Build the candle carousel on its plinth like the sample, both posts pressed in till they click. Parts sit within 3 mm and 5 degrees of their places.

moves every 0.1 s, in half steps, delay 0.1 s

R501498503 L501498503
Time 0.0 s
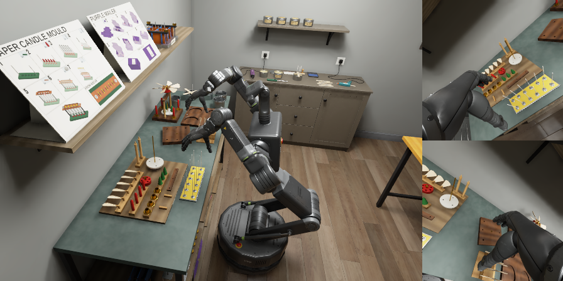C535 R484686594500600500403500525096t515488623i521606624m504606625r487607622l472604602e539658659 L489686499500600500597500475096t515512623i521394624m504394625r487393622l472396602e557680444

R504494502 L504494502
R504484502e497494496 L504484502e505488498
R504470500e497484496 L504470500e510470498
R506460501499500502500e500472496 L506458501499500502500e513454497
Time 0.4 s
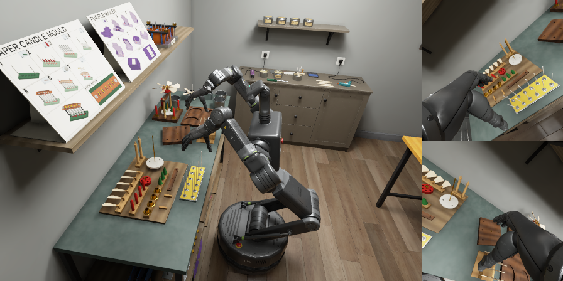C535 R485684594500600500403500525096t515488623i521606624m504606625r487607622l472604602e539657659 L490684499500600500597500475096t515512623i521394624m504394625r487393622l472396602e558679445

R506452501e503464495 L505452503e514446498
R504444502e506460492 L504446502e515440501
R501448503e505460491 L501446503e514442503
R498454504e505462494 L499452502e511448501
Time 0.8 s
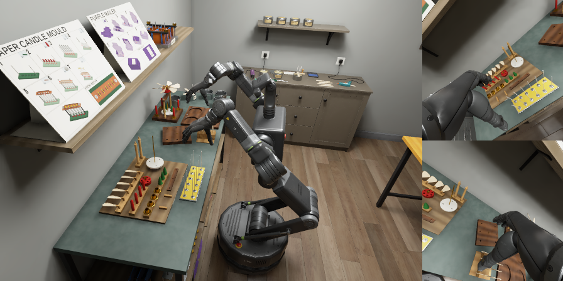C535 R486675593499600500403500525096t515488623i521606624m504606625r487607622l472604602e540650658 L490675499499600500597500475096t515512623i521394624m504394625r487393622l472396602e561667445

R499460502e505462494 L499456502e509452500
R499460502e505462494 L499460502e508454497
R501460503e504462496 L500458504e507452499
R501460503e504462496 L500460504e507454499
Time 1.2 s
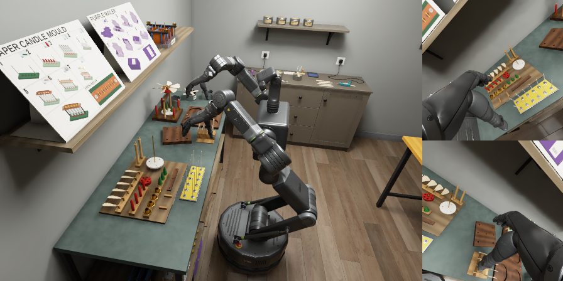C535 R485666594500600500403500525096t515488623i521606624m504606625r487607622l472604602e541642657 L490665498499600500597500475096t515512623i521394624m504394625r487393622l472396602e563656445

R499462502e503464495 L501460503e507456499
R498460504e503464495 L499460502e505456498
R498456504e503460495 L498456504e504454500
R501460503e502462496 L498458504e503456499
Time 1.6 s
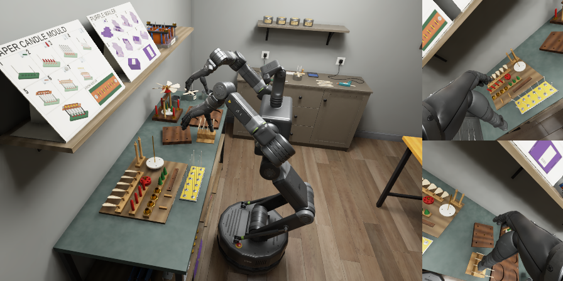C535 R485656594499600500403500525096t515488623i521606624m504606625r487607622l472604602e542634656 L490656499499600500597500475096t515512623i521394624m504394625r487393622l472396602e564646445

R501462503e502462496 L499460502e503458499
R498460504e500462496 L499460502e503456499
R498458504e500460496 L498458504e503454499
R498458504e500460496 L498456504e502454501
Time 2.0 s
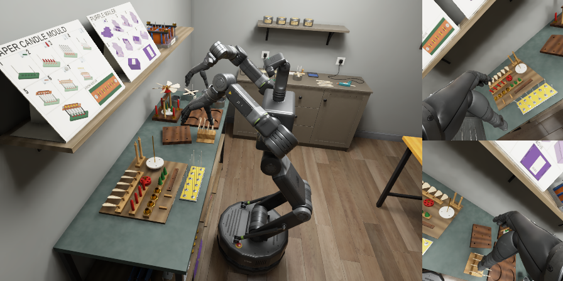C535 R485648594500600500403500525096t515488623i521606624m504606625r487607622l472604602e543626656 L490648499500600500597500475096t515512623i521394624m504394625r487393622l472396602e565636446

R499460502e500462496 L498456504e502456501
R499464502e497466496 L501462503e501460498
R501472503e496468500 L501470503e498468495
R500482504e495480502 L501482503501500498500e496480494
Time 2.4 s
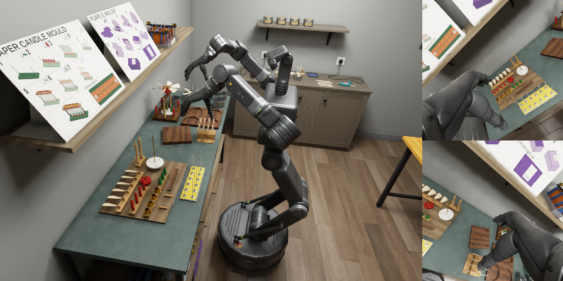C535 R485640594500600500403500525096t515488623i521606624m504606625r487607622l472604602e543618655 L490640499500600500597500475096t515512623i521394624m504394625r487393622l472396602e565626446

hold
hold
hold
R504496502
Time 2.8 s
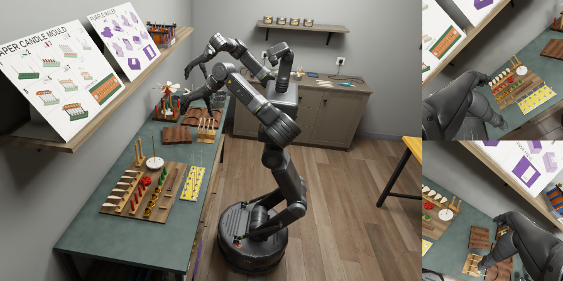C535 R484639594500600500403500525096t515488623i521606624m504606625r487607622l472604602e542616656 L489639499500600500597500475096t515512623i521394624m504394625r487393622l472396602e565624445

hold
hold
R500498500498500499500
R499502497496500498500
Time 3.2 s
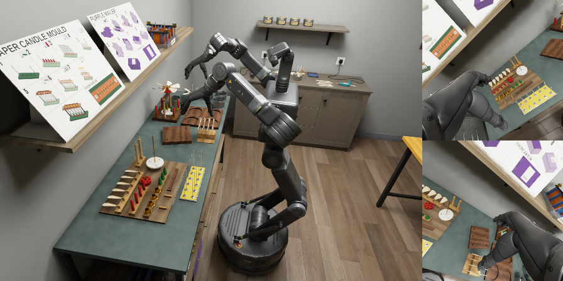C535 R485639594500600500403500525096t515488623i521606624m504606625r487607622l472604602e542616656 L490638499500600500597500475096t515512623i521394624m504394625r487393622l472396602e565624445

R500506491490498497500
R500508482484498496500e499504502
R499510475479498496500e499502502
R499510466473498495500e498506504
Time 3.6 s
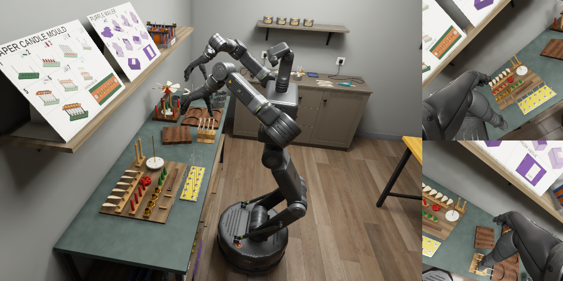C535 R484641590502600491403504524096t515488623i521606624m504606625r487607622l472604602e541617656 L489638499500600500597500475096t515512623i521394624m504394625r487393622l472396602e565624445

R501512458465498494500e495510506
R502512452460500491500e494514508
R506508445453502487500e494516508
R506504440447504485500e495518511
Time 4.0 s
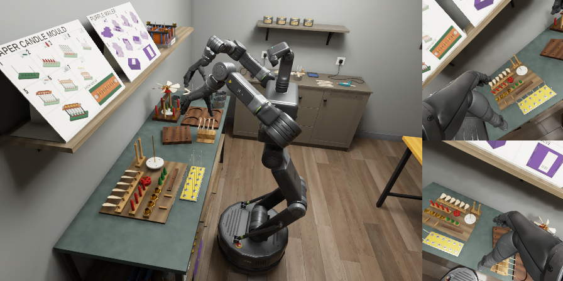C535 R484643581507595470403513521096t515488623i521606624m504606625r487607622l472604602e541619658 L490638499500600500597500475096t515512623i521394624m504394625r487393622l472396602e565624445

R507496437440506481500e494520513
R508488435436508477500e493522514
R509478437431510472500e493524514
R506468440427514468500e493526514
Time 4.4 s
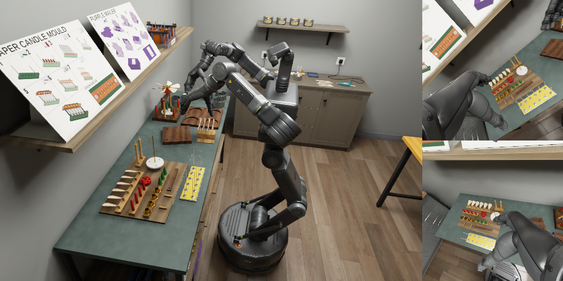C535 R486642566517574434407534515096t515488623i521606624m504606625r487607622l472604602e539623660 L490638499500600500597500475096t515512623i521394624m504394625r487393622l472396602e565624445

R499456448422518463500e495528515 L501498503
R491444460419520457500e495528515
R484434474415522451500e494530517
R472428488412526444500e495530518
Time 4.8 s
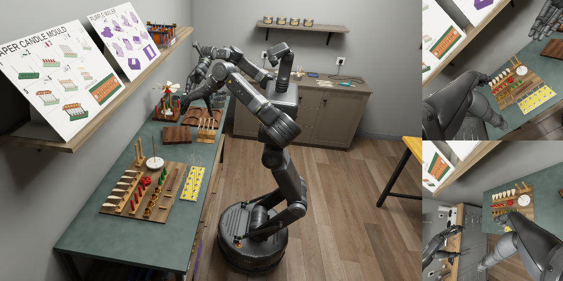C535 R486629552519515403424565495096t515488623i521606624m504606625r487607622l472604602e538628663 L489638499500600500597500475096t515512623i521394624m504394625r487393622l472396602e565624445

R461426507411528437500e496530516
R449430526410528430500e497528514
R438438543408528425500e499526515
R428450558404530416500
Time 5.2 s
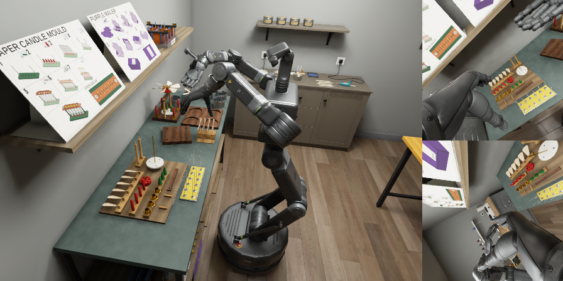C535 R477614553496457410451580465096t515488623i521606624m504606625r487607622l472604602e537634667 L489638499500600500597500475096t515512623i521394624m504394625r487393622l472396602e565624445

R423468573403530408500
R421490581399528402500
R425518587398528399500
R429544592396528396500
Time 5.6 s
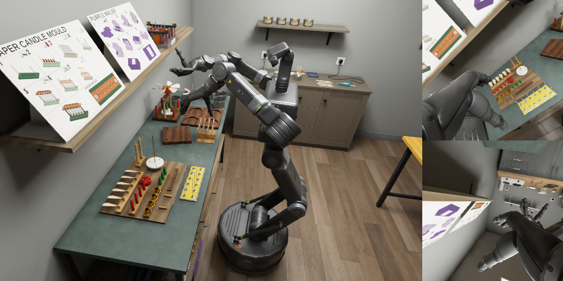C535 R459606569441431459487558420096t515488623i521606624m504606625r487607622l472604602e537638669 L489638499500600500597500475096t515512623i521394624m504394625r487393622l472396602e565624445

R440566588397530401500e505500507
R452584586399534407500e503500504
R467594584403538413500e503498504
R479602581405540421500e504502506
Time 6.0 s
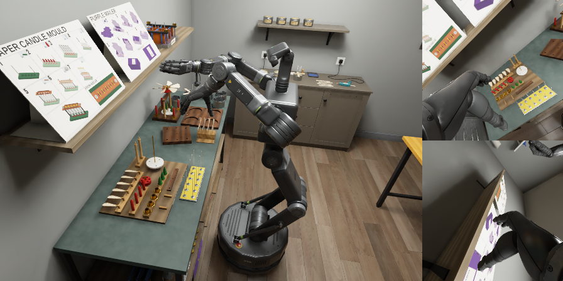C535 R443625592402492518483487402096t515488623i521606624m504606625r487607622l472604602e538639671 L489638499500600500597500475096t515512623i521394624m504394625r487393622l472396602e565624445

R492606579409546427500e504502506
R504608576415550433500e502508505
R515602568423554439500e502508505
R525594562430556447500e501504503
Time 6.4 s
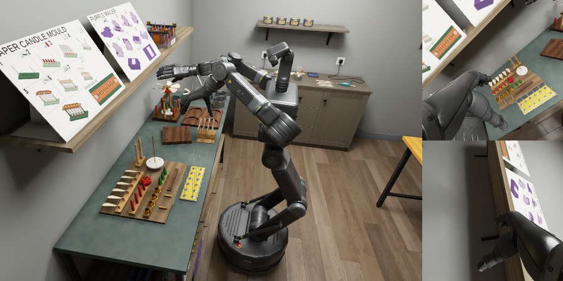C535 R442650608425557532438454437096t515488623i521606624m504606625r487607622l472604602e539640672 L489638499500600500597500475096t515512623i521394624m504394625r487393622l472396602e565624445

R531586554437556452500e504504506
R537580550443556458500e502506505
R540572545452556462500e502508505
R541562539459552466500e501504503
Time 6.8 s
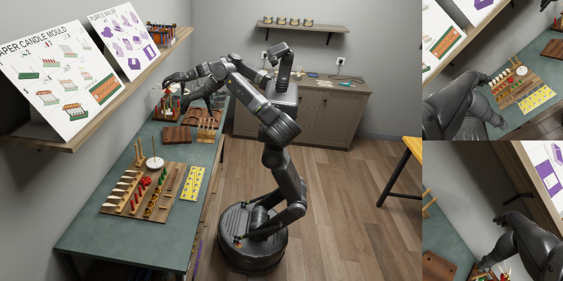C535 R449668617457587524410461482096t515488623i521606624m504606625r487607622l472604602e540642674 L489638499500600500597500475096t515512623i521394624m504394625r487393622l472396602e565624445

R541554534466548469500e499508502
R539544529473544473500e499506502
R537538525478540478500e499506502
R532530521482534482500e498504499
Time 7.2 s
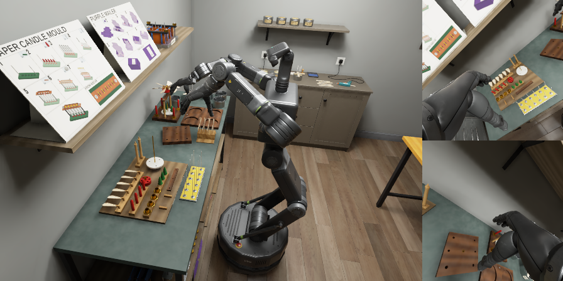C535 R459681625487599509405485528096t515488623i521606624m504606625r487607622l472604602e540643675 L489638499500600500597500475096t515512623i521394624m504394625r487393622l472396602e565624445

R528524516488528485500e500502500
R522516513490522488500
R518510509493516492500
R513508506496510494500
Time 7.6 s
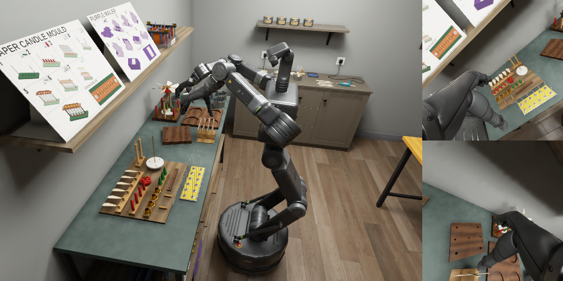C535 R464686627497600501411497545096t515488623i521606624m504606625r487607622l472604602e540644675 L489638499500600500597500475096t515512623i521394624m504394625r487393622l472396602e565624445

hold
hold
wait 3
R503496504
hold
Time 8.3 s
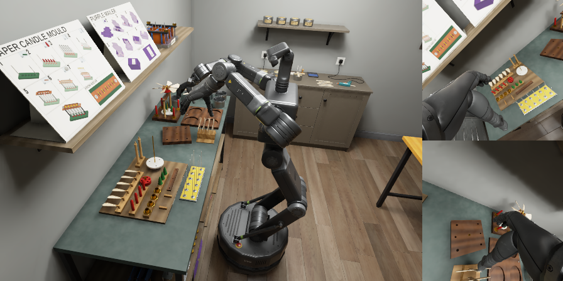C535 R466687628500600500413500549096t515488623i521606624m504606625r487607622l472604602e540644675 L489638499500600500597500475096t515512623i521394624m504394625r487393622l472396602e565624445

R503496504
hold
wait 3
Ri501500500r500495501
Rm501500500r500472499l501485506
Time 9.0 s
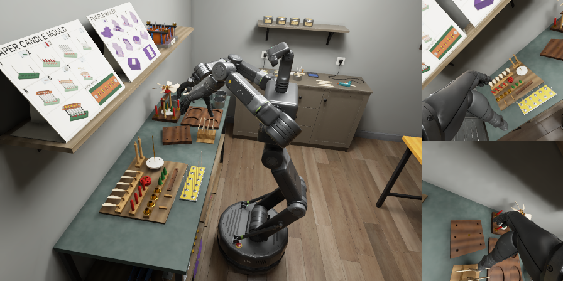C535 R466687628500600500413500549096t515488623i521606624m504606625r487607622l472604602e540644676 L489638499500600500597500475096t515512623i521394624m504394625r487393622l472396602e565624445

Ri502500500m502500500r501440477l505454502
Rr502443452l507438477
Rr505469449l506455454
Rr502494470l504484459
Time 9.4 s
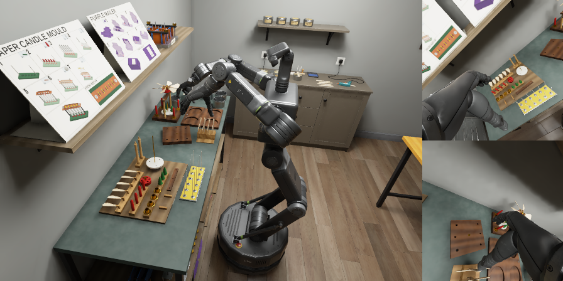C535 R466687628500600500413500549096t515488623i523605624m506606625r490541586l477544592e540644676 L489638499500600500597500475096t515512623i521394624m504394625r487393622l472396602e565624445

Rr500500493l501499482
Rr500500498l500502495
Rr500500498l501501497 B500500501
Rl501500498 B500500507
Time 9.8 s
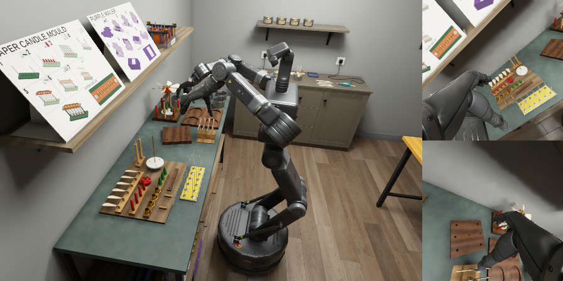C535 R466687628500600500413500549096t515488623i523606624m506606625r490540568l478539562e540644676 L489638499500600500597500475096t515512623i521394624m504394625r487393622l472396602e565624445

Rl500500499 B500500516
B500500526
B500500535
B500500545
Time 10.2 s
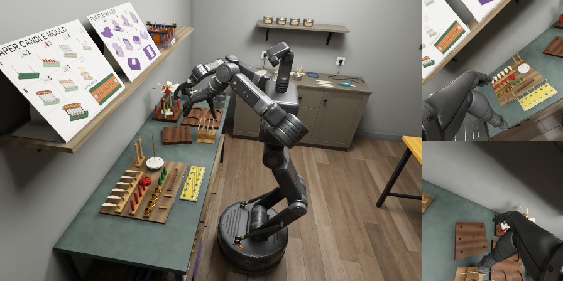C535 R463687621500600500410500544096t515488623i523606624m506606625r490540567l478539560e536644673 L494638493500600500598500481096t515512623i521394624m504394625r487393622l472396602e570624444

B500500552
B500500559
B500500564
B500500570
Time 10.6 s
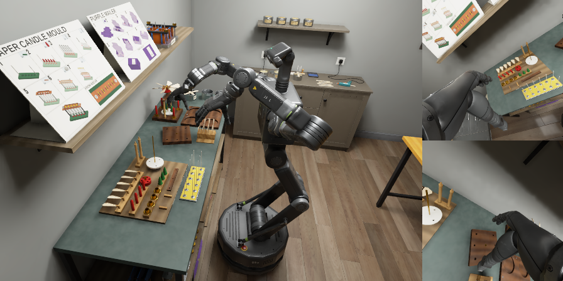C535 R456687599500600500404500529096t515488623i523606624m506606625r490540567l478539560e520644663 L508638478500600500600500497096t515512623i521394624m504394625r487393622l472396602e590624442

B500500575
B500500578
B500500581
B500500580
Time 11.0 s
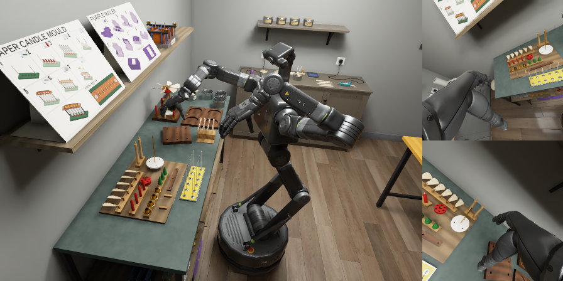C535 R453687571500600500400500509096t515488623i523606624m506606625r490540567l478539560e501644645 L528638463500600500598500517096t515512623i521394624m504394625r487393622l472396602e619624445

B500500579
B500500578
B500500575
B500500572
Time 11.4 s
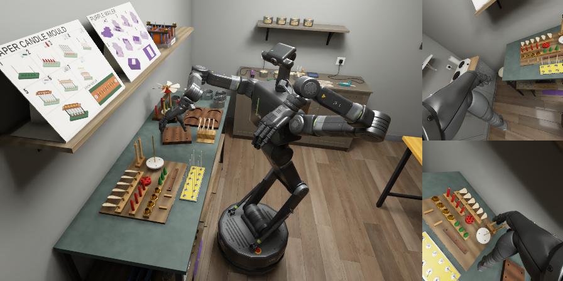C535 R458687534500600500402500482096t515488623i523606624m506606625r490540567l478539560e486644621 L559638450500600500590500543096t515512623i521394624m504394625r487393622l472396602e648624456

B500500566
B500500560
B500500554
B500500547
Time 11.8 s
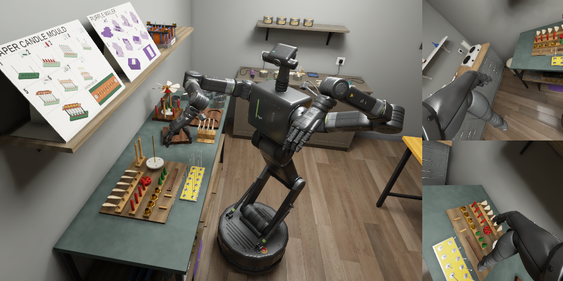C535 R468687509500600500407500463096t515488623i523606624m506606625r490540567l478539560e478644599 L583638446500600500580500560096t515512623i521394624m504394625r487393622l472396602e670624470

B500500537
B500500529
B500500519
B500500509
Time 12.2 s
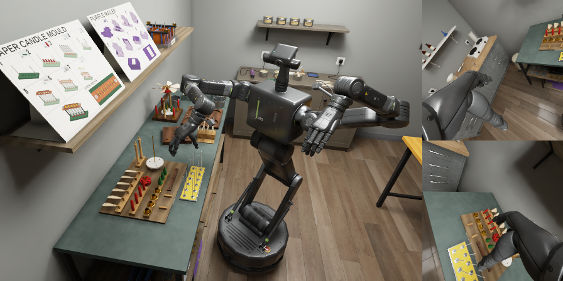C535 R475687496500600500412500453096t515488623i523606624m506606625r490540567l478539560e475644585 L596638446500600500573500568096t515512623i521394624m504394625r487393622l472396602e682624480

B504503502
B513511500
B525521500
B535529500
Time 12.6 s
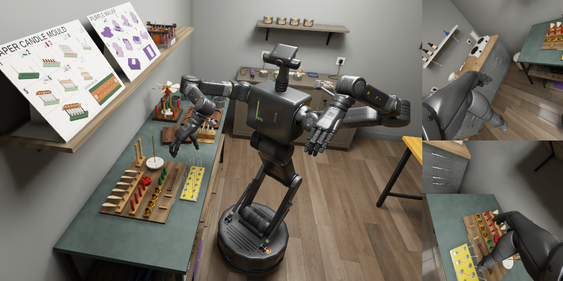C535 R476686494500600500412500452096t515488623i523606624m506606625r490540567l478539560e475644580 L597637446500600500572500569096t515512623i521394624m504394625r487393622l472396602e683624479

B541534500
B542535500
B538531500
B529524500
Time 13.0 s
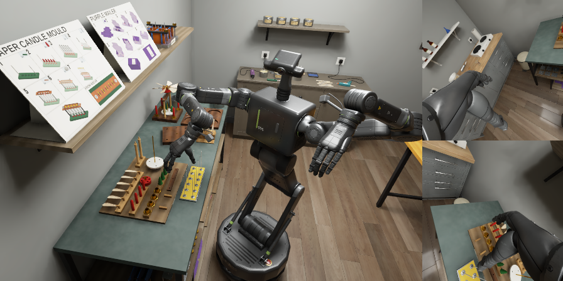C535 R472687466500600501412500452096t515488623i523606624m506606625r490540567l478539560e472644559 L594639417500600501572499569096t515512623i521394624m504394625r487393622l472396602e680624457

B516514500
hold
hold
hold
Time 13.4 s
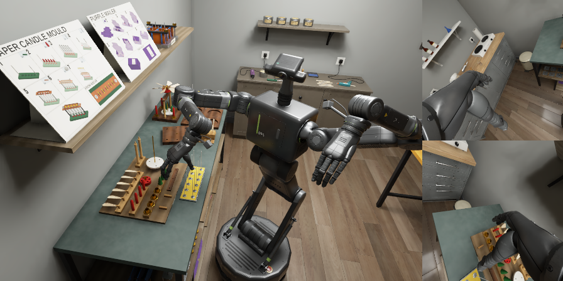C535 R471687459500600501412500452096t515488623i523606624m506606625r490540567l478539560e470644549 L593639410500600501572499569096t515512623i521394624m504394625r487393622l472396602e680624447

hold
hold
hold
hold
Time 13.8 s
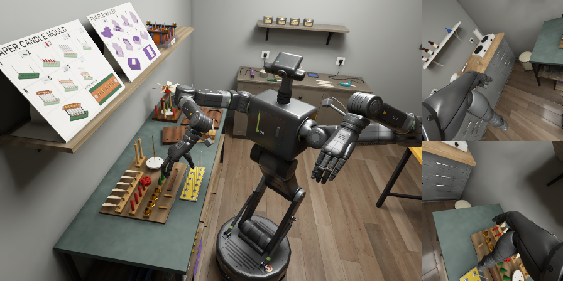C535 R472687460500600500412500452096t515488623i523606624m506606625r490540567l478539560e471644548 L594638412500600500572500569096t515512623i521394624m504394625r487393622l472396602e679624447

hold
hold
hold
R492508503500504500500t500502500i500495501m500498500
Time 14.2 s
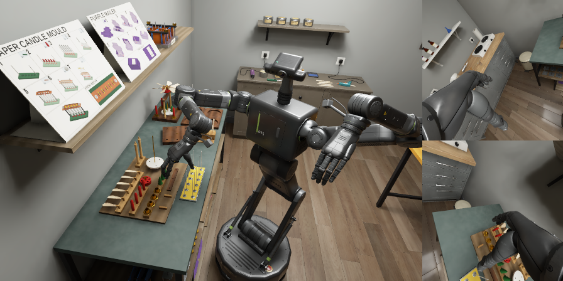C535 R472687460500600500412500452096t515488623i523606624m506606625r490540567l478539560e471644548 L593638411500600500572500569096t515512623i521394624m504394625r487393622l472396602e679624447

R486520502500508500500t500507501i500490501m500493500
R481526502500510500500t500512501i500486501m500488500
R479528503500510500500t500514501i501488500m500488500
R478530504500510500500t500511500i501489500m500488500
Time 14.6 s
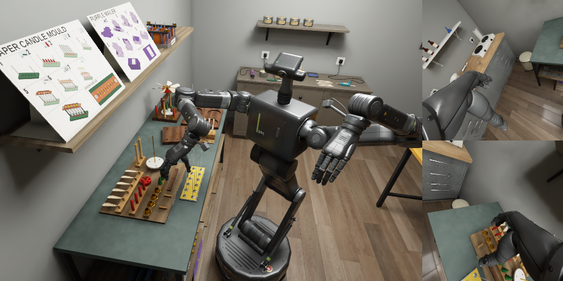C535 R469691460500600500410500457082t515497624i523592626m506597625r490540567l478539560e471646548 L594638411500600500572500569096t515512623i521394624m504394625r487393622l472396602e679624447

R479528507500510500500t500509500i500489500m500488500
R479526505500510500500t500511500i500488500m500488500
R479528505500510500500t500512500i500488500m500488500
R479528503500510500500t500511500i500489500m500488500
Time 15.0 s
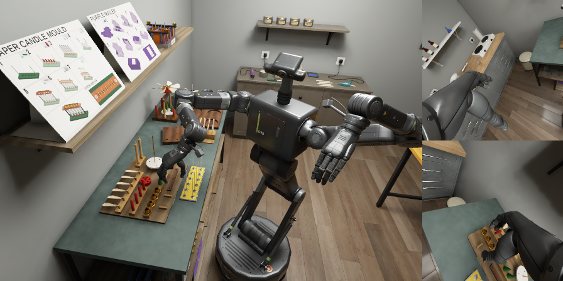C535 R464697461500600501407500464053t515511624i524578626m506581625r490540567l478539560e470649548 L593638412500600500572500569096t515512623i521394624m504394625r487393622l472396602e679624447

R478528504500510500500t500510500i500494500m501489500
R479528505500510500500t500508500i500496500m501495500
R479526505497510501500t500503500m500497500
R479526505497510501500t500499500e500510496
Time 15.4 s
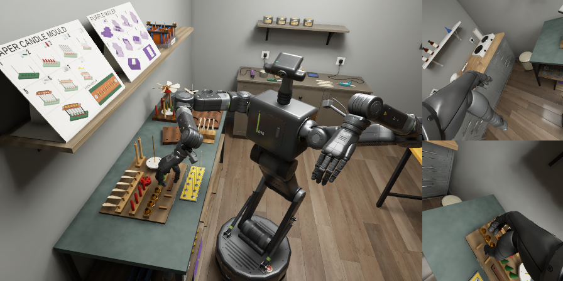C535 R460703461500600501404500471031t515523625i524569626m507570625r490540567l478539560e470653547 L593638411500600500572500569096t515512623i521394624m504394625r487393622l472396602e679624447

R479528505500510500500t500504499i500497499m500496499r500500499l501500499e501510494
R479528503500512500500t500502500i500500499m500499500l501500500e502512492
R479528503500512500500t500504500i500499500m500499500l500500499e502514492
R480528504500512500500t500500501i500502500m500501500l500499500e502516492
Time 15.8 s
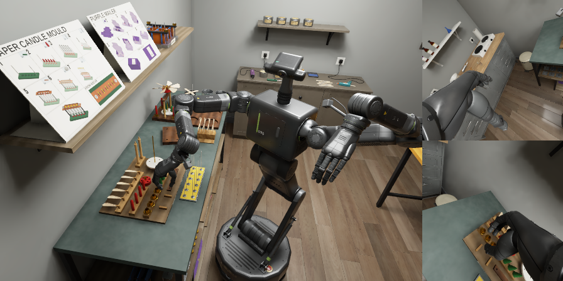C535 R456709461500600500402500479027t515525624i524567625m506567625r490540566l479539560e470655546 L594638411500600500572500569096t515512623i521394624m504394625r487393622l472396602e679624447

R479528505500512500500m500501500l500499500e502516492
R479528505500512500500t500499500i500501500l500500501e502514492
R479528505499512502500l500501500e503512490
R480528504499512502500
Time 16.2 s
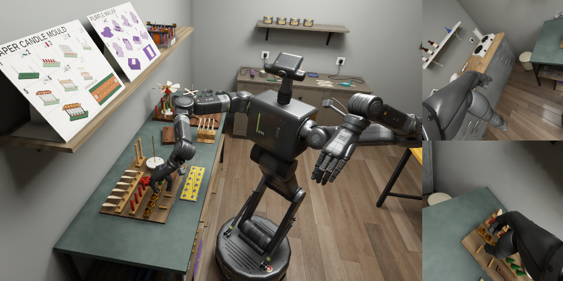C535 R452716462500600500401500487028t515525625i524568625m506568625r490540566l479539560e470659544 L593638411500600500572500569096t515512623i521394624m504394625r487393622l472396602e679624447

R479528503500512500500
R479526503500510500500
R479528505500512500500
R479528505500512500500
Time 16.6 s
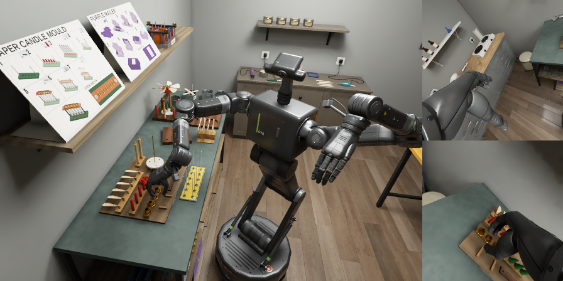C535 R447722462500600500400500495028t515525625i524568625m506568625r490540566l479539559e471662542 L594638411500600500572500569096t515512623i521394624m504394625r487393622l472396602e679624447

R480528504500510500500
R480526504499510502500
R478528504499512502500
R470540505500514500500
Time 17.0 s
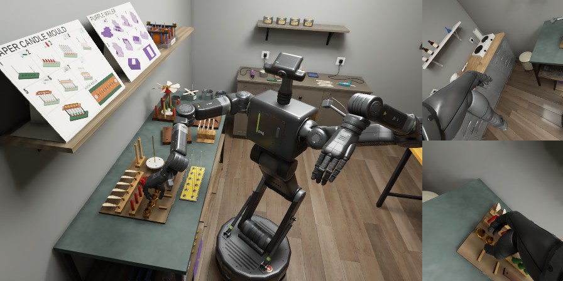C535 R443727462500600500400500502028t515525625i524568625m506568625r490540566l479539559e472665540 L593638411500600500572500569096t515512623i521394624m504394625r487393622l472396602e679624447

R464550504500514500500
R464550504498512499500
R469544504499510502500
R476532504499508502500
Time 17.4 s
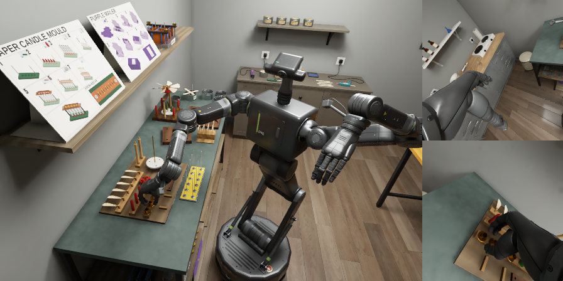C535 R436738462500600500401500513028t515525625i524568625m506568625r490540566l479539559e475672536 L593638411500600500572500569096t515512623i521394624m504394625r487393622l472396602e679624447

R485522504
R489512504
R494508504500502500500
R496504503
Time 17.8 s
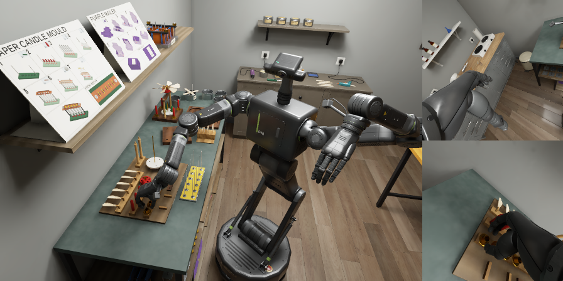C535 R432743463500600500401500516028t515525625i524568625m506568625r490540566l479539559e476675534 L593638411500600500572500569096t515512623i521394624m504394625r487393622l472396602e679624447

hold
hold
hold
R500510504e502498501
R499524506498500499500t500504500i500498500m500498500
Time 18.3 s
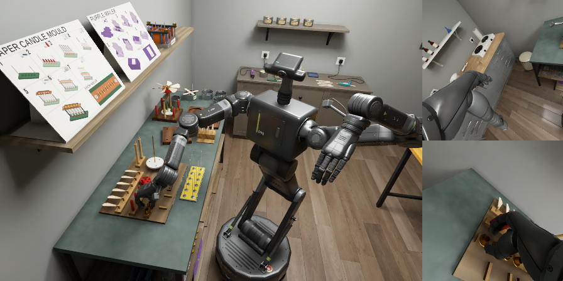C535 R432744462500600500401500517028t515525625i524568625m506568625r490540566l479539559e477676533 L593638411500600500572500569096t515512623i521394624m504394625r487393622l472396602e679624447

R500530504t500506500i500496500m500495500
R500526504i500496500
R499514502t500505500i500496500m500495500
Rt500505500i500496500m500495500
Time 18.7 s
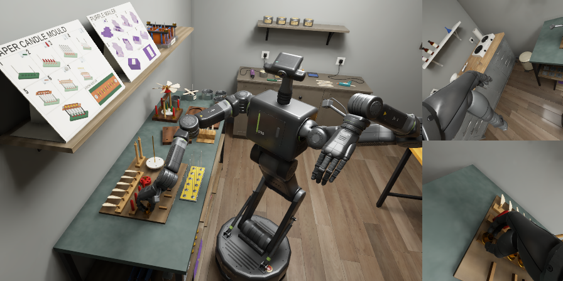C535 R432749463500600500401500517020t515530625i524565625m506564625r490540566l479539559e478678533 L593638411500600500572500569096t515512623i521394624m504394625r487393622l472396602e679624447

Rt500505500i500496500m500498500
Rt500502499i499500500
Rt500506498i499498499m500497498l500500499
Rt501510496i499496498m500495497r500500497l500500497
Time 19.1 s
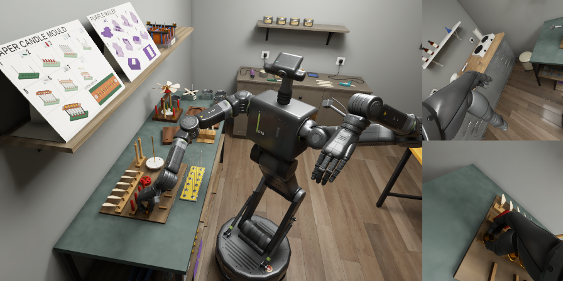C535 R432750463500600500401500517015t515533625i524563626m506562626r490540566l479539559e478678532 L593638411500600500572500569096t515512623i521394624m504394625r487393622l472396602e679624447

Rt501507498m500496499l501500497
Rr500500497
Rr500500497l501501498
R501494503t500507498m500496498l500500498
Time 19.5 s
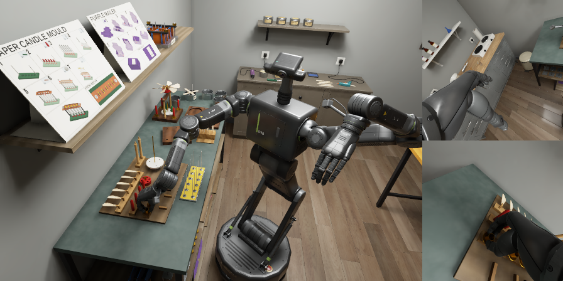C535 R432750463500600500401500517014t515534624i524563625m506562625r490540563l479539557e478678532 L593638411500600500572500569096t515512623i521394624m504394625r487393622l472396602e679624447

R501486503r500500497l500500498
R499480502r500500497l500500498
R499478502
R503476508r499501498l500501498
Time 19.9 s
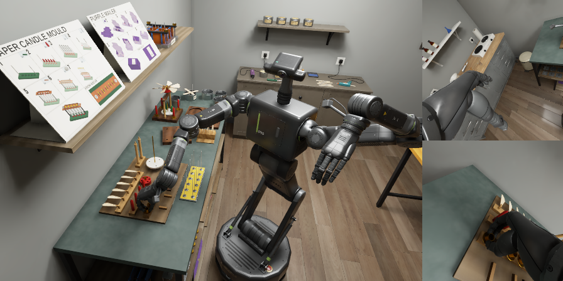C535 R432748463500600500401500517013t515533624i524563625m506561625r491540559l479540554e477677533 L593638411500600500572500569096t515512623i521394624m504394625r487393622l472396602e679624447

R504472515
R506464532500502500500
R511452553500504500500t500508498r500501499l500501499
R517444573500506500500e463458578
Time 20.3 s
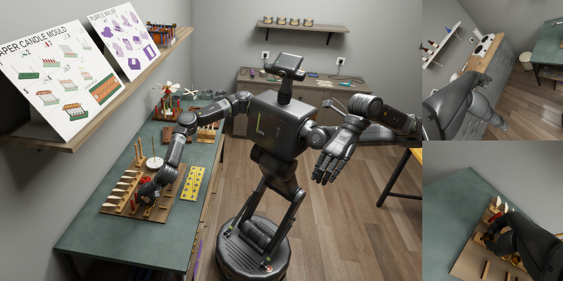C535 R433743466500600500401500517013t515533624i524563625m506561625r490540557l478541552e474674537 L593638411500600501572500569096t515512623i521394624m504394625r487393622l472396602e679624447

R519440588500508500500t501510497i499496499r500502499e465456588
R520444598500510500500i499495499m499496498e470462595
R520452602501508498500e477472598
R519460608501508498500e484476599
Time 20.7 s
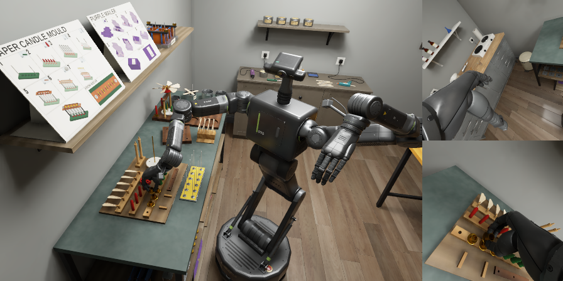C535 R436731482499600499402499522013t515534624i524563625m506561625r490542556l478542551e467666555 L593638411500600500572500569096t515512623i521394624m504394625r487393622l472396602e679624447

R517468609501510498500e491478603
R518478612501510498500
R515482613501510498500
R514488615501510498500
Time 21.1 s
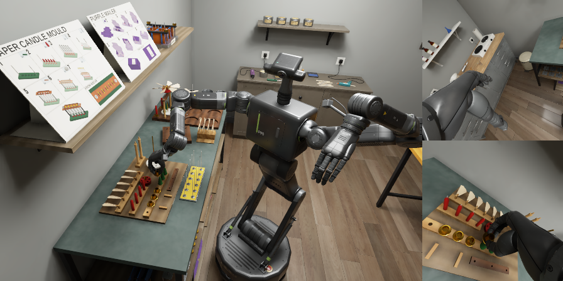C535 R440724504499600499404500528013t515534624i524563625m505561624r490542556l478542551e465662576 L593638412500600500572500569096t515512623i521394624m504394625r487393622l472396602e679624447

R512492614501510498500
R512496614500510500500
R510498613502510501500t500508498m501497499
R509500610503510499500t499506498i500496499m501498500e538498598
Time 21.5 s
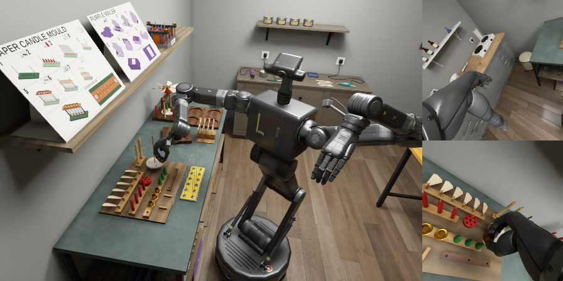C535 R443722528500600499406500535013t515534624i524563625m505561624r490542556l478542551e468662598 L593638412500600500572500569096t515512623i521394624m504394625r487393622l472396602e679624447

R507500611501510498500e548498596
R504502612501512498500m500497499e556500598
R501506613500512500500i499497499
R500508612500514500500
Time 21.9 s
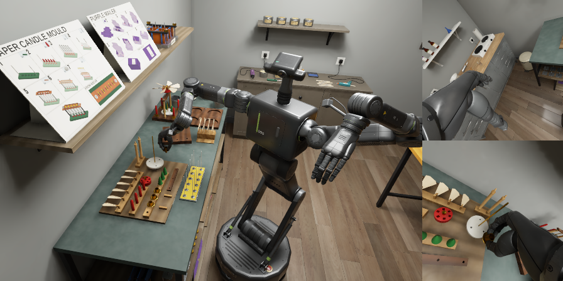C535 R444723549500600499409500541013t514534624i524563625m507562625r490542556l478542551e478662619 L593638412500600500572500569096t515512623i521394624m504394625r487393622l472396602e679624447

R496510610503514499500
R491512607503514499500
R488514608500512500500e577504561
R486516607500510500500t501507498i499496499m500496498e577504557
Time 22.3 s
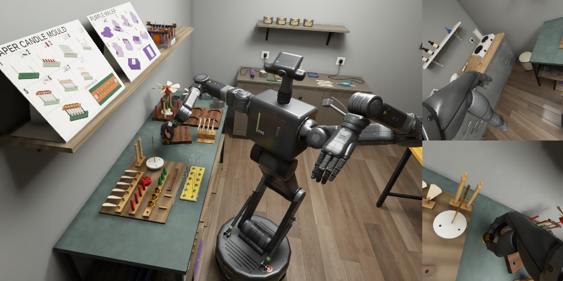C535 R443725576500600500414500551014t514534624i524563625m506562625r490542556l478542551e492663636 L594638412500600500572500569096t515512623i521394624m504394625r487393622l472396602e679624447

R486520607500510500500e573504546
R486522607502510501500t502508498e568502539
R484522604502508501500t501509498i499495499m500496499
R483524605502508501500t501510497
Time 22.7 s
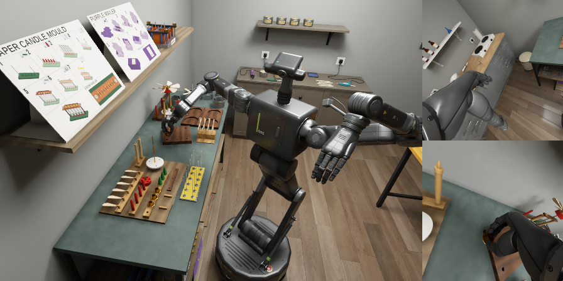C535 R441729599500600499418500557013t515534624i524563625m506561625r490542556l478542551e508664646 L594638412500600500572500569096t515512623i521394624m504394625r487393622l472396602e679624447

R483526605500508500500m499495498
R482528603500506500500i499494498e544500520
R481528605500504500500e534504513
R479528599502504501500
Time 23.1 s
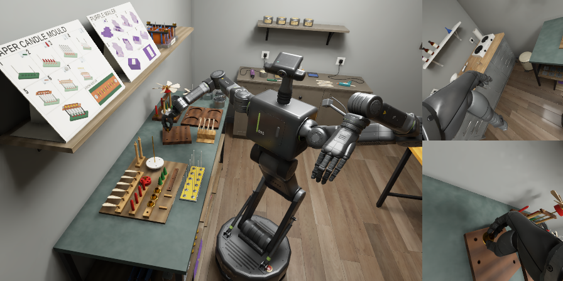C535 R437735621500600499421500561013t515534624i524563625m506561625r490542556l478542551e518663651 L594638412500600500572500569096t515512623i521394624m504394625r487393622l472396602e679624447

R480528593502504501500
R482524580
R486518563500502500500
R489514544
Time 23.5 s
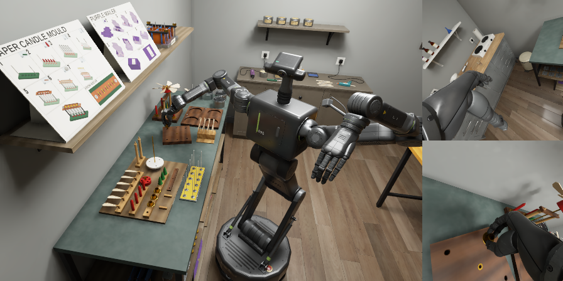C535 R433741639500600500422500563013t515534624i523562625m505561625r490542556l478542551e520663652 L594638412500600500572500569096t515512623i521394624m504394625r487393622l472396602e679624447

R493508528501502503500t500506499i500496499m501498500
R494504517
R496502512t500506498m500497499
R497502505i499497499
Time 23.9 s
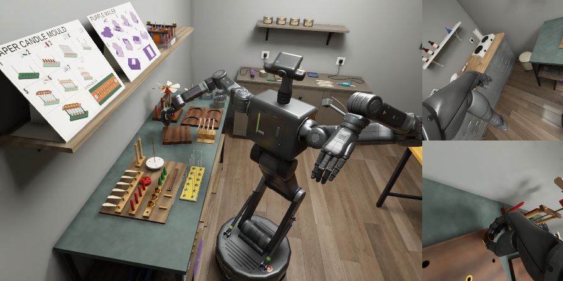C535 R431744648500600500423500564013t515533624i524562625m506561625r490542556l478542551e520663652 L593638412500600500572500569096t515512623i521394624m504394625r487393622l472396602e679624447

hold
hold
hold
hold
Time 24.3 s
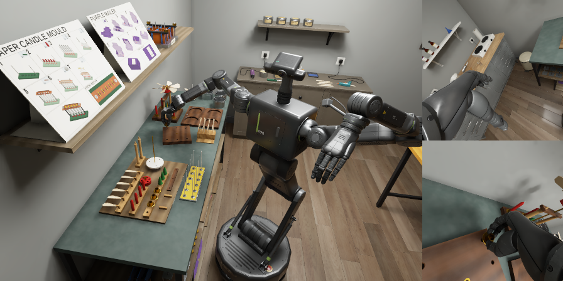C535 R431745650499600500423500564013t515534624i524563625m506561625r490542556l478542551e520663652 L593638412500600500572500569096t515512623i521394624m504394625r487393622l472396602e679624447

hold
R501498494
R500498491
hold
hold
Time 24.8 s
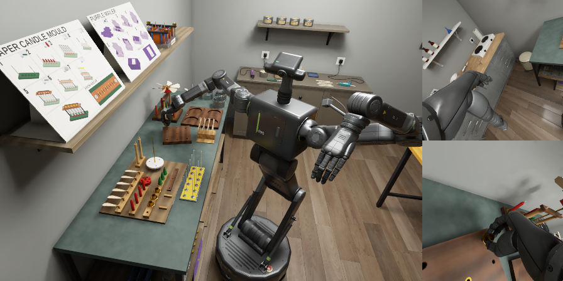C535 R431745649499600500423500564013t515534624i524563625m506561625r490542556l478542551e520663652 L593638412500600500572500569096t515512623i521394624m504394625r487393622l472396602e679624447

hold
R498504499
R496512498504500502500e496508500
R496516498e494508499
R497518496e494506499
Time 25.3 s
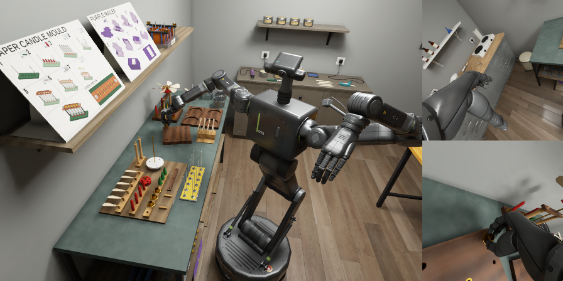C535 R430746649499600501423499564013t515534624i524563625m506561625r490542556l478542551e519664651 L593638412500600500572500569096t515512623i521394624m504394625r487393622l472396602e679624447

R499516497e495506497 Le501502498
R499514497
R501508498
R501502498
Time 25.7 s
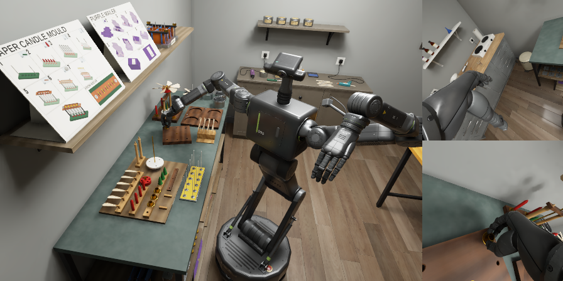C535 R430750649498600501423498564013t515534624i524563625m506561625r490542556l478542551e518665651 L593638412500600500572500569096t515512623i521394624m504394625r487393622l472396602e679624447

hold
hold
Rt500503499i500498499m500499499
Rt499500500i500499500m500499500
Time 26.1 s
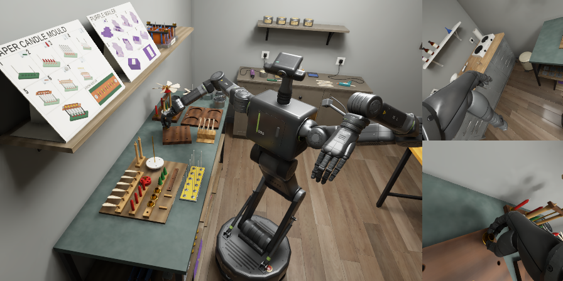C535 R430750649498600501423498564013t515534624i524563625m506561625r490542556l478542551e517665651 L593638412500600500572500569096t515512623i521394624m504394625r487393622l472396602e679624447

Rt500499500i500501500m500501500
Rt500499500i500502500m500502500
Rt500498500i500503500m500503500
Rt500497500i500503500m500503500
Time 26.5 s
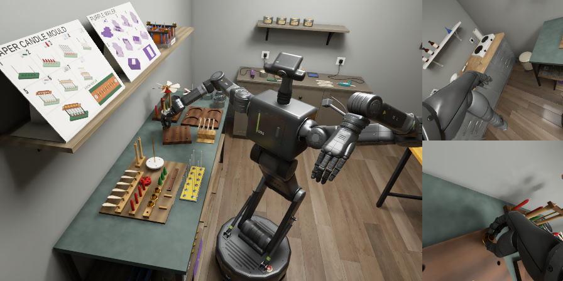C535 R430750649498600501423498564017t515532624i524564625m506563625r490542556l478542551e517665651 L593638412500600500572500569096t515512623i521394624m504394625r487393622l472396602e679624447

Rt500495500i500504500m500504500r500500503l500498502
Ri500502500m500504500r500499504l501498503
Rt500497500r500497504l501498506
Rr500499505
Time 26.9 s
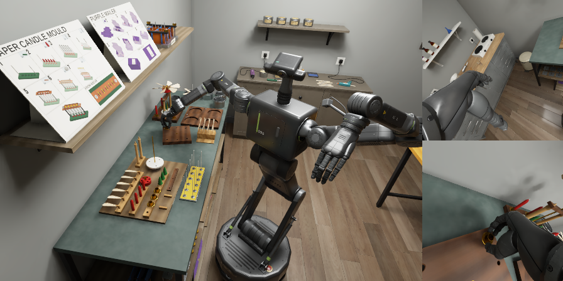C535 R430750649498600501423498564025t515527624i524568625m506567625r490542559l478540553e517665651 L593638412500600500572500569096t515512623i521394624m504394625r487393622l472396602e679624447

Rr500499505
Rr500501503l500500502
Rr500500502l500500502
Rr500500502
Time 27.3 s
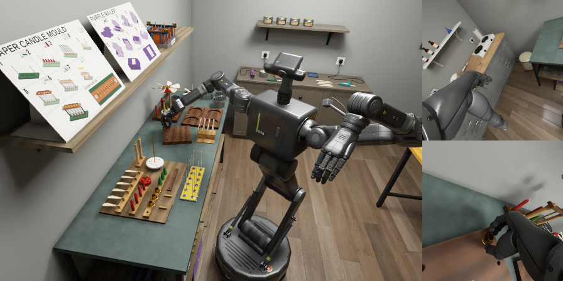C535 R430750649498600501423498564027t514526624i524568625m506569625r490541565l479539559e517665651 L593638412500600500572500569096t515512623i521394624m504394625r487393622l472396602e679624447

hold
R499496497
R499486497
R499476497
R501474494
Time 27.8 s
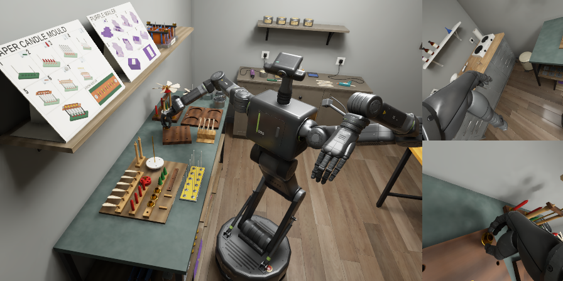C535 R430749649498600501423498564027t514526624i524568625m506569625r490540566l479539560e518665651 L593638412500600500572500569096t515512623i521394624m504394625r487393622l472396602e679624447

R504476484
R505472462
R506464443
R511458420
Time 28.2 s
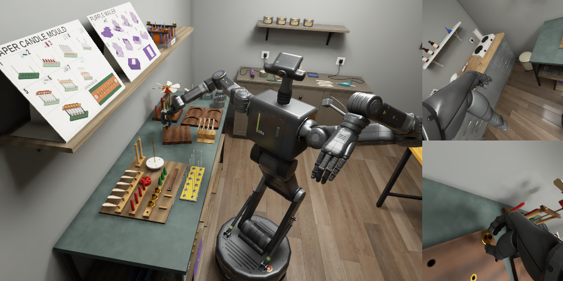C535 R431743644498600501423498564027t514526624i524568625m506569625r490540566l479539560e520664652 L593638412500600500572500569096t515512623i521394624m504394625r487393622l472396602e679624447

R516456403500498500500
R517458395500496500500e487502495
R516464392499494497500e478506491
R517470390499494497500e468504488
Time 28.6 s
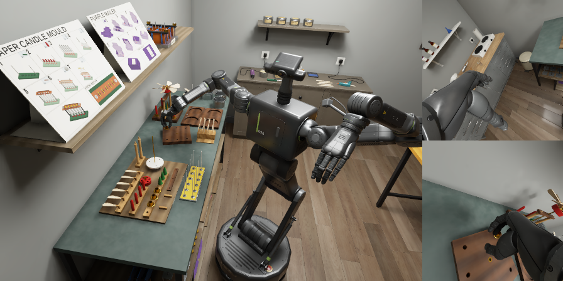C535 R434736627498600501422497563027t514526624i524568625m506569625r490540566l479539560e518663651 L593638412500600500572500569096t515512623i521394624m504394625r487393622l472396602e679624447

R518476388498494499500e457502483
R517480390500494500500e451502477
R517482390501494498500
R516484387499492497500
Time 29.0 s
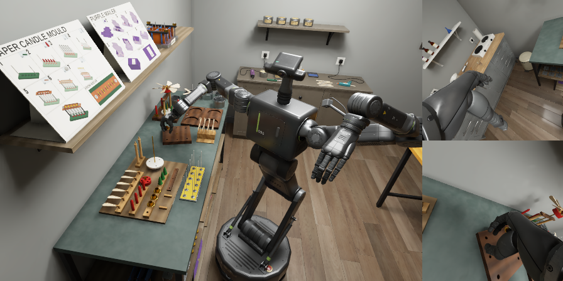C535 R439730602498600501419498559027t514526624i524568625m506569625r490540566l479539560e510664647 L593638412500600500572500569096t515512623i521394624m504394625r487393622l472396602e679624447

R516486387499492497500
R516488387498492499500
R514490388500492500500
R512490387501492498500
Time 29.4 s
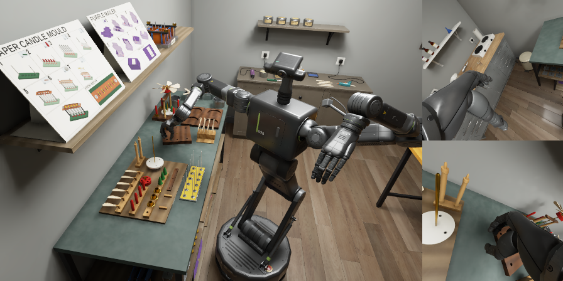C535 R442727582499600500417499555027t514526624i524568625m506569625r490540566l479539560e495663638 L593638412500600500572500569096t515512623i521394624m504394625r487393622l472396602e679624447

R510490386499492497500
R506492386498492499500
R503494387500492500500e434492409
R501496386500492500500e439488400
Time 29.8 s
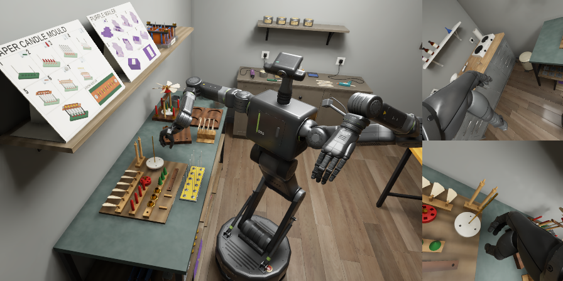C535 R445726558500600500413499550027t514526624i524568625m506569625r490540566l479539560e480663622 L594638412500600500572500569096t515512623i521394624m504394625r487393622l472396602e679624447

R497498386498492499500
R494502387499492497500
R490502387
R488508391500496500500
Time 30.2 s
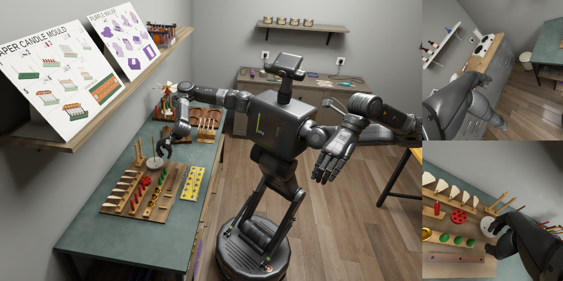C535 R444726531501600500410500545027t514526624i524568625m506569625r490540566l479539560e469662600 L593638412500600500572500569096t515512623i521394624m504394625r487393622l472396602e679624447

R485516392499496502500
R482522393497496501500e490510392
R480526393498496499500e497512395
R479530395e504516394
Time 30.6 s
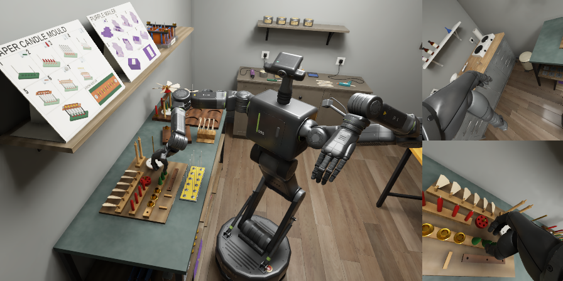C535 R442729511500600500410500543027t514526624i524568625m506569625r490540566l479539560e465664577 L593638412500600500572500569096t515512623i521394624m504394625r487393622l472396602e679624447

R479538400e512524396
R479538404e518526397
R479536409e525526401
R483532431
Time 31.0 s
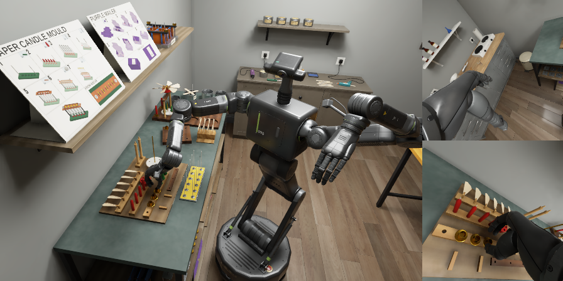C535 R437737487501600500409501542027t514526624i524568625m506569625r490540566l479539560e467668555 L593638411500600500572500569096t515512623i521394624m504394625r487393622l472396602e679624447

R486522448
R489518468
R493512479
R494508486
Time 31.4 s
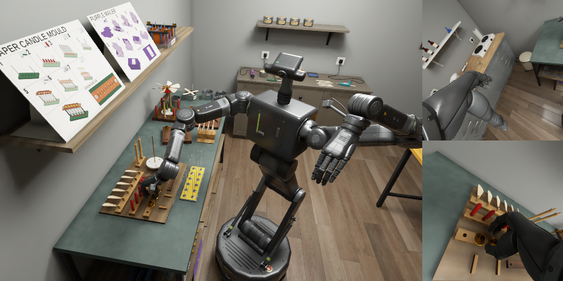C535 R435742476501600500409501542027t514526624i524568625m506569625r490540566l479539560e472673541 L593638411500600500572500569096t515512623i521394624m504394625r487393622l472396602e679624447

R496504491
R498500495
hold
hold
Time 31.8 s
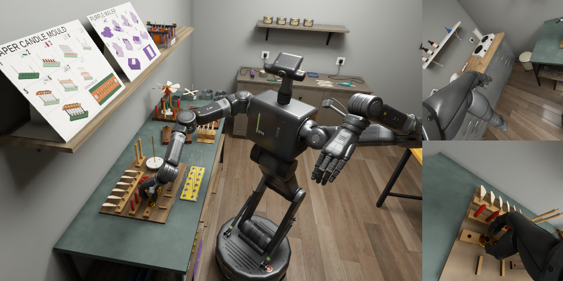C535 R434743474501600500409501542027t514526624i524568625m506569625r490540566l479539560e474674538 L593638411500600500572500569096t515512623i521394624m504394625r487393622l472396602e679624447

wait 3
R499498506
R500498509
hold
hold
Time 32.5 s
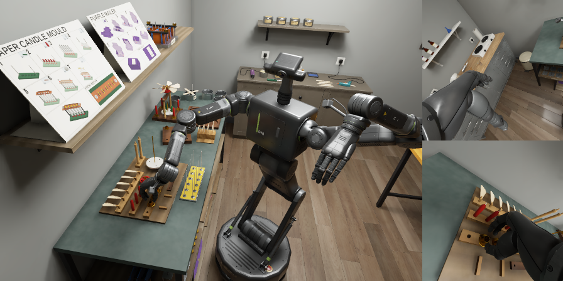C535 R434743474501600500409501542027t514526624i524568625m506569625r490540566l479539560e474674539 L593638411500600500572500569096t515512623i521394624m504394625r487393622l472396602e679624447

hold
R500512500
R500524500501500503500t501502500i500498500m501497500
R502530501t501504500i500496500m501495500
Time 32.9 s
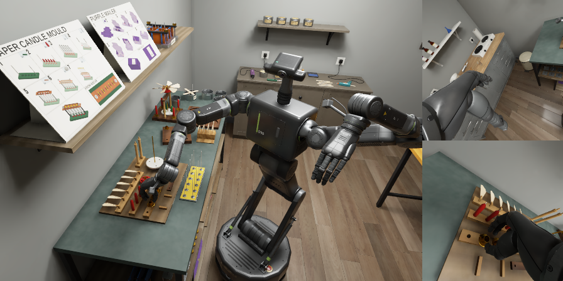C535 R434745474501600500409501542027t515526624i524568625m506568625r490540566l479539560e474674539 L593638411500600500572500569096t515512623i521394624m504394625r487393622l472396602e679624447

R501526503t500504500i500496500m500495500
R501516503t500504500i500495500m500495500
Rt500503500i500495500m500495500
Rt500503500i500495500m500495500
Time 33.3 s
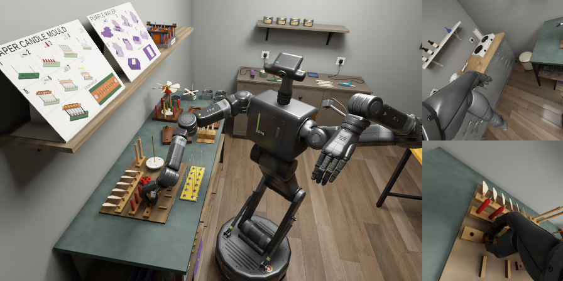C535 R434750474499600501409499542018t515530624i524563625m506563625r490540566l479539560e475678537 L593638411500600500572500569096t515512623i521394624m504394625r487393622l472396602e679624447

Rt500504500i499500500m499500500
Rt500502499i499498499m500498499r500500499
Rt500506498i499496499m500496498r500500498l500500498
Rt501510497i499493498m500493497r500500497l501500497
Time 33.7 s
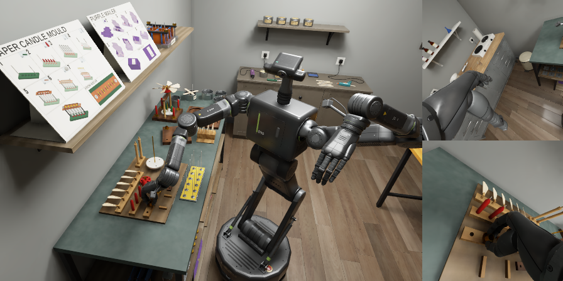C535 R434750474499600500409499542014t515532624i524562625m506561626r490540566l479539559e475678537 L593638411500600500572500569096t515512623i521394624m504394625r487393622l472396602e679624447

Rr500500497
Ri499493498r500500497l501501497
R499494502r500500497
R499486502r500500497l500500498
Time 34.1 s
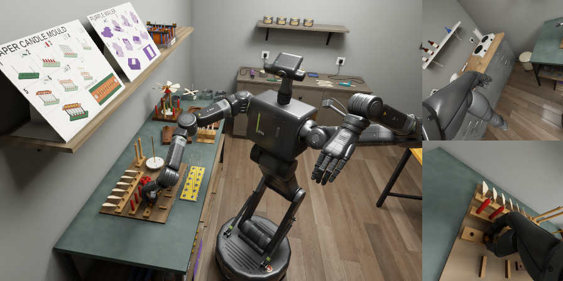C535 R434750474499600500409499542013t515533624i524561625m506560625r490540562l479540556e475678537 L593638411500600500572500569096t515512623i521394624m504394625r487393622l472396602e679624447

R501480503i499494498r500500497l500500498
R501478503
R501474507r500501497l500501498
R503470517
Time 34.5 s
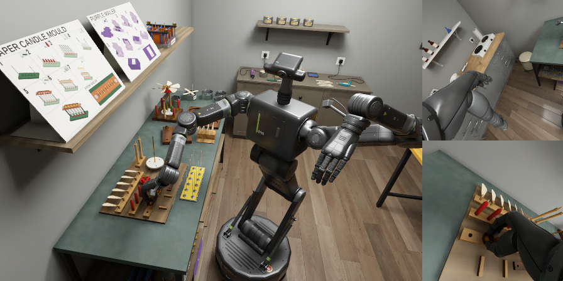C535 R434746474499600500409499542012t515533624i524560625m506560625r490540559l479540553e474676538 L593638411500600500572500569096t515512623i521394624m504394625r487393622l472396602e679624447

R503460538e477470545
R508448560t501510497r499501499l500501499e469460565
R510440579e468458582
R514440592
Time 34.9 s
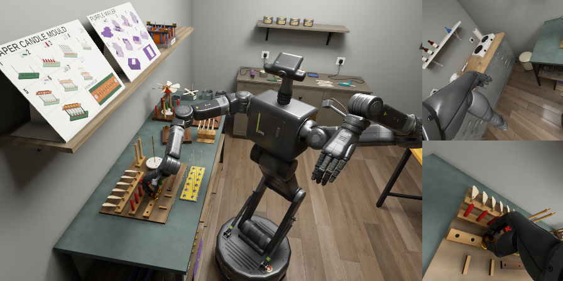C535 R435737483499600500409499542012t515533624i524560625m506560625r490541557l478541552e470670546 L593638411500600501572500569096t515512623i521394624m504394625r487393622l472396602e679624447

R517442600r500502499
R518448606
R518458610
R518468612e501480613
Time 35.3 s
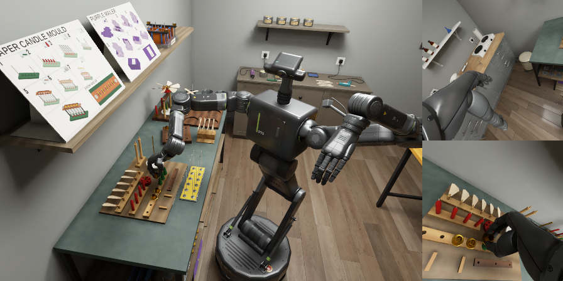C535 R439726503499600500409499542012t515533624i524560625m506560625r490543556l478542551e465664568 L593638412500600500572500569096t515512623i521394624m504394625r487393622l472396602e679624447

R518476612e509482612
R517480614501502498500e517488609
R518486615501506498500
R518490615501510498500
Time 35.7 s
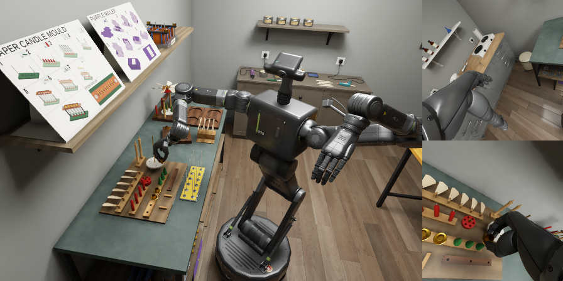C535 R442722524499600500409499542012t515533624i524560625m506560625r490543556l478542551e466661591 L593638412500600500572500569096t515512623i521394624m504394625r487393622l472396602e679624447

R518496615501514498500
R517498614500516500500
R518500612500518500500
R519504613501520498500
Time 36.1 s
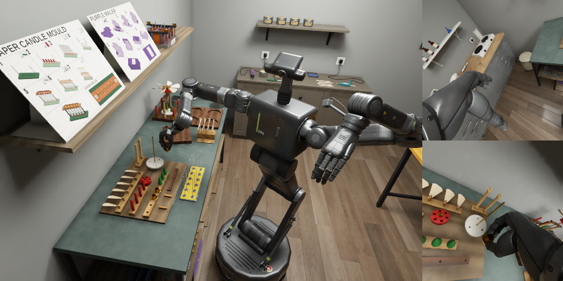C535 R446721551499600499414500551012t515533624i524560625m506560625r490543556l478542551e475662613 L593638412500600500572500569096t515512623i521394624m504394625r487393622l472396602e679624447

R519506613503522499500
R519508613502524501500
R519512613500524500500
R518514612501526498500e583508566
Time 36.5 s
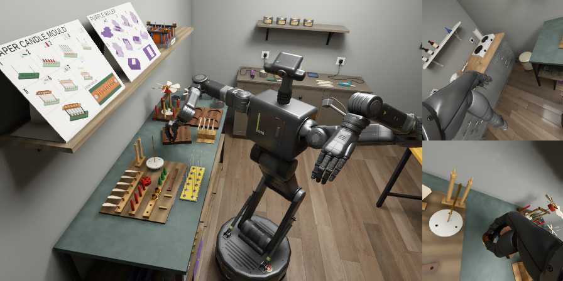C535 R450722575499600500424500565012t515533624i524560625m506560625r490543556l478542551e488663632 L594638412500600500572500569096t515512623i521394624m504394625r487393622l472396602e679624447

R517516609501528498500e581510557
R518518610502530501500e583508553
R518522610502530501500e582502546
R518524607501530498500e578504537
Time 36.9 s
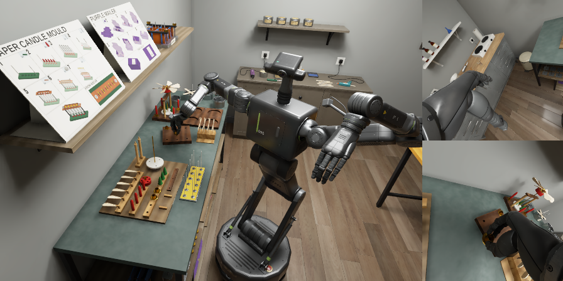C535 R454726599499600500438500579012t515533624i524560625m506560625r490543556l478542551e506665645 L594638412500600500572500569096t515512623i521394624m504394625r487393622l472396602e679624447

R518526607500532500500
R518528607500532500500t500511497m500496499
R517530605502532501500
R517532605503534499500
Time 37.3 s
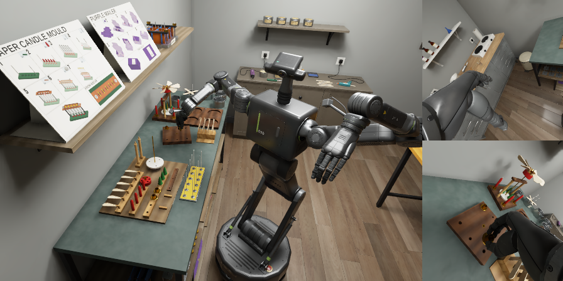C535 R458732622500600500458500591012t515533624i524560625m507560625r490543556l478542551e521665652 L594638412500600500572500569096t515512623i521394624m504394625r487393622l472396602e679624447

R516536602501534498500e543502513
R516536598500530500500e536508509
R514532583502526501500t502510497m499494497e529508505 Le501502498
R509522563502520501500
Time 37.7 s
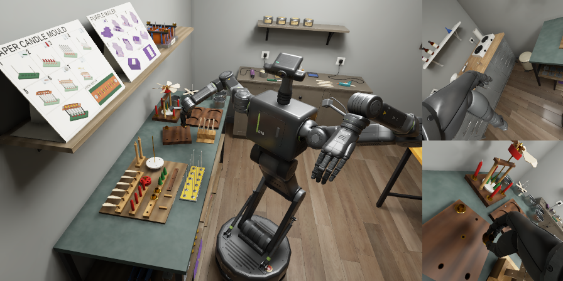C535 R461740644500600500480500598012t514533624i524560625m507560626r490543556l478542551e530665655 L594638412500600500572500569096t515512623i521394624m504394625r487393622l472396602e679624447

R505516543500514500500
R503512529500508500500
R504506520502506501500
R501502512
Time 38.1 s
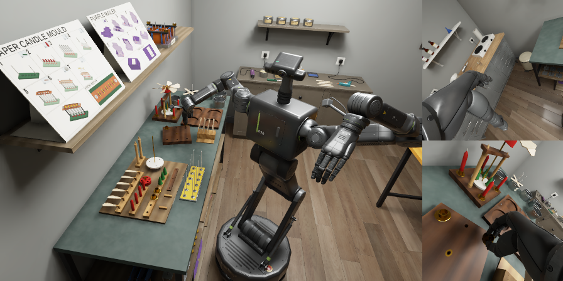C535 R463744653500600500489500599012t515533624i524560625m506560625r490543556l478542551e533666655 L593638412500600500572500569096t515512623i521394624m504394625r487393622l472396602e679624446

R501502507
hold
hold
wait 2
Rm500496499
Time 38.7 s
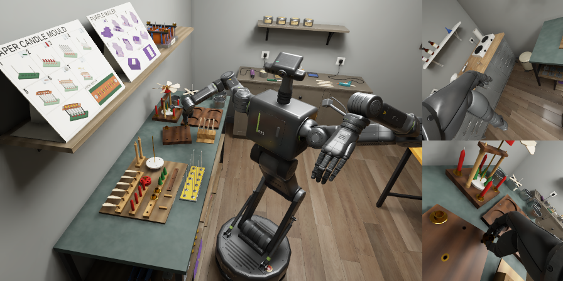C535 R463744654500600500490500599012t515533624i524560625m506560625r490543556l478542551e533666655 L594638412500600500572500569096t515512623i521394624m504394625r487393622l472396602e679624446

R499496493
hold
R499498493
hold
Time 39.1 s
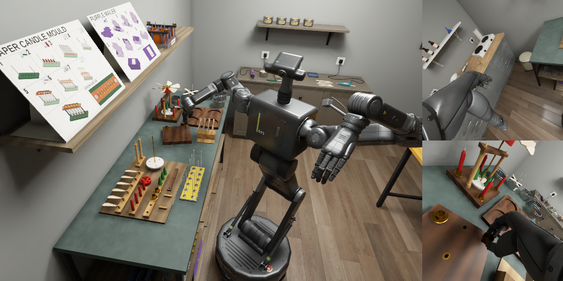C535 R463744654500600500490500599012t515533624i524560625m506560626r490543556l478542551e533666655 L594638412500600500572500569096t515512623i521394624m504394625r487393622l472396602e679624446

hold
hold
R497508501501502498500
R496516504
R496518503499500497500
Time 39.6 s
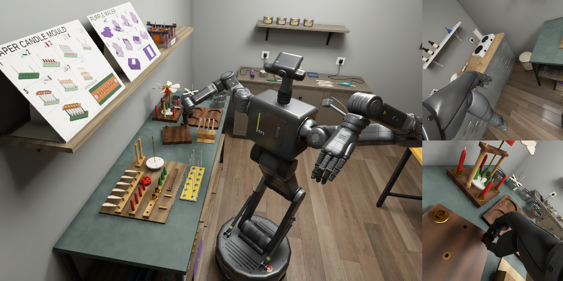C535 R463745654500600501490499600012t515533624i524560625m506560626r490543556l478542551e532666655 L594638412500600500572500569096t515512623i521394624m504394625r487393622l472396602e679624446

R498518499
R499518497
R499516497
hold
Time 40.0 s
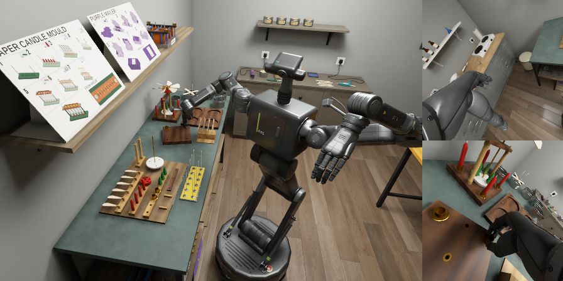C535 R462749654501600500490500600012t515533624i524560625m506560626r490543556l478542551e530666654 L593638412500600500572500569096t515512623i521394624m504394625r487393622l472396602e679624446

hold
hold
Rt501505499i499497499m500497499
Rt500501500i500499500m500499500
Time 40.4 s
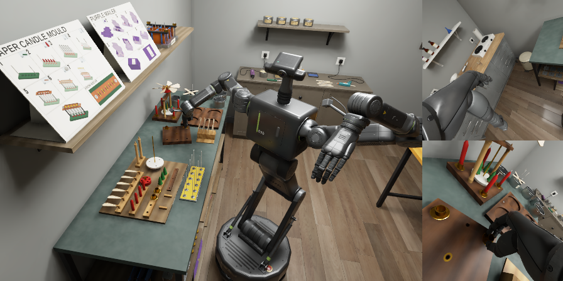C535 R462751654501600500490500600012t515533624i524560625m506560626r490543556l478542551e530667654 L594638412500600500572500569096t515512623i521394624m504394625r487393622l472396602e679624446

Rt500499500i500501500m500501500
Rt500499500i500502500m500502500
Rt500498500i500502500m500503500
Rt500498500i500503500m500503500
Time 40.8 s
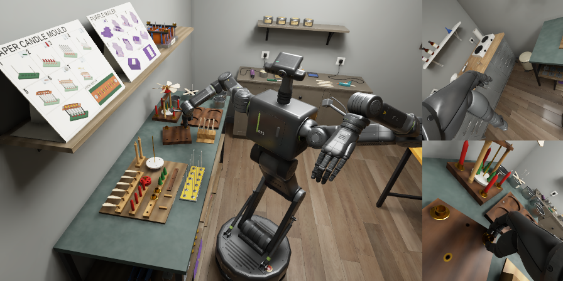C535 R462751654501600500490500600016t515531624i524562625m506562626r490543556l478542551e530667654 L594638412500600500572500569096t515512623i521394624m504394625r487393622l472396602e679624446

Rt500495500i500505500m500506500r500498504l501498502
Ri500505500r500499503l501497503
Rr500498506l500498505
Rm500501499r500500504
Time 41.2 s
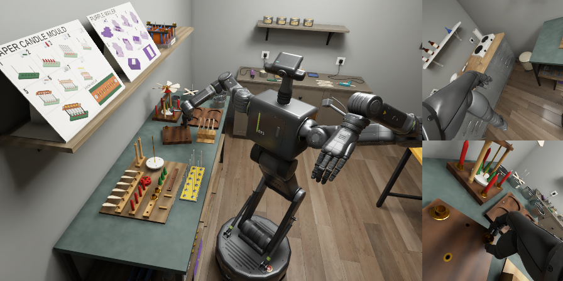C535 R462751654501600500490500600026t514527624i524567625m506567626r490542559l479540553e530667654 L594638412500600500572500569096t515512623i521394624m504394625r487393622l472396602e679624446

Rr500500504l500500503
Rr500500502
Rr500500502l501500502
Rr500500502
Rl500500502
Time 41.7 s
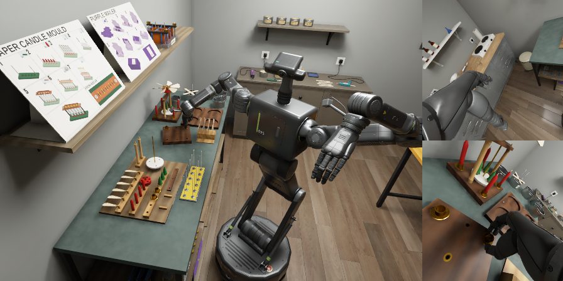C535 R462751654501600500490500600028t514526624i524568626m506568625r490541565l479539558e530667654 L594638412500600500572500569096t515512623i521394624m504394625r487393622l472396602e679624446

Rr500499501l500500501
Rr500499501
hold
R501488498
R499476497
R499474493502498501500
R498478486500494500500e508498502
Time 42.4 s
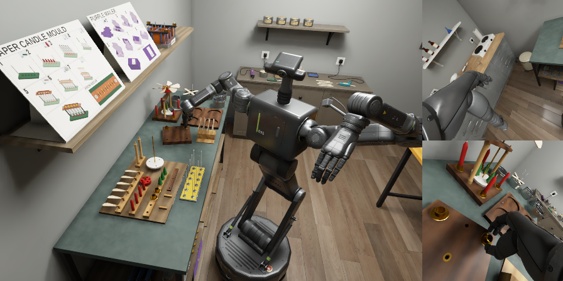C535 R462748654501600500490500600028t514526624i524568626m506568625r490540566l479539559e530666654 L593638412500600500572500569096t515512623i521394624m504394625r487393622l472396602e679624446

R493476465500490500500e504504500
R489470443500486500500
R484462420500482500500
R482462406500480500500
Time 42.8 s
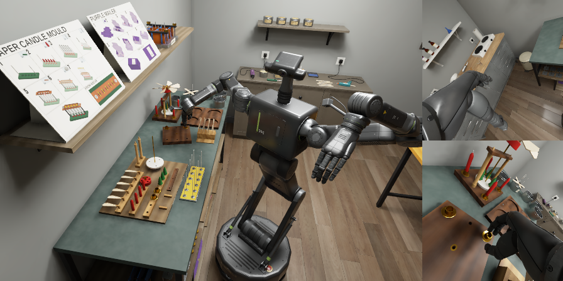C535 R461743648501600500484500599028t514526624i524568626m506568625r490540566l479539559e531666654 L594638412500600500572500569096t515512623i521394624m504394625r487393622l472396602e679624446

R481460396500478500500
R480460393500478500500
R482466394500476500500e445506481
R482470393500474500500
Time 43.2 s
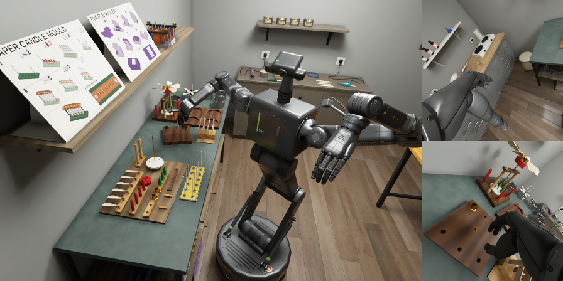C535 R458735627500600501469499595028t514526624i524568626m506568625r490540566l479539559e522665652 L594638412500600500572500569096t515512623i521394624m504394625r487393622l472396602e679624446

R482474393500474500500
R482476390498472499500
R482480390498474499500
R481482392500474500500
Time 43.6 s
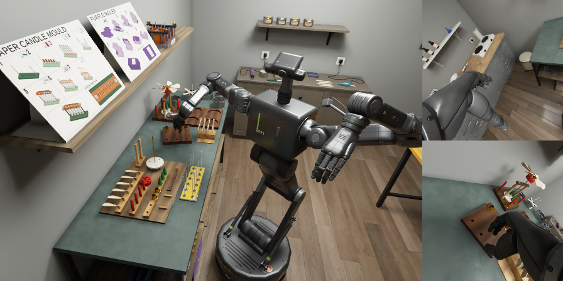C535 R454730605500600501451499587028t514526624i524568626m506568625r490540566l479539559e508665646 L594638412500600500572500569096t515512623i521394624m504394625r487393622l472396602e679624446

R481484392500476500500
R482484390498478499500
R482484390498478499500
R480484389500480500500
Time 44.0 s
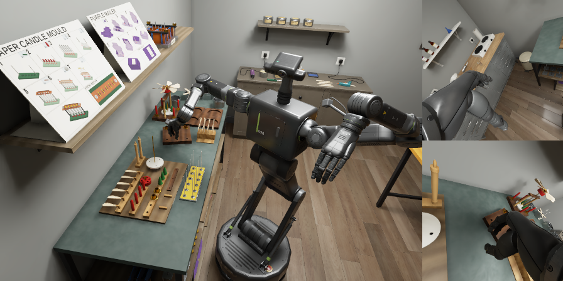C535 R451726582500600501436500577028t514526624i524568626m506568625r490540566l479539559e491664635 L594638412500600500572500569096t515512623i521394624m504394625r487393622l472396602e679624446

R479486391500482500500
R480488389500482500500e439486413 Le500500500
R482490390500482500500e444484411
R480492389500482500500e451486410
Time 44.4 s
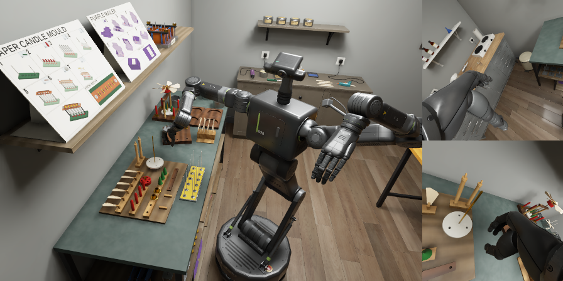C535 R447724559500600501426500568028t514526624i524568626m506568625r490540566l479539559e477662618 L593638412500600500572500569096t515512623i521394624m504394625r487393622l472396602e679624446

R482498390498482499500e459490408
R481502392497484501500
R482506390499484502500
R483514391500484500500
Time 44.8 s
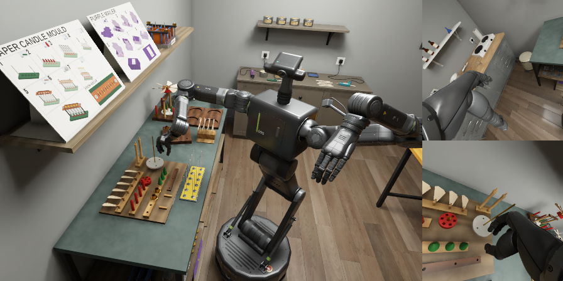C535 R443723536500600500418500558028t514526624i524568626m506568625r490540566l479539559e468659598 L593638412500600500572500569096t515512623i521394624m504394625r487393622l472396602e679624446

R484520394500486500500
R483530395497486501500e490508403
R484536398497486501500
R486542403499488502500
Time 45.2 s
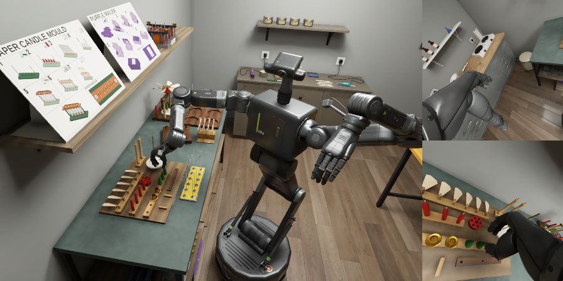C535 R440726516501600501413500550028t514526624i524568626m506568625r490540566l479539559e465661577 L593638412500600500572500569096t515512623i521394624m504394625r487393622l472396602e679624446

R489546411499490502500
R490548423
R491540442498496499500
R494532459
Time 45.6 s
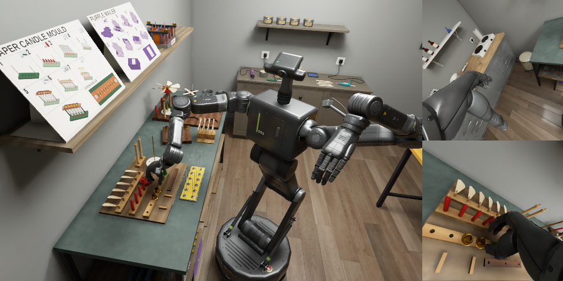C535 R437737493500600501410500543028t514526624i524568626m506568625r490540566l479539559e466667558 L593638411500600500572500569096t515512623i521394624m504394625r487393622l472396602e679624446

R495520475499500502500
R497514483
R496510489
R499506493
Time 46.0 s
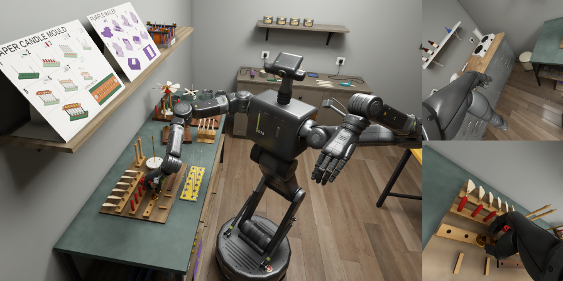C535 R436742487500600501409500542028t514526624i524568626m506568625r490540566l479539559e469670551 L593638411500600500572500569096t515512623i521394624m504394625r487393622l472396602e679624446

R499502497
hold
hold
hold
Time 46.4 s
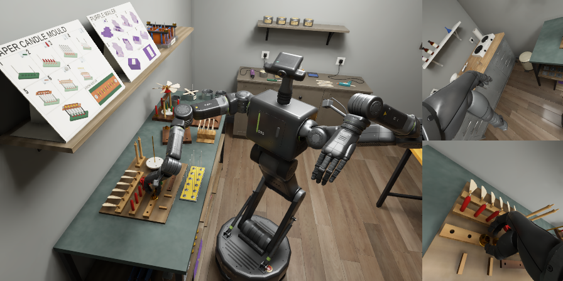C535 R436744485500600500409500542028t514526624i524568626m506568625r490540566l479539559e469671549 L593638411500600500572500569096t515512623i521394624m504394625r487393622l472396602e679624446

hold
hold
R499498506
R500498509
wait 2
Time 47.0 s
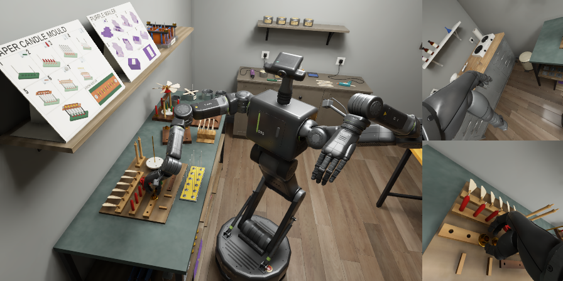C535 R436744485500600500409500542028t514526624i524568626m506568625r490540566l479539559e469671550 L593638411500600500572500569096t515512623i521394624m504394625r487393622l472396602e679624446

R499498502
hold
R500502500
R500512500e502500492
R500524500t501504500i499496500m500497500
R500528500t501505500i499494500m500496500
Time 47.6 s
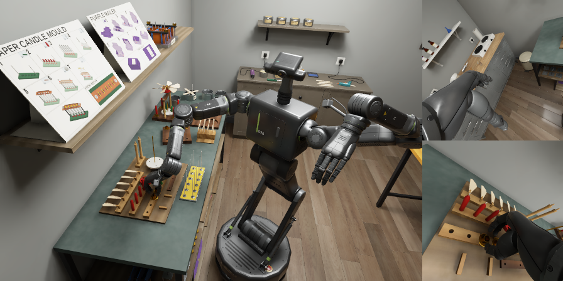C535 R436745485500600500409500542028t514526624i524568626m506568625r490540566l479539559e469671549 L593638411500600500572500569096t515512623i521394624m504394625r487393622l472396602e679624446

R500524500t500505500i500494500m500496500
R499514502t500504500i500494500m500496500
Rt500504500i500499500m500496500
Rt500504500m500496500
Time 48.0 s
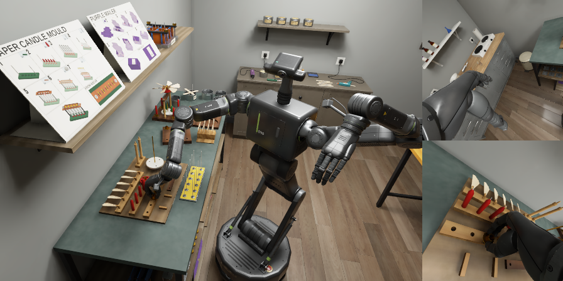C535 R436750485500600500409500542017t515531624i524562626m506564625r490540566l479539559e470674548 L593638411500600500572500569096t515512623i521394624m504394625r487393622l472396602e679624446

Rt500502500m500501500
Rt500503499i499495499m500498499
Rt500507497i499492498m500496498r500500497l501501498
Ri499493498m500495498
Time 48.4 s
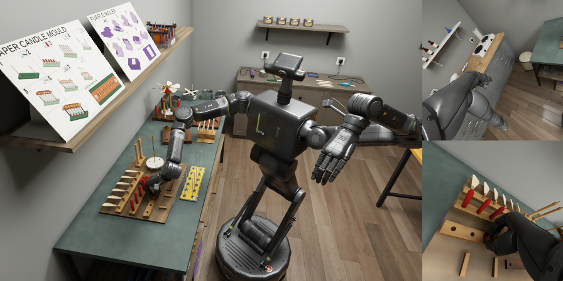C535 R436750485500600500409500542015t515533625i524563626m506563626r490540566l479539559e470674548 L593638411500600500572500569096t515512623i521394624m504394625r487393622l472396602e679624446

Rr500500497l501500497
Rr500500497l500500498
R501494503r500500497l500500498
R501486503r500500497l500500498
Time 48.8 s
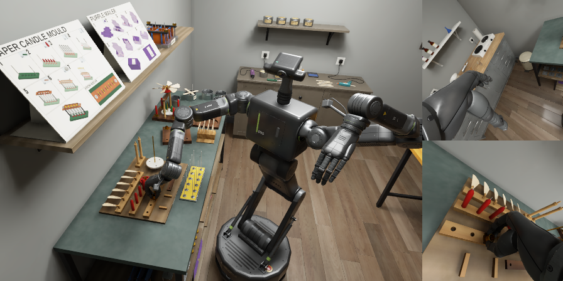C535 R436750485500600500409500542013t515533624i524560625m506562625r490540562l479539556e470674548 L593638411500600500572500569096t515512623i521394624m504394625r487393622l472396602e679624446

R501478503
R501476503t501508498r500501497l500501498
R503474508
R507468517
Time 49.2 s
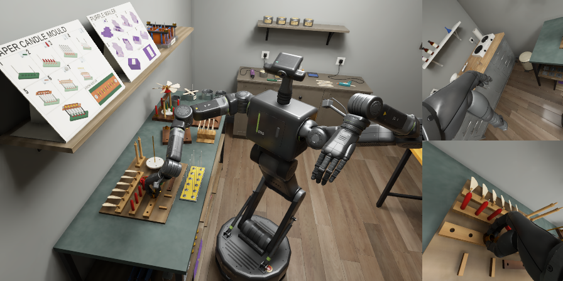C535 R436746485500600500409500542013t515533624i524560625m506562625r490540559l479540554e469672549 L593638411500600500572500569096t515512623i521394624m504394625r487393622l472396602e679624446

R510454534r499501498l500501498
R515436555m500496499e483458561
R518428572t502509498r500501499
R520426584t502510498i499494499r500502499
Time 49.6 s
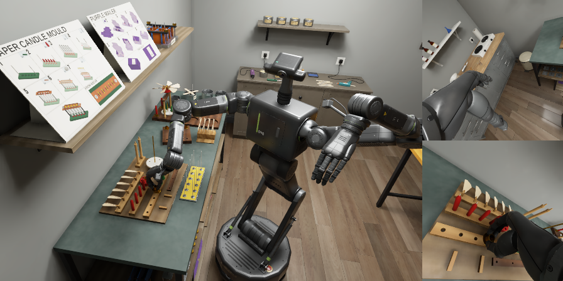C535 R438739490500600500409500542013t515533624i524560625m506562625r490542557l478541552e467667557 L593638411500600501572500569096t515512623i521394624m504394625r487393622l472396602e679624446

R520432598t502511497m500495498
R519442604t501511497i499493498
R515458608
R511470611e516486611
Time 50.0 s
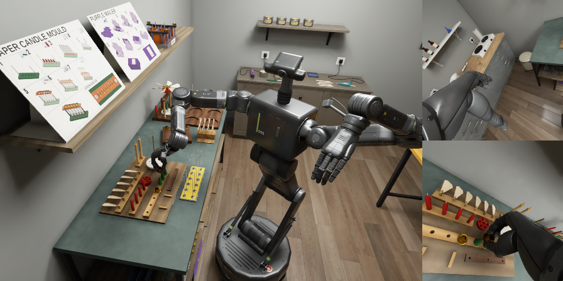C535 R442723511499600500409500542012t515534624i524560626m506562625r490543556l478541551e465660578 L593638412500600500572500569096t515512623i521394624m504394625r487393622l472396602e679624446

R509482616e526490618
R507492615
R503502618501500498500
R500506616
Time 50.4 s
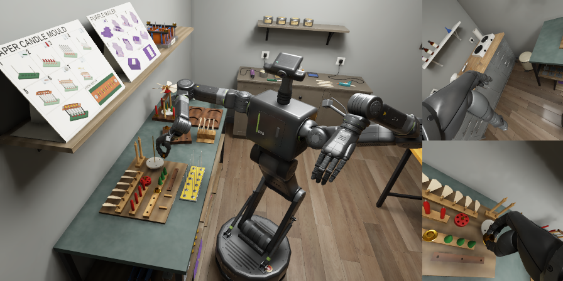C535 R444719534500600500409500542012t515533624i524560626m506562625r490543556l478541551e470658602 L593638412500600500572500569096t515512623i521394624m504394625r487393622l472396602e679625446

R498514615
R494516614
R492518614
R490520614
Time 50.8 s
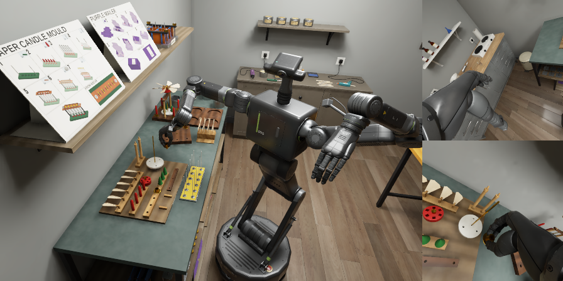C535 R444721556500600500409500542012t515533624i524560626m506562625r490543556l478541551e482662625 L593638412500600500572500569096t515512623i521394624m504394625r487393622l472396602e679624446

R486524612
R484528608
R482536607e579512551
R482542607
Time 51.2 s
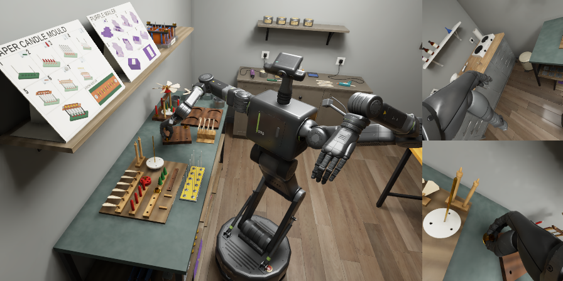C535 R441727583500600500409501542012t515533624i524560626m506562625r490543556l478541551e500665641 L594638412500600500572500569096t515512623i521394624m504394625r487393622l472396602e679624446

R481546600
R482550594
R485544578
R488534559
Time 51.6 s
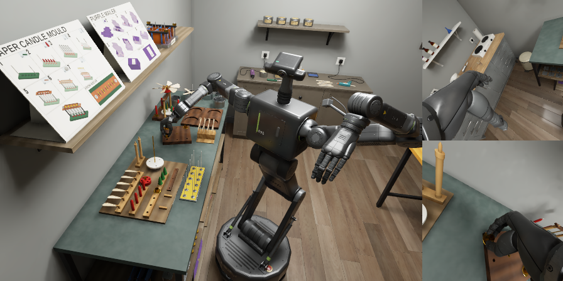C535 R437737604501600500409501542012t515533624i524560626m506562625r490543556l478541551e512666649 L594638412500600500572500569096t515512623i521394624m504394625r487393622l472396602e679624446

R493524541e519506507
R493516528
R495510518
R497506510
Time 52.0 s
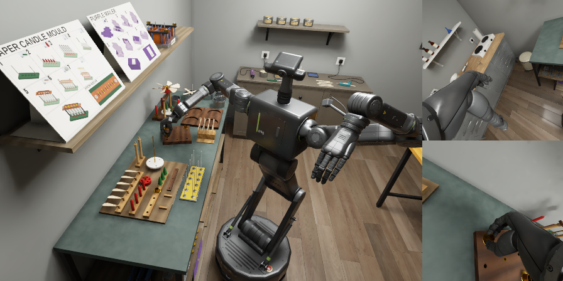C535 R435743615501600500409501542012t515533624i524560626m506562625r490543556l478541551e516666650 L593638412500600500572500569096t515512623i521394624m504394625r487393622l472396602e679624446

R498504504
hold
R498498499500498500500
hold
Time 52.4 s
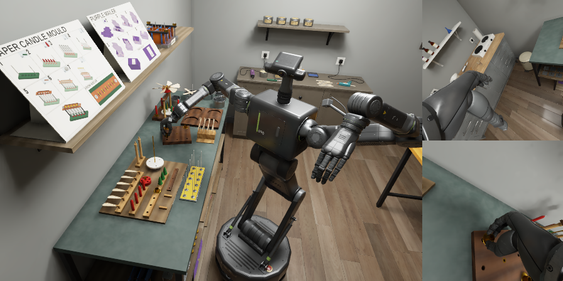C535 R435744617500600500409500542012t515533624i524560626m506562625r490543556l478541551e516666650 L594638412500600500572500569096t515512623i521394624m504394625r487393622l472396602e679624446

hold
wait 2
R500498496
R499500493
hold
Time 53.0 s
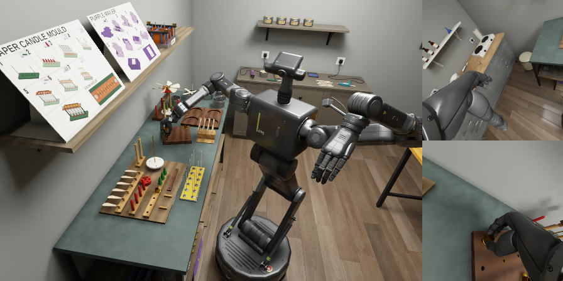C535 R435744617500600500409500541012t515533624i524560626m506562625r490543556l478541551e516666650 L594638412500600500572500569096t515512623i521394624m504394625r487393622l472396602e679624446

R500498496
hold
hold
R498506499499500502500
R497516501
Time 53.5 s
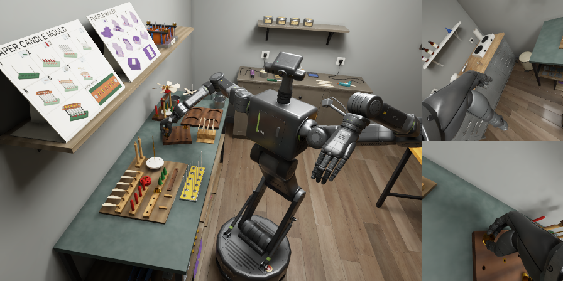C535 R435744616500600500409500541012t515533624i524560626m506562625r490543556l478541551e516666650 L594638412500600500572500569096t515512623i521394624m504394625r487393622l472396602e679624446

R497520501499500502500
R498518499
R499516497
R499514497
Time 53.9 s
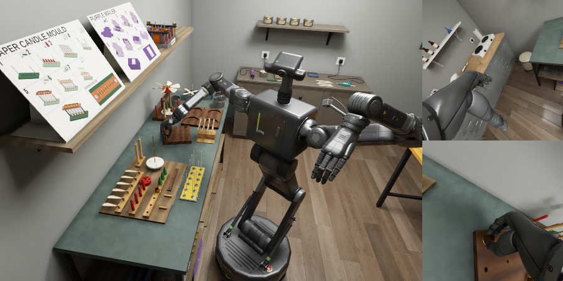C535 R435748616499600499409500541012t515533624i524560626m506562625r490543556l478541551e515667650 L594638412500600500572500569096t515512623i521394624m504394625r487393622l472396602e679624446

R499508497
hold
hold
Rt501508498i499495499m500496499
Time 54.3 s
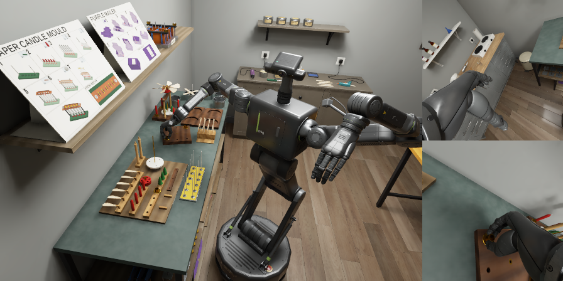C535 R435750616499600499409499541012t515533624i524560626m506562625r490543556l478541551e514667649 L593638412500600500572500569096t515512623i521394624m504394625r487393622l472396602e679624446

Rt500503499i500498499m500499499
Rt500499500i500501500m500501500
Rt500499500m500501500
Rt500498500i500502500m500502500
Rt500498500i500502500m500503500
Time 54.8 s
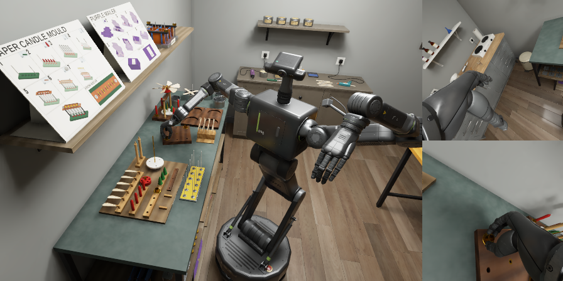C535 R435750616499600499409500541015t515532624i524561626m506563625r490543556l478541551e514667649 L593638412500600500572500569096t515512623i521394624m504394625r487393622l472396602e679624446

Rt500495500i500507500m500506500r500499501l500499501
Rt500495500r500500503l500499504
Rm500502500r500499504l500499503
Rr500497505l501499506
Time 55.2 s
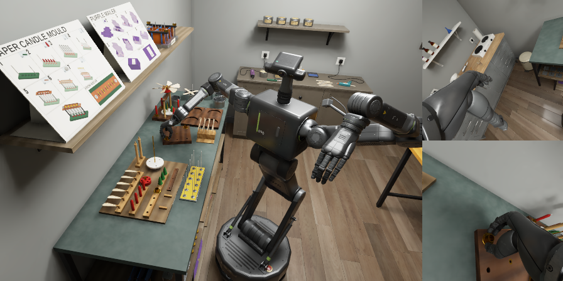C535 R435750616499600499409499541026t515527624i524567626m506568625r490543557l478541553e514667649 L594638412500600500572500569096t515512623i521394624m504394625r487393622l472396602e679624446

Rr500498506
Rl501499504
Rr500500502
Rr500500502
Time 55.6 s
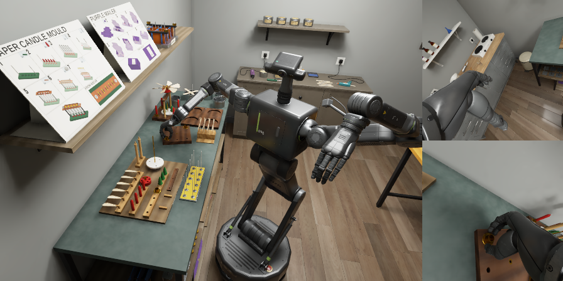C535 R435750616499600499409500541028t515526624i524569626m506568625r490540564l479539559e514667649 L594638412500600500572500569096t515512623i521394624m504394625r487393622l472396602e679624446

hold
hold
R498486499
R499476497
R501474494
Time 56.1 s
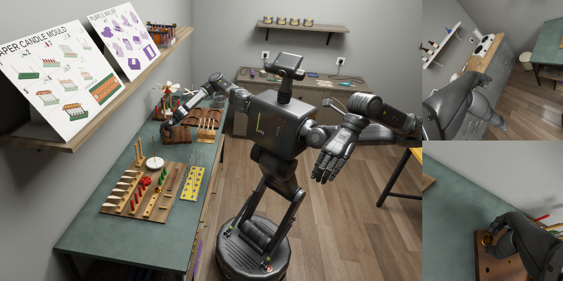C535 R434749616499600499409500541028t515526624i524569626m506568625r490540566l479539559e514667649 L593638412500600500572500569096t515512623i521394624m504394625r487393622l472396602e679624446

R503478486500496500500
R507476468500494500500
R514470446500492500500
R517460421500490500500e487506494
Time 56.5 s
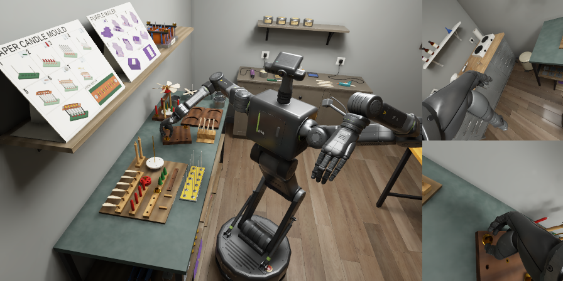C535 R436744612499600499408499538028t515526624i524569626m506568625r490540566l479539559e516666650 L594638412500600500572500569096t515512623i521394624m504394625r487393622l472396602e679624446

R520456407500488500500
R520456398500488500500
R521460396501488498500
R520464394501486498500
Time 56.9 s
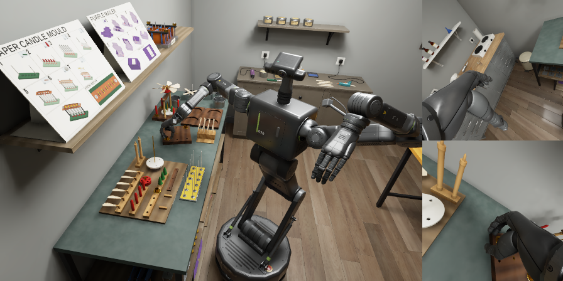C535 R440735593499600499405499531028t515526624i524569626m506568625r490540566l479539559e511666648 L594638412500600500572500569096t515512623i521394624m504394625r487393622l472396602e679624446

R516470392500486500500
R513474390500484500500
R512478387500484500500
R510486391499484497500
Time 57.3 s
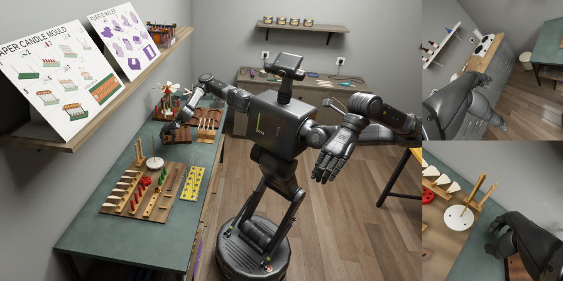C535 R444729573499600499402499522028t515526624i524569626m506568625r490540566l479539559e498665640 L594638412500600500572500569096t515512623i521394624m504394625r487393622l472396602e679624446

R508490387499482497500
R503494387500482500500
R500498388500482500500e430486413
R497500386500480500500e438486410
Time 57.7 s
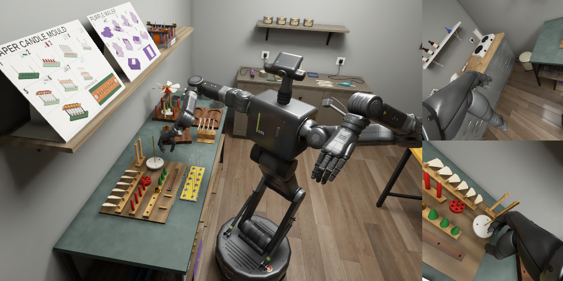C535 R446727547500600499400500508028t515526624i524569626m506568625r490540566l479539559e482663625 L594638412500600500572500569096t515512623i521394624m504394625r487393622l472396602e679624446

R495502385500480500500e444488407
R493506389500480500500e456494406
R491504390500478500500e462494407
R490506396500476500500e472494414
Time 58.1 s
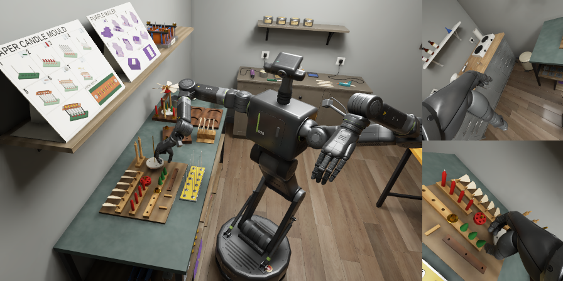C535 R445728527500600500400500495028t515526624i524569626m506568625r490540566l479539559e471660605 L593638412500600500572500569096t515512623i521394624m504394625r487393622l472396602e679624446

R490508405500476500500
R491510428500476500500
R492512449500478500500
R488526465499482502500
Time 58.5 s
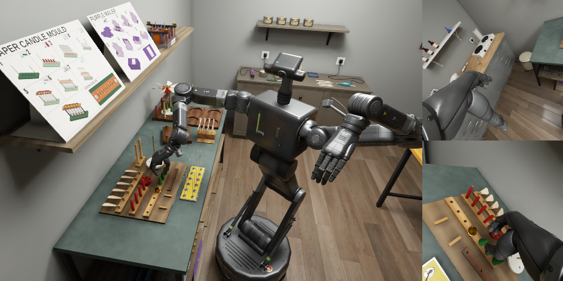C535 R443730506500600501403501476028t515526624i524569626m506568625r490540566l479539559e466660589 L593638411500600500572500569096t515512623i521394624m504394625r487393622l472396602e679624446

R483540471497484501500
R483546476498490499500
R484542478500494500500
R490532484
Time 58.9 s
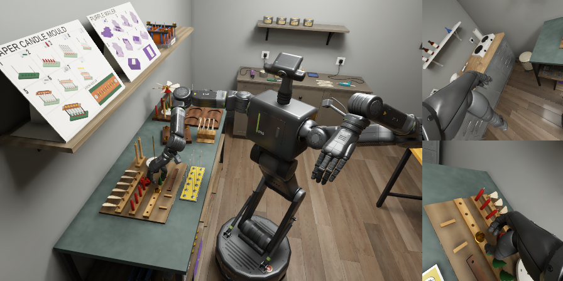C535 R440737500500600500406500467028t515526624i524569626m506568625r490540566l479539559e465663584 L593638412500600500572500569096t515512623i521394624m504394625r487393622l472396602e679624446

R492522489499498502500e499506484
R495514493e499500488
R495508497
R498504499
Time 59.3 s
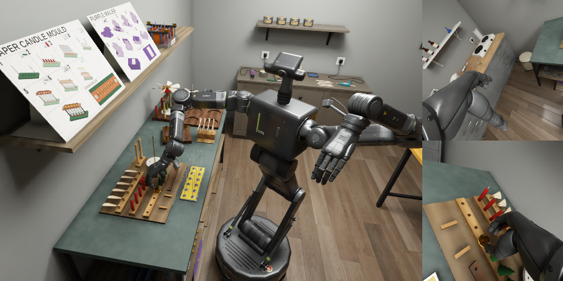C535 R438743497500600500406500465028t515526624i524569626m506568625r490540566l479539559e465665580 L593638412500600500572500569096t515512623i521394624m504394625r487393622l472396602e679624446

R500500500
hold
hold
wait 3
R500498504
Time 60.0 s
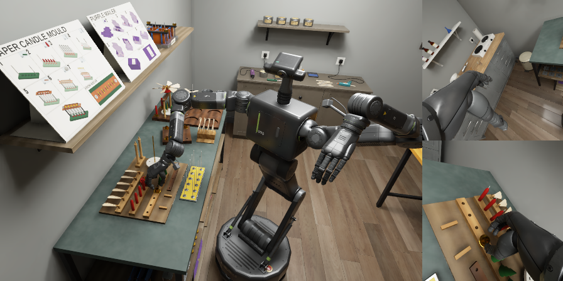C535 R438744497500600500406500465028t515526624i524569626m506568625r490540566l479539559e465666579 L593638412500600500572500569096t515512623i521394624m504394625r487393622l472396602e679624446

hold
hold
hold
R501512503
R501524503499500497500t500503500i500495499m500498500
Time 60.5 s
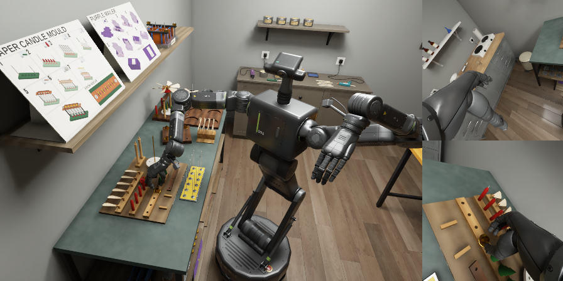C535 R438743497500600500406500465028t515526624i524569626m506568625r490540566l479539559e465665579 L593638412500600500572500569096t515512623i521394624m504394625r487393622l472396602e679624446

R500530500t500505500i500493499m500495500
R498526499t500505500
R500516500t500505500i499495500m500495500
Rt500504500i499496500m500498500
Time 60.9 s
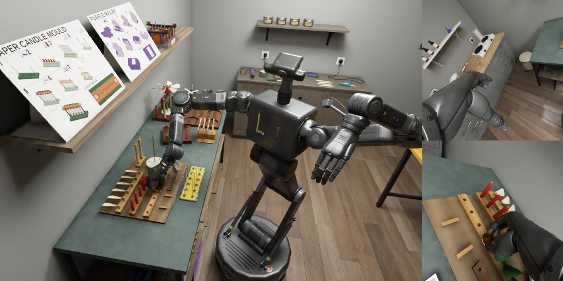C535 R438748497501600500406501466020t515529624i524563625m506565625r490540566l479539559e465668578 L593638412500600500572500569096t515512623i521394624m504394625r487393622l472396602e679624446

R501500503t500504500i500501500m500501500
Rt500502499i500499499m500498499
Rt501505498i499496499m500496498r500500499l500500499
Rt501509497i499493499m500493498r500500497l500500497
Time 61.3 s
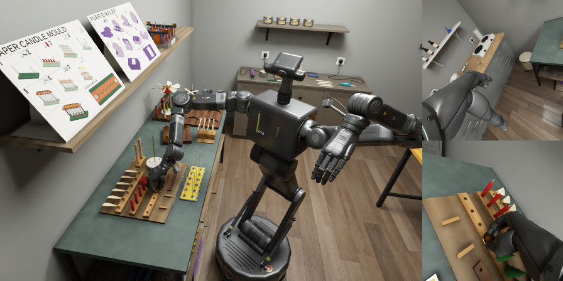C535 R438750497501600500406500465015t515533624i524562625m506564625r490540566l479539559e465669578 L593638412500600500572500569096t515512623i521394624m504394625r487393622l472396602e679624446

Rt501510497i499493498l501500497
Rr500500497
Ri499495498r500500497l501501497
R501494503
R501486503r500500497l500500498
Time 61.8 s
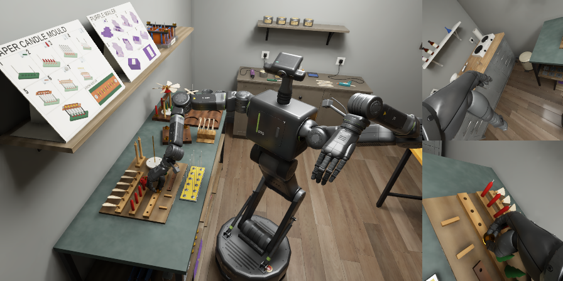C535 R438750497501600500406500465013t515534624i524560625m507563625r490540562l479539556e465669578 L593638412500600500572500569096t515512623i521394624m504394625r487393622l472396602e679624446

R500480500r500501497l500500498
R500476500
R502468501500498500500
R501456503500496500500r500501498l500501499
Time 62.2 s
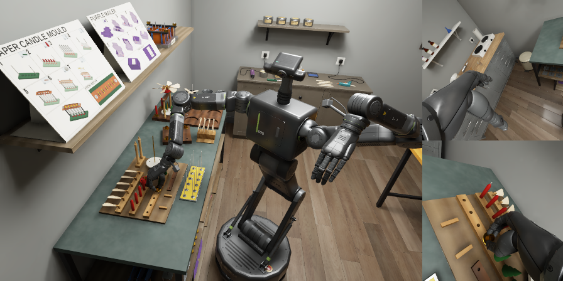C535 R438747497501600500406501466013t515534624i524560625m507563625r490541558l479540553e465667579 L593638412500600500572500569096t515512623i521394624m504394625r487393622l472396602e679624446

R501442507500492500500e501470521
R504428513500488500500e503460535
R508426524500484500500r499501499l500501499
R511438537500480500500
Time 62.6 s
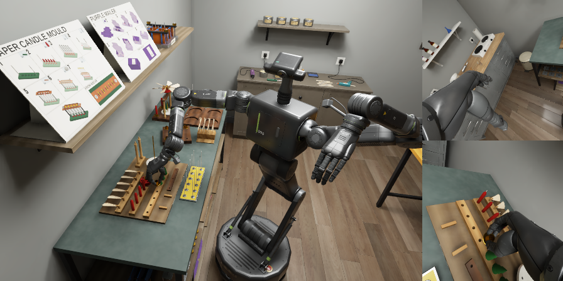C535 R439735498501600500408500460013t515534624i524560625m507563625r490542557l478541552e465662584 L593638412500600500572500569096t515512623i521394624m504394625r487393622l472396602e679624446

R516456553500476500500
R521470573500470500500
R527478590500464500500
R527486601500462500500
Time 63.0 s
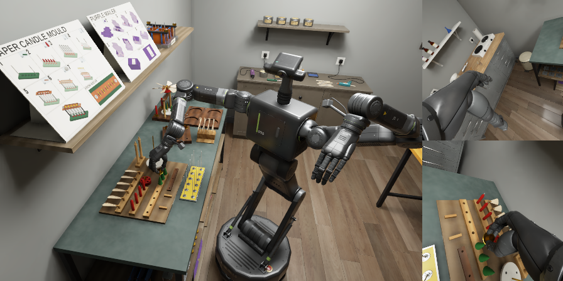C535 R442725509500600500416500445013t515534624i524560625m507563625r490543556l478541551e469659600 L593638412500600500572500569096t515512623i521394624m504394625r487393622l472396602e679624446

R528492608500462500500
R527496610501464498500
R528498608501464498500
R527502610500466500500
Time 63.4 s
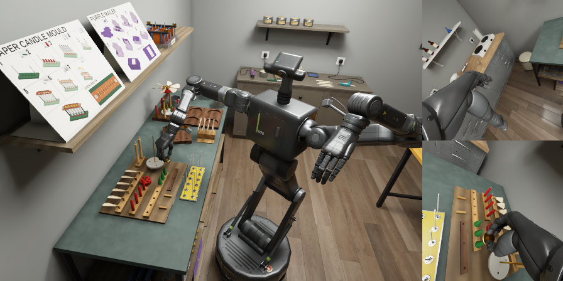C535 R448724531500600500434500425013t515534624i524560625m507563625r490543556l478541551e482662625 L593638412500600500572500569096t515512623i521394624m504394625r487393622l472396602e679624446

R524506608500468500500e595526579
R522506607503468499500e592528566
R521508609503468499500
R521512609500470500500
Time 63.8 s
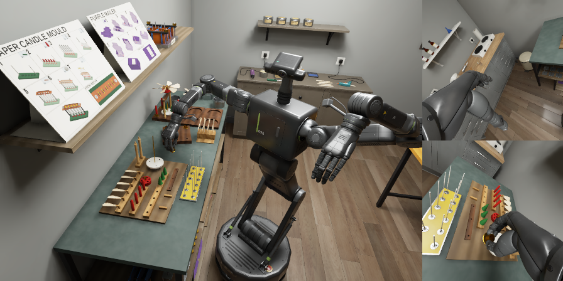C535 R453724551500600499451500413013t515534624i524560625m507563625r490543556l478541551e502667643 L594638412500600500572500569096t515512623i521394624m504394625r487393622l472396602e679624446

R523514610500470500500e583522535
R521516609503470499500e574526526
R519518608503468499500
R520522607500468500500
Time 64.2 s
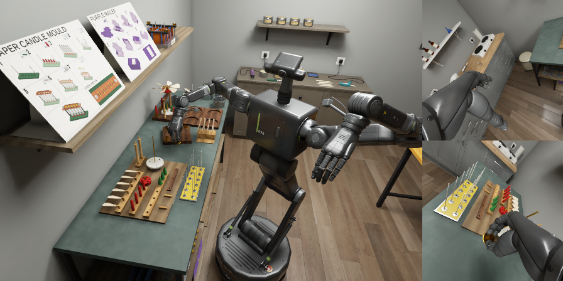C535 R457727575500600500471500404013t515534624i524560625m507563625r490543556l478541551e520672651 L594638412500600500572500569096t515512623i521394624m504394625r487393622l472396602e679624446

R521528605500468500500
R522534603503468499500
R520538598503472499500e528516503
R520544593503478499500
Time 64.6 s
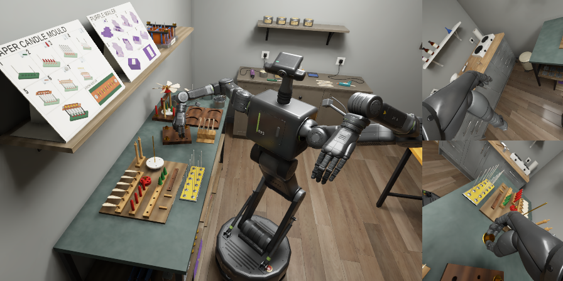C535 R462732597500600499492499400013t515534624i524560625m507563625r490543556l478541551e530675653 L594638412500600500572500569096t515512623i521394624m504394625r487393622l472396602e679624446

R518540576502484501500
R514532556502488501500
R510522538
R507516526501496498500
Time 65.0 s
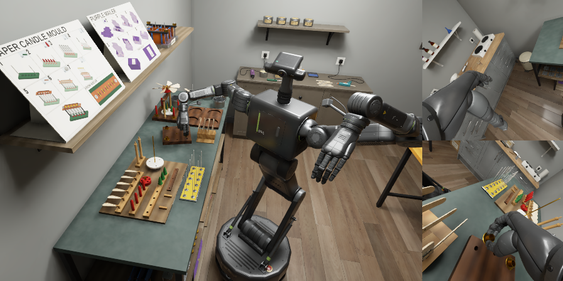C535 R466741617500600500508500400013t515534624i524560625m507563625r490543556l478541551e534678654 L594638412500600500572500569096t515512623i521394624m504394625r487393622l472396602e679624446

R505510516
R502506510
R501502507502500501500
R499500502t500509497m499494497
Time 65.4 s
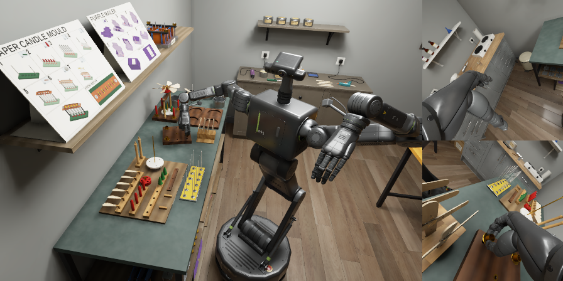C535 R468744622501600500510500400013t515534624i524560625m507563625r490543556l478541551e534678654 L593638412500600500572500569096t515512623i521394624m504394625r487393622l472396602e679624446

hold
hold
hold
hold
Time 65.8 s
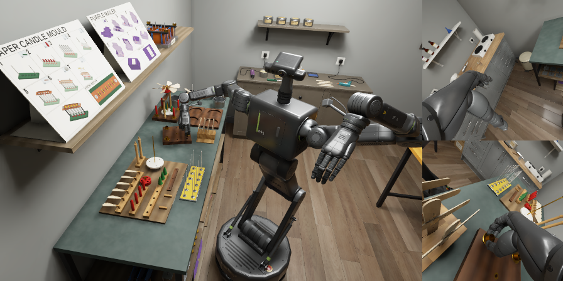C535 R468744622500600500510500400013t515533624i524560625m506562625r490543556l478541551e535678654 L594638412500600500572500569096t515512623i521394624m504394625r487393622l472396602e679624446

R498498495
hold
hold
hold
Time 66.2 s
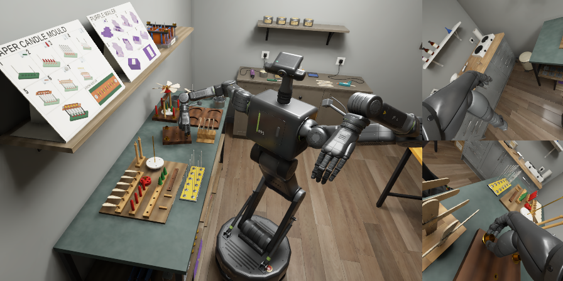C535 R468744622500600500510500400013t515533624i524560625m506562625r490543556l478541551e534678654 L594638412500600500572500569096t515512623i521394624m504394625r487393622l472396602e679624446

R497506496
R497516496501500498500
R497520496
R499520497
R499518497
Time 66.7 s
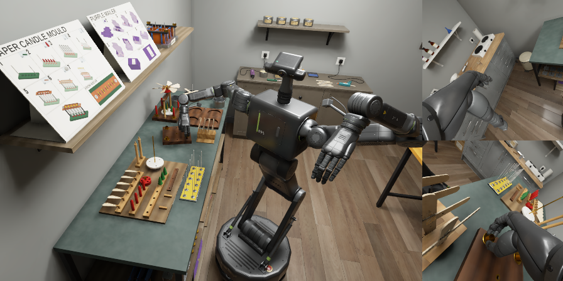C535 R467747621501600501510501400013t515533624i524560625m506562625r490543556l478541551e533679653 L594638412500600500572500569096t515512623i521394624m504394625r487393622l472396602e679624446

R501516498
R498508499
hold
R499498497
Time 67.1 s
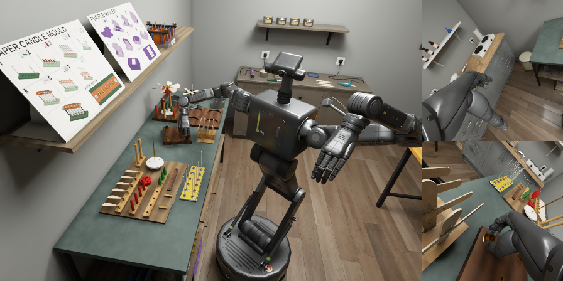C535 R467751622501600501510501400013t515533624i524560625m506562625r490543556l478541551e532680653 L594638412500600500572500569096t515512623i521394624m504394625r487393622l472396602e679624446

hold
hold
Rt500505499i499498500m500497500
Rt500499500i500499500m500499500
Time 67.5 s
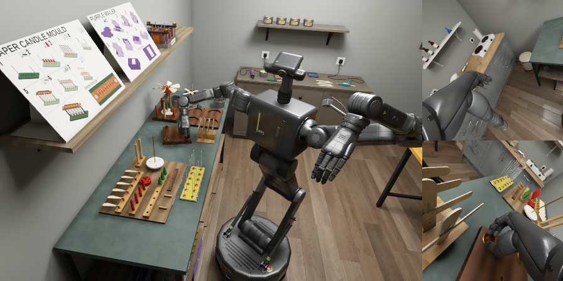C535 R467751622501600501510501400013t515533624i524560625m506562625r490543556l478541551e532680653 L594638412500600500572500569096t515512623i521394624m504394625r487393622l472396602e679624446

Ri500501500m500501500
Rt500499500i500502500m500502500
Rt500499500i500503500m500503500
Rt500498500i500503500m500503500
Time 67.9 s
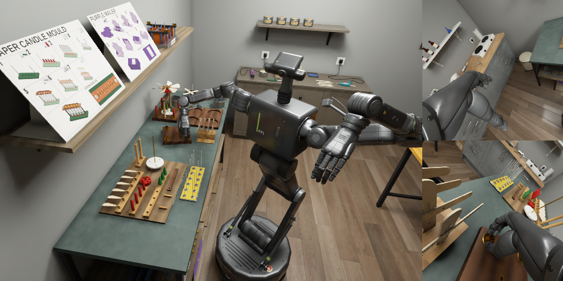C535 R467751622501600501510501400017t515531624i524562625m506564625r490543556l478541551e532680653 L594638412500600500572500569096t515512623i521394624m504394625r487393622l472396602e679624446

Rt500495500i500505500m500503500r500500503l500500502
Rr500499504l500499503
Ri500503500m501502500r501497504l501497504
Ri500502500r500499505l501498505
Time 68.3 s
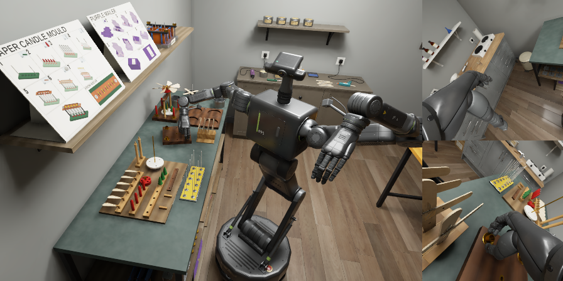C535 R467751622501600501510501400025t514526624i524567625m506567625r490542559l478541554e532680653 L594638412500600500572500569096t515512623i521394624m504394625r487393622l472396602e679624446

Rr500499505l500500503
Rr500500504l500501503
Rl500500502
Rt501499500r500500502
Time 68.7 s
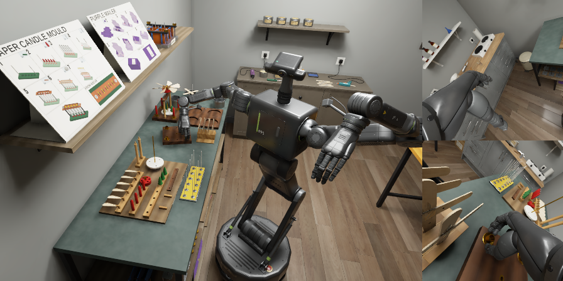C535 R467751622501600501510501400027t514526624i524568625m507568625r490540565l478540558e532680653 L594638412500600500572500569096t515512623i521394624m504394625r487393622l472396602e679624446

Rr500500501
R499496497l501500501
R499486497
R499474497
R496472491501508498500
R488472480501514498500t500497500i500503500m500504500
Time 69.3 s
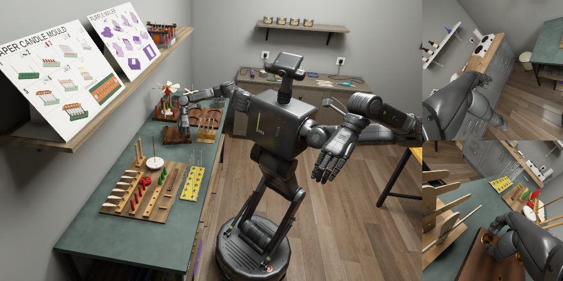C535 R467748621501600501510501400028t515525624i524568625m507568625r490540566l479539560e533679653 L593638412500600500572500569096t515512623i521394624m504394625r487393622l472396602e679624446

R475464461499522497500t500491500i500509500m500509500
R464452444499526497500t500486500i500514500m500514500
R455442430499530497500t500483500i500516500m500516500e479490498
R451438424499530497500t500483500i500517500m500517500e470488496
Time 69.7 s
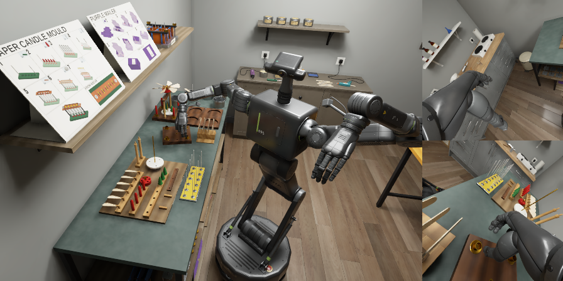C535 R463741614503600500495500400045t515517624i524577625m507577625r490540566l479539560e532677653 L594638412500600500572500569096t515512623i521394624m504394625r487393622l472396602e679624446

R449434418499532497500t500483500i500515500m500517500e462482495
R449434418499536497500t500483499i500516500m500517500e459478493
R450436421499538497500t500488499i500511499m500512500e462480492
R450434421497542496500i500507499e456478489
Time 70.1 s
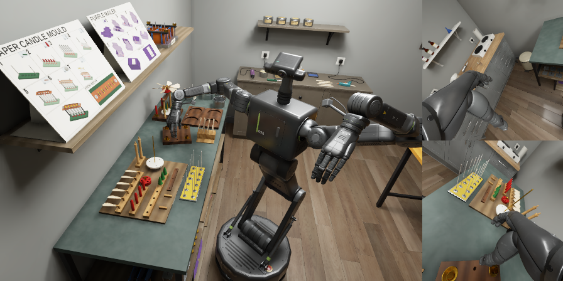C535 R454729600505600499476501403084t515497624i524596625m507597626r490540566l479539560e524673652 L593638412500600500572500569096t515512623i521394624m504394625r487393622l472396602e679624446

R454436427497548496500e461478489
R459442435497552496500t500499500e464482486
R465450449496554496500e472486488
R470460458495556497500
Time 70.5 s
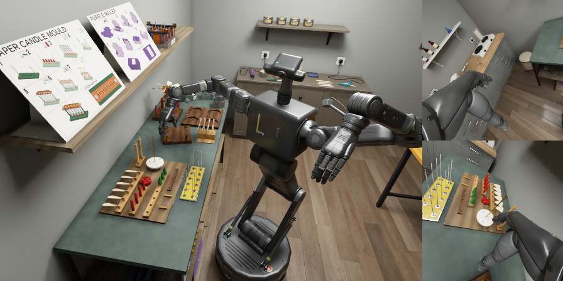C535 R443715584507600496443501418096t515488623i524606624m507606626r490540566l479539560e515669650 L594638412500600500572500569096t515512623i521394624m504394625r487393622l472396602e679624446

R480474470496556496500
R485476477495556497500
R489484486495558497500
R492490489495556497500
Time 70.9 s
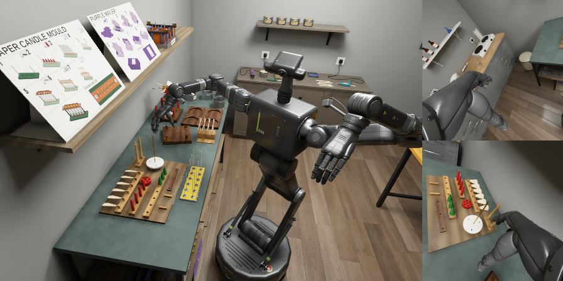C535 R438708576506599490415500447096t515488623i524606624m507606626r490540566l479539560e512666648 L594638412500600500572500569096t515512623i521394624m504394625r487393622l472396602e679624446

R494496490495556497500e487502494
R494500490496556498500
R496504491496556500500
R496508489495556502500
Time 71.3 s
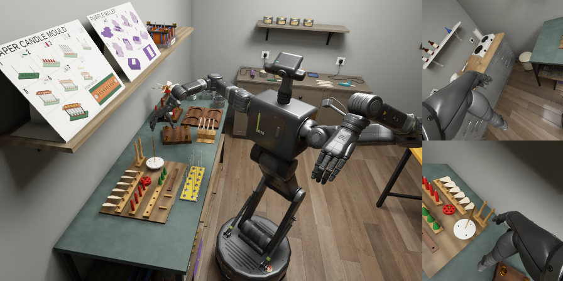C535 R437707575503599485401500485096t515488623i524606624m507606626r490540566l479539560e509665647 L594638412500600500572500569096t515512623i521394624m504394625r487393622l472396602e679624446

R497516487494554499500
R498520486494556499500
R496528485496556500500
R496534482496556503500
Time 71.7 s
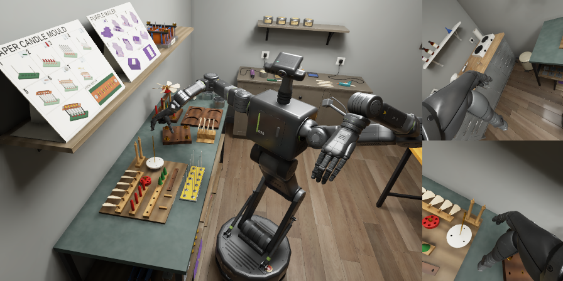C535 R436709573496598482402500520096t515488623i524606624m507606626r490540566l479539560e503664643 L594638412500600500572500569096t515512623i521394624m504394625r487393622l472396602e679624446

R496544476496556503500
R497554471496556503500
R496564464496554503500
R496574460496554503500
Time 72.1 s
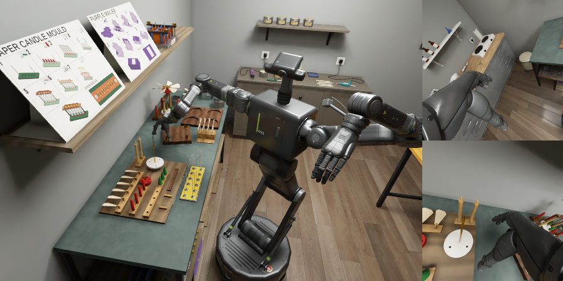C535 R435719568486597482421500561096t515488623i524606624m507606626r490540566l479539560e491663634 L594638412500600500572500569096t515512623i521394624m504394625r487393622l472396602e679624446

R496580455496552503500
R494578454496548503500e436516405
R496566460498538504500e450512417
R497548471498528504500
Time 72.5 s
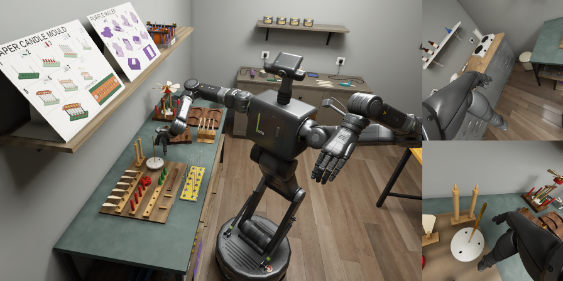C535 R434733561479597486445500584096t515488623i524606624m507606626r490540566l479539560e476666616 L593638412500600500572500569096t515512623i521394624m504394625r487393622l472396602e679624446

R498536481499520502500
R498522486499512502500
R500512491500508500500
R498508495
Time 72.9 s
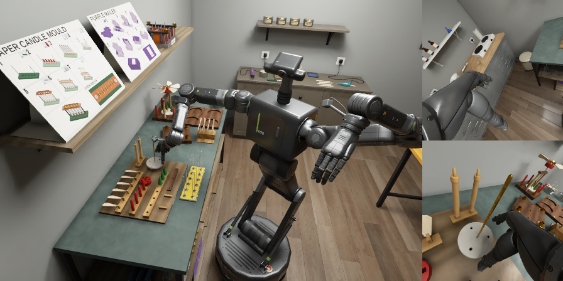C535 R433743555475596490462500593096t515488623i524606624m507606626r490540566l479539560e471668606 L593638412500600500572500569096t515512623i521394624m504394625r487393622l472396602e679624446

R499504497500502500500
hold
hold
hold
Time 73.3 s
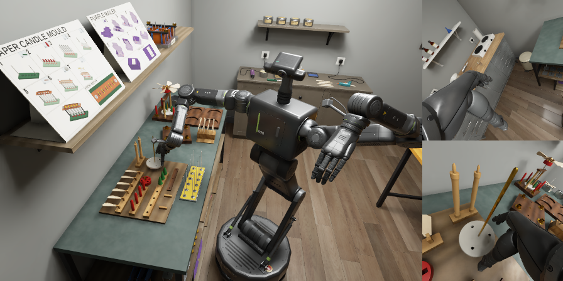C535 R433745554474596491465500594096t515488623i524606624m507606626r490540566l479539560e471669604 L593638412500600500572500569096t515512623i521394624m504394625r487393622l472396602e679624446

hold
hold
R499500502
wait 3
R500512500
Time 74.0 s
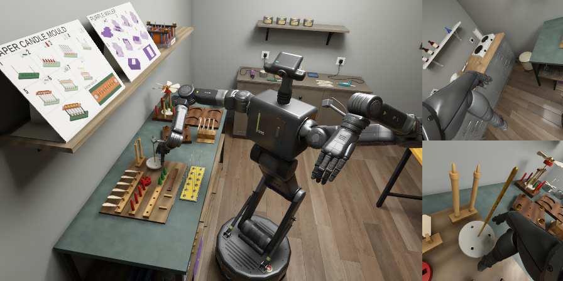C535 R433745555474596491465500594096t515488623i524606624m507606626r490540566l479539560e471669604 L593638412500600500572500569096t515512623i521394624m504394625r487393622l472396602e679624446

R497526496
R489530495
R481524493
R476516490498500499500
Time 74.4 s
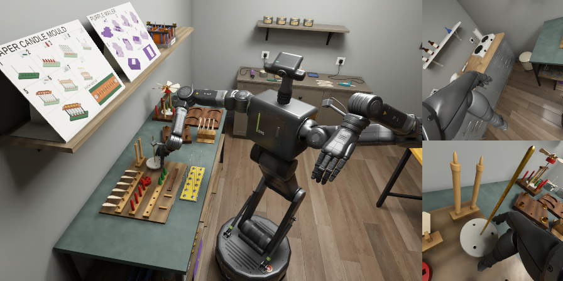C535 R432750554474596491465500594096t515488623i524606624m507606626r490540566l479539560e470671602 L593638412500600500572500569096t515512623i521394624m504394625r487393622l472396602e679624446

R474506489
R483500494
R495498497
hold
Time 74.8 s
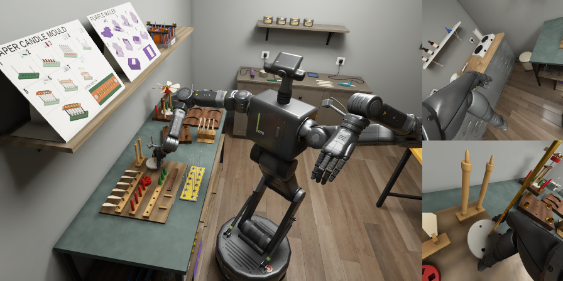C535 R428752552475596490465501594096t515488623i524606624m507606626r490540566l479539560e469672600 L593638412500600500572500569096t515512623i521394624m504394625r487393622l472396602e679624446

Rt500504501i500497501m500498500
Rt500506501i500495501m500496499
Rt500507501m500496500
Rt500502501i500501500m500495500
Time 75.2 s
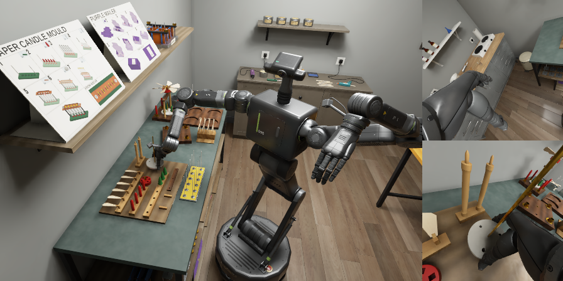C535 R428752552474596490465501594096t515490623i524604625m507603625r490540566l479539560e469672600 L593638412500600500572500569096t515512623i521394624m504394625r487393622l472396602e679624446

Rm500494500
hold
Rt500505502i499494502m500499501
Rt500515503i499490503m500495501r500500498l500500498
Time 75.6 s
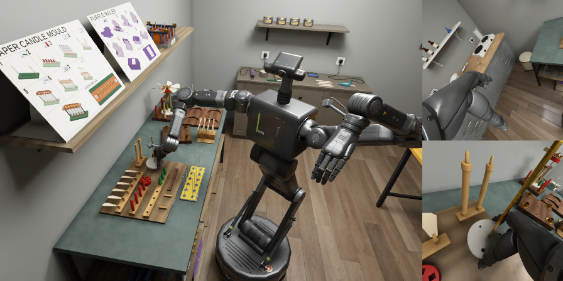C535 R428752552474596490465501594096t515490624i524606624m507599625r490540566l479539560e469672600 L593638412500600500572500569096t515512623i521394624m504394625r487393622l472396602e679624446

Rt500523504i499487503m500491500r500500497
Rt501525504m500490500r500500497l501500497
Rr500500497
Ri500488503r500500497l501500498
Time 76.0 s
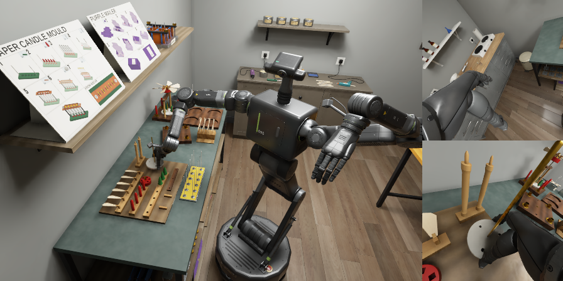C535 R428751552474596490465501594092t515493624i524603625m507598626r490540563l479539557e469672600 L594638412500600500572500569096t515512623i521394624m504394625r487393622l472396602e679624446

Rt500523503r500500497l500500498
Rr500500497l500500498
hold
Rt501522503i499487503r500501497l500501498
hold
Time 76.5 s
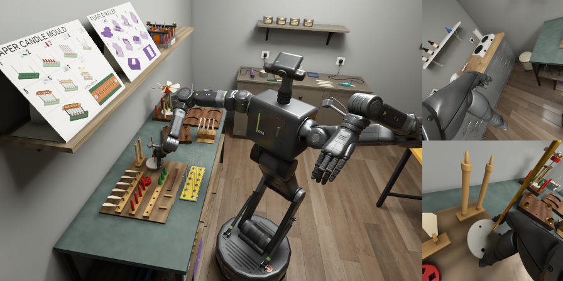C535 R428752552474596490465501594092t514493625i524603625m507598626r490540559l479539554e469672600 L593638412500600500572500569096t515512623i521394624m504394625r487393622l472396602e679624446

hold
R498492499t502523503r499501499l500501498
R500484500
R500478500
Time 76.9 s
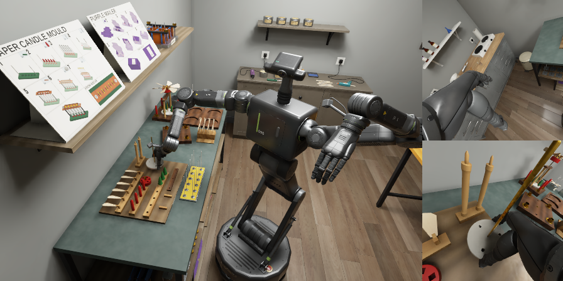C535 R428751552475596490465501594092t514493625i524603625m507598626r490541557l479541552e469671600 L593638412500600500572500569096t515512623i521394624m504394625r487393622l472396602e679624446

R500474500m499490500r500501499
R500476500
R499476502
R499476506500492500500
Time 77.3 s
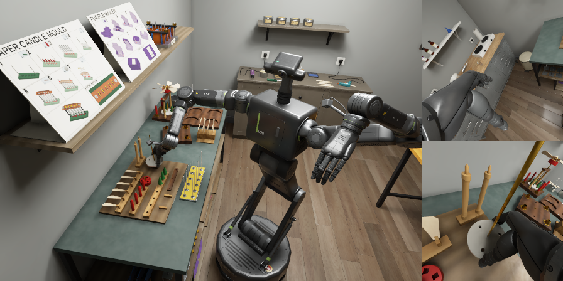C535 R428747552474596490465501594092t515493625i524603625m506597626r490542556l478541551e470670601 L593638412500600500572500569096t515512623i521394624m504394625r487393622l472396602e679624446

R499470515500484500500
R499454533500476500500
R499436551500470500500
R499420564499464502500t501522503i498487503m501493500r500501500l500501500
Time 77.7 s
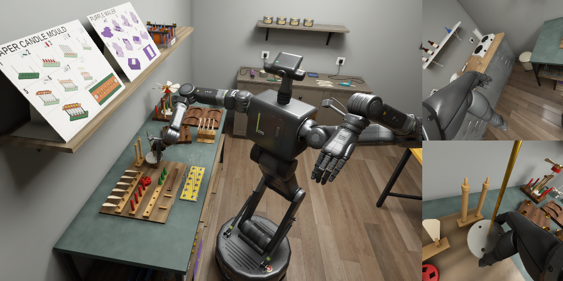C535 R428742554475596488458500591091t515494625i524603625m505596626r490542556l478541551e472667608 L593638412500600500572500569096t515512623i521394624m504394625r487393622l472396602e679624446

R498414571499460502500
R497414572500456500500
R497416568502450501500e595498592
R496428556502446501500e593506578
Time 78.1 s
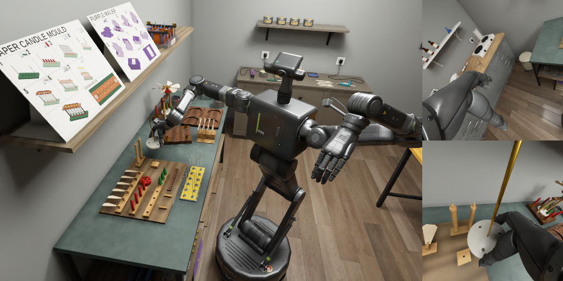C535 R427723570480596481433501574091t515494625i524603625m505596626r490543556l478542551e487663630 L593638412500600500572500569096t515512623i521394624m504394625r487393622l472396602e679624446

R497442546500444500500e583510562
R497456532500444500500e568512543
R495470522500444500500
R495478515500444500500
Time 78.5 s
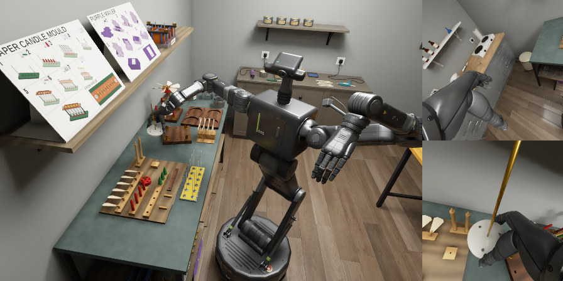C535 R427711580489596474409501542091t515494625i524603625m505596626r490543556l478542551e504665644 L594638412500600500572500569096t515512623i521394624m504394625r487393622l472396602e679624446

R496484512502444501500
R498490508502444501500
R497494505502444501500
R497500505500444500500e505506503
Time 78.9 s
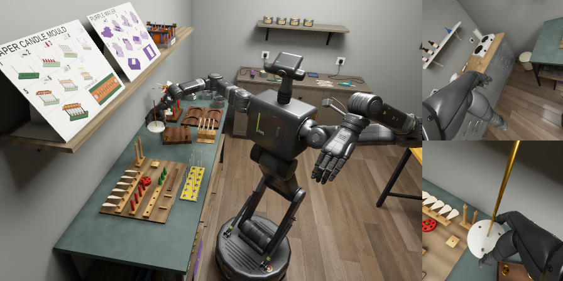C535 R427707583500596472400501502091t515494625i524603625m505596626r490543556l478542551e511665648 L593638412500600500572500569096t515512623i521394624m504394625r487393622l472396602e679624446

R499504506500444500500
R503512513500444500500
R507518521502444501500t500521503i498487503m502492500
R512530535500444500500e499520497
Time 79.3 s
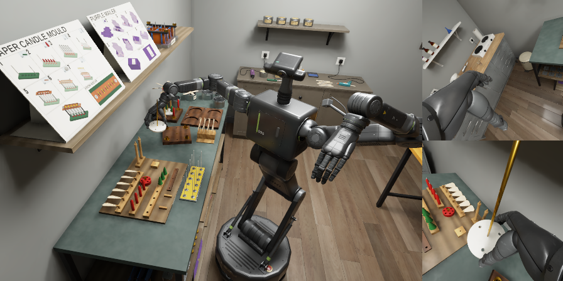C535 R427709585511596474407501463091t515494625i524603625m505596626r490543556l478542551e511666648 L593638412500600500572500569096t515512623i521394624m504394625r487393622l472396602e679624446

R516538548500446500500
R520550566500448500500
R527558581502452501500
R528558586499460502500
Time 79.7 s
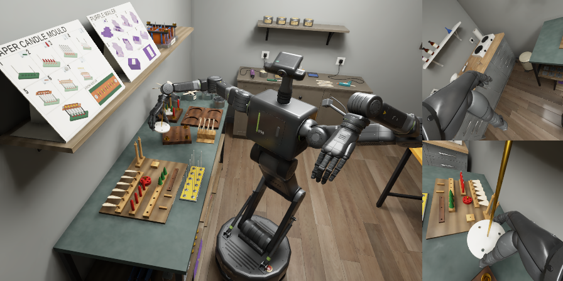C535 R430715593519596479425500434091t514494625i524603625m506596626r490543556l478542551e510670647 L593638412500600500572500569096t515512623i521394624m504394625r487393622l472396602e679624446

R530558587500466500500
R531560585502470501500
R533558586502474501500
R533556581502478501500
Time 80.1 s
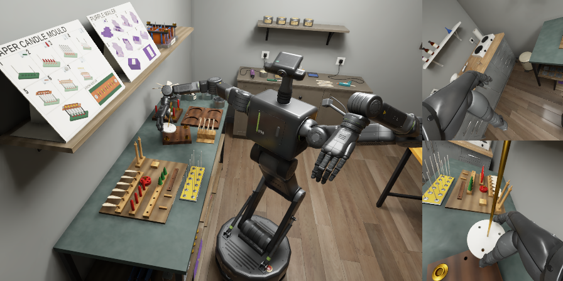C535 R436728612524596485446500416091t514494625i524603625m507596626r490543556l478542551e511672647 L594638412500600500572500569096t515512623i521394624m504394625r487393622l472396602e679624446

R531552572502482501500
R527542558503486499500
R521530542501490498500t502521503
R515518528500492500500
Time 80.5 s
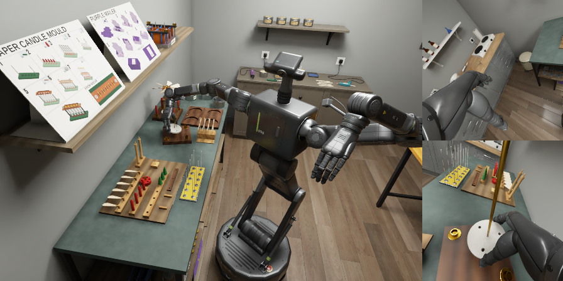C535 R444741631525596489460500408091t514494625i524603625m507596626r490543556l478542551e510674647 L593638412500600500572500569096t515512623i521394624m504394625r487393622l472396602e679624446

R511512519
R508508511503498499500
R505506507503498499500
hold
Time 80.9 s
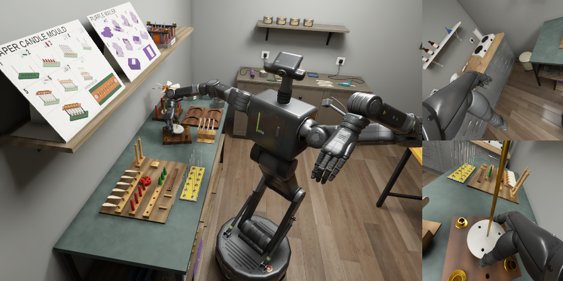C535 R446744636526596490463500407091t514494625i524603625m507596626r490543556l478542551e510675646 L593638412500600500572500569096t515512623i521394624m504394625r487393622l472396602e679624446

hold
hold
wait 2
R500496496
R501496494
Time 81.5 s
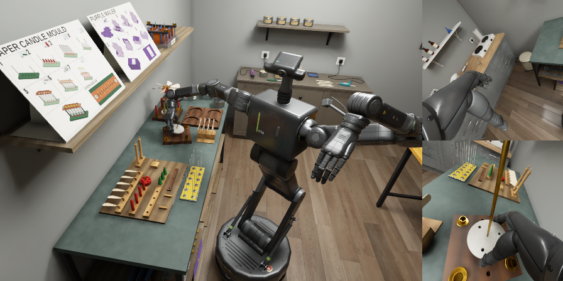C535 R447745636526596490464500407091t514494625i524603625m507596626r490543556l478542551e509675646 L593638412500600500572500569096t515512623i521394624m504394625r487393622l472396602e679624446

R500498496
hold
hold
hold
R498500499497502492500
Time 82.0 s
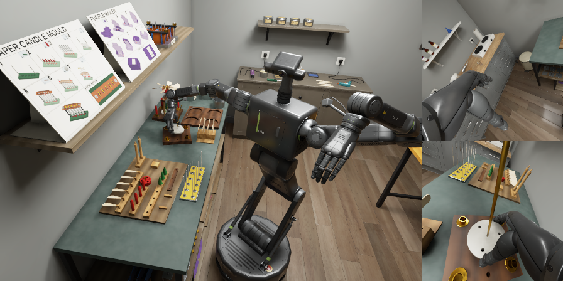C535 R447745636526596490464500407091t514494625i524603625m507596626r490543556l478542551e509675646 L593638412500600500572500569096t515512623i521394624m504394625r487393622l472396602e679624446

R496504500496504485500
R494506499498504481500
R493502501500504482500e463516475
R492496507e479540480
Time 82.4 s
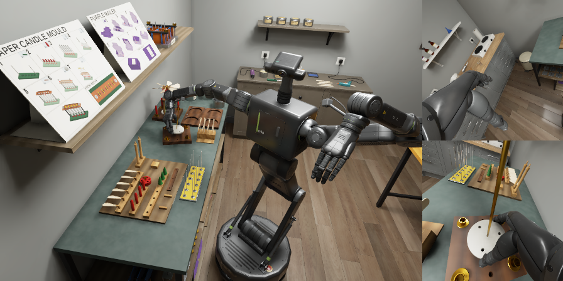C535 R446746636535593488462503408091t514494625i524603625m507596626r490543556l478542551e504675643 L593638412500600500572500569096t515512623i521394624m504394625r487393622l472396602e679624446

R494496508499502493500e488560476
R500506500499504488500e485568468
R501512489499504488500e482552469
R499516488t503520503m500492500e486530479
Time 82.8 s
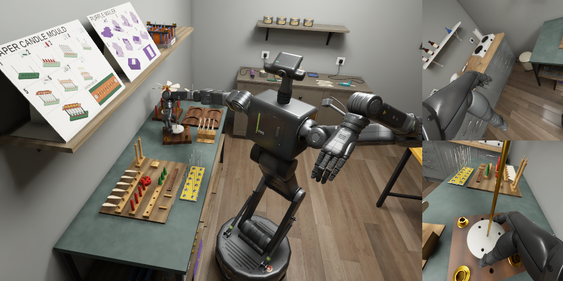C535 R446747637542590486460505409091t514494625i524603625m507596626r490543556l478542551e500686637 L594638412500600500572500569096t515512623i521394624m504394625r487393622l472396602e679624446

R498514495e493514487
R499514497e491506491
R499508497e494502495
Rt500521503
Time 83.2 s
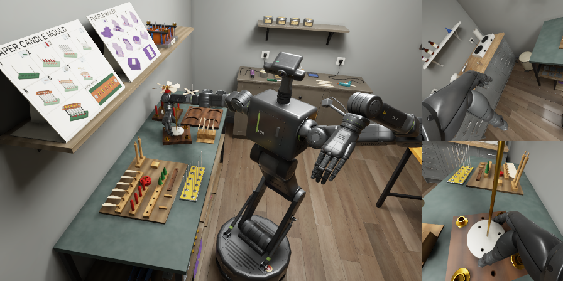C535 R446750637543589486460506409091t516493625i524603625m506596626r490543556l478542551e498691633 L593638412500600500572500569096t515512623i521394624m504394625r487393622l472396602e679624446

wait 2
Rt500518503i498489503m501494501
Rt500508501i499495501m500497500
Rt501500500i500501500m500501500
Rt500499500
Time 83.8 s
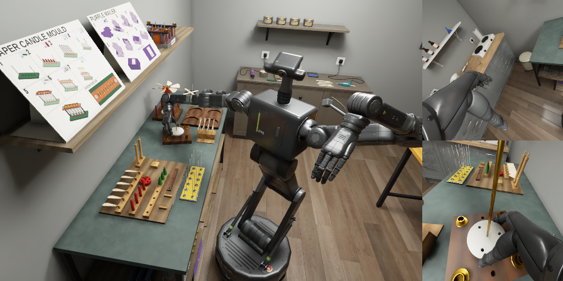C535 R446750637543589486460505409091t515493625i523603625m506596626r490543556l478542551e497690633 L593638412500600500572500569096t515512623i521394624m504394625r487393622l472396602e679624446

Rt500499500i500502500m500502500
Rt500498500m500503500
Rm500505500
Rm500505500
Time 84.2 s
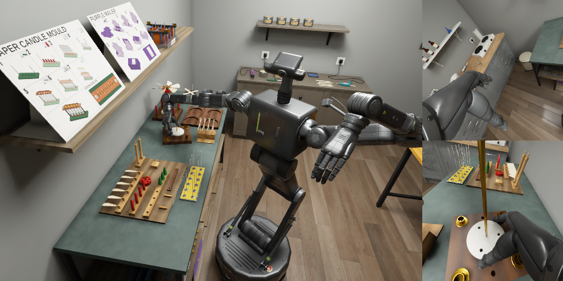C535 R446750637543589486460505409095t515491624i523604625m506598626r490543556l478542551e497690633 L593638412500600500572500569096t515512623i521394624m504394625r487393622l472396602e679624446

Rt500499500
Ri500502499
hold
Rm499501500
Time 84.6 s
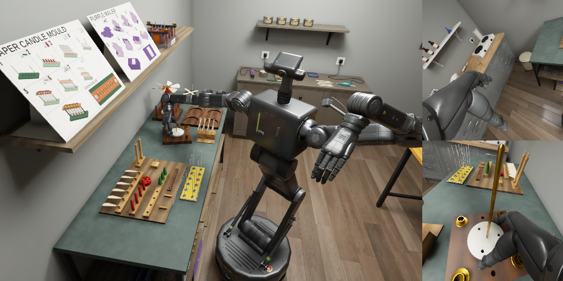C535 R446750637543589486460505409096t515490624i523603625m506602626r490543556l478542551e497690633 L593638412500600500572500569096t515512623i521394624m504394625r487393622l472396602e679624446

hold
R501500498i501504499
Ri501505498
hold
Ri500502499
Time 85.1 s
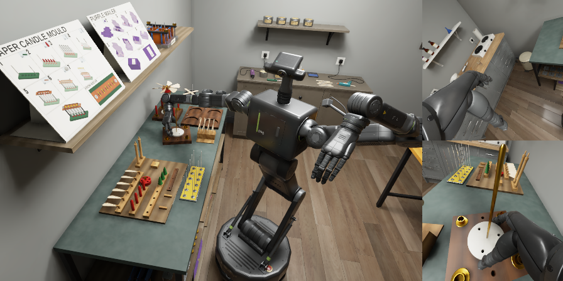C535 R446750637543589486460505409096t515490624i524604625m506603626r490543556l478542551e497690633 L593638412500600500572500569096t515512623i521394624m504394625r487393622l472396602e679624446

Rm500499500
hold
hold
Ri500504499
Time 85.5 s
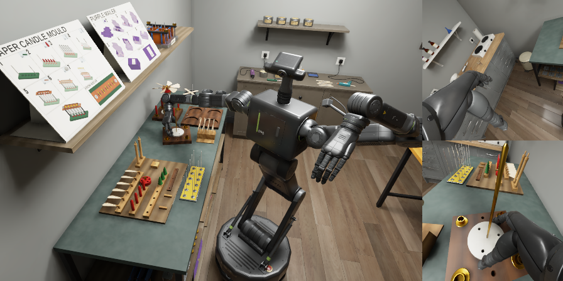C535 R446751636543589486460505409096t515490624i524602625m506602625r490543556l478542551e497691633 L593638412500600500572500569096t515512623i521394624m504394625r487393622l472396602e679624446

Ri500505498
Ri500504499m499499501
Ri500502499
hold
hold
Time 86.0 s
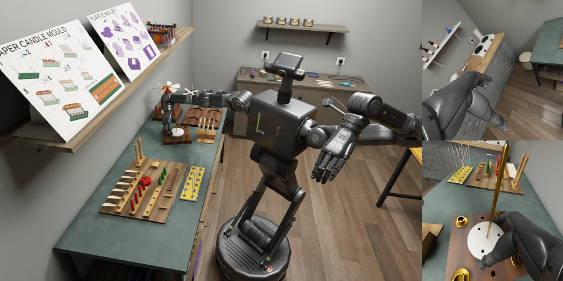C535 R446750637543589486460505409096t515490624i523605624m506602626r490543556l478542551e497691633 L594638412500600500572500569096t515512623i521394624m504394625r487393622l472396602e679624446

Rm499498500
hold
hold
hold
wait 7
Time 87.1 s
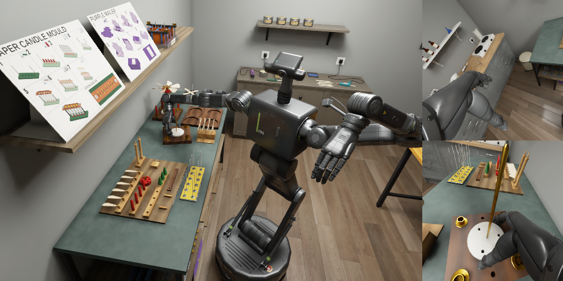C535 R446750636543589486460505409096t515490624i524606624m506601626r490543556l478542551e497691633 L593638412500600500572500569096t515512623i521394624m504394625r487393622l472396602e679624446

hold
Rm499500500
hold
hold
hold
Rm500500501
hold
hold
hold
hold
Rm499501500
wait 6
Rm499501499
hold
hold
R494486499
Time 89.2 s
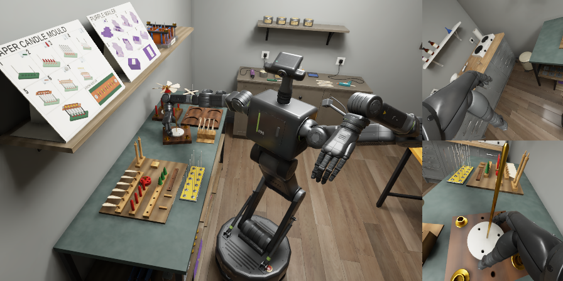C535 R446751637543589486460505409096t515490624i524606624m506601625r490543556l478542551e497691633 L593638412500600500572500569096t515512623i521394624m504394625r487393622l472396602e679624446

R490476502
R493478501t500499500m500504501r500499502l500499502
Rm501504500r500497504l500499503
Rt500499499m501503500r500498506l501498505
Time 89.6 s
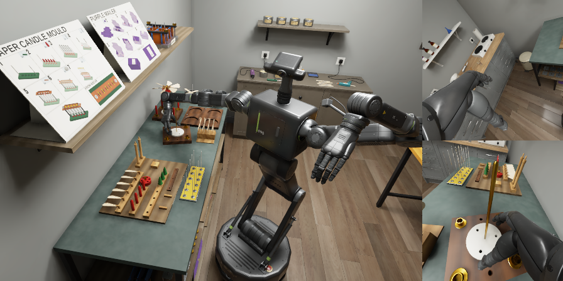C535 R445747637543589486460505409096t515489623i524606624m506604626r490542557l478542552e496689633 L593638412500600500572500569096t515512623i521394624m504394625r487393622l472396602e679624446

Rt500499500r500499503l500499503
R499498497r500500502l501498503
Rt500499500r500500502l501498503
Rl501499503
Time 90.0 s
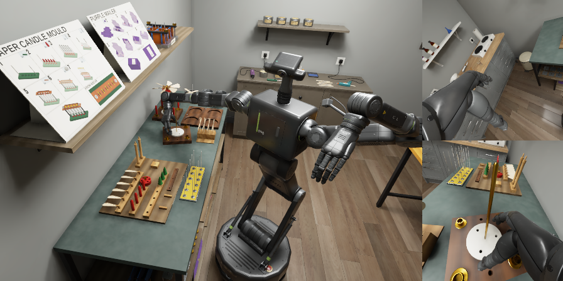C535 R445747637543589486460505409096t515488623i524606624m506606625r490540562l478539557e496689633 L593638412500600500572500569096t515512623i521394624m504394625r487393622l472396602e679624446

Rr500500502 L500502496
R499496497r500500502e503504504 L500508496e501506503
Rr500500502l500500501e507510508 L500516496e501514503
Re510518512 L500524496e499524502
Re512522513 L500530496e498532499
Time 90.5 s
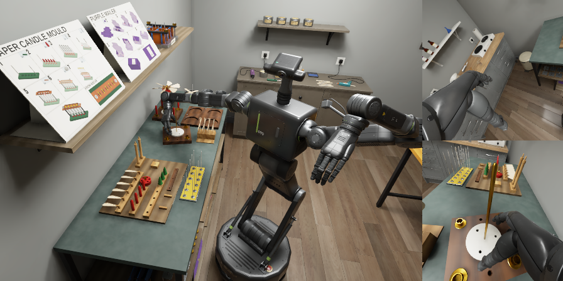C535 R444747637543589486460505409096t515488623i524606624m506606625r490540565l479539559e497690634 L593640412500600500572500569096t515512623i521394624m504394625r487393622l472396602e679626447

Re512526513 L500536496e499540497
Re510526512 L500538496e497542496
R500496496e508528511 L498540495e497544496
Re507528508 L497540496e497544496
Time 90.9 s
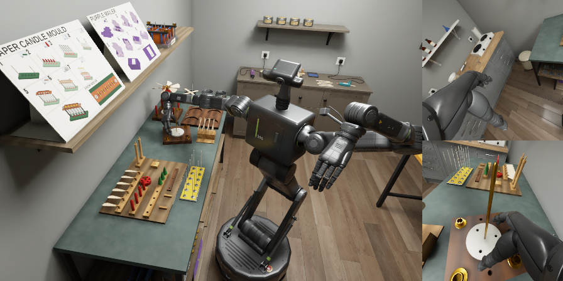C535 R445747637543589486460506409096t515488623i524606624m506606625r490540566l479539560e499695636 L593647412500600500572500569096t515512623i521394624m504394625r487393622l472396602e679633446

Re505530507 L499538497e497544496
Re503526504 L499534497e499540497
R501500498e501522503 L500528496e499534497
Re501516503 L502520496e500526500
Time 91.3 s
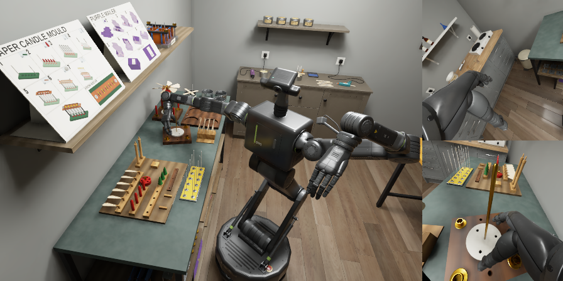C535 R445747637543589486460506409096t515488623i524606624m506606625r490540566l479539560e500701638 L593654412500600500572500569096t515512623i521394624m504394625r487393622l472396602e678642445

L502514496e500518500
hold
hold
L499500497
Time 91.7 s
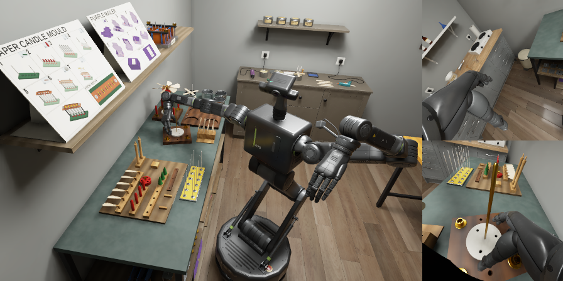C535 R445747637543589486460505409096t515488623i524606624m506606625r490540566l479539560e501703638 L593658412500600500572500569096t515512623i521394624m504394625r487393622l472396602e678646445

hold
hold
R496496498
R486486502
R476476508e460458486
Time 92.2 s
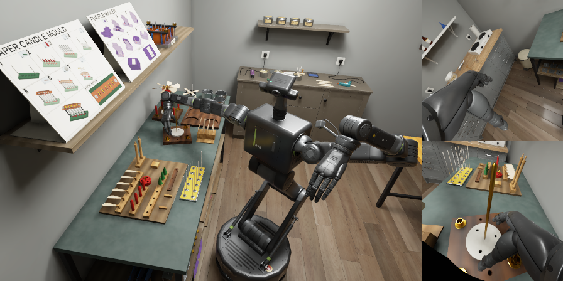C535 R444747637543589486459505409096t515488623i524606624m506606625r490540566l479539560e500703638 L593658412500600500572500569096t515512623i521394624m504394625r487393622l472396602e678646445

R476476508
R485478504
R499468497
R511452492
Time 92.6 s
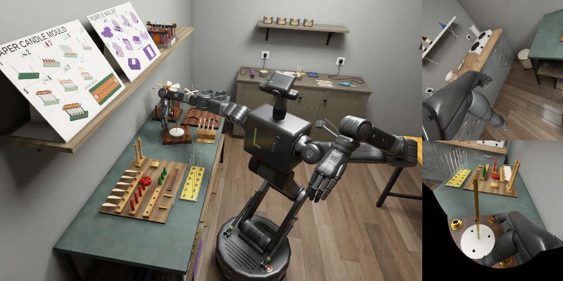C535 R440742639543589486460505409096t515488623i523606624m506606625r490540566l479539560e494696635 L593658412500600500572500569096t515512623i521394624m504394625r487393622l472396602e678646445

R521430490e534496526
R525416490e531486527
R528410489e530468529
R525412490e529454526
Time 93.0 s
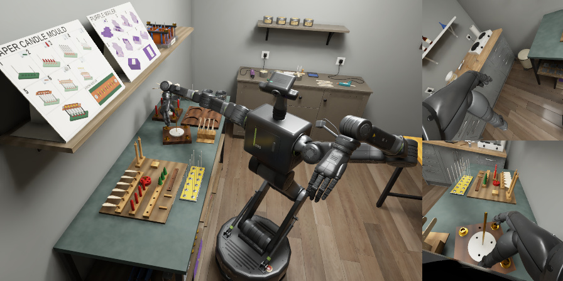C535 R444728638543589486459505409096t515488623i523606624m506606625r490540566l479539560e499695640 L594658412500600500572500569096t515512623i521394624m504394625r487393622l472396602e678646445

R522414491e526442520 Le500500500
R520416496e518434513
R515420501e512430508
R513424505e510426503
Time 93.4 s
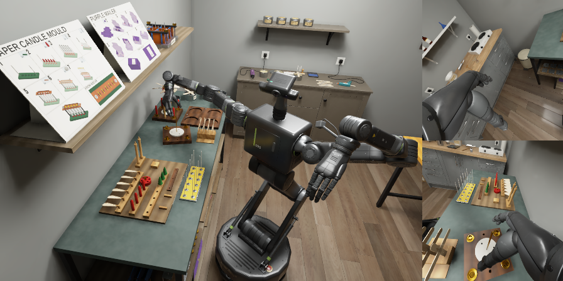C535 R449710637543589487460506409096t515488623i523606624m506606625r490540566l479539560e505684644 L593658412500600500572500569096t515512623i521394624m504394625r487393622l472396602e678646445

R511436510e504428497
R506446514498500499500e499426488
R504450515e492426480
R507458513e496438482
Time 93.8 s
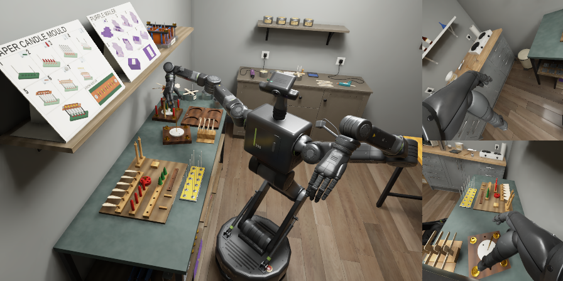C535 R451697640543589486460505409096t515488623i523606624m506606625r490540566l479539560e506668644 L593658412500600500572500569096t515512623i521394624m504394625r487393622l472396602e678646445

R514466507e508450488
R528476494e535462506
R540488478e560470519
R554496460
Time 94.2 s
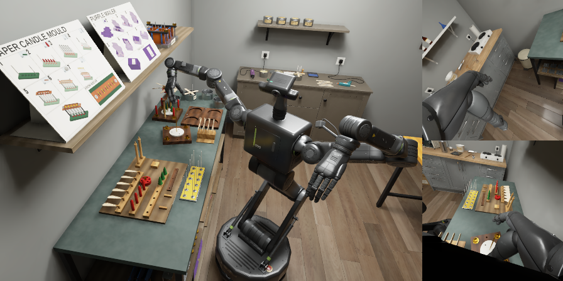C535 R455691640543589486460505409096t515488623i523606624m506606625r490540566l479539560e509657642 L593658412500600500572500569096t515512623i521394624m504394625r487393622l472396602e678646445

R560498447
R548498450
R530498463
R509500487
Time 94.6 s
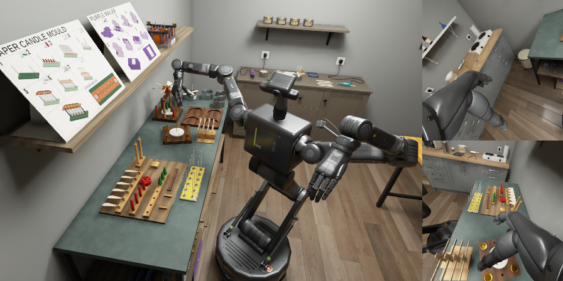C535 R466691632543589486460505409096t515488623i523606624m506606625r490540566l479539560e524653646 L594658412500600500572500569096t515512623i521394624m504394625r487393622l472396602e678646445

R497504505
R490508515
R491508518
R494506513
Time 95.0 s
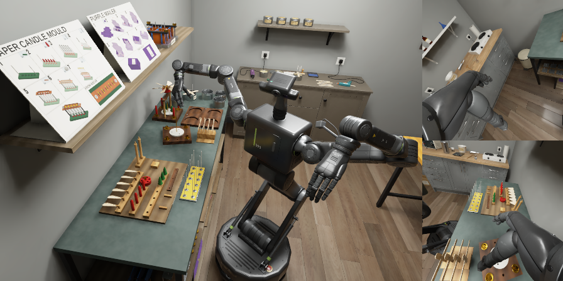C535 R466692632543589486460505409096t515488623i523606624m506606625r490540566l479539560e525653647 L593658412500600500572500569096t515512623i521394624m504394625r487393622l472396602e678646445

R496504507
hold
hold
R499498497
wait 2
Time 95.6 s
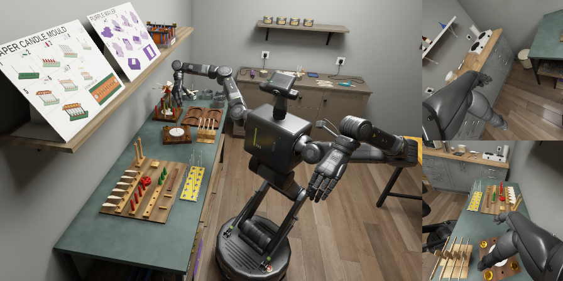C535 R465693635543589486460505409096t515488623i523606624m506606625r490540566l479539560e524655647 L593658412500600500572500569096t515512623i521394624m504394625r487393622l472396602e678646445

hold
R497502492e500512504
R496508485499500497500e499522506
R496516473496500494500e495532509
R493520465496500494500e492540512
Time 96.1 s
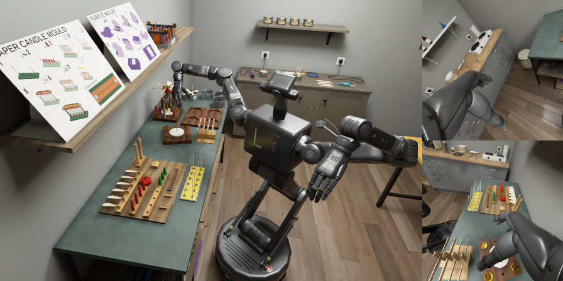C535 R464695633544588485460505409096t515488623i523606624m506606625r490540566l479539560e524657647 L593658412500600500572500569096t515512623i521394624m504394625r487393622l472396602e678646445

R489520454496498494500e487550512
R487518446496498494500e482556509
R483514436498498495500e479562505
R481506430e477560502
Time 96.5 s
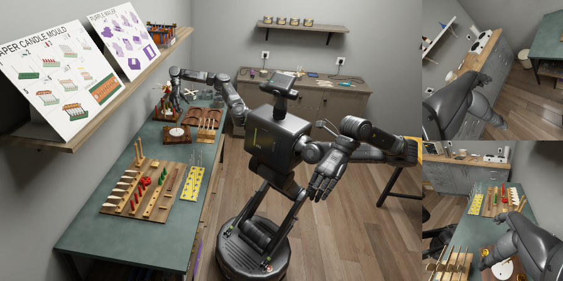C535 R462699624549586483461504408096t515488623i523606624m506606625r490540566l479539560e521667649 L593658412500600500572500569096t515512623i521394624m504394625r487393622l472396602e678646445

R481498427502498501500e472554497
R482490428e468550493
R482482433503500504500e465542489
R486478439504502506500e468536488
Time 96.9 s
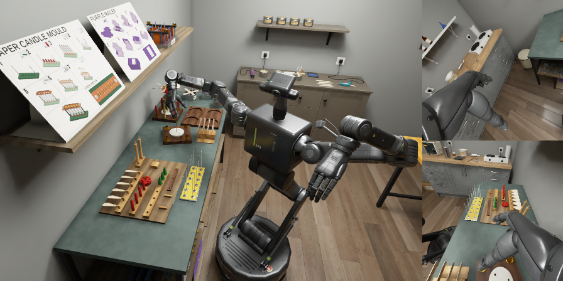C535 R459699609549586485462505408096t515488623i523606624m506606625r490540566l479539560e515678649 L593658412500600500572500569096t515512623i521394624m504394625r487393622l472396602e678646445

R488476449503502508500e472530488
R491478460503502508500e482522491
R493482470502502505500e486512493
R496488480501502503500e493506496
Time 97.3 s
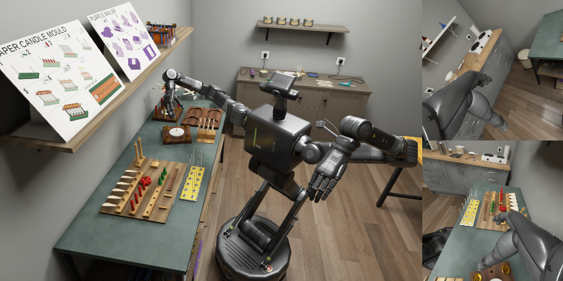C535 R456694600544589486460506408096t515488623i523606624m506606625r490540566l479539560e509685646 L593658412500600500572500569096t515512623i521394624m504394625r487393622l472396602e678646445

hold
hold
hold
hold
R497506483501504503500t500502501i500493502m500497500
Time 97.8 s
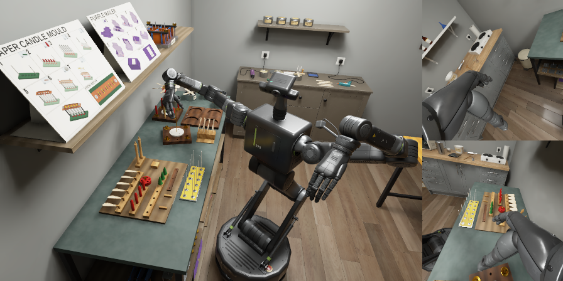C535 R456693598543589486460505409096t515488623i523606624m506606625r490540566l479539560e508685646 L593658412500600500572500569096t515512623i521394624m504394625r487393622l472396602e678646445

R496512469502508505500t500508501i500487501m500492500
R495518457504510506500t500511501i500485501m500488500
R493522452502510505500t500513501i500489500m500488500
R491524446502508505500t500512500i500489500m500488500
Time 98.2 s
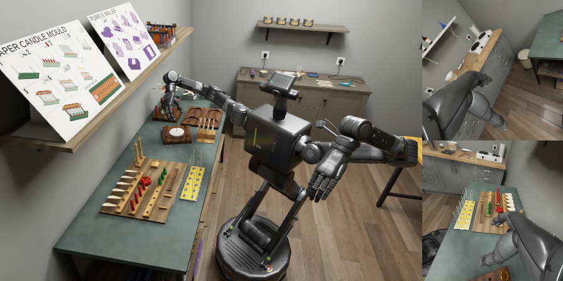C535 R455697592539591485455505411081t515498624i523591626m506596625r490540566l479539560e509685646 L593658412500600500572500569096t515512623i521394624m504394625r487393622l472396602e678646445

R491524446502508505500t500512500i500489500m500488500
R490524444502510505500t500511500i500489500m500488500
R489522445502510505500t500511500i500488500m500488500
R489520447502510505500t500510500i500495500m500488500
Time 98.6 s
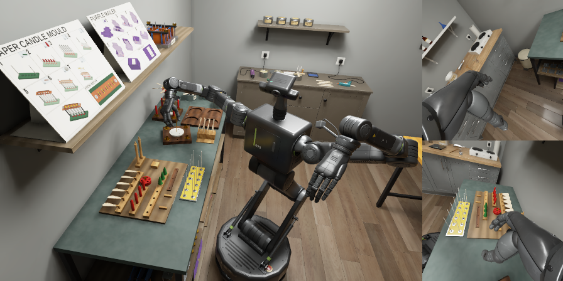C535 R453702581535592484449505414051t515512625i523577626m506580625r490540566l479539560e508685646 L593658412500600500572500569096t515512623i521394624m504394625r487393622l472396602e678646445

R489520445502510505500t500510500i500495500m500495500
R488520445504510506500t500503500m500496500
R487520446504512506500t500503500
R485520445504512506500t500502499i500498499m500497499
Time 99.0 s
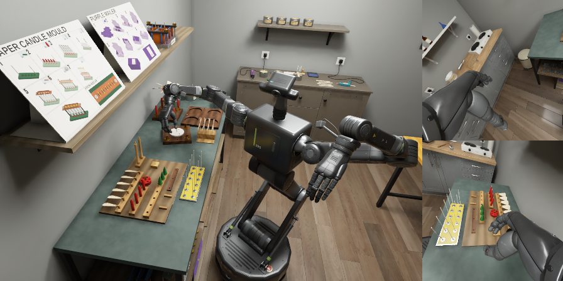C535 R451706571531594484444504418035t515522625i523571626m506572625r490540566l479539560e506684645 L593658412500600500572500569096t515512623i521394624m504394625r487393622l472396602e678646445

R485518445504512506500t500508498i500495499m500495499r500500498l500501498
R487518446504512506500t500501500i501500500m500499500r500500501l500501500
R486518444504512506500i500502501m500501501r500500501
R485518445504512506500
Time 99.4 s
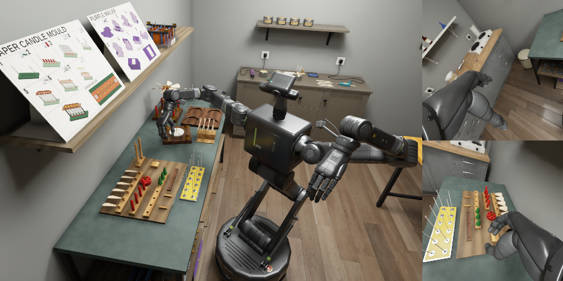C535 R448710560525595484436504423026t515526623i524567625m506568625r490540565l478539559e501683642 L593658412500600500572500569096t515512623i521394624m504394625r487393622l472396602e678646445

R485518445504512506500i500501500m500501500
R485518445504512506500
R486518444505514507500
R486516444505514507500
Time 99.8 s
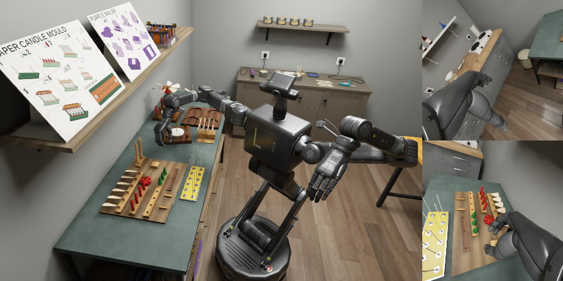C535 R444715547519597485429503430031t515524624i524570625m506570625r490540566l478540560e495682637 L593658412500600500572500569096t515512623i521394624m504394625r487393622l472396602e678646445

R488516445506512505500
R488518445506512505500
R488518445505514507500
R488518445505516507500
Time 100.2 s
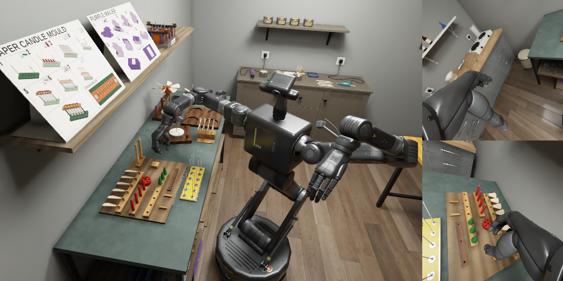C535 R442719536514598487422503437031t515524624i524570625m506570625r490540566l478540560e486682630 L594658412500600500572500569096t515512623i521394624m504394625r487393622l472396602e679646445

R488518445506516505500
R488520440508516506500
R486522439510518507500e454498436
R489524443512522508500
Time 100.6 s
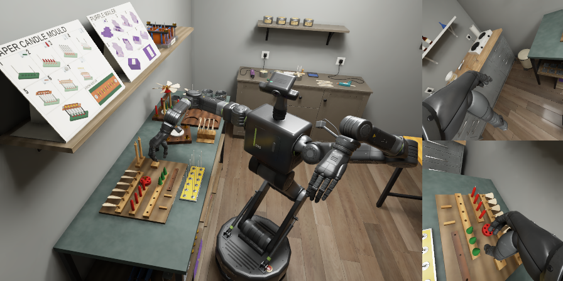C535 R439723524508599491416502447031t515524624i524570625m506570625r490540566l478540560e478683620 L593658412500600500572500569096t515512623i521394624m504394625r487393622l472396602e679646445

R489524450512524508500
R499540457510522507500
R507556463508516506500
R510558471507510504500
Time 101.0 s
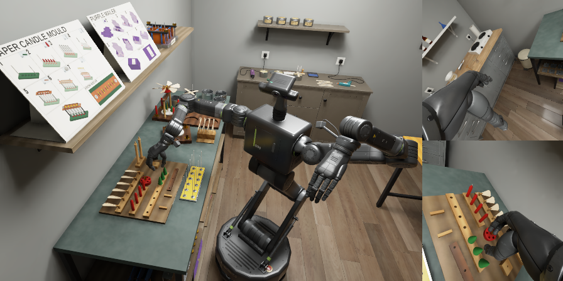C535 R438730515502600498408501461031t515524624i524570625m506570625r490540566l478540560e470683606 L593658412500600500572500569096t515512623i521394624m504394625r487393622l472396602e678646445

R507550477504506502500
R506538483502504501500
R505526489
R504516493
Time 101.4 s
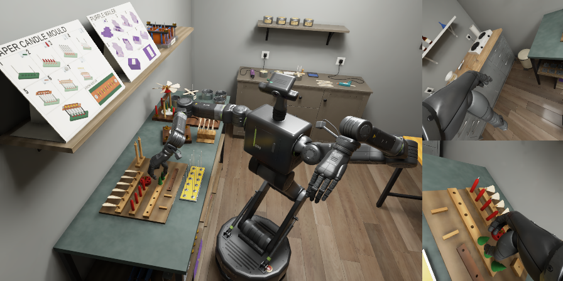C535 R440740510500600501406501465031t515524624i524570625m506570625r490540566l478540560e467686599 L593658412500600500572500569096t515512623i521394624m504394625r487393622l472396602e678646445

R503512495
hold
hold
hold
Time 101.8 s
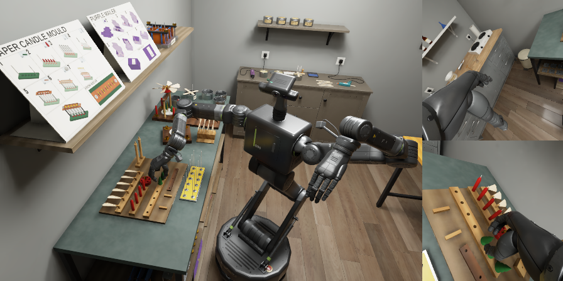C535 R440742509500600501406501465031t515524624i524570625m506570625r490540566l478540560e467687597 L593658412500600500572500569096t515512623i521394624m504394625r487393622l472396602e678646445

hold
hold
R498500504
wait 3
R501514498
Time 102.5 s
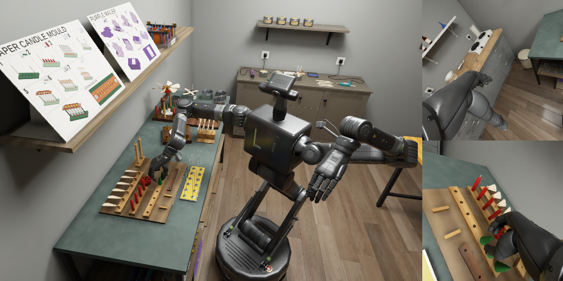C535 R440742510500600501406501465031t515524624i524570625m506570625r490540566l478540560e467687598 L593658412500600500572500569096t515512623i521394624m504394625r487393622l472396602e678646445

R501530498499500502500t500503500i500497500m500497500
R501536498t500505500i500495500m500495500
R500534500t500505500i500495500m500495500
R500520500t500504500i500495500m500495500
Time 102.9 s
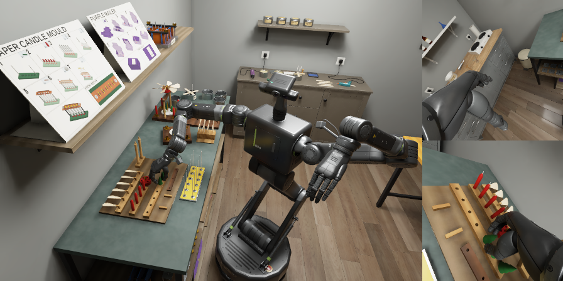C535 R440747509500600500406500465026t515526624i524567625m506567625r490540566l478540560e467689597 L593658412500600500572500569096t515512623i521394624m504394625r487393622l472396602e678646445

Rt500504500i500495500m500495500
Rt500499500i500495500m500500499
Rt500501499i500499499m500499499
Rt500507498i499498499m500496499r500500499l500500499
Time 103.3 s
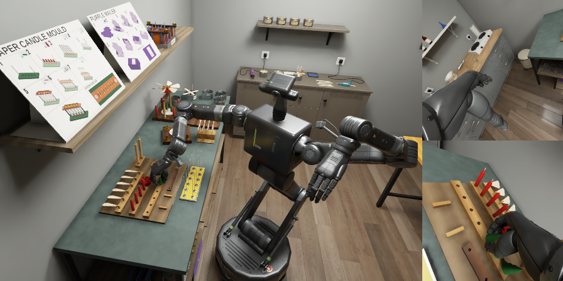C535 R440750509499600500406500465019t515529625i524562626m506564626r490540566l478540560e467690597 L593658412500600500572500569096t515512623i521394624m504394625r487393622l472396602e678646445

Rt501511498i499497499m500495499r500500497l501500497
Ri499496499
Rt500508498m500495498r500500497l501500497
Rr500500497
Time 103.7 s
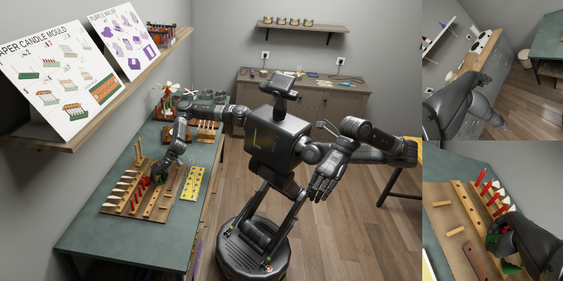C535 R440750509500600500406500465017t515530624i524562625m506564626r490540564l479540557e467690597 L593658412500600500572500569096t515512623i521394624m504394625r487393622l472396602e678646445

Rr500500497l500500498
Rr500500497l500500498
R500496500
R500490500r500501497l500501498
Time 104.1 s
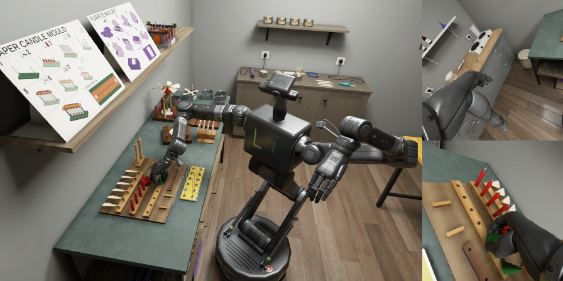C535 R440750509500600500406500465017t515530624i524562625m507563625r490540561l479540555e467690597 L593658412500600500572500569096t515512623i521394624m504394625r487393622l472396602e678646445

R500486500
R500486500
R500488500r499501498l500501498
hold
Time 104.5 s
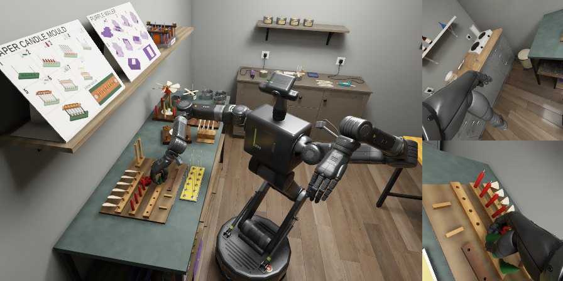C535 R440748509500600500406500465017t515530624i524562625m507563625r490541558l479541552e467690597 L593658412500600500572500569096t515512623i521394624m504394625r487393622l472396602e678646445

hold
Rr500502499
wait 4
R500500500
hold
hold
L500498500
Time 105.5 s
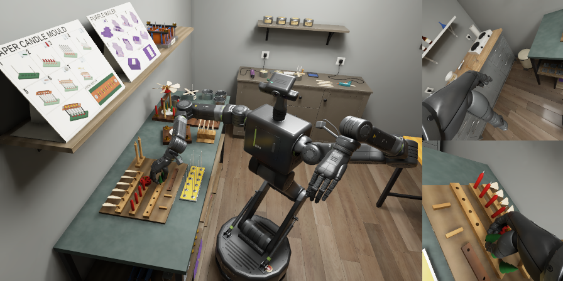C535 R440747509500600500406500465017t515530624i524562625m507563625r490543556l478542551e467689597 L593658412500600500572500569096t515512623i521394624m504394625r487393622l472396602e678646445

R500488500e504504502 L500488500e502490501
R500472500e507506504 L501472503e504472502
R498456499e510502503 L501456503e504454506
R497448501e511500501 L500448500e501446507
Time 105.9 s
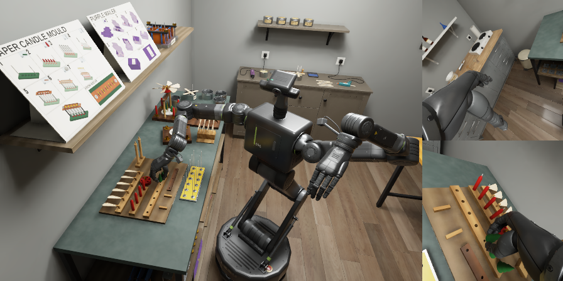C535 R440743509500600500406500465017t515530624i524562625m507563625r490543556l478542551e468690598 L594654412500600500572500569096t515512623i521394624m504394625r487393622l472396602e679644445

R499448502e511496501 L498448499e499446506
R500454500e510490498 L498454499e500452504
R498460499e508488497 L498460499e502456501
R498462499e509490496 L498462499e502458501
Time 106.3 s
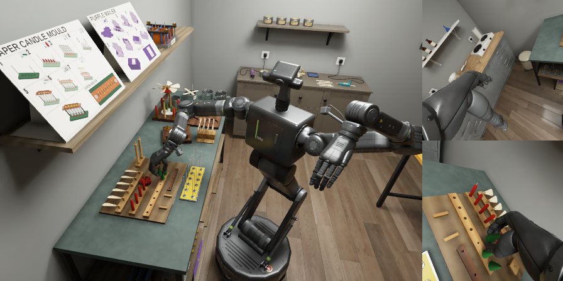C535 R440733509500600500406500465017t515530624i524562625m507563625r490543556l478542551e470689598 L594644412500600500572500569096t515512623i521394624m504394625r487393622l472396602e679632447

R500466500e512496495 L498466499e503460499
R500478500e513506496 L498478499e504472497
Re511514496
hold
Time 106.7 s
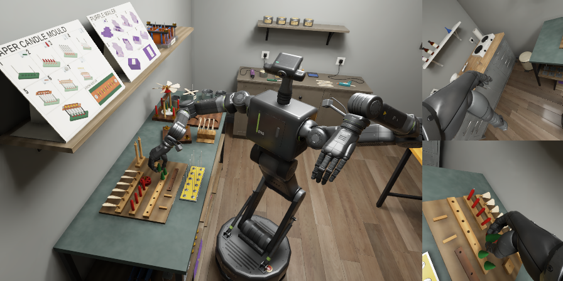C535 R440727509500600500406500465017t515530624i524562625m507563625r490543556l478542551e472688597 L594638412500600500572500569096t515512623i521394624m504394625r487393622l472396602e679624447

R500500500
hold
hold
R497494514
R495488533
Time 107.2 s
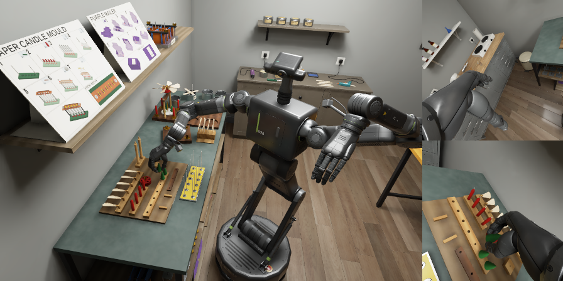C535 R440727509500600500406500465017t515530624i524562625m507563625r490543556l478542551e473689597 L593638412500600500572500569096t515512623i521394624m504394625r487393622l472396602e679624446

R490480560
R488472581
R486466598500498500500
R485464605500496500500
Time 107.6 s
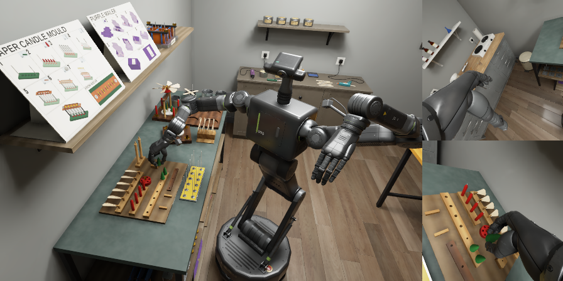C535 R438724520499600500406500465017t515530624i524562625m507563625r490543556l478542551e475684608 L593638411500600500572500569096t515512623i521394624m504394625r487393622l472396602e679624446

R484464606500492500500
R486464607501490498500
R486464607501488498500
R487466606500484500500
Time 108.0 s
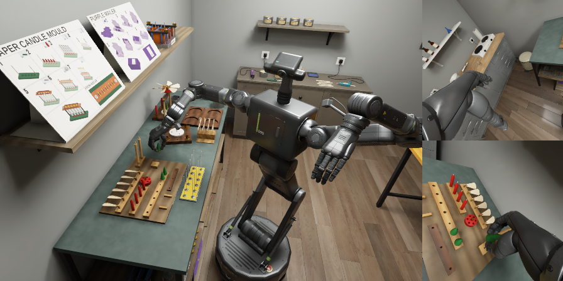C535 R435717543500600500408500460017t515530624i524562625m507563625r490543556l478542551e484666627 L593638412500600500572500569096t515512623i521394624m504394625r487393622l472396602e679624446

R490470609500478500500e579398556
R493476606501474498500t501509498m499494498e577416543
R494486605499468497500t501510497e569438532
R495496603500462500500t501512496i499495498m499493497e561472531
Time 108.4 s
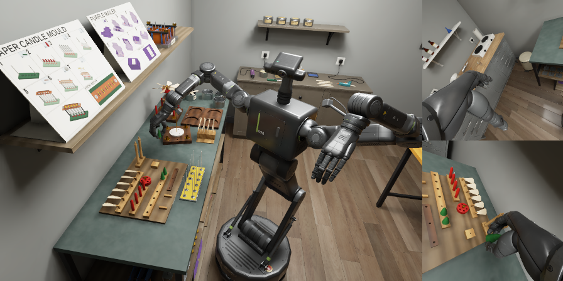C535 R433711565500600500415500447017t515530624i524562625m506563625r490543556l478542551e500645639 L594638412500600500572500569096t515512623i521394624m504394625r487393622l472396602e679624446

R497512599499460502500e551512532
R500526598500460500500i499494499m500492497e537532528
R501538599501460498500e525540522
R501542601501460498500
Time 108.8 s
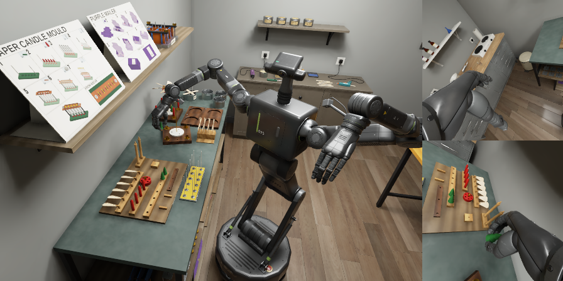C535 R433713587500600500433500426016t516531624i524561625m506563625r490543556l478542551e511645646 L594638412500600500572500569096t515512623i521394624m504394625r487393622l472396602e679624446

R500546598500462500500
R499548596502462501500
R501552597502460501500t500509498i500497499m500495498
R505554592502460501500
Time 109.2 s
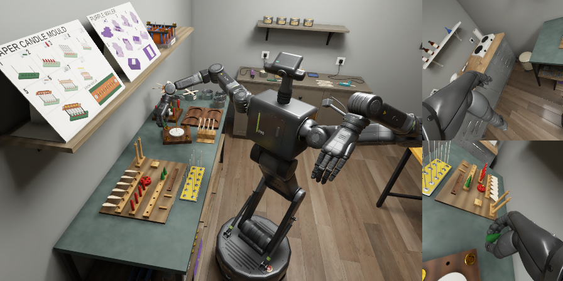C535 R433723609500600499455499411016t516530624i524561626m506563625r490543556l478542551e512653648 L593638412500600500572500569096t515512623i521394624m504394625r487393622l472396602e679624446

R514556583502464501500
R522556572503470499500t500509498
R526548556503478499500
R523536539502486501500
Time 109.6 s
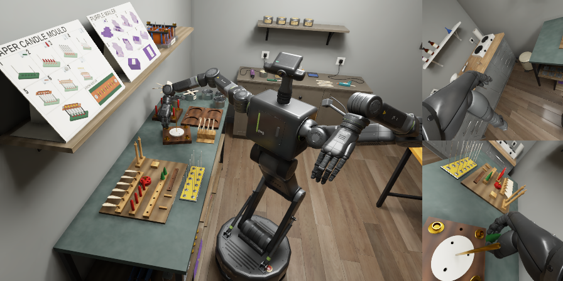C535 R435733625500600499476499403017t516530624i524561626m506563625r490543556l478542551e508659646 L593638412500600500572500569096t515512623i521394624m504394625r487393622l472396602e679624446

R520524523500492500500
R515516514
R509510509e503510504
R506508505e504512504
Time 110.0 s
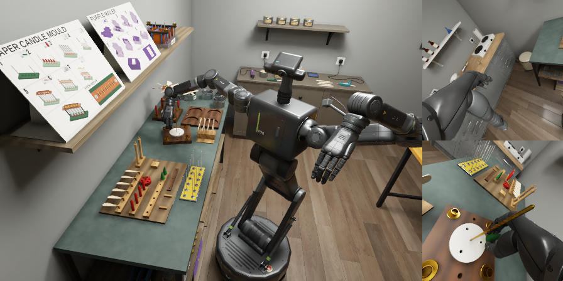C535 R439740633500600499486499401017t515530624i524561625m506563625r490543556l478542551e507661646 L594638412500600500572500569096t515512623i521394624m504394625r487393622l472396602e679624446

R504504502502498501500e505506503
Re504502502
R499496497
hold
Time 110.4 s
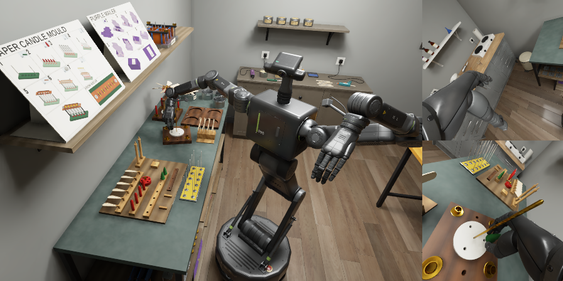C535 R440742635500600500486500401017t515530624i524561625m506563625r490543556l478542551e508662646 L593638412500600500572500569096t515512623i521394624m504394625r487393622l472396602e679624446

hold
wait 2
R500496496
hold
hold
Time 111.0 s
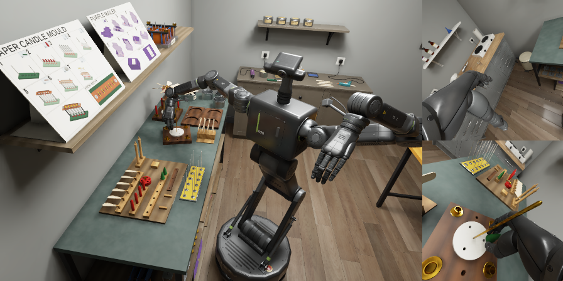C535 R440742634500600500487500401017t515530624i524561625m506563625r490543556l478542551e508662646 L593638412500600500572500569096t515512623i521394624m504394625r487393622l472396602e679624446

hold
R500508496500500496500
R502516496499500493500
R500516496498500495500
R499514497
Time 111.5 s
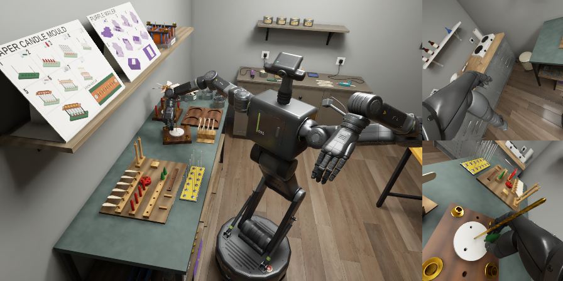C535 R441744634503600500487500401017t515530624i524561625m506563625r490543556l478542551e506663645 L594638412500600500572500569096t515512623i521394624m504394625r487393622l472396602e679624446

R499512497
R501510498
R501506498
hold
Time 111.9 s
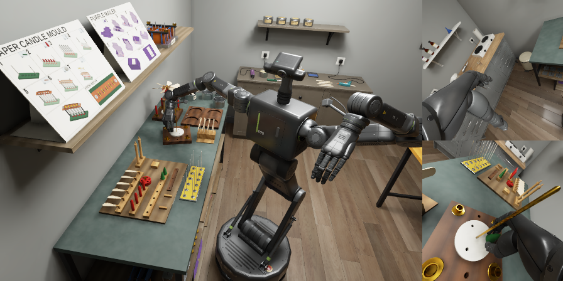C535 R441746634503600499486500401017t515530624i524561625m506563625r490543556l478542551e504664644 L593638412500600500572500569096t515512623i521394624m504394625r487393622l472396602e679624446

hold
hold
R501498494500492500500
R500498491500484500500
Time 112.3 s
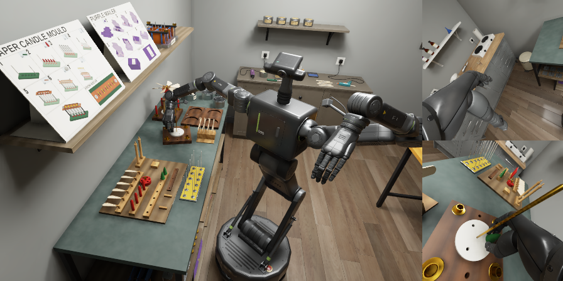C535 R441747634503600499486500401017t515530624i524561625m506563625r490543556l478542551e504664644 L593638412500600500572500569096t515512623i521394624m504394625r487393622l472396602e679624446

R501498489500474500500
R502498487503464499500
R505498487503458499500
R505498485500454500500
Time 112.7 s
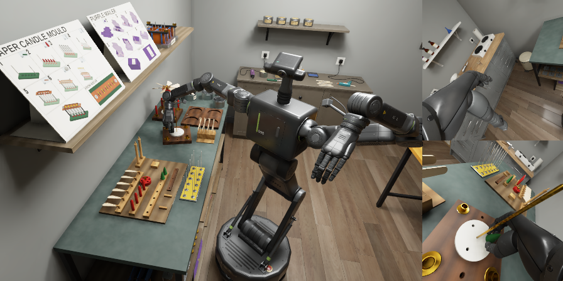C535 R441747633503600500504500400017t515530624i524561625m506563625r490543556l478542551e500664642 L593638412500600500572500569096t515512623i521394624m504394625r487393622l472396602e679624446

R507498486500452500500t499509498
R508498484500450500500
R509498487500452500500
R511496488500452500500
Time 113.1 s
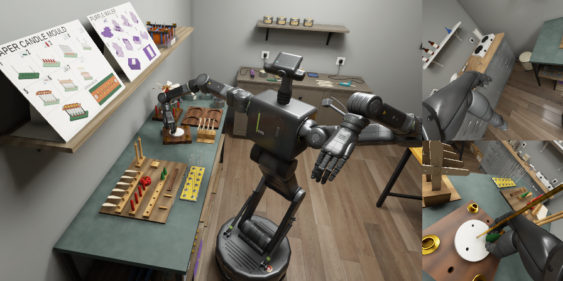C535 R442747630503600501538500407017t515530624i524561625m506563625r490543556l478542551e494665637 L593638412500600500572500569096t515512623i521394624m504394625r487393622l472396602e679624446

R511496488501452498500
R511498488501450498500
R512498490500452500500
R511498492500452500500
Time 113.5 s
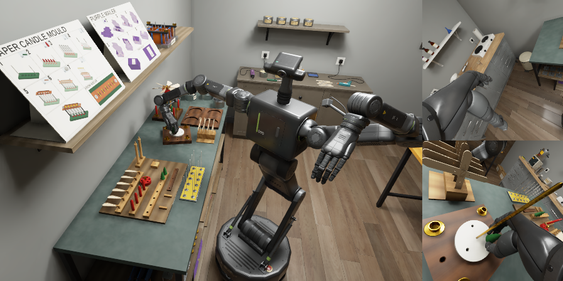C535 R445747628503600502568500426017t515530624i524561625m506563625r490543556l478542551e490665634 L593638412500600500572500569096t515512623i521394624m504394625r487393622l472396602e679624446

R513498493500456500500
R510498494502462501500
R507496495502472501500
R504498496500480500500
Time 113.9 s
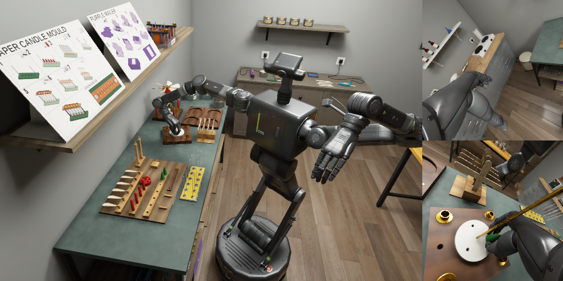C535 R447747628501600503587500451017t515530624i524561625m506563625r490543556l478542551e490665633 L593638412500600500572500569096t515512623i521394624m504394625r487393622l472396602e679624446

hold
R502498496501496498500
hold
hold
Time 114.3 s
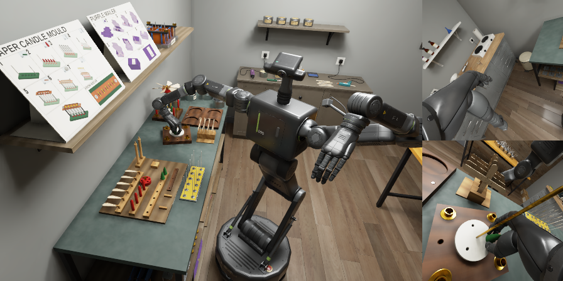C535 R448747627501600503591500459017t515530624i524561625m506563625r490543556l478542551e490665633 L593638412500600500572500569096t515512623i521394624m504394625r487393622l472396602e679624446

hold
Rt500504499i499498499m500497499
Rt499500500i500499500m500499500
Rt500499500i500501500m500501500
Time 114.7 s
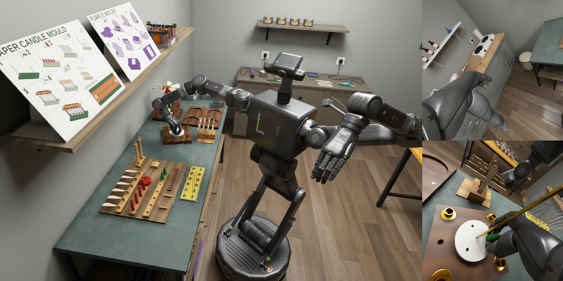C535 R448747627502600503592500460018t515529624i524561625m506563625r490543556l478542551e490665633 L593638412500600500572500569096t515512623i521394624m504394625r487393622l472396602e679624446

Rt500499500i500502500m500502500
Rt500498500i500503500m500503500
Rt500498500i500503500m500503500
Rt500496500i500507500m500505500r500498504l500499503
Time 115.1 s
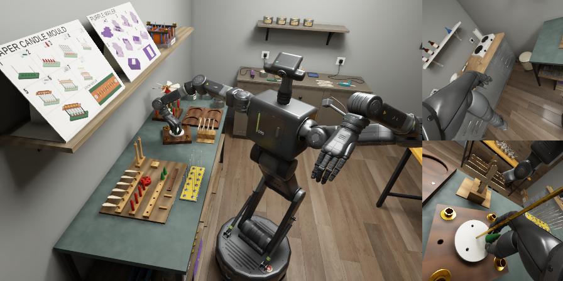C535 R448747627502600503591500460021t514528625i524563625m506565626r490543556l478542551e490665633 L593638412500600500572500569096t515512623i521394624m504394625r487393622l472396602e679624446

Rt501497500
Rr500498507l501498506
Rl500499504
Rr500500504l500500503
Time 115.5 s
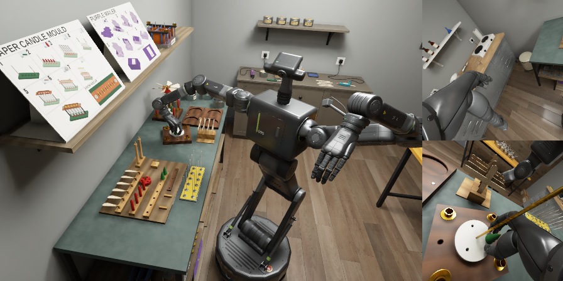C535 R448747627502600503591500460031t515524625i524569625m506570626r490541560l478540554e490665633 L593638412500600500572500569096t515512623i521394624m504394625r487393622l472396602e679624446

Rr500500502l500500502
Rr500500502l501499502
Rl501500501
Rr500500501l501500501
R499496497l500500501
R499482497
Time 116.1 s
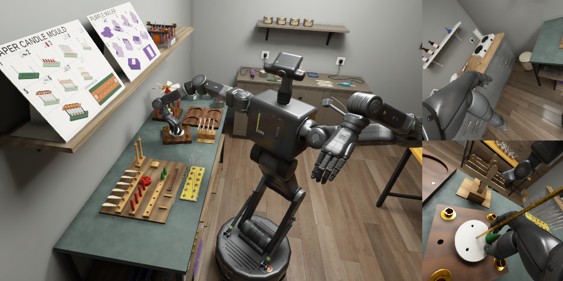C535 R448747627502600503591500460031t515524625i524570625m506570626r490541565l479539559e490665633 L593638412500600500572500569096t515512623i521394624m504394625r487393622l472396602e679624446

R499468497
R499462497
R500464496
R496470485
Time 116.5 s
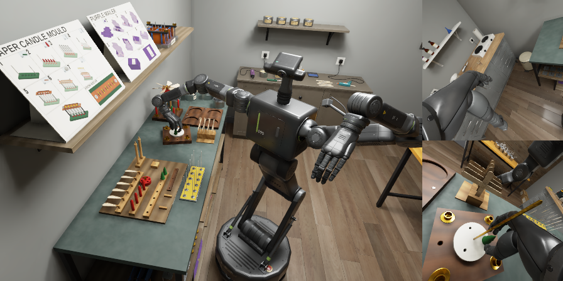C535 R448741627501600503591500460031t515524625i524570625m506570626r490540566l479539560e492664635 L593638412500600500572500569096t515512623i521394624m504394625r487393622l472396602e679624446

R492476467
R486474439500500500500
R483468418
R483464400
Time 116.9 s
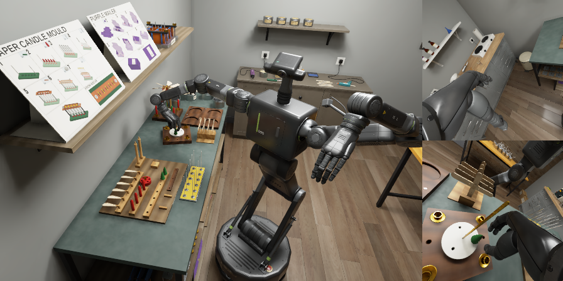C535 R446736619501600503591500460031t515524625i524570625m506570626r490540566l479539560e492664635 L593638412500600500572500569096t515512623i521394624m504394625r487393622l472396602e679624446

R483464391
R488466386
R493470385
R498476385
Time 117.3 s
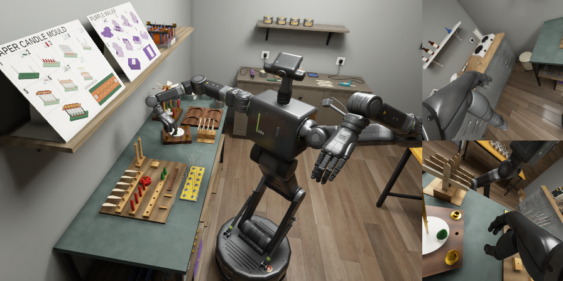C535 R443729597501600503591500460031t515524625i524570625m506570626r490540566l479539560e487664630 L593638412500600500572500569096t515512623i521394624m504394625r487393622l472396602e679624447

R501478382497502501500e467492463
R503482383e467488459
R504484386497502501500e467488454 Le500498500
R505490384497502501500e464494451
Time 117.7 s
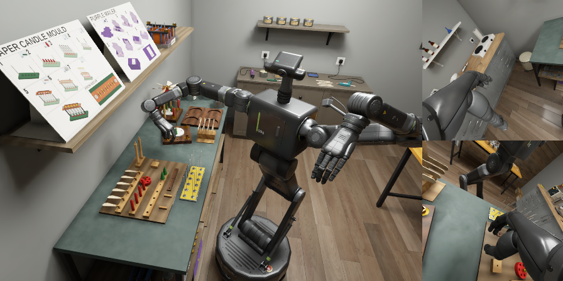C535 R444725572501600502591500459031t515524625i524570625m506570626r490540566l479539560e480662622 L593638412500600500572500569096t515512623i521394624m504394625r487393622l472396602e679624446

R504494386e465496444
R505498384497500501500e465496435
R507504385e466496429
R504516394e469500428
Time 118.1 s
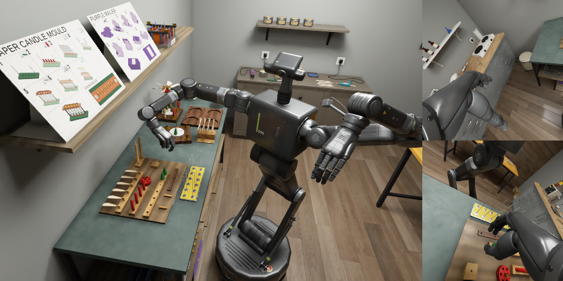C535 R445724551501600501591500458031t515524625i524570625m506570626r490540566l479539560e473661609 L593638412500600500572500569096t515512623i521394624m504394625r487393622l472396602e679624447

R499528403
R492544413
R489554425
R488554445
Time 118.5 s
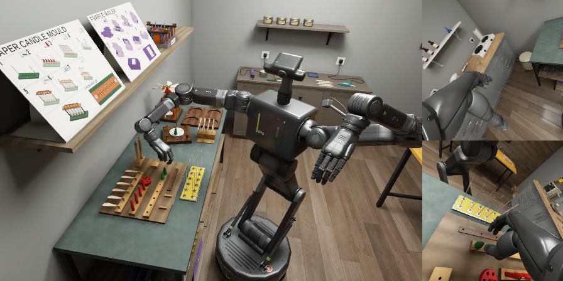C535 R444731528501600501591500458031t515524625i524570625m506570626r490540566l479539560e467662593 L593638412500600500572500569096t515512623i521394624m504394625r487393622l472396602e679624447

R488546461
R492534476
R495522484
R496514491
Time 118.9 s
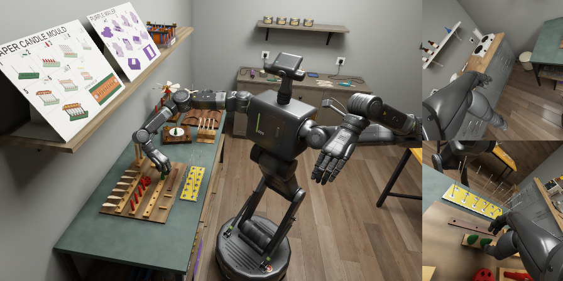C535 R442740520501600501591500458031t515524625i524570625m506570626r490540566l479539560e465668582 L593638412500600500572500569096t515512623i521394624m504394625r487393622l472396602e679624447

R496510496
R499504497
hold
hold
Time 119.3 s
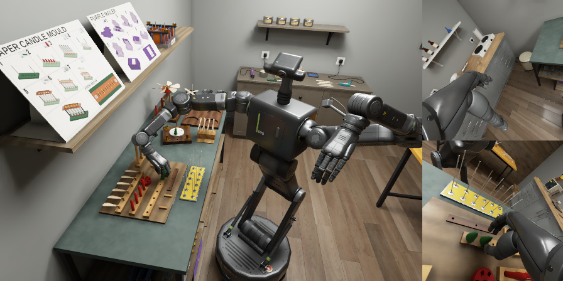C535 R442742519500600501591500458031t515524625i524570625m506570626r490540566l479539560e465670579 L593638412500600500572500569096t515512623i521394624m504394625r487393622l472396602e679624447

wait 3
R501500503
R500500504
hold
hold
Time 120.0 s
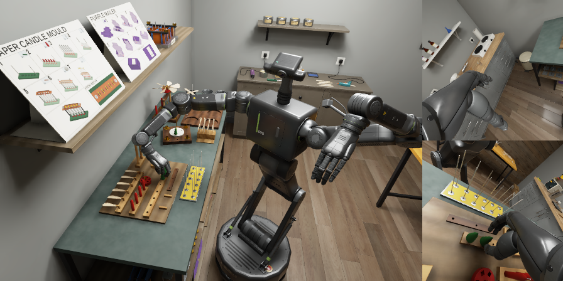C535 R442742519500600501591500458031t515524625i524570625m506570626r490540566l479539560e465670579 L593638412500600500572500569096t515512623i521394624m504394625r487393622l472396602e679624447

hold
R500512500497500501500e499502497
R501528498t500504500i500497500m500496500e501508494
R503534499t500506500i500495500m500494500e499514488
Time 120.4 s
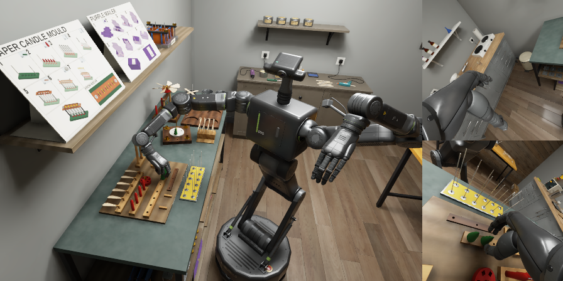C535 R442743519500600500591500458031t515524625i524570625m506570626r490540566l479539560e465670579 L593638412500600500572500569096t515512623i521394624m504394625r487393622l472396602e679624447

R502530501i500495500m500494500
R500518500t500505500i500495500m500494500
R500506500t500505500i500495500m500494500
Rt500500499i500495500m500497500
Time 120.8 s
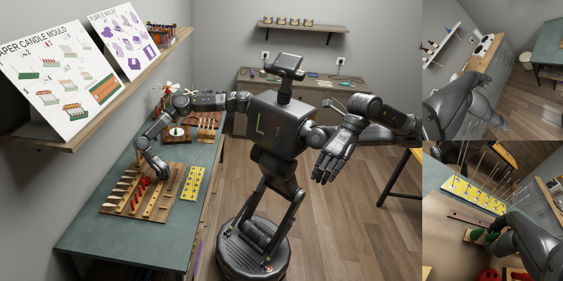C535 R442750519500600500591500458019t515529625i524563626m506563626r490540566l479539560e465672578 L593638412500600500572500569096t515512623i521394624m504394625r487393622l472396602e679624447

Rt500504499i499499500m500498499
Rt501510497i499498499m500497498r500500499l500500499
Rt501516496i499496498m500495497r500500497l501500497
Ri499494498m500494497
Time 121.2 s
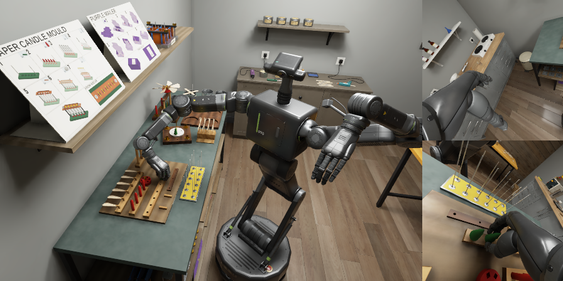C535 R442750519500600500591500458017t515530624i524562626m506561626r490540565l478539559e465672578 L593638412500600500572500569096t515512623i521394624m504394625r487393622l472396602e679624447

Rr500500497l501501497
Rr500500497
Rl500500498
Rr500500497l500500498
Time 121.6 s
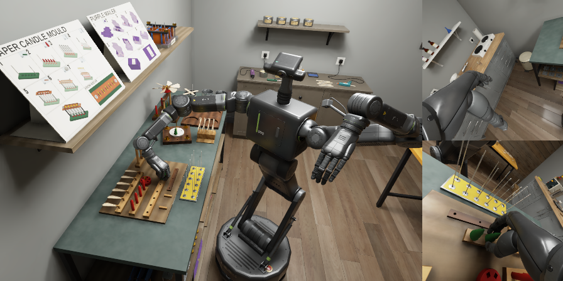C535 R442750519500600500591500458016t515530624i524562625m506561625r490540561l479540555e465672578 L593638412500600500572500569096t515512623i521394624m504394625r487393622l472396602e679624447

R502494501
R502486501r500501497l500501498
R500478500500502500500
R500470500500504500500
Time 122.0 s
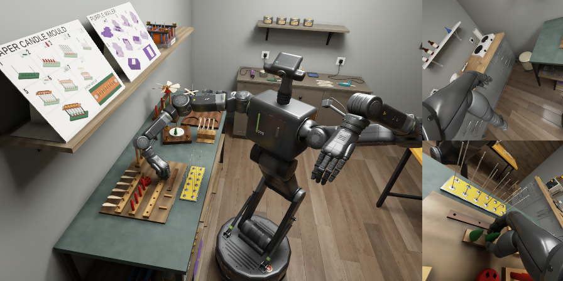C535 R442749519500600500591500458016t515530624i524562625m506561625r490541559l479540553e465672578 L593638412500600500572500569096t515512623i521394624m504394625r487393622l472396602e679624447

R501454503500512500500r499501498l500501498
R502432505500524500500
R503420513500538500500e507456566
R504426522500548500500
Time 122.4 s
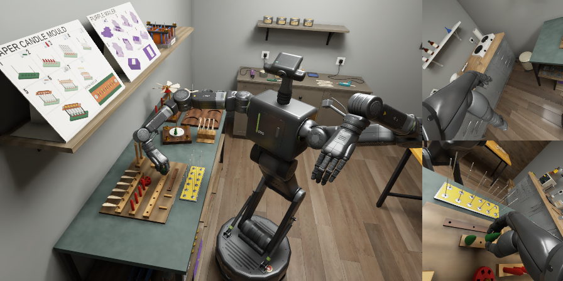C535 R442737520500600500585500447016t515530624i524562625m506562625r490542556l478541551e465668584 L593638411500600500572500569096t515512623i521394624m504394625r487393622l472396602e679624447

R506442532498554499500
R507456539498556499500
R507468548500558500500
R508476555500556500500
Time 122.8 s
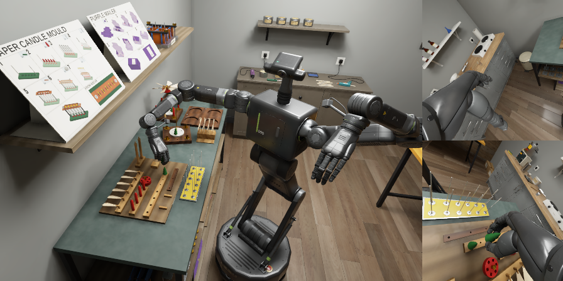C535 R443726527499600500558500419016t515530624i524562625m506562625r490542556l478542551e470661602 L593638412500600500572500569096t515512623i521394624m504394625r487393622l472396602e679624446

R509482563501556498500
R511484566499556497500
R513484572500556500500
R514486579500556500500
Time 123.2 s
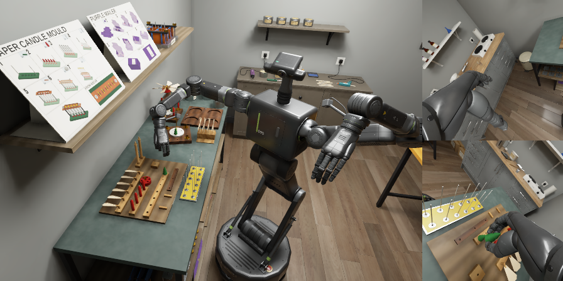C535 R445722540500600500521500402016t515530624i524562625m506562625r490542556l478542551e480661622 L593638412500600500572500569096t515512623i521394624m504394625r487393622l472396602e679624447

R514488583500556500500e585522581
R514488583500556500500e588524574
R515490581501556498500e587528562
R515492581501558498500e592520558
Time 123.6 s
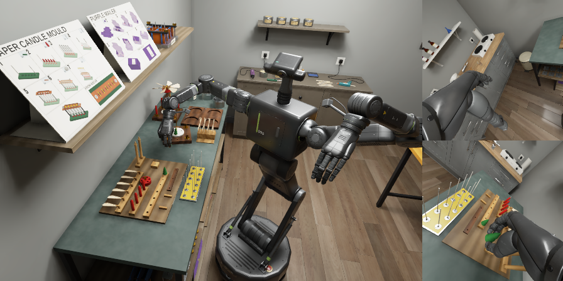C535 R448720558499600500480499402016t515530624i524562625m506562625r490542556l478542551e497666639 L594638412500600500572500569096t515512623i521394624m504394625r487393622l472396602e679624447

R513494581501556498500e588516547
R514494579501556498500
R512494573500556500500
R511496571500556500500
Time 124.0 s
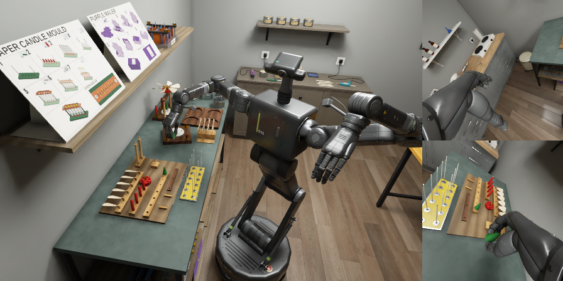C535 R451719575500600500442499418016t515530624i524562625m506562625r490542556l478542551e516669650 L594638412500600500572500569096t515512623i521394624m504394625r487393622l472396602e679624447

R513498567501556498500e572502521
R513498563501556498500e566506515
R513500558501556498500e557506511
R512500555500556500500e551508506
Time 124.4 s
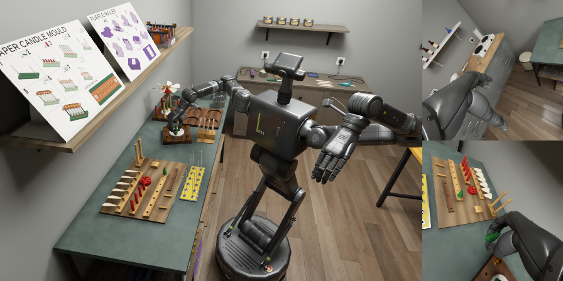C535 R454718590500600500415500448016t515530624i524562625m506562625r490542556l478542551e531670654 L594638412500600500572500569096t515512623i521394624m504394625r487393622l472396602e679624447

R512502551503556499500e544508506
R513502549500558500500e538510501
R514506547501558498500e530510502
R515504546500556500500e525508499
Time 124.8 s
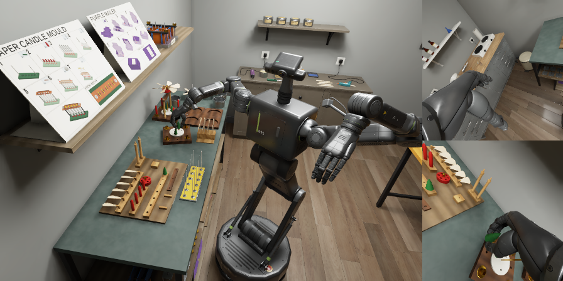C535 R457719601500600500401500487016t515530624i524562625m506562625r490542556l478542551e540672655 L594638412500600500572500569096t515512623i521394624m504394625r487393622l472396602e679624446

R513508545501556498500e516512499
R516508544501556498500e513510500
R516510544500558500500e510510498
R518512545500556500500e510510498
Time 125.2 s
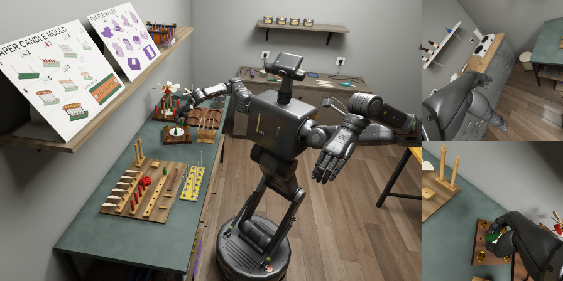C535 R461721611500600500404500528016t515530624i524562625m506562625r490542556l478542551e544674655 L594638412500600500572500569096t515512623i521394624m504394625r487393622l472396602e679624447

R520514546501556498500e505510498
R520518548501556498500e504512497
R514524552503556499500e500510500
R508534555503556499500e494510499
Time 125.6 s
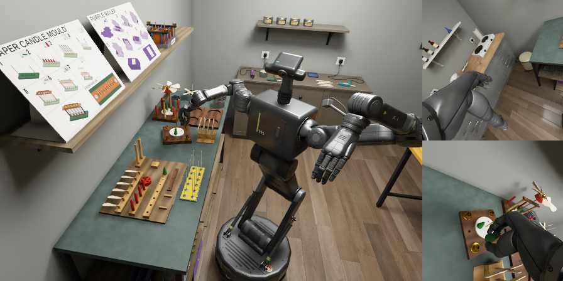C535 R465724621500600500423500564016t515530624i524562625m506562625r490542556l478542551e546676655 L594638412500600500572500569096t515512623i521394624m504394625r487393622l472396602e679624446

R494544555500552500500e487514498
R479552554500546500500e476520495
R471554548501536498500
R467546535500524500500
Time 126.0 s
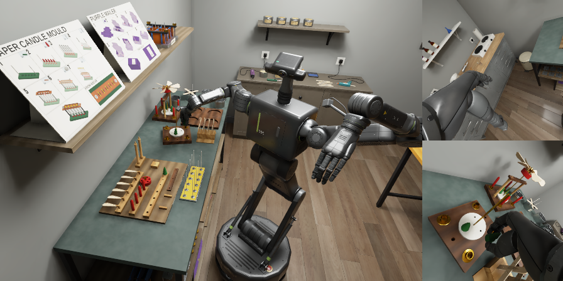C535 R463734633500600500451500587016t515530624i524562625m506562625r490542556l478542551e542680654 L594638412500600500572500569096t515512623i521394624m504394625r487393622l472396602e679624446

R470534523500514500500
R479522514502508501500
R487514509502506501500
R489510504
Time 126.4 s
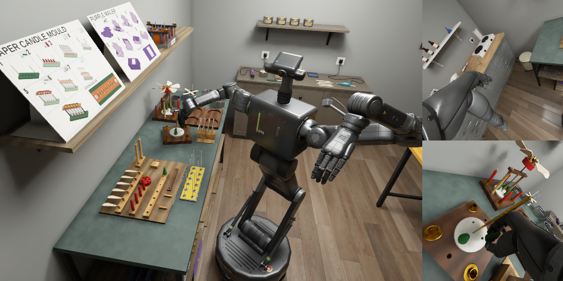C535 R458741638500600500460500592016t515530624i524562625m506562625r490542556l478542551e536681653 L593638412500600500572500569096t515512623i521394624m504394625r487393622l472396602e679624446

R493504501
hold
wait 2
Ri499494498m500495498r500501500
hold
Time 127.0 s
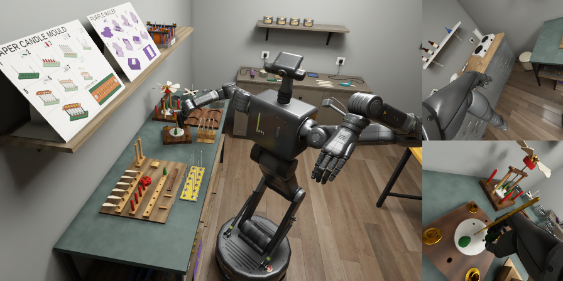C535 R457742639500600500461500592016t515530624i524562625m506562625r490542556l478542551e535682653 L594638412500600500572500569096t515512623i521394624m504394625r487393622l472396602e679624446

R497500496
hold
hold
R499498497
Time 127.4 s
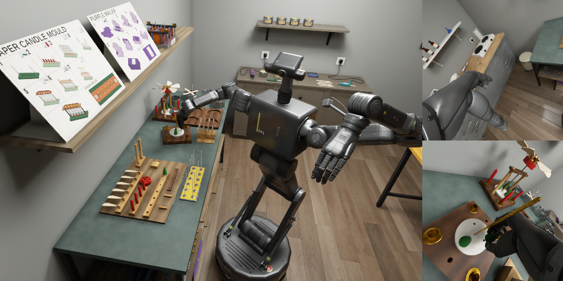C535 R456742639500600500461500592016t515531624i524562625m506562625r490543556l478541551e535682653 L594638412500600500572500569096t515512623i521394624m504394625r487393622l472396602e679624446

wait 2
R499504497505500503500
R500510496511500505500
R500514496511500505500
R499516497
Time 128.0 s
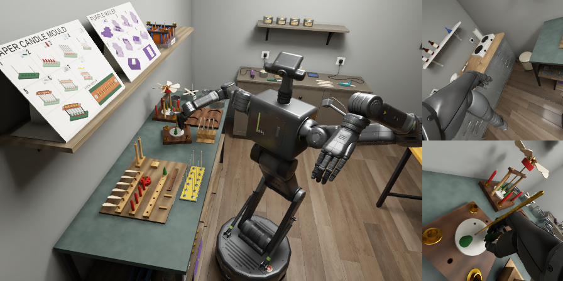C535 R457744638498600505461495592016t515531624i524562625m506562625r490543556l478541551e534682653 L594638412500600500572500569096t515512623i521394624m504394625r487393622l472396602e679624446

R499516497
R498512499
R500506500
R499502497
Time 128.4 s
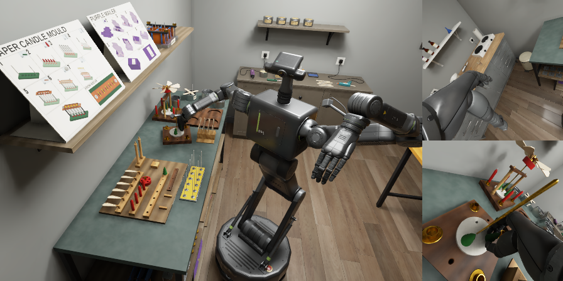C535 R456747639497600506461493592016t515531624i524562625m506562625r490543556l478541551e533682653 L594638412500600500572500569096t515512623i521394624m504394625r487393622l472396602e679624446

hold
R499498497
hold
Rt500507498i500497499m500497499
Rt500501500i500499500m500499500
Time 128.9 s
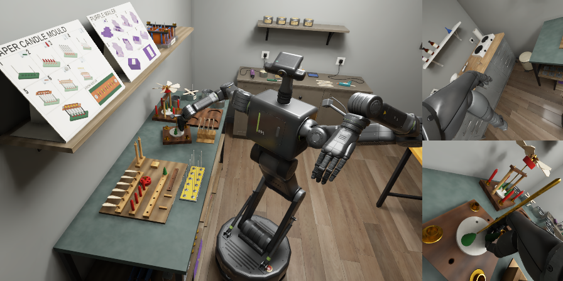C535 R457747638497600506461493592016t515531624i524562625m506562625r490543556l478541551e533682653 L594638412500600500572500569096t515512623i521394624m504394625r487393622l472396602e679624446

Rt500499500i500501500m500501500
Rt500498500i500502500m500502500
Rt500498500i500502500m500502500
Rt500498500i500503500m500503500
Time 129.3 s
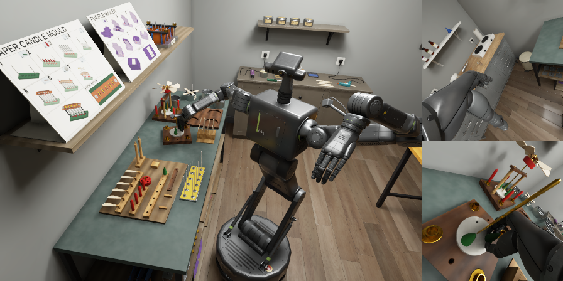C535 R457747638497600506461493592020t515529625i524564626m506564626r490543556l478541551e533682653 L594638412500600500572500569096t515512623i521394624m504394625r487393622l472396602e679624446

Rt500495500i500505500m500506500r500500503l500499503
Rt500496500r500499504
Rr500498507l501498506
Ri499501500l501499503
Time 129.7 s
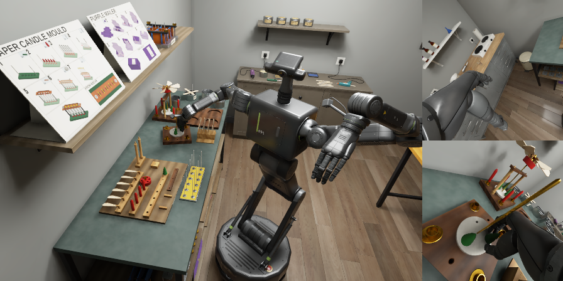C535 R457747638497600506461493592028t515525625i524568626m506568626r490542558l478541552e533682653 L594638412500600500572500569096t515512623i521394624m504394625r487393622l472396602e679624446

Rr500501503l500500503
Rr500500502l500500502
Rr500500502l501499502
Rr500499502l501500502
hold
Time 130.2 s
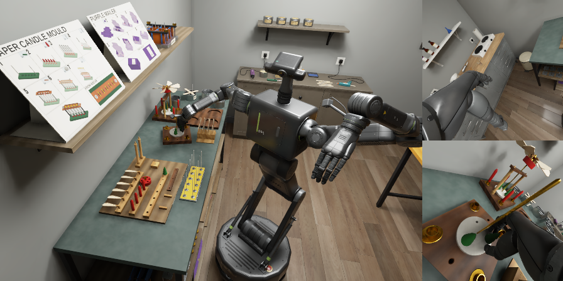C535 R457747638497600506461493592031t515524625i523569626m506570626r490541565l478539558e533682653 L594638412500600500572500569096t515512623i521394624m504394625r487393622l472396602e679624446

Rl500500501
hold
R498496499
R498482499
R499468497
R501462498e508498502
R503464499e511502501
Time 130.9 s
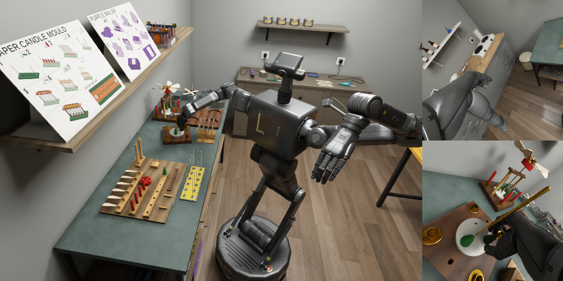C535 R456745639497600506461493592031t515524625i523569626m506570626r490540566l479539560e534681653 L594638412500600500572500569096t515512623i521394624m504394625r487393622l472396602e679624446

R508462502
R515458505
R529446505
R534434499501498498500e538478508
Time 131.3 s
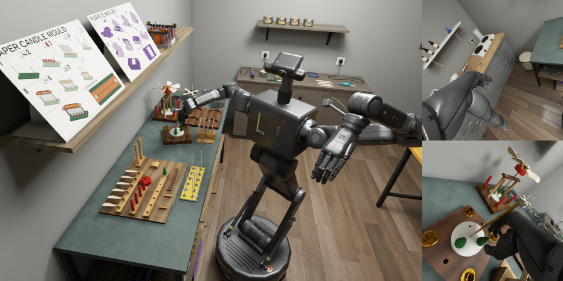C535 R458736639497600506461493592031t515524625i523569626m506570626r490540566l479539560e537680654 L594638412500600500572500569096t515512623i521394624m504394625r487393622l472396602e679624447

R530438488501494498500e529462510
R521452472500490500500e516462508
R509466451498484499500e497462505
R498474432498480499500e477468502
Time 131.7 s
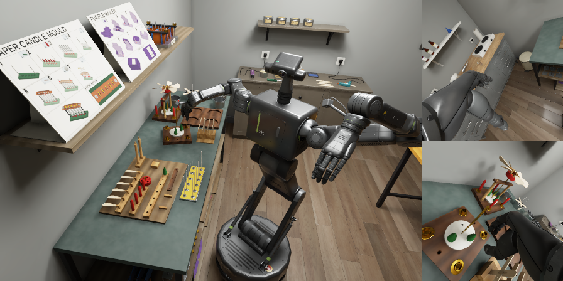C535 R465724637497600506457493590031t515524625i523570626m506570626r490540566l479539560e542674655 L594638412500600500572500569096t515512623i521394624m504394625r487393622l472396602e679624447

R487486411499476497500
R479496395497472496500
R474502388497468496500
R472504387496468498500
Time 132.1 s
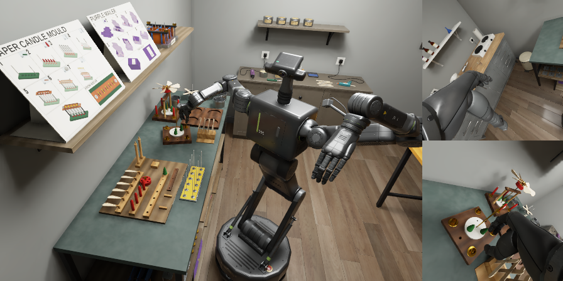C535 R464721623497600505444494583031t515524625i523570626m506570626r490540566l479539560e532669655 L594638412500600500572500569096t515512623i521394624m504394625r487393622l472396602e679624447

R470508386496468498500e409500472
R470510386496470498500
R470514386497472496500
R473518390497474496500
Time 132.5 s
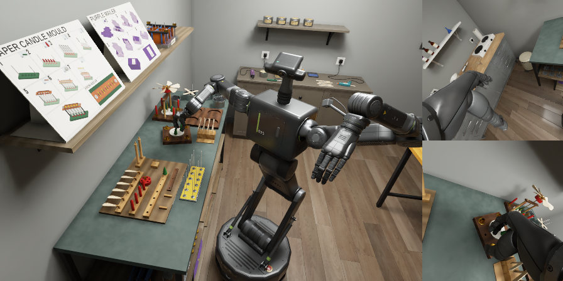C535 R457723596498600502425497566031t515524625i523570626m506570626r490540566l479539560e513668649 L594638412500600500572500569096t515512623i521394624m504394625r487393622l472396602e679624447

R474522391498476499500
R477526390498480499500
R477528390498484499500
R478532388499484497500
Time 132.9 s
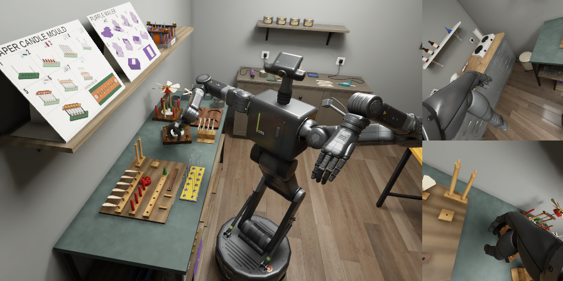C535 R452727573499600501415499552031t515524625i523570626m506570626r490540566l479539560e492664635 L594638412500600500572500569096t515512623i521394624m504394625r487393622l472396602e679624447

R479534391498486499500
R479534391498490499500e430490395
R481534396500492500500e440492392
R480532402
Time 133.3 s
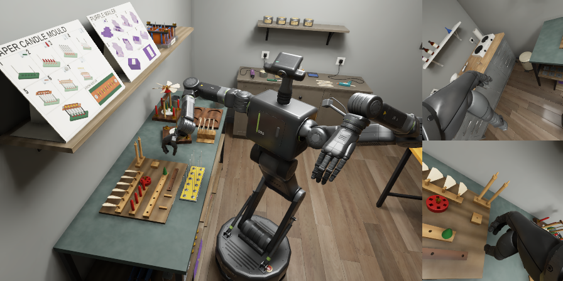C535 R449734553500600500410500544031t515524625i523570626m506570626r490540566l479539560e475662614 L594638412500600500572500569096t515512623i521394624m504394625r487393622l472396602e679624447

R483528422
R487518442
R492512462
R495508475
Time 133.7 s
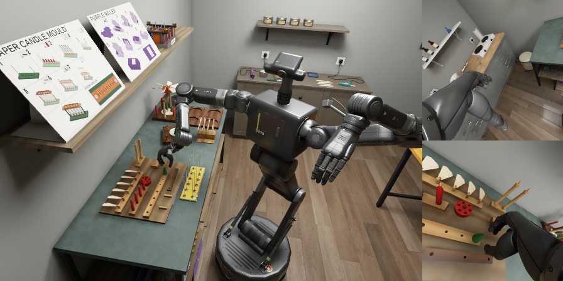C535 R445741533500600501409500542031t515524625i523570626m506570626r490540566l479539560e467663596 L593638411500600500572500569096t515512623i521394624m504394625r487393622l472396602e679624447

R494504486
R494502490
R498502495
hold
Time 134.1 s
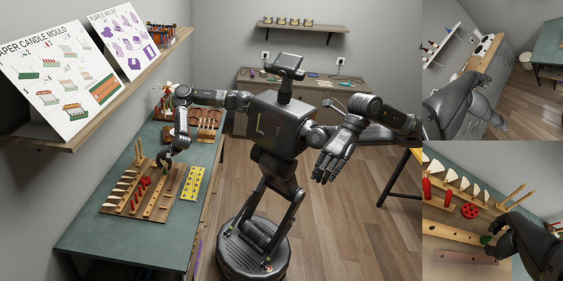C535 R444742529500600501409500542031t515524625i523570626m506570626r490540566l479539560e466664591 L593638412500600500572500569096t515512623i521394624m504394625r487393622l472396602e679624447

hold
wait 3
R498500504
hold
hold
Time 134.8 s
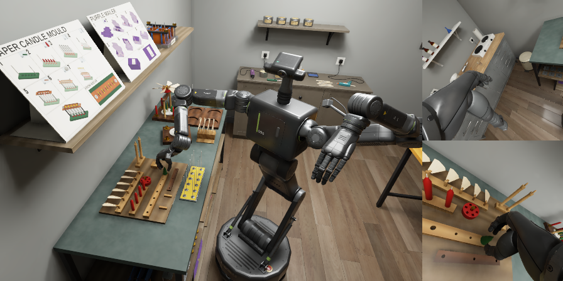C535 R443742529500600500409500542031t515524625i523570626m506570626r490540566l479539560e466664591 L593638412500600500572500569096t515512623i521394624m504394625r487393622l472396602e679624447

hold
R502514501498500499500
R502528501t500504500i500497500m500496500
R500536500t500506500i500495500m500494500e497508487
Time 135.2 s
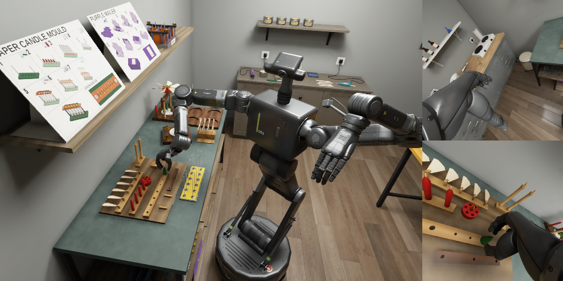C535 R444743529500600500409500542031t515524625i523570626m506570626r490540566l479539560e466664591 L593638412500600500572500569096t515512623i521394624m504394625r487393622l472396602e679624447

R498532499t500506500i500495500m500494500
R500520500t500505500i500494500m500494500
R500506500t500505500i500494500m500494500
Rt500502499i500499499m500498499
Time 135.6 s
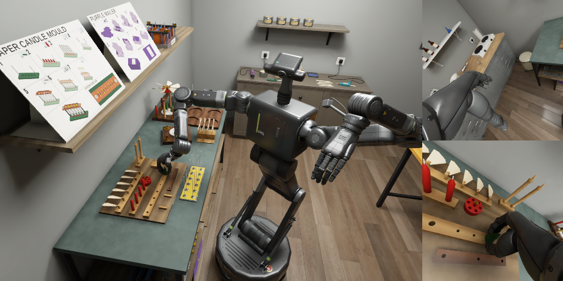C535 R444750529500600500409500542019t515530625i523564626m506564626r490540566l479539560e466666589 L593638412500600500572500569096t515512623i521394624m504394625r487393622l472396602e679624447

Rt501507498i500497499m500497498r500500499l500500499
Rt501513496i499495498m500495497r500500497l501500497
Rt501514496i499494498m500494497
Ri499493498m499493497r500500497l501501497
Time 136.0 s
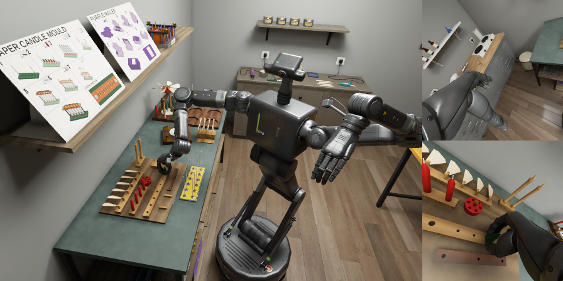C535 R444750529500600500409500542017t515531624i524563626m506563625r490540565l479539558e466666589 L593638412500600500572500569096t515512623i521394624m504394625r487393622l472396602e679624447

Rr500500497
Rl500500498
Rr500500497l500500498
hold
R500494500r500501497l500501498
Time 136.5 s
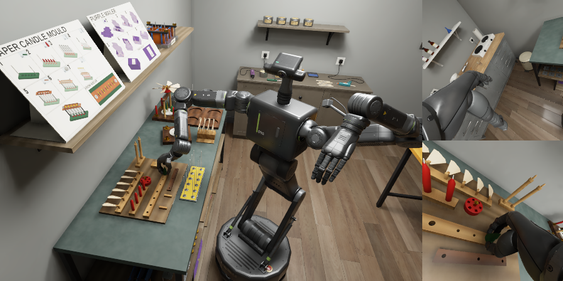C535 R444750529500600500409501542016t515531624i524563625m506562625r490540560l479540554e466666589 L593638412500600500572500569096t515512623i521394624m504394625r487393622l472396602e679624447

R500488500
R499482502500498500500
R499482506500496500500r500501498l500501498
R495484520500492500500
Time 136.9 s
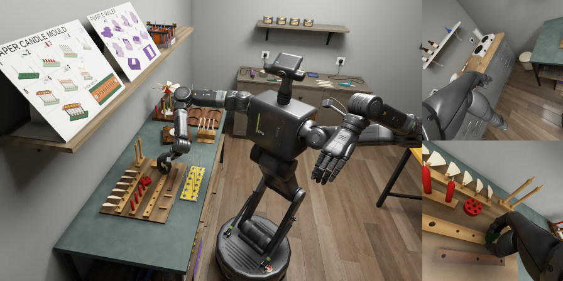C535 R444748529501600500409501542016t515531624i524563625m506562625r490541558l478541553e466666590 L593638412500600500572500569096t515512623i521394624m504394625r487393622l472396602e679624447

R489484539500488500500
R483482565500484500500r499502499
R478478588500480500500
R474474601500478500500
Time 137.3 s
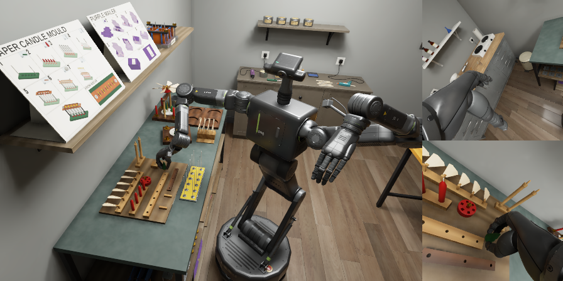C535 R441745537501600500406500534016t515531624i524563625m506562625r490542556l478542551e469664601 L593638411500600500572500569096t515512623i521394624m504394625r487393622l472396602e679624447

R474474605500476500500
R474474605500474500500
R471474606499472502500
R472474605499468502500
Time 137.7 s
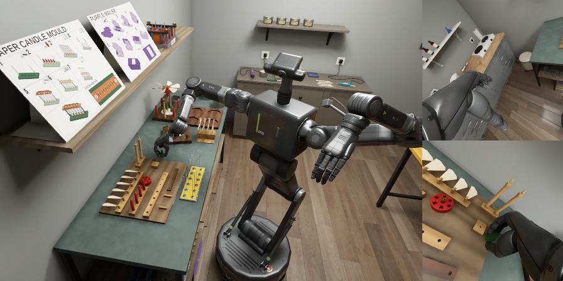C535 R436739559501600500402501517016t515531624i524563625m506562625r490543555l478542551e483664625 L593638412500600500572500569096t515512623i521394624m504394625r487393622l472396602e679624447

R473474603500462500500
R475476604501458498500e591514564
R476480606500454500500e584514551
R477484603500454500500
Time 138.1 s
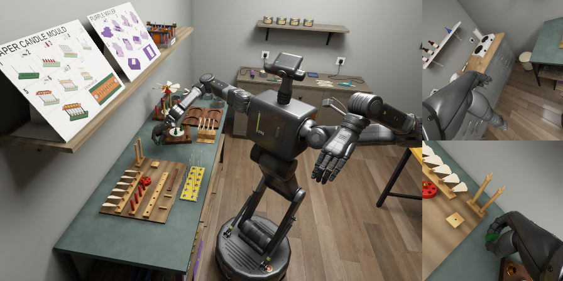C535 R430734581501600500400501491016t515531624i524563625m506562625r490543555l478542551e502666643 L594638412500600500572500569096t515512623i521394624m504394625r487393622l472396602e679624447

R479488599502456501500
R481490596502456501500
R484494595502456501500i498493498m501494498
R488496595502456501500
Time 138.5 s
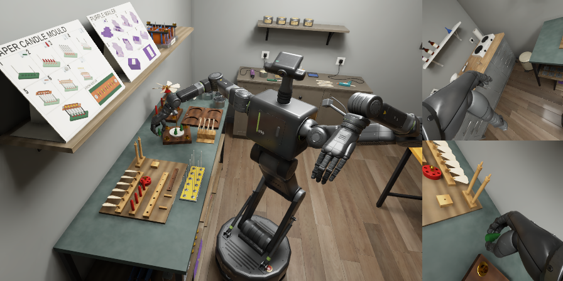C535 R426732602501600500408501460016t515531624i524563625m506562625r490543555l478542551e513666649 L594638412500600500572500569096t515512623i521394624m504394625r487393622l472396602e679624446

R496500592500456500500
R502504589500456500500
R515512577499460502500
R527516563501468503500
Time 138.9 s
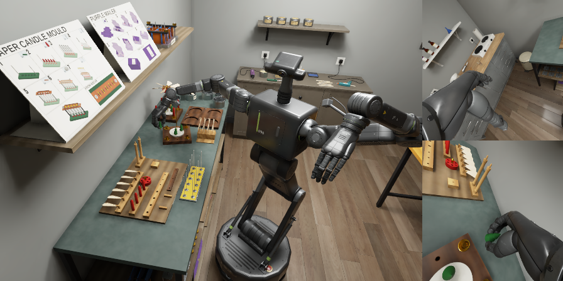C535 R425732623501600500424501434016t515531624i523563625m507562625r490543555l478542551e515669650 L593638412500600500572500569096t515512623i521394624m504394625r487393622l472396602e679624446

R546524555502476501500
R558530549503480499500
R556530540501486498500
R547524526500492500500
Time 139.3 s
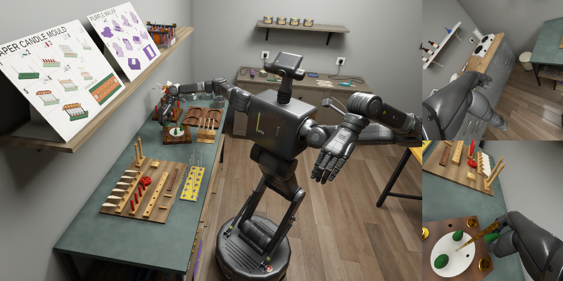C535 R433737635500600500438500421016t515531624i523563625m507562625r490543555l478542551e520674651 L593638412500600500572500569096t515512623i521394624m504394625r487393622l472396602e679624446

R533516514
R522510509501498498500
R513506505501498498500
R510504503
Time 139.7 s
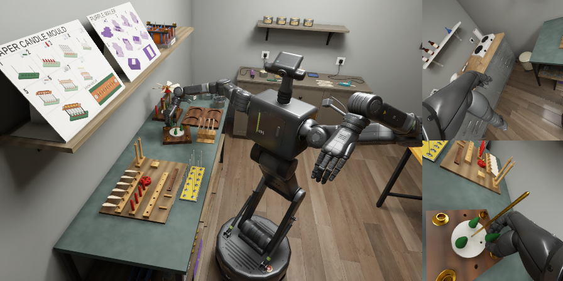C535 R441741640500600500442500419016t515531624i523563625m507562625r490543555l478542551e526676652 L594638412500600500572500569096t515512623i521394624m504394625r487393622l472396602e679624446

R506500501
hold
hold
hold
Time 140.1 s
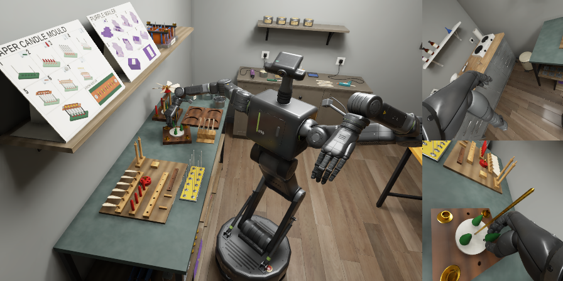C535 R442742641500600500442500419016t515531624i523563625m507562625r490543555l478542551e527676653 L594638412500600500572500569096t515512623i521394624m504394625r487393622l472396602e679624446

hold
hold
R498498495
hold
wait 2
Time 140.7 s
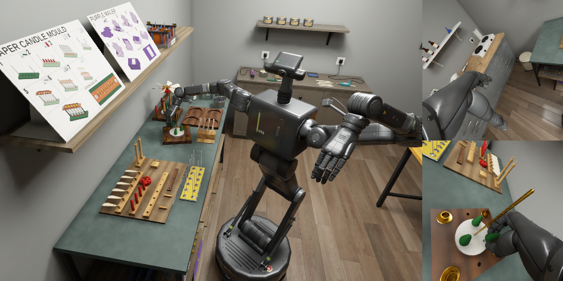C535 R442742640501600500442500419016t515531624i523563625m507562625r490543555l478542551e527676652 L593638412500600500572500569096t515512623i521394624m504394625r487393622l472396602e679624446

R502504496504500504500
R503510495508500506500
R503514495506500505500
R502512496
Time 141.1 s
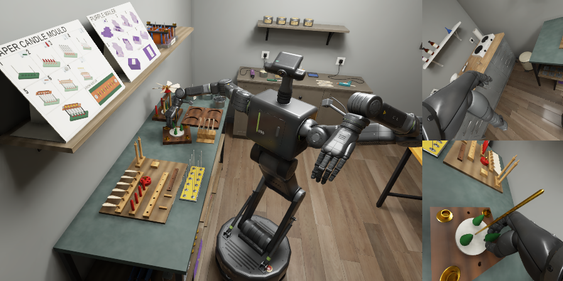C535 R442744640498600503442501419016t515531624i523563625m507562625r490543555l478542551e528676653 L593638412500600500572500569096t515512623i521394624m504394625r487393622l472396602e679624446

R501512498
R498510499
R498506499
R499502497
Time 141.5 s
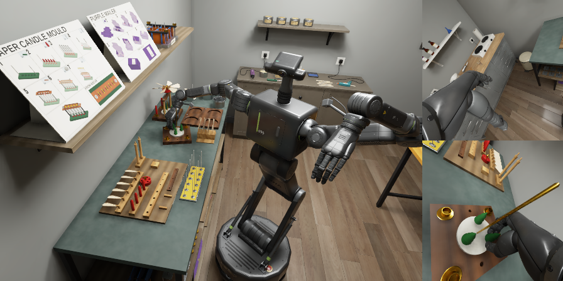C535 R442746640497600504442501419016t515531624i523563625m507562625r490543555l478542551e528677653 L594638412500600500572500569096t515512623i521394624m504394625r487393622l472396602e679624446

hold
hold
hold
R497498496499492497500
R496500496497486496500
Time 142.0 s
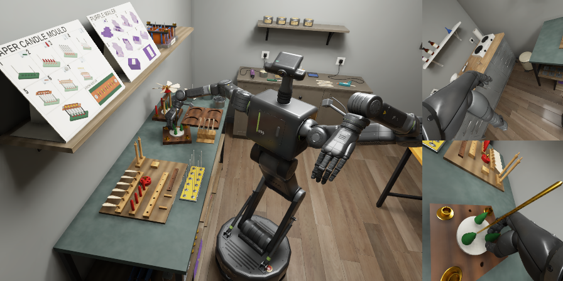C535 R442747640497600504442501418016t515531624i523563625m507562625r490543555l478542551e528677653 L594638412500600500572500569096t515512623i521394624m504394625r487393622l472396602e679624446

R490500493496478496500
R490500488494470495500
R490498484497462496500
R494498481498458499500
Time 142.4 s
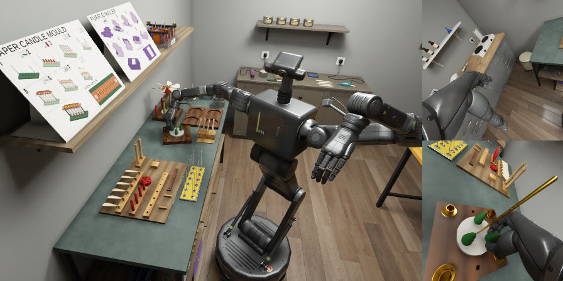C535 R441747639500600500458500409016t515531624i523563625m507562625r490543555l478542551e521678650 L593638412500600500572500569096t515512623i521394624m504394625r487393622l472396602e679624446

R496496480500460500500
R497498483500466500500
R498498486500474500500
R501498489500482500500
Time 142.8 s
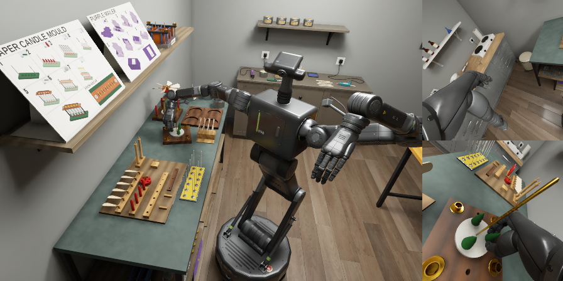C535 R440747636500600500482500402016t515531624i523563625m507562625r490543555l478542551e513678647 L593638412500600500572500569096t515512623i521394624m504394625r487393622l472396602e679624446

R501498494
hold
hold
R500498496500494500500
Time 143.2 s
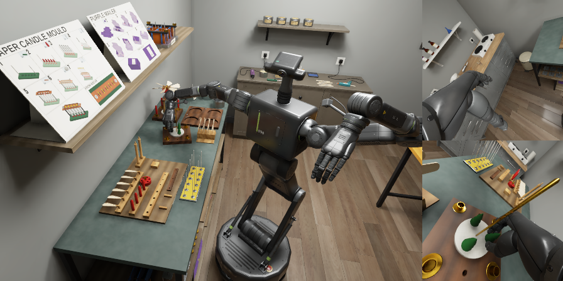C535 R440747635500600500490500401016t515531624i523563625m507562625r490543555l478542551e510678646 L593638412500600500572500569096t515512623i521394624m504394625r487393622l472396602e679624446

R500498496500490500500
R500498496
hold
hold
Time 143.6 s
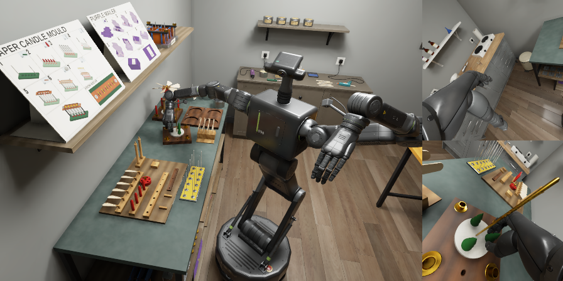C535 R440747634500600499494499400016t515531624i523563625m507562625r490543555l478542551e509678645 L593638412500600500572500569096t515512623i521394624m504394625r487393622l472396602e679624446

hold
hold
Rt501510497i500494498m499496498
Rt500503499i500498499m500499499
Rt500499500i500501500m500501500
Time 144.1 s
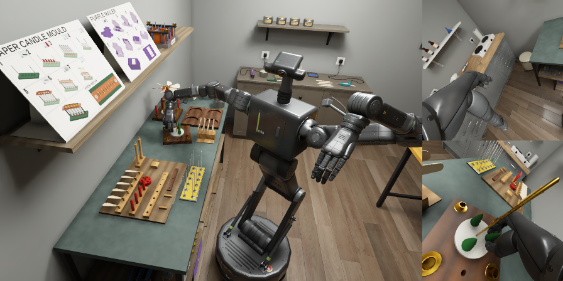C535 R440747634500600499494499400016t515531624i524563625m507562625r490543555l478542551e509678645 L593638412500600500572500569096t515512623i521394624m504394625r487393622l472396602e679624446

Rt500499500i499502500
Rt500499500i499502500m500502500
Rt500498500i500502500m500503500
Rt500494500i500505500m500506500r500499501l500499501
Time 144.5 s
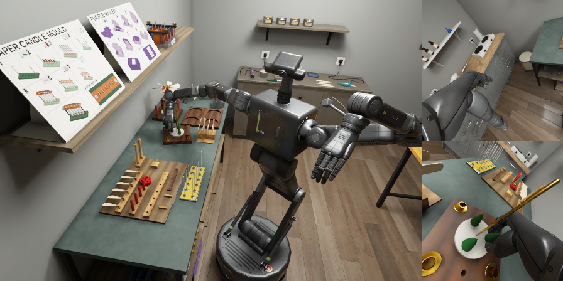C535 R440747634500600499494499400020t515529624i523565625m507564625r490543555l478542551e509678645 L593638412500600500572500569096t515512623i521394624m504394625r487393622l472396602e679624446

Rt500495500r500499502
Ri500503500r500498506l501498505
Rr500499504l501499504
Rr500499507
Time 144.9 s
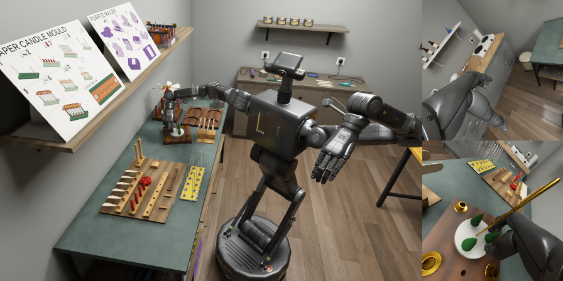C535 R440747634500600499494499400030t515524624i523569625m507569625r490542557l478541552e509678645 L593638412500600500572500569096t515512623i521394624m504394625r487393622l472396602e679624446

Rl500500502
Rr500499503
Rr500500502l500500502
hold
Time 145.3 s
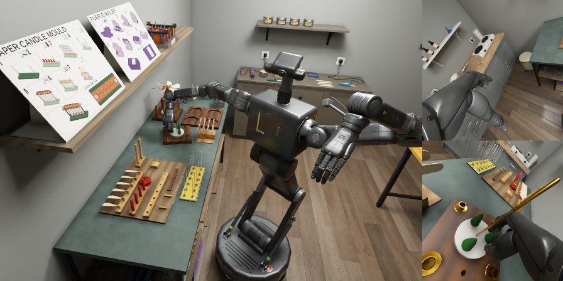C535 R440747634500600499494499400031t515524624i523570625m507570625r490540565l478539557e509678645 L593638412500600500572500569096t515512623i521394624m504394625r487393622l472396602e679624446

Rl501500502
R499488497
R499474497
R499464497t500501500i500499500m500499500l500500501
R499462497t501505499i500498499m500497499r500500499
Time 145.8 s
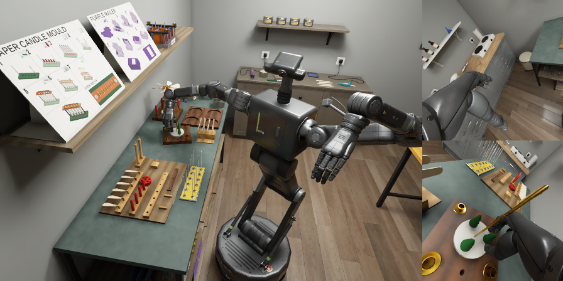C535 R440744634500600499494499400031t515524624i523570625m507570625r490541566l479539559e510677646 L593638412500600500572500569096t515512623i521394624m504394625r487393622l472396602e679624446

R496462496t500502500i500498500m500498500r500499500
R487460495t500501500i501500500
R473450486500506500500t500505499i500498500m500498499r500500499l501500499
R459434475500514500500t500499500i500500501m499500500r500501500l501500500
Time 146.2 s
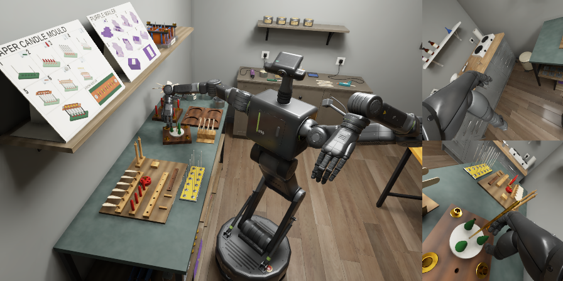C535 R438736634500600499494499400027t515526624i524568625m507568625r490540566l478539560e510675646 L594638412500600500572500569096t515512623i521394624m504394625r487393622l472396602e679624446

R454426459503522499500t500503500i500498500m500498500r500500499
R455428444503524499500t500499501m500499501r500500501
R459438426500526500500t500503500i500497500m500499500r501500500
R465450410499526502500t500499500i500499500r500500501
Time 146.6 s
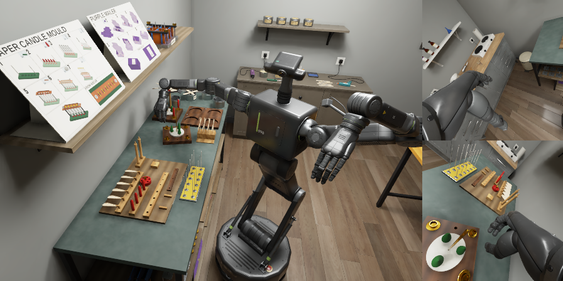C535 R430723627500600500481500402023t515528624i524566625m506566625r490540566l479539559e507671645 L593638412500600500572500569096t515512623i521394624m504394625r487393622l472396602e679624446

R471460398500526500500
R475466389500528500500
R480474385500528500500e484494492
R482480384500526500500e479496487
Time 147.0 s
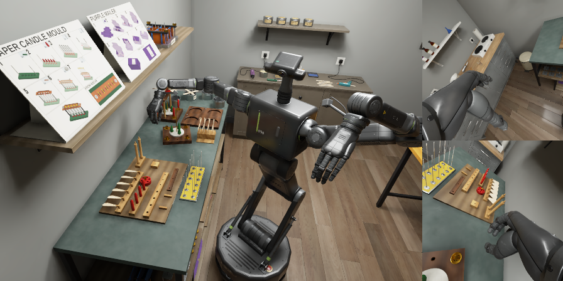C535 R424715607500600500462500407023t515528624i524565625m506566625r490540566l479539560e505669644 L593638412500600500572500569096t515512623i521394624m504394625r487393622l472396602e679624446

R484484385499524502500
R486486385499524502500
R488490386500522500500
R487490384498522499500
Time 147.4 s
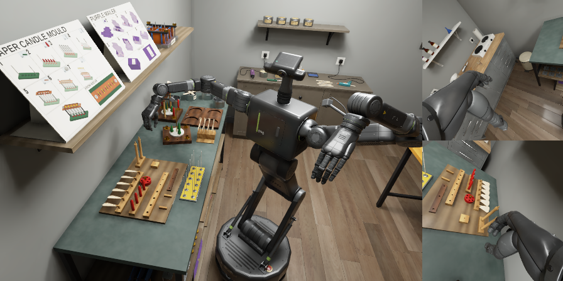C535 R420711580500600501445500417023t515528624i524565625m506566625r490540566l479539560e499667641 L593638412500600500572500569096t515512623i521394624m504394625r487393622l472396602e679624447

R487492384498522499500
R488494382500522500500
R487496384500522500500
R487498384499522502500
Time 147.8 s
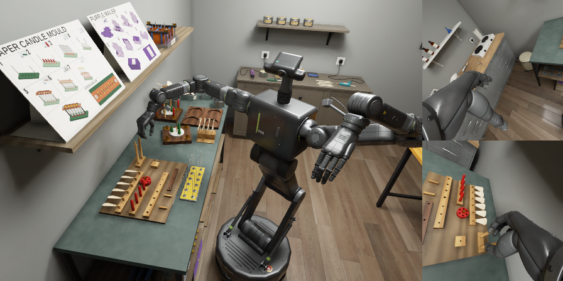C535 R418710556500600501432501426023t515528624i524565625m506566625r490540567l479539560e488662632 L593638412500600500572500569096t515512623i521394624m504394625r487393622l472396602e679624447

R488500382499520502500
R488500382500518500500
R486504385500516500500e450478412
R488508386500514500500
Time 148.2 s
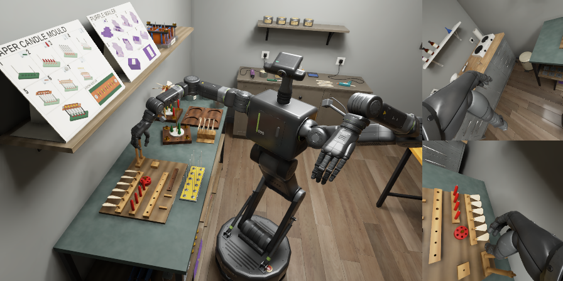C535 R415710531500600501423501436023t515528624i524565625m506566625r490540567l479539560e476659616 L593638412500600500572500569096t515512623i521394624m504394625r487393622l472396602e679624447

R488510386500512500500
R490514387
R490518387
R491524388
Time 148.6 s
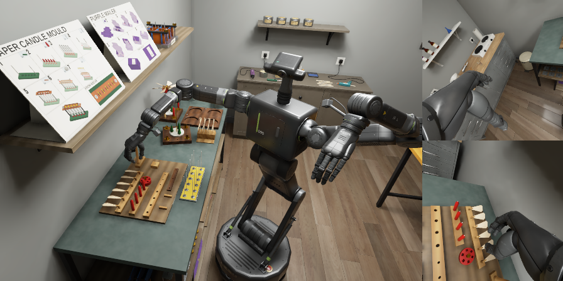C535 R413713507501600501419501442023t515528624i524565625m506566625r490540567l479539560e467656595 L593638412500600500572500569096t515512623i521394624m504394625r487393622l472396602e679624447

R494530392e490506396
R498538394e493514389
R501544400e503520396
R505552406
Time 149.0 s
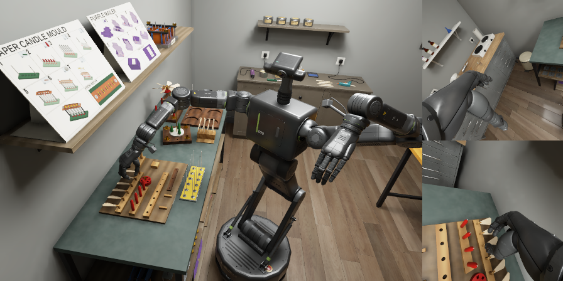C535 R412720484501600501419501441023t515528624i524565625m506566625r490540567l479539560e465658572 L593638412500600500572500569096t515512623i521394624m504394625r487393622l472396602e679624447

R507550423
R509542442
R505530462
R505522478
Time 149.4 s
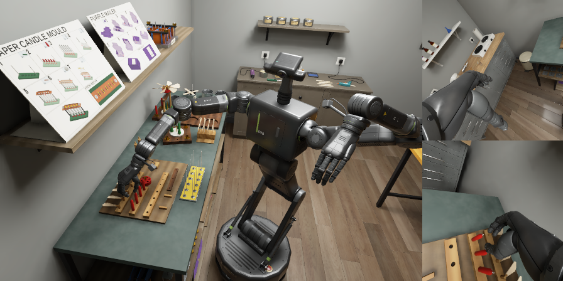C535 R414729470501600501419501441023t515528624i524565625m506566625r490540567l479539560e467664554 L593638411500600500572500569096t515512623i521394624m504394625r487393622l472396602e679624447

R503514486
R503508490
R502504496
hold
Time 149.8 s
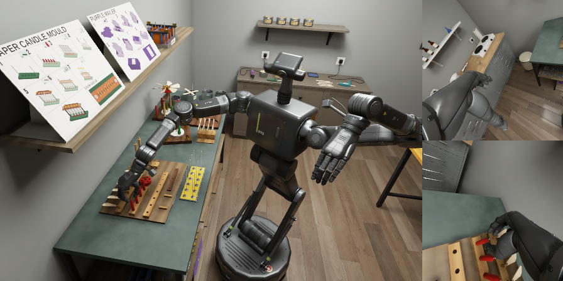C535 R414733466501600501419501442023t515528624i524565625m506566625r490540567l479539560e469667549 L593638411500600500572500569096t515512623i521394624m504394625r487393622l472396602e679624447

R501498503
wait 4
R502498505
R501498507
hold
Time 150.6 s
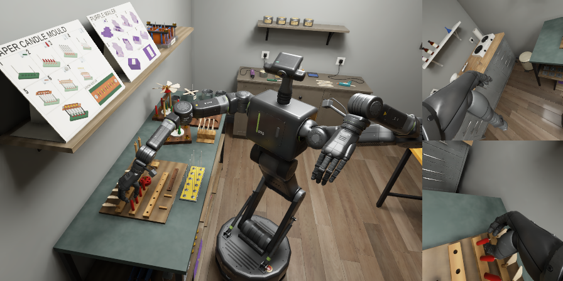C535 R415733466500600501419501442023t515528624i524565625m506566625r490540567l479539560e469667549 L593638411500600500572500569096t515512623i521394624m504394625r487393622l472396602e679624447

hold
hold
R501508503499500502500
R502520501
R501530503
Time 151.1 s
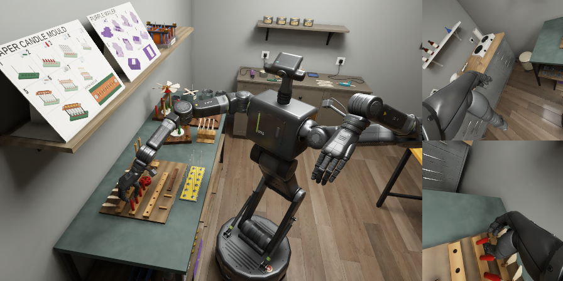C535 R414734466500600500419500442023t515528624i524565625m506566625r490540567l479539560e469667549 L593638411500600500572500569096t515512623i521394624m504394625r487393622l472396602e679624447

R499530502t500502500i500498500m500498500
R499526502t500504500i500495500m500496500
R502522501t500504500m500496500
R501512503t500504500i500495500m500495500
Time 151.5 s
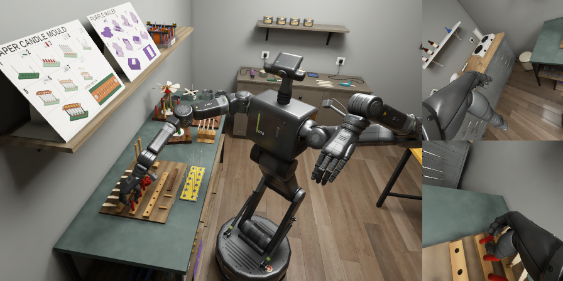C535 R414740466500600500419500441021t515529624i524564625m506565625r490540567l479539560e469671548 L593638411500600500572500569096t515512623i521394624m504394625r487393622l472396602e679624447

Rt500504500i500495500m500495500
Rt500504500i500495500m500495500
Rt500504500i500495500m500495500
Rt500499500i500495500m501500500
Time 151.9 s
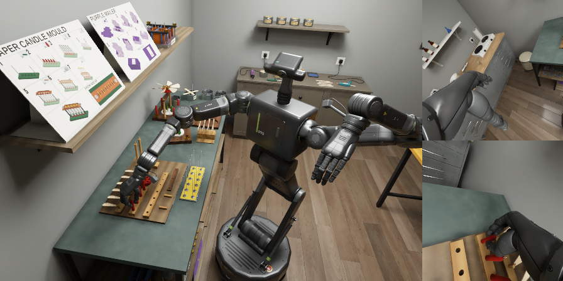C535 R415742466500600500419500441009t515534624i524557626m506558625r490540567l479539560e470672548 L593638411500600500572500569096t515512623i521394624m504394625r487393622l472396602e679624447

Rt500501500i500498500m500499500
Rt500506498i499498499m500497499r500500499l500500499
Rt501511497i499498498m499495498r500500497l500500497
Rt501510497
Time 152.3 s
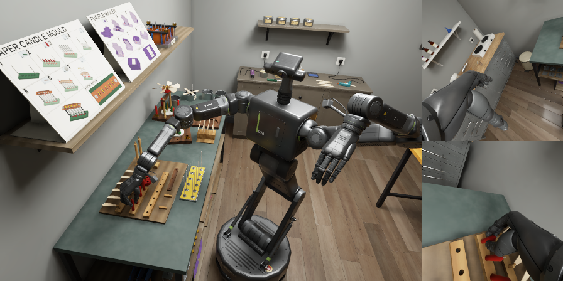C535 R415742466500600500419500441008t515533625i524554626m506557626r490540566l479539560e470672548 L593638411500600500572500569096t515512623i521394624m504394625r487393622l472396602e679624447

R499494502i499496499m500495498r500500497l501500497
R499486502r500500497
R502478501t500508498r500500497l501501498
R501476503r500500497l500500498e497482505
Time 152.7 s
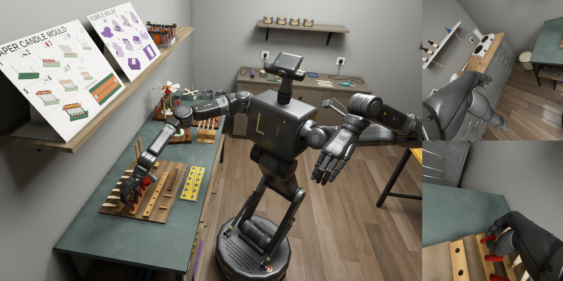C535 R414742466500600500419500442005t516535624i524555626m506557626r490540563l479539556e470672548 L593638411500600500572500569096t515512623i521394624m504394625r487393622l472396602e679624447

R501472503e497476505
R501468503498500499500r500501497l500500498e496480507
R501450503
R500428504
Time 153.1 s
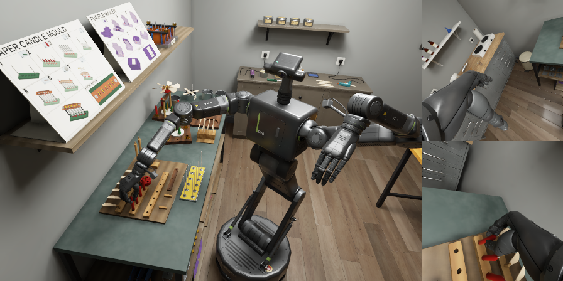C535 R415736466500600500419500442005t516535624i524555626m507557626r490540559l479540553e469668549 L593638411500600500572500569096t515512623i521394624m504394625r487393622l472396602e679624447

R498412508i499496498r500501499l500501499
R500410513
R502426523
R501450534r499501499l500501499
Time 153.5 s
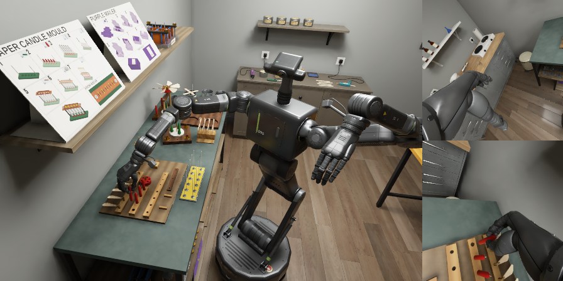C535 R414722467500600500419500442005t516535624i524554625m507557626r490541557l479541552e467660553 L593638411500600500572500569096t515512623i521394624m504394625r487393622l472396602e679624447

R499470551500502500500e492476552
R500480576e491476576
R501486597
R501490613
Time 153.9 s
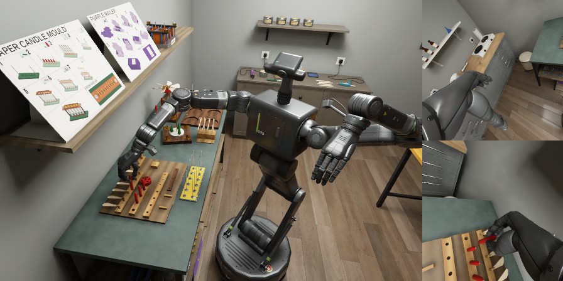C535 R414712477499600500418499442005t516535624i524555625m507557626r490542557l478542551e466655564 L593638411500600501572500569096t515512623i521394624m504394625r487393622l472396602e679624447

R503492618r500501500
R504496621t500509497m499494497
R507500615t500511497r500501499
R507502615i499495499m499493497
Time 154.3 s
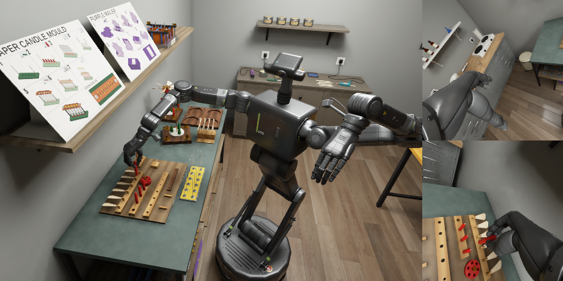C535 R415711501499600499418499442005t516535624i524555625m506557626r490543556l478542551e466655588 L593638412500600500572500569096t515512623i521394624m504394625r487393622l472396602e679624447

R507504615t500511496
R507508615i499495498
R509510616i499495498
R509512615
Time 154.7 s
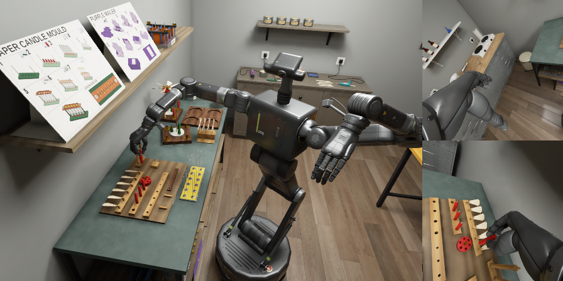C535 R416712522499600499418499442005t516536624i524554626m505556626r490543556l478542551e473658610 L593638412500600500572500569096t515512623i521394624m504394625r487393622l472396602e679624447

R510512613
R509514615
R510514613
R512516614
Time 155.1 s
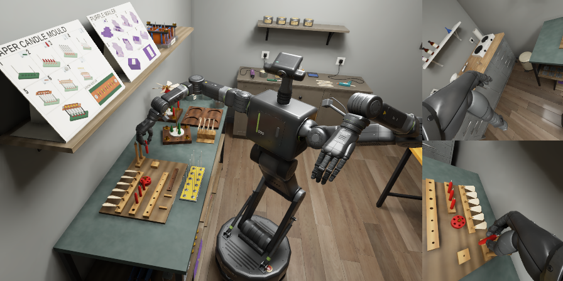C535 R418715550499600499418499442004t516536624i524554625m505556626r490543556l478542551e484662627 L593638412500600500572500569096t515512623i521394624m504394625r487393622l472396602e679624447

R512516614e567522558 Le502500501
R511516611
R511516611
R513516612
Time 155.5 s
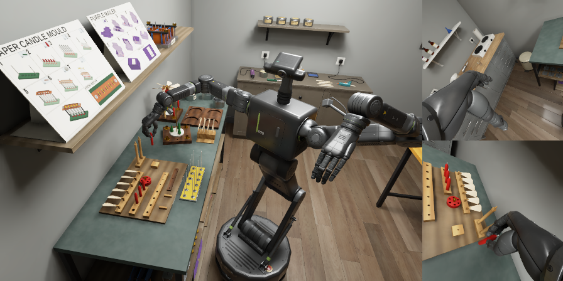C535 R420718574499600499418499442004t516536624i524554625m505556626r490543556l478542551e498666640 L594638412500600500572500569096t515512623i521394624m504394625r487393622l472396602e679624447

R513516612
R514516615e562522529
R515516613
R514516610
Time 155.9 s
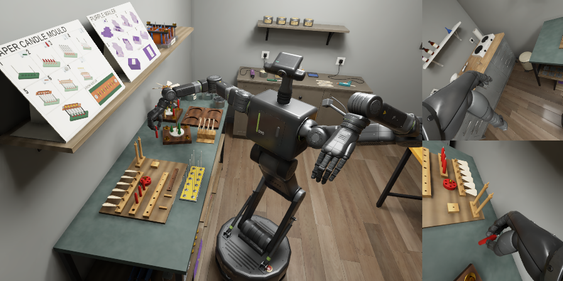C535 R423722595500600499418499442004t516536624i524554625m505556626r490543556l478542551e511670648 L594638412500600500572500569096t515512623i521394624m504394625r487393622l472396602e679624447

R514516610
R516516611
R517516609e532524507
R516516606
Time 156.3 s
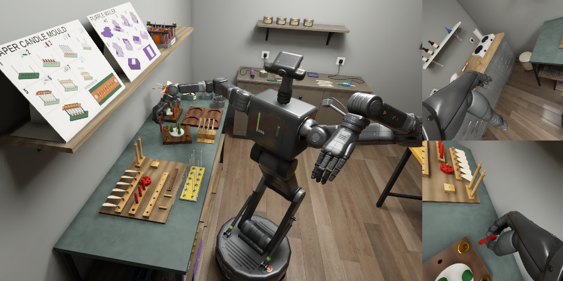C535 R426725620500600499418499442004t516536624i524554625m505556626r490543556l478542551e520673651 L594638412500600500572500569096t515512623i521394624m504394625r487393622l472396602e679624446

R513514594t499510497
R511512572
R508508551
R505504534
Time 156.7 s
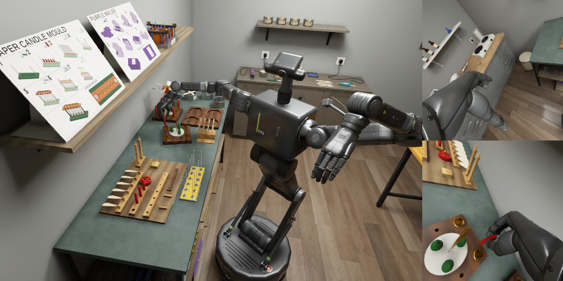C535 R429729643500600499418499442005t515536624i524554625m505556626r490543556l478542551e523677651 L594638412500600500572500569096t515512623i521394624m504394625r487393622l472396602e679624447

R504502522
R502500514
R501500507
hold
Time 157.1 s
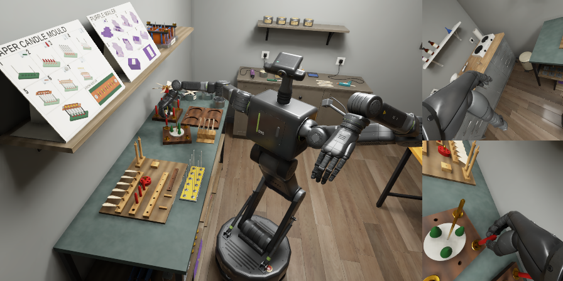C535 R430730649500600499418499442005t515535624i524554625m505556626r490543556l478542551e523678651 L593638412500600500572500569096t515512623i521394624m504394625r487393622l472396602e679624447

hold
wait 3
R500498496
R499498493
hold
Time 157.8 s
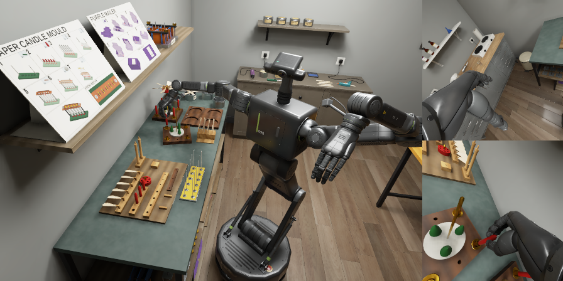C535 R430730649500600499418499442005t515535624i524554625m505556626r490543556l478542551e523678651 L593638412500600500572500569096t515512623i521394624m504394625r487393622l472396602e679624447

hold
R501504498501500503500
R502512501499500506500
R502516501
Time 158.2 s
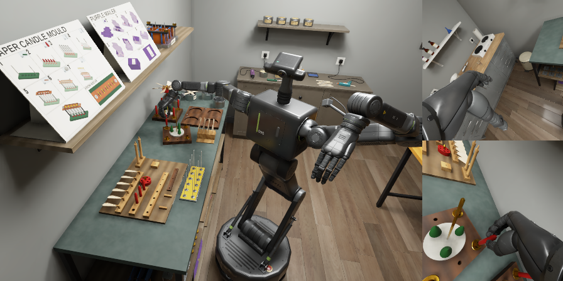C535 R430731649500600499418499442005t515535624i524554625m505556626r490543556l478542551e523678651 L593638412500600500572500569096t515512623i521394624m504394625r487393622l472396602e679624447

R501516498
R499514497
R499514497
R499512497
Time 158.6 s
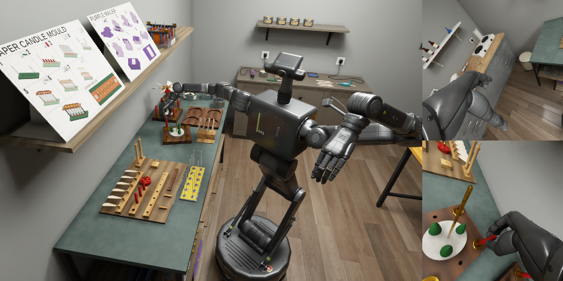C535 R430734649497600499419497442005t515535624i524554625m505556626r490543556l478542551e524680651 L594638412500600500572500569096t515512623i521394624m504394625r487393622l472396602e679624447

R501512498
hold
hold
hold
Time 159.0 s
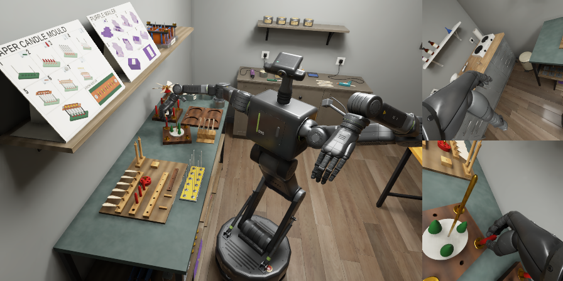C535 R430737649497600499419497442005t515535624i524554625m505556626r490543556l478542551e524681651 L593638412500600500572500569096t515512623i521394624m504394625r487393622l472396602e679624447

Rt500505499i499498499m500496498
Rt500501500i500499500m500499500
Rt500499500i500501500m500501500
Rt500499500i500502500m500502500
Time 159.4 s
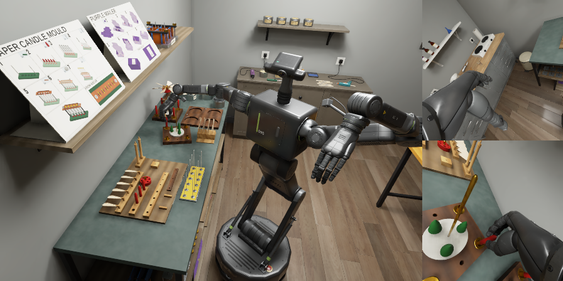C535 R430737649497600499419497442006t515534624i524554625m505556626r490543556l478542551e524681651 L593638412500600500572500569096t515512623i521394624m504394625r487393622l472396602e679624447

Rt500498500i500503500m500502500
Rt500498500i500503500m500503500
Rt500493500i500510500m500508500r500499504l500499503
Rt500495500
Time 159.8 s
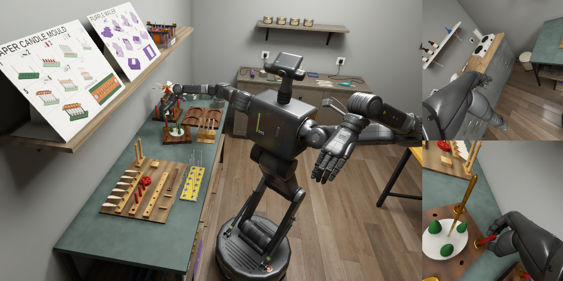C535 R430737649497600499419497442012t515532625i524558625m505560626r490543556l478542551e524681651 L593638412500600500572500569096t515512623i521394624m504394625r487393622l472396602e679624447

Rt500497500i500506500m501504500r500498507l501498506
Rr500500504l500499503
Rr500501503l500500503
Rr500500502l500500502
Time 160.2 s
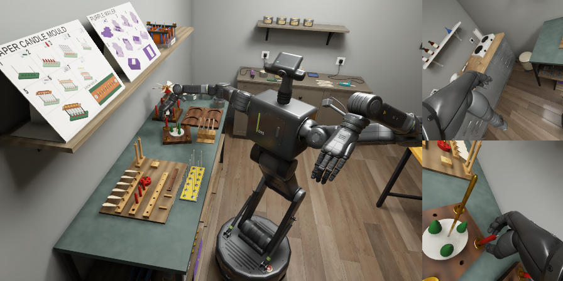C535 R430737649497600499419497442023t515527625i524566625m506566626r490541563l478540557e524681651 L593638412500600500572500569096t515512623i521394624m504394625r487393622l472396602e679624447

hold
hold
R499484497r500499501l501500501
R499468497
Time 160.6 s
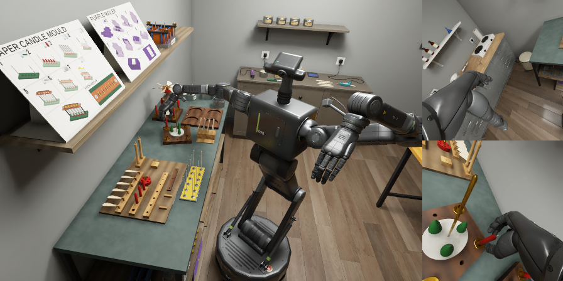C535 R430737649497600499419497442023t515527625i524566625m506566626r490541565l478540558e524681651 L593638412500600500572500569096t515512623i521394624m504394625r487393622l472396602e679624447

R500454496r500499501
R500448491l500499501
R499452479
R497460465
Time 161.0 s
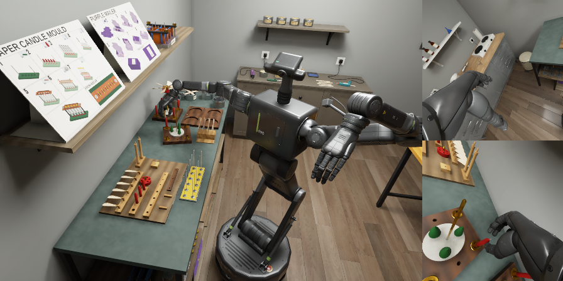C535 R430729649497600499418497442023t515527625i524566625m506566626r490540566l479539559e525678652 L593638412500600500572500569096t515512623i521394624m504394625r487393622l472396602e679624447

R495466439501500498500
R491468415
R488470395501500498500
R485472387
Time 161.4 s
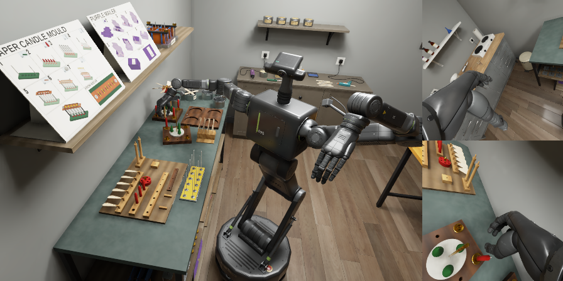C535 R429721635498600499418498442023t515527625i524566625m506566626r490540566l478539560e525674652 L593638412500600500572500569096t515512623i521394624m504394625r487393622l472396602e679624447

R484472385501500498500e474486494
R485474387
R483474386
R484476389
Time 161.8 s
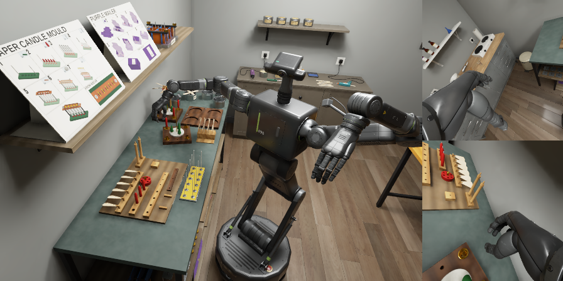C535 R426716611499600500418499442023t515527625i524566625m506566626r490540566l478539560e519670651 L593638412500600500572500569096t515512623i521394624m504394625r487393622l472396602e679624447

R484476389
R486478385501500498500
R486482385
R485486383
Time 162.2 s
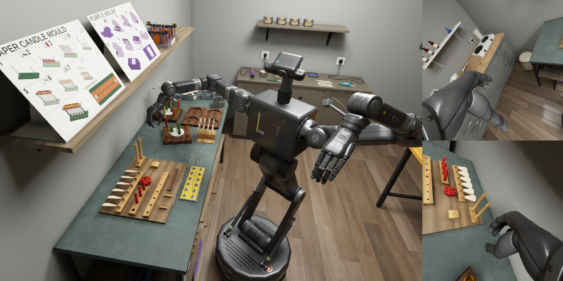C535 R423711588500600500418500442023t515527625i524566625m506566626r490540566l478539560e508666647 L594638412500600500572500569096t515512623i521394624m504394625r487393622l472396602e679624447

R486490385
R487494384
R487498384
R486500385
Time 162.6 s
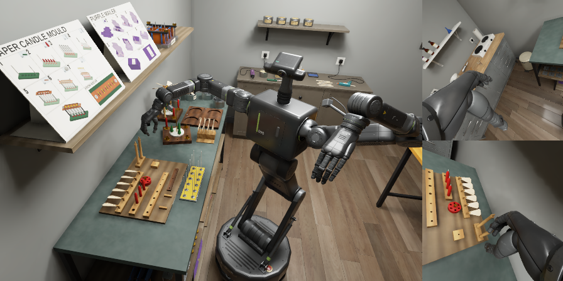C535 R421710564500600501418500442023t515527625i524566625m506566626r490540566l478539560e495663638 L594638412500600500572500569096t515512623i521394624m504394625r487393622l472396602e679624447

R487502384
R487504384
R489506385e441488421 Le498500499
R488510386e446488417
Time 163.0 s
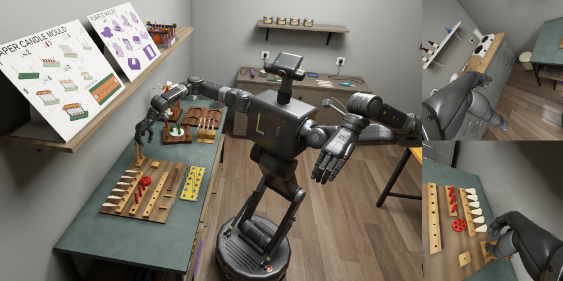C535 R418711540500600501418500442023t515527625i524566625m506566626r490540566l478539560e481661623 L593638412500600500572500569096t515512623i521394624m504394625r487393622l472396602e679624447

R488512386e451488410
R491518388
R494524387
R494530392
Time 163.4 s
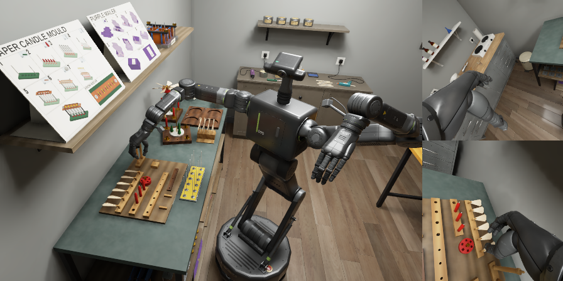C535 R416714517500600501418500442023t515527625i524566625m506566626r490540566l478539560e470659604 L593638412500600500572500569096t515512623i521394624m504394625r487393622l472396602e679624447

R496536393
R498540398
R500546402e489516402
R503548410e497514409
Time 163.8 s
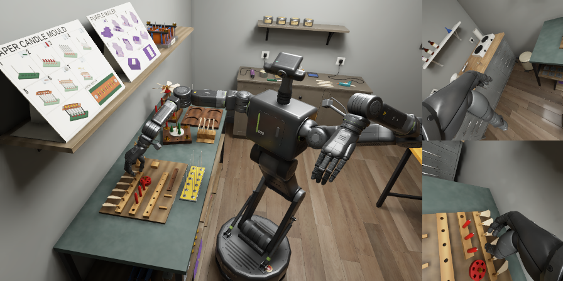C535 R415721497500600501418501442023t515527625i524566625m506566626r490540566l478539560e465662583 L593638412500600500572500569096t515512623i521394624m504394625r487393622l472396602e679624447

R505542428e501516427
R504532448e503520445
R503526468e503518463
R502514479
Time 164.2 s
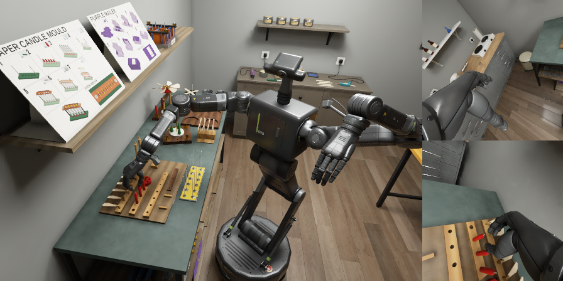C535 R416731480500600501418501442023t515527625i524566625m506566626r490540566l478539560e465665567 L593639411500600500572500569096t515512623i521394624m504394625r487393622l472396602e679624446

R500508487
R500508491
hold
hold
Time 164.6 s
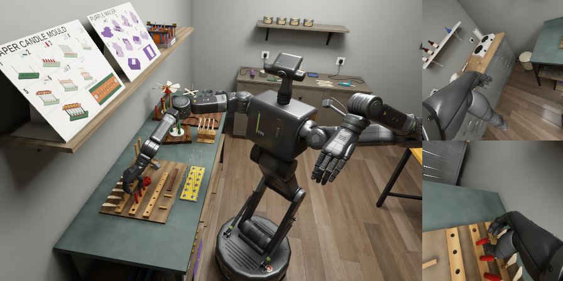C535 R416733477500600501418500442023t515527625i524566625m506566626r490540566l478539560e466667563 L593638411500600500572500569096t515512623i521394624m504394625r487393622l472396602e679624447

R501498503
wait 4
R500498504
R501498507
hold
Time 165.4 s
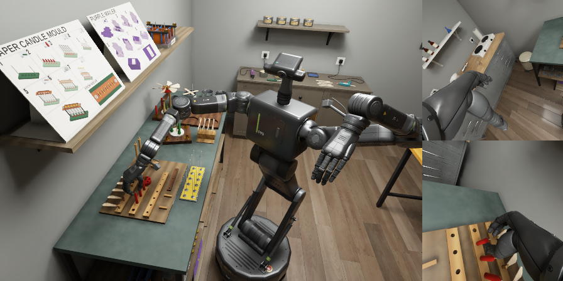C535 R416733477500600501418500442023t515527625i524566625m506566626r490540566l478539560e466667563 L593638411500600500572500569096t515512623i521394624m504394625r487393622l472396602e679624447

hold
hold
R500510500498500499500
R501522498
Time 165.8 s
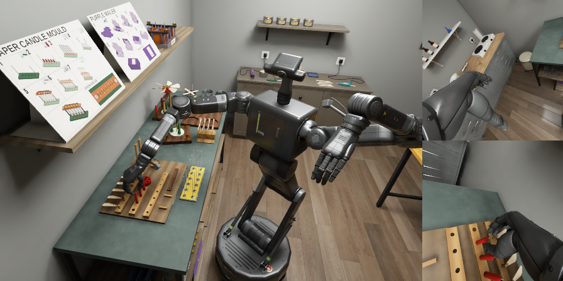C535 R416733478500600501418500442023t515527625i524566625m506566626r490540566l478539560e465667563 L593638411500600500572500569096t515512623i521394624m504394625r487393622l472396602e679624447

R500530500
R500528500t500503500i500497500m500496500
R501526503t500506500i500495500m500494500
R501524503i500495500m500494500
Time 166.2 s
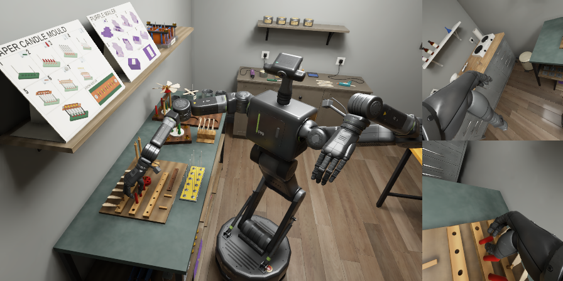C535 R417740477500600500418500442020t515529625i524564626m506564626r490540566l478539560e466670562 L593638411500600500572500569096t515512623i521394624m504394625r487393622l472396602e679624447

Rt500505500i500494500m500494499
Rt500505500i500494500m500494500
Rt500505500i500494500m500494500
Rt500500499i500494500m500500499
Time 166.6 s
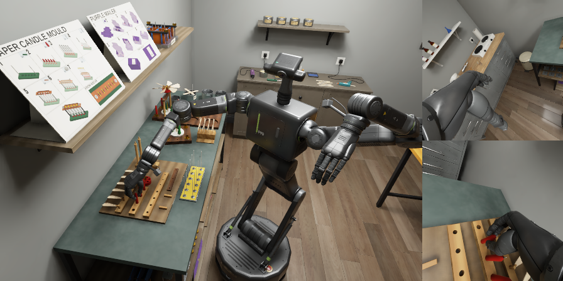C535 R416742477500600500418500442008t515534625i524557626m507557626r490540566l478539560e466672562 L593638411500600500572500569096t515512623i521394624m504394625r487393622l472396602e679624447

R501500503t500504499i499498500m500497499
Rt501509498i499498499m499495498r500500499l501501499
Rt501512497i499497498m499494498r500500497l501500497
Rl501500497
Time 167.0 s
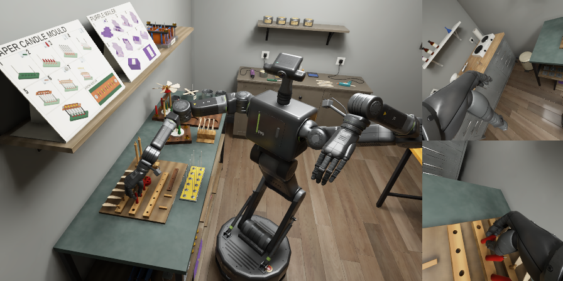C535 R417742477500600500418500442006t515534625i524555626m506556626r490540566l479539560e466672562 L593638411500600500572500569096t515512623i521394624m504394625r487393622l472396602e679624447

Rm500494497r500500497
R500494500r500500497l501500497
R500486500t500509497
R500480500r500500497l500500498
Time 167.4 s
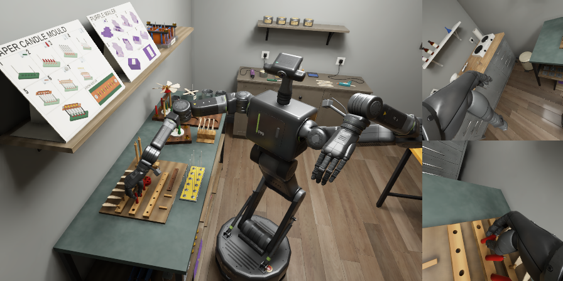C535 R416742477500600500418500442005t515536625i524555626m506556626r490540561l479539555e466672562 L593638411500600500572500569096t515512623i521394624m504394625r487393622l472396602e679624447

R501478503r500501497l500500498
R501474503
R499468502
R501452503500498500500r500501499l500501499e497476510
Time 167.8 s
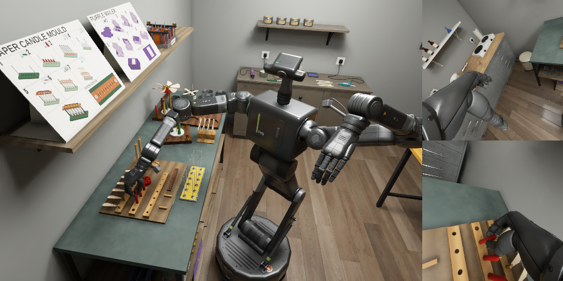C535 R417737477500600500418500442005t515535625i524555626m506556626r490540558l479539553e466670563 L593638411500600500572500569096t515512623i521394624m504394625r487393622l472396602e679624447

R502432505500496500500e496466516
R504416511500494500500e497456523
R506408519500492500500r499501499l500501499
R511416528500490500500
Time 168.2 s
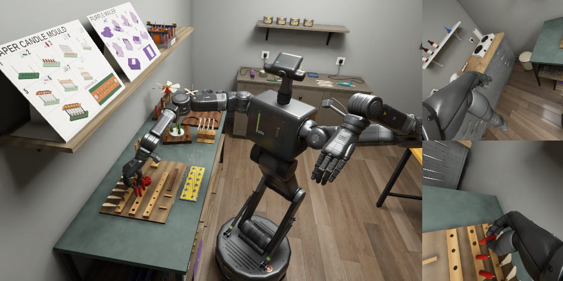C535 R417723478500600500420500440005t515535625i524555626m506556626r490541557l479540552e465664566 L593638411500600500572500569096t515512623i521394624m504394625r487393622l472396602e679624447

R516440539501486498500
R522454554499484497500
R528470573498482499500
R535482590500482500500
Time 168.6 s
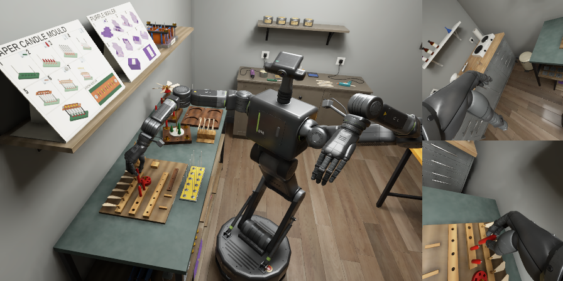C535 R421711487500600500427500432005t515535625i524555626m506556626r490542557l478541552e465658577 L593638411500600500572500569096t515512623i521394624m504394625r487393622l472396602e679624446

R540488603500480500500t500511496i499495498r500501499l500501499
R540492607501480498500t500512496m500493497
R540496607501482498500t500513496i498495498
R542498608501484498500
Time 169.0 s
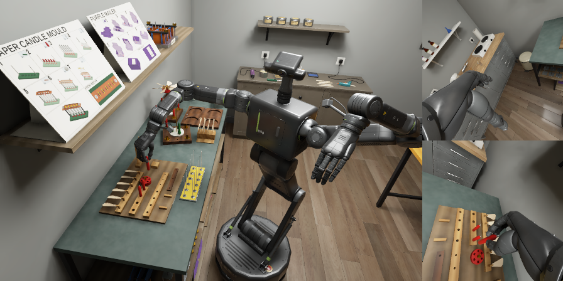C535 R429709509500600500437500422005t515536624i524554625m507556626r490543556l478542551e469659599 L593638412500600500572500569096t515512623i521394624m504394625r487393622l472396602e679624446

R541500606501484498500
R540500607501484498500
R539500609501484498500
R540500607501484498500e575512587
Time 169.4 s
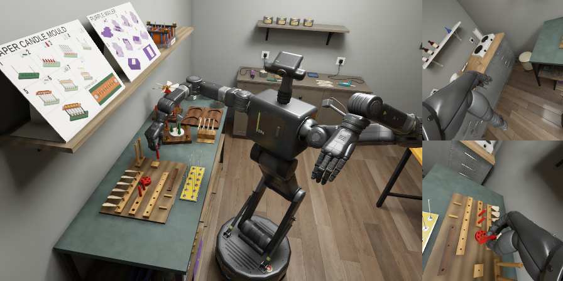C535 R437709531500600500446500416005t515536624i523555625m507556626r490543556l478542551e479661621 L593638412500600500572500569096t515512623i521394624m504394625r487393622l472396602e679624446

R540502607501484498500e580516581
R538502607501484498500e582520573 Le499500502
R536500606500484500500e587520566
R537502604500484500500e589518558
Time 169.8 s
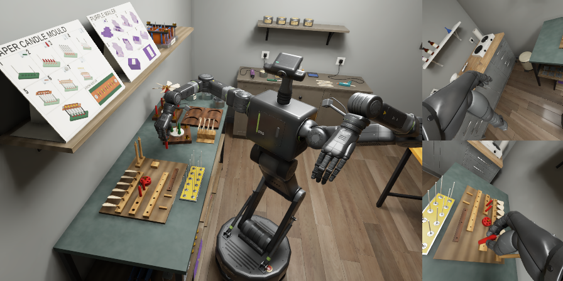C535 R445709554500600500456500410005t515536624i523555625m507556626r490543556l478542551e496664638 L594638412500600500572500569096t515512623i521394624m504394625r487393622l472396602e679624447

R536506606501484498500e587520549
R535504605501484498500e587518541
R534504607501486498500e586518534
R535506607501486498500e580524524
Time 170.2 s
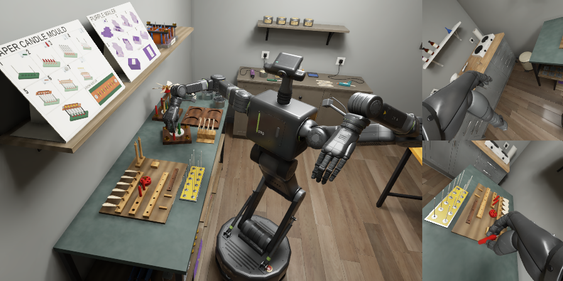C535 R453710577500600499467499406005t515536624i523555625m507556626r490543556l478542551e514668649 L594638412500600500572500569096t515512623i521394624m504394625r487393622l472396602e679624447

R536506606501486498500
R535508603503486499500
R536510606503488499500
R536510606503488499500
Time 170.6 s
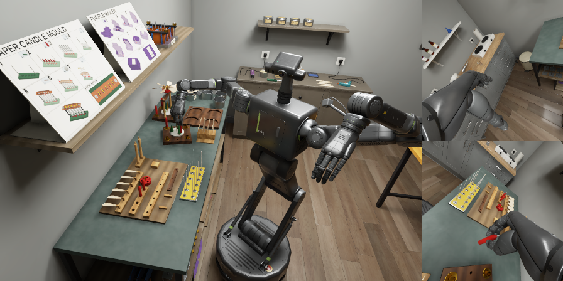C535 R460711597500600499475499403005t515536624i523555625m507556626r490543556l478542551e531672654 L594638412500600500572500569096t515512623i521394624m504394625r487393622l472396602e679624447

R536512606501490498500e556514504
R535514605501492498500e547514501
R530518605
R522522603503496499500
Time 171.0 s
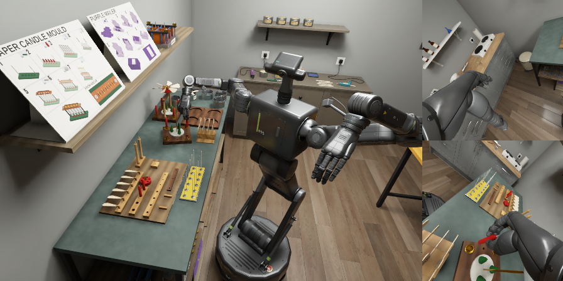C535 R469714622500600499482499402005t515536624i523555625m507556626r490543556l478542551e543675655 L594638412500600500572500569096t515512623i521394624m504394625r487393622l472396602e679624447

R513530603t499511497i499496499
R498536593t499509497i500497499
R483542583t499511497i499496499
R471542566t500512496i499495498
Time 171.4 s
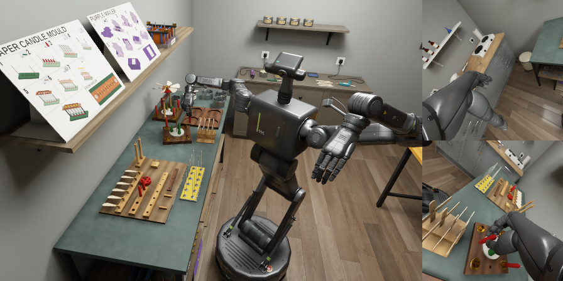C535 R471721643500600500484500401005t515535625i524555625m507556626r490543556l478542551e546676655 L594638412500600500572500569096t515512623i521394624m504394625r487393622l472396602e679624447

R469538547t500513496m499492496
R474528529
R479518519t499511497i499497499m499493497
R486510511t499509497m500494497
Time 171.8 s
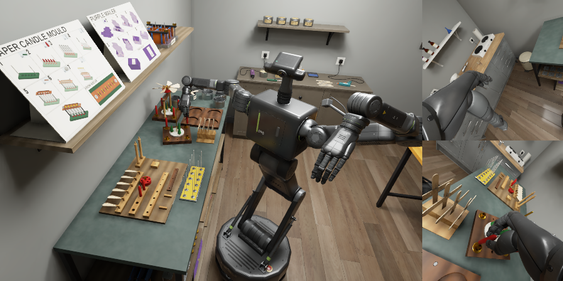C535 R465729653501600500484500401005t515536625i524555625m506556626r490543556l478542551e537677654 L593638412500600500572500569096t515512623i521394624m504394625r487393622l472396602e679624447

R490506506
R495504502
R496500498
hold
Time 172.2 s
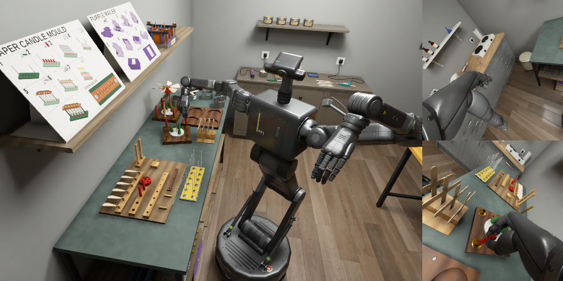C535 R463731655501600500484500401005t515535625i524555625m507557626r490543556l478542551e534677654 L594638412500600500572500569096t515512623i521394624m504394625r487393622l472396602e679624447

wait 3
R499498497
R498498495
R499498493
hold
hold
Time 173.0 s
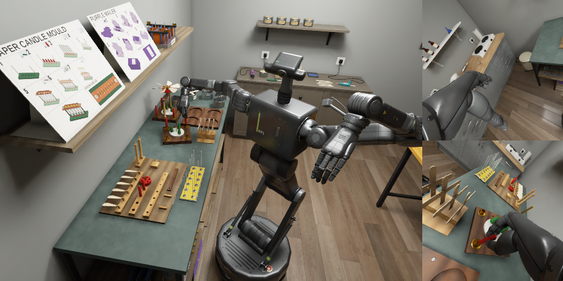C535 R463731654501600500484500401005t515535625i524555625m507557626r490543556l478542551e534677654 L593638412500600500572500569096t515512623i521394624m504394625r487393622l472396602e679624447

hold
R500506500496500503500
R499512502496500504500
R499516502
R498516499
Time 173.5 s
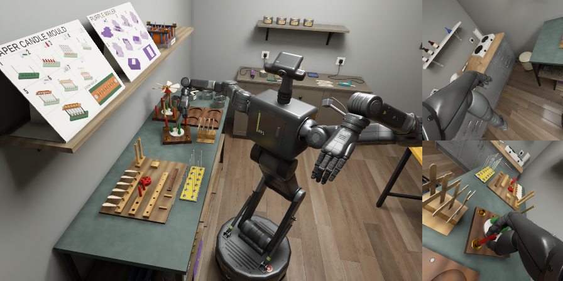C535 R463732654499600498484498401005t515535625i524555625m507557626r490543556l478542551e534679654 L594638412500600500572500569096t515512623i521394624m504394625r487393622l472396602e679624447

R499514497
R499512497
R501514498
R501514498
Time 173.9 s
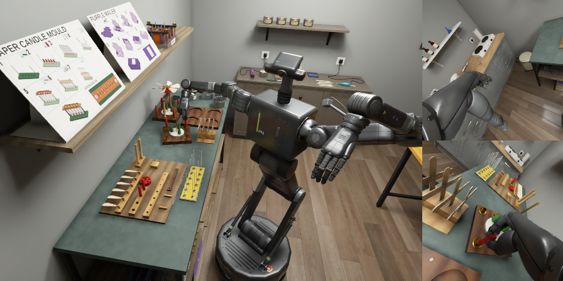C535 R463735655498600498484498401005t515535625i524555625m507557626r490543556l478542551e534680653 L593638412500600500572500569096t515512623i521394624m504394625r487393622l472396602e679624447

hold
hold
Rt501509497m499493497
hold
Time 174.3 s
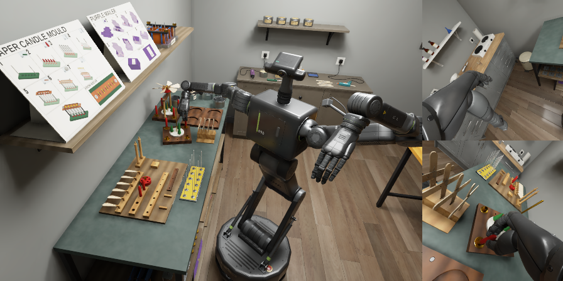C535 R463738655499600498484498401005t515535625i524555625m507557626r490543556l478542551e534681653 L593638412500600500572500569096t515512623i521394624m504394625r487393622l472396602e679624447

hold
Rt500505499i500499500m500497499
R499498497t499500500i500499500m501500500
Rt500499500i500501500m500501500
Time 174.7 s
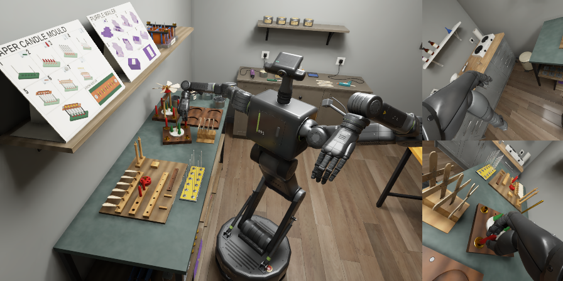C535 R463738655499600498484498401005t515535624i524555626m506556626r490543556l478542551e534681653 L594638412500600500572500569096t515512623i521394624m504394625r487393622l472396602e679624447

Rt500499500i500502500m500502500
Rt500498500i500503500m500502500
Rt500497500i500503500m500503500
Rt500493499i500509499m500508499r500500503l500499503
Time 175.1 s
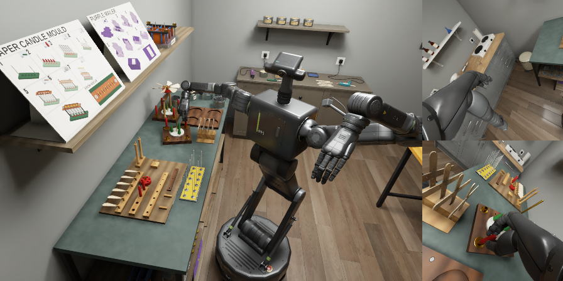C535 R463738655499600498484498401009t515533625i524557626m507558626r490543556l478542551e534681653 L593638412500600500572500569096t515512623i521394624m504394625r487393622l472396602e679624447

Rt500496500i500508500r500499504
Rr500498507l501498506
Rm500501500l501499503
Rr500500503l500500503
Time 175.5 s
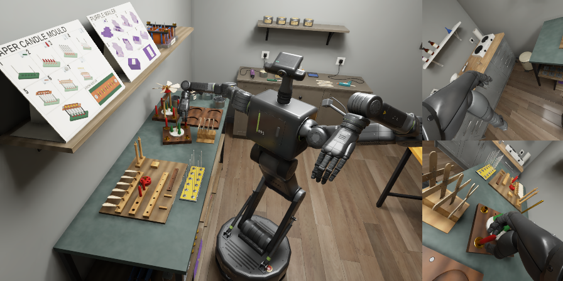C535 R463738655499600498484498401023t515528625i524566626m507566625r490541560l478540555e533681653 L594638412500600500572500569096t515512623i521394624m504394625r487393622l472396602e679624447

Rr500500502l500500502
Rr500500502
hold
Rr500500502l501500501
R499496497
R499482497
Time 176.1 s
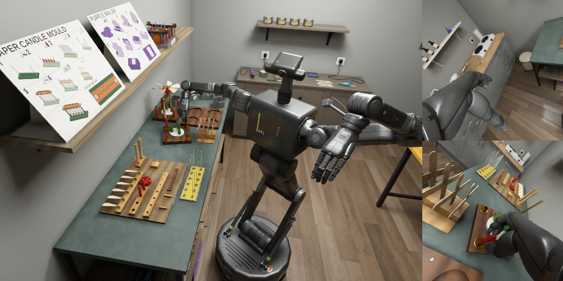C535 R463738655499600498484498401023t515528625i524566626m507566625r490541565l478540558e533681653 L594638412500600500572500569096t515512623i521394624m504394625r487393622l472396602e679624447

R499466497l500499501
R502452496
R502442496
R500426491500502500500
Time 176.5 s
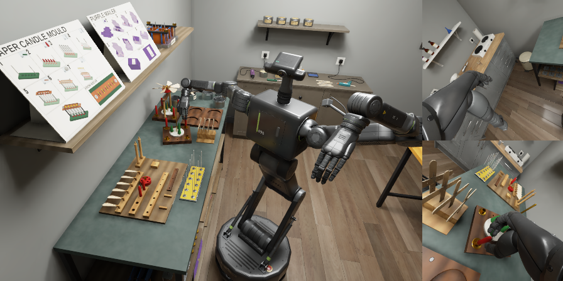C535 R463733655499600498484498401023t515528625i524566626m507566625r490541566l479539560e534678654 L593638412500600500572500569096t515512623i521394624m504394625r487393622l472396602e679624447

R498414481
R498418468500506500500
R500430455500510500500
R498446441500514500500
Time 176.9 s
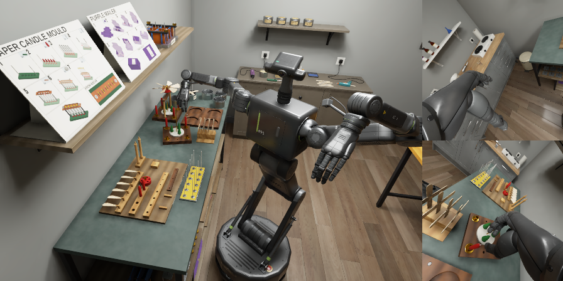C535 R463718652498600498483498402023t515528625i524566626m507566625r490541566l478539560e536673655 L594638412500600500572500569096t515512623i521394624m504394625r487393622l472396602e679624447

R496458428500516500500
R490474410500520500500
R485486396500524500500
R478496388498526499500
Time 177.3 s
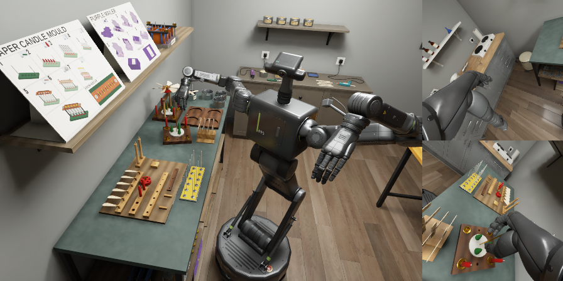C535 R462707637498600499470499405023t515528625i524566626m507566625r490541566l478539560e541672655 L594638412500600500572500569096t515512623i521394624m504394625r487393622l472396602e679624447

R474502388498528499500
R466506389500530500500e480496499
R463508392500532500500
R458508392498532499500
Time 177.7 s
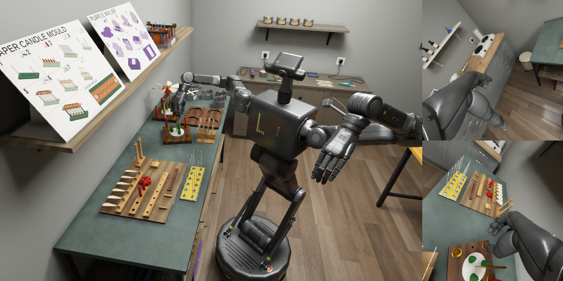C535 R458707617499600499454499411023t515528625i524566626m507566625r490541566l478539560e539670655 L594638412500600500572500569096t515512623i521394624m504394625r487393622l472396602e679624447

R456508393498534499500
R455510394500534500500e432476488
R455512394499534502500e421482483
R455512394499534502500e412486476
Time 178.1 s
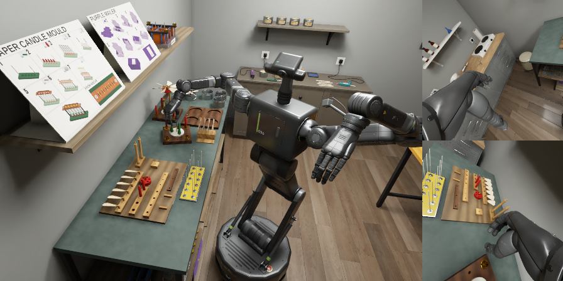C535 R449709595499600500435499424023t515528625i524566626m507566625r490541566l478539560e527665654 L594638412500600500572500569096t515512623i521394624m504394625r487393622l472396602e679624447

R456512393500534500500e404486465
R457514393500532500500e397492455
R459514394500532500500e398496444
R459512394499530502500
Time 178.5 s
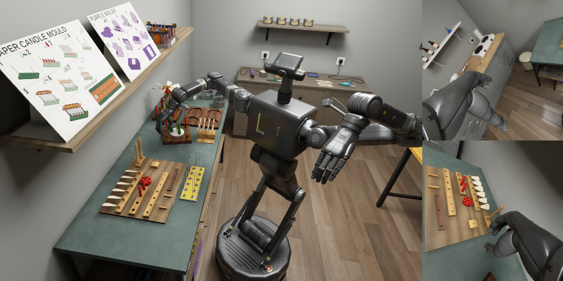C535 R439712570499600500417500444023t515528625i524566626m507566625r490541566l478539560e507663646 L593638412500600500572500569096t515512623i521394624m504394625r487393622l472396602e679624447

R460514393500530500500
R460514393500528500500
R462512393500526500500
R465514393500522500500
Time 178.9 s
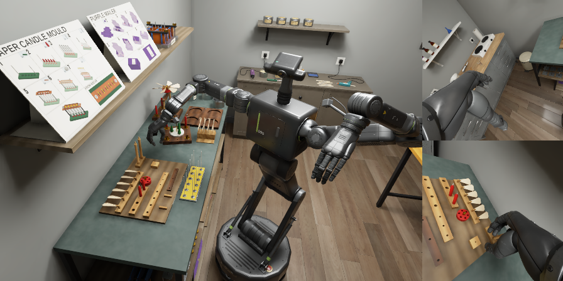C535 R431715548500600501407500463023t515528625i524566626m507566625r490541566l478539560e486663629 L594638412500600500572500569096t515512623i521394624m504394625r487393622l472396602e679624447

R465516391499520502500e430500391
R469520393499520502500
R472522392499518502500
R477530394500514500500
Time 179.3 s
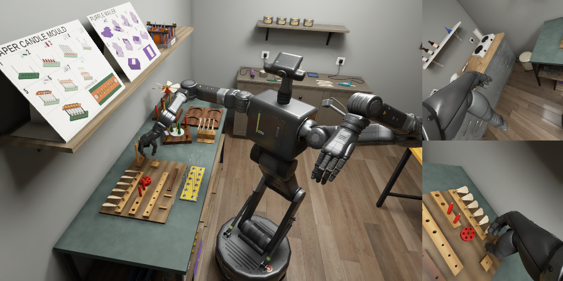C535 R424719525499600500403500477023t515528625i524566626m507566625r490541566l478539560e471663607 L593638412500600500572500569096t515512623i521394624m504394625r487393622l472396602e679624447

R479532395500512500500
R482536402500510500500
R488536409499508502500e490516396
R492532427499506502500e497512418
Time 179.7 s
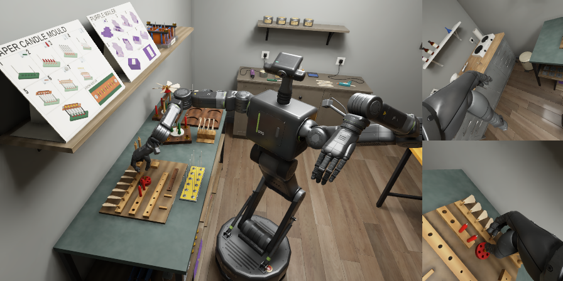C535 R420726504500600501401500487023t515528625i524566626m507566625r490541566l478539560e465667583 L593638412500600500572500569096t515512623i521394624m504394625r487393622l472396602e679624447

R496524446499504502500e500510437
R499518466
R500510478500502500500
R500508487
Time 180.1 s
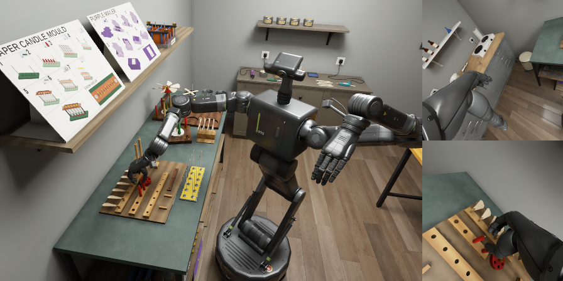C535 R419732491500600501401500490023t515528625i524566626m507566625r490541566l478539560e465669569 L593638411500600500572500569096t515512623i521394624m504394625r487393622l472396602e679624447

R498504490
hold
R500500500
hold
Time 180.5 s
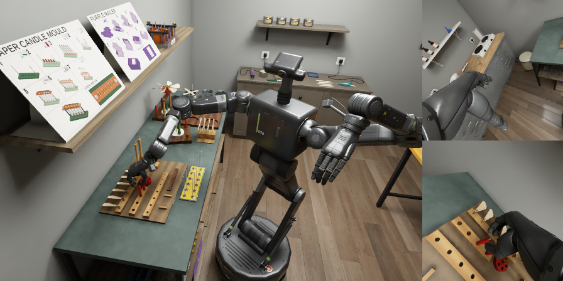C535 R418733488500600501400500491023t515528625i524566626m507566625r490541566l478539560e465670565 L593638411500600500572500569096t515512623i521394624m504394625r487393622l472396602e679624447

hold
hold
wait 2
R500498504
hold
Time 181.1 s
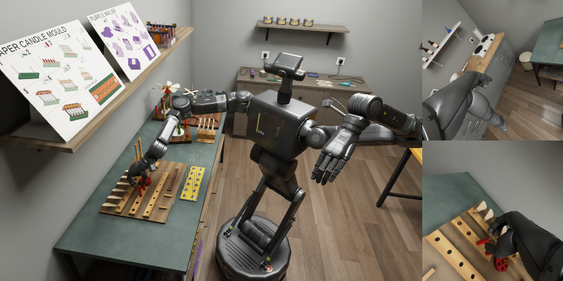C535 R418733488500600501400500491023t515528625i524566626m507566625r490541566l478539560e465670566 L593638411500600500572500569096t515512623i521394624m504394625r487393622l472396602e679624447

R500498504
hold
hold
hold
R502510501497500501500
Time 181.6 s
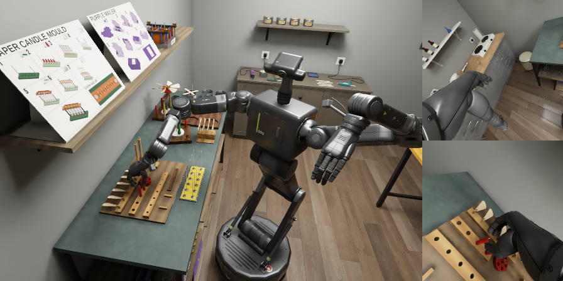C535 R418733489500600501400500491023t515528625i524566626m507566625r490541566l478539560e465670566 L593638411500600500572500569096t515512623i521394624m504394625r487393622l472396602e679624447

R502522501
R502530501
R500530500t500504500i500496500m500497500
R500528500t500506500i500494500m500495500
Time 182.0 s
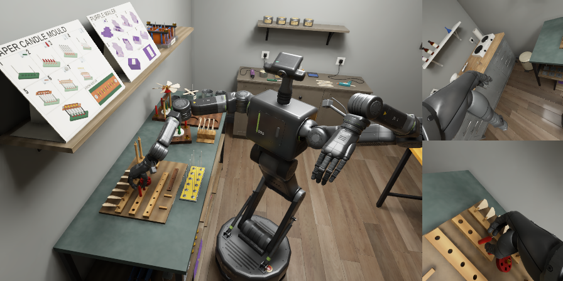C535 R419738488499600500400499491023t515528625i524566626m507566625r490541566l478539560e466672566 L593638412500600500572500569096t515512623i521394624m504394625r487393622l472396602e679624447

R499524502t500506500i500494500m500495500
Rt500506500i500493500m500495500
R501504503t500506500i500494500m500495500
Rt500506500i500493500m500494500
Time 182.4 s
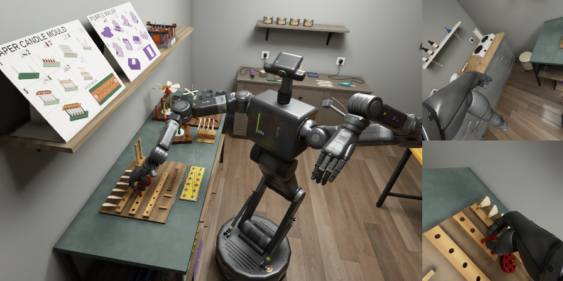C535 R418742488499600500400499491009t515535625i524558626m507560626r490541566l478539560e466675565 L593638411500600500572500569096t515512623i521394624m504394625r487393622l472396602e679624447

Rt500503499i499497499m499499499
Rt501507497i499497498m499497498r500500499l500500499
Rt501512495i498496497m499496497r500500497l501500497
R499498502t501513496i499494498m500494498
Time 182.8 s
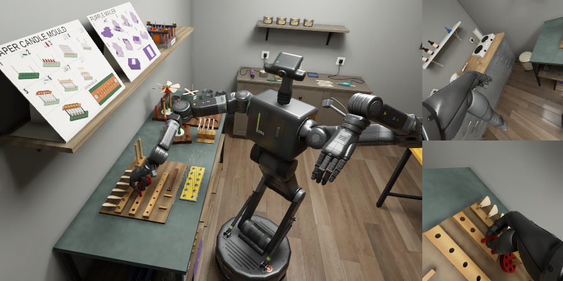C535 R419742488499600500400499491006t515536625i524556626m506559625r490541566l478539560e466675565 L593638411500600500572500569096t515512623i521394624m504394625r487393622l472396602e679624447

Rt501512496m500494498r500500497l501501497
Rr500500497l501501497
R501494503i498494498m500494497r500500497
R501486503r500500497l500500498
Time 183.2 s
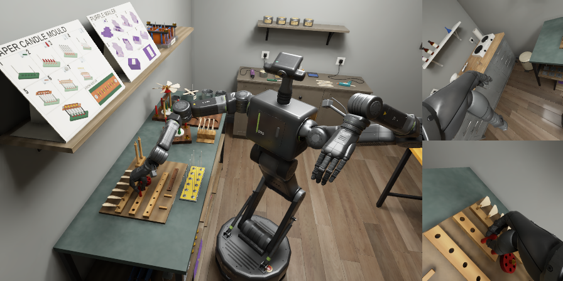C535 R419742489499600500400499491004t515537624i525555626m506559626r490540562l479540555e466675565 L593638411500600500572500569096t515512623i521394624m504394625r487393622l472396602e679624447

R500480500
R500476500r500501497l500500498
R499474502
R499468502
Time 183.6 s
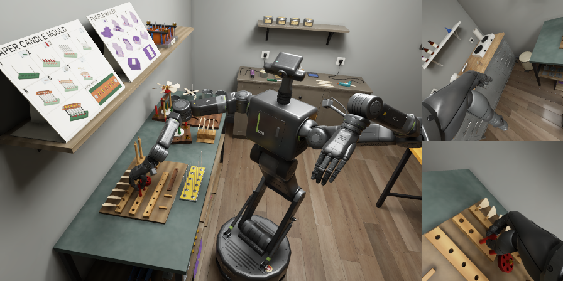C535 R419739488499600500400499491005t515537624i524555626m507558625r490541559l479540553e466674566 L593638411500600500572500569096t515512623i521394624m504394625r487393622l472396602e679624447

R501454503t500511496r500501498l500501499e496472507
R501432503
R500416504
R502414510r499501499l500501499
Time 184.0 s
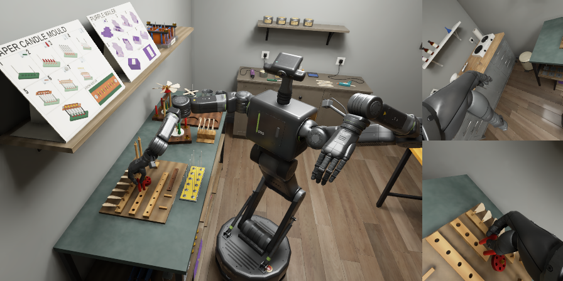C535 R419727489499600500400499491005t515537624i524555626m507558625r490542557l478541552e465668567 L593638411500600500572500569096t515512623i521394624m504394625r487393622l472396602e679624447

R502426519
R503448529
R505468547
R510478570
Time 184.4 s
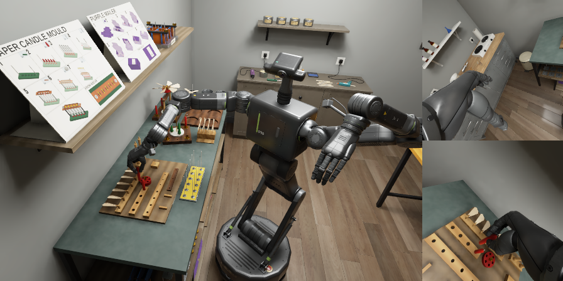C535 R419715492499600500400499491005t515537624i524555626m507558625r490543556l478542551e465663572 L593638411500600500572500569096t515512623i521394624m504394625r487393622l472396602e679624447

R512482591e506486590
R514484606
R518488612
R518492615
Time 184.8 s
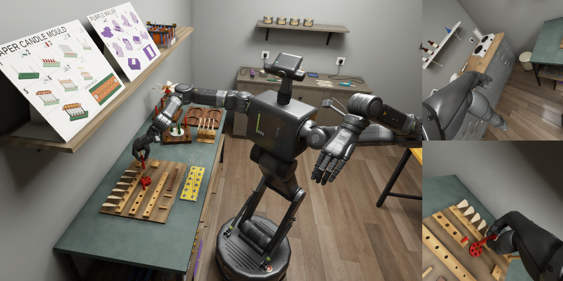C535 R421711509499600499400499491005t515537624i524555626m507558625r490543556l478542551e466661589 L593638411500600500572500569096t515512623i521394624m504394625r487393622l472396602e679624447

R516496615
R514500615
R515504613501500498500
R517508614
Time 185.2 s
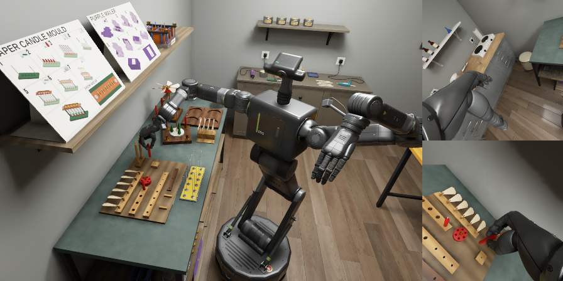C535 R425710536499600499400499491005t515537624i524555626m507558625r490543556l478542551e474662612 L593638412500600500572500569096t515512623i521394624m504394625r487393622l472396602e679624447

R516512611
R514514610
R513516612
R515520613
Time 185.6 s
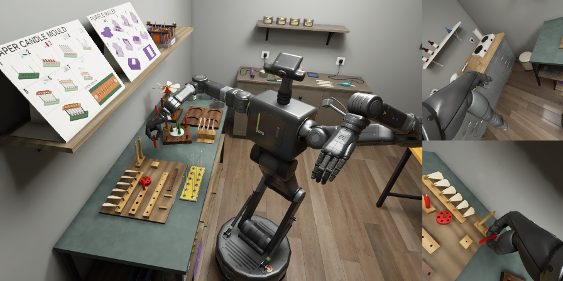C535 R428713560499600499400499491005t515537624i524555626m507558625r490543556l478542551e488663631 L593638412500600500572500569096t515512623i521394624m504394625r487393622l472396602e679624447

R515522608e582502564
R513526607e580504554
R513530607e581504548
R513534607
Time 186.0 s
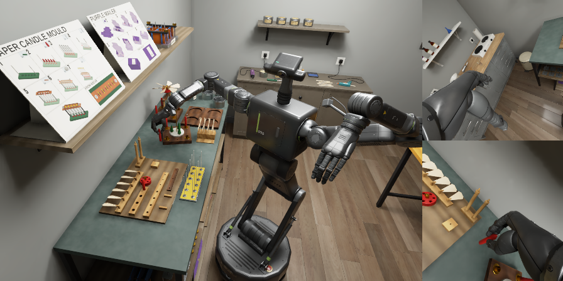C535 R431718584500600499400500491005t515537624i524555626m507558625r490543556l478542551e505663645 L594638412500600500572500569096t515512623i521394624m504394625r487393622l472396602e679624447

R513536603
R513538598
R511532584
R510526565e538504513
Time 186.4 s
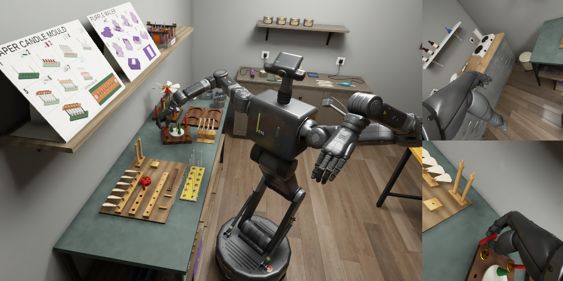C535 R433725603500600499400500491005t515537624i524555626m507558625r490543556l478542551e520662652 L594638412500600500572500569096t515512623i521394624m504394625r487393622l472396602e679624447

R504518545e526504506
R503514530
R504510520
R501502512
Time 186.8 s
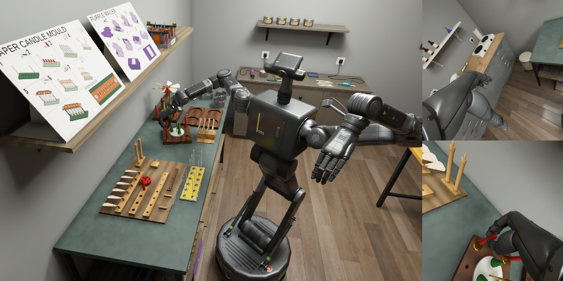C535 R435730615500600499400500491005t515537624i524555626m507558625r490543556l478542551e526662654 L593638412500600500572500569096t515512623i521394624m504394625r487393622l472396602e679624447

R501502507
hold
hold
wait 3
R499498493
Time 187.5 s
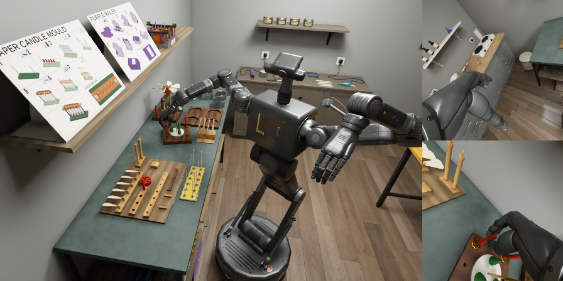C535 R435731617500600499400500491005t515537624i524555626m507558625r490543556l478542551e527662654 L594638412500600500572500569096t515512623i521394624m504394625r487393622l472396602e679624447

R497498492
hold
hold
hold
R500508500500500504500
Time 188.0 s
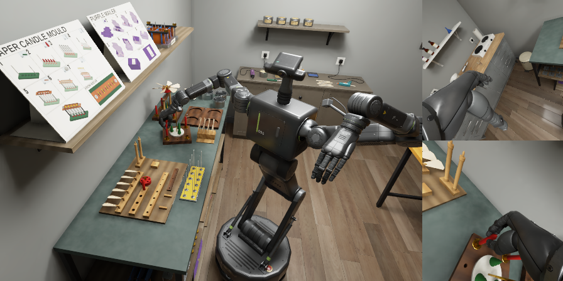C535 R435731616500600499400500491005t515537624i524555626m507558625r490543556l478542551e526662654 L594638412500600500572500569096t515512623i521394624m504394625r487393622l472396602e679624447

R501518503498500508500
R502522501499500506500
R502520501
R501520498
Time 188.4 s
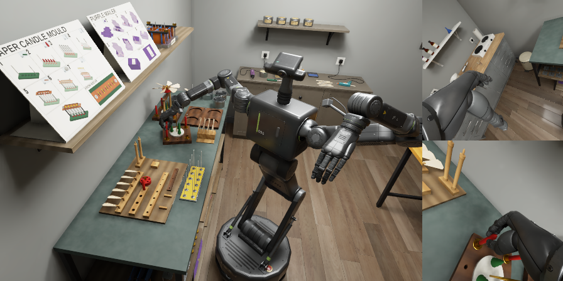C535 R435734617496600499401496491005t515537624i524555626m507558625r490543556l478542551e528663654 L594638412500600500572500569096t515512623i521394624m504394625r487393622l472396602e679624447

R499518497
R499510497
R499502497
hold
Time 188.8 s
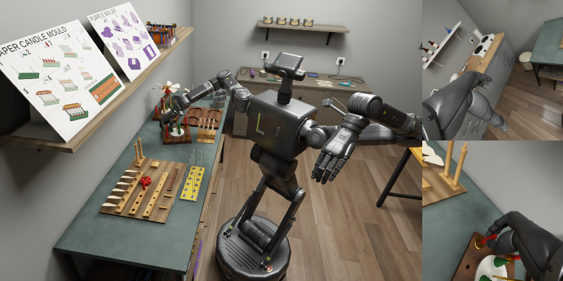C535 R435738617496600499401496491005t515537624i524555626m507558625r490543556l478542551e527663654 L593638412500600500572500569096t515512623i521394624m504394625r487393622l472396602e679624447

hold
Rt500505499i499497499m500497499
Rt500501500i500499500m500499500
Rt500499500i500501500m500501500
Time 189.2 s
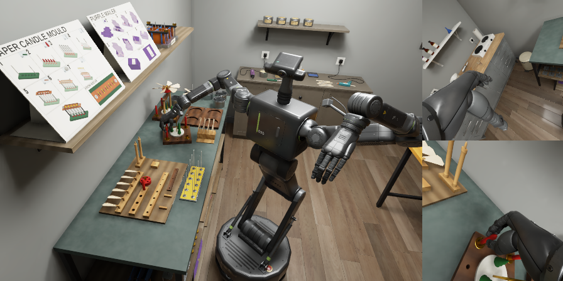C535 R435738617496600499401496491006t515536625i524555626m507559625r490543556l478542551e527663654 L594638412500600500572500569096t515512623i521394624m504394625r487393622l472396602e679624447

Rt500499500i500502500m500502500
Rt500498500i500503500m500502500
Rt500498500i500503500m500503500
Rt500493500i500509500m500507500r500500503l500499503
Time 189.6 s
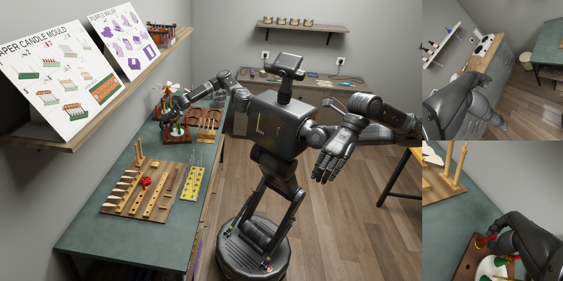C535 R435738617496600499401496491010t514534625i524558626m507561626r490543556l478542551e527663654 L594638412500600500572500569096t515512623i521394624m504394625r487393622l472396602e679624447

Rm500505500r500499504
Rm500502500r500498507l501498506
hold
Rr500501503l500500503
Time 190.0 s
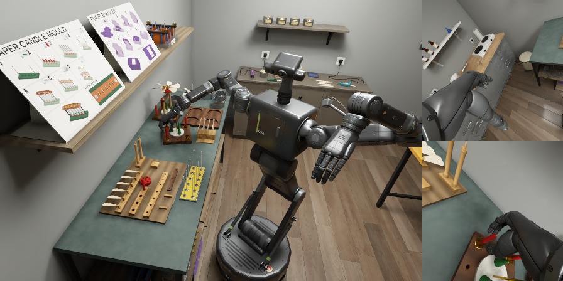C535 R435738617496600499401496491023t514528625i524566626m507566626r490541562l478540556e527663654 L594638412500600500572500569096t515512623i521394624m504394625r487393622l472396602e679624447

Rr500500502l500500502
Rr500500502
hold
Rr500499501l501500501
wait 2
R499484497
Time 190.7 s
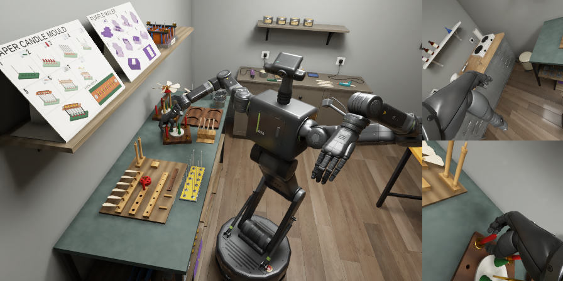C535 R435738617496600499401496491023t514528625i524566626m507566626r490540566l479539559e527663654 L594638412500600500572500569096t515512623i521394624m504394625r487393622l472396602e679624447

R499470497
R499462497e513498505
R499462497500498500500
R497466487500492500500
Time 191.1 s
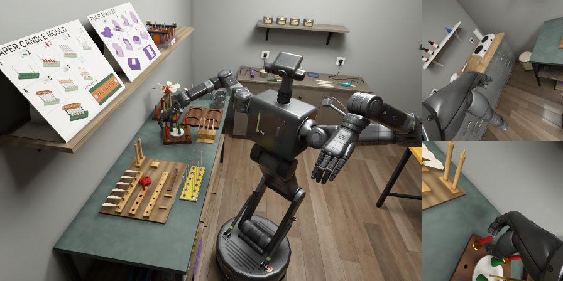C535 R435732616496600499401496491023t514528625i524566626m507566626r490540566l479539559e528663654 L594638412500600500572500569096t515512623i521394624m504394625r487393622l472396602e679624447

R496472473500486500500
R490462448500480500500
R487450428501476498500
R484448411501472498500
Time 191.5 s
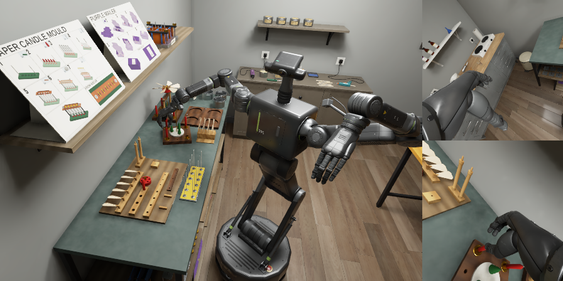C535 R434724609496600498402496479023t514528625i524566626m507566626r490540566l479539559e527661654 L594638412500600500572500569096t515512623i521394624m504394625r487393622l472396602e679624446

R484450402501470498500e450504484
R485460396501468498500
R485468392500464500500
R486478390500464500500
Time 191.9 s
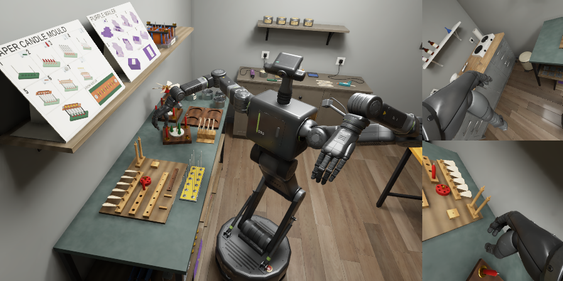C535 R431715589498600498409497458023t514528625i524566626m507566626r490540566l479539559e516661650 L594638412500600500572500569096t515512623i521394624m504394625r487393622l472396602e679624447

R487488388500464500500
R487498388501464498500
R487504388501464498500
R487508388500464500500
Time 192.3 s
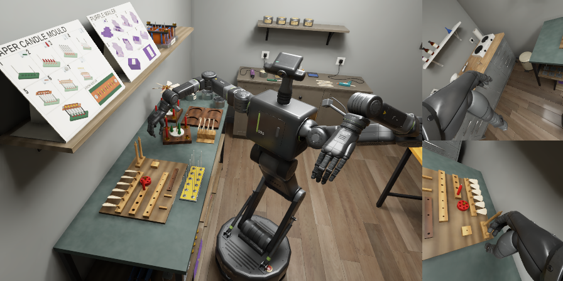C535 R429713566499600498424498435023t514528625i524566626m507566626r490540566l479539559e501661642 L594638412500600500572500569096t515512623i521394624m504394625r487393622l472396602e679624447

R489512389500466500500
R489516389500466500500
R487518388500468500500
R487520388500468500500
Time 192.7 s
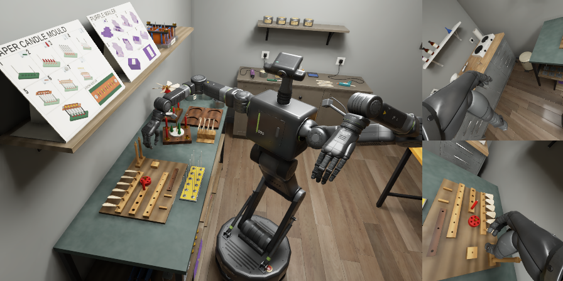C535 R427716543500600499442499418023t514528625i524566626m507566626r490540566l479539559e486663629 L594638412500600500572500569096t515512623i521394624m504394625r487393622l472396602e679624447

R487524388502468501500e440506414
R487528393502468501500e448506411
R486528394500470500500e454512405
R487534402500470500500e461518404
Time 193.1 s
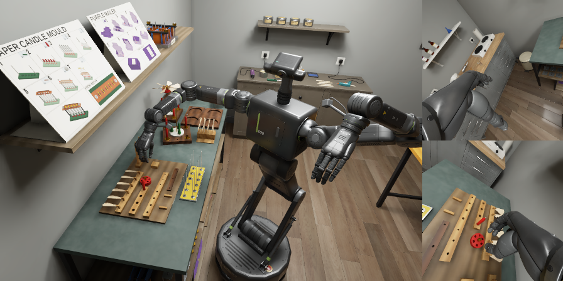C535 R424722520500600500463500407023t514528625i524566626m507566626r490540566l479539559e473665611 L593638412500600500572500569096t515512623i521394624m504394625r487393622l472396602e679624447

R485536414499474502500
R487536437499480502500
R492530458499486502500
R495522475500492500500
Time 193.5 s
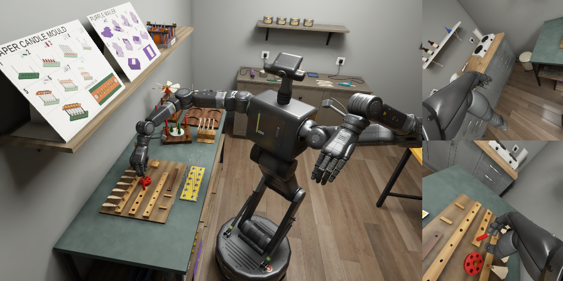C535 R421730503500600500480500402023t514528625i524566626m507566626r490540566l479539559e467669592 L593638411500600500572500569096t515512623i521394624m504394625r487393622l472396602e679624447

R496516485500496500500
R496512491499496502500
R498508495
R499504497
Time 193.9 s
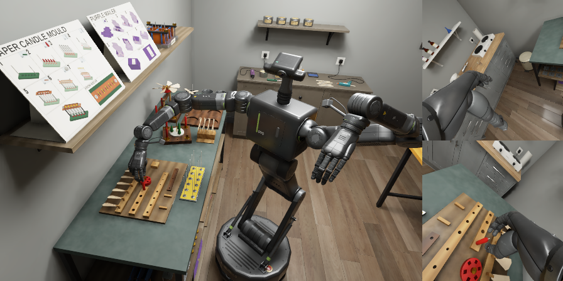C535 R420733500500600500483500401023t514528625i524566626m507566626r490540566l479539559e466672587 L593638412500600500572500569096t515512623i521394624m504394625r487393622l472396602e679624447

hold
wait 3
R502498501
R503498504
R502498505
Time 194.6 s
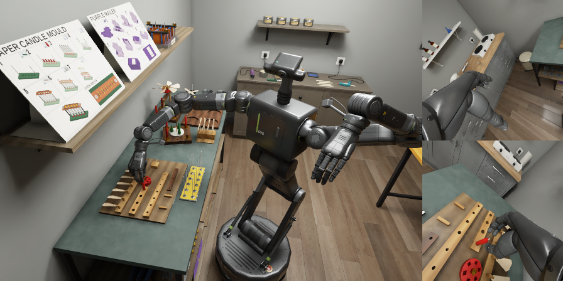C535 R420734500500600500484500401023t514528625i524566626m507566626r490540566l479539559e466672586 L593638412500600500572500569096t515512623i521394624m504394625r487393622l472396602e679624447

hold
hold
hold
R501510498501500498500
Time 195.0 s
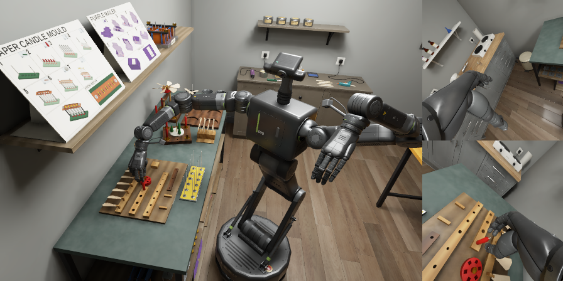C535 R421734500500600500484499401023t514528625i524566626m507566626r490540566l479539559e466672587 L593638412500600500572500569096t515512623i521394624m504394625r487393622l472396602e679624447

R500520496
R500528496
R500530500t501504500i500495500m500497500
R502528501t501506500i500493500m500494500
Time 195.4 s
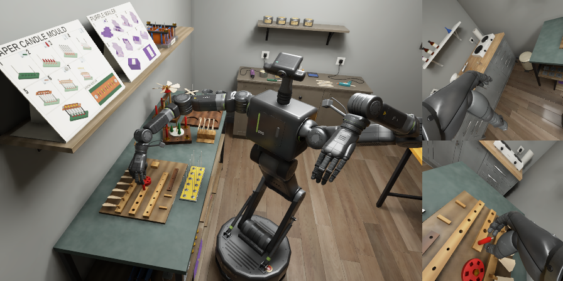C535 R421738500501600500483500401023t514528625i524566626m507566626r490540566l479539559e466674585 L593638412500600500572500569096t515512623i521394624m504394625r487393622l472396602e679624447

R502522501t500506500i500493500
R500512500t500506500i500493500m500494500
Rt500505500i500493500m500494500
Rt500501499i500492499m500499499
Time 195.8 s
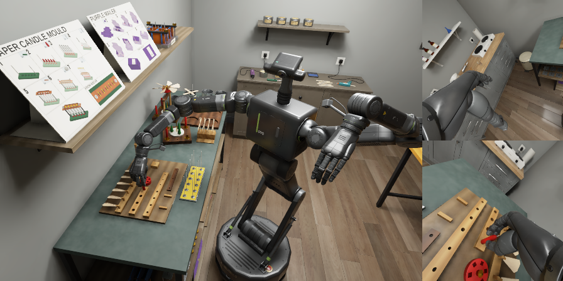C535 R421742500501600500484500401010t515534625i524558626m507560626r490540566l479539559e466676584 L593638412500600500572500569096t515512623i521394624m504394625r487393622l472396602e679624447

Rt500505498i499497498m500498498
Rt501510497i499498498m499496498r500500498l500500498
Rt501512497m499494498r500500497
Rt501509497m500495498r500500497l501500497
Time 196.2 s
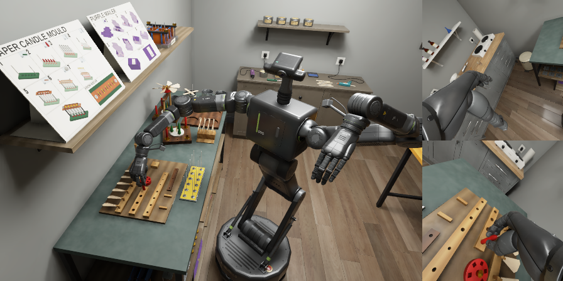C535 R421742500500600500484500401005t515536624i524554625m506559626r490540565l479539558e466676584 L593638412500600500572500569096t515512623i521394624m504394625r487393622l472396602e679624447

Rt500507498r500500497
Rr500500497l501501498
R502494501r500500497l500500498
R502486501
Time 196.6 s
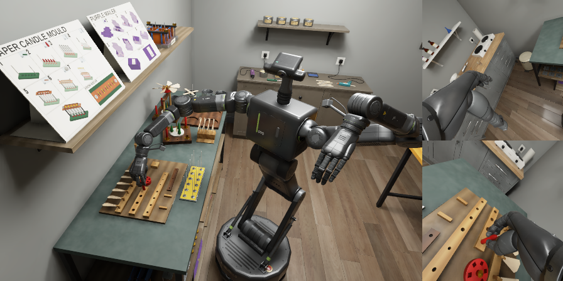C535 R421742500500600500484500401005t515536624i524554625m507559626r490540561l479540555e466676584 L593638412500600500572500569096t515512623i521394624m504394625r487393622l472396602e679624447

R499480502r500501497l500500498
R500478500
R502478501
R503482504m499494498r500501499l500501499
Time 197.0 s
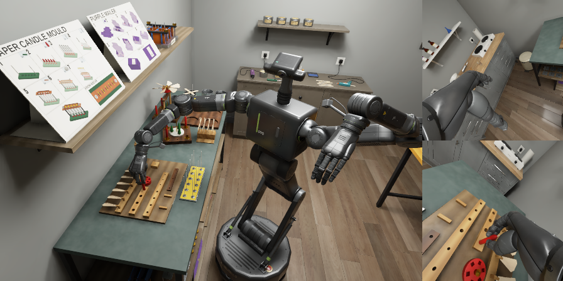C535 R421739500500600500483500401005t515536624i524554625m507559626r490541558l478540553e466675585 L593638412500600500572500569096t515512623i521394624m504394625r487393622l472396602e679624447

R509484518
R518480536e505480543
R531474558m500494497r500501499l500501499
R542470577
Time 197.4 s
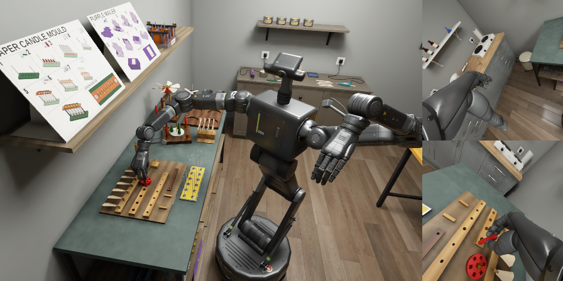C535 R423735505500600500484500401005t515536624i524554625m506559626r490542557l478541552e467672590 L593638411500600500572500569096t515512623i521394624m504394625r487393622l472396602e679624447

R550466592
R550464597t500509497m499494497r499501499
R552464598t500510497m499493497
R552468598t500511496i499497499
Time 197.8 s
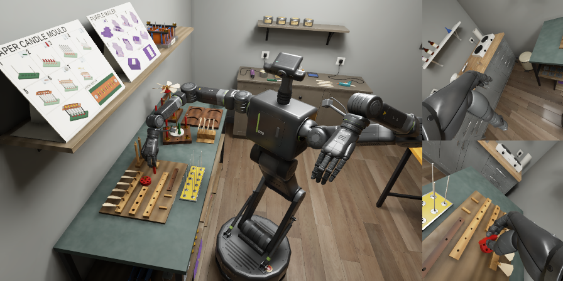C535 R433728524500600500483500401005t515536624i524554625m506559625r490543556l478542551e473668610 L593638412500600500572500569096t515512623i521394624m504394625r487393622l472396602e679624447

R552468598
R549470599
R548474600t499510497m500492496
R544480603
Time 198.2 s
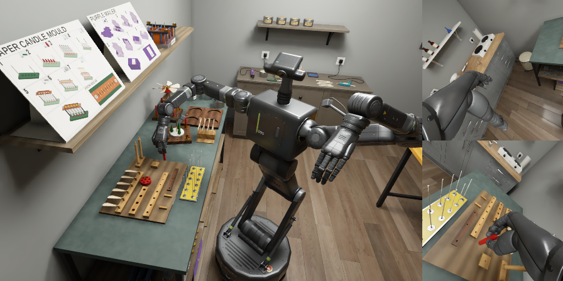C535 R444722545500600500483500401004t515537624i524554625m506559625r489543556l478542551e486663630 L593638412500600500572500569096t515512623i521394624m504394625r487393622l472396602e679624447

R542486604501498498500e583486566
R540492603501494498500e585496558
R540496603501490498500e583496549
R536502606503486499500
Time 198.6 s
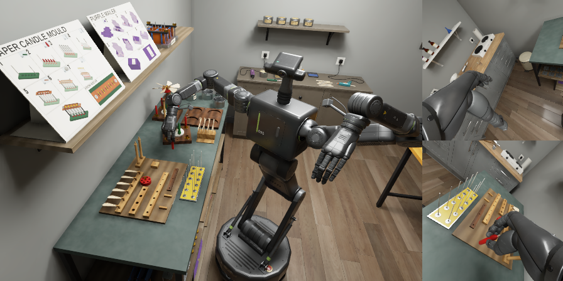C535 R453719567500600500486500401004t515536624i524553625m506558625r489543556l478542551e504660644 L594638412500600500572500569096t515512623i521394624m504394625r487393622l472396602e679624447

R534508607503484499500
R532512606501484498500
R531518607501484498500
R528524604501486498500
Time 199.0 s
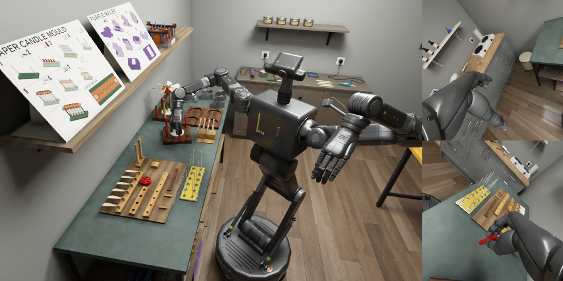C535 R460721590500600500497500400004t515536624i524553625m506558625r489543556l478542551e520659652 L594638412500600500572500569096t515512623i521394624m504394625r487393622l472396602e679624447

R527528603501486498500
R526528596500488500500i499499500
R520524584502490501500e537510507
R515518564503494499500e522514505
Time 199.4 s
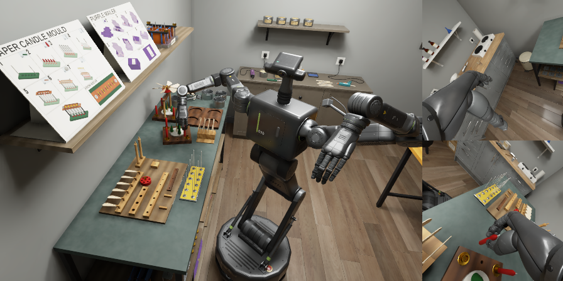C535 R466727611500600500506500400004t515537624i523554625m506558625r489543556l478542551e530660655 L594638412500600500572500569096t515512623i521394624m504394625r487393622l472396602e679624447

R511514544503496499500e514510503
R508510529e506500501
R504506518500498500500
R501502512500498500500t498510497i500497499
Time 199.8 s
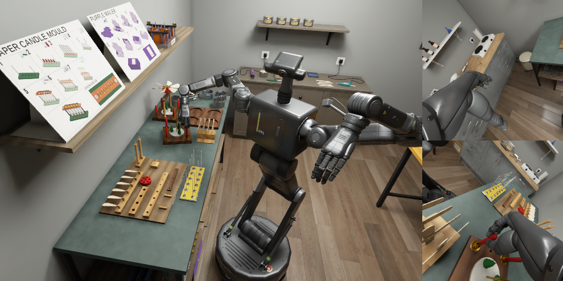C535 R468730620500600500509500400005t515537624i523554625m506559625r489543556l478542551e534662655 L593638412500600500572500569096t515512623i521394624m504394625r487393622l472396602e679624446

R501500507
hold
hold
hold
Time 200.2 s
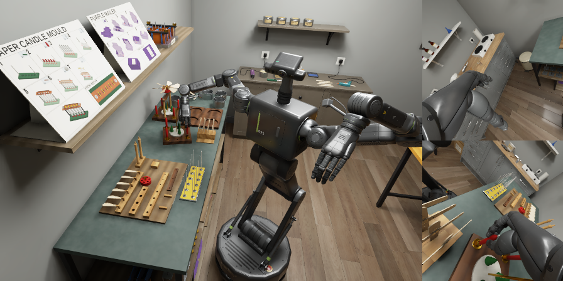C535 R468731622500600500510500400004t514536624i524553625m506559625r489543556l478542551e534662655 L594638412500600500572500569096t515512623i521394624m504394625r487393622l472396602e679624447

Rt499511496i500499499
hold
R498498495
hold
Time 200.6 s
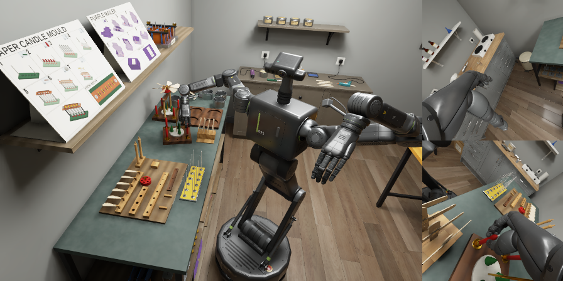C535 R468730622500600500509500400004t514537624i524553625m506559625r489543556l478542551e534662655 L594638412500600500572500569096t515512623i521394624m504394625r487393622l472396602e679624447

R498498495
hold
hold
hold
R499508502495500502500
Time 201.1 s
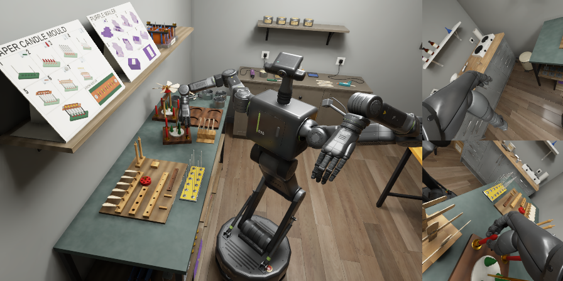C535 R468730621500600500510500400004t514537624i524553625m506559625r489543556l478542551e534662655 L594638412500600500572500569096t515512623i521394624m504394625r487393622l472396602e679624447

R498516504492500503500
R498518504
R499514502497500501500
R498514499
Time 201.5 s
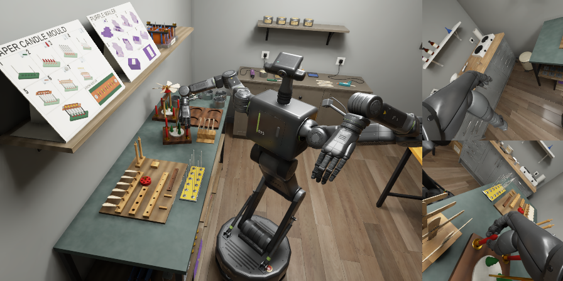C535 R468733622499600496510497401004t514537624i524553625m506559625r489543556l478542551e534664655 L594638412500600500572500569096t515512623i521394624m504394625r487393622l472396602e679624447

R499514497
R499514497
R499514497
R499508497
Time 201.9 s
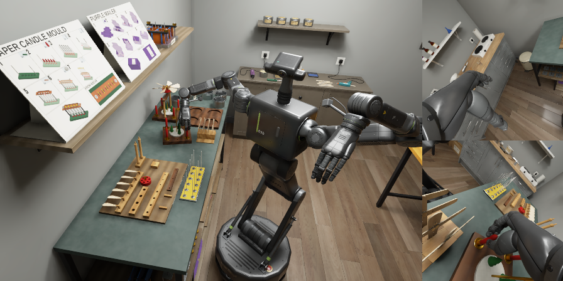C535 R468736622499600496510496401004t514537624i524553625m506559625r489543556l478542551e534665655 L594638412500600500572500569096t515512623i521394624m504394625r487393622l472396602e679624447

hold
hold
Rt500508498i499499500m500493497
Rt500503499i500499500m500498499
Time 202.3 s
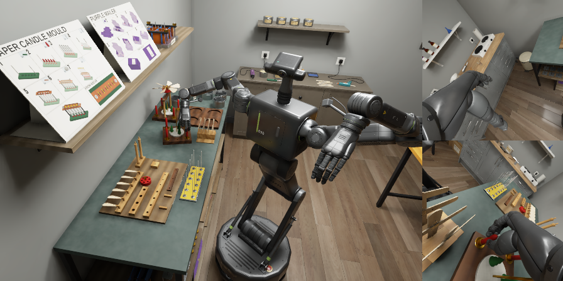C535 R468738622499600496510496401004t514537624i524553625m506559625r489543556l478542551e533665655 L594638412500600500572500569096t515512623i521394624m504394625r487393622l472396602e679624447

Rt500499500i500501500m500501500
Rt500499500m500501500
Rt500498500i500502500m500502500
Rt500498500i500503500m500502500
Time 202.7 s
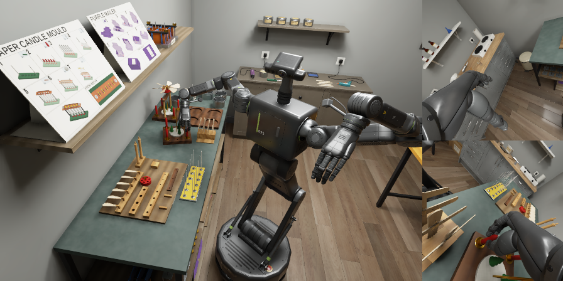C535 R468738622499600496510496401008t514535624i524554625m506561626r489543556l478542551e533665655 L594638412500600500572500569096t515512623i521394624m504394625r487393622l472396602e679624447

Rt500495500i500508500m500505500r500499501l500499501
Rt500494500i500509500m500505500r500500503l500500503
Rt501495500i500507501m500503500r500499504l501498505
Ri500504501r500498507l501499503
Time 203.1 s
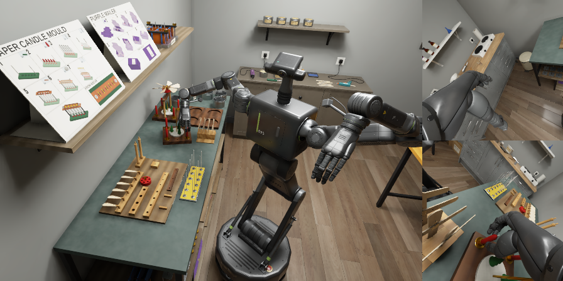C535 R468738622499600496510496401020t514530624i524563625m506566626r490542558l478541553e533665655 L594638412500600500572500569096t515512623i521394624m504394625r487393622l472396602e679624447

Rl501498504
Rr500499505
Rr500500502
Rr500500501l501500502
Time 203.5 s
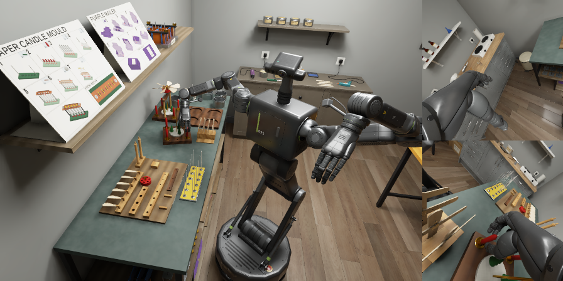C535 R468738622499600496510496401023t515528624i524565626m506566626r490540565l478539558e533665655 L594638412500600500572500569096t515512623i521394624m504394625r487393622l472396602e679624447

hold
Rr500500501l500500501
R499490497
R499476497
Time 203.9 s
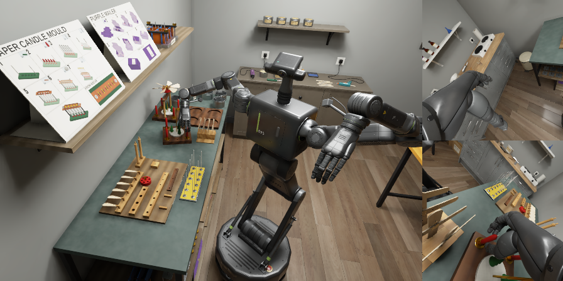C535 R468738622499600496510496401023t515528624i524565626m506566626r490540566l479539560e533665655 L594638412500600500572500569096t515512623i521394624m504394625r487393622l472396602e679624447

R499464497
R499456497
R491454491500502500500t500499500i500501500m500501500
R481456479
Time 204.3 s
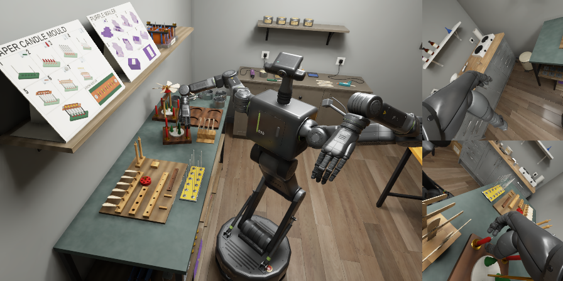C535 R468730622499600496509496401023t515528624i524565626m506566626r490540566l478539560e535663655 L594638412500600500572500569096t515512623i521394624m504394625r487393622l472396602e679624447

R463458461501504498500
R446458443503506499500
R432458430502506501500
R426460425500506500500
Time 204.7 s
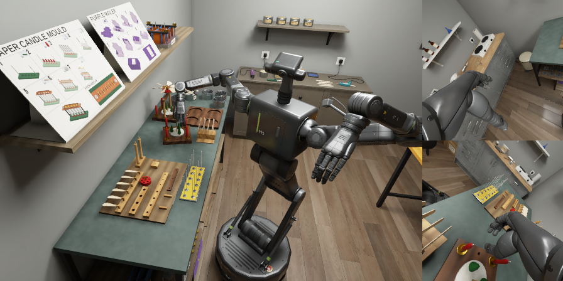C535 R459721613499600497506497400025t515527624i524566626m506567626r490540566l478539560e529661654 L594638412500600500572500569096t515512623i521394624m504394625r487393622l472396602e679624447

R426464425501508498500
R425464422502510501500
R426466420502510501500
R427470418502510501500
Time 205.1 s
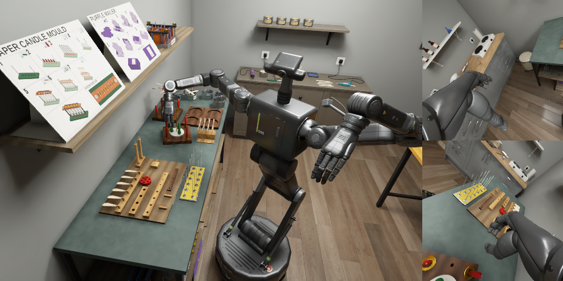C535 R444714597499600498500498400025t515527624i524566626m506567626r490540566l478539560e514660649 L593638412500600500572500569096t515512623i521394624m504394625r487393622l472396602e679624447

R425474417502510501500
R425478417502508501500
R426480416500508500500
R424482415500508500500
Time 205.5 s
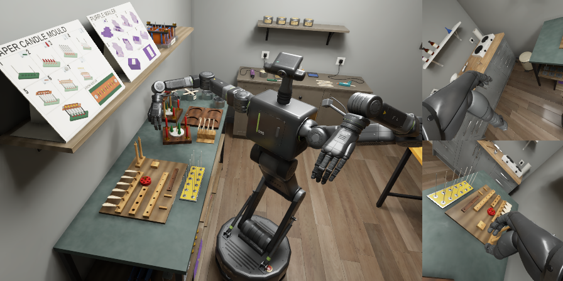C535 R430709583500600499494499400025t515527624i524566626m506567626r490540566l478539560e498661640 L593638412500600500572500569096t515512623i521394624m504394625r487393622l472396602e679624447

R426484416502508501500
R426486416502508501500
R433492424502508501500
R443500435502508501500e451500433
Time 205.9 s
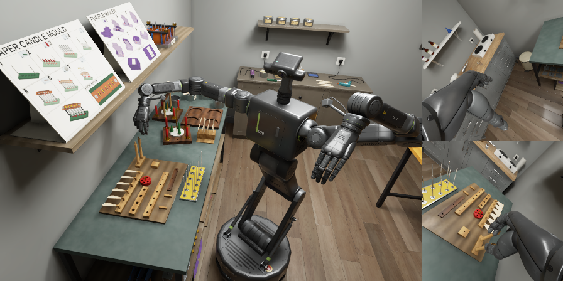C535 R413706563500600499488499401025t515527624i524566626m506567626r490540566l478539560e482663625 L593638412500600500572500569096t515512623i521394624m504394625r487393622l472396602e679624447

R455512452502506501500e466496447
R465522467502504501500e477500457
R476526477e485506468
R485522486499502502500e489506481
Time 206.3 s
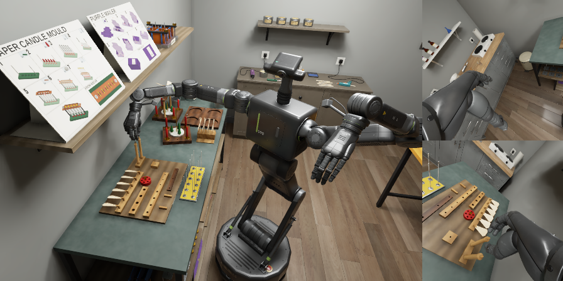C535 R405709554501600500484500401025t515527624i524566626m506567626r490540566l478539560e474663612 L593638412500600500572500569096t515512623i521394624m504394625r487393622l472396602e679624447

R491514491499502502500e494504490
R494510495e496506491
R496504496
R499502497
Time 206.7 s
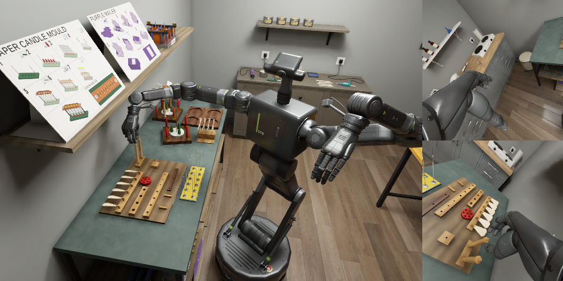C535 R402713552500600500483500401025t515527624i524566626m506567626r490540566l478539560e472664609 L593638412500600500572500569096t515512623i521394624m504394625r487393622l472396602e679624447

hold
hold
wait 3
R502498501
hold
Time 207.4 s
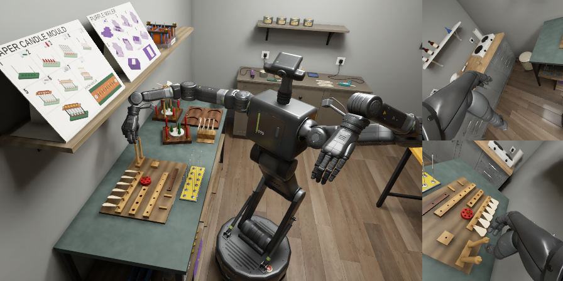C535 R402713552500600500483500401025t515527624i524566626m506567626r490540566l478539560e472664608 L593638412500600500572500569096t515512623i521394624m504394625r487393622l472396602e679624447

hold
hold
R502510496
R504524497t500503500i500496500m500496500
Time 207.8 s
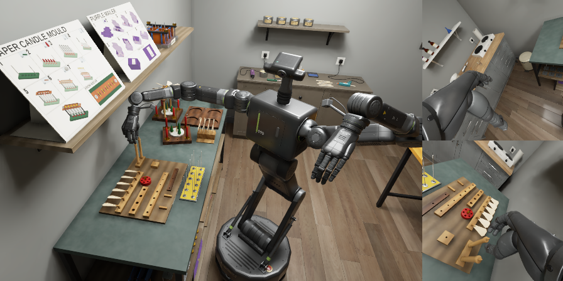C535 R402713552500600500483500401025t515527624i524566626m506567626r490540566l478539560e472664609 L593638412500600500572500569096t515512623i521394624m504394625r487393622l472396602e679624447

R504530497t500505500i500494500m500494500
R501526498t500505500i500494500m500494500
R501514498t500504500i500494500m500494500
R501504498t500504500i500494500m500494500
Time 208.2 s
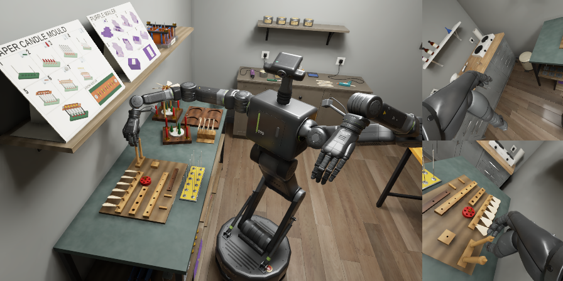C535 R402718552500600500483500401017t515530624i524562626m506563626r490540566l478539560e472666609 L593638412500600500572500569096t515512623i521394624m504394625r487393622l472396602e679624447

Rt500504500i500493499m500494499
Rt500499500i500493499m500499499
Rt500505498i499498499m500497498
Rt501514495i498496498m500494497r500500497l501501498
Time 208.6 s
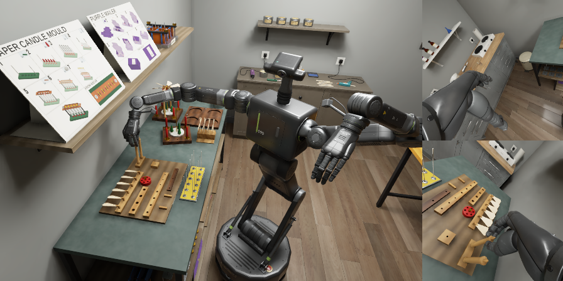C535 R402719552500600500483500401008t515532625i525554626m506558626r490540566l478539560e472666609 L593638412500600500572500569096t515512623i521394624m504394625r487393622l472396602e679624447

Rt502516495m500493497
Ri499495498r500500497l501501497
Rt501513496m499492497r500500497
R500494500r500500497l501500498
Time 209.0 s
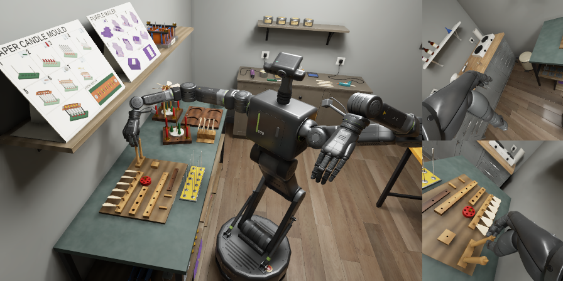C535 R402719552500600500483500401006t515535624i524554625m507558625r490540563l479540557e472666609 L593638412500600500572500569096t515512623i521394624m504394625r487393622l472396602e679624447

R500486500r500500497l500500498
R501478498
R501476498r500501497l500500498
R505478503
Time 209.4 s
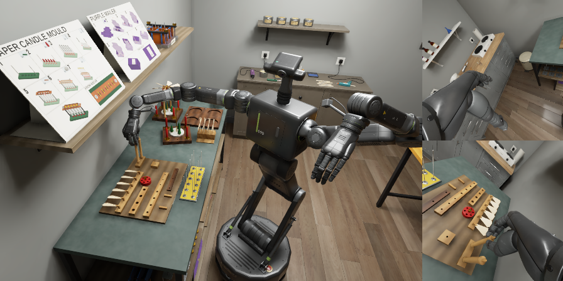C535 R402718552500600500483500401006t515535624i524554625m506557626r490540560l479540555e472666609 L593638412500600500572500569096t515512623i521394624m504394625r487393622l472396602e679624447

R514482507r500501497l500501498
R531480518
R550472534
R567464549r500501499l500501499
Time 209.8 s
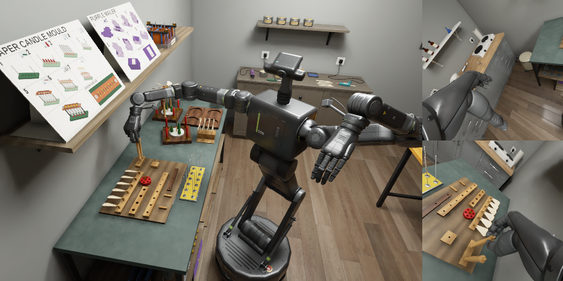C535 R405713554500600500483500401006t515535624i524554625m506557626r490541557l478541552e474664613 L593638412500600500572500569096t515512623i521394624m504394625r487393622l472396602e679624447

R579460560
R585462567t501515495i498494498m500491496r500502499
R583464575t501517494i498493497m500490495
R576470581t501518493m500489495e577494570
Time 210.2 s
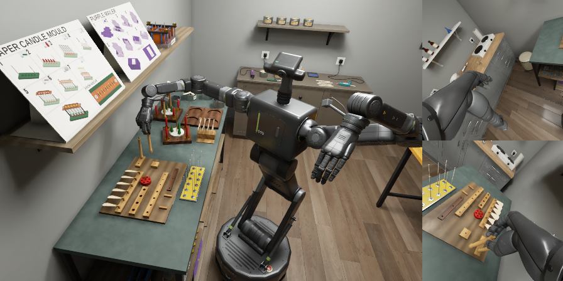C535 R421706566499600500483500401005t515535624i524554625m506557626r490542556l478542551e487662630 L593638412500600500572500569096t515512623i521394624m504394625r487393622l472396602e679624447

R569476589e579502565
R562484590e579502553
R554490588
R548502582
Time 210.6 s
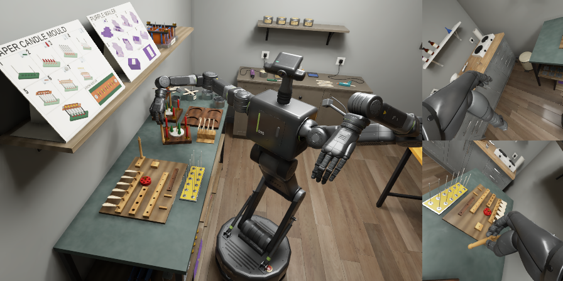C535 R435701584499600500483500401005t515535624i524553625m507558626r490543556l478542551e504661644 L594638412500600500572500569096t515512623i521394624m504394625r487393622l472396602e679624447

R539514573t501516495i498494498m499489495
R536528570t501514495i498495498m499490495
R536540574t501512496i499496498m499491495
R534542571m499491496
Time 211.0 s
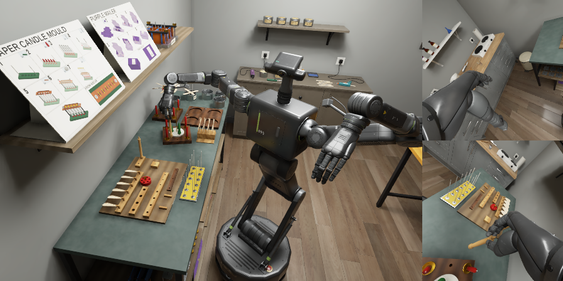C535 R443703599499600500483500401005t515535624i524554625m507558626r490543556l478542551e517661651 L594638412500600500572500569096t515512623i521394624m504394625r487393622l472396602e679624447

R528536556
R519526539
R513518527
R507510517
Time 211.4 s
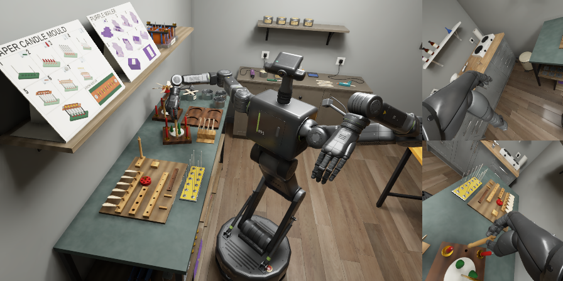C535 R451712614500600500483500401006t515535624i524554625m507558626r490543556l478542551e526662653 L594638412500600500572500569096t515512623i521394624m504394625r487393622l472396602e679624447

R504506509
R504504506
hold
hold
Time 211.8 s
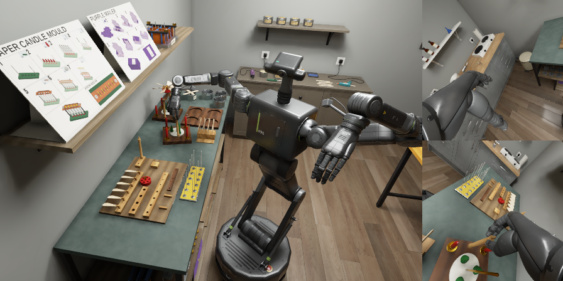C535 R452714617500600500483500401006t515535624i524554625m507558626r490543556l478542551e527662654 L593638412500600500572500569096t515512623i521394624m504394625r487393622l472396602e679624447

hold
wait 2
R498498495
hold
hold
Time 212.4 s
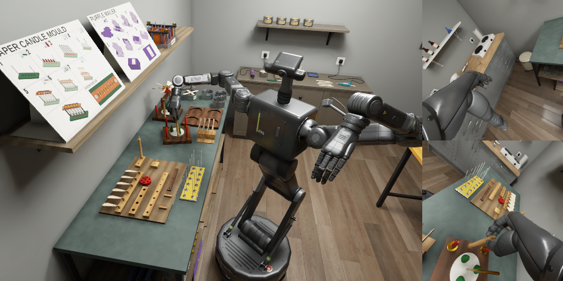C535 R452714617500600500483500401006t515535624i524554625m507558626r490543556l478542551e527662654 L594638412500600500572500569096t515512623i521394624m504394625r487393622l472396602e679624447

hold
R498508499497500505500
R498516499493500510500
R500520500494500508500
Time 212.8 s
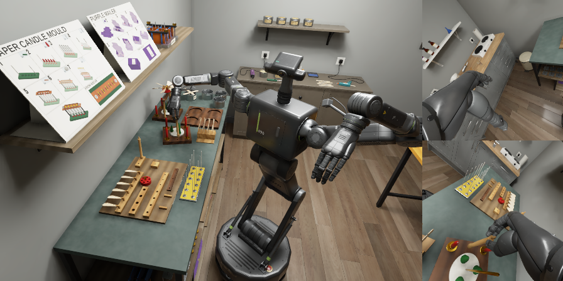C535 R452715617499600499483499401006t515535624i524554625m507558626r490543556l478542551e528663654 L593638412500600500572500569096t515512623i521394624m504394625r487393622l472396602e679624447

R498520499
R499518497
R499516497
R499510497i499497499m499490495
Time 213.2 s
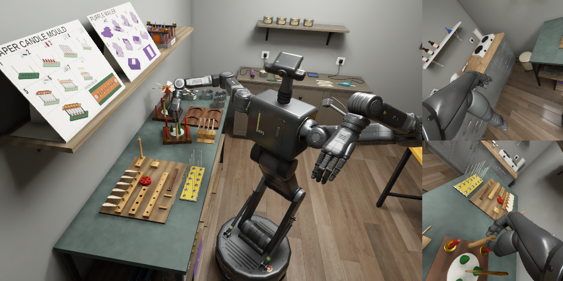C535 R452719617495600496483496401006t515535624i524554625m507558626r490543556l478542551e529665654 L594638412500600500572500569096t515512623i521394624m504394625r487393622l472396602e679624447

hold
Rt500513496i499496499
Rt501515495i498495498m499489494
Rt500512496i499496499m499490495
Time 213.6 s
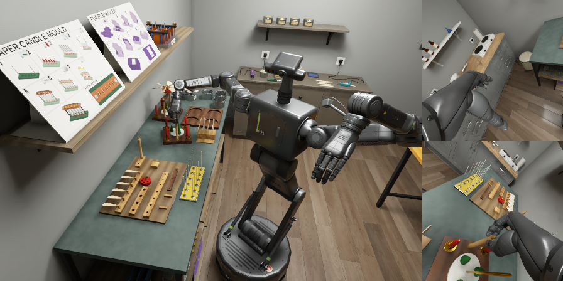C535 R452720617495600496483496401005t515535624i524554625m506558626r490543556l478542551e529665654 L594638412500600500572500569096t515512623i521394624m504394625r487393622l472396602e679624447

R499500497t500506498i499498499m500495498
Rt501500500i501500500m501500500
Rt500499500i500501500m500501500
Rt500499500i500502500m500502500
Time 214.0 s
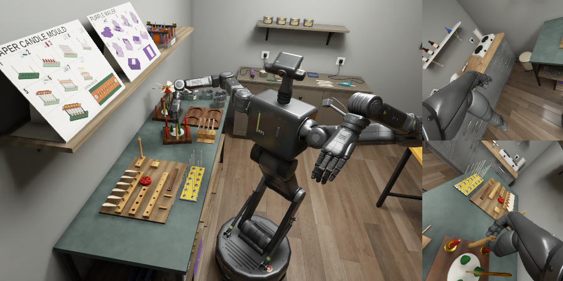C535 R452720617495600497483496401007t515534624i524554625m507558626r490543556l478542551e529665654 L594638412500600500572500569096t515512623i521394624m504394625r487393622l472396602e679624447

Rt500498500i500503500m500502500
Rt500498500i500503500m500503500
Rt500497500i500504500m500503500
Ri500506500m500504500r500498504l501498502
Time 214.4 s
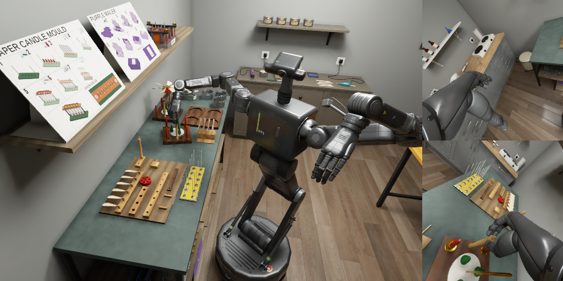C535 R452721617495600497483496401012t516532624i524557625m506561626r490543556l478542551e529665654 L594638412500600500572500569096t515512623i521394624m504394625r487393622l472396602e679624447

Rt500499500r500499503l500499502
Rm500501499r500498507l501498505
R499492497502500496500i499502500r500499505
R497484496506500492500r500500504
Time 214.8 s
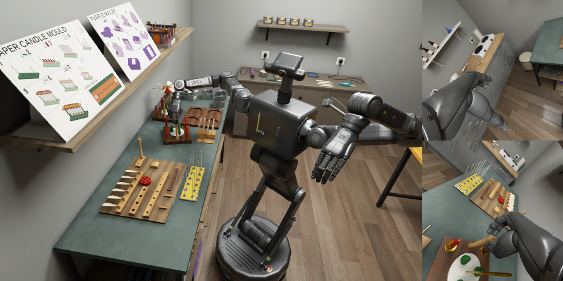C535 R452721617495600496483496401019t515530624i524563625m507564625r490541560l478540554e529665654 L594638412500600500572500569096t515512623i521394624m504394625r487393622l472396602e679624447

R496482496507500490500t500504500i500496500m500496500r500500504l500500504
Ri500497500l500500503
Ri500496500m500496500
R500498500t499503500i500496500m500496500
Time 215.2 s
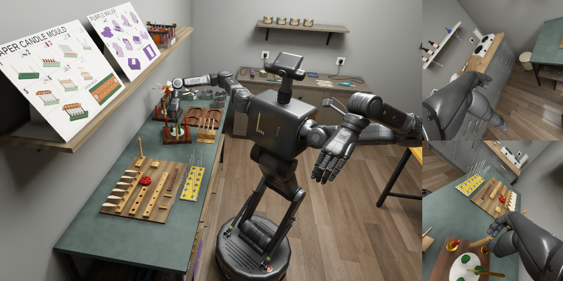C535 R451718617500600500483500401013t516533624i524561625m506561625r490541566l479539559e526663654 L593638412500600500572500569096t515512623i521394624m504394625r487393622l472396602e679624447

Rt499503500m500496500
Rt500503500i500496500m500496500
Rt500503500i500496500m500496500
Rt500499500i500496500m500501500
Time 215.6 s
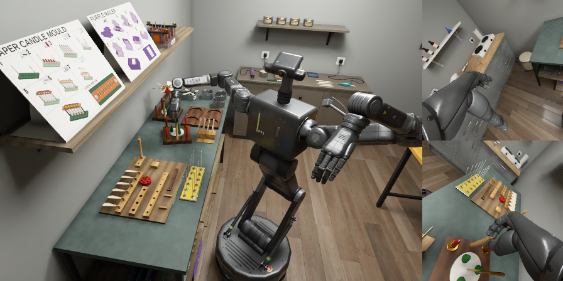C535 R451718617500600500483500401006t515536624i524557625m507557625r490541566l479539560e527663654 L594638412500600500572500569096t515512623i521394624m504394625r487393622l472396602e679624447

Ri500496500m500501500
Rt500503499i499500500m500498499
Rt501508498i499499499m499495499r500500498l500500499
Ri499499499r500500497l501500497
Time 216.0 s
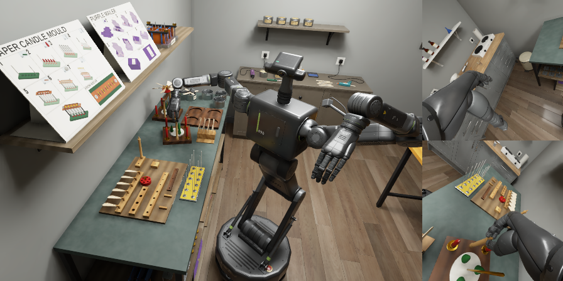C535 R451718617500600500483500401004t515535624i524553625m507557625r490541566l479539560e527663654 L594638412500600500572500569096t515512623i521394624m504394625r487393622l472396602e679624447

R499502497
R499508497m500496498r500500497l501500497
R499512497t500506498i500499499m500495497r500500497
R500516500t500508497i500498499l500500498
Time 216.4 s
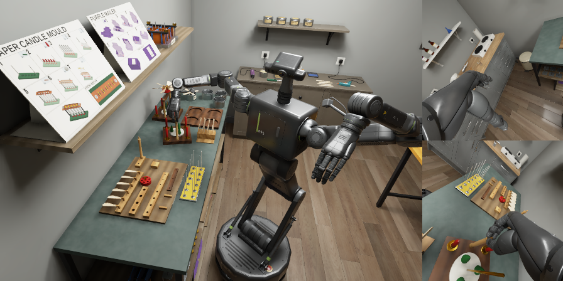C535 R451718617500600500483500401001t516538624i523552624m506556626r490541563l479539557e526663654 L594638412500600500572500569096t515512623i521394624m504394625r487393622l472396602e679624447

R500520500t500509497m500494497r500500497l500500498
R500524500t500511496i499497499l500501498
R500526500t501512496m500493497r499500497l500501498
Ri499497499l500501498
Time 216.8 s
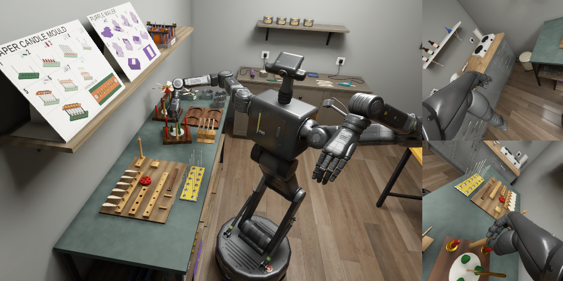C535 R451719617499600499483499401000t516539623i523552624m506556625r491540560l479539554e526663654 L594638412500600500572500569096t515512623i521394624m504394625r487393622l472396602e679624447

Rr500501498
Rl500501499
hold
R500524500t500510497r500501499l500501499
R500516500t500507498i500499500m500495498e500508500
R500508500t500506499m500496499r499501499e502508501
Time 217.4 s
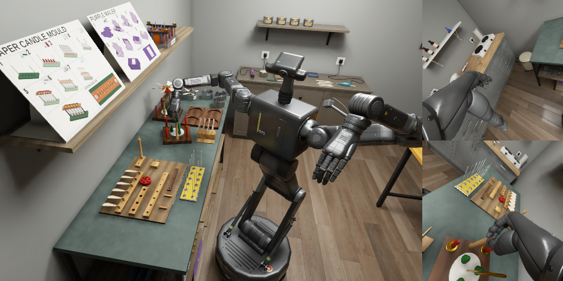C535 R451719617499600500483499401000t516539623i523551624m506556625r490541557l478541551e526663654 L594638412500600500572500569096t515512623i521394624m504394625r487393622l472396602e679624447

R500498500t500504499i500501500
R500492500m500497499r500501501l501500501
R501492498t499503499r500500502l501499502
R499492497t499502499
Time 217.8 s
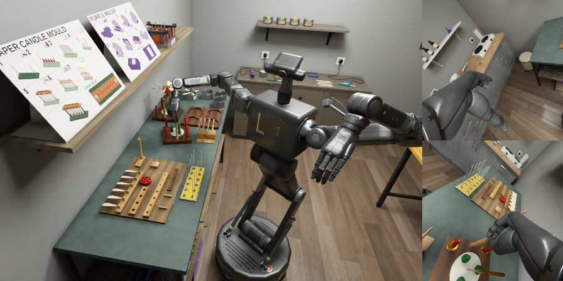C535 R451718617500600500483500401001t516539624i523552624m506556626r490542556l478542551e527664654 L593638412500600500572500569096t515512623i521394624m504394625r487393622l472396602e679624447

Ri500501501r500499502l500499502
hold
Rr500499502
Rt500501500m500501500r500500501
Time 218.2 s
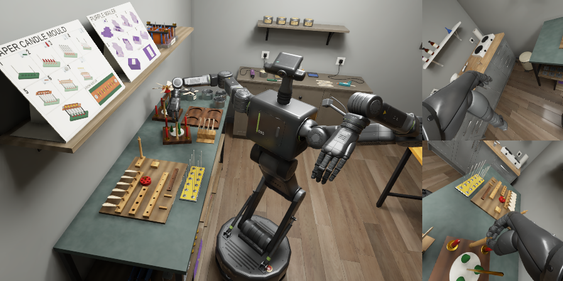C535 R451717617500600500483500401001t515538623i523553625m506554625r490542559l478540554e527664654 L594638412500600500572500569096t515512623i521394624m504394625r487393622l472396602e679624447

R500498496t501500500m500503501r500501499l500500499
Rt500499500i500501499m500504501
Rt500498500i500502500m500503501r500500499
Rt500498500i500503500m500503501
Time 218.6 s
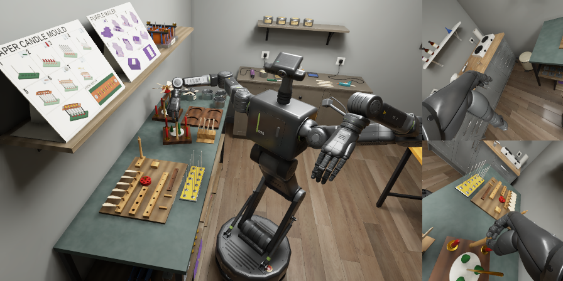C535 R451717617500600500483500401003t516537624i523553625m506556625r490542559l478540553e527664654 L593638412500600500572500569096t515512623i521394624m504394625r487393622l472396602e679624447

Rt500497500i500503500m500503500
Rt500492500i500510500m500509500r500500502l500500502
Ri501510501r500500503
Rr500500504l501498503
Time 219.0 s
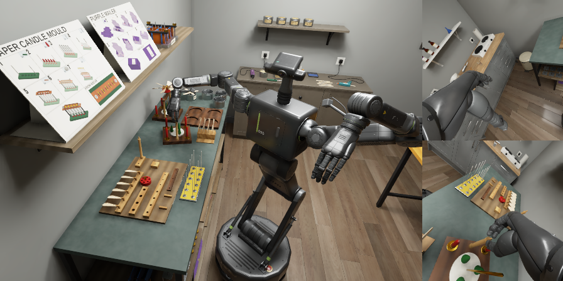C535 R451717617500600500483500401009t515534624i523557624m506560626r490542559l478540553e527664654 L594638412500600500572500569096t515512623i521394624m504394625r487393622l472396602e679624447

Rl501498503
Rt500499501i500501500r500500502l501499503
Ri500501500r500500502
Rl500500502
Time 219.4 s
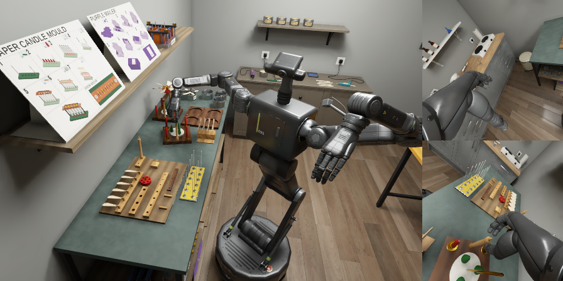C535 R451717617500600500483500401024t515527625i524566625m506567626r490542564l479539558e527664654 L594638412500600500572500569096t515512623i521394624m504394625r487393622l472396602e679624447

Rr500499501
Rr500499501
Rl500501501
Rr500499501
R499496497
R499486497
R497474496
R491468491
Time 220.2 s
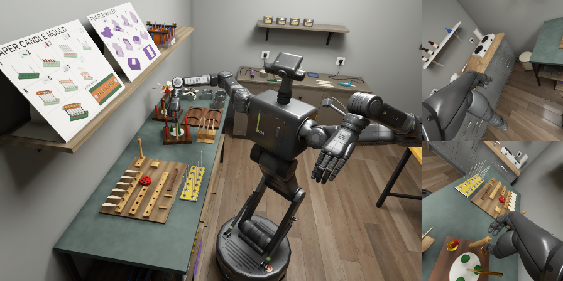C535 R451717617500600500483500401025t515527625i524567625m506567626r490540566l478539560e527664654 L594638412500600500572500569096t515512623i521394624m504394625r487393622l472396602e679624447

R480466481
R463466463501504498500
R445468445501508498500
R433474428500512500500
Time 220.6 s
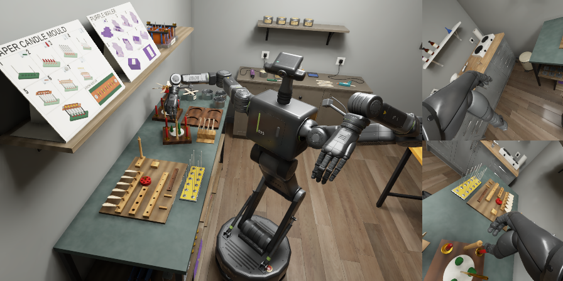C535 R449710615500600500483500401025t515527625i524567625m506567626r490540566l478539560e522662653 L594638412500600500572500569096t515512623i521394624m504394625r487393622l472396602e679624447

R427480418499512502500
R426488416500512500500
R427492414500512500500
R429496415502512501500
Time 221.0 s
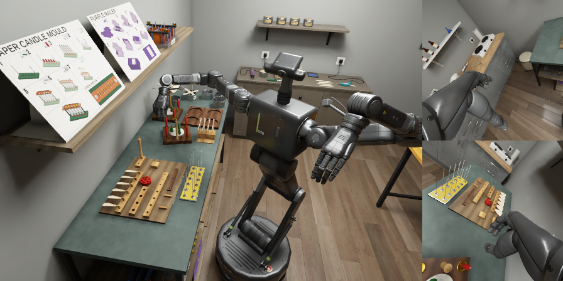C535 R433705598501600500474500403025t515527625i524567625m506567626r490540566l478539560e508661646 L593638412500600500572500569096t515512623i521394624m504394625r487393622l472396602e679624447

R427498414501510503500
R429502415499510502500
R430504417499512502500
R438508428500512500500
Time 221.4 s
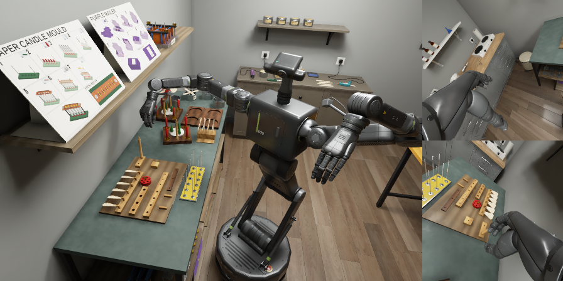C535 R418705580501600500467500406025t515527625i524567625m506567626r490540566l478539560e492661636 L593638412500600500572500569096t515512623i521394624m504394625r487393622l472396602e679624447

R449510441502510501500
R463516457501508503500
R476522468
R485522481
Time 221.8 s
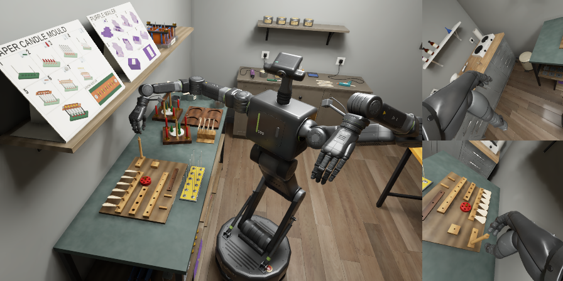C535 R408707569501600500460501408025t515527625i524567625m506567626r490540566l478539560e482663625 L593638412500600500572500569096t515512623i521394624m504394625r487393622l472396602e679624447

R489518486500502500500
R493512492
R496508494
hold
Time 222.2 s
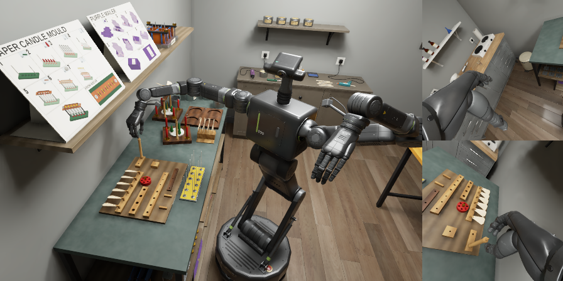C535 R404712565501600500458500409025t515527625i524567625m506567626r490540566l478539560e480664622 L593638412500600500572500569096t515512623i521394624m504394625r487393622l472396602e679624447

R499500497
hold
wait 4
R503498499
hold
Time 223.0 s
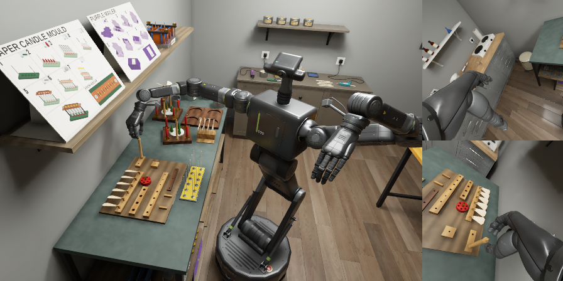C535 R404713564501600500458500409025t515527625i524567625m506567626r490540566l478539560e480664622 L593638412500600500572500569096t515512623i521394624m504394625r487393622l472396602e679624447

hold
hold
R501512498
R503526499499500502500t500504500i500497500m500496500
R503532499t500506500i500495500m500494500
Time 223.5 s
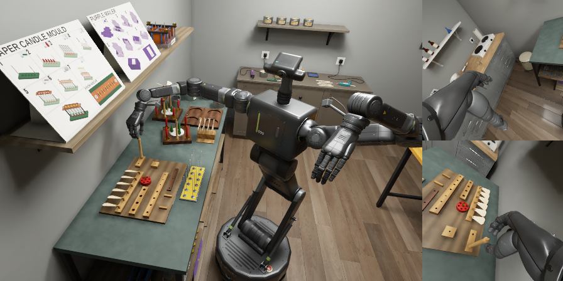C535 R404714564500600500458500409025t515527625i524567625m506567626r490540566l478539560e480664622 L593638412500600500572500569096t515512623i521394624m504394625r487393622l472396602e679624447

R501528498t500506500i500495500m500494500
R499516497t500506500i500495500m500494500
Rt500505500i500495500m500494500
R501498498t500506500i500494500m500494500
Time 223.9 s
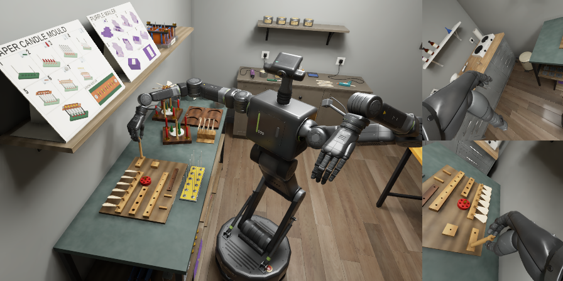C535 R404720564500600499458499409012t515534625i524561626m506560626r490540566l478539560e480665622 L593638412500600500572500569096t515512623i521394624m504394625r487393622l472396602e679624447

Rt500501499i500494500m500499499
hold
Rt500512496i499497498m500493497r500500499l500500499
Rt501519494i498495497m500490496r500500497l501500497
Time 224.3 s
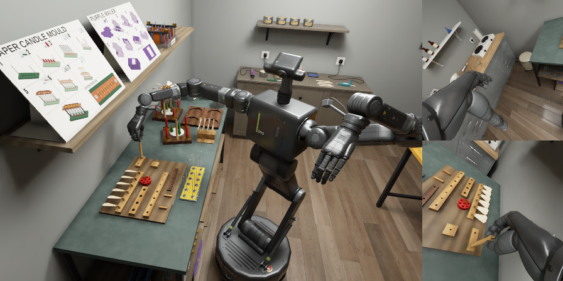C535 R404719564500600499458499409008t515534625i524556626m506558626r490540566l478539560e480665622 L593638412500600500572500569096t515512623i521394624m504394625r487393622l472396602e679624447

hold
Ri498494498r500500497l501500497
R501494498m499490496r500500497
R501486498r500500497l500500498
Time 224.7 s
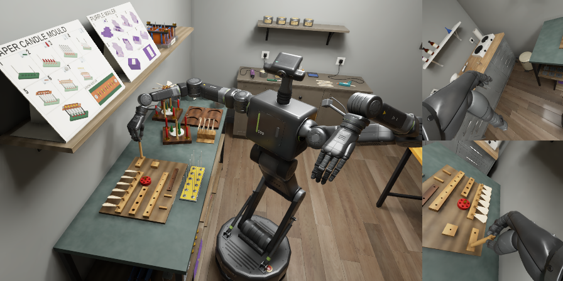C535 R404720564500600499458499409006t516536625i524556625m507558626r490540563l479539557e480665622 L593638412500600500572500569096t515512623i521394624m504394625r487393622l472396602e679624447

R501480498r500500497l500500498
R501478498
R502478501r500501497l500501498
R503480508
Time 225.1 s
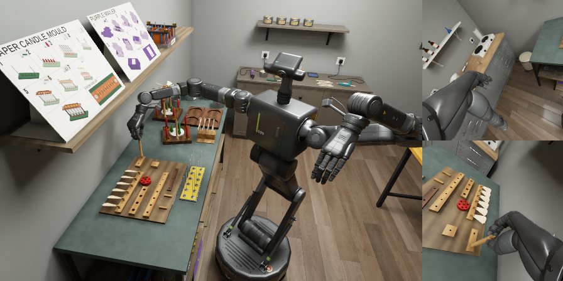C535 R404717564500600499458499409006t516536625i523556626m506557626r491540559l479539554e480664622 L593638412500600500572500569096t515512623i521394624m504394625r487393622l472396602e679624447

R506474523
R511464544r499501499l500501498
R519452565
R524446581
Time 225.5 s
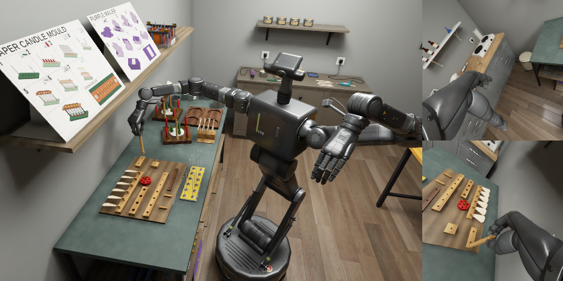C535 R406711569500600500458499409006t516536625i523556626m506557626r490541557l479541552e483663626 L593638412500600500572500569096t515512623i521394624m504394625r487393622l472396602e679624447

R526444591r500502499l500501499
R527450594
R527458597t500517494i499493497e537500534 Le502500501
R529468598t500516495
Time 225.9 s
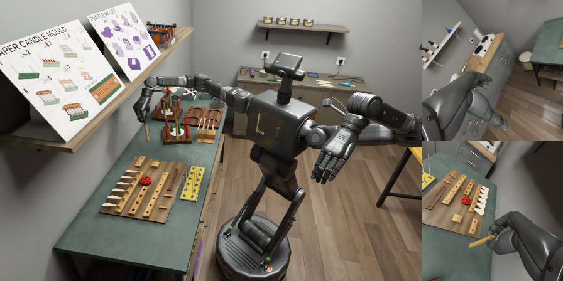C535 R411700588499600499458499409006t516536625i523556626m506557626r490543556l478542551e491661634 L593638412500600500572500569096t515512623i521394624m504394625r487393622l472396602e679624447

R531478598t500517494
R535486603503500499500t500516495
R539492600
R544496600
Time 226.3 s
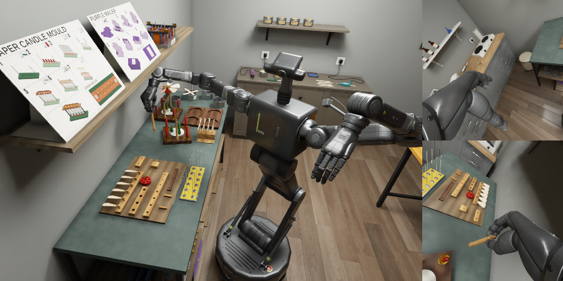C535 R417696610499600499458499409005t516536625i524556625m506557626r490543556l478542551e499661641 L593638412500600500572500569096t515512623i521394624m504394625r487393622l472396602e679624447

R548502596
R556508589
R563518583
R566530578e558514527
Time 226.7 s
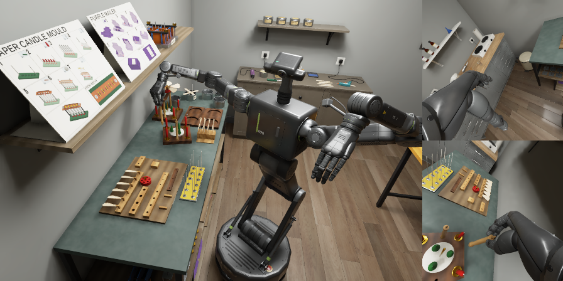C535 R427696631499600500458499409005t516536625i524556625m506557626r490543556l478542551e509662647 L593638412500600500572500569096t515512623i521394624m504394625r487393622l472396602e679624447

R563540570e554520521 Le500502500
R554550561
R543550548
R529542535
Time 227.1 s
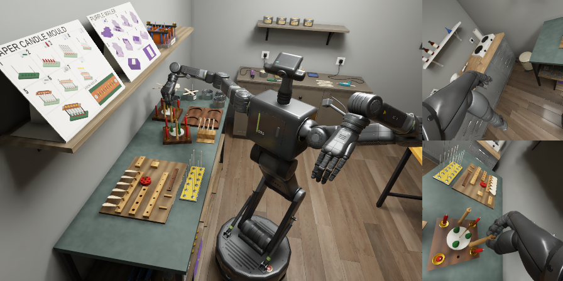C535 R441705647499600500458499409005t516536625i524556625m506557626r490543556l478542551e521665652 L594638412500600500572500569096t515512623i521394624m504394625r487393622l472396602e679624447

R520530523
R512520513
R508514506
R506510505
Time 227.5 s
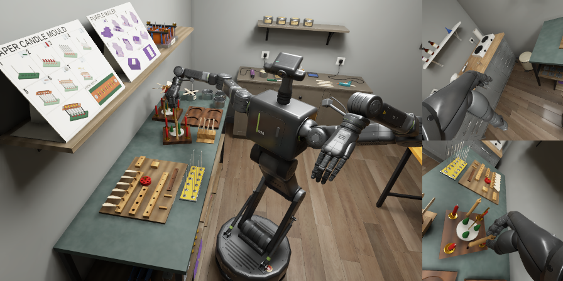C535 R445712653500600500458500409005t516536625i524556625m506557626r490543556l478542551e524667653 L593638412500600500572500569096t515512623i521394624m504394625r487393622l472396602e679624447

hold
R500500500
hold
hold
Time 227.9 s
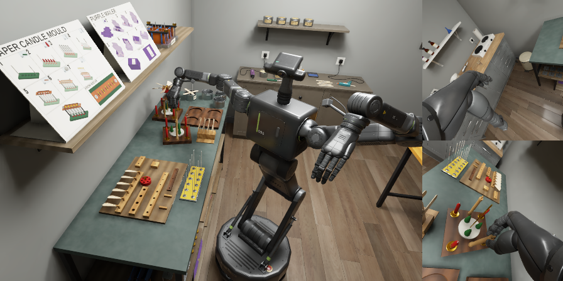C535 R446714654500600500458500409005t516536625i524556625m506557626r490543556l478542551e525668653 L593638412500600500572500569096t515512623i521394624m504394625r487393622l472396602e679624447

hold
hold
hold
R500496496
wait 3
R502508496502500505500
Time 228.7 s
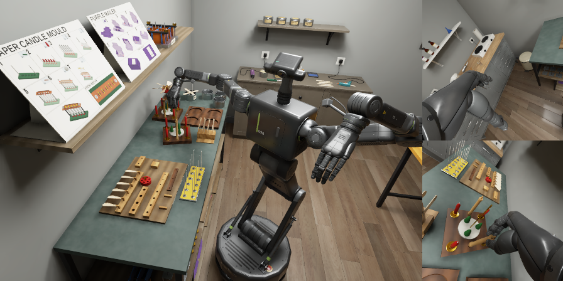C535 R446714654500600500458500409005t516536625i524556625m506557626r490543556l478542551e525668653 L593638412500600500572500569096t515512623i521394624m504394625r487393622l472396602e679624447

R502518496503498508500
R504520497
R501518498501500503500i499494498m499489495
R499518497
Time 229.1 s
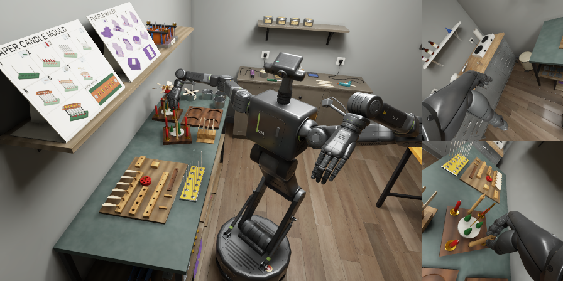C535 R446717654496600501459499409005t516536625i524556625m506557626r490543556l478542551e527670653 L593638412500600500572500569096t515512623i521394624m504394625r487393622l472396602e679624447

R499516497
R499508497
hold
Rt500516494
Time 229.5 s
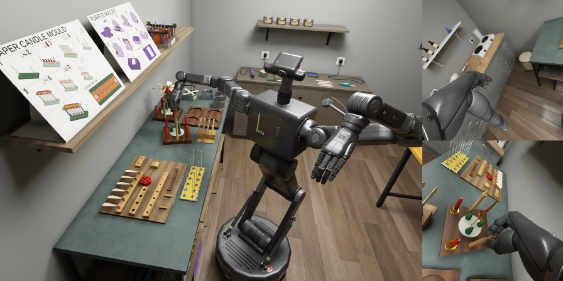C535 R446720654495600501459499409005t516537625i524556625m505557626r490543556l478542551e527671653 L593638412500600500572500569096t515512623i521394624m504394625r487393622l472396602e679624447

Rt500517494i498494498
Rm500489494
R499500497t500509497i499497499m500494497
Rt500499500i501500500m500499500
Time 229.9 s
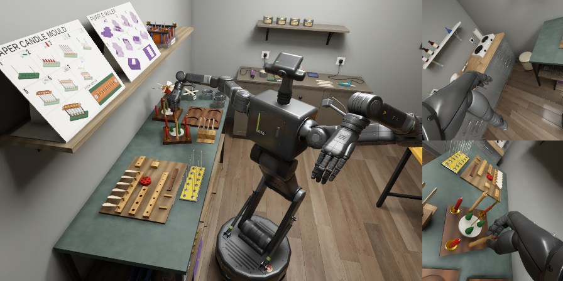C535 R446720654495600501459499409005t516537625i524556625m506557626r490543556l478542551e527671653 L594638412500600500572500569096t515512623i521394624m504394625r487393622l472396602e679624447

Ri500501500m500501500
Rt500499500i500502500m500502500
Rt500499500i500502500m500502500
Rt500498500i500503500m500503500
Rt500494500i500506500m500506500r500498503l500498503
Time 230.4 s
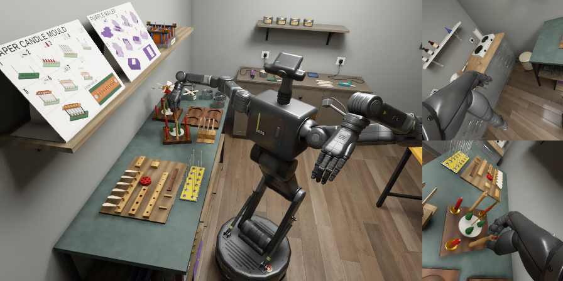C535 R446721654496600501459499409010t516534625i524558625m506560626r490543556l478542551e527671653 L594638412500600500572500569096t515512623i521394624m504394625r487393622l472396602e679624447

Rt499495499m500504499r500497504l500499503
Rt499497499r500498506l501498506
Rm501500499l501499503
R499494497499500497500i499500500
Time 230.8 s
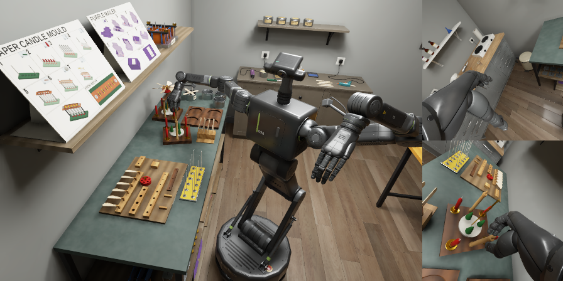C535 R446721654496600501459499409019t515529624i524563625m506564626r490540559l478541553e527671653 L593638412500600500572500569096t515512623i521394624m504394625r487393622l472396602e679624447

R499490497500500496500t500501500r500500502l500500502
R499486497498500495500r500500502
R500486496498500495500r500500502
R498488495r500500502l500500502
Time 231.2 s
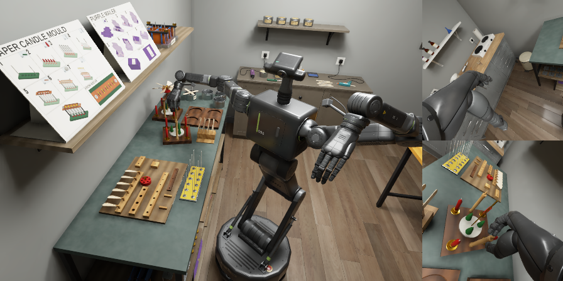C535 R446719654498600500459500409019t515530624i523564625m507564625r490540564l478540557e526670653 L593638412500600500572500569096t515512623i521394624m504394625r487393622l472396602e679624447

R497492496501500498500
R499496497
hold
Rt500504500i500495500m500495500l501499500
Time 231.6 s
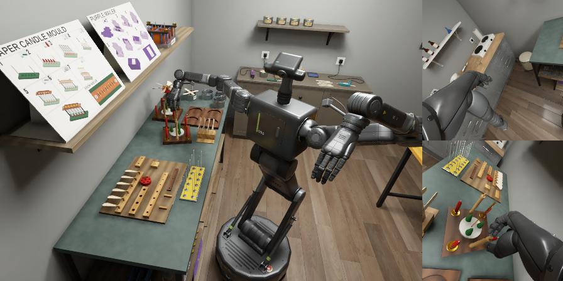C535 R446718654500600500459500409019t515530624i523564625m507564625r490540566l478540559e525669653 L593638412500600500572500569096t515512623i521394624m504394625r487393622l472396602e679624447

hold
Rt500504500i500495500m500495500
Rt500504500i500495500m500495500
Ri500495500m500495500
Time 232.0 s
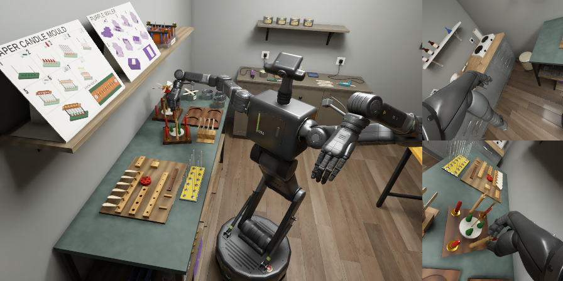C535 R446718654500600500459500409009t515534624i523558625m507559625r490540566l479539559e525669653 L593638412500600500572500569096t515512623i521394624m504394625r487393622l472396602e679624447

Rt500504500i500495500m500495500
Rt500499500i500495500m499500500
Rt500505498i500498499m499498498
Rt500508498m500496498r500501498l500501498
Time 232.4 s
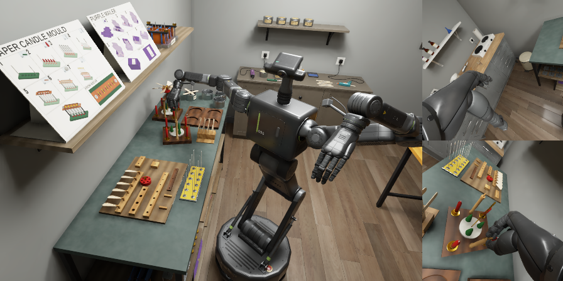C535 R446718654500600500459500409005t515535625i524553626m506556626r490540566l479539559e525669653 L594638412500600500572500569096t515512623i521394624m504394625r487393622l472396602e679624447

Ri499499499r500500497l500500497
R499502497t500507498i499498499m500495498r500500497
R501508498t500508498r500500497l501500498
R501512498t500509497i500497499m499494497r500500497l501501498
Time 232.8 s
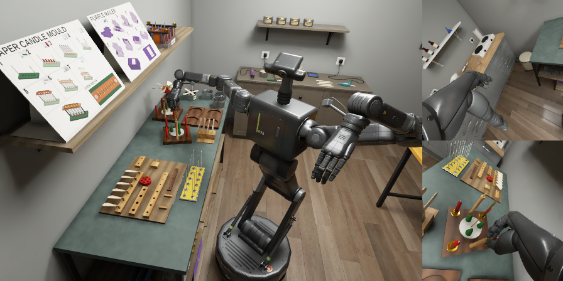C535 R446718654500600500459500409001t516538624i523552625m507556626r490540563l479539557e525669653 L594638412500600500572500569096t515512623i521394624m504394625r487393622l472396602e679624447

R500516500t501510497m499493497r500500497l501501498
R497522501t501511496i499497499m499492497r500500497l500500498
R497526501t501511496i499497499m500491496l500500498
R498526504t501511496r500501498l500501498
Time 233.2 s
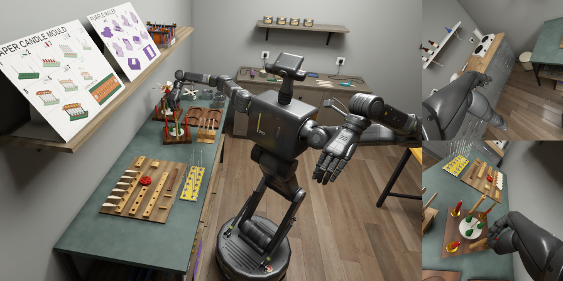C535 R446718653499600500459500409000t515539624i523550624m506556625r490540559l479540554e525670653 L594638412500600500572500569096t515512623i521394624m504394625r487393622l472396602e679624447

hold
hold
R500516500t501511497m499492497r499501498l500501499
R500506500t501508498i500499500m500494498
R498498499t501506498i500501500
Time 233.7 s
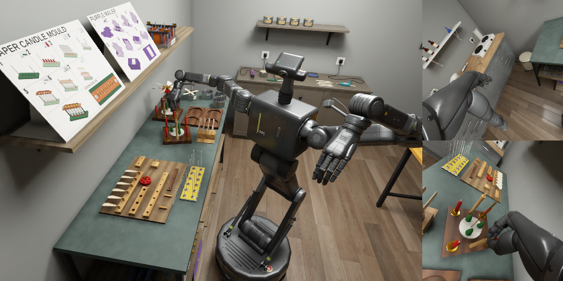C535 R446719653499600500459500409000t515539623i523550624m506556626r490541558l479541552e525670653 L594638412500600500572500569096t515512623i521394624m504394625r487393622l472396602e679624447

R498490499t501505499m500495498r500501500
R499490497t500504499
Rt499502499i500501500m499496498r500500501l500499501
Rt499503499r500500502l500499502
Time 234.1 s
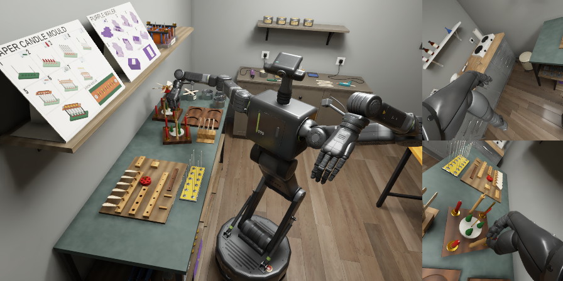C535 R446718654500600500459500409000t516538624i523551624m507556626r490542556l478542551e525669653 L593638412500600500572500569096t515512623i521394624m504394625r487393622l472396602e679624447

Rr500500502
Rr500500502l501500502
Rt500502499m500498499r500499500l501500500
Rt501500500m501500500r500500499l500500499
Rt500499500i500501500m500501500
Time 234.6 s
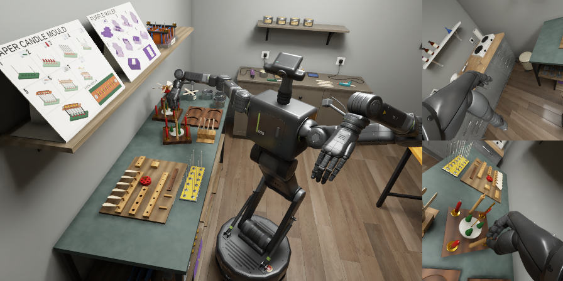C535 R446717654500600500459500409001t516537624i523552624m506556626r490542559l478541553e525669653 L593638412500600500572500569096t515512623i521394624m504394625r487393622l472396602e679624447

Rt500498500i500502500m500502500
Rt500498500i500503500m499503500
Rt500497500i500503500m500504500
Rt499491500i501511501m500509500r500500502l501499502
Rt499492500i501511501m500508500r500500504l501498503
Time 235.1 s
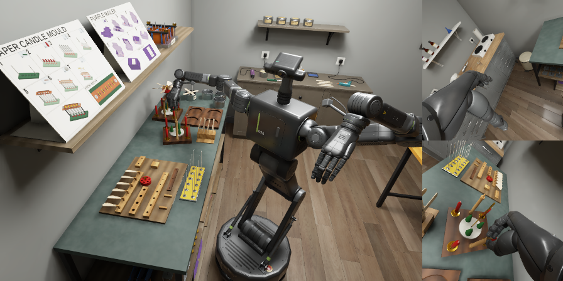C535 R446717654500600500459500409006t516535624i523554624m506558626r490542558l478541553e525669653 L594638412500600500572500569096t515512623i521394624m504394625r487393622l472396602e679624447

Ri500509501l501498503
Rr500500503l501499503
Rl500500502
Rm501500499r500500502l500500502
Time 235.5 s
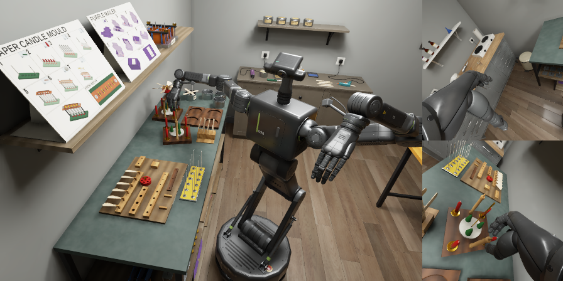C535 R446717654500600500459500409024t515527624i523566625m506567626r490542563l479538557e525669653 L593638412500600500572500569096t515512623i521394624m504394625r487393622l472396602e679624447

Rr500500502
Rl500500501
Rr500499501l500501501
Rr500499501
hold
R501494498r500499501
R501484498
R497474496500496500500
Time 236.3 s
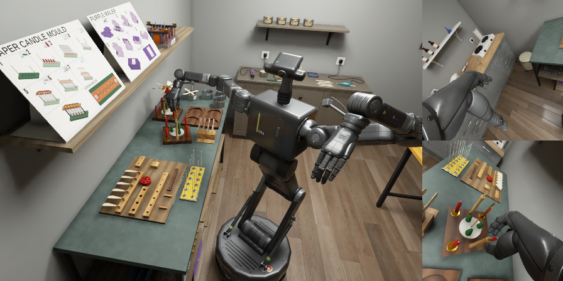C535 R446717654500600500459500409025t515527624i523566625m507566625r490540566l478539559e525669653 L593638412500600500572500569096t515512623i521394624m504394625r487393622l472396602e679624447

R489462490500486500500
R480452481500474500500t500499500i500502500m500502500
R473440464500462500500
R469438451501456498500
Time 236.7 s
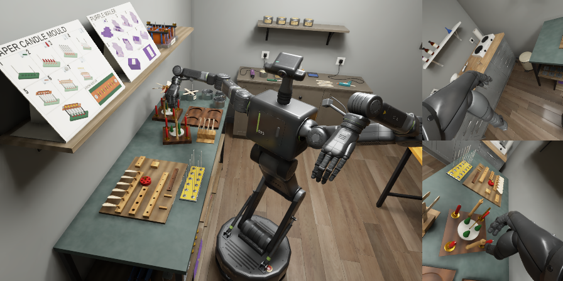C535 R444710652500600500468500405025t515527624i523567625m507567625r490540566l478539559e520666652 L594638412500600500572500569096t515512623i521394624m504394625r487393622l472396602e679624447

R472448436501456498500
R478462424500456500500
R485480410500454500500
R490494394500452500500
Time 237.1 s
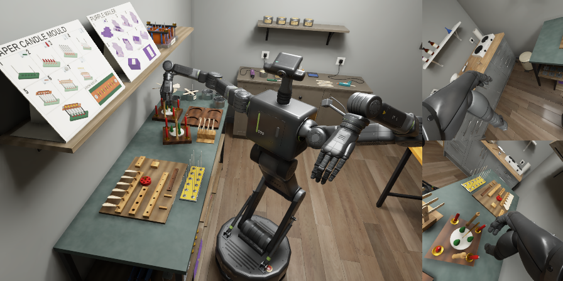C535 R439700640500600500499500400027t515526624i523568625m507568625r490540566l478539559e507663646 L593638412500600500572500569096t515512623i521394624m504394625r487393622l472396602e679624447

R498508385501450498500
R501516382500452500500
R504524386500454500500
R508530386500454500500
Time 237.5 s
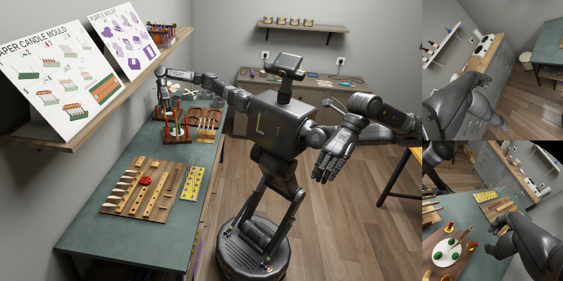C535 R438700621500600500530500405027t515526624i523568625m507568625r490540566l478539559e500662642 L594638412500600500572500569096t515512623i521394624m504394625r487393622l472396602e679624447

R510536386500456500500
R513538390498458499500
R513540390498458499500
R515542391500458500500
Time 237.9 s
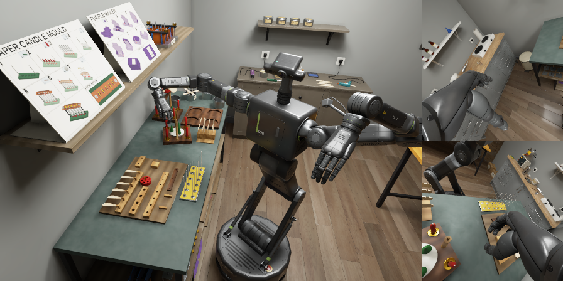C535 R440708595500600500562500422027t515526624i523568625m507568625r490540566l478539559e493662636 L593638412500600500572500569096t515512623i521394624m504394625r487393622l472396602e679624447

R516544392500460500500
R518546393500462500500
R517548395498464499500
R517548395498468499500e452504435
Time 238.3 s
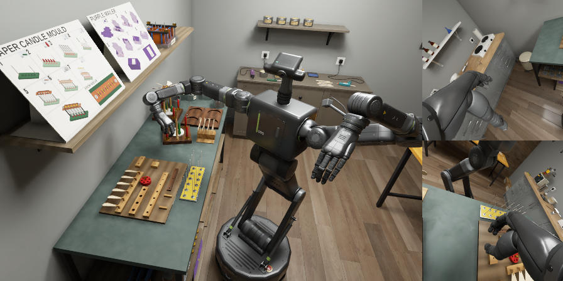C535 R444718572500600501583500443027t515526624i523568625m507568625r490540566l478539559e483663626 L593638412500600500572500569096t515512623i521394624m504394625r487393622l472396602e679624447

R519550395500468500500e456508428
R518548397499470502500e456514422
R520550398499472502500e462520420
R520548398500476500500e468522417
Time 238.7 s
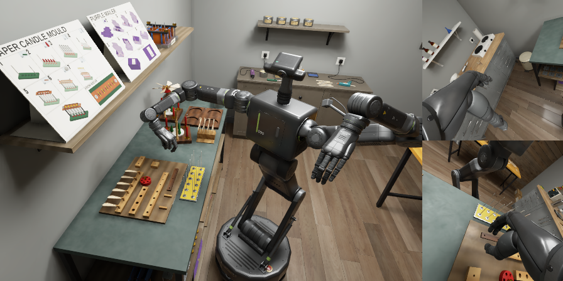C535 R448729550500600501593500464027t515526624i523568625m507568625r490540566l478539559e473666610 L593638412500600500572500569096t515512623i521394624m504394625r487393622l472396602e679624447

R520548403500478500500e471522411
R519546409498480499500
R515538427498486499500
R513528444499490502500
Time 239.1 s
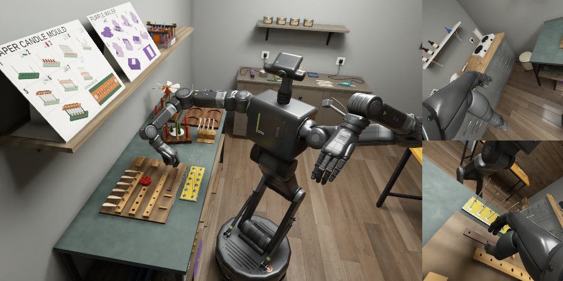C535 R452738532500600501598500479027t515526624i523568625m507568625r490540566l478539559e467670592 L593638412500600500572500569096t515512623i521394624m504394625r487393622l472396602e679624447

R509518464499494502500
R507512477500496500500
R503506486500498500500
R501504489
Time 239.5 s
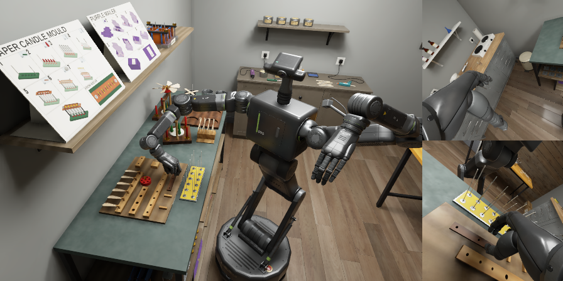C535 R454744521500600501599500486027t515526624i523568625m507568625r490540566l478539559e466674583 L593638411500600500572500569096t515512623i521394624m504394625r487393622l472396602e679624447

hold
hold
hold
hold
hold
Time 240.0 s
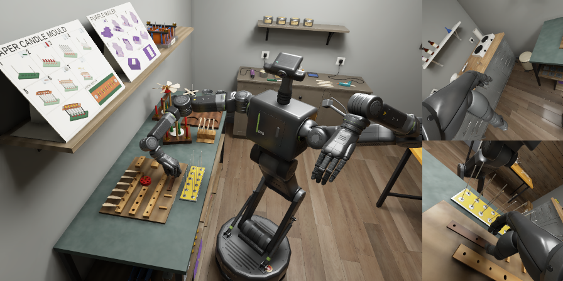C535 R454745519500600501599500486027t515526624i523568625m507568625r490540566l478539559e466674581 L593638412500600500572500569096t515512623i521394624m504394625r487393622l472396602e679624447

R501498503
R500500504
hold
hold
R502498501
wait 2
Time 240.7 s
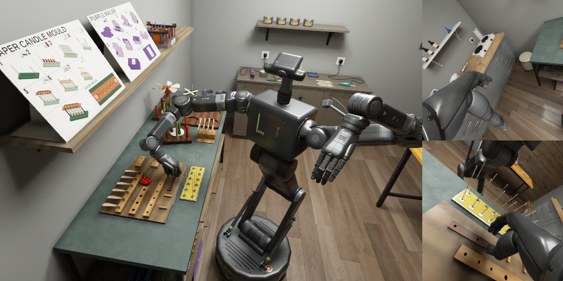C535 R455745520500600501599500486027t515526624i523568625m507568625r490540566l478539559e466674582 L593638412500600500572500569096t515512623i521394624m504394625r487393622l472396602e679624447

R500510500498498499500
R500526500
R500536500
R499538502t500501500i500499500m500499500
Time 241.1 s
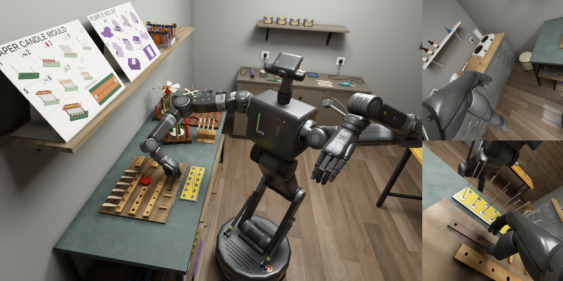C535 R455747520500600500599500487027t515526624i523568625m507568625r490540566l478539559e466675581 L593638412500600500572500569096t515512623i521394624m504394625r487393622l472396602e679624447

R500534500t500505500i500495500m500496500
R500532500
R500520500t500504500i500495500m500496500e501502494
Rt500499500i500495500m500496500
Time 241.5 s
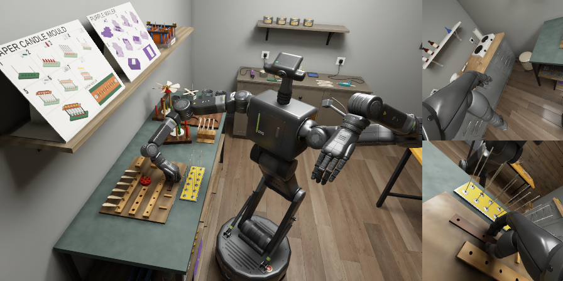C535 R455755520501600500599499487020t515529624i523564625m507565625r490540566l478539559e467679579 L593638412500600500572500569096t515512623i521394624m504394625r487393622l472396602e679624447

Ri501500500m500496500
Rt501505499i500498499m499499499
Rt502514496i499496498m499498498r500500497l501500498
Rt502519494i498492497m499495497
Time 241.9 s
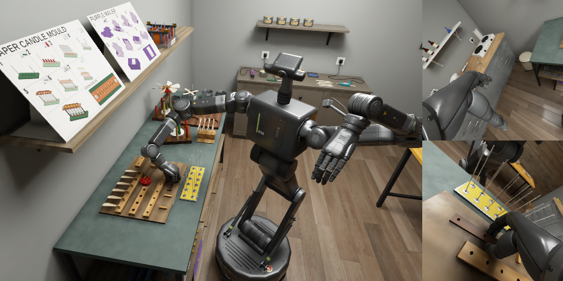C535 R455756520500600500599500487019t515528624i524563625m506563625r490540566l478539559e466679578 L593638412500600500572500569096t515512623i521394624m504394625r487393622l472396602e679624447

Rt502517495r500500497l501500497
Rt501515496m500493498r500500497
Ri499491498r500500497l500500498
R500496500r500500497l500500498
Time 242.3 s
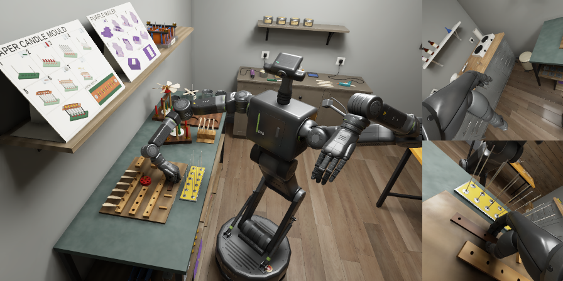C535 R455756520500600500599500487017t515531624i523563625m506563625r490540562l479539556e466679578 L593638412500600500572500569096t515512623i521394624m504394625r487393622l472396602e679624447

R500488500
R498478504500504500500r500501497l500501498
R496468507500516500500
R492452516500530500500
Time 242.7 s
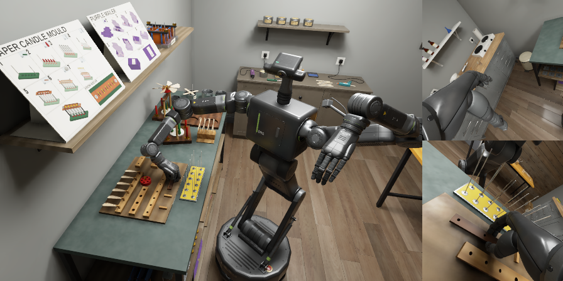C535 R454753520500600500599500485017t515531624i523562626m506563625r490540559l479540553e466678579 L593638411500600500572500569096t515512623i521394624m504394625r487393622l472396602e679624447

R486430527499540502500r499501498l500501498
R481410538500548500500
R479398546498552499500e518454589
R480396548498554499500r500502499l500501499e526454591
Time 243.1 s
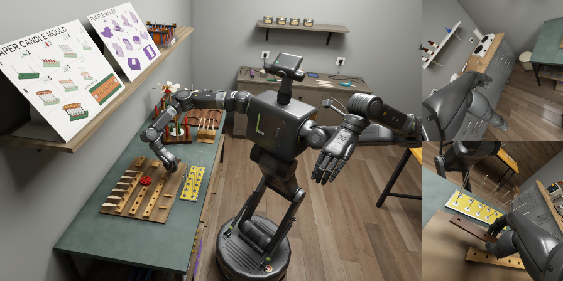C535 R452740525500600500592500460017t515530624i523562626m506563625r490541557l478541551e467672593 L593638412500600500572500569096t515512623i521394624m504394625r487393622l472396602e679624447

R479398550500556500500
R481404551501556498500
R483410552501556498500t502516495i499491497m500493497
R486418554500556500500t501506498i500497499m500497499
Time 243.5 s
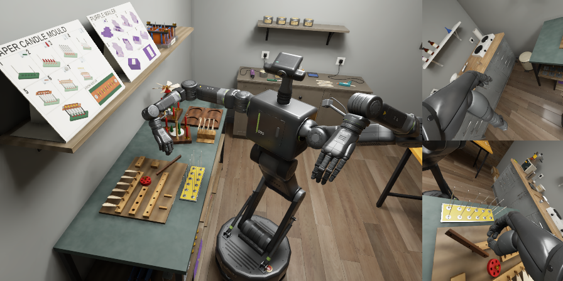C535 R447717537500600499565500424000t516543620i522555623m506557623r490543556l478542551e473664611 L593638412500600500572500569096t515512623i521394624m504394625r487393622l472396602e679624447

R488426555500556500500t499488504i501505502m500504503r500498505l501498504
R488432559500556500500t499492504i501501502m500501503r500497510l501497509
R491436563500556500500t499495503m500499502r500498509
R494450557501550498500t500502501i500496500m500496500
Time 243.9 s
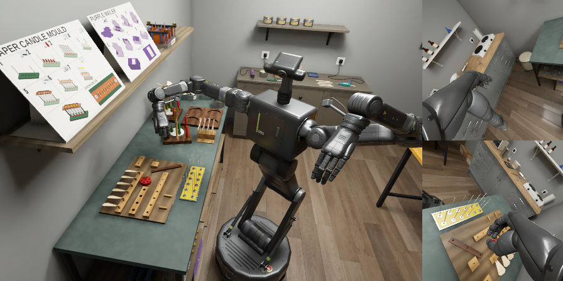C535 R444702549499600499529500404006t515537624i524557625m506558625r490540563l479539557e483662626 L593638412500600500572500569096t515512623i521394624m504394625r487393622l472396602e679624447

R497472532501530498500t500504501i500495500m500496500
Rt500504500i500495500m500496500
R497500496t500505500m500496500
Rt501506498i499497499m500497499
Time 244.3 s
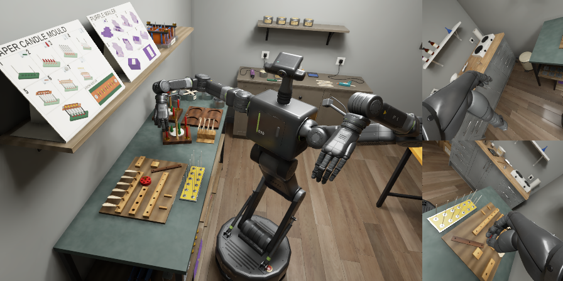C535 R444697555500600500511500401000t515541624i524552626m506553625r490540566l479539559e490662633 L594638412500600500572500569096t515512623i521394624m504394625r487393622l472396602e679624447

Rt501512496i498494498m500495498r500500497l500500498
Rt501512495m500495497l501500497
R501500498t501506498i499496499m500498499l501500498
R498512495t501499500i500502500m500503500l501500500
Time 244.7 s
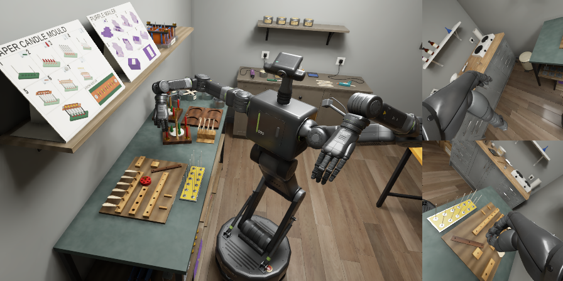C535 R444697555500600500511500401000t515543624i523551626m506551625r490540563l479539557e490662633 L593638412500600500572500569096t515512623i521394624m504394625r487393622l472396602e679624447

R497528492t500488501i502512501m500513501r500500502l500500502
R493550487t500481501i502518500m500518501
R493570483500498500500t500482500i500516500m500516500r500500502
R490586479500490500500i499510499l500500501
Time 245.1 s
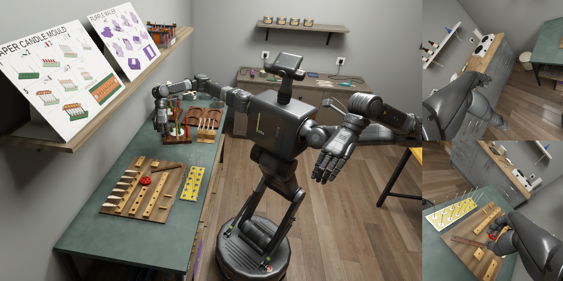C535 R443703554500600500511500401014t515533625i525561626m506563625r490540565l479539559e489662633 L594638412500600500572500569096t515512623i521394624m504394625r487393622l472396602e679624447

R488596478500482500500m500503500r500500501
R489600477500478500500
R489600477500476500500
R492590480500478500500
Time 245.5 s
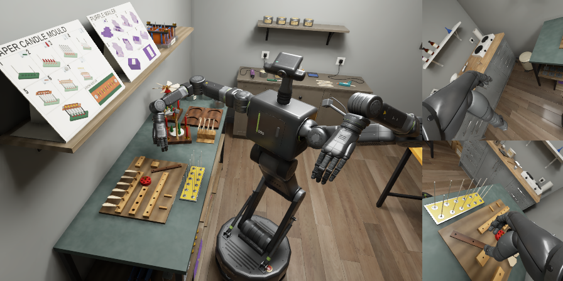C535 R441725549500600500524500403034t515522624i524571625m506571625r490540566l479539560e484663628 L593638412500600500572500569096t515512623i521394624m504394625r487393622l472396602e679624447

R493576483500484500500
R496558487
R496542489499496502500
R498528495
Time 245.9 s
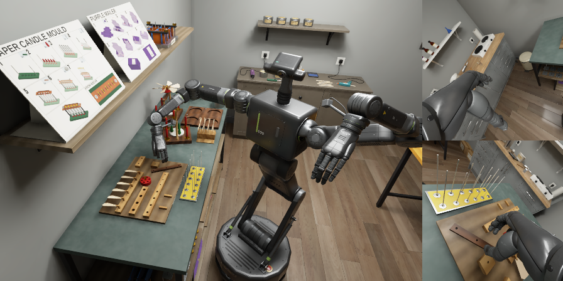C535 R440740546501600500533500406034t515522624i524571625m506571625r490540566l479539560e479667620 L593638412500600500572500569096t515512623i521394624m504394625r487393622l472396602e679624447

R500520496
R499514497
R499510497
hold
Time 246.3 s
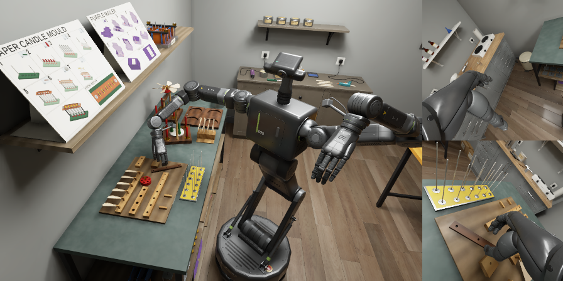C535 R439744545500600500534500406034t515522624i524571625m506571625r490540566l479539560e478668618 L593638412500600500572500569096t515512623i521394624m504394625r487393622l472396602e679624447

hold
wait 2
R499514497502502501500
R499528497e494502490
R501538498e493504487
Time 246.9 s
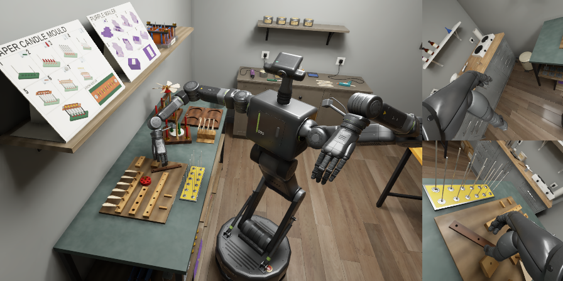C535 R439746545500600500534500406034t515522624i524571625m506571625r490540566l479539560e477669618 L593638412500600500572500569096t515512623i521394624m504394625r487393622l472396602e679624447

R498536499t500502500i500498500m500497500
R500536500t500504500i500496500m500495500
R500530500t500504500i500496500m500495500
R500518500t500504500i500496500m500495500
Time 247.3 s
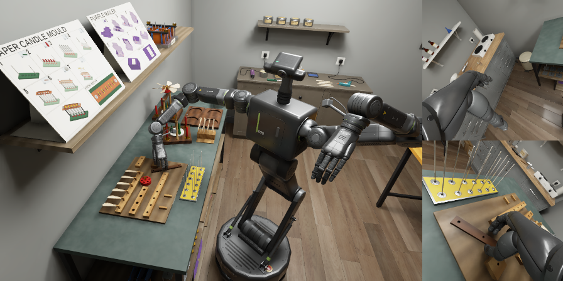C535 R439753545500600500533501406032t515523624i524570625m506570625r490540566l479539560e476671615 L593638412500600500572500569096t515512623i521394624m504394625r487393622l472396602e679624447

Rt500503500i500496500m500495500
Rt500503500i500496500m500495500
Rt500503500i500495500m500495500
Rt500499500i500495500m500500499
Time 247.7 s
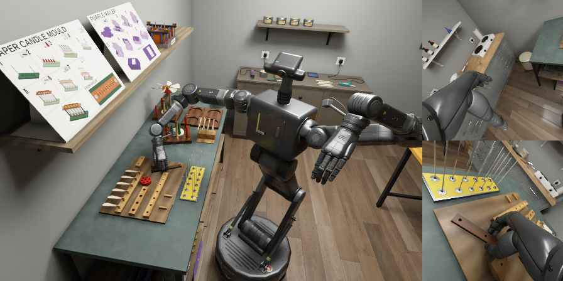C535 R439756545500600500533500406022t515528624i524565625m506563626r490540566l479539560e476671614 L593638412500600500572500569096t515512623i521394624m504394625r487393622l472396602e679624447

Ri500495500m500500499
Rt500505499i500499499m500497499
Rt501513497i499497498m499493498r500500498l500500498
Rt501519495i499494498m499491497r500500497
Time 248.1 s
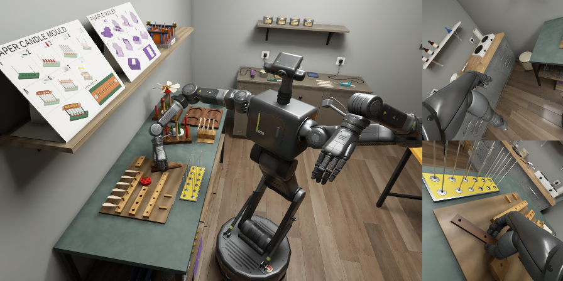C535 R439756545500600500533500406020t515527624i524561626m507562625r490540566l479539560e476671614 L593638412500600500572500569096t515512623i521394624m504394625r487393622l472396602e679624447

Ri499493498r500500497l501500497
Rm500491497r500500497
R500500496r500500497l501501497
Rr500500497
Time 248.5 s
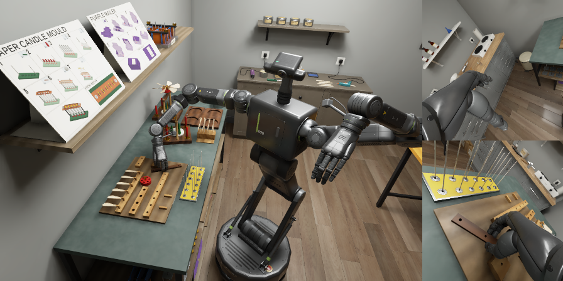C535 R439756545500600500533500406017t515529624i524561625m506561625r490540562l479539557e476671614 L593638412500600500572500569096t515512623i521394624m504394625r487393622l472396602e679624447

Rr500500497l500500498
Rr500501497l500500498
hold
hold
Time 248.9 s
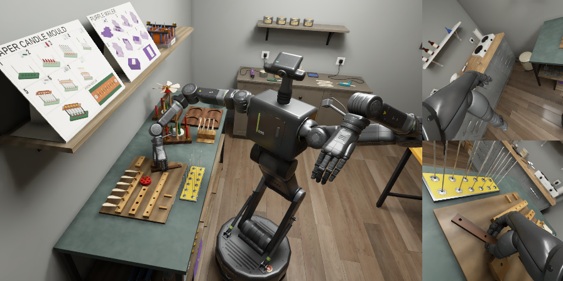C535 R439756545500600500533500406017t515529624i524561625m507560625r490540559l479540554e476671614 L593638412500600500572500569096t515512623i521394624m504394625r487393622l472396602e679624447

R501492498r500501498l500501499
R501482498
R498468499500504500500
R498454499500510500500m499491496r499501499l500501499
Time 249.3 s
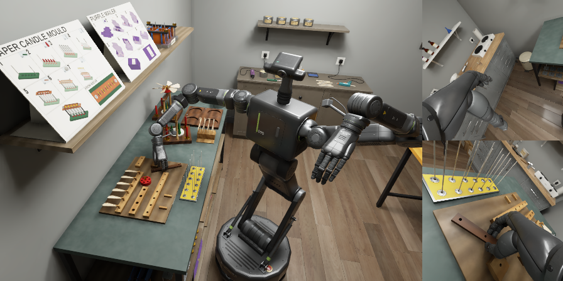C535 R439755545500600500533500406017t515529624i524561625m507561626r490541557l479540552e476671615 L593638412500600500572500569096t515512623i521394624m504394625r487393622l472396602e679624447

R497430501500524500500
R496412504500536500500
R493404510500548500500
R492410516500554500500
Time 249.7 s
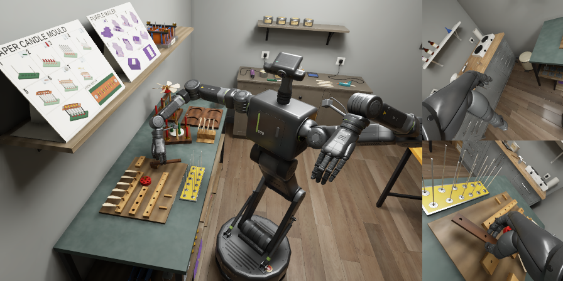C535 R439741545500600501518501402017t515529624i524561625m506561625r490542556l478542551e480667621 L593638412500600500572500569096t515512623i521394624m504394625r487393622l472396602e679624447

R493410528499558497500
R494410539499558497500
R494410551500558500500
R498414562500556500500e559496552
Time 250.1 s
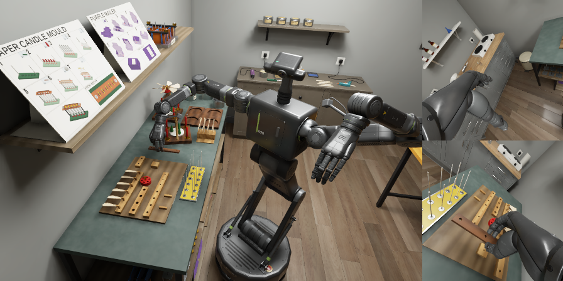C535 R437725550500600500483500401017t515529624i524561625m506561625r490542556l478542551e489662633 L593638412500600500572500569096t515512623i521394624m504394625r487393622l472396602e679624447

R502420577501556498500e563502552
R505430588501554498500e568506548
R506442595500552500500
R509454603501550498500
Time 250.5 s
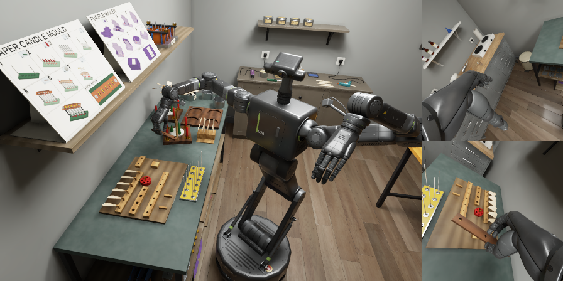C535 R437705567500600500441500419017t515529624i524561625m506561625r490542556l478542551e503662643 L594638412500600500572500569096t515512623i521394624m504394625r487393622l472396602e679624447

R510462606501548498500
R510470608501546498500
R512478609500544500500
R513486612500542500500e576502523
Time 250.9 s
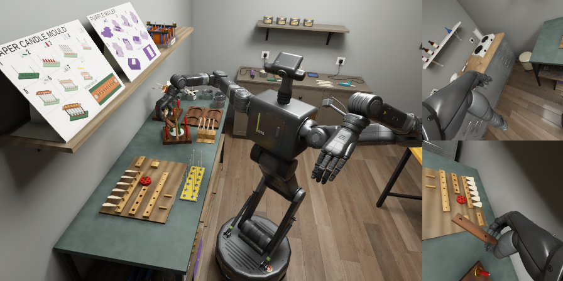C535 R439698587500600500419500441017t515529624i524561625m506561625r490542556l478542551e518662651 L594638412500600500572500569096t515512623i521394624m504394625r487393622l472396602e679624447

R513496612501538498500e568504516
R511502611501536498500e563508514
R509508607502530501500
R510514599502526501500
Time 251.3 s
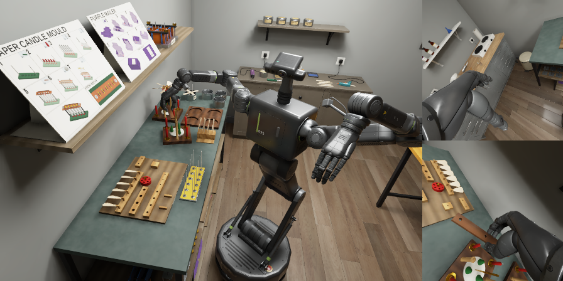C535 R442696613501600499404500470017t515529624i524561625m506560625r490542556l478542551e533663655 L594638412500600500572500569096t515512623i521394624m504394625r487393622l472396602e679624447

R510514581501518498500
R508510560501510498500
R504508540502506501500
R503504526502504501500
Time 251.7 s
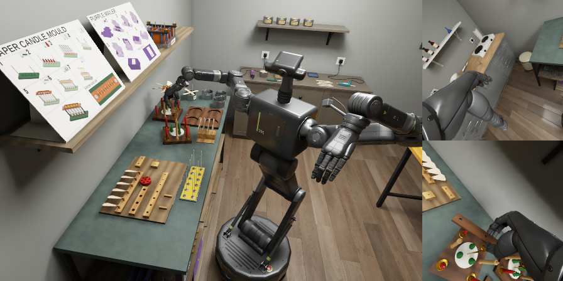C535 R444698630501600499401501483017t515529624i524561625m506560625r490542556l478542551e541663656 L594638412500600500572500569096t515512623i521394624m504394625r487393622l472396602e679624446

R502502514
R502500510500502500500
R500500504
hold
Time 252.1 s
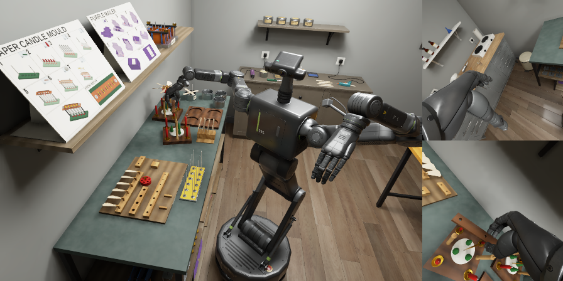C535 R445700636500600500401500486017t515529624i524561625m506560625r490542556l478542551e543663656 L594638412500600500572500569096t515512623i521394624m504394625r487393622l472396602e679624446

hold
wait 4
R497496496
Rm500490495r500501500
R499498497
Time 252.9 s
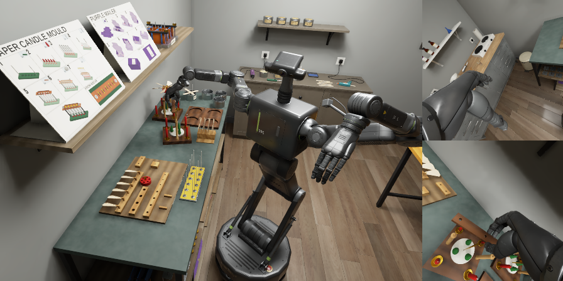C535 R445700636500600500401500486017t515529624i524561625m506560625r490542556l478542551e543663656 L594638412500600500572500569096t515512623i521394624m504394625r487393622l472396602e679624446

hold
hold
R507502499501498498500
R513504500504498497500
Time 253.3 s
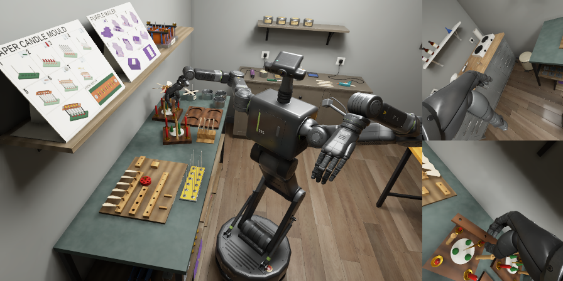C535 R445700636500600500401500487017t516529624i524561625m507560625r490543556l478542551e543663656 L594638412500600500572500569096t515512623i521394624m504394625r487393622l472396602e679624446

R518506500504496497500
R516506499
R510504498501498498500
hold
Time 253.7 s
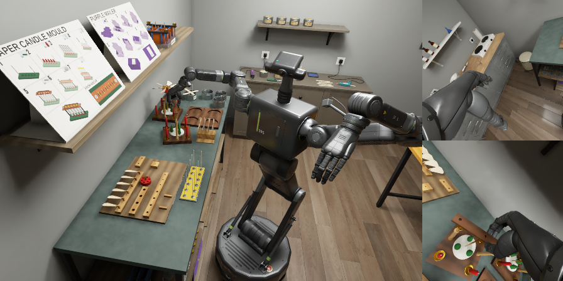C535 R448701637502600502401502484017t516529624i524561625m507560625r490543556l478542551e546663656 L594638412500600500572500569096t515512623i521394624m504394625r487393622l472396602e679624446

R499504497
R498508499
R498510499
R499510497
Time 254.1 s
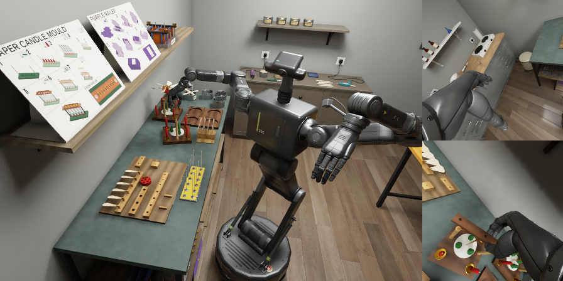C535 R448703637502600502401503484017t516529624i524561625m507560625r490543556l478542551e546664656 L594638412500600500572500569096t515512623i521394624m504394625r487393622l472396602e679624446

R499506497
hold
hold
hold
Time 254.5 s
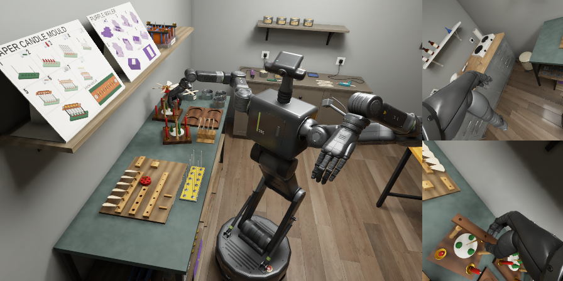C535 R448704637502600502401503484017t516529624i524561625m507560625r490543556l478542551e546664656 L594638412500600500572500569096t515512623i521394624m504394625r487393622l472396602e679624446

R499506497
R498512499e504512500
R497516505
R495518509
R495520509
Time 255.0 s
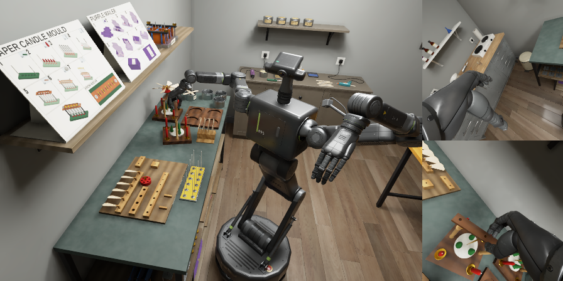C535 R448706637502600502401503484017t516529624i524561625m507560625r490543556l478542551e546666656 L594638412500600500572500569096t515512623i521394624m504394625r487393622l472396602e679624447

R497520505
R497520501
R498518499
R499516497
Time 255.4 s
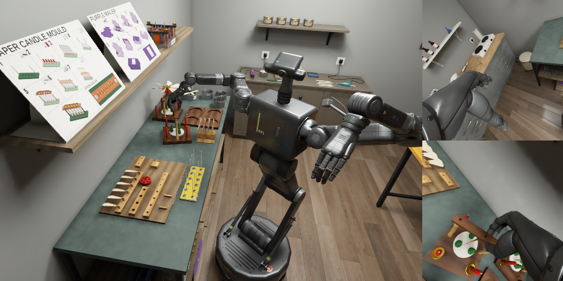C535 R448711639502600502401503484017t516529624i524561625m507560625r490543556l478542551e546667656 L594638412500600500572500569096t515512623i521394624m504394625r487393622l472396602e679624447

R499514497
R499512497
R499512497
R501512498
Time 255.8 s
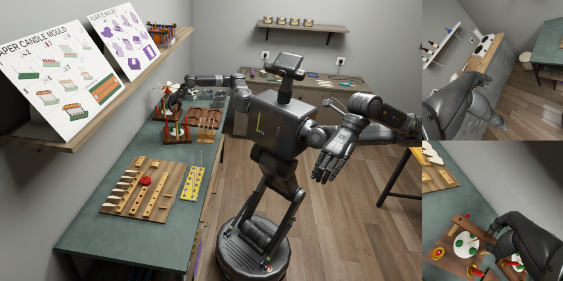C535 R448715639502600502401503484017t516529624i524561625m507560625r490543556l478542551e546667656 L594638412500600500572500569096t515512623i521394624m504394625r487393622l472396602e679624447

R501510498
R499506497
hold
hold
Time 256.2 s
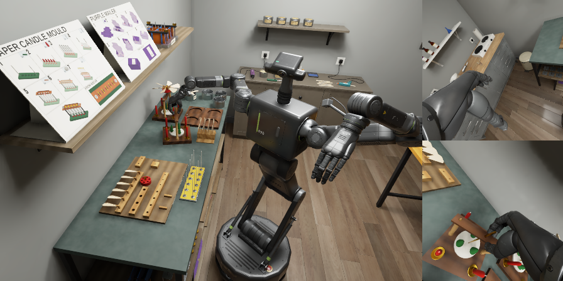C535 R448717639502600502401502484017t516529624i524561625m507560625r490543556l478542551e546668656 L593638412500600500572500569096t515512623i521394624m504394625r487393622l472396602e679624447

hold
Rt500509498i499497499m499495498
Rt500499500i500499500m500499500
Ri500501500m500501500
Rt500499500i500502500m500502500
Rt500499500i500502500m500502500
Rt500498500i500503500m500503500
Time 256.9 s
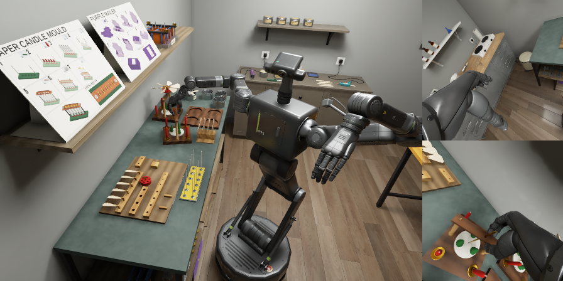C535 R448717639502600502401503484021t516526625i524563625m507562625r490543556l478542551e546668656 L594638412500600500572500569096t515512623i521394624m504394625r487393622l472396602e679624447

Rt500494500i500507500m500508500r500499504l501498502
Rt500496500i500507500l501497503
Rm500505500r500498506l500498505
Rr500499505
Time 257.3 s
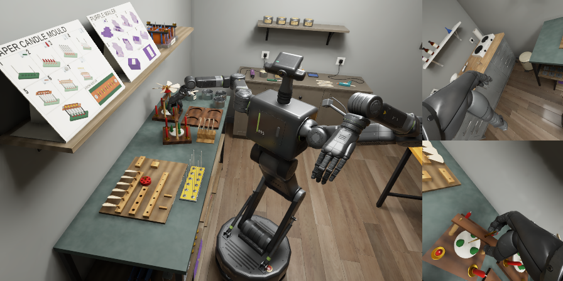C535 R448717639502600502401503484032t515522625i524569625m507569625r490542559l479540553e546668656 L594638412500600500572500569096t515512623i521394624m504394625r487393622l472396602e679624447

Rr500501503l501500503
Rr500500502l501500502
Rr500500502
Rr500499502l500500502
hold
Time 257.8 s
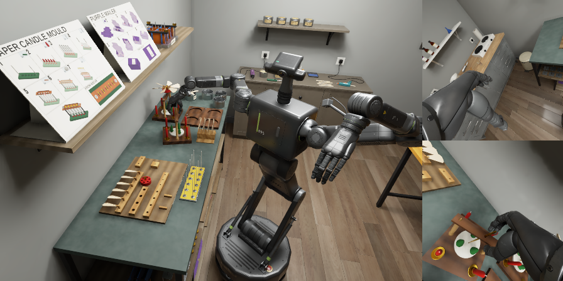C535 R448717639502600502401503484034t515522624i524571625m507571625r490541565l479539558e546668656 L594638412500600500572500569096t515512623i521394624m504394625r487393622l472396602e679624447

R499496497t500503500i500498500m500497500r500499501
R499484497i500499500m500499500
R501466498t500508498i499497499m499497499r500500499l500500499
R500438500t500503500i500497500m500497500r499500500l501500500e502490501
R500418500t500505499i500498500m500497499r500500499e497486501
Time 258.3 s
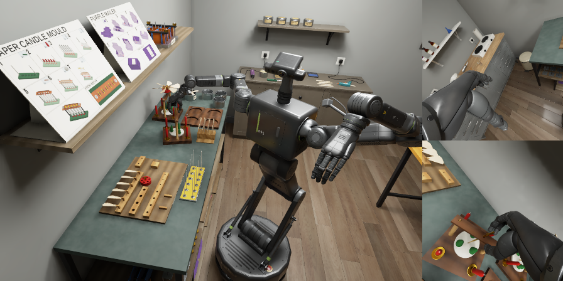C535 R448714639502600502401503484028t515526624i524569625m506569625r490540566l478539559e546667656 L594638412500600500572500569096t515512623i521394624m504394625r487393622l472396602e679624447

R498418499t499498501i500500501m500499501r500500501l500500501
R499428497t500501500i500499500m500499500
R499452493t500507498i499496499m500496499r500500498l500501498
R498476486t500499500i500499500m499500500r501500500l501500500
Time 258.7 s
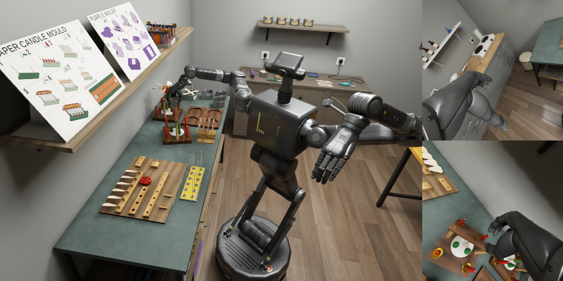C535 R448698639502600502401502484024t515528624i524567625m506566625r490540566l478539560e545663656 L594638412500600500572500569096t515512623i521394624m504394625r487393622l472396602e679624446

R494498468t500497501m500501501r500500501
R488512449m500502501r500500501l500500501
R484526425
R482534406e463504497
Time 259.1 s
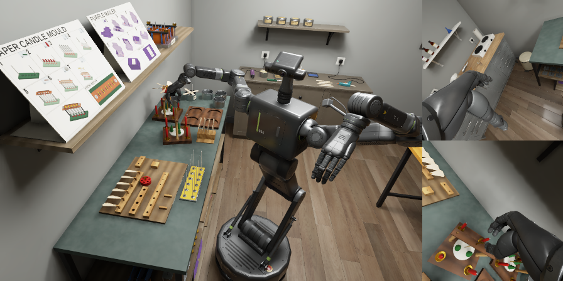C535 R447696635502600502401503484023t515528624i523566625m506566625r490540566l479539559e543661656 L594638412500600500572500569096t515512623i521394624m504394625r487393622l472396602e679624446

R479538395
R477540394
R478540397500502500500
R477540394500504500500
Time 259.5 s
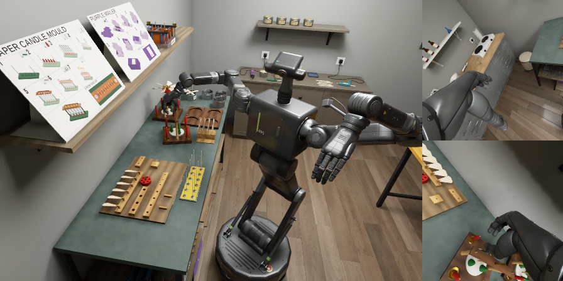C535 R443703616502600502401503484024t515527624i524566625m506566625r490540566l478539559e533661655 L594638412500600500572500569096t515512623i521394624m504394625r487393622l472396602e679624446

R476540396499510502500e420502477
R476542396499514502500e413508472
R476540396499518502500e405510461
R473540394499520502500
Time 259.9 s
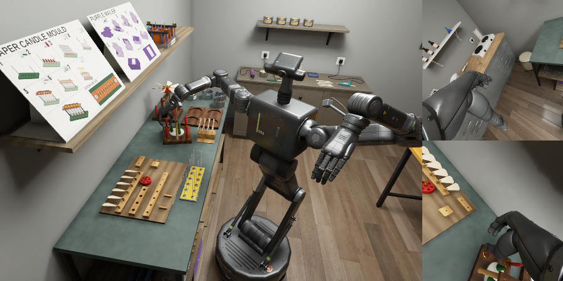C535 R439712594502600502401502489024t515527624i524566625m506566625r490540566l478539559e516661650 L594638412500600500572500569096t515512623i521394624m504394625r487393622l472396602e679624447

R474542395499520502500
R474540395499520502500
R476540396499520502500
R474540395499520502500
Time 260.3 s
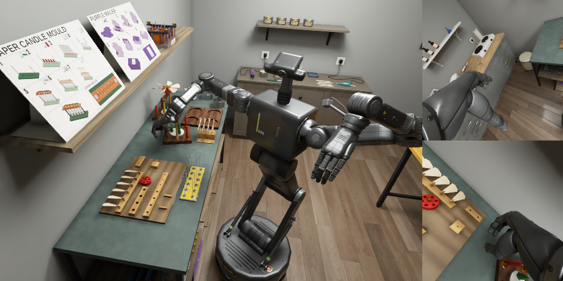C535 R433722570501600501400501505024t515527624i524566625m506566625r490540566l478539559e495662638 L593638412500600500572500569096t515512623i521394624m504394625r487393622l472396602e679624447

R473538397499516502500
R474538395499510502500
R473538397499506502500
R472538396e448514400
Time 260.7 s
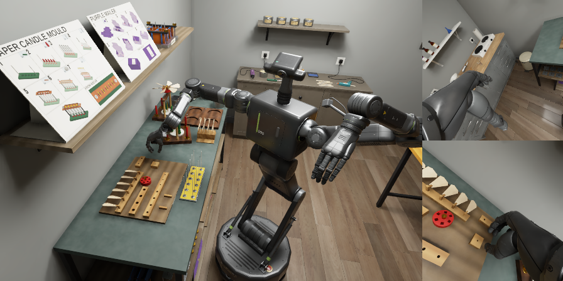C535 R428730548500600501401500516024t515527624i524566625m506566625r490540566l478539559e477666618 L593638412500600500572500569096t515512623i521394624m504394625r487393622l472396602e679624447

R473538402
R474534409
R480528429
R484520447
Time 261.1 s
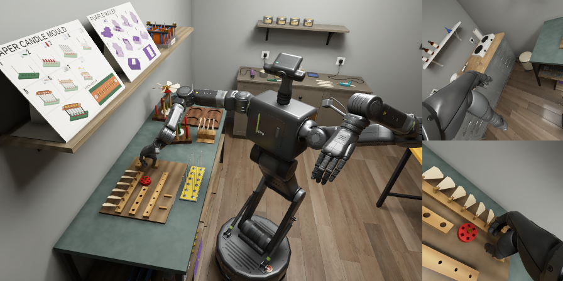C535 R422739527500600501401500517024t515527624i524566625m506566625r490540566l478539559e468669597 L593638412500600500572500569096t515512623i521394624m504394625r487393622l472396602e679624447

R489514463
R494510477
R495506484
R496504491
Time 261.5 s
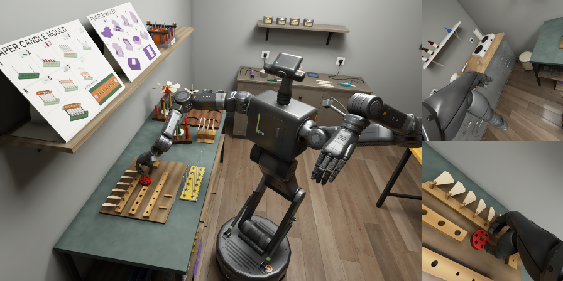C535 R420743518500600501401500517024t515527624i524566625m506566625r490540566l478539559e466672587 L593638412500600500572500569096t515512623i521394624m504394625r487393622l472396602e679624447

R498500495
hold
hold
hold
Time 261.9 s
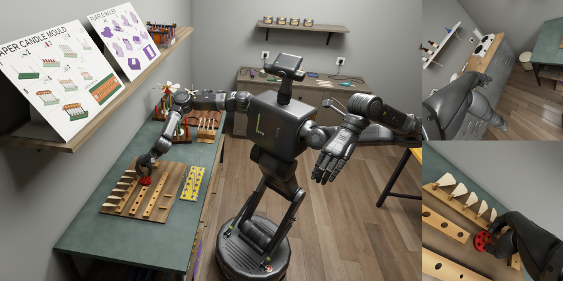C535 R419743517500600500401500517024t515527624i524566625m506566625r490540566l478539559e466672586 L593638412500600500572500569096t515512623i521394624m504394625r487393622l472396602e679624447

hold
hold
R500500504
R502500505
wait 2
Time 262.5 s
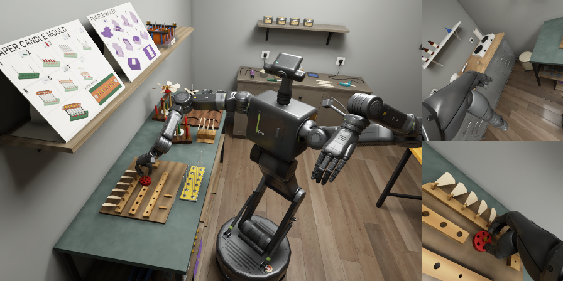C535 R419743518500600500401500517024t515527624i524566625m506566625r490540566l478539559e466672586 L593638412500600500572500569096t515512623i521394624m504394625r487393622l472396602e679624447

hold
R498514499
R498528499t500504500i500497500m500497500
R499536502499500497500t500506500i500495500m500495500
R499532502t500506500i500495500m500495500
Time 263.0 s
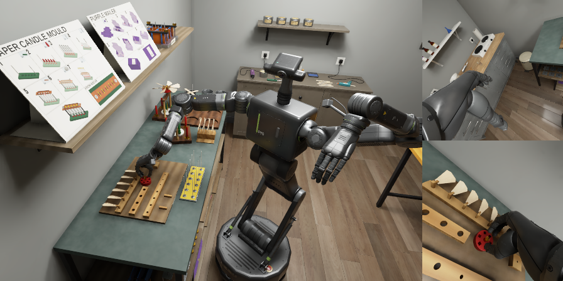C535 R419745517500600500401500517024t515527625i524566625m506566625r490540566l478539559e466674586 L593638412500600500572500569096t515512623i521394624m504394625r487393622l472396602e679624447

R500520500t500505500i500495500m500495500
Rt500505500i500495500m500495500
Rt500505500i500494500m500495500
Rt500500499i500496500m500499500
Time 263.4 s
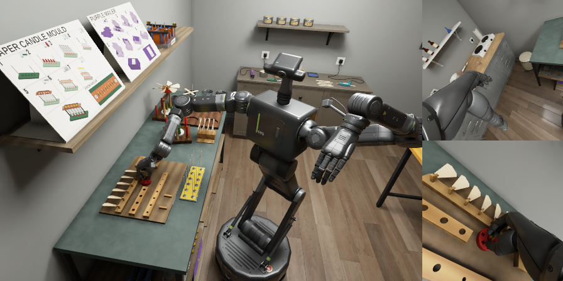C535 R419751518501600500401501517011t515534625i524560626m506560626r490540566l478539559e466676585 L593638412500600500572500569096t515512623i521394624m504394625r487393622l472396602e679624447

Rt500505498i499498499m500497498
Rt501510497i499497498m500496498r500500497l500500498
Rt501513496i499496498m500495497l501500497
Rr500500497
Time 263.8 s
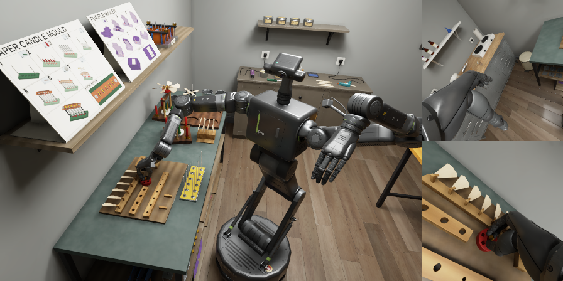C535 R419751517501600500401501517008t515535624i524557626m506558625r490540565l478539559e466676585 L593638412500600500572500569096t515512623i521394624m504394625r487393622l472396602e679624447

Ri499494498m499494497r500500497l501501497
R500494500r500500497
R500486500r500500497l500500498
R500482504m500494498r500500497l500500498
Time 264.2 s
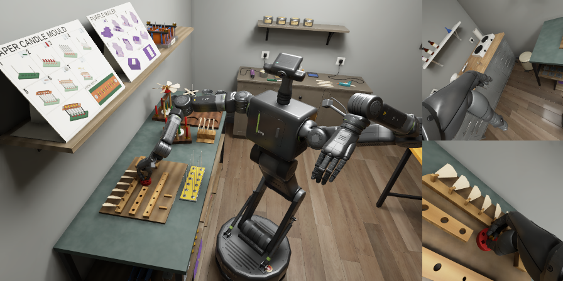C535 R419751517501600500401501517006t516537624i524557625m506558625r490540562l479540555e466676585 L593638412500600500572500569096t515512623i521394624m504394625r487393622l472396602e679624447

R502480510
R505476525r500501498l500501498e503482526
R511466546e507474548
R514454565
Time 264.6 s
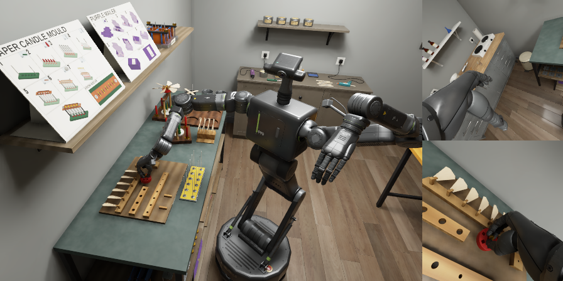C535 R419747519501600500401501517006t516537624i524557625m506558625r490540558l479540553e467673588 L593638412500600500572500569096t515512623i521394624m504394625r487393622l472396602e679624447

R519444583r499501499l500501499
R521440591500498500500
R522440594500494500500
R520442593500490500500r500501499
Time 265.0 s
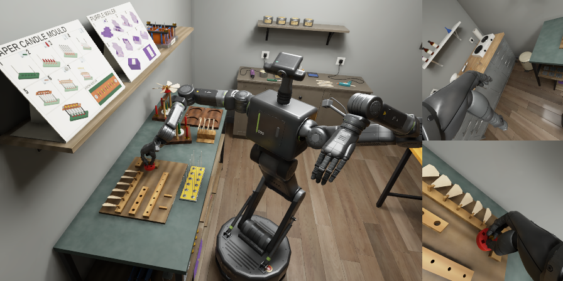C535 R423736536500600500401501516006t516537624i524557625m506558625r490542557l478542551e471668605 L593638412500600500572500569096t515512623i521394624m504394625r487393622l472396602e679624447

R519442595500488500500
R521446596501488498500
R521450596501488498500
R519452599500488500500
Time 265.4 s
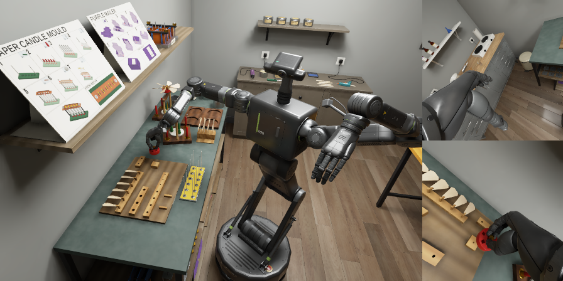C535 R427724556500600500400500509005t516537624i524557625m506558625r490542556l478542551e483663626 L593638412500600500572500569096t515512623i521394624m504394625r487393622l472396602e679624447

R519454599500490500500e587496577
R521460600500492500500e589502567
R521462600500492500500e591506559
R520466598501494498500
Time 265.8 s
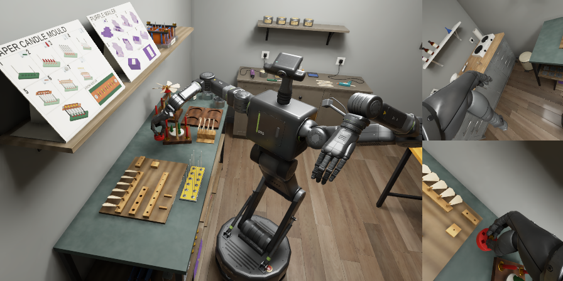C535 R432715577500600499400500501005t516537624i524557625m506558625r490542556l478542551e501662642 L594638412500600500572500569096t515512623i521394624m504394625r487393622l472396602e679624447

R518470592501496498500
R514476579
R511482562
R508488542
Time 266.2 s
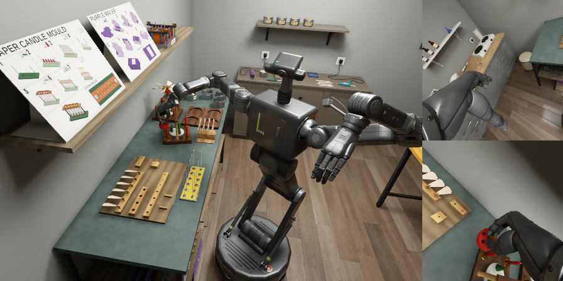C535 R435709595501600500400501498005t516537624i524557625m506558625r490542556l478542551e518662651 L594638412500600500572500569096t515512623i521394624m504394625r487393622l472396602e679624447

R504490527
R502492519
R503496513t499510497r500501499
R501498507
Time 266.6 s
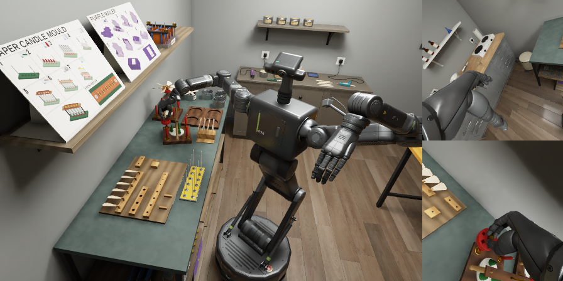C535 R437707604501600500400501498005t516537624i524557625m506558625r490542556l478542551e524662653 L594638412500600500572500569096t515512623i521394624m504394625r487393622l472396602e679624447

hold
hold
R499498497
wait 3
R498498495
hold
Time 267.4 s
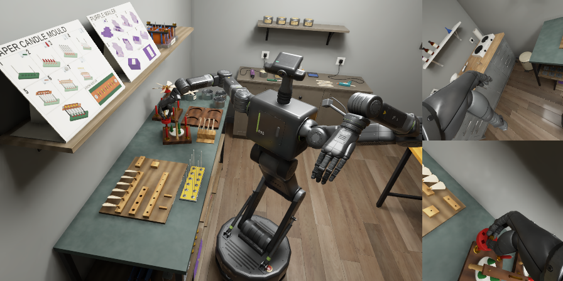C535 R437707605501600500400501498006t515536624i524557625m506558625r490543556l478542551e524662653 L594638412500600500572500569096t515512623i521394624m504394625r487393622l472396602e679624447

R498498495
hold
hold
hold
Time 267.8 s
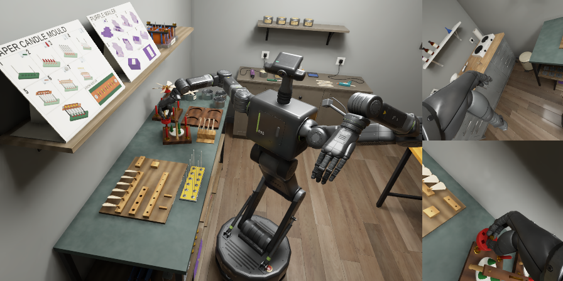C535 R437706605501600500400501498006t515536624i524557625m506558625r490543556l478542551e524662653 L594638412500600500572500569096t515512623i521394624m504394625r487393622l472396602e679624447

B502502500
B509507500
B519514499
R497498487502500501500 B529521499
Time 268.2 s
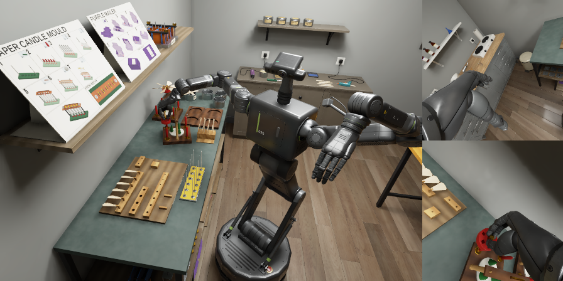C535 R437707604501600499400501498006t515536624i524557625m506558625r490543556l478542551e524662651 L594638412500600500572500569096t515512623i521394624m504394625r487393622l472396602e679624445

B538527499
B545533499
B549536498
B551537498
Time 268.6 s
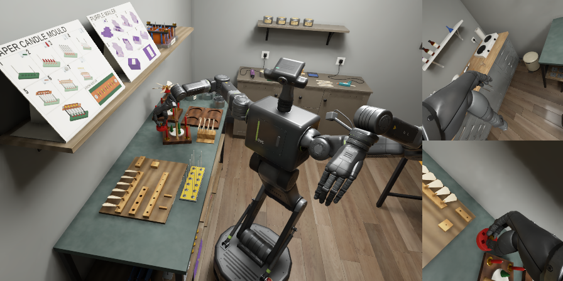C535 R433707581500600500400500498006t515536624i524557625m506558625r490543556l478542551e520662632 L588638387500600500573500569096t515512623i521394624m504394625r487393622l472396602e675624425

B552537498
B550536498
B546534498
B541530499
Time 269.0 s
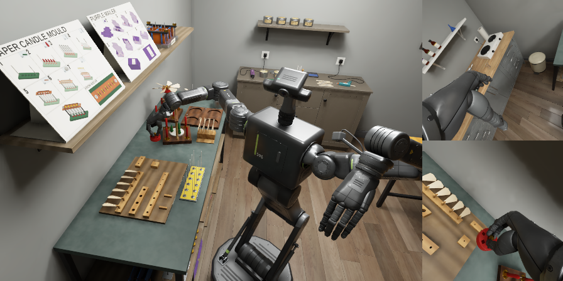C535 R428707555500600500400500499006t515536624i524557625m506558625r490543556l478542551e516662606 L583638361500600500573500568096t515512623i521394624m504394625r487393622l472396602e669624398

B533525499
B525519499
R501500507 B515511499
hold
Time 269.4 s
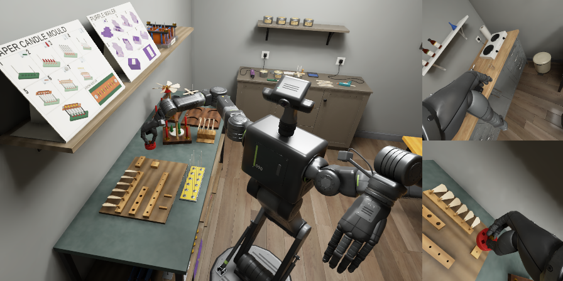C535 R426706539500600501400500499006t515536624i524557625m506558625r490543556l478542551e513662588 L579639344500600501573499568096t515512623i521394624m504394625r487393622l472396602e666624379

hold
hold
hold
hold
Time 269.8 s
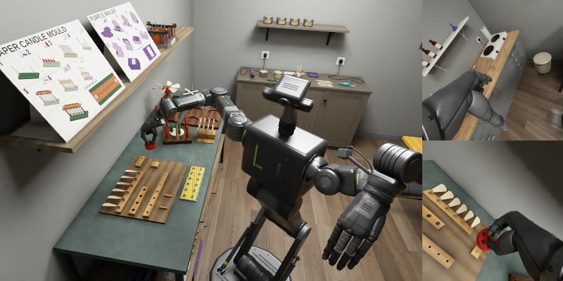C535 R426707540500600500400500500006t515536624i524557625m506558625r490543556l478542551e513662586 L579638345500600500573500568096t515512623i521394624m504394625r487393622l472396602e665624378

hold
hold
hold
hold
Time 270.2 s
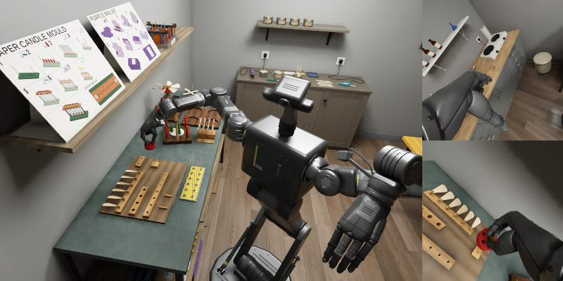C535 R425707539500600500400500499006t515536624i524557625m506558625r490543556l478542551e513662586 L579638344500600500573500568096t515512623i521394624m504394625r487393622l472396602e665624377

hold
R500498500
R501496512
R506494528
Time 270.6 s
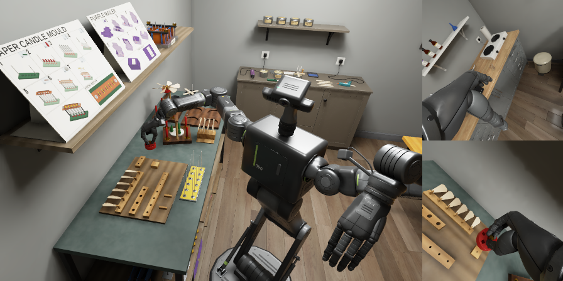C535 R426707539500600500400500499006t515536624i524557625m506558625r490543556l478542551e513662586 L579638344500600500573500568096t515512623i521394624m504394625r487393622l472396602e665624377

R512490555
R517486578
R519480595e556508508
R521476600
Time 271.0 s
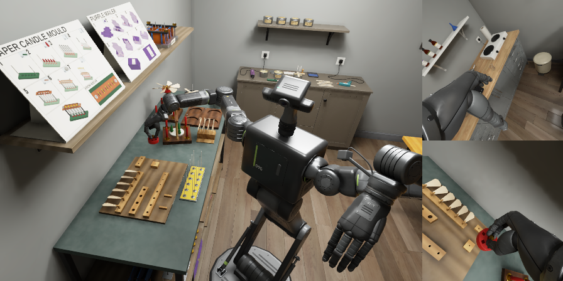C535 R428705550500600500400500499006t515536624i524557625m506558625r490543556l478542551e521662588 L579638344500600500573500568096t515512623i521394624m504394625r487393622l472396602e665624377

R522476603500498500500
R520478602500494500500
R521478605502492501500e532512503
R523480606503490499500e527516500
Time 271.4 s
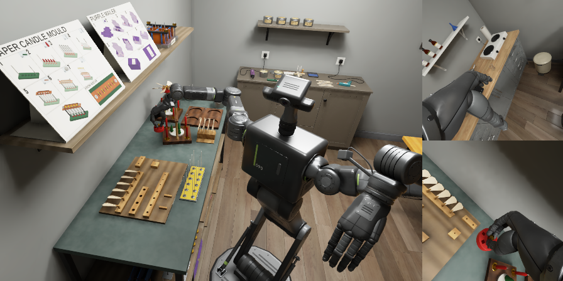C535 R433700575500600499400500497006t515536624i524557625m506558625r490543556l478542551e532663589 L579638344500600500573500568096t515512623i521394624m504394625r487393622l472396602e665624377

R523482606500486500500
R525484607500484500500
R526488605502486501500
R525490602503486499500
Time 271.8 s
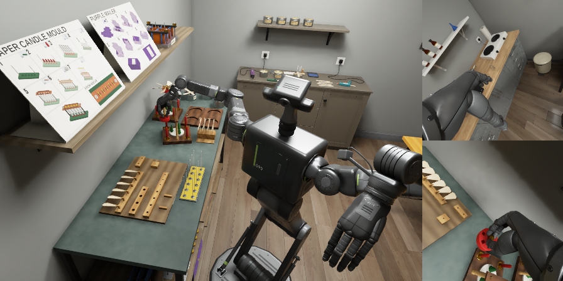C535 R437697595500600499401500489006t515536624i524557625m506558625r490543556l478542551e535666589 L579638344500600500573500568096t515512623i521394624m504394625r487393622l472396602e665624377

R522490598503490499500
R520492589503494499500
R519494570
R513496549t501510497m500493497
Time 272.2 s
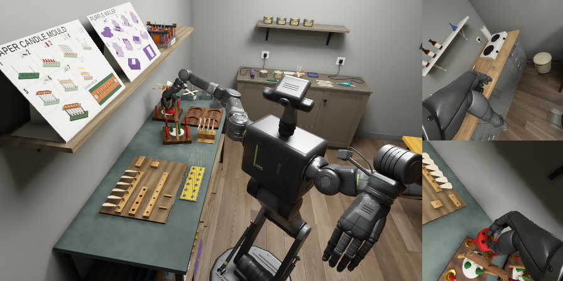C535 R443695618500600500402500481006t515536624i524557625m506558625r490543556l478542551e531666589 L579638344500600500573500568096t515512623i521394624m504394625r487393622l472396602e665624377

R510494534
R506496523
R504496513
R503496508
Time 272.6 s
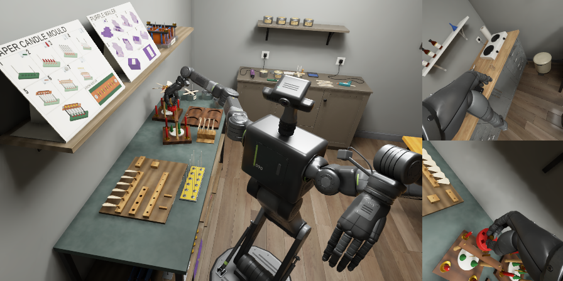C535 R445695625500600500402500481005t516536624i524557625m506557625r490543556l478542551e528664589 L579638344500600500573500568096t515512623i521394624m504394625r487393622l472396602e665624377

hold
hold
hold
R499496497500500500500
R501498498
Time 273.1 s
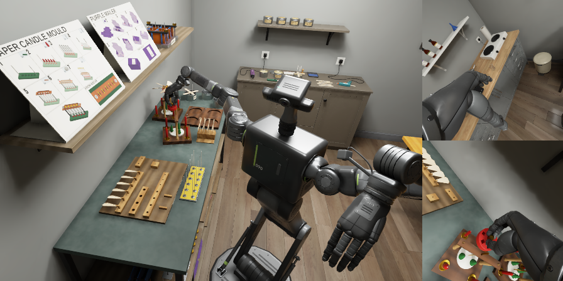C535 R445695626500600500402500481005t516536624i524557625m506557625r490543556l478542551e527664588 L579638344500600500573500568096t515512623i521394624m504394625r487393622l472396602e665624377

R505500507500494500500
R511500519500490500500
R513500527498488499500
R513502527498488499500
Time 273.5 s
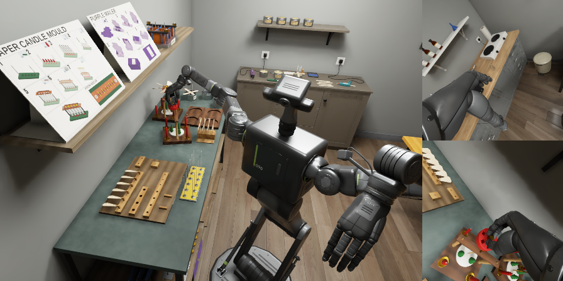C535 R446695630500600500403500476005t516536624i524557625m506557625r490543556l478542551e525664588 L579638344500600500573500568096t515512623i521394624m504394625r487393622l472396602e665624377

R512502524500488500500
R512502520500488500500
R508500511t499510497m500494497
hold
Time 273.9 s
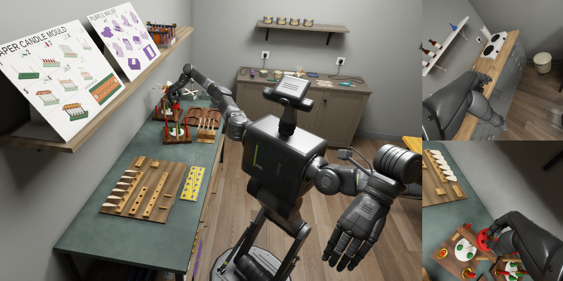C535 R449697635500600499405500468005t516536624i524557625m506557625r490543556l478542551e518661587 L579638344500600500573500568096t515512623i521394624m504394625r487393622l472396602e665624377

R502502496
R500508496
R499510497
R499510497
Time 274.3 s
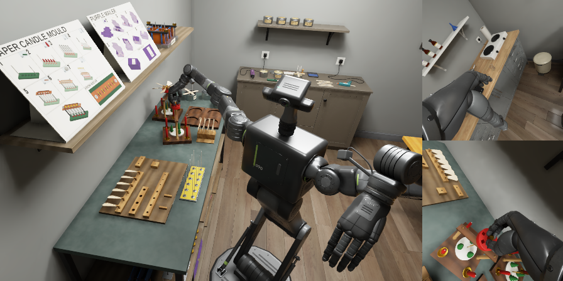C535 R449698635500600499405500468006t515536624i524556625m506557625r490543556l478542551e517662587 L579638344500600500573500568096t515512623i521394624m504394625r487393622l472396602e665624377

hold
hold
hold
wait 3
R502496496
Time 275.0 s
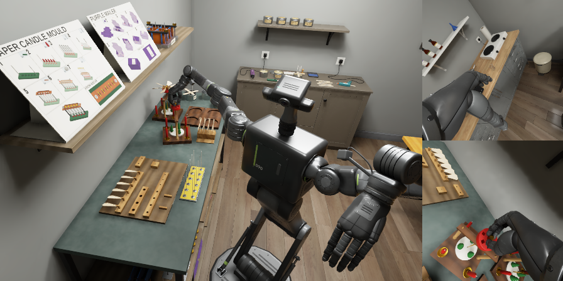C535 R449699635500600499405500468006t515536624i524556625m506557625r490543556l478542551e517663587 L579638344500600500573500568096t515512623i521394624m504394625r487393622l472396602e665624377

hold
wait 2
R500502496
R498506495
R500508496
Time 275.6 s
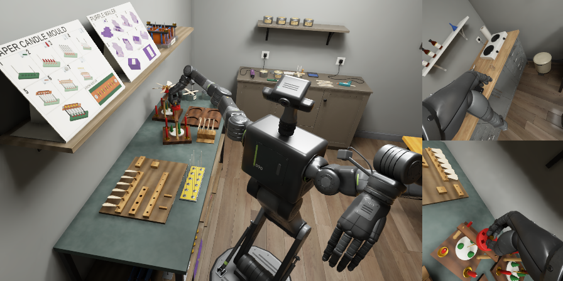C535 R449699635500600499405500468006t515536624i524556625m506557625r490543556l478542551e517663587 L579638344500600500573500568096t515512623i521394624m504394625r487393622l472396602e665624377

R500508496
hold
hold
hold
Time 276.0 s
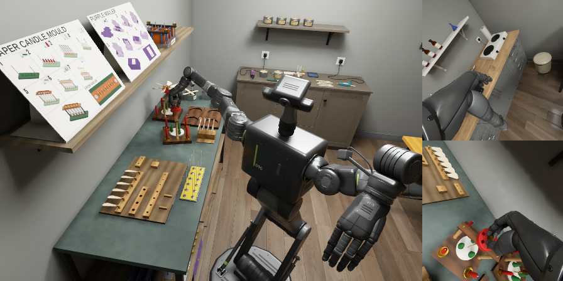C535 R449702635500600499405500468006t515536624i524556625m506557625r490543556l478542551e518664587 L579638344500600500573500568096t515512623i521394624m504394625r487393622l472396602e665624377

Rt500506498i499498499m500497499
Rt501500500i500499500m500499500
Rt500499500i500501500m500501500
Rt500499500i500502500m500502500
Rt500498500i500503500m500503500
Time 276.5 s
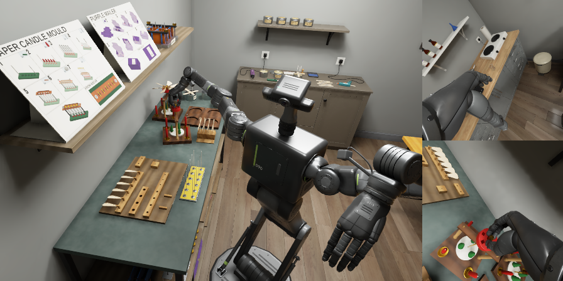C535 R449702635500600499405500468008t516534625i524557625m506557625r490543556l478542551e518664587 L579638344500600500573500568096t515512623i521394624m504394625r487393622l472396602e665624377

Rt500498500i500503500m500503500
Rt500494500i500507500m500508500r500498504l501498502
Rm500506500l501497503
Rr500498507l500498505
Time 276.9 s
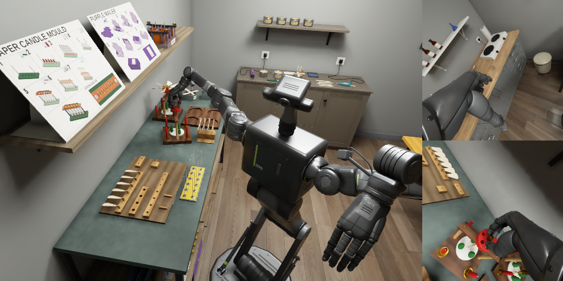C535 R449701635500600499405500468016t516531625i524562625m506562625r490542557l478541552e518664587 L579638344500600500573500568096t515512623i521394624m504394625r487393622l472396602e665624377

Ri500502500
Rt499499500r500500504l500500502
Rr500500502l501500502
Rr500500502
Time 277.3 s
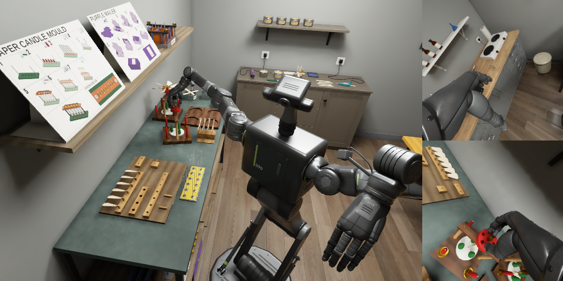C535 R449701635500600499405500468023t516528625i524566625m506566625r490540563l478539556e518664587 L579638344500600500573500568096t515512623i521394624m504394625r487393622l472396602e665624377

Rr500500502l500500502
Rl500500502
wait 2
R499486497
R500476496
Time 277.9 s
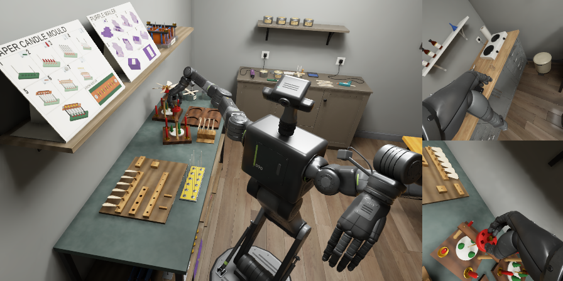C535 R449701635500600499405500468024t515527625i524566625m506566625r490540566l479539559e518664587 L579638344500600500573500568096t515512623i521394624m504394625r487393622l472396602e665624377

R500470496
R502472496
R499482497
hold
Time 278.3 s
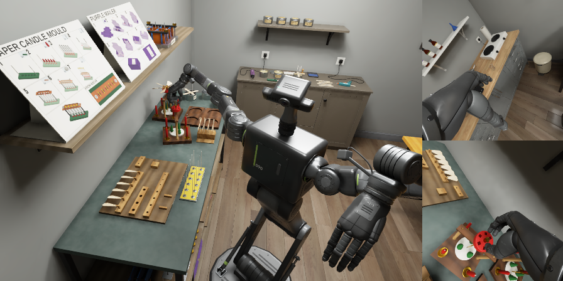C535 R449696635500600499405500468024t515527625i524566625m506566625r490540566l479539559e517661587 L579638344500600500573500568096t515512623i521394624m504394625r487393622l472396602e665624377

hold
hold
Rt500499500i500502501
Rt500491502i499512503m499492494
Rt500477502i497525502m499479476
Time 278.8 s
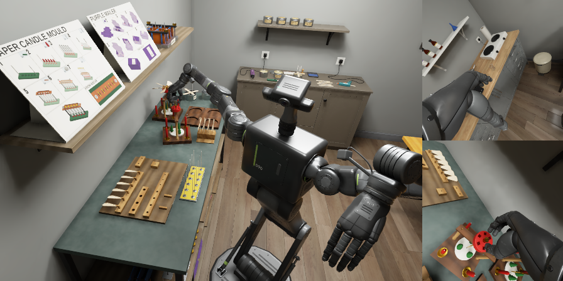C535 R449696635500600499405500468026t515526625i524568626m506566625r490540566l479539559e517661587 L579638344500600500573500568096t515512623i521394624m504394625r487393622l472396602e665624377

Rt500468499i495531498m500479461
Rt501471496i493526495m501488461
Ri494514496m501498476
Rt500492498m500500490
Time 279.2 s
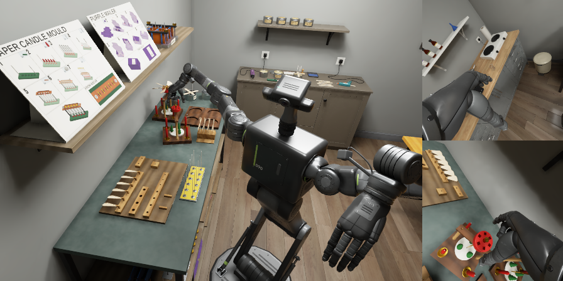C535 R449696635500600499405500468065t515492624i517603624m506543581r490540566l479539559e517661587 L579638344500600500573500568096t515512623i521394624m504394625r487393622l472396602e665624377

Rm500501496
hold
R497496487t500511502i500488502
R493496474t500512502i500483502
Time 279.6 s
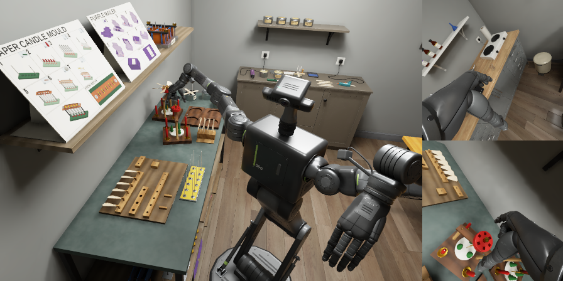C535 R449696635500600499405500468071t515488623i515605624m506544574r490540566l479539559e517661587 L579638344500600500573500568096t515512623i521394624m504394625r487393622l472396602e665624377

R486494453t500512501i500484501
R475494429t500510500i500488500
R469492415t500509500i500489500e543516504
R467492410t500510500i500488500
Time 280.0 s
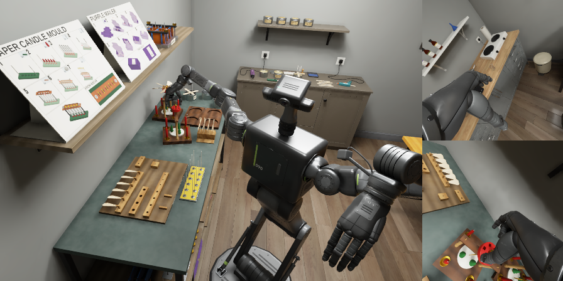C535 R445695624500600499405500468045t515504625i515584625m506544574r490540566l479539559e523665588 L579638344500600500573500568096t515512623i521394624m504394625r487393622l472396602e665624377

R466492407t500509500i500488500
R468492408t500509500i500488500
R468494408t500509500i500488500
R467494410t500509500i500494500
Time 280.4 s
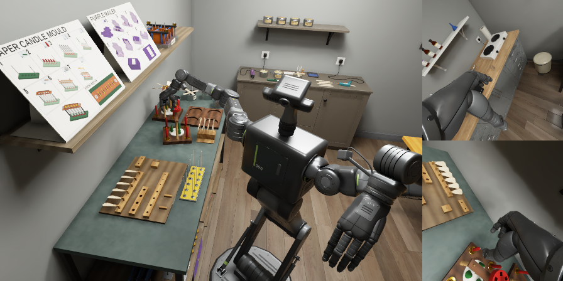C535 R439694605501600499405501468026t515515625i515569626m506544574r490540566l479539559e528666589 L579638344500600500573500568096t515512623i521394624m504394625r487393622l472396602e665624377

R467494410t500511500i500495500
R466496407t500509500i500498500
R466498407t501504499i501493499m500500499r500500499
R466498407t500503499i500499499m500500501r500499500
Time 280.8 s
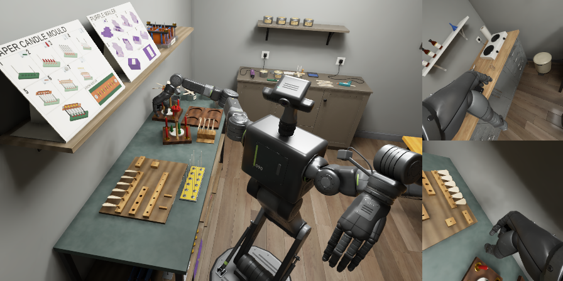C535 R432694587501600499405500468011t515527625i515563626m506544574r490540566l479539559e528666588 L579638344500600500573500568096t515512623i521394624m504394625r487393622l472396602e665624377

R468500408t500503499i500499499m500500501
R468504408t500507499i500496499m500500499r500500499l500500499
R470508409t500510498i501492498m500500497r500500497l501500497
R470510409t501509497i502492497m500500497r500500497
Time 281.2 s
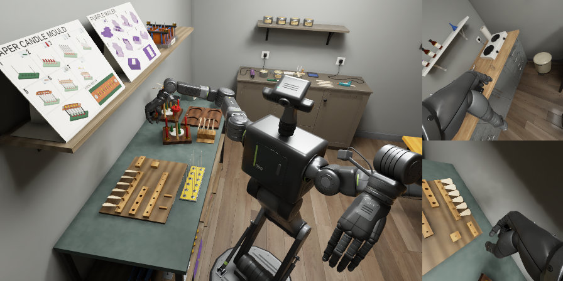C535 R426695568501600499405500468003t515532624i516558624m506544574r490540565l478539559e522664588 L579638344500600500573500568096t515512623i521394624m504394625r487393622l472396602e665624377

R470514409t500497501i499506501m500500501r500500502l500500501
R472518410r500500502l500500502e457502492
R472520410499498502500e454502488
R472520410499494502500i499503501r500500501l500500501
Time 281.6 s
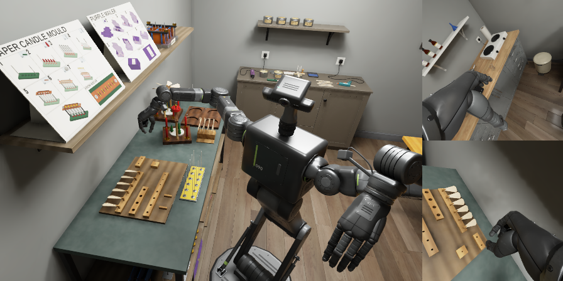C535 R420698549501600499405500468004t515533624i516560625m506544574r490540565l479539559e514663586 L579638344500600500573500568096t515512623i521394624m504394625r487393622l472396602e665624377

R473524412500488500500
R471526411500482500500
R471528411500476500500
R473530412500472500500
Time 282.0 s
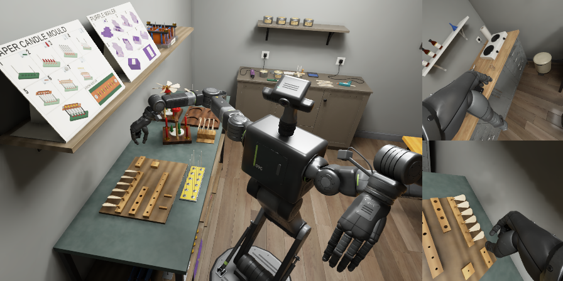C535 R414704531500600499409500459006t515531624i515562625m506544574r490540566l479539560e503662583 L579638344500600500573500568096t515512623i521394624m504394625r487393622l472396602e665624377

R474534413500470500500
R473536415499468502500
R475538416499466502500
R475542416500464500500
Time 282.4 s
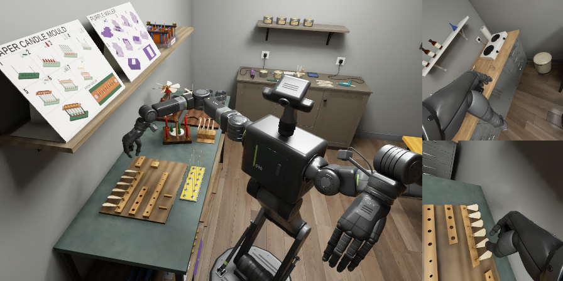C535 R409711513501600499420500440007t515531624i515562625m506544574r490540566l479539560e490661576 L579638344500600500573500568096t515512623i521394624m504394625r487393622l472396602e665624377

R475548411500460500500
R474556409500458500500
R474562409499458502500
R474566409501456503500
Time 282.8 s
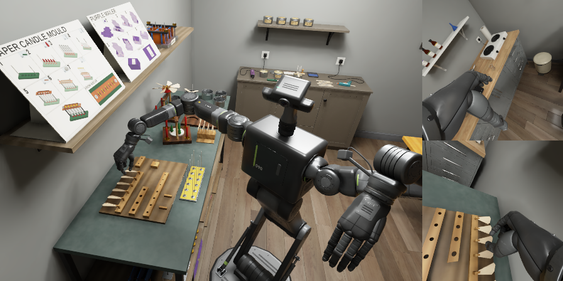C535 R404720497501600500438500421007t515531624i515562625m506544574r490540566l479539560e477662565 L579638344500600500573500568096t515512623i521394624m504394625r487393622l472396602e665624377

R477566412501458503500
R481564419500460500500
R483556431500466500500e456524422
R487544446499474502500e466518434
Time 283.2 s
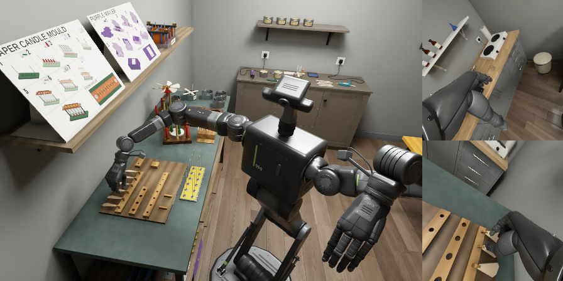C535 R399736477501600500468500405007t515531624i515562625m506544574r490540566l479539560e464667548 L579638344500600500573500568096t515512623i521394624m504394625r487393622l472396602e665624377

R491530464499482502500e480514454
R495520475499486502500e488516467
R496512485
R498508490500494500500
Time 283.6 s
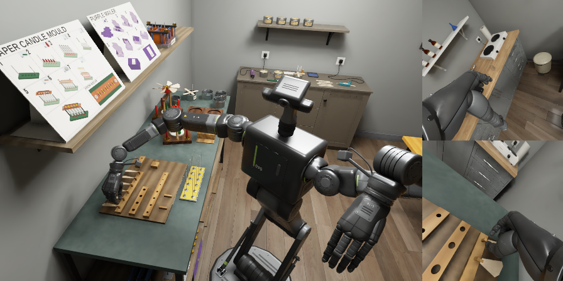C535 R397743469500600500481500402007t515531624i515562625m506544574r490540566l479539560e459671537 L579638344500600500573500568096t515512623i521394624m504394625r487393622l472396602e665624377

R499504493
hold
hold
hold
hold
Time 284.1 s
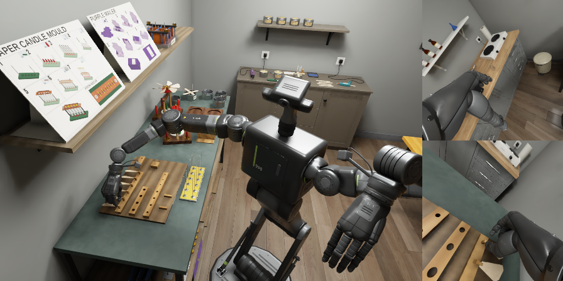C535 R397744468501600500482500402007t515531624i515562625m506544574r490540566l479539560e458672534 L579638344500600500573500568096t515512623i521394624m504394625r487393622l472396602e665624377

hold
R500500504
hold
hold
hold
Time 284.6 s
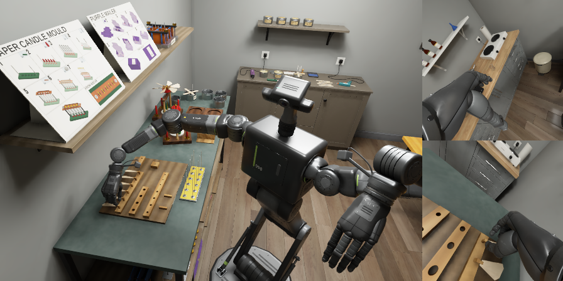C535 R397744469501600500482500402007t515531624i515562625m506544574r490540566l479539560e458672535 L579638344500600500573500568096t515512623i521394624m504394625r487393622l472396602e665624377

R498512499502498501500
R496526498t499503500i500498500
R499532497501498503500t500505500i501495500
R499528497t500505500
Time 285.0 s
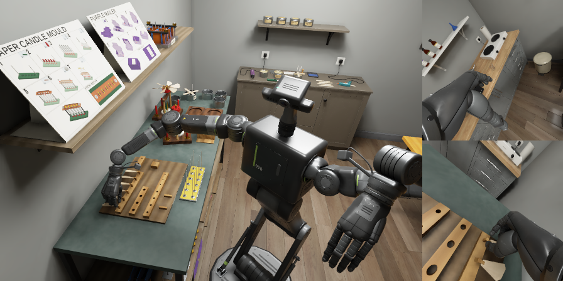C535 R396747469500600500483500401006t515532624i515562625m506544574r490540566l479539560e458673533 L579638344500600500573500568096t515512623i521394624m504394625r487393622l472396602e665624377

R500516500t500504500i500495500
Rt500502500i500495500
Rt500499500
Rt500504498i501496498r500501499
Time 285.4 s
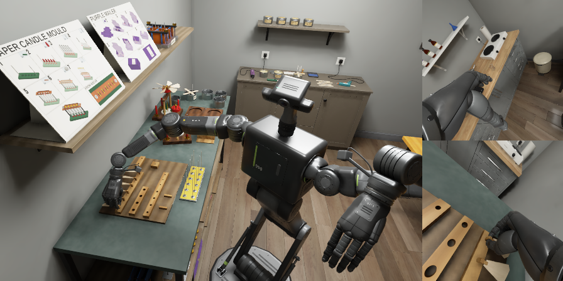C535 R396751469499600500484500401000t515536625i516556626m506544574r490540566l479539560e458675532 L579638344500600500573500568096t515512623i521394624m504394625r487393622l472396602e665624377

Rt501510497i501493497m500500497r500500498l501501498
Rt501514496i502491496r500500497
Rt501512496m500500497r500500497l501500497
Ri502490496m500500497r500500497l500500497
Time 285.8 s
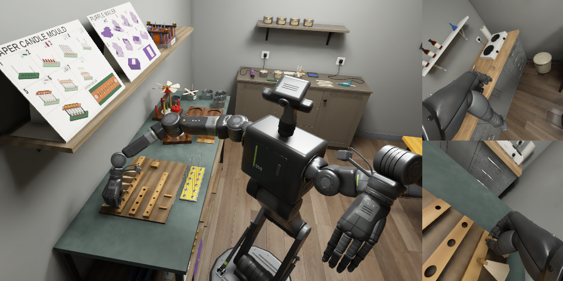C535 R396751469499600500484500401000t515537624i516556625m506544571r490540564l479540558e458675532 L579638344500600500573500568096t515512623i521394624m504394625r487393622l472396602e665624377

R501498498m500500497r500500497
Rt501510497i501489496m500500497r500500497l500500498
Rm500500497r500500497l500501498
R502498496
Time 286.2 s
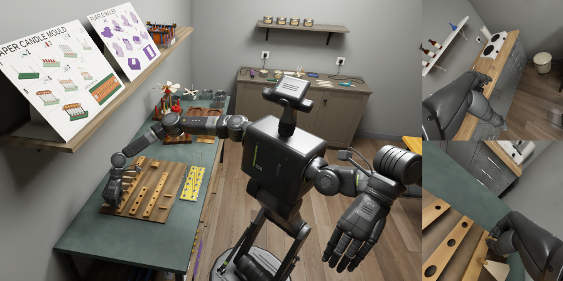C535 R396751469499600500484500401000t515537624i516555625m506544568r491540560l479540555e458675532 L579638344500600500573500568096t515512623i521394624m504394625r487393622l472396602e665624377

Rm500500497r500501498l500501498
hold
Rt501512496m500500497r499501498l500501498
hold
hold
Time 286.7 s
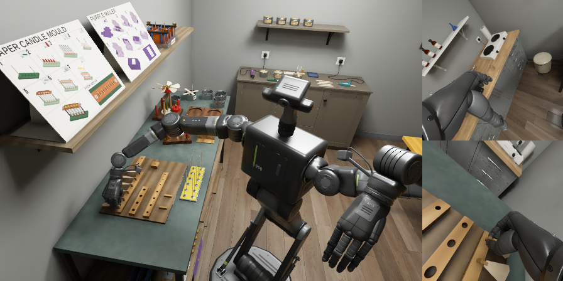C535 R396751469499600500484500401000t515537624i516555625m506544565r491541558l478541552e458675532 L579638344500600500573500568096t515512623i521394624m504394625r487393622l472396602e665624377

R501490498t501511496m500501499r500502499
R501482498
R501476498
R500476500500502500500
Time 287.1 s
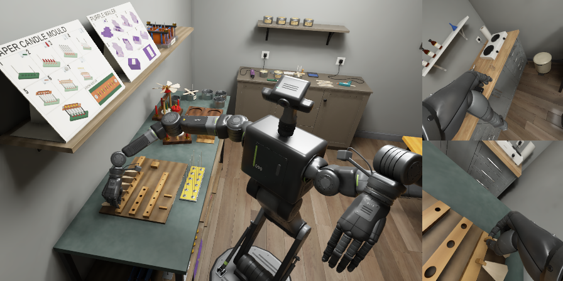C535 R396749468499600500484500401000t515537624i516555625m506545562r490543556l478542551e458675533 L579638344500600500573500568096t515512623i521394624m504394625r487393622l472396602e665624377

R499472502500508500500
R500466504500516500500
R504446511500526500500
R504426522500536500500
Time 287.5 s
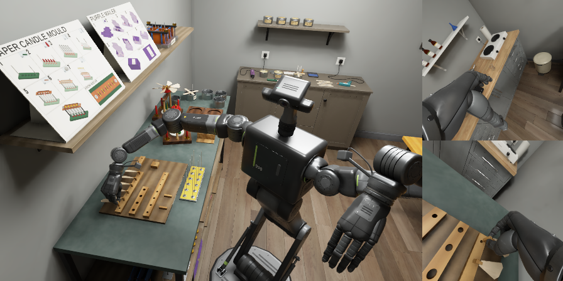C535 R396742469499600500476500403000t515537624i516555625m506545562r490543556l478542551e458672536 L579638344500600500573500568096t515512623i521394624m504394625r487393622l472396602e665624377

R508408533502542501500
R513398545502546501500
R517400556500546500500
R519408564500544500500
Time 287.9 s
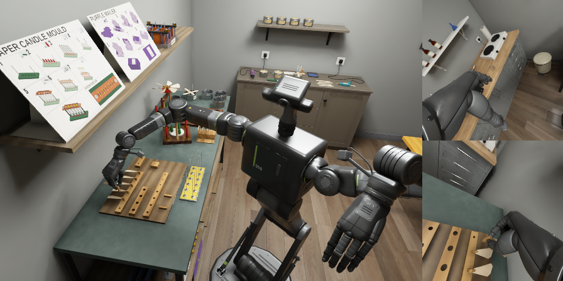C535 R398723477499600502447501415000t515537624i516555625m506545562r490543556l478542551e464664549 L579638344500600500573500568096t515512623i521394624m504394625r487393622l472396602e665624377

R522414572501544498500
R524420577503544499500
R527426581503544499500
R529430584503542499500
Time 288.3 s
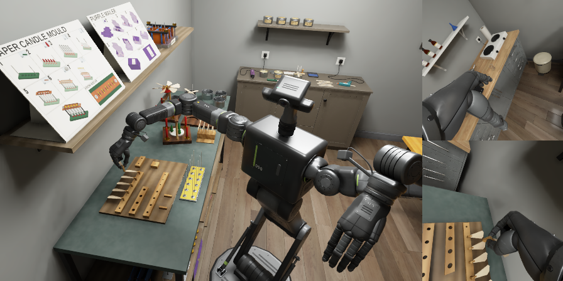C535 R403706492499600502424501436000t515537624i516555625m506545562r490543556l478542551e474662562 L579638344500600500573500568096t515512623i521394624m504394625r487393622l472396602e665624377

R531436590501542498500e551516546 Le500500500
R533442590501540498500
R534446593501538498500
R533450595503538499500
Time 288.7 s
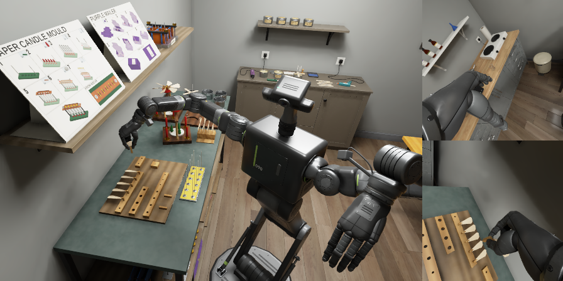C535 R410692512499600503408500461000t515537624i516555625m506545562r490543556l478542551e485664572 L579638344500600500573500568096t515512623i521394624m504394625r487393622l472396602e665624377

R534454598503538499500
R535458596503538499500
R535462599502536496500e539518520
R535464599502536496500e535520515
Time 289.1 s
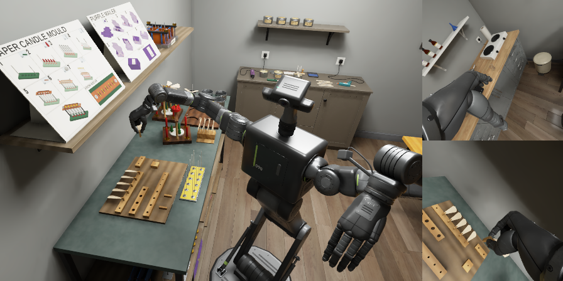C535 R416684530500600504401500485000t515537624i516555625m506545562r490543556l478542551e495668578 L579638344500600500573500568096t515512623i521394624m504394625r487393622l472396602e665624377

R536468601501536498500
R536472601503534499500
R537478604504534497500
R537480604504534497500
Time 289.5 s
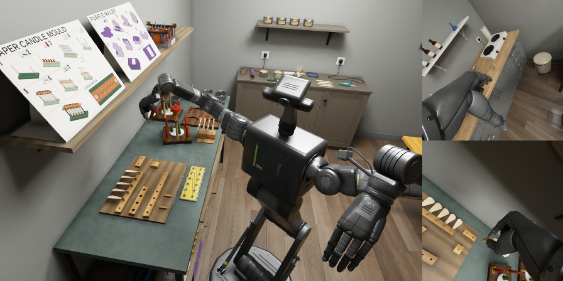C535 R425677555502600504401501514000t515537624i516555625m506545562r490543556l478542551e503671582 L579638344500600500573500568096t515512623i521394624m504394625r487393622l472396602e665624377

R538484602503532499500e537510512
R538490602501532498500e546500514
R537494604501532498500e553488515
R538496607503532499500e554488514
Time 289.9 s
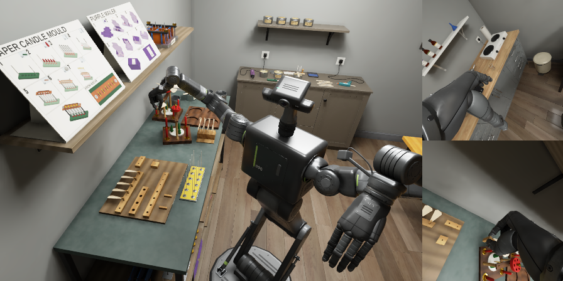C535 R433675577504600504407502537000t515537624i516555625m506545562r490543556l478542551e512672585 L579638344500600500573500568096t515512623i521394624m504394625r487393622l472396602e665624377

R539504605503532499500e545498509
R540508603503530499500e539504506
R538514602503528499500
R538520602500528500500
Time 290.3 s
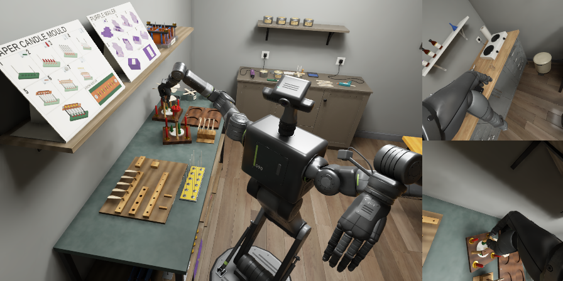C535 R440675597505600504416502555000t515537624i516555625m506545562r490543556l478542551e522671587 L579638344500600500573500568096t515512623i521394624m504394625r487393622l472396602e665624377

R536526601500526500500
R534532598503524499500e524510501
R529538593503522499500e510520498
R524538586503518499500e504520497
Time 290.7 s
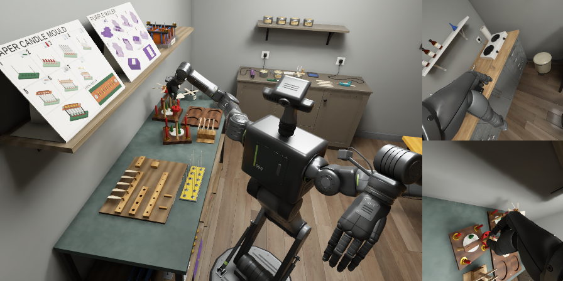C535 R449682622506600503430503571000t515537624i516555625m506545562r490543556l478542551e528672588 L579638344500600500573500568096t515512623i521394624m504394625r487393622l472396602e665624377

R517534569502512501500e505514498
R513528549502508501500e504508500
R509518531503506499500e504502500
R505512521
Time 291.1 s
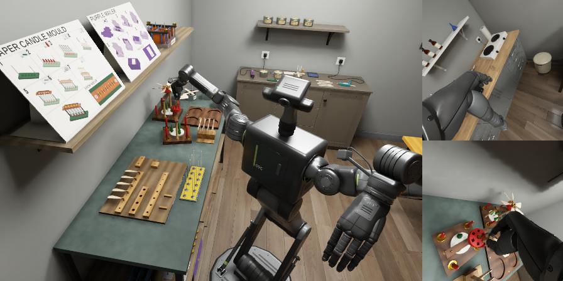C535 R453690636507600502436503577000t515537624i516555625m506545562r490543556l478542551e529676588 L579638344500600500573500568096t515512623i521394624m504394625r487393622l472396602e665624377

R501508512500504500500
R501504507
R499500502
hold
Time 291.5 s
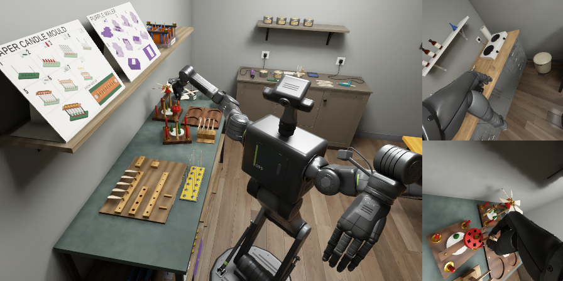C535 R453692639507600502438503579000t515537624i516555625m506545562r490543556l478542551e528675588 L579638344500600500573500568096t515512623i521394624m504394625r487393622l472396602e665624377

hold
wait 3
R497496496
hold
hold
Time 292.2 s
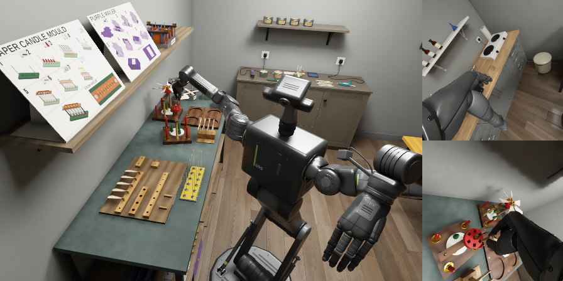C535 R453691639507600502438503578000t515537624i516555625m506545562r490543556l478542551e528675588 L579638344500600500573500568096t515512623i521394624m504394625r487393622l472396602e665624377

hold
R503506495507504504500
R505514491514508507500
R505518489515508510500
R505516491510506507500t503510497
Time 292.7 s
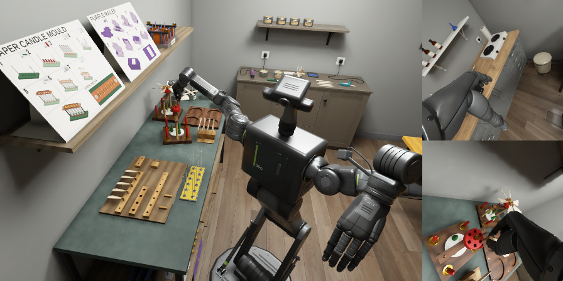C535 R453693639504600507440497580000t515537624i516555625m506545562r490543556l478542551e531678587 L579638344500600500573500568096t515512623i521394624m504394625r487393622l472396602e665624377

R501514494505504503500
R497514496
R499514497
R501512498
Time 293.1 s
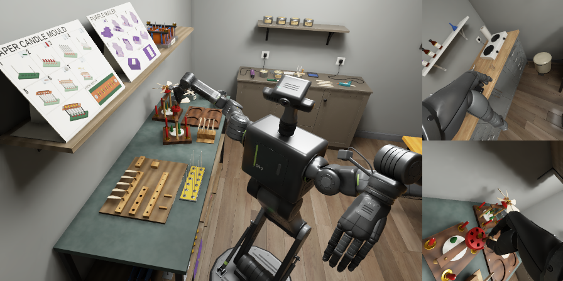C535 R454696638502599512443491582000t516537624i516555625m506545562r490543556l478542551e534681587 L579638344500600500573500568096t515512623i521394624m504394625r487393622l472396602e665624377

R501506498t501511497
hold
hold
hold
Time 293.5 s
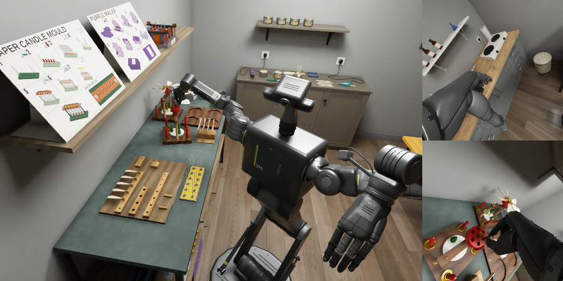C535 R454698638501599512443491582000t516537624i516555625m506545562r490543556l478542551e535682586 L579638344500600500573500568096t515512623i521394624m504394625r487393622l472396602e665624377

R496494498
R497484496
R499476497500500500500
R499470497
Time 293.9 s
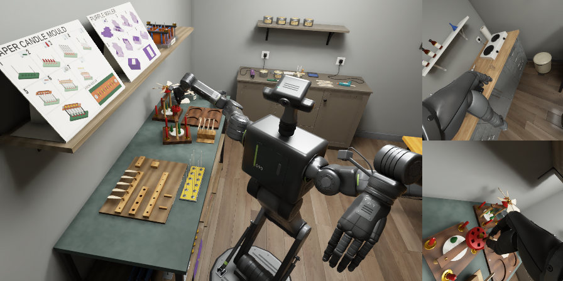C535 R453697638502599512443491582000t516537624i516555625m506545562r490543556l478542551e534681587 L579638344500600500573500568096t515512623i521394624m504394625r487393622l472396602e665624377

R497472501
R496478503
R496486500
hold
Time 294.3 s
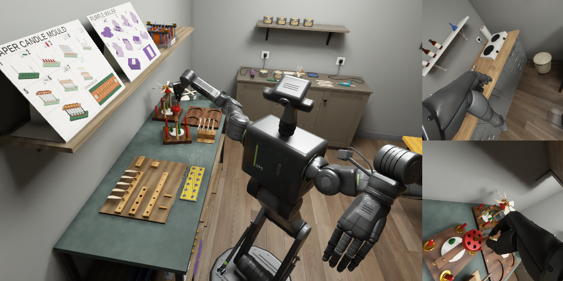C535 R453692639501599512443491582000t516537624i516555625m506545562r490543556l478542551e533679587 L579638344500600500573500568096t515512623i521394624m504394625r487393622l472396602e665624377

R499498497
hold
hold
hold
R504508497499502502500
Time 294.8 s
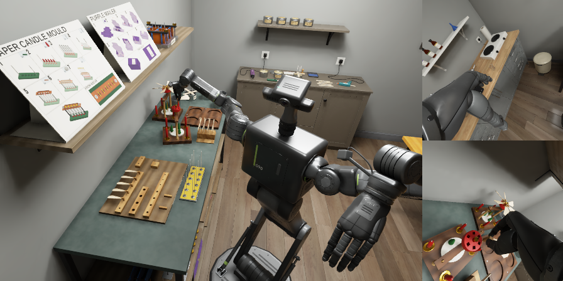C535 R453691639501599512443491582000t516537624i516555625m506545562r490543556l478542551e532678587 L579638344500600500573500568096t515512623i521394624m504394625r487393622l472396602e665624377

R506518496498502504500
R504522496
R502518496499502502500
R500514496
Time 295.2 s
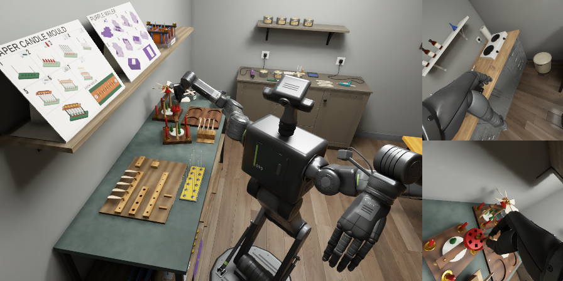C535 R454695638500599511444491582000t516537624i516555625m506545562r490543556l478542551e534681587 L579638344500600500573500568096t515512623i521394624m504394625r487393622l472396602e665624377

R499512497
R499510497
R499510497
hold
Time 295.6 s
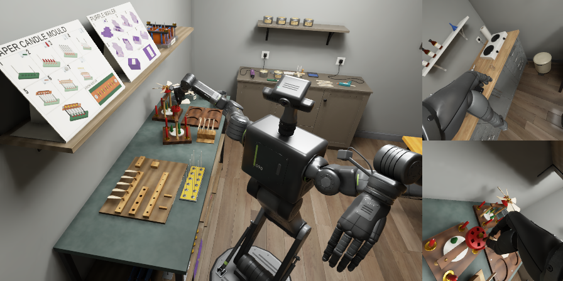C535 R454698638500599510445491583000t516537624i516555625m506545562r490543556l478542551e535682586 L579638344500600500573500568096t515512623i521394624m504394625r487393622l472396602e665624377

R499500497
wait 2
R496502498500500496500
R493508496501500489500
R491508495501506489500
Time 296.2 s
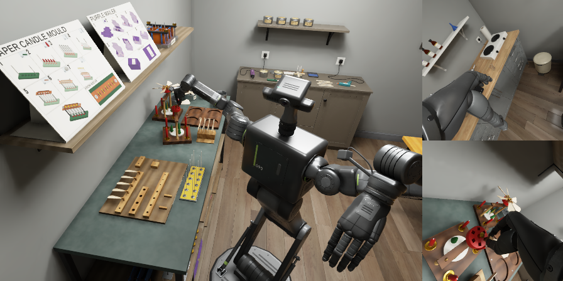C535 R454699638501599510445492583000t516537624i516555625m506545562r490543556l478542551e535683586 L579638344500600500573500568096t515512623i521394624m504394625r487393622l472396602e665624377

R496504496501516494500t500511496
R498500495501522498500
R501498494501526498500
R501498494500522500500
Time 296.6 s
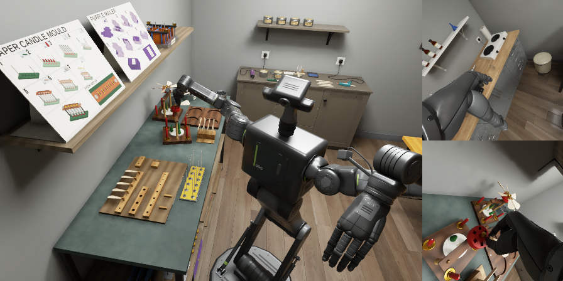C535 R453701638507599510452494588000t515537624i516555625m506545562r490543556l478542551e531681587 L579638344500600500573500568096t515512623i521394624m504394625r487393622l472396602e665624377

R501498494500516500500
R500498496500510500500
hold
hold
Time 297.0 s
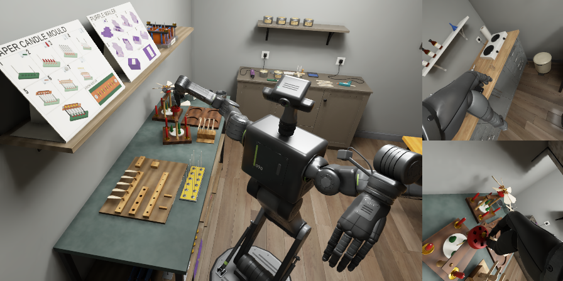C535 R453701637508599509464494593000t515537624i516555625m506545562r490543556l478542551e529680587 L579638344500600500573500568096t515512623i521394624m504394625r487393622l472396602e665624377

Rt501508497i501492497
Rt500503499i500497499
Rt500499500i500501500
Rt500499500i500501500
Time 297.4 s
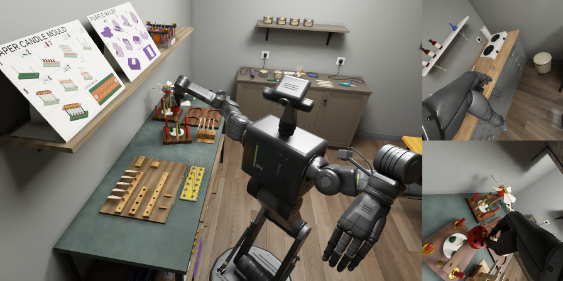C535 R453701637508599509464494593000t515537624i516556625m506545562r490543556l478542551e529680587 L579638344500600500573500568096t515512623i521394624m504394625r487393622l472396602e665624377

Rt500498500i500502500
hold
hold
Ri499502500m500499503r500499502l500499501
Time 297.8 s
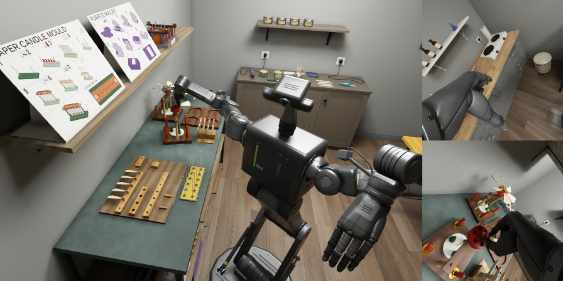C535 R453701637508599509464494593002t514535624i516558625m506545562r490543556l478542551e529680587 L579638344500600500573500568096t515512623i521394624m504394625r487393622l472396602e665624377

Rt501499500m500500504r500499504l501497503
Rm500500506r500497505l501498505
Ri500501500m500500505r500499506l500499503
Rm500500504l500500502
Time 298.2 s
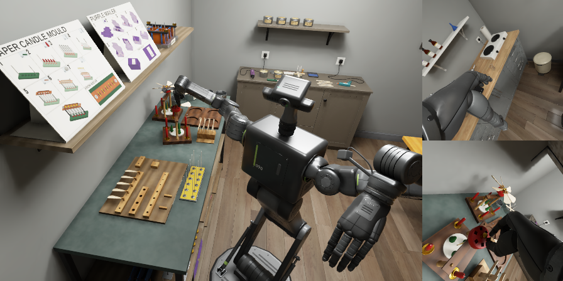C535 R453701637508599509464494593004t515534624i516560625m507545567r490541560l479539554e529680587 L579638344500600500573500568096t515512623i521394624m504394625r487393622l472396602e665624377

Rm500498505r500501503l500500502
Rm500499504r500500502
R499490497r500500502l500500502
R500478496m500500501
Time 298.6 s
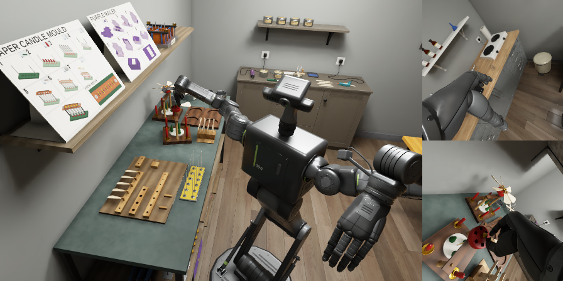C535 R453701637508599509464494593003t515534624i516560625m507543572r490541564l478539557e529680587 L579638344500600500573500568096t515512623i521394624m504394625r487393622l472396602e665624377

R498472490500494500500l501500502
R494474481500486500500
R488472462500480500500t500498500i500502500
R480466438500476500500
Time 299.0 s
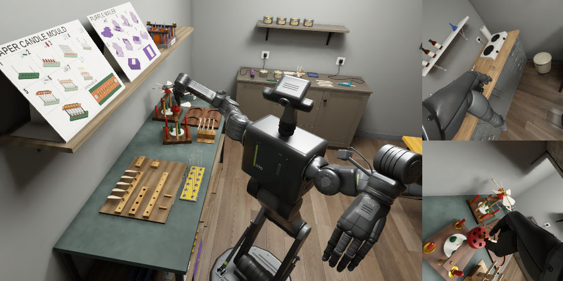C535 R453697636508599509461495592003t515534624i516560625m507543574r490541566l479539559e529679587 L579638344500600500573500568096t515512623i521394624m504394625r487393622l472396602e665624377

R473460417499472502500e498504499
R467456405497470501500e489502499
R464458399497470501500e480498499
R460462397498470499500e476494499
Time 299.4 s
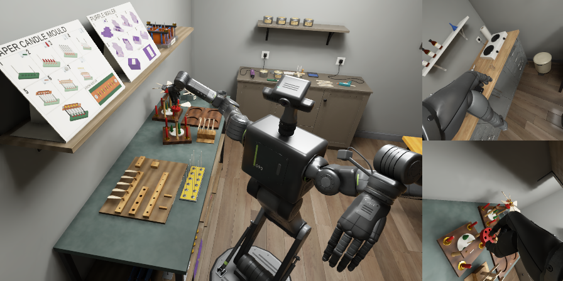C535 R448689621505599510443495582006t515532624i516562625m507543574r490541566l479539559e528679587 L579638344500600500573500568096t515512623i521394624m504394625r487393622l472396602e665624377

R460466397498470499500e470494498
R460470397497470501500
R460474397497470501500
R458480396498468499500
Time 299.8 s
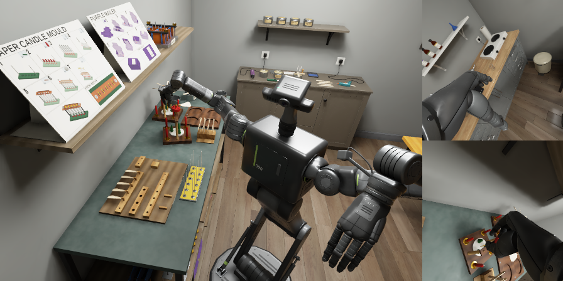C535 R439682599503599510426495567006t515532624i516562625m507543574r490541566l479539559e522677587 L579638344500600500573500568096t515512623i521394624m504394625r487393622l472396602e665624377

R456484393498468499500
R455490394497468501500e452492489
R453494393497466501500e451498486
R455498394497466501500
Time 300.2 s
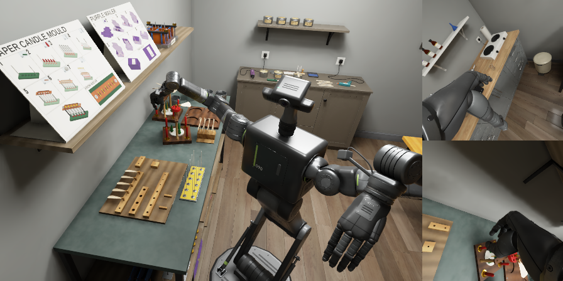C535 R431679577500600509413496549006t515532624i516562625m507543574r490541566l479539559e513675585 L579638344500600500573500568096t515512623i521394624m504394625r487393622l472396602e665624377

R455502394498464499500
R456508397498464499500
R455512394497462501500
R456516397497462501500
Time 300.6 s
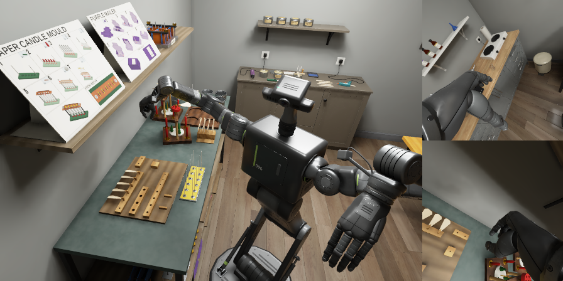C535 R422680558499600508404497528006t515532624i516562625m507543574r490541566l479539559e503672582 L579638344500600500573500568096t515512623i521394624m504394625r487393622l472396602e665624377

R457522398498460499500e460490482
R457528398498458499500e457490478
R459534399497456501500e460490478
R461542400496454500500
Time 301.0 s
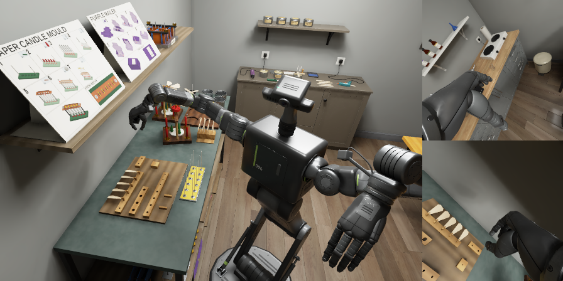C535 R412685534497600506400497496006t515532624i516562625m507543574r490541566l479539559e494669578 L579638344500600500573500568096t515512623i521394624m504394625r487393622l472396602e665624377

R465548406496452498500
R469558410498450499500
R471566411498448499500
R474572418498448499500
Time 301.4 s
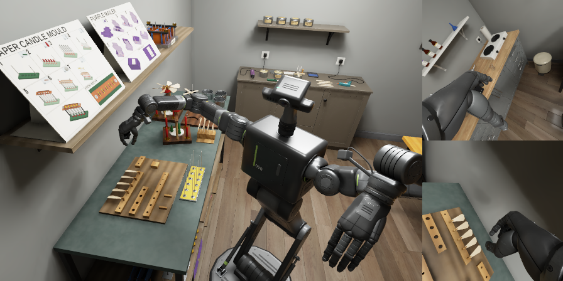C535 R405695514497600504408498462006t515532624i516562625m507543574r490541566l479539559e486665573 L579638344500600500573500568096t515512623i521394624m504394625r487393622l472396602e665624377

R479580422498446499500
R482588428498444499500
R485590436498446499500
R488594440499446497500
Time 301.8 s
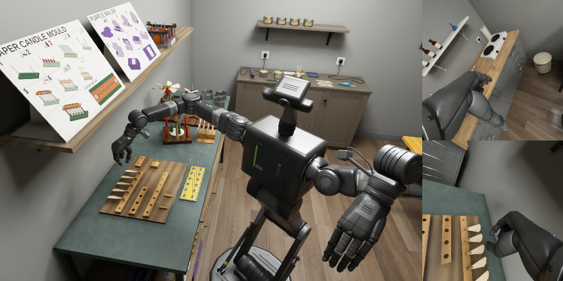C535 R401711498497600501429499430006t515532624i516562625m507543574r490541566l479539559e477663565 L579638344500600500573500568096t515512623i521394624m504394625r487393622l472396602e665624377

R491594446499448497500
R496594451498450499500
R497578461498458499500
R498560472500468500500e467512450
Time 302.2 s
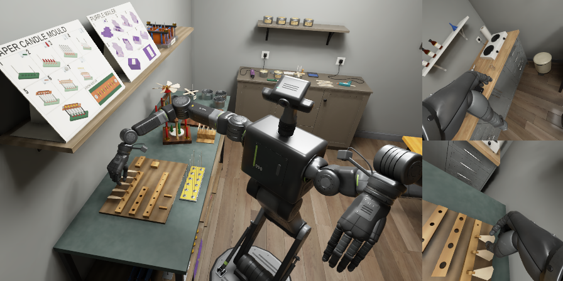C535 R399732486499600500460500408006t515532624i516562625m507543574r490541566l479539559e467663553 L579638344500600500573500568096t515512623i521394624m504394625r487393622l472396602e665624377

R500542482500476500500
R500528487500482500500
R502520492500488500500
R501512494500492500500
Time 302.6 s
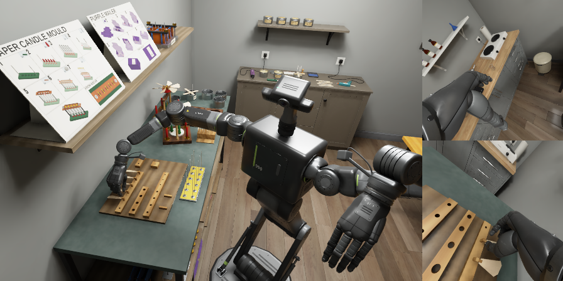C535 R399741482500600500477500403006t515532624i516562625m507543574r490541566l479539559e462666544 L579638344500600500573500568096t515512623i521394624m504394625r487393622l472396602e665624377

R501506498
R501500498500498500500
hold
R501498498
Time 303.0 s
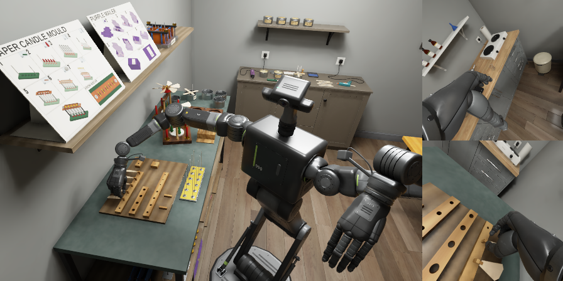C535 R399744481500600500482500402006t515532624i516562625m507543574r490541566l479539559e461667543 L579638344500600500573500568096t515512623i521394624m504394625r487393622l472396602e665624377

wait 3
R502500501
R501500503
hold
hold
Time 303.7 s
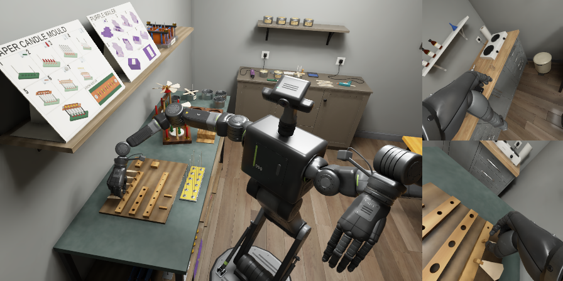C535 R399744481500600500482500402006t515532624i516562625m507543574r490541566l479539559e461667543 L579638344500600500573500568096t515512623i521394624m504394625r487393622l472396602e665624377

hold
R499512497
R497524496500498500500t500502500i500498500
R497530496t500504500i500496500
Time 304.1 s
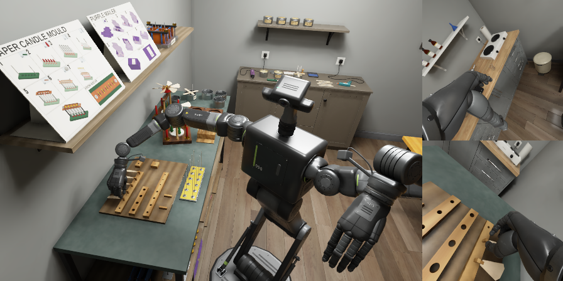C535 R399746481500600500483500402006t515532624i516562625m507543574r490541566l479539559e461668542 L579638344500600500573500568096t515512623i521394624m504394625r487393622l472396602e665624377

R498528499t500504500i500495500
R500516500t500504500i500495500
Rt500504500i501495500
Rt500499500i501495500
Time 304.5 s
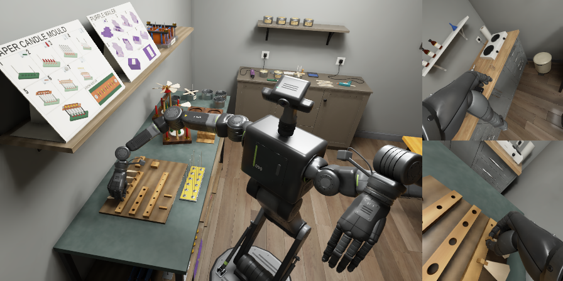C535 R399751481500600500483500401000t515536624i516557626m507543574r490541566l479539559e460670540 L579638344500600500573500568096t515512623i521394624m504394625r487393622l472396602e665624377

Rt500502499i500497499
Rt501507498i501493497m500500499r500500499l500500499
Rt501513496i501491496m500500497r500500497l500500497
Ri502490496
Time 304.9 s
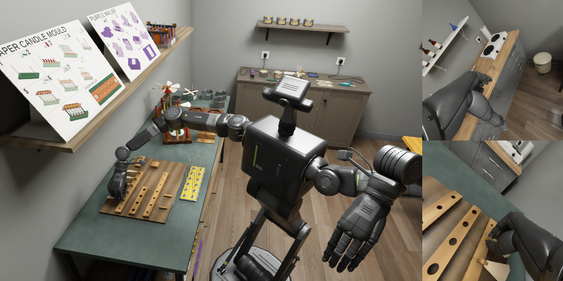C535 R399751481500600500483500401000t515536624i516555625m507543573r490541565l479539559e460670540 L579638344500600500573500568096t515512623i521394624m504394625r487393622l472396602e665624377

Rm500500497r500500497l501500497
Rm500500497r500500497
R501494498m500500497l501501498
R501488498m500500497r500500497l500500498
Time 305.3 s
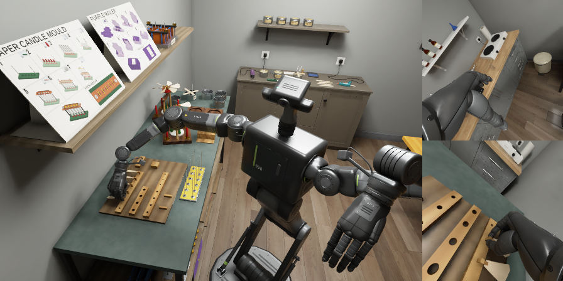C535 R399751481500600500483500401000t515537624i517555625m507543570r490541562l479539556e460670540 L579638344500600500573500568096t515512623i521394624m504394625r487393622l472396602e665624377

R500482500
R500478500m500500497r500501497l500500498
R500474500500502500500
R502472501500508500500m500500497r499501498
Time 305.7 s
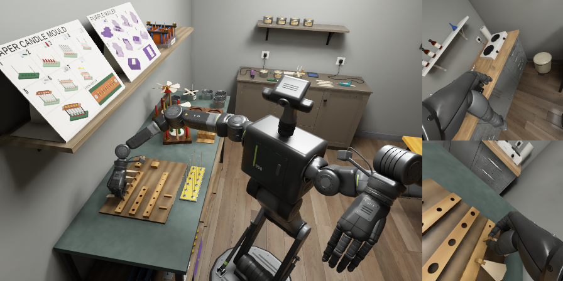C535 R399747481500600500483500401000t515537624i517555625m507544566r490541558l479539553e460669541 L579638344500600500573500568096t515512623i521394624m504394625r487393622l472396602e665624377

R503460508500516500500m500501498r499501498l500501499
R504440518502524501500
R508422533502530501500
R512412547499534502500t502511496m500501499r500501499l500501499
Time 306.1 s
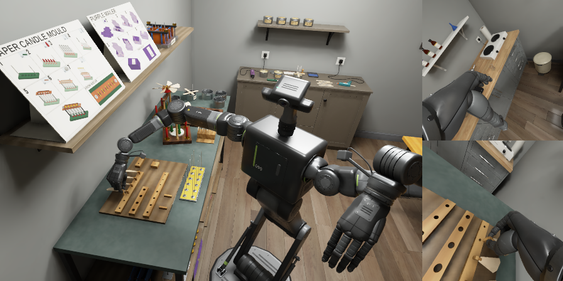C535 R399737484499600500470500405000t515537624i517555625m507544563r490542556l478540552e463665547 L579638344500600500573500568096t515512623i521394624m504394625r487393622l472396602e665624377

R517410560499536502500
R520412566500536500500
R522418572500534500500
R524424577502532501500e562514556
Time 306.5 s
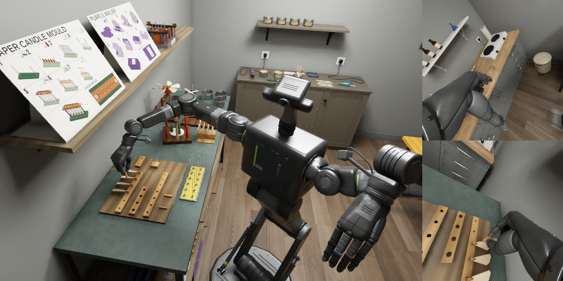C535 R403719497498600500447499415000t515537624i517555625m507545563r490543556l478541551e474663562 L579638344500600500573500568096t515512623i521394624m504394625r487393622l472396602e665624377

R526430582503532499500e561520548
R527434585501532498500e557524542
R527436585500530500500
R528442586503528499500
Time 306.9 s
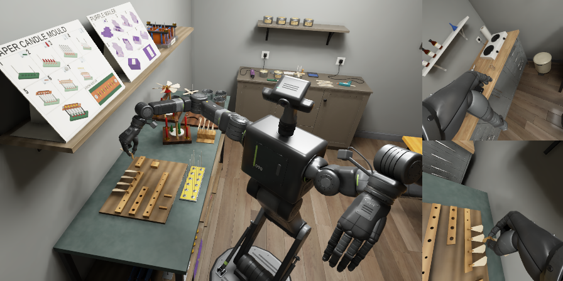C535 R408704515498600501429499430000t515537624i517555625m507545563r490543556l478541551e487666574 L579638344500600500573500568096t515512623i521394624m504394625r487393622l472396602e665624378

R528446590503530499500
R528450590503530499500
R531452594502530501500e548522520
R533456595502528501500
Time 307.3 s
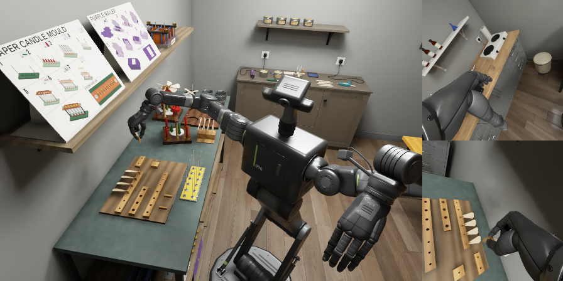C535 R413694532498600502416499445000t515537624i517555625m507545563r490543556l478541551e498670580 L579638344500600500573500568096t515512623i521394624m504394625r487393622l472396602e665624377

R530462596501528498500
R530468600501528498500
R533470599503528499500
R532472601503530499500t503510497
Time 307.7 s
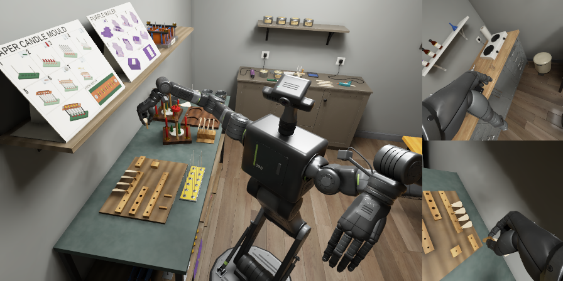C535 R421686556498600503406499466000t515537624i517555625m507545563r490543556l478541551e508673584 L579638344500600500573500568096t515512623i521394624m504394625r487393622l472396602e665624377

R532476601503530499500e536510509
R532480601503528499500
R534482602502526501500
R534482602502524501500
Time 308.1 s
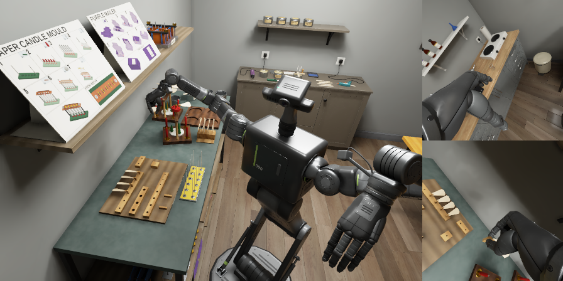C535 R428681578499600504401500486000t516537624i517555625m507545563r490543556l478541551e516674586 L579638344500600500573500568096t515512623i521394624m504394625r487393622l472396602e665624377

R534486602503524499500
R532488601503524499500
R534494602503522499500e521496504
R534500602502518501500e517502502
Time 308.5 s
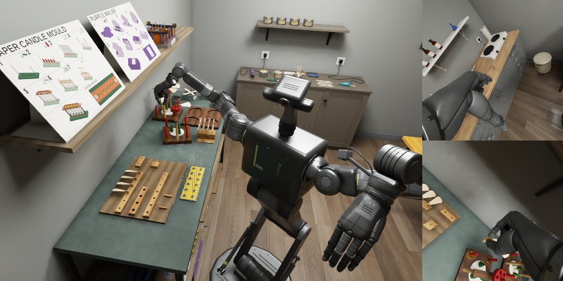C535 R435679600500600505400500504000t516537624i517555625m507545563r490543556l478541551e522673587 L579638344500600500573500568096t515512623i521394624m504394625r487393622l472396602e665624377

R535510603502512501500
R535520599502506501500
R535528594501504498500
R532534588
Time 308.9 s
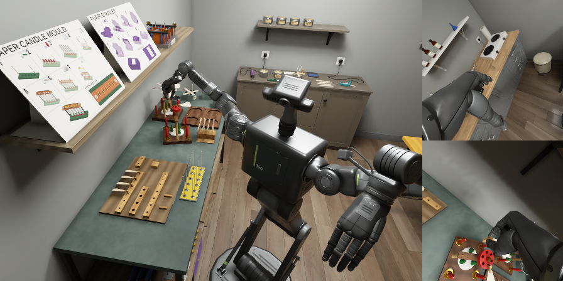C535 R442681619500600505401499511000t516537624i517555625m507545563r490543556l478541551e525673588 L579638344500600500573500568096t515512623i521394624m504394625r487393622l472396602e665624377

R525534571
R520530555
R513520536
R510514525
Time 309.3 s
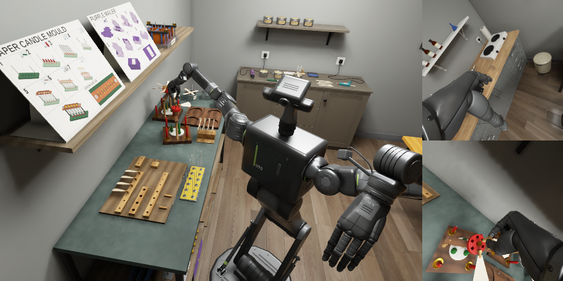C535 R448689637501600505401500512000t516537624i517555625m507545563r490543556l478541551e524672588 L579638344500600500573500568096t515512623i521394624m504394625r487393622l472396602e665624377

R507508517502500501500
R504504509
R503502504
hold
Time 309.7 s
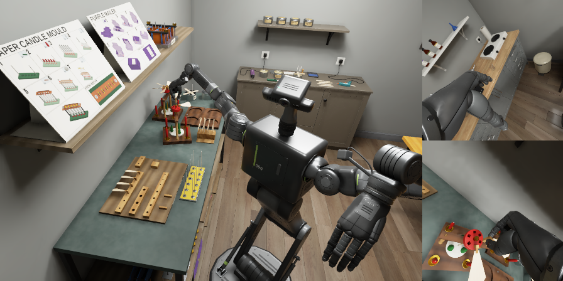C535 R449691641500600505401500512000t516537624i517555625m507545563r490543556l478541551e523672588 L579638344500600500573500568096t515512623i521394624m504394625r487393622l472396602e665624377

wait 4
R500496496
hold
R500496496
hold
hold
R503504495503496508500
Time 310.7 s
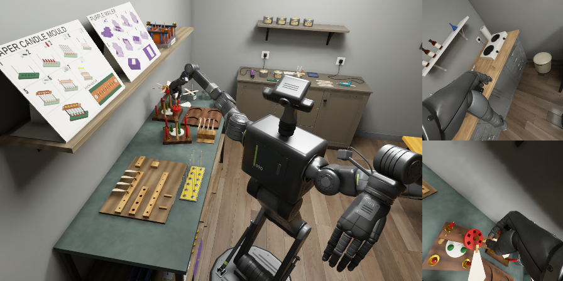C535 R449692641500600505401500512000t516537624i517555625m507545563r490543556l478541551e523672588 L579638344500600500573500568096t515512623i521394624m504394625r487393622l472396602e665624377

R507512495505492516500t500511497
R509516496504492518500
R507514495503492517500
R503512495
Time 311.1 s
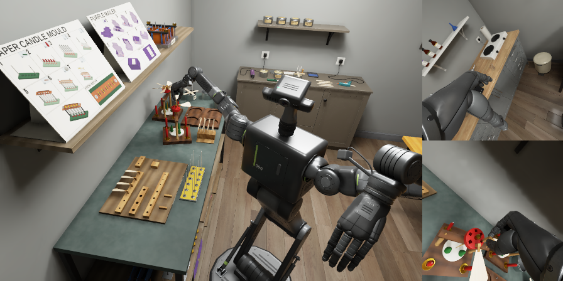C535 R450694641490599508401489507000t515537624i517555625m507545563r490543556l478541551e528678587 L579638344500600500573500568096t515512623i521394624m504394625r487393622l472396602e665624377

R500514496
R497514496
R497512496
R499506497
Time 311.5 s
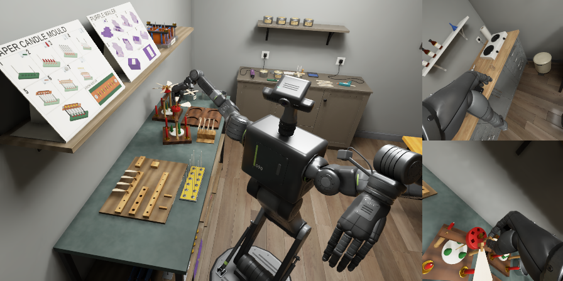C535 R450698640487599508401487506000t515537624i517555625m507545563r490543556l478541551e529682586 L579638344500600500573500568096t515512623i521394624m504394625r487393622l472396602e665624377

hold
Rt502511496i501489496
hold
hold
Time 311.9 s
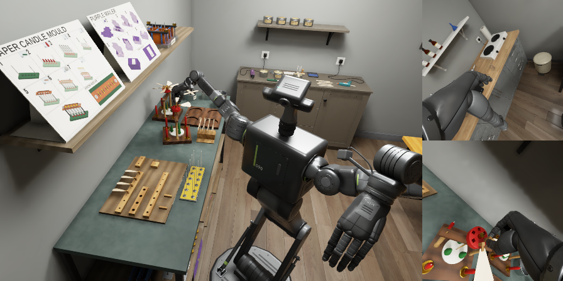C535 R450699640487599508401487506000t515537624i516555625m507545563r490543556l478541551e529682586 L579638344500600500573500568096t515512623i521394624m504394625r487393622l472396602e665624377

R495504497501500494500
R493510496502504487500
R494508495501514489500
R500502496500526496500
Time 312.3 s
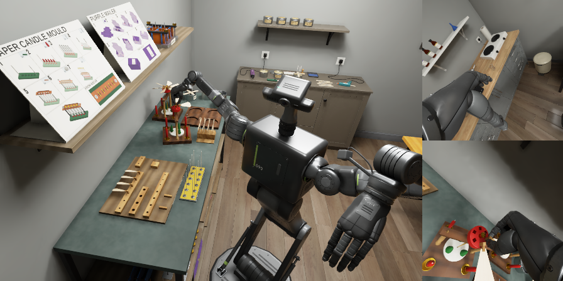C535 R449700640493599509401492508000t515537624i516555625m507545563r490543556l478541551e528681586 L579638344500600500573500568096t515512623i521394624m504394625r487393622l472396602e665624377

R504500496501538498500
R509498496500546500500
R508498493500552500500
R508498493500552500500
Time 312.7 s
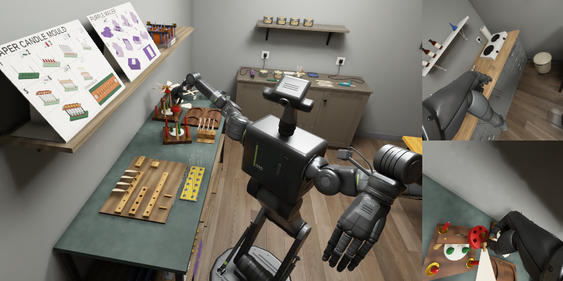C535 R450701640496599510405493531000t515537624i516555625m507545563r490543556l478541551e532683586 L579638344500600500573500568096t515512623i521394624m504394625r487393622l472396602e665624377

R506496492500552500500
R506496492500552500500
R505496491500552500500
R505498491500552500500
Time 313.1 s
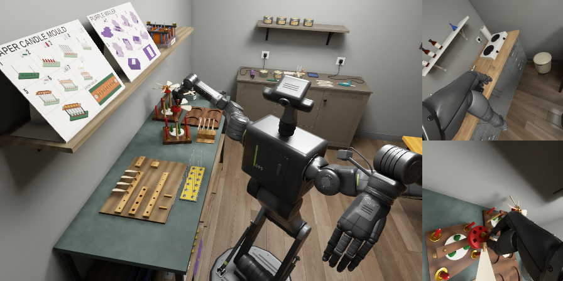C535 R452701639501599511427493568000t515537624i516555625m507545563r490543556l478541551e535684586 L579638344500600500573500568096t515512623i521394624m504394625r487393622l472396602e665624377

R503498490500548500500
R503498490500542500500e482500500
R502498492500534500500e482500500
R501498494500524500500e487500500
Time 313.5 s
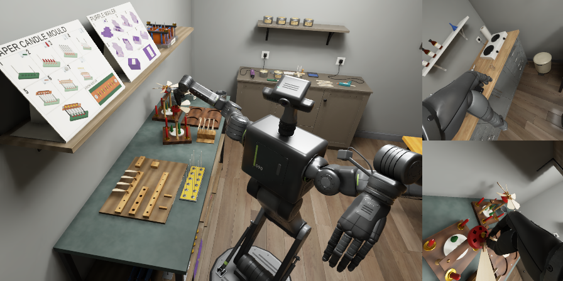C535 R454701638504599510453493588000t515537624i516555625m507545563r490543556l478541551e533683586 L579638344500600500573500568096t515512623i521394624m504394625r487393622l472396602e665624377

R500496496500512500500
hold
hold
hold
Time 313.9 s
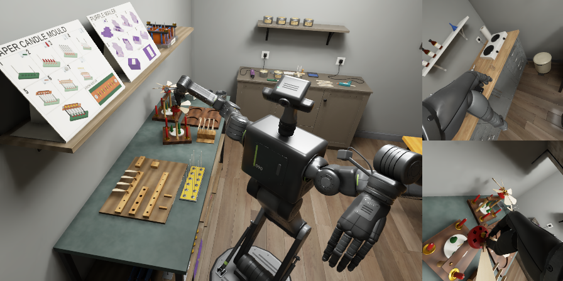C535 R454701637504599509460493591000t515537624i516555625m507545563r490543556l478541551e531683586 L579638344500600500573500568096t515512623i521394624m504394625r487393622l472396602e665624377

Rt501505498i501494498
Rt499500500i500499500
Rt500499500i500501500
Rt500499500i500502500
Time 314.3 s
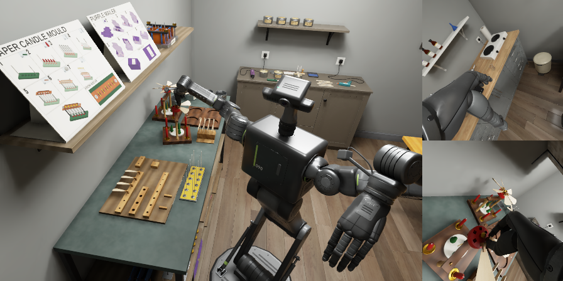C535 R454701637504599509460493591000t515536624i516556626m507545563r490543556l478541551e531683586 L579638344500600500573500568096t515512623i521394624m504394625r487393622l472396602e665624377

Rt501498500i500502500
Ri500502500
Rt500499500m500500501
Ri500502500m500500502r500499502l501498502
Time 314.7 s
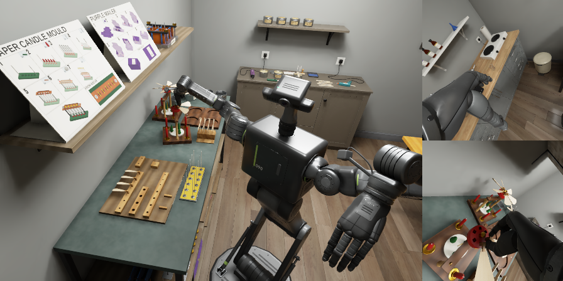C535 R454701637504599509460493591003t516534624i516558626m507545563r490543556l478541551e531683586 L579638344500600500573500568096t515512623i521394624m504394625r487393622l472396602e665624377

hold
Rm500498506r500497503l500499505
Rm500499504r500499505
Rm499499507l500500503
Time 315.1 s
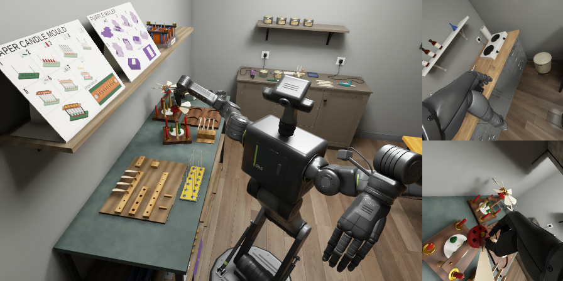C535 R454701637505599509460493591003t515534624i516560626m507544567r490540559l478539554e531683586 L579638344500600500573500568096t515512623i521394624m504394625r487393622l472396602e665624377

Rm499500505r500500503
R500496496m500499504r500500502l501500502
R500486496m500500502r500500502
R498476495r500500502
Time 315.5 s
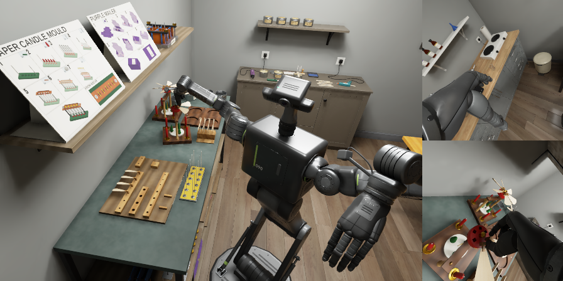C535 R454700637505599509460493591003t515534624i516560626m506543573r490540563l479539557e531683586 L579638344500600500573500568096t515512623i521394624m504394625r487393622l472396602e665624377

R496472487500494500500r500500502l500500502
R489474472498486499500t500497501i499502500r500500502
R481470448500478500500
R473464426500474500500t500498500i499502500
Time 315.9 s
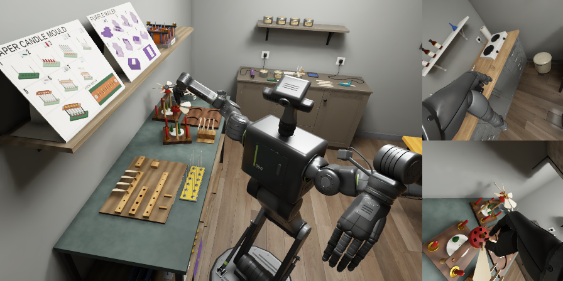C535 R452695634504600509454494589005t515532625i516561626m506544574r490540566l478539559e530681586 L579638344500600500573500568096t515512623i521394624m504394625r487393622l472396602e665624377

R465458409500472500500
R459456399498472499500
R458458396498472499500
R459460394497472501500e465492498
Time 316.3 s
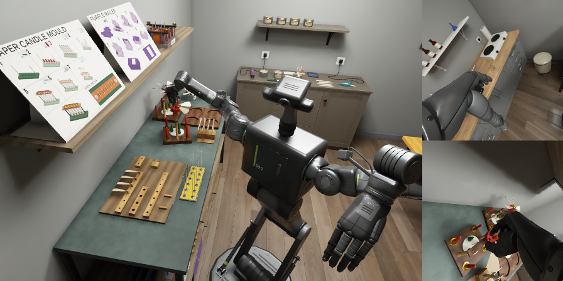C535 R445687615502599510437494578006t515531624i515562626m506544574r490540566l478539560e528680587 L579638344500600500573500568096t515512623i521394624m504394625r487393622l472396602e665624377

R459462394497470501500e462496496
R458466396498468499500e460494495
R457472393498466499500e458490494
R457478391498464499500e453488492
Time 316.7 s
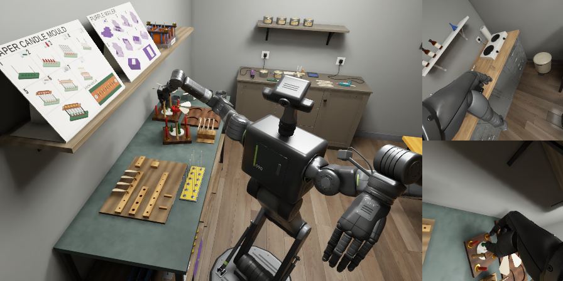C535 R438681596500600509424494564006t515531624i515562626m506544574r490540566l478539560e520678586 L579638344500600500573500568096t515512623i521394624m504394625r487393622l472396602e665624377

R456484393498462499500
R454490392497460501500
R454498392497456501500
R456504393498454499500
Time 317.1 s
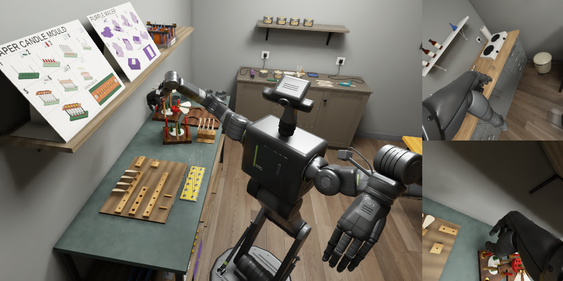C535 R427677570498600508407495537006t515531624i515562626m506544574r490540566l478539560e511675584 L579638344500600500573500568096t515512623i521394624m504394625r487393622l472396602e665624377

R455512394496454498500e460494486
R455520394496452498500e459498484
R454528396498448499500
R457534398498448499500
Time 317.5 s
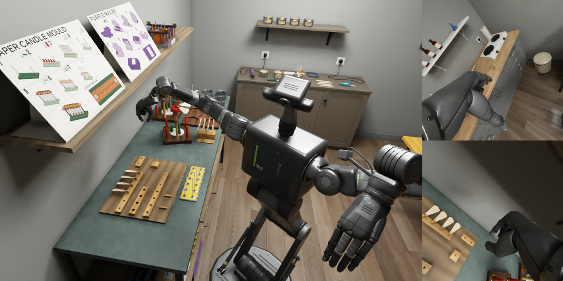C535 R418681548497600505400497503006t515531624i515562626m506544574r490540566l478539560e502673581 L579638344500600500573500568096t515512623i521394624m504394625r487393622l472396602e665624377

R460542401498448499500
R460548401496446498500
R461554404496446498500
R461560409498448499500
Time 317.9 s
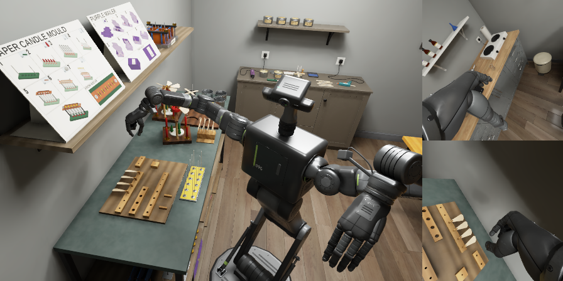C535 R411688530497600503405498470006t515531624i515562626m506544574r490540566l478539560e494670578 L579638344500600500573500568096t515512623i521394624m504394625r487393622l472396602e665624377

R464568412498446499500
R468572417498444499500
R472578423498444499500
R477584430498444499500
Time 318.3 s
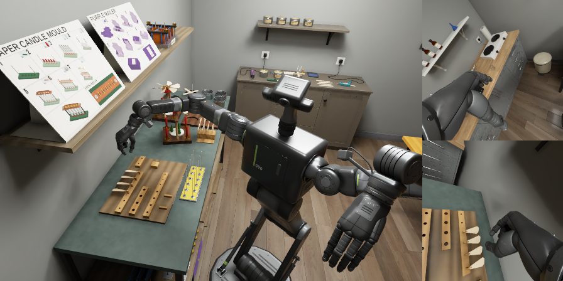C535 R403704509498600501428499431006t515531624i515562626m506544574r490540566l478539560e484665572 L579638344500600500573500568096t515512623i521394624m504394625r487393622l472396602e665624377

R483592440500444500500
R490598453500446500500
R497602462501450498500
R500598473501458498500
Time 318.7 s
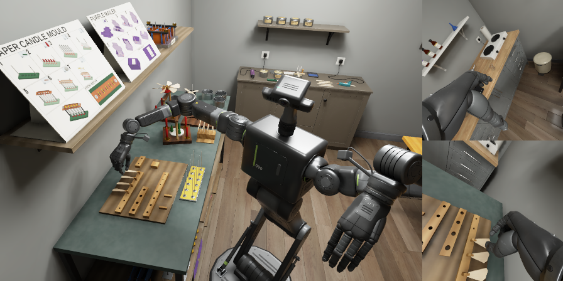C535 R400721498499600500456499410006t515531624i515562626m506544574r490540566l478539560e473662561 L579638344500600500573500568096t515512623i521394624m504394625r487393622l472396602e665624377

R503582481500470500500
R505562487499480502500
R505540491499488502500e486504479 Le500502500
R503526495500492500500
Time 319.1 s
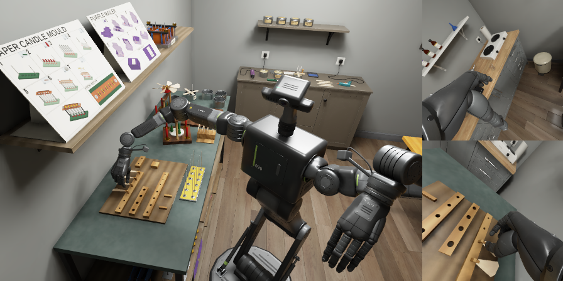C535 R401740493500600500479500402006t515531624i515562626m506544574r490540566l478539560e466664552 L579638344500600500573500568096t515512623i521394624m504394625r487393622l472396602e665624377

R502514496
R502512496500498500500
hold
hold
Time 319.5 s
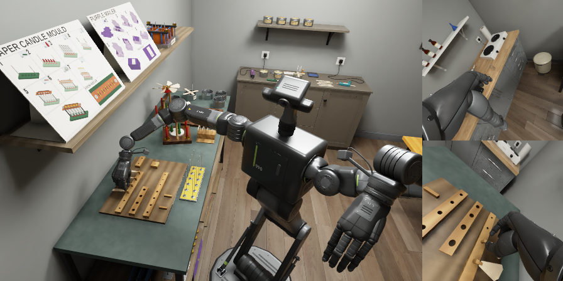C535 R401744493499600500482500402006t515531624i515562626m506544574r490540566l478539560e465664550 L579638344500600500573500568096t515512623i521394624m504394625r487393622l472396602e665624377

hold
hold
hold
R502498501
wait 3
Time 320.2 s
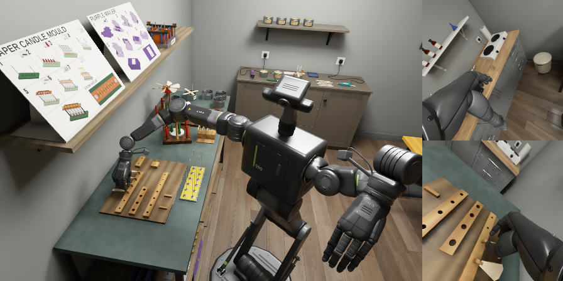C535 R401744493499600500482500402006t515531624i515562626m506544574r490540566l478539560e465665550 L579638344500600500573500568096t515512623i521394624m504394625r487393622l472396602e665624377

R500512500501500498500
R497526501t500503500i501497500
R498532499t500505500i501494500
R498528499t500505500
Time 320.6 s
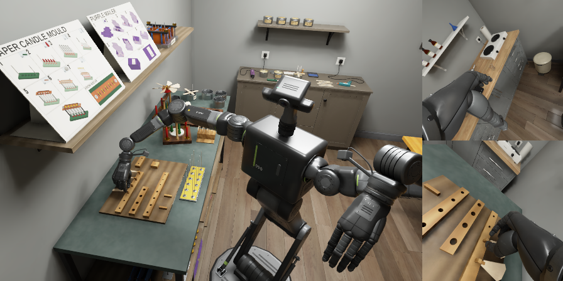C535 R401747493500600500482500402004t515533624i516560626m506544574r490540566l478539560e464665549 L579638344500600500573500568096t515512623i521394624m504394625r487393622l472396602e665624377

R500518500t500505500i501494500
Rt500502500i501494500
Rt500503499i500495498
Rt501508497i501492496m500500498r500500498l501500498
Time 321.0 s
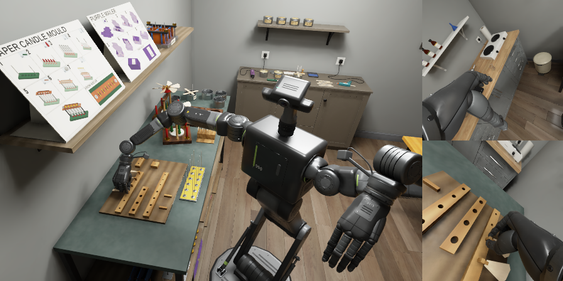C535 R401751493500600500482500402000t515536625i517556627m506544574r490540566l478539560e463667547 L579638344500600500573500568096t515512623i521394624m504394625r487393622l472396602e665624377

Rt501512495i501490495m500500497r500500497
Rt501512496i502490496m500500497r500500497l501500497
Ri502489496m500500497r500500497
R501498498m500500497r500500497l501500498
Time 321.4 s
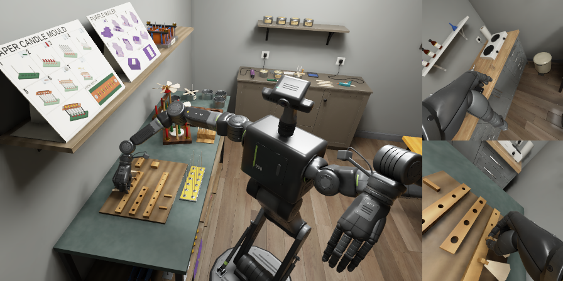C535 R401751493500600500482500402000t515537624i516555625m506544571r490540563l479539557e463667547 L579638344500600500573500568096t515512623i521394624m504394625r487393622l472396602e665624377

Rm500500497r500500497l500500498
R501494498
R501486498m500500497r500500497l500500498
R500480500
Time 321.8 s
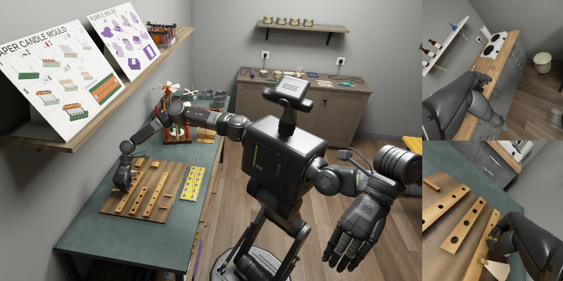C535 R401750493500600500482500402000t515537624i516555625m506544568r490540560l479540555e463667547 L579638344500600500573500568096t515512623i521394624m504394625r487393622l472396602e665624377

R500478500m500500497r500501498l500501498
R500476500
R500472500500506500500m500501498r500501498l500501498
R503462508500514500500
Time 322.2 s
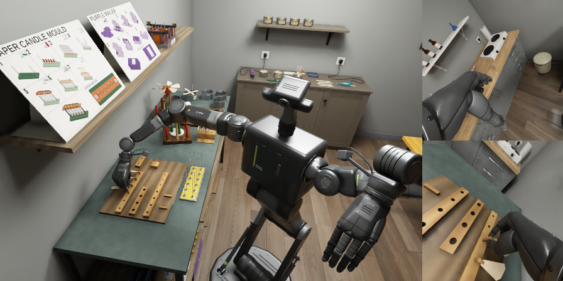C535 R401745494500600500482500402000t515537624i516555625m506544564r490541558l478540552e464666549 L579638344500600500573500568096t515512623i521394624m504394625r487393622l472396602e665624377

R504444520500520500500
R506424532500524500500m500500499r499502499l500501500
R508408542500528500500
R511404553502532501500
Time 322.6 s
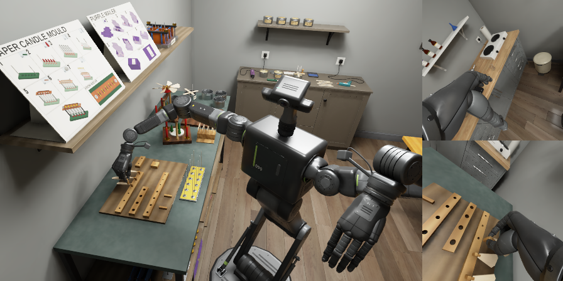C535 R402733499500600500467500406000t515537624i516555625m506545563r490542556l478541551e470663557 L579638344500600500573500568096t515512623i521394624m504394625r487393622l472396602e665624377

R514404561502534501500
R519412568500536500500
R523420574500536500500
R525426580502536501500e562526542
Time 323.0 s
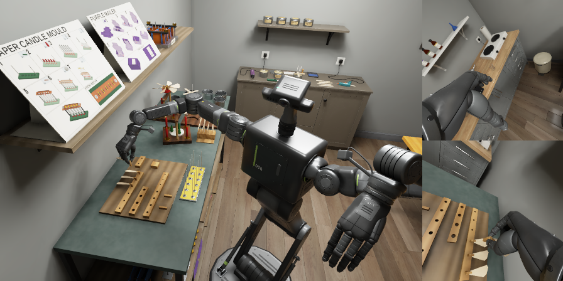C535 R404716510499600500448500415000t515537624i516555625m506545563r490543556l478542551e482664570 L579638344500600500573500568096t515512623i521394624m504394625r487393622l472396602e665624377

R526432582502536501500e558528536
R527440585500538500500e552518531
R527446588501538498500e555516528
R530448591503536499500
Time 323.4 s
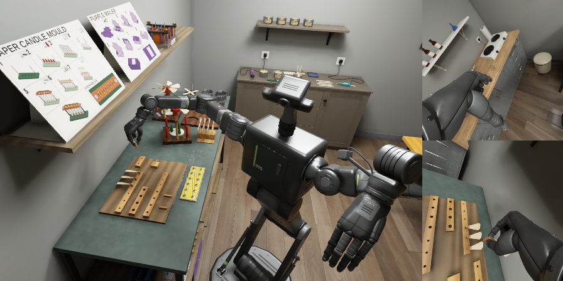C535 R410700531498600501424499435000t515537624i516555625m506545563r490543556l478542551e495669578 L579638344500600500573500568096t515512623i521394624m504394625r487393622l472396602e665624377

R530450591502536501500
R531460594503534499500
R532460597503534499500
R534464598503532499500
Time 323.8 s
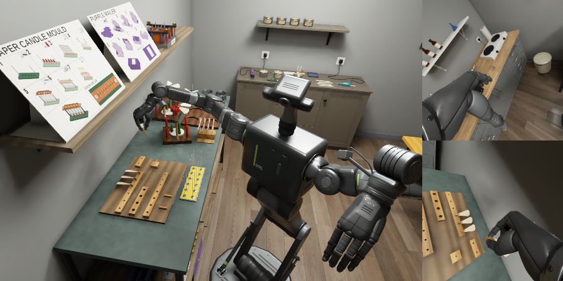C535 R416692548498600502411499454000t515537624i516555625m506545563r490543556l478542551e505672583 L579638344500600500573500568096t515512623i521394624m504394625r487393622l472396602e665624377

R534468598503530499500e541508512
R535472599502528501500e536510509
R535474600500526500500
R537476599501524498500
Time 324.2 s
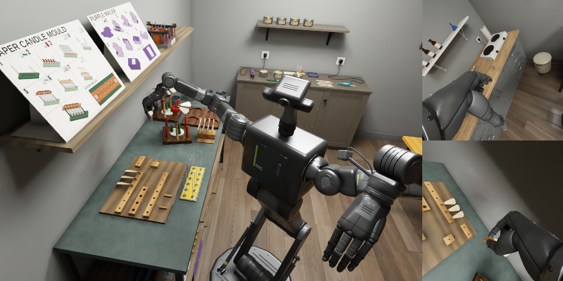C535 R423685570499600503403499475000t515537624i516555625m506545563r490543556l478542551e514673585 L579638344500600500573500568096t515512623i521394624m504394625r487393622l472396602e665624377

R536480601503522499500
R537484599503520499500
R539488600502520501500
R539494600502518501500e525500504
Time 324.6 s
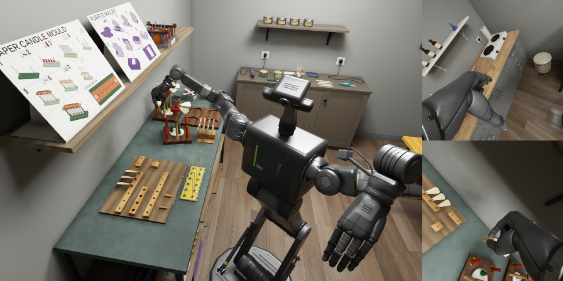C535 R431681592500600504400500491000t515537624i516555625m506545563r490543556l478542551e521672587 L579638344500600500573500568096t515512623i521394624m504394625r487393622l472396602e665624377

R539500600503516499500e517502502
R537508599501514498500e515498501
R537516599503512499500
R536522597502510501500
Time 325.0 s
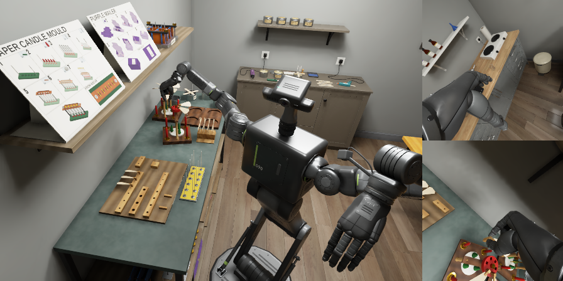C535 R440682616500600504400500504000t515537624i516555625m506545563r490543556l478542551e525672588 L579638344500600500573500568096t515512623i521394624m504394625r487393622l472396602e665624377

R534530589502510501500t503510497
R529530575502508501500
R521526556503506499500
R514518539
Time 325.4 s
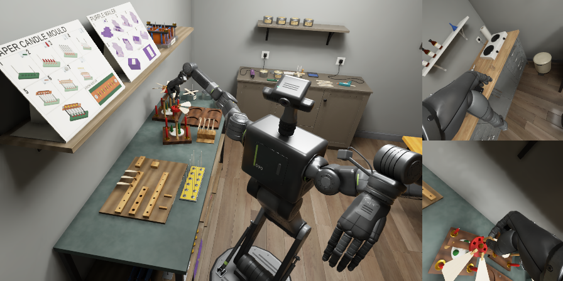C535 R447689635500600504401500510000t516537624i516555625m506545563r490543556l478542551e526671588 L579638344500600500573500568096t515512623i521394624m504394625r487393622l472396602e665624377

R508512524
R506508514500502500500
R504504509
R504502506
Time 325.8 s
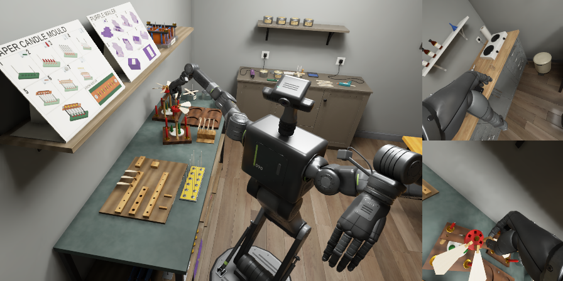C535 R449692640500600504401500512000t516537624i516555625m506545563r490543556l478542551e524670588 L579638344500600500573500568096t515512623i521394624m504394625r487393622l472396602e665624377

hold
hold
Rt501511497
hold
hold
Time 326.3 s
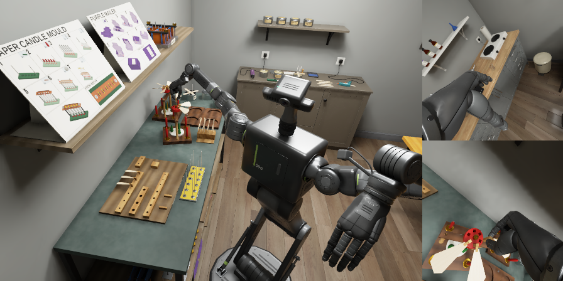C535 R449692641500600505401500512000t516537624i516555625m506545563r490543556l478542551e524670588 L579638344500600500573500568096t515512623i521394624m504394625r487393622l472396602e665624377

hold
R500496496
R498496495
hold
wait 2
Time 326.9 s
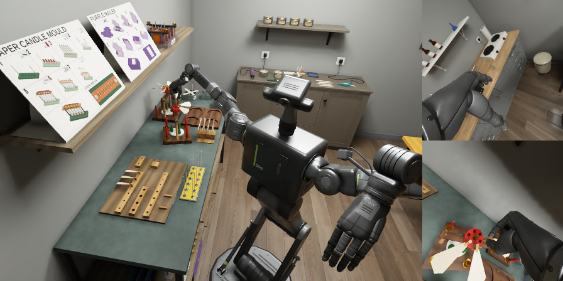C535 R449692641500600505401500512000t516537624i516555625m506545563r490543556l478542551e524670588 L579638344500600500573500568096t515512623i521394624m504394625r487393622l472396602e665624377

R503502495507500504500
R505506489513500506500
R506510487513500506500
R504508488512500508500
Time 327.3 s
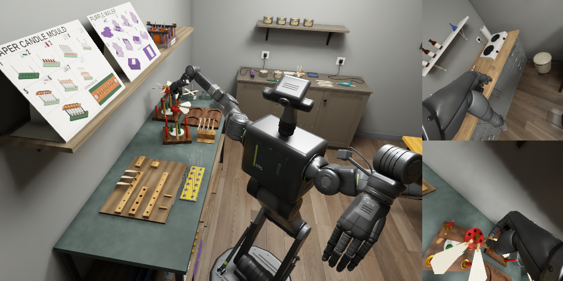C535 R450693640498600509401497512000t516537624i516555625m506545563r490543556l478542551e528673588 L579638344500600500573500568096t515512623i521394624m504394625r487393622l472396602e665624377

R502506492
R501502494
R499502497
R499506497
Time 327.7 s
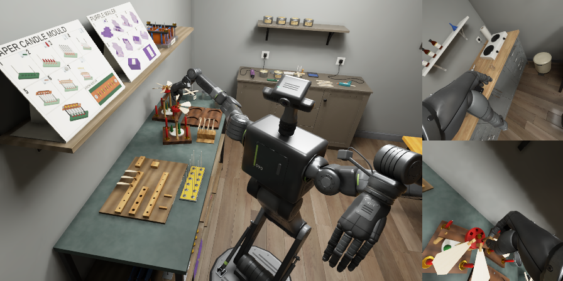C535 R450695639495599514401493512000t516537624i516555625m506545563r490543556l478542551e532678587 L579638344500600500573500568096t515512623i521394624m504394625r487393622l472396602e665624377

R499510497
R499510497
R499510497
R499508497
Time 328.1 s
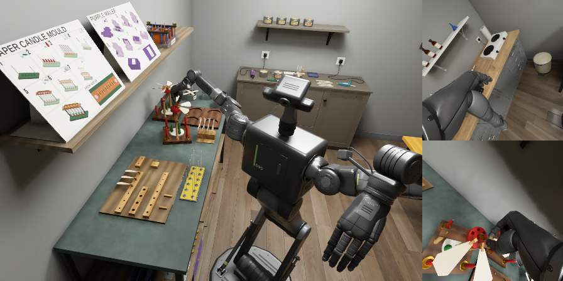C535 R450697639495599514401493512000t516537624i516555625m506545563r490543556l478542551e532679587 L579638344500600500573500568096t515512623i521394624m504394625r487393622l472396602e665624377

R499504497
hold
hold
hold
R497504501497500496500
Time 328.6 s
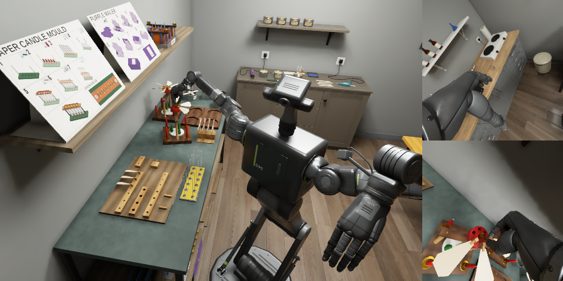C535 R450698640495599514401493512000t516537624i516555625m506545563r490543556l478542551e532679587 L579638344500600500573500568096t515512623i521394624m504394625r487393622l472396602e665624377

R495512502493502492500
R496512500492512494500
R498506499496524496500
R504500497498536499500
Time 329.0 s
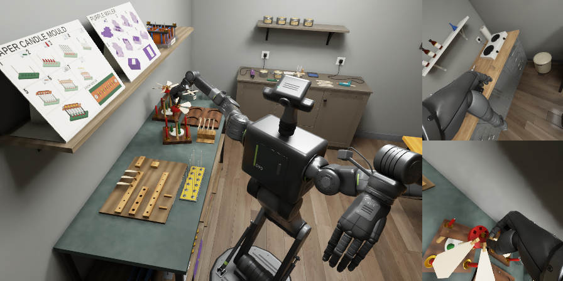C535 R449701640499599510401497515000t516537624i516555625m506545563r490543556l478542551e529678587 L579638344500600500573500568096t515512623i521394624m504394625r487393622l472396602e665624377

R509498496498544499500
R510496494500548500500
R508496493500550500500
R506496492500552500500
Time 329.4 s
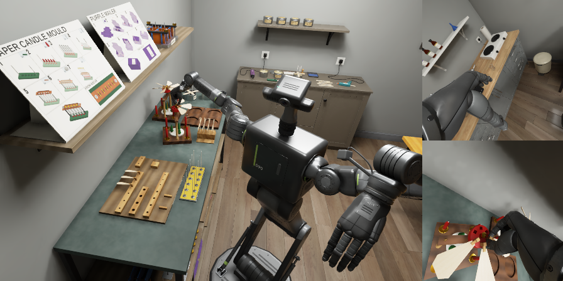C535 R451701640502600509410499544000t516537624i516555625m506545563r490543556l478542551e533679587 L579638344500600500573500568096t515512623i521394624m504394625r487393622l472396602e665624377

R505498491500552500500
R505498491500552500500
R505498491500552500500
R505496491500548500500
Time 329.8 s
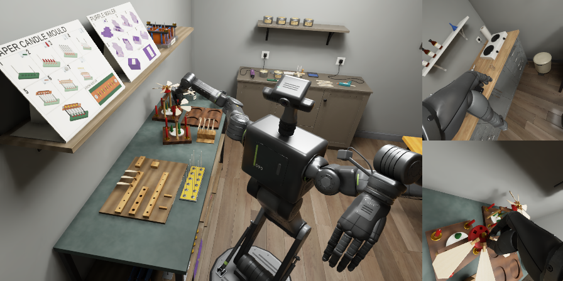C535 R453701639505600507432498574000t516537624i516555625m506545563r490543556l478542551e534678587 L579638344500600500573500568096t515512623i521394624m504394625r487393622l472396602e665624377

R505496491500542500500
R502498492500532500500
R501498494500522500500
R500498496501512498500
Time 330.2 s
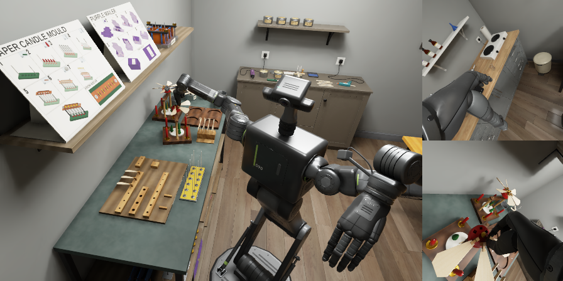C535 R454701637507600505458498591000t516537624i516555625m506545563r490543556l478542551e532677587 L579638344500600500573500568096t515512623i521394624m504394625r487393622l472396602e665624377

hold
hold
Rt500508497i501492497
Rt500503499i500497499
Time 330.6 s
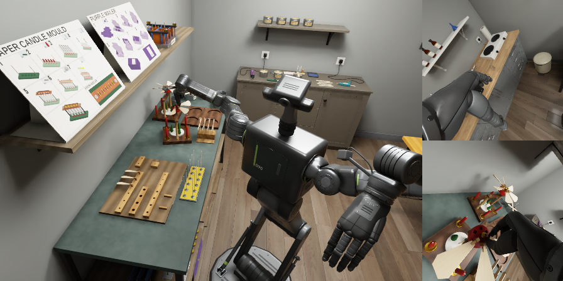C535 R454701637508600505463498593000t516537624i516555625m506545563r490543556l478542551e531676587 L579638344500600500573500568096t515512623i521394624m504394625r487393622l472396602e665624377

Rt500499500i500501500
Ri500501500
Rt500498500i500502500
Rt501498500i500502500
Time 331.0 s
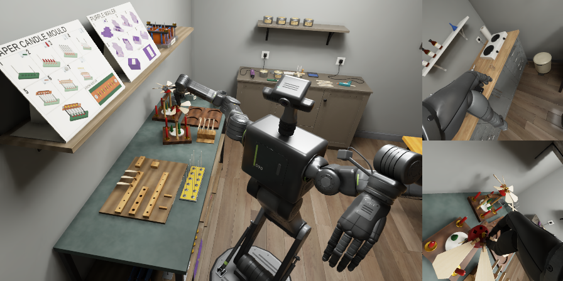C535 R454701637508600505462498593000t515535624i516557626m506545563r490543556l478542551e531676587 L579638344500600500573500568096t515512623i521394624m504394625r487393622l472396602e665624377

hold
Rt500499500i499502500m500500502r500499502l500499501
Rr500500503
Ri500501500r500500503l500500501
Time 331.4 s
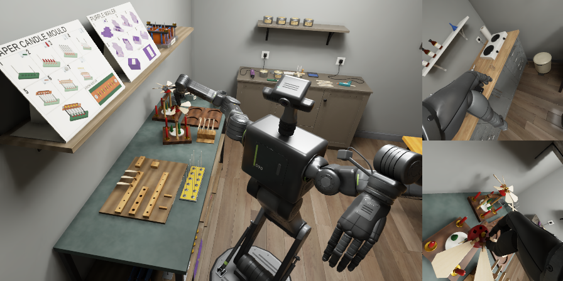C535 R454701637508600505462498593003t516534624i516558626m506545563r490543556l478542551e531676587 L579638344500600500573500568096t515512623i521394624m504394625r487393622l472396602e665624377

Rm500501503r500500502l500500502
Rm500499506r500500502l501498505
Rm500499505r500497504l501498505
Rm500500502r500498504l500500503
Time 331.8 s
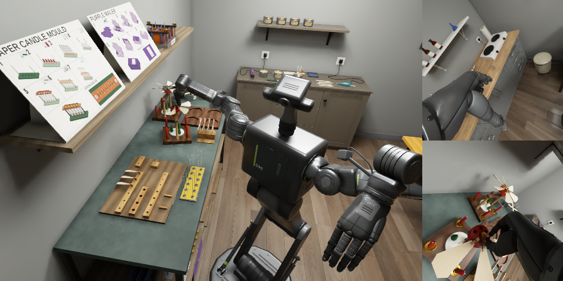C535 R454701637508600505462498593004t515534624i516560626m506545566r490542559l478541553e531676587 L579638344500600500573500568096t515512623i521394624m504394625r487393622l472396602e665624377

R499490497m500500502r500499504l501500502
R499480497m500500502r500500502
R496472491499494502500m500500502r500500502
R492472480499486502500i500501500m500500502l500500501
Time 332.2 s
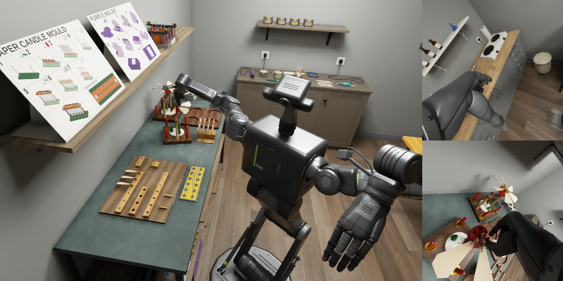C535 R454700637508600505462498593003t515534624i516560626m506544571r490540564l478540558e530676588 L579638344500600500573500568096t515512623i521394624m504394625r487393622l472396602e665624377

R484472461500478500500t499498500i499503500
R475466438500472500500r500500501e500502500
R465460418500468500500t500498500m500499501e494504499
R460458406499466502500
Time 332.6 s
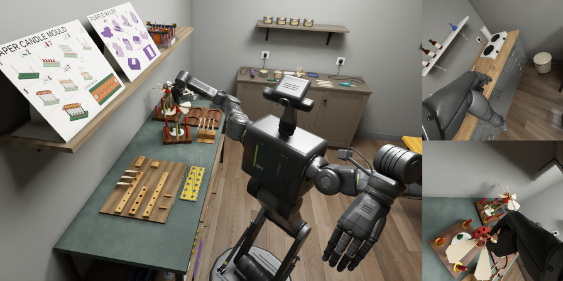C535 R451694632507600506452498588005t515533624i516561625m506544573r490540566l478539559e531675588 L579638344500600500573500568096t515512623i521394624m504394625r487393622l472396602e665624377

R455460399497464501500
R454464396498462499500
R451470397498460499500
R451478397497456501500
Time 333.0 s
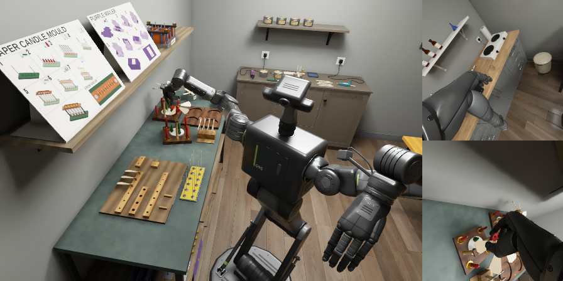C535 R442686610504600506429499570007t515531624i515562626m506543574r490540566l478539559e527674588 L579638344500600500573500568096t515512623i521394624m504394625r487393622l472396602e665624377

R450488399497456501500e467506495
R448496398497454501500
R447502397497450501500
R446510399497448501500
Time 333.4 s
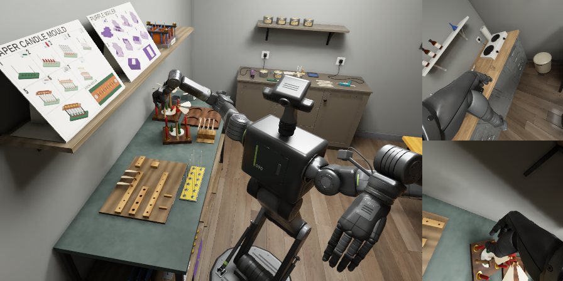C535 R431683589502600506410499544007t515531624i515562626m506543574r490540566l478539559e519674587 L579638344500600500573500568096t515512623i521394624m504394625r487393622l472396602e665624377

R447516401497448501500
R448522400497448501500e459504488
R447526401497448501500e454502486
R447528401497446501500e452496485
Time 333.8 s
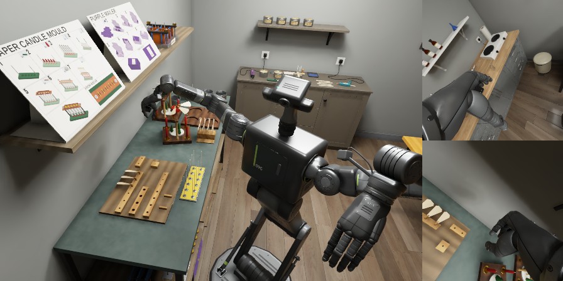C535 R420686568500600505400499507007t515531624i515562626m506543574r490540566l478539559e511673585 L579638344500600500573500568096t515512623i521394624m504394625r487393622l472396602e665624377

R448532404498446499500e454494484
R450536403498448499500
R450538403497448501500
R454542405497446501500
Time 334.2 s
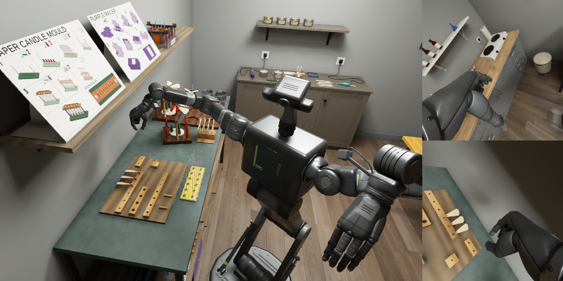C535 R409693547499600504405500468007t515531624i515562626m506543574r490540566l478539559e500672581 L579638344500600500573500568096t515512623i521394624m504394625r487393622l472396602e665624377

R457548407498444499500
R463554410498444499500
R469562415498446499500
R478572424498446499500
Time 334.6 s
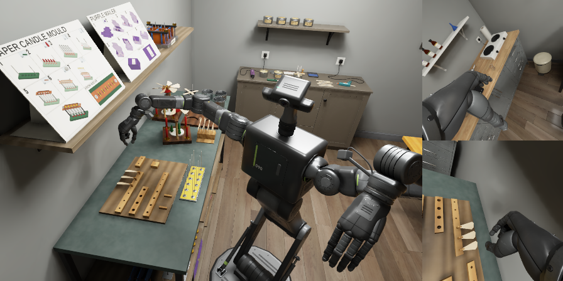C535 R401704528498600502425500434007t515531624i515562626m506543574r490540566l478539559e488667574 L579638344500600500573500568096t515512623i521394624m504394625r487393622l472396602e665624377

R491582433500446500500
R504592444500448500500
R513596453498452499500
R517596462498460499500
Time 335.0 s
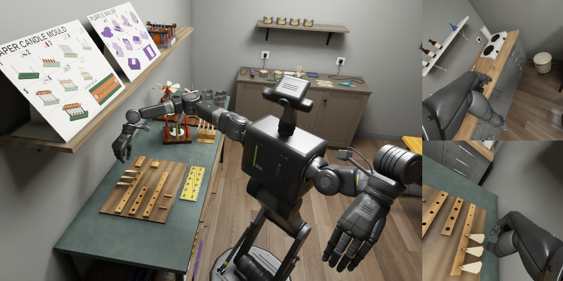C535 R398721514499600501456500410007t515531624i515562626m506543574r490540566l478539559e477663565 L579638344500600500573500568096t515512623i521394624m504394625r487393622l472396602e665624377

R520584470500470500500
R518566478500480500500
R513544484500488500500
R508528488500492500500
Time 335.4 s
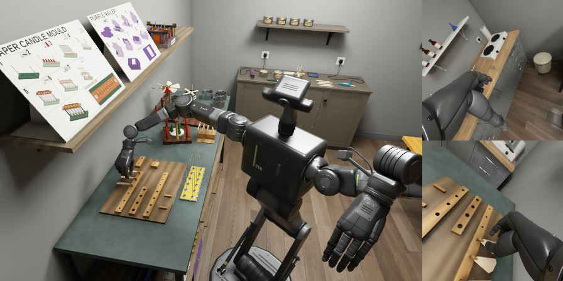C535 R402738507500600500478500403007t515531624i515562626m506543574r490540566l478539559e471663559 L579638344500600500573500568096t515512623i521394624m504394625r487393622l472396602e665624377

R506518492500494500500
R504512496
R502508496
hold
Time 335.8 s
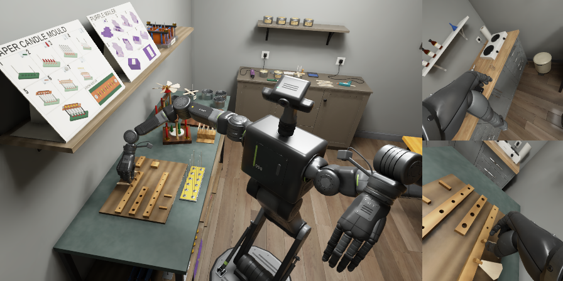C535 R403743506500600500482500402007t515531624i515562626m506543574r490540566l478539559e469664557 L579638344500600500573500568096t515512623i521394624m504394625r487393622l472396602e665624377

hold
hold
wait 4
R500512500500498500500
R497526501500496500500t500503500i500497500
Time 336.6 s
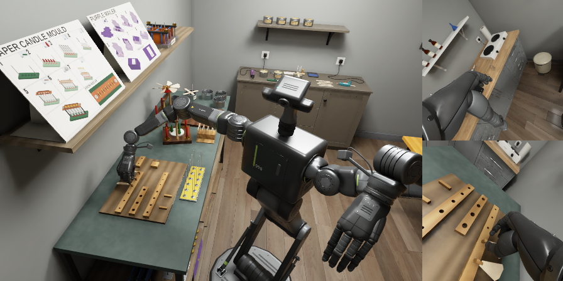C535 R403744505500600500482500402007t515531624i515562626m506543574r490540566l478539559e469664556 L579638344500600500573500568096t515512623i521394624m504394625r487393622l472396602e665624377

R498532499t500505500i501495500
R498526499t500505500i501495500
R501516498t500505500i501494500
Rt500504500i500495500
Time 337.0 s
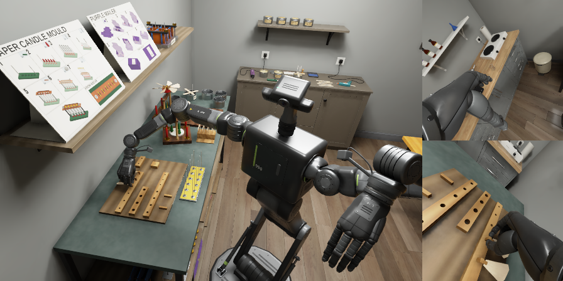C535 R403750506500600500484500401000t515536624i516558626m506543574r490540566l478539559e467666554 L579638344500600500573500568096t515512623i521394624m504394625r487393622l472396602e665624377

R501498498t500501499i500498499
Rt501506498i501494498m500500499r500500499l501500499
Rt501510496i502490496m500500497r500500497l501500497
Rt501512496i502489496
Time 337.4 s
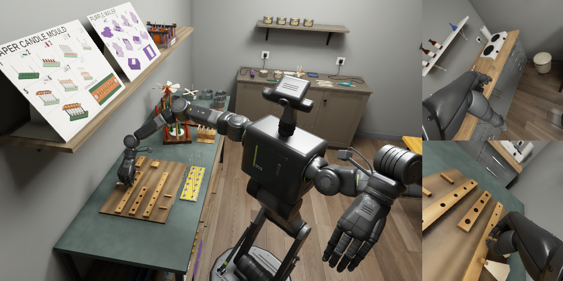C535 R403751506500600500484500401000t515536624i516556626m506543574r490540566l479539559e467666553 L579638344500600500573500568096t515512623i521394624m504394625r487393622l472396602e665624377

Ri502489496m500500497r500500497l501500497
Rm500500497r500500497
Rm500500497r500500497l500500498
R501494498m500500497r500500497l500500498
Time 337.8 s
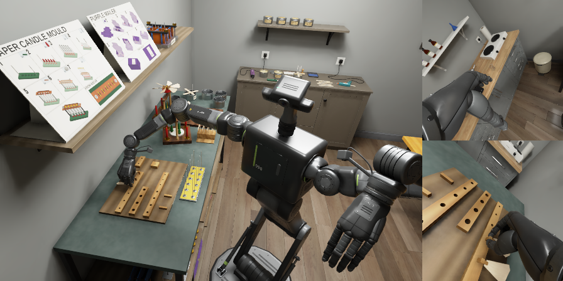C535 R403751506500600500484500401000t515537624i517555626m506543569r490540561l479539555e467666553 L579638344500600500573500568096t515512623i521394624m504394625r487393622l472396602e665624377

R501486498
R499480497m500500497r500501497l500501498
R501478498
R500474500500504500500m500500497l500501498
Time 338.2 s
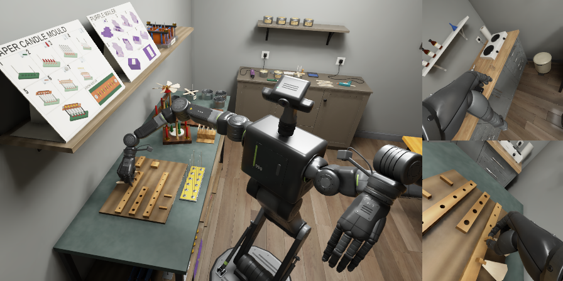C535 R403749506500600500484500401000t515537624i517555626m507544566r490540559l479540553e468666554 L579638344500600500573500568096t515512623i521394624m504394625r487393622l472396602e665624377

R499470502500510500500
R496458507500520500500t502511497i501489496m500501498r500501499l500501499
R495436513502532501500
R495414524501540503500
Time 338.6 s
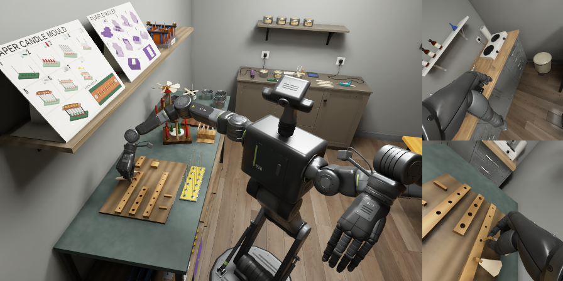C535 R403742506500600500476500403000t515537624i517555626m507544563r490541557l478541551e471664558 L579638344500600500573500568096t515512623i521394624m504394625r487393622l472396602e665624377

R498400535501544503500r499501499
R502398546500548500500
R506400555500548500500
R511408562502548501500
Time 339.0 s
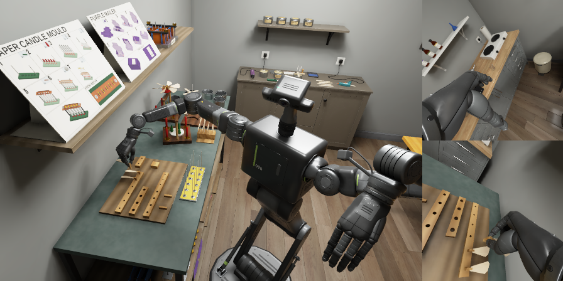C535 R402720515498600501444500417000t515537624i516555626m507545563r490542556l478542551e481664569 L579638344500600500573500568096t515512623i521394624m504394625r487393622l472396602e665624377

R518414572502548501500
R523422579502546501500
R527430583502544501500e556514531
R532438588503544499500
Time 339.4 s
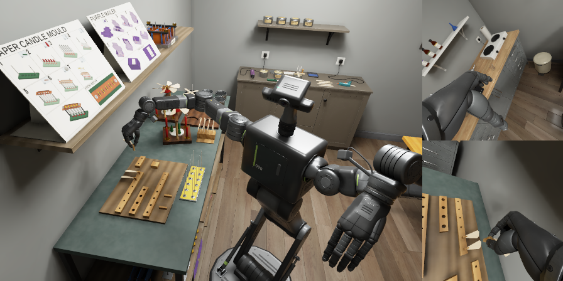C535 R406703531497600502420499440000t515537624i516555626m507545563r490542556l478542551e493665578 L579638344500600500573500568096t515512623i521394624m504394625r487393622l472396602e665624377

R535444590501544498500
R536448592503542499500
R536454592503540499500
R538458593503538499500e550506516
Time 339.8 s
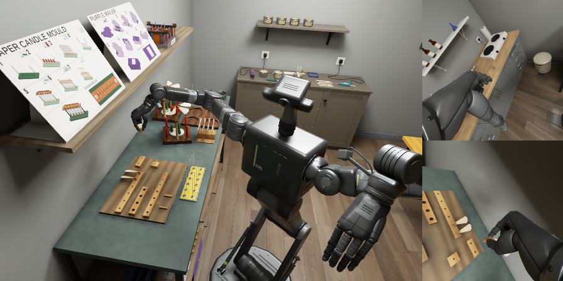C535 R413693549498600503406499465000t515537624i516555626m507545563r490542556l478542551e505667583 L579638344500600500573500568096t515512623i521394624m504394625r487393622l472396602e665624377

R540462594503538499500e545504514
R541464597502538501500e546504512
R543466598503538499500
R542470599503532499500
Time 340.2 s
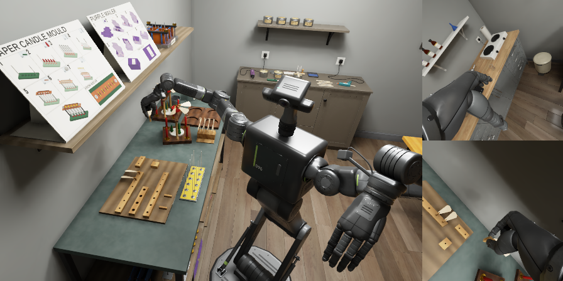C535 R422684572499600505400499496000t515537624i516555626m507545563r490542556l478542551e515668586 L579638344500600500573500568096t515512623i521394624m504394625r487393622l472396602e665624377

R541476597503524499500
R542480599500514500500
R543486602500506500500
R542494604e523506503
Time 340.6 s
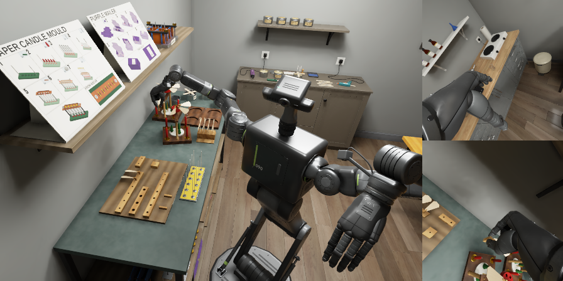C535 R431679594500600505401500511000t515537624i516555626m507545563r490542556l478542551e523666588 L579638344500600500573500568096t515512623i521394624m504394625r487393622l472396602e665624377

R540498603
R538506602
R539518600
R538528598
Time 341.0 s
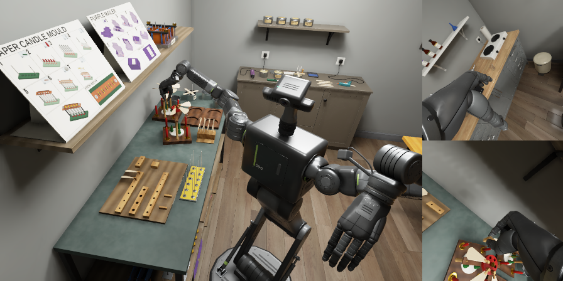C535 R440680616500600505401500511000t515537624i516555626m507545563r490542556l478542551e527667588 L579638344500600500573500568096t515512623i521394624m504394625r487393622l472396602e665624377

R535534590
R529536575
R521530556
R514522539
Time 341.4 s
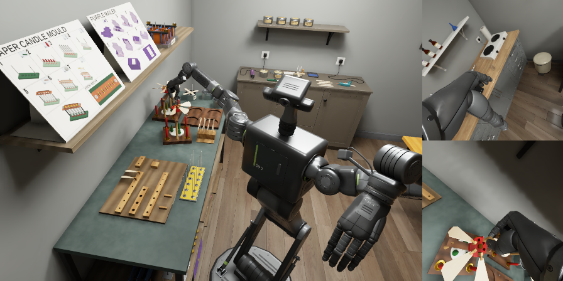C535 R447688635500600505401500511000t515537624i516555626m507545563r490542556l478542551e527668588 L579638344500600500573500568096t515512623i521394624m504394625r487393622l472396602e665624377

R510514525
R508510515
R504506509
R503502504
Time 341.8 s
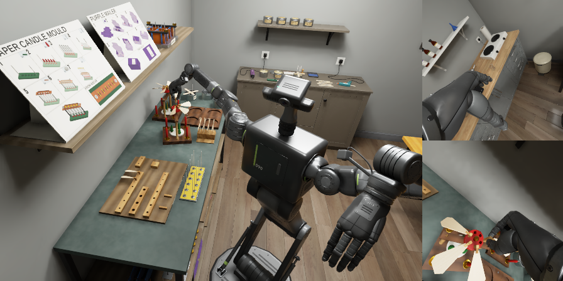C535 R449691640500600505401500511000t515537624i516555626m507545563r490542556l478542551e526668588 L579638344500600500573500568096t515512623i521394624m504394625r487393622l472396602e665624377

hold
R501498498
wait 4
R498496495
hold
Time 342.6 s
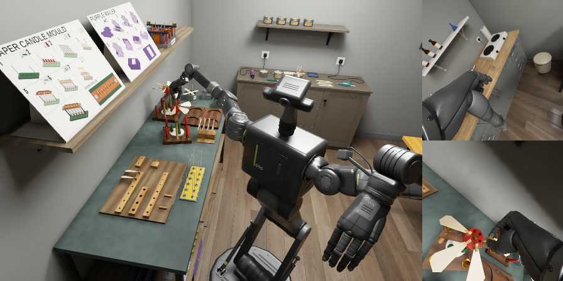C535 R449692641500600505401500511000t515537624i516555626m507545563r490542556l478542551e526669588 L579638344500600500573500568096t515512623i521394624m504394625r487393622l472396602e665624377

R500496496t503511496r500501500
hold
hold
R504500493506500505500
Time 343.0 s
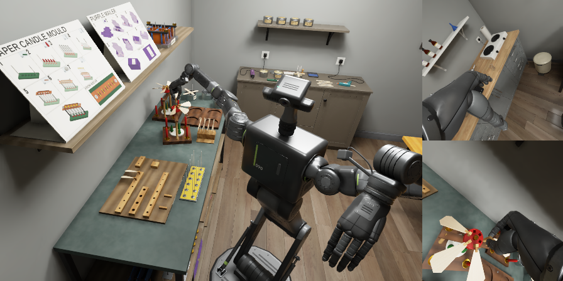C535 R449692641500600505401500511000t516538624i516555626m507545563r490543556l478542551e526669588 L579638344500600500573500568096t515512623i521394624m504394625r487393622l472396602e665624377

R505506489511500510500
R508510488512502513500
R506508487510502512500
R503504490
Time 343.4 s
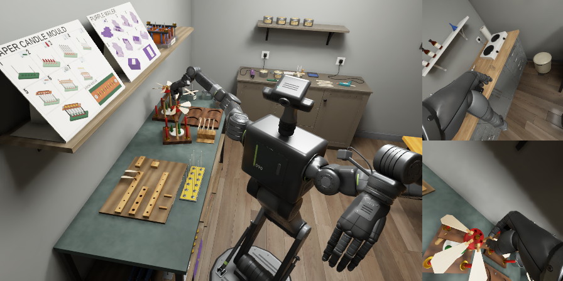C535 R450693640494599511401493512000t516537624i516555626m507545563r490543556l478542551e532674588 L579638344500600500573500568096t515512623i521394624m504394625r487393622l472396602e665624377

R501500494
R499504497
R499508497
R498510499
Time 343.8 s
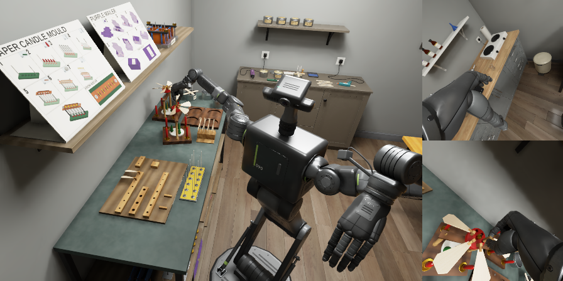C535 R450694639492599513401490512000t516537624i516555626m507545563r490543556l478542551e535676588 L579638344500600500573500568096t515512623i521394624m504394625r487393622l472396602e665624377

R498510499
R499510497
R499508497
hold
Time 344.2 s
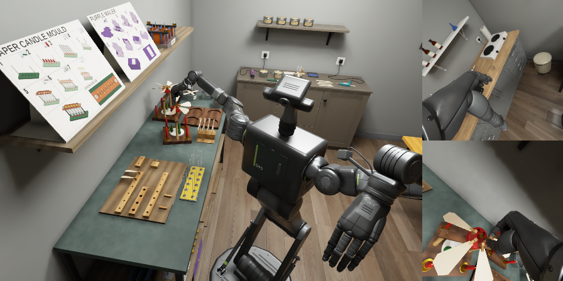C535 R450697639492599513401490512000t516538624i516555626m507545563r490543556l478542551e535678587 L579638344500600500573500568096t515512623i521394624m504394625r487393622l472396602e665624377

hold
hold
R497504501495500497500
R496512503489502495500
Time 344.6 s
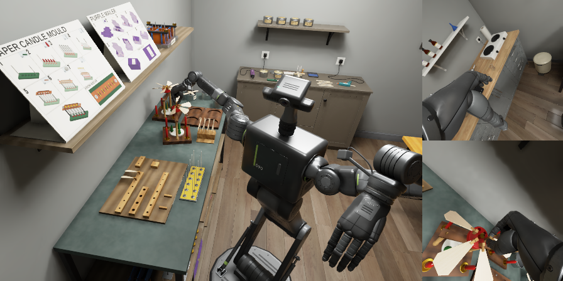C535 R450698639492599513401490512000t516538624i516555626m507545563r490543556l478542551e535678587 L579638344500600500573500568096t515512623i521394624m504394625r487393622l472396602e665624377

R497510501491510495500t501511497
R500506500495522497500
R504502497496536498500
R507498495500544500500
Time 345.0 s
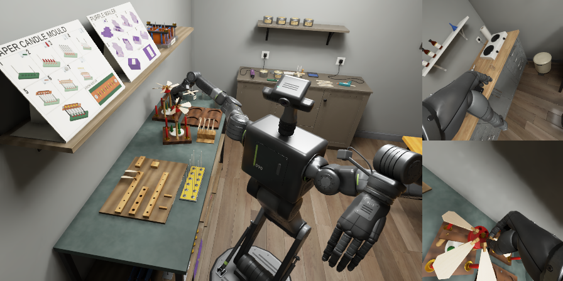C535 R450701640495600508402494520000t515537624i516555626m507545563r490543556l478542551e533677587 L579638344500600500573500568096t515512623i521394624m504394625r487393622l472396602e665624377

R509496491500548500500
R506496492500552500500
R506498492500552500500
R506498492500550500500
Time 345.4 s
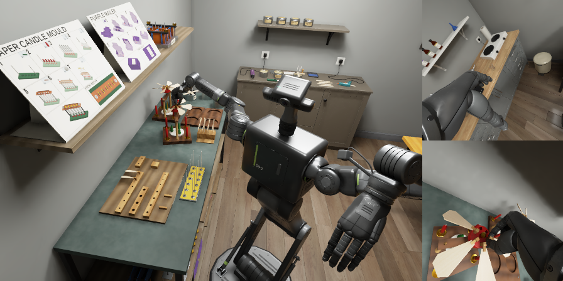C535 R452701639499600508415495552000t515537624i516555626m507545563r490543556l478542551e538677587 L579638344500600500573500568096t515512623i521394624m504394625r487393622l472396602e665624377

R505498491500552500500
R503496490500550500500
R503496490500546500500
R505498491500540500500
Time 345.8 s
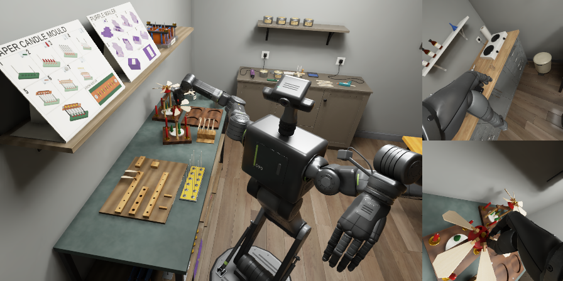C535 R453701638501600508439494579000t515537624i516555626m507545563r490543556l478542551e538676588 L579638344500600500573500568096t515512623i521394624m504394625r487393622l472396602e665624377

R502498492500532500500
R501498494500522500500
R500496496500512500500
hold
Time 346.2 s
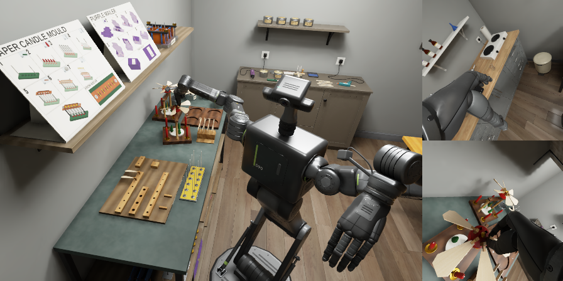C535 R454701637503600508459494591000t515537624i516555626m507545563r490543556l478542551e535674588 L579638344500600500573500568096t515512623i521394624m504394625r487393622l472396602e665624377

hold
R499498497
hold
hold
Rt501508497i501491497
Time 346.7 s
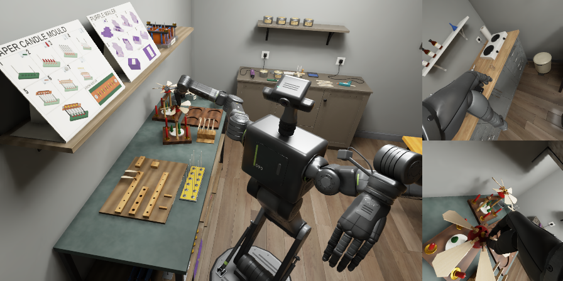C535 R454701637503600508461494592000t515537624i516555626m507545563r490543556l478542551e535674588 L579638344500600500573500568096t515512623i521394624m504394625r487393622l472396602e665624377

Rt500503499i500497499
Rt500499500i500501500
Rt500499500i500501500
Rt500498500i500502500
Rt500498500
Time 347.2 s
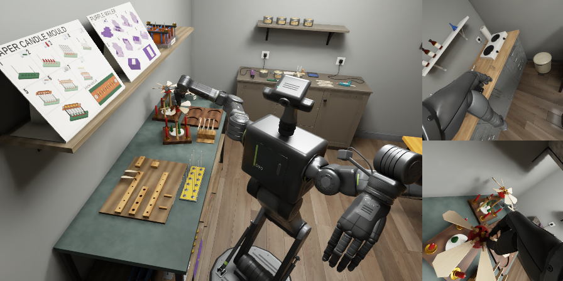C535 R454701637503600508461494592000t515536624i516557626m507545563r490543556l478542551e535674588 L579638344500600500573500568096t515512623i521394624m504394625r487393622l472396602e665624377

Rt500498500i499503500
Rm500500502r500499502l500499502
Ri500502500m500500504r500497504l500499503
Rm500497506r500498506l501497504
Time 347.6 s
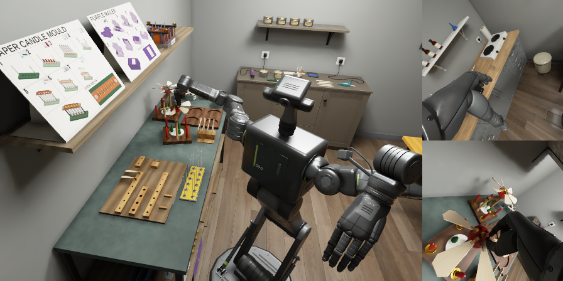C535 R454701637503600508461494592003t515534624i516559626m507545563r490543556l478542551e535674588 L579638344500600500573500568096t515512623i521394624m504394625r487393622l472396602e665624377

Rm500499507r500499504l501499505
Rm500500504
Rm500501504r500500502l500501503
Rr500500502l500500502
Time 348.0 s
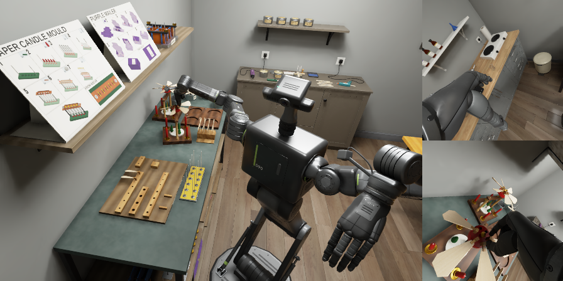C535 R454701637503600508461494592003t515533624i516561626m507543571r490540562l479539557e535674588 L579638344500600500573500568096t515512623i521394624m504394625r487393622l472396602e665624377

Rr500500502
Rm499500501r500500502
R499490497r500500502
R499480497m500500501
R496474491500496500500
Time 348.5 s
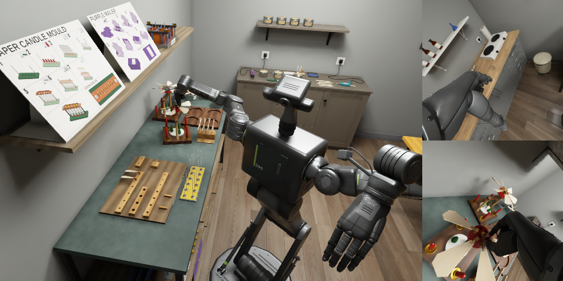C535 R454700637503600508461494592003t515533624i516561626m506543574r490540565l478539559e535674588 L579638344500600500573500568096t515512623i521394624m504394625r487393622l472396602e665624377

R491474482500488500500e500500500
R480472463500478500500t500498500i499502500
R467468441500472500500
R456462424500468500500
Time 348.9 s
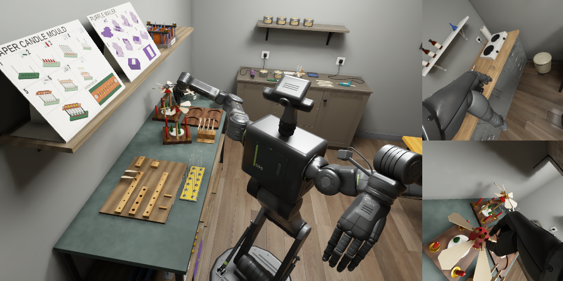C535 R452695634503600508454494588004t515533624i516561626m506543574r490540566l478539559e534673588 L579638344500600500573500568096t515512623i521394624m504394625r487393622l472396602e665624377

R448462411498466499500
R447466406498466499500
R444470402498466499500
R443478404498464499500e463500497
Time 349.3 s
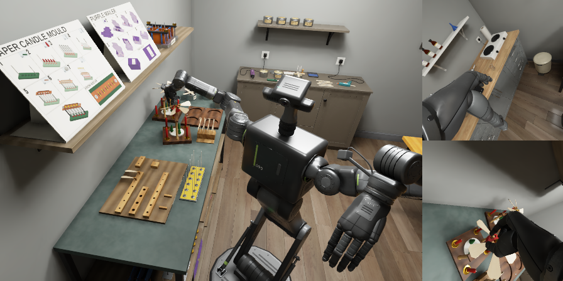C535 R443689619501600508436495577006t515532624i515562626m506543574r490540566l478539559e530671588 L579638344500600500573500568096t515512623i521394624m504394625r487393622l472396602e665624377

R443484404497464501500
R442490401497464501500
R444498402498462499500
R442504401498460499500
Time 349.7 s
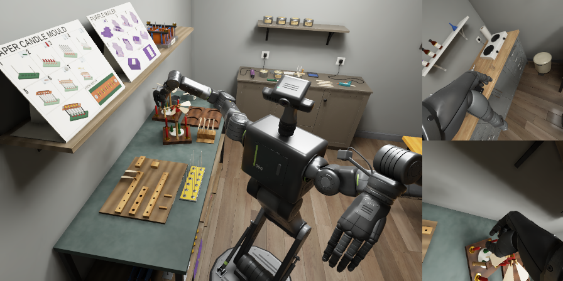C535 R430685596499600506417496555006t515532624i515562626m506543574r490540566l478539559e522670587 L579638344500600500573500568096t515512623i521394624m504394625r487393622l472396602e665624377

R442510401497458501500e460504491
R444514402499458502500e454504488
R444518402500454500500e457504487
R444524402498452499500
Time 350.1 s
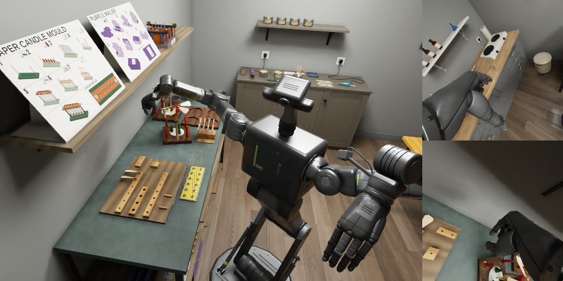C535 R418687576498600505404496528006t515532624i515562626m506543574r490540566l478539559e512670585 L579638344500600500573500568096t515512623i521394624m504394625r487393622l472396602e665624377

R445526405498450499500
R449528410498448499500
R452528413498446499500
R456530424498446499500
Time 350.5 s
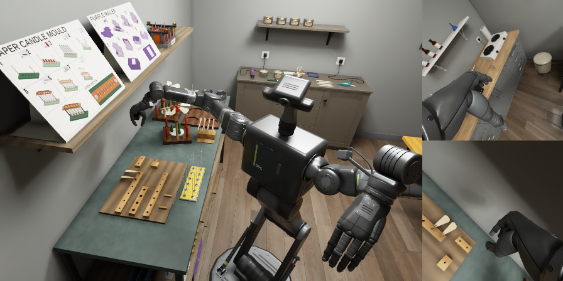C535 R407692556497600504400498492006t515532624i515562626m506543574r490540566l478539559e502669582 L579638344500600500573500568096t515512623i521394624m504394625r487393622l472396602e665624377

R461530431498446499500e455498477
R468530439498446499500e458500477
R474532444498444499500
R480536450500444500500
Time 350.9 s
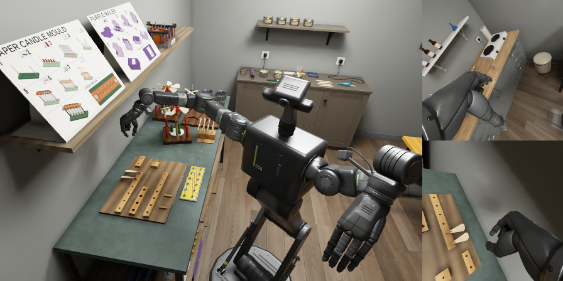C535 R399699542498600501411499454006t515532624i515562626m506543574r490540566l478539559e492667577 L579638344500600500573500568096t515512623i521394624m504394625r487393622l472396602e665624377

R487542455500446500500
R495552457501446498500
R503562459501444498500
R512574459501446498500
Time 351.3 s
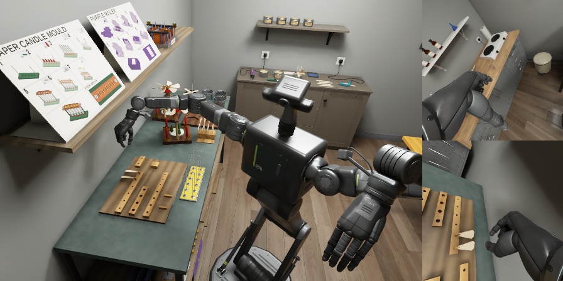C535 R396709532498600500436499423006t515532624i515562626m506543574r490540566l478539559e484665571 L579638344500600500573500568096t515512623i521394624m504394625r487393622l472396602e665624377

R521588459500450500500
R527594460500458500500
R530592463500466500500
R527578469500476500500
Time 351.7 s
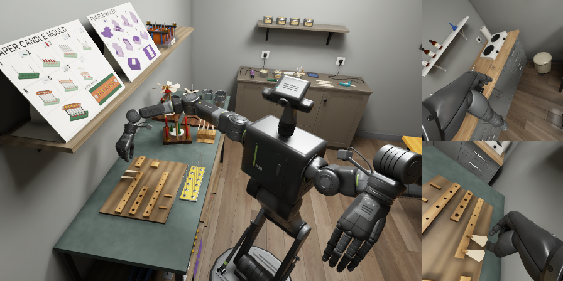C535 R400727524499600500468500405006t515532624i515562626m506543574r490540566l478539559e478664566 L579638344500600500573500568096t515512623i521394624m504394625r487393622l472396602e665624377

R522560475500484500500
R516542481500490500500
R511528488
R506518492500498500500
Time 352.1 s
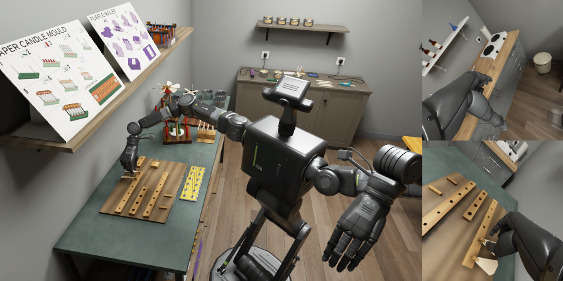C535 R404739519499600500480500402006t515532624i515562626m506543574r490540566l478539559e475664563 L579638344500600500573500568096t515512623i521394624m504394625r487393622l472396602e665624377

R505512494500498500500
R503506495
R502502496
hold
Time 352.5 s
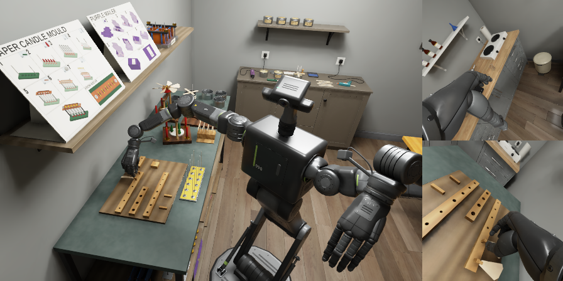C535 R406744518499600500482500402006t515532624i515562626m506543574r490540566l478539559e474664562 L579638344500600500573500568096t515512623i521394624m504394625r487393622l472396602e665624377

R499498497
R499498497
R499500497
R498512499501498498500
R496524500501496498500t500503500i500496500
R496530498t501506500i501494500
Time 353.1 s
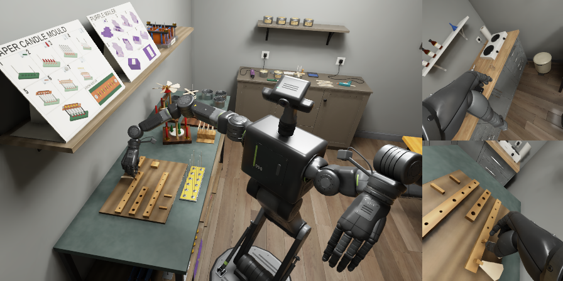C535 R406744518499600500482500402006t515532624i515562626m506543574r490540566l478539559e473665561 L579638344500600500573500568096t515512623i521394624m504394625r487393622l472396602e665624377

R498528499i501493500
R501518498500500500500t500505500i501493500
Rt500500499
Rt500504498i501494497m500500499r500500499
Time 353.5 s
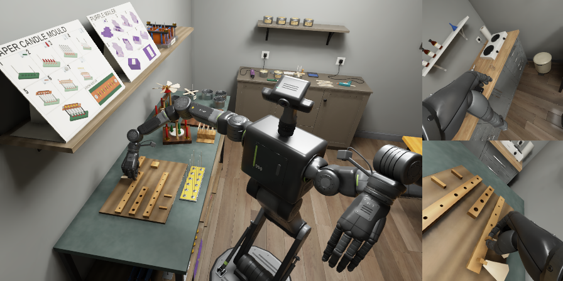C535 R405750518500600500484500401000t515536625i516556627m506543574r490540566l478539559e471665558 L579638344500600500573500568096t515512623i521394624m504394625r487393622l472396602e665624377

Rt501510497i502491496m500500497r500500497l501500498
Rt502514496i502490495
Rm500500497r500500497l501501497
R499498497t501512496i501489496m500500497r500500497
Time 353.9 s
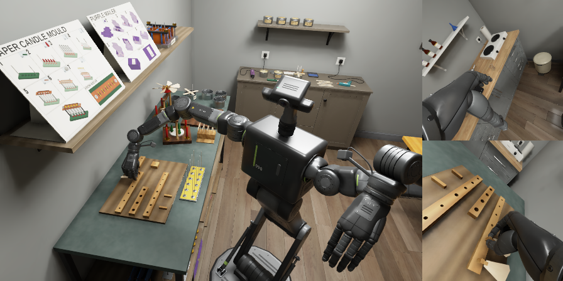C535 R405751518500600500484500401000t515536624i517555626m506543572r490540564l479539558e471666558 L579638344500600500573500568096t515512623i521394624m504394625r487393622l472396602e665624377

Rm500500497r500500497l500500498
Rm500500497r500500497l500500498
R499494497
R499486497t501511497m500500497r500501497l500501498
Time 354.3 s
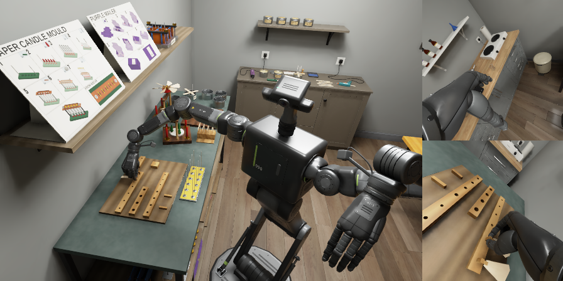C535 R405751518500600500484500401000t515537624i516555626m507544568r490540560l479540555e471666558 L579638344500600500573500568096t515512623i521394624m504394625r487393622l472396602e665624377

R499478497
R501476498m500500497r500501498l500501498
R501474498
R501468498500502500500
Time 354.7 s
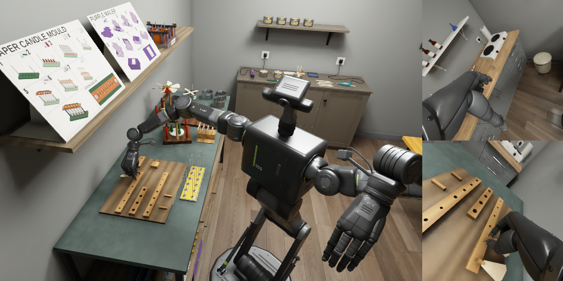C535 R405747518500600500484500401000t515537624i516555626m507544565r490541558l478541552e472665560 L579638344500600500573500568096t515512623i521394624m504394625r487393622l472396602e665624377

R500452500500506500500t502511496m500501498r500501499l500500499
R499428502500512500500
R500408509500520500500
R503394517500526500500r499501499
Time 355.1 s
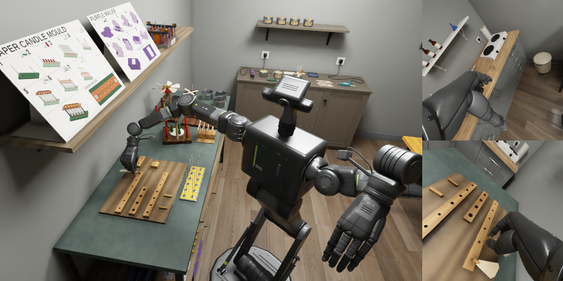C535 R405737518500600500479500402000t515537624i516555626m507545563r490542556l478541551e476664564 L579638344500600500573500568096t515512623i521394624m504394625r487393622l472396602e665624377

R508390529500534500500
R513392540502540501500
R520402555502544501500
R527414567502546501500e565514540
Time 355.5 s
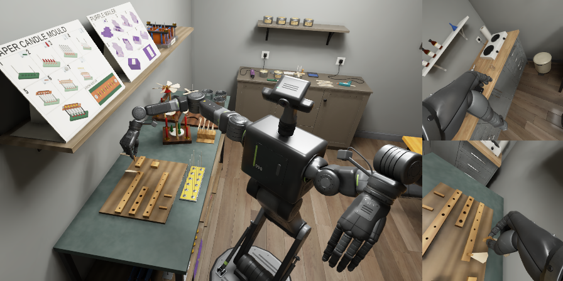C535 R406718523499600500461500408000t515537624i516555626m507545563r490542556l478541551e486664573 L579638344500600500573500568096t515512623i521394624m504394625r487393622l472396602e665624377

R533424577500546500500
R536434583500544500500
R541442588502544501500
R542446590503544499500
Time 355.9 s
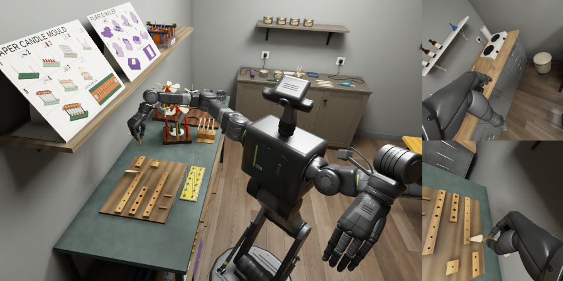C535 R412700538498600501433500426000t515537624i516555626m507545563r489542556l478541551e500667581 L579638344500600500573500568096t515512623i521394624m504394625r487393622l472396602e665624377

R543448593501542498500
R540454594501538498500e553502515
R539460596502536501500
R538462598502536501500
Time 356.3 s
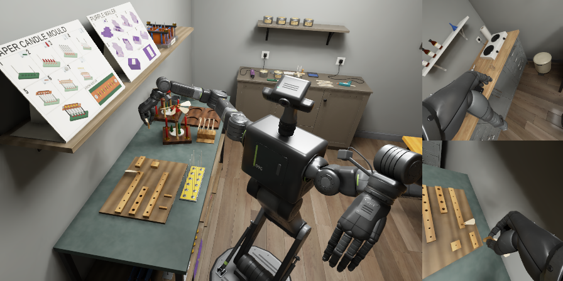C535 R422688561499600502412500453000t515537624i516555626m507545563r489542556l478541551e513666586 L579638344500600500573500568096t515512623i521394624m504394625r487393622l472396602e665624377

R539466600503534499500
R540470603503532499500
R540474603503530499500
R539478605503530499500
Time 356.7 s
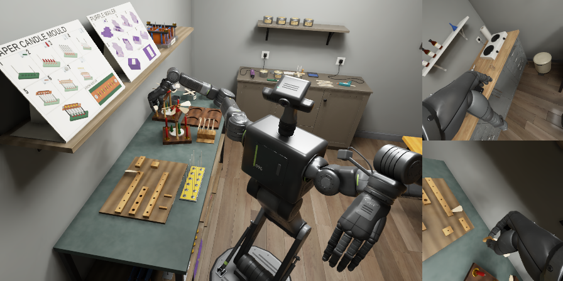C535 R430682583499600503403500476000t515537624i516555626m507545563r489542556l478541551e523665588 L579638344500600500573500568096t515512623i521394624m504394625r487393622l472396602e665624377

R536486606502526501500e528500503
R535496607502524501500
R535506605503520499500
R535516605503518499500
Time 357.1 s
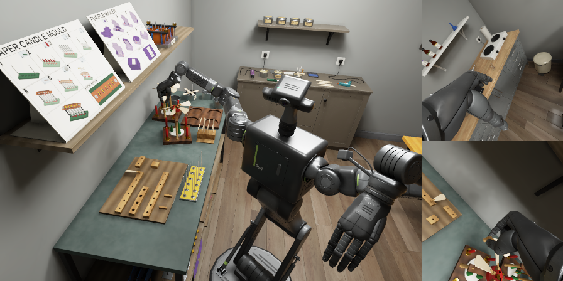C535 R438679606500600504400500496000t515537624i516555626m507545563r489542556l478541551e529664589 L579638344500600500573500568096t515512623i521394624m504394625r487393622l472396602e665624377

R532526601501516498500
R532536597500512500500
R526538582502510501500
R520532562
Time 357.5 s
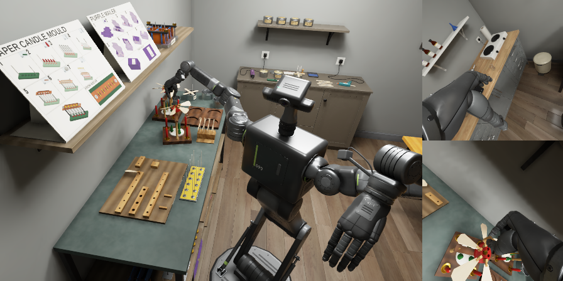C535 R445684628501600504400501507000t515537624i516555626m507545563r489542556l478541551e529664589 L579638344500600500573500568096t515512623i521394624m504394625r487393622l472396602e665624377

R514524543503504499500
R509516527
R505510516
R504504509
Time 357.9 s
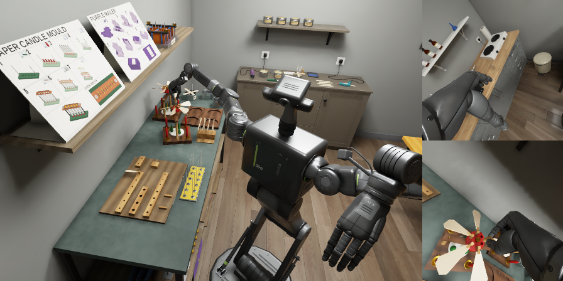C535 R448690638501600504401500511000t515537624i516555626m507545563r489542556l478541551e527665588 L579638344500600500573500568096t515512623i521394624m504394625r487393622l472396602e665624377

R504502506500502500500
hold
hold
hold
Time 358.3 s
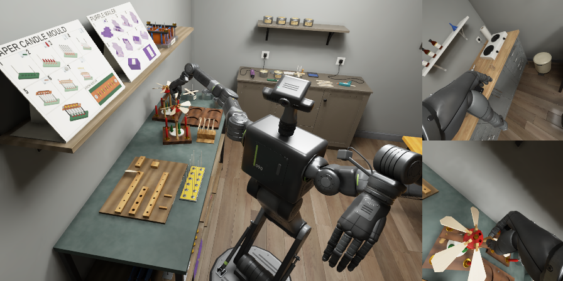C535 R449692641501600504401500511000t515537624i516555626m507545563r489542556l478541551e527666588 L579638344500600500573500568096t515512623i521394624m504394625r487393622l472396602e665624377

R501502494505500503500
R501506489511500505500
R502508487513500506500
R502508487512500504500
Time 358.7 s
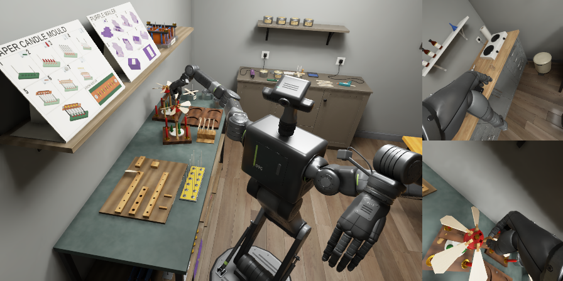C535 R449693640499600509401497511000t515537624i516555626m507545563r489542556l478541551e530668589 L579638344500600500573500568096t515512623i521394624m504394625r487393622l472396602e665624377

R501504489507500504500
R499500493
R499504497
R498508499
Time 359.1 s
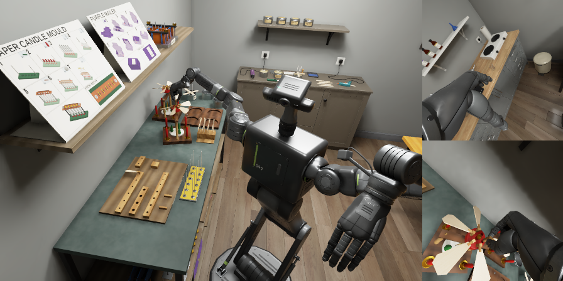C535 R449694639496599513401495511000t515537624i516555626m507545563r489542556l478541551e534671588 L579638344500600500573500568096t515512623i521394624m504394625r487393622l472396602e665624377

R500510500
R499508497
R501510498
R499508497
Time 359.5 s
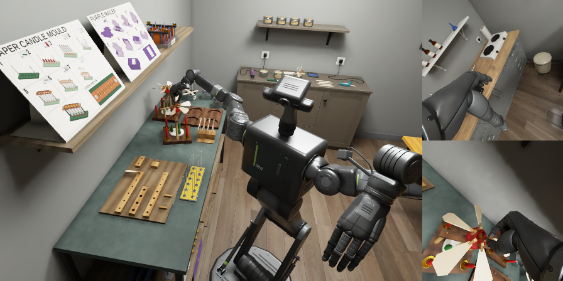C535 R449697639496599513401495511000t515537624i516555626m507545563r489542556l478541551e534672588 L579638344500600500573500568096t515512623i521394624m504394625r487393622l472396602e665624377

R499504497
hold
hold
hold
R500504500494500499500
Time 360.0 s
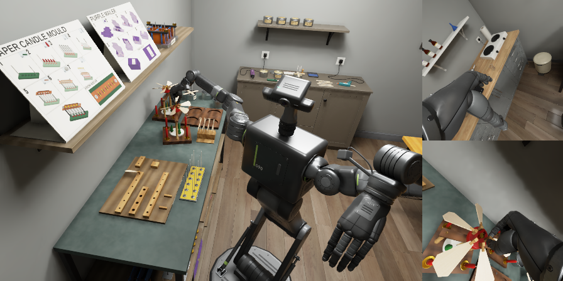C535 R449698639496599513401495511000t515537624i516555626m507545563r489542556l478541551e534673588 L579638344500600500573500568096t515512623i521394624m504394625r487393622l472396602e665624377

R500512504489500499500
R501512503488510501500
R503506499493524501500
R506500496497536501500
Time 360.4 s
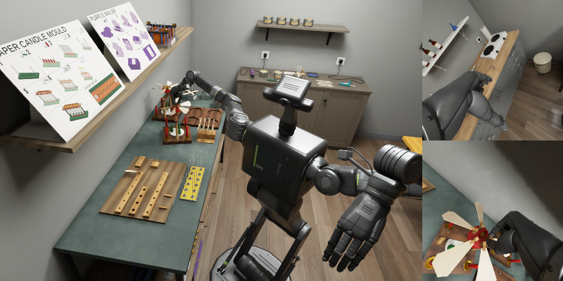C535 R449700640497600507401496514000t515537624i516555626m507545563r489542556l478541551e532673588 L579638344500600500573500568096t515512623i521394624m504394625r487393622l472396602e665624377

R507498495500544500500
R508496493500550500500
R506496492500552500500
R506498492500552500500
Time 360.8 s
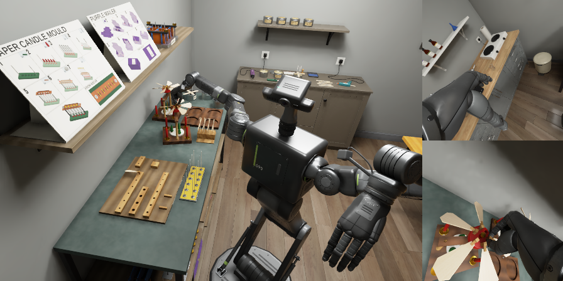C535 R451701640499600507410496543000t515537624i516555626m507545563r489542556l478541551e538673588 L579638344500600500573500568096t515512623i521394624m504394625r487393622l472396602e665624377

R506498492500550500500
R506498492500550500500
R505498491500552500500
R503498490500548500500
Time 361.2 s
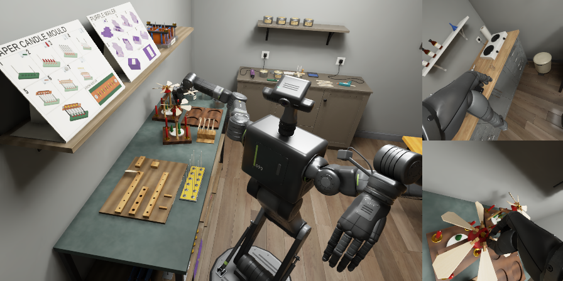C535 R452701639501600507428496569000t515537624i516555626m507545563r489542556l478541551e540670588 L579638344500600500573500568096t515512623i521394624m504394625r487393622l472396602e665624377

R503496490500542500500
R502496492500532500500
R501498494500522500500
R500498496500512500500
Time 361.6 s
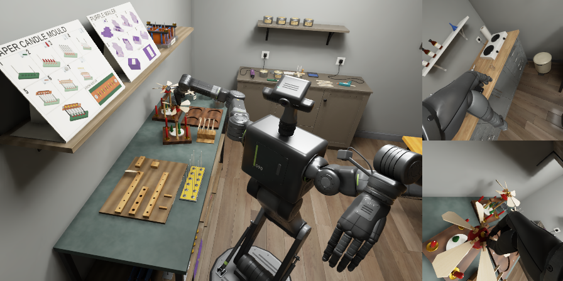C535 R454701637503600506456496590000t515537624i516555626m507545563r489542556l478541551e537668589 L579638344500600500573500568096t515512623i521394624m504394625r487393622l472396602e665624377

hold
hold
Rt502508498i501491497
Rt501503499i501497499
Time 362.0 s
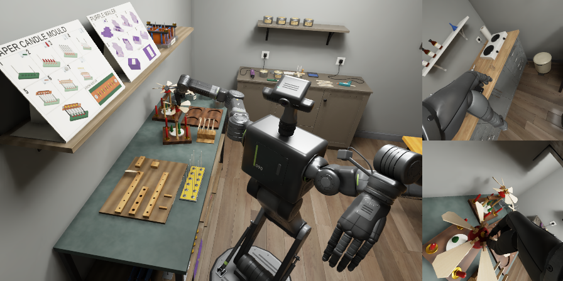C535 R454701637503600506461496592000t515537624i516555626m507545563r489542556l478541551e536668589 L579638344500600500573500568096t515512623i521394624m504394625r487393622l472396602e665624377

Rt500499500i500501500
Rt500499500i500501500
Rt500498500i500502500
Rt500498500i500502500
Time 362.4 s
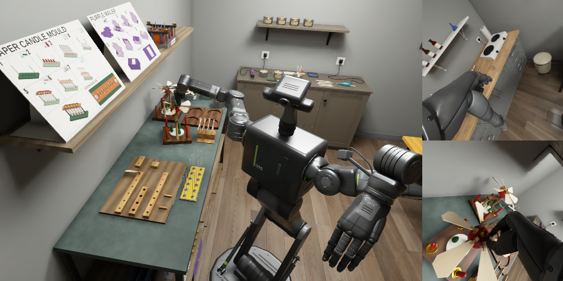C535 R454701637503600506461496592000t515536624i516557626m507545563r489542556l478541551e536668589 L579638344500600500573500568096t515512623i521394624m504394625r487393622l472396602e665624377

Rt500498500i499502500
Rt500499500i499503500m500499503r500499502l500499502
Rm500499504r500499504l500499503
Ri500501500m500497506r501497505l501497504
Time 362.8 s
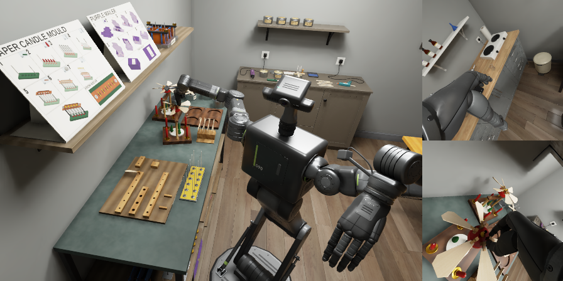C535 R454701637503600506461496592003t515534624i516559626m507544563r490542556l478541551e536668589 L579638344500600500573500568096t515512623i521394624m504394625r487393622l472396602e665624377

Rm500500507r500499506l501499505
hold
Rm499501504r500501503l500501503
Rr500500502
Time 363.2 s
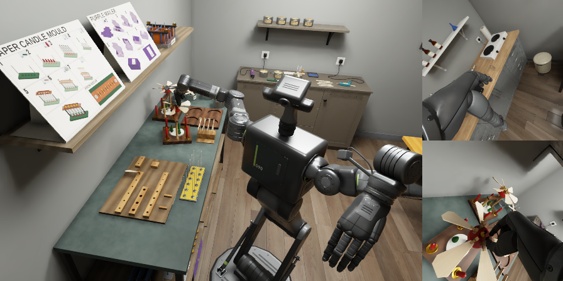C535 R454701637503600506461496592003t515534624i516560626m507543571r490540563l478539557e536668589 L579638344500600500573500568096t515512623i521394624m504394625r487393622l472396602e665624377

Rm500500502r500500502
Rl501500501
R499490497
R499478497l501499501
R494472490500494500500
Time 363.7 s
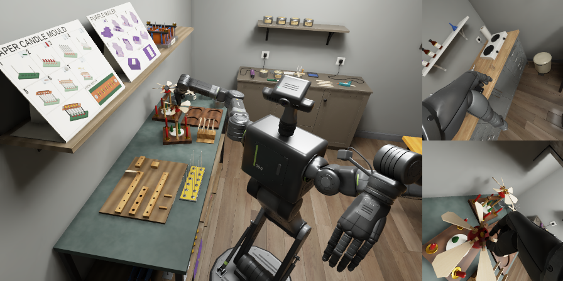C535 R454700637503600506461496592003t515534624i516560626m507543574r490540566l479540559e536667589 L579638344500600500573500568096t515512623i521394624m504394625r487393622l472396602e665624377

R486472479500482500500
R471472461500468500500t500498500i500502500
R453468443500460500500
R438466424500454500500t500498500
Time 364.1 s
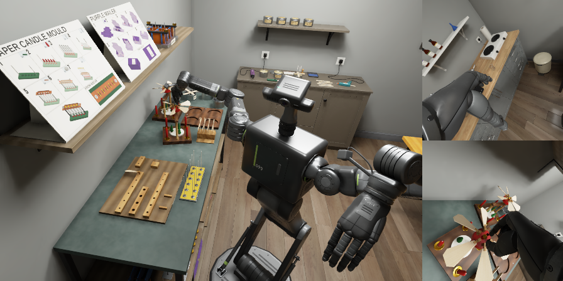C535 R451695633502600506450496587004t515533624i516561626m507543574r490540566l479539560e536666589 L579638344500600500573500568096t515512623i521394624m504394625r487393622l472396602e665624377

R430470413498452499500
R427478409498450499500
R425484409497448501500e459508497
R426494407497448501500e457510496
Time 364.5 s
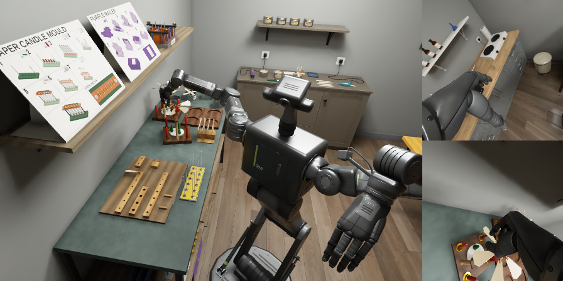C535 R435689614501600506421497561006t515531624i516562626m507544574r490540566l479539560e530664589 L579638344500600500573500568096t515512623i521394624m504394625r487393622l472396602e665624377

R429502406498448499500e456512494
R431510407500446500500
R431512407499444502500
R434518409498444499500
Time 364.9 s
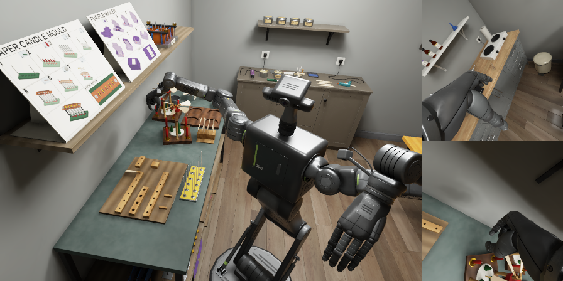C535 R420690595499600505404497526006t515531624i516562626m507544574r490540566l479539560e520666587 L579638344500600500573500568096t515512623i521394624m504394625r487393622l472396602e665624377

R437518412498444499500
R441520417498442499500
R445520423497442501500
R450520430498444499500e438506476
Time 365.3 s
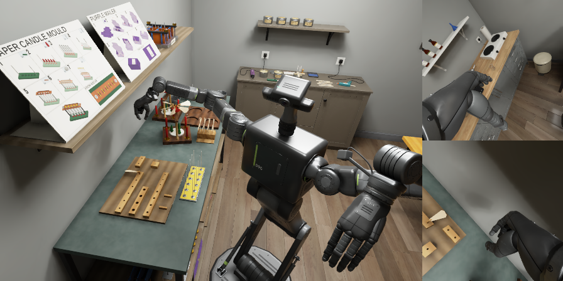C535 R407694577498600503401498485006t515531624i516562626m507544574r490540566l479539560e508667584 L579638344500600500573500568096t515512623i521394624m504394625r487393622l472396602e665624377

R454522432500444500500e437504473
R459524435500442500500e439502469
R464528437500442500500e440494468
R473536437500442500500
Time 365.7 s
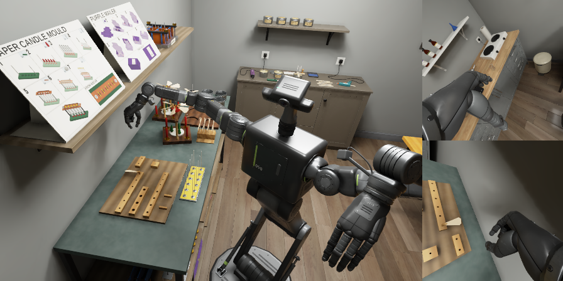C535 R398700564498600501416499447006t515531624i516562626m507544574r490540566l479539560e495667578 L579638344500600500573500568096t515512623i521394624m504394625r487393622l472396602e665624377

R484546438501444498500
R496556437501444498500
R507570437500446500500
R519582436500450500500
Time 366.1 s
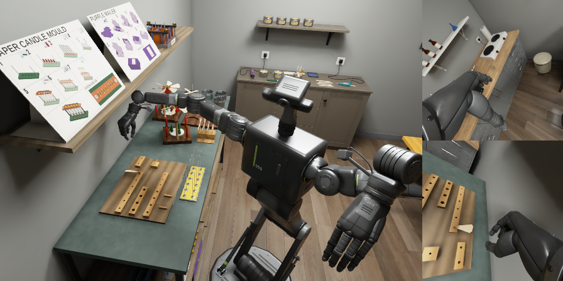C535 R395711551499600500444500417006t515531624i516562626m507544574r490540566l479539560e484665571 L579638344500600500573500568096t515512623i521394624m504394625r487393622l472396602e665624377

R528590436500456500500
R533590438500462500500
R537586445500470500500
R532574454501478498500
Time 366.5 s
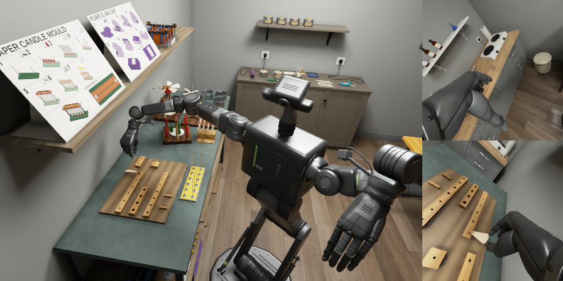C535 R400727540499600500469500405006t515531624i516562626m507544574r490540566l479539560e480664568 L579638344500600500573500568096t515512623i521394624m504394625r487393622l472396602e665624377

R528558463499486497500
R519540471498492499500
R514528480500496500500
R509518487500496500500
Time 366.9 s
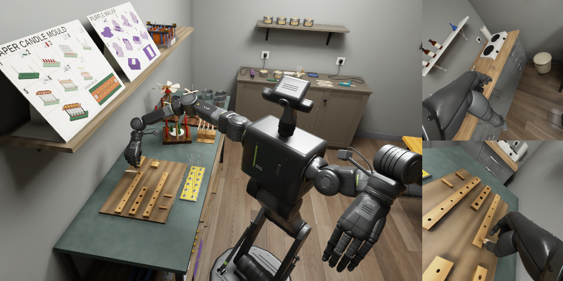C535 R406741532500600500481500402006t515531624i516562626m507544574r490540566l479539560e478665566 L579638344500600500573500568096t515512623i521394624m504394625r487393622l472396602e665624377

R507512490
R504506493
R501500494
hold
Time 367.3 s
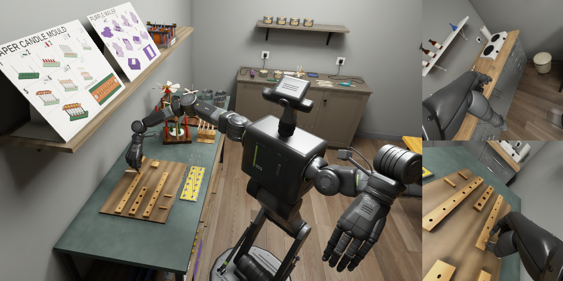C535 R408744530500600500483500402006t515531624i516562626m507544574r490540566l479539560e478665566 L579638344500600500573500568096t515512623i521394624m504394625r487393622l472396602e665624377

hold
R498510499502498501500
R496524500t500503500i500496500
R496530498t500505500i500494500
R498528499t500505500i500493500
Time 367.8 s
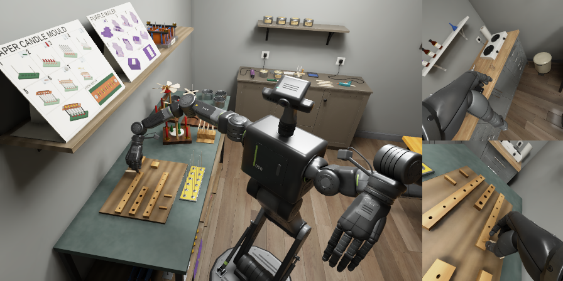C535 R407746530499600500483500401006t515532624i516561626m507544574r490540566l479539560e476665564 L579638344500600500573500568096t515512623i521394624m504394625r487393622l472396602e665624377

R499516497t500505500i501493500
R501504498t500501500i501494499
Rt500504498i501494497l500500499
Rt501509497i502491496m500500497r500500497l500500498
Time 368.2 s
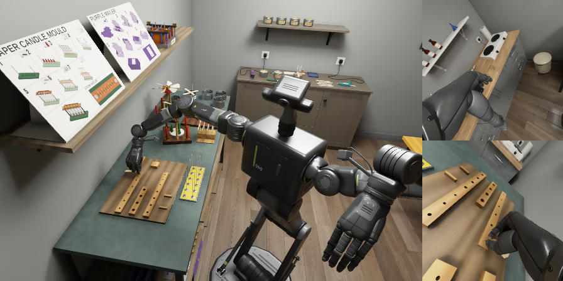C535 R407750530499600500483500401000t515535625i516555626m507544574r490540566l479539560e474665563 L579638344500600500573500568096t515512623i521394624m504394625r487393622l472396602e665624377

Rt502513496i502490496l501500497
Rm500500497r500500497
Ri501489496m500500497r500500497l501501497
Rm500500497
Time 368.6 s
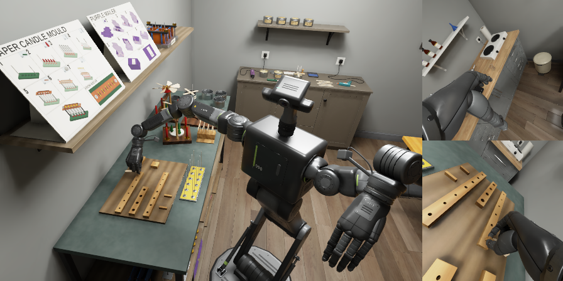C535 R407750530499600500483500401000t515537624i517555626m507544571r490540563l479539557e475665563 L579638344500600500573500568096t515512623i521394624m504394625r487393622l472396602e665624377

Rm500500497r500500497l500500498
Rm500500497r500501497l500500498
hold
R500500500m500500497r500501497l500501498
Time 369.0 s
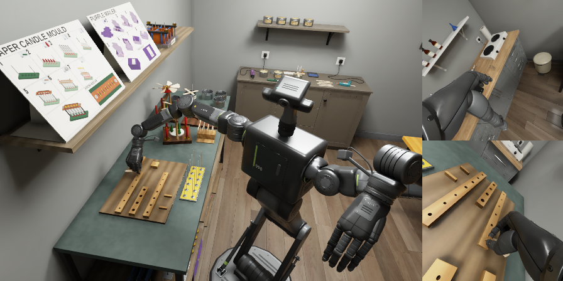C535 R407750530499600500483500401000t515537624i516555626m507544567r490541559l479540554e475665563 L579638344500600500573500568096t515512623i521394624m504394625r487393622l472396602e665624377

hold
hold
Rm500501498r500501499l500501499
hold
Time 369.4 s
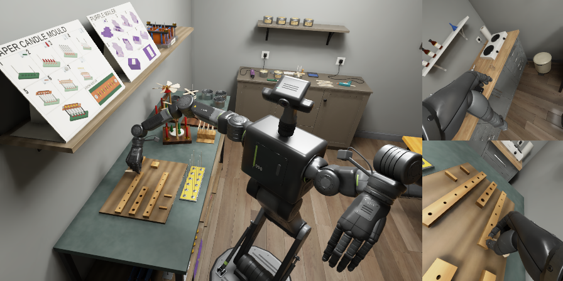C535 R407750530499600500483500401000t515537624i516555626m507545564r490542557l478541551e475665563 L579638344500600500573500568096t515512623i521394624m504394625r487393622l472396602e665624377

hold
R501490498
R499482497
R499478497
R501476498
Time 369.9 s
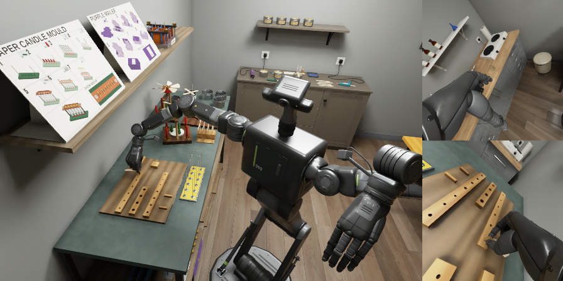C535 R407749530499600500483500401000t515537624i516555626m507545563r490542556l478541551e475665563 L579638344500600500573500568096t515512623i521394624m504394625r487393622l472396602e665624377

R501472498
R499466497
R499446497
R501426498
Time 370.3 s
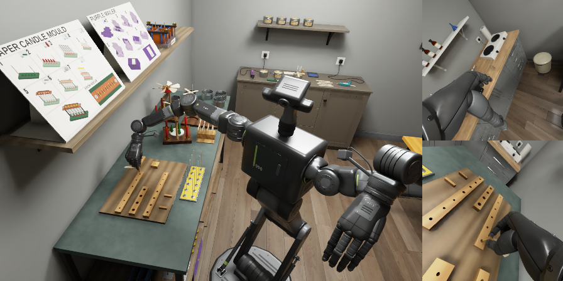C535 R407742531499600500483500401000t515537624i516555626m507545563r490542556l478541551e477665566 L579638344500600500573500568096t515512623i521394624m504394625r487393622l472396602e665624377

R503404504500504500500
R503392508500508500500
R505390516500516500500
R511398523500526500500
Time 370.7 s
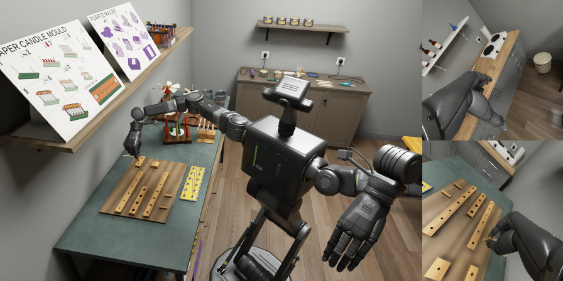C535 R408722532499600500479500402000t515537624i516555626m507545563r490542556l478541551e483664571 L579638344500600500573500568096t515512623i521394624m504394625r487393622l472396602e665624377

R519408539500536500500e553512533
R526418551502546501500
R532428561502552501500
R538436571502554501500
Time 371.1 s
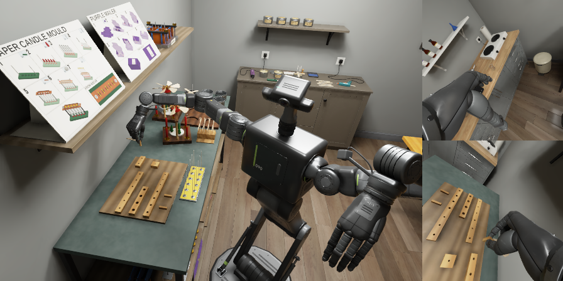C535 R411706540498600501457500410000t515537624i516555626m507545563r490542556l478541551e494666578 L579638344500600500573500568096t515512623i521394624m504394625r487393622l472396602e665624377

R543442580500552500500
R544448587500550500500
R543454589502548501500e568502521
R542460590503544499500e557500515
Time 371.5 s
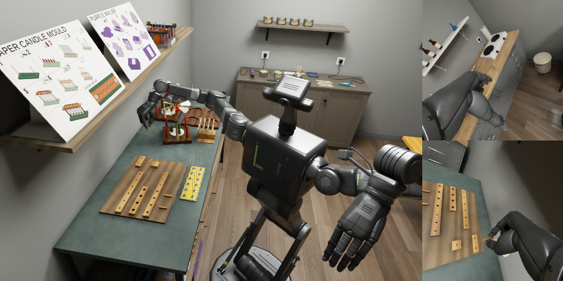C535 R421692560498600502423500436000t515537624i516555626m507545563r490542556l478541551e509666585 L579638344500600500573500568096t515512623i521394624m504394625r487393622l472396602e665624377

R540462594503540499500
R537466595502538501500
R536470597502536501500
R537470599503536499500
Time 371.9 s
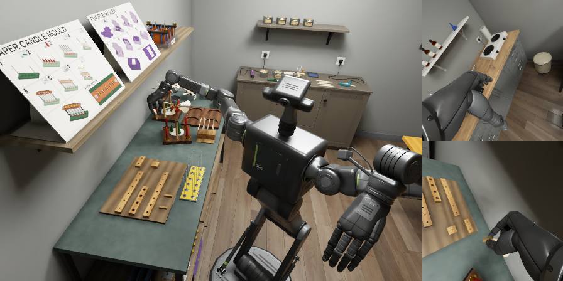C535 R429685580498600504408500461000t515537624i516555626m507545563r490542556l478541551e521666588 L579638344500600500573500568096t515512623i521394624m504394625r487393622l472396602e665624377

R537474599503534499500
R535480600503534499500
R534486602502532501500
R533494604503530499500
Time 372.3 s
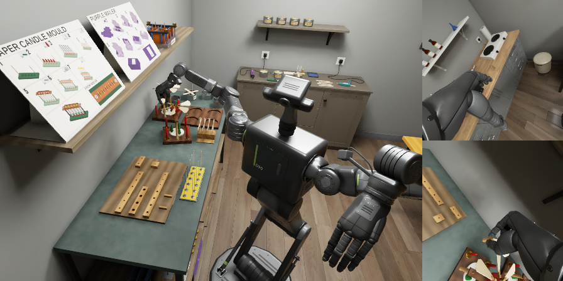C535 R437680602500600505401500485000t515537624i516555626m507545563r490542556l478541551e528663589 L579638344500600500573500568096t515512623i521394624m504394625r487393622l472396602e665624377

R533508604503528499500
R530520600503524499500
R528532595502518501500
R526536582502514501500
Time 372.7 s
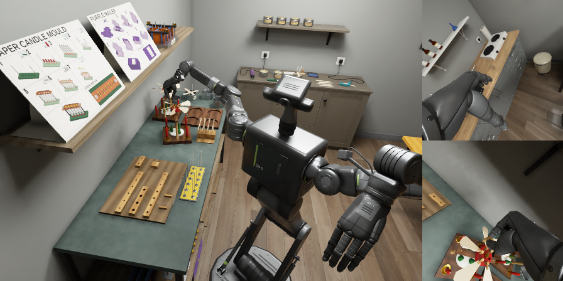C535 R443682622501600506400501503000t515537624i516555626m507545563r490542556l478541551e530662589 L579638344500600500573500568096t515512623i521394624m504394625r487393622l472396602e665624377

R521532564503510499500
R516526548503506499500
R509518531
R508512520502502501500
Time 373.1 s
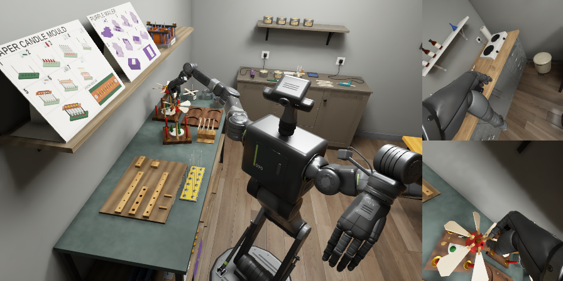C535 R448689637501600506401501510000t515537624i516555626m507545563r490542556l478541551e529663589 L579638344500600500573500568096t515512623i521394624m504394625r487393622l472396602e665624377

R505506512
R504504506500502500500
R500500500
hold
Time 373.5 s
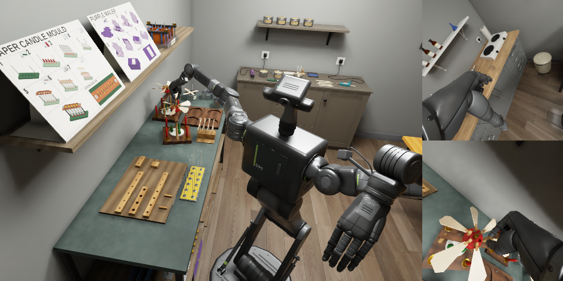C535 R449692641501600506401500512000t515537624i516555626m507545563r490542556l478541551e528664589 L579638344500600500573500568096t515512623i521394624m504394625r487393622l472396602e665624377

hold
hold
hold
R500496496
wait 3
R498502495505500498500
R497506492508498497500
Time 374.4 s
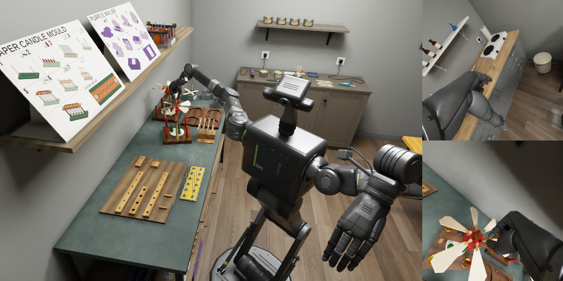C535 R449692641501600506401500512000t515537624i516555626m507545563r490542556l478541551e528664589 L579638344500600500573500568096t515512623i521394624m504394625r487393622l472396602e665624377

R496510489510498498500
R496508489508498497500
R498504490505500498500
R498500495
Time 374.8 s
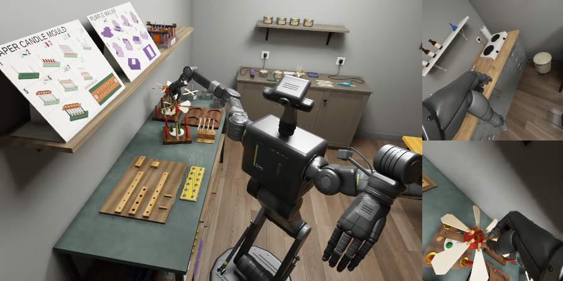C535 R448694640503599512401502510000t515537624i516555626m507545563r490542556l478541551e530665589 L579638344500600500573500568096t515512623i521394624m504394625r487393622l472396602e665624377

R501502498
R501506498
R501510498t502512496i502490497r499501499
R499510497
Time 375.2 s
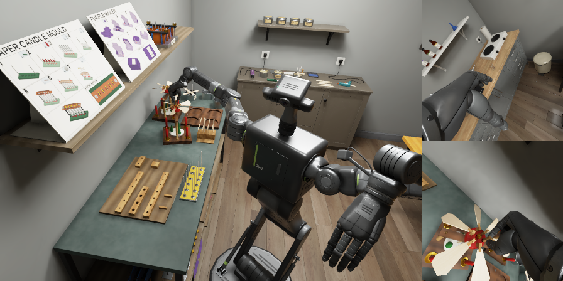C535 R449695640503599513401501511000t515537624i516555626m507545563r490542556l478541551e531666589 L579638344500600500573500568096t515512623i521394624m504394625r487393622l472396602e665624377

R499510497
R499508497
R501504498
Ri501488495
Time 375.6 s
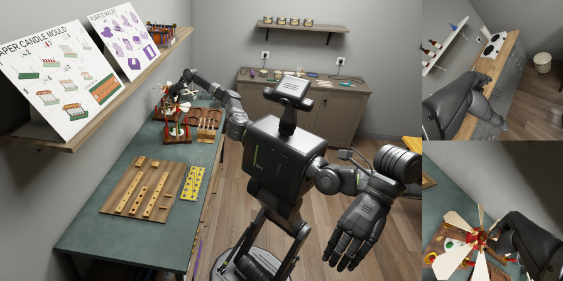C535 R448698640503599513401501511000t515538624i517556626m507545563r490543556l478541551e531667589 L579638344500600500573500568096t515512623i521394624m504394625r487393622l472396602e665624377

hold
hold
hold
R499492497
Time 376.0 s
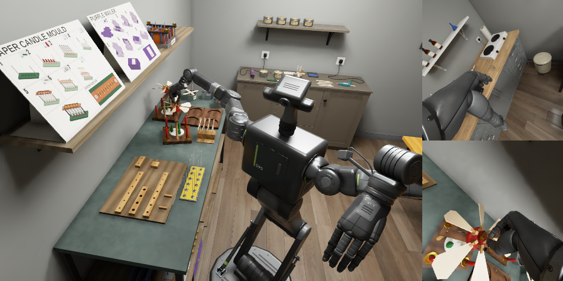C535 R449698640503599513401501511000t515538624i516556626m507545563r490543556l478541551e531668589 L579638344500600500573500568096t515512623i521394624m504394625r487393622l472396602e665624377

R499482497
R499474497
R499474497
R501478498
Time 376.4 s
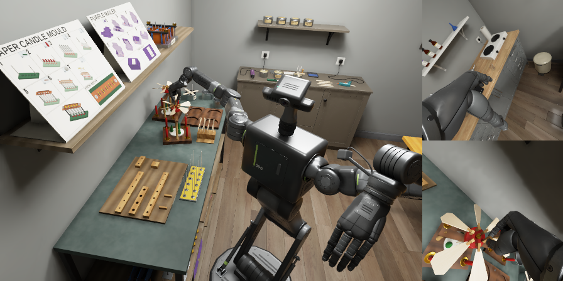C535 R449694640503599513401501511000t515538624i516556626m507545563r490543556l478541551e530666589 L579638344500600500573500568096t515512623i521394624m504394625r487393622l472396602e665624377

R503480504
hold
hold
hold
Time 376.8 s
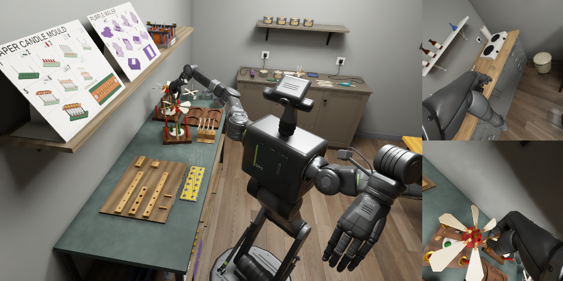C535 R449692641503599513401501511000t515538624i516556626m507545563r490543556l478541551e530664589 L579638344500600500573500568096t515512623i521394624m504394625r487393622l472396602e665624377

R503502495501498507500
R505506491499496515500
R505508491497496519500
R505508491497498519500
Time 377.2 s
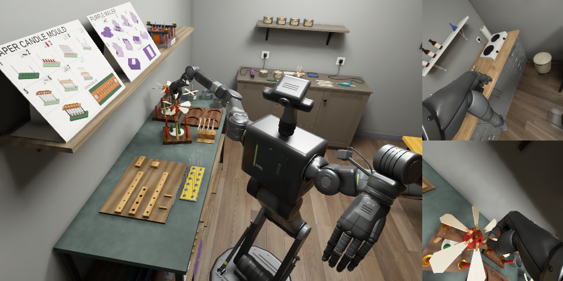C535 R449693640496599512401495509000t515538624i516556626m507545563r490543556l478541551e532667589 L579638344500600500573500568096t515512623i521394624m504394625r487393622l472396602e665624377

hold
R500502496500500504500
R497502496
R499508497
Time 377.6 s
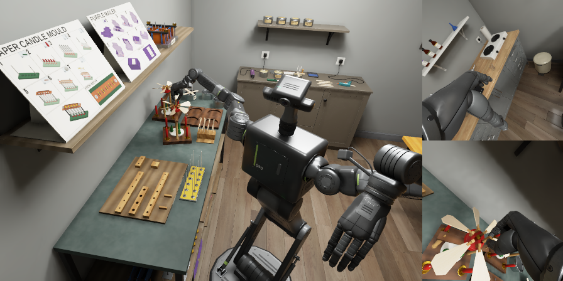C535 R449694640489599511401488509000t515538624i516556626m507545563r490543556l478541551e536672588 L579638344500600500573500568096t515512623i521394624m504394625r487393622l472396602e665624377

R501510498
R501510498
R501510498
R499508497
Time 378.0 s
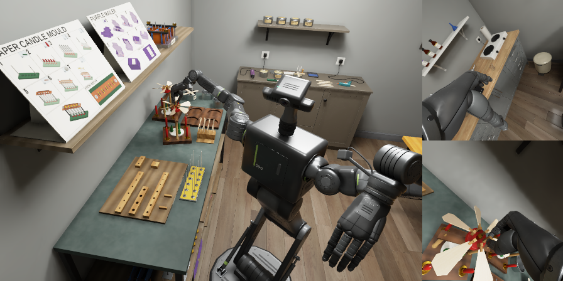C535 R449697640489599511401488509000t515538624i516556626m507545563r490543556l478541551e536673588 L579638344500600500573500568096t515512623i521394624m504394625r487393622l472396602e665624377

R499504497
hold
hold
hold
R500504500494500499500
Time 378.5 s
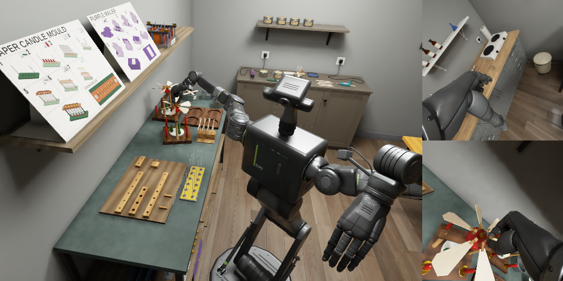C535 R449698640489599511401488509000t515538624i516556626m507545563r490543556l478541551e536674588 L579638344500600500573500568096t515512623i521394624m504394625r487393622l472396602e665624377

R501510503489500499500
R501510503489510499500
R502506501494522499500
R506502496498534499500
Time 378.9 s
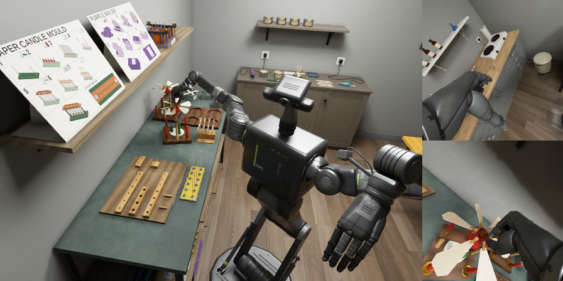C535 R450700640489599507401489510000t515538624i516556626m507545563r490543556l478541551e534674588 L579638344500600500573500568096t515512623i521394624m504394625r487393622l472396602e665624377

R508498493500542500500
R508496493500546500500
R508498493500548500500
R506498492500548500500
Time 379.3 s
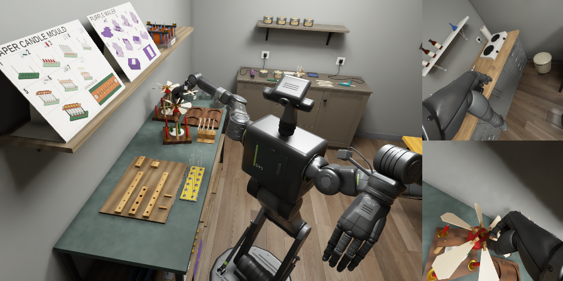C535 R451701640492599507409490539000t515538624i516556626m507545563r490543556l478541551e540674588 L579638344500600500573500568096t515512623i521394624m504394625r487393622l472396602e665624377

R506498492500548500500
R505496491500544500500
R505498491499538502500
R504498493500530500500
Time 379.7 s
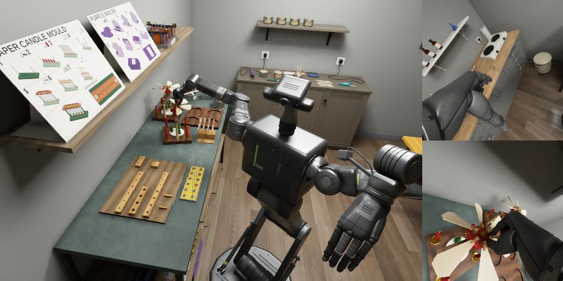C535 R453700639495599510427489567000t515538624i516556626m507545563r490543556l478541551e544671588 L579638344500600500573500568096t515512623i521394624m504394625r487393622l472396602e665624377

R503498495500520500500
R500498496500510500500
hold
hold
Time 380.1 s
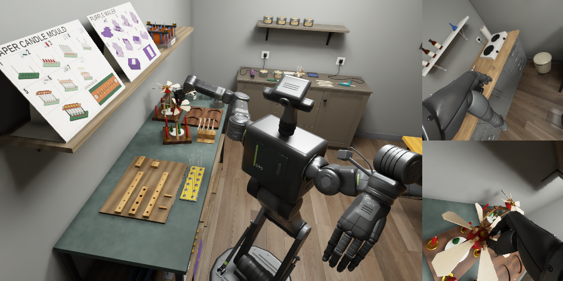C535 R453700639496599511438489578000t515538624i516556626m507545563r490543556l478541551e543670588 L579638344500600500573500568096t515512623i521394624m504394625r487393622l472396602e665624377

hold
hold
R499498497497502501500
R499498497496504503500
hold
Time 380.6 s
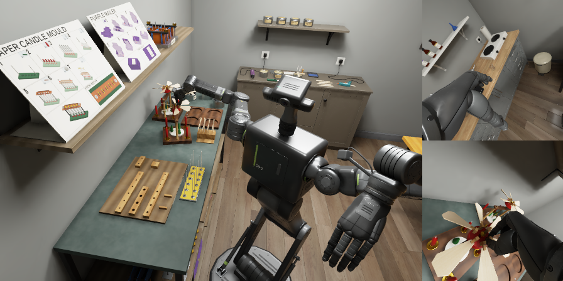C535 R453701639496599510439490578000t515538624i516555626m507545563r490543556l478541551e543670588 L579638344500600500573500568096t515512623i521394624m504394625r487393622l472396602e665624377

hold
hold
Rt501505498i501493498
Rt500501500i500499500
Rt500499500i500501500
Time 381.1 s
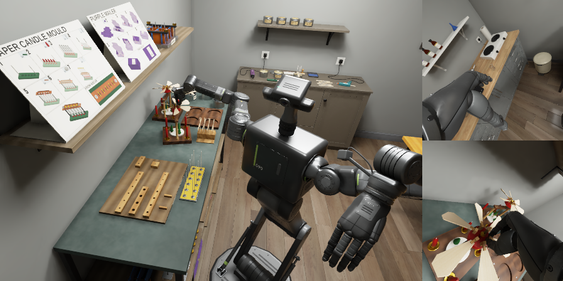C535 R453701638495599509440490579000t515537624i516556626m507545563r490543556l478541551e543670588 L579638344500600500573500568096t515512623i521394624m504394625r487393622l472396602e665624377

Rt500499500i500501500
Rt500498500i500502500
Rt500498500i499502500
hold
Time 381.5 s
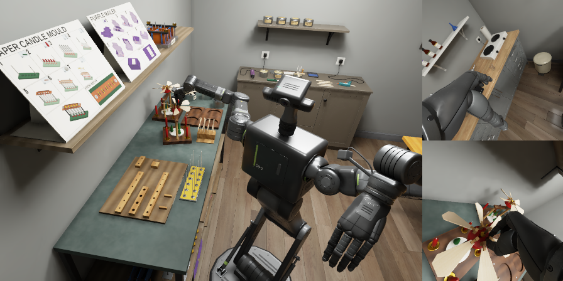C535 R453701638495599509440490579001t515535624i516558626m507545563r490543556l478541551e543670588 L579638344500600500573500568096t515512623i521394624m504394625r487393622l472396602e665624377

Ri499503500m500498503r500499504l500499502
Ri500502499m500497505l501498505
Rm500499507r500498507l500499504
hold
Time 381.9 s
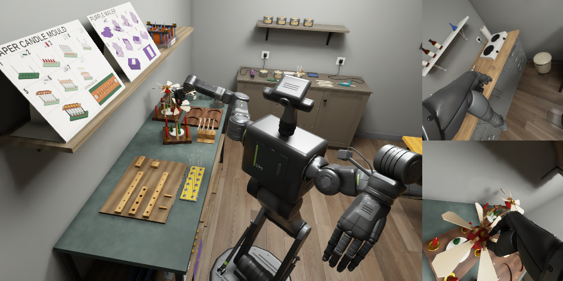C535 R453701638495599509440490579003t515534624i515560626m507543565r490542558l478541552e543670588 L579638344500600500573500568096t515512623i521394624m504394625r487393622l472396602e665624377

Rm500500503r500501503l500500502
Rm500500502r500500502
Rm500500502r500500502l501500502
Rm499500502
R498498499498500499500t500501500i500499500m499501503r500499502l501499502
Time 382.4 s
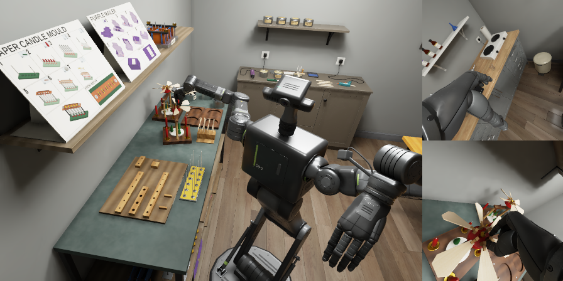C535 R453701638495599509440490579003t515534624i516561625m507543572r490541565l478540557e543670588 L579638344500600500573500568096t515512623i521394624m504394625r487393622l472396602e665624377

R497498501491498495500t500504500i500496500
R497498501482496491500m500501501
R498498499486496493500t500504500i500496500
Rt500499500i500499500
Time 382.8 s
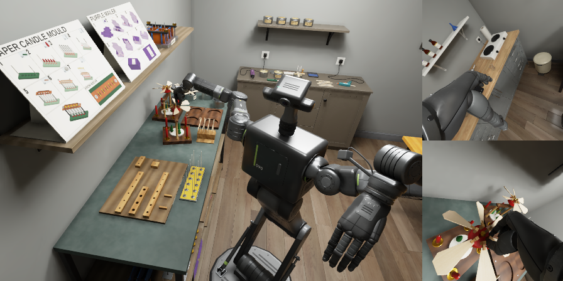C535 R453701639498600502439497579000t515536624i516558625m506544574r490540566l479539559e540669588 L579638344500600500573500568096t515512623i521394624m504394625r487393622l472396602e665624377

Rt501504499i501496499m500500499r500501499
R501496498t501508497i502492497m500500497r500500497l500501498
Rt501511496i502490496l501500497
Rm500500497r500500497l501501497
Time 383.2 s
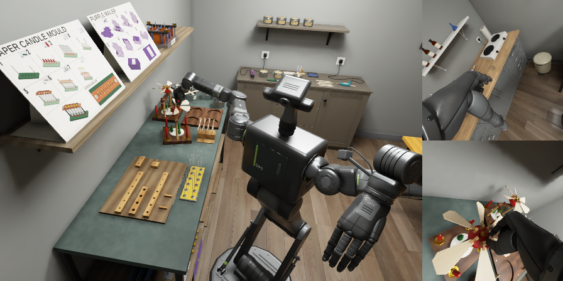C535 R453701639499600500438500578000t515537624i516557625m506544573r490540565l479539559e539668588 L579638344500600500573500568096t515512623i521394624m504394625r487393622l472396602e665624377

Rt501510497i501490497m500500497r500500497l501501498
Rm500500497r500500497l500500498
Rm500500497r500500497l500500498
Rm500500497r500500497l500500498
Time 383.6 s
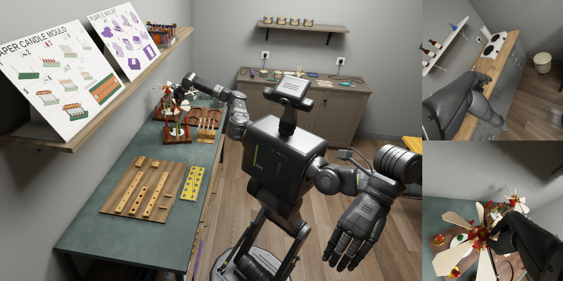C535 R453701639499600500438500578000t515538624i516556625m506544569r490540562l479540555e539668588 L579638344500600500573500568096t515512623i521394624m504394625r487393622l472396602e665624377

hold
R500498496499502502500m500500497r500501497l500501498
hold
R499498497499502502500m500500497
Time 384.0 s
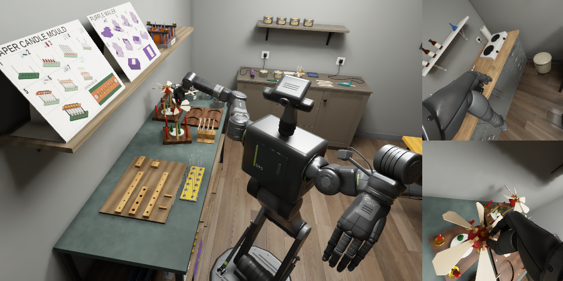C535 R453701639498600499439500579000t515538624i516556625m506544565r490540558l478541552e539668588 L579638344500600500573500568096t515512623i521394624m504394625r487393622l472396602e665624377

hold
Rm500501498r500501499l500501499
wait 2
Rt501505498i501495498
Rt500499500i500499500m500499500l500499501
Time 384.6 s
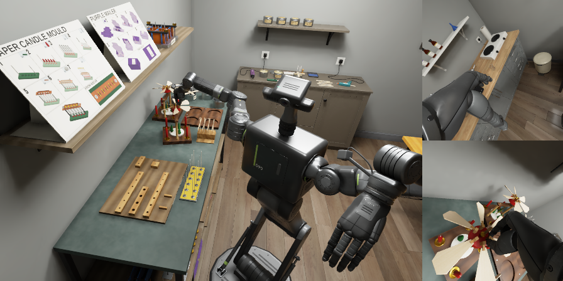C535 R453701639498600499439499579000t515538624i516556625m506545562r490542556l478542551e540669588 L579638344500600500573500568096t515512623i521394624m504394625r487393622l472396602e665624377

Ri500501500r500499500
Rt500499500i500502500
Rt500498500i500502500
hold
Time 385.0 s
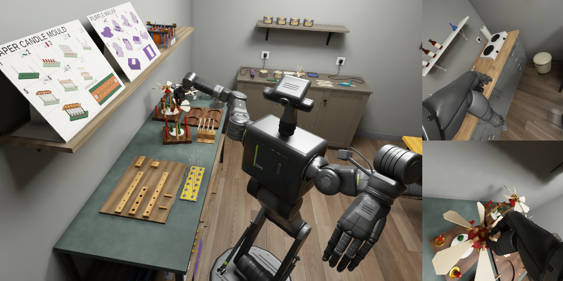C535 R453701639498600499439499579000t515536624i516557626m506544563r490541556l478541552e540669588 L579638344500600500573500568096t515512623i521394624m504394625r487393622l472396602e665624377

Rt500499500i499502500m500500502r500500501
Rr500499502l501499504
Rt500499500m500499506r500500505l501499503
Rm500499504r500500504
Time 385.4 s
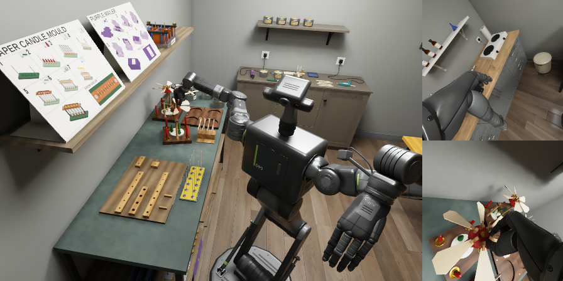C535 R453701639498600499439500579002t515534624i516559626m506544564r490541557l478541552e540669588 L579638344500600500573500568096t515512623i521394624m504394625r487393622l472396602e665624377

Rm500498505r500500503l501498503
Rm500500506r499501504
hold
R499496497r500500502l500500501
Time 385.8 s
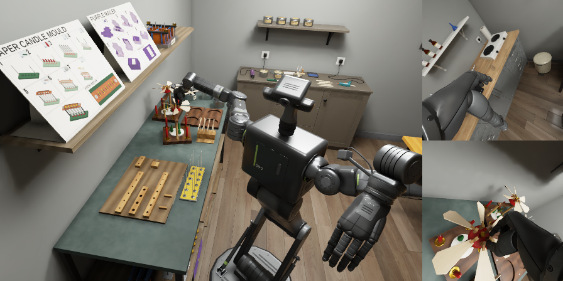C535 R453701639498600499439500579003t515533624i515560626m507542571r490540563l479538557e540669588 L579638344500600500573500568096t515512623i521394624m504394625r487393622l472396602e665624377

R499486497r500500502l500501501
R501474498
R504472502m500500501r500500501l500501501
R510472512t500497500i500503500l500500501
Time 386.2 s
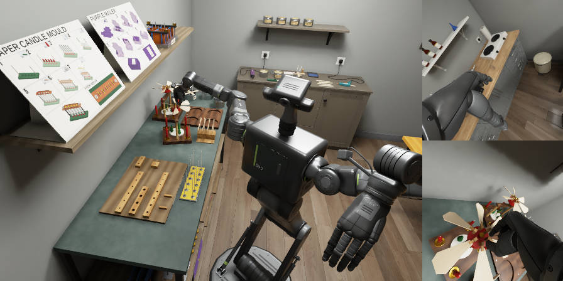C535 R453699639498600499439499579003t515534624i515560626m506543574r490541566l479539558e539668589 L579638344500600500573500568096t515512623i521394624m504394625r487393622l472396602e665624377

R520462530t500491500i500508500
R534446548t500486500i500514500
R545436561t500483500i499517500
R552430566t500483500i499517500
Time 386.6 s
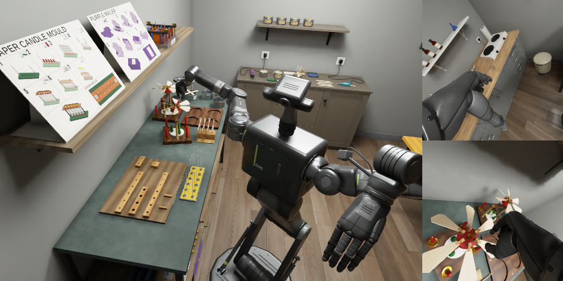C535 R457691645498600499439500579015t515525624i516568626m507543574r490541566l478539559e539664589 L579638344500600500573500568096t515512623i521394624m504394625r487393622l472396602e665624377

R560428564t500484500i500515500
R566428560t500490500
R576430554
R579434547
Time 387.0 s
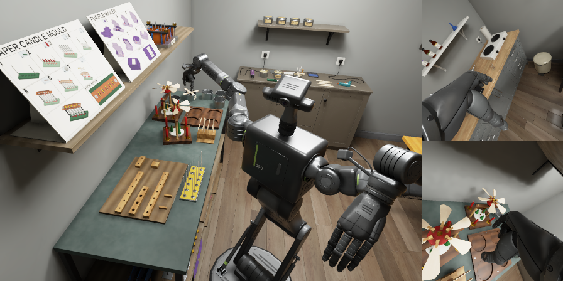C535 R470676659498600499439500579045t515506624i515588626m507543574r490541566l478539559e537655589 L579638344500600500573500568096t515512623i521394624m504394625r487393622l472396602e665624377

R583438540
R580444532
R568456521
R550468512
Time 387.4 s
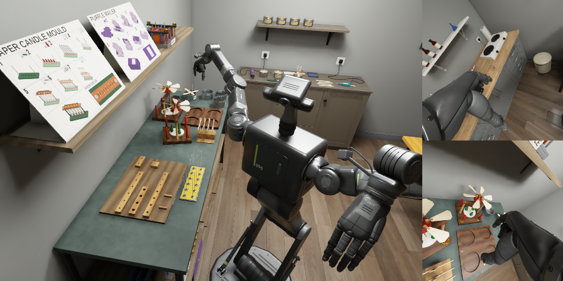C535 R487664669498600499439500579047t515504624i515589626m507543574r490541566l478539559e535645587 L579638344500600500573500568096t515512623i521394624m504394625r487393622l472396602e665624377

R535478506
R523486503
R515490501
R510492498
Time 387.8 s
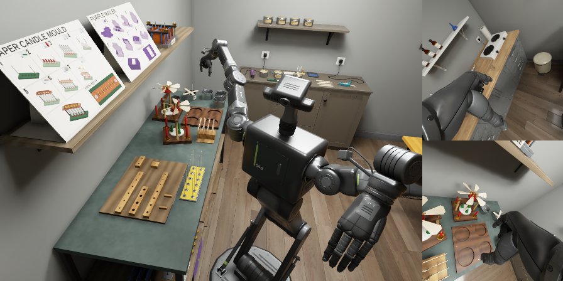C535 R496659672498600499439499579047t515504624i515589626m507543574r490541566l478539559e534640586 L579638344500600500573500568096t515512623i521394624m504394625r487393622l472396602e665624377

hold
hold
R500498496
hold
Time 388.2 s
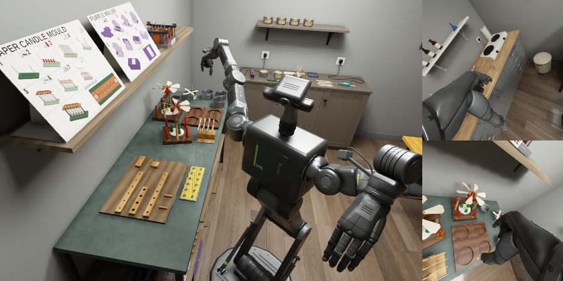C535 R497658672498600499439499579047t515504624i515589626m507543574r490541566l478539559e533639585 L579638344500600500573500568096t515512623i521394624m504394625r487393622l472396602e665624377

hold
hold
hold
hold
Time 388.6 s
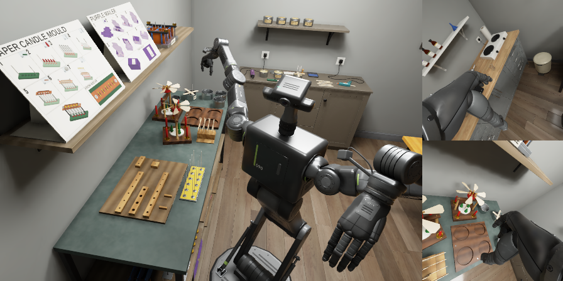C535 R497658672498600499439499579047t515504624i515589626m507543574r490541566l478539559e533639585 L579638344500600500573500568096t515512623i521394624m504394625r487393622l472396602e665624377

hold
hold
hold
hold
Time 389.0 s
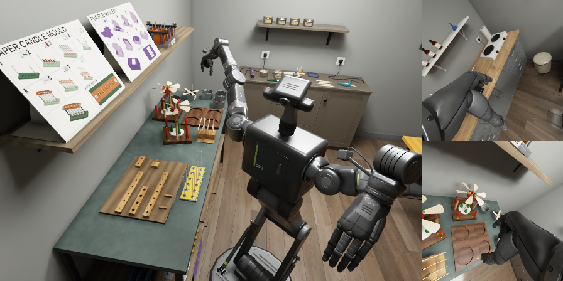C535 R497658672498600499439499579047t515504624i515589626m507543574r490541566l478539559e533639585 L579638344500600500573500568096t515512623i521394624m504394625r487393622l472396602e665624377

done
